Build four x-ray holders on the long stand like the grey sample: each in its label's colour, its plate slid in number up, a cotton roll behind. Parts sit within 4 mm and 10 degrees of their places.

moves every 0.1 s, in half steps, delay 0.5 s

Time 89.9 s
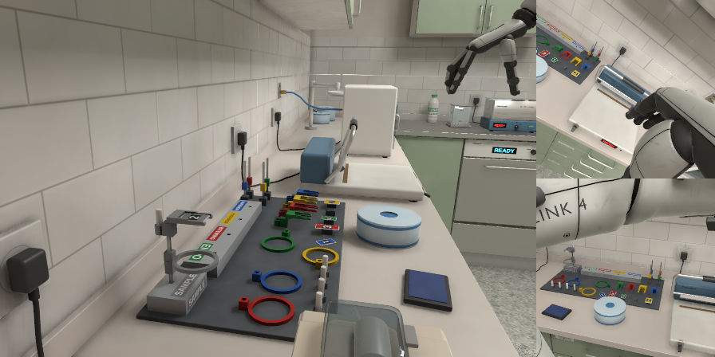C516 R656512547500600501404500529137t521485675i530648677m506649678r482650673l460647646e737452452

hold
B501502500
B504509501
B509518503
B513528504
B517536505
B520543506
B523549507
B525554507
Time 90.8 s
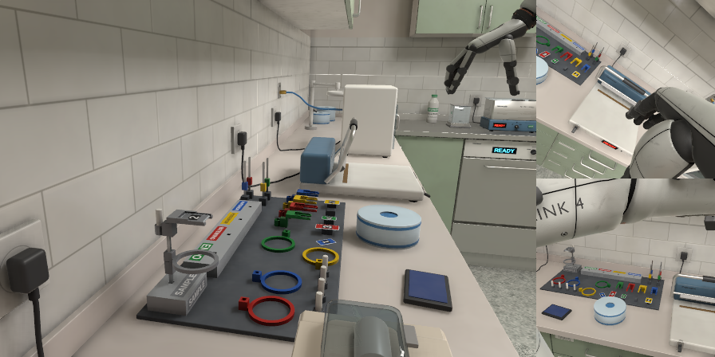C516 R653512544500600500404499529137t521484675i530648677m506649678r482650673l460647646e734452449

B527559508
B528561508
B528562509
B528562509
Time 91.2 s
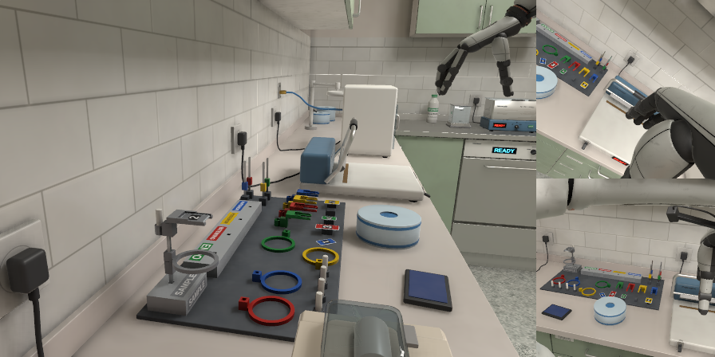C516 R638512528500600500404500527137t521484675i530648677m506649678r482650673l460647646e722452434

B528560508
B527557507
B524552507
B522548507
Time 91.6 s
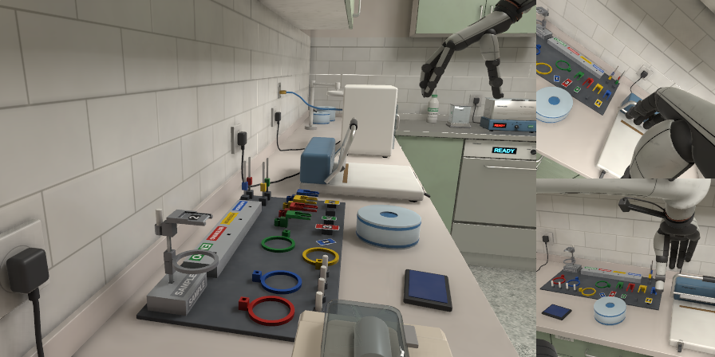C516 R618512503500600500403500525137t521484675i530648677m506649678r482650673l460647646e704452412

B519541506
B516533505
B511525504
B507516502
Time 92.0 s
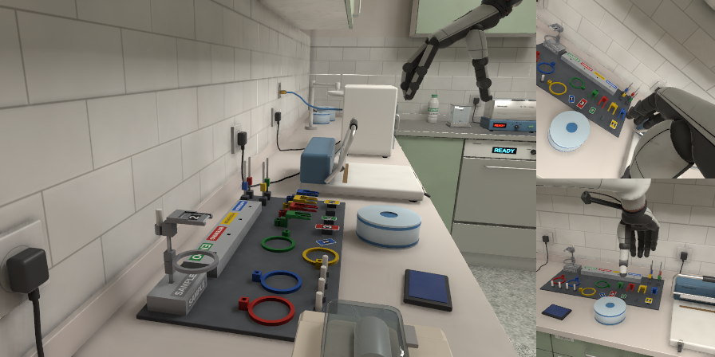C516 R601512482500600501403500523137t521484675i530648677m506649678r482650673l460647646e691452396

hold
hold
hold
hold
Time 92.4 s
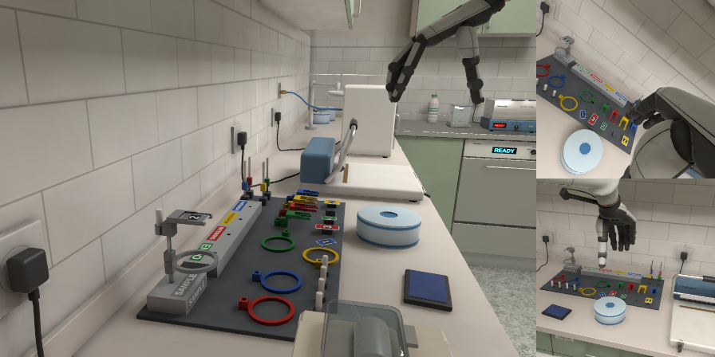C516 R588512466500600501402500521137t521484675i530648677m506649678r482650673l460647646e679452380

hold
R500498500
R500490500e500490500
R500476500e500476500
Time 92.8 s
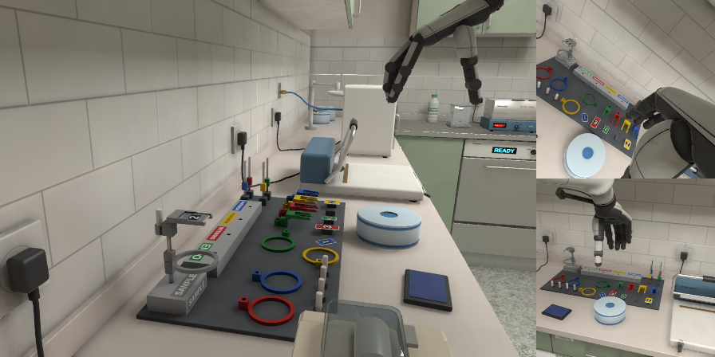C516 R587512464500600501402500521137t521484675i530648677m506649678r482650673l460647646e676452376

R500462500e500464500
R500458500e500460500
R500464500e500462500
R500482500e500478500
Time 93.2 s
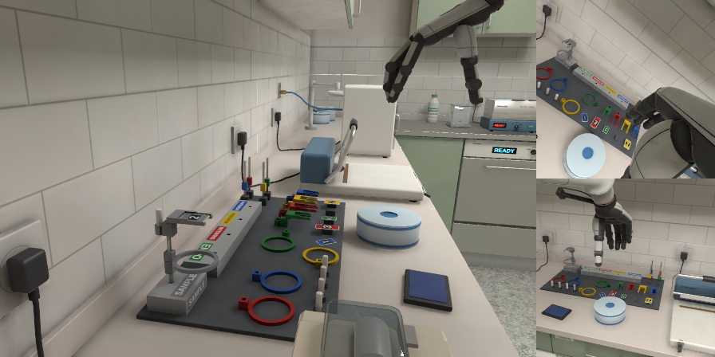C516 R587511464500600500402500521137t521484675i530648677m506649678r482650673l460647646e676451376

hold
hold
hold
hold
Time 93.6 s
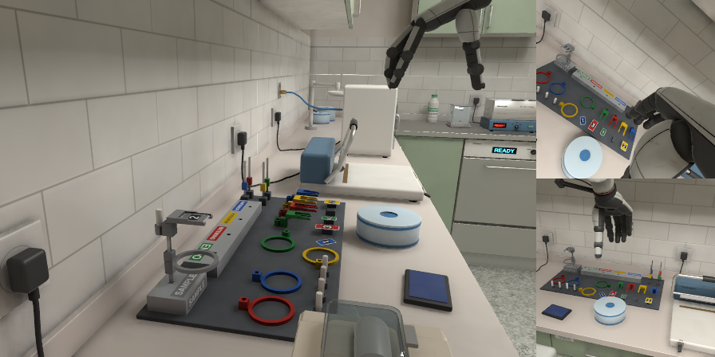C516 R587503464500600501402500521137t521484675i530648677m506649678r482650673l460647646e676443376

R481512497499500497500
R456528495
R432544491499502494500
R417554488499502494500
R408558487499502494500
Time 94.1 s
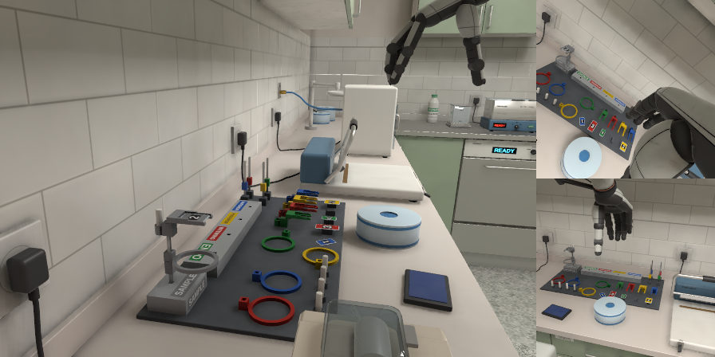C516 R587503464500600501402500521137t521484675i530648677m506649678r482650673l460647646e676443376

R405560488499502494500
R405560488499502494500
R403560487499502497500
R406558486499502497500
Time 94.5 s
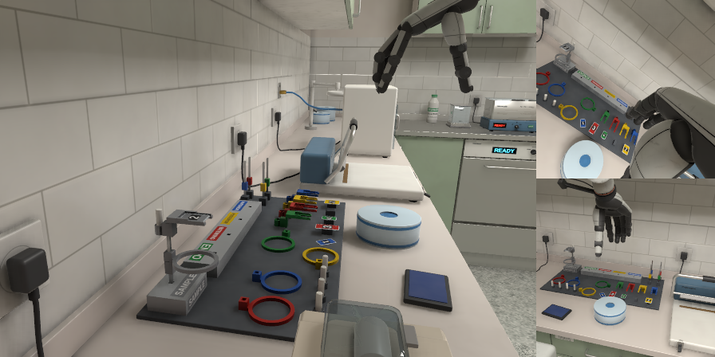C516 R578508463503600500402503521137t521484675i530648677m506649678r482650673l460647646e675441382

R406558486499502497500
R406560486498502496500
R406560486498502496500
R407560489499502497500
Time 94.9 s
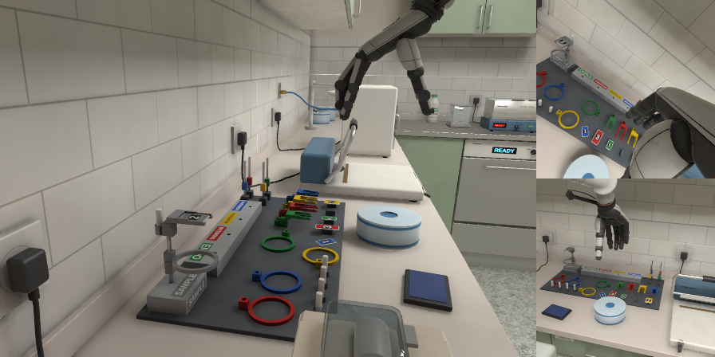C516 R556522460510599498403510523137t521484675i530648677m506649678r482650673l460647646e661439399

R407560489499502497500
R408560487499502497500
R409556489499502497500
R414554489499502497500
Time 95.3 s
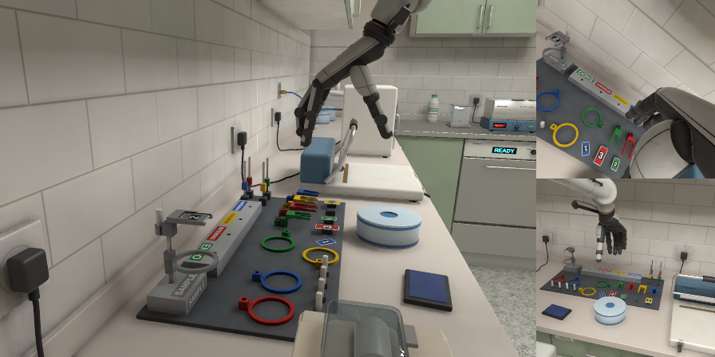C516 R536535457515599496404516524137t521484675i530648677m506649678r482650673l460647646e643442409

R418554490499502497500
R424552491499502497500
R430550494
R437548497500502500500
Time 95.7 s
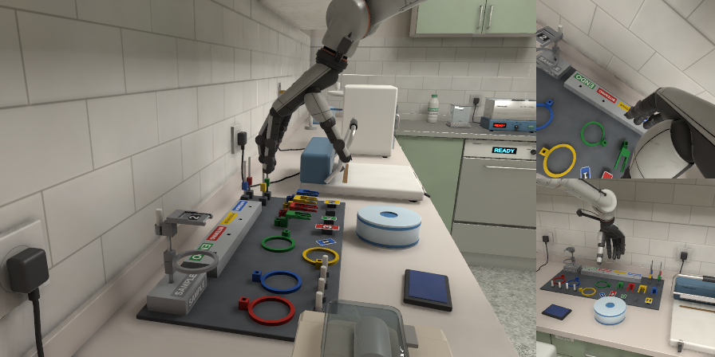C516 R515548455520598495405521525137t521484675i530648677m506649678r482650673l460647646e623450415

R448544499500502500500
R459538504
R471530505
R485516505
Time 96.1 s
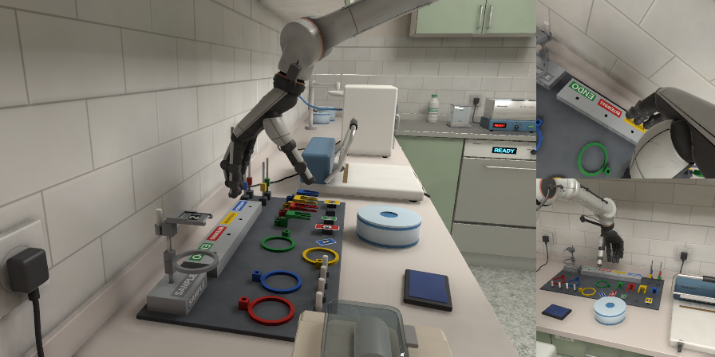C516 R498559452525597493407525526137t521484675i530648677m506649678r482650673l460647646e606462419

R496504502
hold
hold
hold
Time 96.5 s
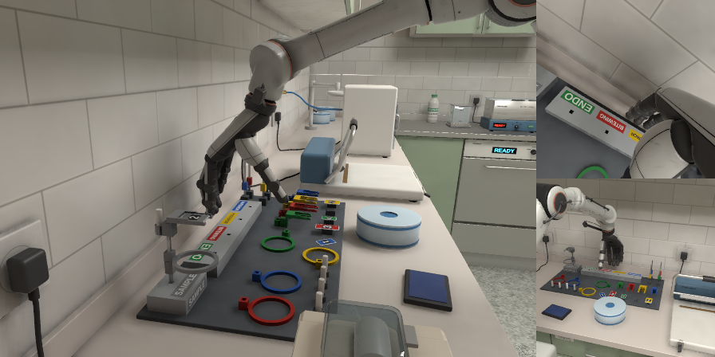C516 R488568452526596493407527527137t521484675i530648677m506649678r482650673l460647646e598471421

R503498499
R504496501
hold
hold
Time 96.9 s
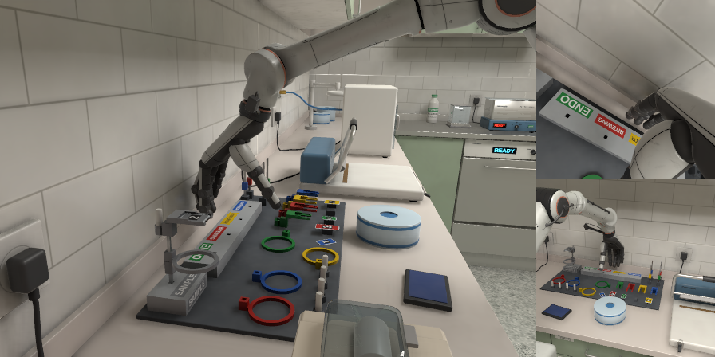C516 R486570453525597493407526527137t521484675i530648677m506649678r482650673l460647646e596473421

hold
R501516498
R499532497
R503538495
R508530496
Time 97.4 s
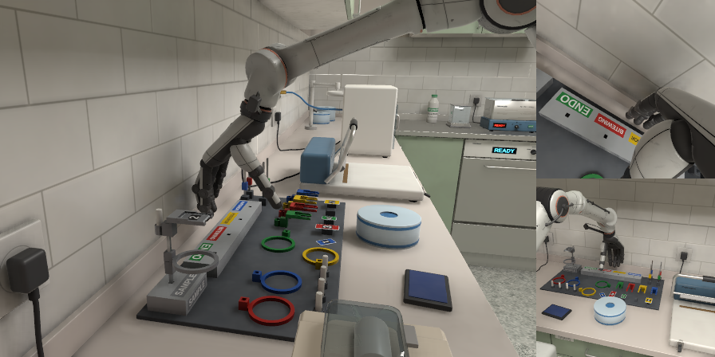C516 R486570453525597493407526527137t521484675i530648677m506649678r482650673l460647646e596473421

R512518496
R514504497
R517496497
R517498497
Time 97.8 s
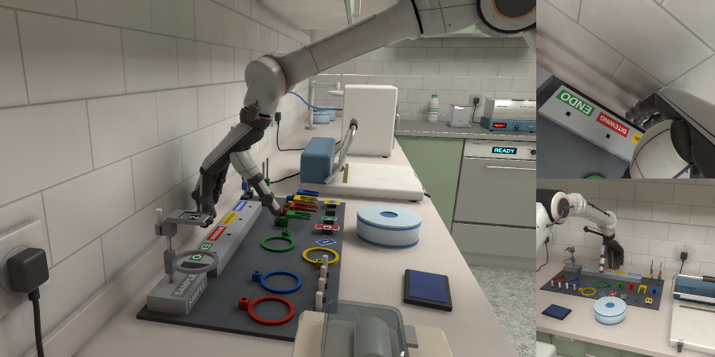C516 R486576452525597493407526527137t521484675i530648677m506649678r482650673l460647646e595474421

hold
R510498499m500496501
Ri500497501r500497501
Rm500495501r500496501
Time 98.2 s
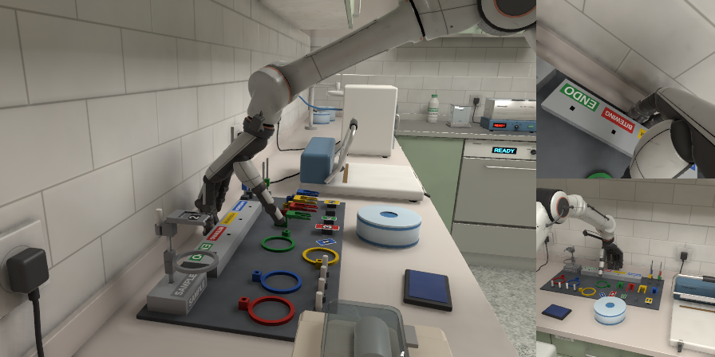C516 R488578452524597493407525527137t521484675i530650677m506651678r482651672l460647646e596473421

Ri500496502
Rm500494501r500496501
Rr500496501
R506500499i500497501
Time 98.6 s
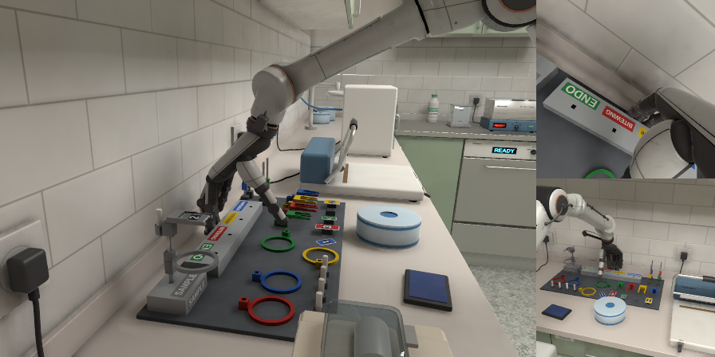C516 R489578452524597493407525526137t521485675i530651676m506652678r482652672l460647646e597472421

Rm500495500
Rr500497501
hold
Ri499499500
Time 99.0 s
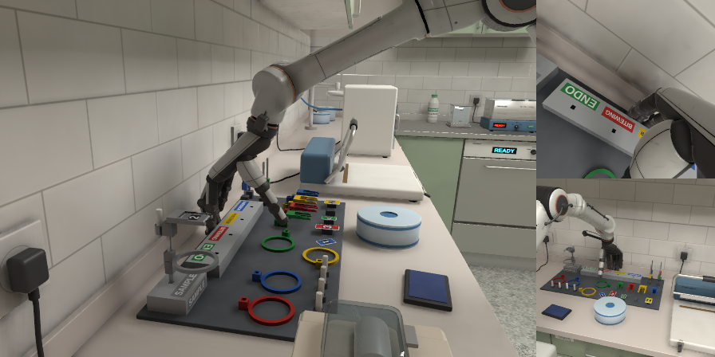C516 R489578452524597493407525526137t521484675i530649677m506650678r482650672l460647646e597472421

Rr500499500
Ri499500500
Ri500501500
Ri500502499m500499501r500501500
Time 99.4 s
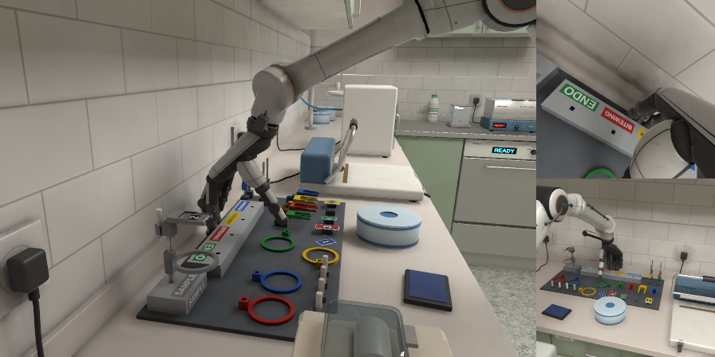C516 R489578452524597493407525527137t521484675i530647677m506648678r482649673l460647646e597472421

Ri500502499
Rr500501500
R508498498m500499500r500501500
R517498497
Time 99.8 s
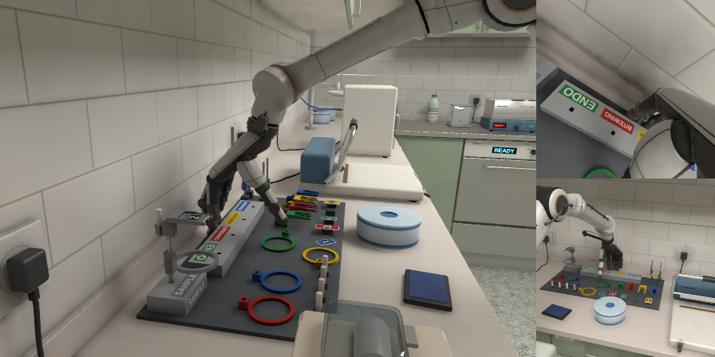C516 R489578451524597493407525527137t521484675i529646678m506647678r482648673l460647646e597472421

R525498495m500499500
R528500494i500499501
R530500494498500499500m500494501r500496501
R530500494i500495502m500492502r500494501
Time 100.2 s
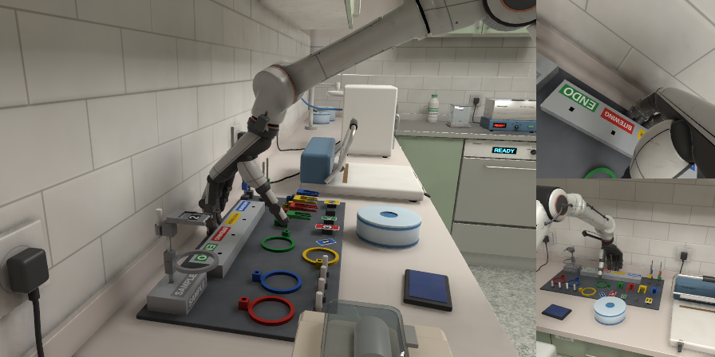C516 R490578451524597493407525527137t521484675i530648677m506649678r482650673l460647646e598471421

R530500494i500493503m500490502r500492502
R530500494i500491503m500488502r500491502
R528500494i500490504m500487502r500490502
Ri500491503m500488502r500491502
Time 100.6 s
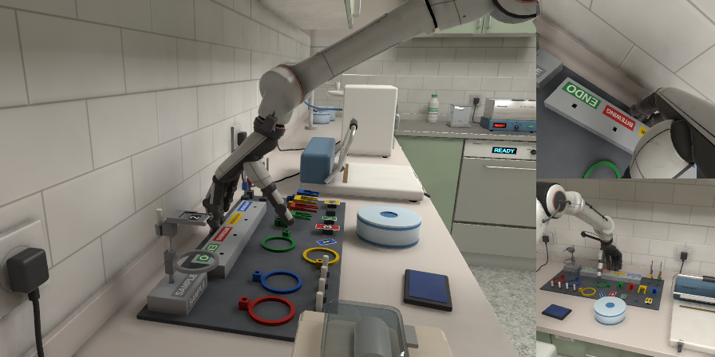C516 R493578451523597493407524526137t521484675i530654675m506655677r482655671l460647646e600468420

Rm500489501
Ri500493502r500493502
Rm500491501
hold
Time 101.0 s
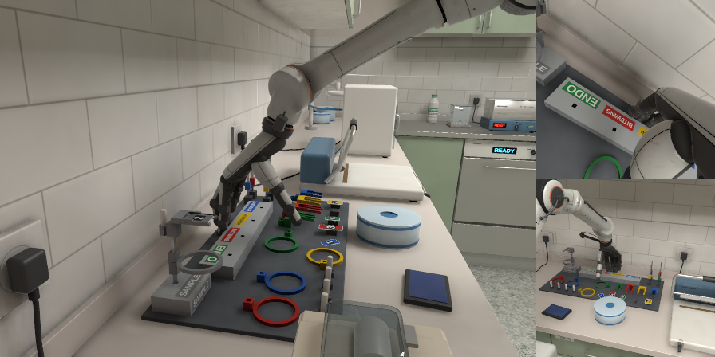C516 R497578450523597493406524526137t521484675i530650676m506652678r482651672l460647646e603465419

Rr500496501
Ri501497501r500497501
Ri501498500r500498501
Ri500499500m500495500r500499501
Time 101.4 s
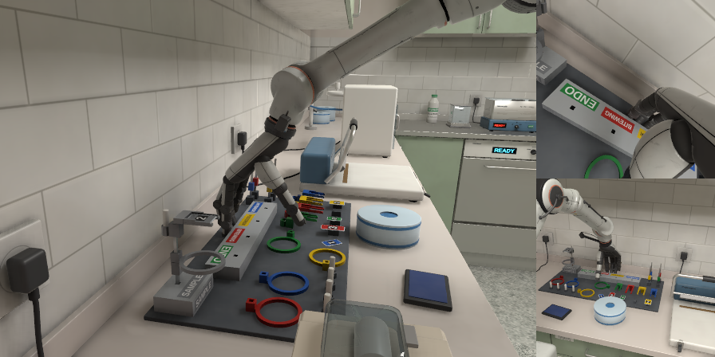C516 R498578450524597493407525526137t521484675i530646677m506648678r482648673l460647646e603465419

hold
Rm500496500r501500500
Ri500497501m499497500r500501500
R502496501i500496501m499498500r500501499
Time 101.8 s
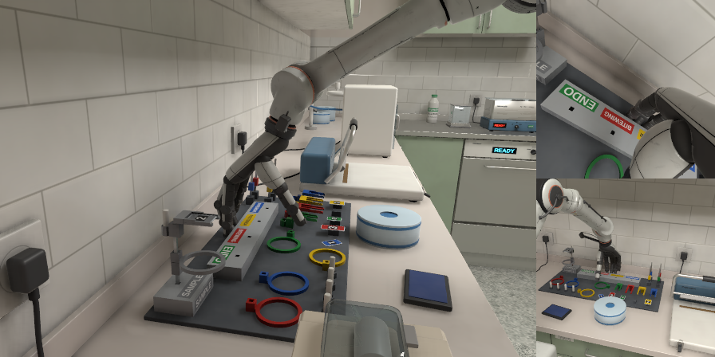C516 R498578449524597493407525526137t521484675i530645678m506647678r482647673l460647646e603465419

R496486502i500495501r500502499
R492472504i499495501m500499500r500502499
R497452508i499496501m500501500
R504438519498500506500i500503500m501504500
R514436548497500515500i500508499
R523444575494500520500i500508498
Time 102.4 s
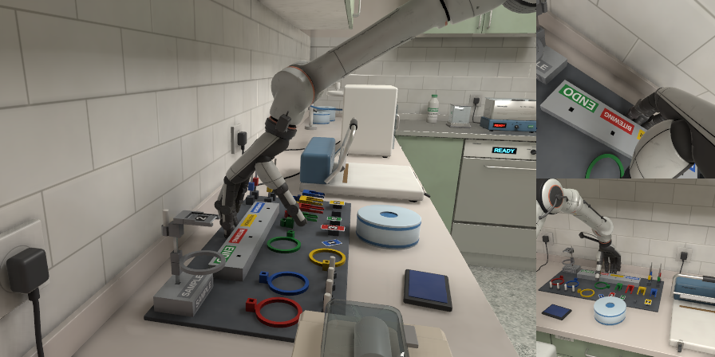C516 R498578449524597493407526526137t521484675i530644678m505646678r483648673l460647646e603465419

R529450591492500523500m500501500
R530456596492500526500i500502499
R532458597494500527500
R530462589494500524500
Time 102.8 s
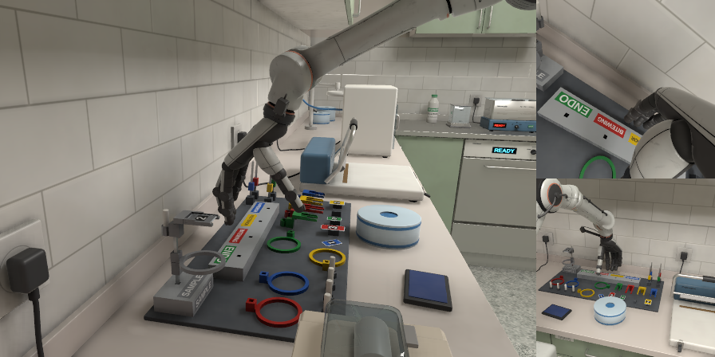C516 R497568453521597492406523526137t521484675i530643679m505647678r483650673l460647646e608461420

R523470567494500520500
R515480543497500512500
R507490519
hold
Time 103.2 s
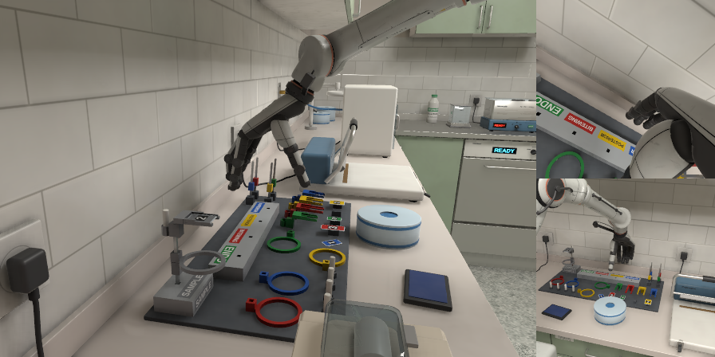C516 R502557472504599488403507524137t521484675i529646678m506649678r483650673l460647646e617457427

R502500497500502500500
hold
R501498498
Rt509503501m500489501r499493501l500493504
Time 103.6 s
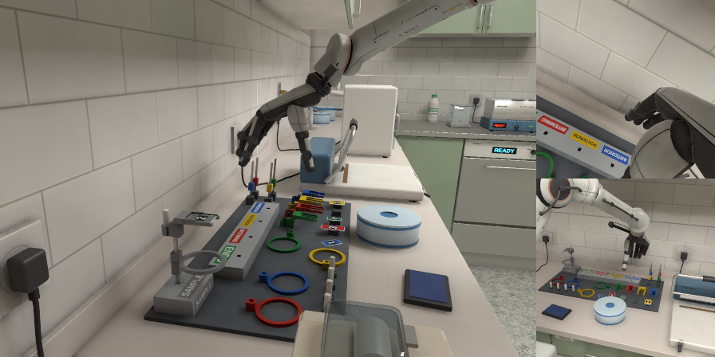C516 R506552484491598484403495524137t521484675i529643678m506649678r483650673l460647646e620457432

Rt506509502m499487501r498487503l496489506
Rt504531505m498487501r496487503l497489506
Rt496527504m498487500r495487502l497489505
Rt497526503m500487500r496487501l497489504
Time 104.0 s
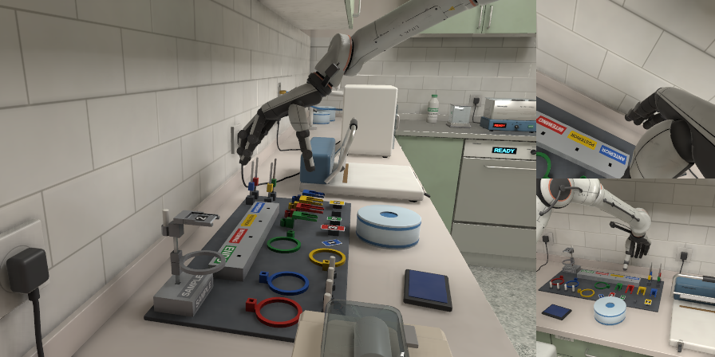C516 R506552485491598484403495525137t521484675i529643678m506649678r483650673l460647646e621457431

Rt500525500m502488499r498487501l498489504
Rt503524500m502488499r500487500l498488503
Rt503524499m501488499r501487500l499488503
Rt503523497m500488498r501488499l499488502
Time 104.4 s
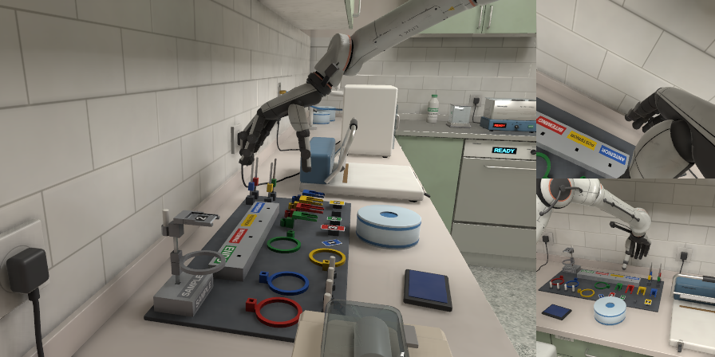C516 R505552485491598484403495525115t527503679i529643678m504635679r479637675l457636652e620457431

Rt502515498m500488498r502488499l499488502
Rt501509498m500488497r502488498l500488501
Rt501505498m500488496r502488498l501489501
Rm500489496r501488498l503489500
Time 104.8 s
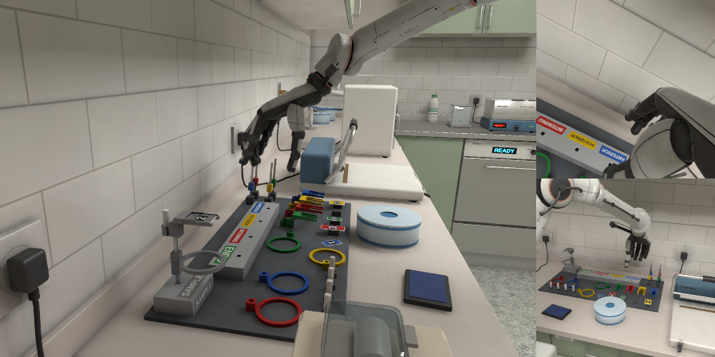C516 R505552485491598484403495525075t527534680i529643678m506619678r477620676l454620657e620457431

Rt501504498m501489496r501488497l504490500
Rm501489495r501488497l504490499
R502498497m500489495r502489496l504490499
Rm500490495r502489496l504490499
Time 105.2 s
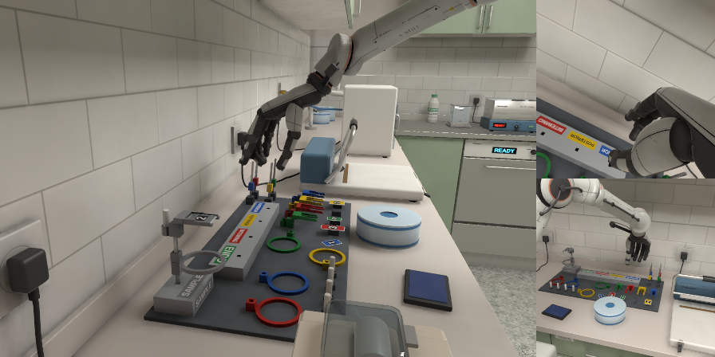C516 R505552485491598484403495525049t529553678i529643678m506603675r479604675l453605659e620457431

Rm500490494r502489495l504490498
Rm500490494r501489495l504490498
Rt499499501m500491494r501490495l504490497
Rm501491494r501490494l504491497
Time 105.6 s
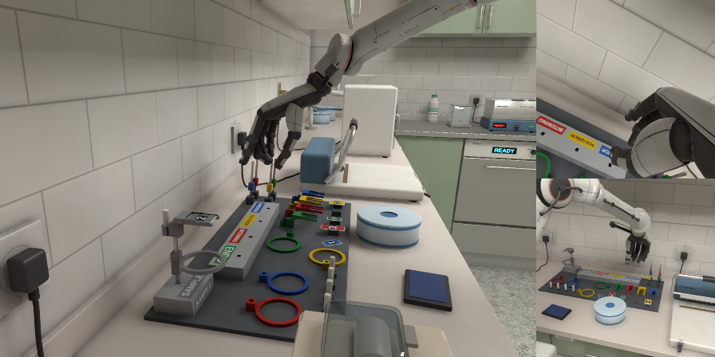C516 R505552485491598484403495525037t530558676i529643678m507588669r480589671l458592659e620457431

Ri502505498m501491493r502490494l504491497
Ri502488503m500492493r502491494l504491496
Ri503487503m500492493r501491493l504491496
Ri501487503m499492493r501491493l504491496
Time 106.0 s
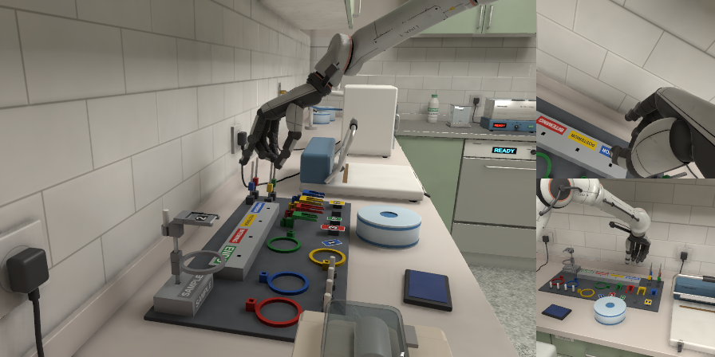C516 R505552484491598484403495525031t530558676i529643678m506577663r482576666l462580657e620457431

Ri498487502m499493492r501491493l504491495
Ri499488501m501493492r503492493l505492495
Ri499488501m501493492r501492492
Ri499491501m501494492r501492492l504496496
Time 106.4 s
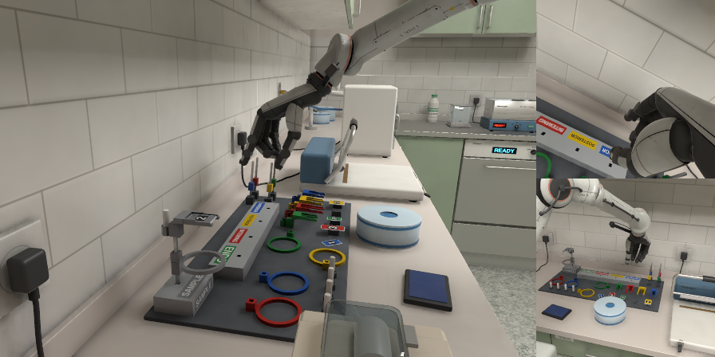C516 R505552484491598484403495525022t530557677i534635681m507563653r485562657l468567652e620457431

Ri499492500m500494492r500493492
Ri500497500m500494492r501493492l503499498
Ri500504500m500495491r501493491l504499497
Ri500506500m500495491r501494491
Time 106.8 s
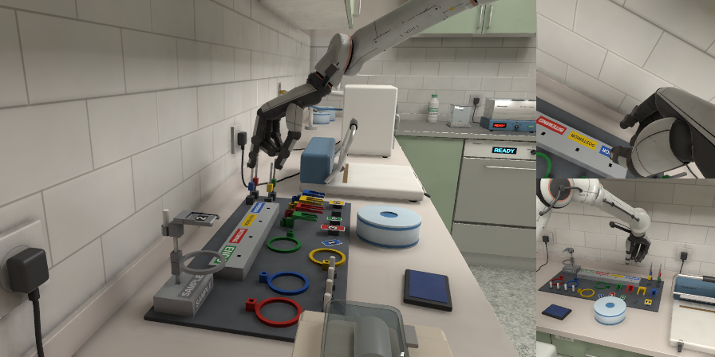C516 R505552484491598484403495525007t530557677i532617684m507554643r486551648l470555646e620457431

Ri500506500m500496491r501494491l504498497
R501492513i500501500m501497493r500496493l504498497
R500484536500498500500i500499500m501499494r500498494l504498497
R498486565i500499500m500500496r500499496l504499497
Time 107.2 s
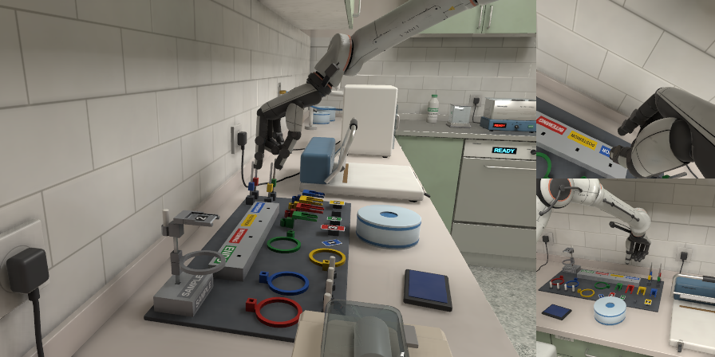C516 R505552484491598484403495525000t530557677i531606684m507547633r487543639l471552643e620457431

R496492590499500502500m500500496r500500496l504499497
R494500601i500499500m500501496r500500496
R493504598501498503500m500501496r500500496l504499497
R496512576i500498500m500501496r500500496l504499497
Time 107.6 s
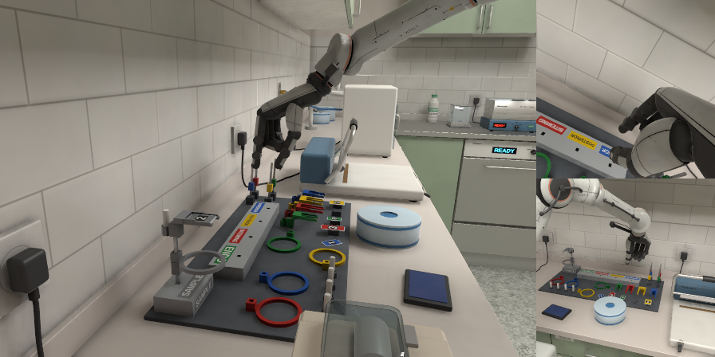C516 R505551486491598485403495524000t530557677i531613684m508542623r488536628l472550640e620458433

R498518547m500501496r500500496l503499497
R501514517m500501496r500500496l503499497
R501506503i500499500m500501497r500501496l503499497
R501498498m500501497r500501497l504499496
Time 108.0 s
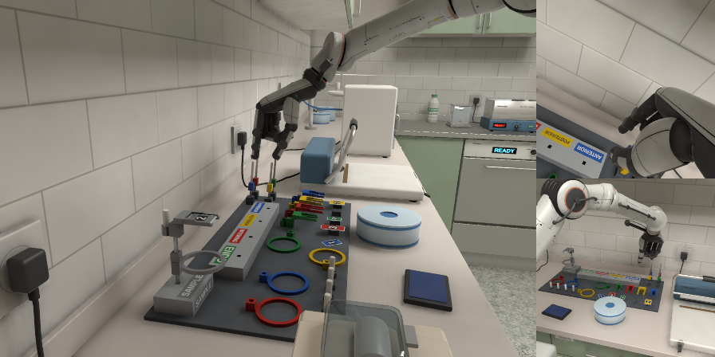C516 R504550503491598484403495524000t530557677i531611684m508543619r488536624l472548637e616466442

Rm500501497r500501497l504499496
Rm500502497r500501497l504499496
Rm500502497r500501497l504499496
Rm500502497r499501497l504499496
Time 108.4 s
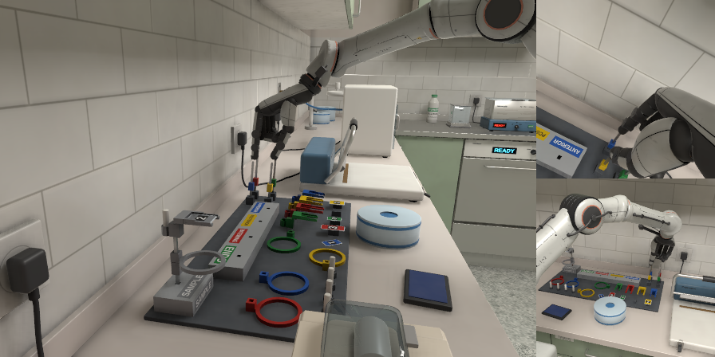C516 R503553515491598484403495523000t530557677i531609684m508545613r488536618l472546634e613475450

R501496496m500502497r499501497l504499496
Rm500502497r499501497l503499496
Rm500502497r500502497l503499496
Rm500502497r500502497l504499496
Rr500502497l504499496
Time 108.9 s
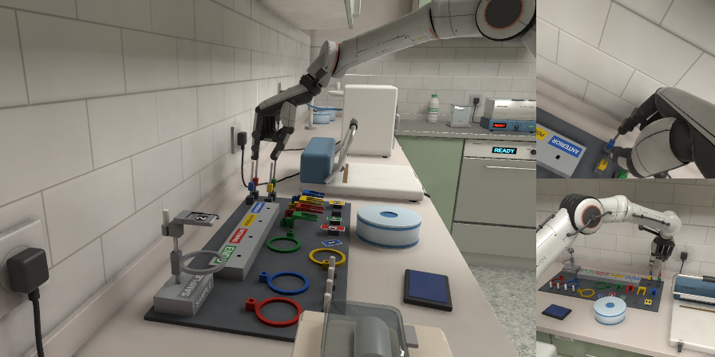C516 R503553515491598484403494523000t530557677i531609684m508547609r488538612l473545629e613475450

Ri499506500r500502497l504499496
Ri500499500r499502497l503499496
Ri500499500r499502497l503500496
Ri501498500r499502497
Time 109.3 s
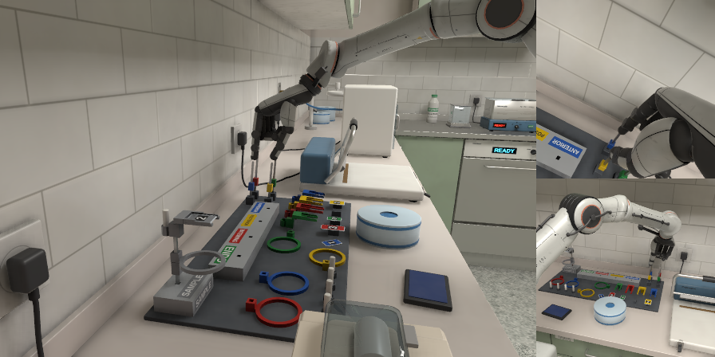C516 R503553515491598484403494523002t530557677i531609684m508550603r488540606l474543624e613475449

Ri500499500r500502497l503500496
Rr500502497l503500496
Ri500498500r500502497l503500496
Ri500499500r499502497l503500496
Rl503500496
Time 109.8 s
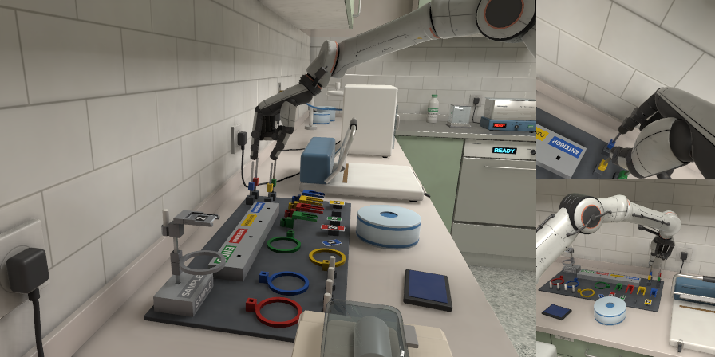C516 R503553515491598484403494523002t530557677i531609684m508551603r487543601l474542620e613475449

Rl503500496
Rl503500496
Rl503500496
hold
Ri499506500l502500496
Ri501500500
Ri501500500l502501497
Ri501499500l503501497
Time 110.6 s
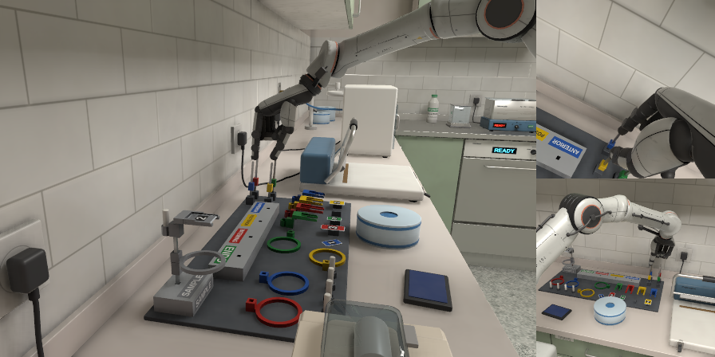C516 R503553515491598484403494523001t530557677i531608684m508551603r487546595l475541611e613475449

Ri500499500l503501497
Rl502501496
hold
Rl502501496
Rl502501496
hold
Rl502501496
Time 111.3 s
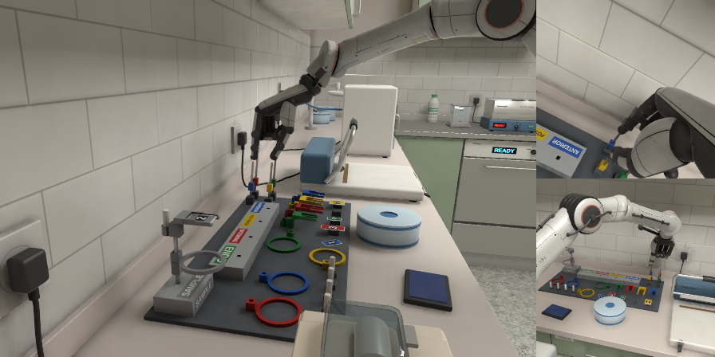C516 R503553515491598484403494523002t530557677i531609684m508551603r487547595l474542606e613475449

hold
Rl502501496
Ri499506500
Ri499500500l502501497
Ri500499500l502501497
Ri501499500l502501497
Ri501500500l502501497
Rl502501497
Ri500499500l502502497
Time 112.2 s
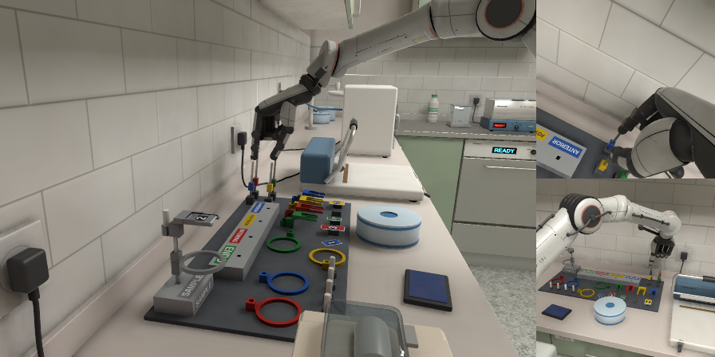C516 R503553515491598484403494523003t530557677i531612684m508551603r487547595l473543598e613475449

Rl502502497
Rl502502497
Rl502501497
Rl502501497
Rl502502497
hold
Ri499506500l501502497
Ri500499500
Ri500499500
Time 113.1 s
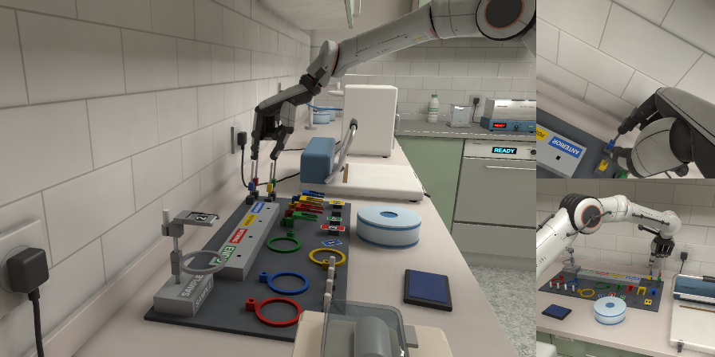C516 R503553515491598484403494523002t530557677i531609684m508551603r487547595l472547591e613475449

Ri500498500
Ri500499500
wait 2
Ri500499500
hold
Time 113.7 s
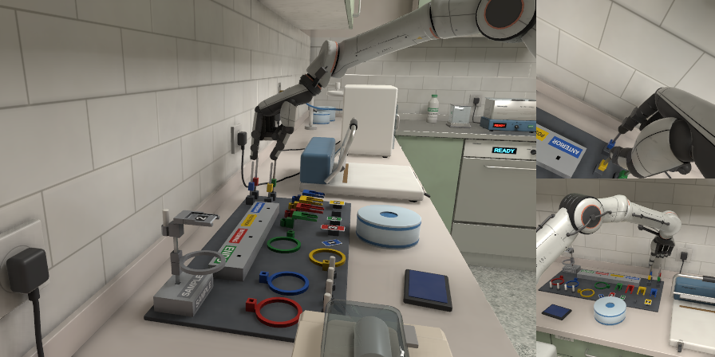C516 R503553515491598484403494523002t530557677i531609684m508551603r487546595l472548589e613475449

hold
Ri499506500
Ri500500499
Ri500499500
Ri500496500
Ri500494500
Ri500498500
Ri500499500
Ri500500499
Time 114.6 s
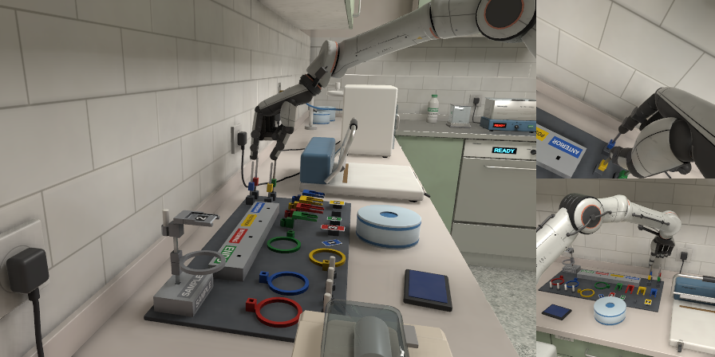C516 R503553515491598484403494523002t530557677i531609683m508551603r487546595l472548589e613475449

Ri500500499
Ri500499500
Ri500494499
hold
Ri500497499
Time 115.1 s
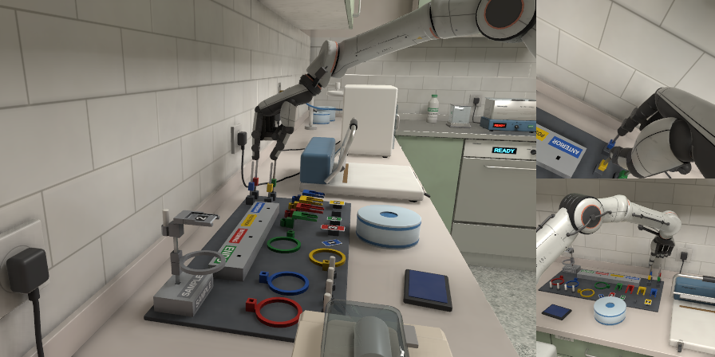C516 R503553515491598484403494523000t530557677i531606684m508551603r487546595l472548589e613475449

Ri499496499
Ri499495499
hold
Ri500496499
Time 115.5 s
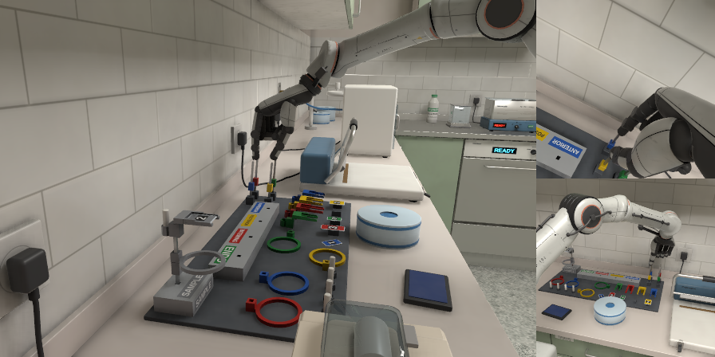C516 R503553515491598484403494523000t530557677i531601683m508551603r487546595l472548589e613475449

hold
Ri500498499
Ri500498499
Ri500498499
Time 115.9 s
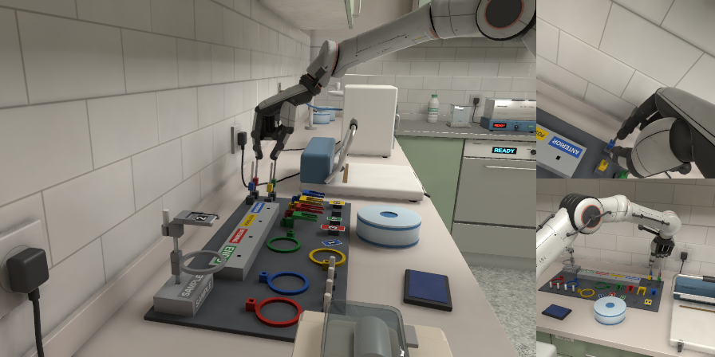C516 R503553515491598484403494523000t530557677i530595681m508551603r487546595l472548589e613475449

R504498498i500497499
R509496497i500497499
R515494495i500498499
R512494496
R507496497
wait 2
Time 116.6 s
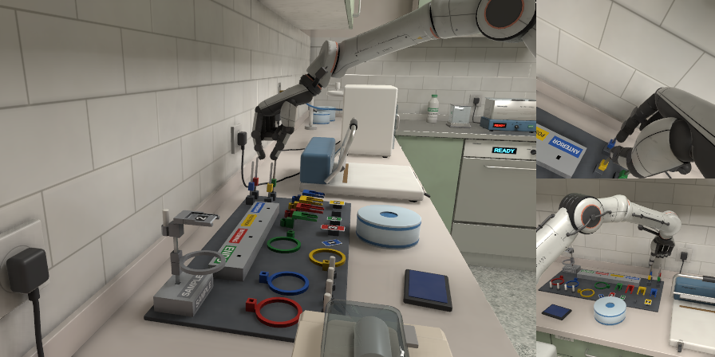C516 R503553515491598484403494523000t530557677i530590679m508551603r487546595l472548589e613474449

hold
R504510498
R507522497498500499500
R506526499
R503524499
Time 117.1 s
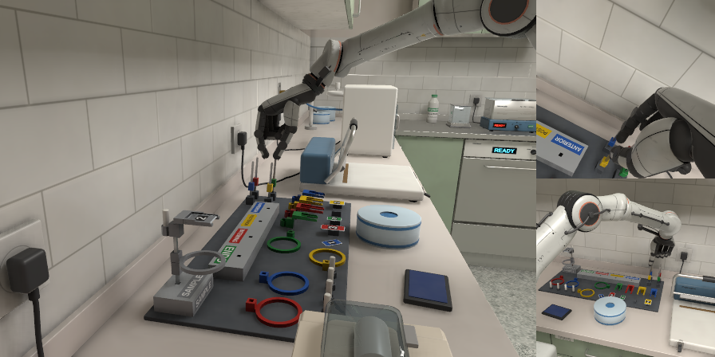C516 R505553514491598484403494523000t530557677i530588678m508551603r487546595l472548589e614473449

R499518497
R497510498
R498502499
hold
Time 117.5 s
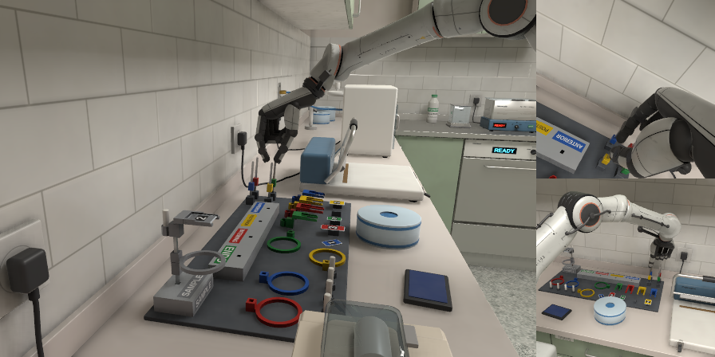C516 R506556514491598483403495523000t530557677i530588678m508551603r487546595l472548589e614473449

hold
hold
hold
Ri501497500
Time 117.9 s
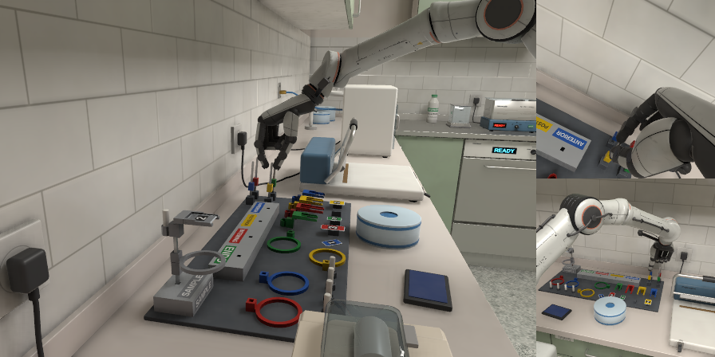C516 R505560514491598483403495523000t530557677i530588678m508551603r487546595l472548589e613475450

hold
Ri500497500
Ri500497500
Ri500497500
Ri500497500
Ri499497500
Ri499497500
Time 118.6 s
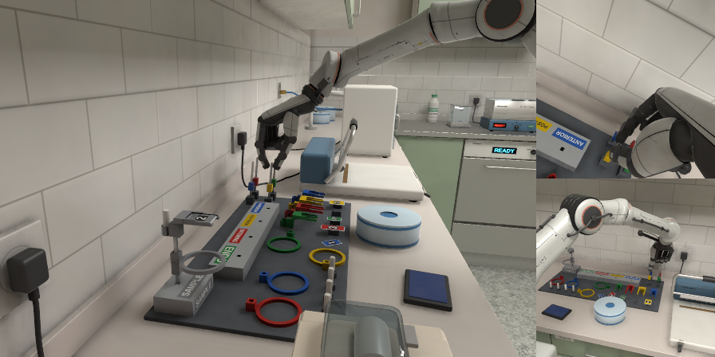C516 R505560514491598483403495523000t530557677i531585678m508551603r487546595l472548589e613475450

Ri499497500
Ri500497500
Ri500497500
Rt501501499i501495499
Rt501502499
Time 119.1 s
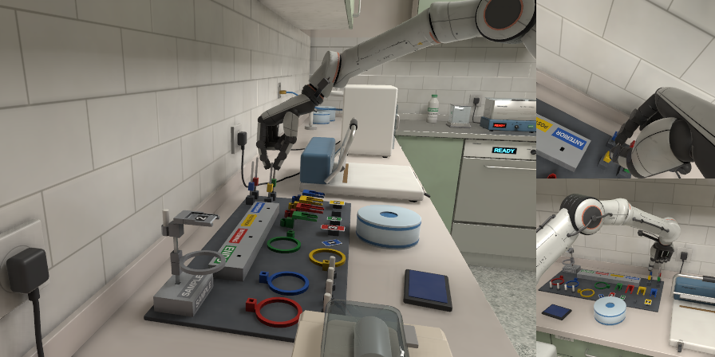C516 R505560514491598483403495523000t529557677i530582679m508551603r487546595l472548589e613475450

Rt501503498
hold
Rt501503499
hold
Rt501503500
Rt501503501
R502494497
R502476497
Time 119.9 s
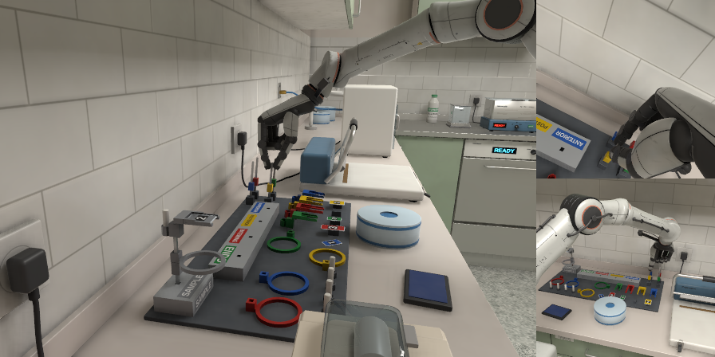C516 R505560514491598483403495523000t531557676i531580679m508551603r487546595l472548589e613475450

R503456492
R498448463
R491458430501498498500t499499499
R484474404501496498500
R484482394501494498500
R483486391499494497500
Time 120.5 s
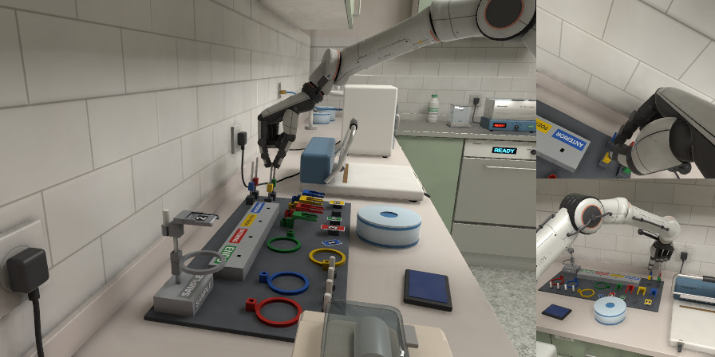C516 R505556514491598483403495523000t531559677i531579679m508551603r487546595l472548589e614473449

R483486391499494497500
R483488398
R486492412498496499500
R491500434
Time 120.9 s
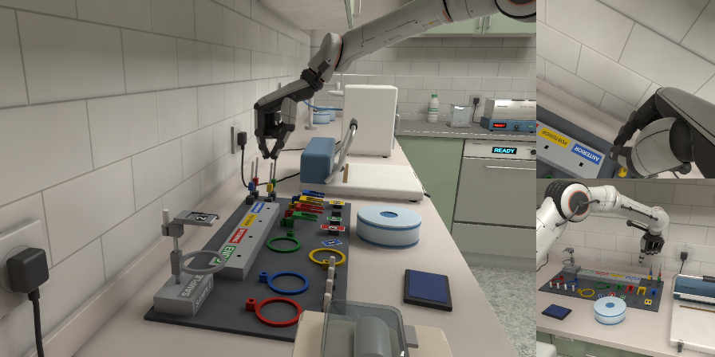C516 R502549496492598484402495521000t530557676i531577678m508551603r487546595l472548589e616464439

R497506457498498499500
R499508480
R502508494
R503510499
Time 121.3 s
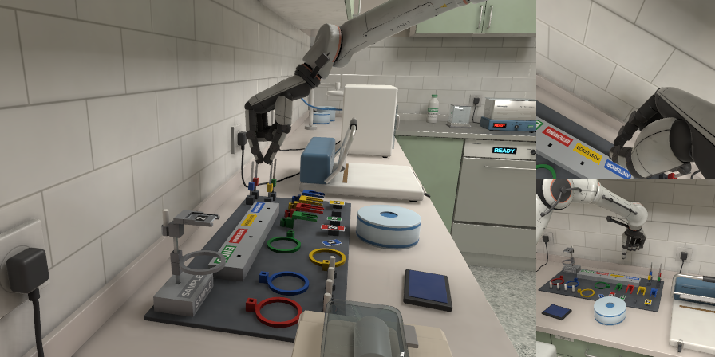C516 R498547474494598484402496518000t530557676i531577678m508551603r487546595l472548589e618457429

R503510499
R502508501
R502508501
hold
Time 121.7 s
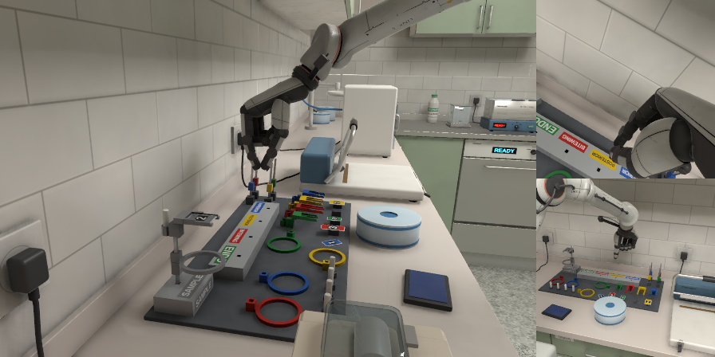C516 R498549468494598483401497517000t530557676i531577678m508551603r487546595l472548589e618456426

hold
hold
hold
hold
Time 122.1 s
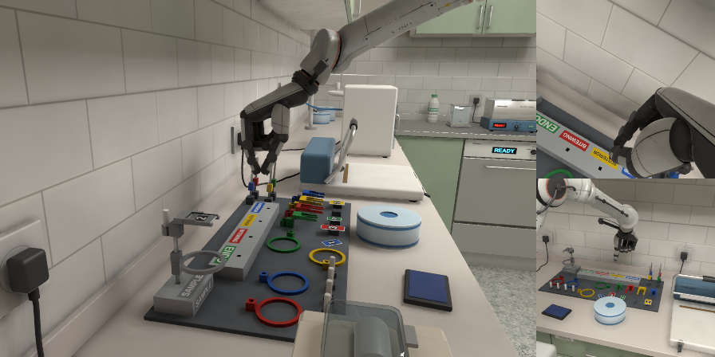C516 R497552469494598483401497517000t530557676i531577678m508551603r487546595l472548589e617457427

R503498499
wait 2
R505490518
R509484537
R512484563500502500500
R515492579499504502500
R519496591501504503500
R520498594501504503500
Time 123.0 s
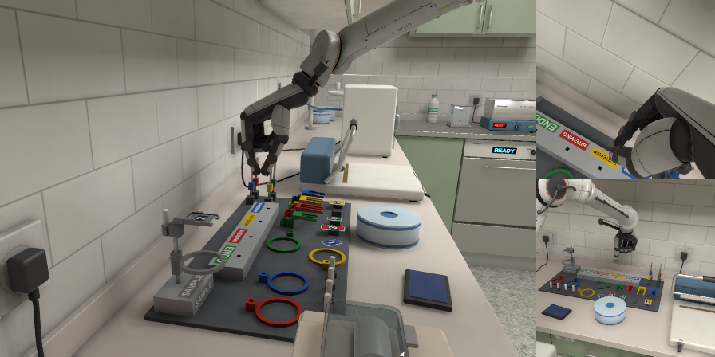C516 R498552469494598483401497517000t530557676i531577678m508551603r487546595l472548589e617457428

R518496593
R518498593502504501500
R516502585502504501500
R514506574501504503500
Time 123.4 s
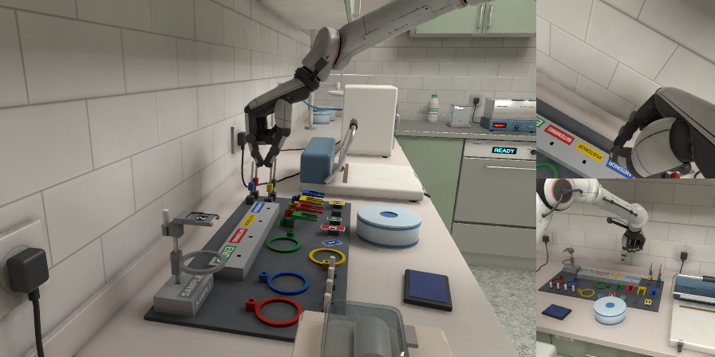C516 R500549484493598483402497519000t530557676i531577678m508551603r487546595l472548589e616461435

R509512552
R507516526
R503512507
R502502501
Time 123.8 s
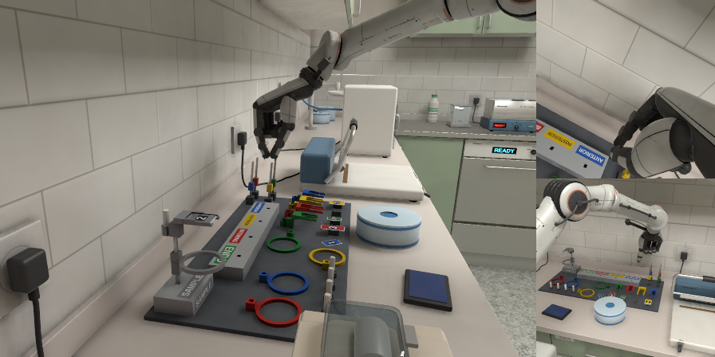C516 R503549502492598483402496521000t530557676i531577678m508551603r487546595l472548589e615466442

hold
hold
hold
R502498497
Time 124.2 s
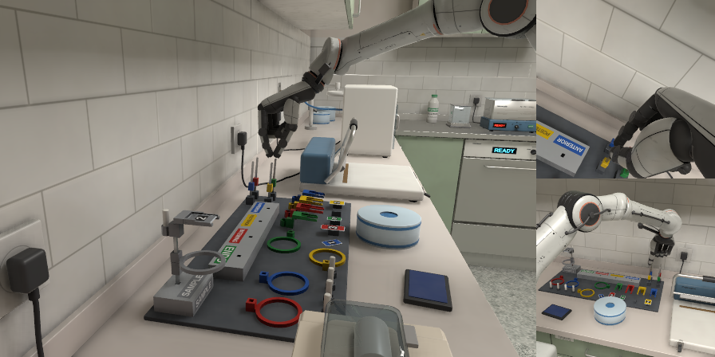C516 R505553514491598483403495522000t530557676i531577678m508551603r487546595l472548589e614473449

Ri499506501
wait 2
Ri500506500
Ri500506500
hold
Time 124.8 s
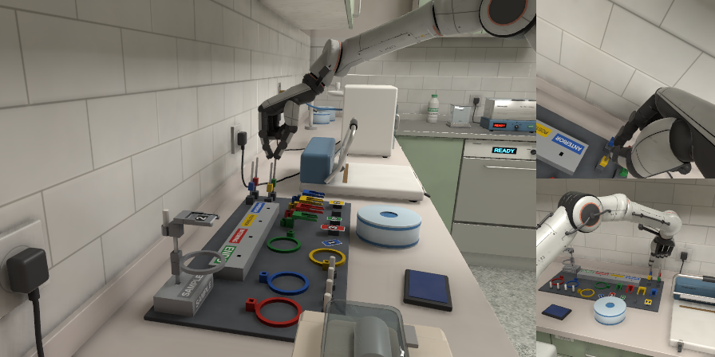C516 R505553514491598484403495522000t530557676i531577678m508551603r487546595l472548589e614473449

hold
Ri500501499
Ri500500499
hold
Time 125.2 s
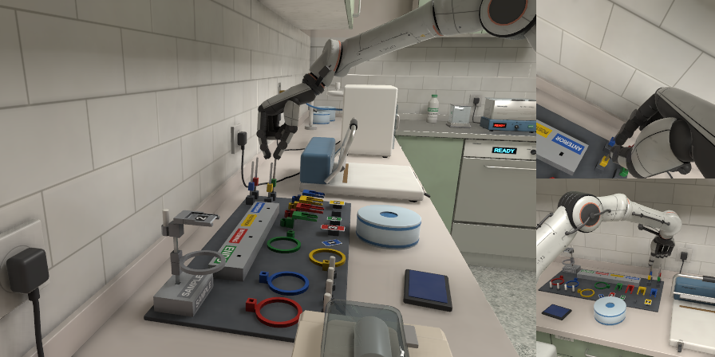C516 R505553514491598484403495522000t530557676i530586679m508551603r487546595l472548589e614473449

hold
R502508497
R503520495
R503528495
R503524499
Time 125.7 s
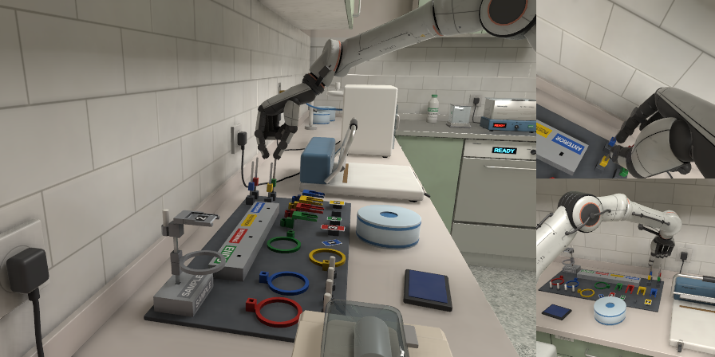C516 R505553514491598484403495522000t530558676i530588678m508551603r487546595l472548589e614473449

R500516500
R498510499
R497504498
hold
hold
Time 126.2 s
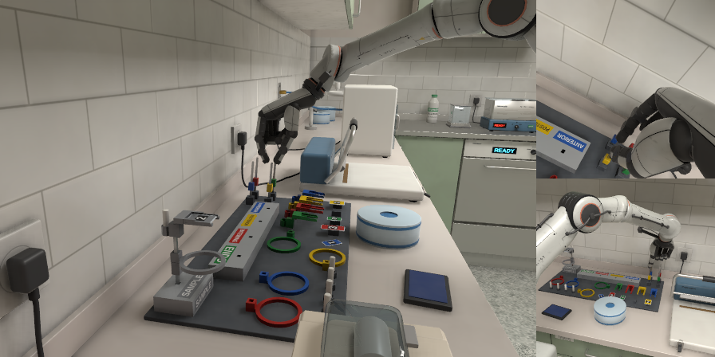C516 R505557514491598484403495522000t530558676i530588678m508551603r487546595l472548589e614474450

hold
Ri501497500
hold
Ri500497500
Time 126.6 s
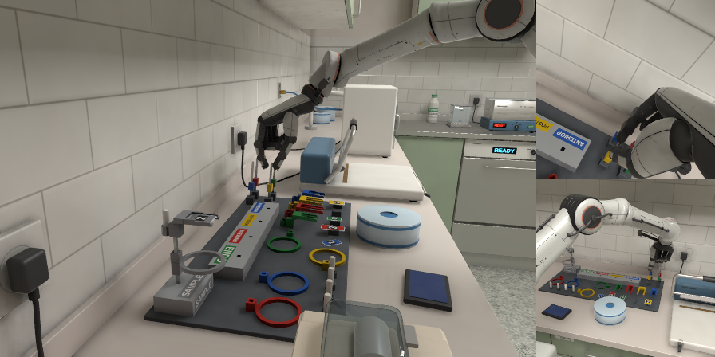C516 R505560514491598484403495522000t530558676i530588678m508551603r487546595l472548589e613475450

Ri500497500
Ri500497500
Ri500497500
Ri500497500
Ri499497500
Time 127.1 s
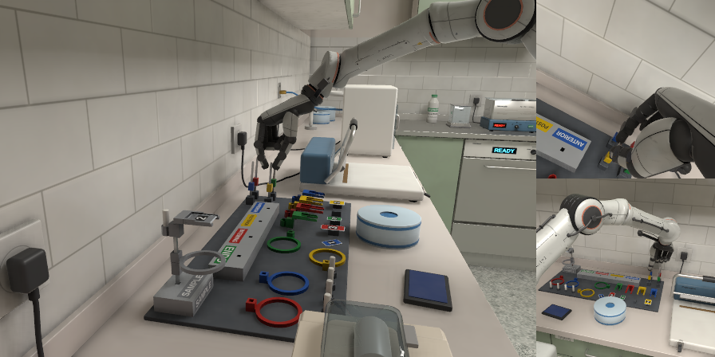C516 R505560514491598484403495522000t530558676i531586678m508551603r487546595l472548589e613475450

Ri499497500
Ri499497500
Rt501501500i500497500
Ri500496499
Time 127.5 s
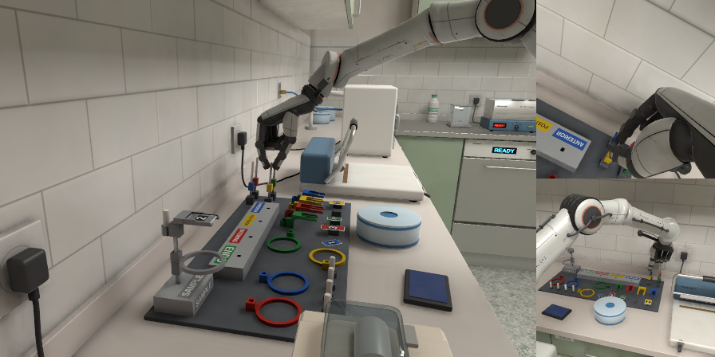C516 R505560514491598484403495522000t530557676i531583679m508551603r487546595l472548589e613475450

Rt501502499i500495498
Rt501503499i500495499
Rt501504498i500496499
hold
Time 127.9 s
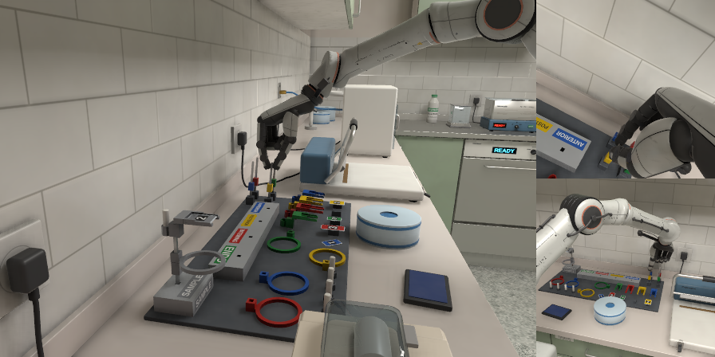C516 R505560514491598484403495522000t530557677i530581679m508551603r487546595l472548589e613475450

hold
R504474498
R503452492
R498446463500498500500
R491460430
R485476406499496497500
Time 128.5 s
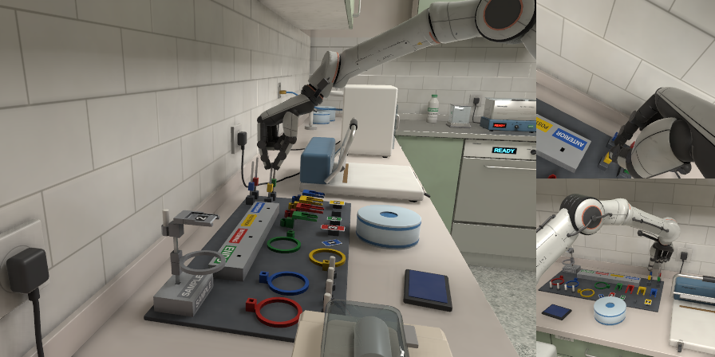C516 R505560514491598484403495522000t531557676i530580679m508551603r487546595l472548589e613475450

R484480396499496497500
R485484392499496497500
R485484392498496499500
R485488399498496499500
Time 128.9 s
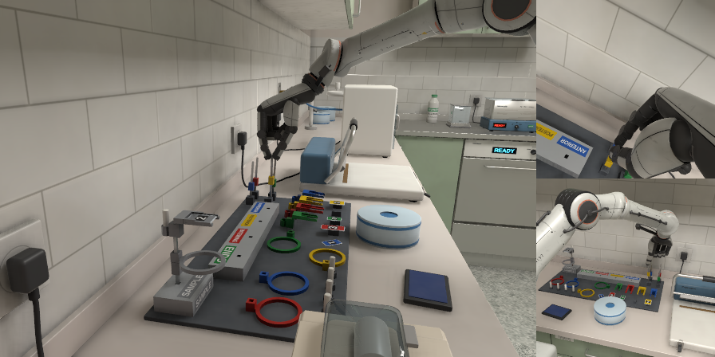C516 R504551507491598483402495522000t531557676i530580679m508551603r487546595l472548589e615469445

R488494413498496499500
R492500435
R494506458498498499500
R498508482
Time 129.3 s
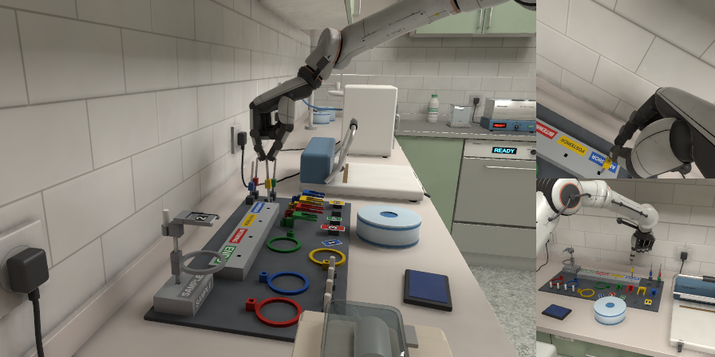C516 R500548484493598483402496519000t531557676i530580679m508551603r487546595l472548589e617460433

R502510494
R503510499
R503508499
R503508499
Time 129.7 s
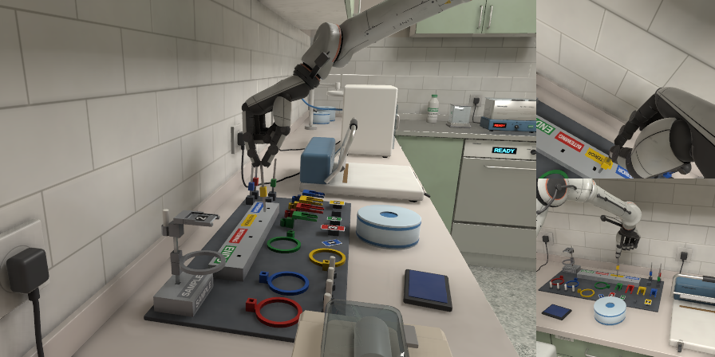C516 R498548469494598483402497517000t531557676i530580679m508551603r487546595l472548589e618456427

R503508499
hold
R502500501
hold
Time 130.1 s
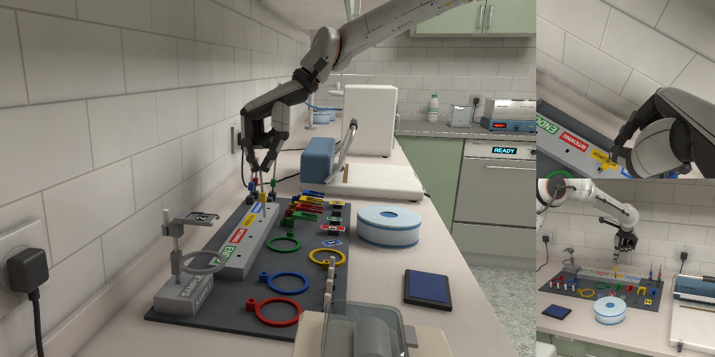C516 R498550469494598482401497517000t531557676i530580679m508551603r487546595l472548589e617457427

hold
R504498498501498506500
R505500496503498509500
R508500496505500510500
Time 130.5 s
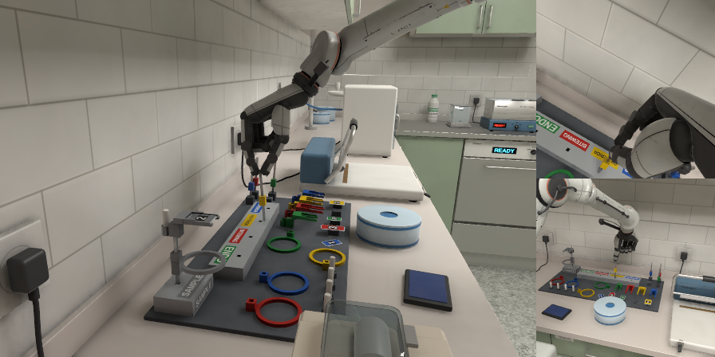C516 R498552469494598482401497517000t531557676i530580679m508551603r487546595l472548589e617457427

R505500496506500509500
R504500498
hold
hold
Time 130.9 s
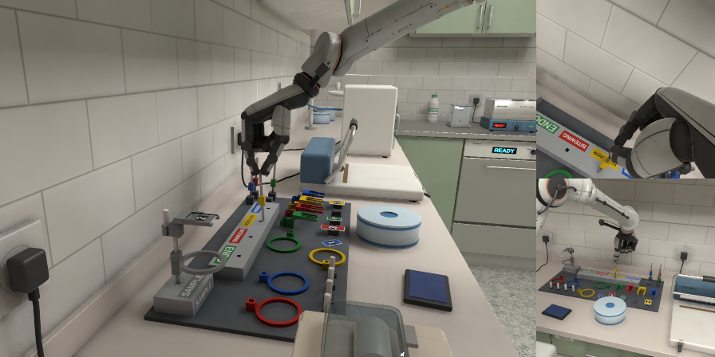C516 R498552469491598483401494516000t531557676i530580679m508551603r487546595l472548589e618456427

hold
R500500500
R498502499
hold
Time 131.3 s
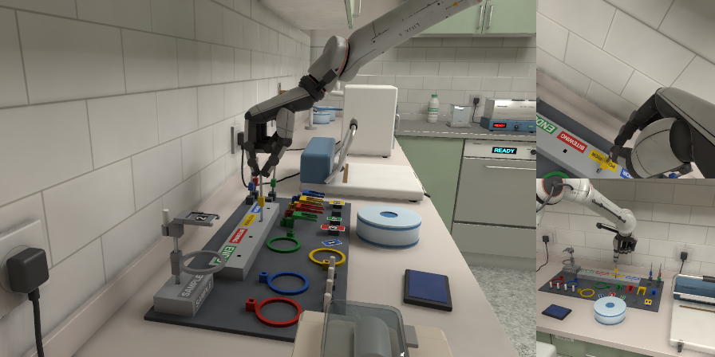C516 R498552468487598486402489516000t531557676i530580679m508551603r487546595l472548589e620455426

R500502500
R500502500
hold
R503504499t498500501
R503506499t499501501
R503508499t501502501
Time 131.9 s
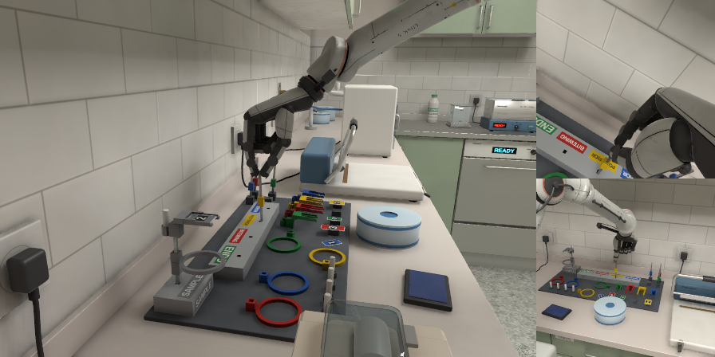C516 R497553468487598485402489516000t531558676i530580679m508551603r487546595l472548589e619455426

R504504498501502503500t501504500
R504504498t501505499
Rt501505498
hold
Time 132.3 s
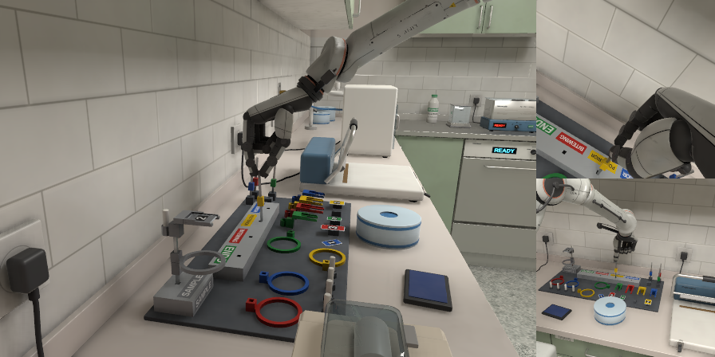C516 R497553469487598486402489516000t531556677i530579679m508551603r487546595l472548589e619456426

hold
hold
R506506499501494503500
R508516498503490507500
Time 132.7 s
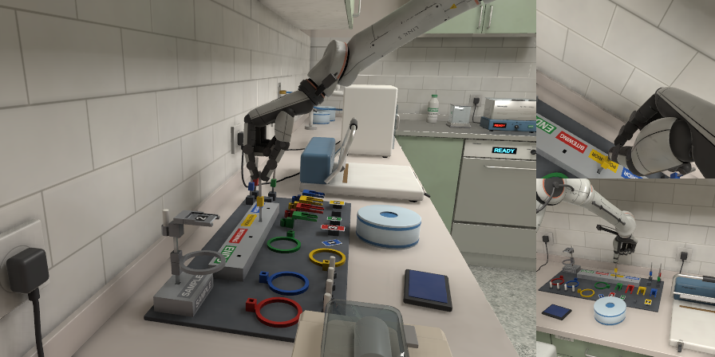C516 R497555468486598486402488516000t531556678i530579679m508551603r487546595l472548589e619455426

R506520499
R503514499
R501508498
hold
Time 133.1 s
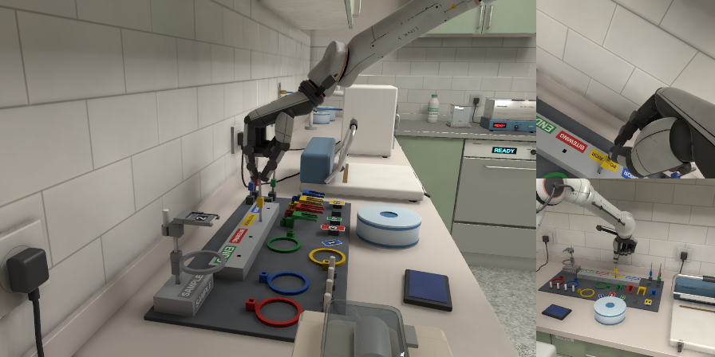C516 R497555468486598486402488516000t532557677i530579679m508551603r487546595l472548589e619456427

hold
hold
Rt497502498i500503500
R503498499500498500500t498501498i499503500
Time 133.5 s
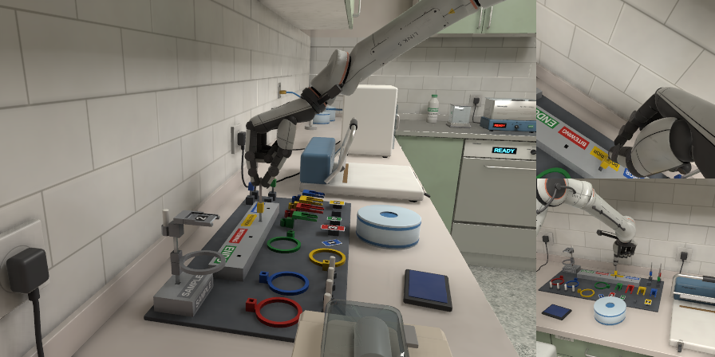C516 R498559468484598486402485512000t532556677i530579679m508551603r487546595l472548589e618456428

Rt499501498i499503500
Rt501501499i499503500
Rt501501500i500504500
Rt500500501i501502500
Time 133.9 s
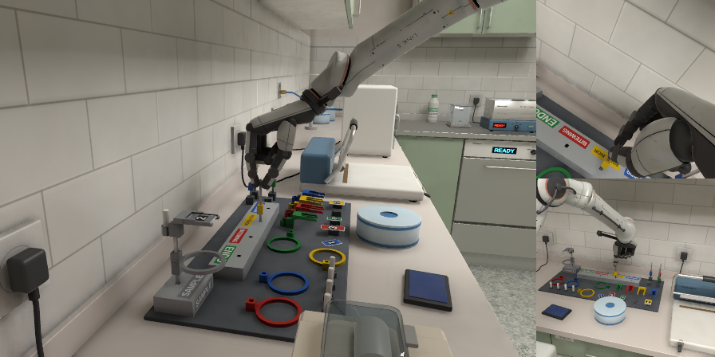C516 R498559468484598486402485512000t531557677i530580679m508551603r487546595l472548589e618456428

Ri501502500
Ri500502500
Ri500503500
hold
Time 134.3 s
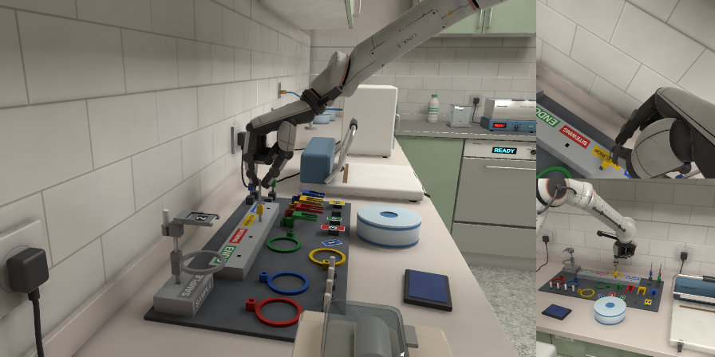C516 R498559468484598486402485511000t530558675i529584679m508551603r487546595l472548589e618457428

hold
R506494499i500500499
R507488500
R505470503500502500500
R500456514501502498500
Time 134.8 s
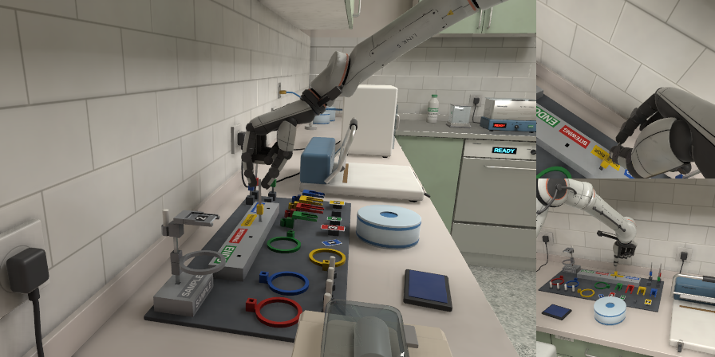C516 R498559468484598486402485511000t530557676i530588679m508551603r487546595l472548589e618457428

R494460546505506496500
R489474579506510494500
R485486600507514493500
R483492603507514493500
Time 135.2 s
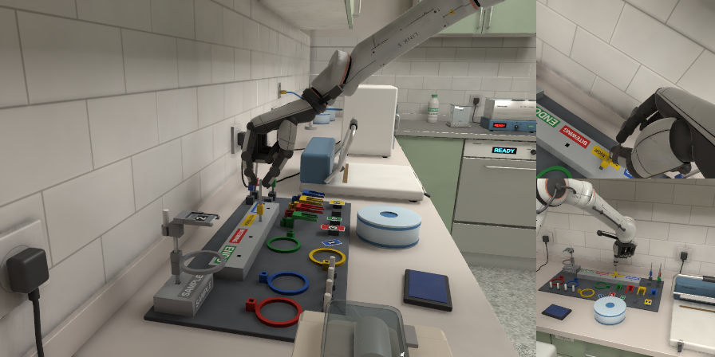C516 R498558468484598486402485511000t530557676i530588678m508551603r487546595l472548589e619456427

R481492605510516492500
R483494603510516492500
R485494600510514495500
R487500589510512495500
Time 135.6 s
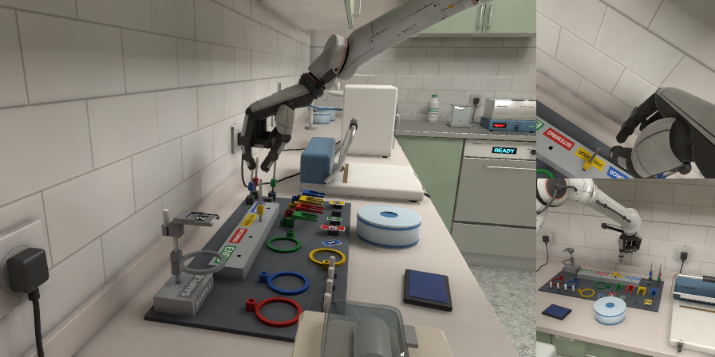C516 R497551478486598490402488515000t530557676i530588678m508551603r487546595l472548589e618457429

R489508564508510496500
R493518536506506499500
R497512515
R501502503
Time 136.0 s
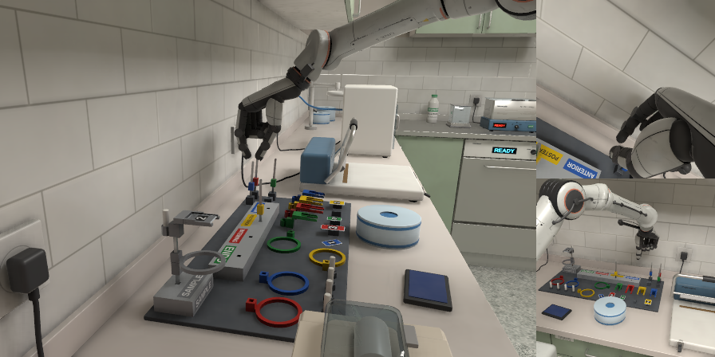C516 R493549504493600496404494527000t530557676i530588678m508551603r487546595l472548589e610470441

hold
hold
hold
hold
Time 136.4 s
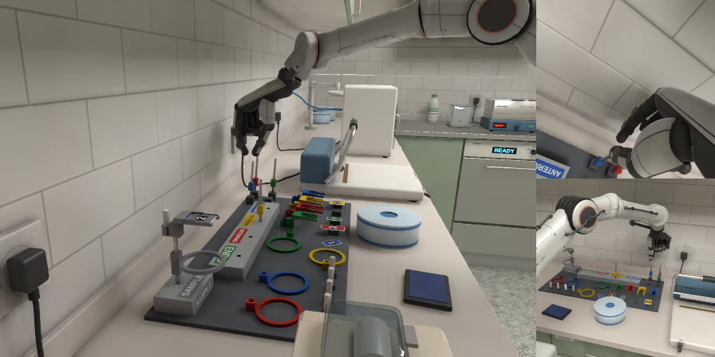C516 R491552517495600501406495533000t530557676i530588678m508551603r487546595l472548589e606478445

hold
hold
hold
R508496498499498502500
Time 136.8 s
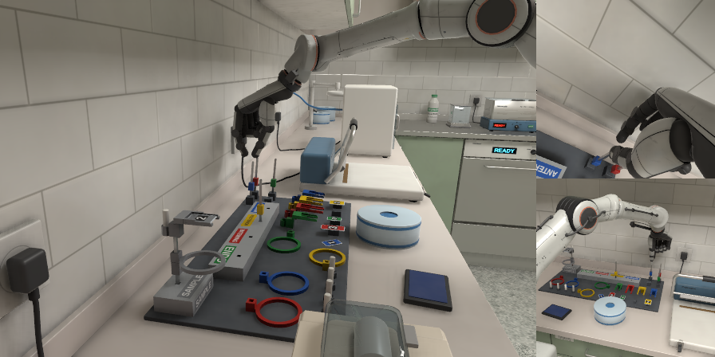C516 R491552517495600501406495533000t530557676i530588678m508551603r487546595l472548589e606477445

R516494498499496504500
R517494499498496506500
R514494497497496505500
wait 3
R501508496502498497500
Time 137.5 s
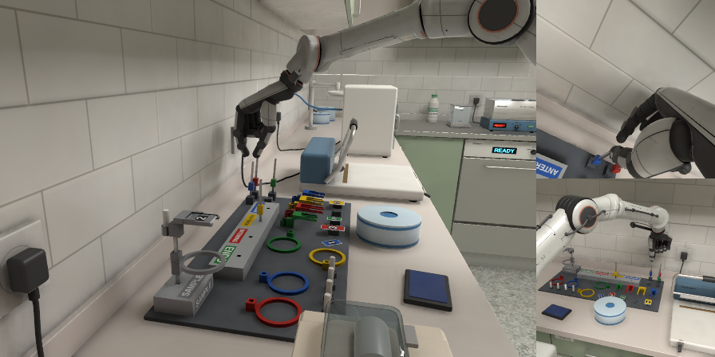C516 R492552517493600501405493531000t530557676i530588678m508551603r487546595l472548589e608476445

R497520493504496493500
R497528493
R498528496
R498520499500500500500
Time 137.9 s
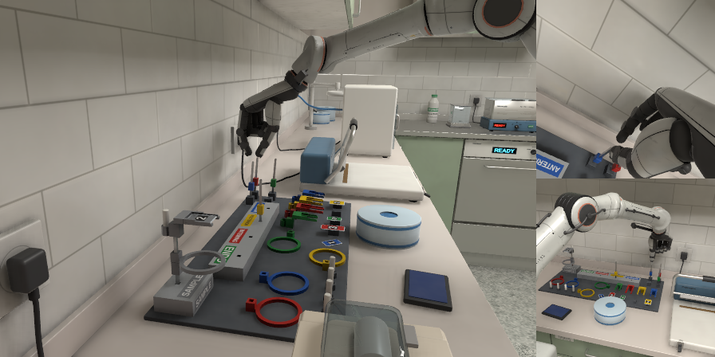C516 R493552517491600500405492529000t530557676i530588678m508551603r487546595l472548589e609475445

R498512499
R498506499
hold
hold
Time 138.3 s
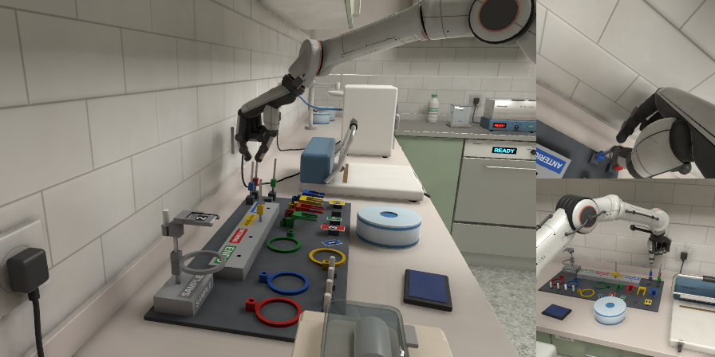C516 R493556516495600501404494528000t530557676i530588678m508551603r487546595l472548589e607477446

hold
hold
Ri500497500
Ri501497500
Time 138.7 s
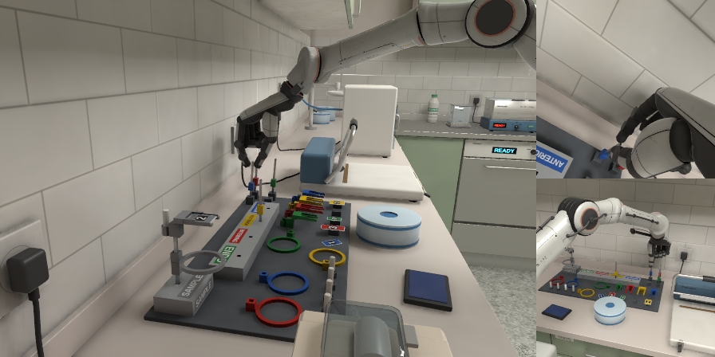C516 R492559516495600501404495528000t530557676i530588678m508551603r487546595l472548589e606478446

Ri501497500
Ri500497500
Ri500497500
Ri499497500
Ri500497500
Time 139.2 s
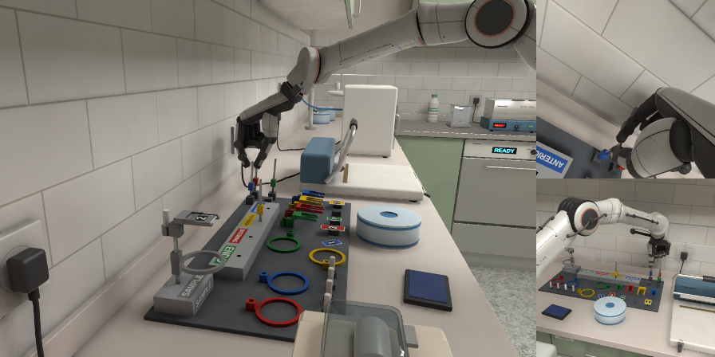C516 R492559516495600501404494528000t530557676i530588678m508551603r487546595l472548589e606478446

Ri500497500
Ri500497500
Rt500500501i499497500
Rt501501501
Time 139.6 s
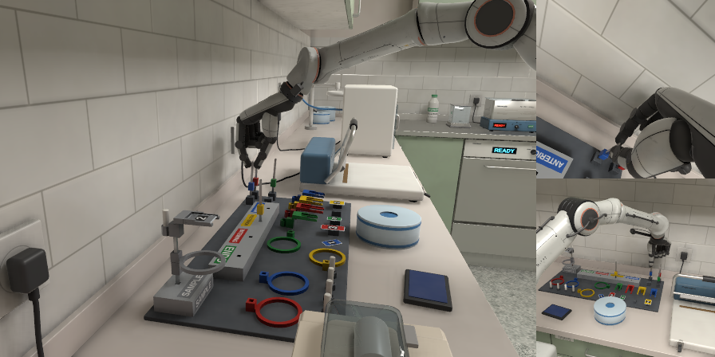C516 R492559516495600501404494528000t530557676i531583678m508551603r487546595l472548589e606478446

Ri499497500
Rt501502499i500496499
Rt501501499
Rt500498500
Rt500498499
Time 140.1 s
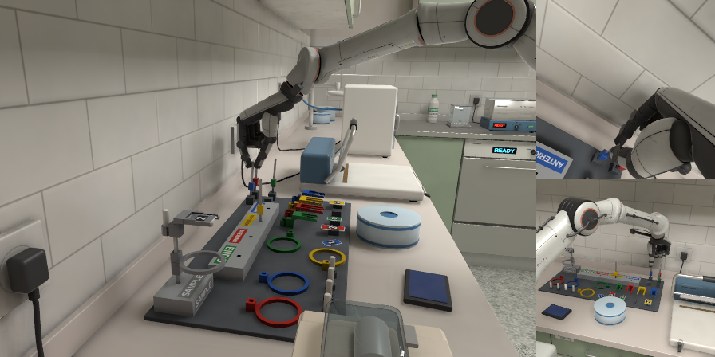C516 R492559516494600501404494528000t530557677i530581679m508551603r487546595l472548589e606478446

hold
Rt499501499
Rt499502500
Ri500495498
Ri500494498
Rt500502500
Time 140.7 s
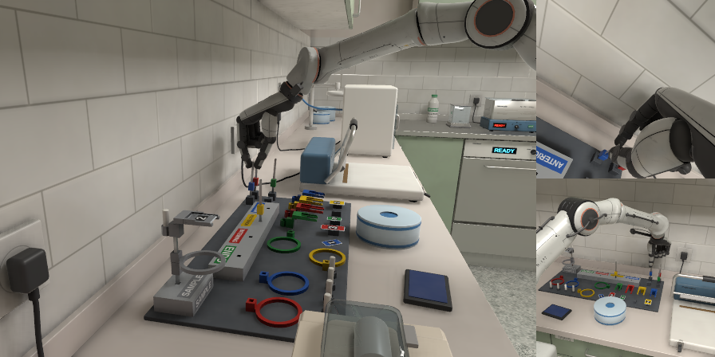C516 R492559516494600501404494528000t531555676i530580679m508551603r487546595l472548589e606478446

Rt501503500i499494498
Rt501504500
Rt501505499
hold
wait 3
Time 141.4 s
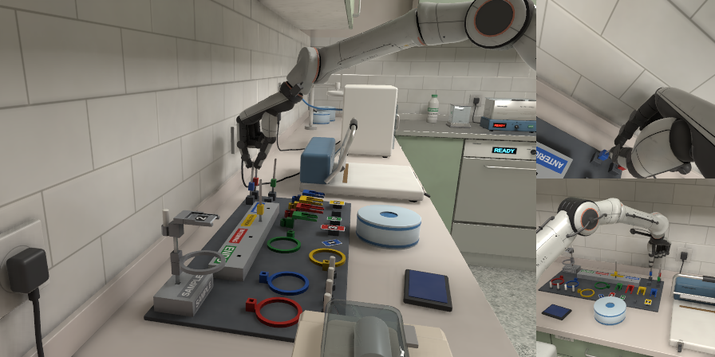C516 R492559516494600501404494528000t531557677i530580679m508551603r487546595l472548589e606478446

R504476498
R506456494
R513446473500496500500
R522454445499492497500t499498500i500499500
R527466422499488497500
R533476414499488497500
R532486418499488494500
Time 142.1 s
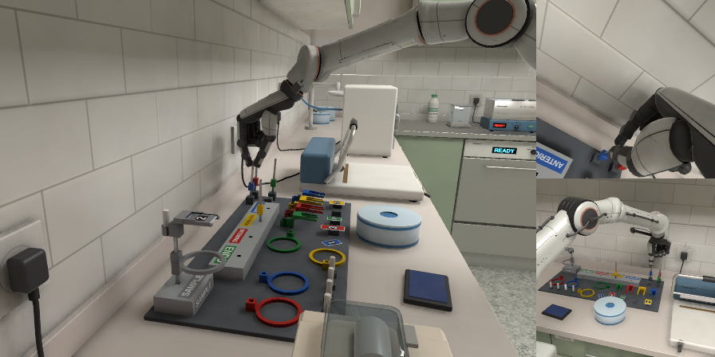C516 R492555516494600501404494528000t531559676i530578678m508551603r487546595l472548589e607477445

R525492428499490494500
R517502452498492496500
R511508472
R506510487498498499500
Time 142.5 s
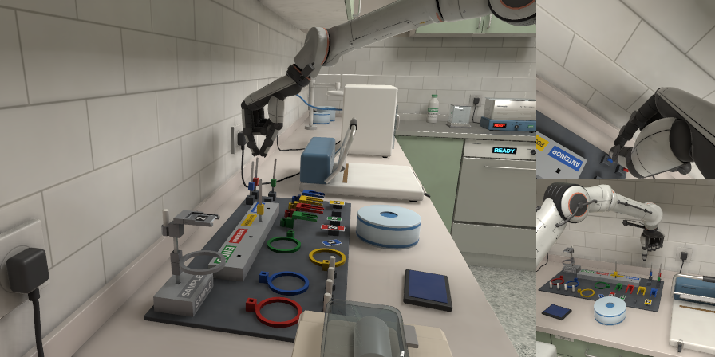C516 R498548502495600501402495521000t530557676i530577678m508551603r487546595l472548589e614464437

R503510495
R503508499
R503508499
R503508499
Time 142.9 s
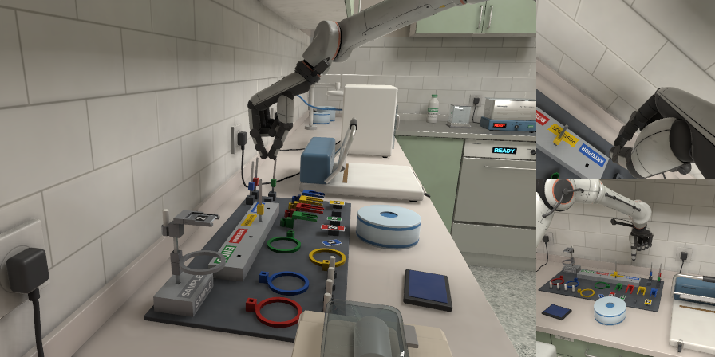C516 R502548491497600501401497515000t530557676i530577678m508551603r487546595l472548589e617459432

R503508499
hold
hold
R501498498
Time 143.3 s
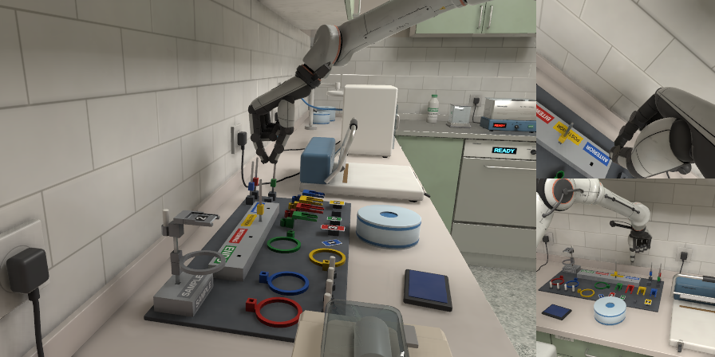C516 R502550490498600500401498515000t530557676i530577678m508551603r487546595l472548589e617459432

hold
R502496501
R496488517500502500500
R488482537499504502500
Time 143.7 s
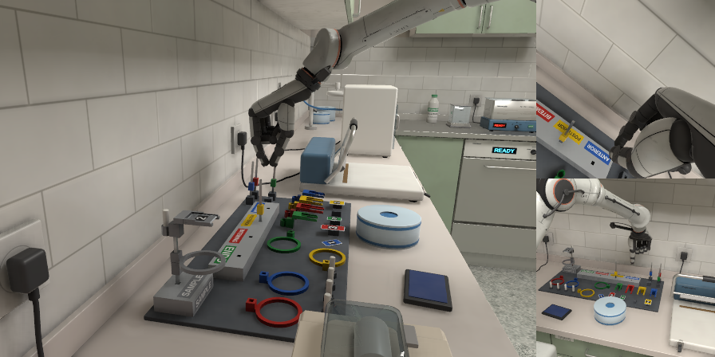C516 R502552490498600500401498515000t530557676i530577678m508551603r487546595l472548589e617459432

R478486562501508503500
R472492582501510503500
R469498587501512503500
R472504580502512504500
R480512556502508504500
R491516532502504504500
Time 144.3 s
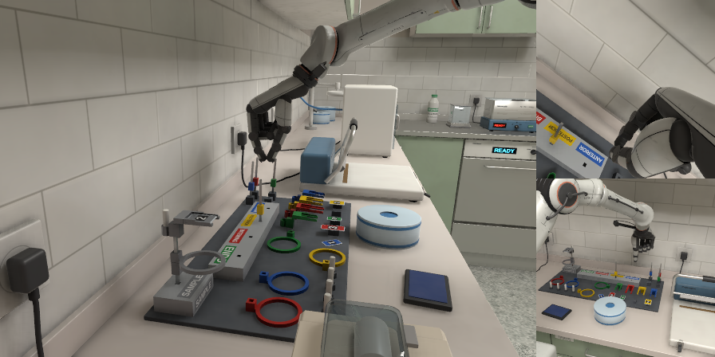C516 R499549498497600500402497518000t530557676i530577678m508551603r487546595l472548589e614463436

R497512512
hold
hold
hold
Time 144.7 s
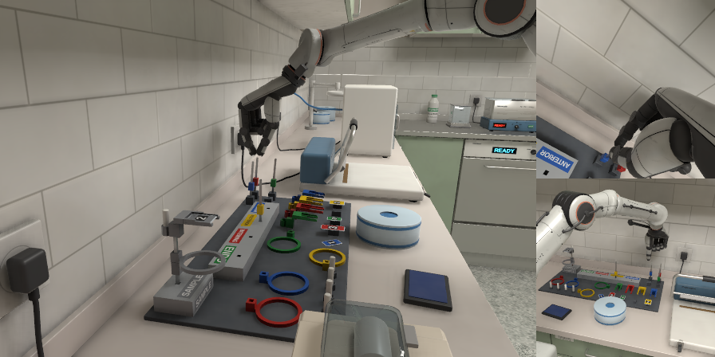C516 R493550515496600500403496525000t530557676i530577678m508551603r487546595l472548589e607476445

hold
hold
hold
hold
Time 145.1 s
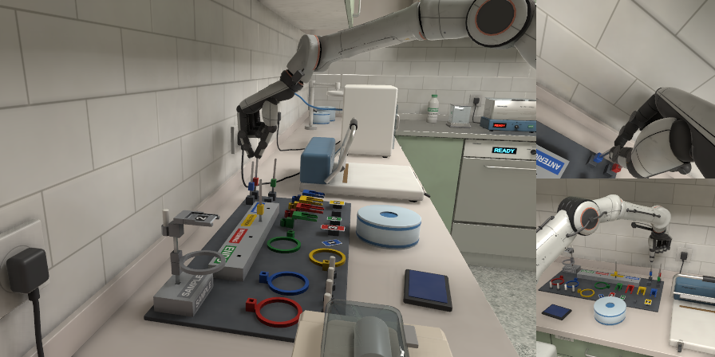C516 R492552517495600501404495526000t530557676i530577678m508551603r487546595l472548589e607478446

Ri500506501
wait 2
Ri500506500
Ri500506500
hold
Ri500502499
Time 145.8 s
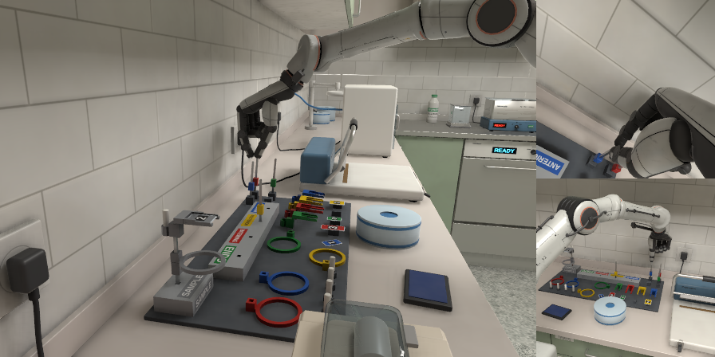C516 R492552517495600501404495526000t530557676i530580679m508551603r487546595l472548589e607477446

Ri500499499
Ri500499499
hold
hold
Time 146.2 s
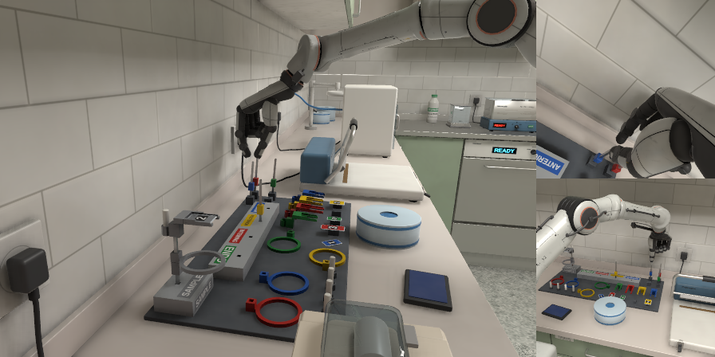C516 R492552517495600501404495526000t530557676i530588679m508551603r487546595l472548589e607477446

R502508497500502500500
R503520495
R503528495
R504524498
R500518500
R497510501
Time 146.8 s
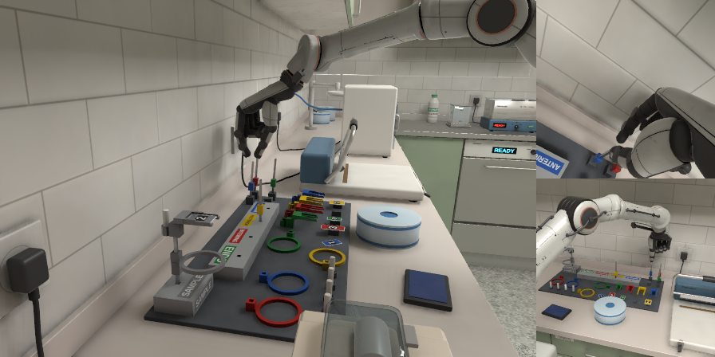C516 R492552517495600501404495526000t530557676i530587678m508551603r487546595l472548589e607477446

hold
hold
R501496498
hold
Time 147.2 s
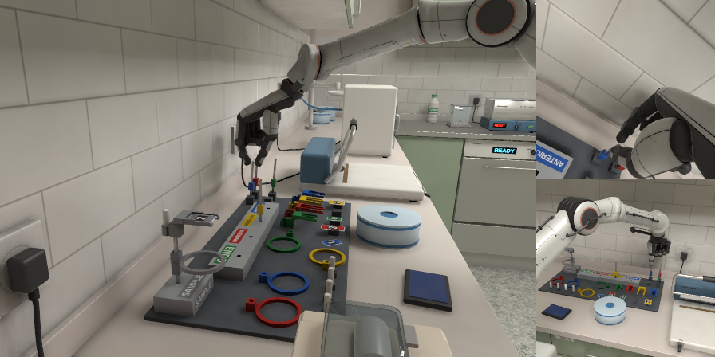C516 R493559516495600501404495527000t530557676i530588678m508551603r487546595l472548589e606478446

Ri501497500
hold
Ri500497500
Ri500497500
Ri500497500
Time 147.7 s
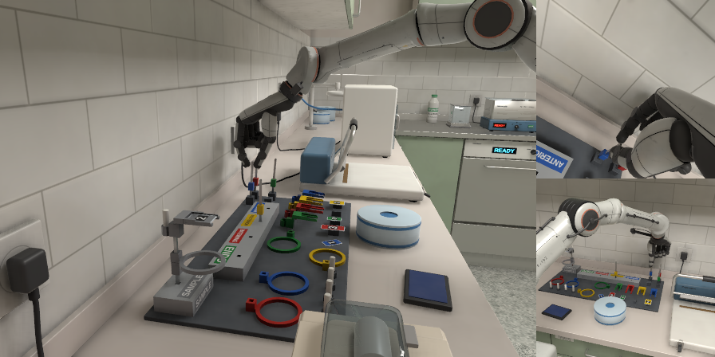C516 R492559516495600501404495527000t530557676i530588678m508551603r487546595l472548589e606479446

Ri500497500
Ri500497500
Ri500497500
Ri499497500
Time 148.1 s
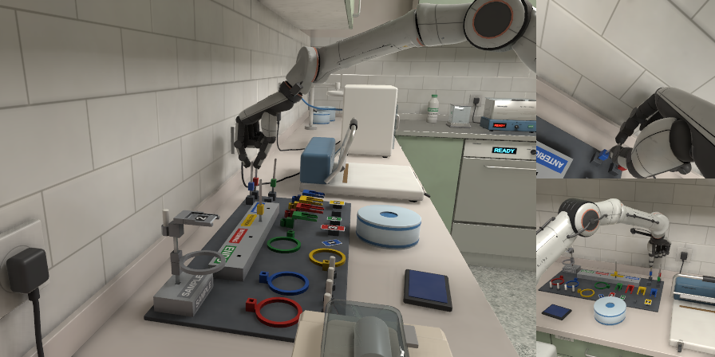C516 R492559516495600501404495527000t530557676i530584678m508551603r487546595l472548589e606479446

Rt501502500i499497500
Rt501503499
Ri500497500
Ri500496499
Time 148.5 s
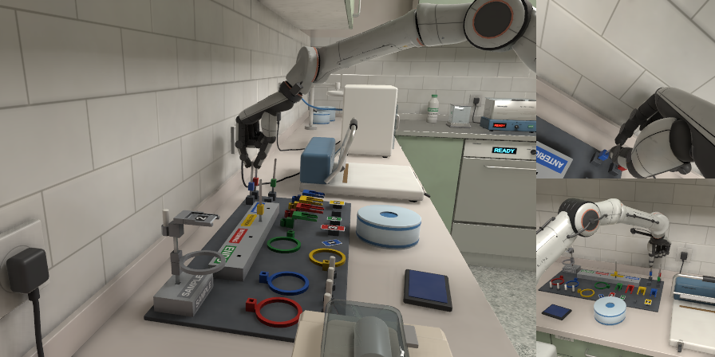C516 R492559516495600501404495527000t530557677i530582678m508551603r487546595l472548589e606479446

R502496497t501504498i500495498
R504478498
R506456494
R513446473500498500500
R522458445498494499500
R527468422499490497500
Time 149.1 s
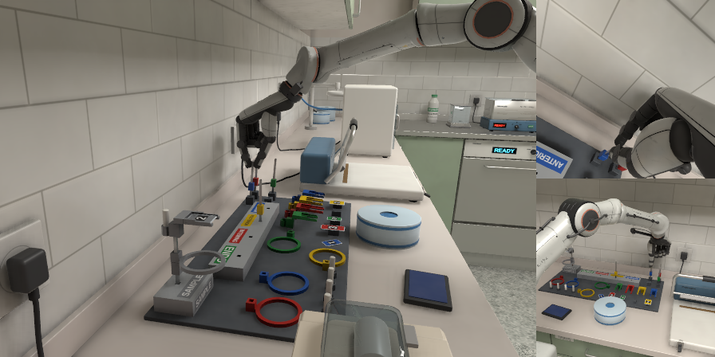C516 R492559516495600501404495527000t530557677i530580679m508551603r487546595l472548589e606479446

R533476414501488496500
R532484418501488496500
R527492429498490496500
R519500453498492496500
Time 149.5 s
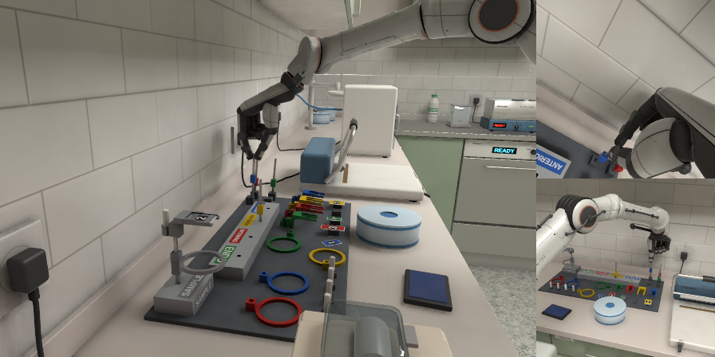C516 R494551513495600501403495526000t531557676i530580678m508551603r487546595l472548589e610471442

R511508472
R506510487498498499500
R503510495
R503508499
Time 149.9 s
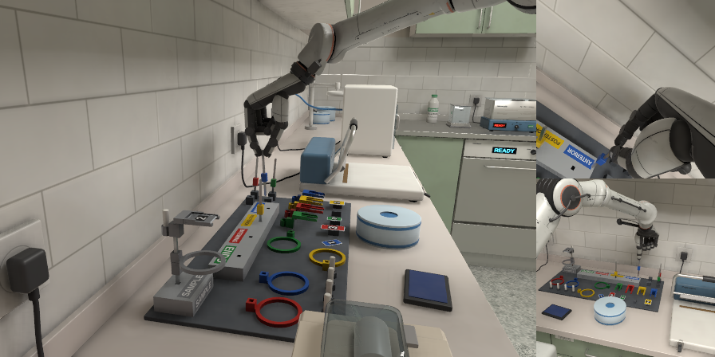C516 R500547496496600502402496518000t531557676i530580678m508551603r487546595l472548589e616460433

R503508499
R503508499
R501508498
hold
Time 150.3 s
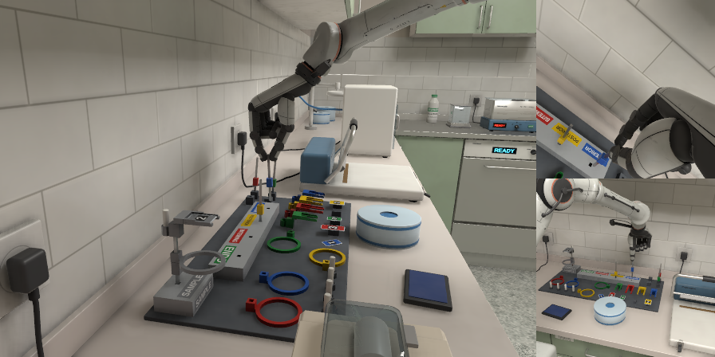C516 R502549490498600501401497515000t531557676i530580678m508551603r487546595l472548589e617459431

hold
hold
R506498499499498504500
R507498500502496508500
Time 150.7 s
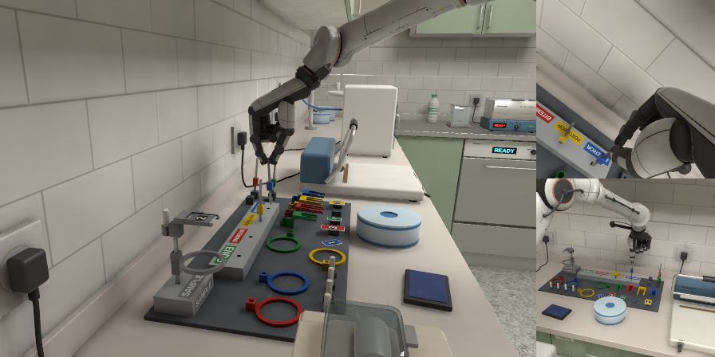C516 R502551490498600500401498515000t531557676i530580678m508551603r487546595l472548589e617459432

R507498500503496509500
R506496499502498508500
hold
hold
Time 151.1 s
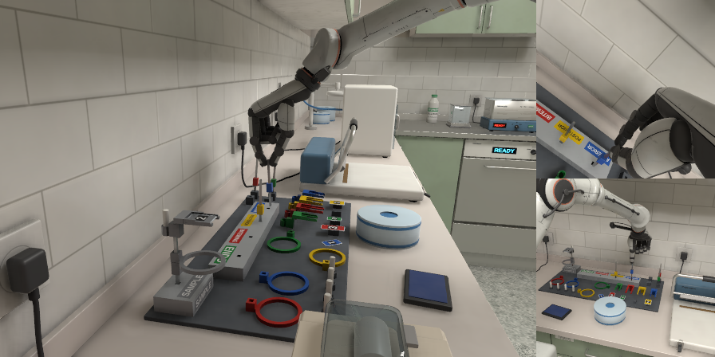C516 R502552490497600500401497515000t531557676i530580678m508551603r487546595l472548589e617459432

hold
R501500498
R499502497
R498502496
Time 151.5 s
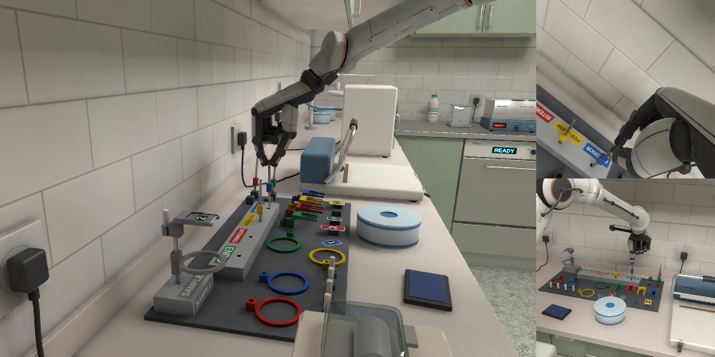C516 R503551490491600502401491512000t531557676i530580678m508551603r487546595l472548589e619458431

R498502496
R499502497
hold
R502500497
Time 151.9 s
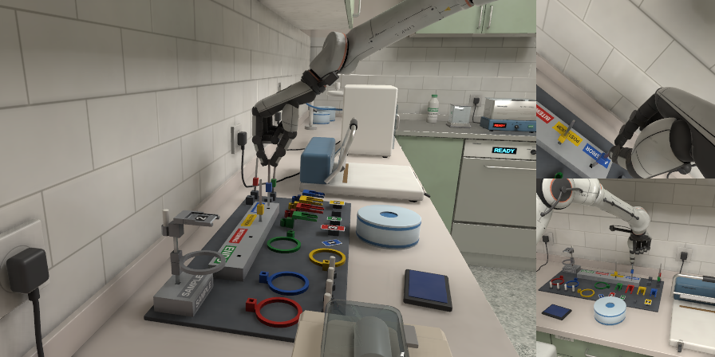C516 R502552490491600501401491512000t531557676i530580678m508551603r487546595l472548589e619458431

R502500497
R501502498
R503504499
R503506499
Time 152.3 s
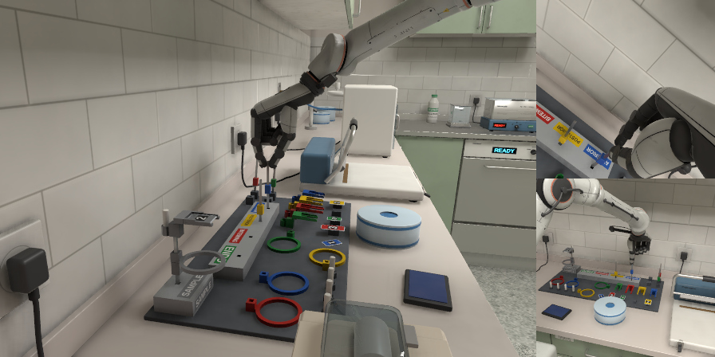C516 R502553490492600501401491512000t531557676i530580678m508551603r487546595l472548589e618458432

R504506501499500502500
R504510501498502503500
R505514503498502503500
R503516502
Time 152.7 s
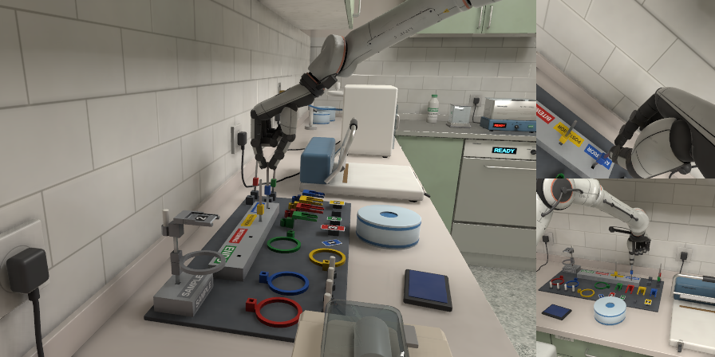C516 R502553490491600501401491512000t531557676i530580678m508551603r487546595l472548589e618458432

R504514501
hold
hold
hold
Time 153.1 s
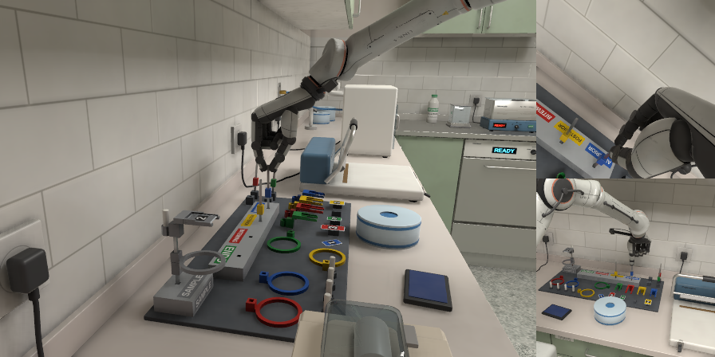C516 R502556490490600500401490513000t531557676i530580678m508551603r487546595l472548589e618459432

R501500498
hold
hold
Rt503494501i499503500
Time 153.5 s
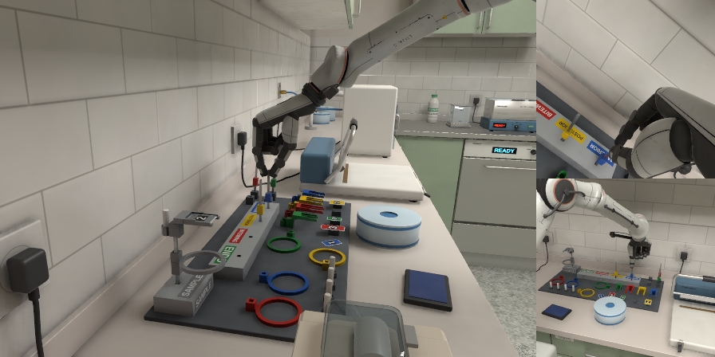C516 R502558490490599500401490513000t531557676i530580678m508551603r487546595l472548589e618459433

Rt504491502
Rt505490503i499503500
Rt500498501i500503500
Rt497505499i501503500
Rt495508498i501503500
Rt496507499i500503500
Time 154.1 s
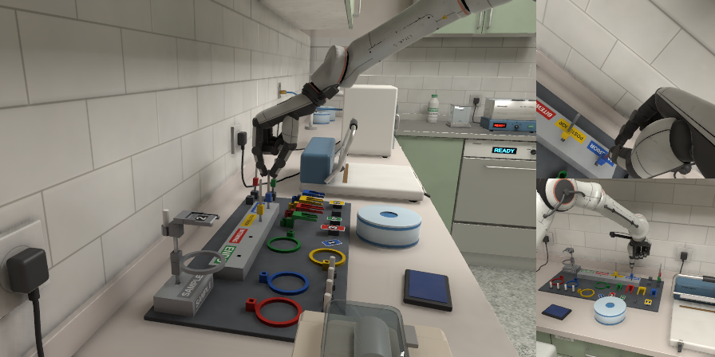C516 R502558490490599500401490513000t533553677i529581678m508551603r487546595l472548589e618459433

Ri500503500
hold
hold
R506496499
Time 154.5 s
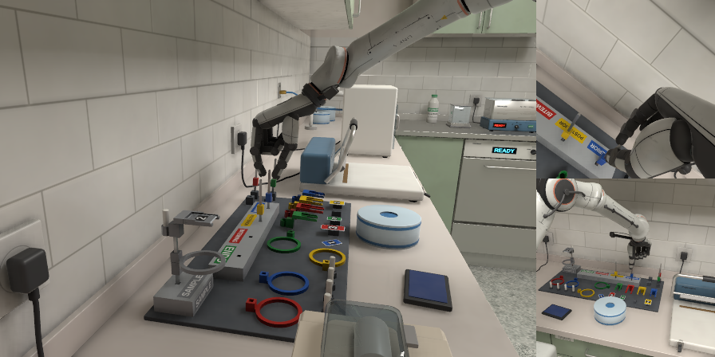C516 R502558490490599500401490513000t532553677i530585678m508551603r487546595l472548589e618459433

R508490498
R506470502499502502500
R501456506499508502500
R498462518499524502500
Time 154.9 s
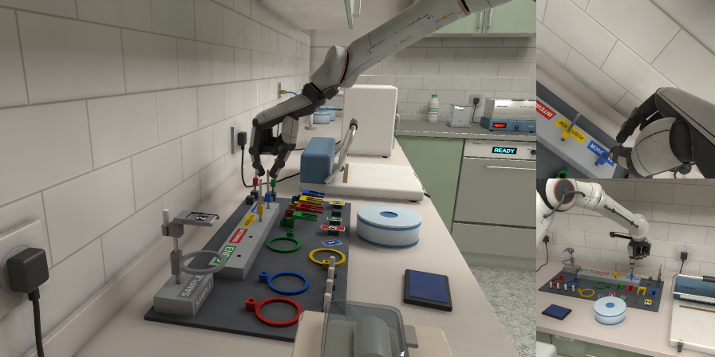C516 R502558490490599500401490513000t530557677i530588678m508551603r487546595l472548589e618459433

R497480527497540501500
R496490528496544502500
R495492526498540503500
R496496524499538502500
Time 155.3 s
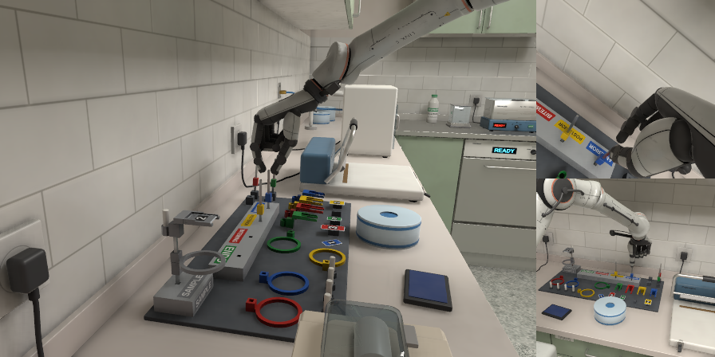C516 R503555490489599500402489515000t530557677i530588678m508551603r487546595l472548589e619458432

R496496524499538502500
R496496524499538502500
R496496524499536502500
R496498524499536502500
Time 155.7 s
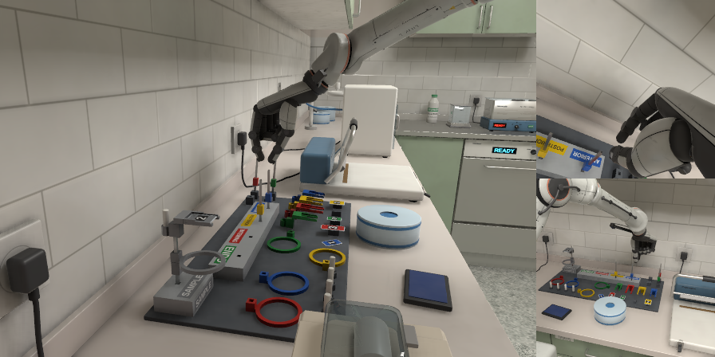C516 R502550497487599500411489544000t530557677i530588678m508551603r487546595l472548589e620456430

R495498526499540502500
R496498528499544502500
R494498532499548502500
R493498536499554502500
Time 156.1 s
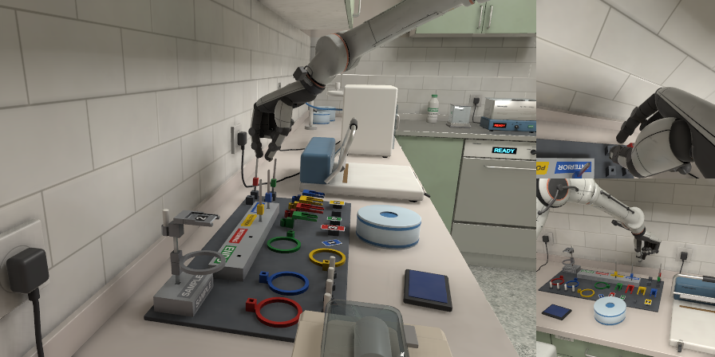C516 R501550502486599501425489565000t530557677i530588678m508551603r487546595l472548589e619457429

R493498541499560502500
R491498542496562502500
R491500542496564502500
R492504538497558501500
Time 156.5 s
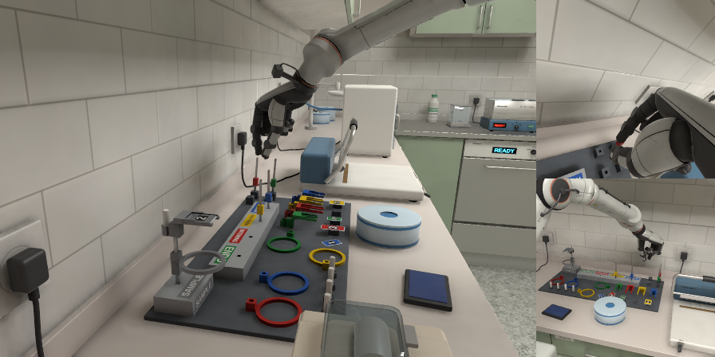C516 R499550509484599503452490587000t530557677i530588678m508551603r487546595l472548588e613460429

R493504533499550502500
R497510527499540502500
R498516518498528499500
R500516507498516499500
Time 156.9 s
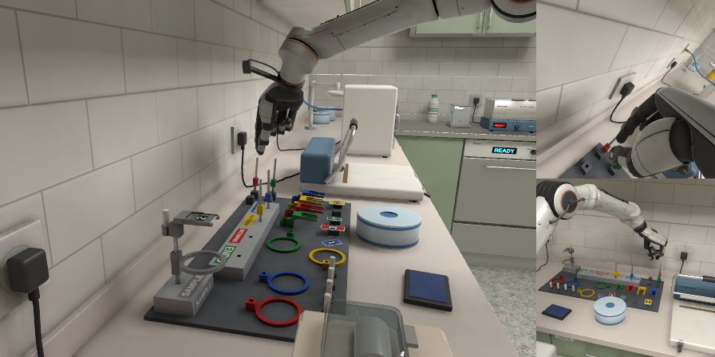C516 R497549519483598506496493600000t530557677i530588678m508551603r487546595l472548588e603471432

R502508501
hold
hold
R501500498
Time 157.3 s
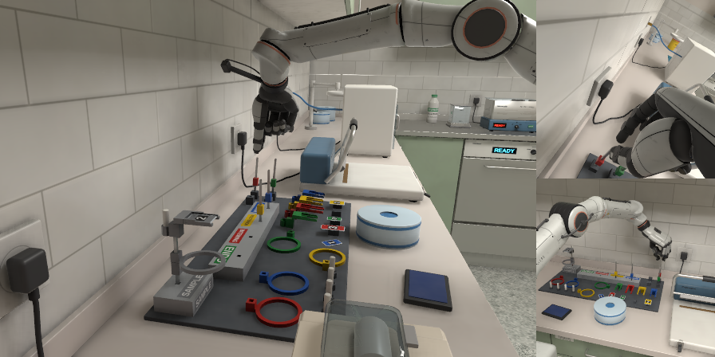C516 R496551525484598509527495596000t530557677i530588678m508551603r487546595l472548588e593487436

R501506498502494501500
R499514497503490502500
R502522497502492504500
R502526497501496503500
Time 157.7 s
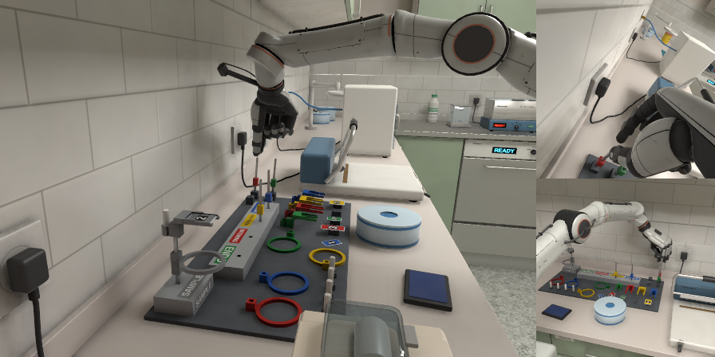C516 R496552525484598509529496596000t530557677i530588678m508551603r487546595l472548588e592490437

R503522502
R502514504
R503506502
hold
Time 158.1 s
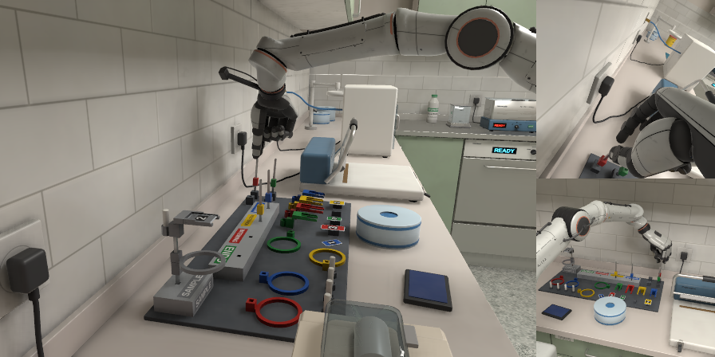C516 R495555525483598510524495597000t530557677i530588678m508551603r487546595l472548588e593486436

hold
hold
hold
Ri501497500
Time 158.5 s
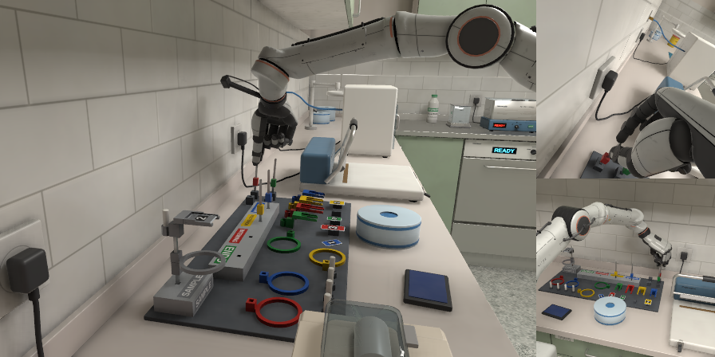C516 R495560526482598509524495597000t530557677i530588678m508551603r487546595l472548588e593487437

hold
Ri500497500
Ri500497500
Ri500497500
Ri500497500
Ri500497500
Ri499497500
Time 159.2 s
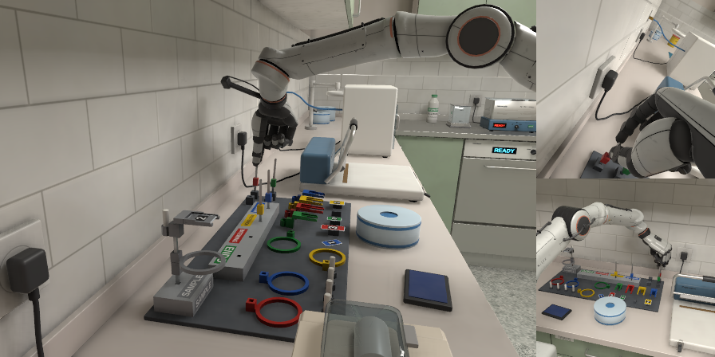C516 R495559526482598510524495597000t530557677i531585678m508551603r487546595l472548588e594487437

Ri499497500
Rt500501499i499497500
Rt501500499i500497500
Ri500495499
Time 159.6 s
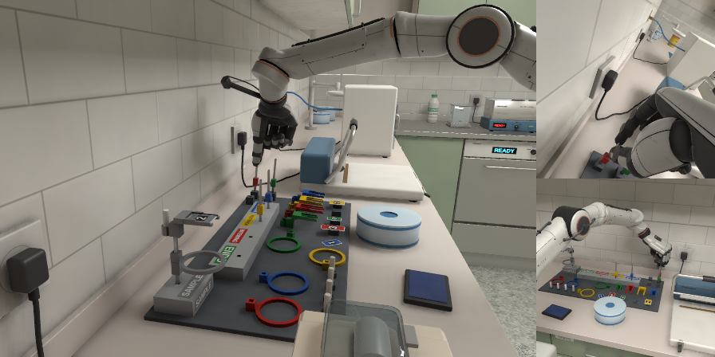C516 R495559526482598510524495597000t530557677i531582679m508551603r487546595l472548588e594487437

Rt501502499i500493498
Rt501504498i500495498
Rt502507499i500497499
hold
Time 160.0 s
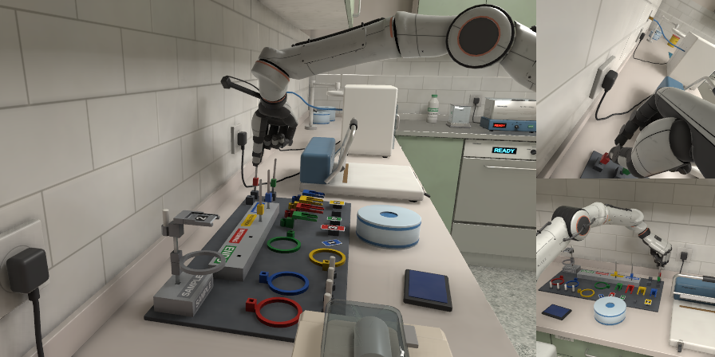C516 R495559526482598510524495597000t530556677i530580679m508551603r487546595l472548588e594487437

hold
hold
hold
R503476499
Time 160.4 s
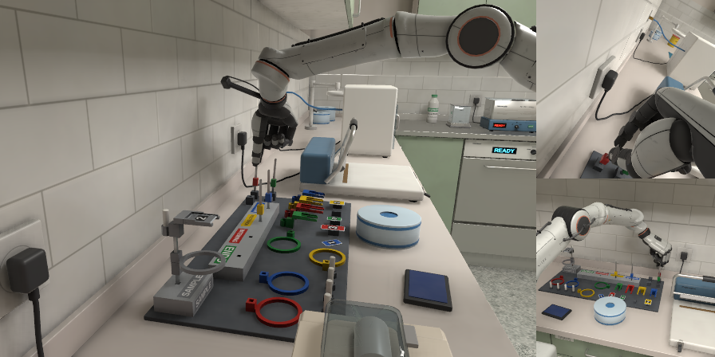C516 R495560526482598510524495597000t530555676i530578678m508551603r487546595l472548588e593487437

R506456494
R524450475
R545464450499498497500
R558478433501498496500
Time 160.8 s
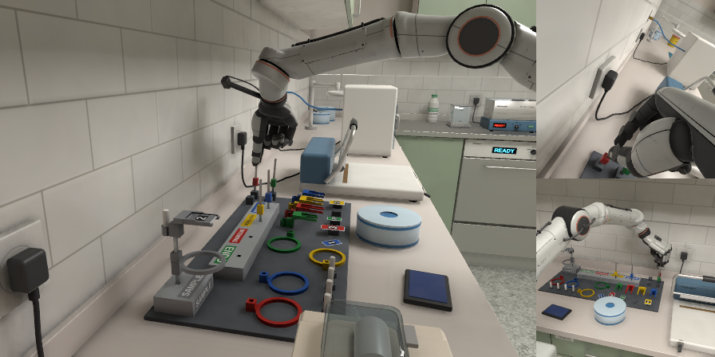C516 R495559526482598510524495597000t531557677i530579679m508551603r487546595l472548588e594487437

R565486423501498496500
R563492415499498494500
R555494409499498494500
R543494401499498494500
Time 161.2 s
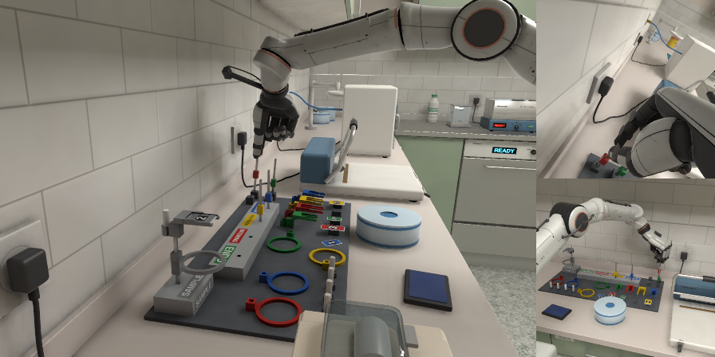C516 R499552522482598510524495597000t532557677i530579679m508551603r487546595l472548588e598476433

R530492400499498494500
R517492397499498494500
R509492396499498494500
R497492395
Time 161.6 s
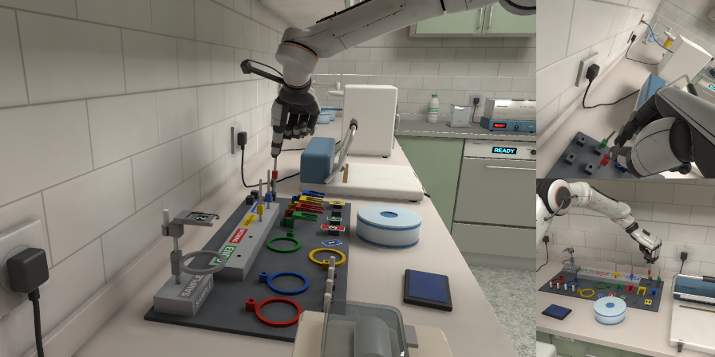C516 R512550506484598510522494597000t532557677i530579679m508551603r487546595l472548588e610460422

R488492394498498496500
R476492398499496494500
R461492403
R443492412499498497500
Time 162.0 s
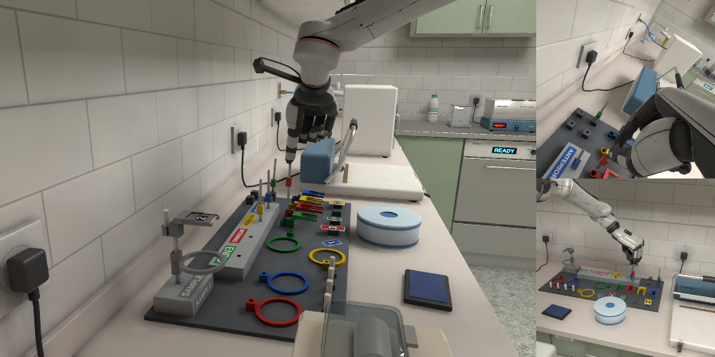C516 R517549484486599510520492598000t532557677i530579679m508551603r487546595l472548588e617453412

R431496426499498497500
R429498441499496497500
R439502455
R459506471
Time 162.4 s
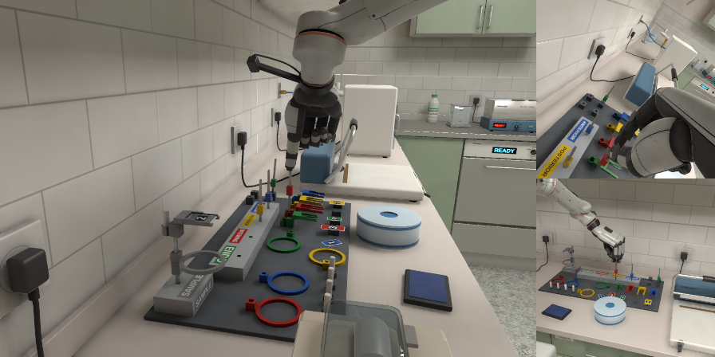C516 R515547464488599510518492598000t532557677i530579679m508551603r487546595l472548588e616452407

R476512482497498501500
R490512493
R498510499
R503506502
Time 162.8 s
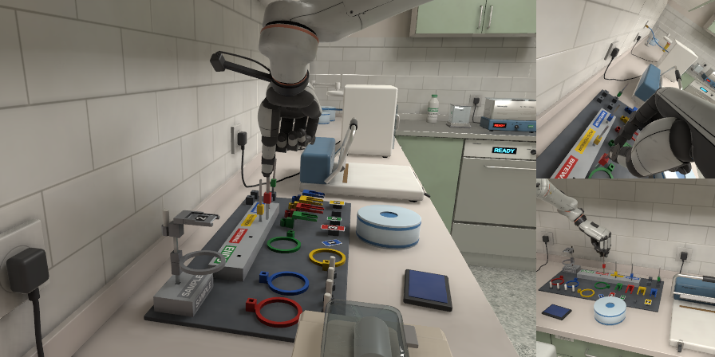C516 R500546447491599511516491598000t532557677i530579679m508551603r487546595l472548588e604461401

R503506502
R502508501
R502508501
R502504501
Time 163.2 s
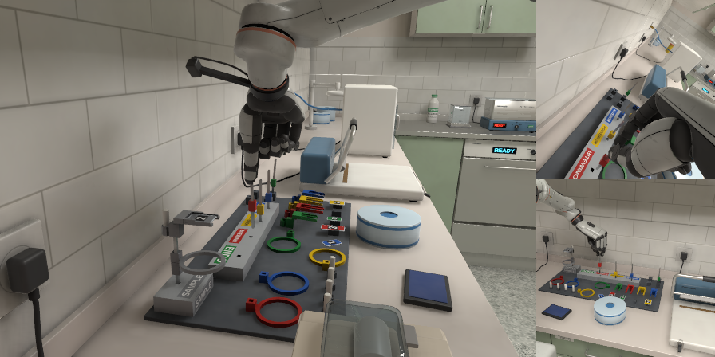C516 R495549443491599510516491598000t532557677i530579679m508551603r487546595l472548588e600464400

hold
hold
hold
hold
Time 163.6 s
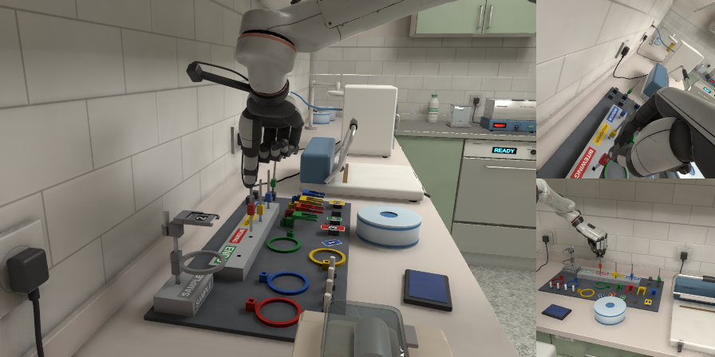C516 R495551443491599510516492598000t532557677i530579679m508551603r487546595l472548588e600464400

R503498502
R504498505
hold
hold
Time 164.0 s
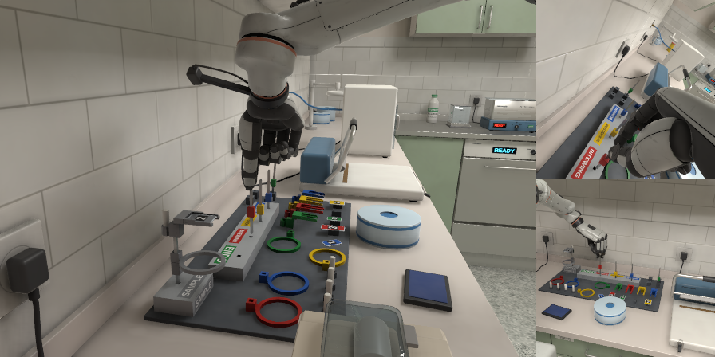C516 R495552443491599510516492598000t532557677i530579679m508551603r487546595l472548588e600464400

hold
R501500498500498500500
R501502498500496500500
R500502500502494501500
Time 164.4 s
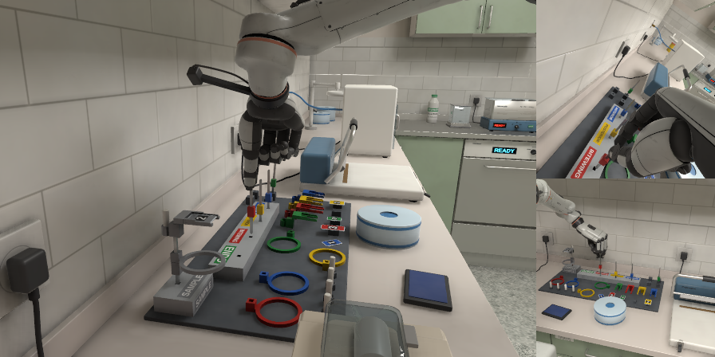C516 R495552444491599510516492598000t532557677i530579679m508551603r487546595l472548588e600464400

R500500500
R500500500500496500500
R502502501
R503502502
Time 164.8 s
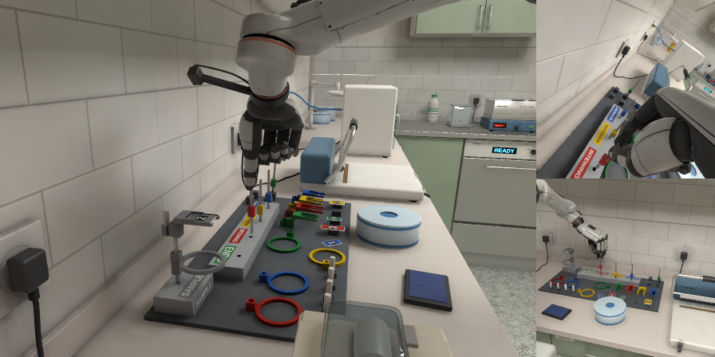C516 R495552444491599510515492599000t532557677i530579679m508551603r487546595l472548588e600464400

R503502499
R503502499
R502504501
R503506502
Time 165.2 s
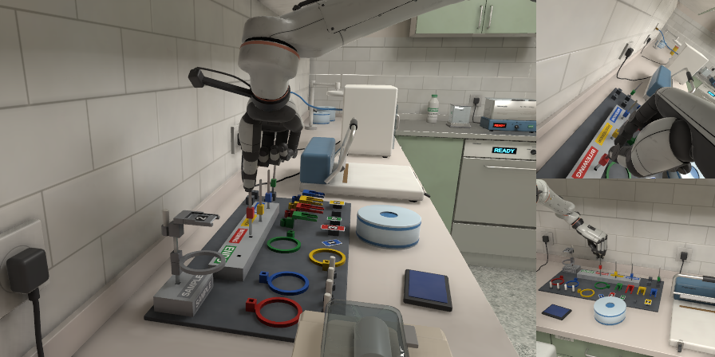C516 R494552443490599510511491599000t532557677i530579679m508551603r487546595l472548588e601464400

R504508501501500503500
R506510499
R506512499
R504514501
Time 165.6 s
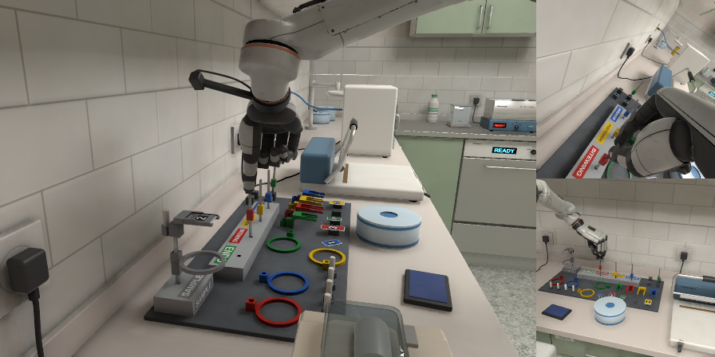C516 R494553443490599510511491599000t532557677i530579679m508551603r487546595l472548588e601464400

R503514502
R502508501
R503502499499500502500
R503498499
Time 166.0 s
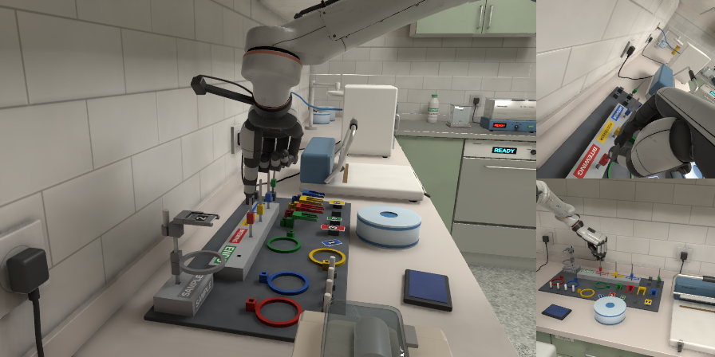C516 R495556443489599510511491599000t532557677i530579679m508551603r487546595l472548588e601464400

hold
Rt497500499i500503500
hold
Rt499500498i499503500
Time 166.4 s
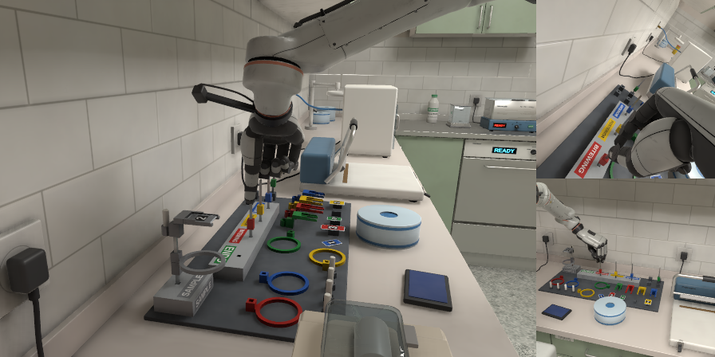C516 R495559443489599510511491599000t532557677i530579679m508551603r487546595l472548588e600464400

Ri499503500
Rt501501500i500503500
Rt500500501
Ri501502500
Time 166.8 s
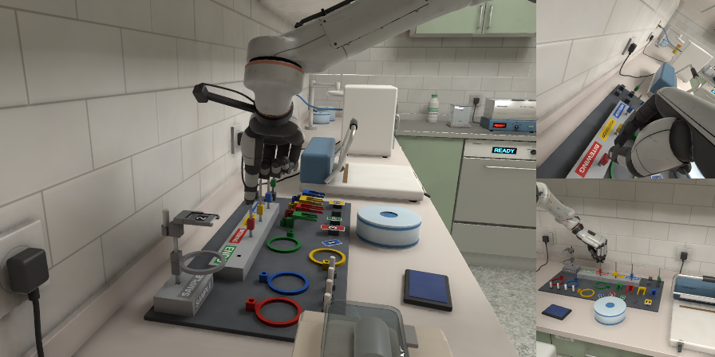C516 R495559443489599510511491599000t530557676i530581679m508551603r487546595l472548588e600464400

hold
hold
Ri500502500
Ri500503500
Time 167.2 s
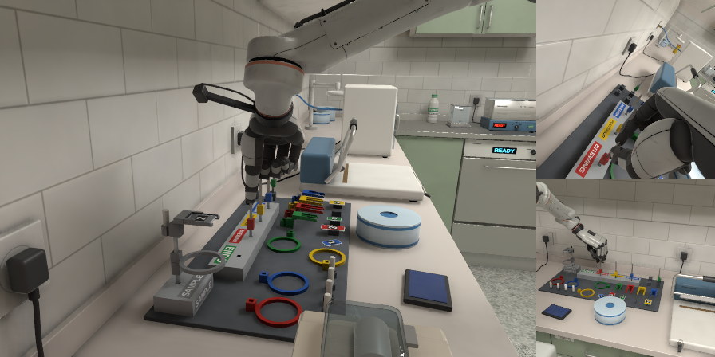C516 R495559443489599510511491599000t530557675i530585679m508551603r487546595l472548588e600464400

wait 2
R501496498i499499499
R502488497
R503468495500496500500
R502452497500490500500
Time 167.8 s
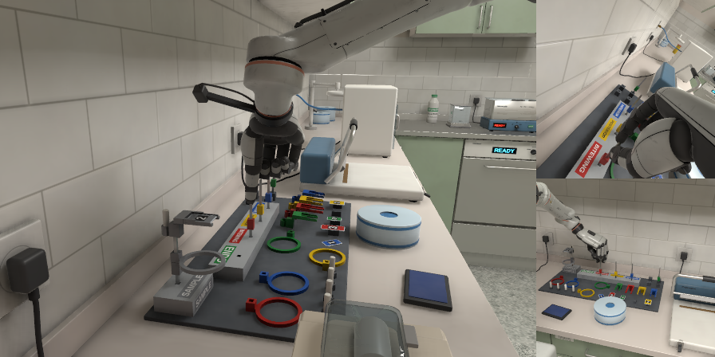C516 R495559443489599510511491599000t530557676i530588679m508551603r487546595l472548588e600464400

R504460491500472500500
R504476486499452502500
R508490481499440502500
R509496482497438501500
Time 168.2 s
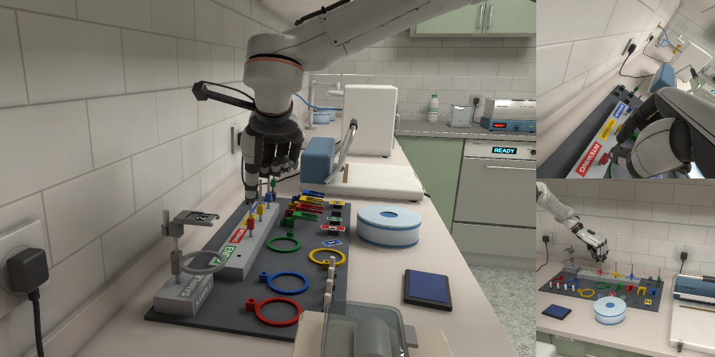C516 R495556442489599510510491599000t530557676i529588678m508551603r487546595l472548588e601463400

R508500481496436502500
R505502482496436502500
R506504480496434502500
R506504480496436502500
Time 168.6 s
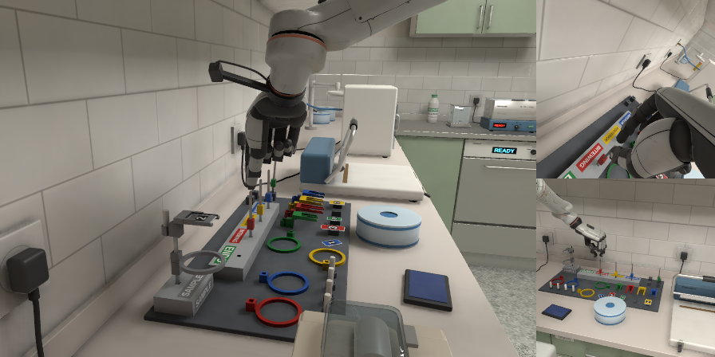C516 R495550439486599506479491597000t530557676i529588678m508551603r487546595l472548588e612454400

R504502486496450502500
R504500491498464503500
R503502492498470503500
R503502492496470502500
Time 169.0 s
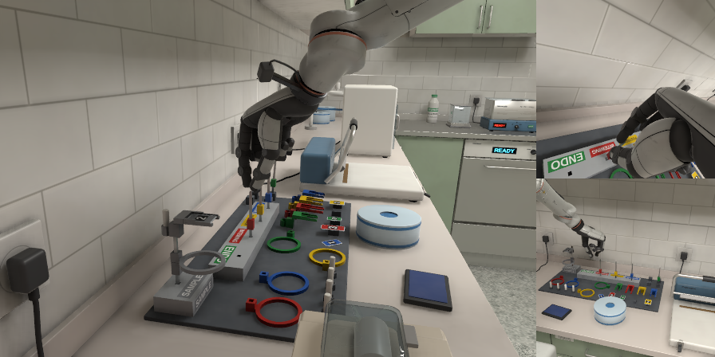C516 R496551434486599498436493576000t530557676i529588678m508551603r487546595l472548588e623448403

R504500493497472501500
R503500492497474501500
R503502492497474501500
R502502494499472502500
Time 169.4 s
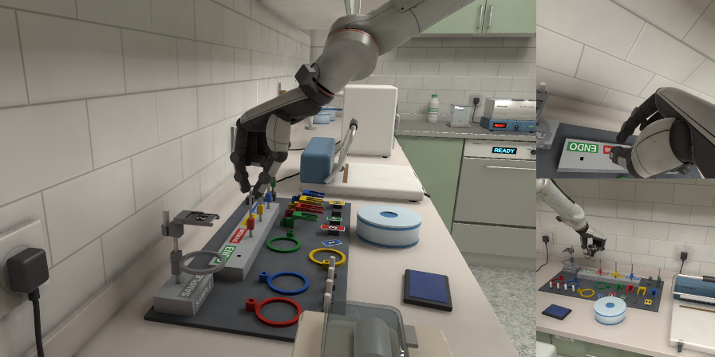C516 R496552431487599493415493553000t530557676i529588678m508551603r487546595l472548588e626447405

R503502492499472502500
R504504491497470501500
R502506489496466499500
R500504488497462501500
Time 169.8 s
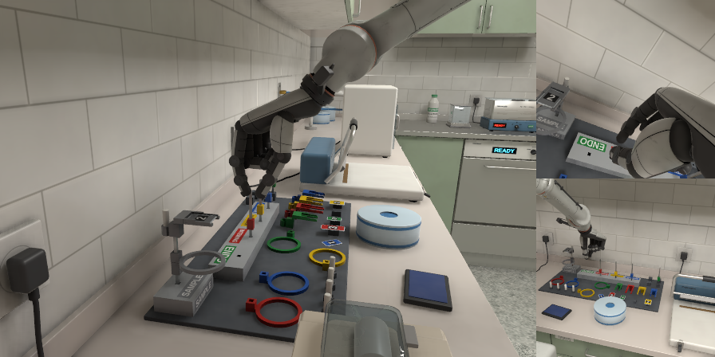C516 R497552430489599490407493537000t530557676i529588678m508551603r487546595l472548588e626447407

R500504486497456501500
R502508479496444499500
R500512478496438499500
R500514478496436499500
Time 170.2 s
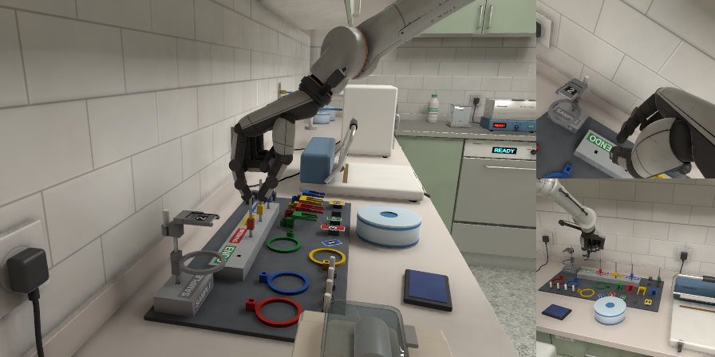C516 R497554427492599488401493512000t530557676i529588678m508551603r487546595l472548588e624448410

R503516478496436499500
R503518478497434498500
R501522477497434498500
R502528475495436497500
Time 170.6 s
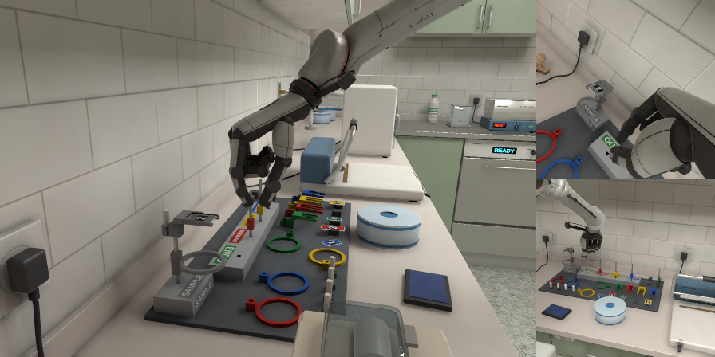C516 R497556423498599485404494473000t530557676i529588678m508551603r487546595l472548588e617453415

R504534476495438497500
R504542476498438496500
R504548479498446496500
R505556482498458496500
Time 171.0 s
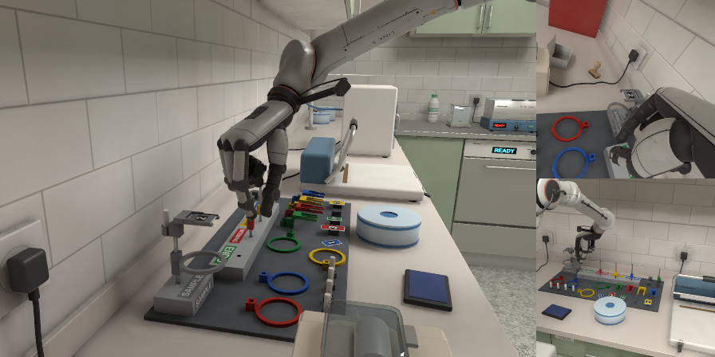C516 R497559418506599486428494430000t530557676i529588678m508551603r487546595l472548588e604464420

R505554489499472497500
R503546495499486497500
R501530498
R503514499500498500500
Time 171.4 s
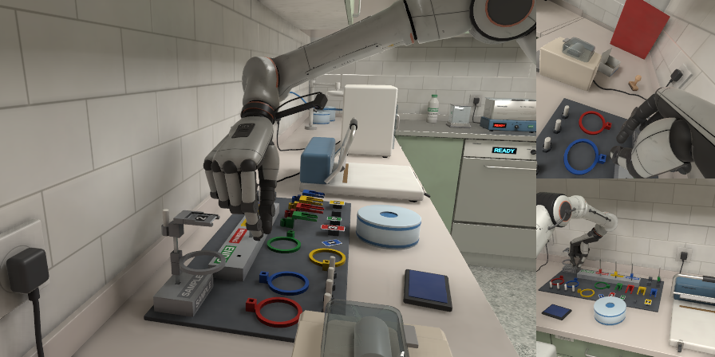C516 R497568414513599489466494406000t530557676i529588678m508551603r487546595l472548588e590481422

hold
hold
hold
Rt500494501i500504500
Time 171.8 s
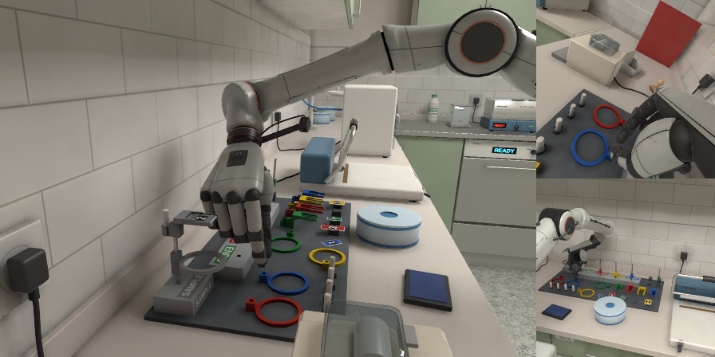C516 R498578412516598490478494403000t530557676i529588678m508551603r487546595l472548588e585491422

hold
hold
hold
hold
hold
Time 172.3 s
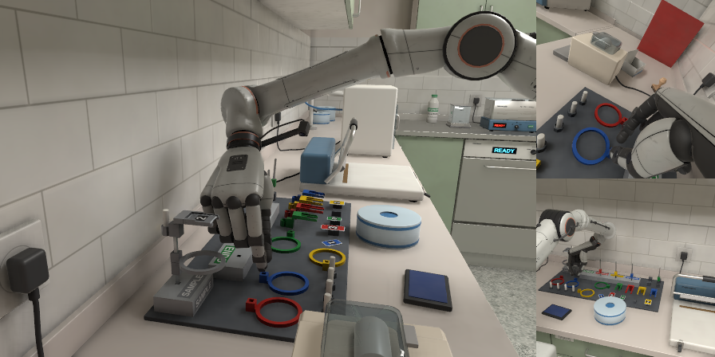C516 R498578412515598491479494402000t530557676i529588678m508551603r487546595l472548588e585491422

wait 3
R502514501501502498500
R502528501
R503530499
R502520497502502501500
hold
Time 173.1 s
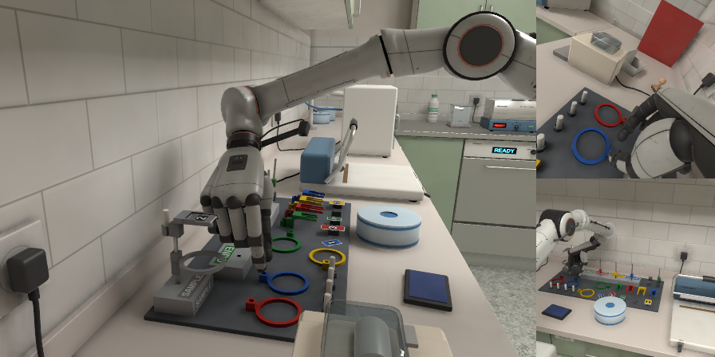C516 R498578412515598491479494402000t530551677i529592678m508551603r487546595l472548588e585491422

R501500498
hold
hold
Ri501496500
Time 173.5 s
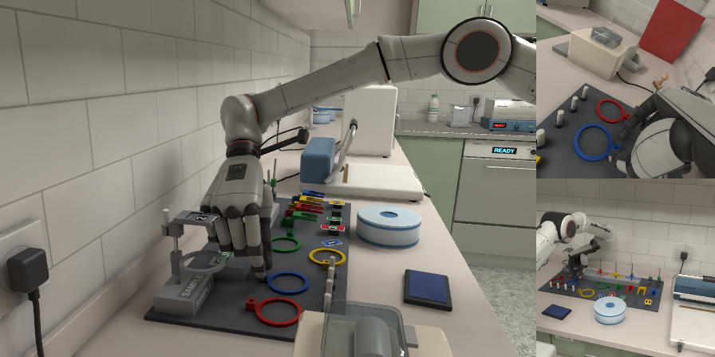C516 R498584412516598491478495403000t530551677i529592678m508551603r487546595l472548588e584493422

hold
Ri501496500
Ri500496500
Ri500496500
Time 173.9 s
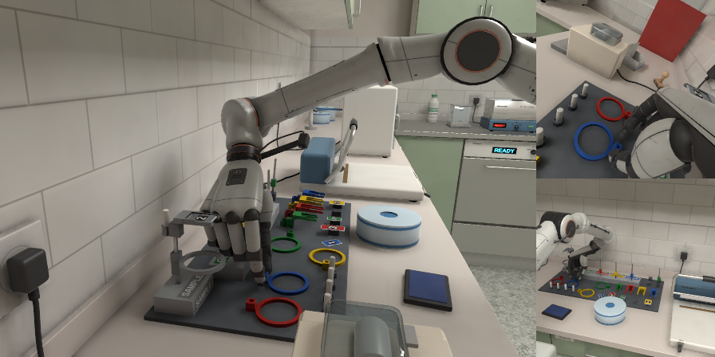C516 R497584412516598492477495403000t530551677i529592678m508551603r487546595l472548588e584493422

Ri500496500
Ri500496500
Ri500496500
Rt499501500i499496500
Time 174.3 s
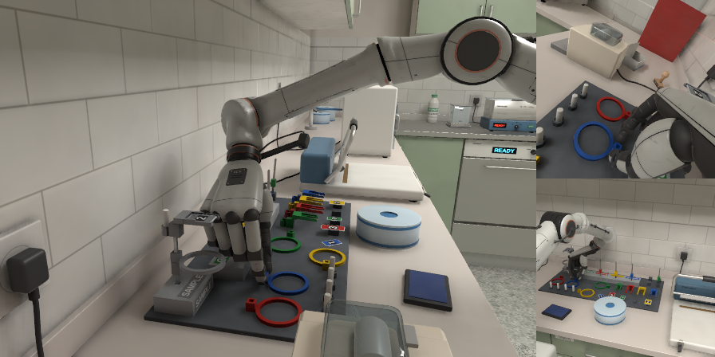C516 R497584412516598492477495403000t530551677i531587678m508551603r487546595l472548588e584493422

Rt501502500i499496500
hold
Rt501504499i500496500
Rt502505498i500494498
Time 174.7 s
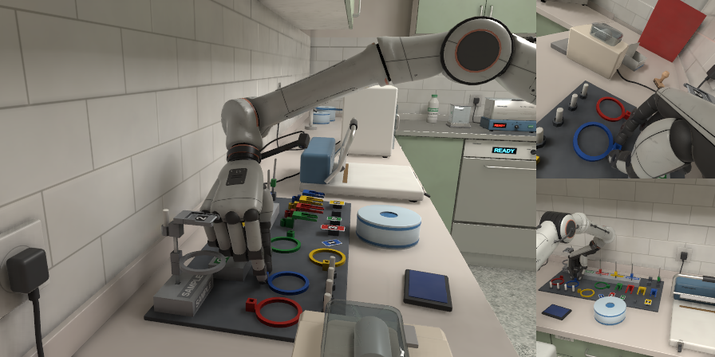C516 R497584412516598492477495403000t530550677i531584679m508551603r487546595l472548588e584493422

hold
R503496499
R503476499t498502499
R502452501t497503500
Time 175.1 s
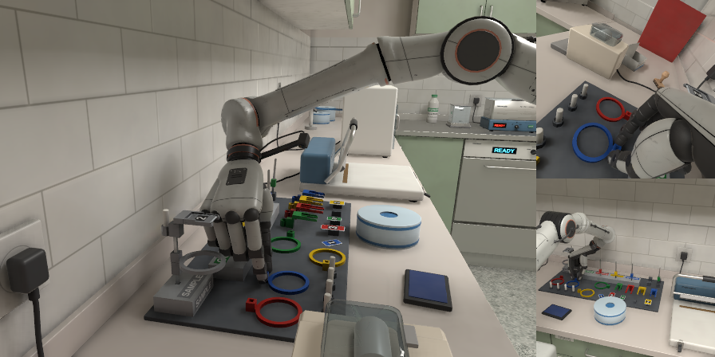C516 R497584412516598492477495403000t530550678i530582679m508551603r487546595l472548588e584493422

R503434507500506500500t499504500
R503426514500514500500t502507500
R503424521500522500500t502509498
R505426529498532499500t502511497
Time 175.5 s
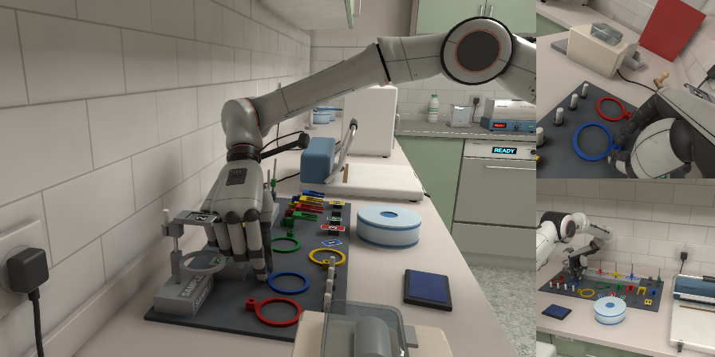C516 R497584412516598492477495403000t531550677i530581679m508551603r487546595l472548588e584492422

R506432542497544501500
R508438550499554502500
R512446555499560502500
R510458554499562502500
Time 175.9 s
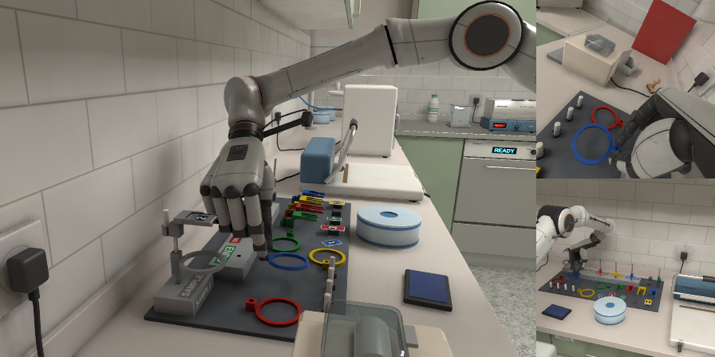C516 R497570414515598491470495405000t530549678i530580679m508551603r487546595l472548588e589483422

R509468556500564500500
R509474556502562501500
R512480555502562501500
R512484555502564501500
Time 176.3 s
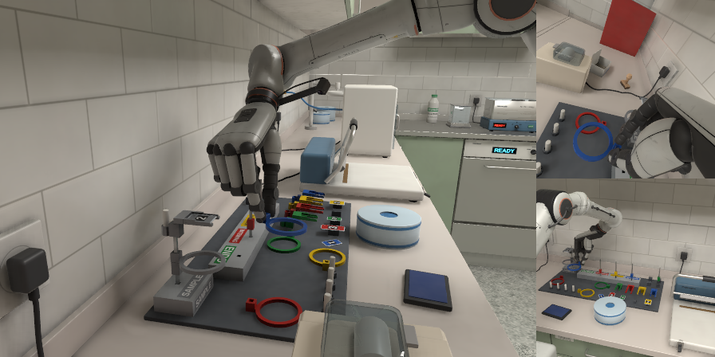C516 R498556422511598485439494421000t531552678i530583679m508551603r487546595l472548588e602468424

R510488554502562501500
R511492553503562502500
R511494553503562502500
R510496550503560499500
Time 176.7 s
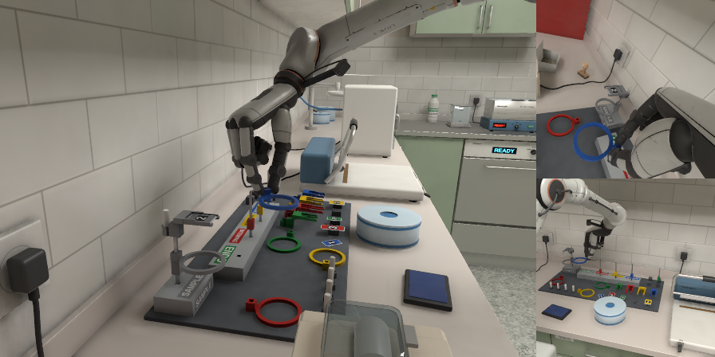C516 R499549434502598480410493457000t531552678i530583679m508551603r487546595l472548588e615456422

R508498543503552499500
R504498534504544501500
R505498529504538501500
R506498528504534501500
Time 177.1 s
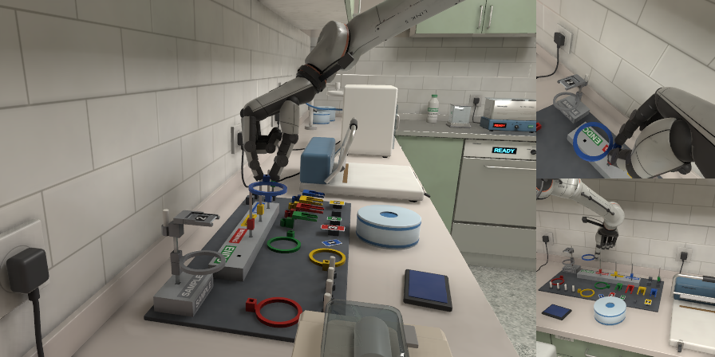C516 R501547446492598481400493503000t531552678i530583679m508551603r487546595l472548588e625450418

R505498525503532499500
R505500522503530499500
R505500525504530498500
R505498525504532498500
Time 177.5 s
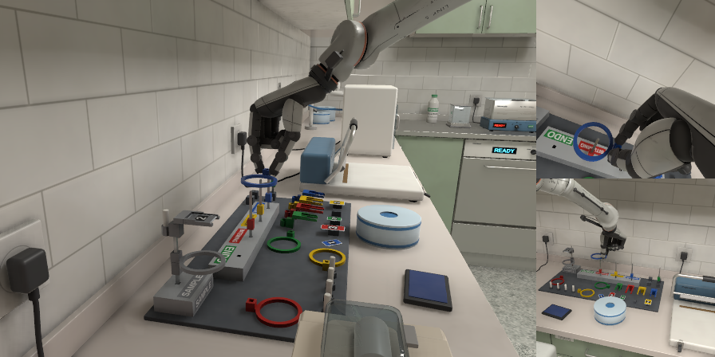C516 R502547455485598485409492540000t531552678i530583679m508551603r487546595l472548588e628447415

R504496527503534499500
R504498527503534499500
R504500531503536499500
R504500538501548498500
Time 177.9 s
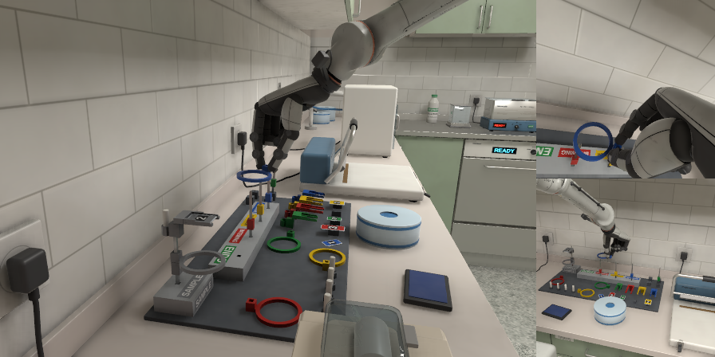C516 R502547461482598489421492561000t531552678i530583679m508551603r487546595l472548588e629447413

R505498547504558498500
R505498551504562498500
R505500551504562498500
R504502548504560498500
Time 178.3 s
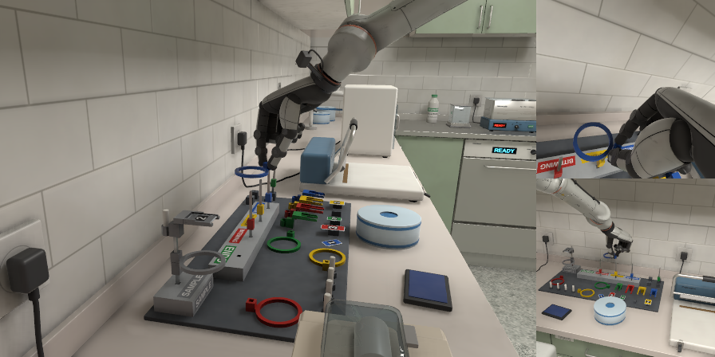C516 R503547468479598494439492579000t531552678i530583679m508551603r487546595l472548588e627447412

R505506544503556499500
R504510534503542499500
R503514521502526497500
R501514510502514497500
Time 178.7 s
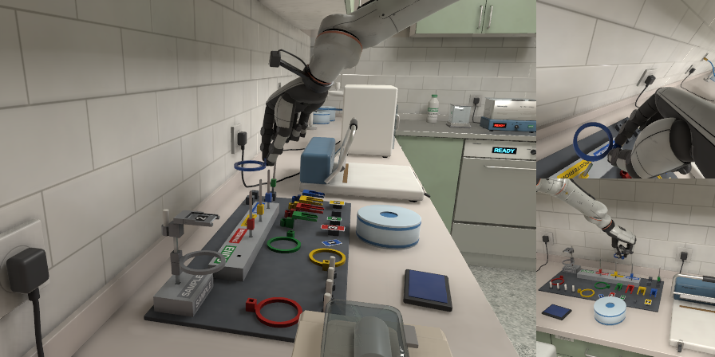C516 R504546478479598503477492597000t531552678i530583679m508551603r487546595l472548588e619452413

R501514503
R503508499
hold
hold
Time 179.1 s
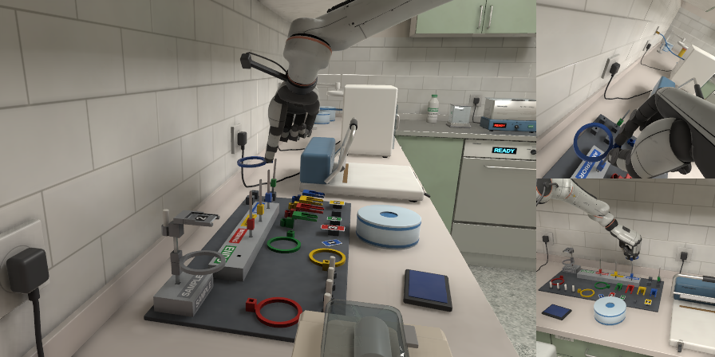C516 R505547487480597510511492599000t531552677i530583679m508551603r487546595l472548588e611457415

hold
R501500498496502507500
R501500498490504512500
R501500498488506514500
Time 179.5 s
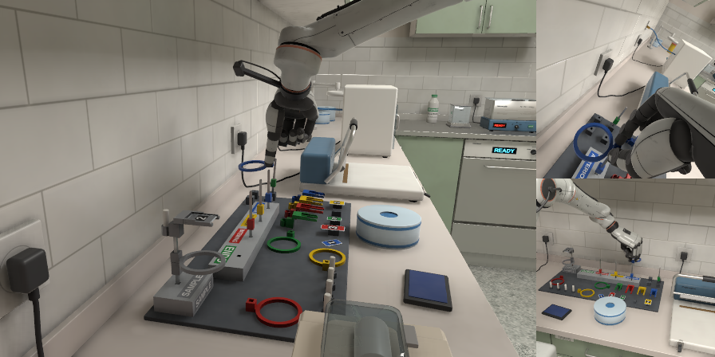C516 R505550488482598512517491598000t531552677i530583679m508551603r487546595l472548588e608460416

R501498498491506511500
R501498498494502506500
R502496501498500503500
hold
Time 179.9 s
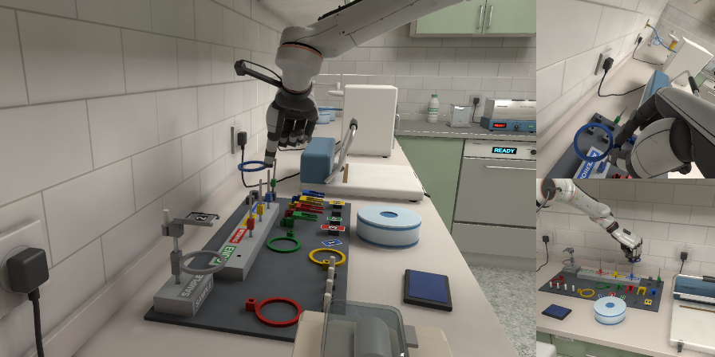C516 R504551488478597509519495598000t531552677i530583679m508551603r487546595l472548588e609459417

R503498499
hold
R503500499
R504502501
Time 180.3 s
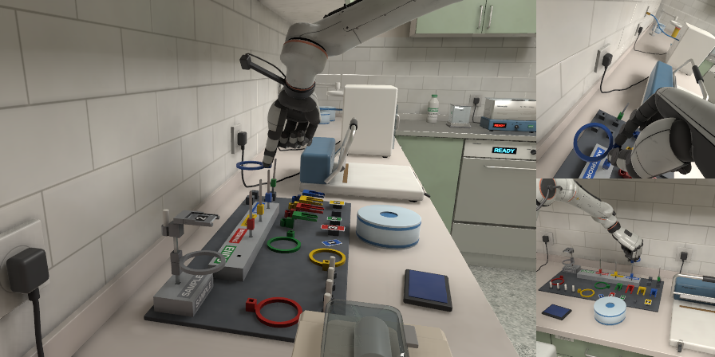C516 R504551487473596505521501598000t531552677i530583679m508551603r487546595l472548588e611458417

R504504501
R503504499
R503504499
R503504499
R503506499
R503508499
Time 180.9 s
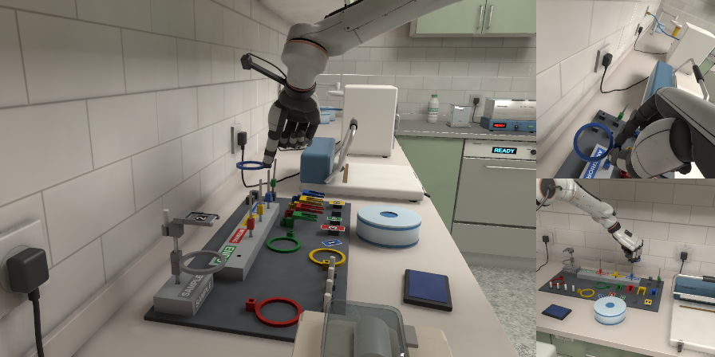C516 R504551488473596505521501598000t531552677i530583679m508551603r487546595l472548588e611458417

R503518499
R503528499
R503542499
R503548499
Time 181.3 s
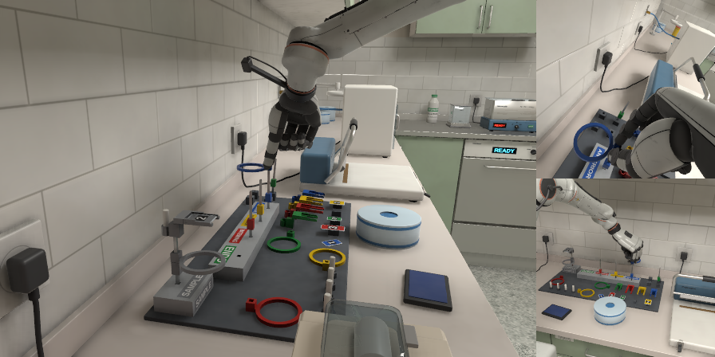C516 R504553488473596505521501598000t531552677i530583679m508551603r487546595l472548588e610458417

R503546499500502500500
R503534499
R501518498
R503504499500500500500
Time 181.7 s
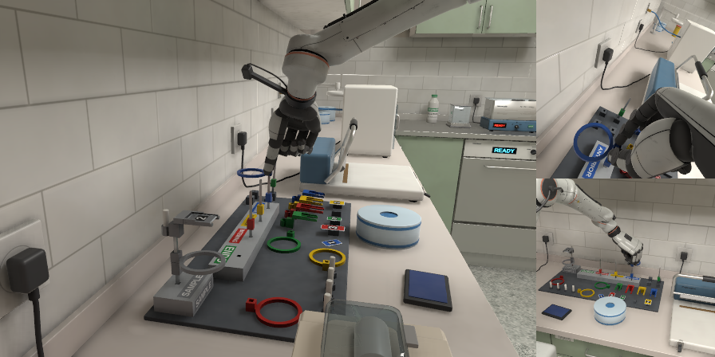C516 R504558488473596505521501598000t531552677i530583679m508551603r487546595l472548588e609460418

R503498499t498498500
Rt498497499
Rt499497499
Rt501500498
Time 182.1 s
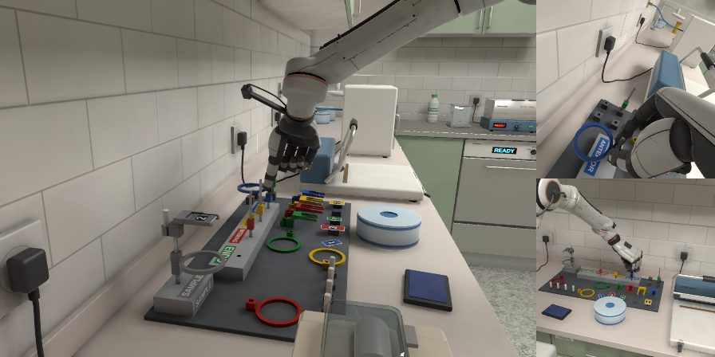C516 R504567488473596505522501598000t531552677i530583679m508551603r487546595l472548588e606462419

Rt502495498i500504500
Rt502494499i499504500
Rt502493500i499504500
Rt501499501i500504500
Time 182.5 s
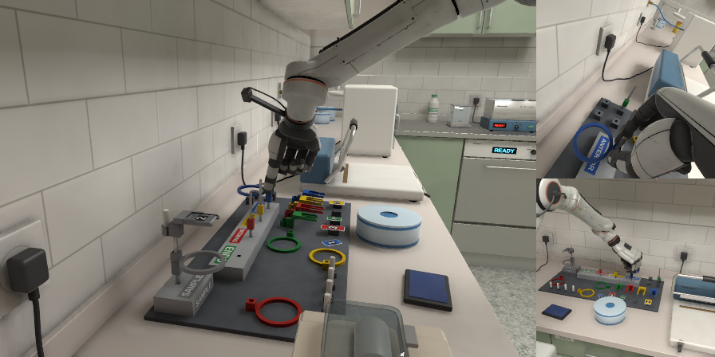C516 R504567488473596505522501598000t530549678i530581679m508551603r487546595l472548588e606462419

Rt499502501i500504500
Rt498504501i500504500
Ri500504500
Ri500502500
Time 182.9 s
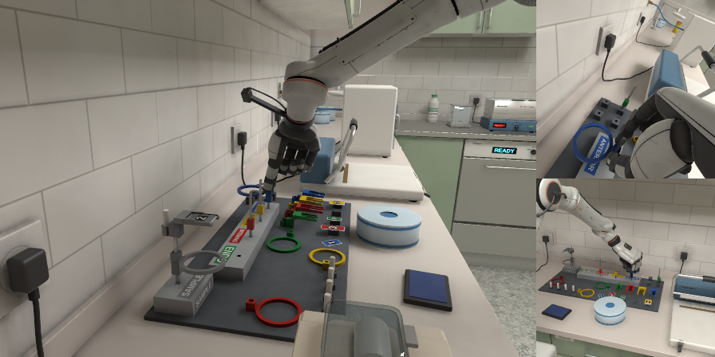C516 R504567488473596505522501598003t531543676i530584679m508551603r487546595l472548588e606462419

hold
hold
R503478499
R501456498i500500499
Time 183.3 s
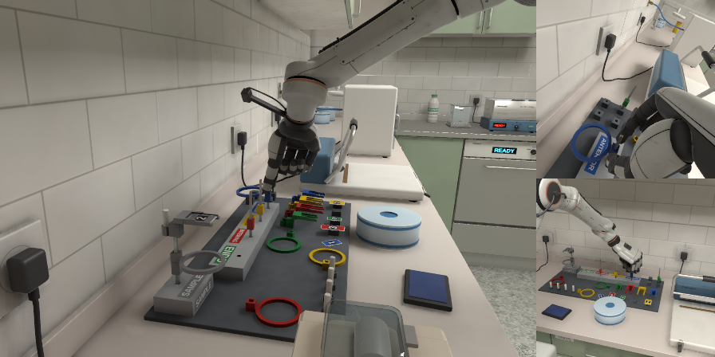C516 R504567488473596505522501598004t531545677i529588679m508551603r487546595l472548588e606462419

R500438500
R501438503
R503440514501500496500
R505450532498500492500
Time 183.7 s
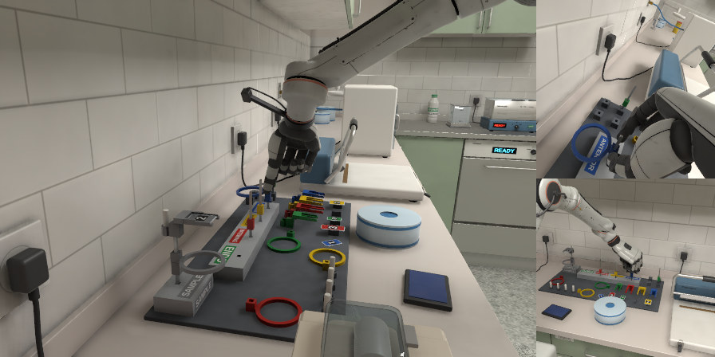C516 R504567488474596505522501598004t530545677i530590679m508551603r487546595l472548588e606462419

R507470559499502487500
R507486581499502483500
R507494595500502478500
R509496596500502478500
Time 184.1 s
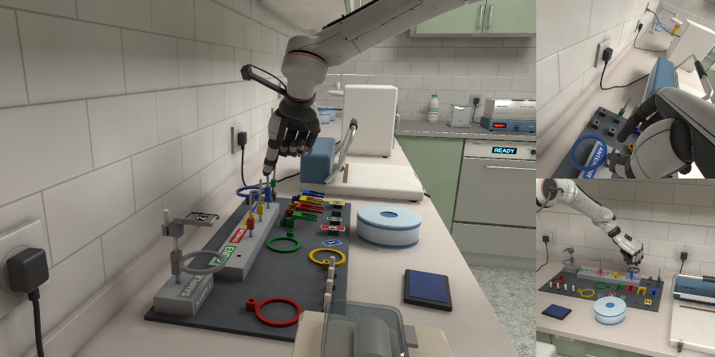C516 R504553489474596505522500598004t530545677i530590678m508551603r487546595l472548588e610459418

R510500590500502481500
R508506579501502484500
R506514557503502488500
R503518528
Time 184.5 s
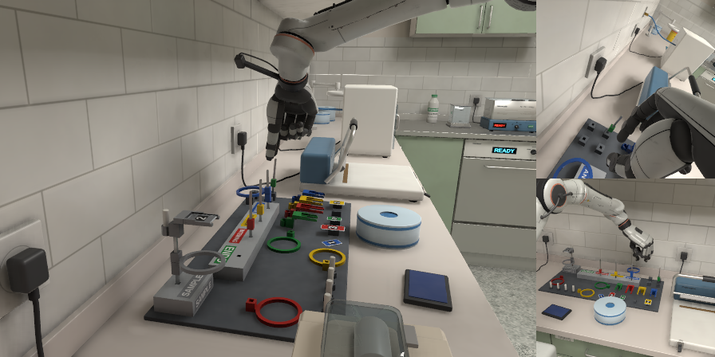C516 R506549505487599504523499597004t530545677i530590678m508551603r487546595l472548588e603467426

R502510511503500499500
hold
hold
hold
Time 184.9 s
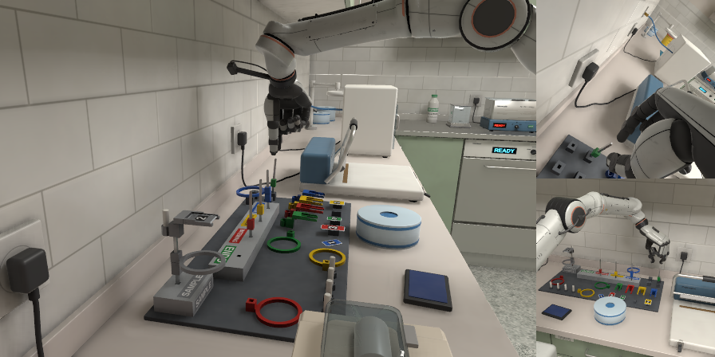C516 R508550522500600504525496597004t530545677i530590678m508551603r487546595l472548588e595483435

hold
hold
R502498497
hold
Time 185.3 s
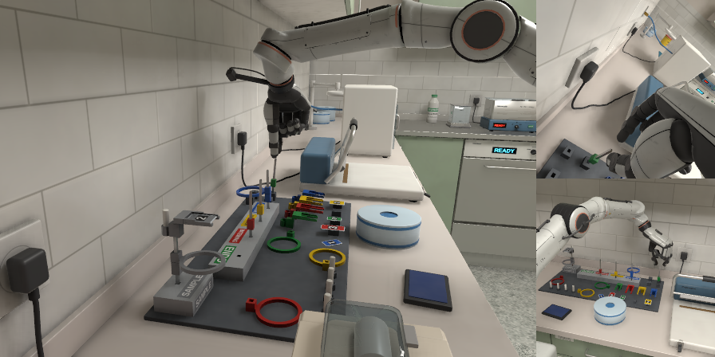C516 R508552523501600505525495597004t530545677i530590678m508551603r487546595l472548588e595484436

R502498497
hold
hold
Rt499508500i500498500
Rt500512499
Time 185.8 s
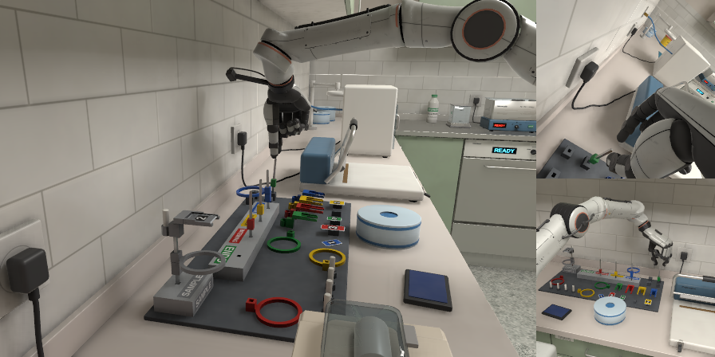C516 R508552523500600505525495597004t530545677i530590678m508551603r487546595l472548588e595484436

hold
hold
hold
hold
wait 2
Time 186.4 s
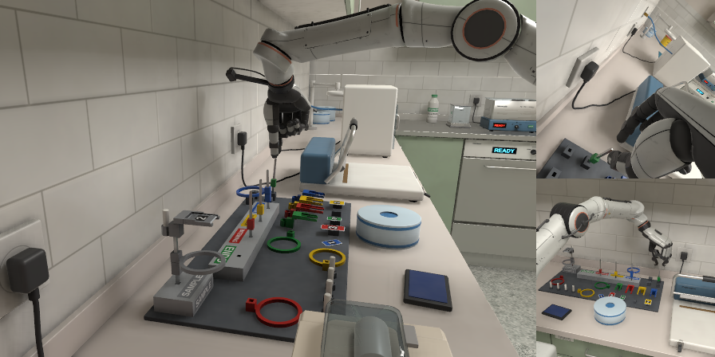C516 R508552523500600505525495597000t530554677i530588678m508551603r487546595l472548588e595484436

hold
R499510497
R498522496
R498528496502500501500
R501526498
R503518502
R505512503
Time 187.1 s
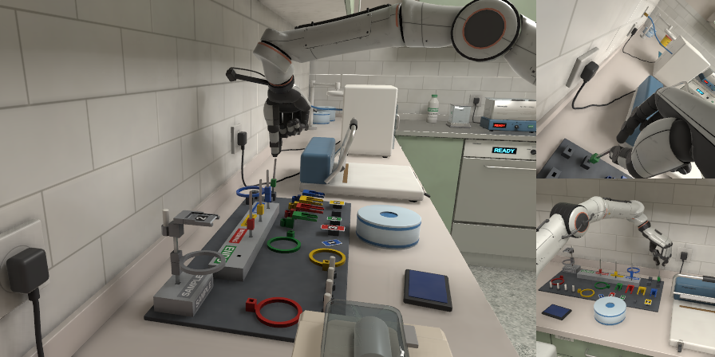C516 R508553523500600505525495597000t530557676i530588678m508551603r487546595l472548588e595484436

R503504502
hold
hold
Ri501497500
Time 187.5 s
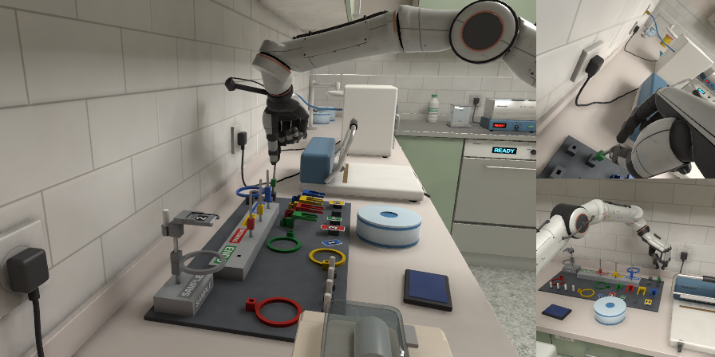C516 R508558523500600506524495597000t530557676i530588678m508551603r487546595l472548588e594485436

hold
Ri501497500
Ri500497500
Ri500497500
Ri500497500
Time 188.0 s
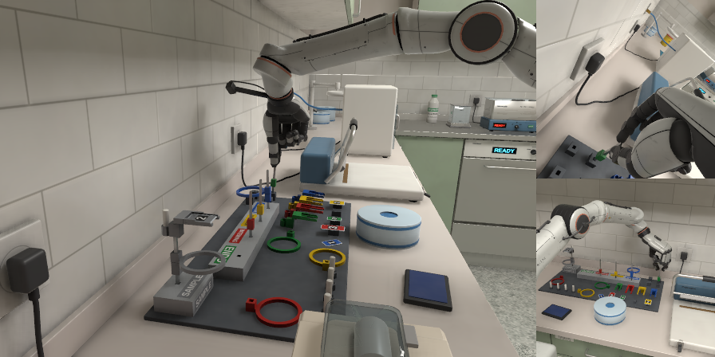C516 R508559523500600506525495597000t530557676i530587678m508551603r487546595l472548588e594485436

Ri500497500
Ri499497500
Ri499497500
Rt501501501i499497500
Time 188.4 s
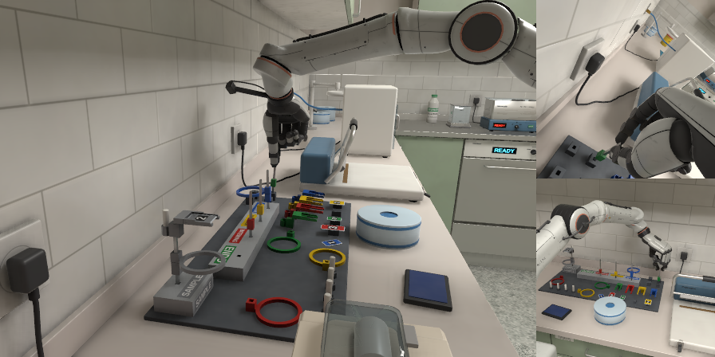C516 R508559523500600506525495597000t530557676i530583678m508551603r487546595l472548588e594485436

Ri500497500
Rt501503500
Rt501504499i500497500
R503500499t501503498i500496499
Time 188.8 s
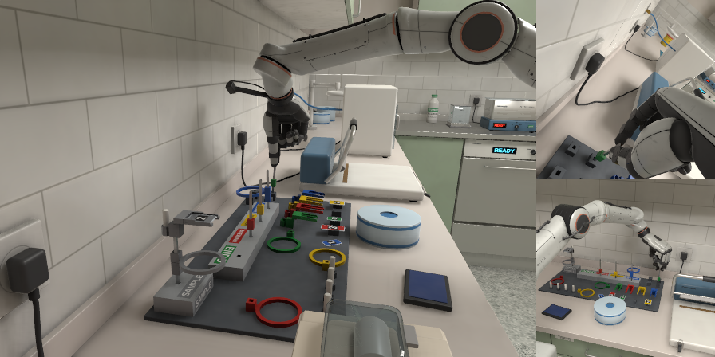C516 R508559523500600506525495597000t530557676i530581678m508551603r487546595l472548588e594485436

hold
hold
hold
hold
R502474497
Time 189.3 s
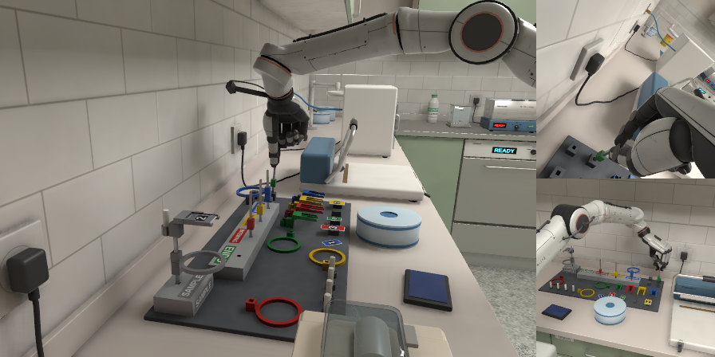C516 R508559523500600506524495597000t531557677i530580679m508551603r487546595l472548588e594485436

R505454492
R511450464500498500500
R520464429499498497500
R522476404499498497500
R522486393501496496500
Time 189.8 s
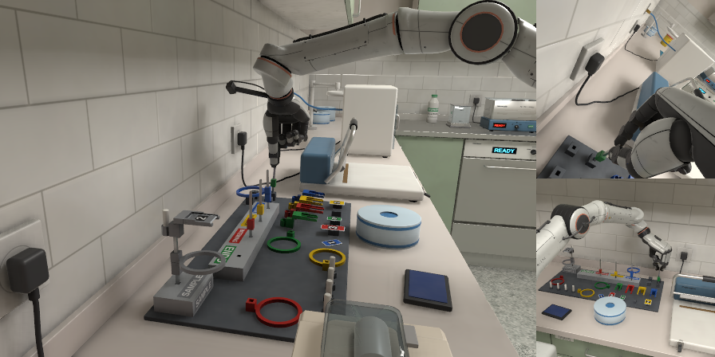C516 R508559523500600505525495597000t531556677i530579679m508551603r487546595l472548588e595485436

R516492391
R507492387499498494500
R498492386499498494500
R492492387498496496500
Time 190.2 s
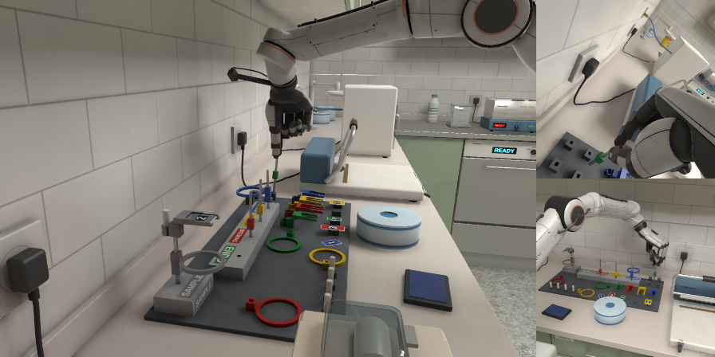C516 R510550513500600506523495597000t531556676i530579679m508551603r487546596l472548588e600472429

R488492387498496496500
R484494386498498496500
R477494389498498496500
R474494390499498497500
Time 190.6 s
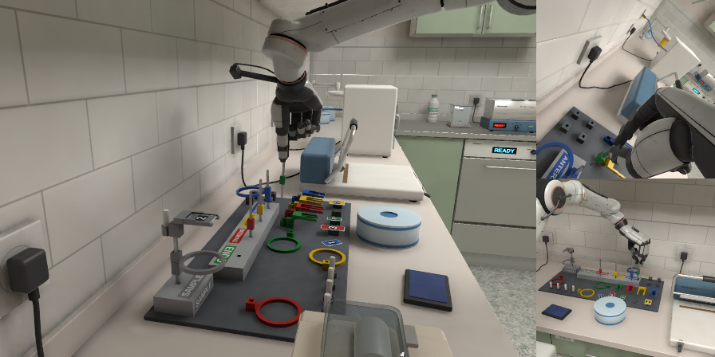C516 R513549490502600506521493598000t531556676i530579679m508551603r487546595l472548588e604463418

R471494390501496496500
R468494393
R459494399498498496500
R451494403498496496500
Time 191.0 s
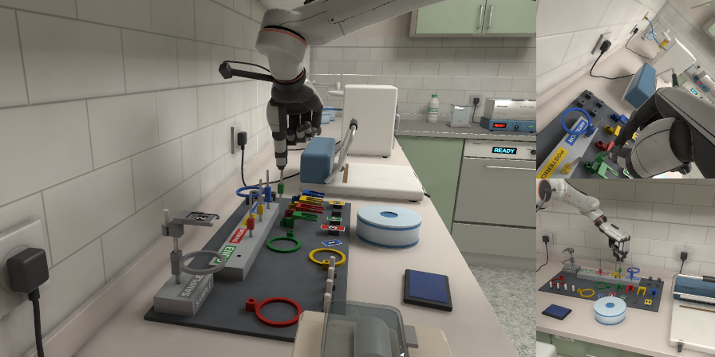C516 R510548466504600506519493598000t531556676i530579679m508551603r487546596l472548588e604461408

R450498412
R454500424498498499500
R465506448
R478510469
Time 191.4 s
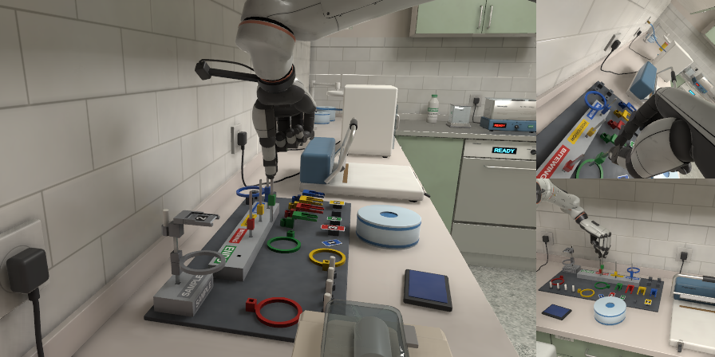C516 R503546443506600507517492598000t531556676i530579679m508551603r487546596l472548588e598466400

R490512486
R498510496499498502500
R502508501
R503508502
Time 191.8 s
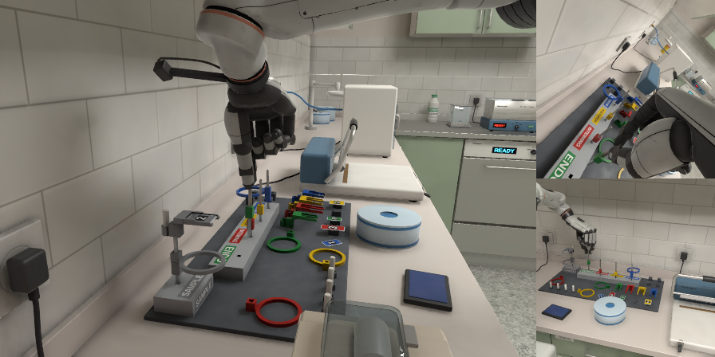C516 R494546426508599507515491598000t531556676i530579679m508551603r487546596l472548588e591474394

R503508502
R503508502
hold
R502500501
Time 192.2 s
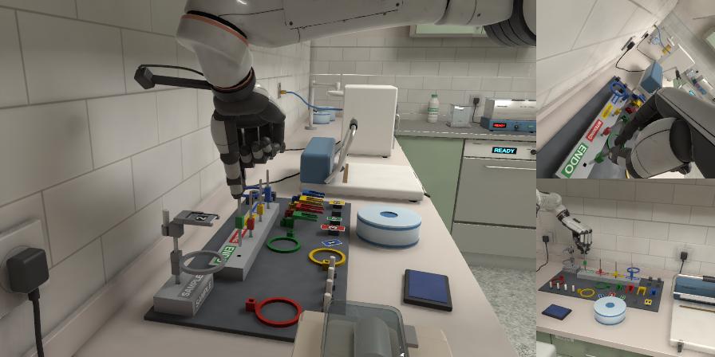C516 R490549421508599507514492599000t531556676i530579679m508551603r487546596l472548588e588479392

hold
hold
R503498502
hold
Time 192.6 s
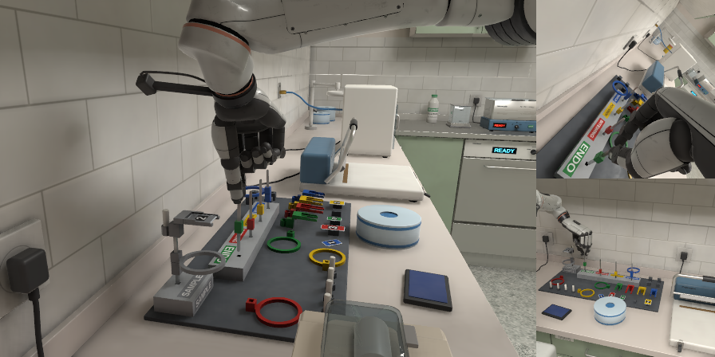C516 R490551421508599507514492599000t531556676i530579679m508551603r487546596l472548588e588479392

R503498502500498500500
R502500504500496500500
R503502507500494500500
R503502507500492500500
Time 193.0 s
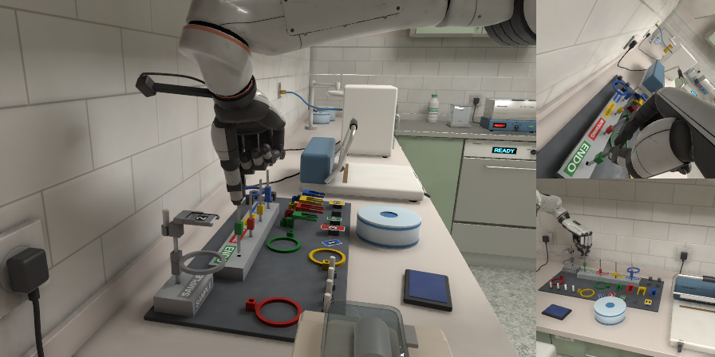C516 R490551421507599507514492599000t531556676i530579679m508551603r487546596l472548588e588479392

R502502504500492500500
R502502504
R502502504499496502500
R503502502
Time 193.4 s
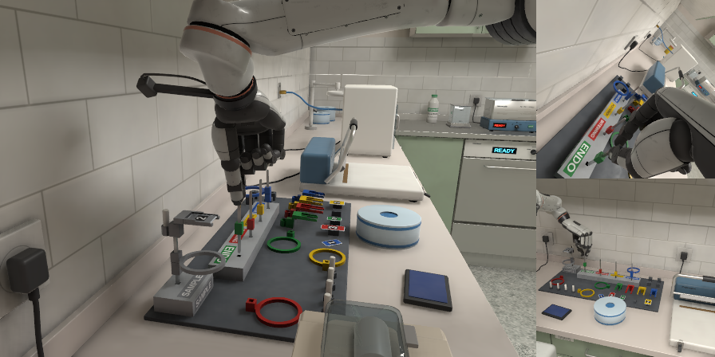C516 R490551421508599507513492599000t531556676i530579679m508551603r487546596l472548588e588479392

hold
R503504499
R502506501
R503508499503500499500
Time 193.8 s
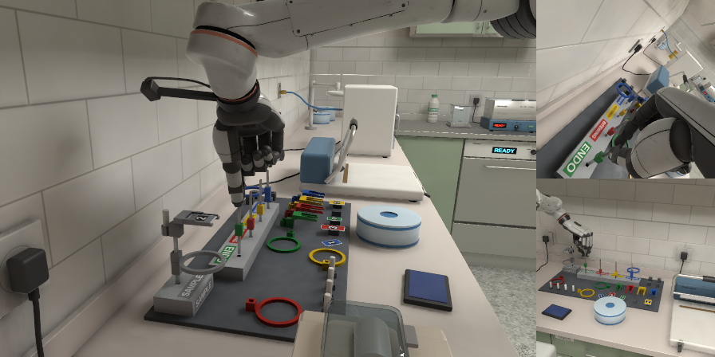C516 R490553422508599508508492599000t531556676i530579679m508551603r487546596l472548588e590476393

R503508499504500501500
R503510495504500501500
R502514497
R503516499503500499500
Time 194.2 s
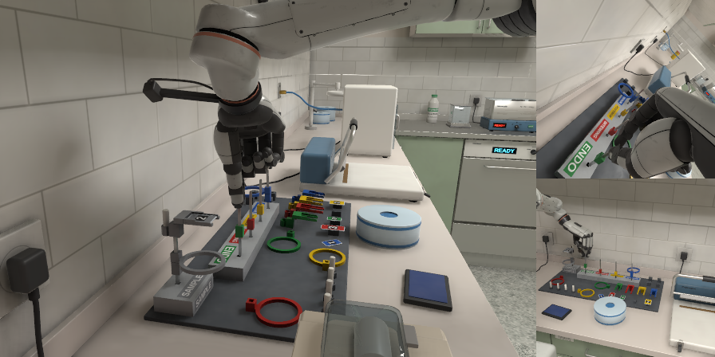C516 R490554422507599507507492599000t531556676i530579679m508551603r487546596l472548588e590476392

R503512502
hold
hold
hold
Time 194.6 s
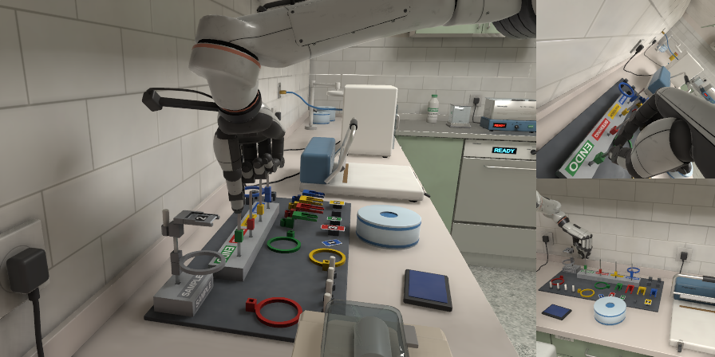C516 R490556422507599510507490599000t531556676i530579679m508551603r487546596l472548588e589477391

hold
R502498504
hold
hold
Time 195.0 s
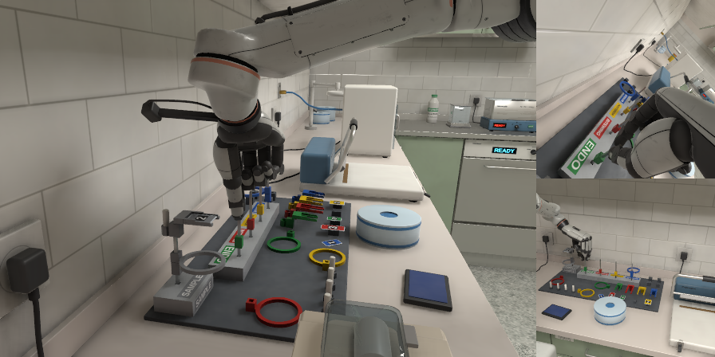C516 R490558422507599511507489599000t532556676i530579679m508551603r487546596l472548588e589478391

R503498502
hold
hold
Rt502492500i499503500
Rt504493500
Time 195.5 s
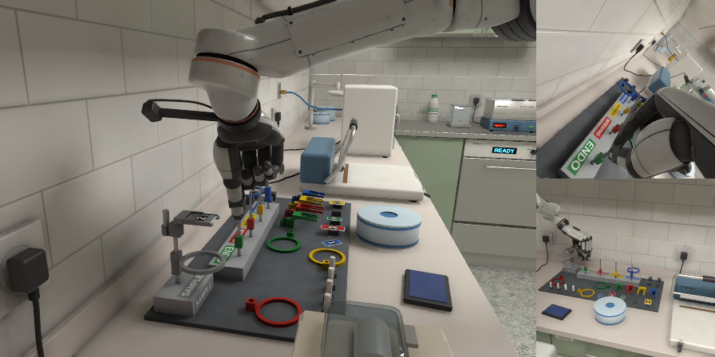C516 R490558422507599511507489599000t532556676i530579679m508551603r487546596l472548588e589478391

Rt505493500i499503500
Rt499497501i500503500
Rt496500501i500503500
Rt495502500i500503500
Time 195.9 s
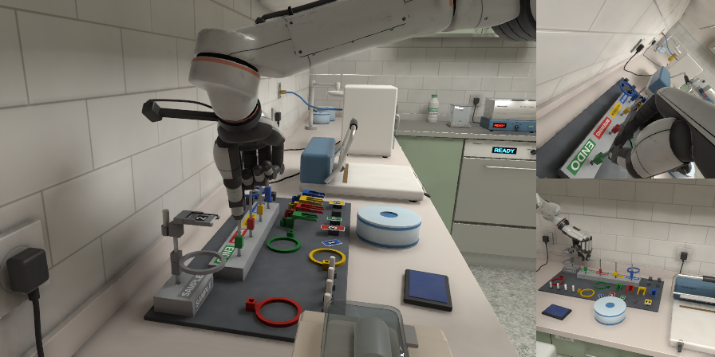C516 R490558422507599511507489599000t532555676i530579679m508551603r487546596l472548588e589478391

Rt497503500i500503500
Rt498502500i500503500
Ri500503500
Ri500503500
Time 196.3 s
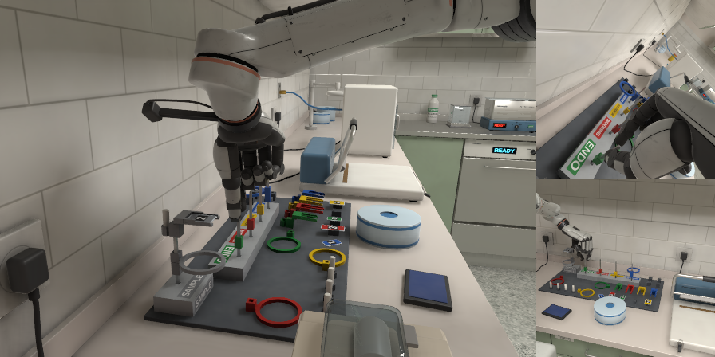C516 R490558422507599511507489599000t533548677i529583679m508551603r487546596l472548588e589478391

Ri501503500
Ri501503500
Ri500503500
R503496502
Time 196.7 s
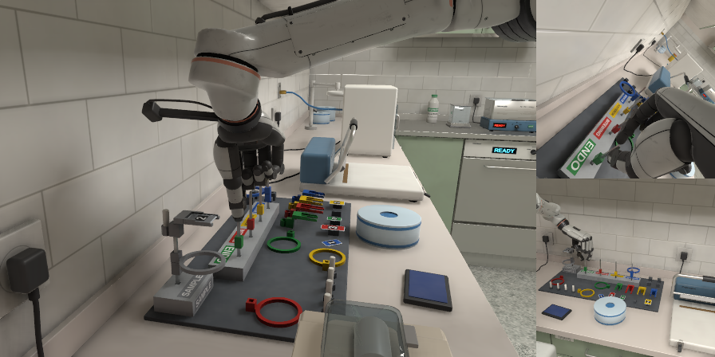C516 R490558422507599511507489599000t530551677i529587679m508551603r487546596l472548588e589478391

R503478502
R503456502
R506436506499496502500
R510432514496490502500
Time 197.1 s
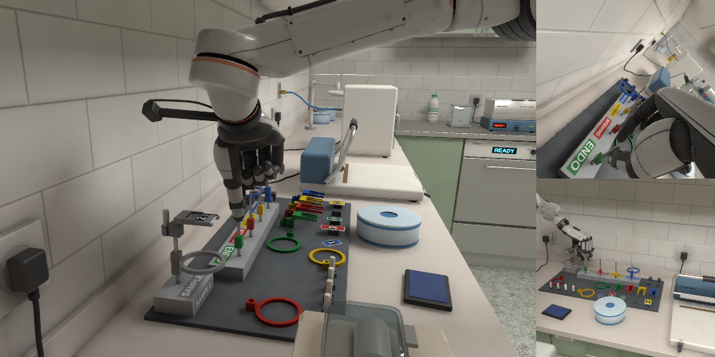C516 R490558422507599511507489599000t530551677i530591678m508551603r487546596l472548588e589478391

R520438528494480506500
R531450537492470509500
R538464544491462513500
R543478552489456517500
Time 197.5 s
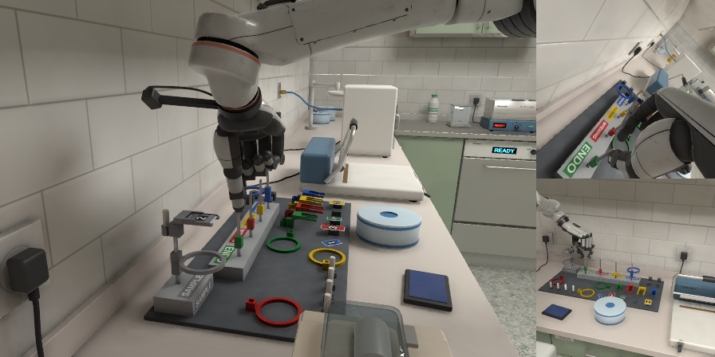C516 R490551422507599511506489599000t530551677i529592679m508551603r487546596l472548588e591475392

R545490556487454516500
R546498557487454516500
R545506558486452517500
R541512551489458517500
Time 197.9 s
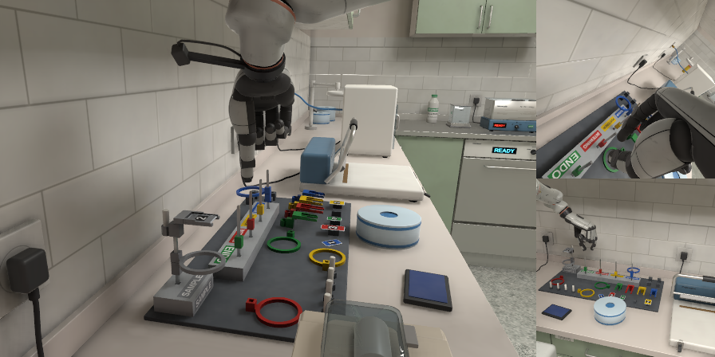C516 R495540429499600507485493599000t530551677i529592679m508551603r487546596l472548588e607458396

R533514541491466513500
R527516535492470512500
R525516535493472510500
R524516530495478508500
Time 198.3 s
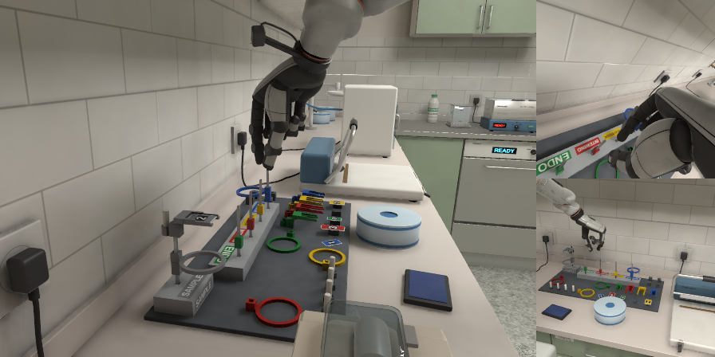C516 R504540441489599495451499587000t530551677i529592679m508551603r487546596l472548588e628446403

R520520525496484507500
R516522520496486507500
R516522520496484507500
R516522520496484507500
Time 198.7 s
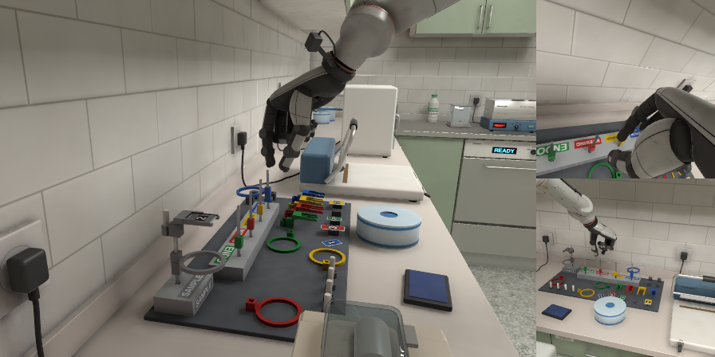C516 R509544448483598486432498573000t530551677i529592679m508551603r487546596l472548588e637443407

R516526520497486505500
R514532519497486505500
R514536519497486505500
R513542516497486505500
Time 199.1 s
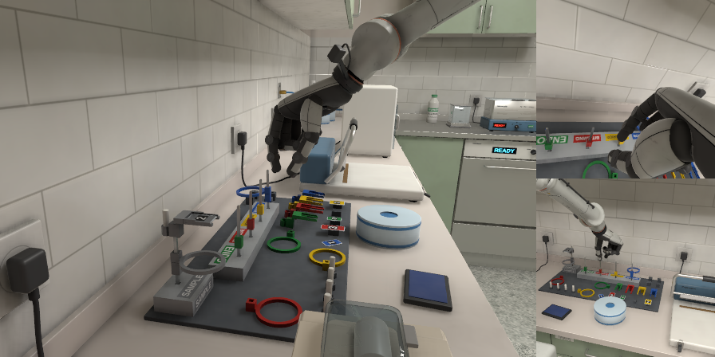C516 R512548452481596481423497564000t530551677i529592679m508551603r487546596l472548588e637443409

R512550515497488505500
R511554512497490505500
R509554508498492503500
R507552507498494503500
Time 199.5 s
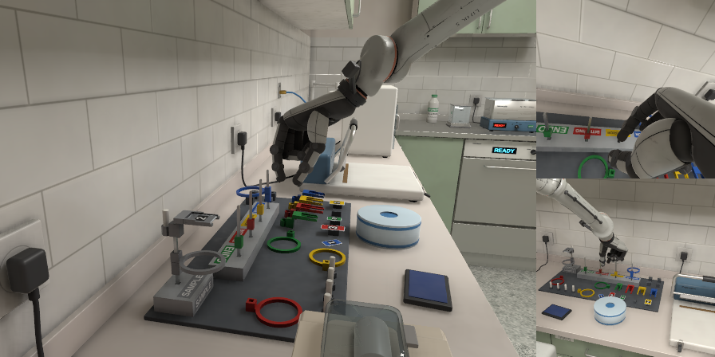C516 R515555456480595477417496555000t530551677i529592679m508551603r487546596l472548588e635445414

R505550503
R506546502
R504538501
R503526499
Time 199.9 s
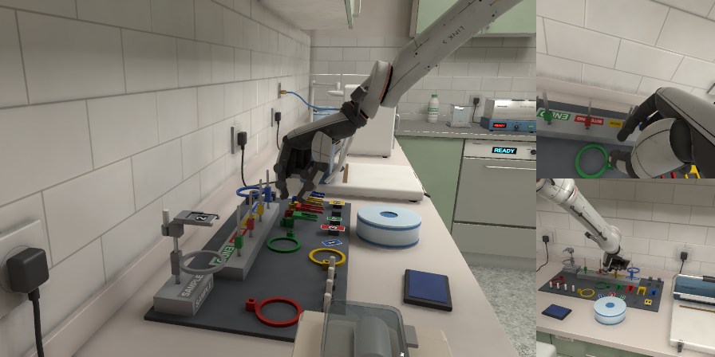C516 R517565459480594473413495549000t530551677i529592679m508551603r487546596l472548588e631447418

hold
hold
hold
R503498499
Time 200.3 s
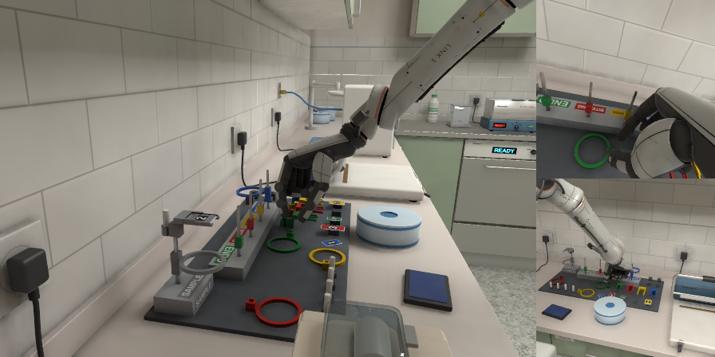C516 R517577460479594472412495547000t530551677i529592679m508551603r487546596l472548588e625451424

R500500500502496501500
R496500499502492501500
R494500501500490500500
R494502501500488500500
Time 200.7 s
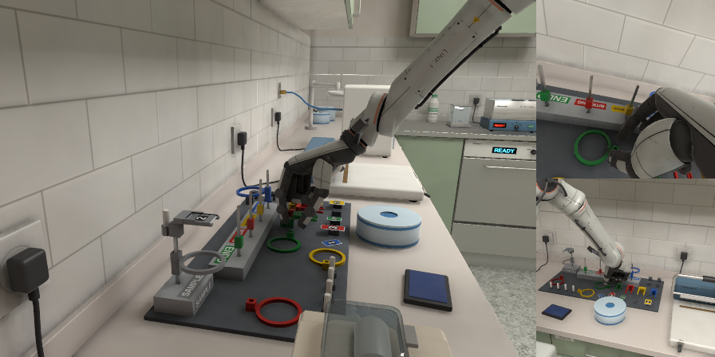C516 R517579460479594472412495547000t530551677i529592679m508551603r487546596l472548588e624452425

hold
hold
hold
hold
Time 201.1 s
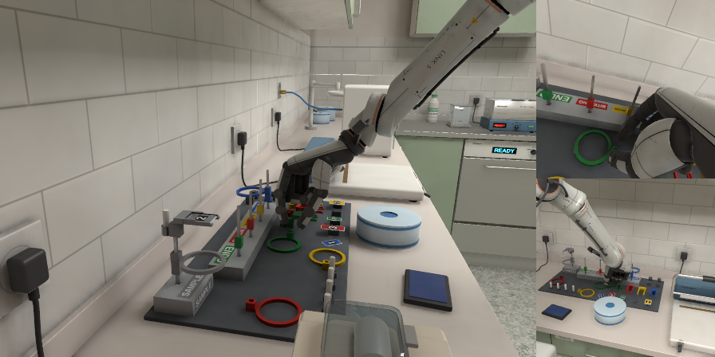C516 R516579460480594471410494542000t530551677i529592679m508551603r487546596l472548588e623453426

R500498500
R499498497
hold
hold
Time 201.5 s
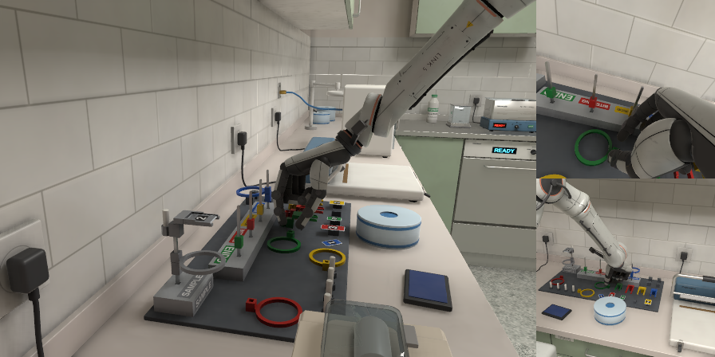C516 R516579460481594471408494539000t530551677i529592679m508551603r487546596l472548588e622454427

hold
R502512501499498502500
R503524502
R501526503
R499516502
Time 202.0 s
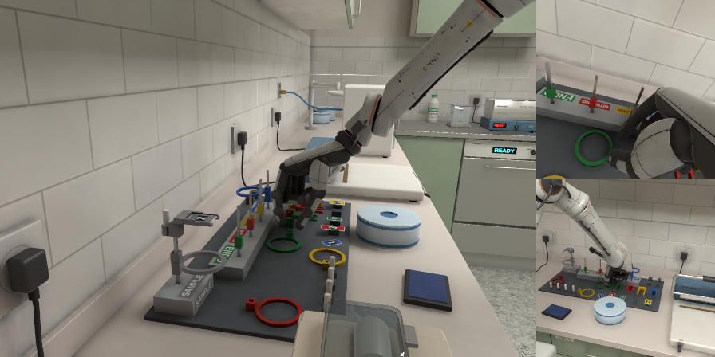C516 R516579460481594471408494539000t530551677i529592679m508551603r487546596l472548588e622454426

hold
R501500498
hold
hold
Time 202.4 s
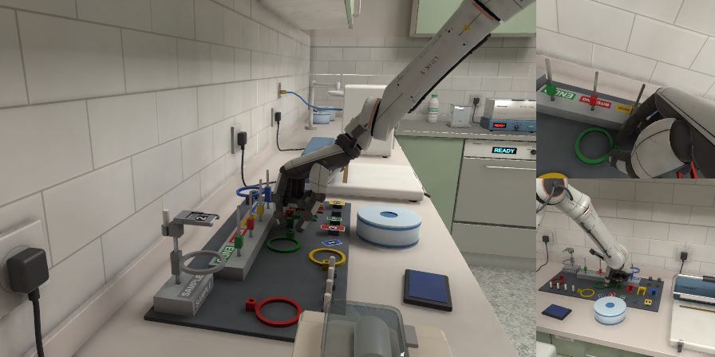C516 R516583460481594470408494539000t530551677i529592679m508551603r487546596l472548588e620456428

Ri501496500
hold
Ri501496500
Ri500496500
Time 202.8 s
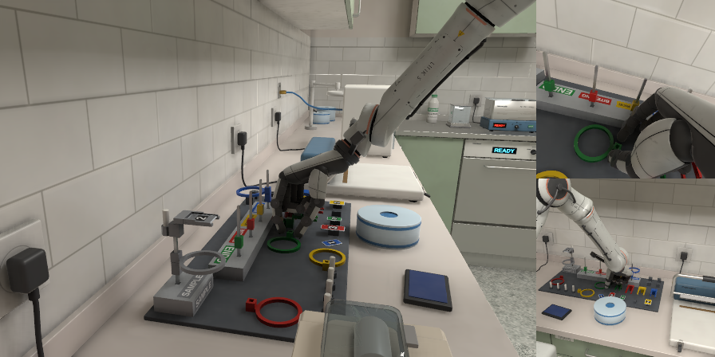C516 R515585460481594470408494539000t530551677i529592679m508551603r487546596l472548588e619456429

Ri500496500
Ri500496500
Ri500496500
Ri500496500
Ri500496500
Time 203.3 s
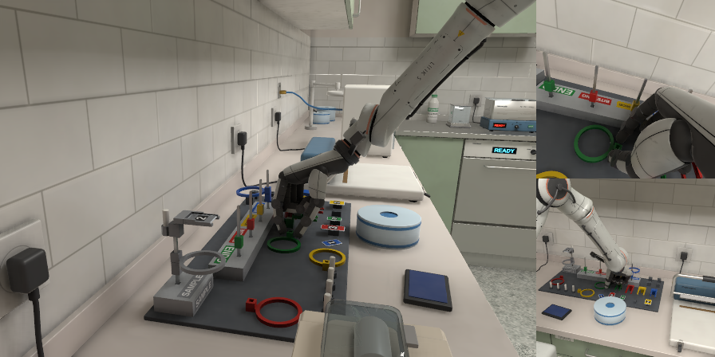C516 R515585460481594470408494539000t530551677i530588679m508551603r487546596l472548588e619456429

Rt500502499
Rt501502499i499496500
Rt502504499i499495499
hold
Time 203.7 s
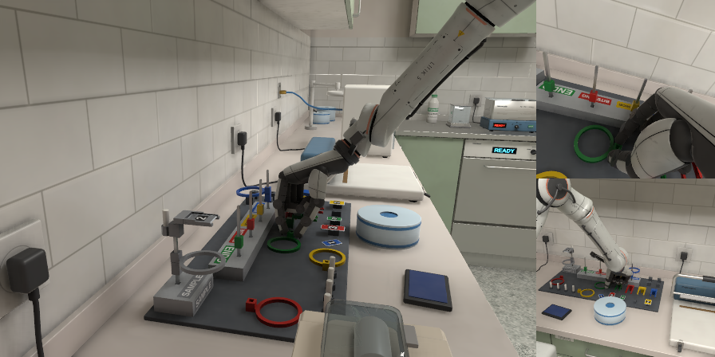C516 R515585460481594470408494539000t530550677i531584679m508551603r487546596l472548588e619456429

Rt502506499
R502494501
R502474501
R500452500
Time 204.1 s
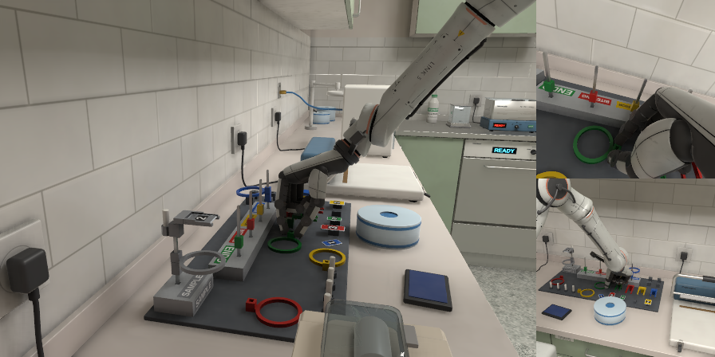C516 R515585460481594470408494539000t530550677i530582680m508551603r487546596l472548588e619456429

R501434498
R499424497
R501418496500502500500
R499416494500504500500
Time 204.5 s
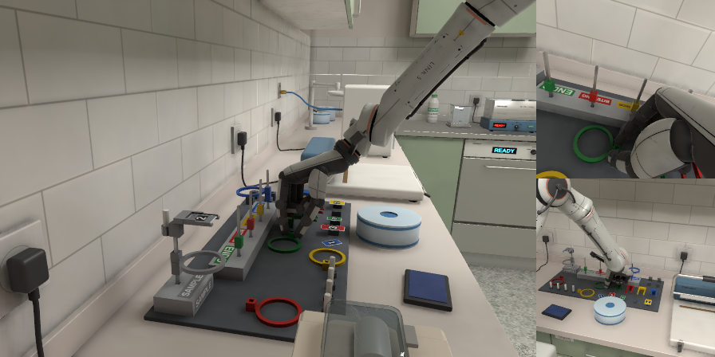C516 R515584460481594470408494539000t531550677i530582680m508551603r487546596l472548588e620456428

R497412491500506500500
R493412488500510500500
R492428480500516500500
R490444475498520499500
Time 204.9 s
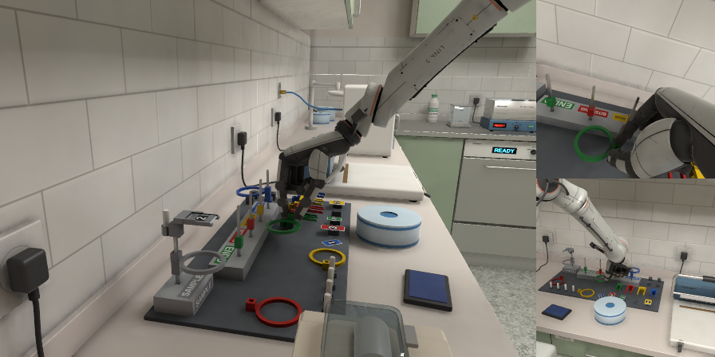C516 R515569460480594471408493539000t531551677i530582680m508551603r487546596l472548588e627450423

R488454471498522499500
R490460472500522500500
R494468472500520500500
R500478474500518500500
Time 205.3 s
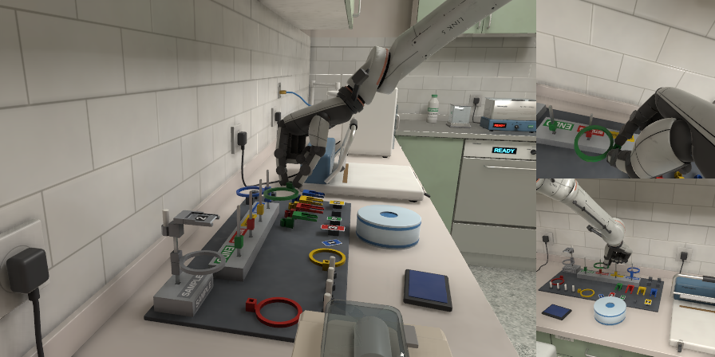C516 R514551458478594472411493545000t531551677i530582680m508551603r487546596l472548588e635445415

R499480476500520500500
R500482474500518500500
R500480474500518500500
R500480474500518500500
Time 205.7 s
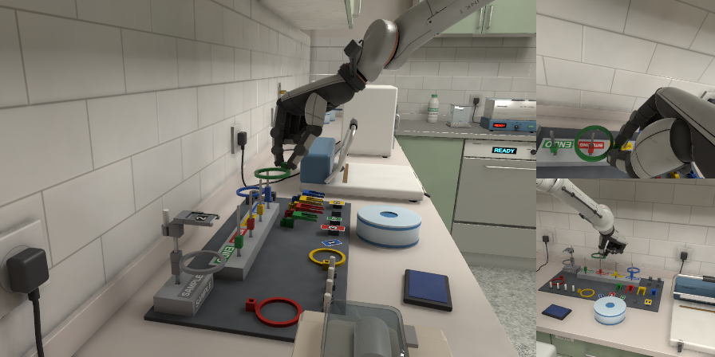C516 R511542452474593476420493559000t531551677i530582680m508551603r487546596l472548588e640442409

R500480474500520500500
R501478469501522498500
R503474466501524498500
R504472464502526501500
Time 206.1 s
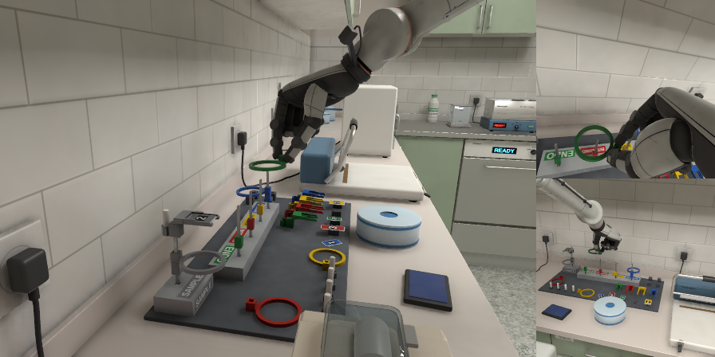C516 R511538447471593479429493570000t531551677i530582680m508551603r487546596l472548588e644441405

R502474463502528501500
R497470460500532500500
R484464451500542500500
R470458447501550498500
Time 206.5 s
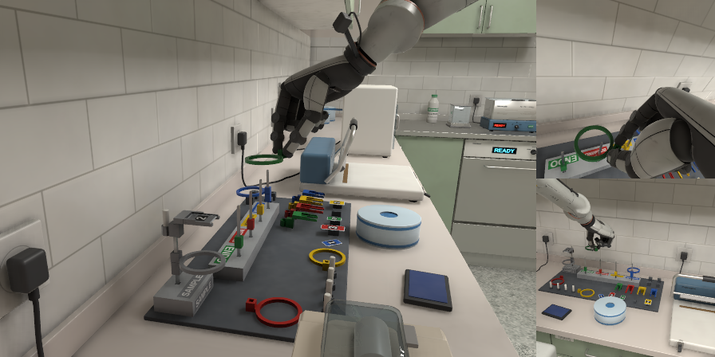C516 R510534442468593483439493579000t531551677i530582680m508551603r487546596l472548588e646440403

R451464451503554499500
R435474460503556499500
R439506469501546498500
R450538477498534499500
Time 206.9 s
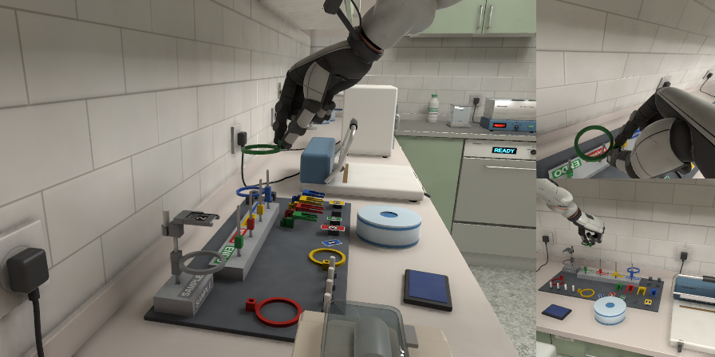C516 R510528434464593491457492590000t531551677i530582680m508551603r487546596l472548588e648440400

R469556489500522500500
R484554495500512500500
R494548498500506500500
R497542501499504502500
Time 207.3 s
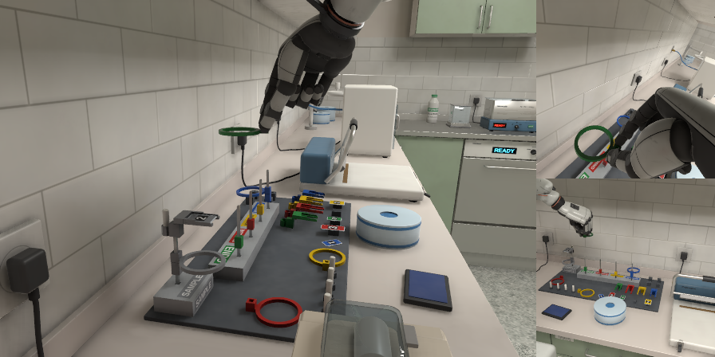C516 R498520425463592509500490600000t532551677i530582680m508551603r487546596l472548588e625447394

R497538501
R500536500500502500500
R502530501
R502526501
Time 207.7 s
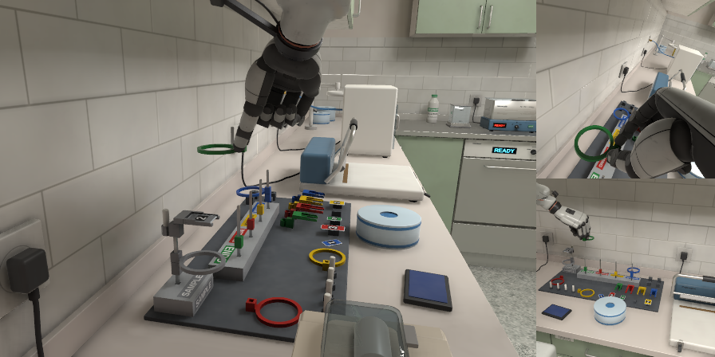C516 R492531422465593515515490598000t532551677i530582680m508551603r487546596l472548588e613454392

R502524501
R502524501
R503520502
R503518502
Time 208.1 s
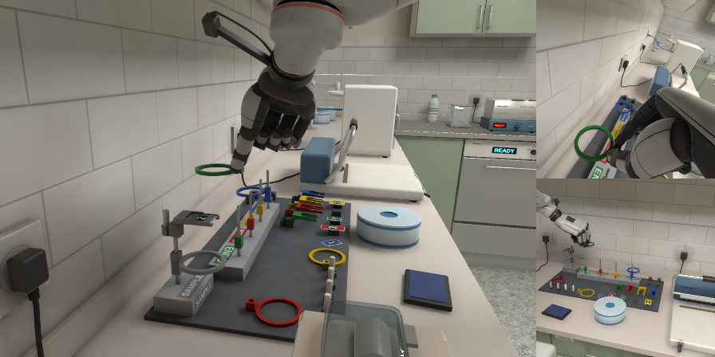C516 R491539422465592516517490598000t532551677i530582680m508551603r487546596l472548588e610456391

R503518502
R503518499
R503516499500502500500
R502514501
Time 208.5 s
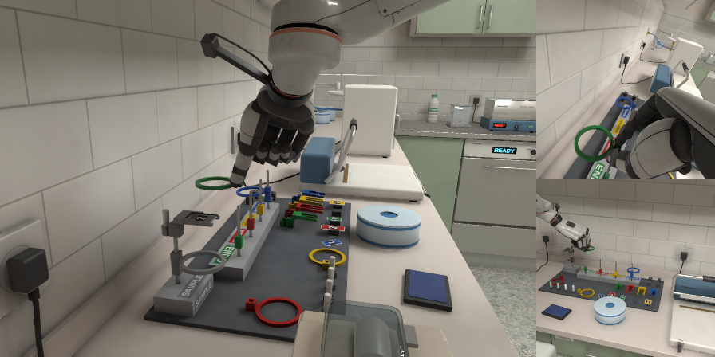C516 R491545422465592516517490598000t532551677i530582680m508551603r487546596l472548588e608457391

R503510502
hold
hold
hold
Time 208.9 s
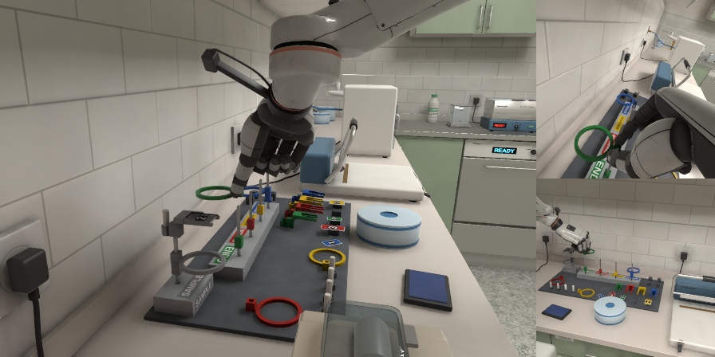C516 R491549422465592516517490598000t532551677i530582680m508551603r487546596l472548588e607458391

hold
hold
hold
R502498504
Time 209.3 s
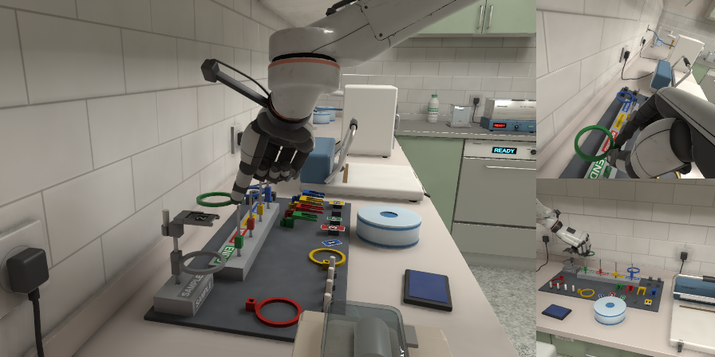C516 R491551422465592516518490598000t532551677i530582680m508551603r487546596l472548588e607459391

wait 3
R503498499499498502500
R503500499499496502500
R504500501501494503500
R503500502501494503500
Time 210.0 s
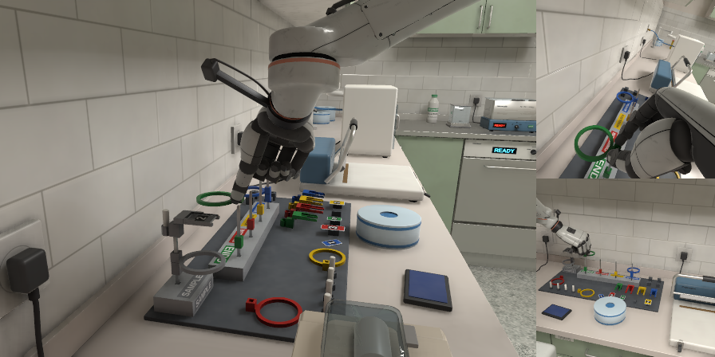C516 R491551422465592516518490598000t532551677i530582680m508551603r487546596l472548588e607459391

R504500501500496500500
R502500501500496500500
hold
R503500502
R503502502
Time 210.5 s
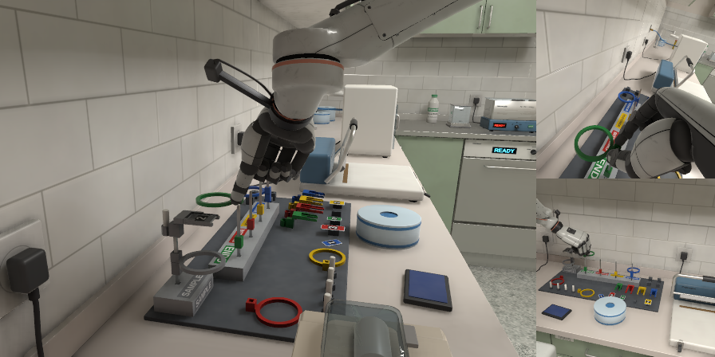C516 R491552422464592515515490598000t532551677i530582680m508551603r487546596l472548588e608458391

R502504501
R502506501
R503508499
R504518501
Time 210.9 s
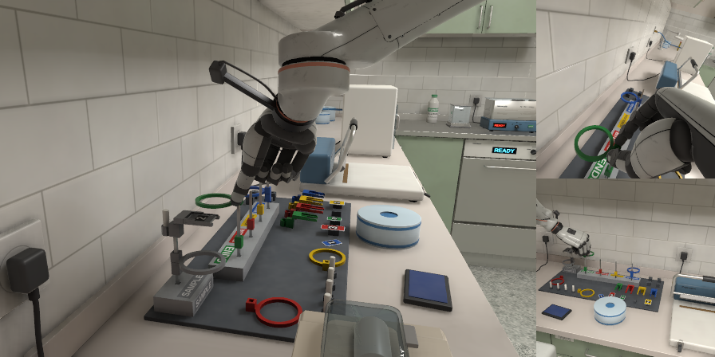C516 R491552422463592514512490599000t532551677i530582680m508551603r487546596l472548588e609457391

R503530502
R502542501
R502546501
R504544501
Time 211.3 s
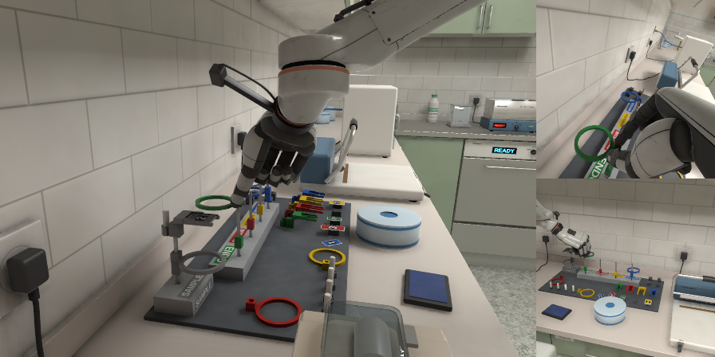C516 R491553422463592514513490599000t532551677i530582680m508551603r487546596l472548588e608457391

R504534501
R504518501
hold
hold
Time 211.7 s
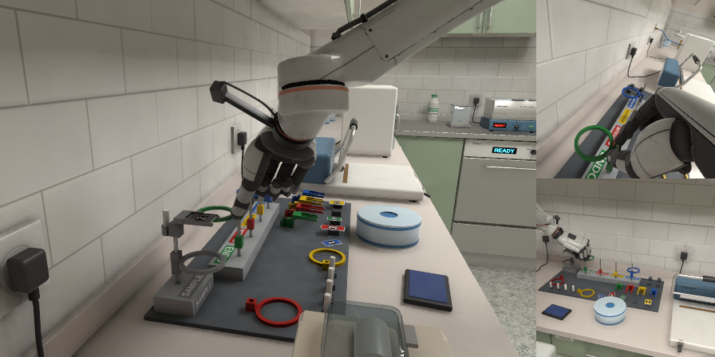C516 R491560422463592514513490599000t532551677i530582680m508551603r487546596l472548588e606459391

hold
hold
Rt496501499i500504500
hold
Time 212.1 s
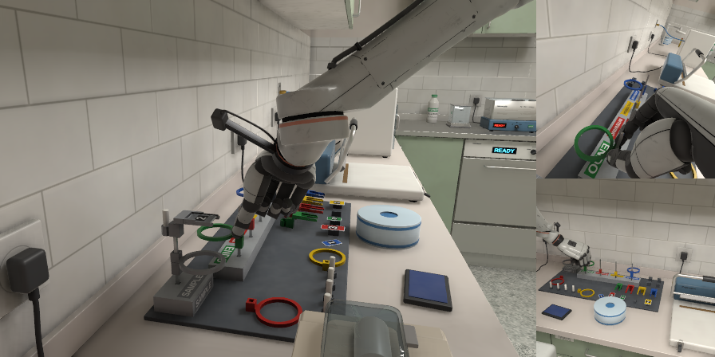C516 R491568421463592514513490599000t532551677i530582680m508551603r487546596l472548588e603462391

Rt497500499i499504500
Rt501500500i499505501
Rt501500500i500503500
Ri501501500
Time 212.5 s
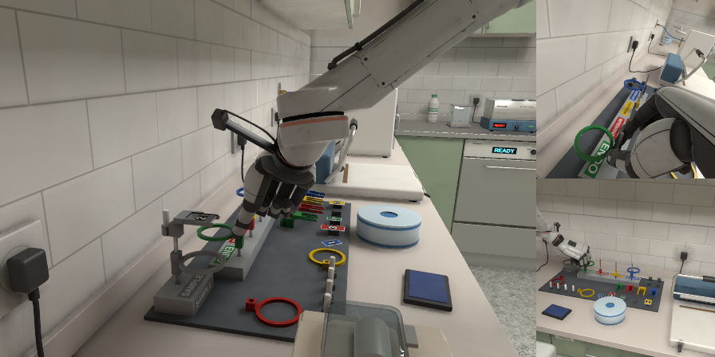C516 R491567421463592514512490599000t532551677i530582680m508551603r487546596l472548588e603462391

Ri501499500
Ri500499500
Ri500499500
hold
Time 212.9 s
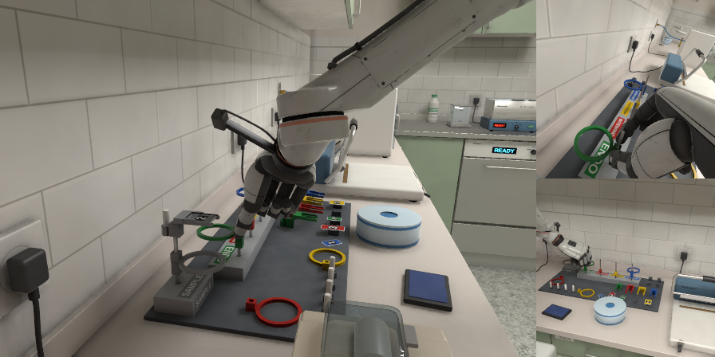C516 R491567421463592514513490599000t529551677i529588680m508551603r487546596l472548588e603462391

hold
R501496498
R501490496
R502470497i500501500
R503448499i500504500
R502434501i500506500
R503436502500504500500i500506500
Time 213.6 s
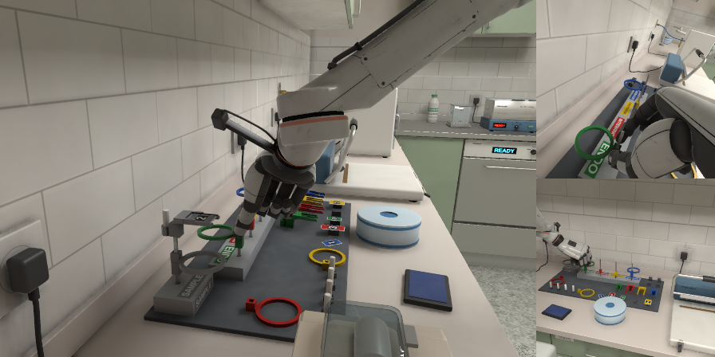C516 R491567421463592514513490599000t529551677i530588680m508551603r487546596l472548588e603462391

R516458501498522499500
R530484498495540497500i500501499
R541512496493552496500i500499499
R545526496491560496500i500498499
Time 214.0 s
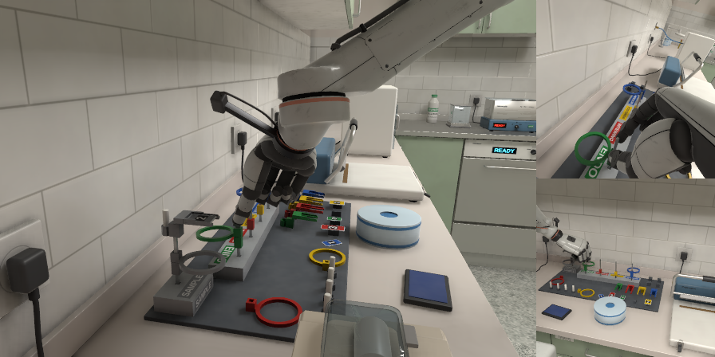C516 R491560421463592514513490599000t529551677i530590680m508551603r487546596l472548588e605460391

R549532499491564496500i500498499
R548534500492564495500
R549536499492564495500
R548534500492564495500
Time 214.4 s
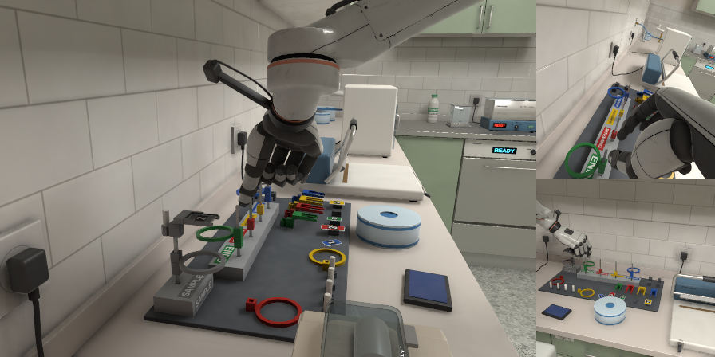C516 R497553421469593519537493593000t529551677i530594679m508551603r487546596l472548588e604461390

R549534501492564495500
R549536501490564493500
R550536504490566493500
R550536504489564495500
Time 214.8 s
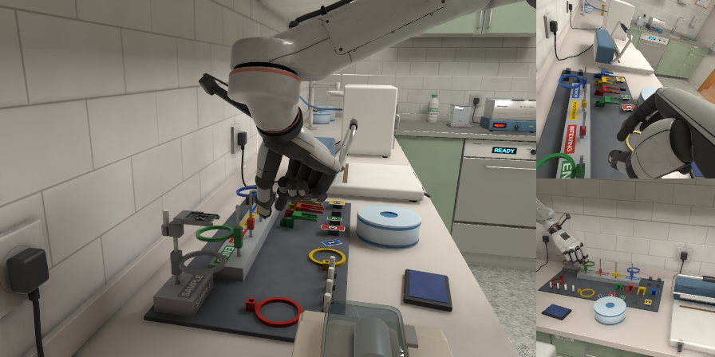C516 R507560420481595525575497566000t529551677i530592678m508551603r487546596l472548588e595470390

R547536505491560496500
R546536504492556495500
R534536503493542496500
R522532503495526497500
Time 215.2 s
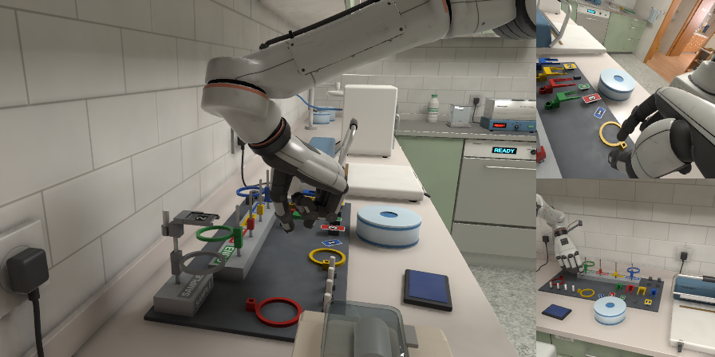C516 R518568420496597524597498525000t529551677i530592678m508551603r487546596l472548588e588479395

R512520500
hold
R503498502499500502500
hold
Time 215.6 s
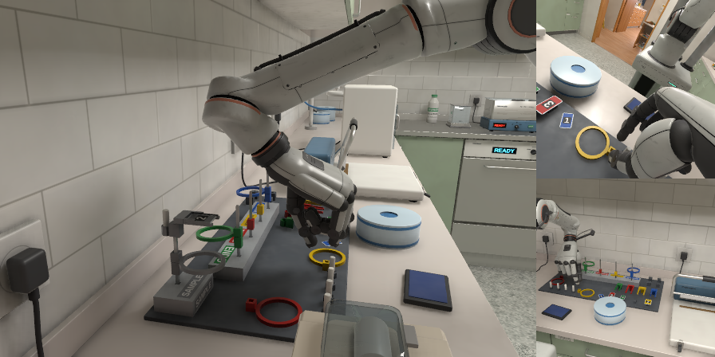C516 R526575420506598518599496489000t529551677i530592678m508551603r487546596l472548588e586482401

hold
R498514499502500501500
R497528501503502502500
R502528501
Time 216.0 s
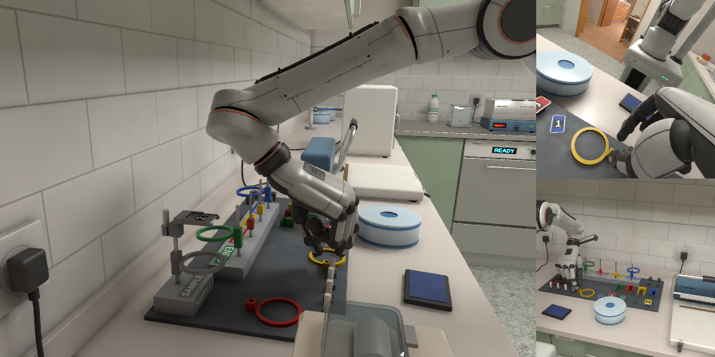C516 R528579420508598516598495481000t529551677i530592678m508551603r487546596l472548588e585483404

R507516500
R507508500
hold
hold
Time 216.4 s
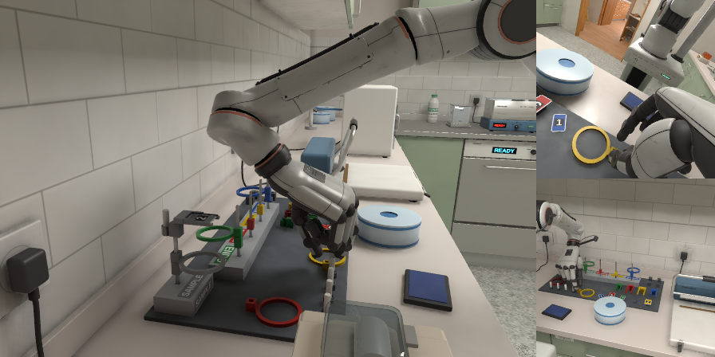C516 R527582420508598517598496481000t529551677i530592678m508551603r487546596l472548588e585485404

hold
Ri501496500
hold
Ri500496500
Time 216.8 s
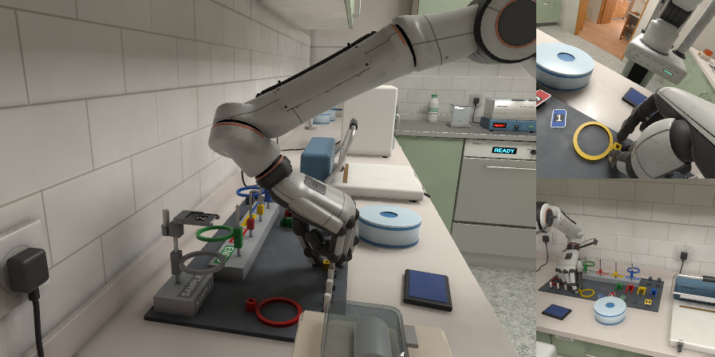C516 R528584420507598517598496480000t529551677i530592678m508551603r487546596l472548588e584485404

Ri500496500
Ri500496500
Ri500496500
Ri499496500
Rt500500501i499496500
Rt501501501i499496500
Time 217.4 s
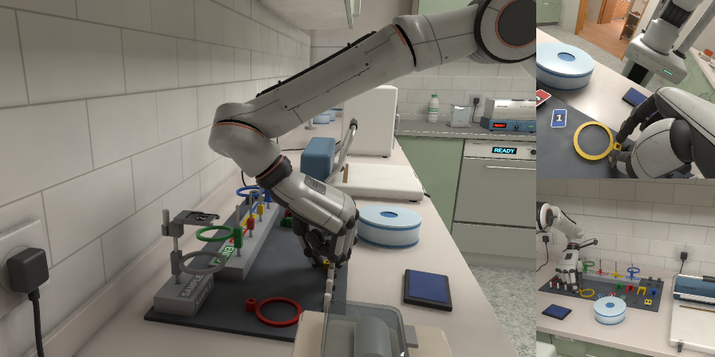C516 R528584420507598517598496480000t529551677i531588678m508551603r487546596l472548588e585485404

Ri499496500
Rt501503500
Rt501504499i500495500
Rt501503498i501494498
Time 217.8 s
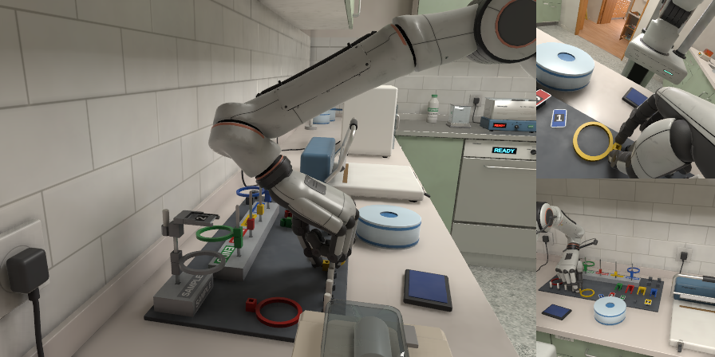C516 R528584420507598517598496480000t529550677i530584679m508551603r487546596l472548588e585485404

hold
R502496501
R502474501
R501450503500498500500
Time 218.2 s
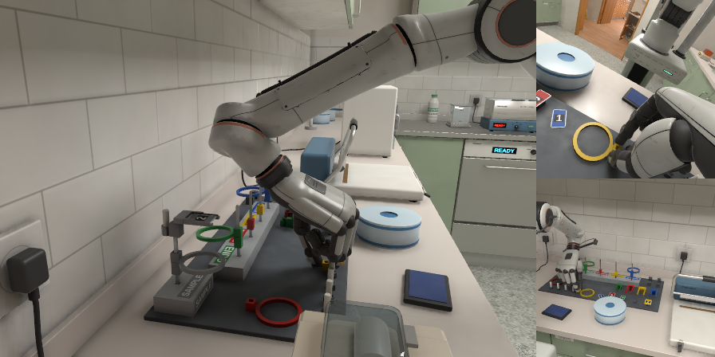C516 R528584420507598517598496480000t530550678i529582680m508551603r487546596l472548588e585485404

R497434508500492500500
R493426514500486500500
R489424524501478498500
R483426534501468498500
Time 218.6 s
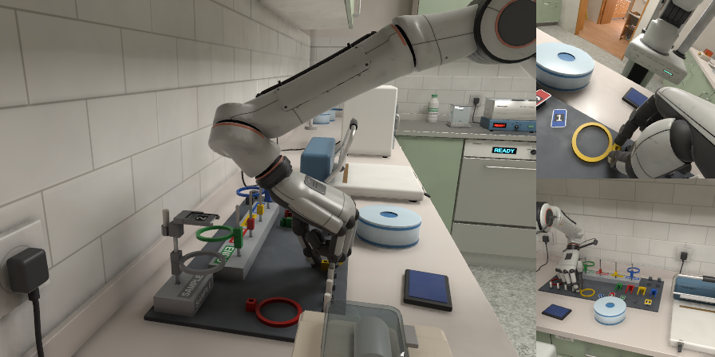C516 R528584420508598517598496480000t530549677i531580679m508551603r487546596l472548588e585485404

R475432546504454498500
R471440555504444498500
R468450560504438498500
R464460565503436499500
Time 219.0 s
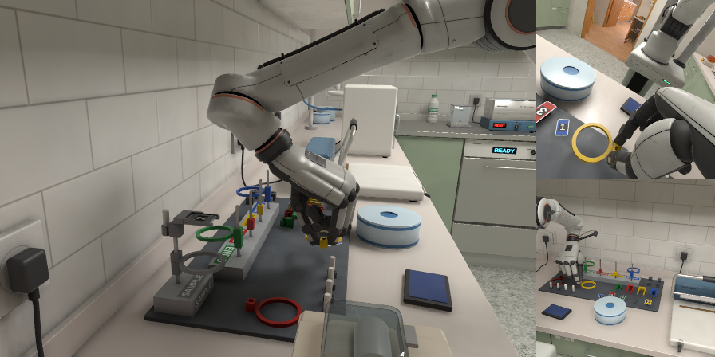C516 R526569422506598517599496488000t530549677i531580679m508551603r487546596l472548588e588479403

R463468567504434501500
R466474566504434501500
R464478565504434501500
R464480565504436501500
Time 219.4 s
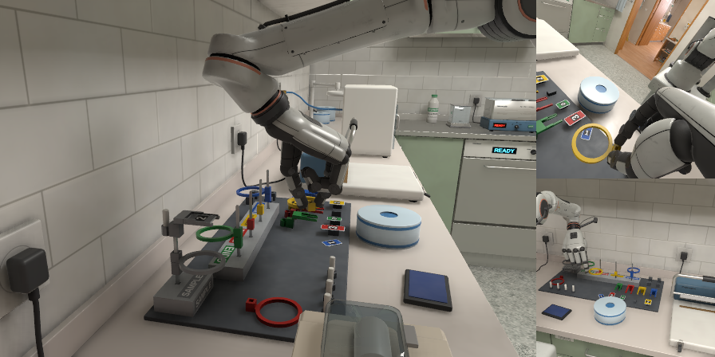C516 R521557431501598519598495518000t530549677i531580679m508551603r487546596l472548588e590476402

R466482566503436502500
R467486565503436502500
R469494558503444502500
R474504547503454502500
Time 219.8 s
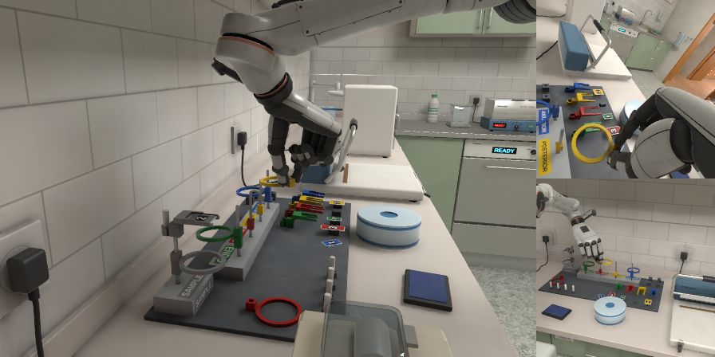C516 R512549446492598519575494566000t530549677i531580679m508551603r487546596l472548588e597467403

R484512532502468504500
R493516517501480503500
R498518506
R499516502
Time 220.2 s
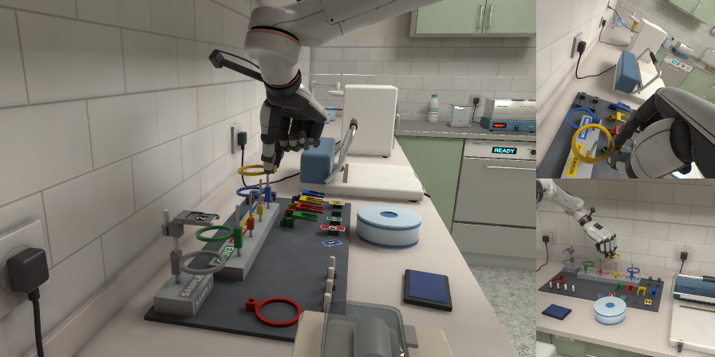C516 R504546460485598515536491593000t530549677i531580679m508551603r487546596l472548588e605460406

hold
R503502499
hold
hold
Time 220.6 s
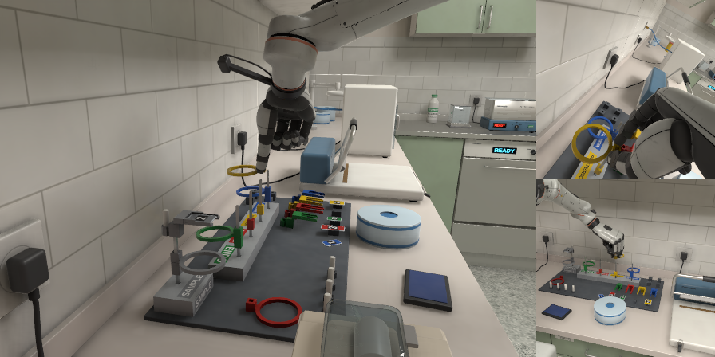C516 R500549466482598512516491598000t530549677i531580679m508551603r487546596l472548588e607459408

R502498501498502503500
R502500501497506505500
R503502502496506507500
R504502501496506507500
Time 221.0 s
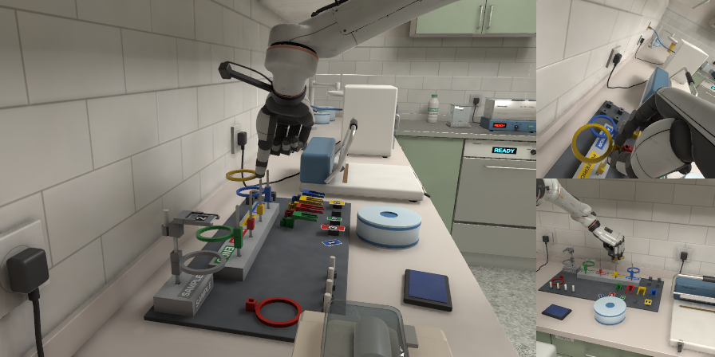C516 R500551466482597512517491598000t530549677i531580679m508551603r487546596l472548588e607459408

R504500501
R502500501498502503500
R502502501499502502500
hold
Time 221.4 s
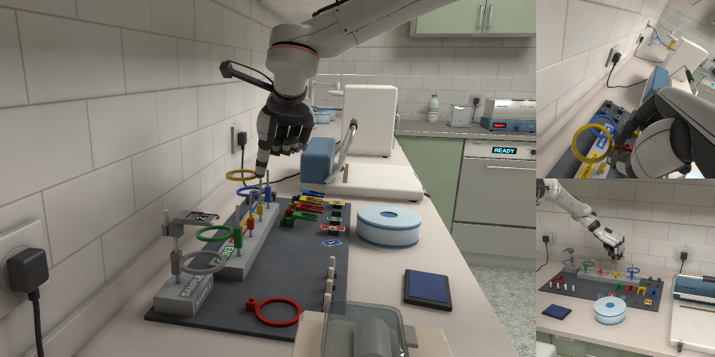C516 R500551466480597512519492598000t530549677i531580679m508551603r487546596l472548588e607459408

R503502499
R502502501
R502506501
R503508499
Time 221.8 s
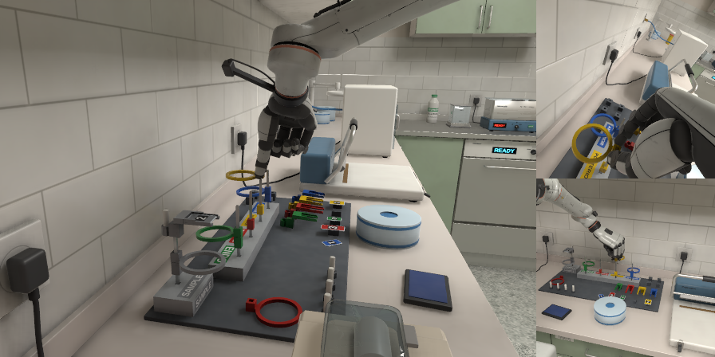C516 R500552466476597510522495597000t530549677i531580679m508551603r487546596l472548588e607458408

R503520499
R503530499
R503542499
R502546501
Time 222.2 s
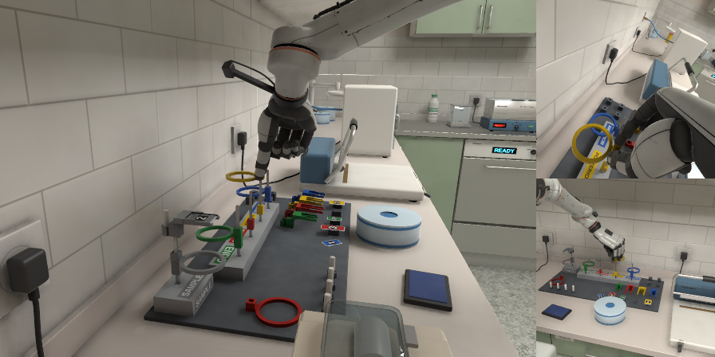C516 R500553466477597510522495597000t530549677i531580679m508551603r487546596l472548588e607459409

R504544501
R504534501
R503516499
hold
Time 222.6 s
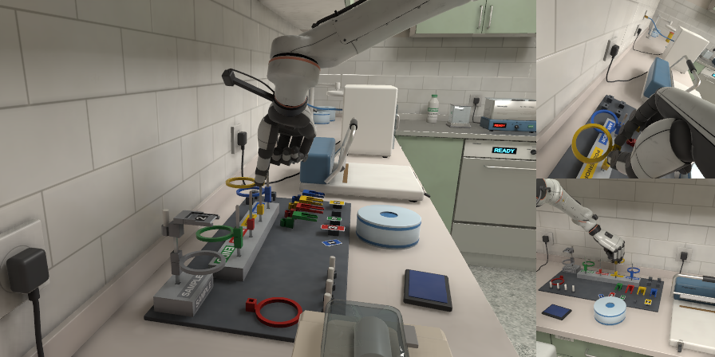C516 R500558466477597510522495597000t530549677i531580679m508551603r487546596l472548588e605460409

hold
R502498501
Rt499503500i500504500
Rt499505500
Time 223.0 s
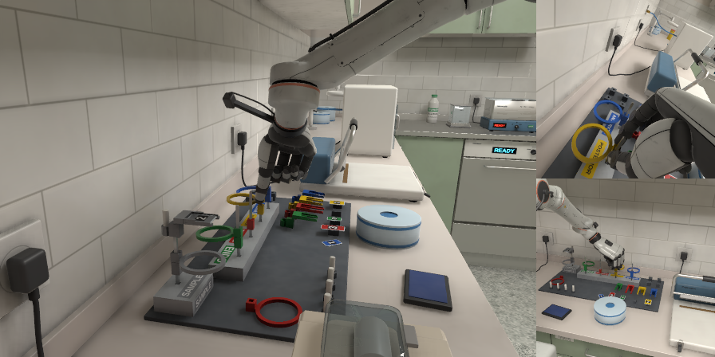C516 R500567466477597510522495597000t530549677i531580679m508551603r487546596l472548588e603463409

Rt500506499i499504500
Rt502506499i499504500
Ri500504500
Rt502505498i501504500
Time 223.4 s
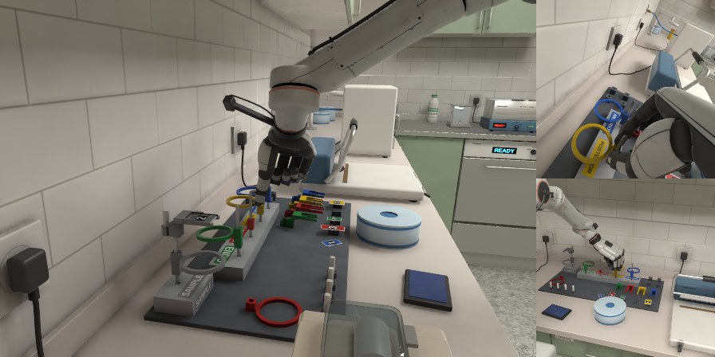C516 R500567466477597510522495597000t530549677i531580679m508551603r487546596l472548588e603463409

hold
Rt501503498
hold
Rt501502499
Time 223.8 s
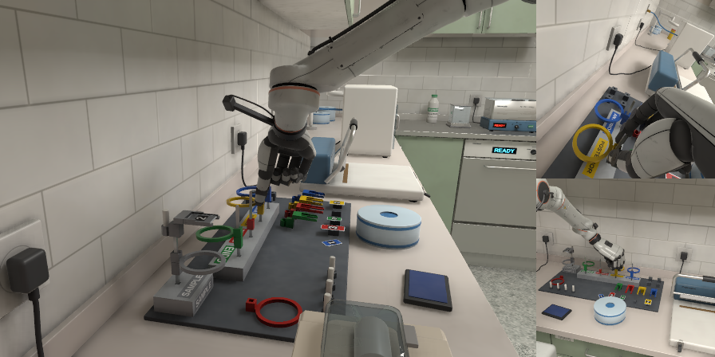C516 R499567466477597510522495597000t530551678i530586679m508551603r487546596l472548588e603463409

Rt501501499
Rt501502500
Rt501503500
R503498499t500504500
R502496497t501505500
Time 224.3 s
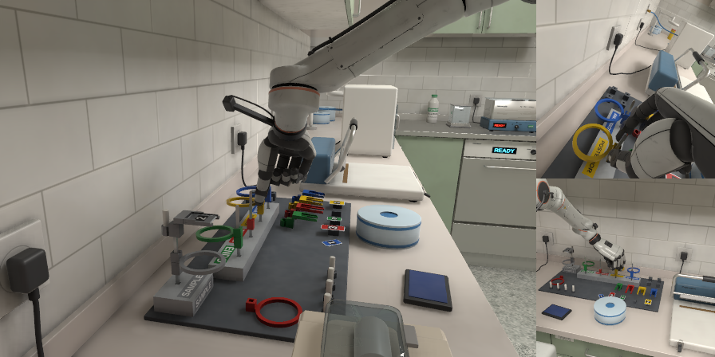C516 R500567466477597510522495597000t531551677i531589679m508551603r487546596l472548588e603463409

R501490496t502506499
R499472497
R501452498t501503498
R503438499t498498499
R503436495t497496501i499501500
R513452477498500496500t497496501i499502499
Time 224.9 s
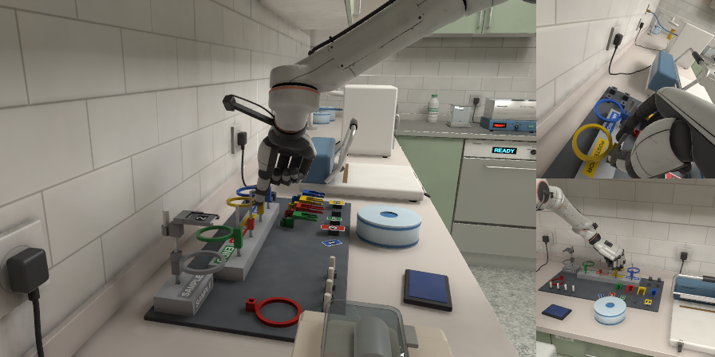C516 R500567466477597510522495597000t532553677i531589679m508551603r487546596l472548588e603462409

R522472455498500492500
R531496432499500487500t499499500
R535516418500500486500
R531528408498500484500
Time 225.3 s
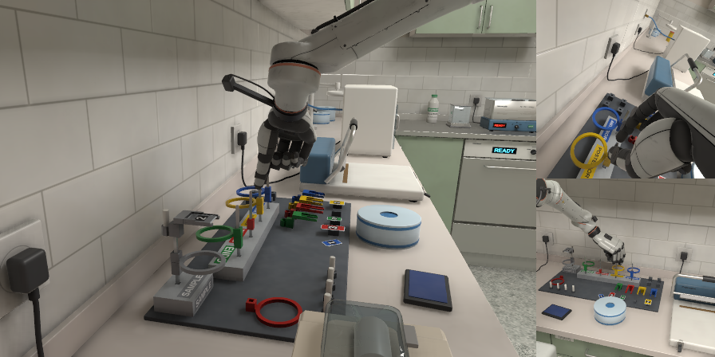C516 R500555465477597510522495597000t531554676i531589679m508551603r487546596l472548588e607459408

R522528404497500483500
R514530402497500483500
R505532401495500485500
R500534402495500485500
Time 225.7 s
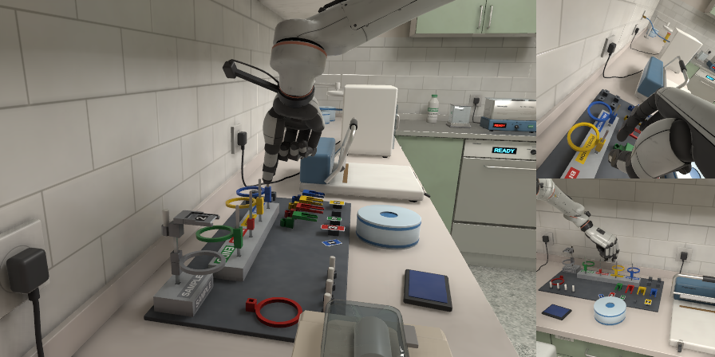C516 R506553452484598509522494597000t529552677i530591678m508551603r487546596l472548588e609456403

R494532403495500485500
R491532401495500485500
R483532403495500485500
R473532406495498485500
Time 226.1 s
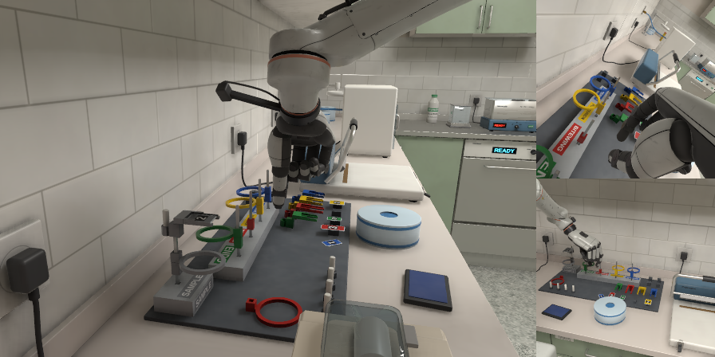C516 R509560430495600508522494597000t529552677i530591678m508551603r487546596l472548588e605459396

R464534412494498487500
R459532423496500488500
R460530438497500491500
R469530456496500492500
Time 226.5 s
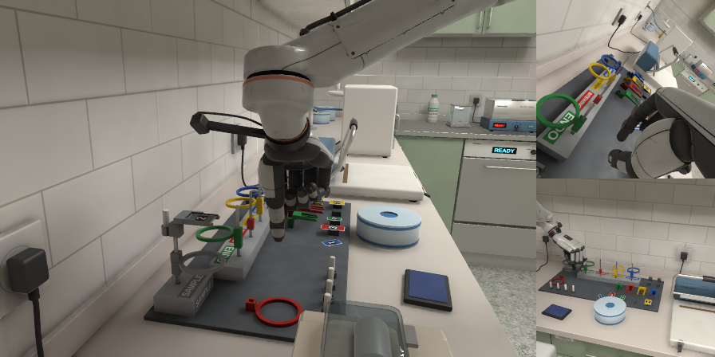C516 R507567409506600506521493597000t529552677i530591678m508551603r487546596l472548588e597469387

R482530476
R491520492
hold
hold
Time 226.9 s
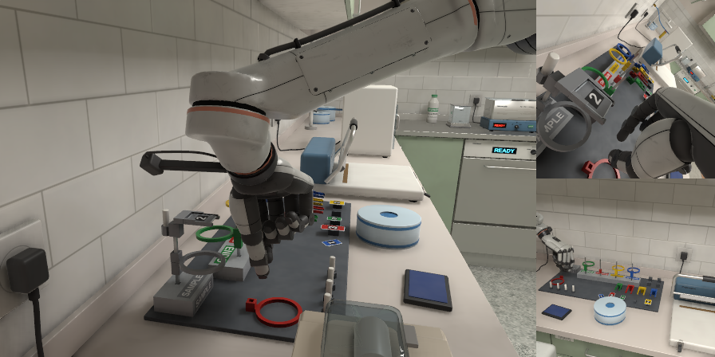C516 R500572393515599504521493598000t529552677i530591678m508551603r487546596l472548588e588482381

hold
hold
hold
R500514500
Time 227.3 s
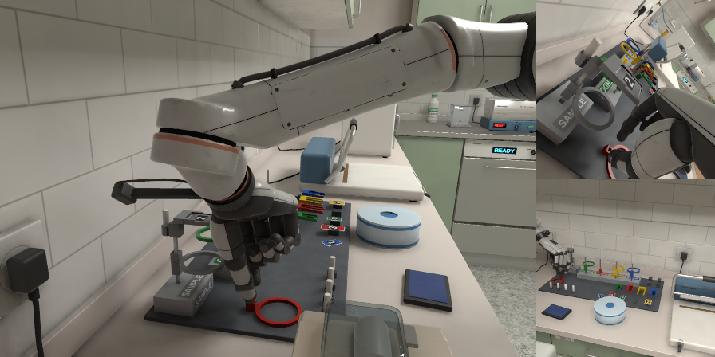C516 R496578388517598503520494598000t529552677i530591678m508551603r487546596l472548588e582496378

R500528500
R502528501
R503516507
hold
R502500504499500502500
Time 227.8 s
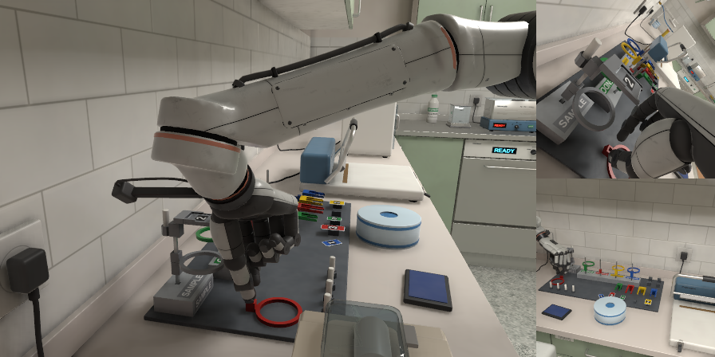C516 R496578388517599502520494598000t529552677i530591678m508551603r487546596l472548588e582496378

hold
hold
R503498502i500496500
Ri501496500
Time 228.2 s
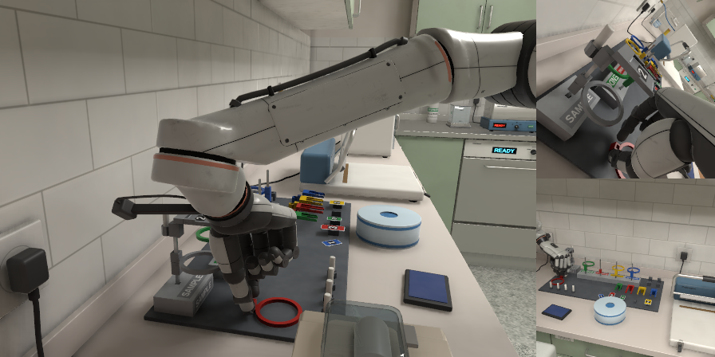C516 R496584388517598503520494598000t529551677i530591678m508551603r487546596l472548588e581498378

Ri501496500
Ri500496500
Ri499496500
Ri499496500
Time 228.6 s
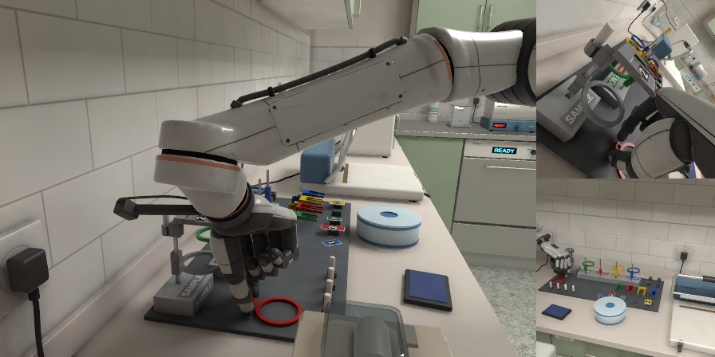C516 R496584388517599502520494598000t529551677i530591678m508551603r487546596l472548588e581497378

Ri500496500
Rt501500501i500496500
Ri500496500
Rt501502500
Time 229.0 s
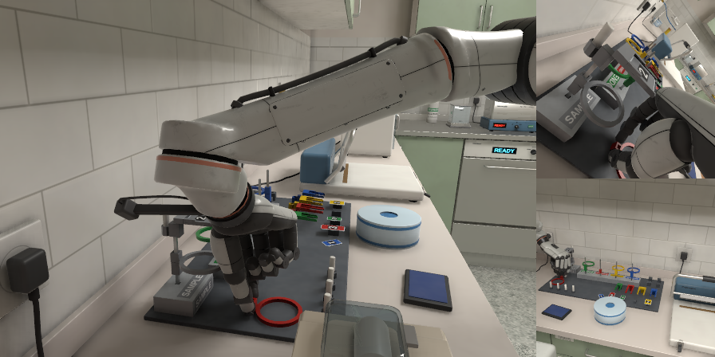C516 R496584388517599502520494598000t529551677i530585678m508551603r487546596l472548588e581497378

Rt501503499i500496499
Rt501504498
Rt501503499i500496500
hold
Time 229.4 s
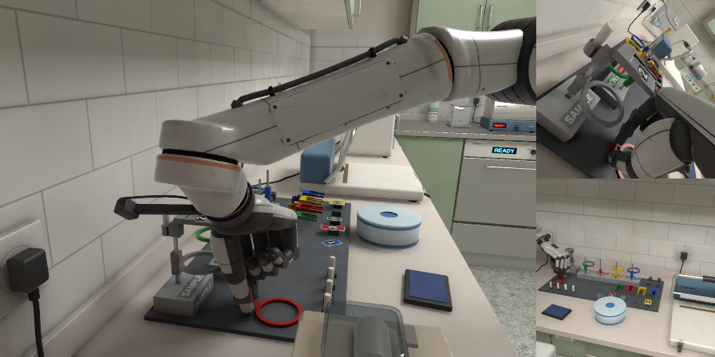C516 R496583388516599502520494598000t530550678i530583679m508551603r487546596l472548588e581497378

R502496501
R502476501
R503452502500498500500
R503432507500492500500
R502424511500486500500
R501420517500474500500
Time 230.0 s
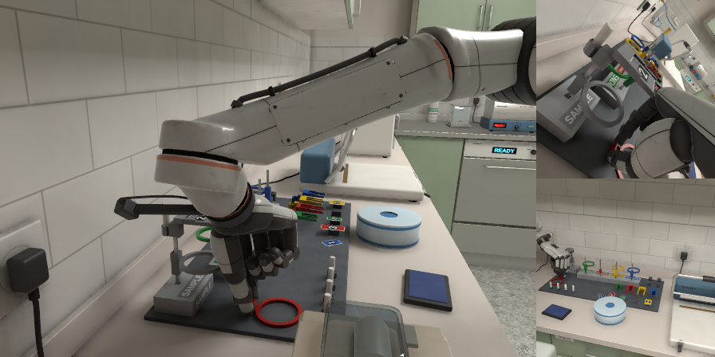C516 R496583388517599502520494598000t530550678i531582680m508551603r487546596l472548588e581497378

R499422523500462500500
R502430530501450498500
R501440534501442498500
R502450537502436501500
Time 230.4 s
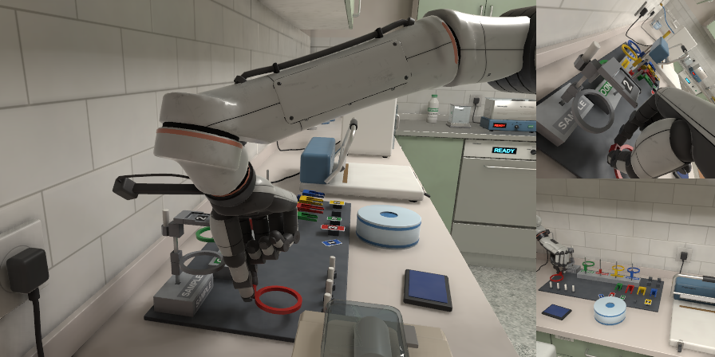C516 R496575389516599503518494598000t530550678i531582680m508551603r487546596l472548588e583493378

R502460537501436503500
R502468537499436502500
R501476539500436500500
R501482539501436503500
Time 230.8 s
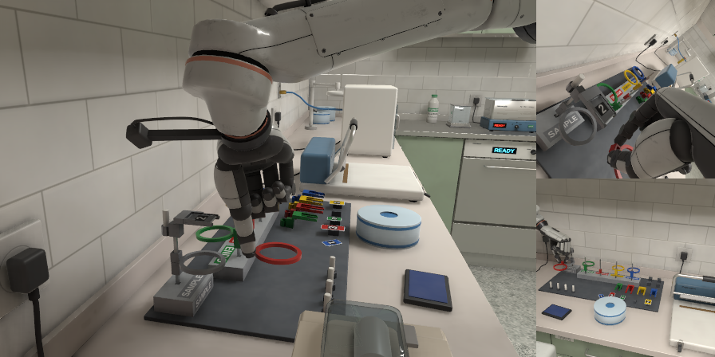C516 R495558395516598508485494599000t530550678i531582680m508551603r487546596l472548588e595472382

R503484540501436503500
R503488540499436502500
R503492540497436501500
R503494535498446503500
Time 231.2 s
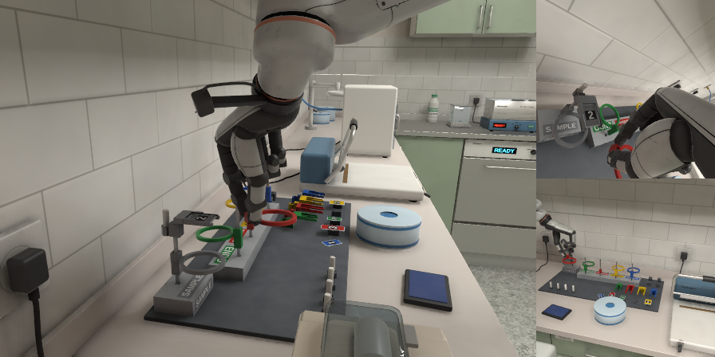C516 R495550402511598515446494584000t530550678i531582680m508551603r487546596l472548588e607459387

R502494530498456503500
R502496525499460502500
R501496524499464502500
R502496523499470502500
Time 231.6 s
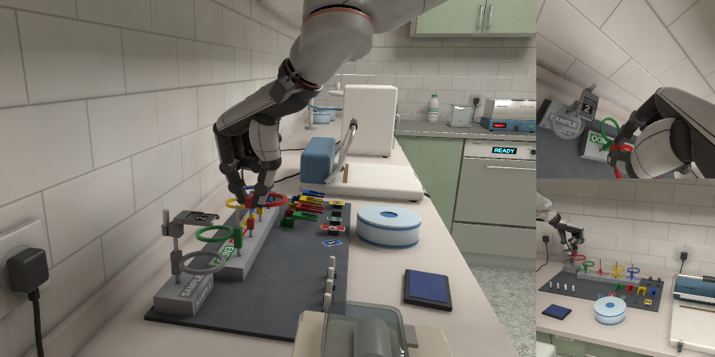C516 R494547411503598520410494543000t530550678i531582680m508551603r487546596l472548588e622449396

R500496522496472502500
R501498520497472501500
R501498520499474502500
R500498519499474502500
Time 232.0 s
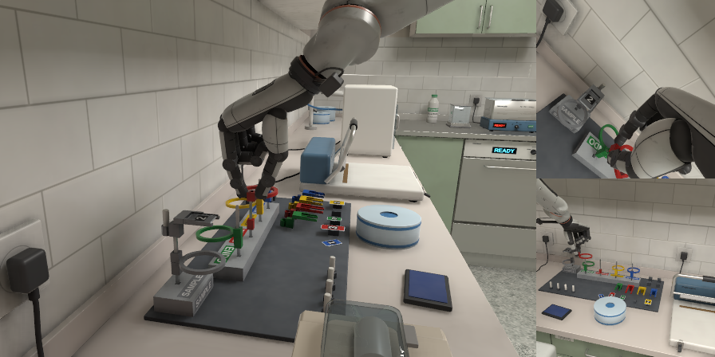C516 R494547417496598520401494510000t530550678i531582680m508551603r487546596l472548588e626447401

R501498520499470502500
R501498520497470501500
R501498520497470501500
R499498523500464500500
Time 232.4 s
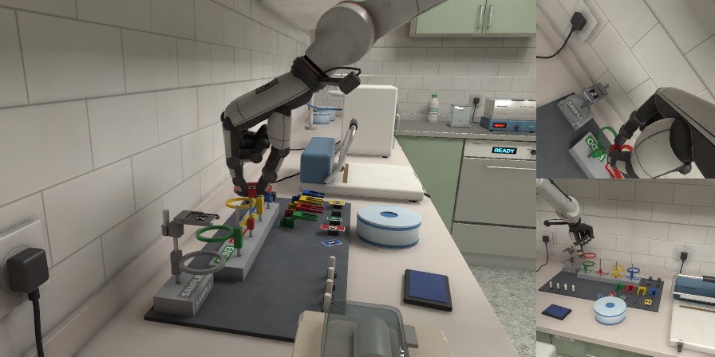C516 R494547421491598519401494489000t530550678i531582680m508551603r487546596l472548588e626447404

R501498527500458500500
R501498532497452501500
R500498536497444501500
R499498542499438502500
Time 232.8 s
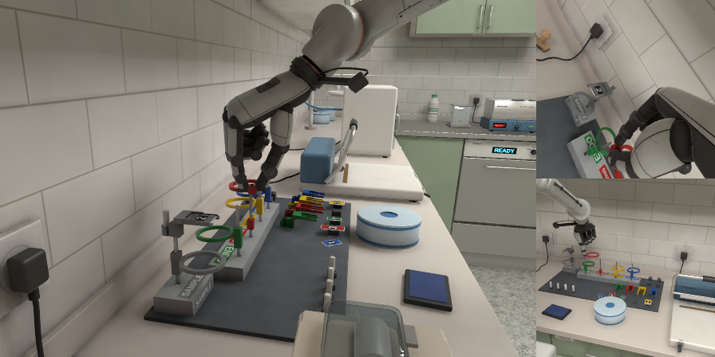C516 R493546425487598516406493468000t530550678i531582680m508551603r487546596l472548588e624448408

R498500544499436502500
R499502542498436499500
R500506540499438497500
R499508538499444497500
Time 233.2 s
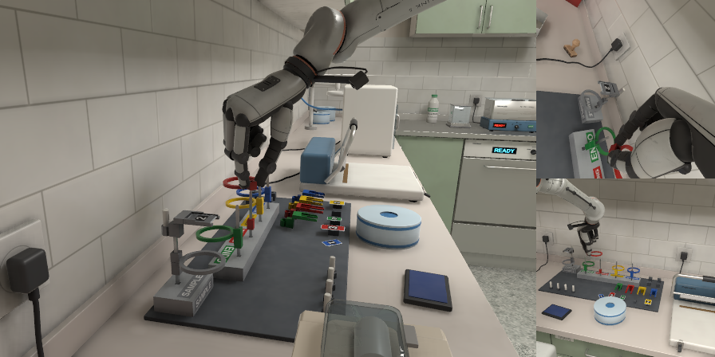C516 R493546431482598512421493439000t530550678i531582680m508551603r487546596l472548588e617453415

R501510527499458497500
R503514521499470497500
R503516509499484497500
R502516504
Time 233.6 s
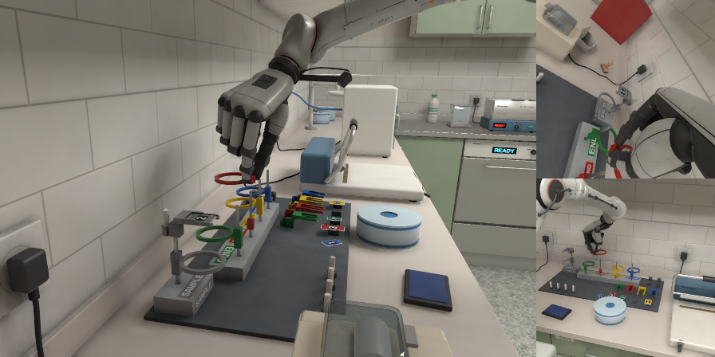C516 R492546439477597502459493409000t530550678i531582680m508551603r487546596l472548588e604467427

R503510499
hold
hold
hold
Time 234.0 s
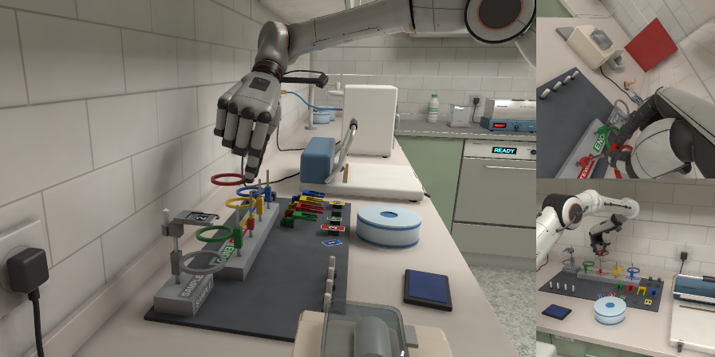C516 R491548444477597496486492401000t530550678i531582680m508551603r487546596l472548588e596480433

hold
hold
R502498497
hold
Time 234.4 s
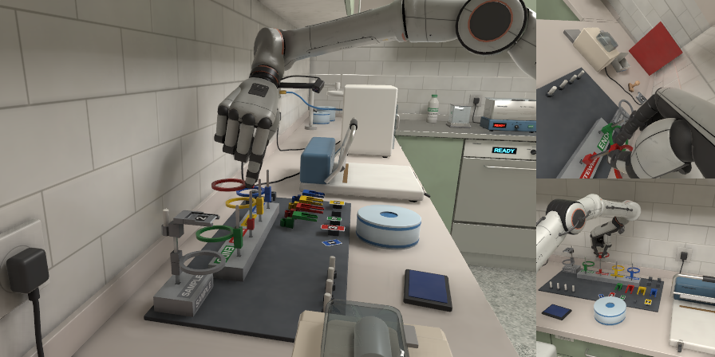C516 R491550445479598495487493401000t530550678i531582680m508551603r487546596l472548588e595481434

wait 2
R504500501499500502500
R504504501498502503500
R504504501
R504504501499502502500
R504506501
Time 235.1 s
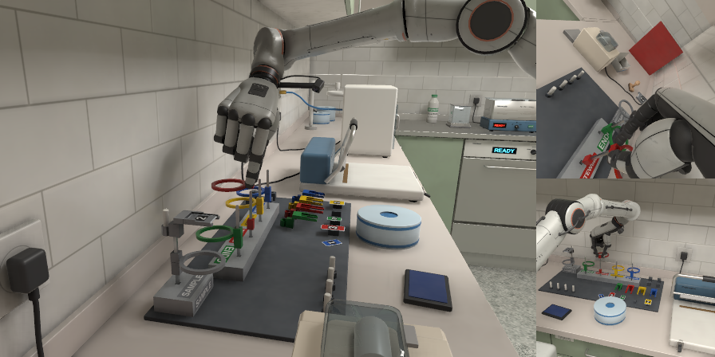C516 R491550444479598496487493401000t530550678i531582680m508551603r487546596l472548588e595481433

R503506499
R501504498
R501508498
R503518499
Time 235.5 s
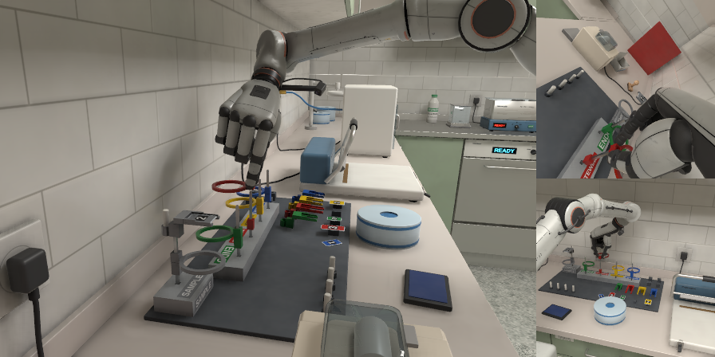C516 R492551444477597495486491401000t530550678i531582680m508551603r487546596l472548588e596480433

R503530499
R503542499
R503548499
R503544499
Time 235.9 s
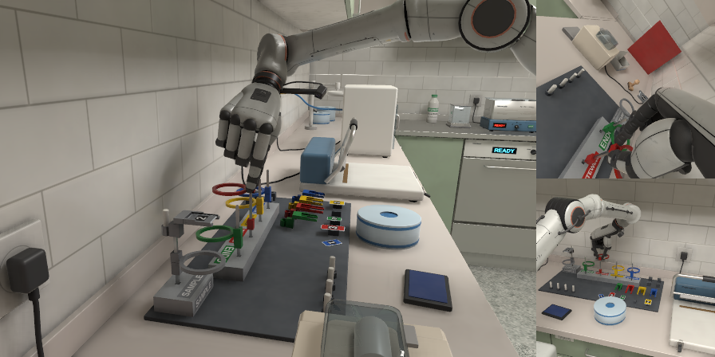C516 R492553444477597495486491401000t530550678i531582680m508551603r487546596l472548588e596480434

R503534499
R503518499
R503504499
hold
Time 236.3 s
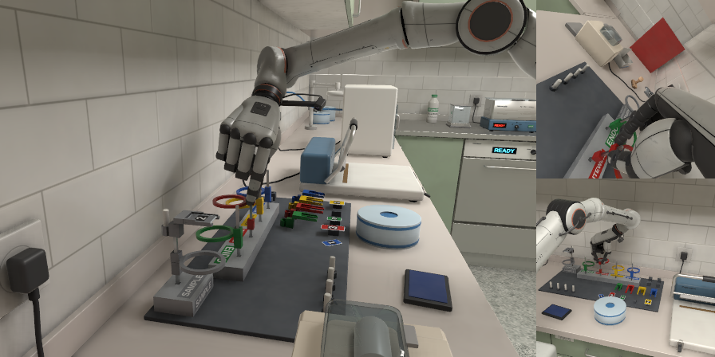C516 R492562444477597495486491401000t530550678i531582680m508551603r487546596l472548588e595482434

hold
Rt503492500i500504501
Rt506494499i499504500
Rt508494498i499504500
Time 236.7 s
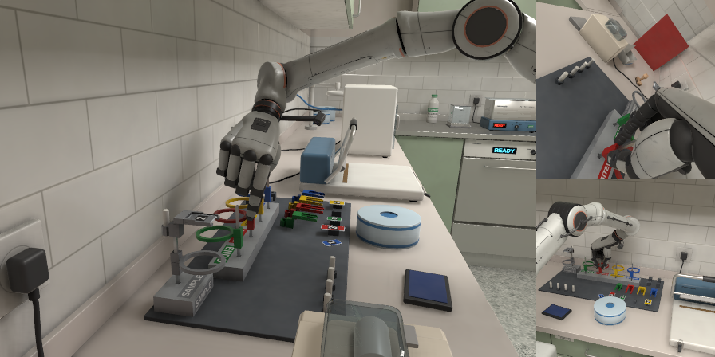C516 R492567444477597495486491401000t530550678i531582680m508551603r487546596l472548588e595483434

Rt500496499i499504500
Rt495499500i500504500
Ri500504500
Rt496502501i500504500
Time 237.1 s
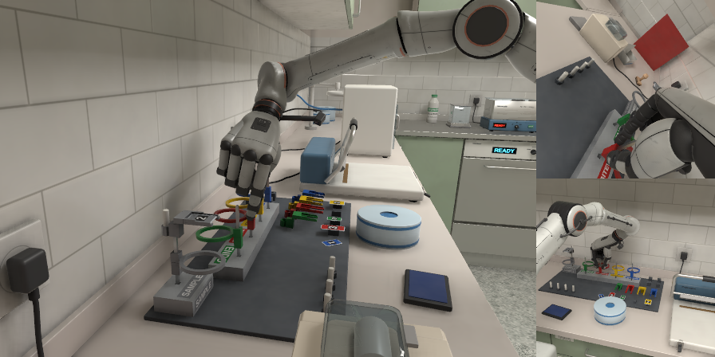C516 R492567444477597495486491401002t533545677i530584680m508551603r487546596l472548588e595483434

Ri500504500
Ri500504500
Ri500504500
Ri500504500
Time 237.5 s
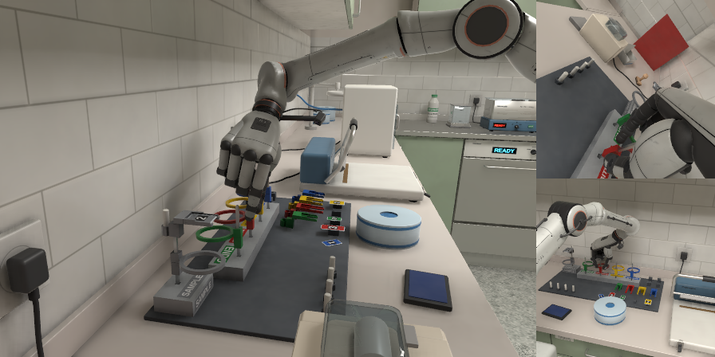C516 R492567444477597495486491401006t533542676i530588680m508551603r487546596l472548588e595483434

Ri500504500
R503494499i500506500
R503474499i500504500
R502452501i500502499
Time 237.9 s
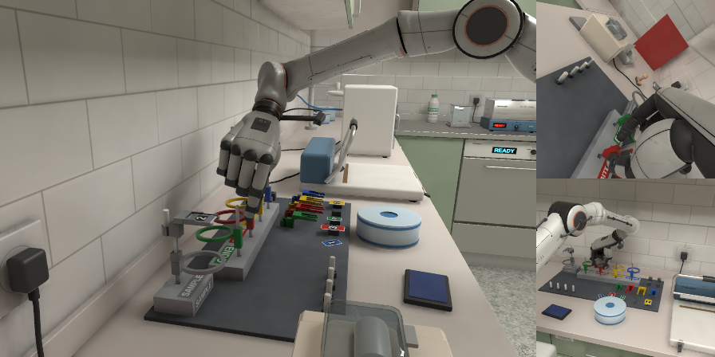C516 R492567444477597495486491401007t530544677i530594680m508551603r487546596l472548588e595483434

R500436500i500499499
R503434502i500498499
R518454519501502498500i500497499
R537488541502502494500i500498499
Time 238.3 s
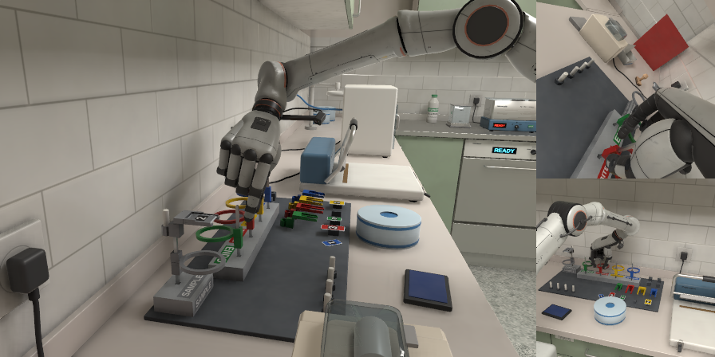C516 R492565444477597495486491401011t530544677i530600680m508551603r487546596l472548588e595482434

R552520560502502489500
R558542569503504488500
R560552573503504488500
R563550572504504486500
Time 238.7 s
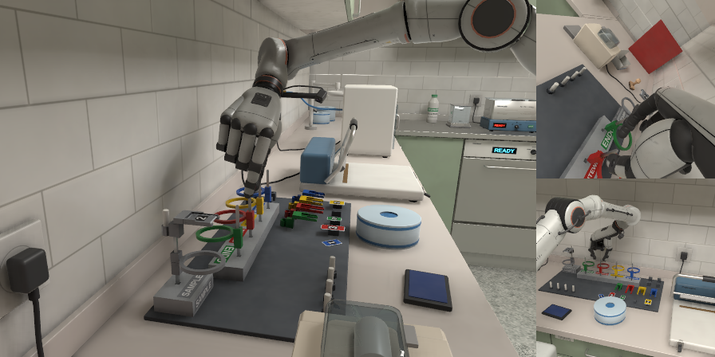C516 R493553446477597496485492401010t530544677i530598679m508551603r487546596l472548588e597479434

R559550567504504486500
R551548557502502489500
R536544540503502492500
R521536523
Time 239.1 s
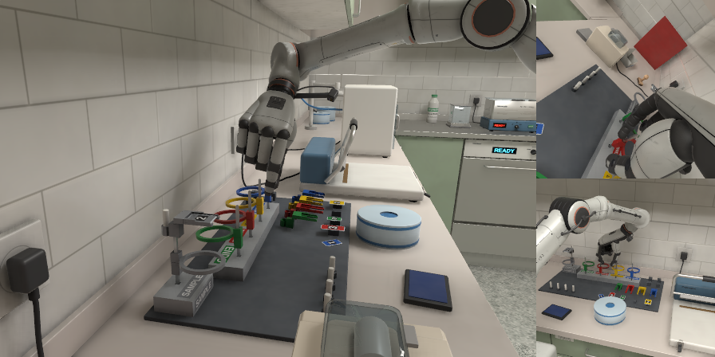C516 R505560460484599498482495402009t530544677i530597678m508551603r487546596l472548588e600480440

R510520507502500497500
R504504501
hold
hold
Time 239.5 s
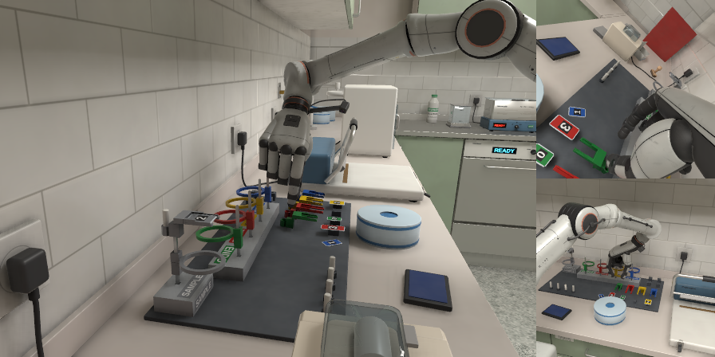C516 R516571473492600500480498402009t530544677i530597678m508551603r487546596l472548588e602483446

R499512497503502499500
R498526499
R498526496
R501518496
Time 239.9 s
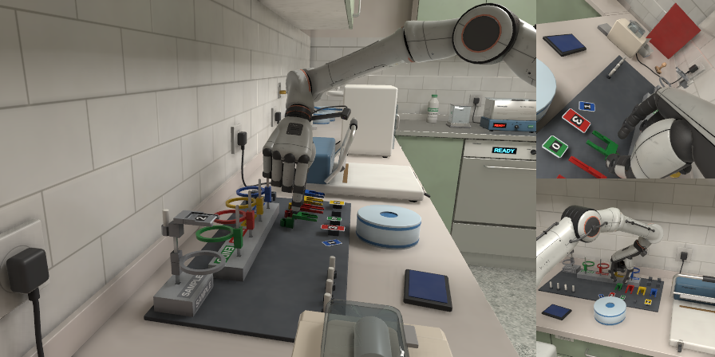C516 R517574475493600500480499402009t530544677i530597678m508551603r487546596l472548588e601485446

hold
R502500497
hold
hold
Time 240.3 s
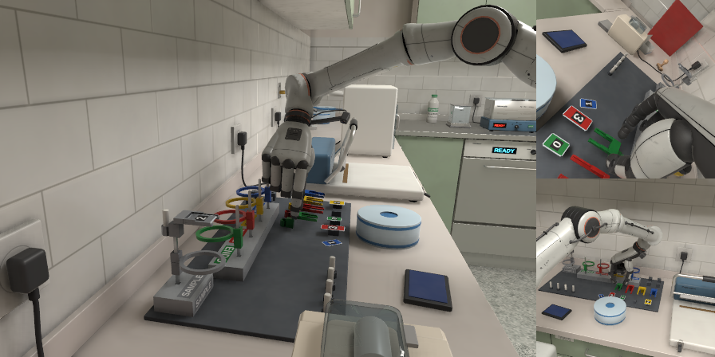C516 R516578475494600501479500402009t530544677i530597678m508551603r487546596l472548588e601486447

Ri500496501
Ri501496501
hold
Ri500496500
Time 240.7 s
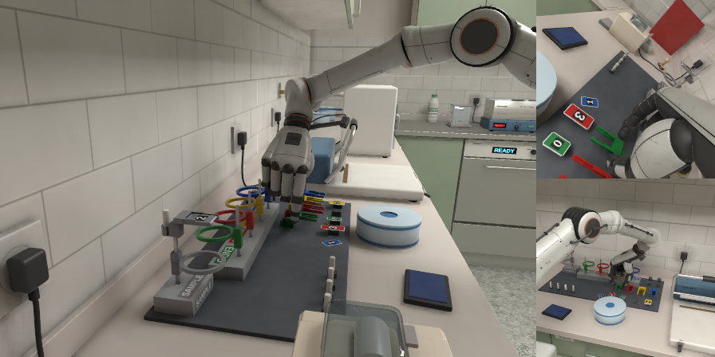C516 R516579474493600501479500402009t530544677i530597678m508551603r487546596l472548588e600486446

Ri500496500
hold
Ri500496500
Rt499501499
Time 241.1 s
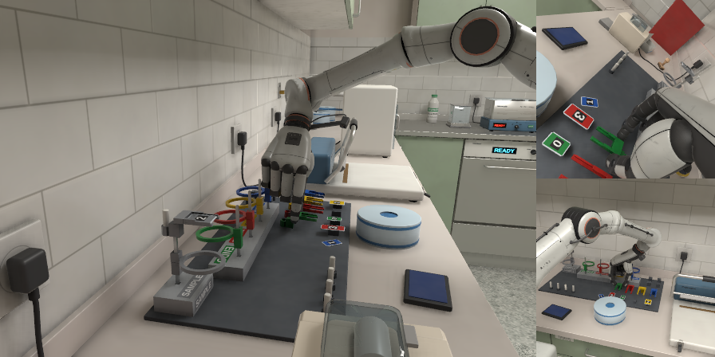C516 R516579474493600501479500402007t530544677i531593679m508551603r487546596l472548588e600486446

Rt501502499i500496500
Ri499495499
Rt502503499
hold
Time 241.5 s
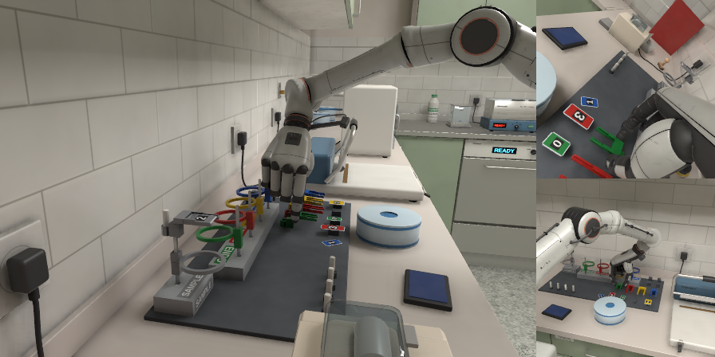C516 R516579474493600501479500402006t530543678i531590679m508551603r487546596l472548588e600486446

R502496501
R502476501
R501452498500504500500
R497434491500514500500
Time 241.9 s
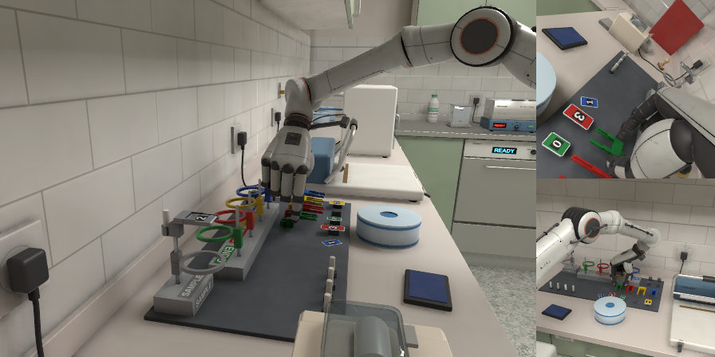C516 R516579474493600501479500402006t530543677i530589680m508551603r487546596l472548588e600486446

R493432481500528500500
R487436472500544500500
R483444467498556499500
R481456464498560499500
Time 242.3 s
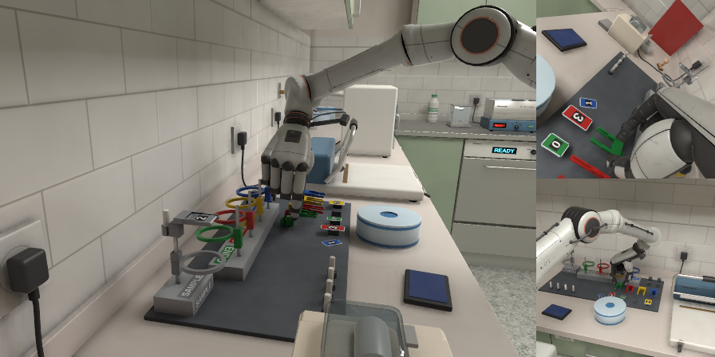C516 R516576474493600501478500402006t531543677i530589680m508551603r487546596l472548588e601486446

R480462461499564502500
R480470461501564503500
R480474461501564503500
R480478461501562503500
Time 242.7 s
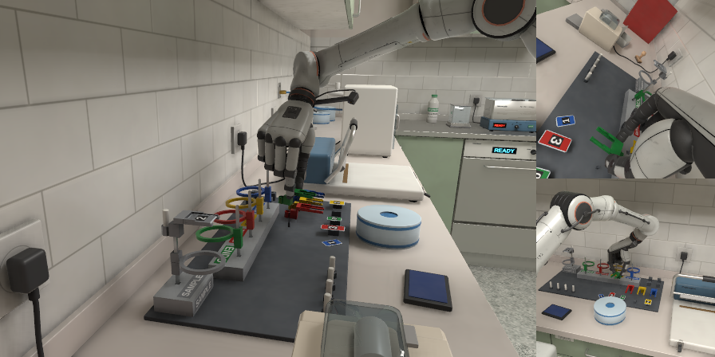C516 R514563470494600503454500411006t531543677i530589680m508551603r487546596l472548588e606474441

R479478462501562503500
R483482467502556501500
R485486469502552501500
R485490471502546501500
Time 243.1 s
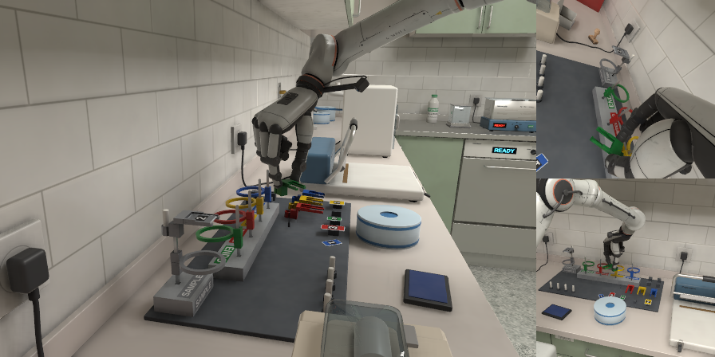C516 R508555461497600504415499447006t531543677i530589680m508551603r487546596l472548588e617457428

R488492475502540501500
R488492478502534501500
R491492477502534501500
R490492479503534499500
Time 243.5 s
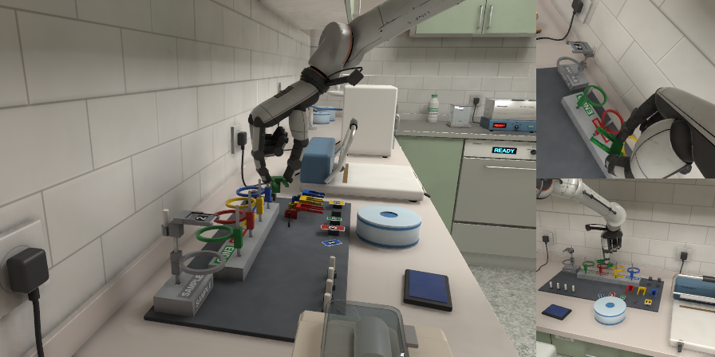C516 R504551454498600504401499487006t531543677i530589680m508551603r487546596l472548588e623450418

R490494479503532499500
R490492479502534501500
R490492479500534500500
R488492478500538500500
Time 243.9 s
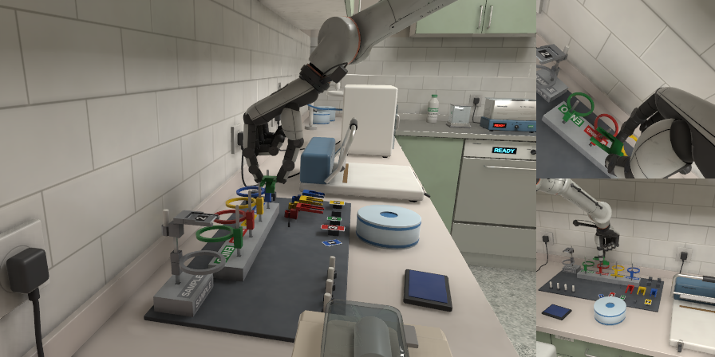C516 R501550449499600504401498516006t531543677i530589680m508551603r487546596l472548588e625448412

R487492477501542498500
R484492473503546499500
R484490470503554499500
R481488466501560498500
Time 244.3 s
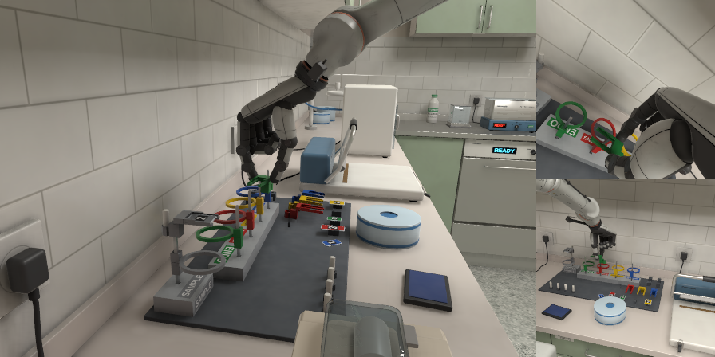C516 R499548446499600504407497537006t531543677i530589680m508551603r487546596l472548588e625448409

R480488465501562498500
R479490462501564498500
R479492462501564498500
R481492464501564498500
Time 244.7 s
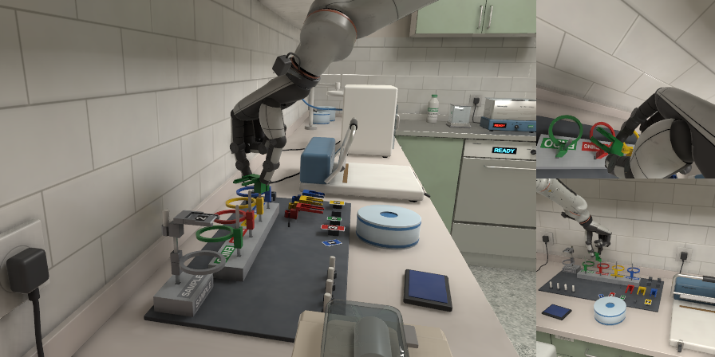C516 R495546439500600504428497570006t531543677i530589680m508551603r487546596l472548588e619450404

R481496466499560497500
R483498467498556499500
R489506473498544499500
R495510482499530497500
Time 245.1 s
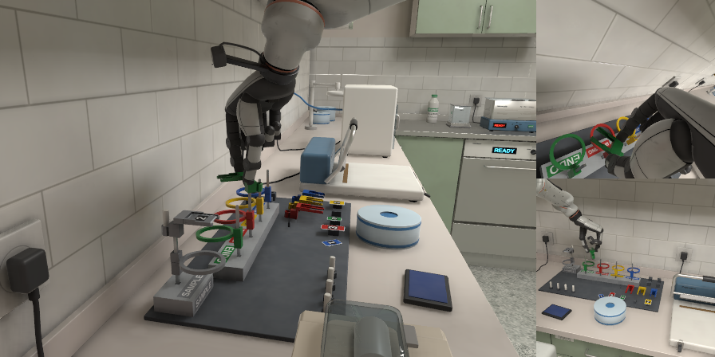C516 R490544432500600503468497595006t531543677i530589680m508551603r487546596l472548588e606459399

R500516493498514496500
R502516497
R503510502
hold
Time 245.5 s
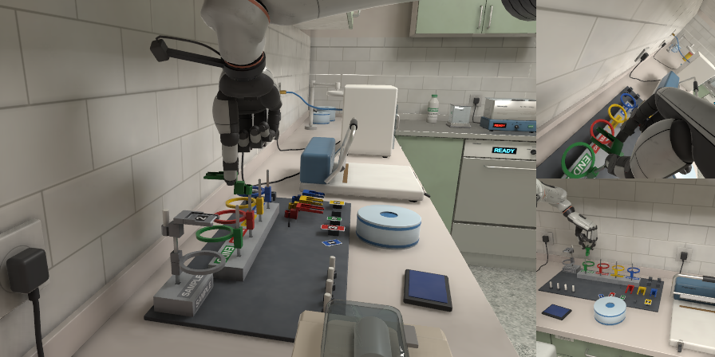C516 R486543425500600502509498600006t531543677i530589680m508551603r487546596l472548588e592474395

hold
hold
hold
hold
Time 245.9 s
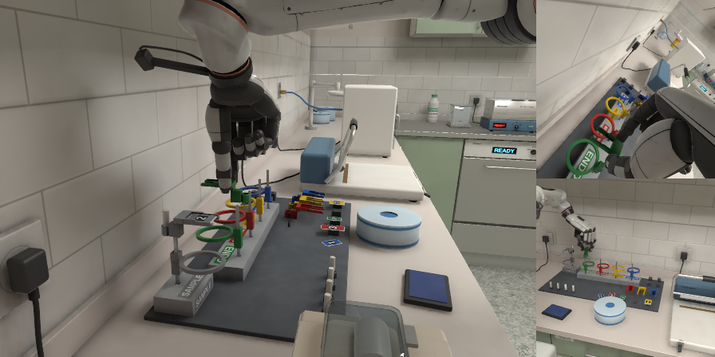C516 R486546424502600501515499599006t531543677i530589680m508551603r487546596l472548588e588479395

R503498502
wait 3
R503498499500502500500
R501500498498502499500
R499500497498502496500
R498500499498502496500
R500502500
R503500499498502499500
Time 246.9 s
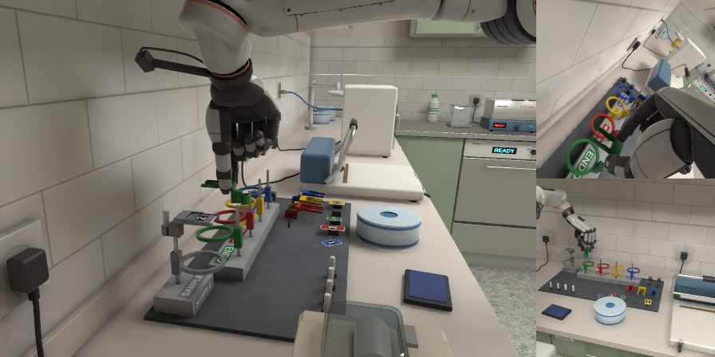C516 R486546424502600501515499599006t531543677i530589680m508551603r487546596l472548588e588479395

R503500499
R502500501
R503502502
R503502502
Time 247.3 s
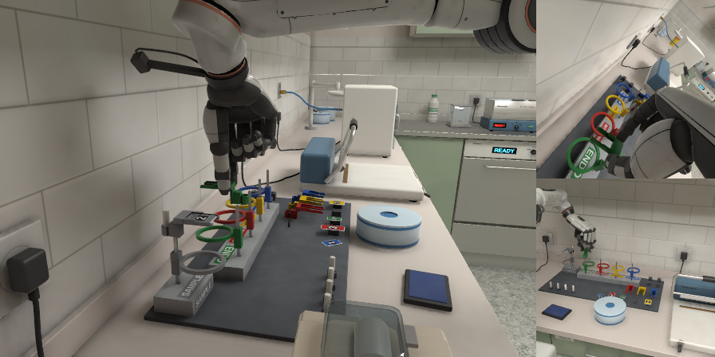C516 R485546423504600500516500599006t531543677i530589680m508551603r487546596l472548588e586483395

R503504502
R503506502
R504510501
R503510499
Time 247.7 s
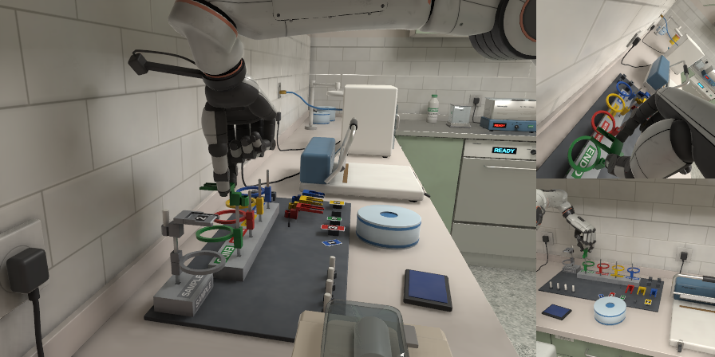C516 R485547423505600499517500598006t531543677i530589680m508551603r487546596l472548588e585484395

R503510499
R503508502
R503504502
hold
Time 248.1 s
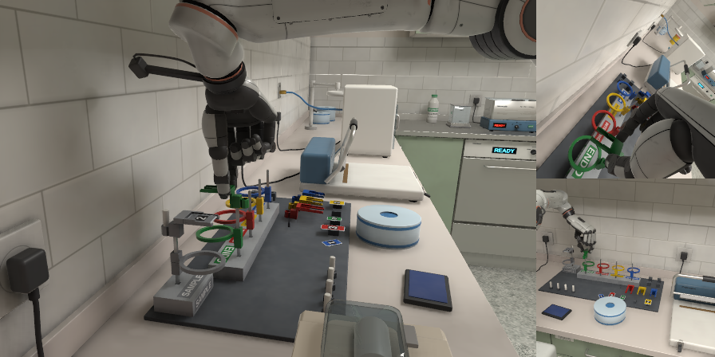C516 R485548423505600499517500599006t531543677i530589680m508551603r487546596l472548588e585484395

hold
Rt498499500i500504500
Rt497498501
Rt498498501i499504500
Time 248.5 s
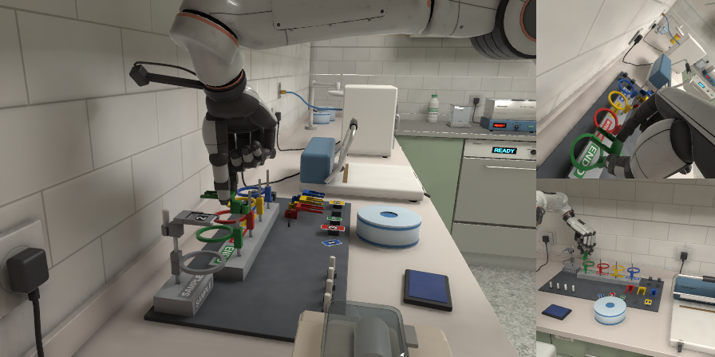C516 R485551423505600499517500599006t531543677i530589680m508551603r487546596l472548588e585484395

Ri499504500
Rt501501500i500504500
hold
Ri501504500
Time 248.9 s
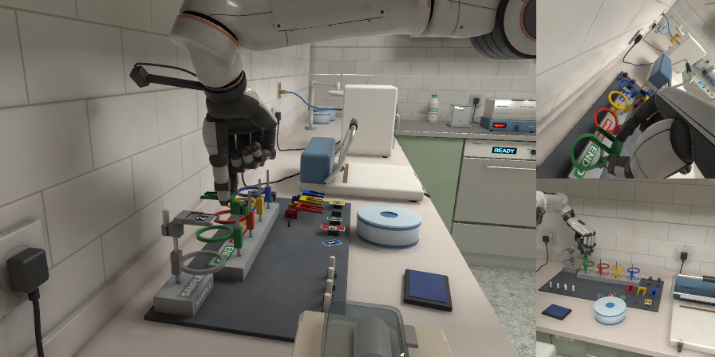C516 R485551423505600499517500599007t530542677i530590679m508551603r487546596l472548588e585484395

hold
Ri500504500
hold
Ri500502499
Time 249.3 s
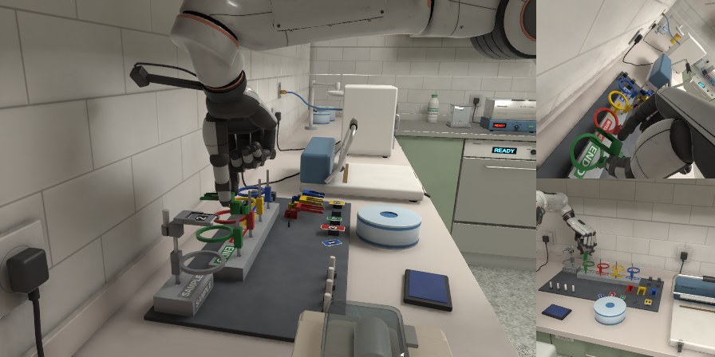C516 R485551423505600499517500599011t529541678i529595679m508551603r487546596l472548588e585484395

hold
R502496501i500498499
R503486499
R506474502
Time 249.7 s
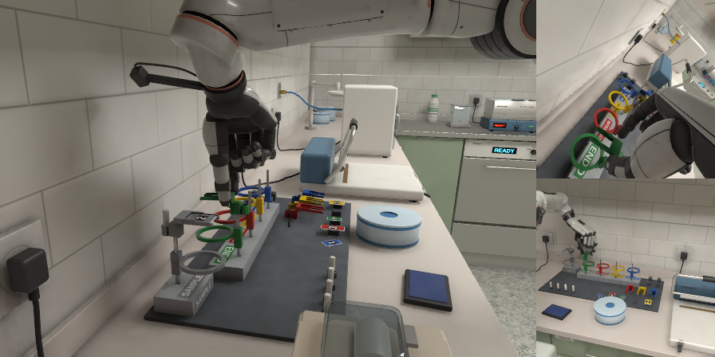C516 R485551423505600499517500599013t530542678i530600680m508551603r487546596l472548588e585484395

R520468518
R534474536501502498500
R550498555
R562522567499502497500
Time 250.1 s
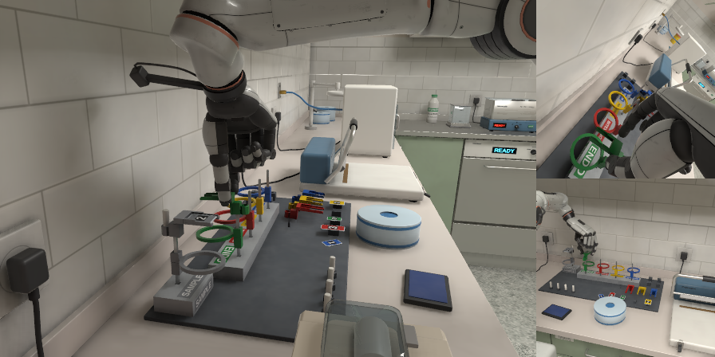C516 R485551423505600499517500599013t530542678i530600678m508551603r487546596l472548588e585484395

R570538572501504496500
R570544575
R567544570502502497500
R564544566502502497500
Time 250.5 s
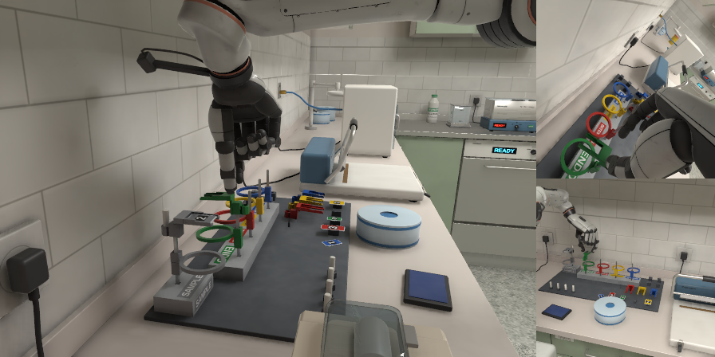C516 R489546427505600500518500598012t530542678i530599678m508551603r487546596l472548588e588479396

R555546558
R546546547501502498500
R532542531501502498500
R520536518501502498500
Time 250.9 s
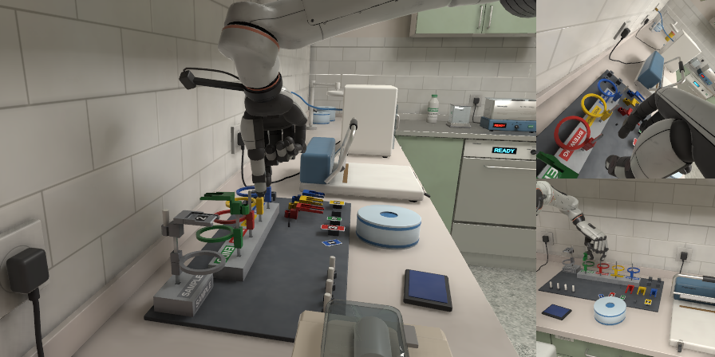C516 R504554443507600500519499598012t530542678i530599678m508551603r487546596l472548588e599466404

R509522508
hold
hold
R503496499
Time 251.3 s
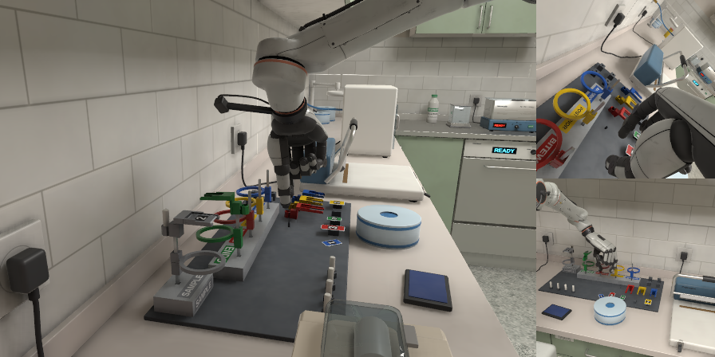C516 R514564454508600500520498598012t530542678i530599678m508551603r487546596l472548588e602463407

R503498499 B500499500
B500490500
B500476500
B500460501
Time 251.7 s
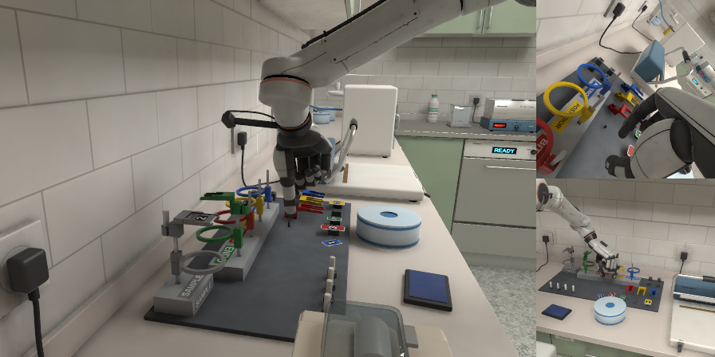C516 R516569457509600500521498598012t530542678i530599678m508551603r487546596l472548588e601464408

B500450501
B499447500
B499453500
B500464500
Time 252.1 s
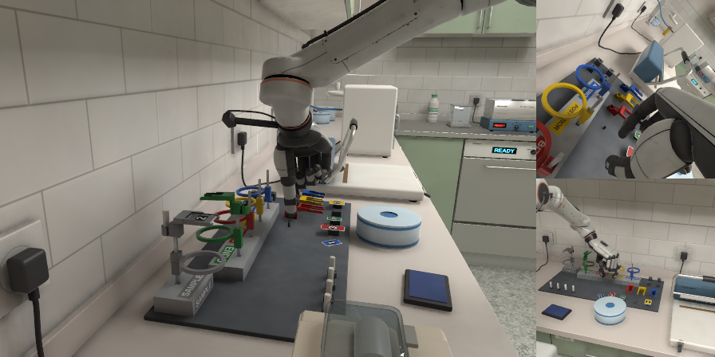C516 R517569460509600501521497598012t530542678i530599678m508551603r487546596l472548588e602464412

B500480500
hold
hold
hold
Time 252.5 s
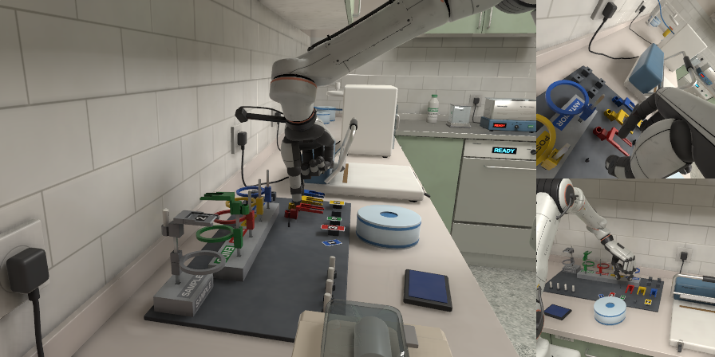C516 R522569482509600500521498598012t530542678i530599678m508551603r487546596l472548588e607464433

hold
hold
hold
hold
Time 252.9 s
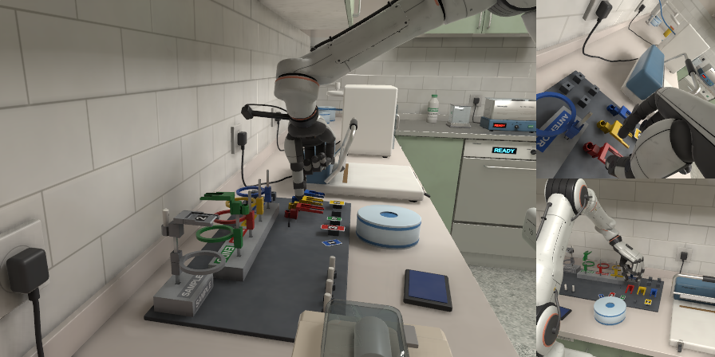C516 R523569486509600500521498598012t530542678i530599678m508551603r487546596l472548588e608464438

R500508500
R500518500
R500522500
R500516500
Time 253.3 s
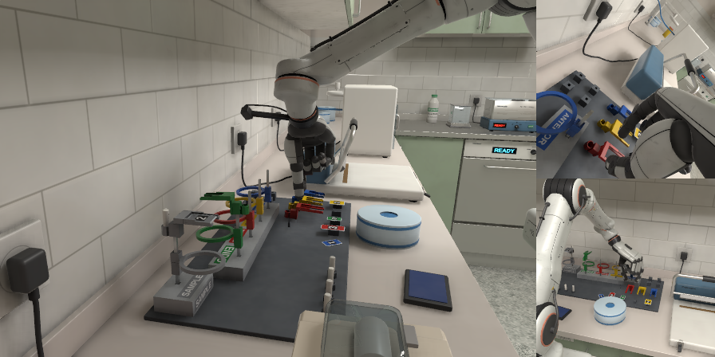C516 R523569486509600500521498598012t530542678i530599678m508551603r487546596l472548588e608464438

R500508500
hold
R502498501
hold
hold
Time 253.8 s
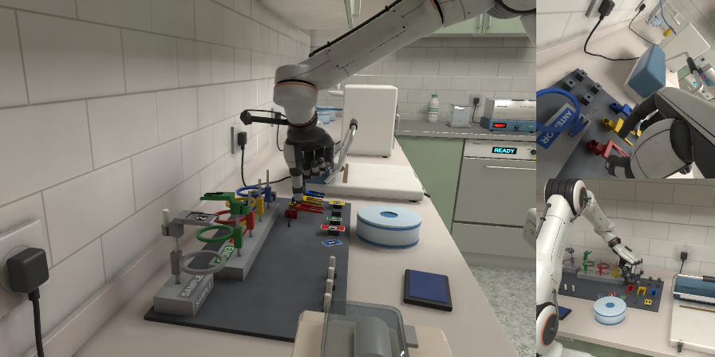C516 R522573486509600500521498598012t530542678i530599678m508551603r487546596l472548588e606465438

hold
R501498498
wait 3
R502514501498500499500
R503528502
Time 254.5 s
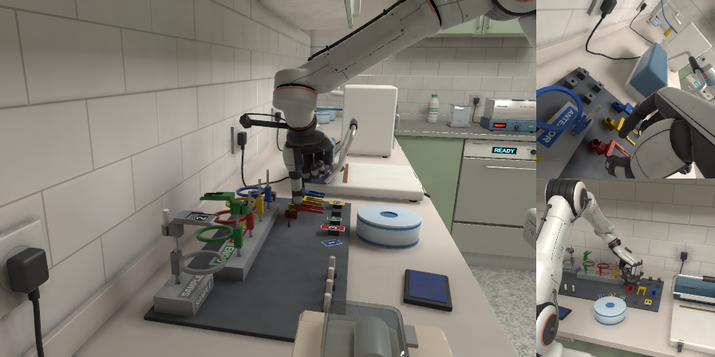C516 R522573486509600500521498598012t530542678i530599678m508551603r487546596l472548588e606466438

R504528505
R506516506
R504506505
hold
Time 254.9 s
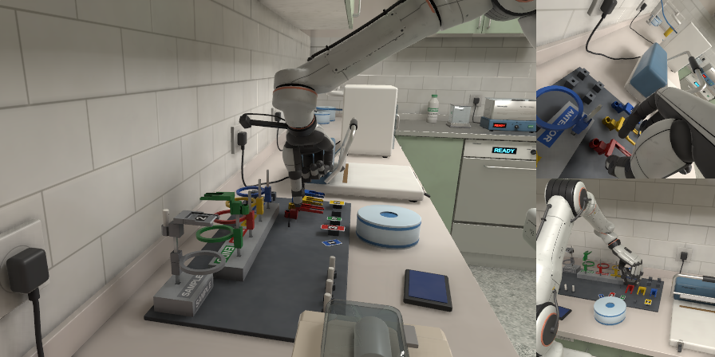C516 R522574486509600500521498598012t530542678i530599678m508551603r487546596l472548588e605466438

Ri500501500
Ri501502500
Ri501503499
hold
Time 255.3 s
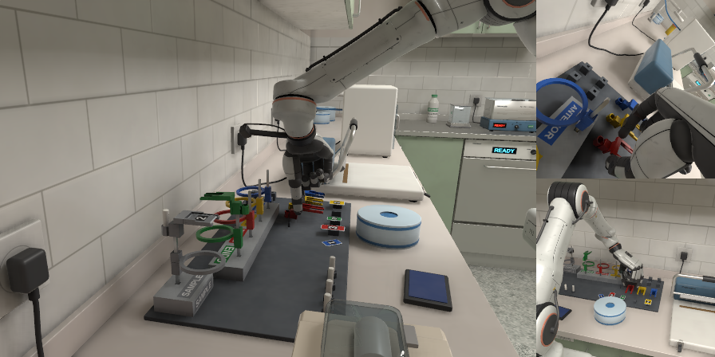C516 R522579487510600500521498598012t530542678i530598678m508551603r487546596l472548588e604468439

Ri500503500
Ri500496500
hold
hold
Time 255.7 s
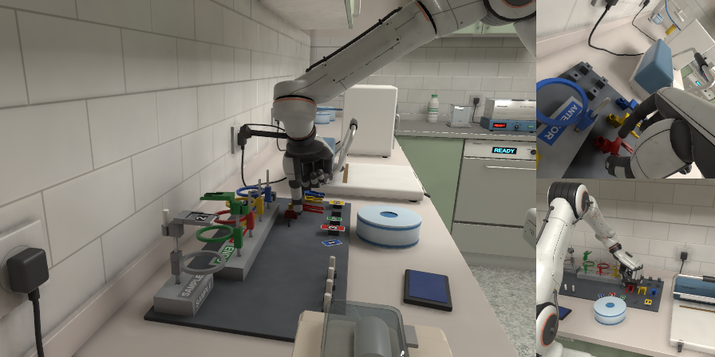C516 R522579487510600500521498598012t530542678i530598678m508551603r487546596l472548588e604468439

hold
hold
hold
hold
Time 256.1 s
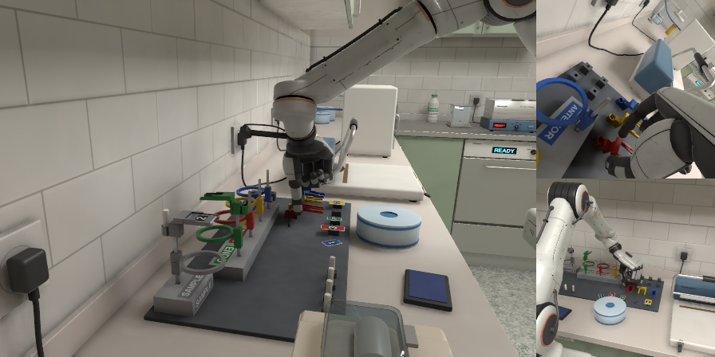C516 R522579487510600500521498598011t530542678i530597677m508551603r487546596l472548588e604468439

hold
hold
hold
hold
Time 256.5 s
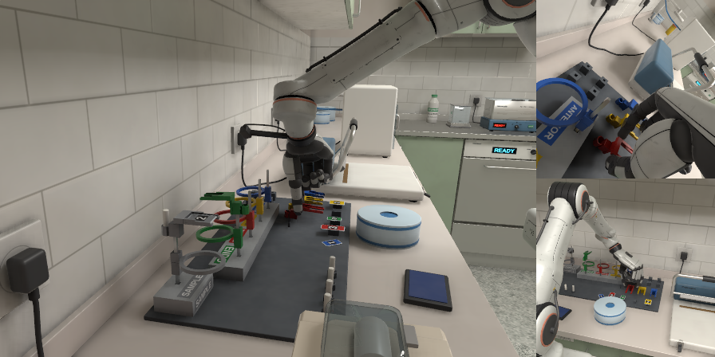C516 R522579487510600500521498598010t530542678i530595677m508551603r487546596l472548588e604468439

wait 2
Ri500496500
hold
Rt500501499
Ri500496500
hold
Rt502502498
Rt502503499
Rt502504499
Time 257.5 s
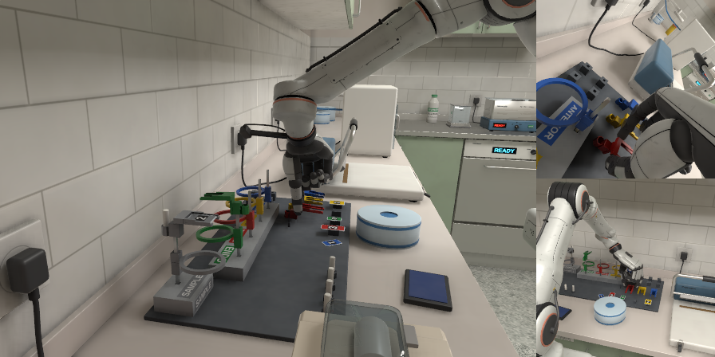C516 R522579487510600500521498598010t530541678i530593677m508551603r487546596l472548588e604468439

Rt502505500
hold
hold
hold
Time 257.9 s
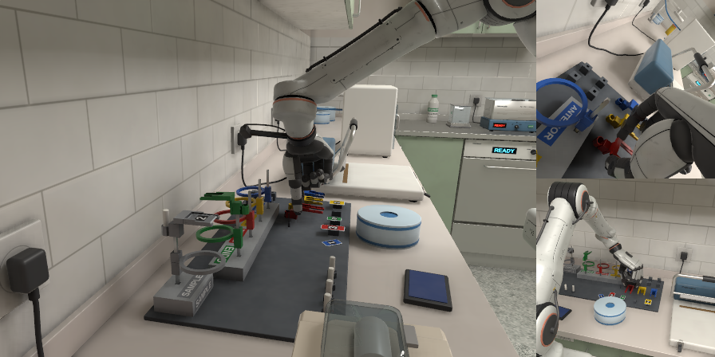C516 R522579487510600500521498598010t531541676i530592678m508551603r487546596l472548588e604468439

R502476501
R501450498500496500500
R496430492500484500500
R489430483500468500500
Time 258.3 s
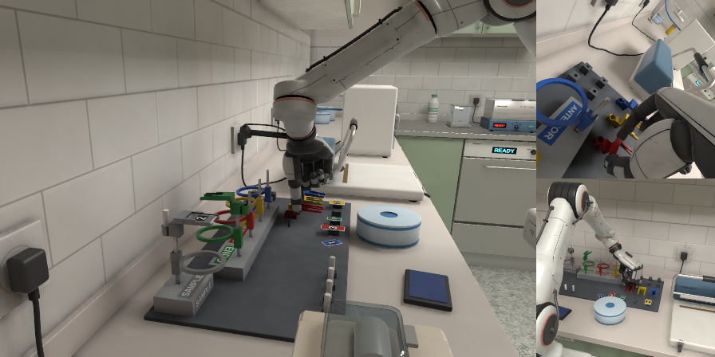C516 R522579487510600500521498598009t533542677i531592678m508551603r487546596l472548588e604468439

R482436476500452500500
R478446471501440498500
R478456469503436499500
R478466469502436501500
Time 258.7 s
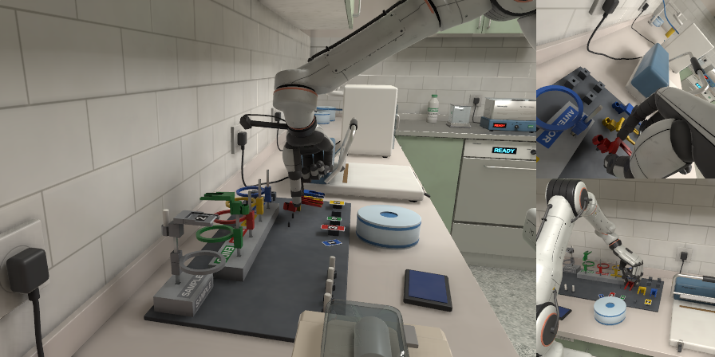C516 R522570487510600500516498599009t533542677i531593678m508551603r487546596l472548588e608464438

R479472470502436501500
R479474470500434500500
R479478470499434502500
R479480470499434502500
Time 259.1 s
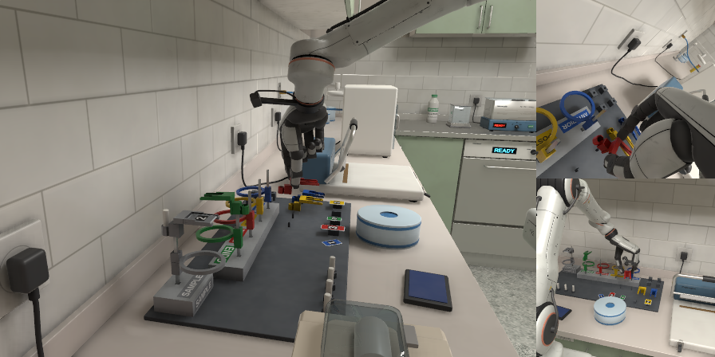C516 R517559481510599506474497597009t533542677i531593678m508551603r487546596l472548588e618455435

R481482471499436502500
R478484471499438502500
R482488476499448502500
R486488481499454502500
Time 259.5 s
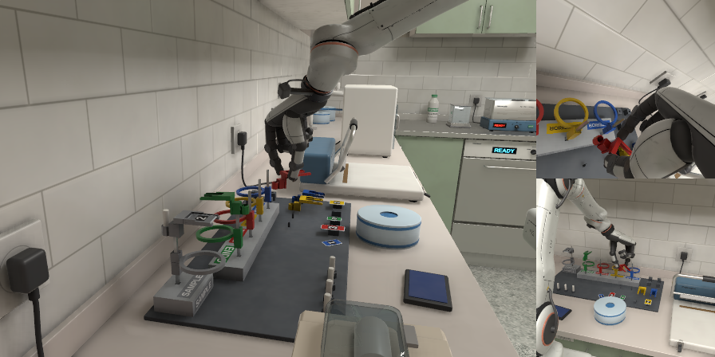C516 R512554475508599511436496577009t533542677i531593678m508551603r487546596l472548588e625451434

R488490482498458503500
R488492485498462503500
R488492485499464502500
R488492485499462502500
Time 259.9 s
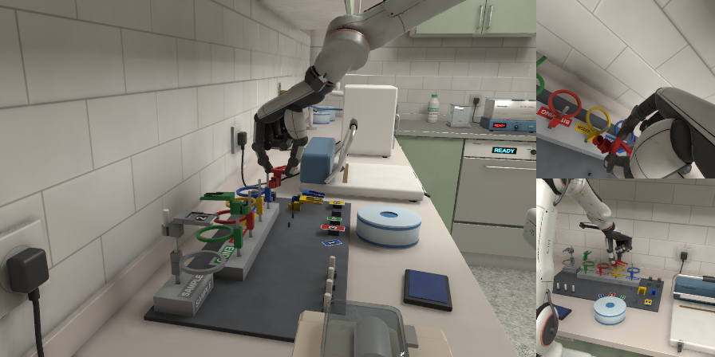C516 R507550468502599515407497536009t533542677i531593678m508551603r487546596l472548588e631447435

R489494483499462502500
R488492482498460503500
R486492481496460502500
R485492483497458501500
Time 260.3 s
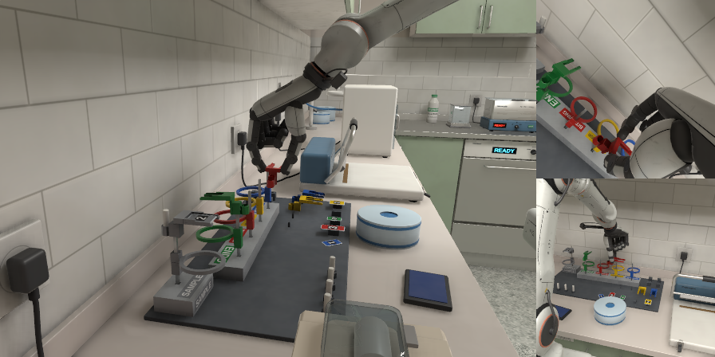C516 R504548464497599516400496506009t533542677i531593678m508551603r487546596l472548588e632447436

R483490479499450502500
R481488474499442502500
R480488472499438502500
R477490473497436501500
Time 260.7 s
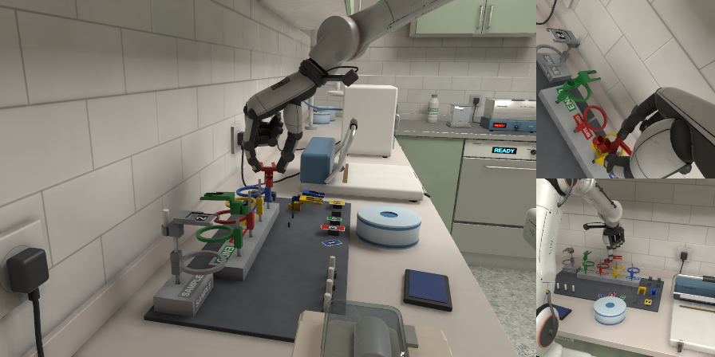C516 R500547460492598516403496476009t533542677i531593678m508551603r487546596l472548588e630448439

R477490473497434501500
R478492471497434501500
R480494472497436501500
R480496475497440501500
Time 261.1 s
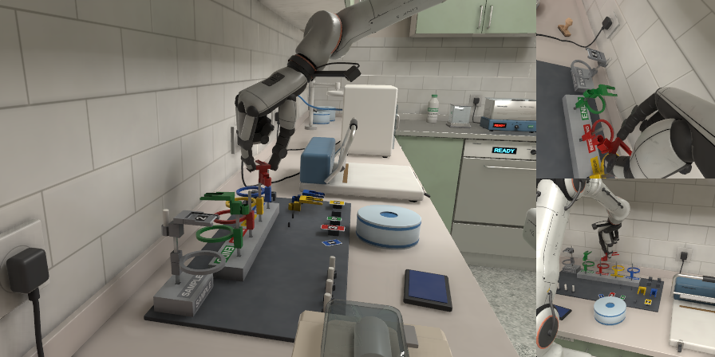C516 R496545455485598513421496439009t533542677i531593678m508551603r487546596l472548588e623453442

R484500480498452499500
R489506483498466499500
R497512491498482499500
R501516498
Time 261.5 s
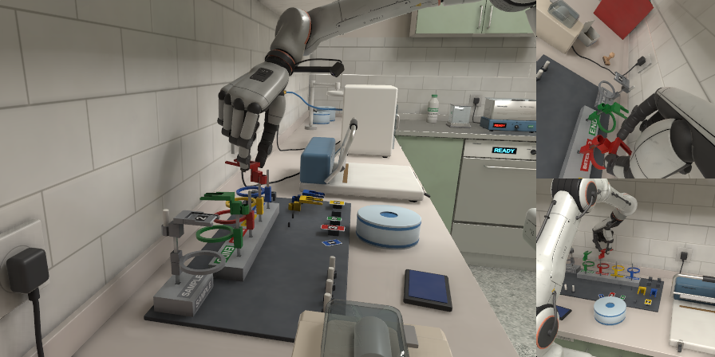C516 R491543449480598507454497411009t533542677i531593678m508551603r487546596l472548588e613461446

R502510501
hold
R503498499500500500500
hold
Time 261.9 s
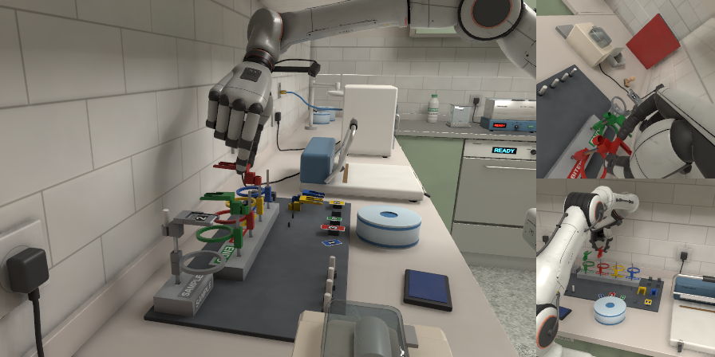C516 R487544445479598500485497401009t533542677i531593678m508551603r487546596l472548588e600476449

hold
R502500501499498497500
R499502502501496496500
R496504502501494496500
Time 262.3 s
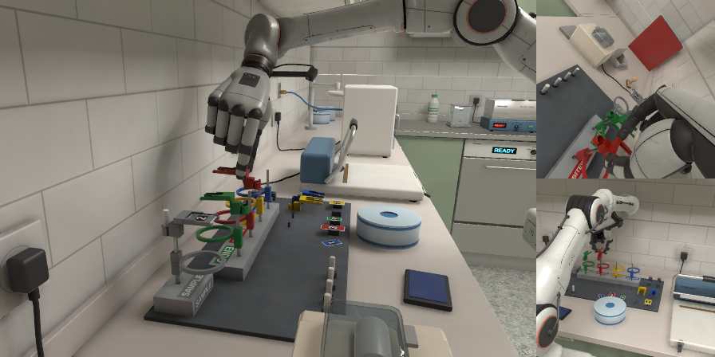C516 R487546445479598500485497401009t533542677i531593678m508551603r487546596l472548588e599477449

R498502503499494494500
R499502504
R501502503499498497500
hold
R501502498
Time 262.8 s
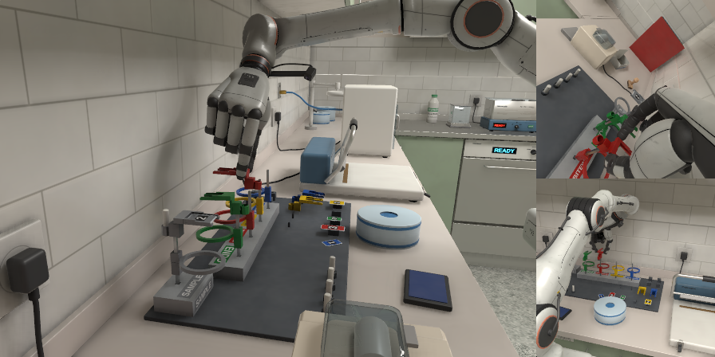C516 R487546445481598500487497401009t533542677i531593678m508551603r487546596l472548588e597479450

R501502498
R503504499
R504504501
R503506502
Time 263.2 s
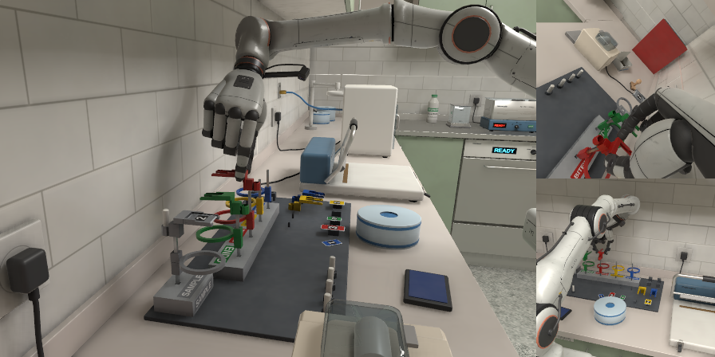C516 R487547446484599499490497401009t533542677i531593678m508551603r487546596l472548588e594486451

R502508501
R503510499
R503510499
R504508501
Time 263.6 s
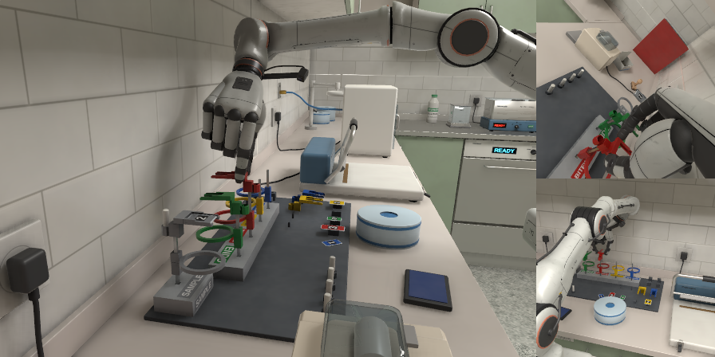C516 R486548445484599499490497401009t533542677i531593678m508551603r487546596l472548588e594486451

R504506501
hold
hold
Rt500498500i500504500
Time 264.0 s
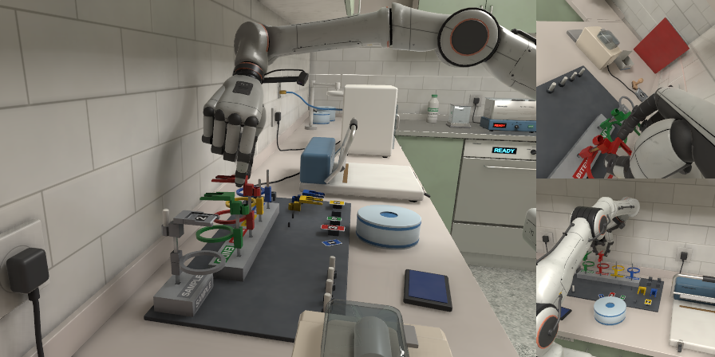C516 R486550445484599499490497401009t533542677i531593678m508551603r487546596l472548588e594486451

Rt500496500
Rt500495500i499504500
Rt499498500i499504500
Rt498501500i500504500
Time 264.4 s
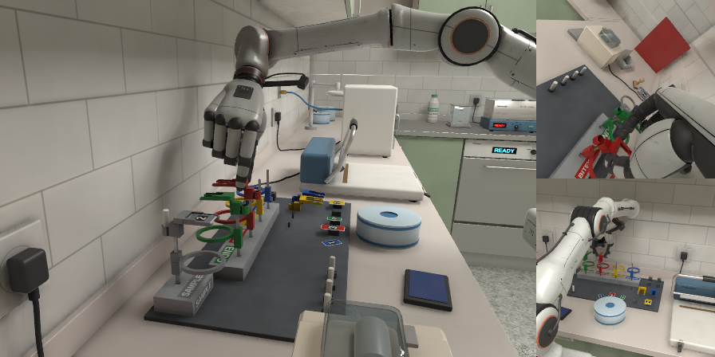C516 R487552445484599499490497401009t533542677i531593678m508551603r487546596l472548588e594486451

Ri500503500
Rt498502500
hold
hold
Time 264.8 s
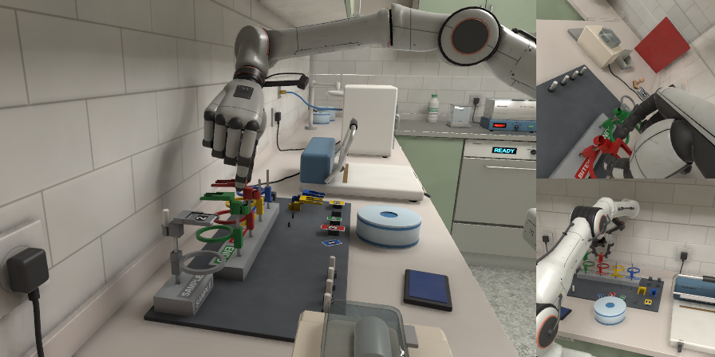C516 R487552445484599499490497401015t533538677i530598678m508551603r487546596l472548588e594486451

R502490501
R502482504
R508468510
R516460520
R528474542499502497500
R540500562499504494500
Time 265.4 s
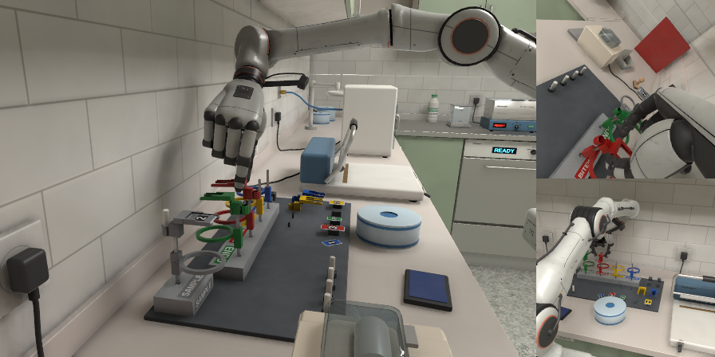C516 R487551445484599499490497401015t530540677i530600678m508551603r487546596l472548588e594486451

R548520577499504494500
R551526579501504496500
R551532579502504494500
R553534580500504493500
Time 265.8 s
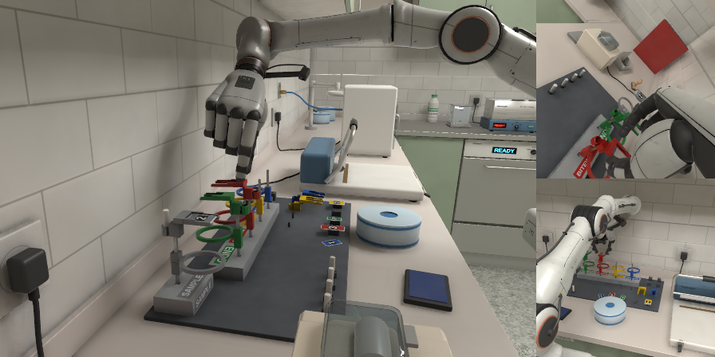C516 R488546448484599499490497401015t530540677i530600678m508551603r487546596l472548588e595484452

R552536582500504493500
R550534581502504494500
R553534580502504494500
R549534578502504494500
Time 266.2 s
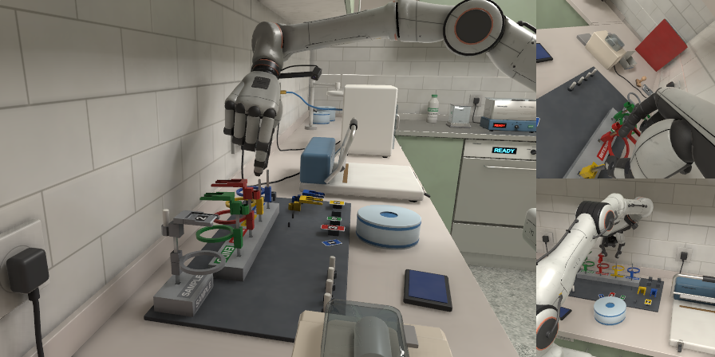C516 R498549465487599499486497401015t530540677i530600678m508551603r487546596l472548588e601480459

R545534570502504494500
R542536563502504494500
R536538555501504496500
R529540543501502496500
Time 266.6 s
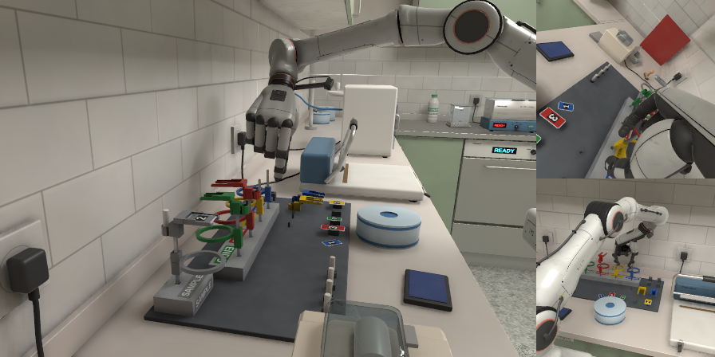C516 R509557483491600499483498401015t530540677i530600678m508551603r487546596l472548588e604481467

R519538526
R511534512
R505518503
hold
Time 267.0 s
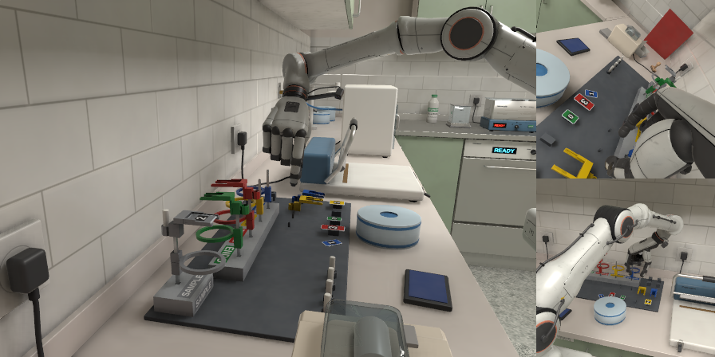C516 R518564497494600500481499402015t530540677i530600678m508551603r487546596l472548588e606483472

R501496498
hold
hold
hold
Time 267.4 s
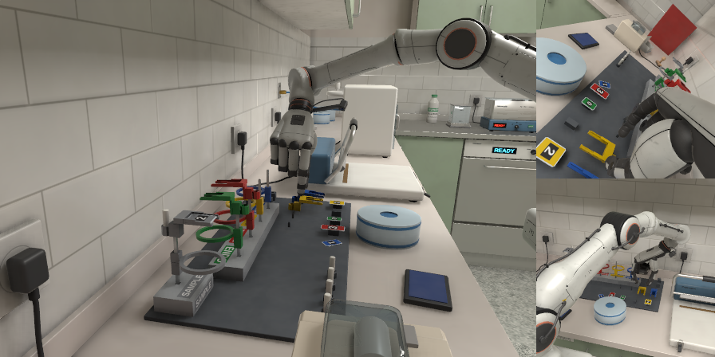C516 R522574504496600499480499402015t530540677i530600678m508551603r487546596l472548588e606488477

hold
R502498497
hold
hold
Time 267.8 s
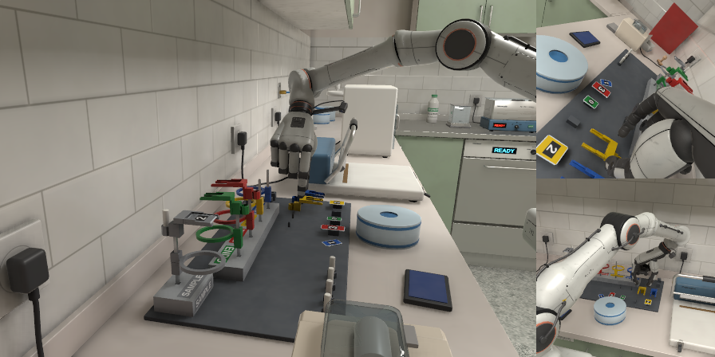C516 R522574504496600500480499402015t530540677i530600678m508551603r487546596l472548588e606488477

R501498498
hold
R503504499
R503516499502496501500
R503524499
R501524498
R501516498
hold
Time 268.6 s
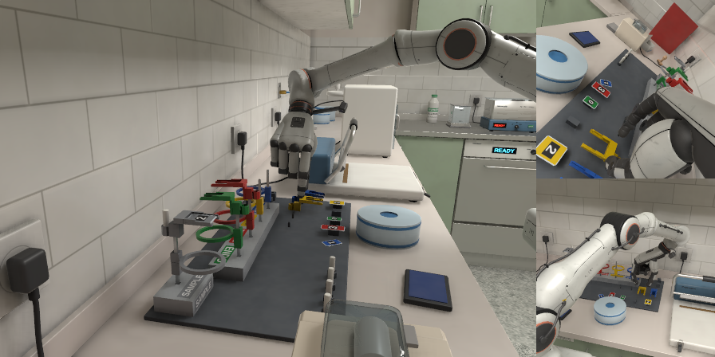C516 R522574503496600500480499402015t530540677i530600678m508551603r487546596l472548588e606488476

R504500498
hold
hold
hold
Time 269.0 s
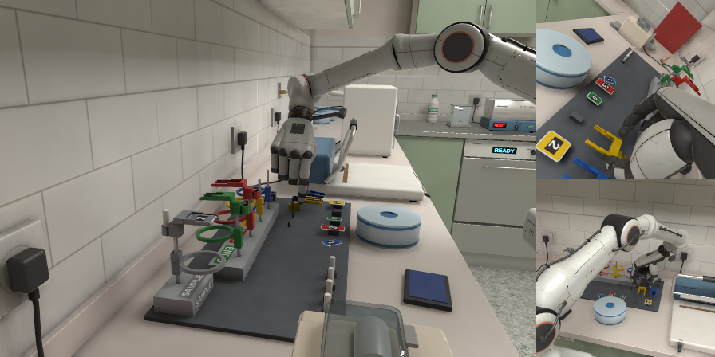C516 R522578504496600500481500402015t530540677i530600678m508551603r487546596l472548588e605489477

Ri501496501
hold
hold
Ri499495500
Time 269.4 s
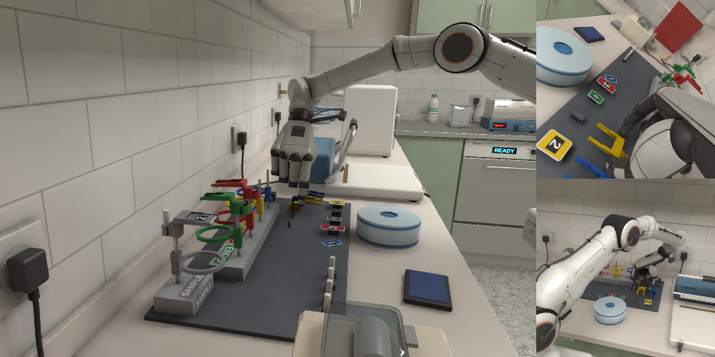C516 R522579503496600500481500402015t530540677i530600678m508551603r487546596l472548588e605489477

Ri499495500
Ri499494500
Rt499501500i499493499
Rt501502499i499493498
Rt502504499
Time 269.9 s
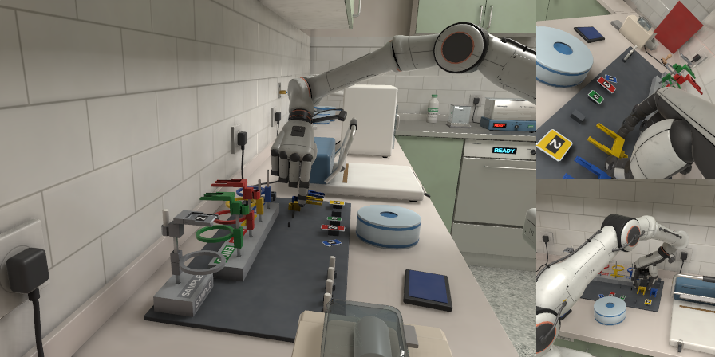C516 R522579503496600500481500402013t530540677i531597679m508551603r487546596l472548588e605489477

Rt502505499
Rt502507499
hold
R502494501
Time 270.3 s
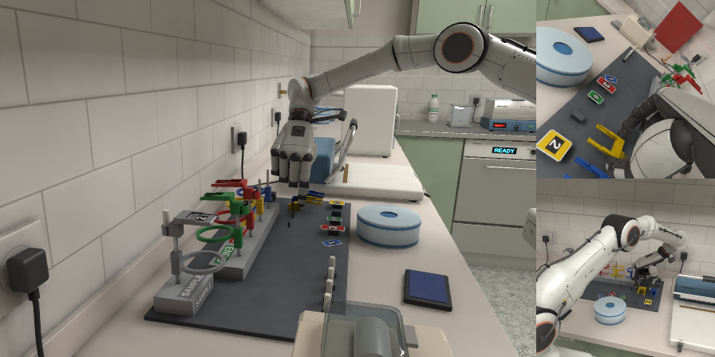C516 R522579503496600500481500402013t530539677i530594680m508551603r487546596l472548588e605489477

R500474500
R501452498500502500500
R497434493500514500500
R493430486500530500500
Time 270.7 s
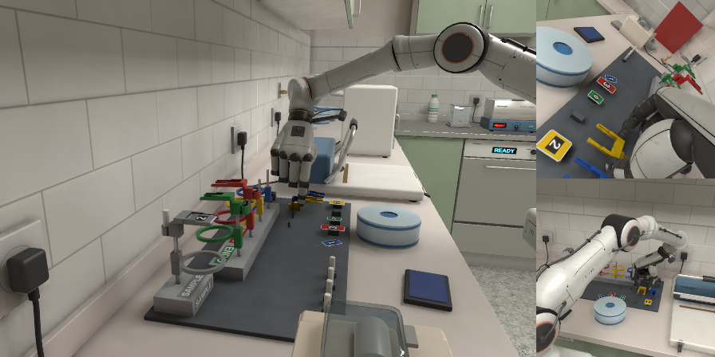C516 R522579503496600500481500402012t531539677i529594679m508551603r487546596l472548588e605489477

R487436480500544500500
R483444475499556502500
R483454472499564502500
R483462472499566502500
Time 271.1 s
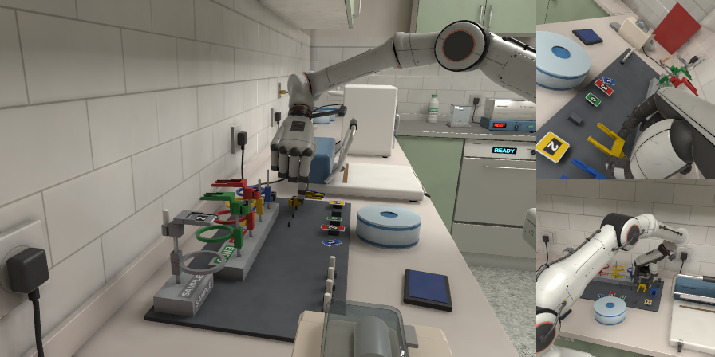C516 R522573503496600500480500402012t531540677i529594679m508551603r487546596l472548588e607485476

R481470471501566503500
R481474471501564503500
R483478472501564503500
R483480472502564501500
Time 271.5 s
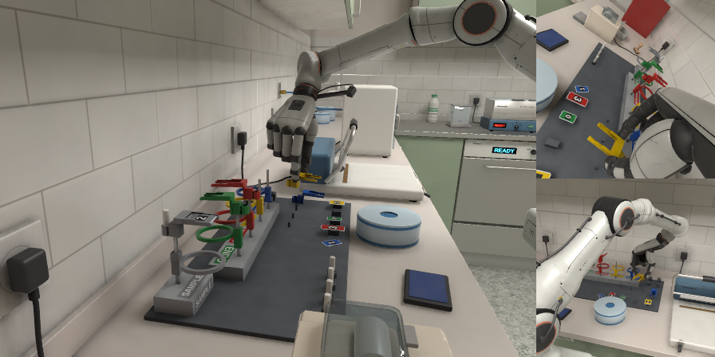C516 R519560499497600501447499415012t531540677i529594679m508551603r487546596l472548588e615469468

R485482476502558501500
R485484476503554502500
R485488478503548502500
R487490480502542501500
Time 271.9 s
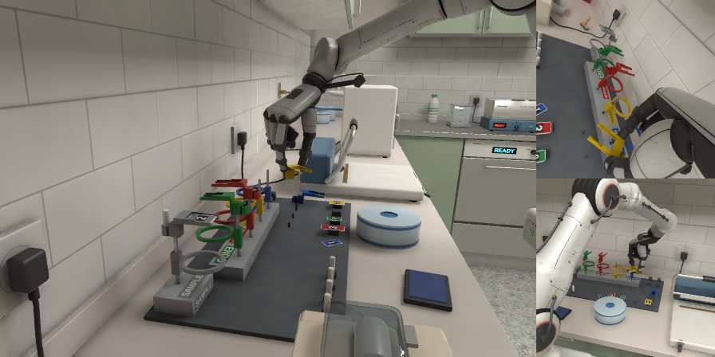C516 R514554493497600502413498450012t532540677i529594679m508551603r487546596l472548588e624457458

R489492483502538501500
R491492485502538501500
R492492483502536501500
R490492482502534501500
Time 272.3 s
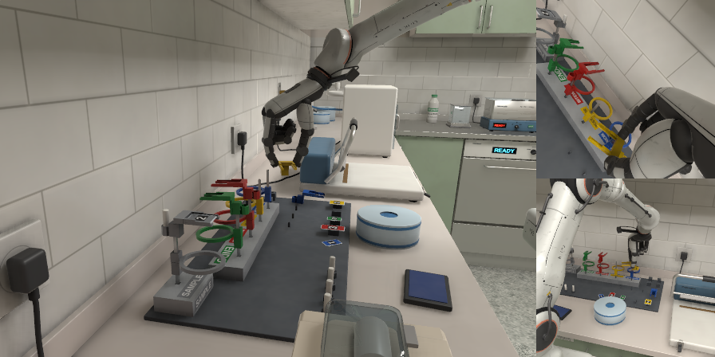C516 R511551488498600503400498491012t532540677i529594679m508551603r487546596l472548588e630451449

R489492483503534499500
R489492483501536498500
R489492483501540498500
R489494483501540498500
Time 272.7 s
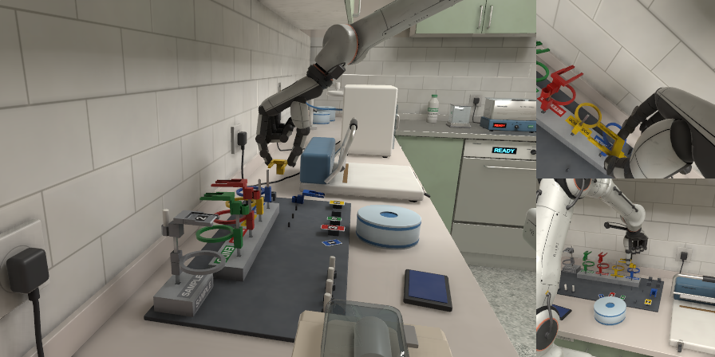C516 R508549485498600503402498521012t532540677i529594679m508551603r487546596l472548588e631449444

R488492482501544498500
R484490480501554498500
R482488476503562499500
R481490474503564499500
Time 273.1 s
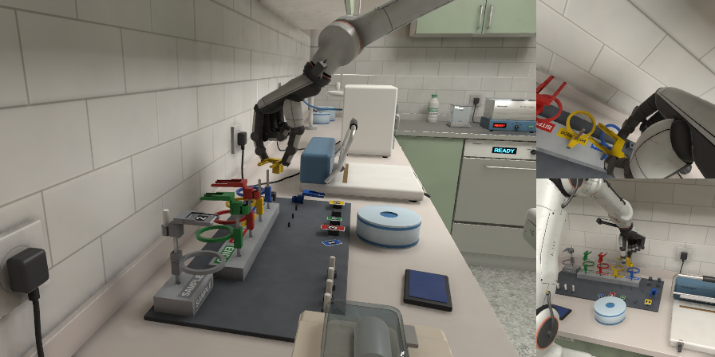C516 R505548481498600502411498546012t532540677i529594679m508551603r487546596l472548588e630449440

R481490474501564498500
R483492475501564496500
R483492475501564496500
R483496475499562497500
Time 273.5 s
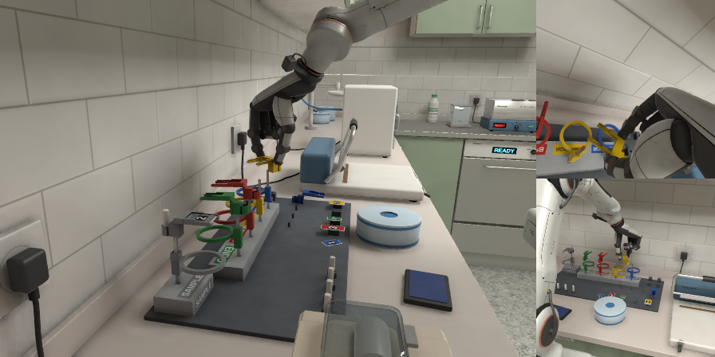C516 R502546477499600502435498576012t532540677i529594679m508551603r487546596l472548588e623452436

R485500478499554497500
R491506485499540497500
R497510491499524497500
R501514496
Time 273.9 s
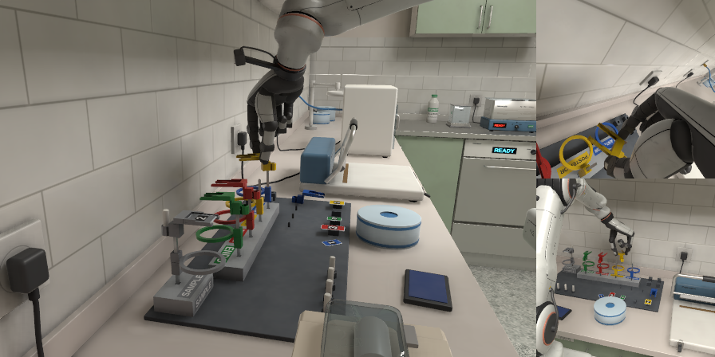C516 R498544473500600502471498596012t532540677i529594679m508551603r487546596l472548588e613458433

R503514499498502499500
hold
hold
hold
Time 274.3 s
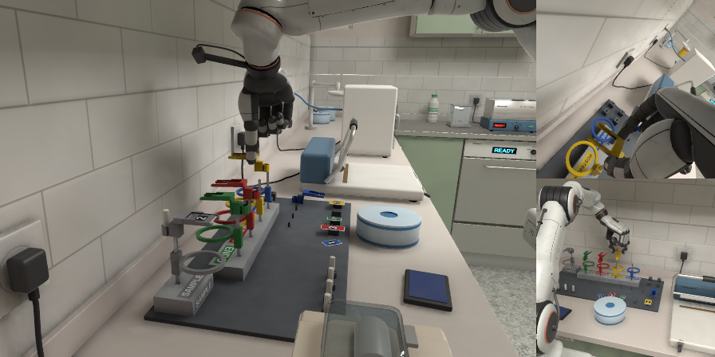C516 R495544468500600502513498599012t532540677i529594679m508551603r487546596l472548588e598474430

hold
hold
R503500502
hold
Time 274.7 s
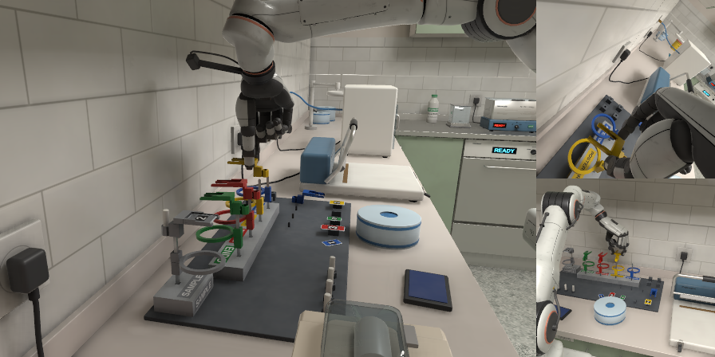C516 R494546468501600501515499599012t532540677i529594679m508551603r487546596l472548588e597475430

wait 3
R503500499499500497500
R501500498
R501502498498498499500
R503500499498498499500
hold
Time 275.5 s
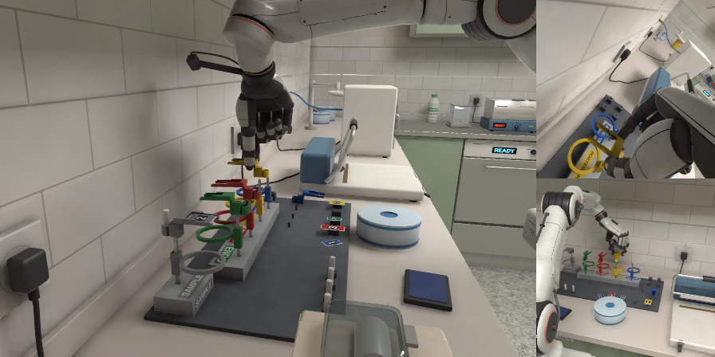C516 R495546468501600501515499599012t532540677i529594679m508551603r487546596l472548588e597475431

R503500499
hold
R502502501
R502502501
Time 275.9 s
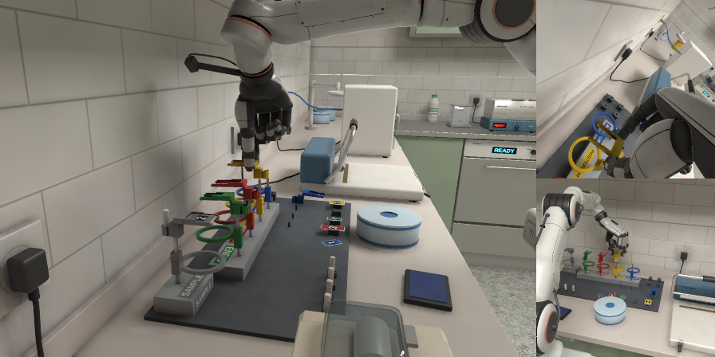C516 R495547467503600500514499599012t532540677i529594679m508551603r487546596l472548588e596477431

R502506501
R504506501
R504510501
R504508501
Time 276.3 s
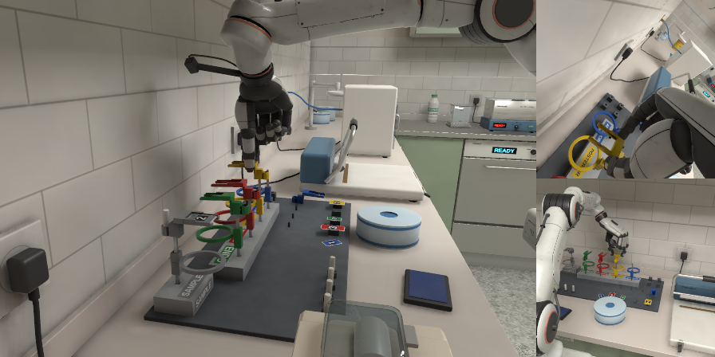C516 R495547467503600500514499599012t532540677i529594679m508551603r487546596l472548588e596477431

R502510501
R502508501
R503506502
hold
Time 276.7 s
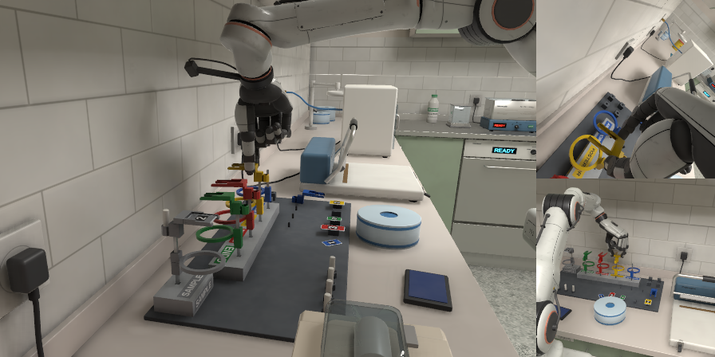C516 R495549467503600500514500599012t532540677i529594679m508551603r487546596l472548588e596477431

hold
hold
hold
Rt502491500i500504500
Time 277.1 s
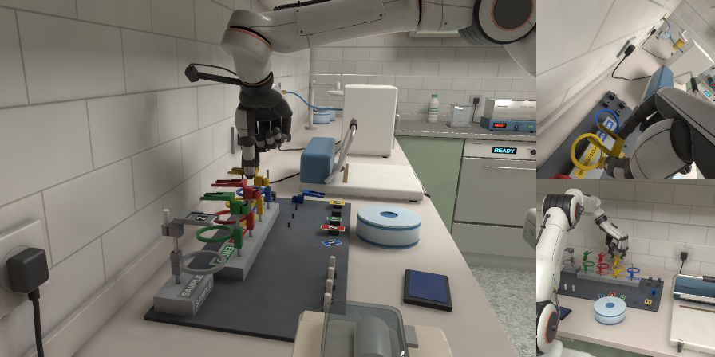C516 R495551467503600500514500599012t532540677i529594679m508551603r487546596l472548588e596477431

Rt504491500
Rt505490500i499504500
Rt500497500i500504500
Rt496502500i500504500
Rt495504500i501504500
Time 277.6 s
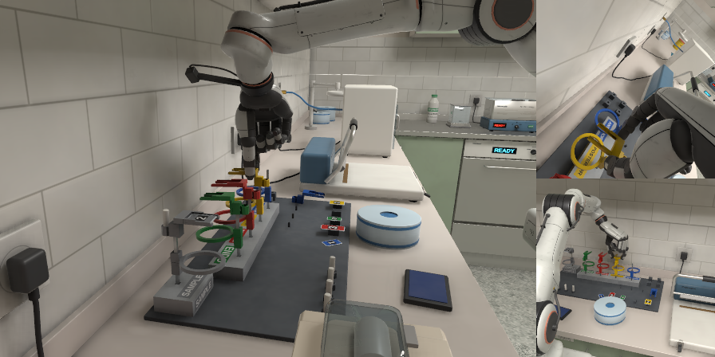C516 R495551467503600500514500599012t532540677i529594679m508551603r487546596l472548588e596477431

Rt497504500
Rt498502500
hold
hold
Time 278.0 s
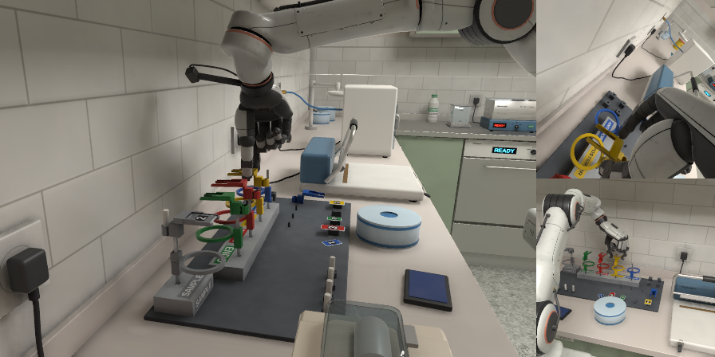C516 R495551467503600500514500599024t536530677i529598679m508551603r487546596l472548588e596477431

R506478502i500500499
R516464508499500497500
R542476523499502494500
R567506539498502492500
R580522550498502489500
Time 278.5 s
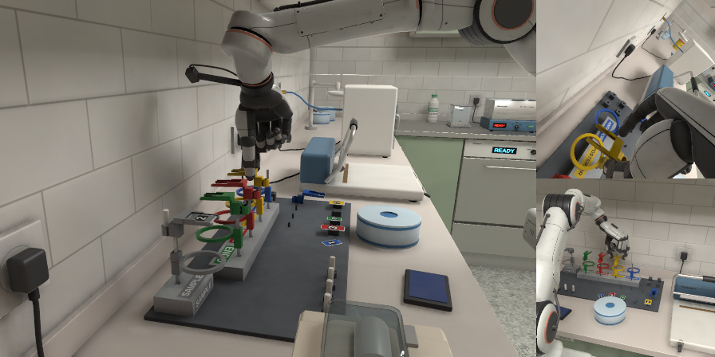C516 R495551467503600500514500599021t530534677i530602679m508551603r487546596l472548588e596477431

R581528558499504487500
R574534565499504487500
R567536573499504487500
R559536577499504487500
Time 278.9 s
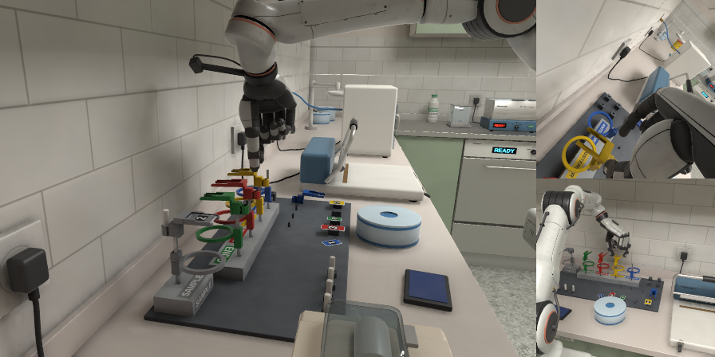C516 R501548470506600500515500599021t530534677i530602678m508551603r487546596l472548588e601471432

R553538580499502487500
R543542583499502487500
R532542586499504487500
R514542588500504488500
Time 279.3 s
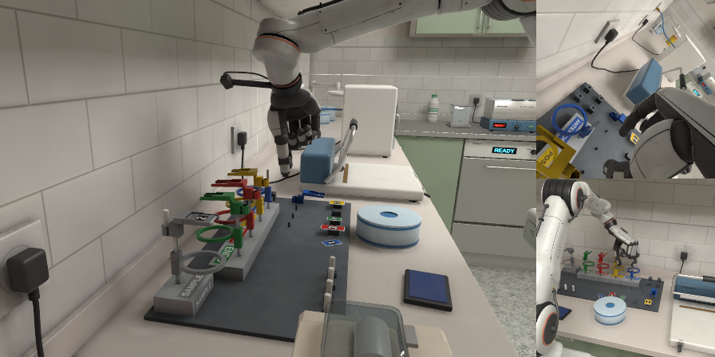C516 R517555483514599498517500599021t530534677i530602678m508551603r487546596l472548588e607465438

R498540580499502490500
R494536553
R497530527501500498500
R499516509503500499500
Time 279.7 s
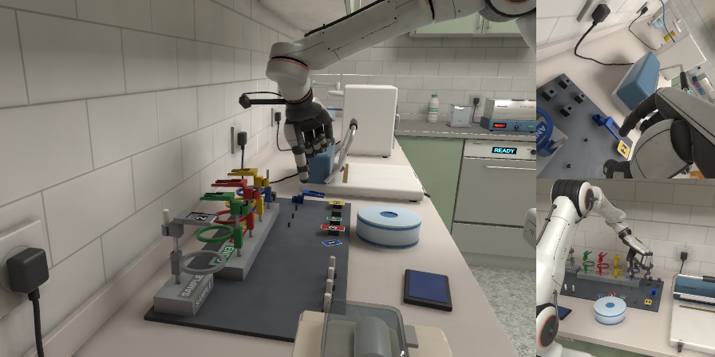C516 R528563501523597496519500598021t530534677i530602678m508551603r487546596l472548588e605468446

hold
hold
hold
hold
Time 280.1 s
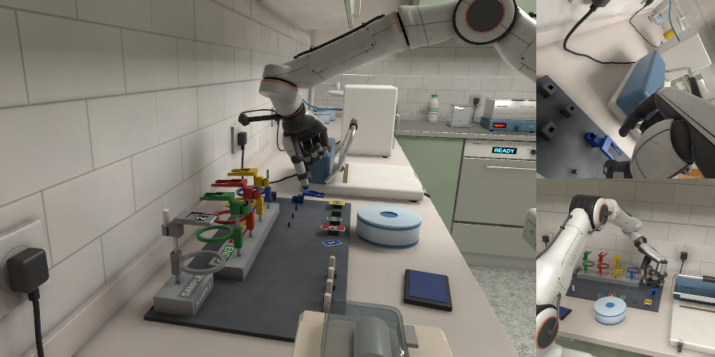C516 R528572516530595494521500598021t530534677i530602678m508551603r487546596l472548588e599478453

hold
R501498498
hold
R501498498
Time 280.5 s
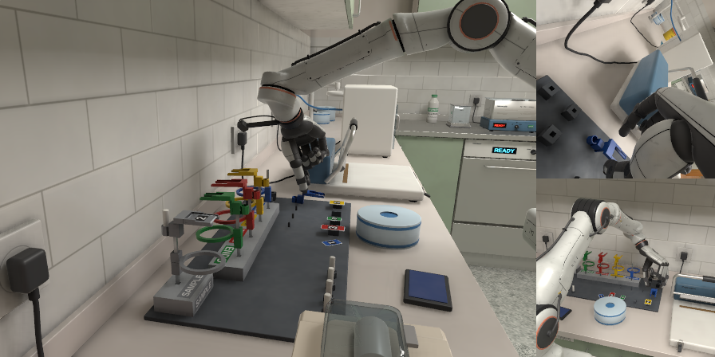C516 R528573516530595495521499598021t530534677i530602678m508551603r487546596l472548588e599479453

hold
hold
Rt500508500i500495500
hold
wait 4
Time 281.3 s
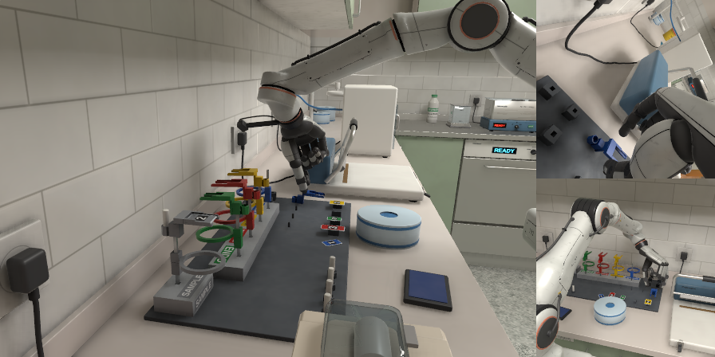C516 R528573516530595495521499598019t530536677i530601678m508551603r487546596l472548588e599479453

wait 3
R503508499501500506500
R506520499503500509500
R506524502
R505520503
R502510504
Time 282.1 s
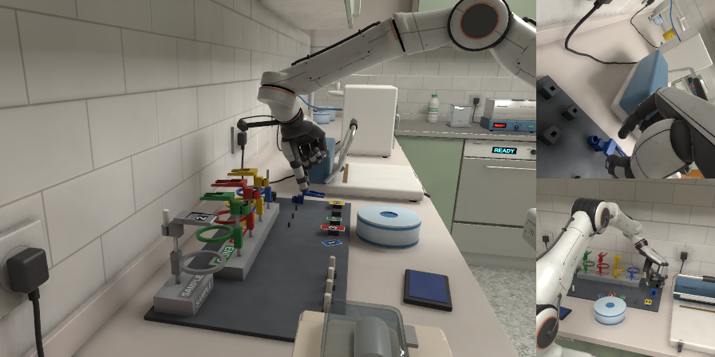C516 R528573516530595495521499598011t530542677i530597678m508551603r487546596l472548588e599479453

hold
hold
hold
hold
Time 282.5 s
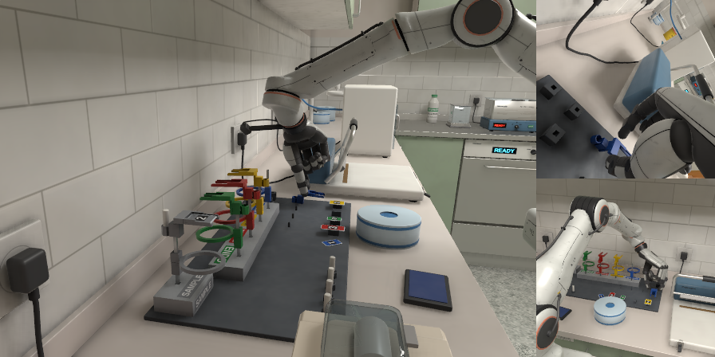C516 R528577516526596496521498598011t530542677i530597678m508551603r487546596l472548588e600478453

Ri501496501
hold
hold
Ri500496500
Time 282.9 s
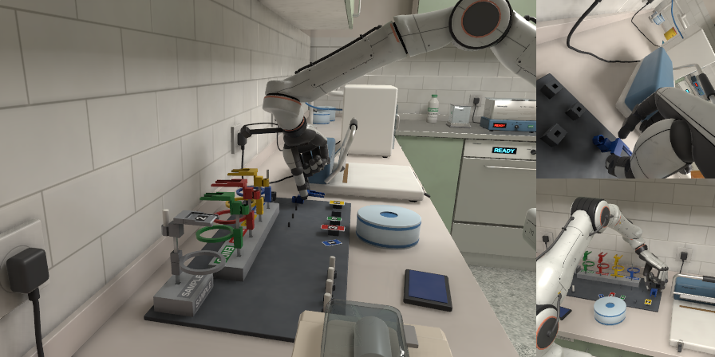C516 R528579517526596496521498598011t530542677i530597678m508551603r487546596l472548588e600478453

Ri500496500
Ri500496500
Ri499496500
Rt499500499i499495499
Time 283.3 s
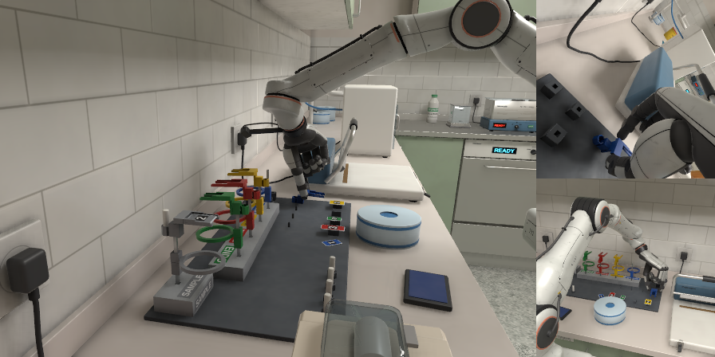C516 R528579517526596496521498598009t530542677i531594679m508551603r487546596l472548588e600478453

Rt501500499i499495499
Rt502501499
Rt502502499
Rt502504499
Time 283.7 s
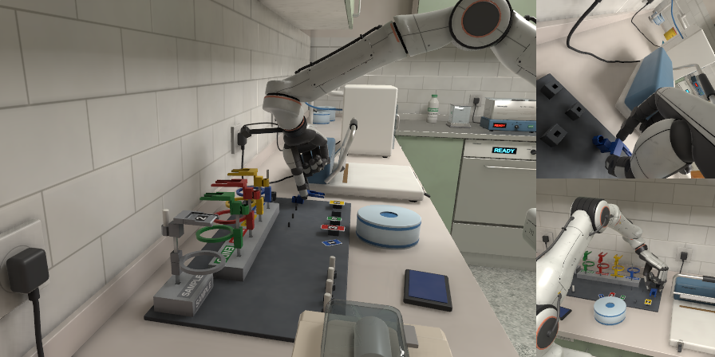C516 R528579517526596496521498598008t530542677i530591679m508551603r487546596l472548588e600478453

R501496498t502505500
R501476498
R499454497500494500500
R492446490500472500500
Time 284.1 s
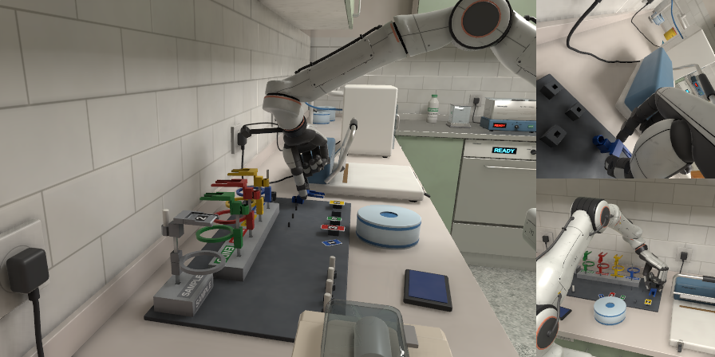C516 R528579517526596496521498598008t532540677i530589679m508551603r487546596l472548588e600478453

R486454481500452500500
R480462475501440498500
R480468475501438498500
R480472475500436500500
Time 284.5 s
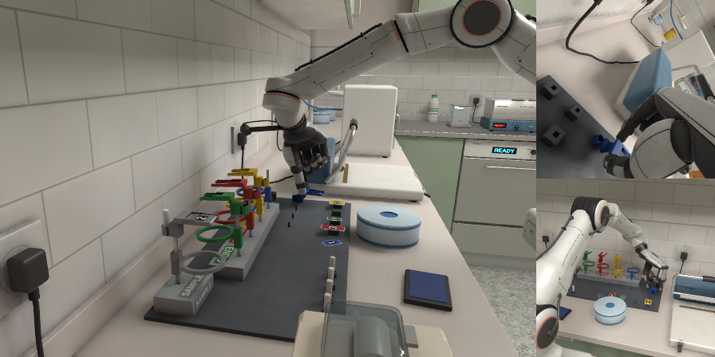C516 R528574517526596497519498598007t533542677i530589679m508551603r487546596l472548588e601476453

R482474476500436500500
R482476476500436500500
R482478476499436502500
R482476476499436502500
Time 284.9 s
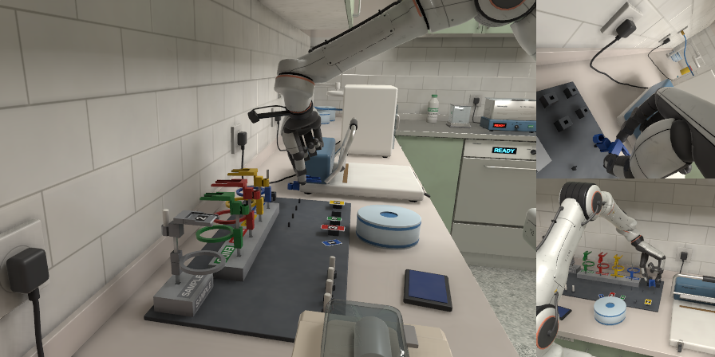C516 R524566513527596507484498599007t533542677i530589679m508551603r487546596l472548588e607467449

R483478479499438502500
R484480480497440501500
R488482482497444501500
R488484485499452502500
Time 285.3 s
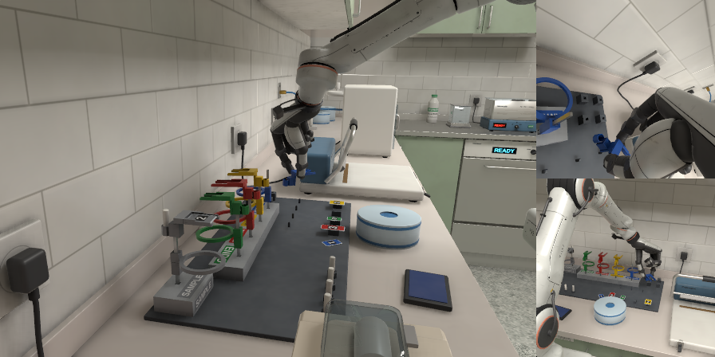C516 R519561509522595521435498576007t533542677i530589679m508551603r487546596l472548588e619456444

R490486489499460502500
R490488489497464501500
R491488492497466501500
R492488490497466501500
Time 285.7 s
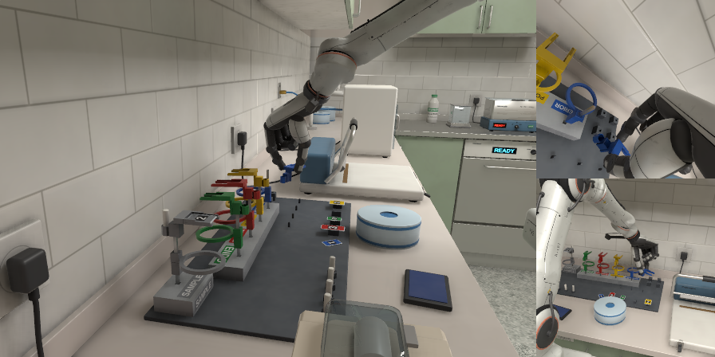C516 R515557505514595528411499545007t533542677i530589679m508551603r487546596l472548588e625452444

R492490490499468502500
R491490492499466502500
R492490490497466501500
R490486489497462501500
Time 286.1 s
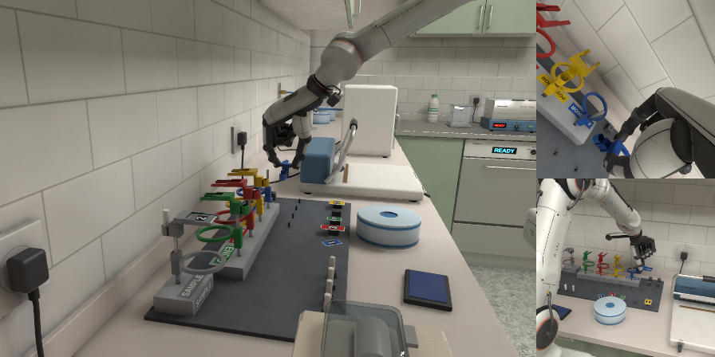C516 R512555502505595532401500516007t533542677i530589679m508551603r487546596l472548588e629450445

R489486488497458501500
R486486488497456501500
R485484486497450501500
R482482484497442501500
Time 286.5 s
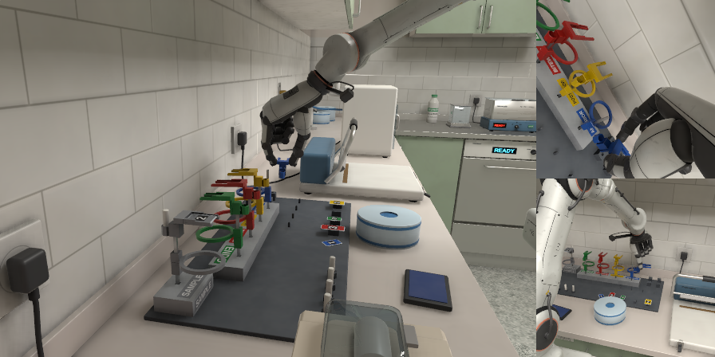C516 R509552500496595532401500488007t533542677i530589679m508551603r487546596l472548588e630450447

R482480484497438501500
R482482484497436501500
R480482482497436501500
R479484484497436501500
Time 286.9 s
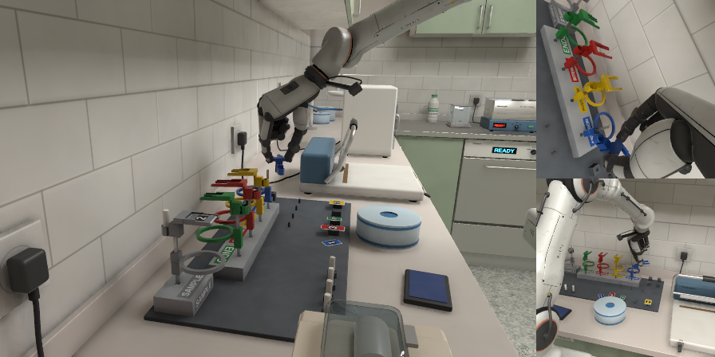C516 R506549497486595530411501455007t533542677i530589679m508551603r487546596l472548588e627452451

R481486485498438499500
R483490486498442499500
R486496488497456498500
R491504492497470498500
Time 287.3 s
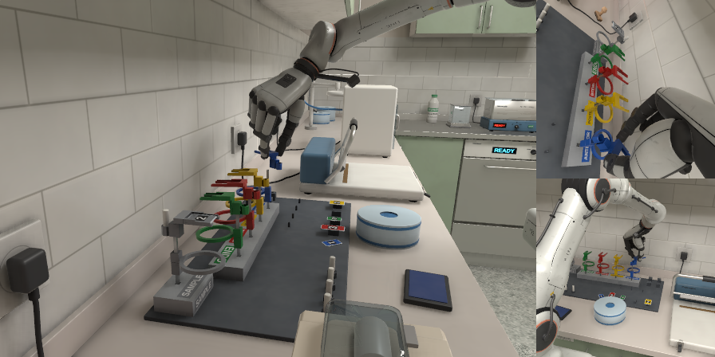C516 R501545492474594521441501419007t533542677i530589679m508551603r487546596l472548588e620460458

R497510493498484499500
R501514496
hold
R502502501
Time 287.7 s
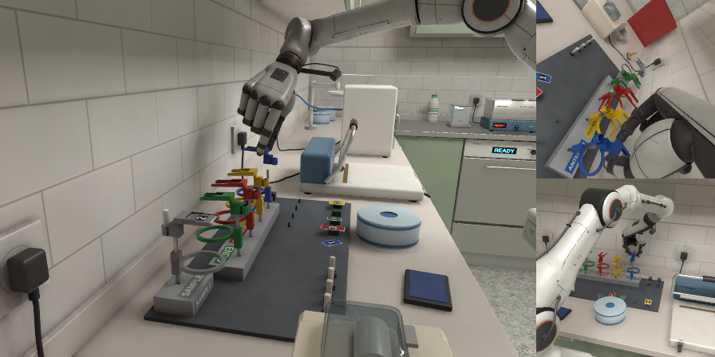C516 R497543489468594509478502402007t533542677i530589679m508551603r487546596l472548588e608474465

hold
hold
R503500499501496498500
R503500499502492497500
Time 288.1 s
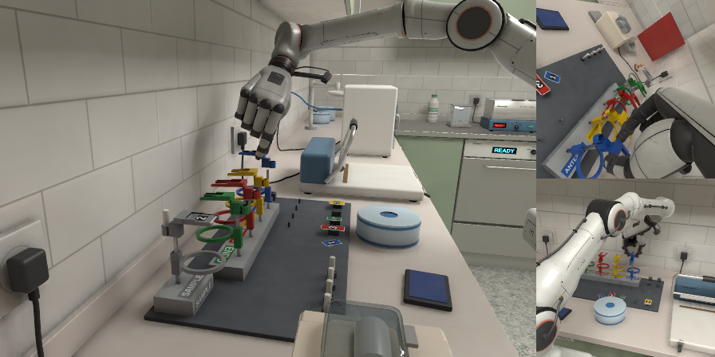C516 R496546488468595506486501401007t533542677i530589679m508551603r487546596l472548588e605479466

R503502499503490495500
R502502501503492495500
R502502501502494497500
R503500499501494498500
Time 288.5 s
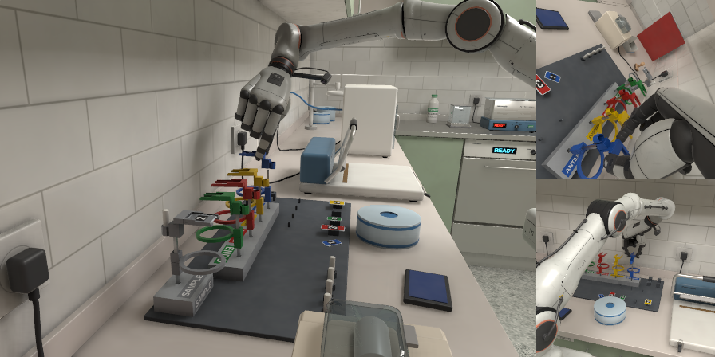C516 R496546488468595506486501401007t533542677i530589679m508551603r487546596l472548588e605479466

R503500499
R501500498
R501502498
R504504498
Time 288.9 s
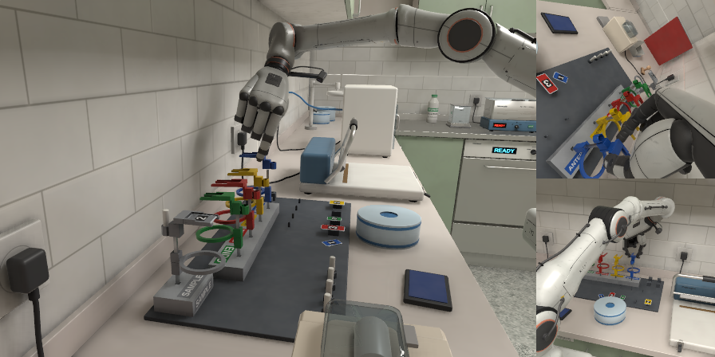C516 R496546489471595506492504400007t533542677i530589679m508551603r487546596l472548588e602484467

R504506498
R503506499
R501508498
R503510499
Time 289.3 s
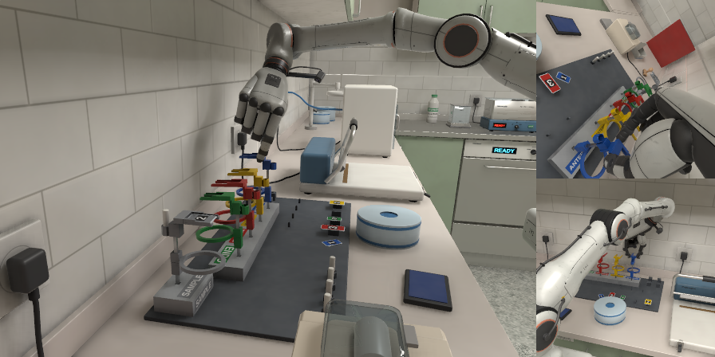C516 R496547489471596506494504400007t533542677i530589679m508551603r487546596l472548588e601486468

R503510499
R503508499
R503504499
R503500499
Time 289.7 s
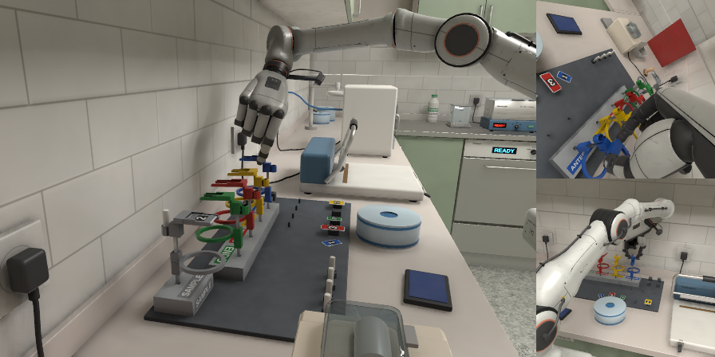C516 R496549489471596506494504400007t533542677i530589679m508551603r487546596l472548588e601486467

hold
hold
Rt499492500i500504500
Ri499504500
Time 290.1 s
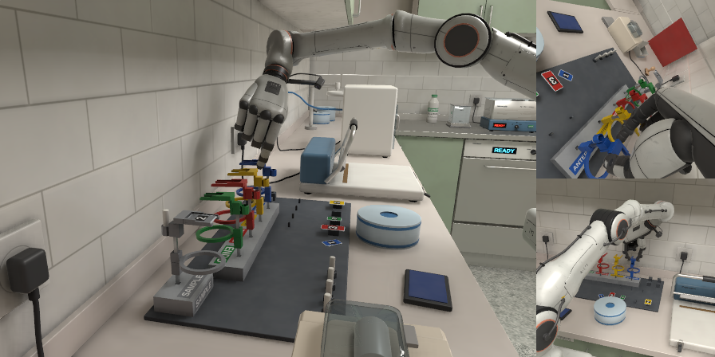C516 R496551489471596506494504400007t533542677i530589679m508551603r487546596l472548588e601486468

hold
Rt499498500i500504500
Rt498502500i501504500
Rt498504500
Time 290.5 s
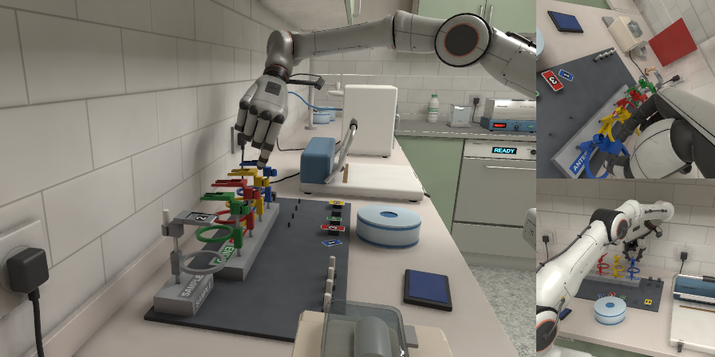C516 R496551489471596506494504400009t533541677i530590679m508551603r487546596l472548588e601486468

Ri501503500
hold
Ri500501499
hold
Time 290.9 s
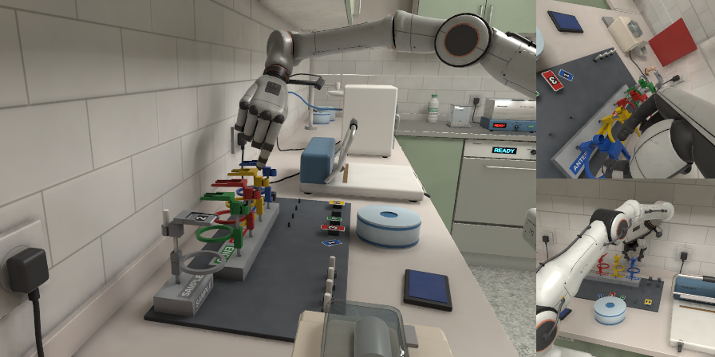C516 R496551489471596506494504400018t532534677i529595679m508551603r487546596l472548588e601486468

Ri500499499
hold
R503494499
R504480498500506500500
R509466497500512500500
R516472494500524500500
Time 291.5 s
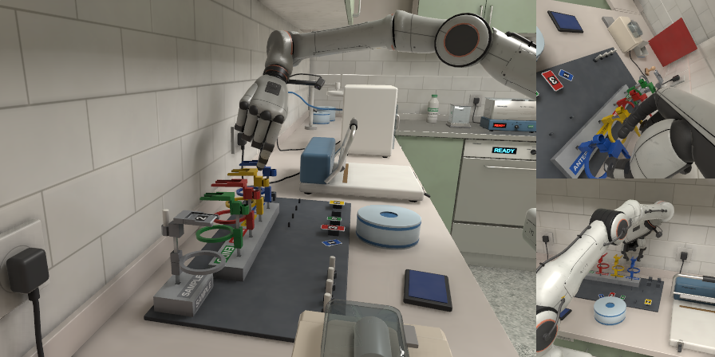C516 R496551489471596506494504400015t531538677i530597678m508551603r487546596l472548588e601486468

R520490494499534502500
R523500494501540503500
R529502493501548503500
R533504490501554503500
R535508490501562503500
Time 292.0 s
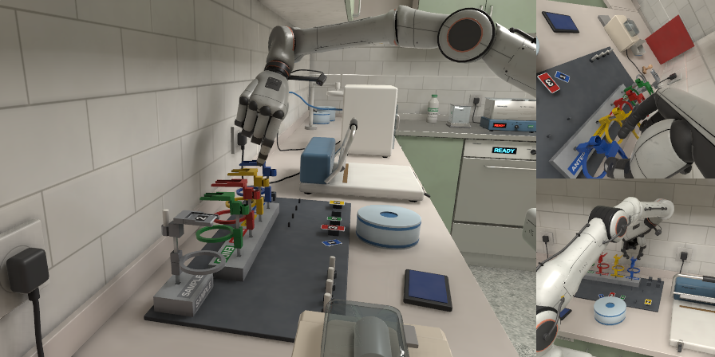C516 R497547489472596508488504401015t531538677i530597678m508551603r487546596l472548588e605479465

R537510491501566503500
R537510491501566503500
R537512491502564504500
R533510490502558504500
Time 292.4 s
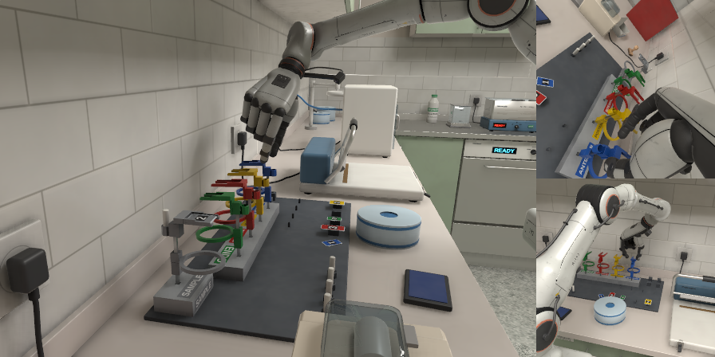C516 R502547488475595516456504410015t531538677i530597678m508551603r487546596l472548588e617462458

R527508491501550503500
R523508494502544501500
R521508497502538501500
R518504495502532501500
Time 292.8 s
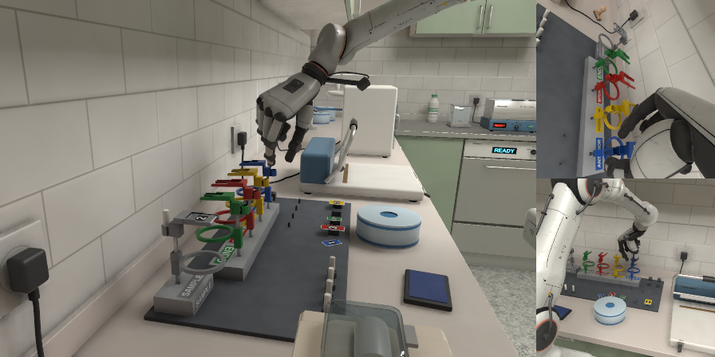C516 R509549487482595525423502436015t531538677i530597678m508551603r487546596l472548588e628452450

R517502497502528501500
R515504495502526501500
R515504495503526499500
R515504495503528499500
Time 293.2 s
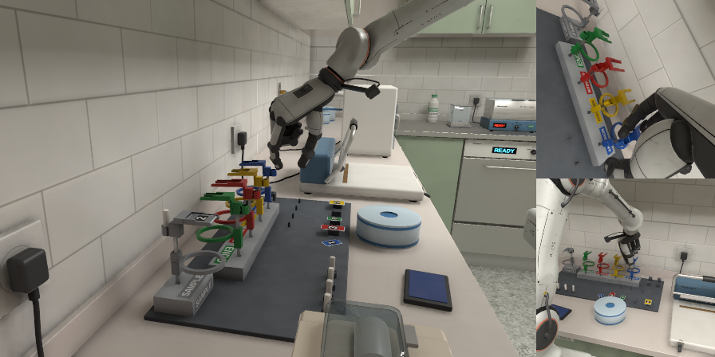C516 R515552486491595530404501471015t531538677i530597678m508551603r487546596l472548588e636447443

R517504497500528500500
R516504498500528500500
R516504498503528499500
R516504498503528499500
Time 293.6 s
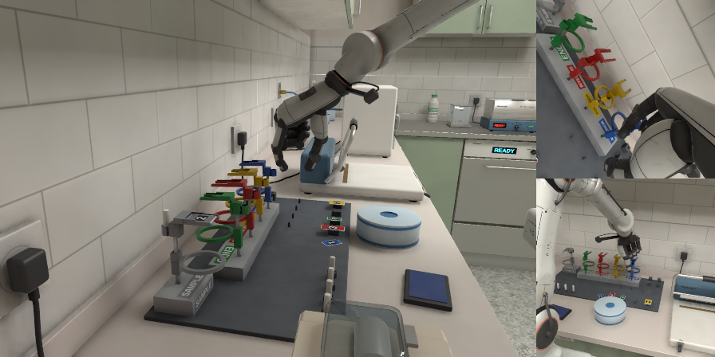C516 R519553485498595531400499495015t531538677i530597678m508551603r487546596l472548588e639445439

R521508497501538498500
R528510497501550498500
R531512496503560499500
R534512496504564498500
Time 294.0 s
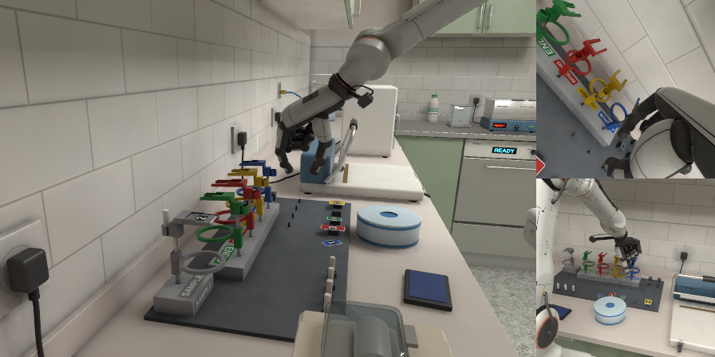C516 R522554484504595531401499516015t531538677i530597678m508551603r487546596l472548588e640444437

R535516497502566497500
R535518497502566497500
R537520498502568497500
R538522496502568497500
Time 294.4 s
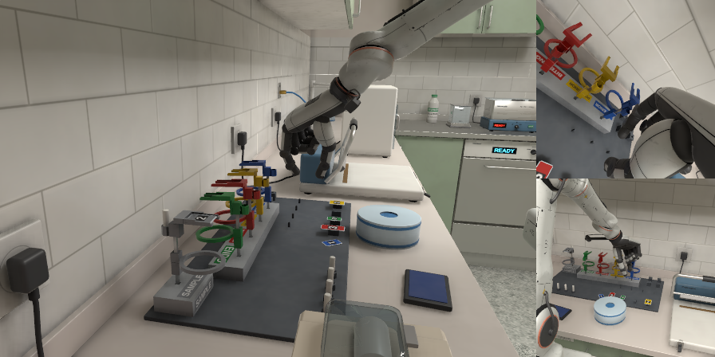C516 R527557484513595528411499546015t531538677i530597678m508551603r487546596l472548588e637445435

R538526496501568496500
R538528496501566496500
R540532497501566496500
R537538498501560496500
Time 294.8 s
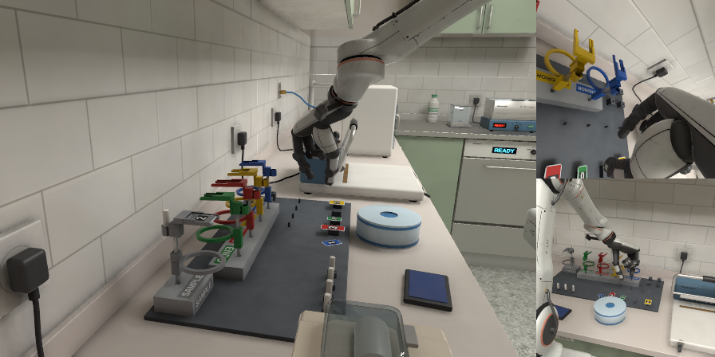C516 R534560483524595519444498582015t531538677i530597678m508551603r487546596l472548588e629448434

R531542496501550496500
R521542497499532497500
R514532497499518497500
R507516500
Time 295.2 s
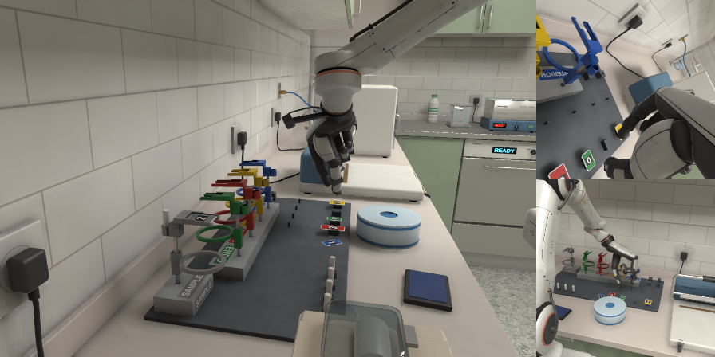C516 R542565482531595505490498599015t531538677i530597678m508551603r487546596l472548588e619455435

hold
hold
hold
R503498499
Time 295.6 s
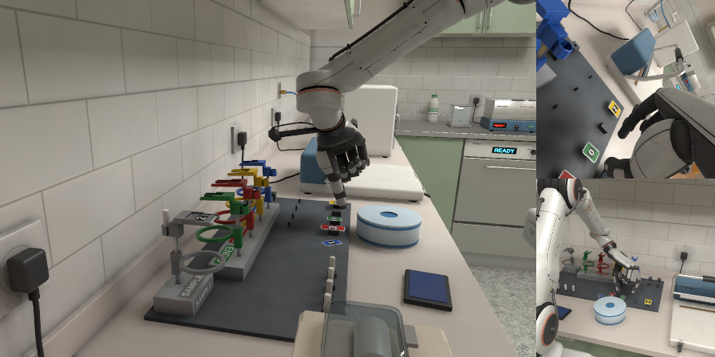C516 R547573481532595496520497598015t531538677i530597678m508551603r487546596l472548588e613459437

B500499500
B501491500
B502476500
B502461499
R504500508497500501500 B502454499
B503455499
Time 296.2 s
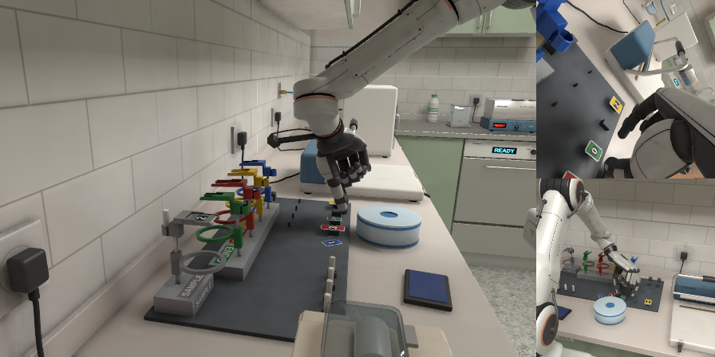C516 R548575481533594495523497597015t531538677i530597678m508551603r487546596l472548588e611461437

B503465500
B501482500
hold
hold
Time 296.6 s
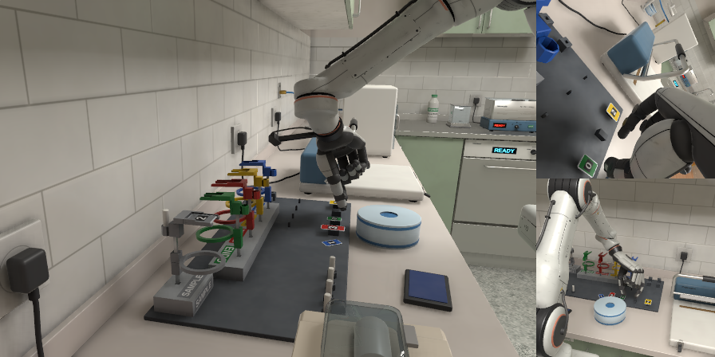C516 R549575489533594496523497597015t531538677i530597678m508551603r487546596l472548588e612461446

hold
hold
hold
hold
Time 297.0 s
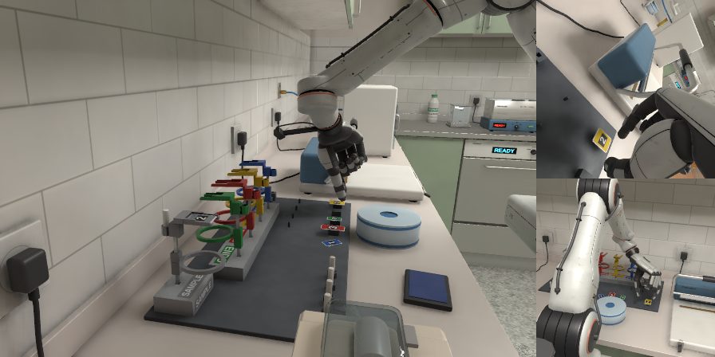C516 R552575506533594494523498597015t531538677i530597678m508551603r487546596l472548588e615461461

hold
R503506507
R503514514499498502500
R503518514
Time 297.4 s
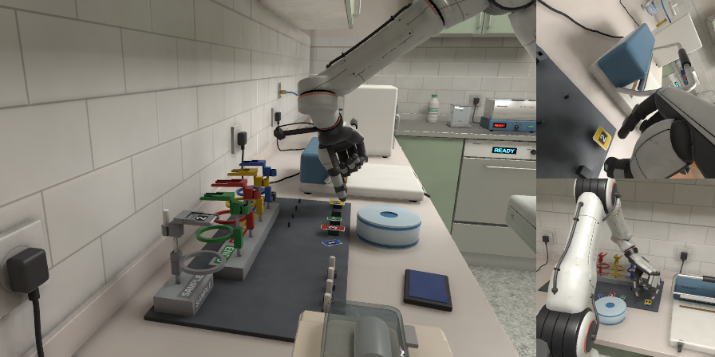C516 R552575504533594494523498597015t531538677i530597678m508551603r487546596l472548588e615461461

R502514511501498503500
R503506507
hold
hold
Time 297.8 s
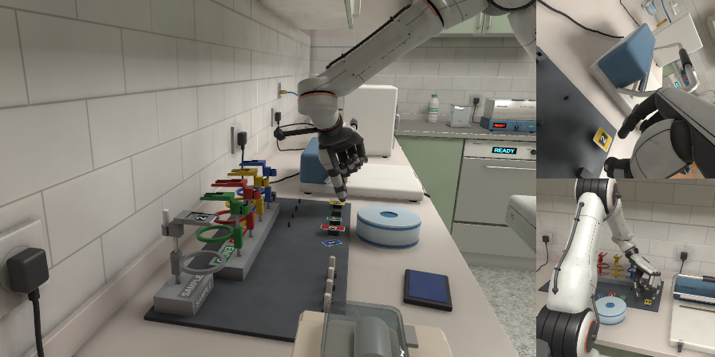C516 R552577506532594494523498597015t531538677i530597678m508551603r487546596l472548588e614461461

hold
Rt499504500i500501500
hold
hold
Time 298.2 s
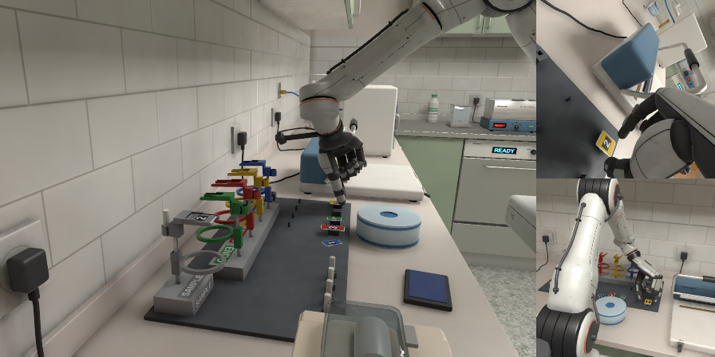C516 R552579507531595495522498598015t531538677i530597678m508551603r487546596l472548588e614461462

Ri500501500
hold
hold
hold
hold
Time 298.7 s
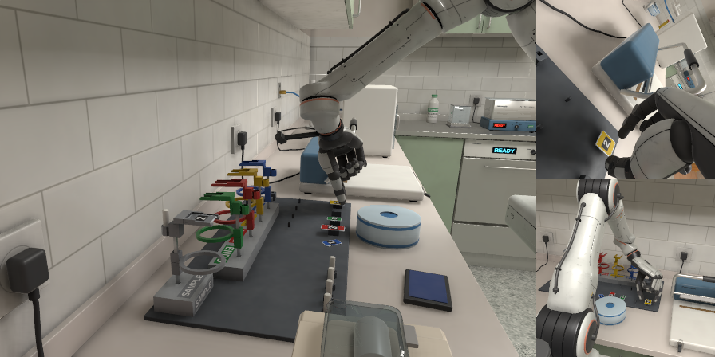C516 R552579507531595495522498598012t530542677i530599678m508551603r487546596l472548588e614461462

hold
R500512500500502500500
R500522500498502499500
R502524501
R502514504
R503508502
hold
R502498501
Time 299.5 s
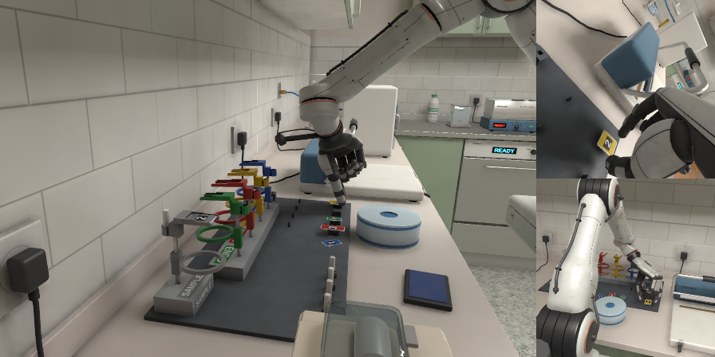C516 R551582507532595494523498597012t530542677i530599678m508551603r487546596l472548588e613463462

Rt501499500
hold
Rt500500499
Ri500498500
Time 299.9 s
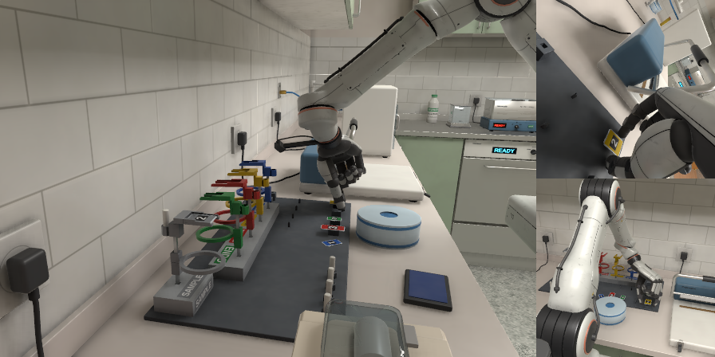C516 R552584508532595494523499597012t530542677i530599678m508551603r487546596l472548588e612464463

Rt500501500
hold
Ri500498500
hold
Ri500498500
Ri500498500
hold
Ri500498500
hold
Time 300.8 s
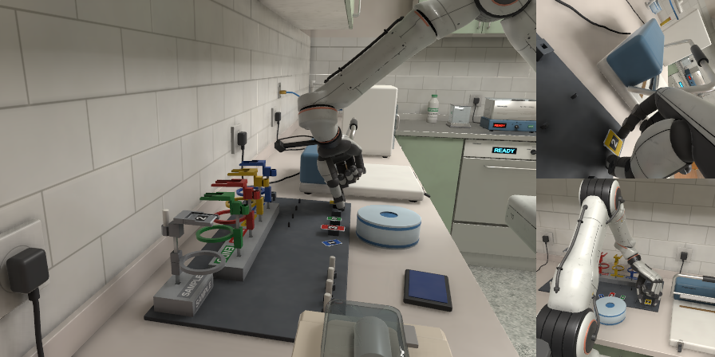C516 R552584508532595494523499597010t530542677i530596678m508551603r487546596l472548588e612464463

Ri500498500
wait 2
Rt501499499i500498500
Rt501498500
hold
Rt501500500i500498500
Rt500502500
Ri500498500
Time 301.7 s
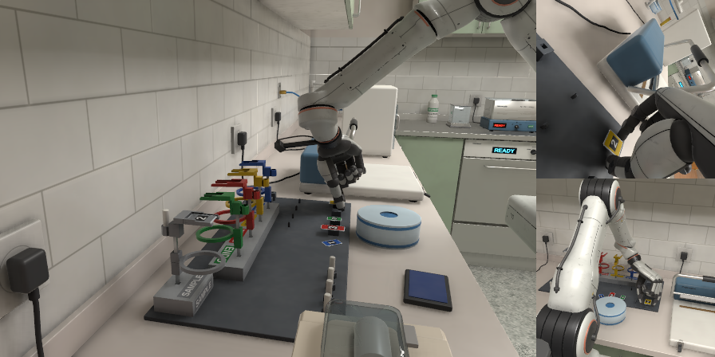C516 R552584508532595494523499597009t530542677i530593678m508551603r487546596l472548588e612464463

Rt501504500i500498500
Rt501505500
Rt501505499i499497499
Rt501503499i499496499
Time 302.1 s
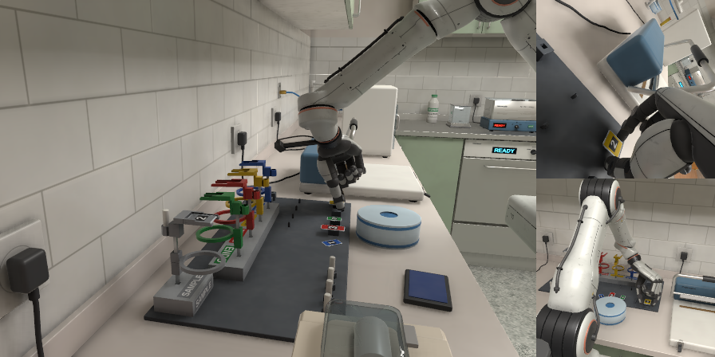C516 R552584508532595494523499597010t531540677i530591678m508551603r487546596l472548588e612464463

Rt501501499
Rt501500499i500496499
hold
hold
hold
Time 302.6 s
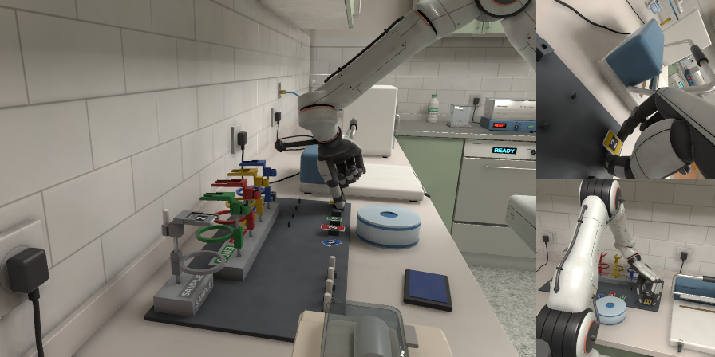C516 R552584508532595494523499597008t531542677i529591679m508551603r487546596l472548588e612464463

R503484499
R502474501
R502478501t499502501
Rt499501501i501497500
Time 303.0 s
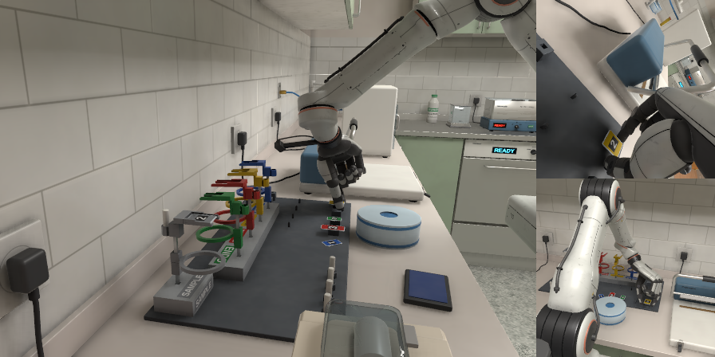C516 R552584508532595494523499597009t532540677i530589678m508551603r487546596l472548588e612464463

Rt499502501
Rt500505499
Rt501505499
Rt501504499i499500500
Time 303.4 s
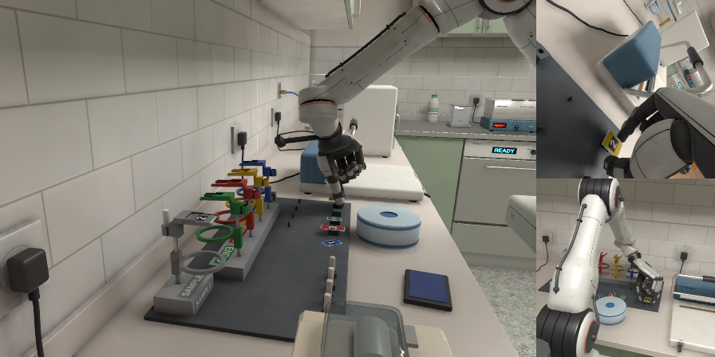C516 R552580508532595494523499597009t532540677i530589678m508551603r487546596l472548588e613462463

R498486496500496500500
R494466491500490500500
R485450478500474500500
R475448465501456498500
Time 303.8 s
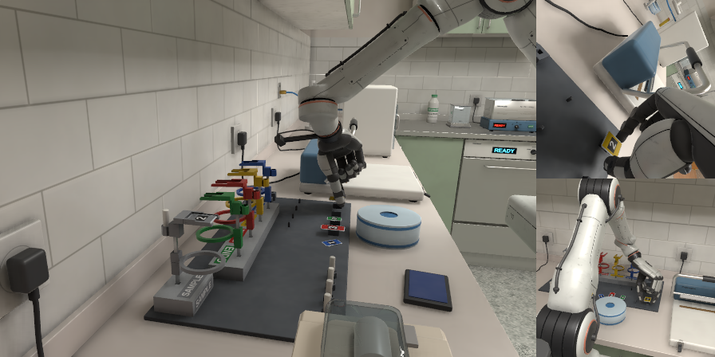C516 R552580508532595494523499597009t532540678i531589679m508551603r487546596l472548588e613462463

R465452455503442499500
R459460454503438499500
R455466459503436499500
R453468462501436498500
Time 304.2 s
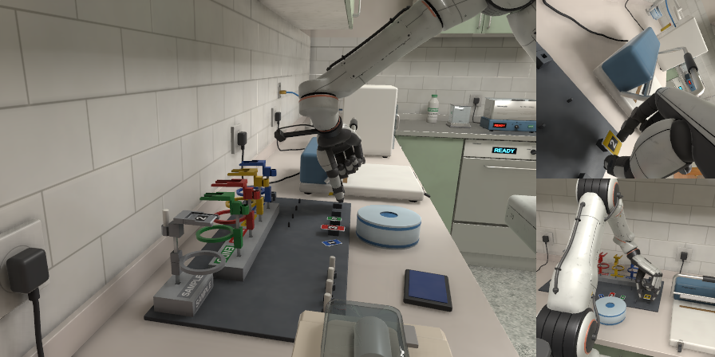C516 R550576507532595496517499598009t532541678i530590679m508551603r487546596l472548588e615461462

R452470464501438498500
R450472467502438501500
R449472469502436501500
R449472472500436500500
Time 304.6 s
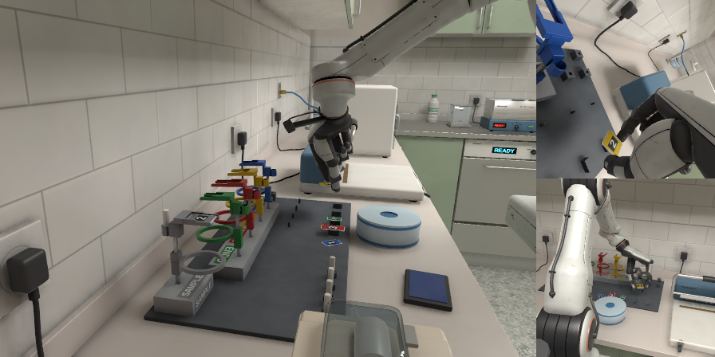C516 R541565497532594514468496595009t532541678i530590679m508551603r487546596l472548588e624453454

R448472470499436502500
R447472472501436503500
R447472475501436503500
R448474478500438500500
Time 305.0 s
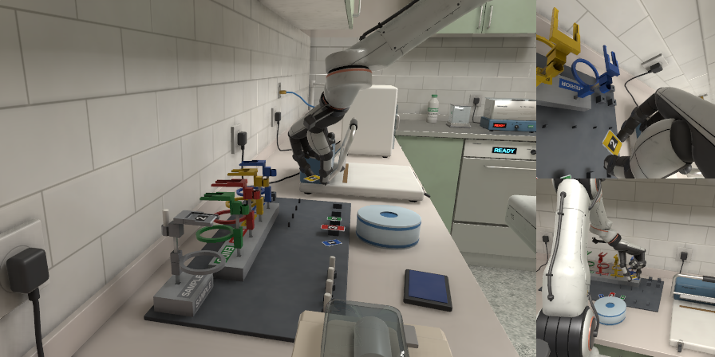C516 R530560491525593528433496574009t532541678i530590679m508551603r487546596l472548588e629450452

R453476481499444502500
R461478486499454502500
R469482492499462502500
R469484492499464502500
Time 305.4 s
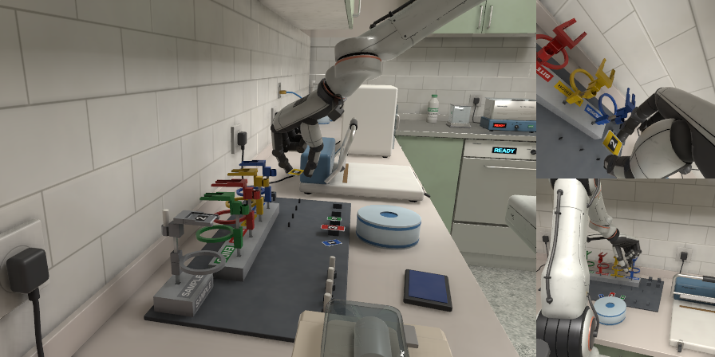C516 R516554484508591540404496528009t532541678i530590679m508551603r487546596l472548588e636447452

R473486494498468503500
R476488494498472503500
R479490496499474502500
R477490495500474500500
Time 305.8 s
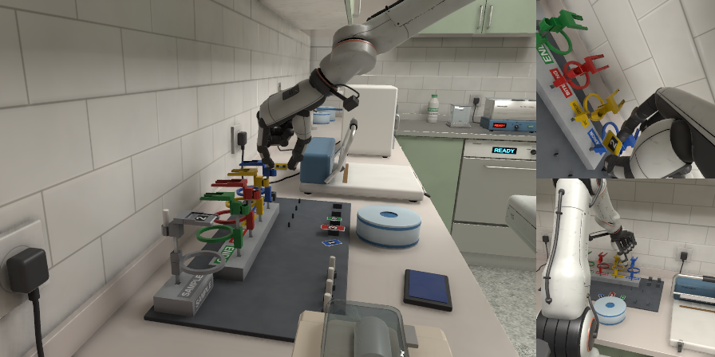C516 R506549480494591542400498492009t532541678i530590679m508551603r487546596l472548588e636447454

R474488495500472500500
R474488495500470500500
R473490497497468501500
R473490494497468501500
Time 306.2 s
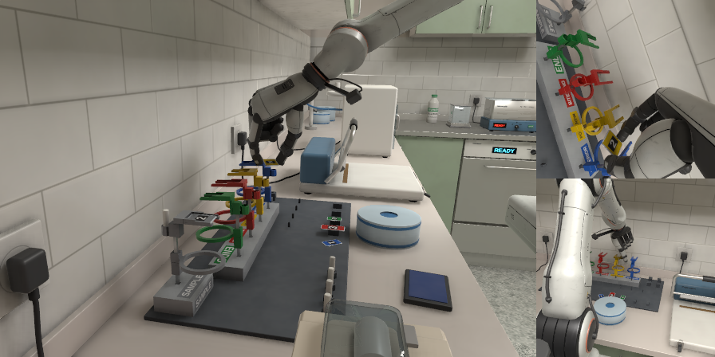C516 R500547478485590540405497470009t532541678i530590679m508551603r487546596l472548588e634448456

R467486495499466502500
R458484491500456500500
R451484492500448500500
R447488494499446502500
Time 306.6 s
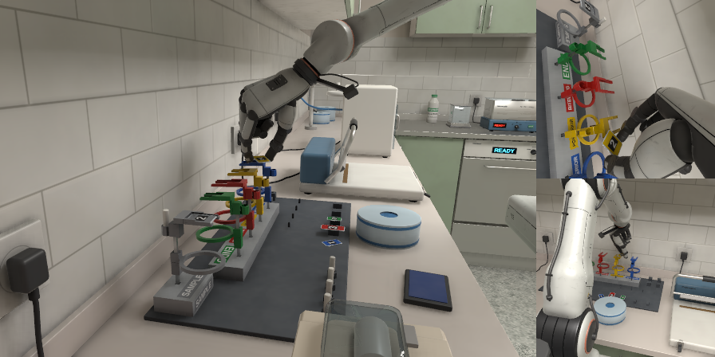C516 R494545476477590537414499449009t532541678i530590679m508551603r487546596l472548588e630450459

R447492494499444502500
R450502496500448500500
R453514495500452500500
R466524497500464500500
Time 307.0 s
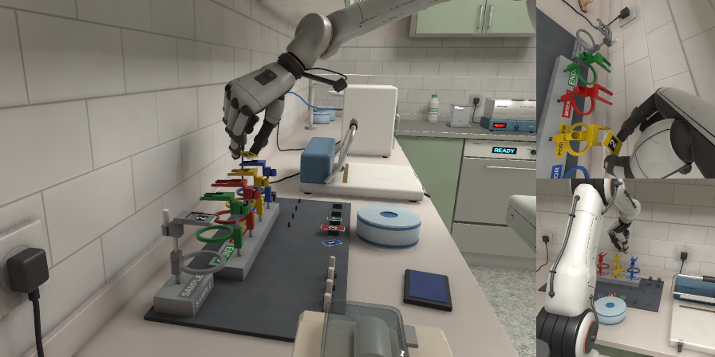C516 R484542474467590529434500424009t532541678i530590679m508551603r487546596l472548588e621456463

R481530500499478502500
R493526500499490502500
R497522501498496499500
R500518500
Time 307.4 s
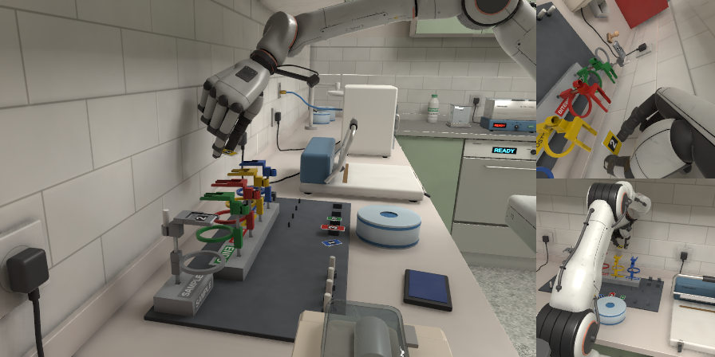C516 R472542471457589516468502405009t532541678i530590679m508551603r487546596l472548588e605472469

R502518501500500500500
R503510502
hold
hold
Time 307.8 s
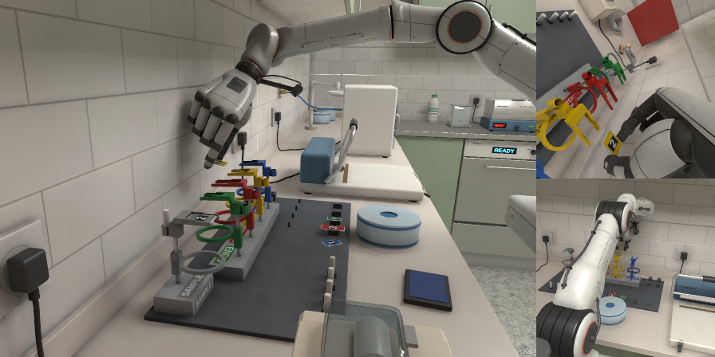C516 R469547471456589511479502402009t532541678i530590679m508551603r487546596l472548588e599481471

R503498499
hold
R507500500497494498500
R512502503493488493500
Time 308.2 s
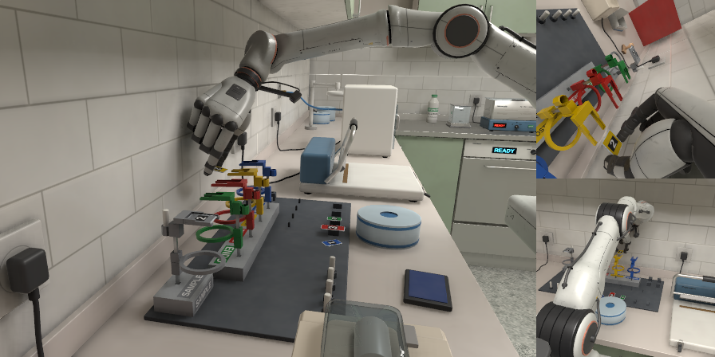C516 R469550471456589511479502402009t532541678i530590679m508551603r487546596l472548588e599482471

R511502505493490493500
hold
R507498500
R511498498
R511498498
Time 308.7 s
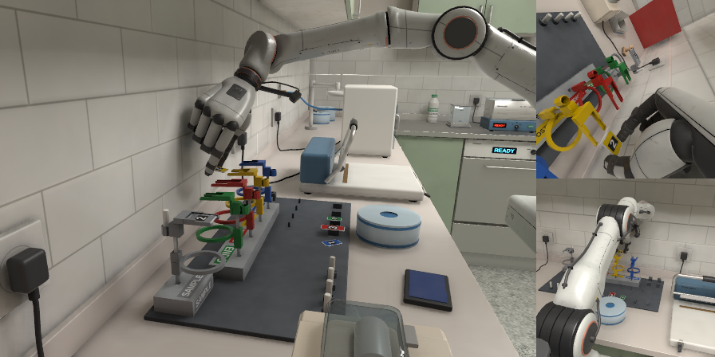C516 R470551471458590507483500401009t532541678i530590679m508551603r487546596l472548588e597485473

R511498498
R513500499
R516500498
R516498498501500498500
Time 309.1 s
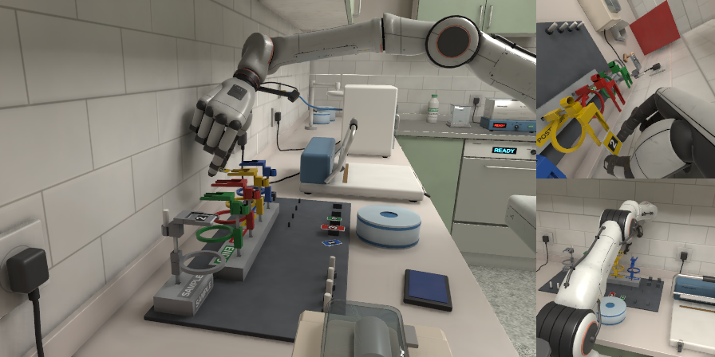C516 R471551471459591505485498401009t532541678i530590679m508551603r487546596l472548588e597487474

R514500497499500497500
R513500499499500497500
R513498499499500497500
R510496499499500497500
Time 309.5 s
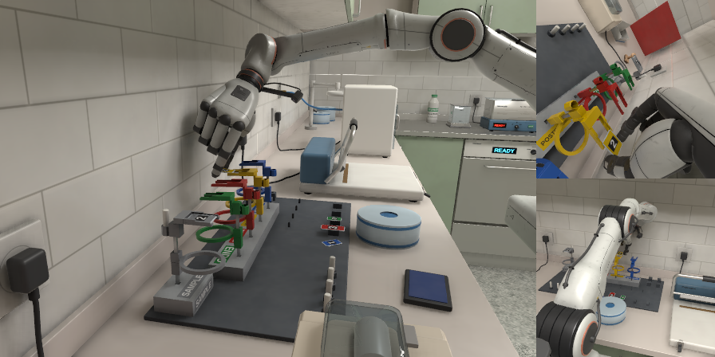C516 R474551470459591505485498401009t532541678i530590679m508551603r487546596l472548588e599482473

hold
hold
hold
hold
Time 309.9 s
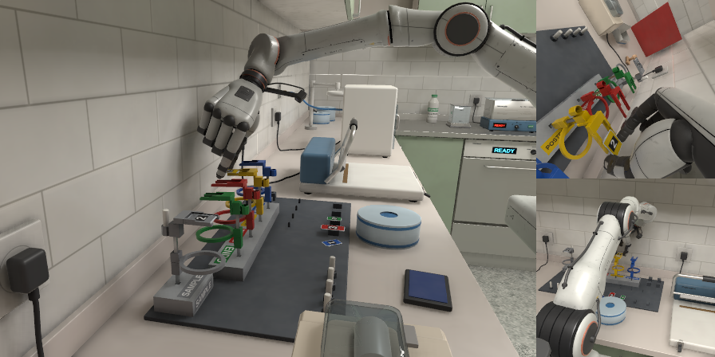C516 R476552470460592505485499401009t532541678i530590679m508551603r487546596l472548588e600481473

R504498501
hold
R504498501
hold
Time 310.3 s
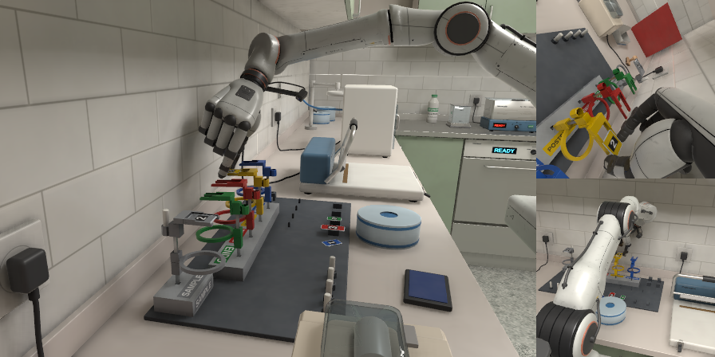C516 R476552470461592505485499401009t532541678i530590679m508551603r487546596l472548588e600480473

hold
Rt501496500i500502500
Rt502497500
Rt502497500i499502500
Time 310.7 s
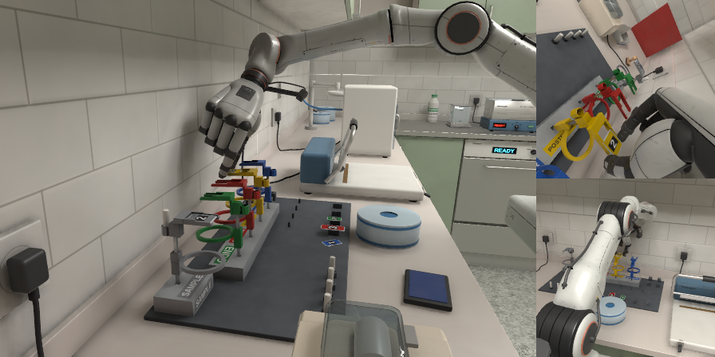C516 R477552470461592505485499401009t532541678i530590679m508551603r487546596l472548588e600480473

Rt499497500i500502500
Rt497499500
Rt497500500i500502500
Rt498502500
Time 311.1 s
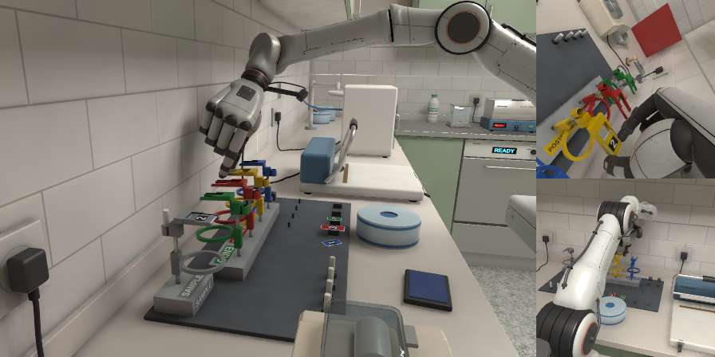C516 R477552470461592505485499401012t533538678i530592679m508551603r487546596l472548588e600480473

Ri500502500
hold
Ri500502500
hold
Ri500502500
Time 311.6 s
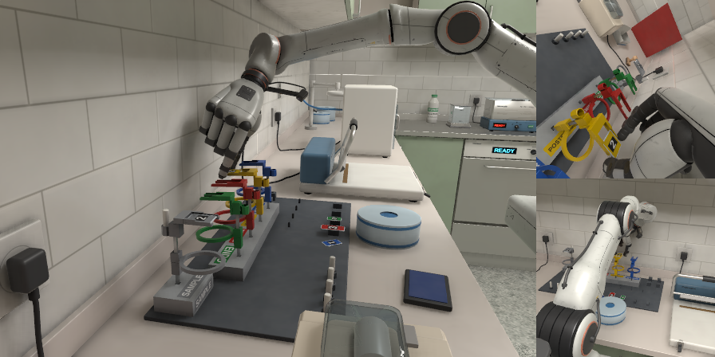C516 R477552470461592505485499401014t531538678i529595679m508551603r487546596l472548588e600480473

Rt499500499i500503499
R500498500500508500500
R499498502500516500500i500501499
R497498501502524501500
R496498502503530499500
R494498501503534499500
R493498503503536502500
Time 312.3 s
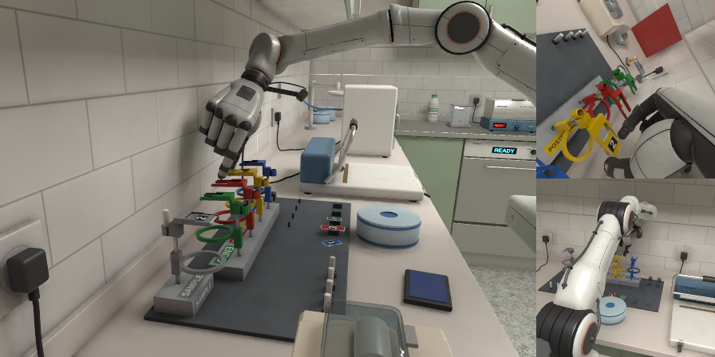C516 R477552470462592505485499401015t530538677i529598679m508551603r487546596l472548588e601479472

R498496503503536502500
R504496505503536502500
R507496504503536502500
R508498505504534501500
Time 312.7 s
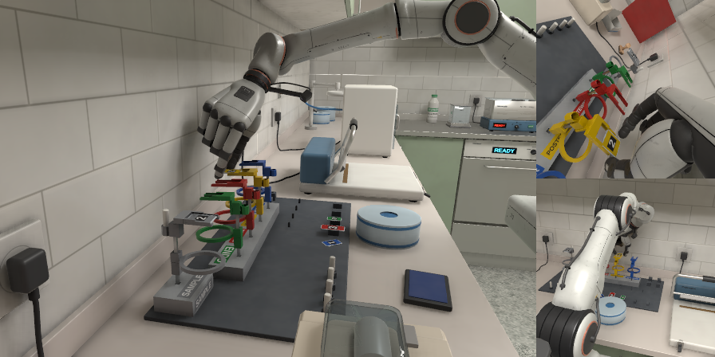C516 R476552471464592511469499405015t530538677i529599678m508551603r487546596l472548588e603475470

R509498508503526499500
R510498511502518501500
R510498518502510501500
R509498523
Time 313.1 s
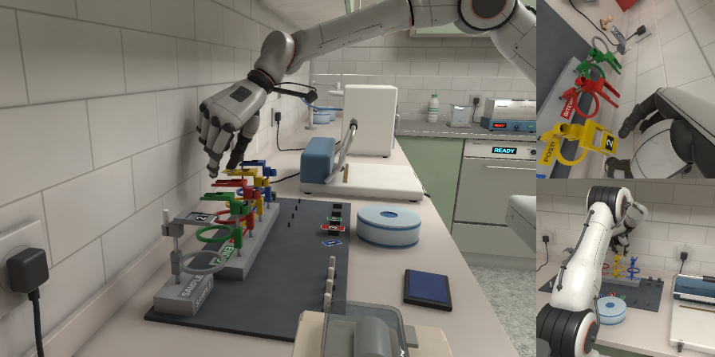C516 R475552472469592523442501419015t530538677i529599678m508551603r487546596l472548588e609467465

R505498518
hold
R503498499
hold
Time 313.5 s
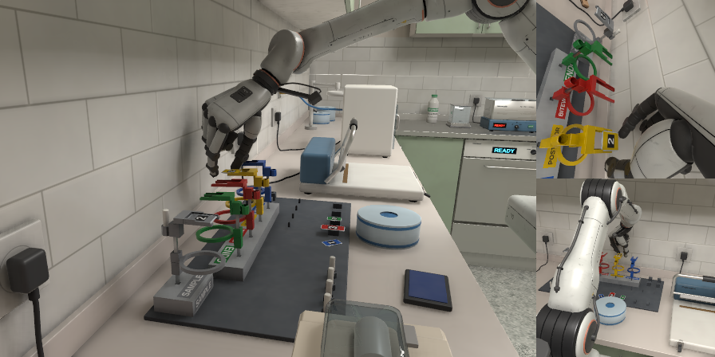C516 R477552474473592529428501431015t530538677i529599678m508551603r487546596l472548588e612464464

R504498501
R511498498
R519498496
R522496495
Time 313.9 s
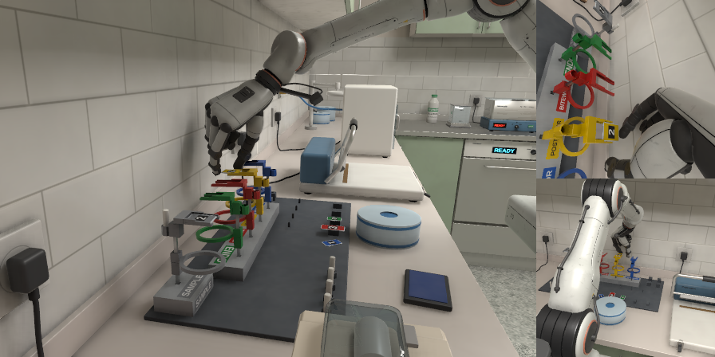C516 R477552477474592530428502431015t530538677i529599678m508551603r487546596l472548588e612464464

R522496495
R518496498
R516496498
R513496499
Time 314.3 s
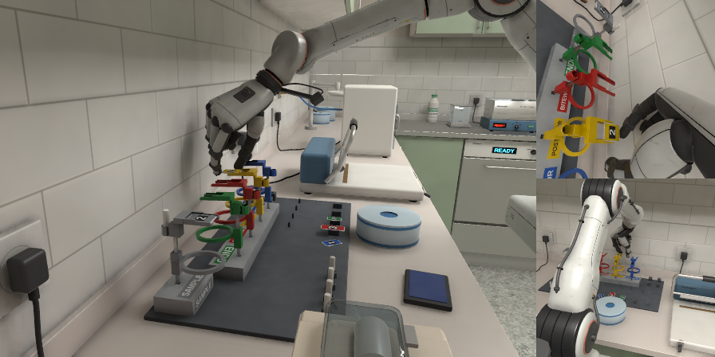C516 R478552477473592530428502431015t530538677i529599678m508551603r487546596l472548588e614462464

R510496499
R507498500
hold
hold
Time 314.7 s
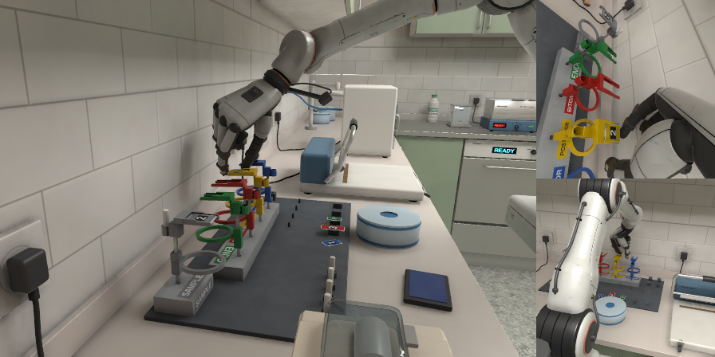C516 R482552476473592530428502431015t530538677i529599678m508551603r487546596l472548588e617459463

hold
R500498500
R497498501
R493496503
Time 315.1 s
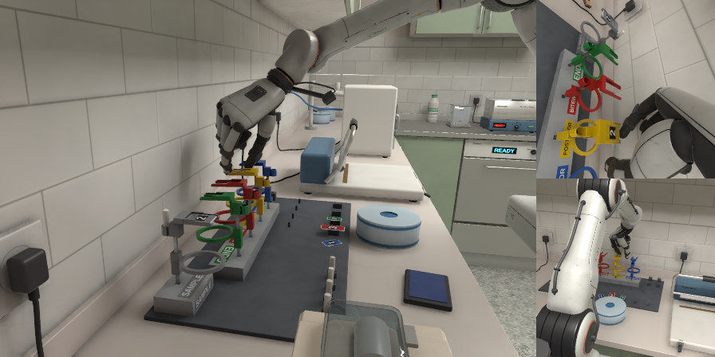C516 R484552476473592530428502431015t530538677i529599678m508551603r487546596l472548588e617459463

R491492503
R488488504
R488486504
R491488503
R499494502
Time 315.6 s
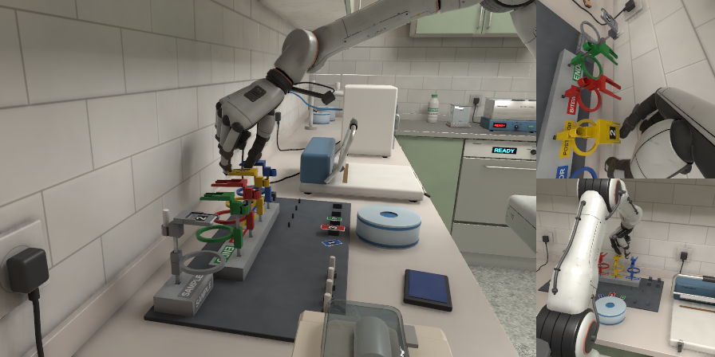C516 R483551476474592530428502431015t530538677i529599678m508551603r487546596l472548588e617459463

hold
hold
R504478501500506500500
R512460500499512502500
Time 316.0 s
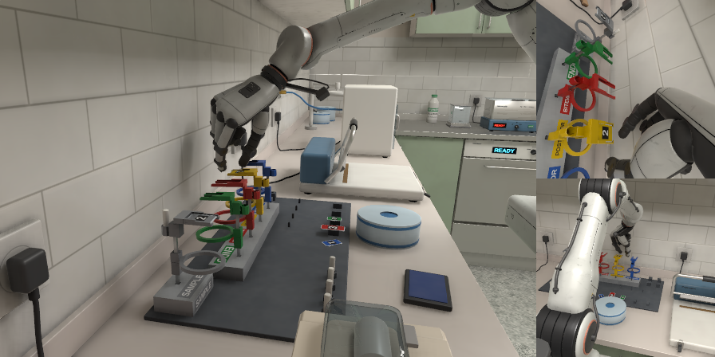C516 R480549476474592530428502431015t530538677i529599678m508551603r487546596l472548588e615461464

R523462498499524502500
R534482499499536502500
R534494499500542500500
R534500499502538501500
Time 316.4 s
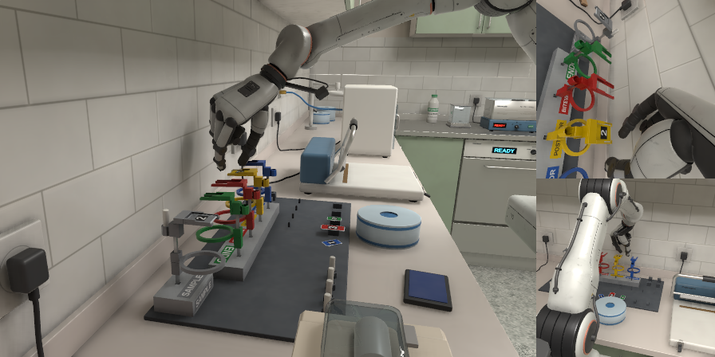C516 R480549477474592530427502431015t530538677i529599678m508551603r487546596l472548588e615461464

R532504499502536501500
R532506499500536500500
R530508498500534500500
R530510498502534501500
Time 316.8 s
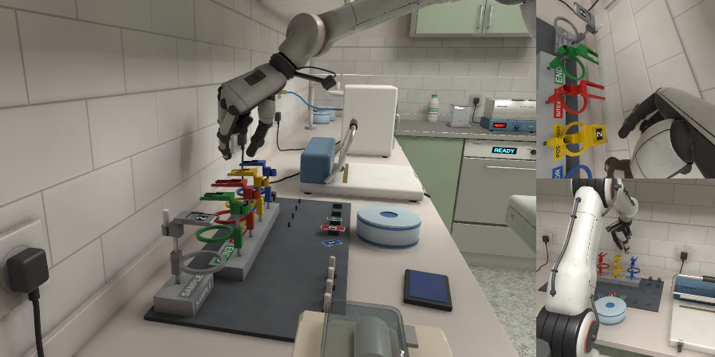C516 R486543477481592534413500451015t530538677i529599678m508551603r487546596l472548588e623454460

R532512499502536501500
R533512500500538500500
R538516501500544500500
R542520501500550500500
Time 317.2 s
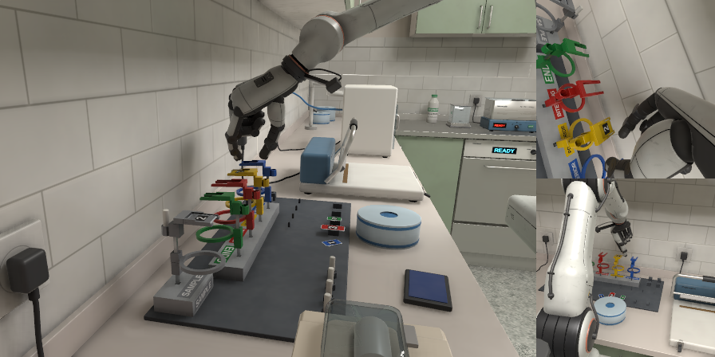C516 R492544477489592537404499473015t530538677i529599678m508551603r487546596l472548588e627451457

R547522502502556501500
R550526504502560501500
R553528503502562501500
R553528503500562500500
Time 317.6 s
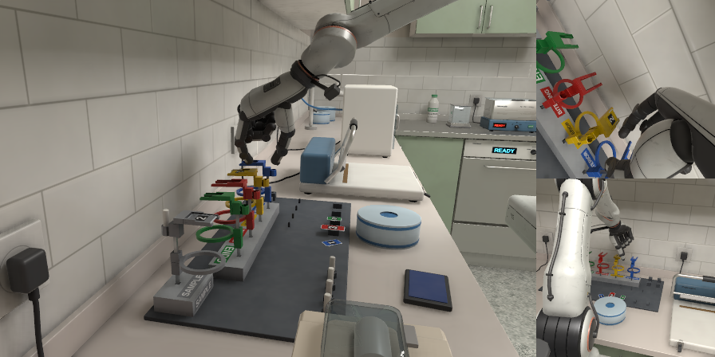C516 R500548476500593537400498505015t530538677i529599678m508551603r487546596l472548588e630450453

R553528503500560500500
R554530505501562498500
R555530503501562498500
R557530504501564498500
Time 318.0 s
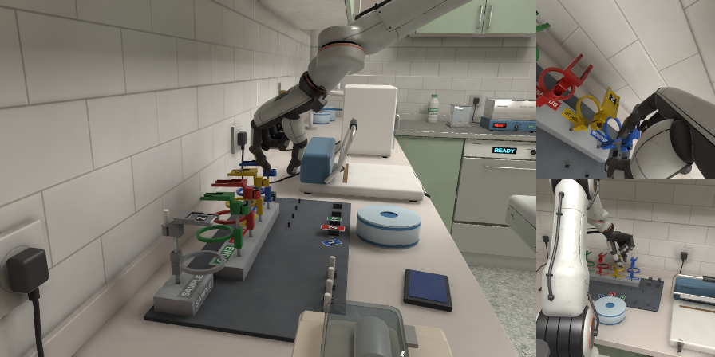C516 R509553477511593534409496541015t530538677i529599678m508551603r487546596l472548588e629450450

R556530506501564498500
R556532506499562497500
R559536505498562499500
R559536505500562500500
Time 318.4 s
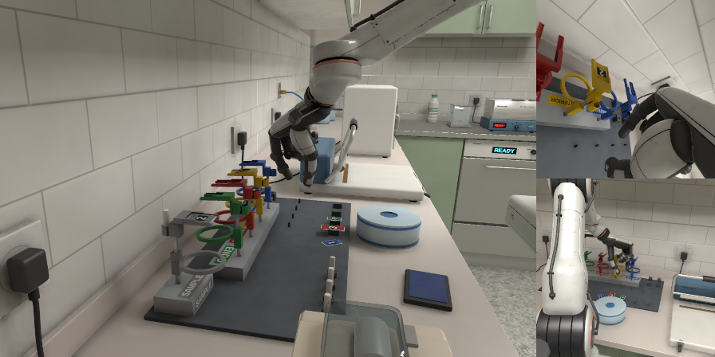C516 R522560476524594523441495580015t530538677i529599678m508551603r487546596l472548588e623454447

R556540506498558499500
R547544505498552499500
R534542503499536497500
R521538502499520497500
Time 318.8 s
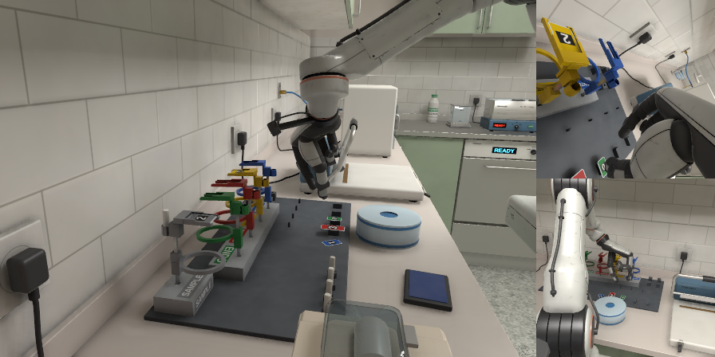C516 R534567477530595509483496598015t530538677i529599678m508551603r487546596l472548588e616459447

R512524500
hold
hold
hold
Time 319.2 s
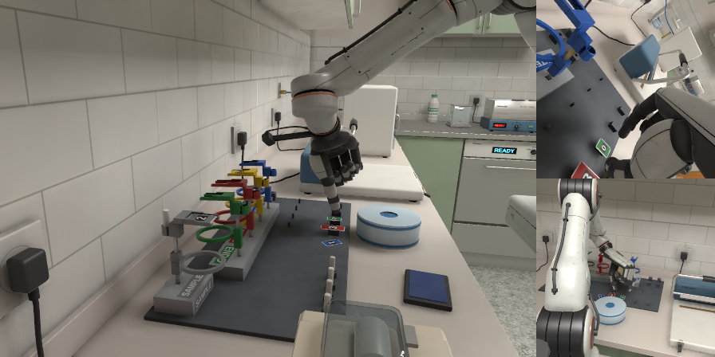C516 R543576477531595497520497598015t530538677i529599678m508551603r487546596l472548588e611463449

Rt500506500i500495500
Rt500509500
hold
hold
hold
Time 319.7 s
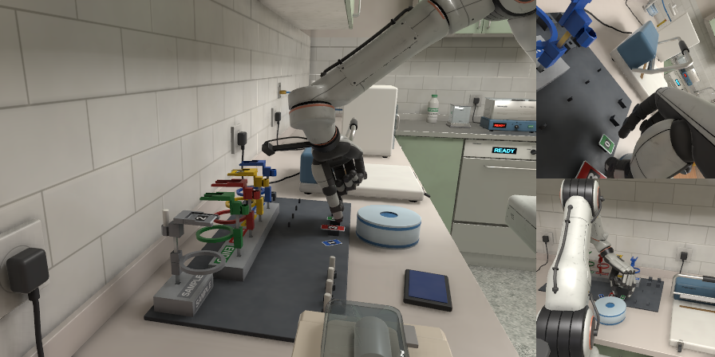C516 R545579477531595496523497597015t530538677i529599678m508551603r487546596l472548588e610465449

hold
hold
hold
hold
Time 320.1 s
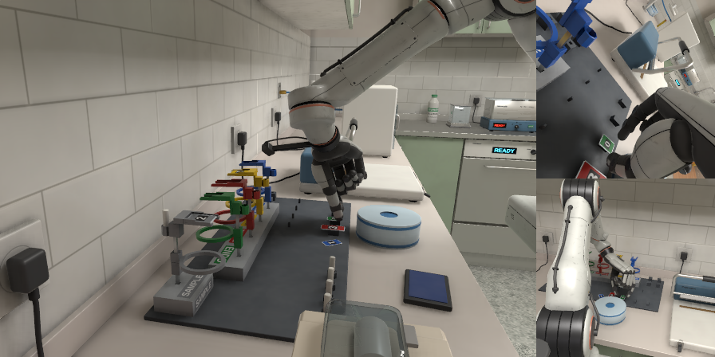C516 R545579477531595496523497597004t530547677i529594678m508551603r487546596l472548588e610465449

R501510503497500501500
R501522503496502499500
R502522504
R503514507
R504506505
R503502502
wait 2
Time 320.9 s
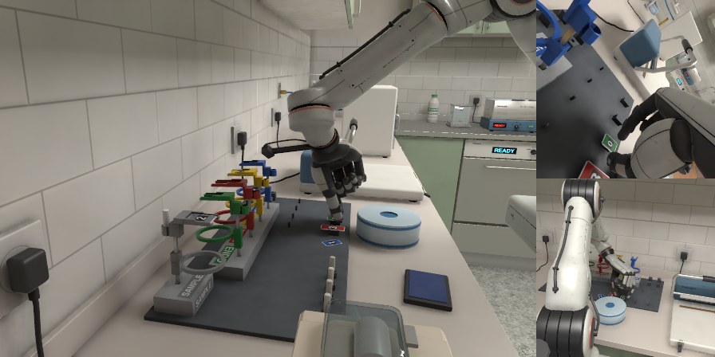C516 R544582477532595494524498597004t530547677i529594678m508551603r487546596l472548588e608466450

Ri501498500
hold
hold
Ri500498500
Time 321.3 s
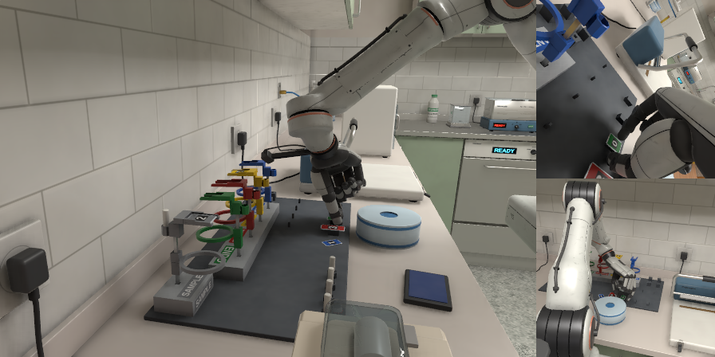C516 R544584477532595494524499597004t530547677i529594678m508551603r487546596l472548588e608467450

hold
Ri500498500
Ri500498500
hold
Ri500498500
hold
Rt501501500
Rt501502500i500498500
Rt501503500
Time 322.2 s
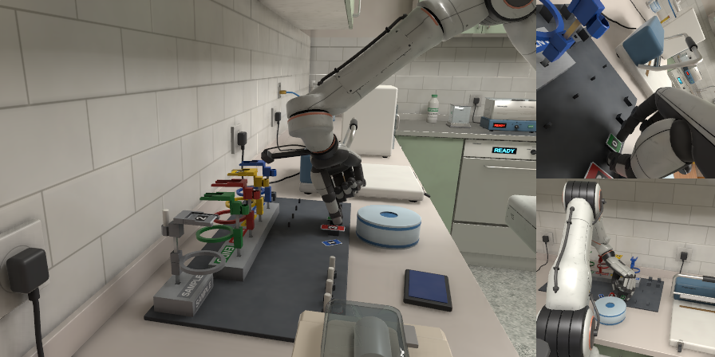C516 R544584477532595494524499597002t530547677i530590678m508551603r487546596l472548588e608466450

Ri499498500
Rt501502500
hold
hold
R502486501t501499500i501498500
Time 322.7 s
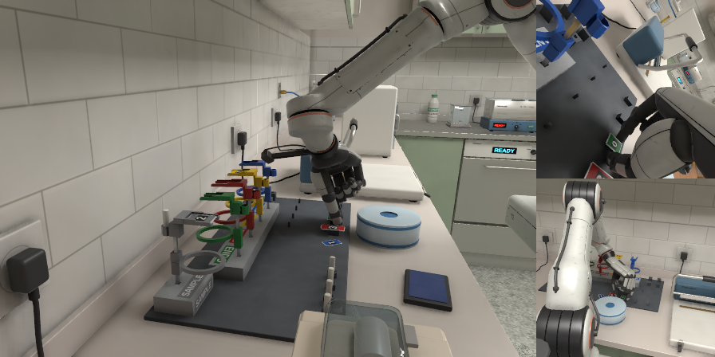C516 R544584477532595494524499597002t530547677i530589678m508551603r487546596l472548588e608466450

R502474501
R502478501
Rt499501499i499496499
hold
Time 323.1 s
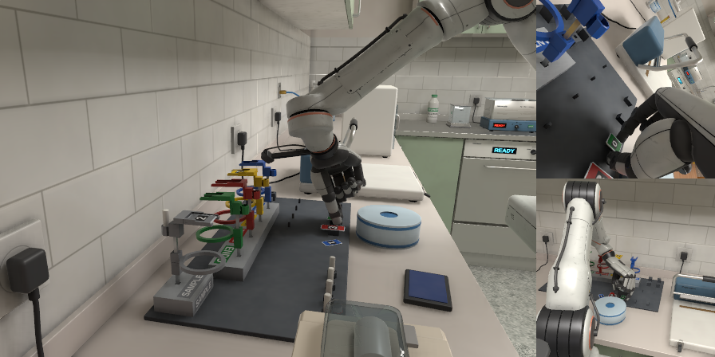C516 R544584477532595494524499597001t531548677i529588679m508551603r487546596l472548588e608466450

Rt500501500i499496499
Rt501503500i500496499
Rt501505499
R503484499500498500500
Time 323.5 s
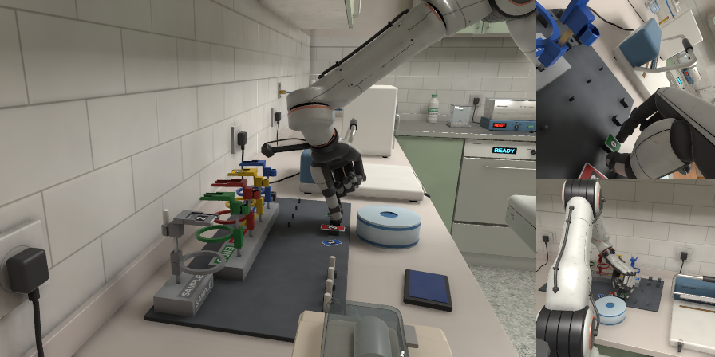C516 R544580477532595494524499597002t531546678i530587679m508551603r487546596l472548588e609465450

R501462498
R499440494500494500500
R493426488500486500500
R484426473501470498500
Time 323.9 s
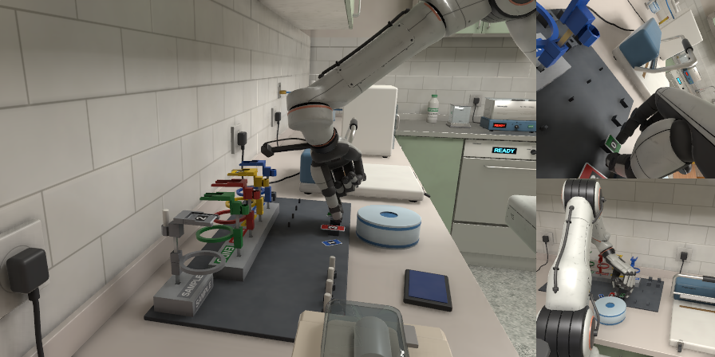C516 R544580477532595494524499597002t531545678i530585678m508551603r487546596l472548588e609465450

R475436455499454497500
R470454444501442496500
R462470444501436496500
R457482448501436498500
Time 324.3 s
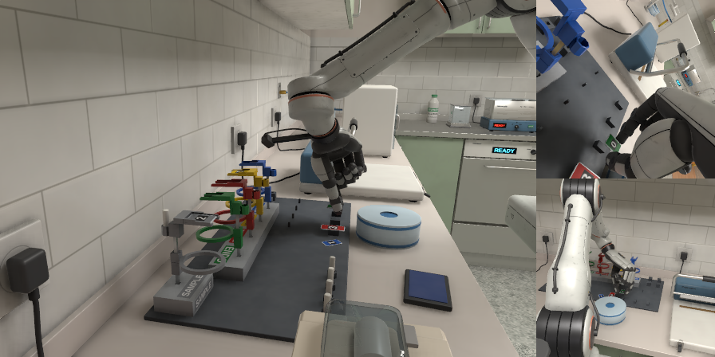C516 R544571477532595495520498598001t532546677i530586679m508551603r487546596l472548588e614461449

R454482453500436500500
R454484453500434500500
R452484457499434502500
R451484458499436502500
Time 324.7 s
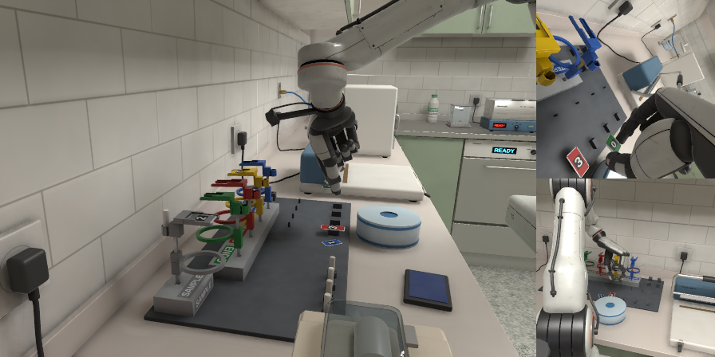C516 R538559467534594508484498599001t532546677i530586679m508551603r487546596l472548588e620456443

R449482462499436502500
R449486462497436501500
R446484462496436502500
R446484465498434503500
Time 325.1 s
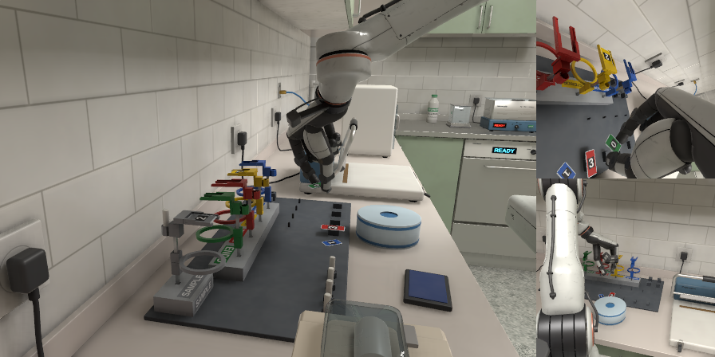C516 R527555458529593525439498579001t532546677i530586679m508551603r487546596l472548588e625453440

R449484469498436503500
R449486469496436502500
R448486470496438502500
R453486477496444502500
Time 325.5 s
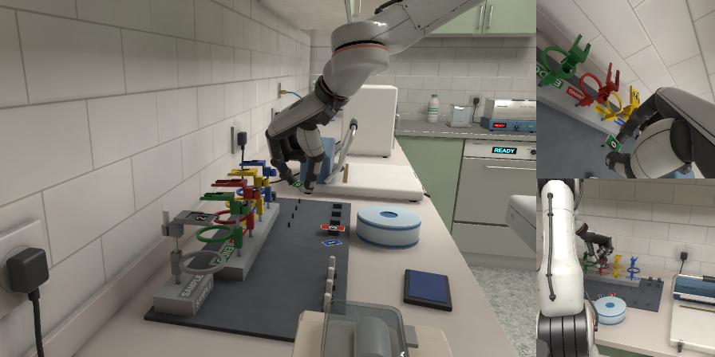C516 R515552449515592536409499542001t532546677i530586679m508551603r487546596l472548588e629451441

R460488484496454502500
R464488489496460502500
R469490489496464502500
R469492489496466502500
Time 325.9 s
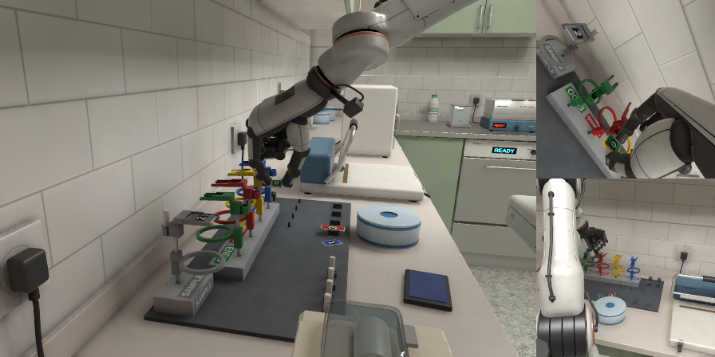C516 R502549442498592540400500495001t532546677i530586679m508551603r487546596l472548588e630450443

R469494492496466502500
R469492492496466502500
R469492492496466502500
R465492491497464501500
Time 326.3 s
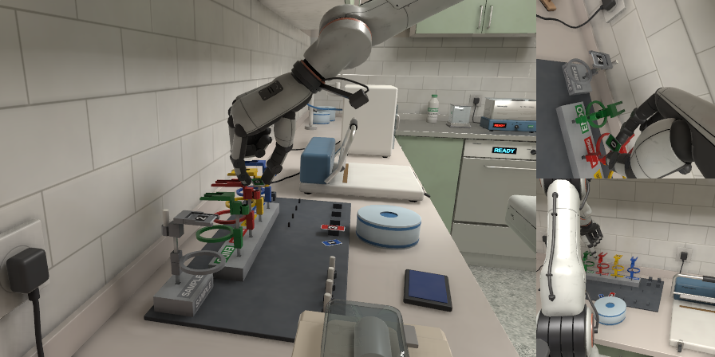C516 R494547437486592538406500465001t532546677i530586679m508551603r487546596l472548588e628451445

R462494492497462501500
R459492493497458501500
R456494490496454502500
R452496490496450502500
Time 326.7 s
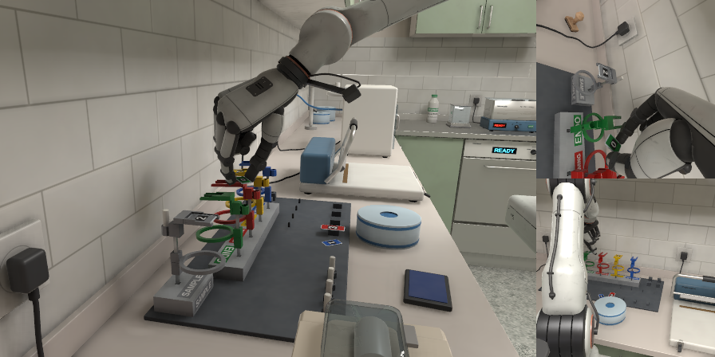C516 R486545434475592532421500439001t532546677i530586679m508551603r487546596l472548588e622454447

R452500490497452501500
R457506493497458501500
R466512494497464501500
R475518498497474501500
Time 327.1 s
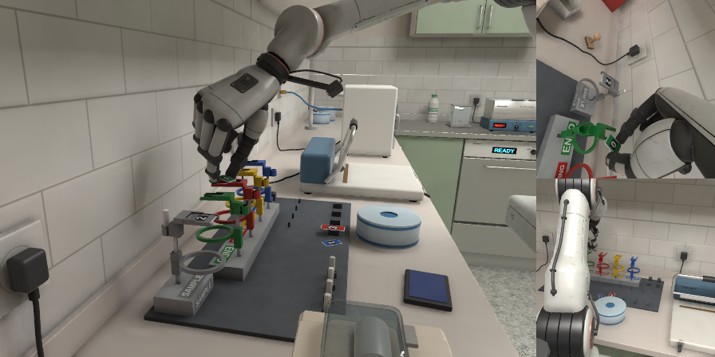C516 R477544431467591524442500418001t532546677i530586679m508551603r487546596l472548588e612462450

R487522498497486501500
R497520501497494501500
R501516503
hold
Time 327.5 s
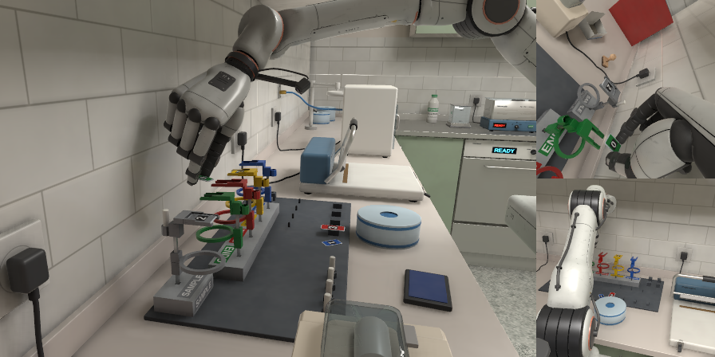C516 R467544428461591511473500404001t532546677i530586679m508551603r487546596l472548588e597480453

R503502502
hold
hold
hold
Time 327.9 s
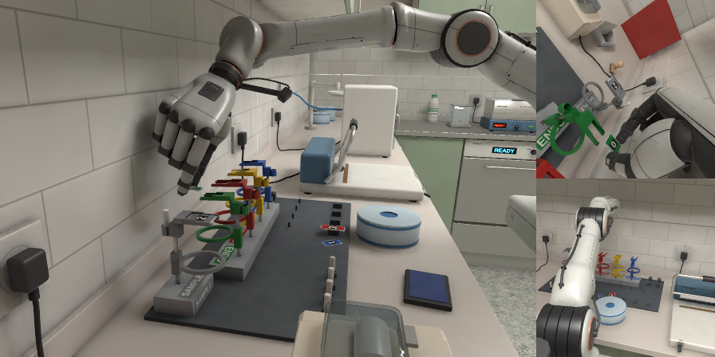C516 R463549427460591506483499401001t532546677i530586679m508551603r487546596l472548588e593487454

hold
hold
R502498504
hold
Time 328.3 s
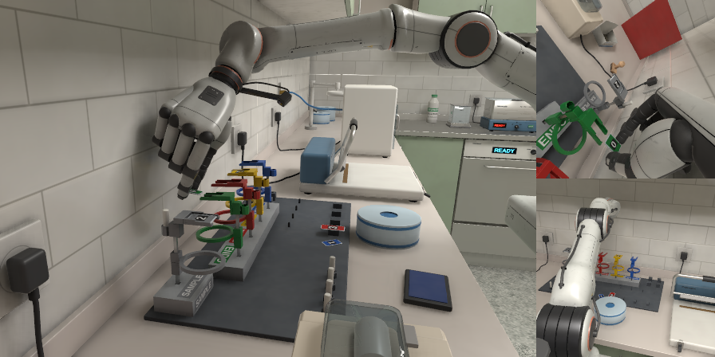C516 R463550427460591506483499402001t532546677i530586679m508551603r487546596l472548588e593487454

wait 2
R503500499503498499500
R506502499506496499500
R507502497506496499500
hold
R508498498
R510498499
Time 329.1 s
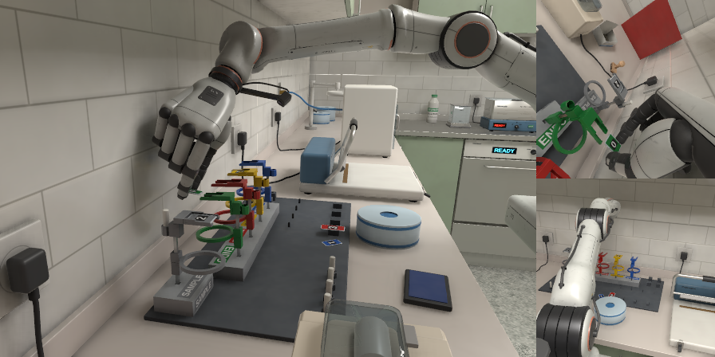C516 R463550427460591507483500401001t532546677i530586679m508551603r487546596l472548588e593487454

R513498499
R512498500
R514498500
R516498498
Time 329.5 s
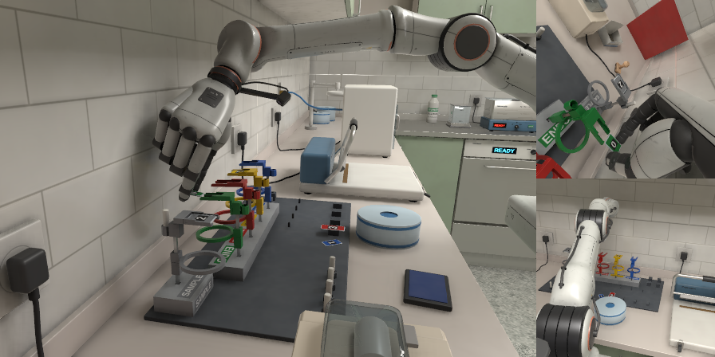C516 R464551427460591508485503401001t532546677i530586679m508551603r487546596l472548588e593487453

R518498498501500503500
R518496498501500506500
R514496500501500506500
hold
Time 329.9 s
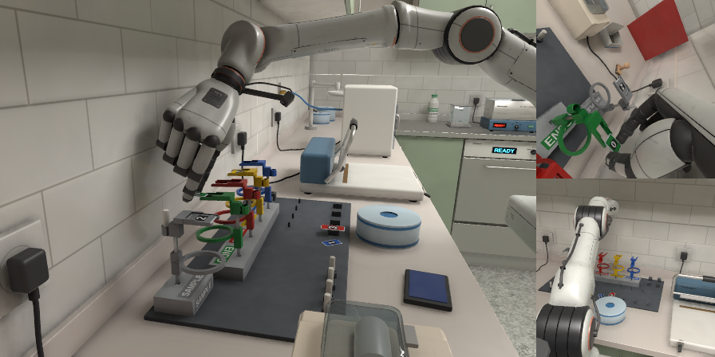C516 R466551426460591508485502401001t532546677i530586679m508551603r487546596l472548588e594485453

hold
hold
R503498502
Rt502497500i499502500
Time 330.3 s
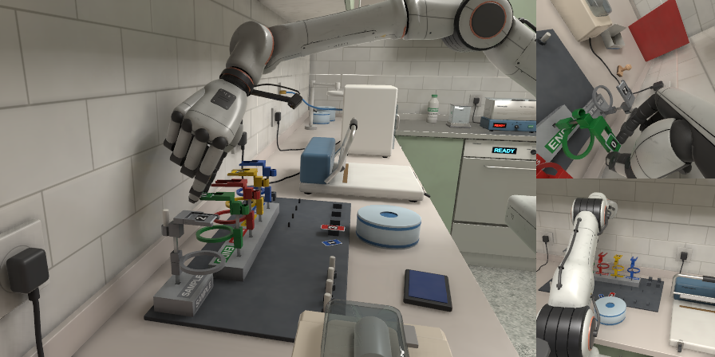C516 R469551426457590509485503401001t532546677i530586679m508551603r487546596l472548588e599477453

Rt504498500
Rt504498499
Rt501497500i500502500
Rt497499500
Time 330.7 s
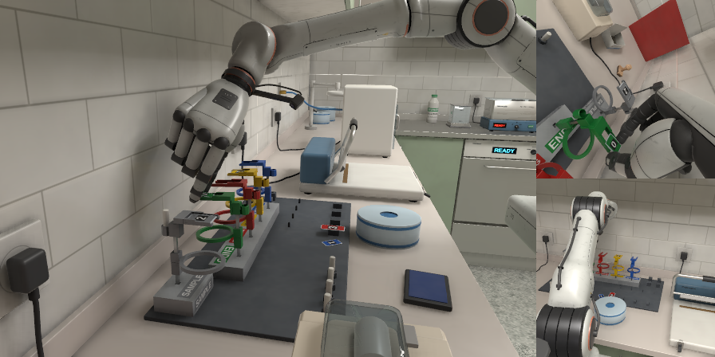C516 R469551426457590509485503401001t532546677i530586679m508551603r487546596l472548588e599477453

Rt496500500
Ri501502500
Rt498501500
hold
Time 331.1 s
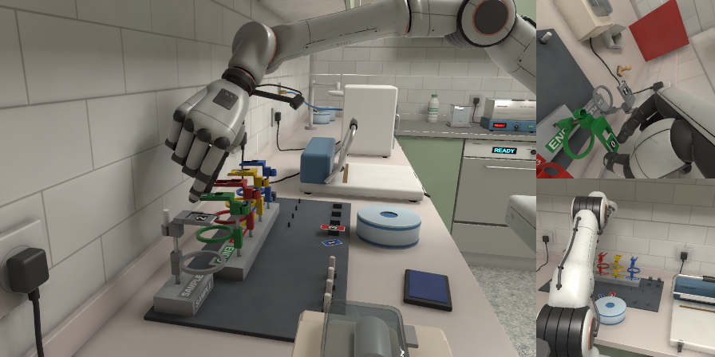C516 R469551426457590509485503401005t535544677i529588679m508551603r487546596l472548588e599477453

Rt499500500i500502500
Rt499500500
hold
Ri500502500
R503498502500504500500i500503499
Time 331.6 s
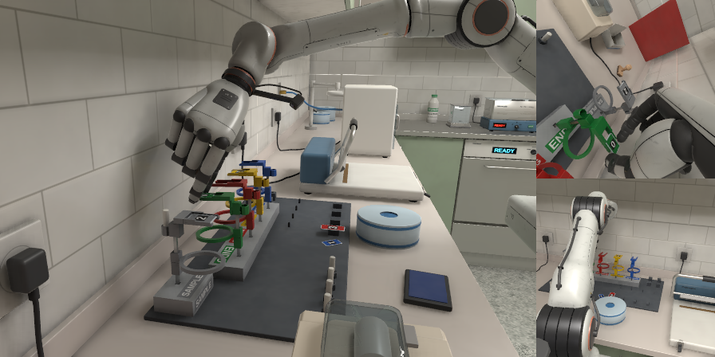C516 R469551426457590509485503401006t531544677i530591678m508551603r487546596l472548588e599477453

R501498503500508500500
R498496503501514498500i500502500
R498496503501524498500
R496498502502530497500
R496498502502534497500
R495498504504534498500
R497496505504536498500
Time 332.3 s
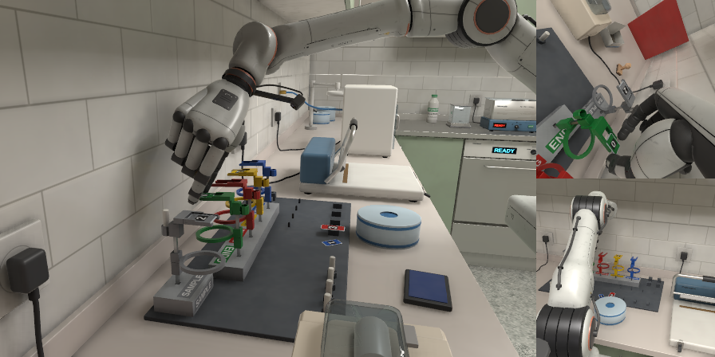C516 R469551426458590511481503402008t530544677i530595678m508551603r487546596l472548588e599477452

R500496507505536496500
R503496507505536496500
R504496508504532498500
R504496508503528499500
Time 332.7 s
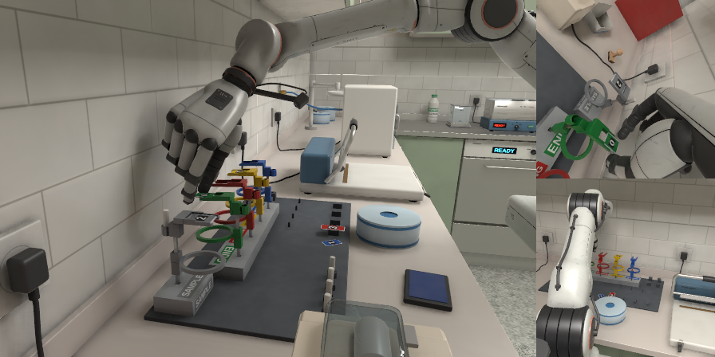C516 R467551427465591521459505409009t530544677i530595678m508551603r487546596l472548588e601474449

R506496513503520499500
R508498520
R508498520500504500500
R507498512500502500500
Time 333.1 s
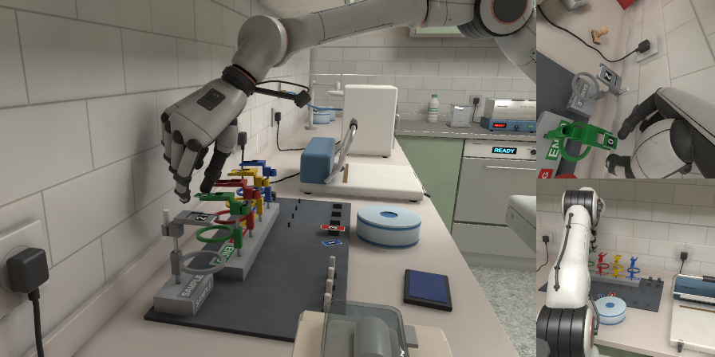C516 R467551429475592531436508423009t530543677i530595678m508551603r487546596l472548588e603473446

hold
hold
R502498501
R507498500
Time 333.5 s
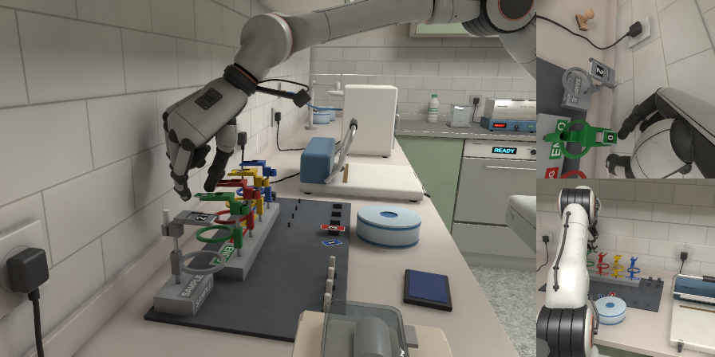C516 R469551432480592534428510431009t530543677i530595678m508551603r487546596l472548588e604471446

R514496497
R520494494
R522490495
R520490499
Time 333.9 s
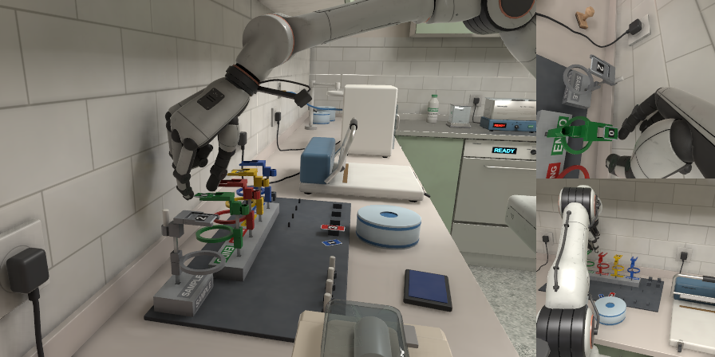C516 R469551432480592535427510432009t530543677i530595678m508551603r487546596l472548588e604471446

R514492500
R513494499
R513496499
R510496499
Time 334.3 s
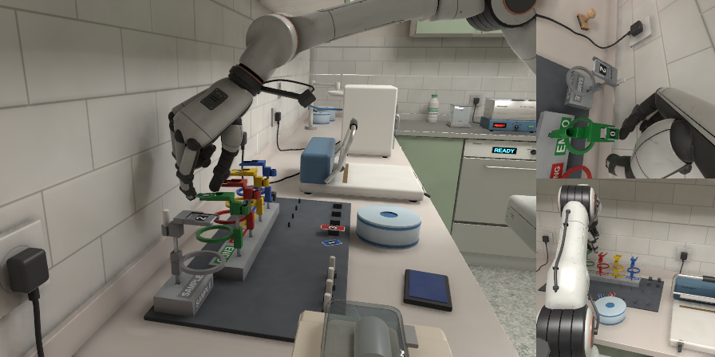C516 R472551431480592535427510432009t530543677i530595678m508551603r487546596l472548588e607468445

hold
hold
hold
R501496503
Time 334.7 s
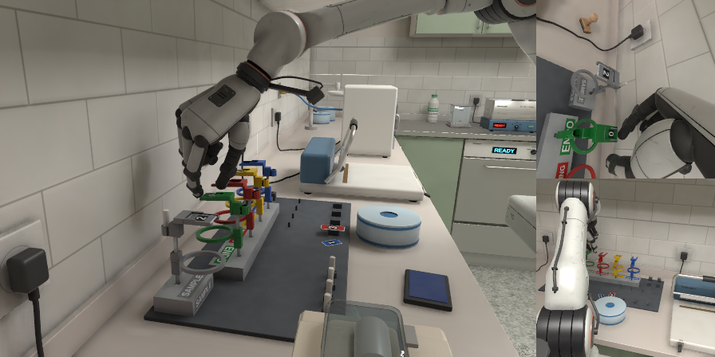C516 R474550431480592535427510432009t530543677i530595678m508551603r487546596l472548588e609466445

R498496503
R493496503
R491496503
R487492506
R486492507
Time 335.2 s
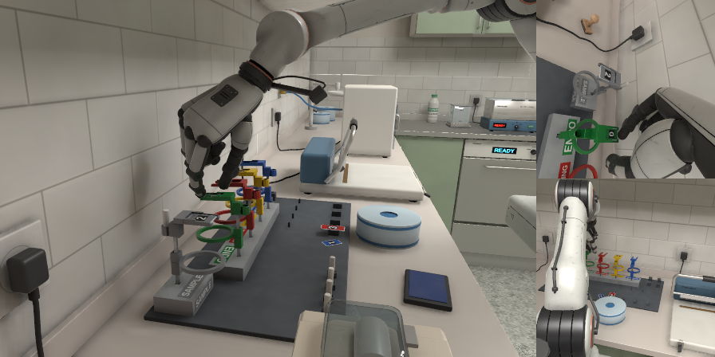C516 R475550431480592535427510432009t530543677i530595678m508551603r487546596l472548588e609466445

R492494504
hold
R502496501
hold
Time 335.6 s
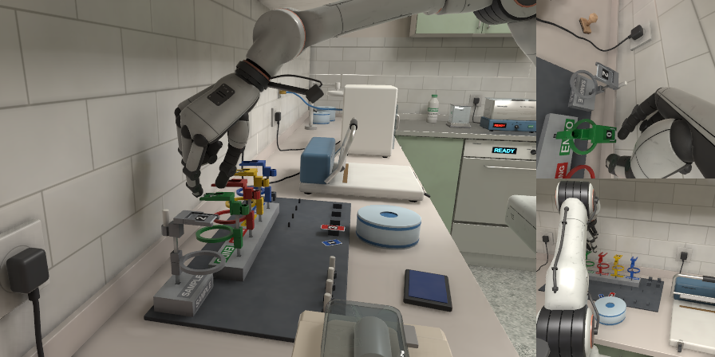C516 R473549431480592535427510432009t530543677i530595678m508551603r487546596l472548588e607468445

hold
R509478504500506500500
R519460503499514502500
R536464504498530503500
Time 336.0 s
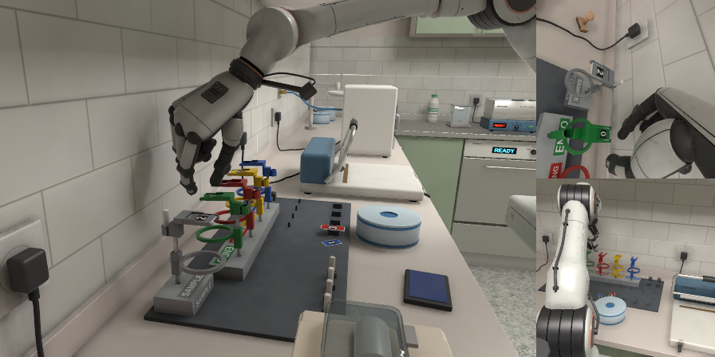C516 R471548432480592535427510432009t530543677i530595678m508551603r487546596l472548588e606469445

R549484506499542502500
R552496508501548503500
R554502509501550503500
R557508508501550503500
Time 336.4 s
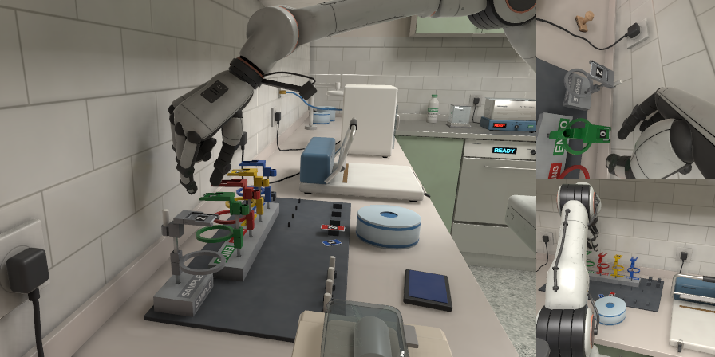C516 R472546432481592535425510434009t530544677i530595678m508551603r487546596l472548588e608466445

R558510510502554501500
R562514514502560501500
R563516520501562503500
R563518524503564502500
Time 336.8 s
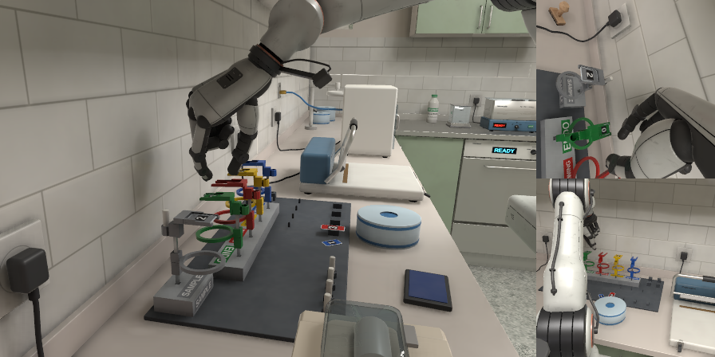C516 R480543433489592537411507456009t530544677i530595678m508551603r487546596l472548588e615460443

R561520528503564502500
R560524532503564502500
R559526538502564501500
R555528543503564499500
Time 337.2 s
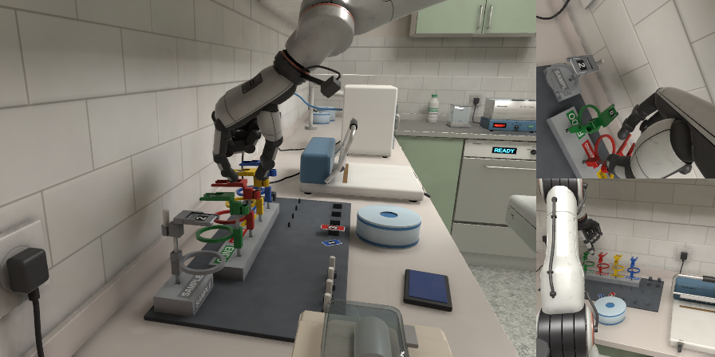C516 R495546436504593537400504501009t530544677i530595678m508551603r487546596l472548588e623455439

R555528548503566499500
R556530549503566499500
R558528547503564499500
R560528544503564499500
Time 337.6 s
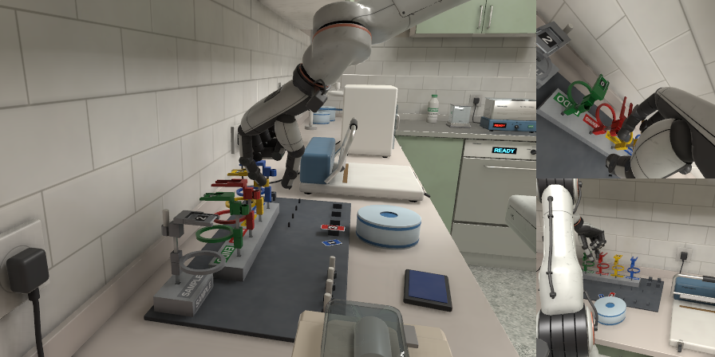C516 R508551442517593531412501547009t530544677i530595678m508551603r487546596l472548588e622456437

R561526542504566501500
R565526540503566499500
R565530536503564499500
R565538533504560498500
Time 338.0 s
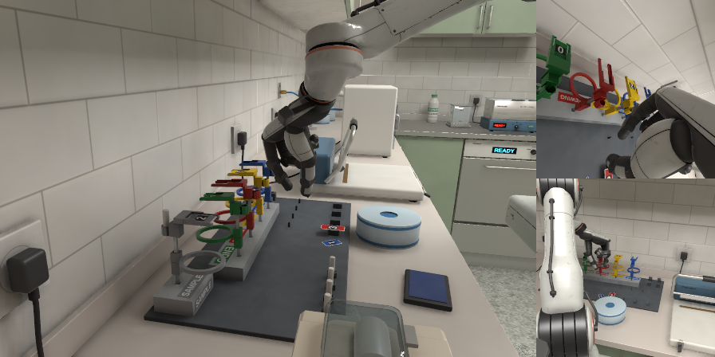C516 R520557451528594520443499582009t530544677i530595678m508551603r487546596l472548588e618459438

R555550526502550497500
R538556518501534498500
R524554511499520497500
R512544503
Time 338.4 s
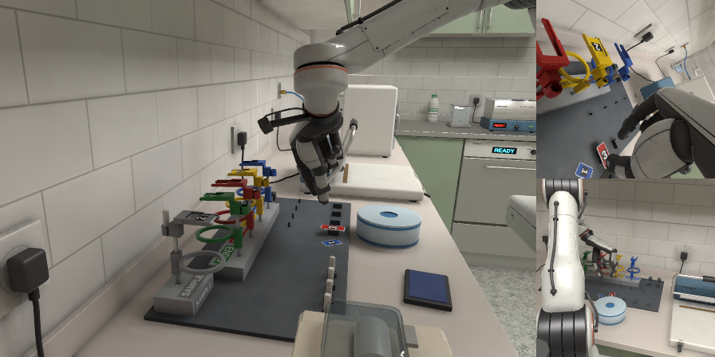C516 R533563458531595506488498599009t530544677i530595678m508551603r487546596l472548588e614461441

R506526502
hold
R502498501
hold
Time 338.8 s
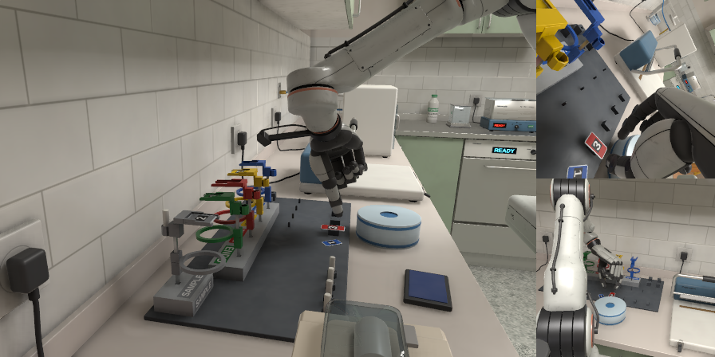C516 R543574463532595496520497598009t530544677i530595678m508551603r487546596l472548588e610465444

hold
hold
R502510501499502502500
R502522501498502503500
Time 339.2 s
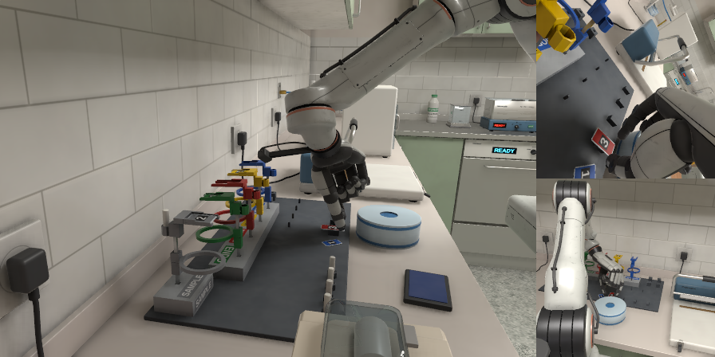C516 R543579463533594496522497598009t530544677i530595678m508551603r487546596l472548588e608466444

R502524504
R504516505
R502506504
hold
R502498501
hold
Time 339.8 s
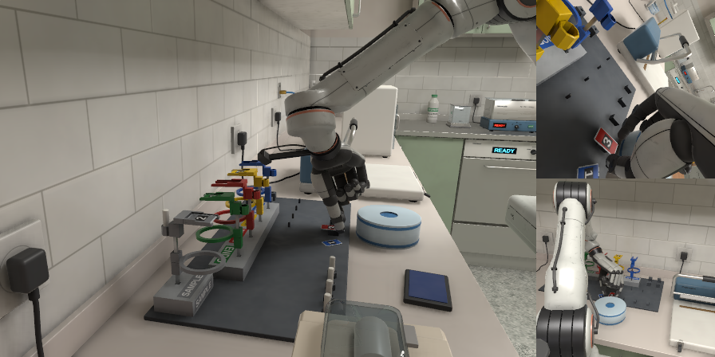C516 R543582463532595495523498597009t530544677i530595678m508551603r487546596l472548588e607468444

Ri501498500
hold
hold
Ri500498500
hold
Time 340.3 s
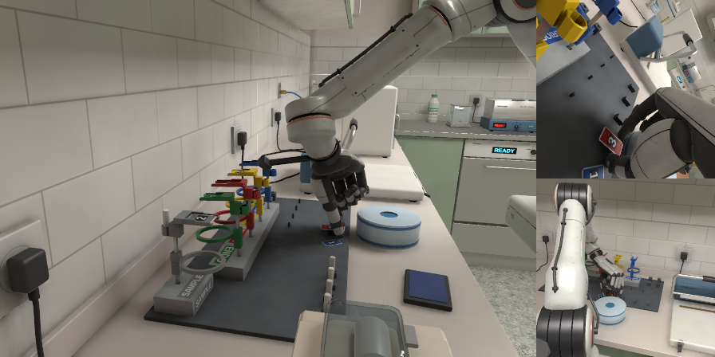C516 R543584463532595494523498597008t530544677i530594678m508551603r487546596l472548588e607468444

hold
Ri499498500
hold
hold
Ri500498500
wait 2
Rt501501500i500498500
hold
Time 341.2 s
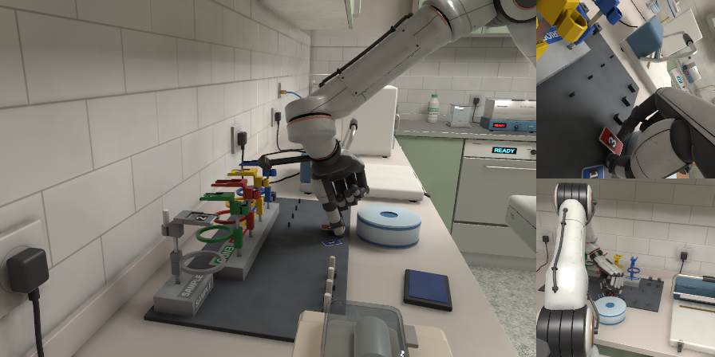C516 R543584463532595494523498597006t530543677i530591678m508551603r487546596l472548588e607468444

Rt501502500i501498500
Rt501503500
Rt501503499i500497499
Rt501501499
R503496502t501499499
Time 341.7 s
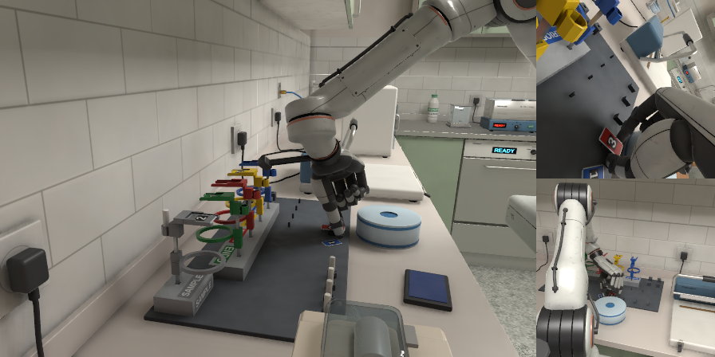C516 R543584463532595494523498597006t530543677i530590679m508551603r487546596l472548588e607468444

R503486502
R502474501
R502480501t499502500
R502492501t499501501i499498500
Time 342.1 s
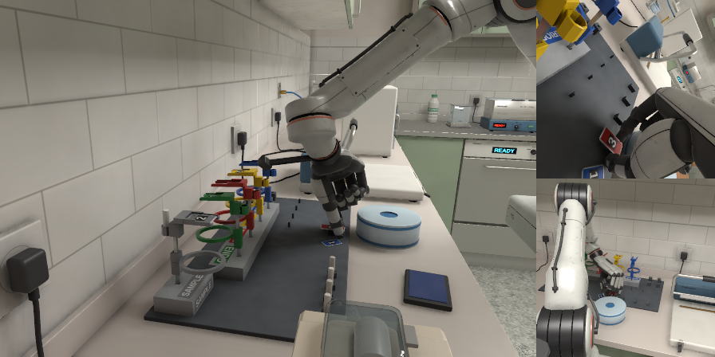C516 R543584463532595494523498597005t531544677i531589679m508551603r487546596l472548588e607468444

Rt500501501
Rt501502501
R502496501t501504500i500497500
R500476500500498500500t501505499i500497499
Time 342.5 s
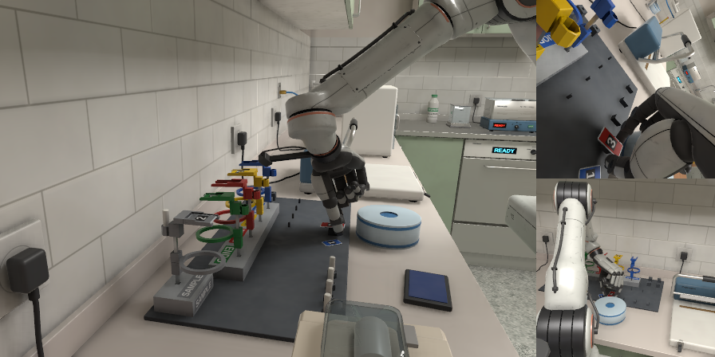C516 R543580463531595494523498597007t532542677i530588678m508551603r487546596l472548588e608466444

R496454499500492500500
R487436498501482498500
R476430494501470498500
R463434490502458497500t498499499i501497499
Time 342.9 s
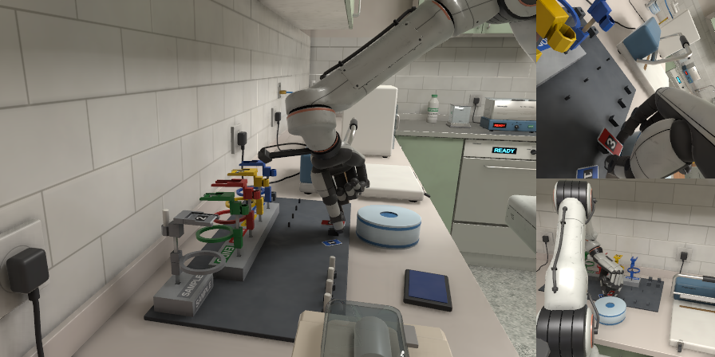C516 R543580463532595494523498597006t532542678i529587678m508551603r487546596l472548588e608466444

R453438488502446497500
R448448488502440497500t499499499
R448458488502438497500t501503499
R448466488502436497500t502506499i499498500
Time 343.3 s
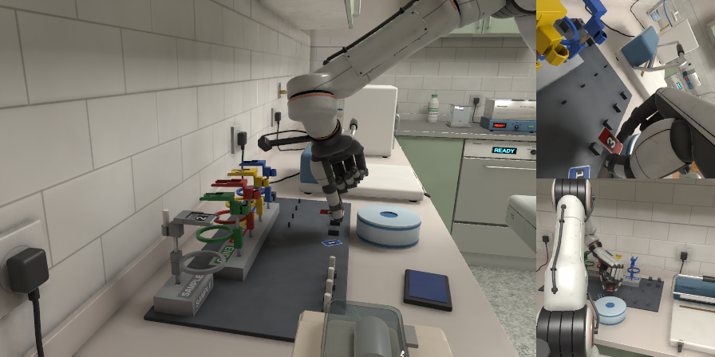C516 R541570463533595498513498599005t532543678i530588678m508551603r487546596l472548588e613462443

R448472488501436498500t501505499
R450476489501436498500
R453478488501438498500
R451480487500438500500
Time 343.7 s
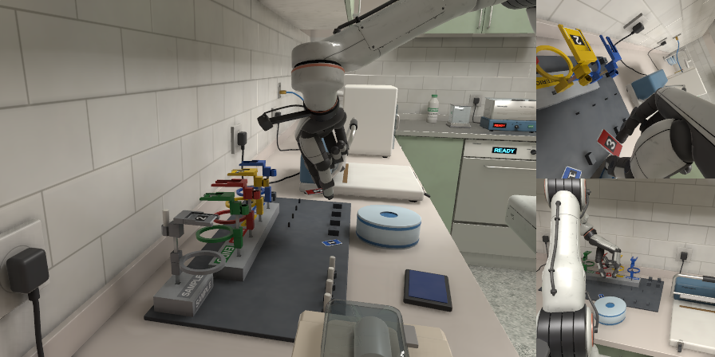C516 R530558461534593513473496596007t531540677i531586678m508551603r487546596l472548588e617459440

R450484489498438499500
R451484492498436499500
R453488491500436500500
R453488491501436503500
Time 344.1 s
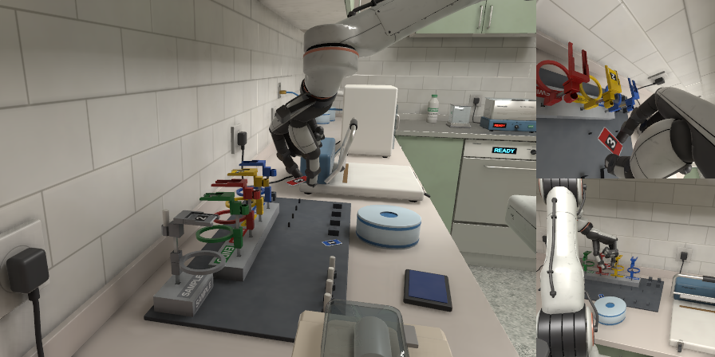C516 R518552459527591530432497573006t532543677i530588679m508551603r487546596l472548588e622455440

R453490491501436503500
R454490494498438503500
R454490494498440503500
R462490496498450506500
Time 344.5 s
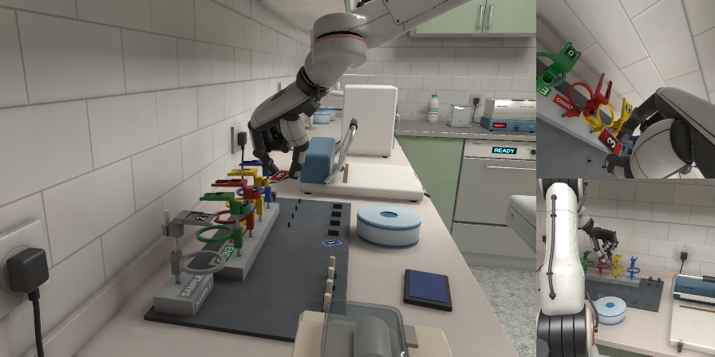C516 R507548457514590541406499534006t532543677i530588679m508551603r487546596l472548588e626452443

R471492497497462505500
R477492499498468503500
R476494501498468503500
R476496501498468503500
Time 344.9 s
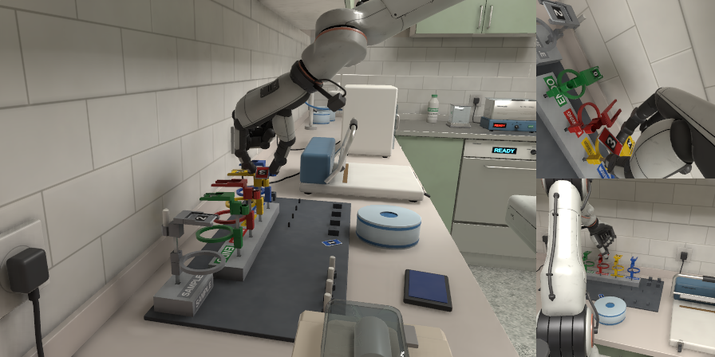C516 R495546455494589545401500488006t532543677i530588679m508551603r487546596l472548588e627451447

R476496501499470502500
R478494500499472502500
R478496500499470502500
R476496501499468502500
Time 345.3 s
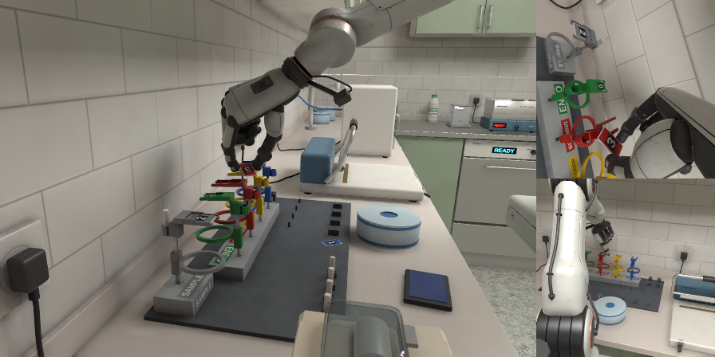C516 R487544453480588542409499459006t532543677i530588679m508551603r487546596l472548588e626452450

R471496500499464502500
R468496498499462502500
R465496499499456502500
R459498497499448502500
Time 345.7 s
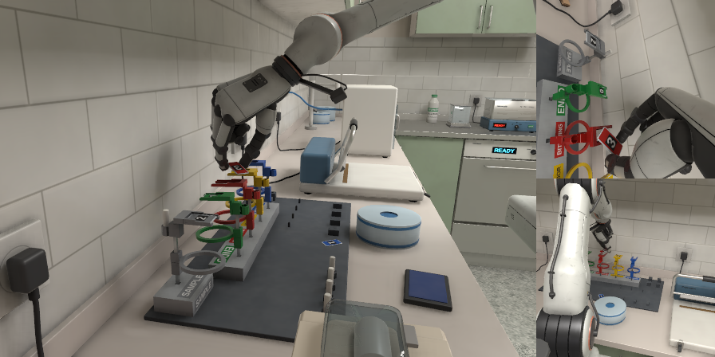C516 R482543453470588538420499440006t532543677i530588679m508551603r487546596l472548588e622454452

R455502499499446502500
R457510500499450502500
R467514500499460502500
R481518500497476501500
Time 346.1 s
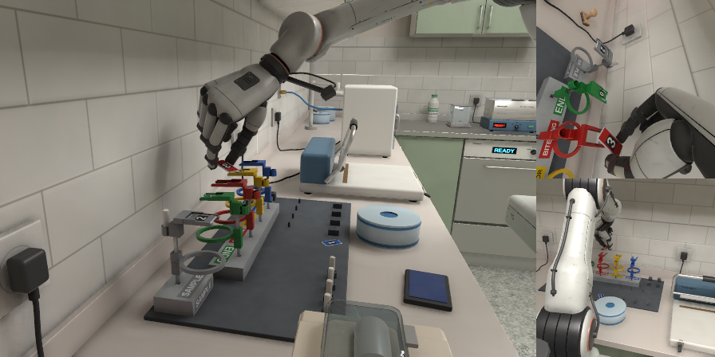C516 R474542451460587529440500420006t532543677i530588679m508551603r487546596l472548588e614460456

R492520502497488501500
R499518502
R502512501
hold
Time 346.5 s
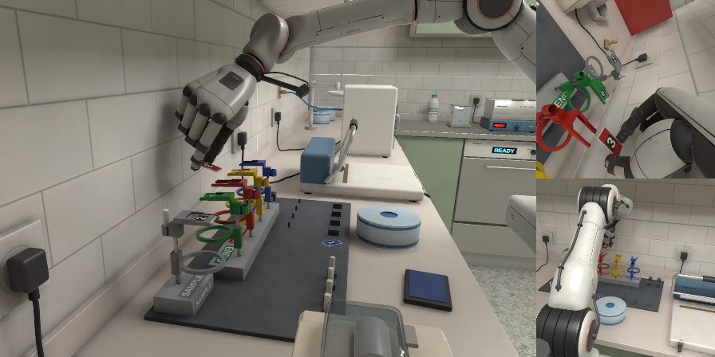C516 R464543450451586514473501404006t532543677i530588679m508551603r487546596l472548588e601476462

hold
hold
R503502502497494498500
R502506504494490494500
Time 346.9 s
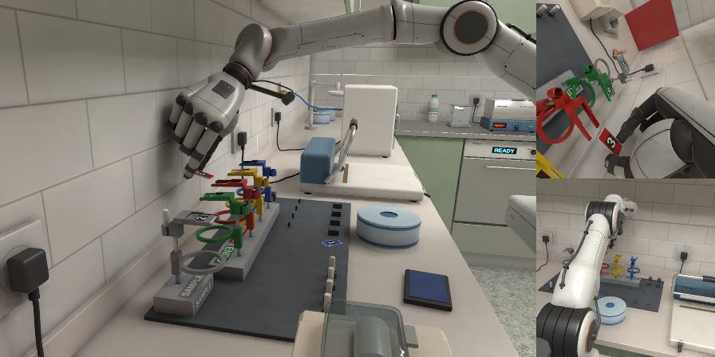C516 R462547450450586509482500402006t532543677i530588679m508551603r487546596l472548588e598481463

R502506504
R503502502
R509496501498500499500
R510498499498500496500
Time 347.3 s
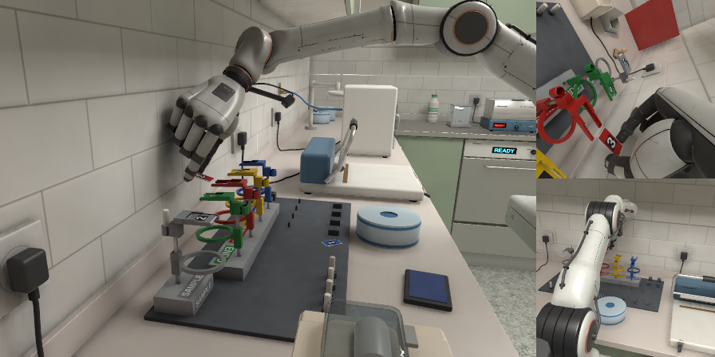C516 R462548450450586509482500402006t532543677i530588679m508551603r487546596l472548588e597482463

R507500500498500492500
R508504498498500489500
R510504499498500489500
R512504500498500489500
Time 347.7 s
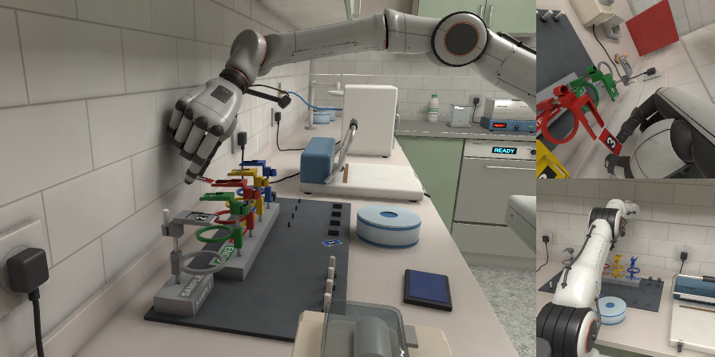C516 R463549450452588505486498401006t532543677i530588679m508551603r487546596l472548588e595486464

R513502499497500491500
R514502497498500492500
R516498498
R516498498499500497500
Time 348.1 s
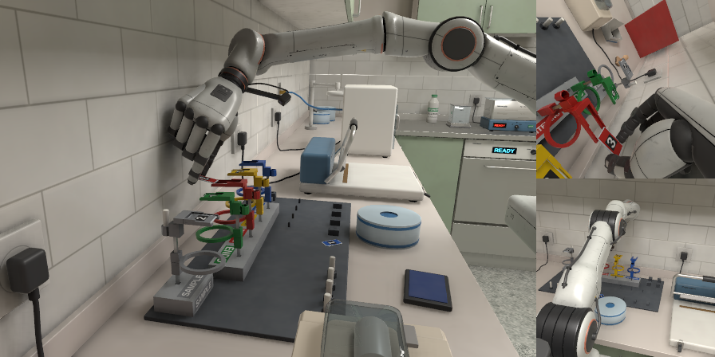C516 R464550449458591503486497401006t532543677i530588679m508551603r487546596l472548588e593490465

R517496499
R517498499499500497500
hold
hold
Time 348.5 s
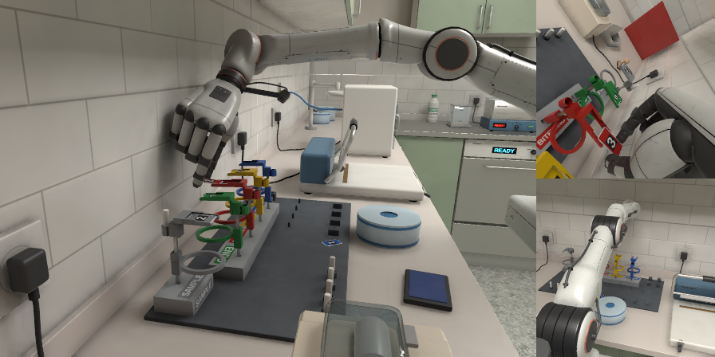C516 R466551449464593502486497401006t532543677i530588679m508551603r487546596l472548588e592493465

hold
Rt503496500i499502500
Rt504495500
Rt504495500
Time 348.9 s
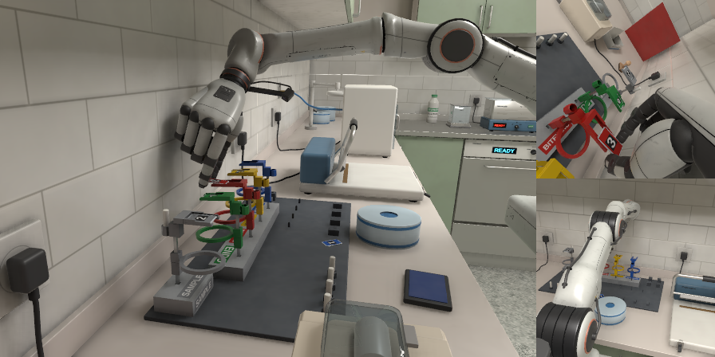C516 R470551448465594502486497401006t532543677i530588679m508551603r487546596l472548588e594489465

Rt500495500i500502500
Rt496495500
Rt496496500i500502500
Rt497498500
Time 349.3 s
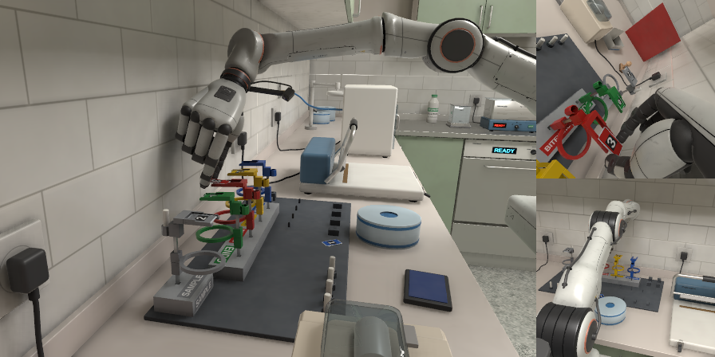C516 R470551448466594502486497401008t533541677i529588679m508551603r487546596l472548588e593489465

Rt498499500i500502500
hold
Ri500502500
hold
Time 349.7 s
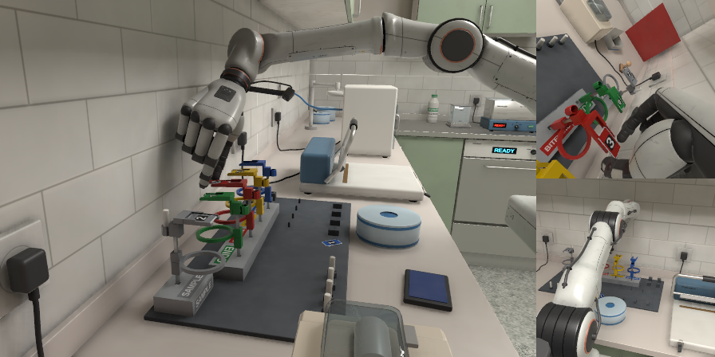C516 R470551448466594502486497401015t533534677i529591679m508551603r487546596l472548588e593489465

Ri500502500
Ri501505499
R502498501500508500500i501505499
R499498502501516503500i501506499
R496498502502524504500i500505500
R496498502501530503500
R496498502501534503500
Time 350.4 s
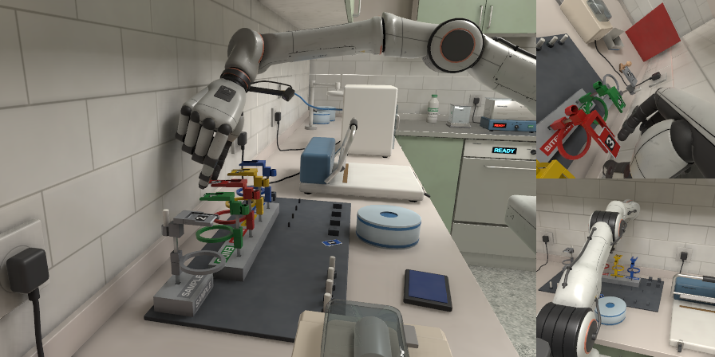C516 R470551448466594502486497401018t531533677i529594679m508551603r487546596l472548588e593489465

R495498504502536504500
R499498504504534505500
R504500508504536505500
R510500511502534504500
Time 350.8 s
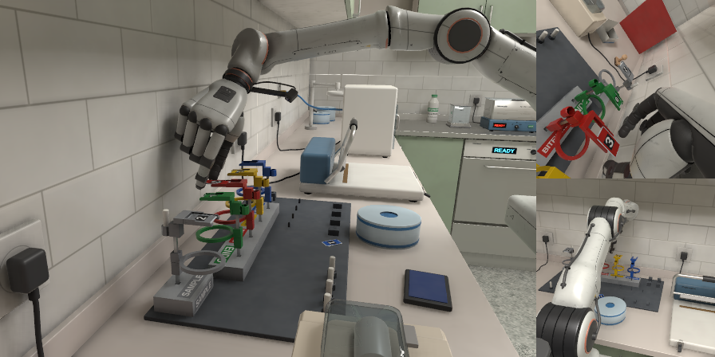C516 R468551449466594507472497404022t530533677i530601678m508551603r487546596l472548588e597481463

R511502509503534502500
R510502511503528502500
R510500514502520504500
R511498519502510501500
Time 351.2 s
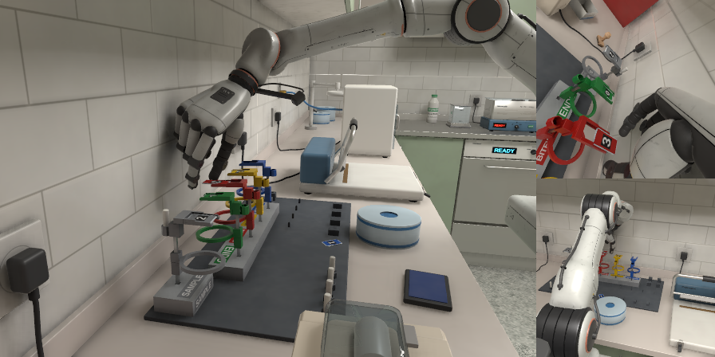C516 R467552450467593517449497414023t530533677i530602678m508551603r487546596l472548588e603472459

R510498521502504501500
R506500516
R503498507500500500500
hold
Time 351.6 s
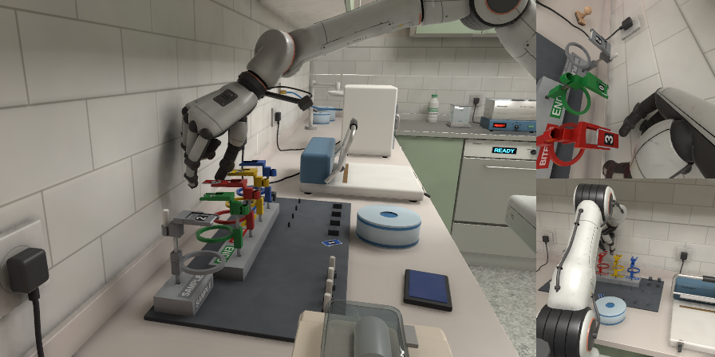C516 R469553453470592525430497428023t530533677i530602678m508551603r487546596l472548588e608467457

hold
R506498499500506500500
R509498497502514501500
R510498495503516499500
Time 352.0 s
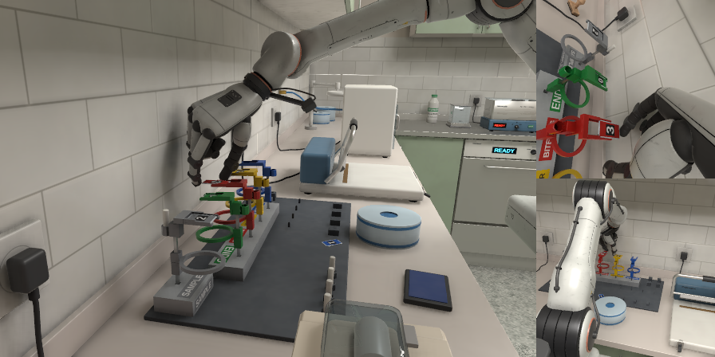C516 R470553457470592526428497431023t530533677i530602678m508551603r487546596l472548588e609466458

R510498492503516499500
R515498495
R522496495
R525494498
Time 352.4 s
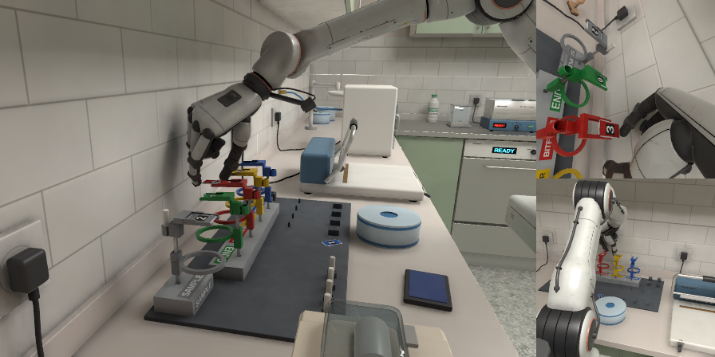C516 R470553457471592527427497432023t530533677i530602678m508551603r487546596l472548588e609466457

R524496496
R521496497
R518496498
R513494499
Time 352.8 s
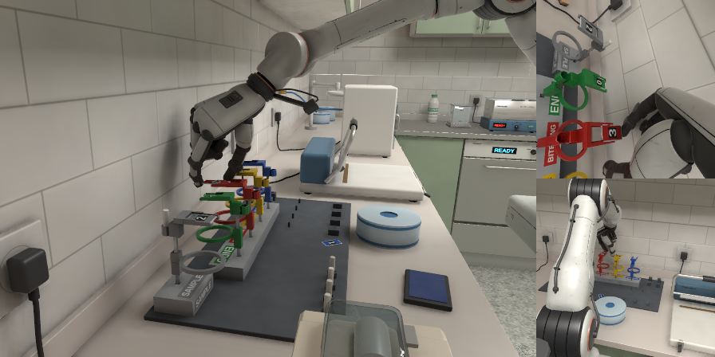C516 R473553455474592531420498440023t530533677i530602678m508551603r487546596l472548588e612462455

R513496499
hold
hold
hold
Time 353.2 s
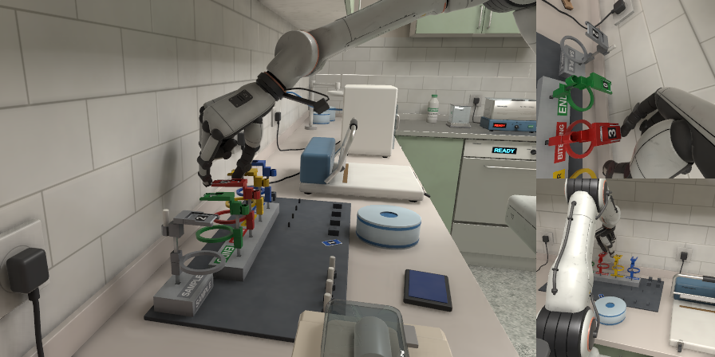C516 R478552454474592531420498440023t530533677i530602678m508551603r487546596l472548588e616459454

R501498503
R498498503
R493496503
R491492503
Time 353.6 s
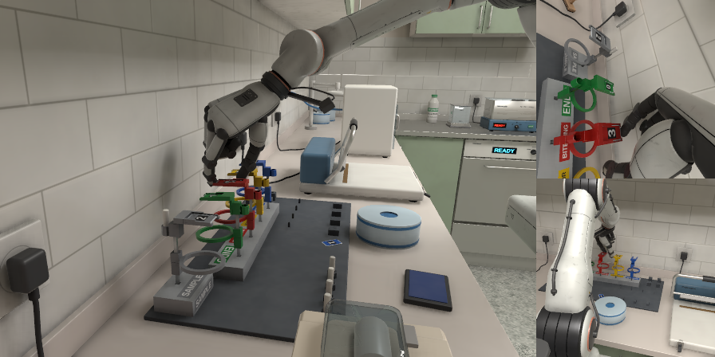C516 R479552454474592531420498440023t530533677i530602678m508551603r487546596l472548588e617458454

R488488504
R488486504
R493488503
hold
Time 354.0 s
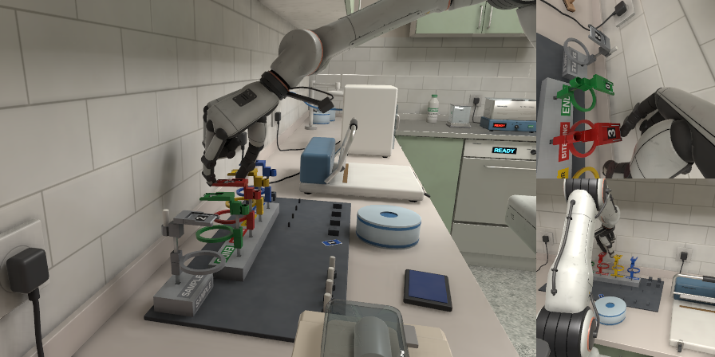C516 R478552454474592531420498440023t530533677i530602678m508551603r487546596l472548588e616459454

R502498501
R502498501
R502496501
R502482501
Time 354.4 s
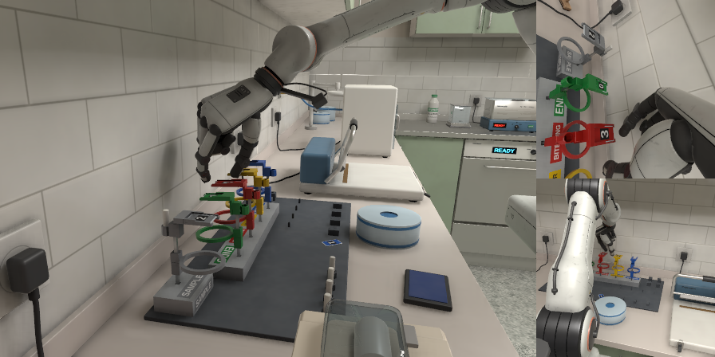C516 R475550455474592531420498440023t530533677i530602678m508551603r487546596l472548588e614460455

R502468501
R502462501
R503470502
R502482501
hold
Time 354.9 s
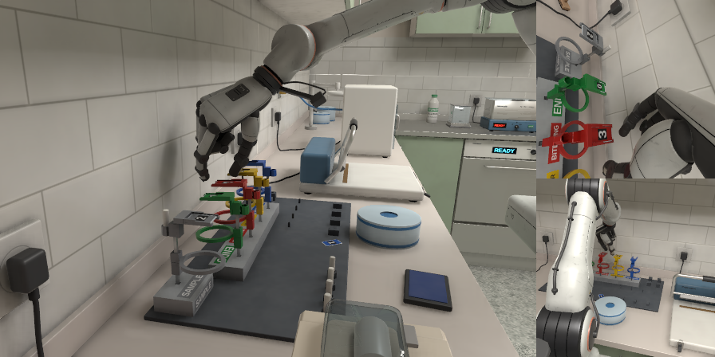C516 R475549455474592531420498440023t530533677i530602678m508551603r487546596l472548588e614460455

hold
R504498501
hold
Rt499495501i500507502
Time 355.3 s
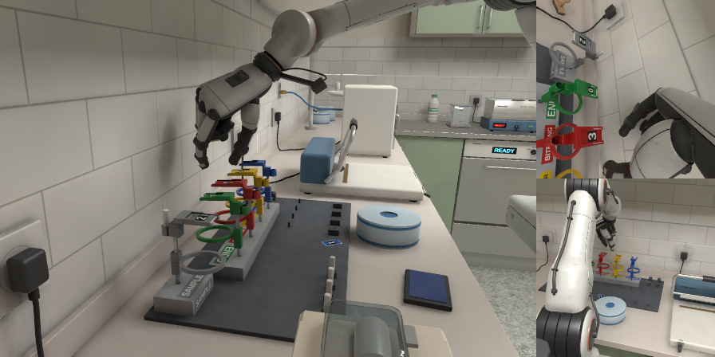C516 R475542455474592531420498440023t530533677i530602678m508551603r487546596l472548588e616459455

Rt496481503i497519503m500503501r500502500
Rt494467502i494534501m501507502r500505498l501502500
Rt493463499i493533498m501508501r500505501l499505497
Rt495472496i495522497m501507501r499507499l500504498
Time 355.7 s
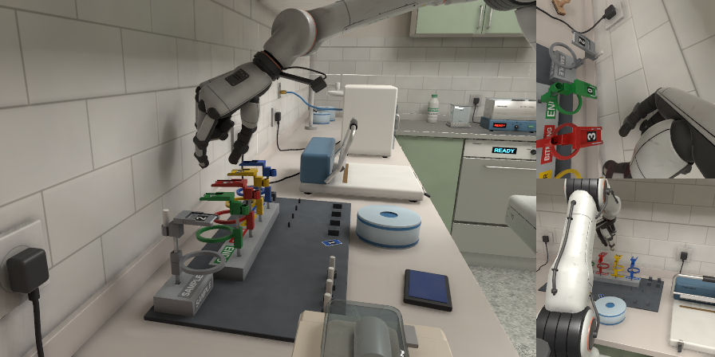C516 R475542455474592531420498440023t530533677i530602678m508551603r487546596l472548588e616459454

Rt497483496i497513497m500505501l499505497
Ri499506498r499504498l499503499
Rr500502500
Rr500502500
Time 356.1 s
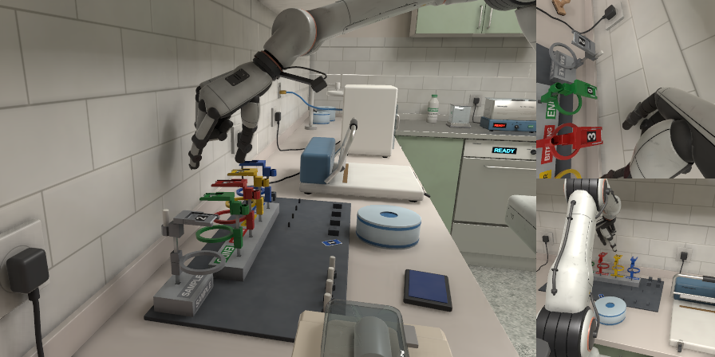C516 R475542455474592531420498440074t524501679i524636680m509557604r487551595l472550587e616459454

hold
R504498501497502501500t500502501i500497501
R514494500496512499500t500508501i500492502
R529490500493524500500t500511501i500489501
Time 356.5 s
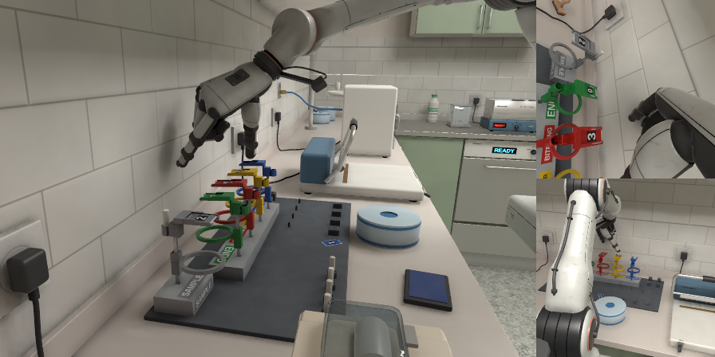C516 R475542455474592531420498440100t522484675i522649676m509562605r486556594l470555585e616459454

R540494497491534499500t500513501i500490501
R546502499489540498500i500489500
R547508497488542497500i500487500
R547510497489542498500i500488500
R548510500489542498500t500502498i500489500
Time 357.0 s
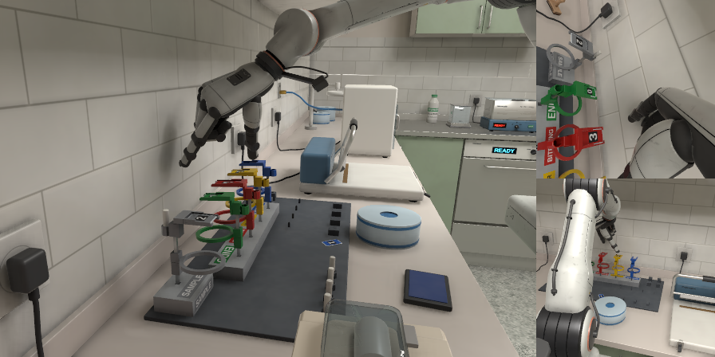C516 R478542455477593530415496447090t522490676i522640678m509562605r486557594l470555585e619457454

R550512500488544497500t500508499i500488499
R556512498488550497500t500510500i500488495
R560514499488552497500t500511500i500488487
R565516499487556498500t500512500i502488480
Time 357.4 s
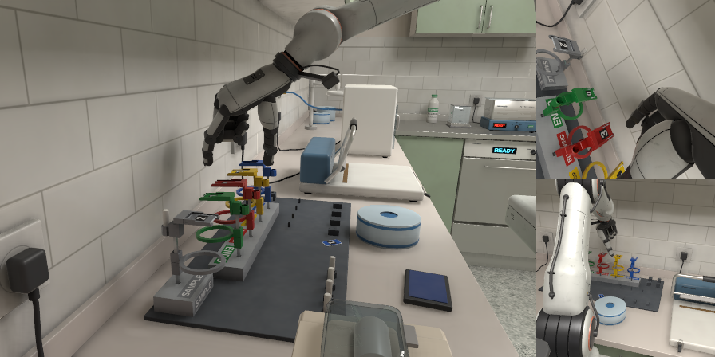C516 R487544454486595527404494472073t522501678i522627678m509562605r486557594l470555585e624453452

R569518500484560502500t500510499i502490484
R572522499487560506500t500509495i502490492
R575528499487560508500t500510488i500497498
R575534499489560510500t501511480i500496500
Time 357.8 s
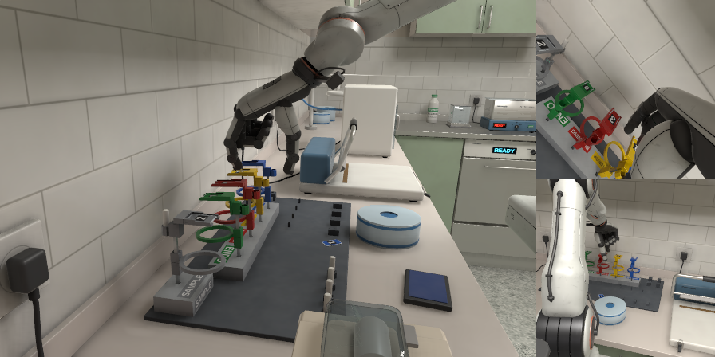C516 R500547453496598518401494512054t522510677i522609672m509562605r486557594l470555585e632448449

R573542498489560510500t501511483
R565548499490554508500t501510490
R559554501491546506500t499499502i500497499
R550556500492538504500t499503502i501492497m500500497r500500497l500501497
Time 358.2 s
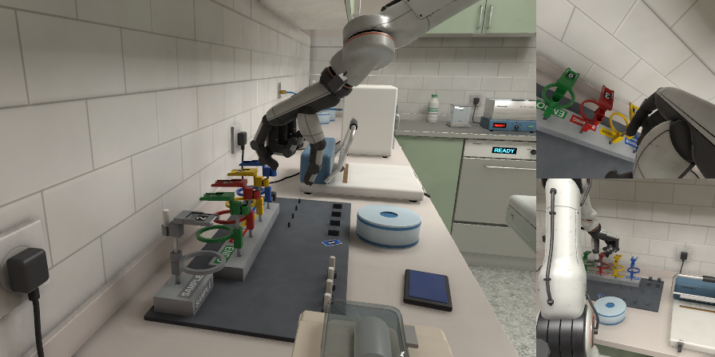C516 R513551452497600508413493549037t522522674i524597657m509562605r486557594l470555585e638446447

R539556499493530503500t500499499i500499500m500500501r499500500l500501500
R529558500496522502500t501502497m500500501
R521558502497514501500t501500497r500500502l501499501
R513554502497508501500t501503499i500500499
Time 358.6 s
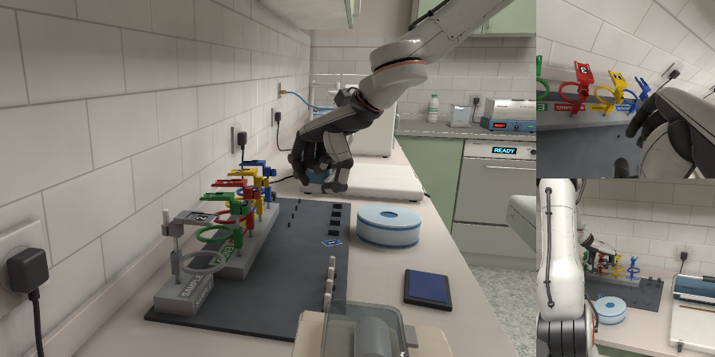C516 R528563451490599501445494583022t523536656i524594657m509562605r486557594l470555585e641445445

R506546502t501504499i500501500
R504542501500502500500
R503534502
R503518502
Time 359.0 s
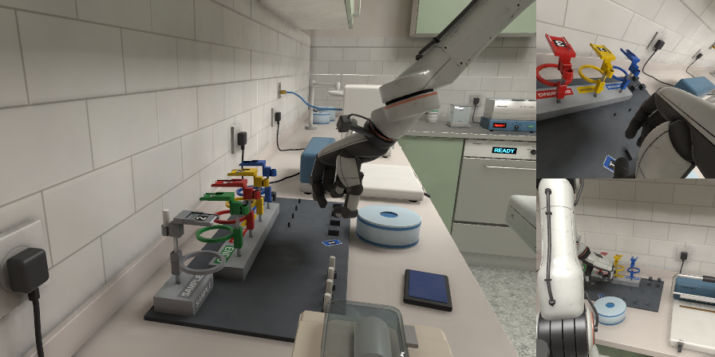C516 R534575451487599499460496592021t523536655i524593657m509562605r485557594l470556585e636447442

hold
hold
R497508501497500501500
R493518500496500502500
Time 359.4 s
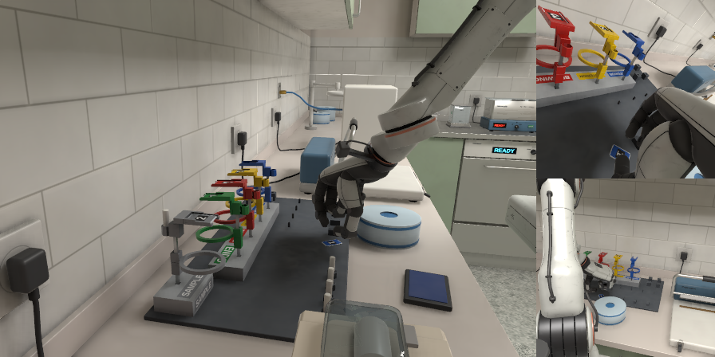C516 R535585450487599498462496592018t524539654i524594656m509562605r486557594l470555584e630450441

R494520501
R497514501
R499510502499500502500
R502508501
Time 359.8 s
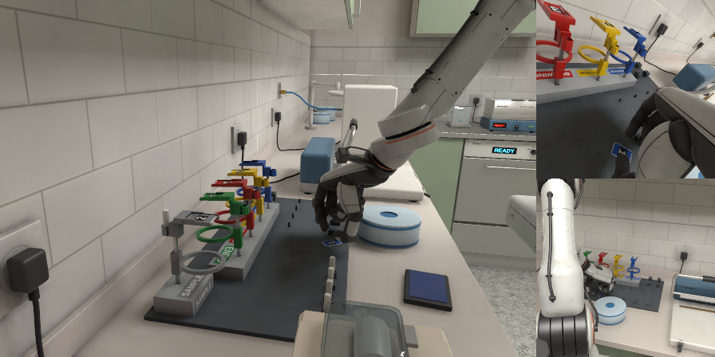C516 R534586450486599498462497592018t524539654i524594656m509562605r486557594l470555584e629450441

R503504502
hold
hold
Rt500503500i500495500
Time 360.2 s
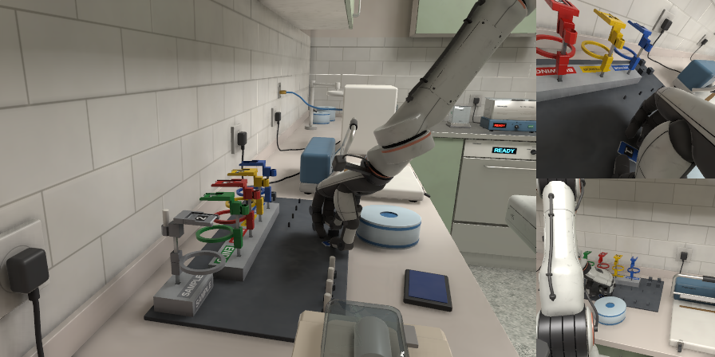C516 R533590450486599497462498592018t524539654i524594656m509562605r486557594l470555584e627452440

hold
Ri500495500
Rt500503500i501495500
Ri501495500
Rt500503501i501495500
Rt500503501i500495500
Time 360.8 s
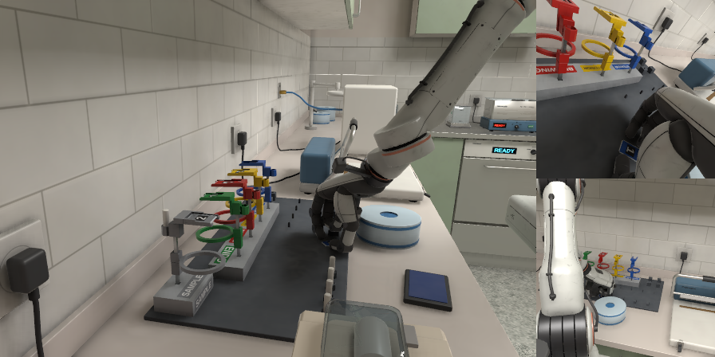C516 R533591450485599496462498592015t524541654i524592657m509562605r486557594l470555584e626452440

Rt500503500i500495500
Rt500504500i500495500
Rt500501499i500498498m500500499r500500499
Rm500500497r500501497l500501498
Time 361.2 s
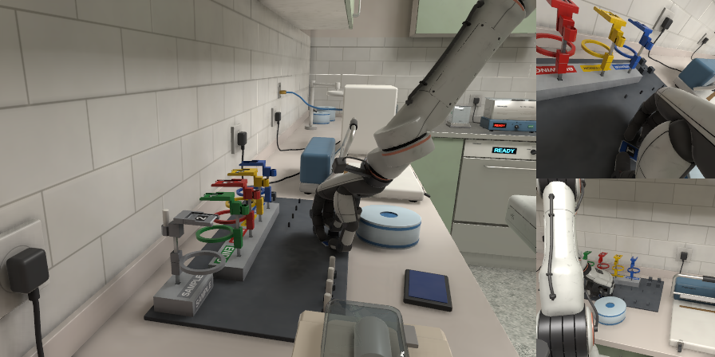C516 R533591450485599496462498592010t524544654i525587657m509562605r486557594l470555584e626452440

Rm500500496r500500496l500501497
Ri500498499r500501496
hold
hold
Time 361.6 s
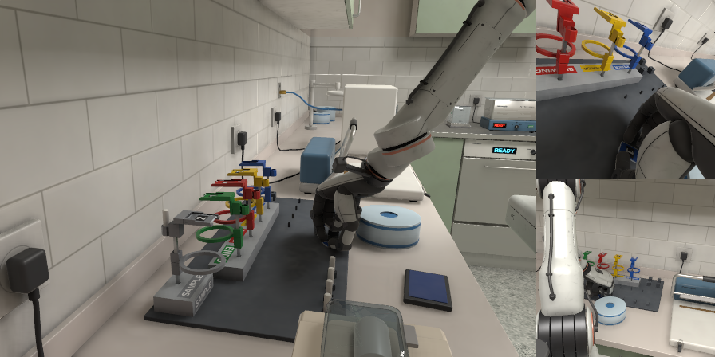C516 R533591450485599496462498592007t524545655i525584658m509562605r486557594l470555584e626452440

Rm500500498r500500498l500500498
Ri500497499m500500496r500501497l500501497
Rt501503499
Rm500500497r499501498l501501498
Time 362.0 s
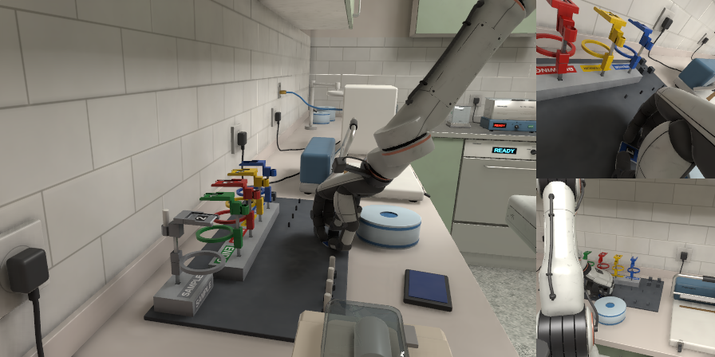C516 R533591450485599496462498592007t524544654i525584656m509562601r486557590l470556582e626452440

Rt500503499r499500498
hold
R502498501
R502490501
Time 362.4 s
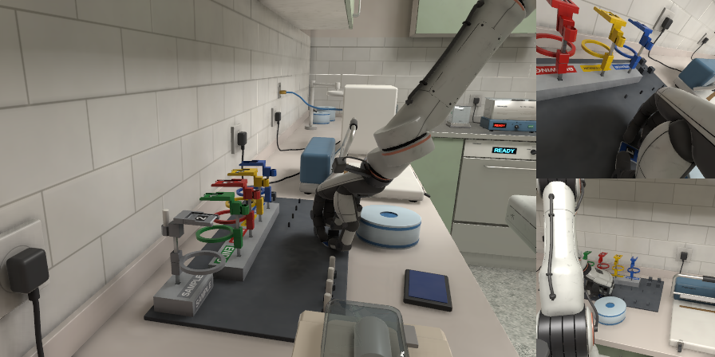C516 R533591450485599496462498592007t524544654i525584657m509562598r486558587l469557579e626452440

R502482501
R502476501
R502476501
R502486501
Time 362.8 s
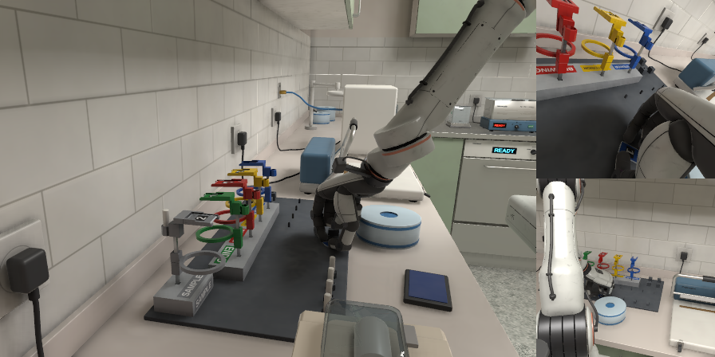C516 R533591450485599496462498592007t524545654i525584657m509562596r486558585l470557578e626452440

R502494501
hold
hold
R503492507500506500500
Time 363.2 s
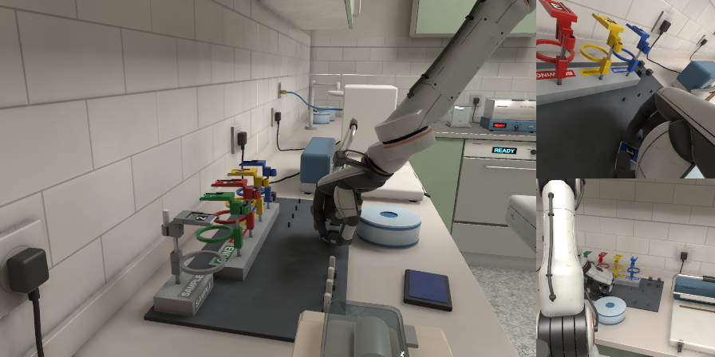C516 R533587450485599496462498592007t524545654i525584657m509562596r486558585l470557578e629451441

R504486512500514500500
R506484516500524500500
R507488519500530500500
R507492522500534500500
R506494523502534501500
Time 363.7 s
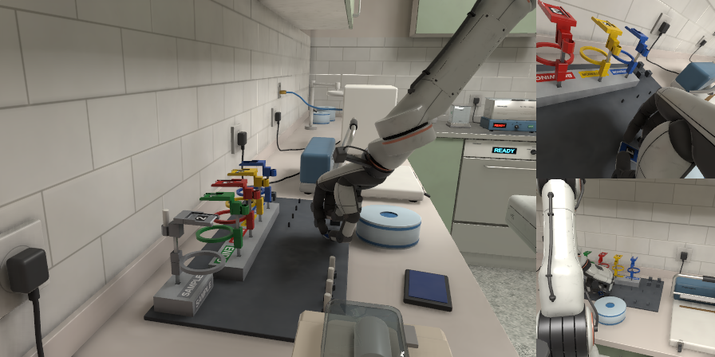C516 R533586451485599497463498593007t524545654i525584657m509562596r486558585l470557578e629451441

R506496523502534501500
R506496523500534500500
R506498523500534500500
R506498523500534500500
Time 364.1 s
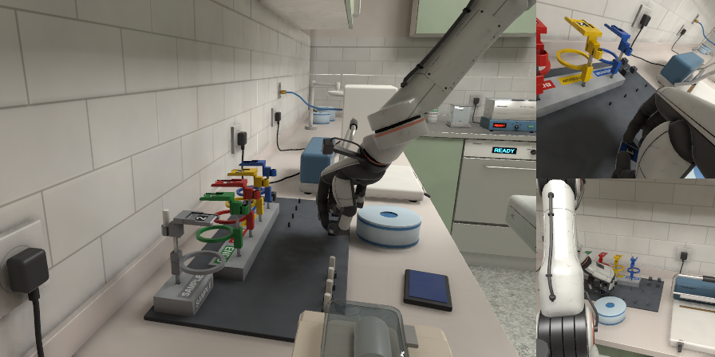C516 R534583454484599499480498598007t524545654i525584657m509562596r486558585l470557578e629451441

R507502522500534500500
R506504520500530500500
R505510515500520500500
R503512509500512500500
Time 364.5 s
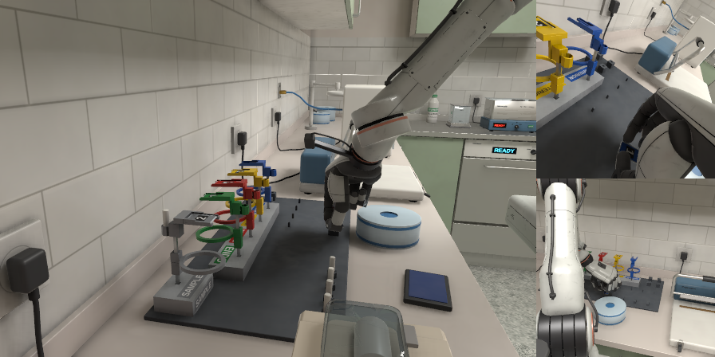C516 R535583460484599504510498599007t524545654i525584657m509562596r486558585l470557578e623454441

R504510505500506500500
Ri501496498m500501499l500500499
hold
hold
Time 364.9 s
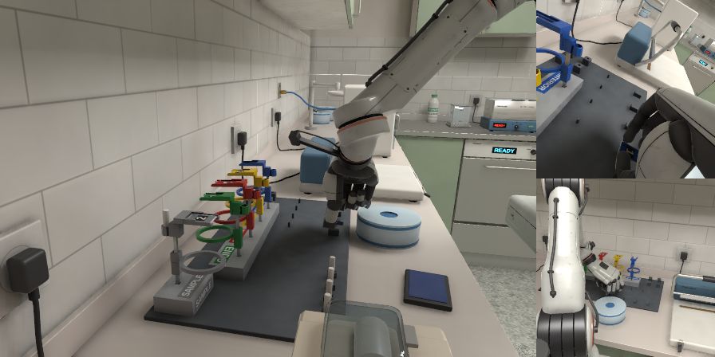C516 R536584464485599507531498595007t524545654i525584657m509562596r486558585l470557578e619457441

R502500501498502499500
R501502503
R501504503498502499500
R502504501
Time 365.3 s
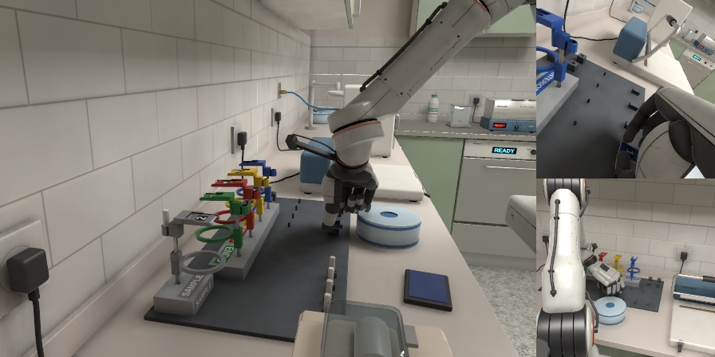C516 R536585464485599507533498594008t524544655i526584657m509563596r486558585l469557577e617458441

hold
R503502502
hold
hold
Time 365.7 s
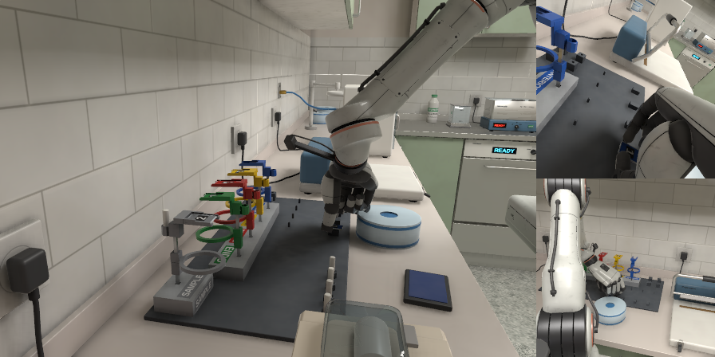C516 R536586464486599506535499594008t524544655i526584657m509563595r486558585l469557577e616459442

hold
Rt500502500i500497499
Rt500501500i500499500
Rt500499500i500501500
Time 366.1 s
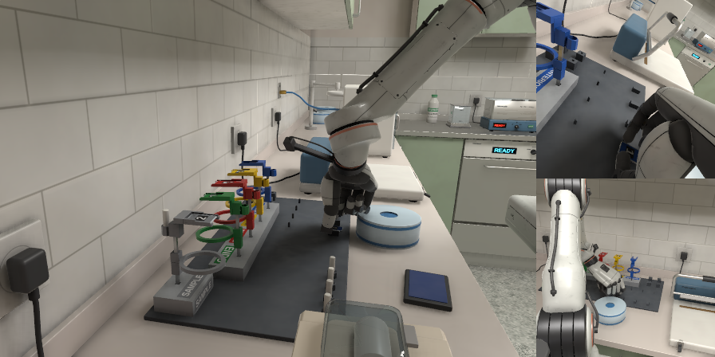C516 R536587465486599506535499594008t524544655i526584657m509563595r486558585l469557577e616459442

Ri500502500
Rt500497500i500503500
Rt500495500i499508500m500499504r500500503l500500502
Rt500497500m500499507r500501504l501498504
Rt500499500m500499508r500501505l501498504
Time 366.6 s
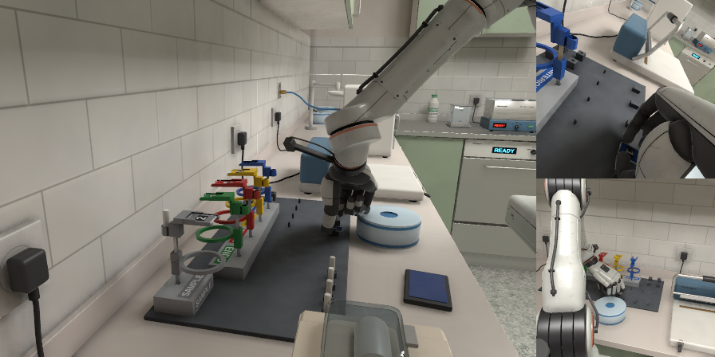C516 R536587465486599506535499594008t524544655i525583657m509563595r486558585l469557577e616459442

Rt500501500r500500503l501498504
Rm500500503r500500504l501500503
Rr500499504
Rr500499504l501500502
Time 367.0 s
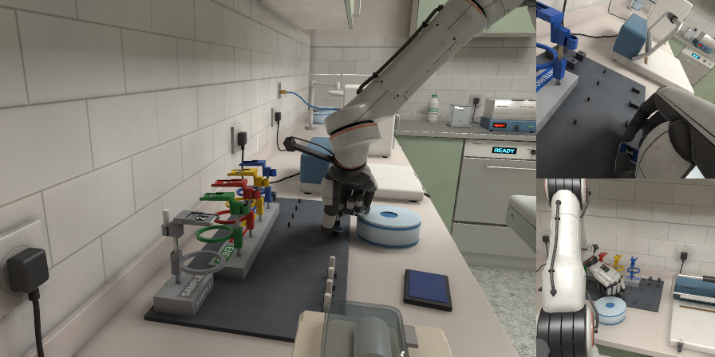C516 R536587465486599506535499594014t524541655i525589657m509562598r486558586l469557578e616459442

Rr500498504l500500501
Rl500500501
Rm500500501
R502496501t500497500i499503500
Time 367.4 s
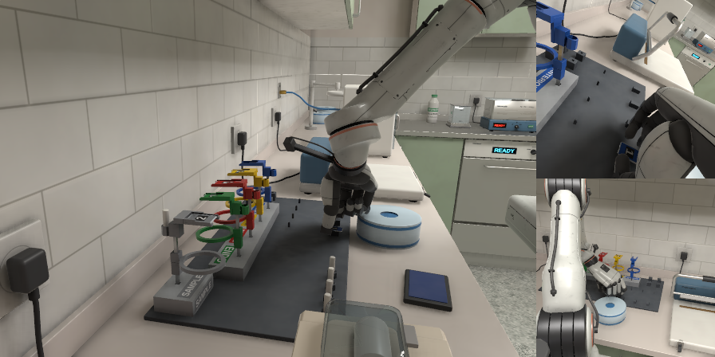C516 R536587465486599506535499594015t524541655i525592657m509561604r486558591l470555583e616459442

R502484501t500492500i499508499
R502472501t496487508i497513508r500500499
R502464501t495486515i498510513r500501498
R502462501t496490515i499505512
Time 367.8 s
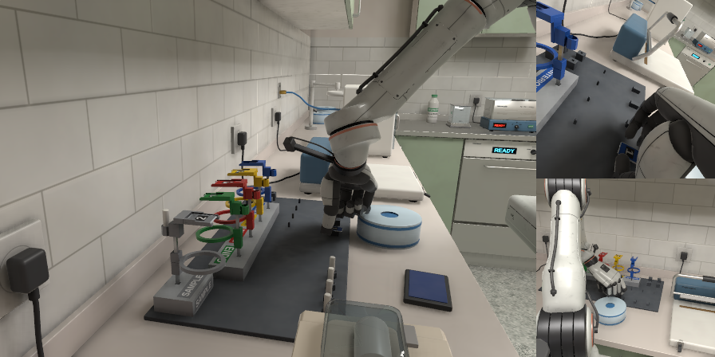C516 R536587465486599506535499594015t524541655i525592657m509561605r486556596l470555585e616459442

R502464501t499496508i500503506
R502472501t501497504i500504504
R502484501t498499501
Rt501499500
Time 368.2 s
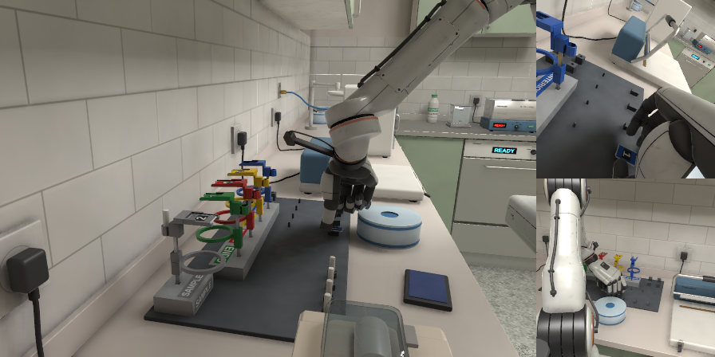C516 R536582465486599506535499594034t521528663i522605665m509561606r486557595l470555585e618458442

hold
hold
Rt504501504i504495502m499495499r500495499l502497499
Rt505506505
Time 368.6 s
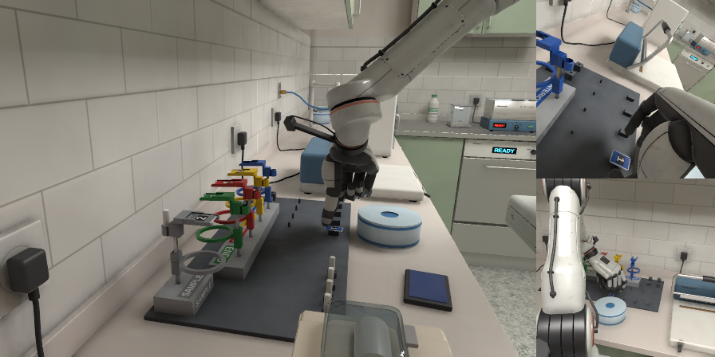C516 R536576464486599506535499594042t520523672i522610673m509561606r486557594l470555585e621456443

Rt505506504i504495502m499495499r500495498l502497499
Rt505510503i504495502m499495499r501495499l502498501
Rt505513501i504495501m500495498l502498501
Rt504514500i503495501m500496498r500497501l502498502
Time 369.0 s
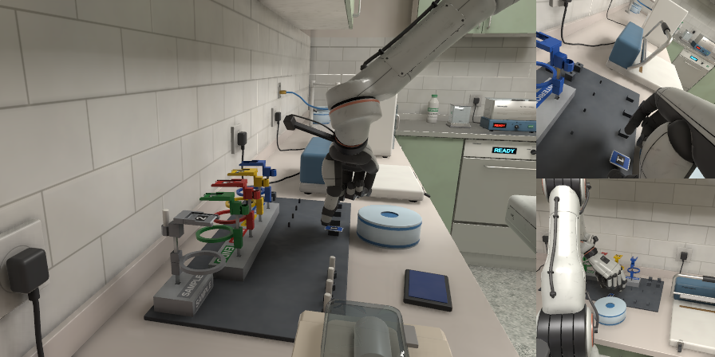C516 R536577464486599506535499594041t522523672i523609673m509560606r486556594l470555585e621456443

Rt501512499i501495501r500498502l501498502
Ri500495501l501499503
Ri500495501l501499503
Ri500497501r500499500l502499502
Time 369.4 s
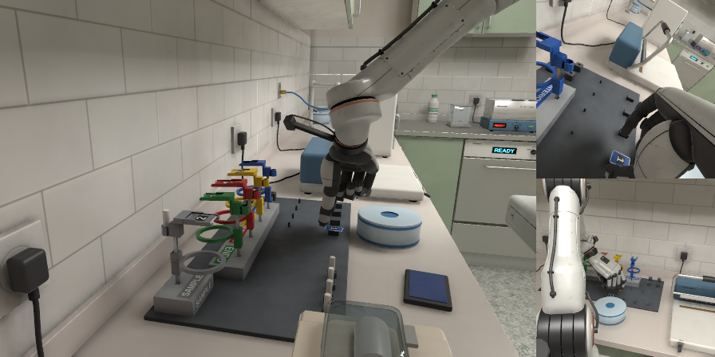C516 R536577464486599506535499594023t528533678i529602676m508553604r487549593l472551584e621456443

hold
hold
R502474501500498500500
R502448501500492500500
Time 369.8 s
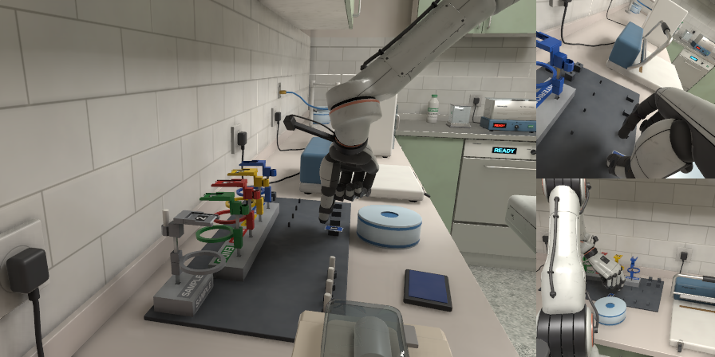C516 R536577465486599506535499594008t530545677i530596677m508551603r487547596l472549587e621456443

R502430501501478498500
R502426501503464495500
R501432503504450491500
R501444503505442489500
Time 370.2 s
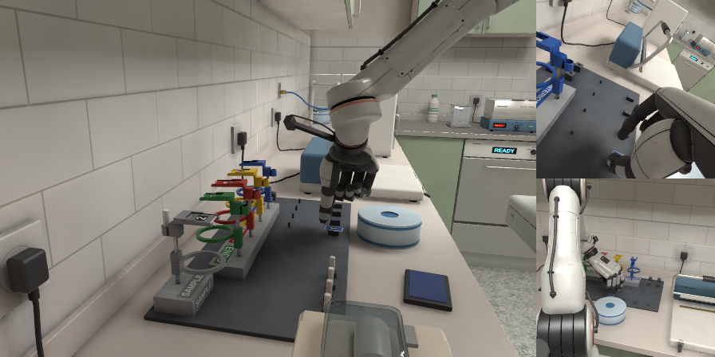C516 R536575465486599506534499594007t529545677i530595678m508551603r487547596l473548588e622455443

R501456503505438492500
R501464503505436492500
R501472503505436492500
R499476502504436491500
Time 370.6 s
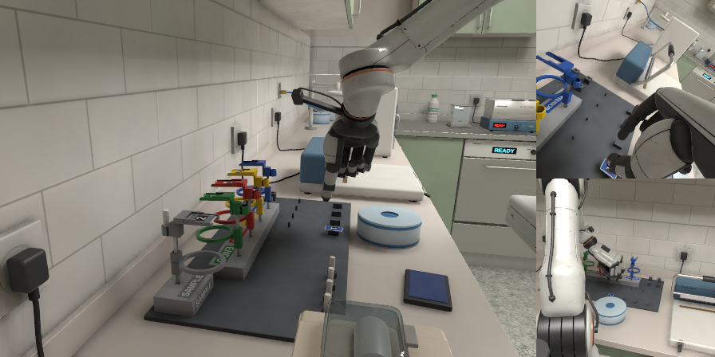C516 R536560464489599505509496599007t529545677i530595678m508551603r487547596l473548588e633448444

R502480501504438491500
R502482501503438492500
R500486500504436493500
R499488502504438493500
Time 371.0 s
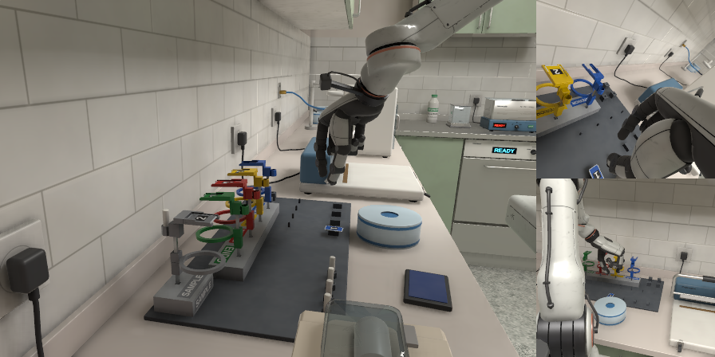C516 R536552465495600506462493592007t529545677i530595678m508551603r487547596l473548588e646443447

R501490503504440493500
R502492501503444495500
R501494498501452498500
R503496499502458501500
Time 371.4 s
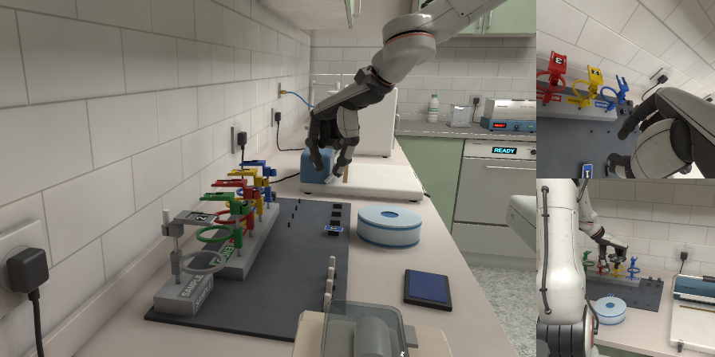C516 R536549465499600508427494568007t529545677i530595678m508551603r487547596l473548588e654441450

R503498502502464504500
R502498501504466505500
R502498501502468504500
R502500501502472501500
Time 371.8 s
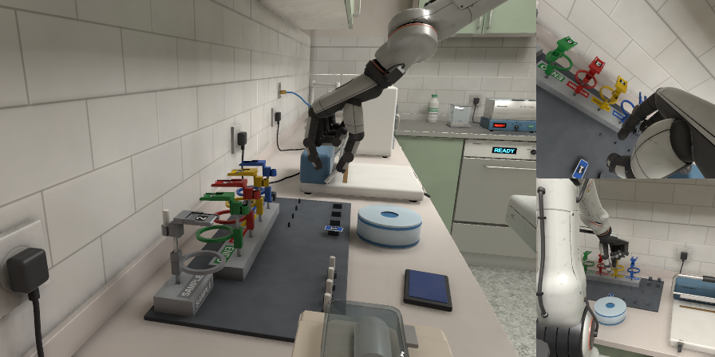C516 R536547465500599513403497526007t529545677i530595678m508551603r487547596l473548588e661439452

R502500501503474502500
R502500501502474504500
R502502501502472504500
R503502502503472502500
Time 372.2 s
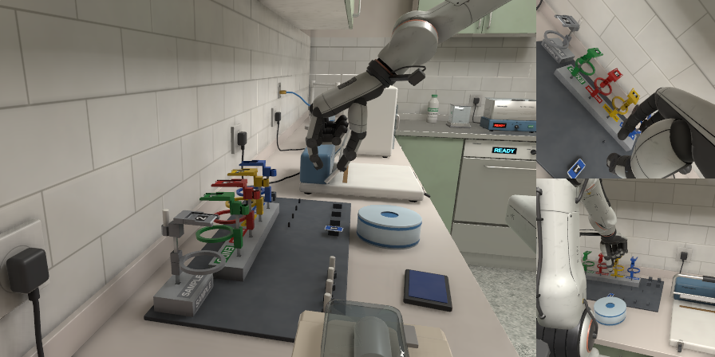C516 R536547465494599516400494499007t529545677i530595678m508551603r487547596l473548588e664439452

R503504499503472502500
R503504499502472501500
R502504501503470502500
R502506504505464503500
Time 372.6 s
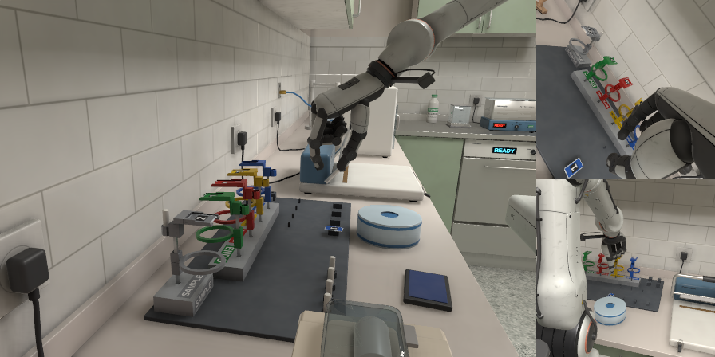C516 R535547465489598517403493479007t529545677i530595678m508551603r487547596l473548588e664439453

R503510502505458503500
R502516501505454503500
R502526501507448504500
R503538502507442504500
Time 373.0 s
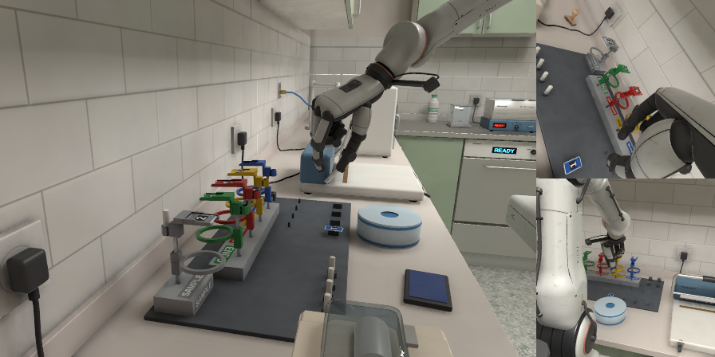C516 R536549465484597518409493458007t529545677i530595678m508551603r487547596l473548588e662439454

R504550505508442503500
R504560505508448503500
R503562502504462501500
R503560502502474501500
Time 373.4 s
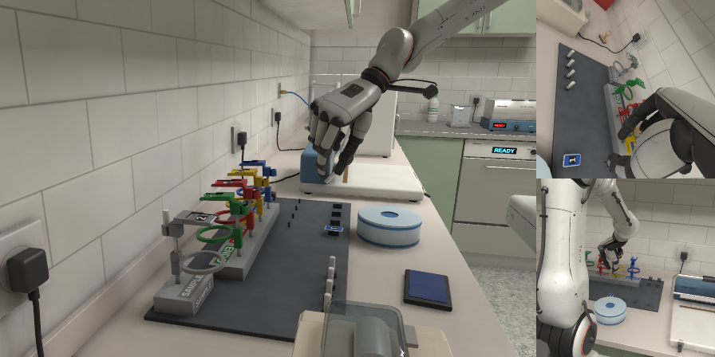C516 R535551465477596516425493434007t529545677i530595678m508551603r487547596l473548588e658440455

R504556501502484501500
R504552501502492501500
R503546499
R503536499500498500500
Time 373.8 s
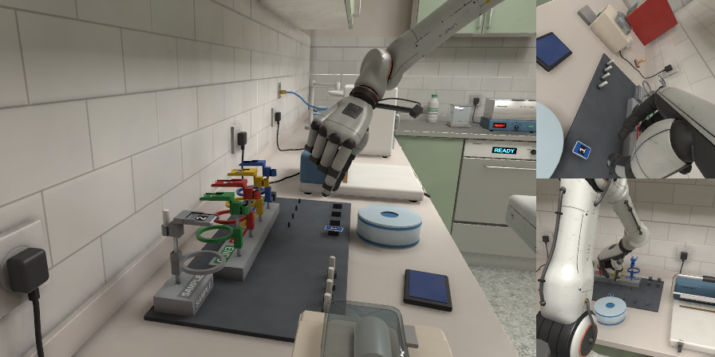C516 R535564465468594511460497408007t529545677i530595678m508551603r487547596l473548588e643444462

R503518499
hold
hold
hold
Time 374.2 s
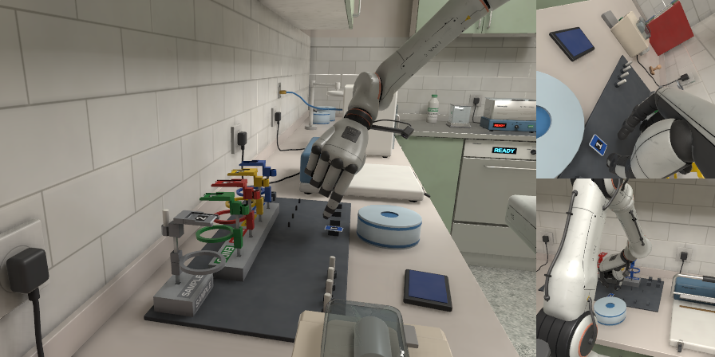C516 R535576465467594509468498405007t529545677i530595678m508551603r487547596l473548588e635448466

hold
hold
R501498498
hold
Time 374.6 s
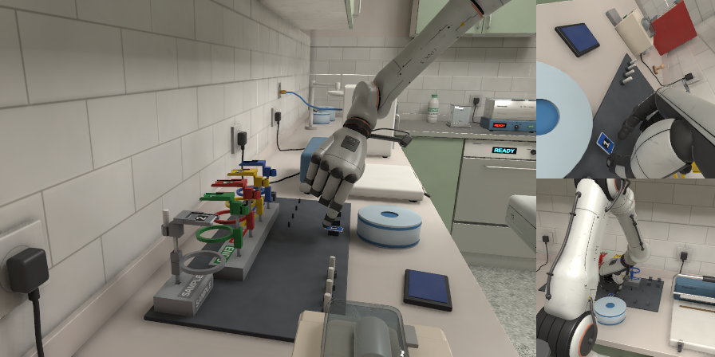C516 R535578465467594509468498405007t529545677i530595678m508551603r487547596l473548588e634449466

hold
R502502501t500501500
R503512502
R503522502503500499500
R503524499
R501518496
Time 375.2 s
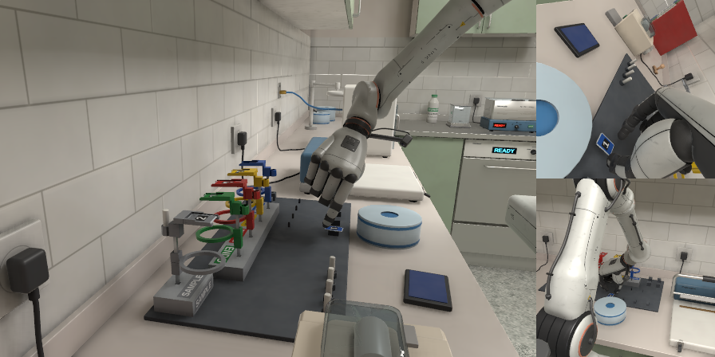C516 R535578465467594509468498405007t529545677i530595678m508551603r487547596l473548588e634449466

R502508497
hold
hold
Ri501498500
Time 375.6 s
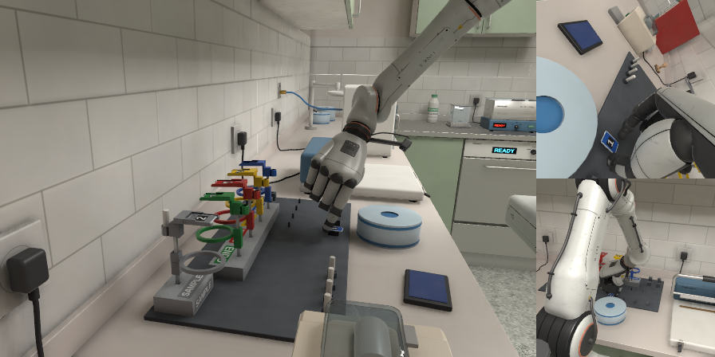C516 R535582465468594510468499405006t530546677i530595678m508551603r487547596l473548588e632450467

hold
hold
Ri500498500
hold
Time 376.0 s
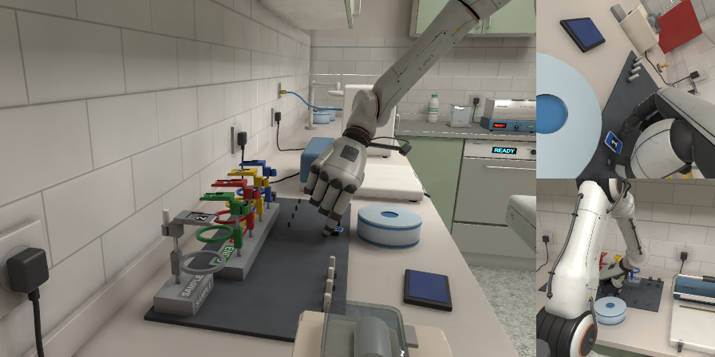C516 R535584465467594510468499405006t530546677i530594678m508551603r487547596l473548588e631450467

hold
Ri500498500
hold
hold
Ri500498500
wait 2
Rt501500501
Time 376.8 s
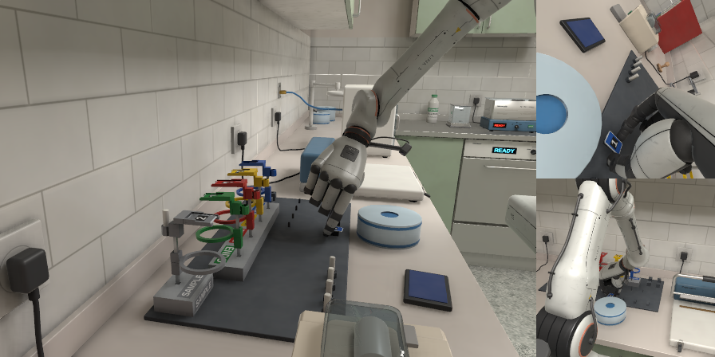C516 R535584465467594510468499405004t530546677i530591678m508551603r487547596l473548588e631450467

Ri499498500
Rt501501500
Rt501502500
Rt501501499
hold
Rt501498500i501498500
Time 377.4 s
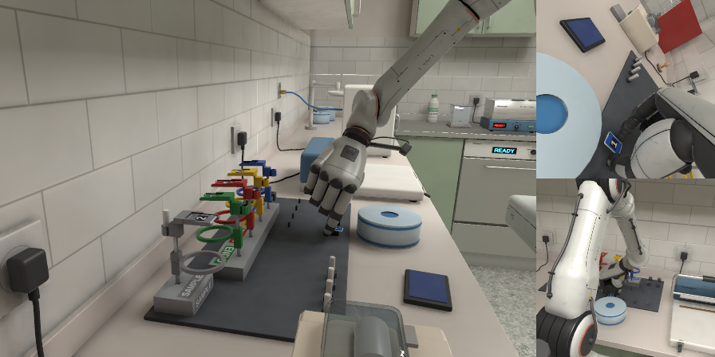C516 R535584465467594510468499405004t530545678i530589678m508551603r487547596l473548588e631450467

R502492501
R502478501t501499500
R503476499t501501500i500498500
R503486499t500503499i499497499
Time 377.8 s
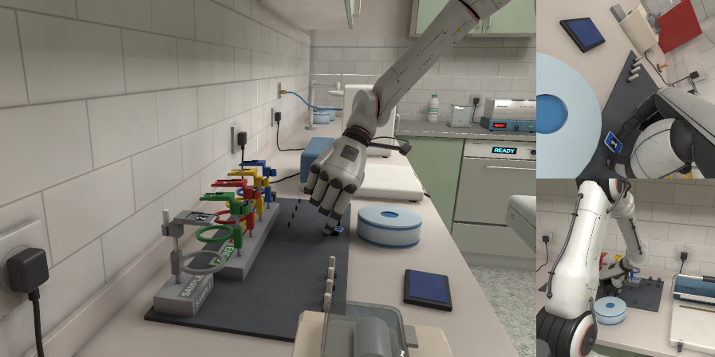C516 R535584465467594510468499405004t531545677i530589679m508551603r487547596l473548588e631450467

Rt501504499
Rt501505499i499496499
Rt501505499
R495488504t501505499i500497499
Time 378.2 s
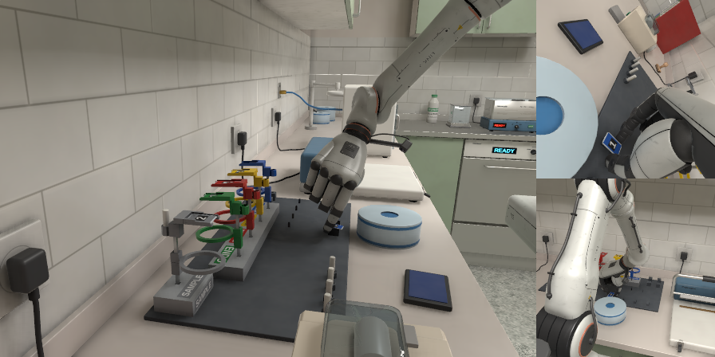C516 R535580465467594510468499405005t532543677i531587679m508551603r487547596l473548588e633449466

R483472508i500496499
R465456517501496503500
R445446529502494504500
R433440537504494505500
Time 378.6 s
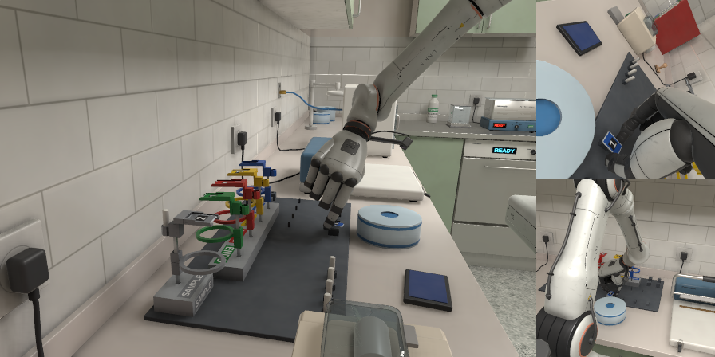C516 R535580465467594510468499405003t532545677i530587679m508551603r487547596l473548588e633449466

R432434539504492505500
R436428539502492504500
R439424542501494506500
R437426542503494507500
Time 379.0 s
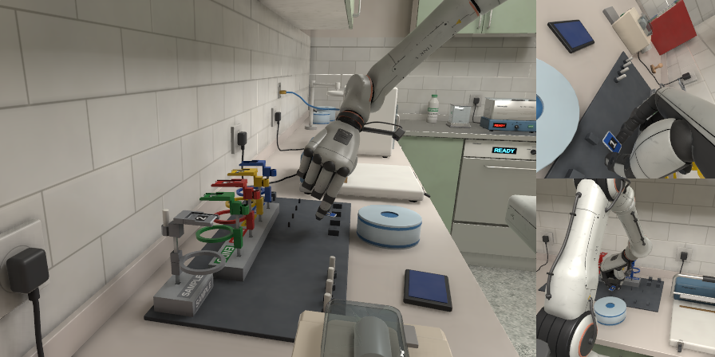C516 R529573468466594510470499405003t533545677i530587679m508551603r487547596l473548588e633449466

R433432540503492507500
R424442539503492507500
R415450538503494507500
R418462534503494507500
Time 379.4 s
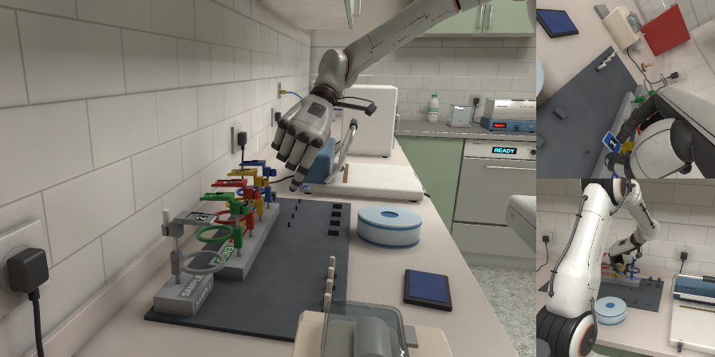C516 R514559476463592510475500403003t533545677i530587679m508551603r487547596l473548588e628452469

R422474528503494507500
R430486523501494506500
R439502520501496506500
R451516516501496506500
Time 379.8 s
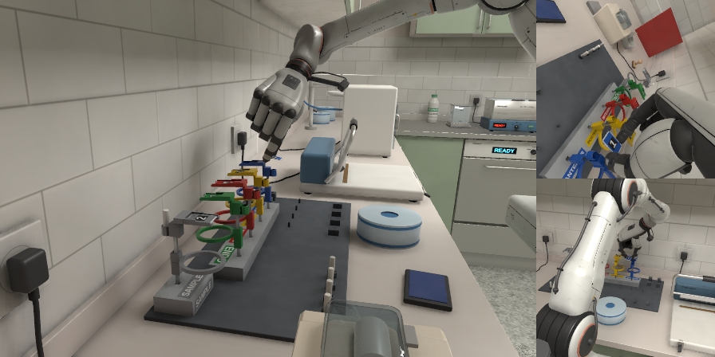C516 R496543486459591509481502402003t533545677i530587679m508551603r487547596l473548588e617462475

R470526509501498506500
R485528505
R494522501
R500518500
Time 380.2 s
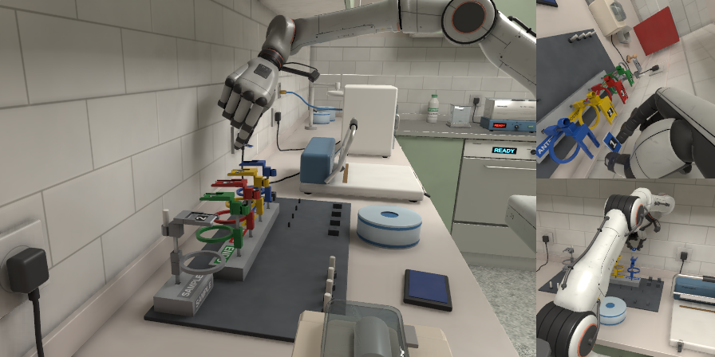C516 R482540491457590508485502401003t533545677i530587679m508551603r487547596l473548588e607475479

R501516498
R503514499
hold
hold
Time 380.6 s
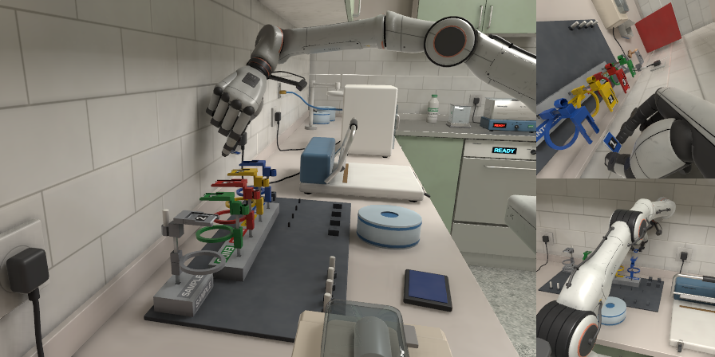C516 R475546493455589508486502401003t533545677i530587679m508551603r487547596l473548588e600486482

hold
hold
R503504499502494497500
R504506501502490494500
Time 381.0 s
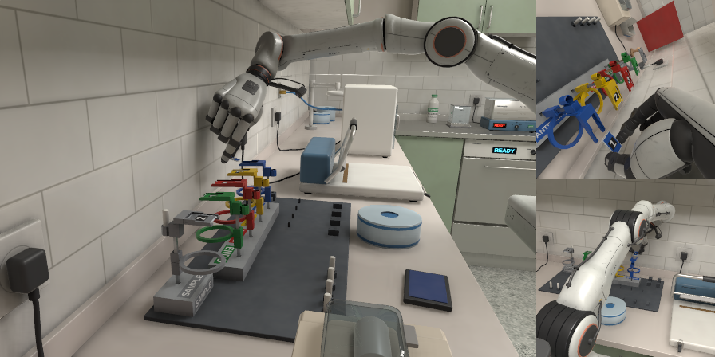C516 R475549493454589508486502401003t533545677i530587679m508551603r487547596l473548588e600486482

R503506499
R504502501
R508498498499500497500
R508498498
R508500498499500494500
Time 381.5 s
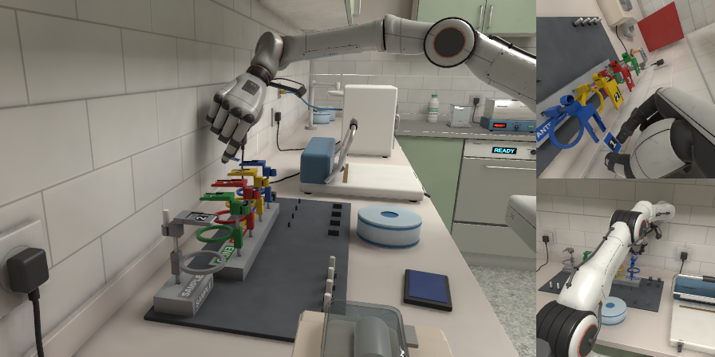C516 R476549493455589508489503401003t533545677i530587679m508551603r487547596l473548588e598490483

R511500498498500492500
R511502498498500492500
R511502498498500492500
R512502496500500493500
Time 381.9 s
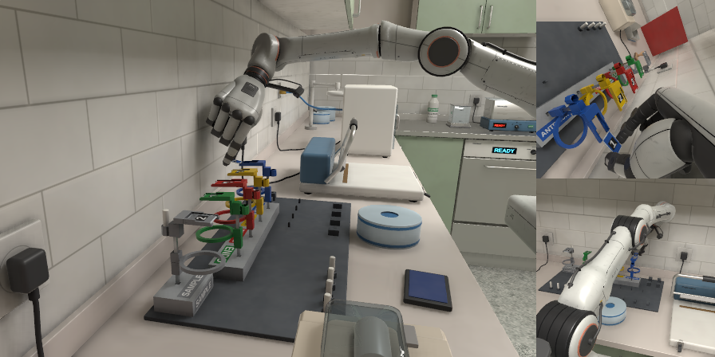C516 R476550493458590507491503400003t533545677i530587679m508551603r487547596l473548588e597491483

R514502497499500494500
R514498497
R513498499
hold
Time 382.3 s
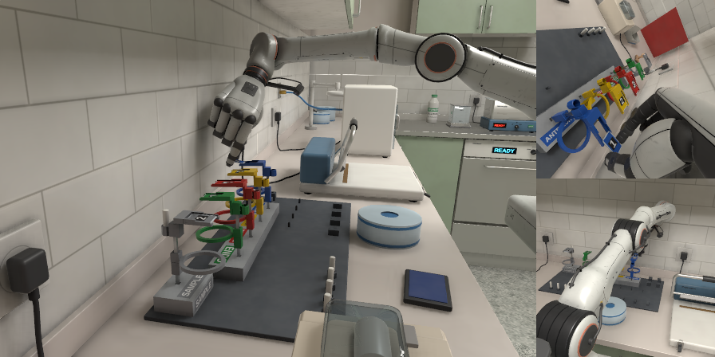C516 R478551493462592506491503400003t533545677i530587679m508551603r487547596l473548588e596496483

R506498499
hold
hold
Rt500497500i499502500
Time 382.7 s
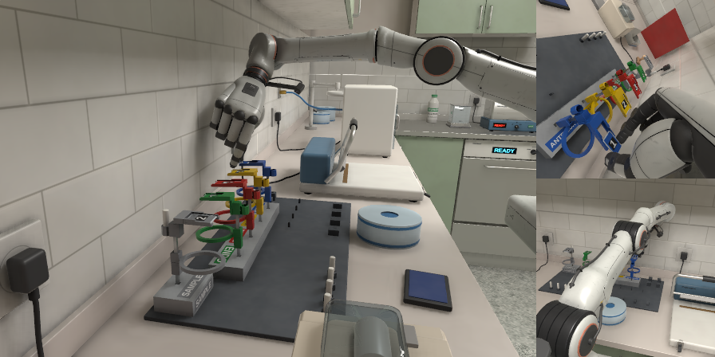C516 R480551492465594505491502400003t533545677i530587679m508551603r487547596l473548588e597493483

Rt501497500
hold
Rt500497500i500502500
Rt498499500
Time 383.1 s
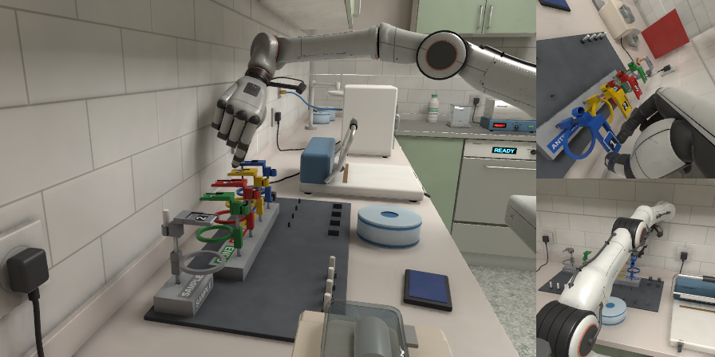C516 R481551492465594505491502400003t533545677i530587679m508551603r487547596l473548588e597493483

Rt497500500
Ri501502500
Rt498501500
hold
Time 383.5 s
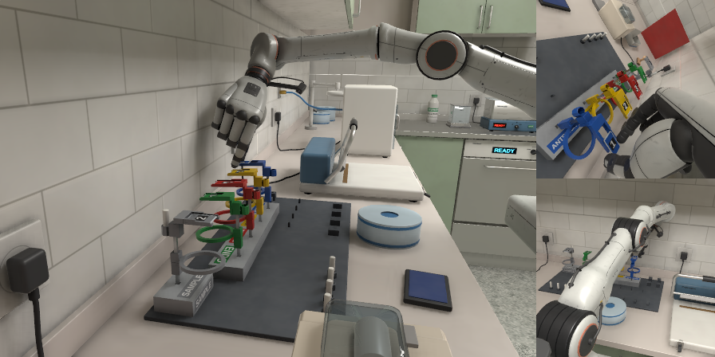C516 R481551492465594505491502400007t534542677i529588679m508551603r487547596l473548588e597493483

Ri500502500
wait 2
R500498500500508500500i500503499
R499498502500516500500i500502499
R497498501503524499500
R497498501503530499500
R496496499502532501500
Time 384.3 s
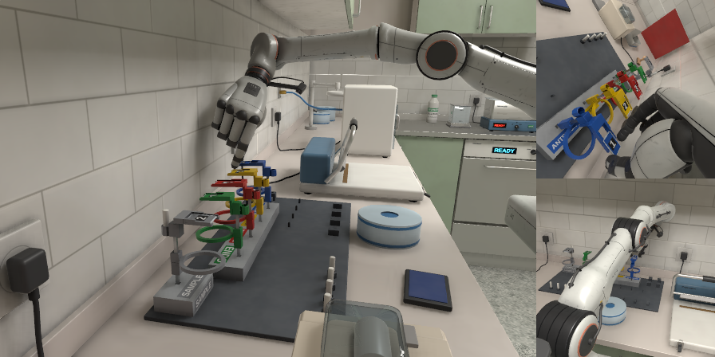C516 R481551492465594505491502400009t530542677i530593679m508551603r487547596l473548588e597493483

R496496502503534502500
R497498505503536502500
R500498507503536502500
R502496508503534499500
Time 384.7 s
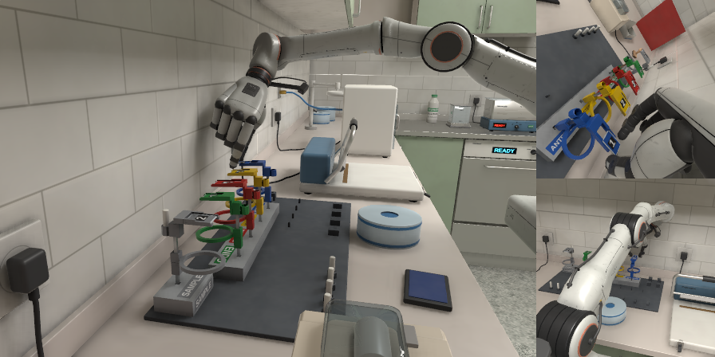C516 R480552492467594511478503403010t530542677i530595678m508551603r487547596l473548588e600485481

R504496508503532499500
R505498510503528502500
R507498512503522502500
R508496517502512501500
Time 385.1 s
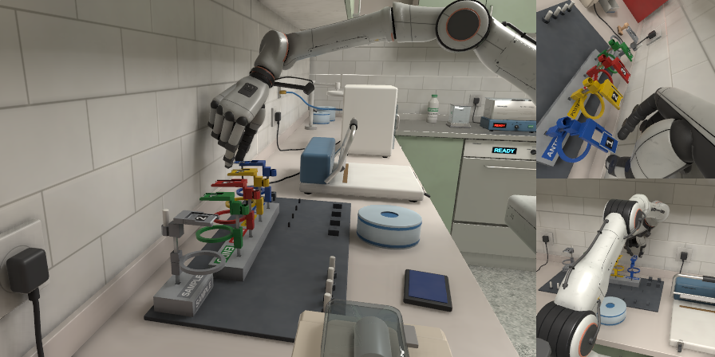C516 R479552494471594520453504412010t530542677i530595678m508551603r487547596l473548588e605475477

R508498520502504501500
R505500515
hold
R503498499
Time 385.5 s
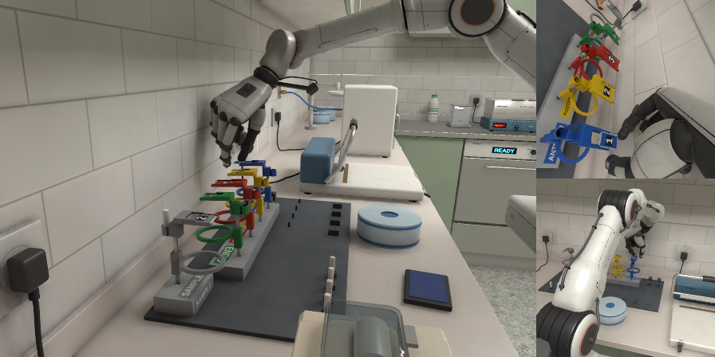C516 R480552496476593526436506423010t530542677i530595678m508551603r487547596l473548588e608471474

hold
hold
R511498498
R519500496
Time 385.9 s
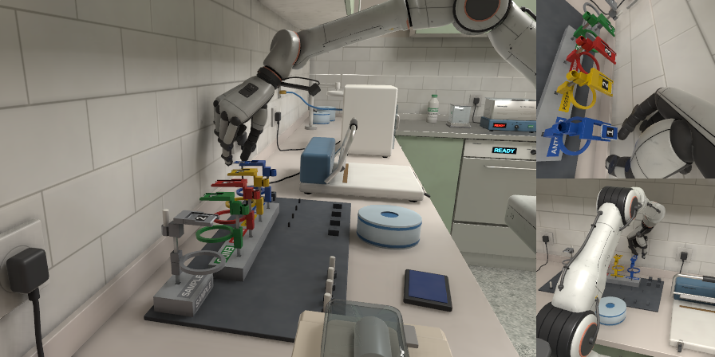C516 R480552499477593528432506427010t530542677i530595678m508551603r487547596l473548588e609469475

R525498495
R522496495
R519496496
R517496497
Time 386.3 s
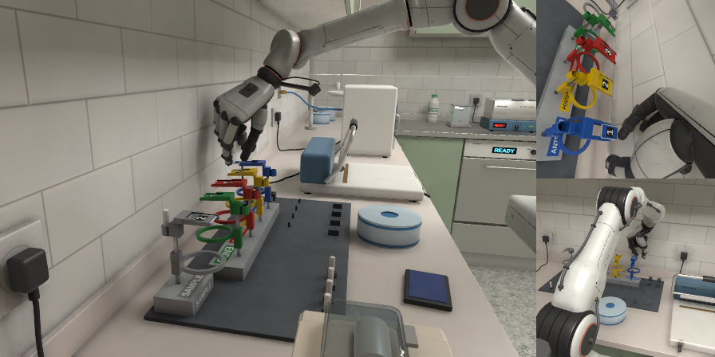C516 R481552499477593529432506427010t530542677i530595678m508551603r487547596l473548588e610469474

R516496498
R513496499
hold
hold
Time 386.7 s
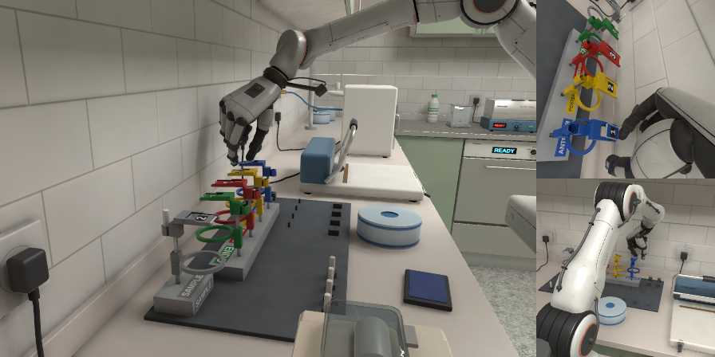C516 R485552498477593529432506427010t530542677i530595678m508551603r487547596l473548588e613465473

Ri500500501
hold
hold
R500498500i501500500
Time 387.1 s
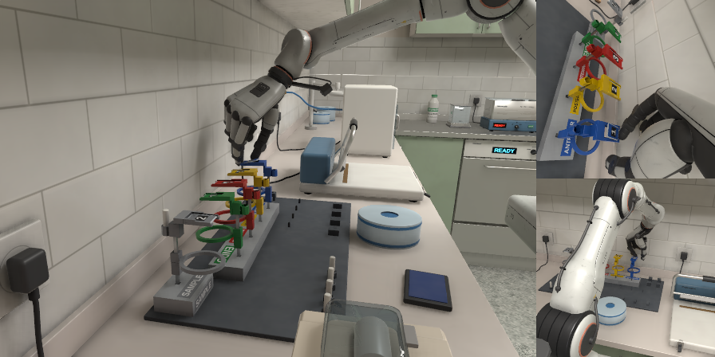C516 R488551498477593529432506427010t530542677i530595678m508551603r487547596l473548588e615463473

R497498501i501500499
R493496503i501501499
R491492503i500501499
R486486503
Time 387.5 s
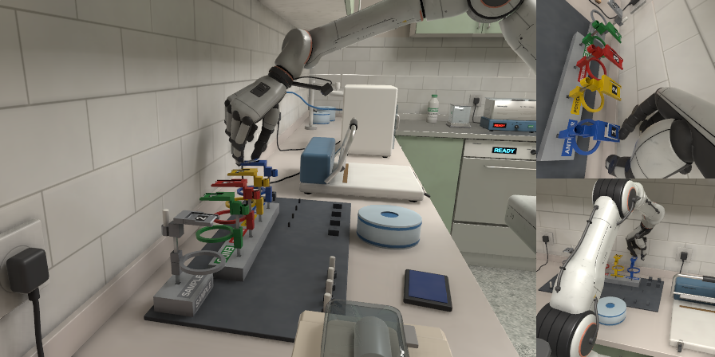C516 R488551498477593529432506427010t530542677i530595679m508551603r487547596l473548588e615463473

R486486503i499499500
R492490502
hold
hold
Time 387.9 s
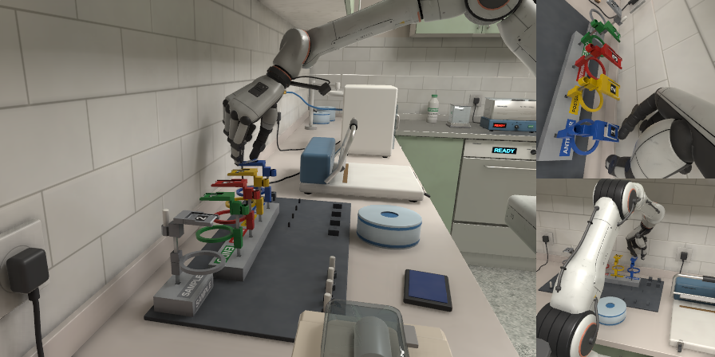C516 R486551498477593529432506427010t530542677i531596678m508551603r487547596l473548588e614464473

hold
R503484499497508498500
R502470497494516494500
R504466493489530491500
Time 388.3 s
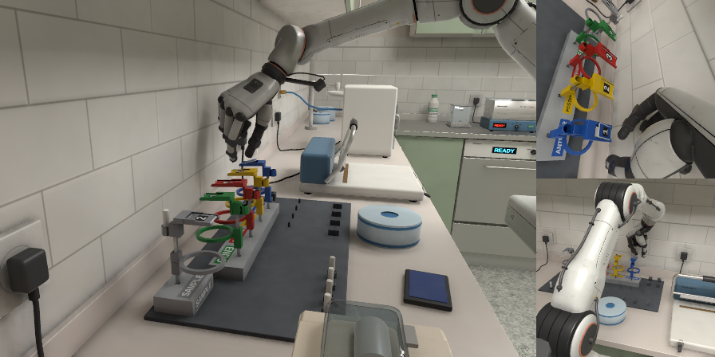C516 R484549499478593529432506427010t530542677i530595678m508551603r487547596l473548588e612466474

R507476490483542486500
R505480489479548484500
R505484489480552482500
R507486490480552482500
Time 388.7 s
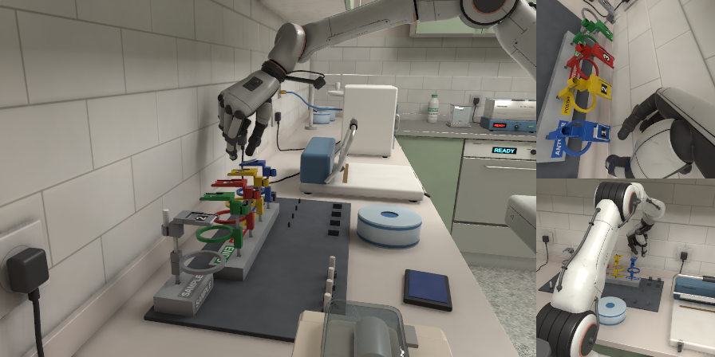C516 R484546498481594528428506431010t530542677i530595678m508551603r487547596l473548588e612466473

R508488491480552482500
R510490492480552482500
R508490491480552482500
R508492491482550484500
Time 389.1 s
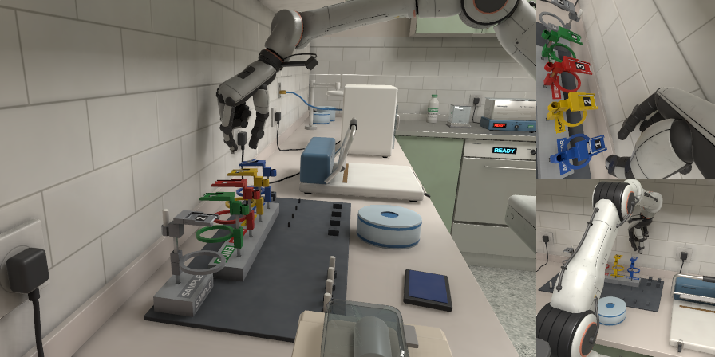C516 R486542496500599517409507459010t530542677i530595678m508551603r487547596l473548588e611466472

R510496492484544485500
R508502496488532490500
R507504497493522493500
R506504499496510495500
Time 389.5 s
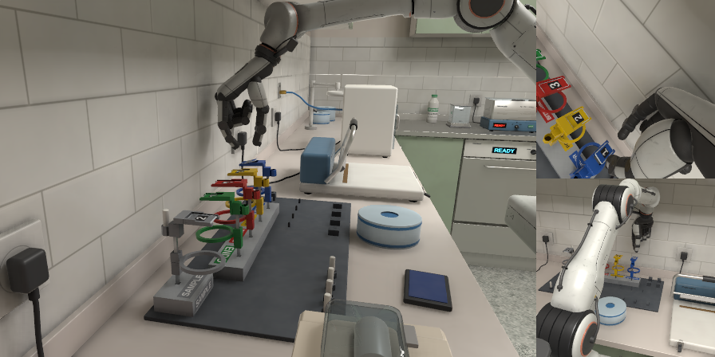C516 R488540493516599498401516495010t530542677i530595678m508551603r487547596l473548588e609469471

hold
R502500501500500500500
hold
R503498499
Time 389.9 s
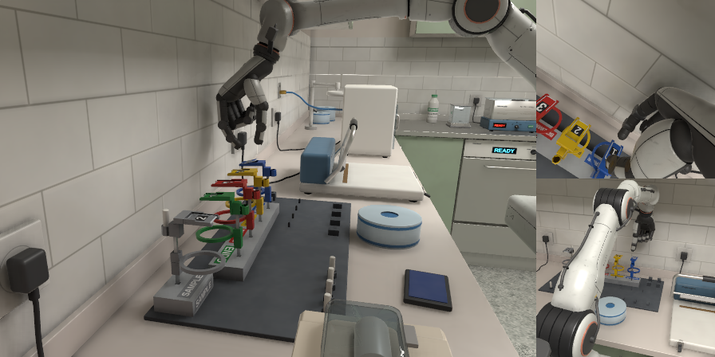C516 R490540491522596483405525519010t530542677i530595678m508551603r487547596l473548588e607471471

Rt496489499i493513497m501511503r499511498l498508497
Rt493486492i492510485
Rt494491483i495504479l498506498
Rt497498479i499499486
Rt499498488i501499493
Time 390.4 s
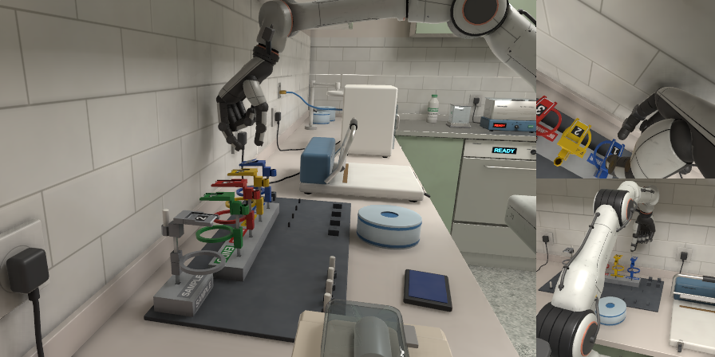C516 R490541491523596482405526520010t530542677i530595678m508551603r487547596l473548588e607471472

Rt500506494i501493498
Rt499501498i500498498
Rt500500498i500501499
hold
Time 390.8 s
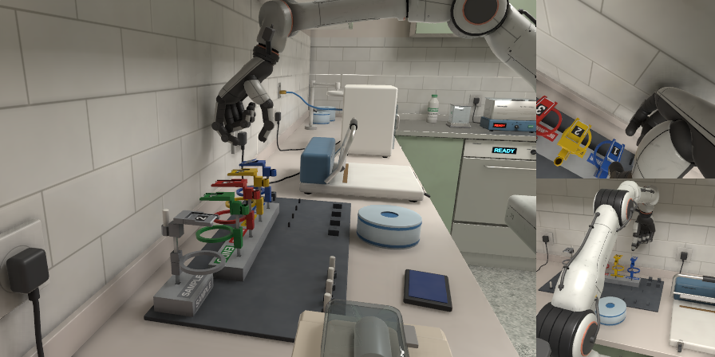C516 R490541491523596482405526520028t524532665i523601660m509562606r486557594l470555585e607471471

hold
hold
hold
R503514499
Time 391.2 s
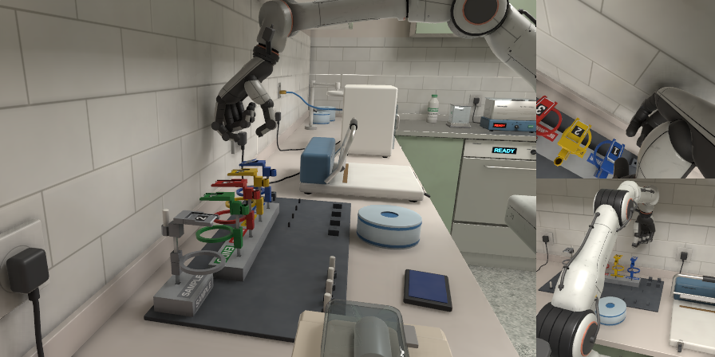C516 R490541491523596482405526520024t523535655i524598656m509562606r486557594l470555585e607471471

R504528501
R504538501
R503536502500502500500
R504536501501502498500
R503528499
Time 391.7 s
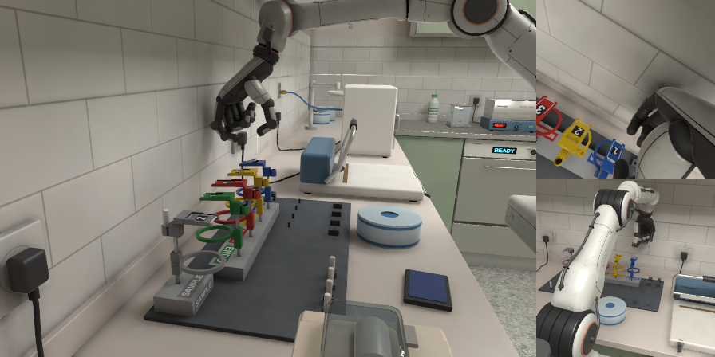C516 R490542491522596482405526520028t523532655i524601656m509562606r486557594l470555585e607471471

R503514499
hold
hold
hold
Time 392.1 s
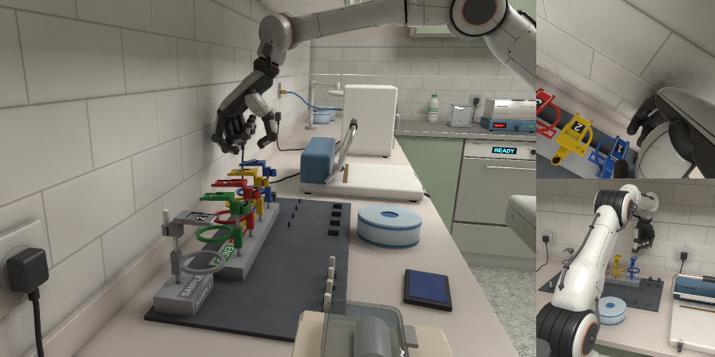C516 R490550491523595482406527520028t523532655i524601656m509562606r486557594l470555585e606472472

R502504501
R502508501
R502512501501500503500
R503510499
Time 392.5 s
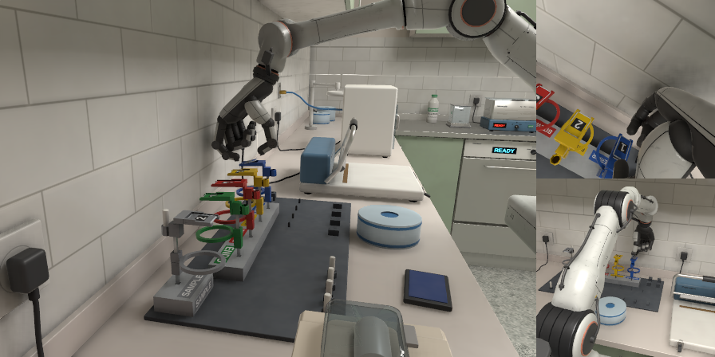C516 R490552491523596482406527520028t523532655i524601656m509562606r486557594l470555585e606472472

hold
hold
hold
hold
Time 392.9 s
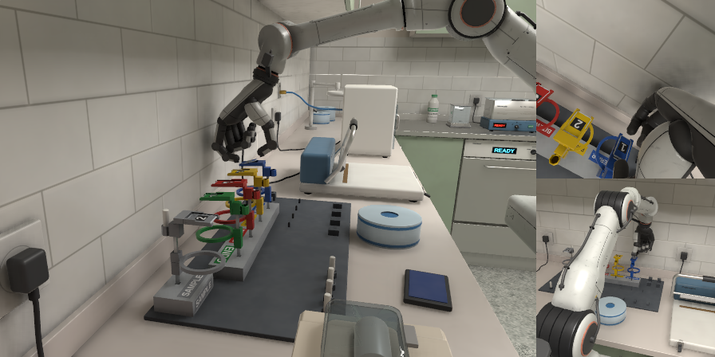C516 R490554491523596482406526520028t523532655i524601656m509562606r486557594l470555585e606472472

Rt501507500i500496501
hold
Ri500495500
Rt500503500i501495500
Ri501495500
Ri501495500
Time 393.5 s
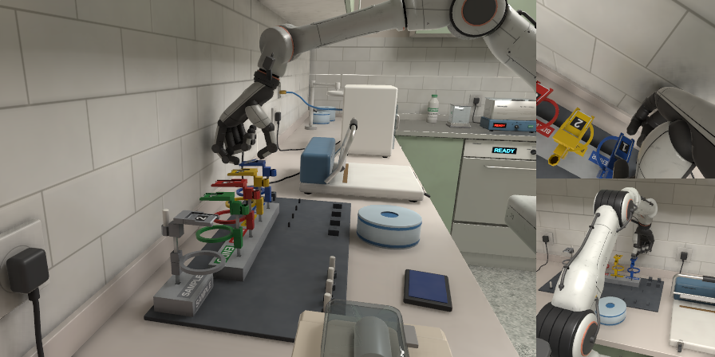C516 R490555491522596482406526520028t523533655i524601656m509562606r486557594l470555585e606472472

Rt500502500i500495500
Rt500499499i500499499m500500499r499500499
Ri500499499m500500497r499500497l500500498
Rm500500496r500500496l500501497
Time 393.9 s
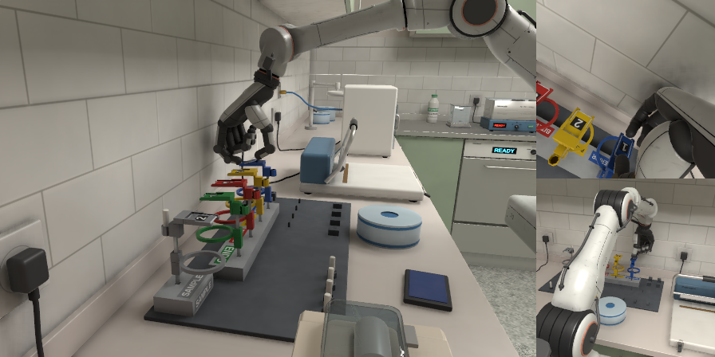C516 R490555491522596482406526520017t524540655i524594657m509562606r486557594l470555585e606472472

Rt500502500i500498500m500500496r500500496l501501497
Rr500501497l501500498
Rl501500498
Rm500500499
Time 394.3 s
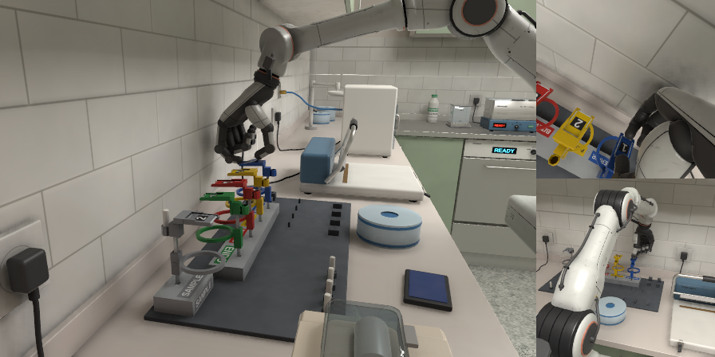C516 R490555491522596482406526520017t524539654i525592656m509562604r486557593l470556584e606472472

hold
R502496501
R502492501
R503488499
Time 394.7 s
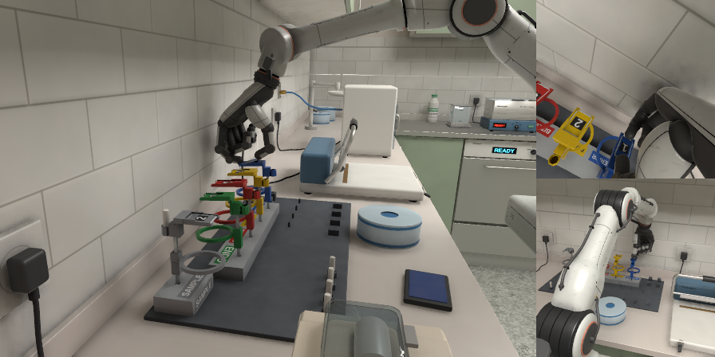C516 R490555491522596482406526520016t524540655i524591657m509562600r486558589l470556580e606472472

R503486499t500501500i500498500
R502486501
R502488501t500505500i500495500m500500506r500499505l500499504
R503490499i500495500
Rt500505500i500495500
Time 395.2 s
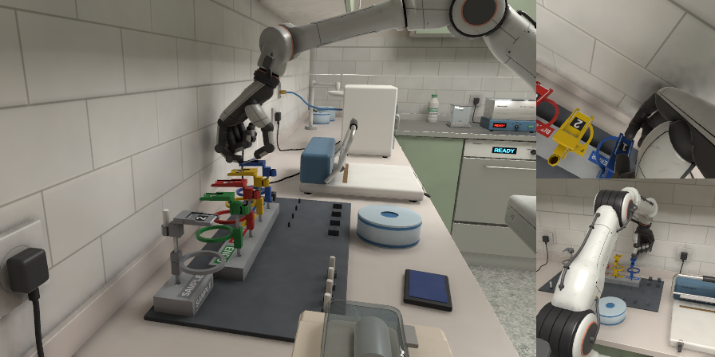C516 R490554491522596482406526521014t524541654i525590657m509562600r486558589l470556580e606471472

Rt500503500i500495500
Rt500503500i501495500
Rt500503500i501495500
Rt500504500i501494500
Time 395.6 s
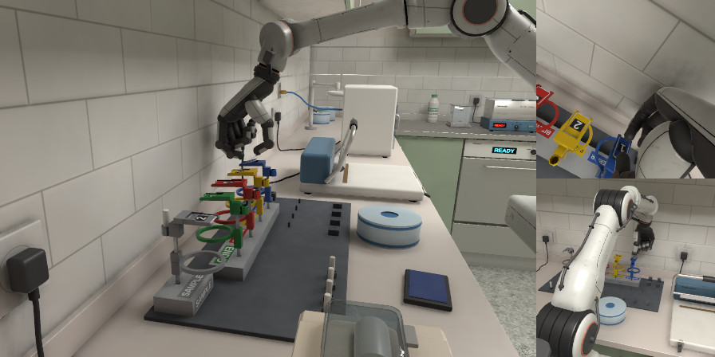C516 R490552491522596482406526521010t524543655i525587657m509562603r486557591l470556582e607471472

Rt500504500i500495500
Rt500504500i500495500
Rt500499500i499506499
Rt500493500i498513499
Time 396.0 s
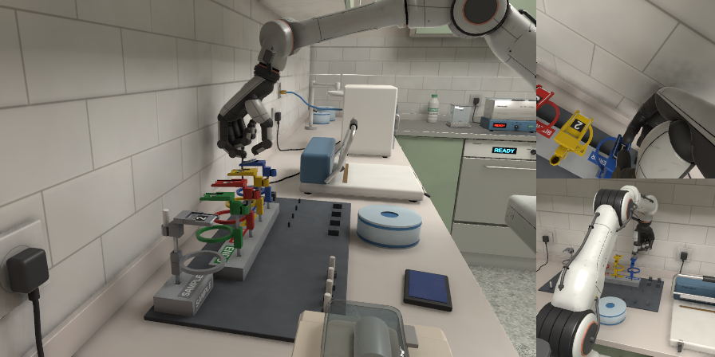C516 R490552491522596482406526521003t524548655i526581657m509562605r486557594l470555584e607471471

Rt500486501i498515499
Rt499484501i498516500
Rt499489499i498513500
Rt500493499i499509500
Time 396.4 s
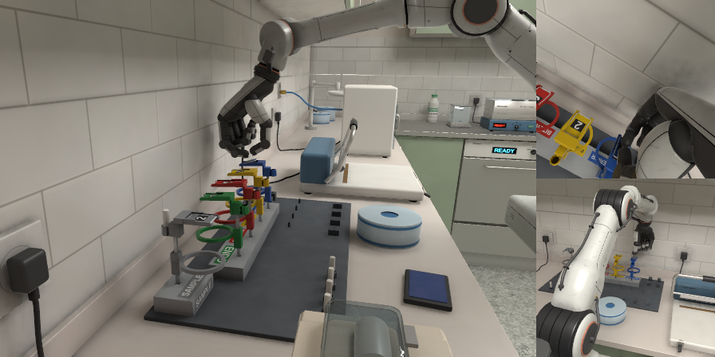C516 R490552491522596482406526521000t524552655i526576657m509562606r486557594l470555584e607471471

Rt500497500
Rt500498500
hold
hold
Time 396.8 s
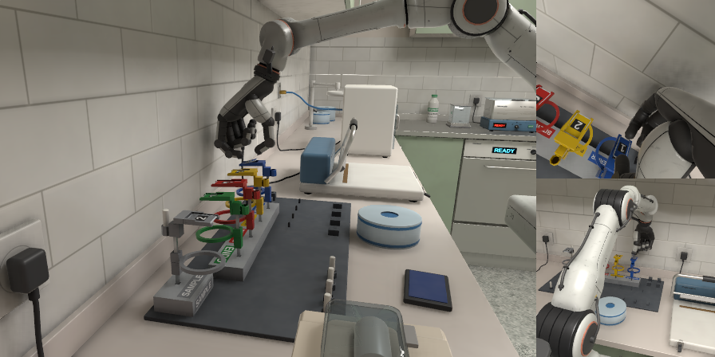C516 R490552491522596482406526521020t524537656i524594656m509562606r486557594l470555584e607471471

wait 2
R500506500
R500512500
R501514498
R503508499
hold
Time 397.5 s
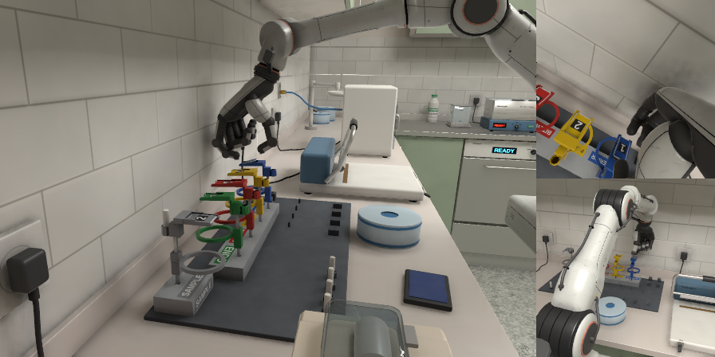C516 R490552491522596482406526521028t523532654i523600656m509562606r486557594l470555584e607471471

hold
R502498501
hold
Rt500505500i500497500
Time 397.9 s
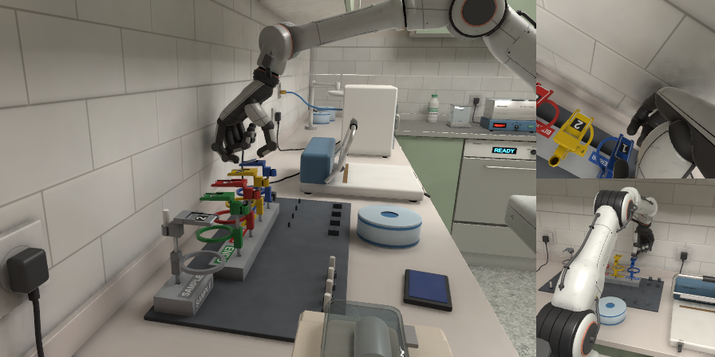C516 R490554491523596482406526520028t523532654i523600656m509562606r486557594l470555584e606472472

Rt501507500i501495500
hold
Rt501504500i501495500
Ri500495500
Ri500495500
Rt499496500i500495500
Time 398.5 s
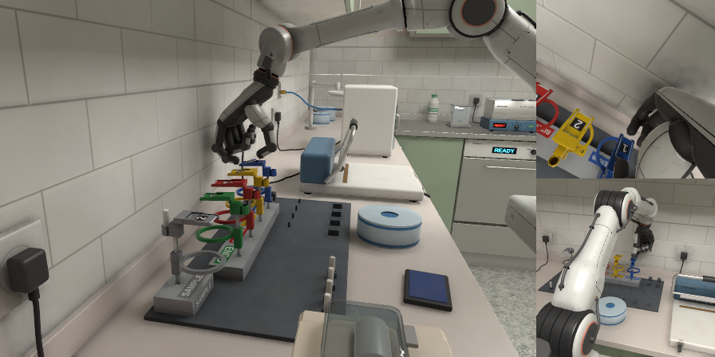C516 R490555491522596482406526520023t524536654i524598656m509562606r486557594l470555584e606472472

Ri500495500
Ri501495500
R503500499t500499500i501495500
Ri500495500
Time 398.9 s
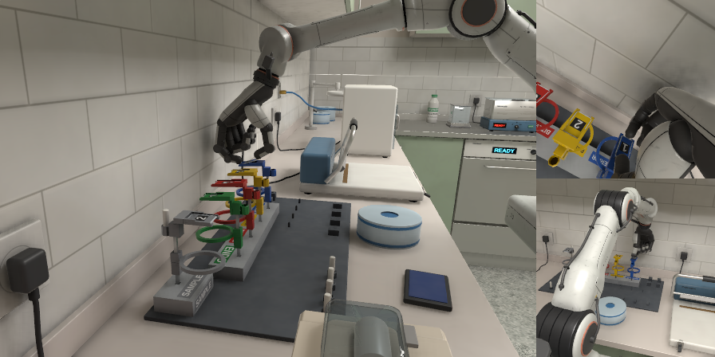C516 R490555491522596482406526520016t524540655i524592656m509562606r486557594l470555584e606472472

Ri500495500
Ri500495500
Ri500495500
Ri500495500
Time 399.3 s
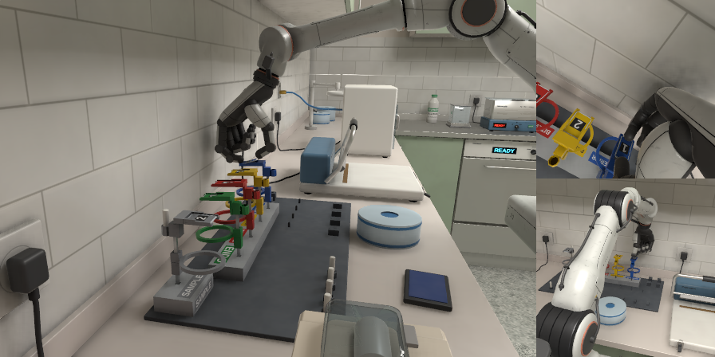C516 R490555491522596482406526520017t523536655i525586656m509562606r486557594l470555584e606472472

Ri501495500
Ri501495500
Rt500506500i500499500m500500499
Rm500500497r500501498l501500498
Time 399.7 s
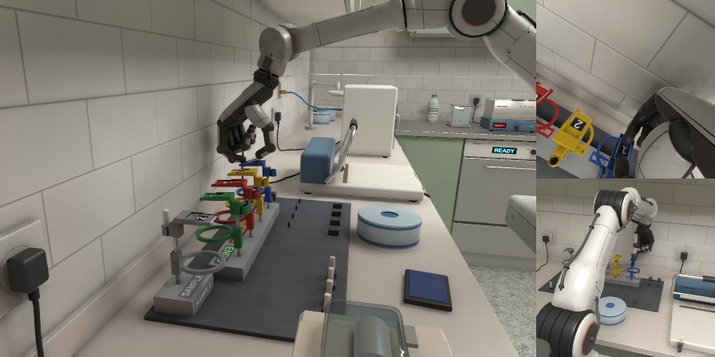C516 R490555491522596482406526520014t524536655i526580657m509562606r486557594l470555584e606472472

Rt501507499i500500499m500500496r500501497l501501497
Rt501505499i500499500m500500496r500501496
R502498501i500498500l500501498
Rr500500498
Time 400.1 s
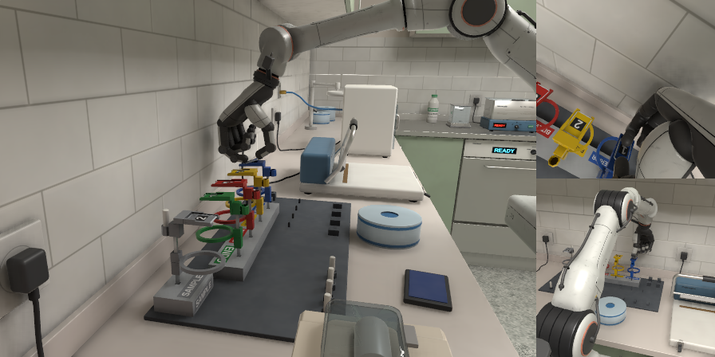C516 R490555491522596482406526520011t524537655i527575657m509562605r486557594l470555584e606472472

hold
Rt500500499i499507501m499500501r500500501l500499501
Rt499495501i498516501m499500503r500500503l500499502
Rt499493500i497521500l500500502
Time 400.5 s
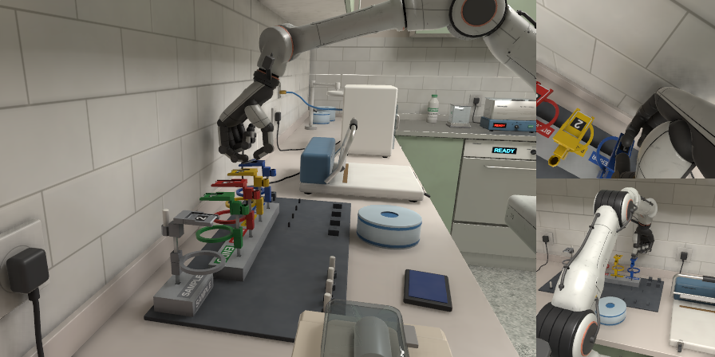C516 R490555491522596482406526520005t524542655i527575656m509562601r486558590l470556581e606472472

Rt499492501i498517500m500500503r500500503l501500503
Rt500493501i498517499m500500503
Rt500497500i499510500m500500502
Rt500499499i499504500
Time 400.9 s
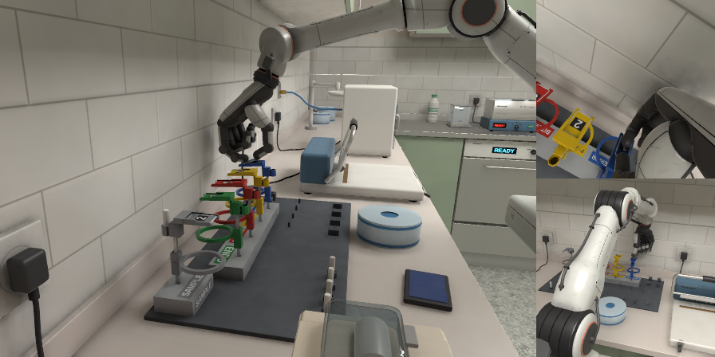C516 R490555491522596482406526520009t524541655i526580656m509562602r486558590l469556582e606472472

Ri500498501
hold
hold
hold
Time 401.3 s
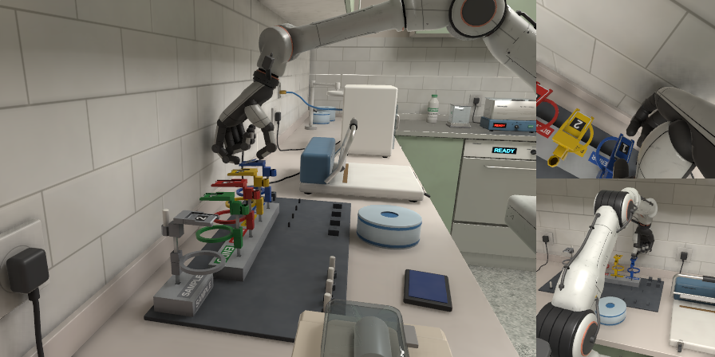C516 R490555491522596482406526520028t523532656i523601656m509562605r486558593l470556584e606472472

R501500498499498497500
R501500498499498494500
R500502500
hold
hold
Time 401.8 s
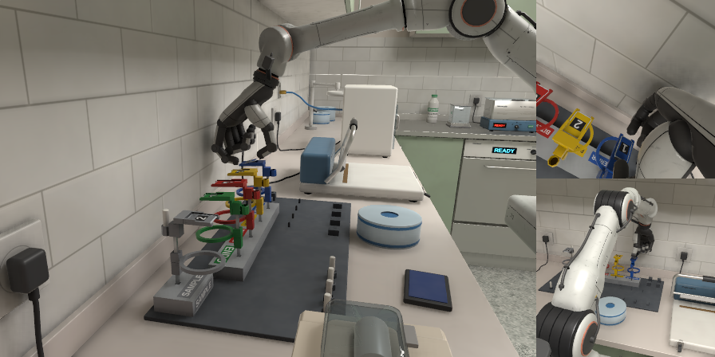C516 R490555491522596482406526520028t523532655i523601657m509562605r486558593l470556584e606472472

hold
Rt501507500i501496500
R503498499
Ri501495500
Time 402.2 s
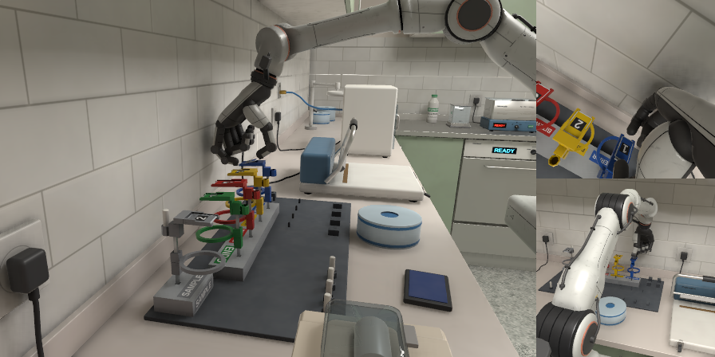C516 R489555491525595482406528520028t523532655i523601657m509562605r486558593l470556584e604474472

Rt500503500i500495500
Ri500495500
Ri500495500
Rt500497500i501495500
Rt500499499i500499499
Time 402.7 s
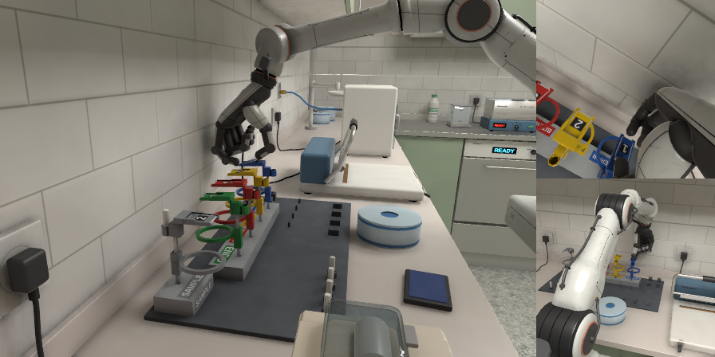C516 R489555491525595482406528520020t524538655i524597657m509562605r486558593l470556584e604474472

Rt500501499i500499499m500500498r500500498l500500498
Rt500503499i500498499m500500496r500500497l500500497
Rr500500496
Rm500500497l500500498
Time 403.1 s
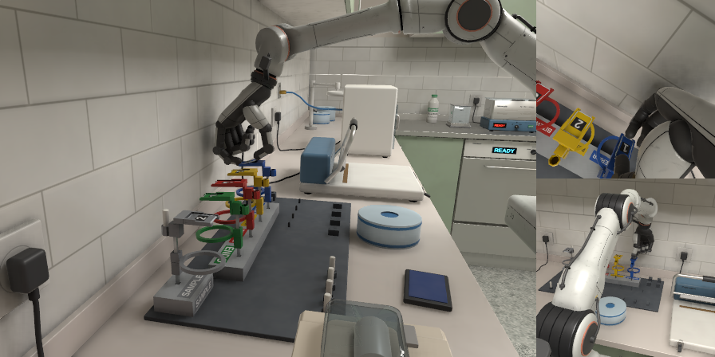C516 R489555491525595482406528520017t524539655i524592657m509562605r486558593l470556584e604474472

hold
hold
R503496499m500500499
R503494499
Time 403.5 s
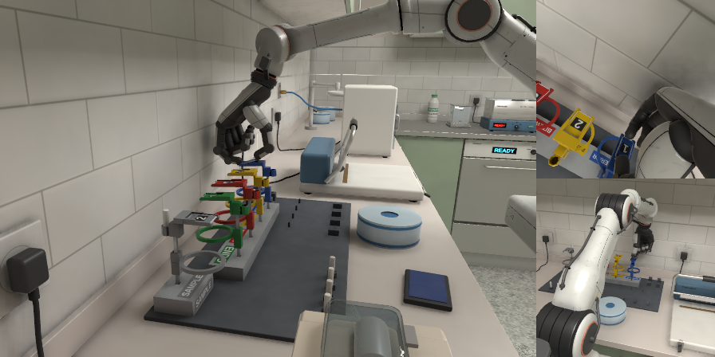C516 R489555491525595482406528520017t524538654i525591656m509562603r486558592l470556583e604474472

R502492501
R502492501t500502500r500500499l501501499
R502492501
R503490499i500499500
R503488499t500501500
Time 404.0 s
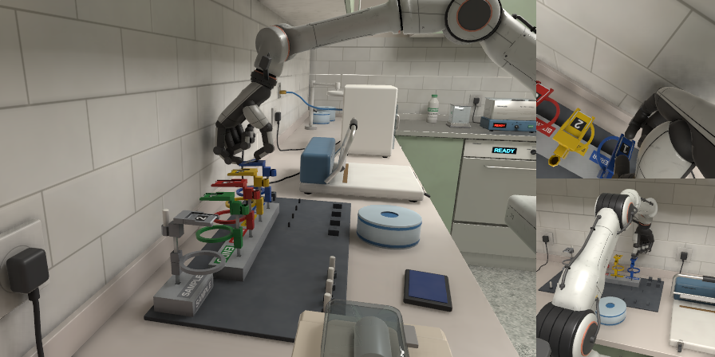C516 R489555491525595482406528520016t524539654i525591656m509562600r486557589l469556581e604474472

R503488499t500501500
Rt500502500i500499500m500500506r500500505l500499505
Rt500505500i500496500
Rt500505500
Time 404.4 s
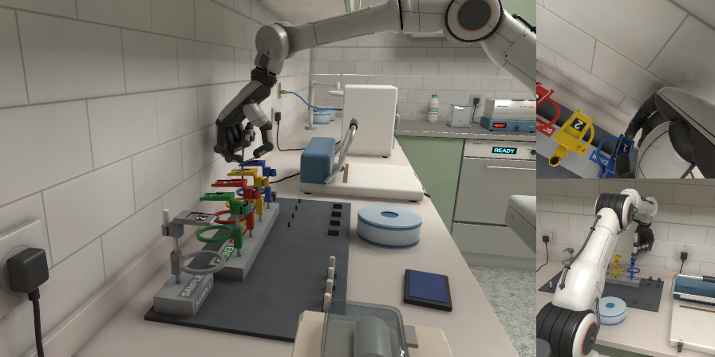C516 R489554491525595482406528520014t524541654i525589656m509562600r486557589l470557580e605474472

Rt500504500i500495500
Rt500503500i500495500
Rt500503500
Rt500503500i500495500
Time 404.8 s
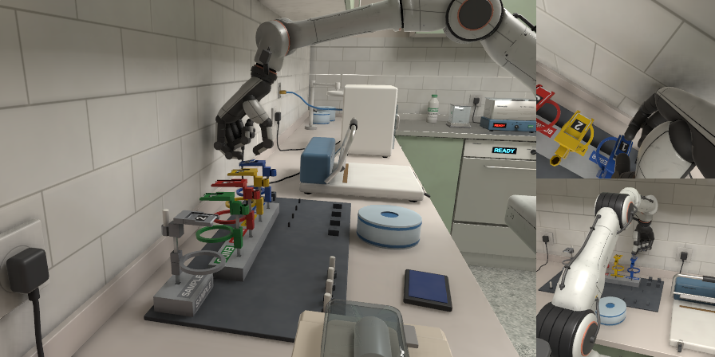C516 R489552491525595482406528520012t524542654i525588656m509561603r486557591l470556583e605474472

Rt500504500i500495500
Rt500504500i500495500
Rt500504500i500495500
Rt500504500i500495500
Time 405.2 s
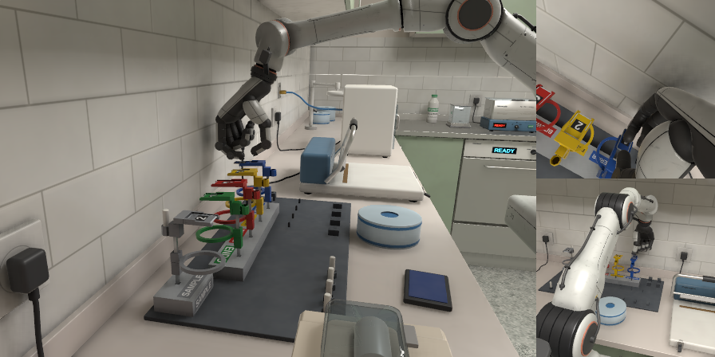C516 R489552491525595482406528520004t524547654i525583657m509561605r486557594l470556585e605474472

Rt500504500
R502490501t500495500i499509499
R501478498t500488500i499515499
R499472497501504503500t500483501i499518500m499500500
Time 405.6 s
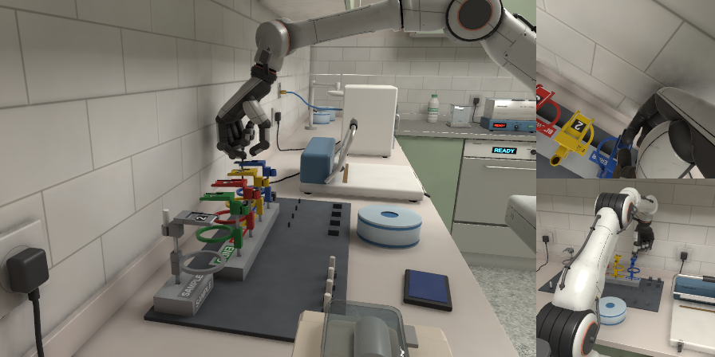C516 R489552491525595482406528520000t524551655i526579657m509561605r486557594l470556585e605474472

R499476497499510504500t499484500i498517501m499500500
R498484499500518507500t496484507i497514506m500501500
R498488499500526512500t496490506m501500500
R497490498501532513500i498506505
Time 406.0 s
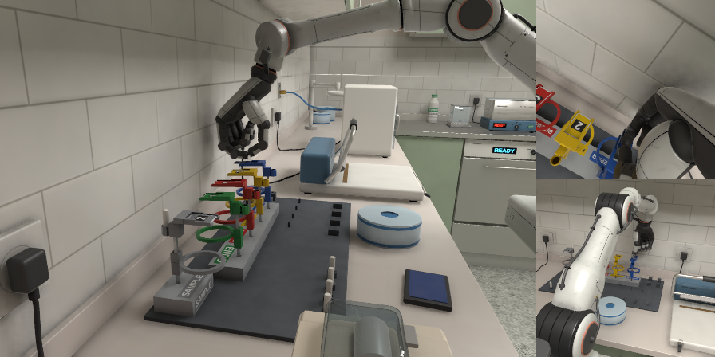C516 R489552491525595482406528520000t524554655i526576657m509561605r486557594l470556585e605474472

R497494498501536513500t499498502
R498496496501536513500
R498496496501534513500
R498496496501534513500t502500500
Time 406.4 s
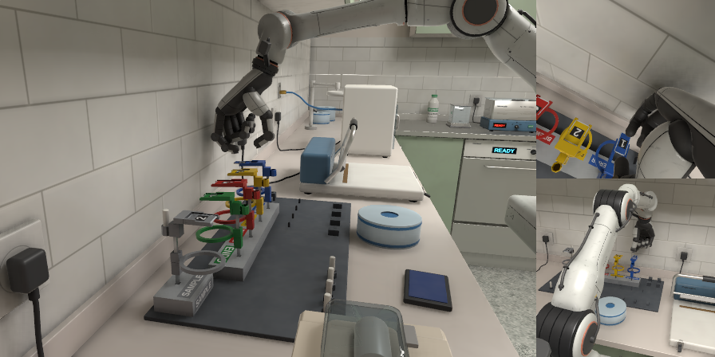C516 R488547490519596480407524529029t522531659i523601660m508562605r486558594l470556585e609469470

R498496496501534513500
R498496496502534511500
R498496496502536511500
R496496495500534512500
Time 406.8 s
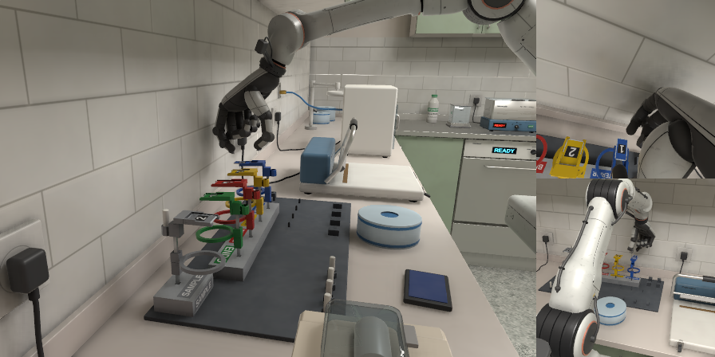C516 R487546490506597477415517550034t520528662i522605664m509562605r486558594l470556585e613464467

R498498496500532512500
R498498496502528508500
R499498497503522507500
R500498500502512504500
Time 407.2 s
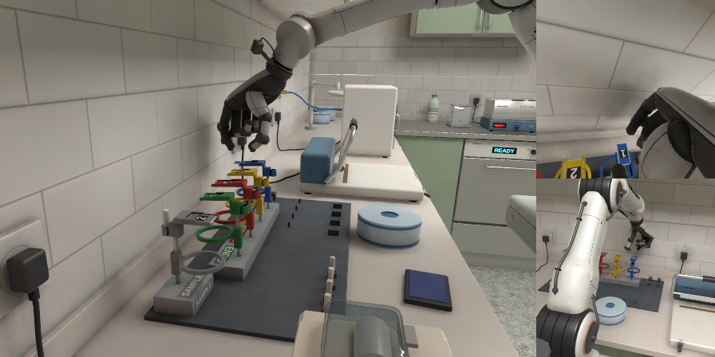C516 R484545489488597478432509573034t522528662i522605664m509562605r486558594l470556585e617459462

hold
hold
R502498501500500500500
hold
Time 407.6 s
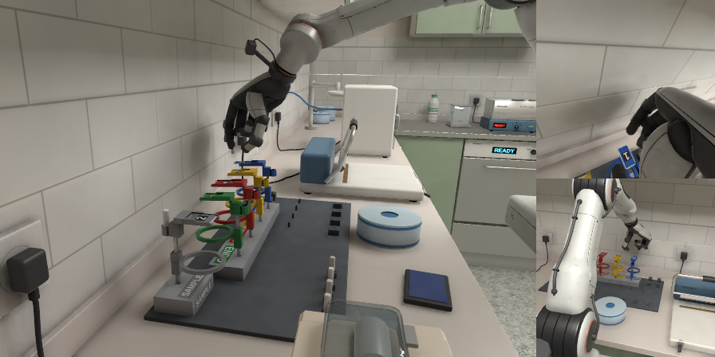C516 R483545488476595482449504586034t522528662i522605664m509562605r486558594l470556585e618458459

Rt507515502i504495502m499495499r500495499l502496499
hold
Rt507515502i504495502m499495499r500495498
Rt506516500i503495502m499495499r500496499l502498501
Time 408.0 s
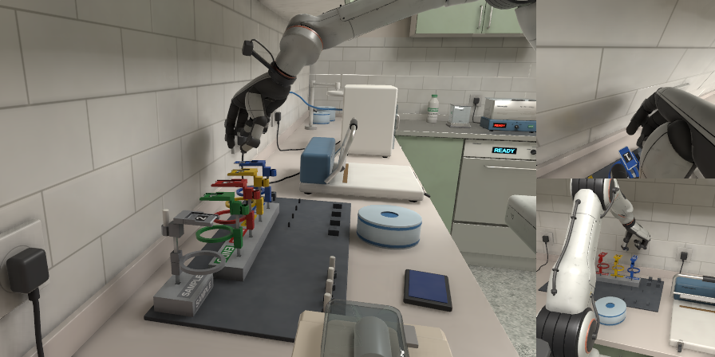C516 R482545488474595483452503588034t522528662i522605664m509562605r486558594l470556585e618458459

Rt505513500i503495502m500495498r500496500
Rt504509500i503495502m500495498r500497501l501498502
Rt503503501i502495502r500497502l501498502
Ri501495501l502499502
Rt500500501i500495501r500498501l502499502
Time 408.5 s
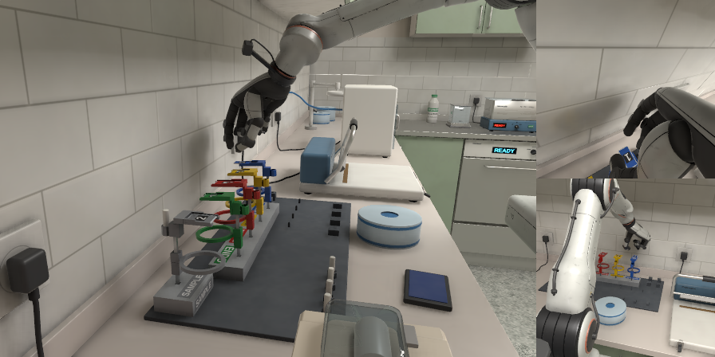C516 R482545488474595483452503588013t530544664i526600666m508556605r487552592l471552584e618458459

Rt499500502i500495501l502499502
Rt499499502i500495501
Rt499499502i500495501
Rt499498502i500495501
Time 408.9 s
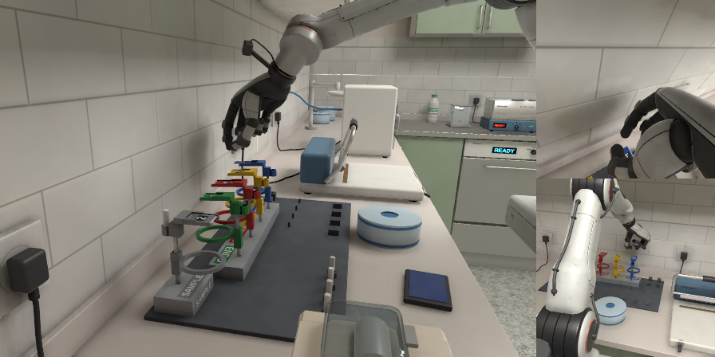C516 R482545488474595483452503588000t535555665i530594669m508551603r487548595l472549586e618458459

Rt498496503i500498501
Rt497497504i500500502
Rt498496504i500502502
Rt499496504i500503502
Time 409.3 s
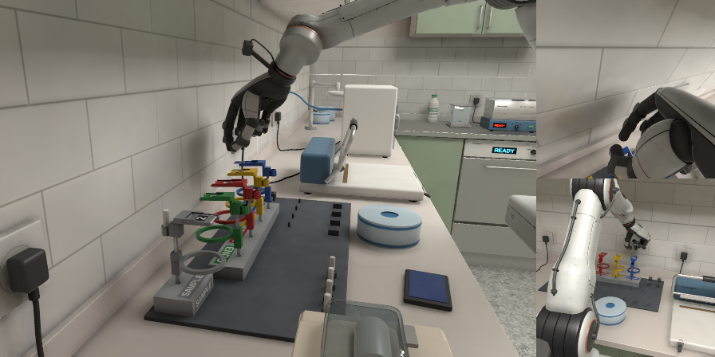C516 R482545488474595483452503588000t534554667i530587670m508550602r487547596l472548588e618458459

Rt499495504i500503502
Rt499494504i500503502
Rt499495503i500503502
Ri500503502
Rt500499500i500503502
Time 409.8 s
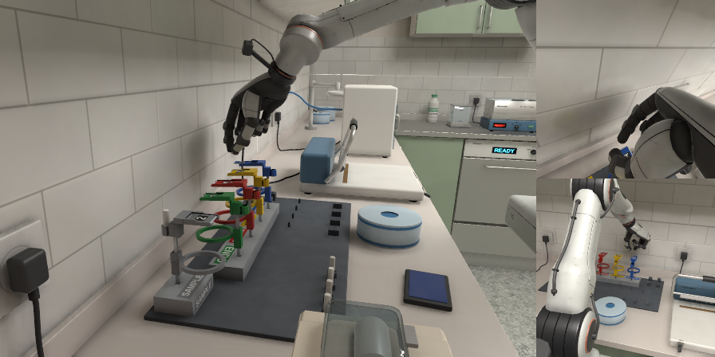C516 R482545488474595483452503588003t530545676i530588674m508550602r487547596l472548588e618458459

Ri500503502
Ri500504502
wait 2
R502510501
R501520503498502499500
R501524503
R502520501
R504518501
R504514501
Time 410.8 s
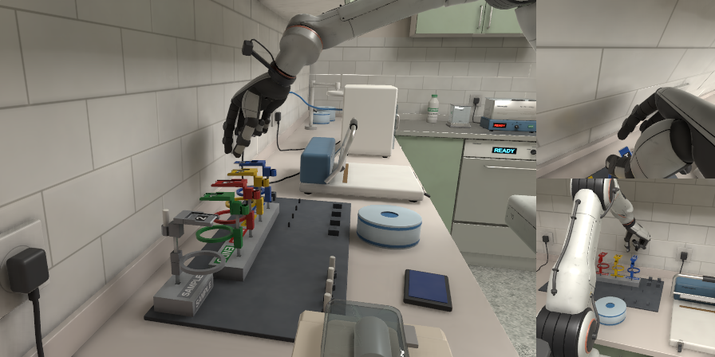C516 R482545488474595483452503588010t530542677i530595678m508550602r487547596l472548588e618458459

R504512501
R504512501
hold
R503500499
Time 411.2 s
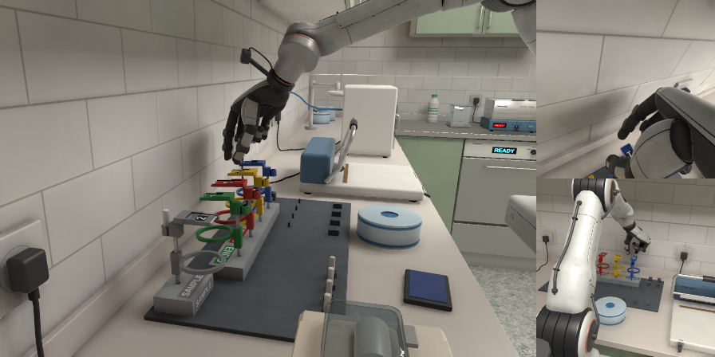C516 R482550488475595482453504588010t530542677i530595678m508550602r487547596l472547588e616459459

hold
hold
R507498500502500501500
R510496499
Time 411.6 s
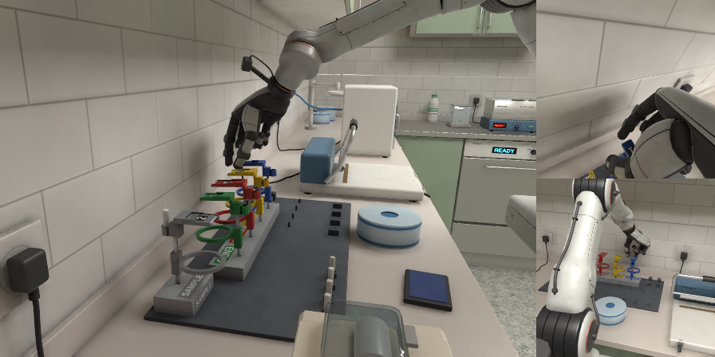C516 R482554488475595482453504588010t530542677i530595678m508550602r487547596l472547588e615460460

R510496499
R508496498
R508496498
R508496498
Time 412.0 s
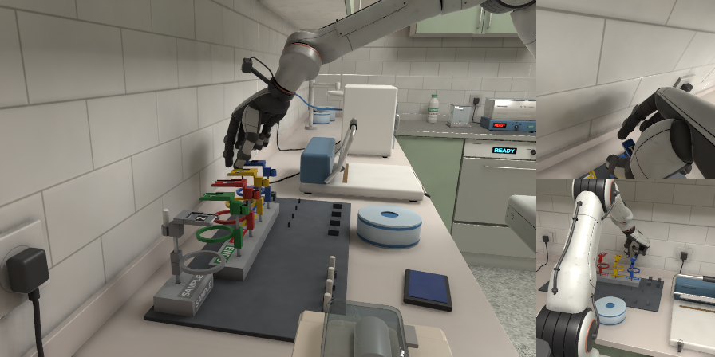C516 R483554488474595483453503588010t530542677i530595678m508550602r487547596l472547588e616459459

R509496501
R507496500
hold
R504498501
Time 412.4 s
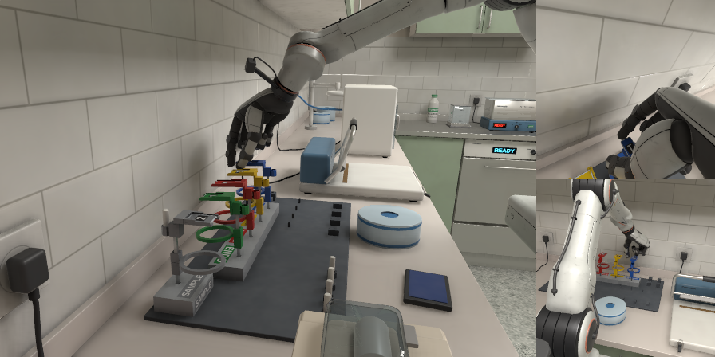C516 R484553488474595483453503588010t530542677i530595678m508550602r487547596l472547588e617459459

hold
hold
R506498499
R508498498
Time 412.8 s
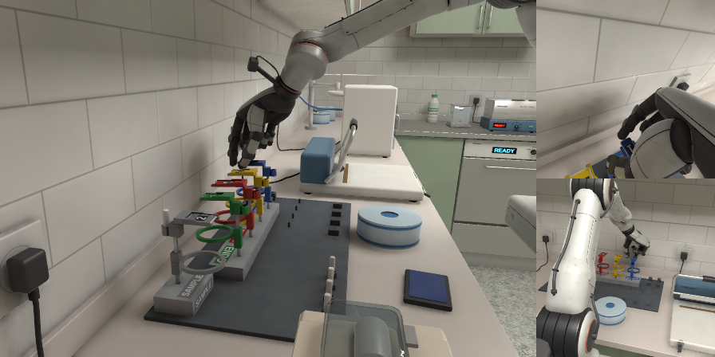C516 R485553488474595483453503588010t530542677i530595678m508550602r487547596l472547588e618458459

R511498498
R511498498
R510496499
R510496499
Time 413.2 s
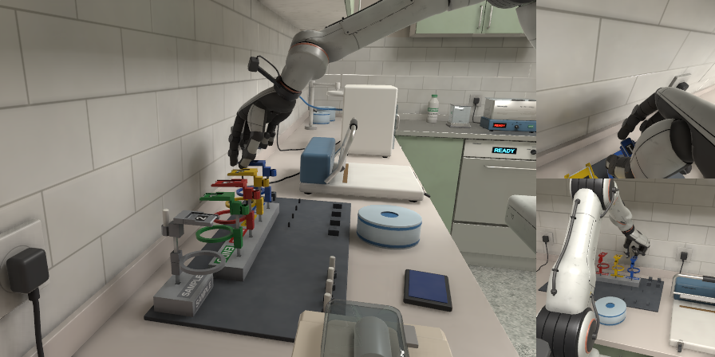C516 R486553488474595483453503588010t530542677i530595678m508550602r487547596l472547588e618457459

R510496499
R510498499
hold
hold
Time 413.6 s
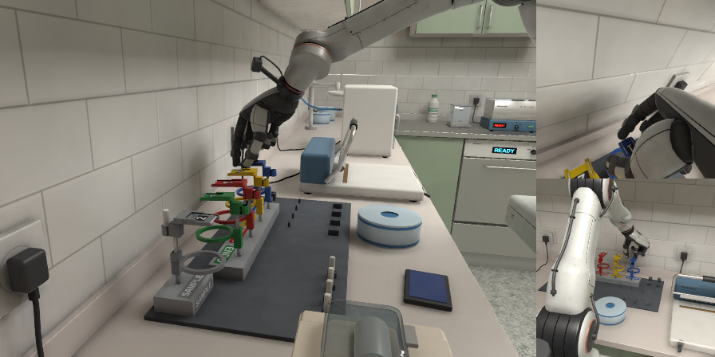C516 R487553487474595483453503588010t530542677i530595678m508550602r487547596l472547588e620456459

hold
R499498502
R496498502
R493494503
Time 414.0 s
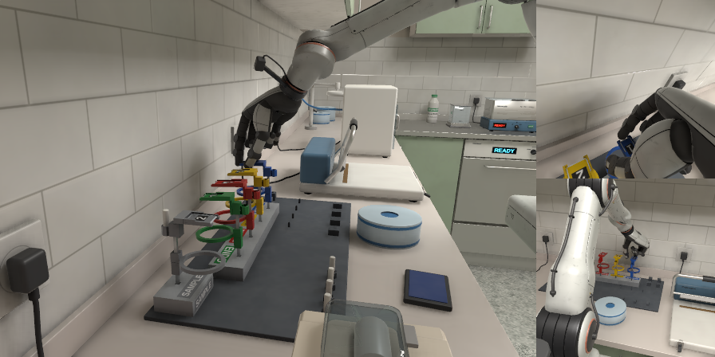C516 R489553487474595483453503588010t530542677i530595678m508550602r487547596l472547588e621455458

R492490502
R489484502
R488482504
R493488503
R499494502
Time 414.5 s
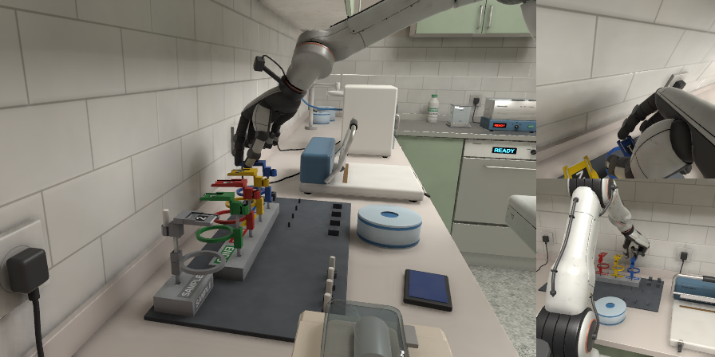C516 R488552487474595483453503588010t530542677i530595678m508550602r487547596l472547588e620456459

hold
hold
R503476499
R504456493
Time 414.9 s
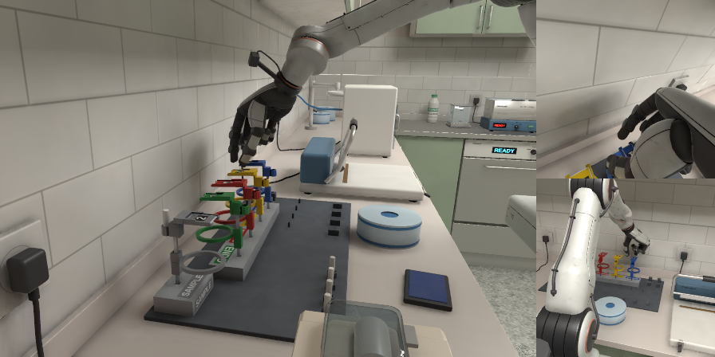C516 R485550488474595483453503588010t530542677i530595678m508550602r487547596l472547588e619457459

R514450471500506500500
R525464447500510500500
R531482427502514501500
R536500416502516501500
R539516411500516500500
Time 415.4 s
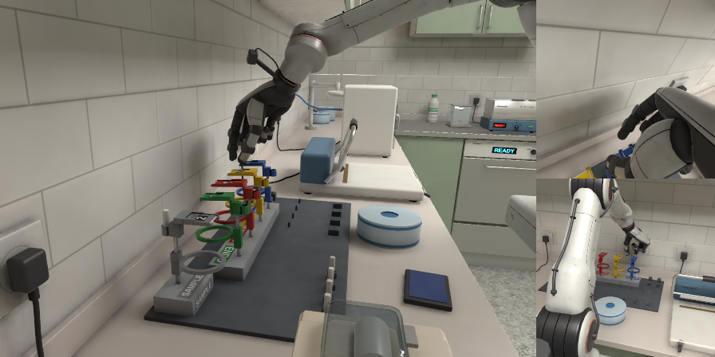C516 R485546488474595483453503588010t530542677i530595678m508550603r487547596l472547588e620456458

R540524409500516500500
R541528408500516500500
R541530408501516498500
R541532405501518498500
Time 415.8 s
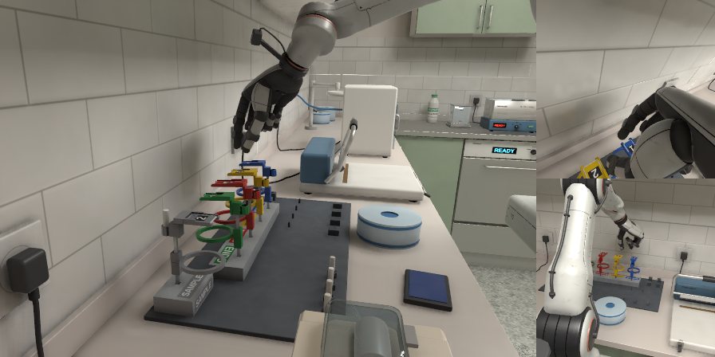C516 R489540478472595485459502591010t530542677i530595678m508550602r487547596l472547588e624453454

R542534403501518498500
R543532406500518500500
R543532406500518500500
R543532406500516500500
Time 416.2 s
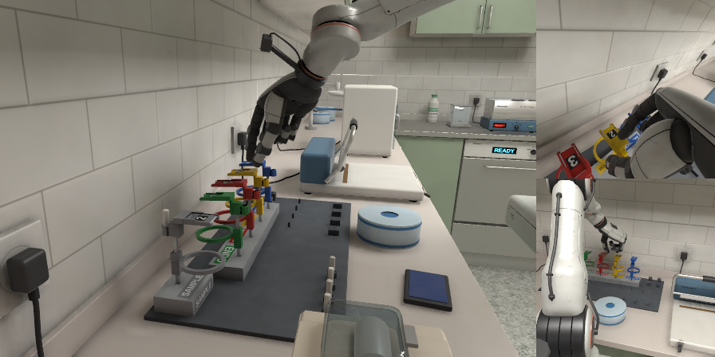C516 R497545459469594489471501596010t530542677i530595678m508550602r487547596l472547588e628451447

R541534405500516500500
R541532408500518500500
R543534406500518500500
R541532405500516500500
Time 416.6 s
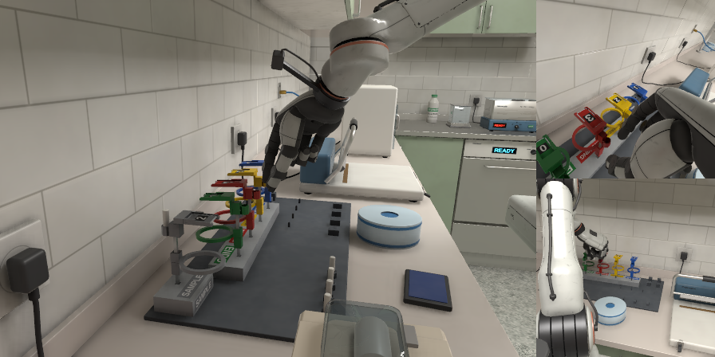C516 R506552436467594495486500599010t530542677i530595678m508550602r487547596l472547588e626453435

R541532405500516500500
R541532408500516500500
R541534408500516500500
R538534413500516500500
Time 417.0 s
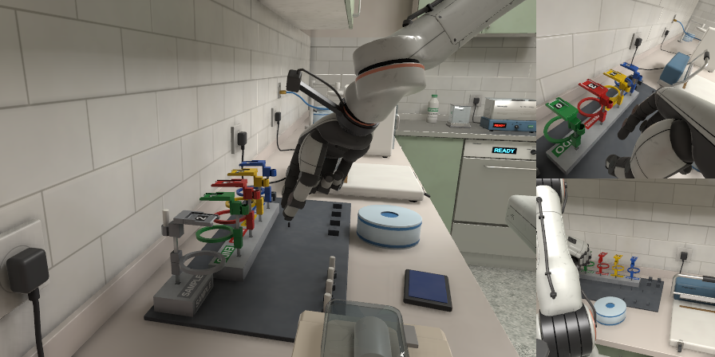C516 R514558418466594500497499600010t530542677i530595678m508550602r487547596l472547588e624457428

R533534424498514499500
R525534447498510499500
R513530473
R507518490
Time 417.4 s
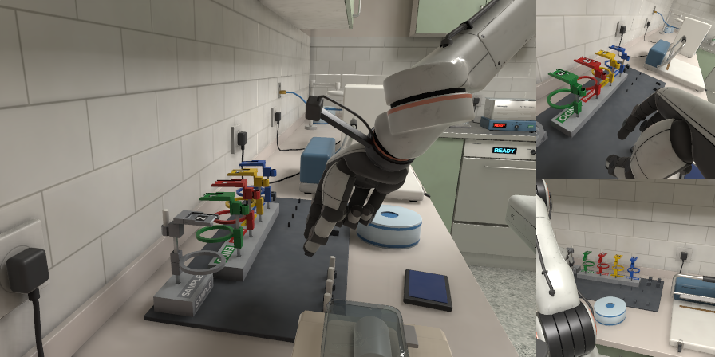C516 R523566396465594506512498599010t530542677i530595678m508550602r487547596l472547588e621466412

R504504498497500501500
hold
hold
hold
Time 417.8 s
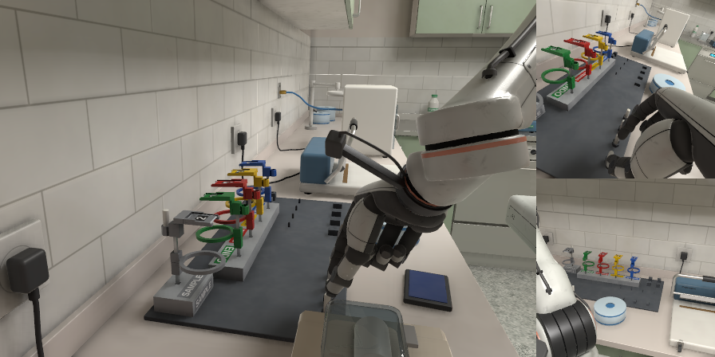C516 R529574381466593510521498598010t530542677i530595678m508550602r487547596l472547588e619475404

hold
R501498503
R502498504
R502498504
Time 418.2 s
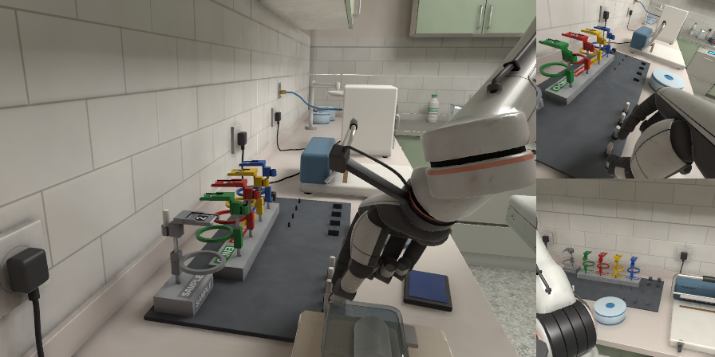C516 R529575381466594509521499598010t530542677i530595678m508550602r487547596l472547588e619475404

hold
hold
Rt499511500i500493500
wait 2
Rt500503500
Ri500499500
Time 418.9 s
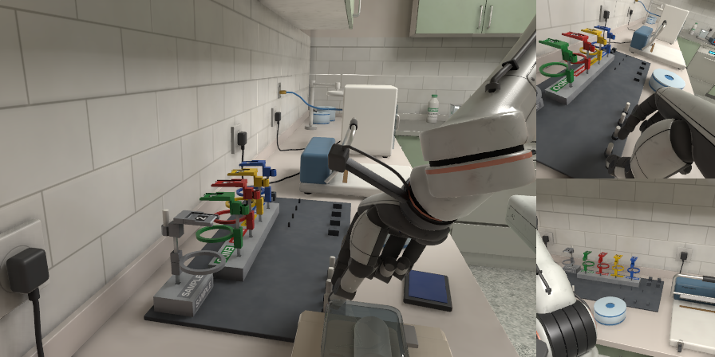C516 R529575381466594509521499598010t530542677i530595678m508550602r487547596l472547588e619475404

hold
hold
hold
hold
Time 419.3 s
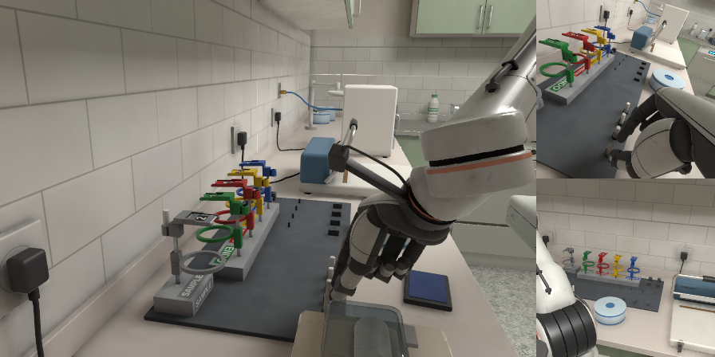C516 R529575381466594509521499598000t529552677i530588678m508550602r487547596l472547588e619475404

R490508508
R481518514
R487522513
R497518508499502502500
R504510505
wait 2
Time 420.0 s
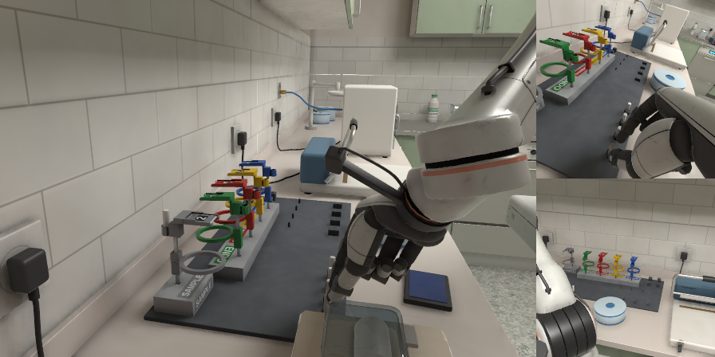C516 R527577382466594509521499598000t529553677i530588678m508550602r487547596l472547588e617476404

hold
hold
Ri501498500
hold
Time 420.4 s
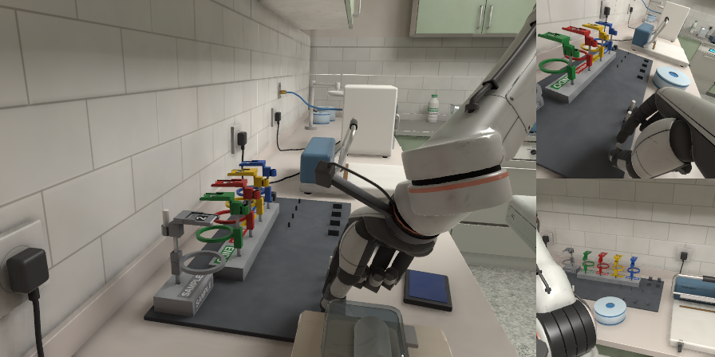C516 R526580383465593509522499597000t529553677i530588678m508550602r487547596l472547588e616477404

hold
Ri500498500
hold
hold
Ri500498500
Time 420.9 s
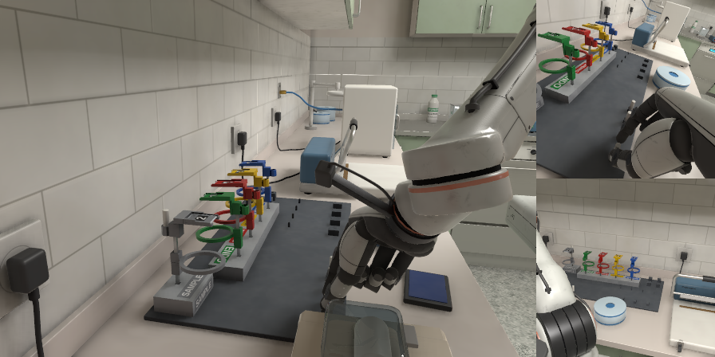C516 R526580383465593509522499598000t529553677i531586678m508550602r487547596l472547588e616477404

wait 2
Ri499498500
hold
Ri500498500
Ri500498500
Rt501501500i501498500
Rt501502500
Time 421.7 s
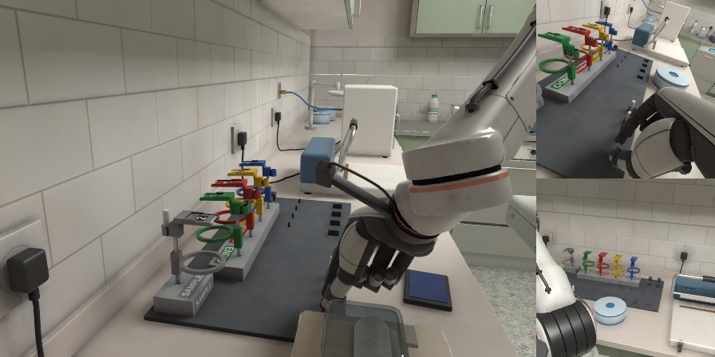C516 R526580383465593509522499598000t529553677i531583678m508550602r487547596l472547588e616477404

Rt501503499i500498500
Rt501503499
R502494501t501502500
R501476503t501501500i499496499
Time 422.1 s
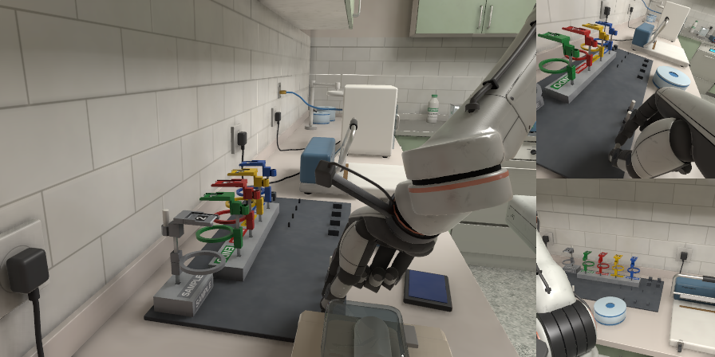C516 R526580383465593509522499598000t529552677i530582679m508550602r487547596l472547588e616477404

R495454508500498500500
R480442527
R462442547501498498500
R449444560501498496500
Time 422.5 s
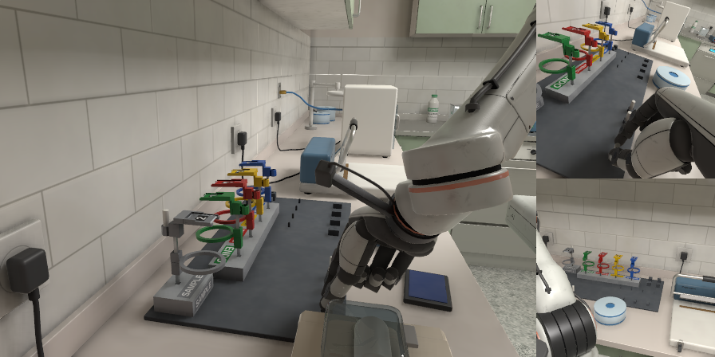C516 R526580383465593509522499598000t530553677i531582679m508550602r487547596l472547588e616477404

R443444565501498496500
R441444569502498497500
R442444570
R442444570503498499500
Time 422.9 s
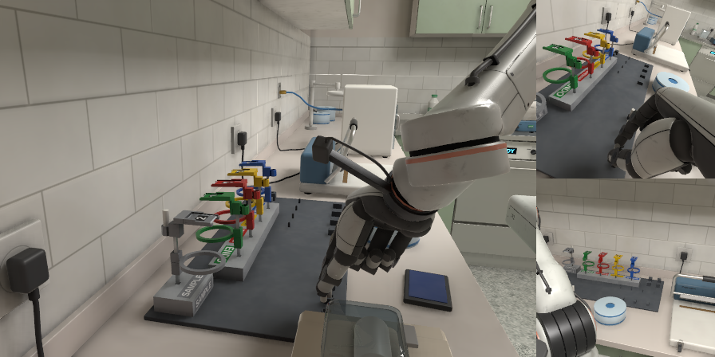C516 R523571387465593508521499598000t531552678i530580679m508550602r487547596l472547588e617473408

R442446567502498497500
R444450564502498497500
R448456561503498499500
R462470547502498501500
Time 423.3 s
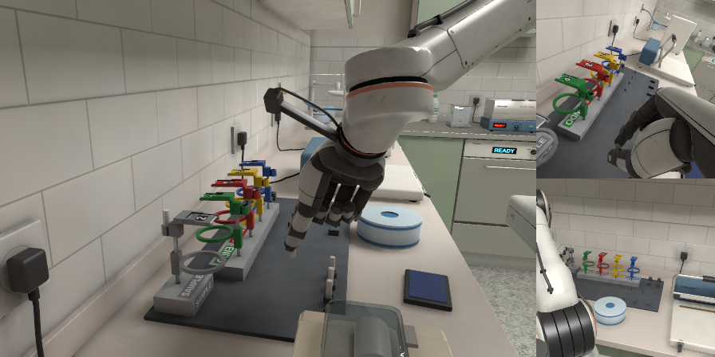C516 R511559401469595509519497598000t531552678i530580679m508550602r487547596l472547588e612473416

R475488531502498501500
R486502517
R497510508
R503506502
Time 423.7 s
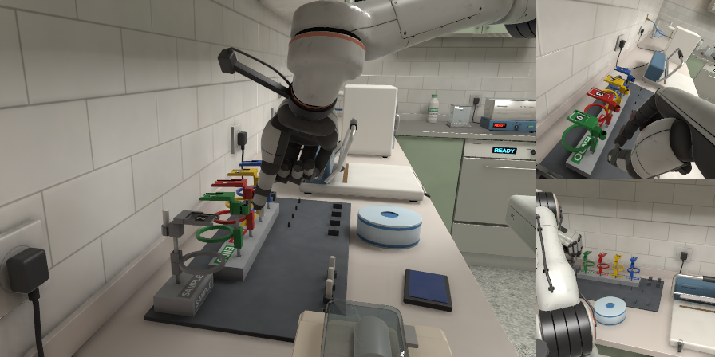C516 R499549414472595509518496598000t531552678i530580679m508550602r487547596l472547588e608475420

R504500501
hold
hold
R503500502499500502500
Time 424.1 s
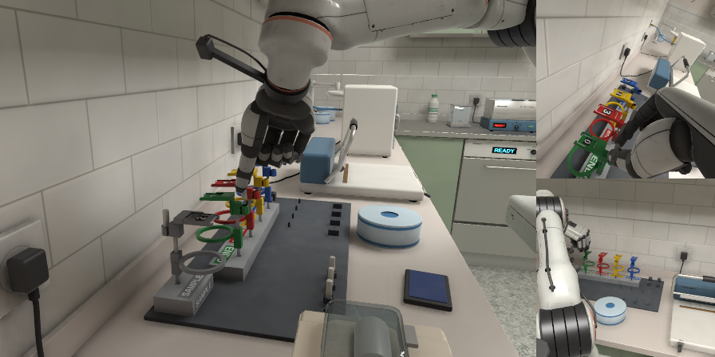C516 R493546421472596510517495598000t531552678i530580679m508550602r487547596l472547588e604478422

R505504503498500503500
R505504503
R506504502497500501500
R504502501
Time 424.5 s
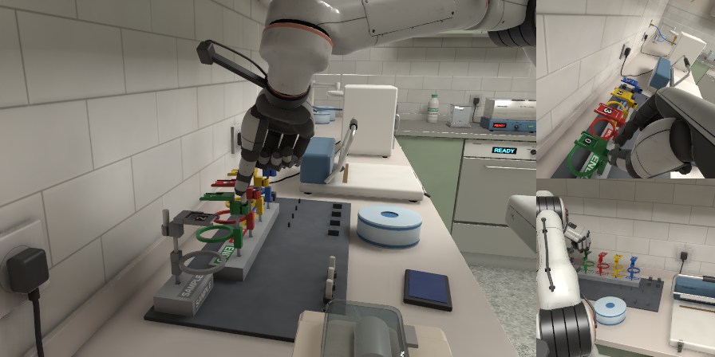C516 R493547421471595510517495598000t531552678i530580679m508550602r487547596l472547588e605478422

R503502502
R503506502
R503508502
R503510502
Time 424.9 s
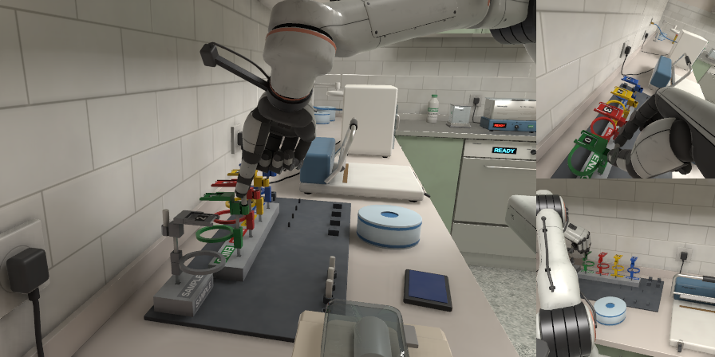C516 R493548421470595509517496599000t531552678i530580679m508550602r487547596l472547588e605477423

R504510501
hold
hold
hold
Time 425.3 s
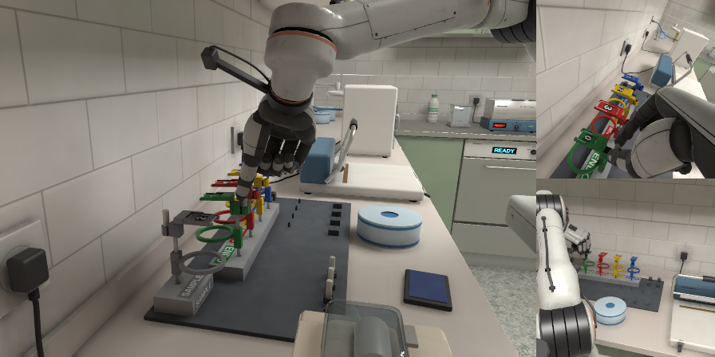C516 R493550421470595508517497599000t531552678i530580679m508550602r487547596l472547588e605477423

hold
Rt503498499i500502500
Rt505498499
Rt505498499
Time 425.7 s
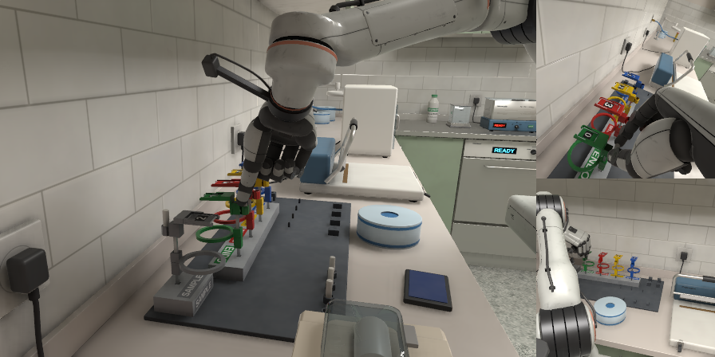C516 R493552421470595508517497599000t531552678i530580679m508550602r487547596l472547588e605477423

Rt501496500i500502500
Rt497495500i500502500
Rt495496500i500502500
Ri500502500
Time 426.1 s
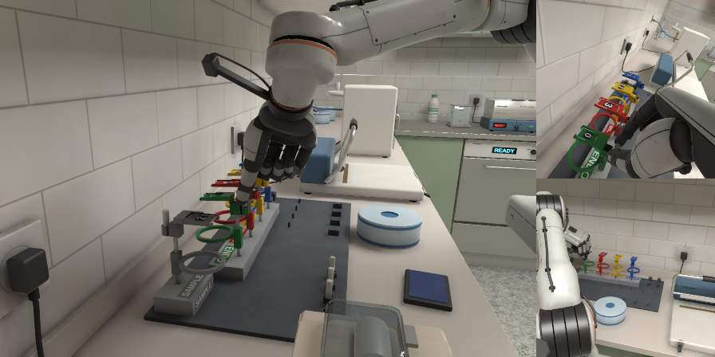C516 R493552421470595508517497599000t533551677i530581679m508550602r487547596l472547588e605477423

Rt497499500i500502500
Ri500502500
Ri500502500
Ri500502500
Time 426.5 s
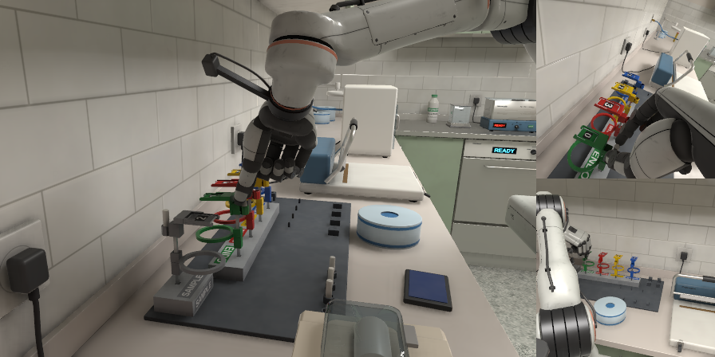C516 R493552421470595508517497599000t533546677i530584679m508550602r487547596l472547588e605477423

Ri500502500
R503494502i500499499
R503476502i500499499
R507462497500502500500
R529478478498508499500
R555512457498512496500
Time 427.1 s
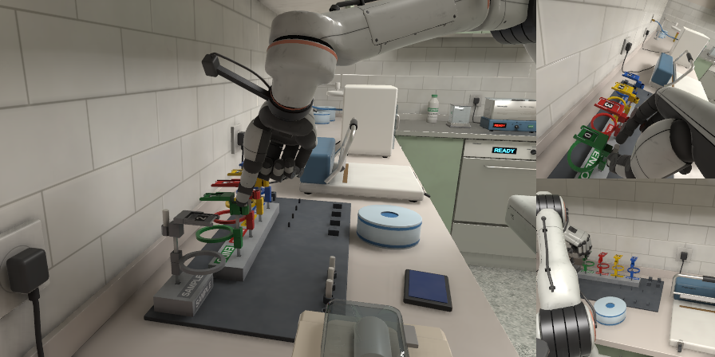C516 R493552421470595508517497599003t530545677i530587679m508550602r487547596l472547588e605477423

R568536444499516494500
R571544443497518493500
R571548443496518492500
R572550442496516492500
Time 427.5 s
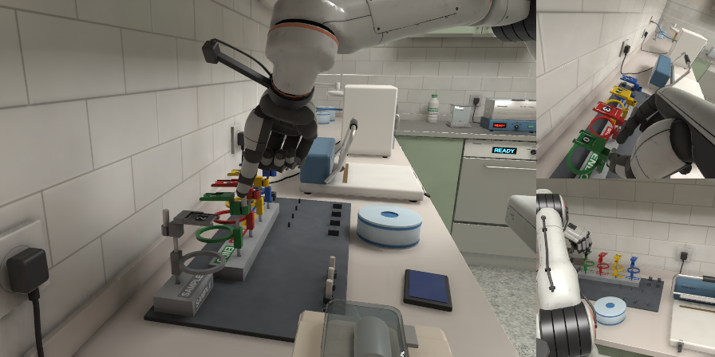C516 R494547420470595508518497598002t530545677i530586678m508550602r487547596l472547588e606476423

R572548442496516492500
R571548443496516492500
R564546449497516493500
R557546456497514493500
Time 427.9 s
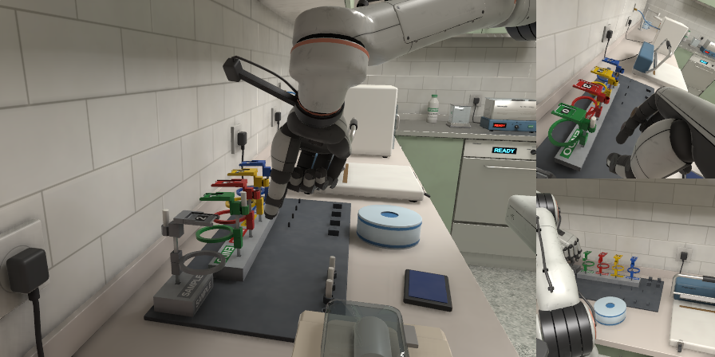C516 R510556407475596509531499595002t530545677i530586678m508550602r487547596l472547588e609476417

R541540470497510493500
R523530487
R510518495
hold
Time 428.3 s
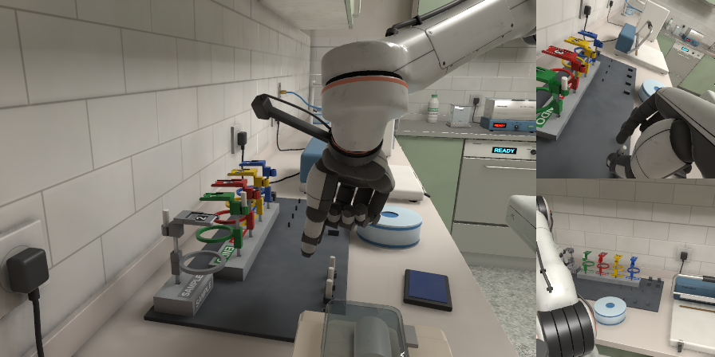C516 R523565396480597510540499591002t530545677i530586678m508550602r487547596l472547588e610477412

hold
hold
Rt500508500i500502500
hold
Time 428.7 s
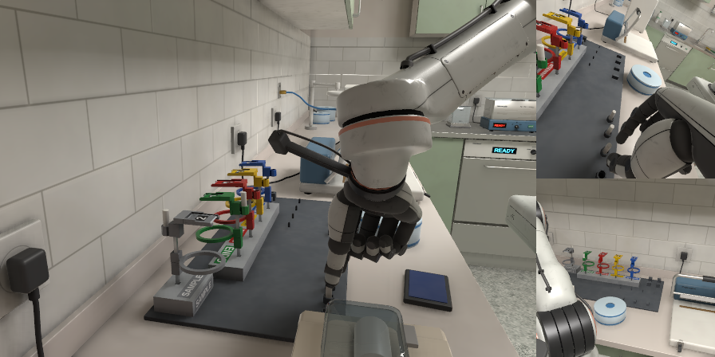C516 R530574390484598510546499589002t530545677i530586678m508550602r487547596l472547588e610481408

hold
hold
hold
hold
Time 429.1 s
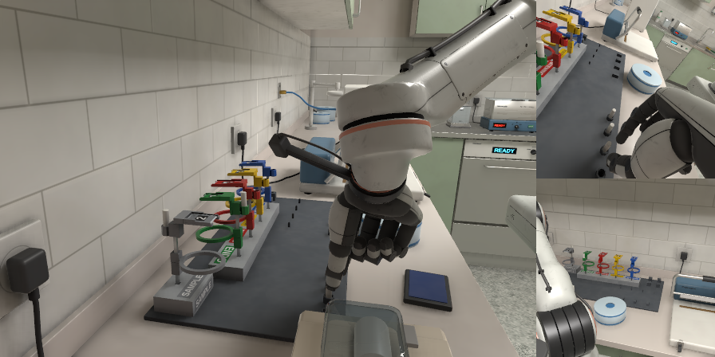C516 R530574389484598510546499589002t530545677i530586678m508550602r487547596l472547588e610481408

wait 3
R495504511
R488510518499502502500
R488518518
R495522511
R503520507
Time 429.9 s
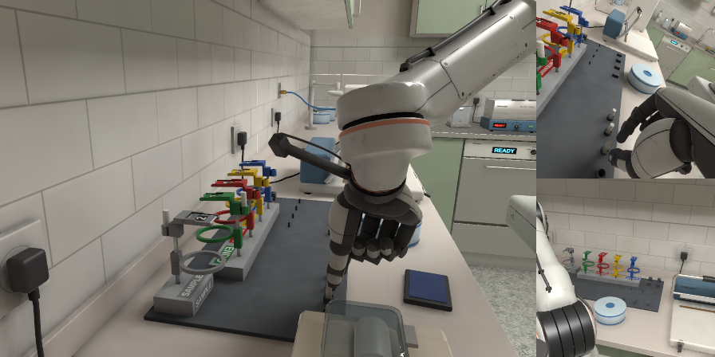C516 R530574390484598509546499589000t530553677i530588678m508550602r487547596l472547588e610481408

R504512505
R504504505
hold
hold
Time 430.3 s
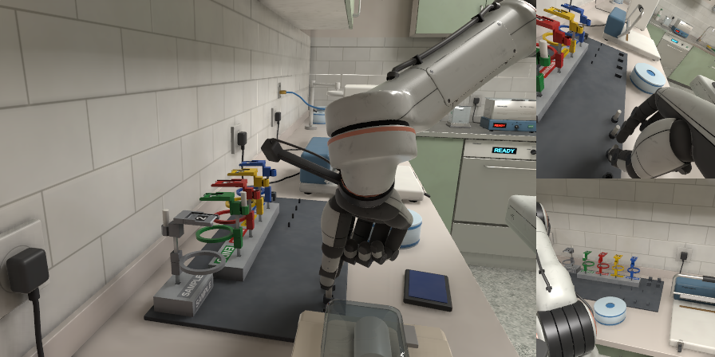C516 R528578392483598509547500589000t530553677i530588678m508550602r487547596l472547588e608483409

hold
Ri501498500
hold
hold
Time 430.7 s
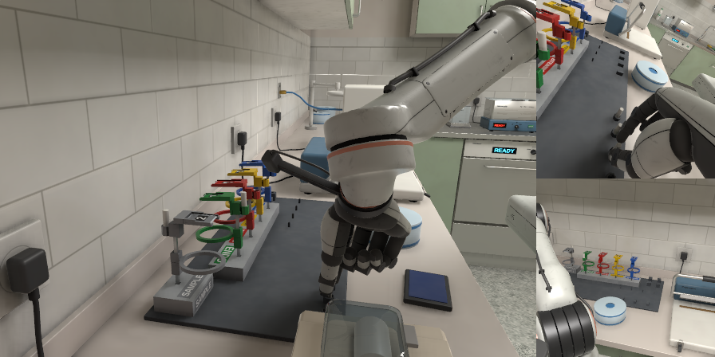C516 R528580393483598509546500589000t530553677i530588678m508550602r487547596l472547588e608483409

Ri500498500
hold
Ri500498500
Ri500498500
hold
Ri500498500
hold
Ri500498500
Rt500500501i499498500
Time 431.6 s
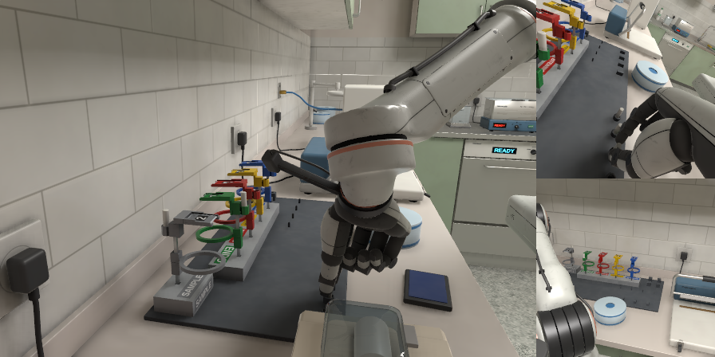C516 R528580393483598509546500589000t530553677i531584678m508550602r487547596l472547588e608483409

hold
Rt501501501i499498500
Rt501502500
Rt501500500i500498500
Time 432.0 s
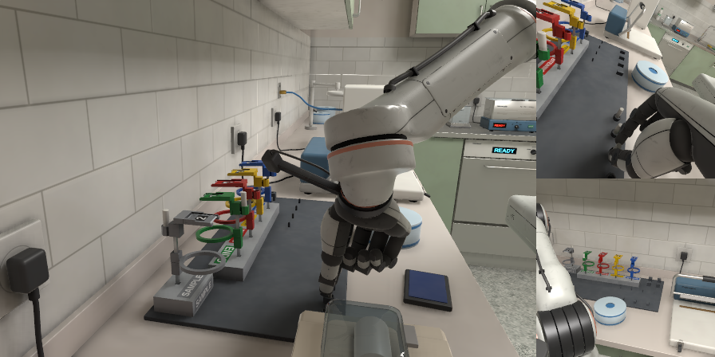C516 R528580393483598509546500589000t530553677i531583678m508550602r487547596l472547588e608483409

Rt500497500
hold
Rt500497500i500498500
Rt500501499i500498500
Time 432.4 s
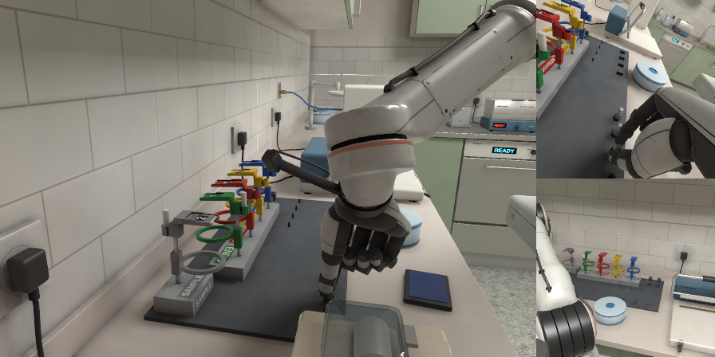C516 R528580393483598509546500589000t530552678i530582679m508550602r487547596l472547588e608483409

Rt499503499i500497499
hold
Rt501505499i500496499
Rt502506499
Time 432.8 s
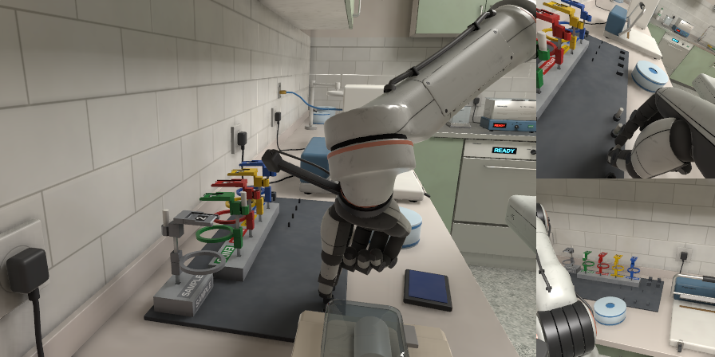C516 R528580393483598509546500589000t530550678i530580679m508550602r487547596l472547588e608483409

Rt502507498i500497499
Rt501507498i499496498
Rt501506498
Ri499496499
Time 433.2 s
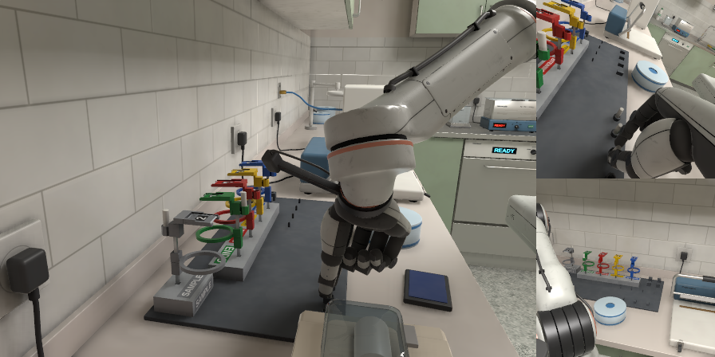C516 R528580393483598509546500589000t530550678i530579678m508550602r487547596l472547588e608483409

hold
R502488501
R501468503
R493452514500498500500
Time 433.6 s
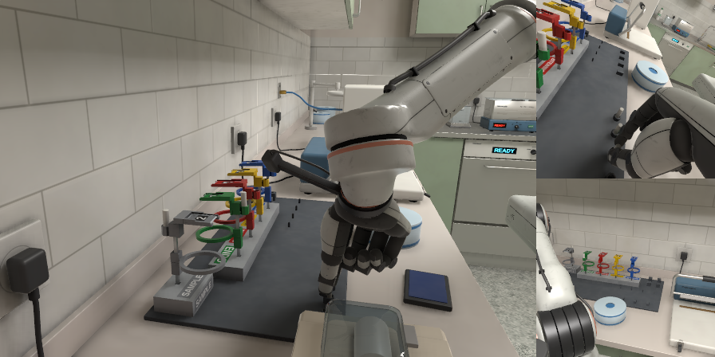C516 R528580393483598509546500589000t531553677i530580679m508550602r487547596l472547588e608483409

R479446539499494497500
R466448559499490497500
R457450572501486498500
R457452577501486498500
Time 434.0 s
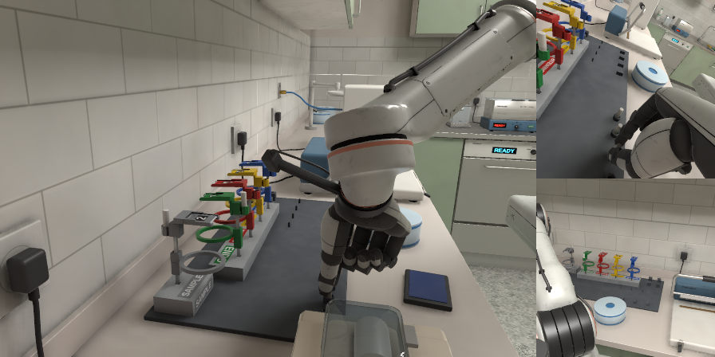C516 R528578393483598509546499589000t531553677i530580679m508550602r487547596l472547588e609482410

R455452580501486498500
R457452577501486498500
R455452576503486499500
R454452577503486499500
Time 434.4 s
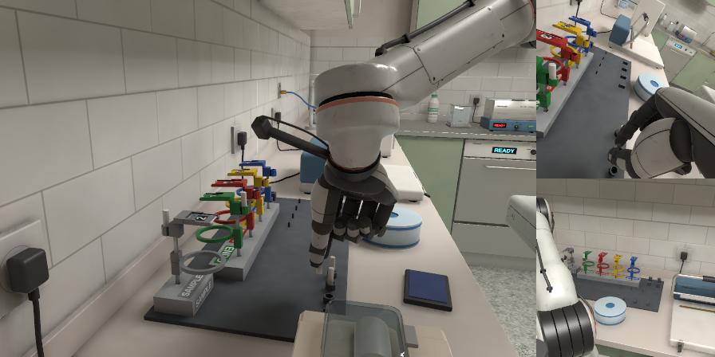C516 R522567402484598508541499591000t531553677i530580679m508550602r487547596l472547588e609477416

R456452579501486498500
R457454577501488498500
R458458571502488501500
R466470559502490501500
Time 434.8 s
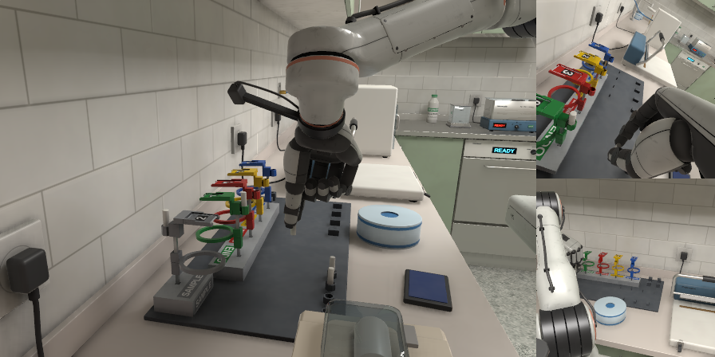C516 R512557419486599507531498595000t532553677i530580679m508550602r487547596l472547588e608473424

R476486544502492501500
R487500527
R497510512502498501500
R501510503
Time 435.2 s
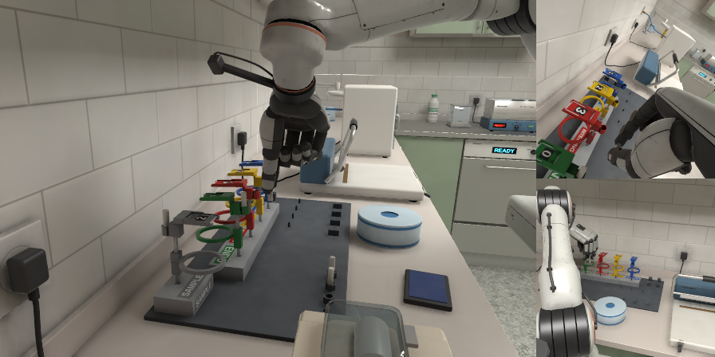C516 R502547435487599506521497598000t532553677i530580679m508550602r487547596l472547588e605473431

hold
hold
hold
R503500499503500499500
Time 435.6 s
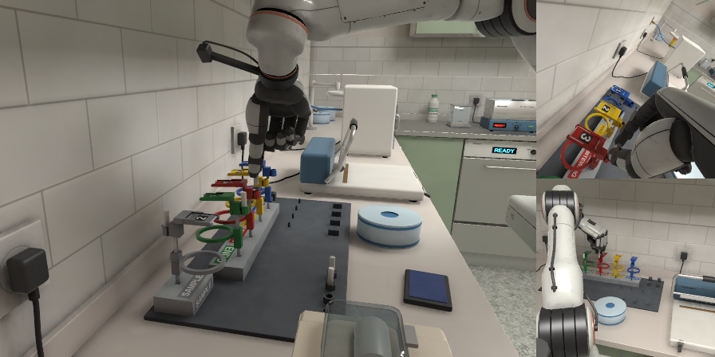C516 R497545444487599506516496599000t532553677i530580679m508550602r487547596l472547588e604474433

R504502498
R505504496506500499500
R504502501
R503504502
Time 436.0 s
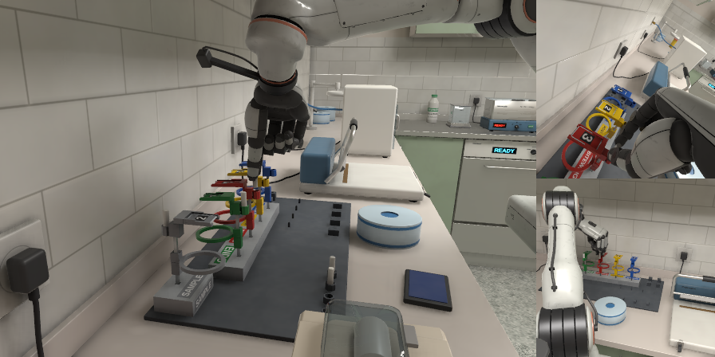C516 R497547444487599506516496599000t532553677i530580679m508550602r487547596l472547588e604474433

R503506502
R503508502
R504508501
R504510501
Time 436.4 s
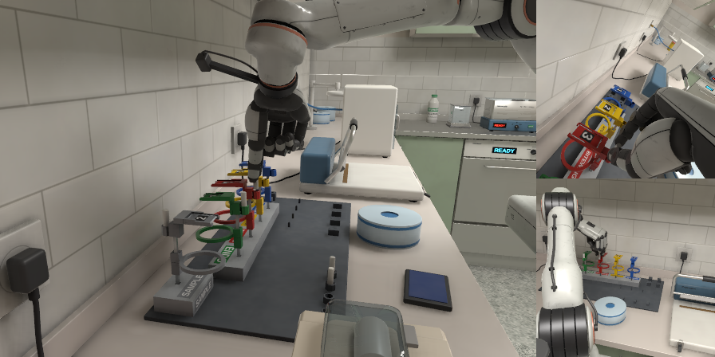C516 R497548443488599510516492598000t532553677i530580679m508550602r487547596l472547588e603475432

R504510501
hold
R502500501
hold
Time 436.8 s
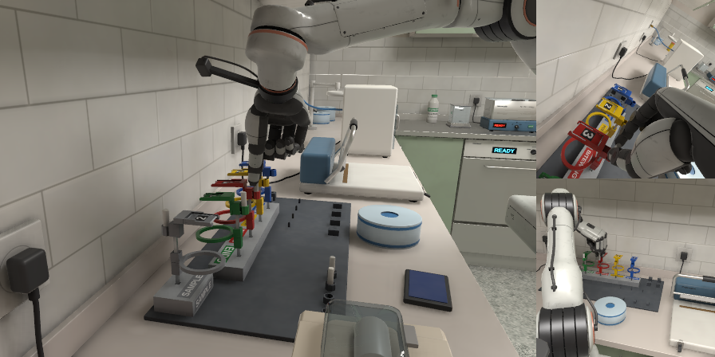C516 R497550443488599510516492598000t532553677i530580679m508550602r487547596l472547588e603475432

hold
Rt503498499i500502500
Rt505498499
Rt505498499
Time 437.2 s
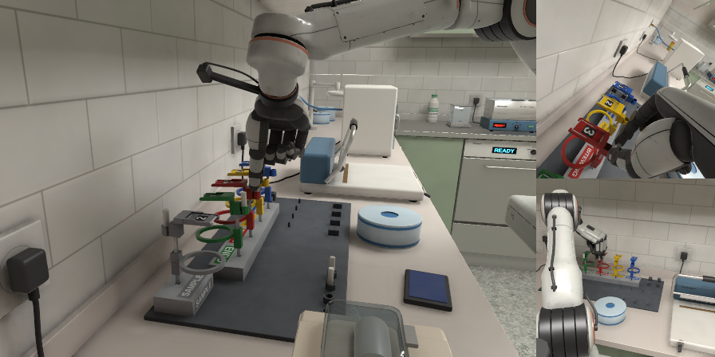C516 R497551443488599510516492598000t532553677i530580679m508550602r487547596l472547588e603475432

Rt502496500i500501500
Rt497495501i500502500
Rt495495501
Rt495497501i500502500
Ri500502500
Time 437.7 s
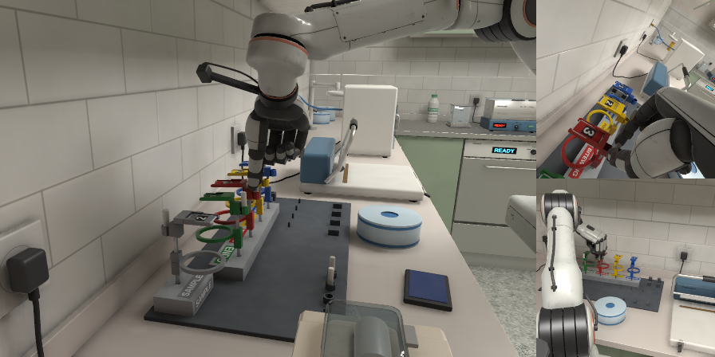C516 R497551443488599510516492598000t535552676i530582679m508550602r487547596l472547588e603476432

Rt498499500i500502500
Ri500502500
Ri500502500
Ri500502500
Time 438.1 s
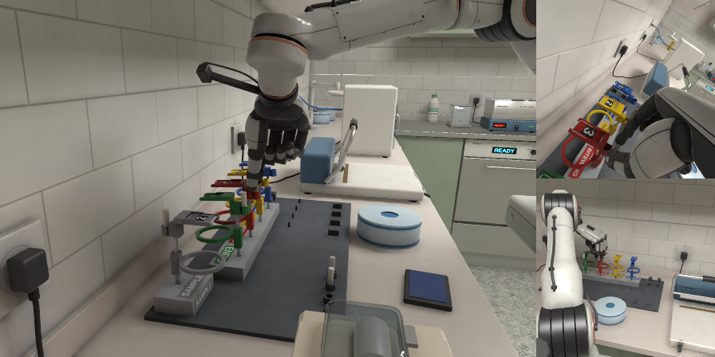C516 R497551443488599510516492598000t533547677i530584679m508550602r487547596l472547588e603476432

R503494502i500499499
R504476501i500499499
R509460494
R530478469498502496500
R552512443496502495500
R563536429496502495500
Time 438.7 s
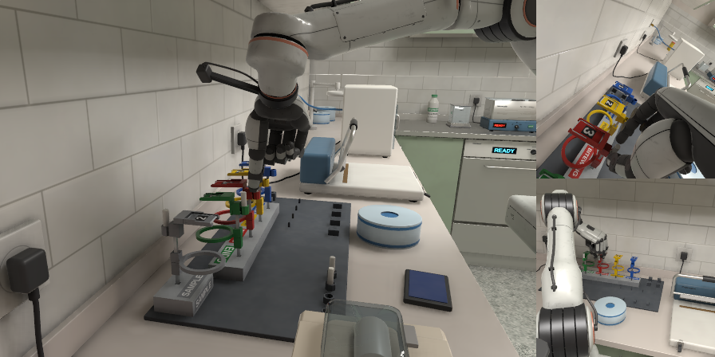C516 R497551443488599510516492598002t530545677i530587679m508550602r487547596l472547588e603475432

R568542425497504493500
R567544427496504492500
R568546425494504494500
R567544427494504494500
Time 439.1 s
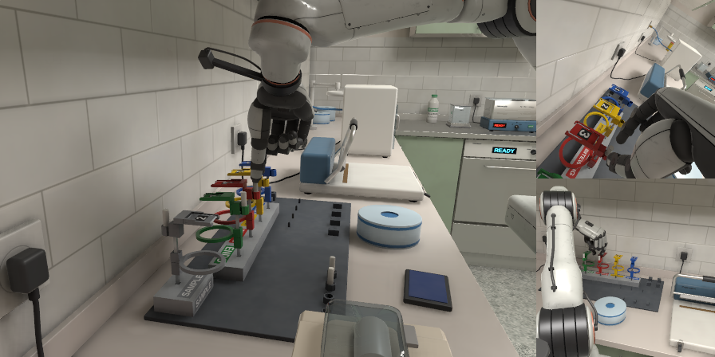C516 R501547438489599508517493598002t530546677i530586678m508550602r487547596l472547588e606472430

R566544428493504493500
R563544433493502493500
R556542441494502494500
R539538459496502495500
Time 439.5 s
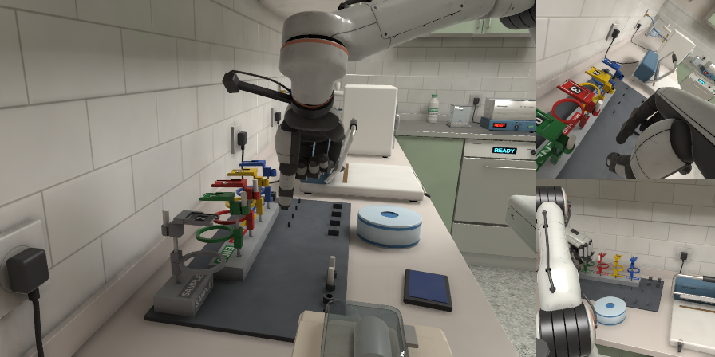C516 R514556424493600507518495598002t530546677i530586678m508550602r487547596l472547588e610470425

R523534477
R510518492
R504504501
hold
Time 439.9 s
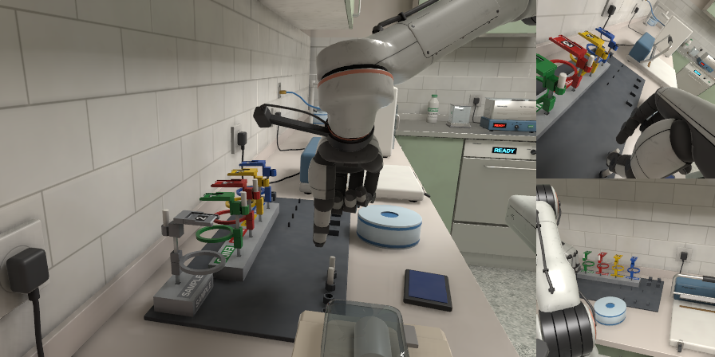C516 R527566408496600503520498598002t530546677i530586678m508550602r487547596l472547588e613469419

hold
Rt499507500i500502500
hold
hold
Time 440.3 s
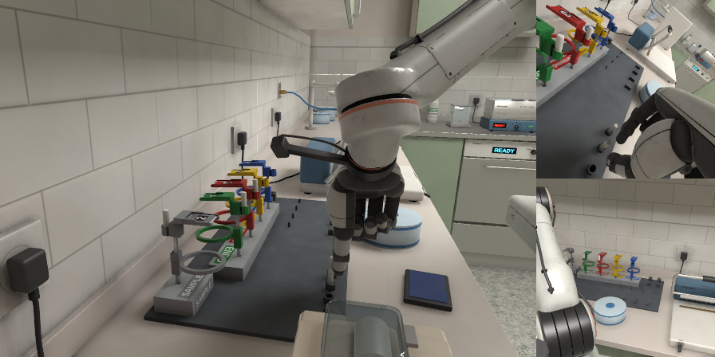C516 R533573401498600502521499598002t530546677i530586678m508550602r487547596l472547588e614471416

hold
hold
hold
hold
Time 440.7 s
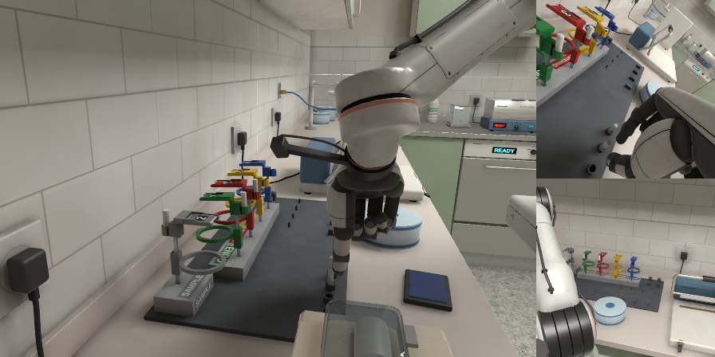C516 R533573401499600501521499598001t530547677i530587678m508550602r487547596l472547588e614471416

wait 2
R492506509
R481514514
R485522512
R496524507
R503520507
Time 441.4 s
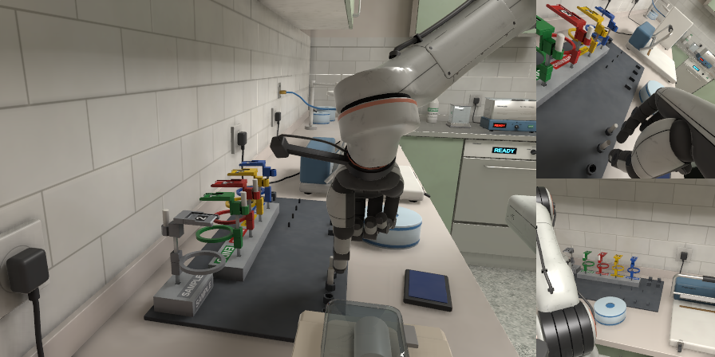C516 R533573401499600501521499598000t529552677i530588678m508550602r487547596l472547588e614471416

R504512508
R503504507
hold
hold
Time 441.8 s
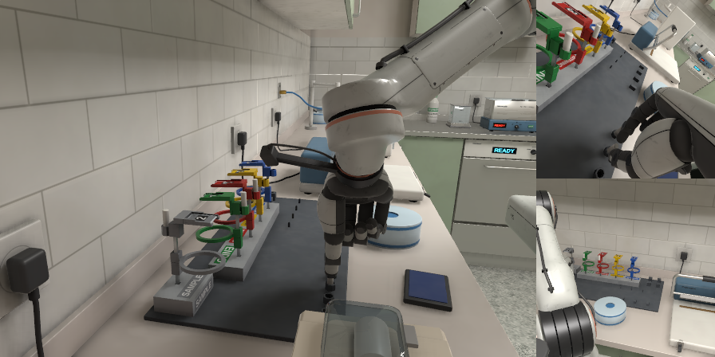C516 R530578403499600501521499598000t529552677i530588678m508550602r487547596l472547588e611474416

Ri501498500
hold
Ri501498500
Ri500498500
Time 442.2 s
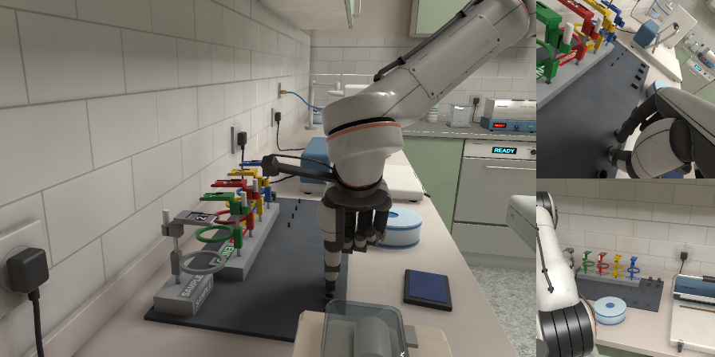C516 R530580404499600501521499598000t529552677i530588678m508550602r487547596l472547588e610474416

Ri500498500
Ri500498500
Ri500498500
Ri500498500
Ri500498500
Ri500498500
hold
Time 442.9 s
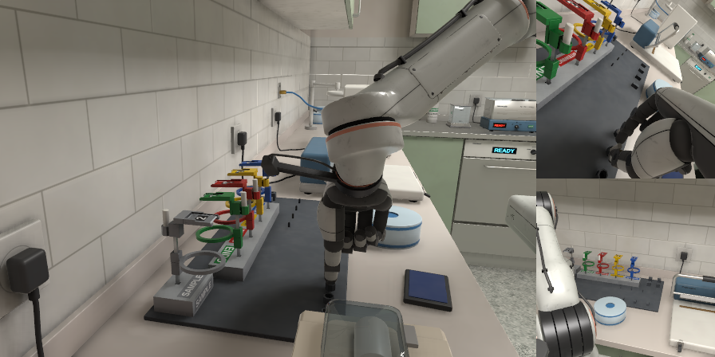C516 R530580404499600501521499598000t529552677i531584678m508550602r487547596l472547588e611474416

Ri499498500
Rt501502501
Ri499498500
hold
Rt501502499i500498500
R503498502t500497500i501498500
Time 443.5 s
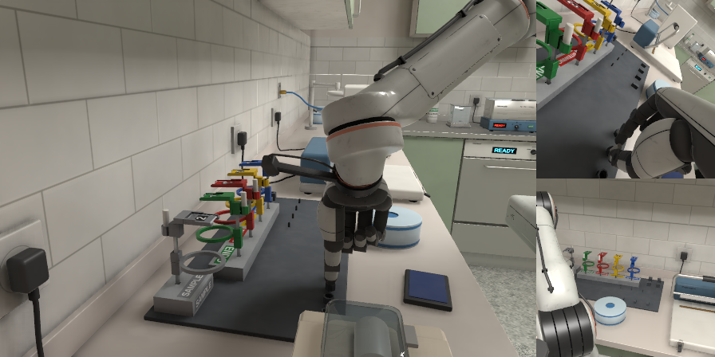C516 R530580404499600501521499598000t529552677i530582678m508550602r487547596l472547588e611474416

hold
Rt500497500i500498500
Ri500497499
Rt500502499i500496499
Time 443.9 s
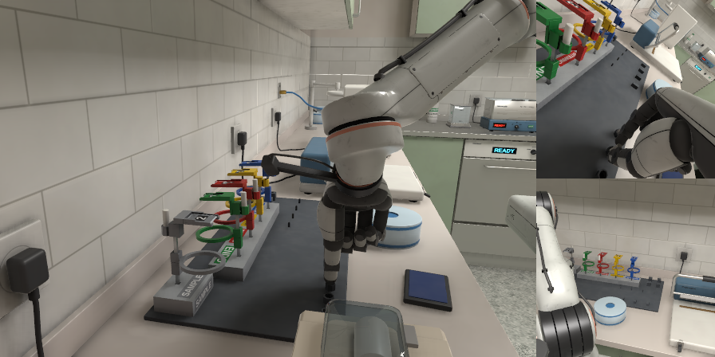C516 R530580404499600501521499598000t530553678i530582679m508550602r487547596l472547588e611474416

Rt499503499i499495498
Rt501507499
hold
Rt502507499
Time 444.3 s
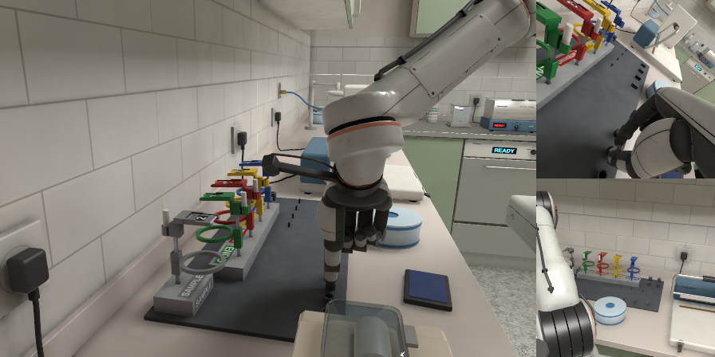C516 R530580404499600501521499598000t530549678i530580679m508550602r487547596l472547588e611474417

Ri500497499
R502494501t501504499
R499474504t501503499i501498500
R497454512
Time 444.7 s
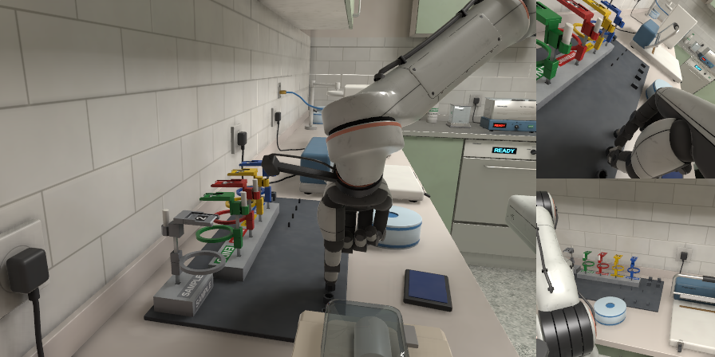C516 R530580404499600501521499598000t530551678i530578678m508550602r487547596l472547588e611474417

R485446538500500500500
R472448565501498498500t498500500i499497499
R462452583t499500499i499496499
R461454589501498498500t500499499
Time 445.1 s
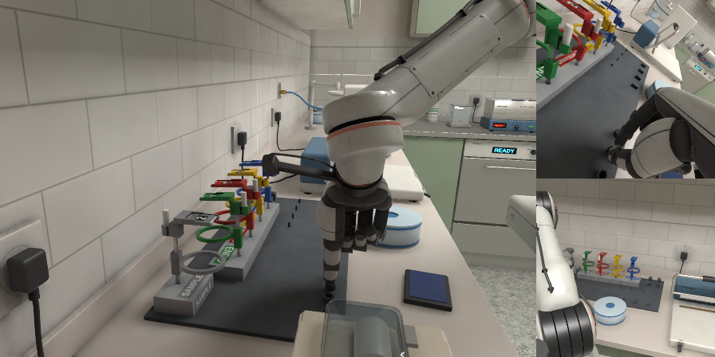C516 R530578404499600501521499598000t531552678i530580679m508550602r487547596l472547588e611473417

R460452591502498497500
R459452592502498497500t501503499i499498499
R459456592501496498500t501504500i499500500
R460456591
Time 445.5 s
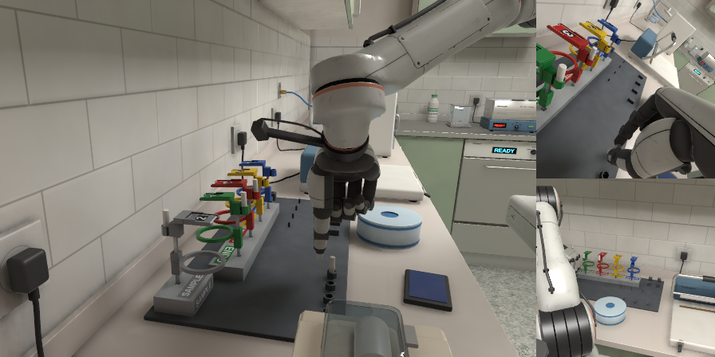C516 R525568414499600501520499598000t531552678i530580679m508550602r487547596l472547588e612470421

R461454589501498498500
R460454591
R461458589503498499500
R464462584503496499500
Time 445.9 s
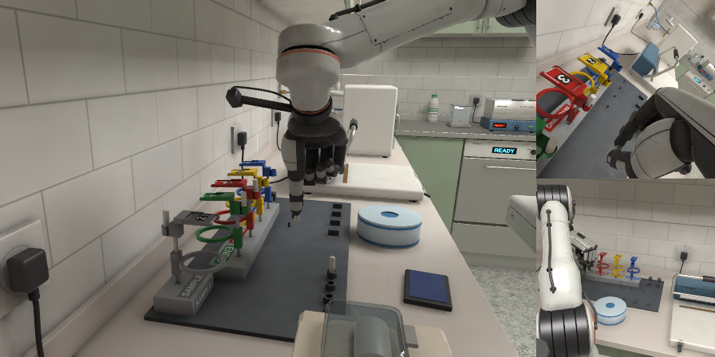C516 R515557436502600502518498598000t531551677i529579679m508550602r487547596l472547588e608469432

R472476565
R480492545
R492506523
R499510509
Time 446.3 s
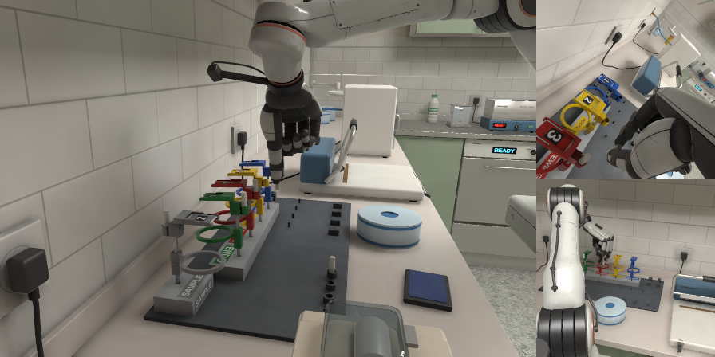C516 R506547455504600502517497599000t532552678i529580679m508550602r487547596l472547588e604472439

R502508501
hold
hold
hold
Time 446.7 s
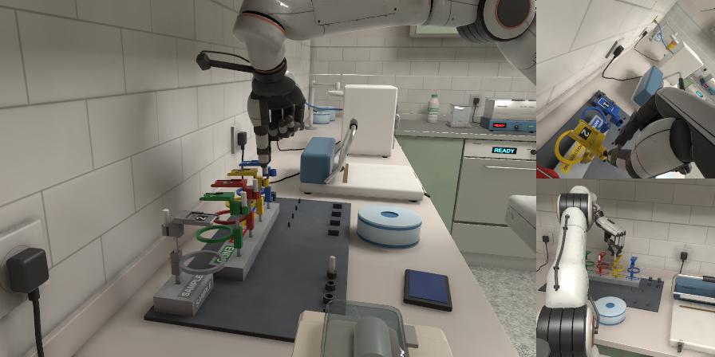C516 R501545465504600503515497599000t532552678i529580679m508550602r487547596l472547588e601475443

R503498502501500498500
R502500501502500497500
R503502499503500495500
hold
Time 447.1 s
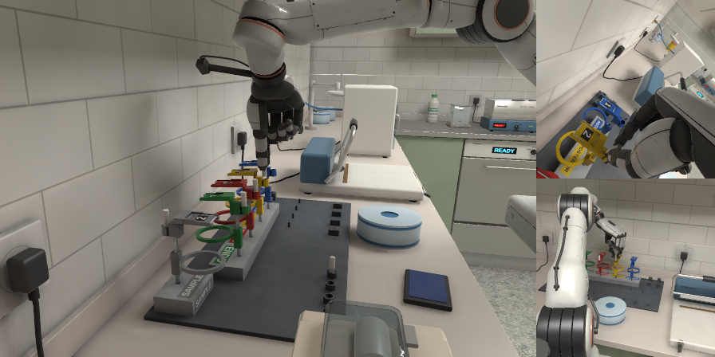C516 R501546466504600503515496599000t532552678i529580679m508550602r487547596l472547588e601476443

R503502499502498497500
hold
R503502499501500498500
hold
R503502502
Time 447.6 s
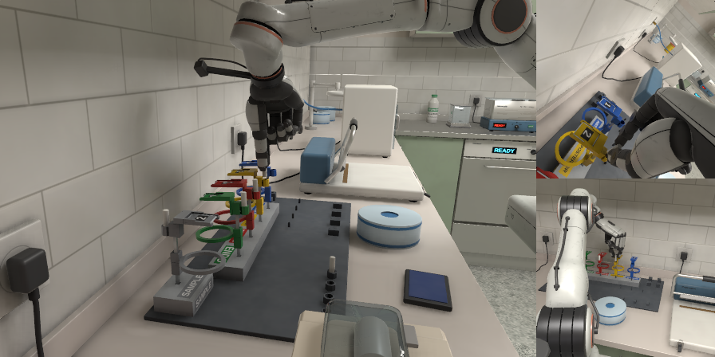C516 R501547466507600505515494599000t532552678i529580679m508550602r487547596l472547588e599478442

R503504502
R503506502
R503506502
R503508502
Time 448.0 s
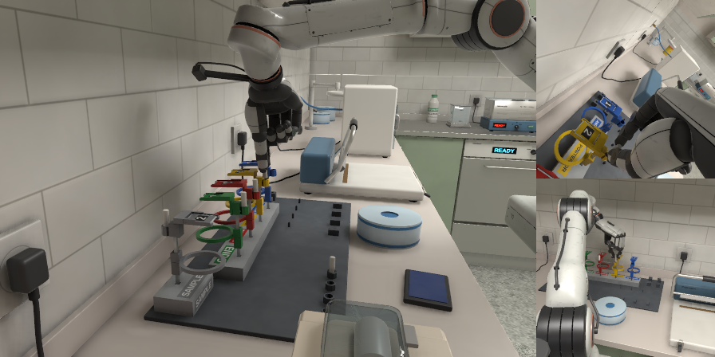C516 R501547465508599506515493599000t532552678i529580679m508550602r487547596l472547588e598479442

R503510502
R504506501
R504502501
hold
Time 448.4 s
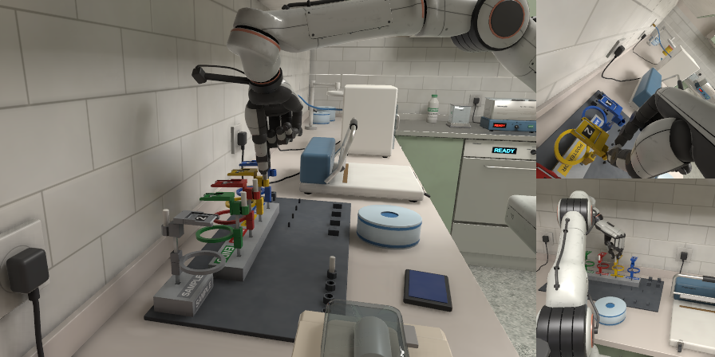C516 R501549465508599506515493599000t532552678i529580679m508550602r487547596l472547588e598479442

hold
Rt504498499i500502500
Rt505498499
Rt505498499
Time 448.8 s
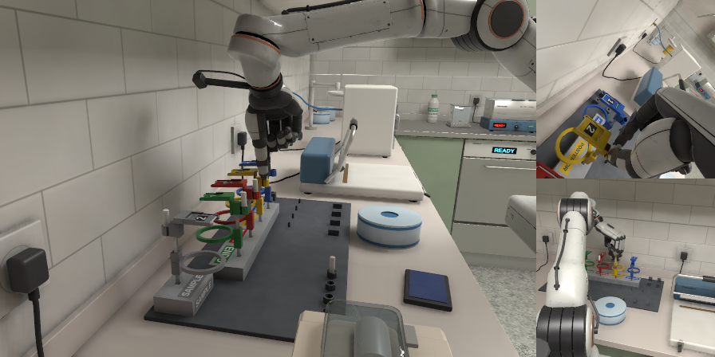C516 R501551465508599506515493599000t532552678i529580679m508550602r487547596l472547588e598479442

Rt500496500i500502500
Rt495495500i500502500
hold
Rt496498500i501502500
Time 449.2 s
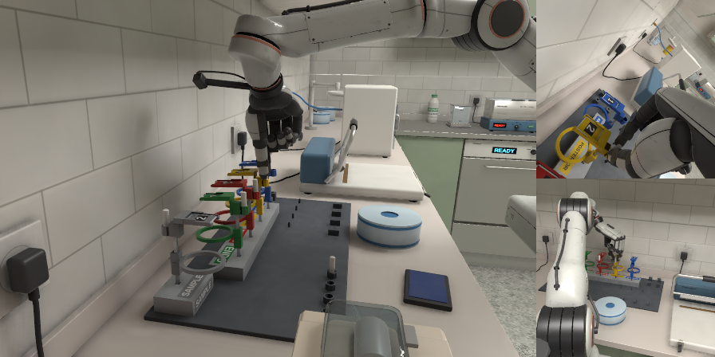C516 R501551465508599506515493599000t534551677i529581679m508550602r487547596l472547588e598479442

Rt498500500
Ri500502500
Ri500502500
Ri500502500
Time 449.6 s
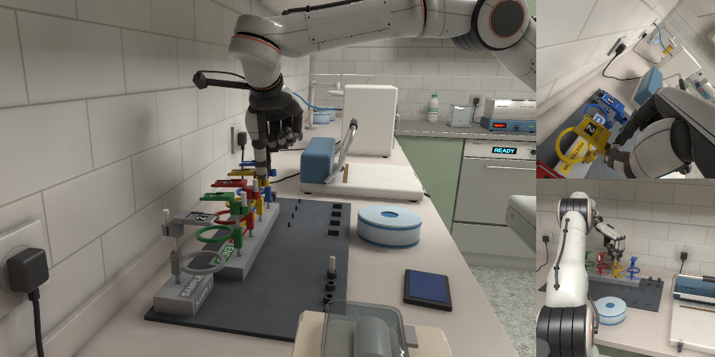C516 R501551465508599506515493599000t533546677i529583679m508550602r487547596l472547588e598479442

Ri500502500
Ri500502500
R503494502i500500499
R503476502i500499499
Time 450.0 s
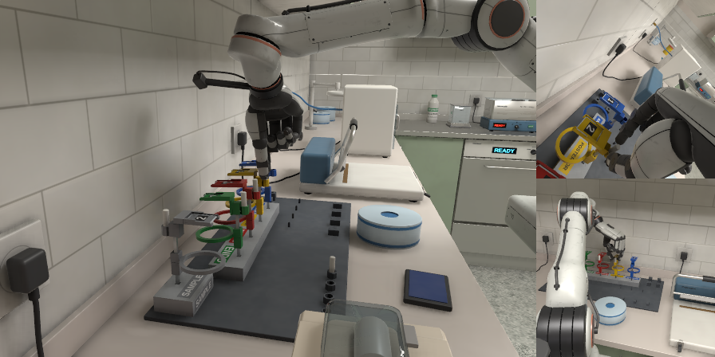C516 R501551465508599506515493599001t531546677i530585679m508550602r487547596l472547588e598479442

R506460494t499500500
R524476468499502502500
R542506439498502503500
R552528424498502503500
R557534420498502503500
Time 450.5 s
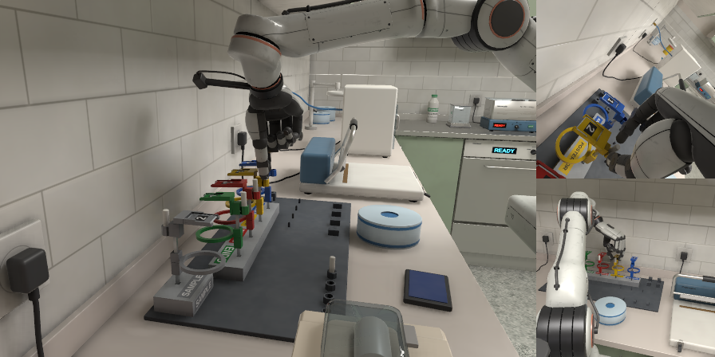C516 R502550465508599506515493599002t530546677i530587679m508550602r487547596l472547588e599479442

R557538420498504503500
R555538419498504503500
R556540417498504503500
R558538419498502503500
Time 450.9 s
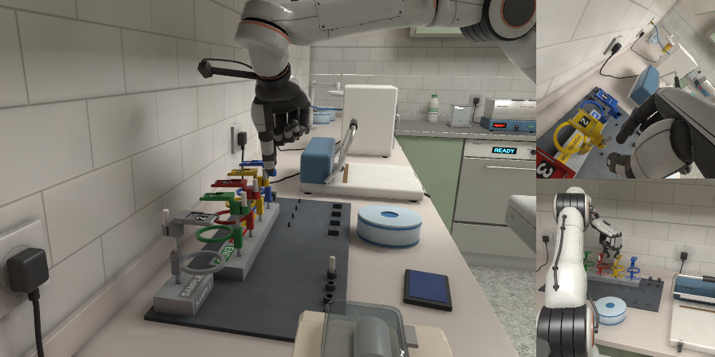C516 R507548456506600505516494599002t530546677i530587678m508550602r487547596l472547588e604472438

R557538420498502503500
R553536422498504503500
R550538427496504502500
R546538437496502502500
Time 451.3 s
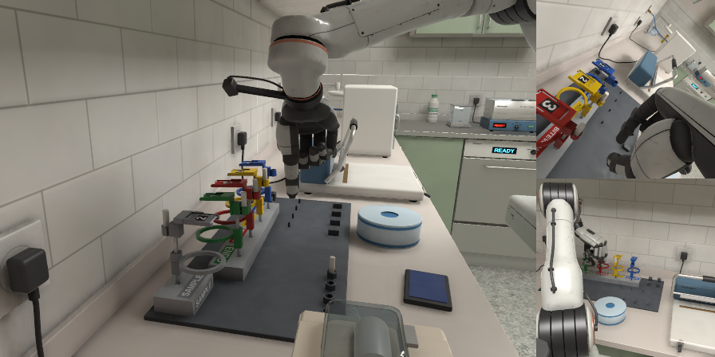C516 R518557438503600504518496598002t530546677i530587678m508550602r487547596l472547588e611466431

R532534459
R519528479
R507516493
R504504498
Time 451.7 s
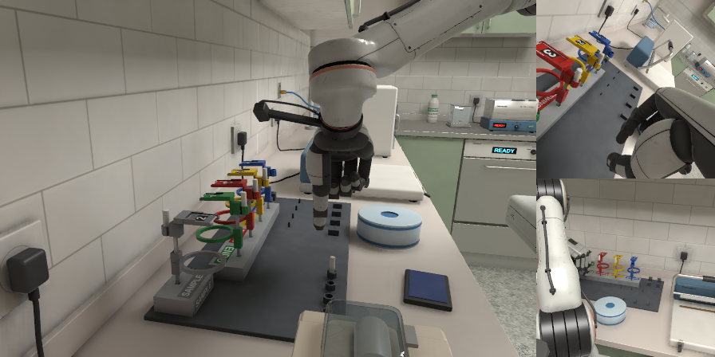C516 R530565420500600503520497598002t530546677i530587678m508550602r487547596l472547588e615465424

hold
hold
Rt500507501i500501500
hold
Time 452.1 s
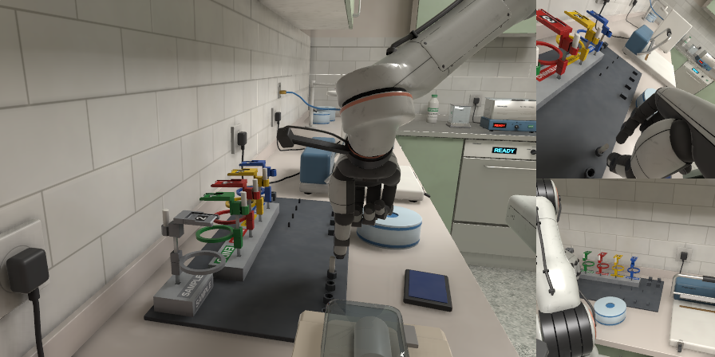C516 R535573412499600502521498598002t530546677i530587678m508550602r487547596l472547588e616466421

Rt500506500
hold
hold
hold
hold
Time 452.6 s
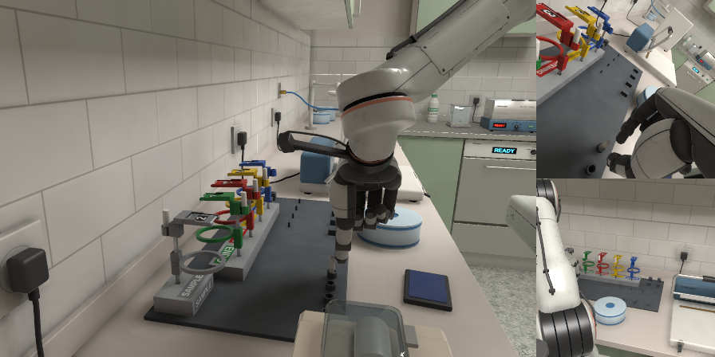C516 R535573412499600502521498598000t530549677i530587678m508550602r487547596l472547588e616466421

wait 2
R492504509499500502500
R481510514
R484518513
R495524508
R501522506
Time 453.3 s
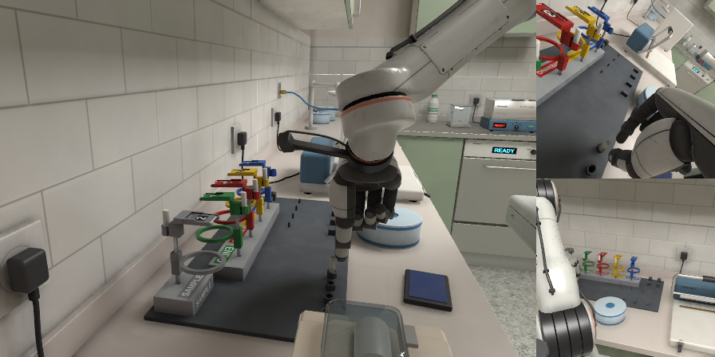C516 R535573412499600502521498598000t530553677i530587678m508550602r487547596l472547588e616466421

R501514506
R502506504
hold
R503498502
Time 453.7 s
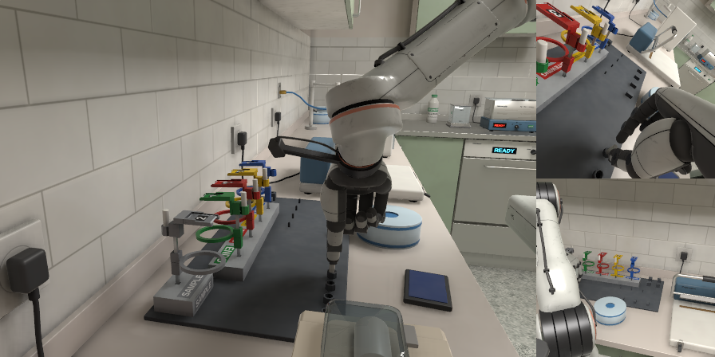C516 R532577414499600501521499598000t530553677i530587678m508550602r487547596l472547588e613468422

hold
R503498502500502500500i501498500
hold
hold
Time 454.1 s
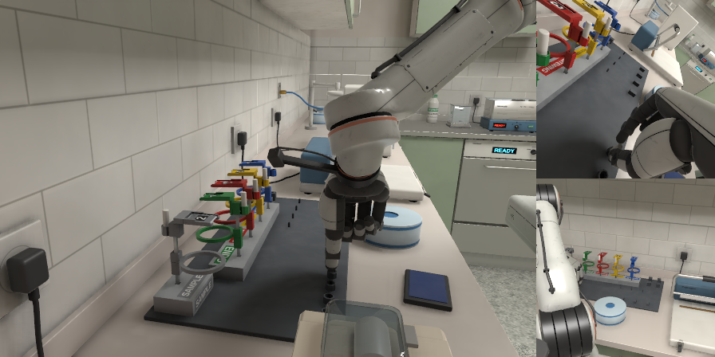C516 R532579414498600501521499598000t530553677i530587678m508550602r487547596l472547588e613469421

Ri500498500
hold
Ri500498500
Ri500498500
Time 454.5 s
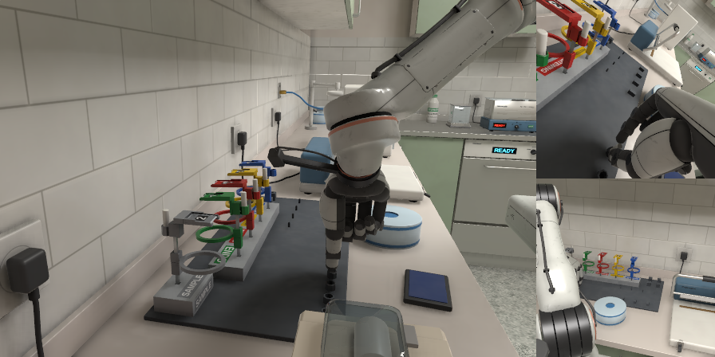C516 R532579414498600501522499598000t530553677i531586678m508550602r487547596l472547588e613469421

hold
Ri500498500
hold
Ri500498500
Rt501500500i499498500
Rt501501500
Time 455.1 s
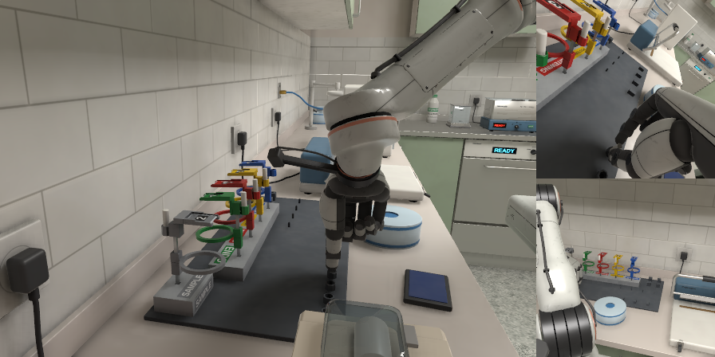C516 R532579414499600501522499598000t530553677i531583678m508550602r487547596l472547588e613469421

Rt501502500i499498500
Rt501503500
Rt501504499i500498500
Ri500497500
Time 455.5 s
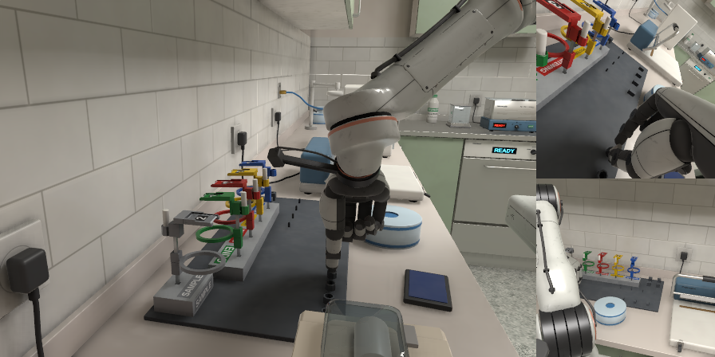C516 R532579414498600501522499598000t530552677i531582679m508550602r487547596l472547588e613469421

Rt501502499
Rt501500500
hold
R502496501
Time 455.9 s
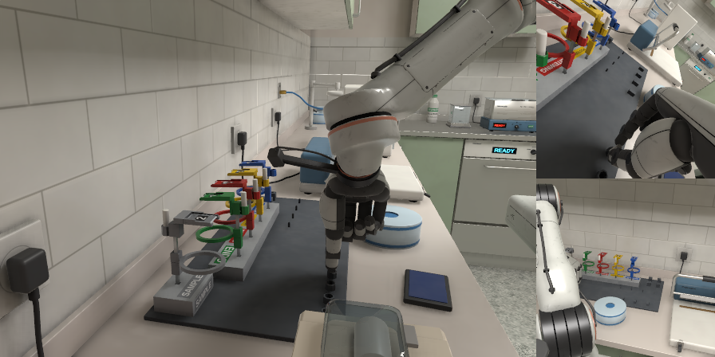C516 R532579414498600501522499598000t530553678i530581679m508550602r487547596l472547588e613469421

R499476504
R497456512
R488448537500498500500
R479452565
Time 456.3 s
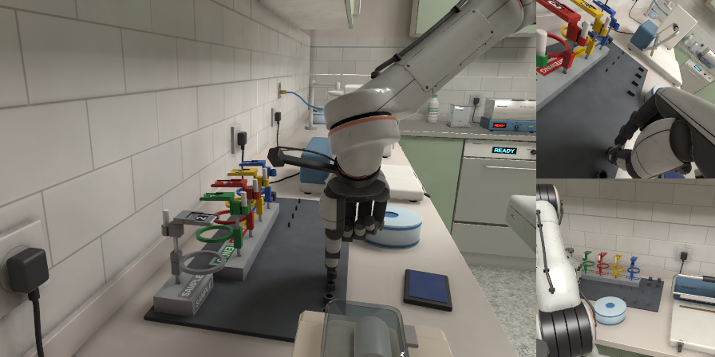C516 R532579414498600502522499598000t531553677i530581680m508550602r487547596l472547588e613469421

R471456584499498497500
R469458592
R468460596500498500500
R468460596500498500500
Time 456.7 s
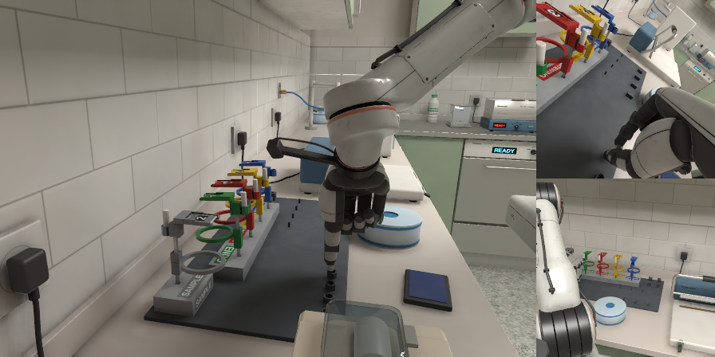C516 R531573416498600501521499598000t531552678i530580680m508550602r487547596l472547588e614466424

R469458595501498498500
R467458593501498498500
R467460593503498499500
R467460598503496499500
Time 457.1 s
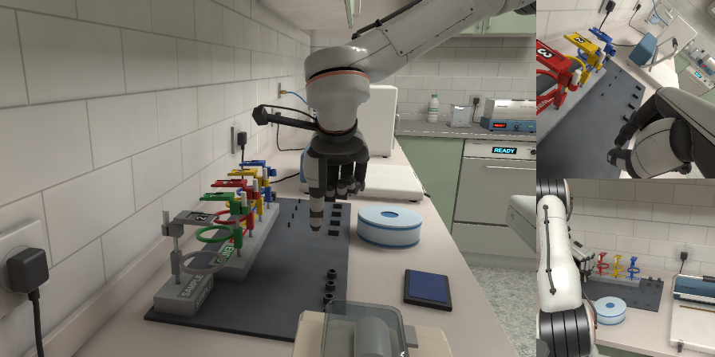C516 R525564434500600501520499598000t531552678i530580680m508550602r487547596l472547588e614463433

R469462595
R467460593502498501500
R470462590503498499500
R472468582
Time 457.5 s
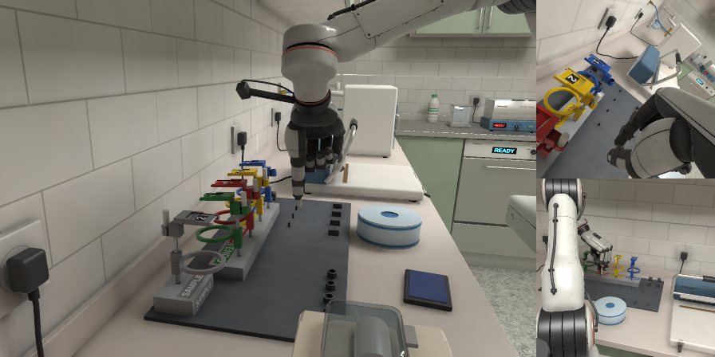C516 R518557452501600500519499598000t531552678i530580680m508550602r487547596l472547588e613463439

R479482565
R487496546500498500500
R495508523
R500512507
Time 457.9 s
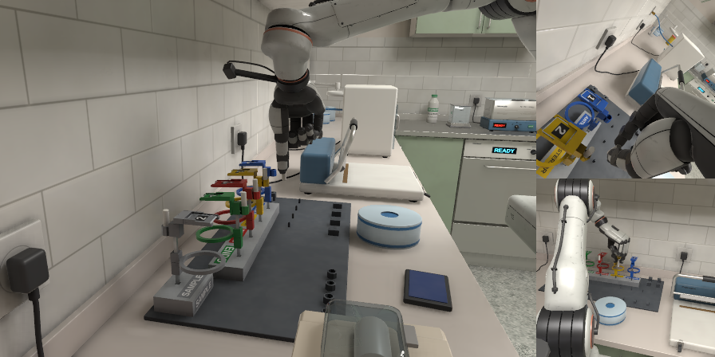C516 R510547475503600501516498599000t531552678i530580680m508550602r487547596l472547588e608466448

hold
hold
R503498499
hold
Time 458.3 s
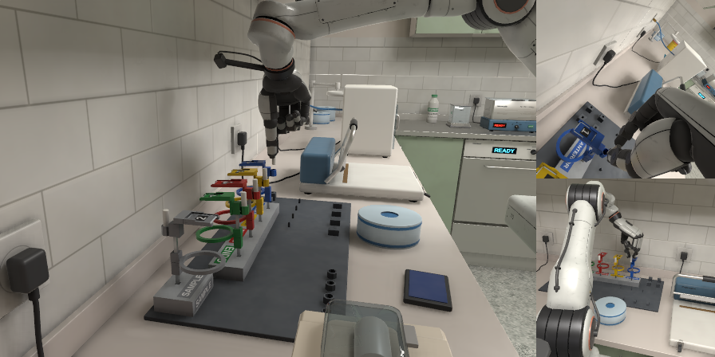C516 R506545488504600501515498599000t531552678i530580680m508550602r487547596l472547588e605469453

R502500501
hold
R503500502502500501500
R504502501
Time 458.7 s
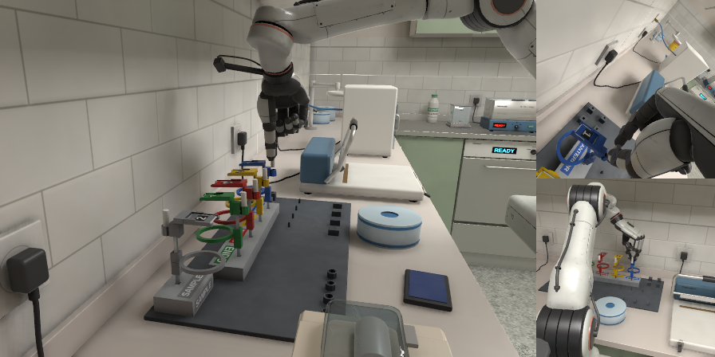C516 R506546488504600502515498599000t531552678i530580680m508550602r487547596l472547588e605469452

R503502499503500499500
R501502498
R503504499
R504504501
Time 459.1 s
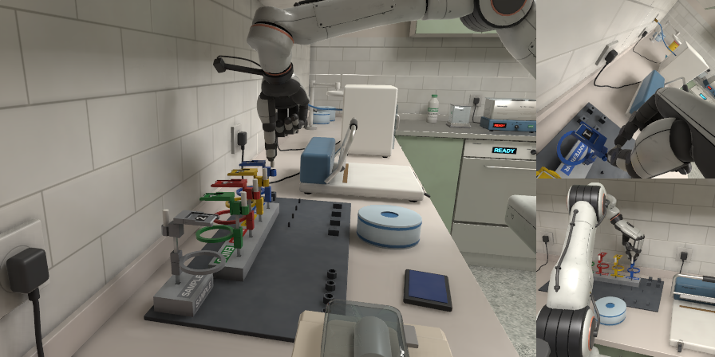C516 R505546488504600502515497599000t531552678i530580680m508550602r487547596l472547588e605469452

R503504502
R502506501500500500500
R503510502
R504510501
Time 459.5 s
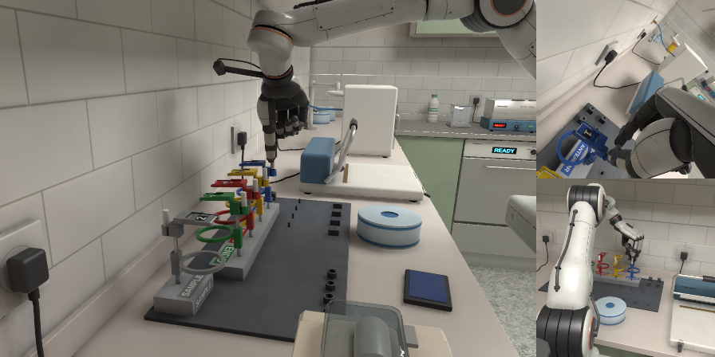C516 R506548488504600504515496599000t531552678i530580680m508550602r487547596l472547588e605469452

R504508501
hold
hold
hold
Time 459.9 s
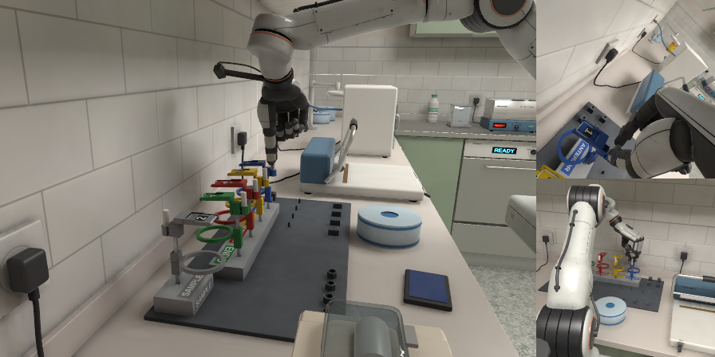C516 R506549488504600504515496599000t531552678i530580680m508550602r487547596l472547588e605470452

Rt503498499i499502500
Rt505498499
Rt505498499
Rt500496500i500502500
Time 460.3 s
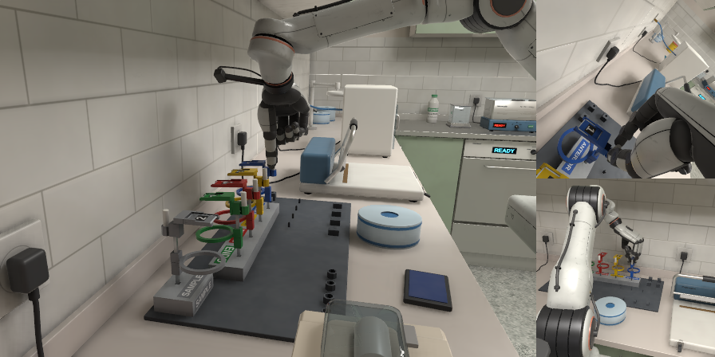C516 R506551488504600504515496599000t531552678i530580680m508550602r487547596l472547588e605470452

Rt496495500
Rt495496500i501502500
Rt496498500i501502500
hold
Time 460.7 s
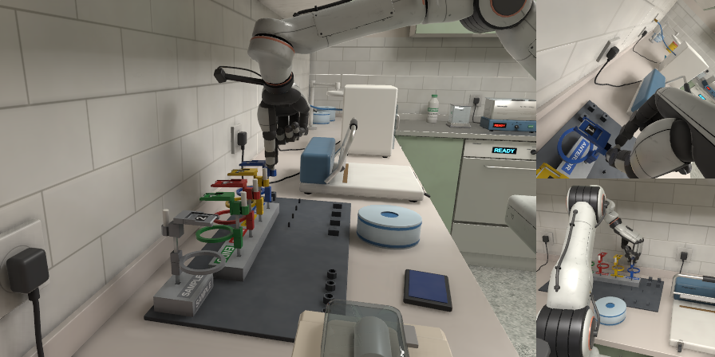C516 R506551488504600504515496599000t536550677i529582680m508550602r487547596l472547588e605470452

Ri500502500
Rt499500500i500502500
Ri500502500
Ri500502500
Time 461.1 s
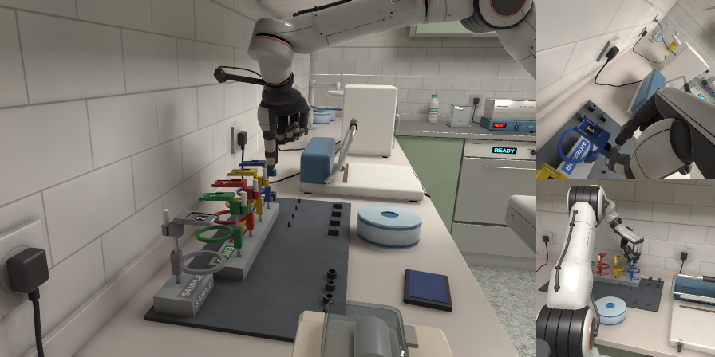C516 R506551488504600504515496599000t531546677i530584680m508550602r487547596l472547588e605470452

R502494501i500501499
R503476499
R509460494501500503500i500499499
R528480475502500508500
R551514455503502514500
R556542436502502518500
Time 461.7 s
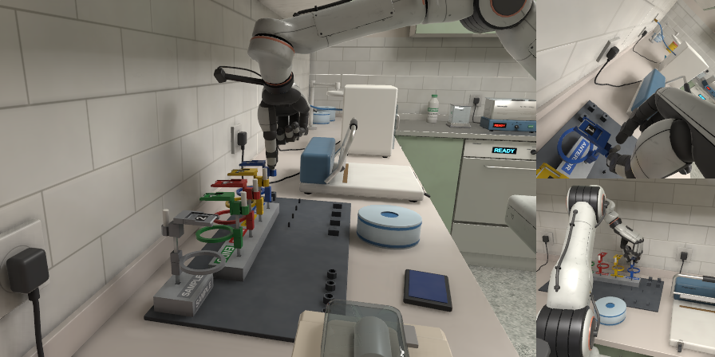C516 R506550488504600504515496599002t530545677i530587679m508550602r487547596l472547588e605470452

R547556428505502522500
R532570423505502522500
R516574424503502521500
R497574428503504521500
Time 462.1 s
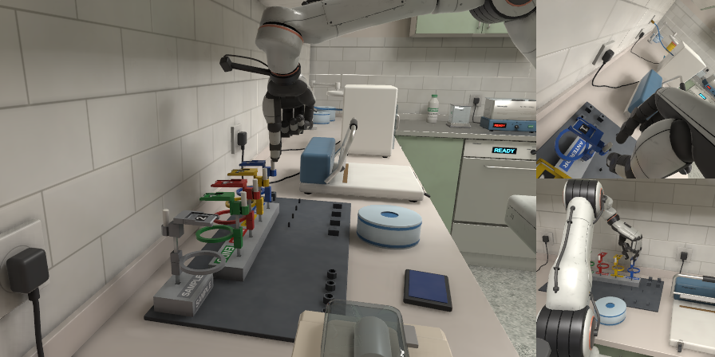C516 R509547484500600504516496599002t530545677i530587678m508550602r487547596l472547588e609465451

R476574434503504521500
R462568444503502521500
R458560463503500517500
R470550480501500510500
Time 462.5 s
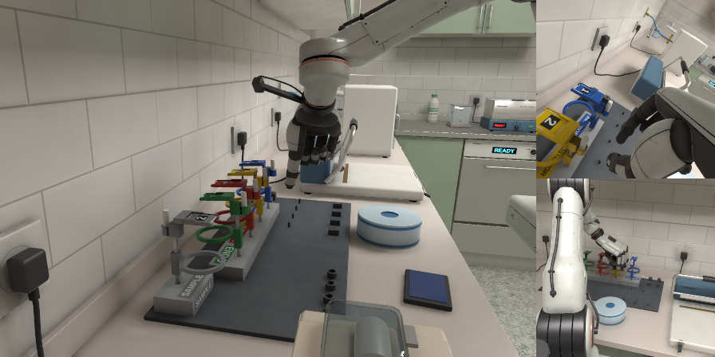C516 R516560468483598508517495598002t530545677i530587678m508550602r487547596l472547588e619457445

R487540494498500506500
R499522502
hold
R502498504
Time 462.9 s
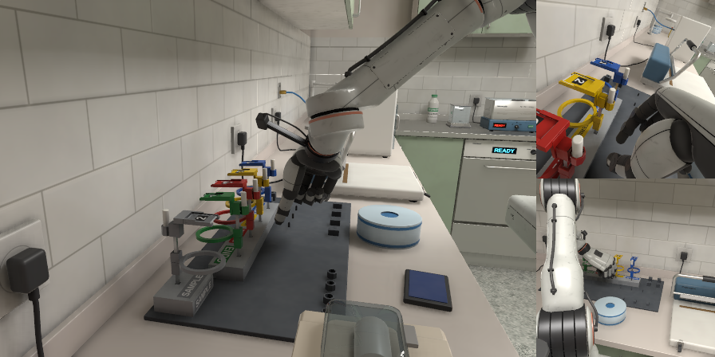C516 R508577454468594512520495598002t530545677i530586678m508550602r487547596l472547588e611465435

hold
hold
R500498500
R497500501
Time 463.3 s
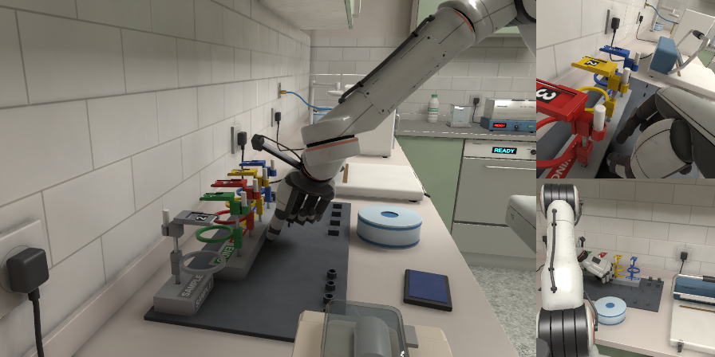C516 R506583453465593512521495598002t530545677i530586678m508550602r487547596l472547588e608469434

R496500502
R495500504498500499500
R493498503
R493498503500500500500
R493498503
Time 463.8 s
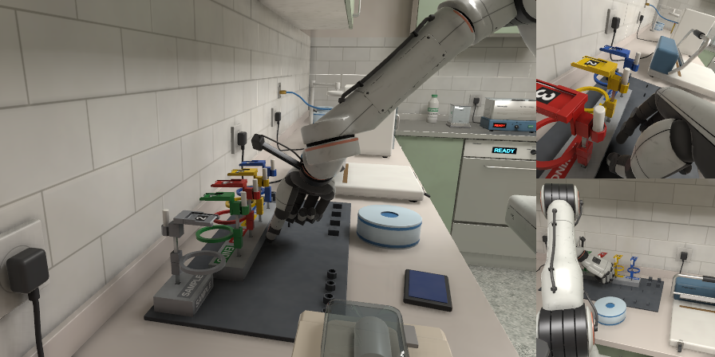C516 R506583453465593511520496598002t530545677i530586678m508550602r487547596l472547588e608469434

R491498503t501500501
R487498506
R482498505t503500501i501499499
R480498506t501501501i502500500
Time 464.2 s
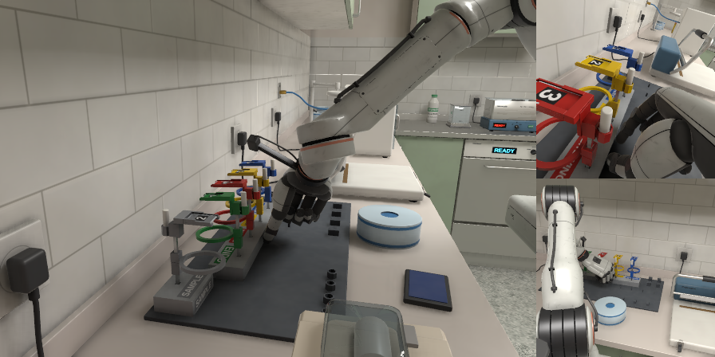C516 R504584453466593511520496598002t530545677i530586678m508550602r487547596l472547588e607470435

R477498506t502501500i503500500
R477498506t502501499
R475498505
R478496505
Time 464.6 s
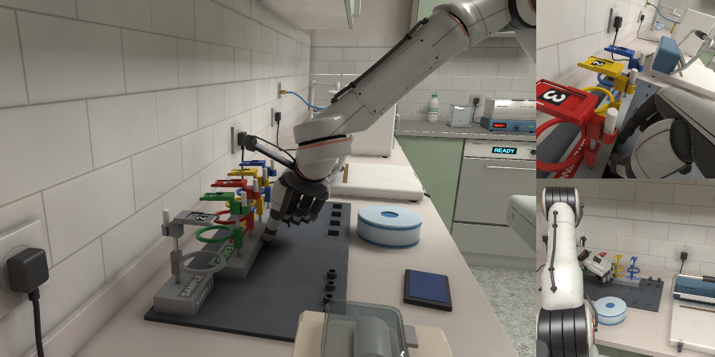C516 R504584453467594511521496598002t527545677i529585678m508550602r487547596l472547588e606471435

R478496505
R480496506
R481496504
R481496504
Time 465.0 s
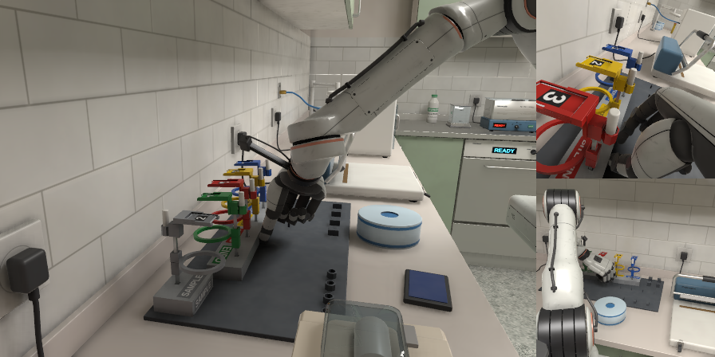C516 R501584454467594511521496598001t527546677i530586678m508550602r487547596l472547588e604473435

R482496502
hold
hold
hold
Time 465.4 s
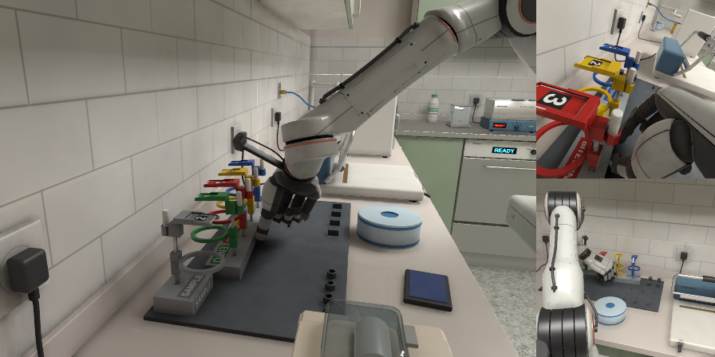C516 R499584455467594511522496598001t526546677i531586678m508550602r487547596l472547588e603475435

R497496501
R508494498
R528486494t506498500i498499500
R549476491t507497501i497499500
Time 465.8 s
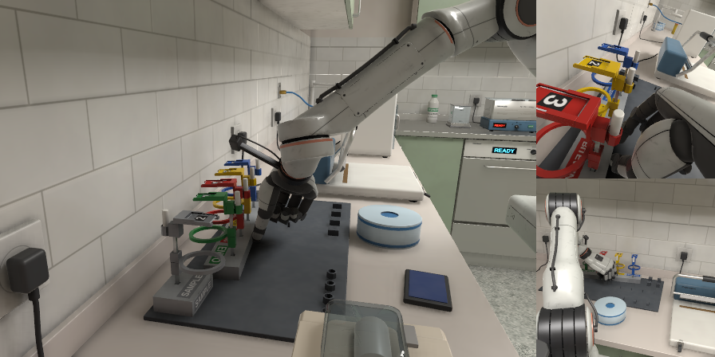C516 R498584455467594511521496598001t526547677i531587678m508550602r487547596l472547588e602475435

R564466490t503498500i498500500
R568456487t499500500
R572442485t497501500i501500500
R571432487
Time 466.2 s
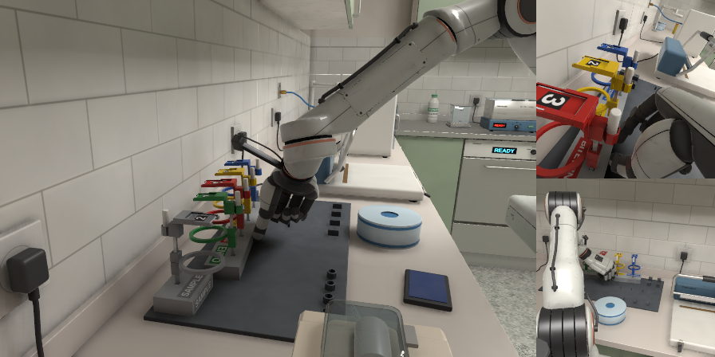C516 R499584454466593511521496598000t528547677i532586678m508550602r487547596l472547588e603474435

R573426488
R573428488
R568430487
R565434488
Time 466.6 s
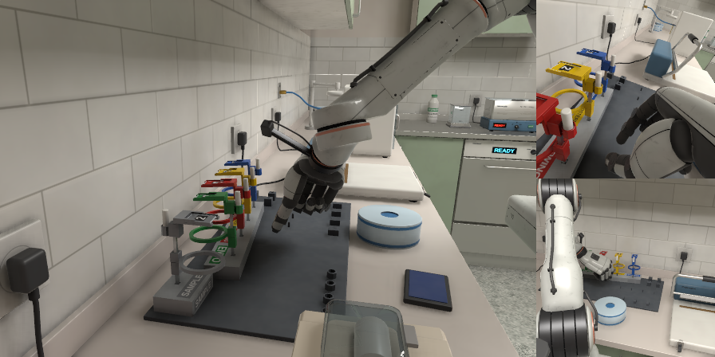C516 R514574451465593511520496598002t531545677i529586678m508550602r487547596l472547588e616461435

R553446492
R538460494
R521480497
R509494501
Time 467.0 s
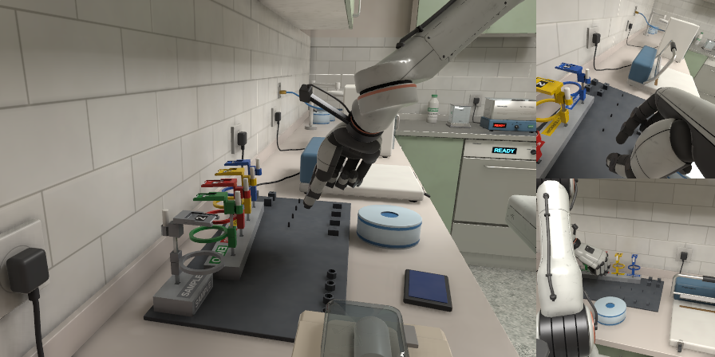C516 R529559448465593511520496598002t530545677i530586678m508550602r487547596l472547588e632450437

hold
hold
hold
hold
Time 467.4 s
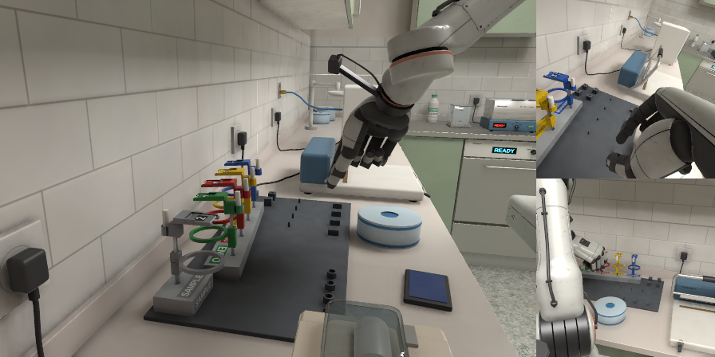C516 R537550446465593511520496598002t530545677i530586678m508550602r487547596l472547588e641445439

hold
hold
hold
hold
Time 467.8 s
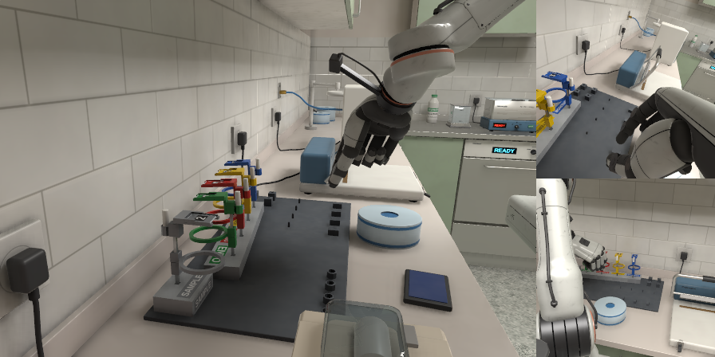C516 R537551446466593511520496598002t530545677i530586678m508550602r487547596l472547588e641445439

hold
hold
hold
hold
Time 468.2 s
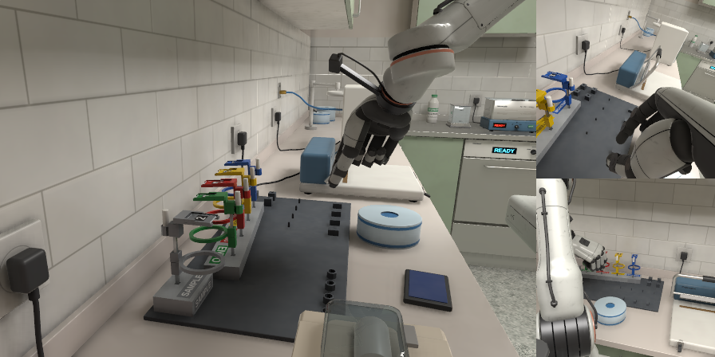C516 R537551446466593511520496598002t530545677i530586678m508550602r487547596l472547588e641445439

hold
hold
hold
hold
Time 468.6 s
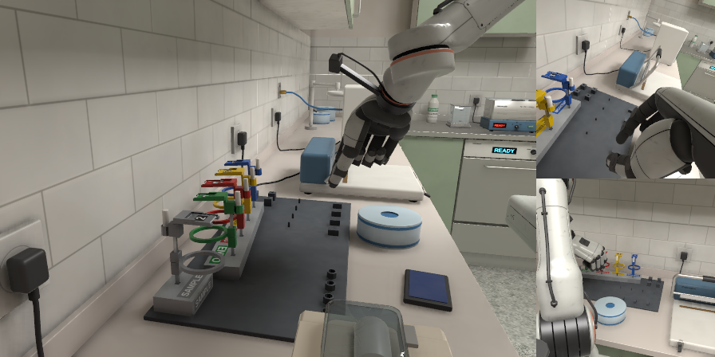C516 R537551446466593511520496598002t530545677i530586678m508550602r487547596l472547588e641445439

done
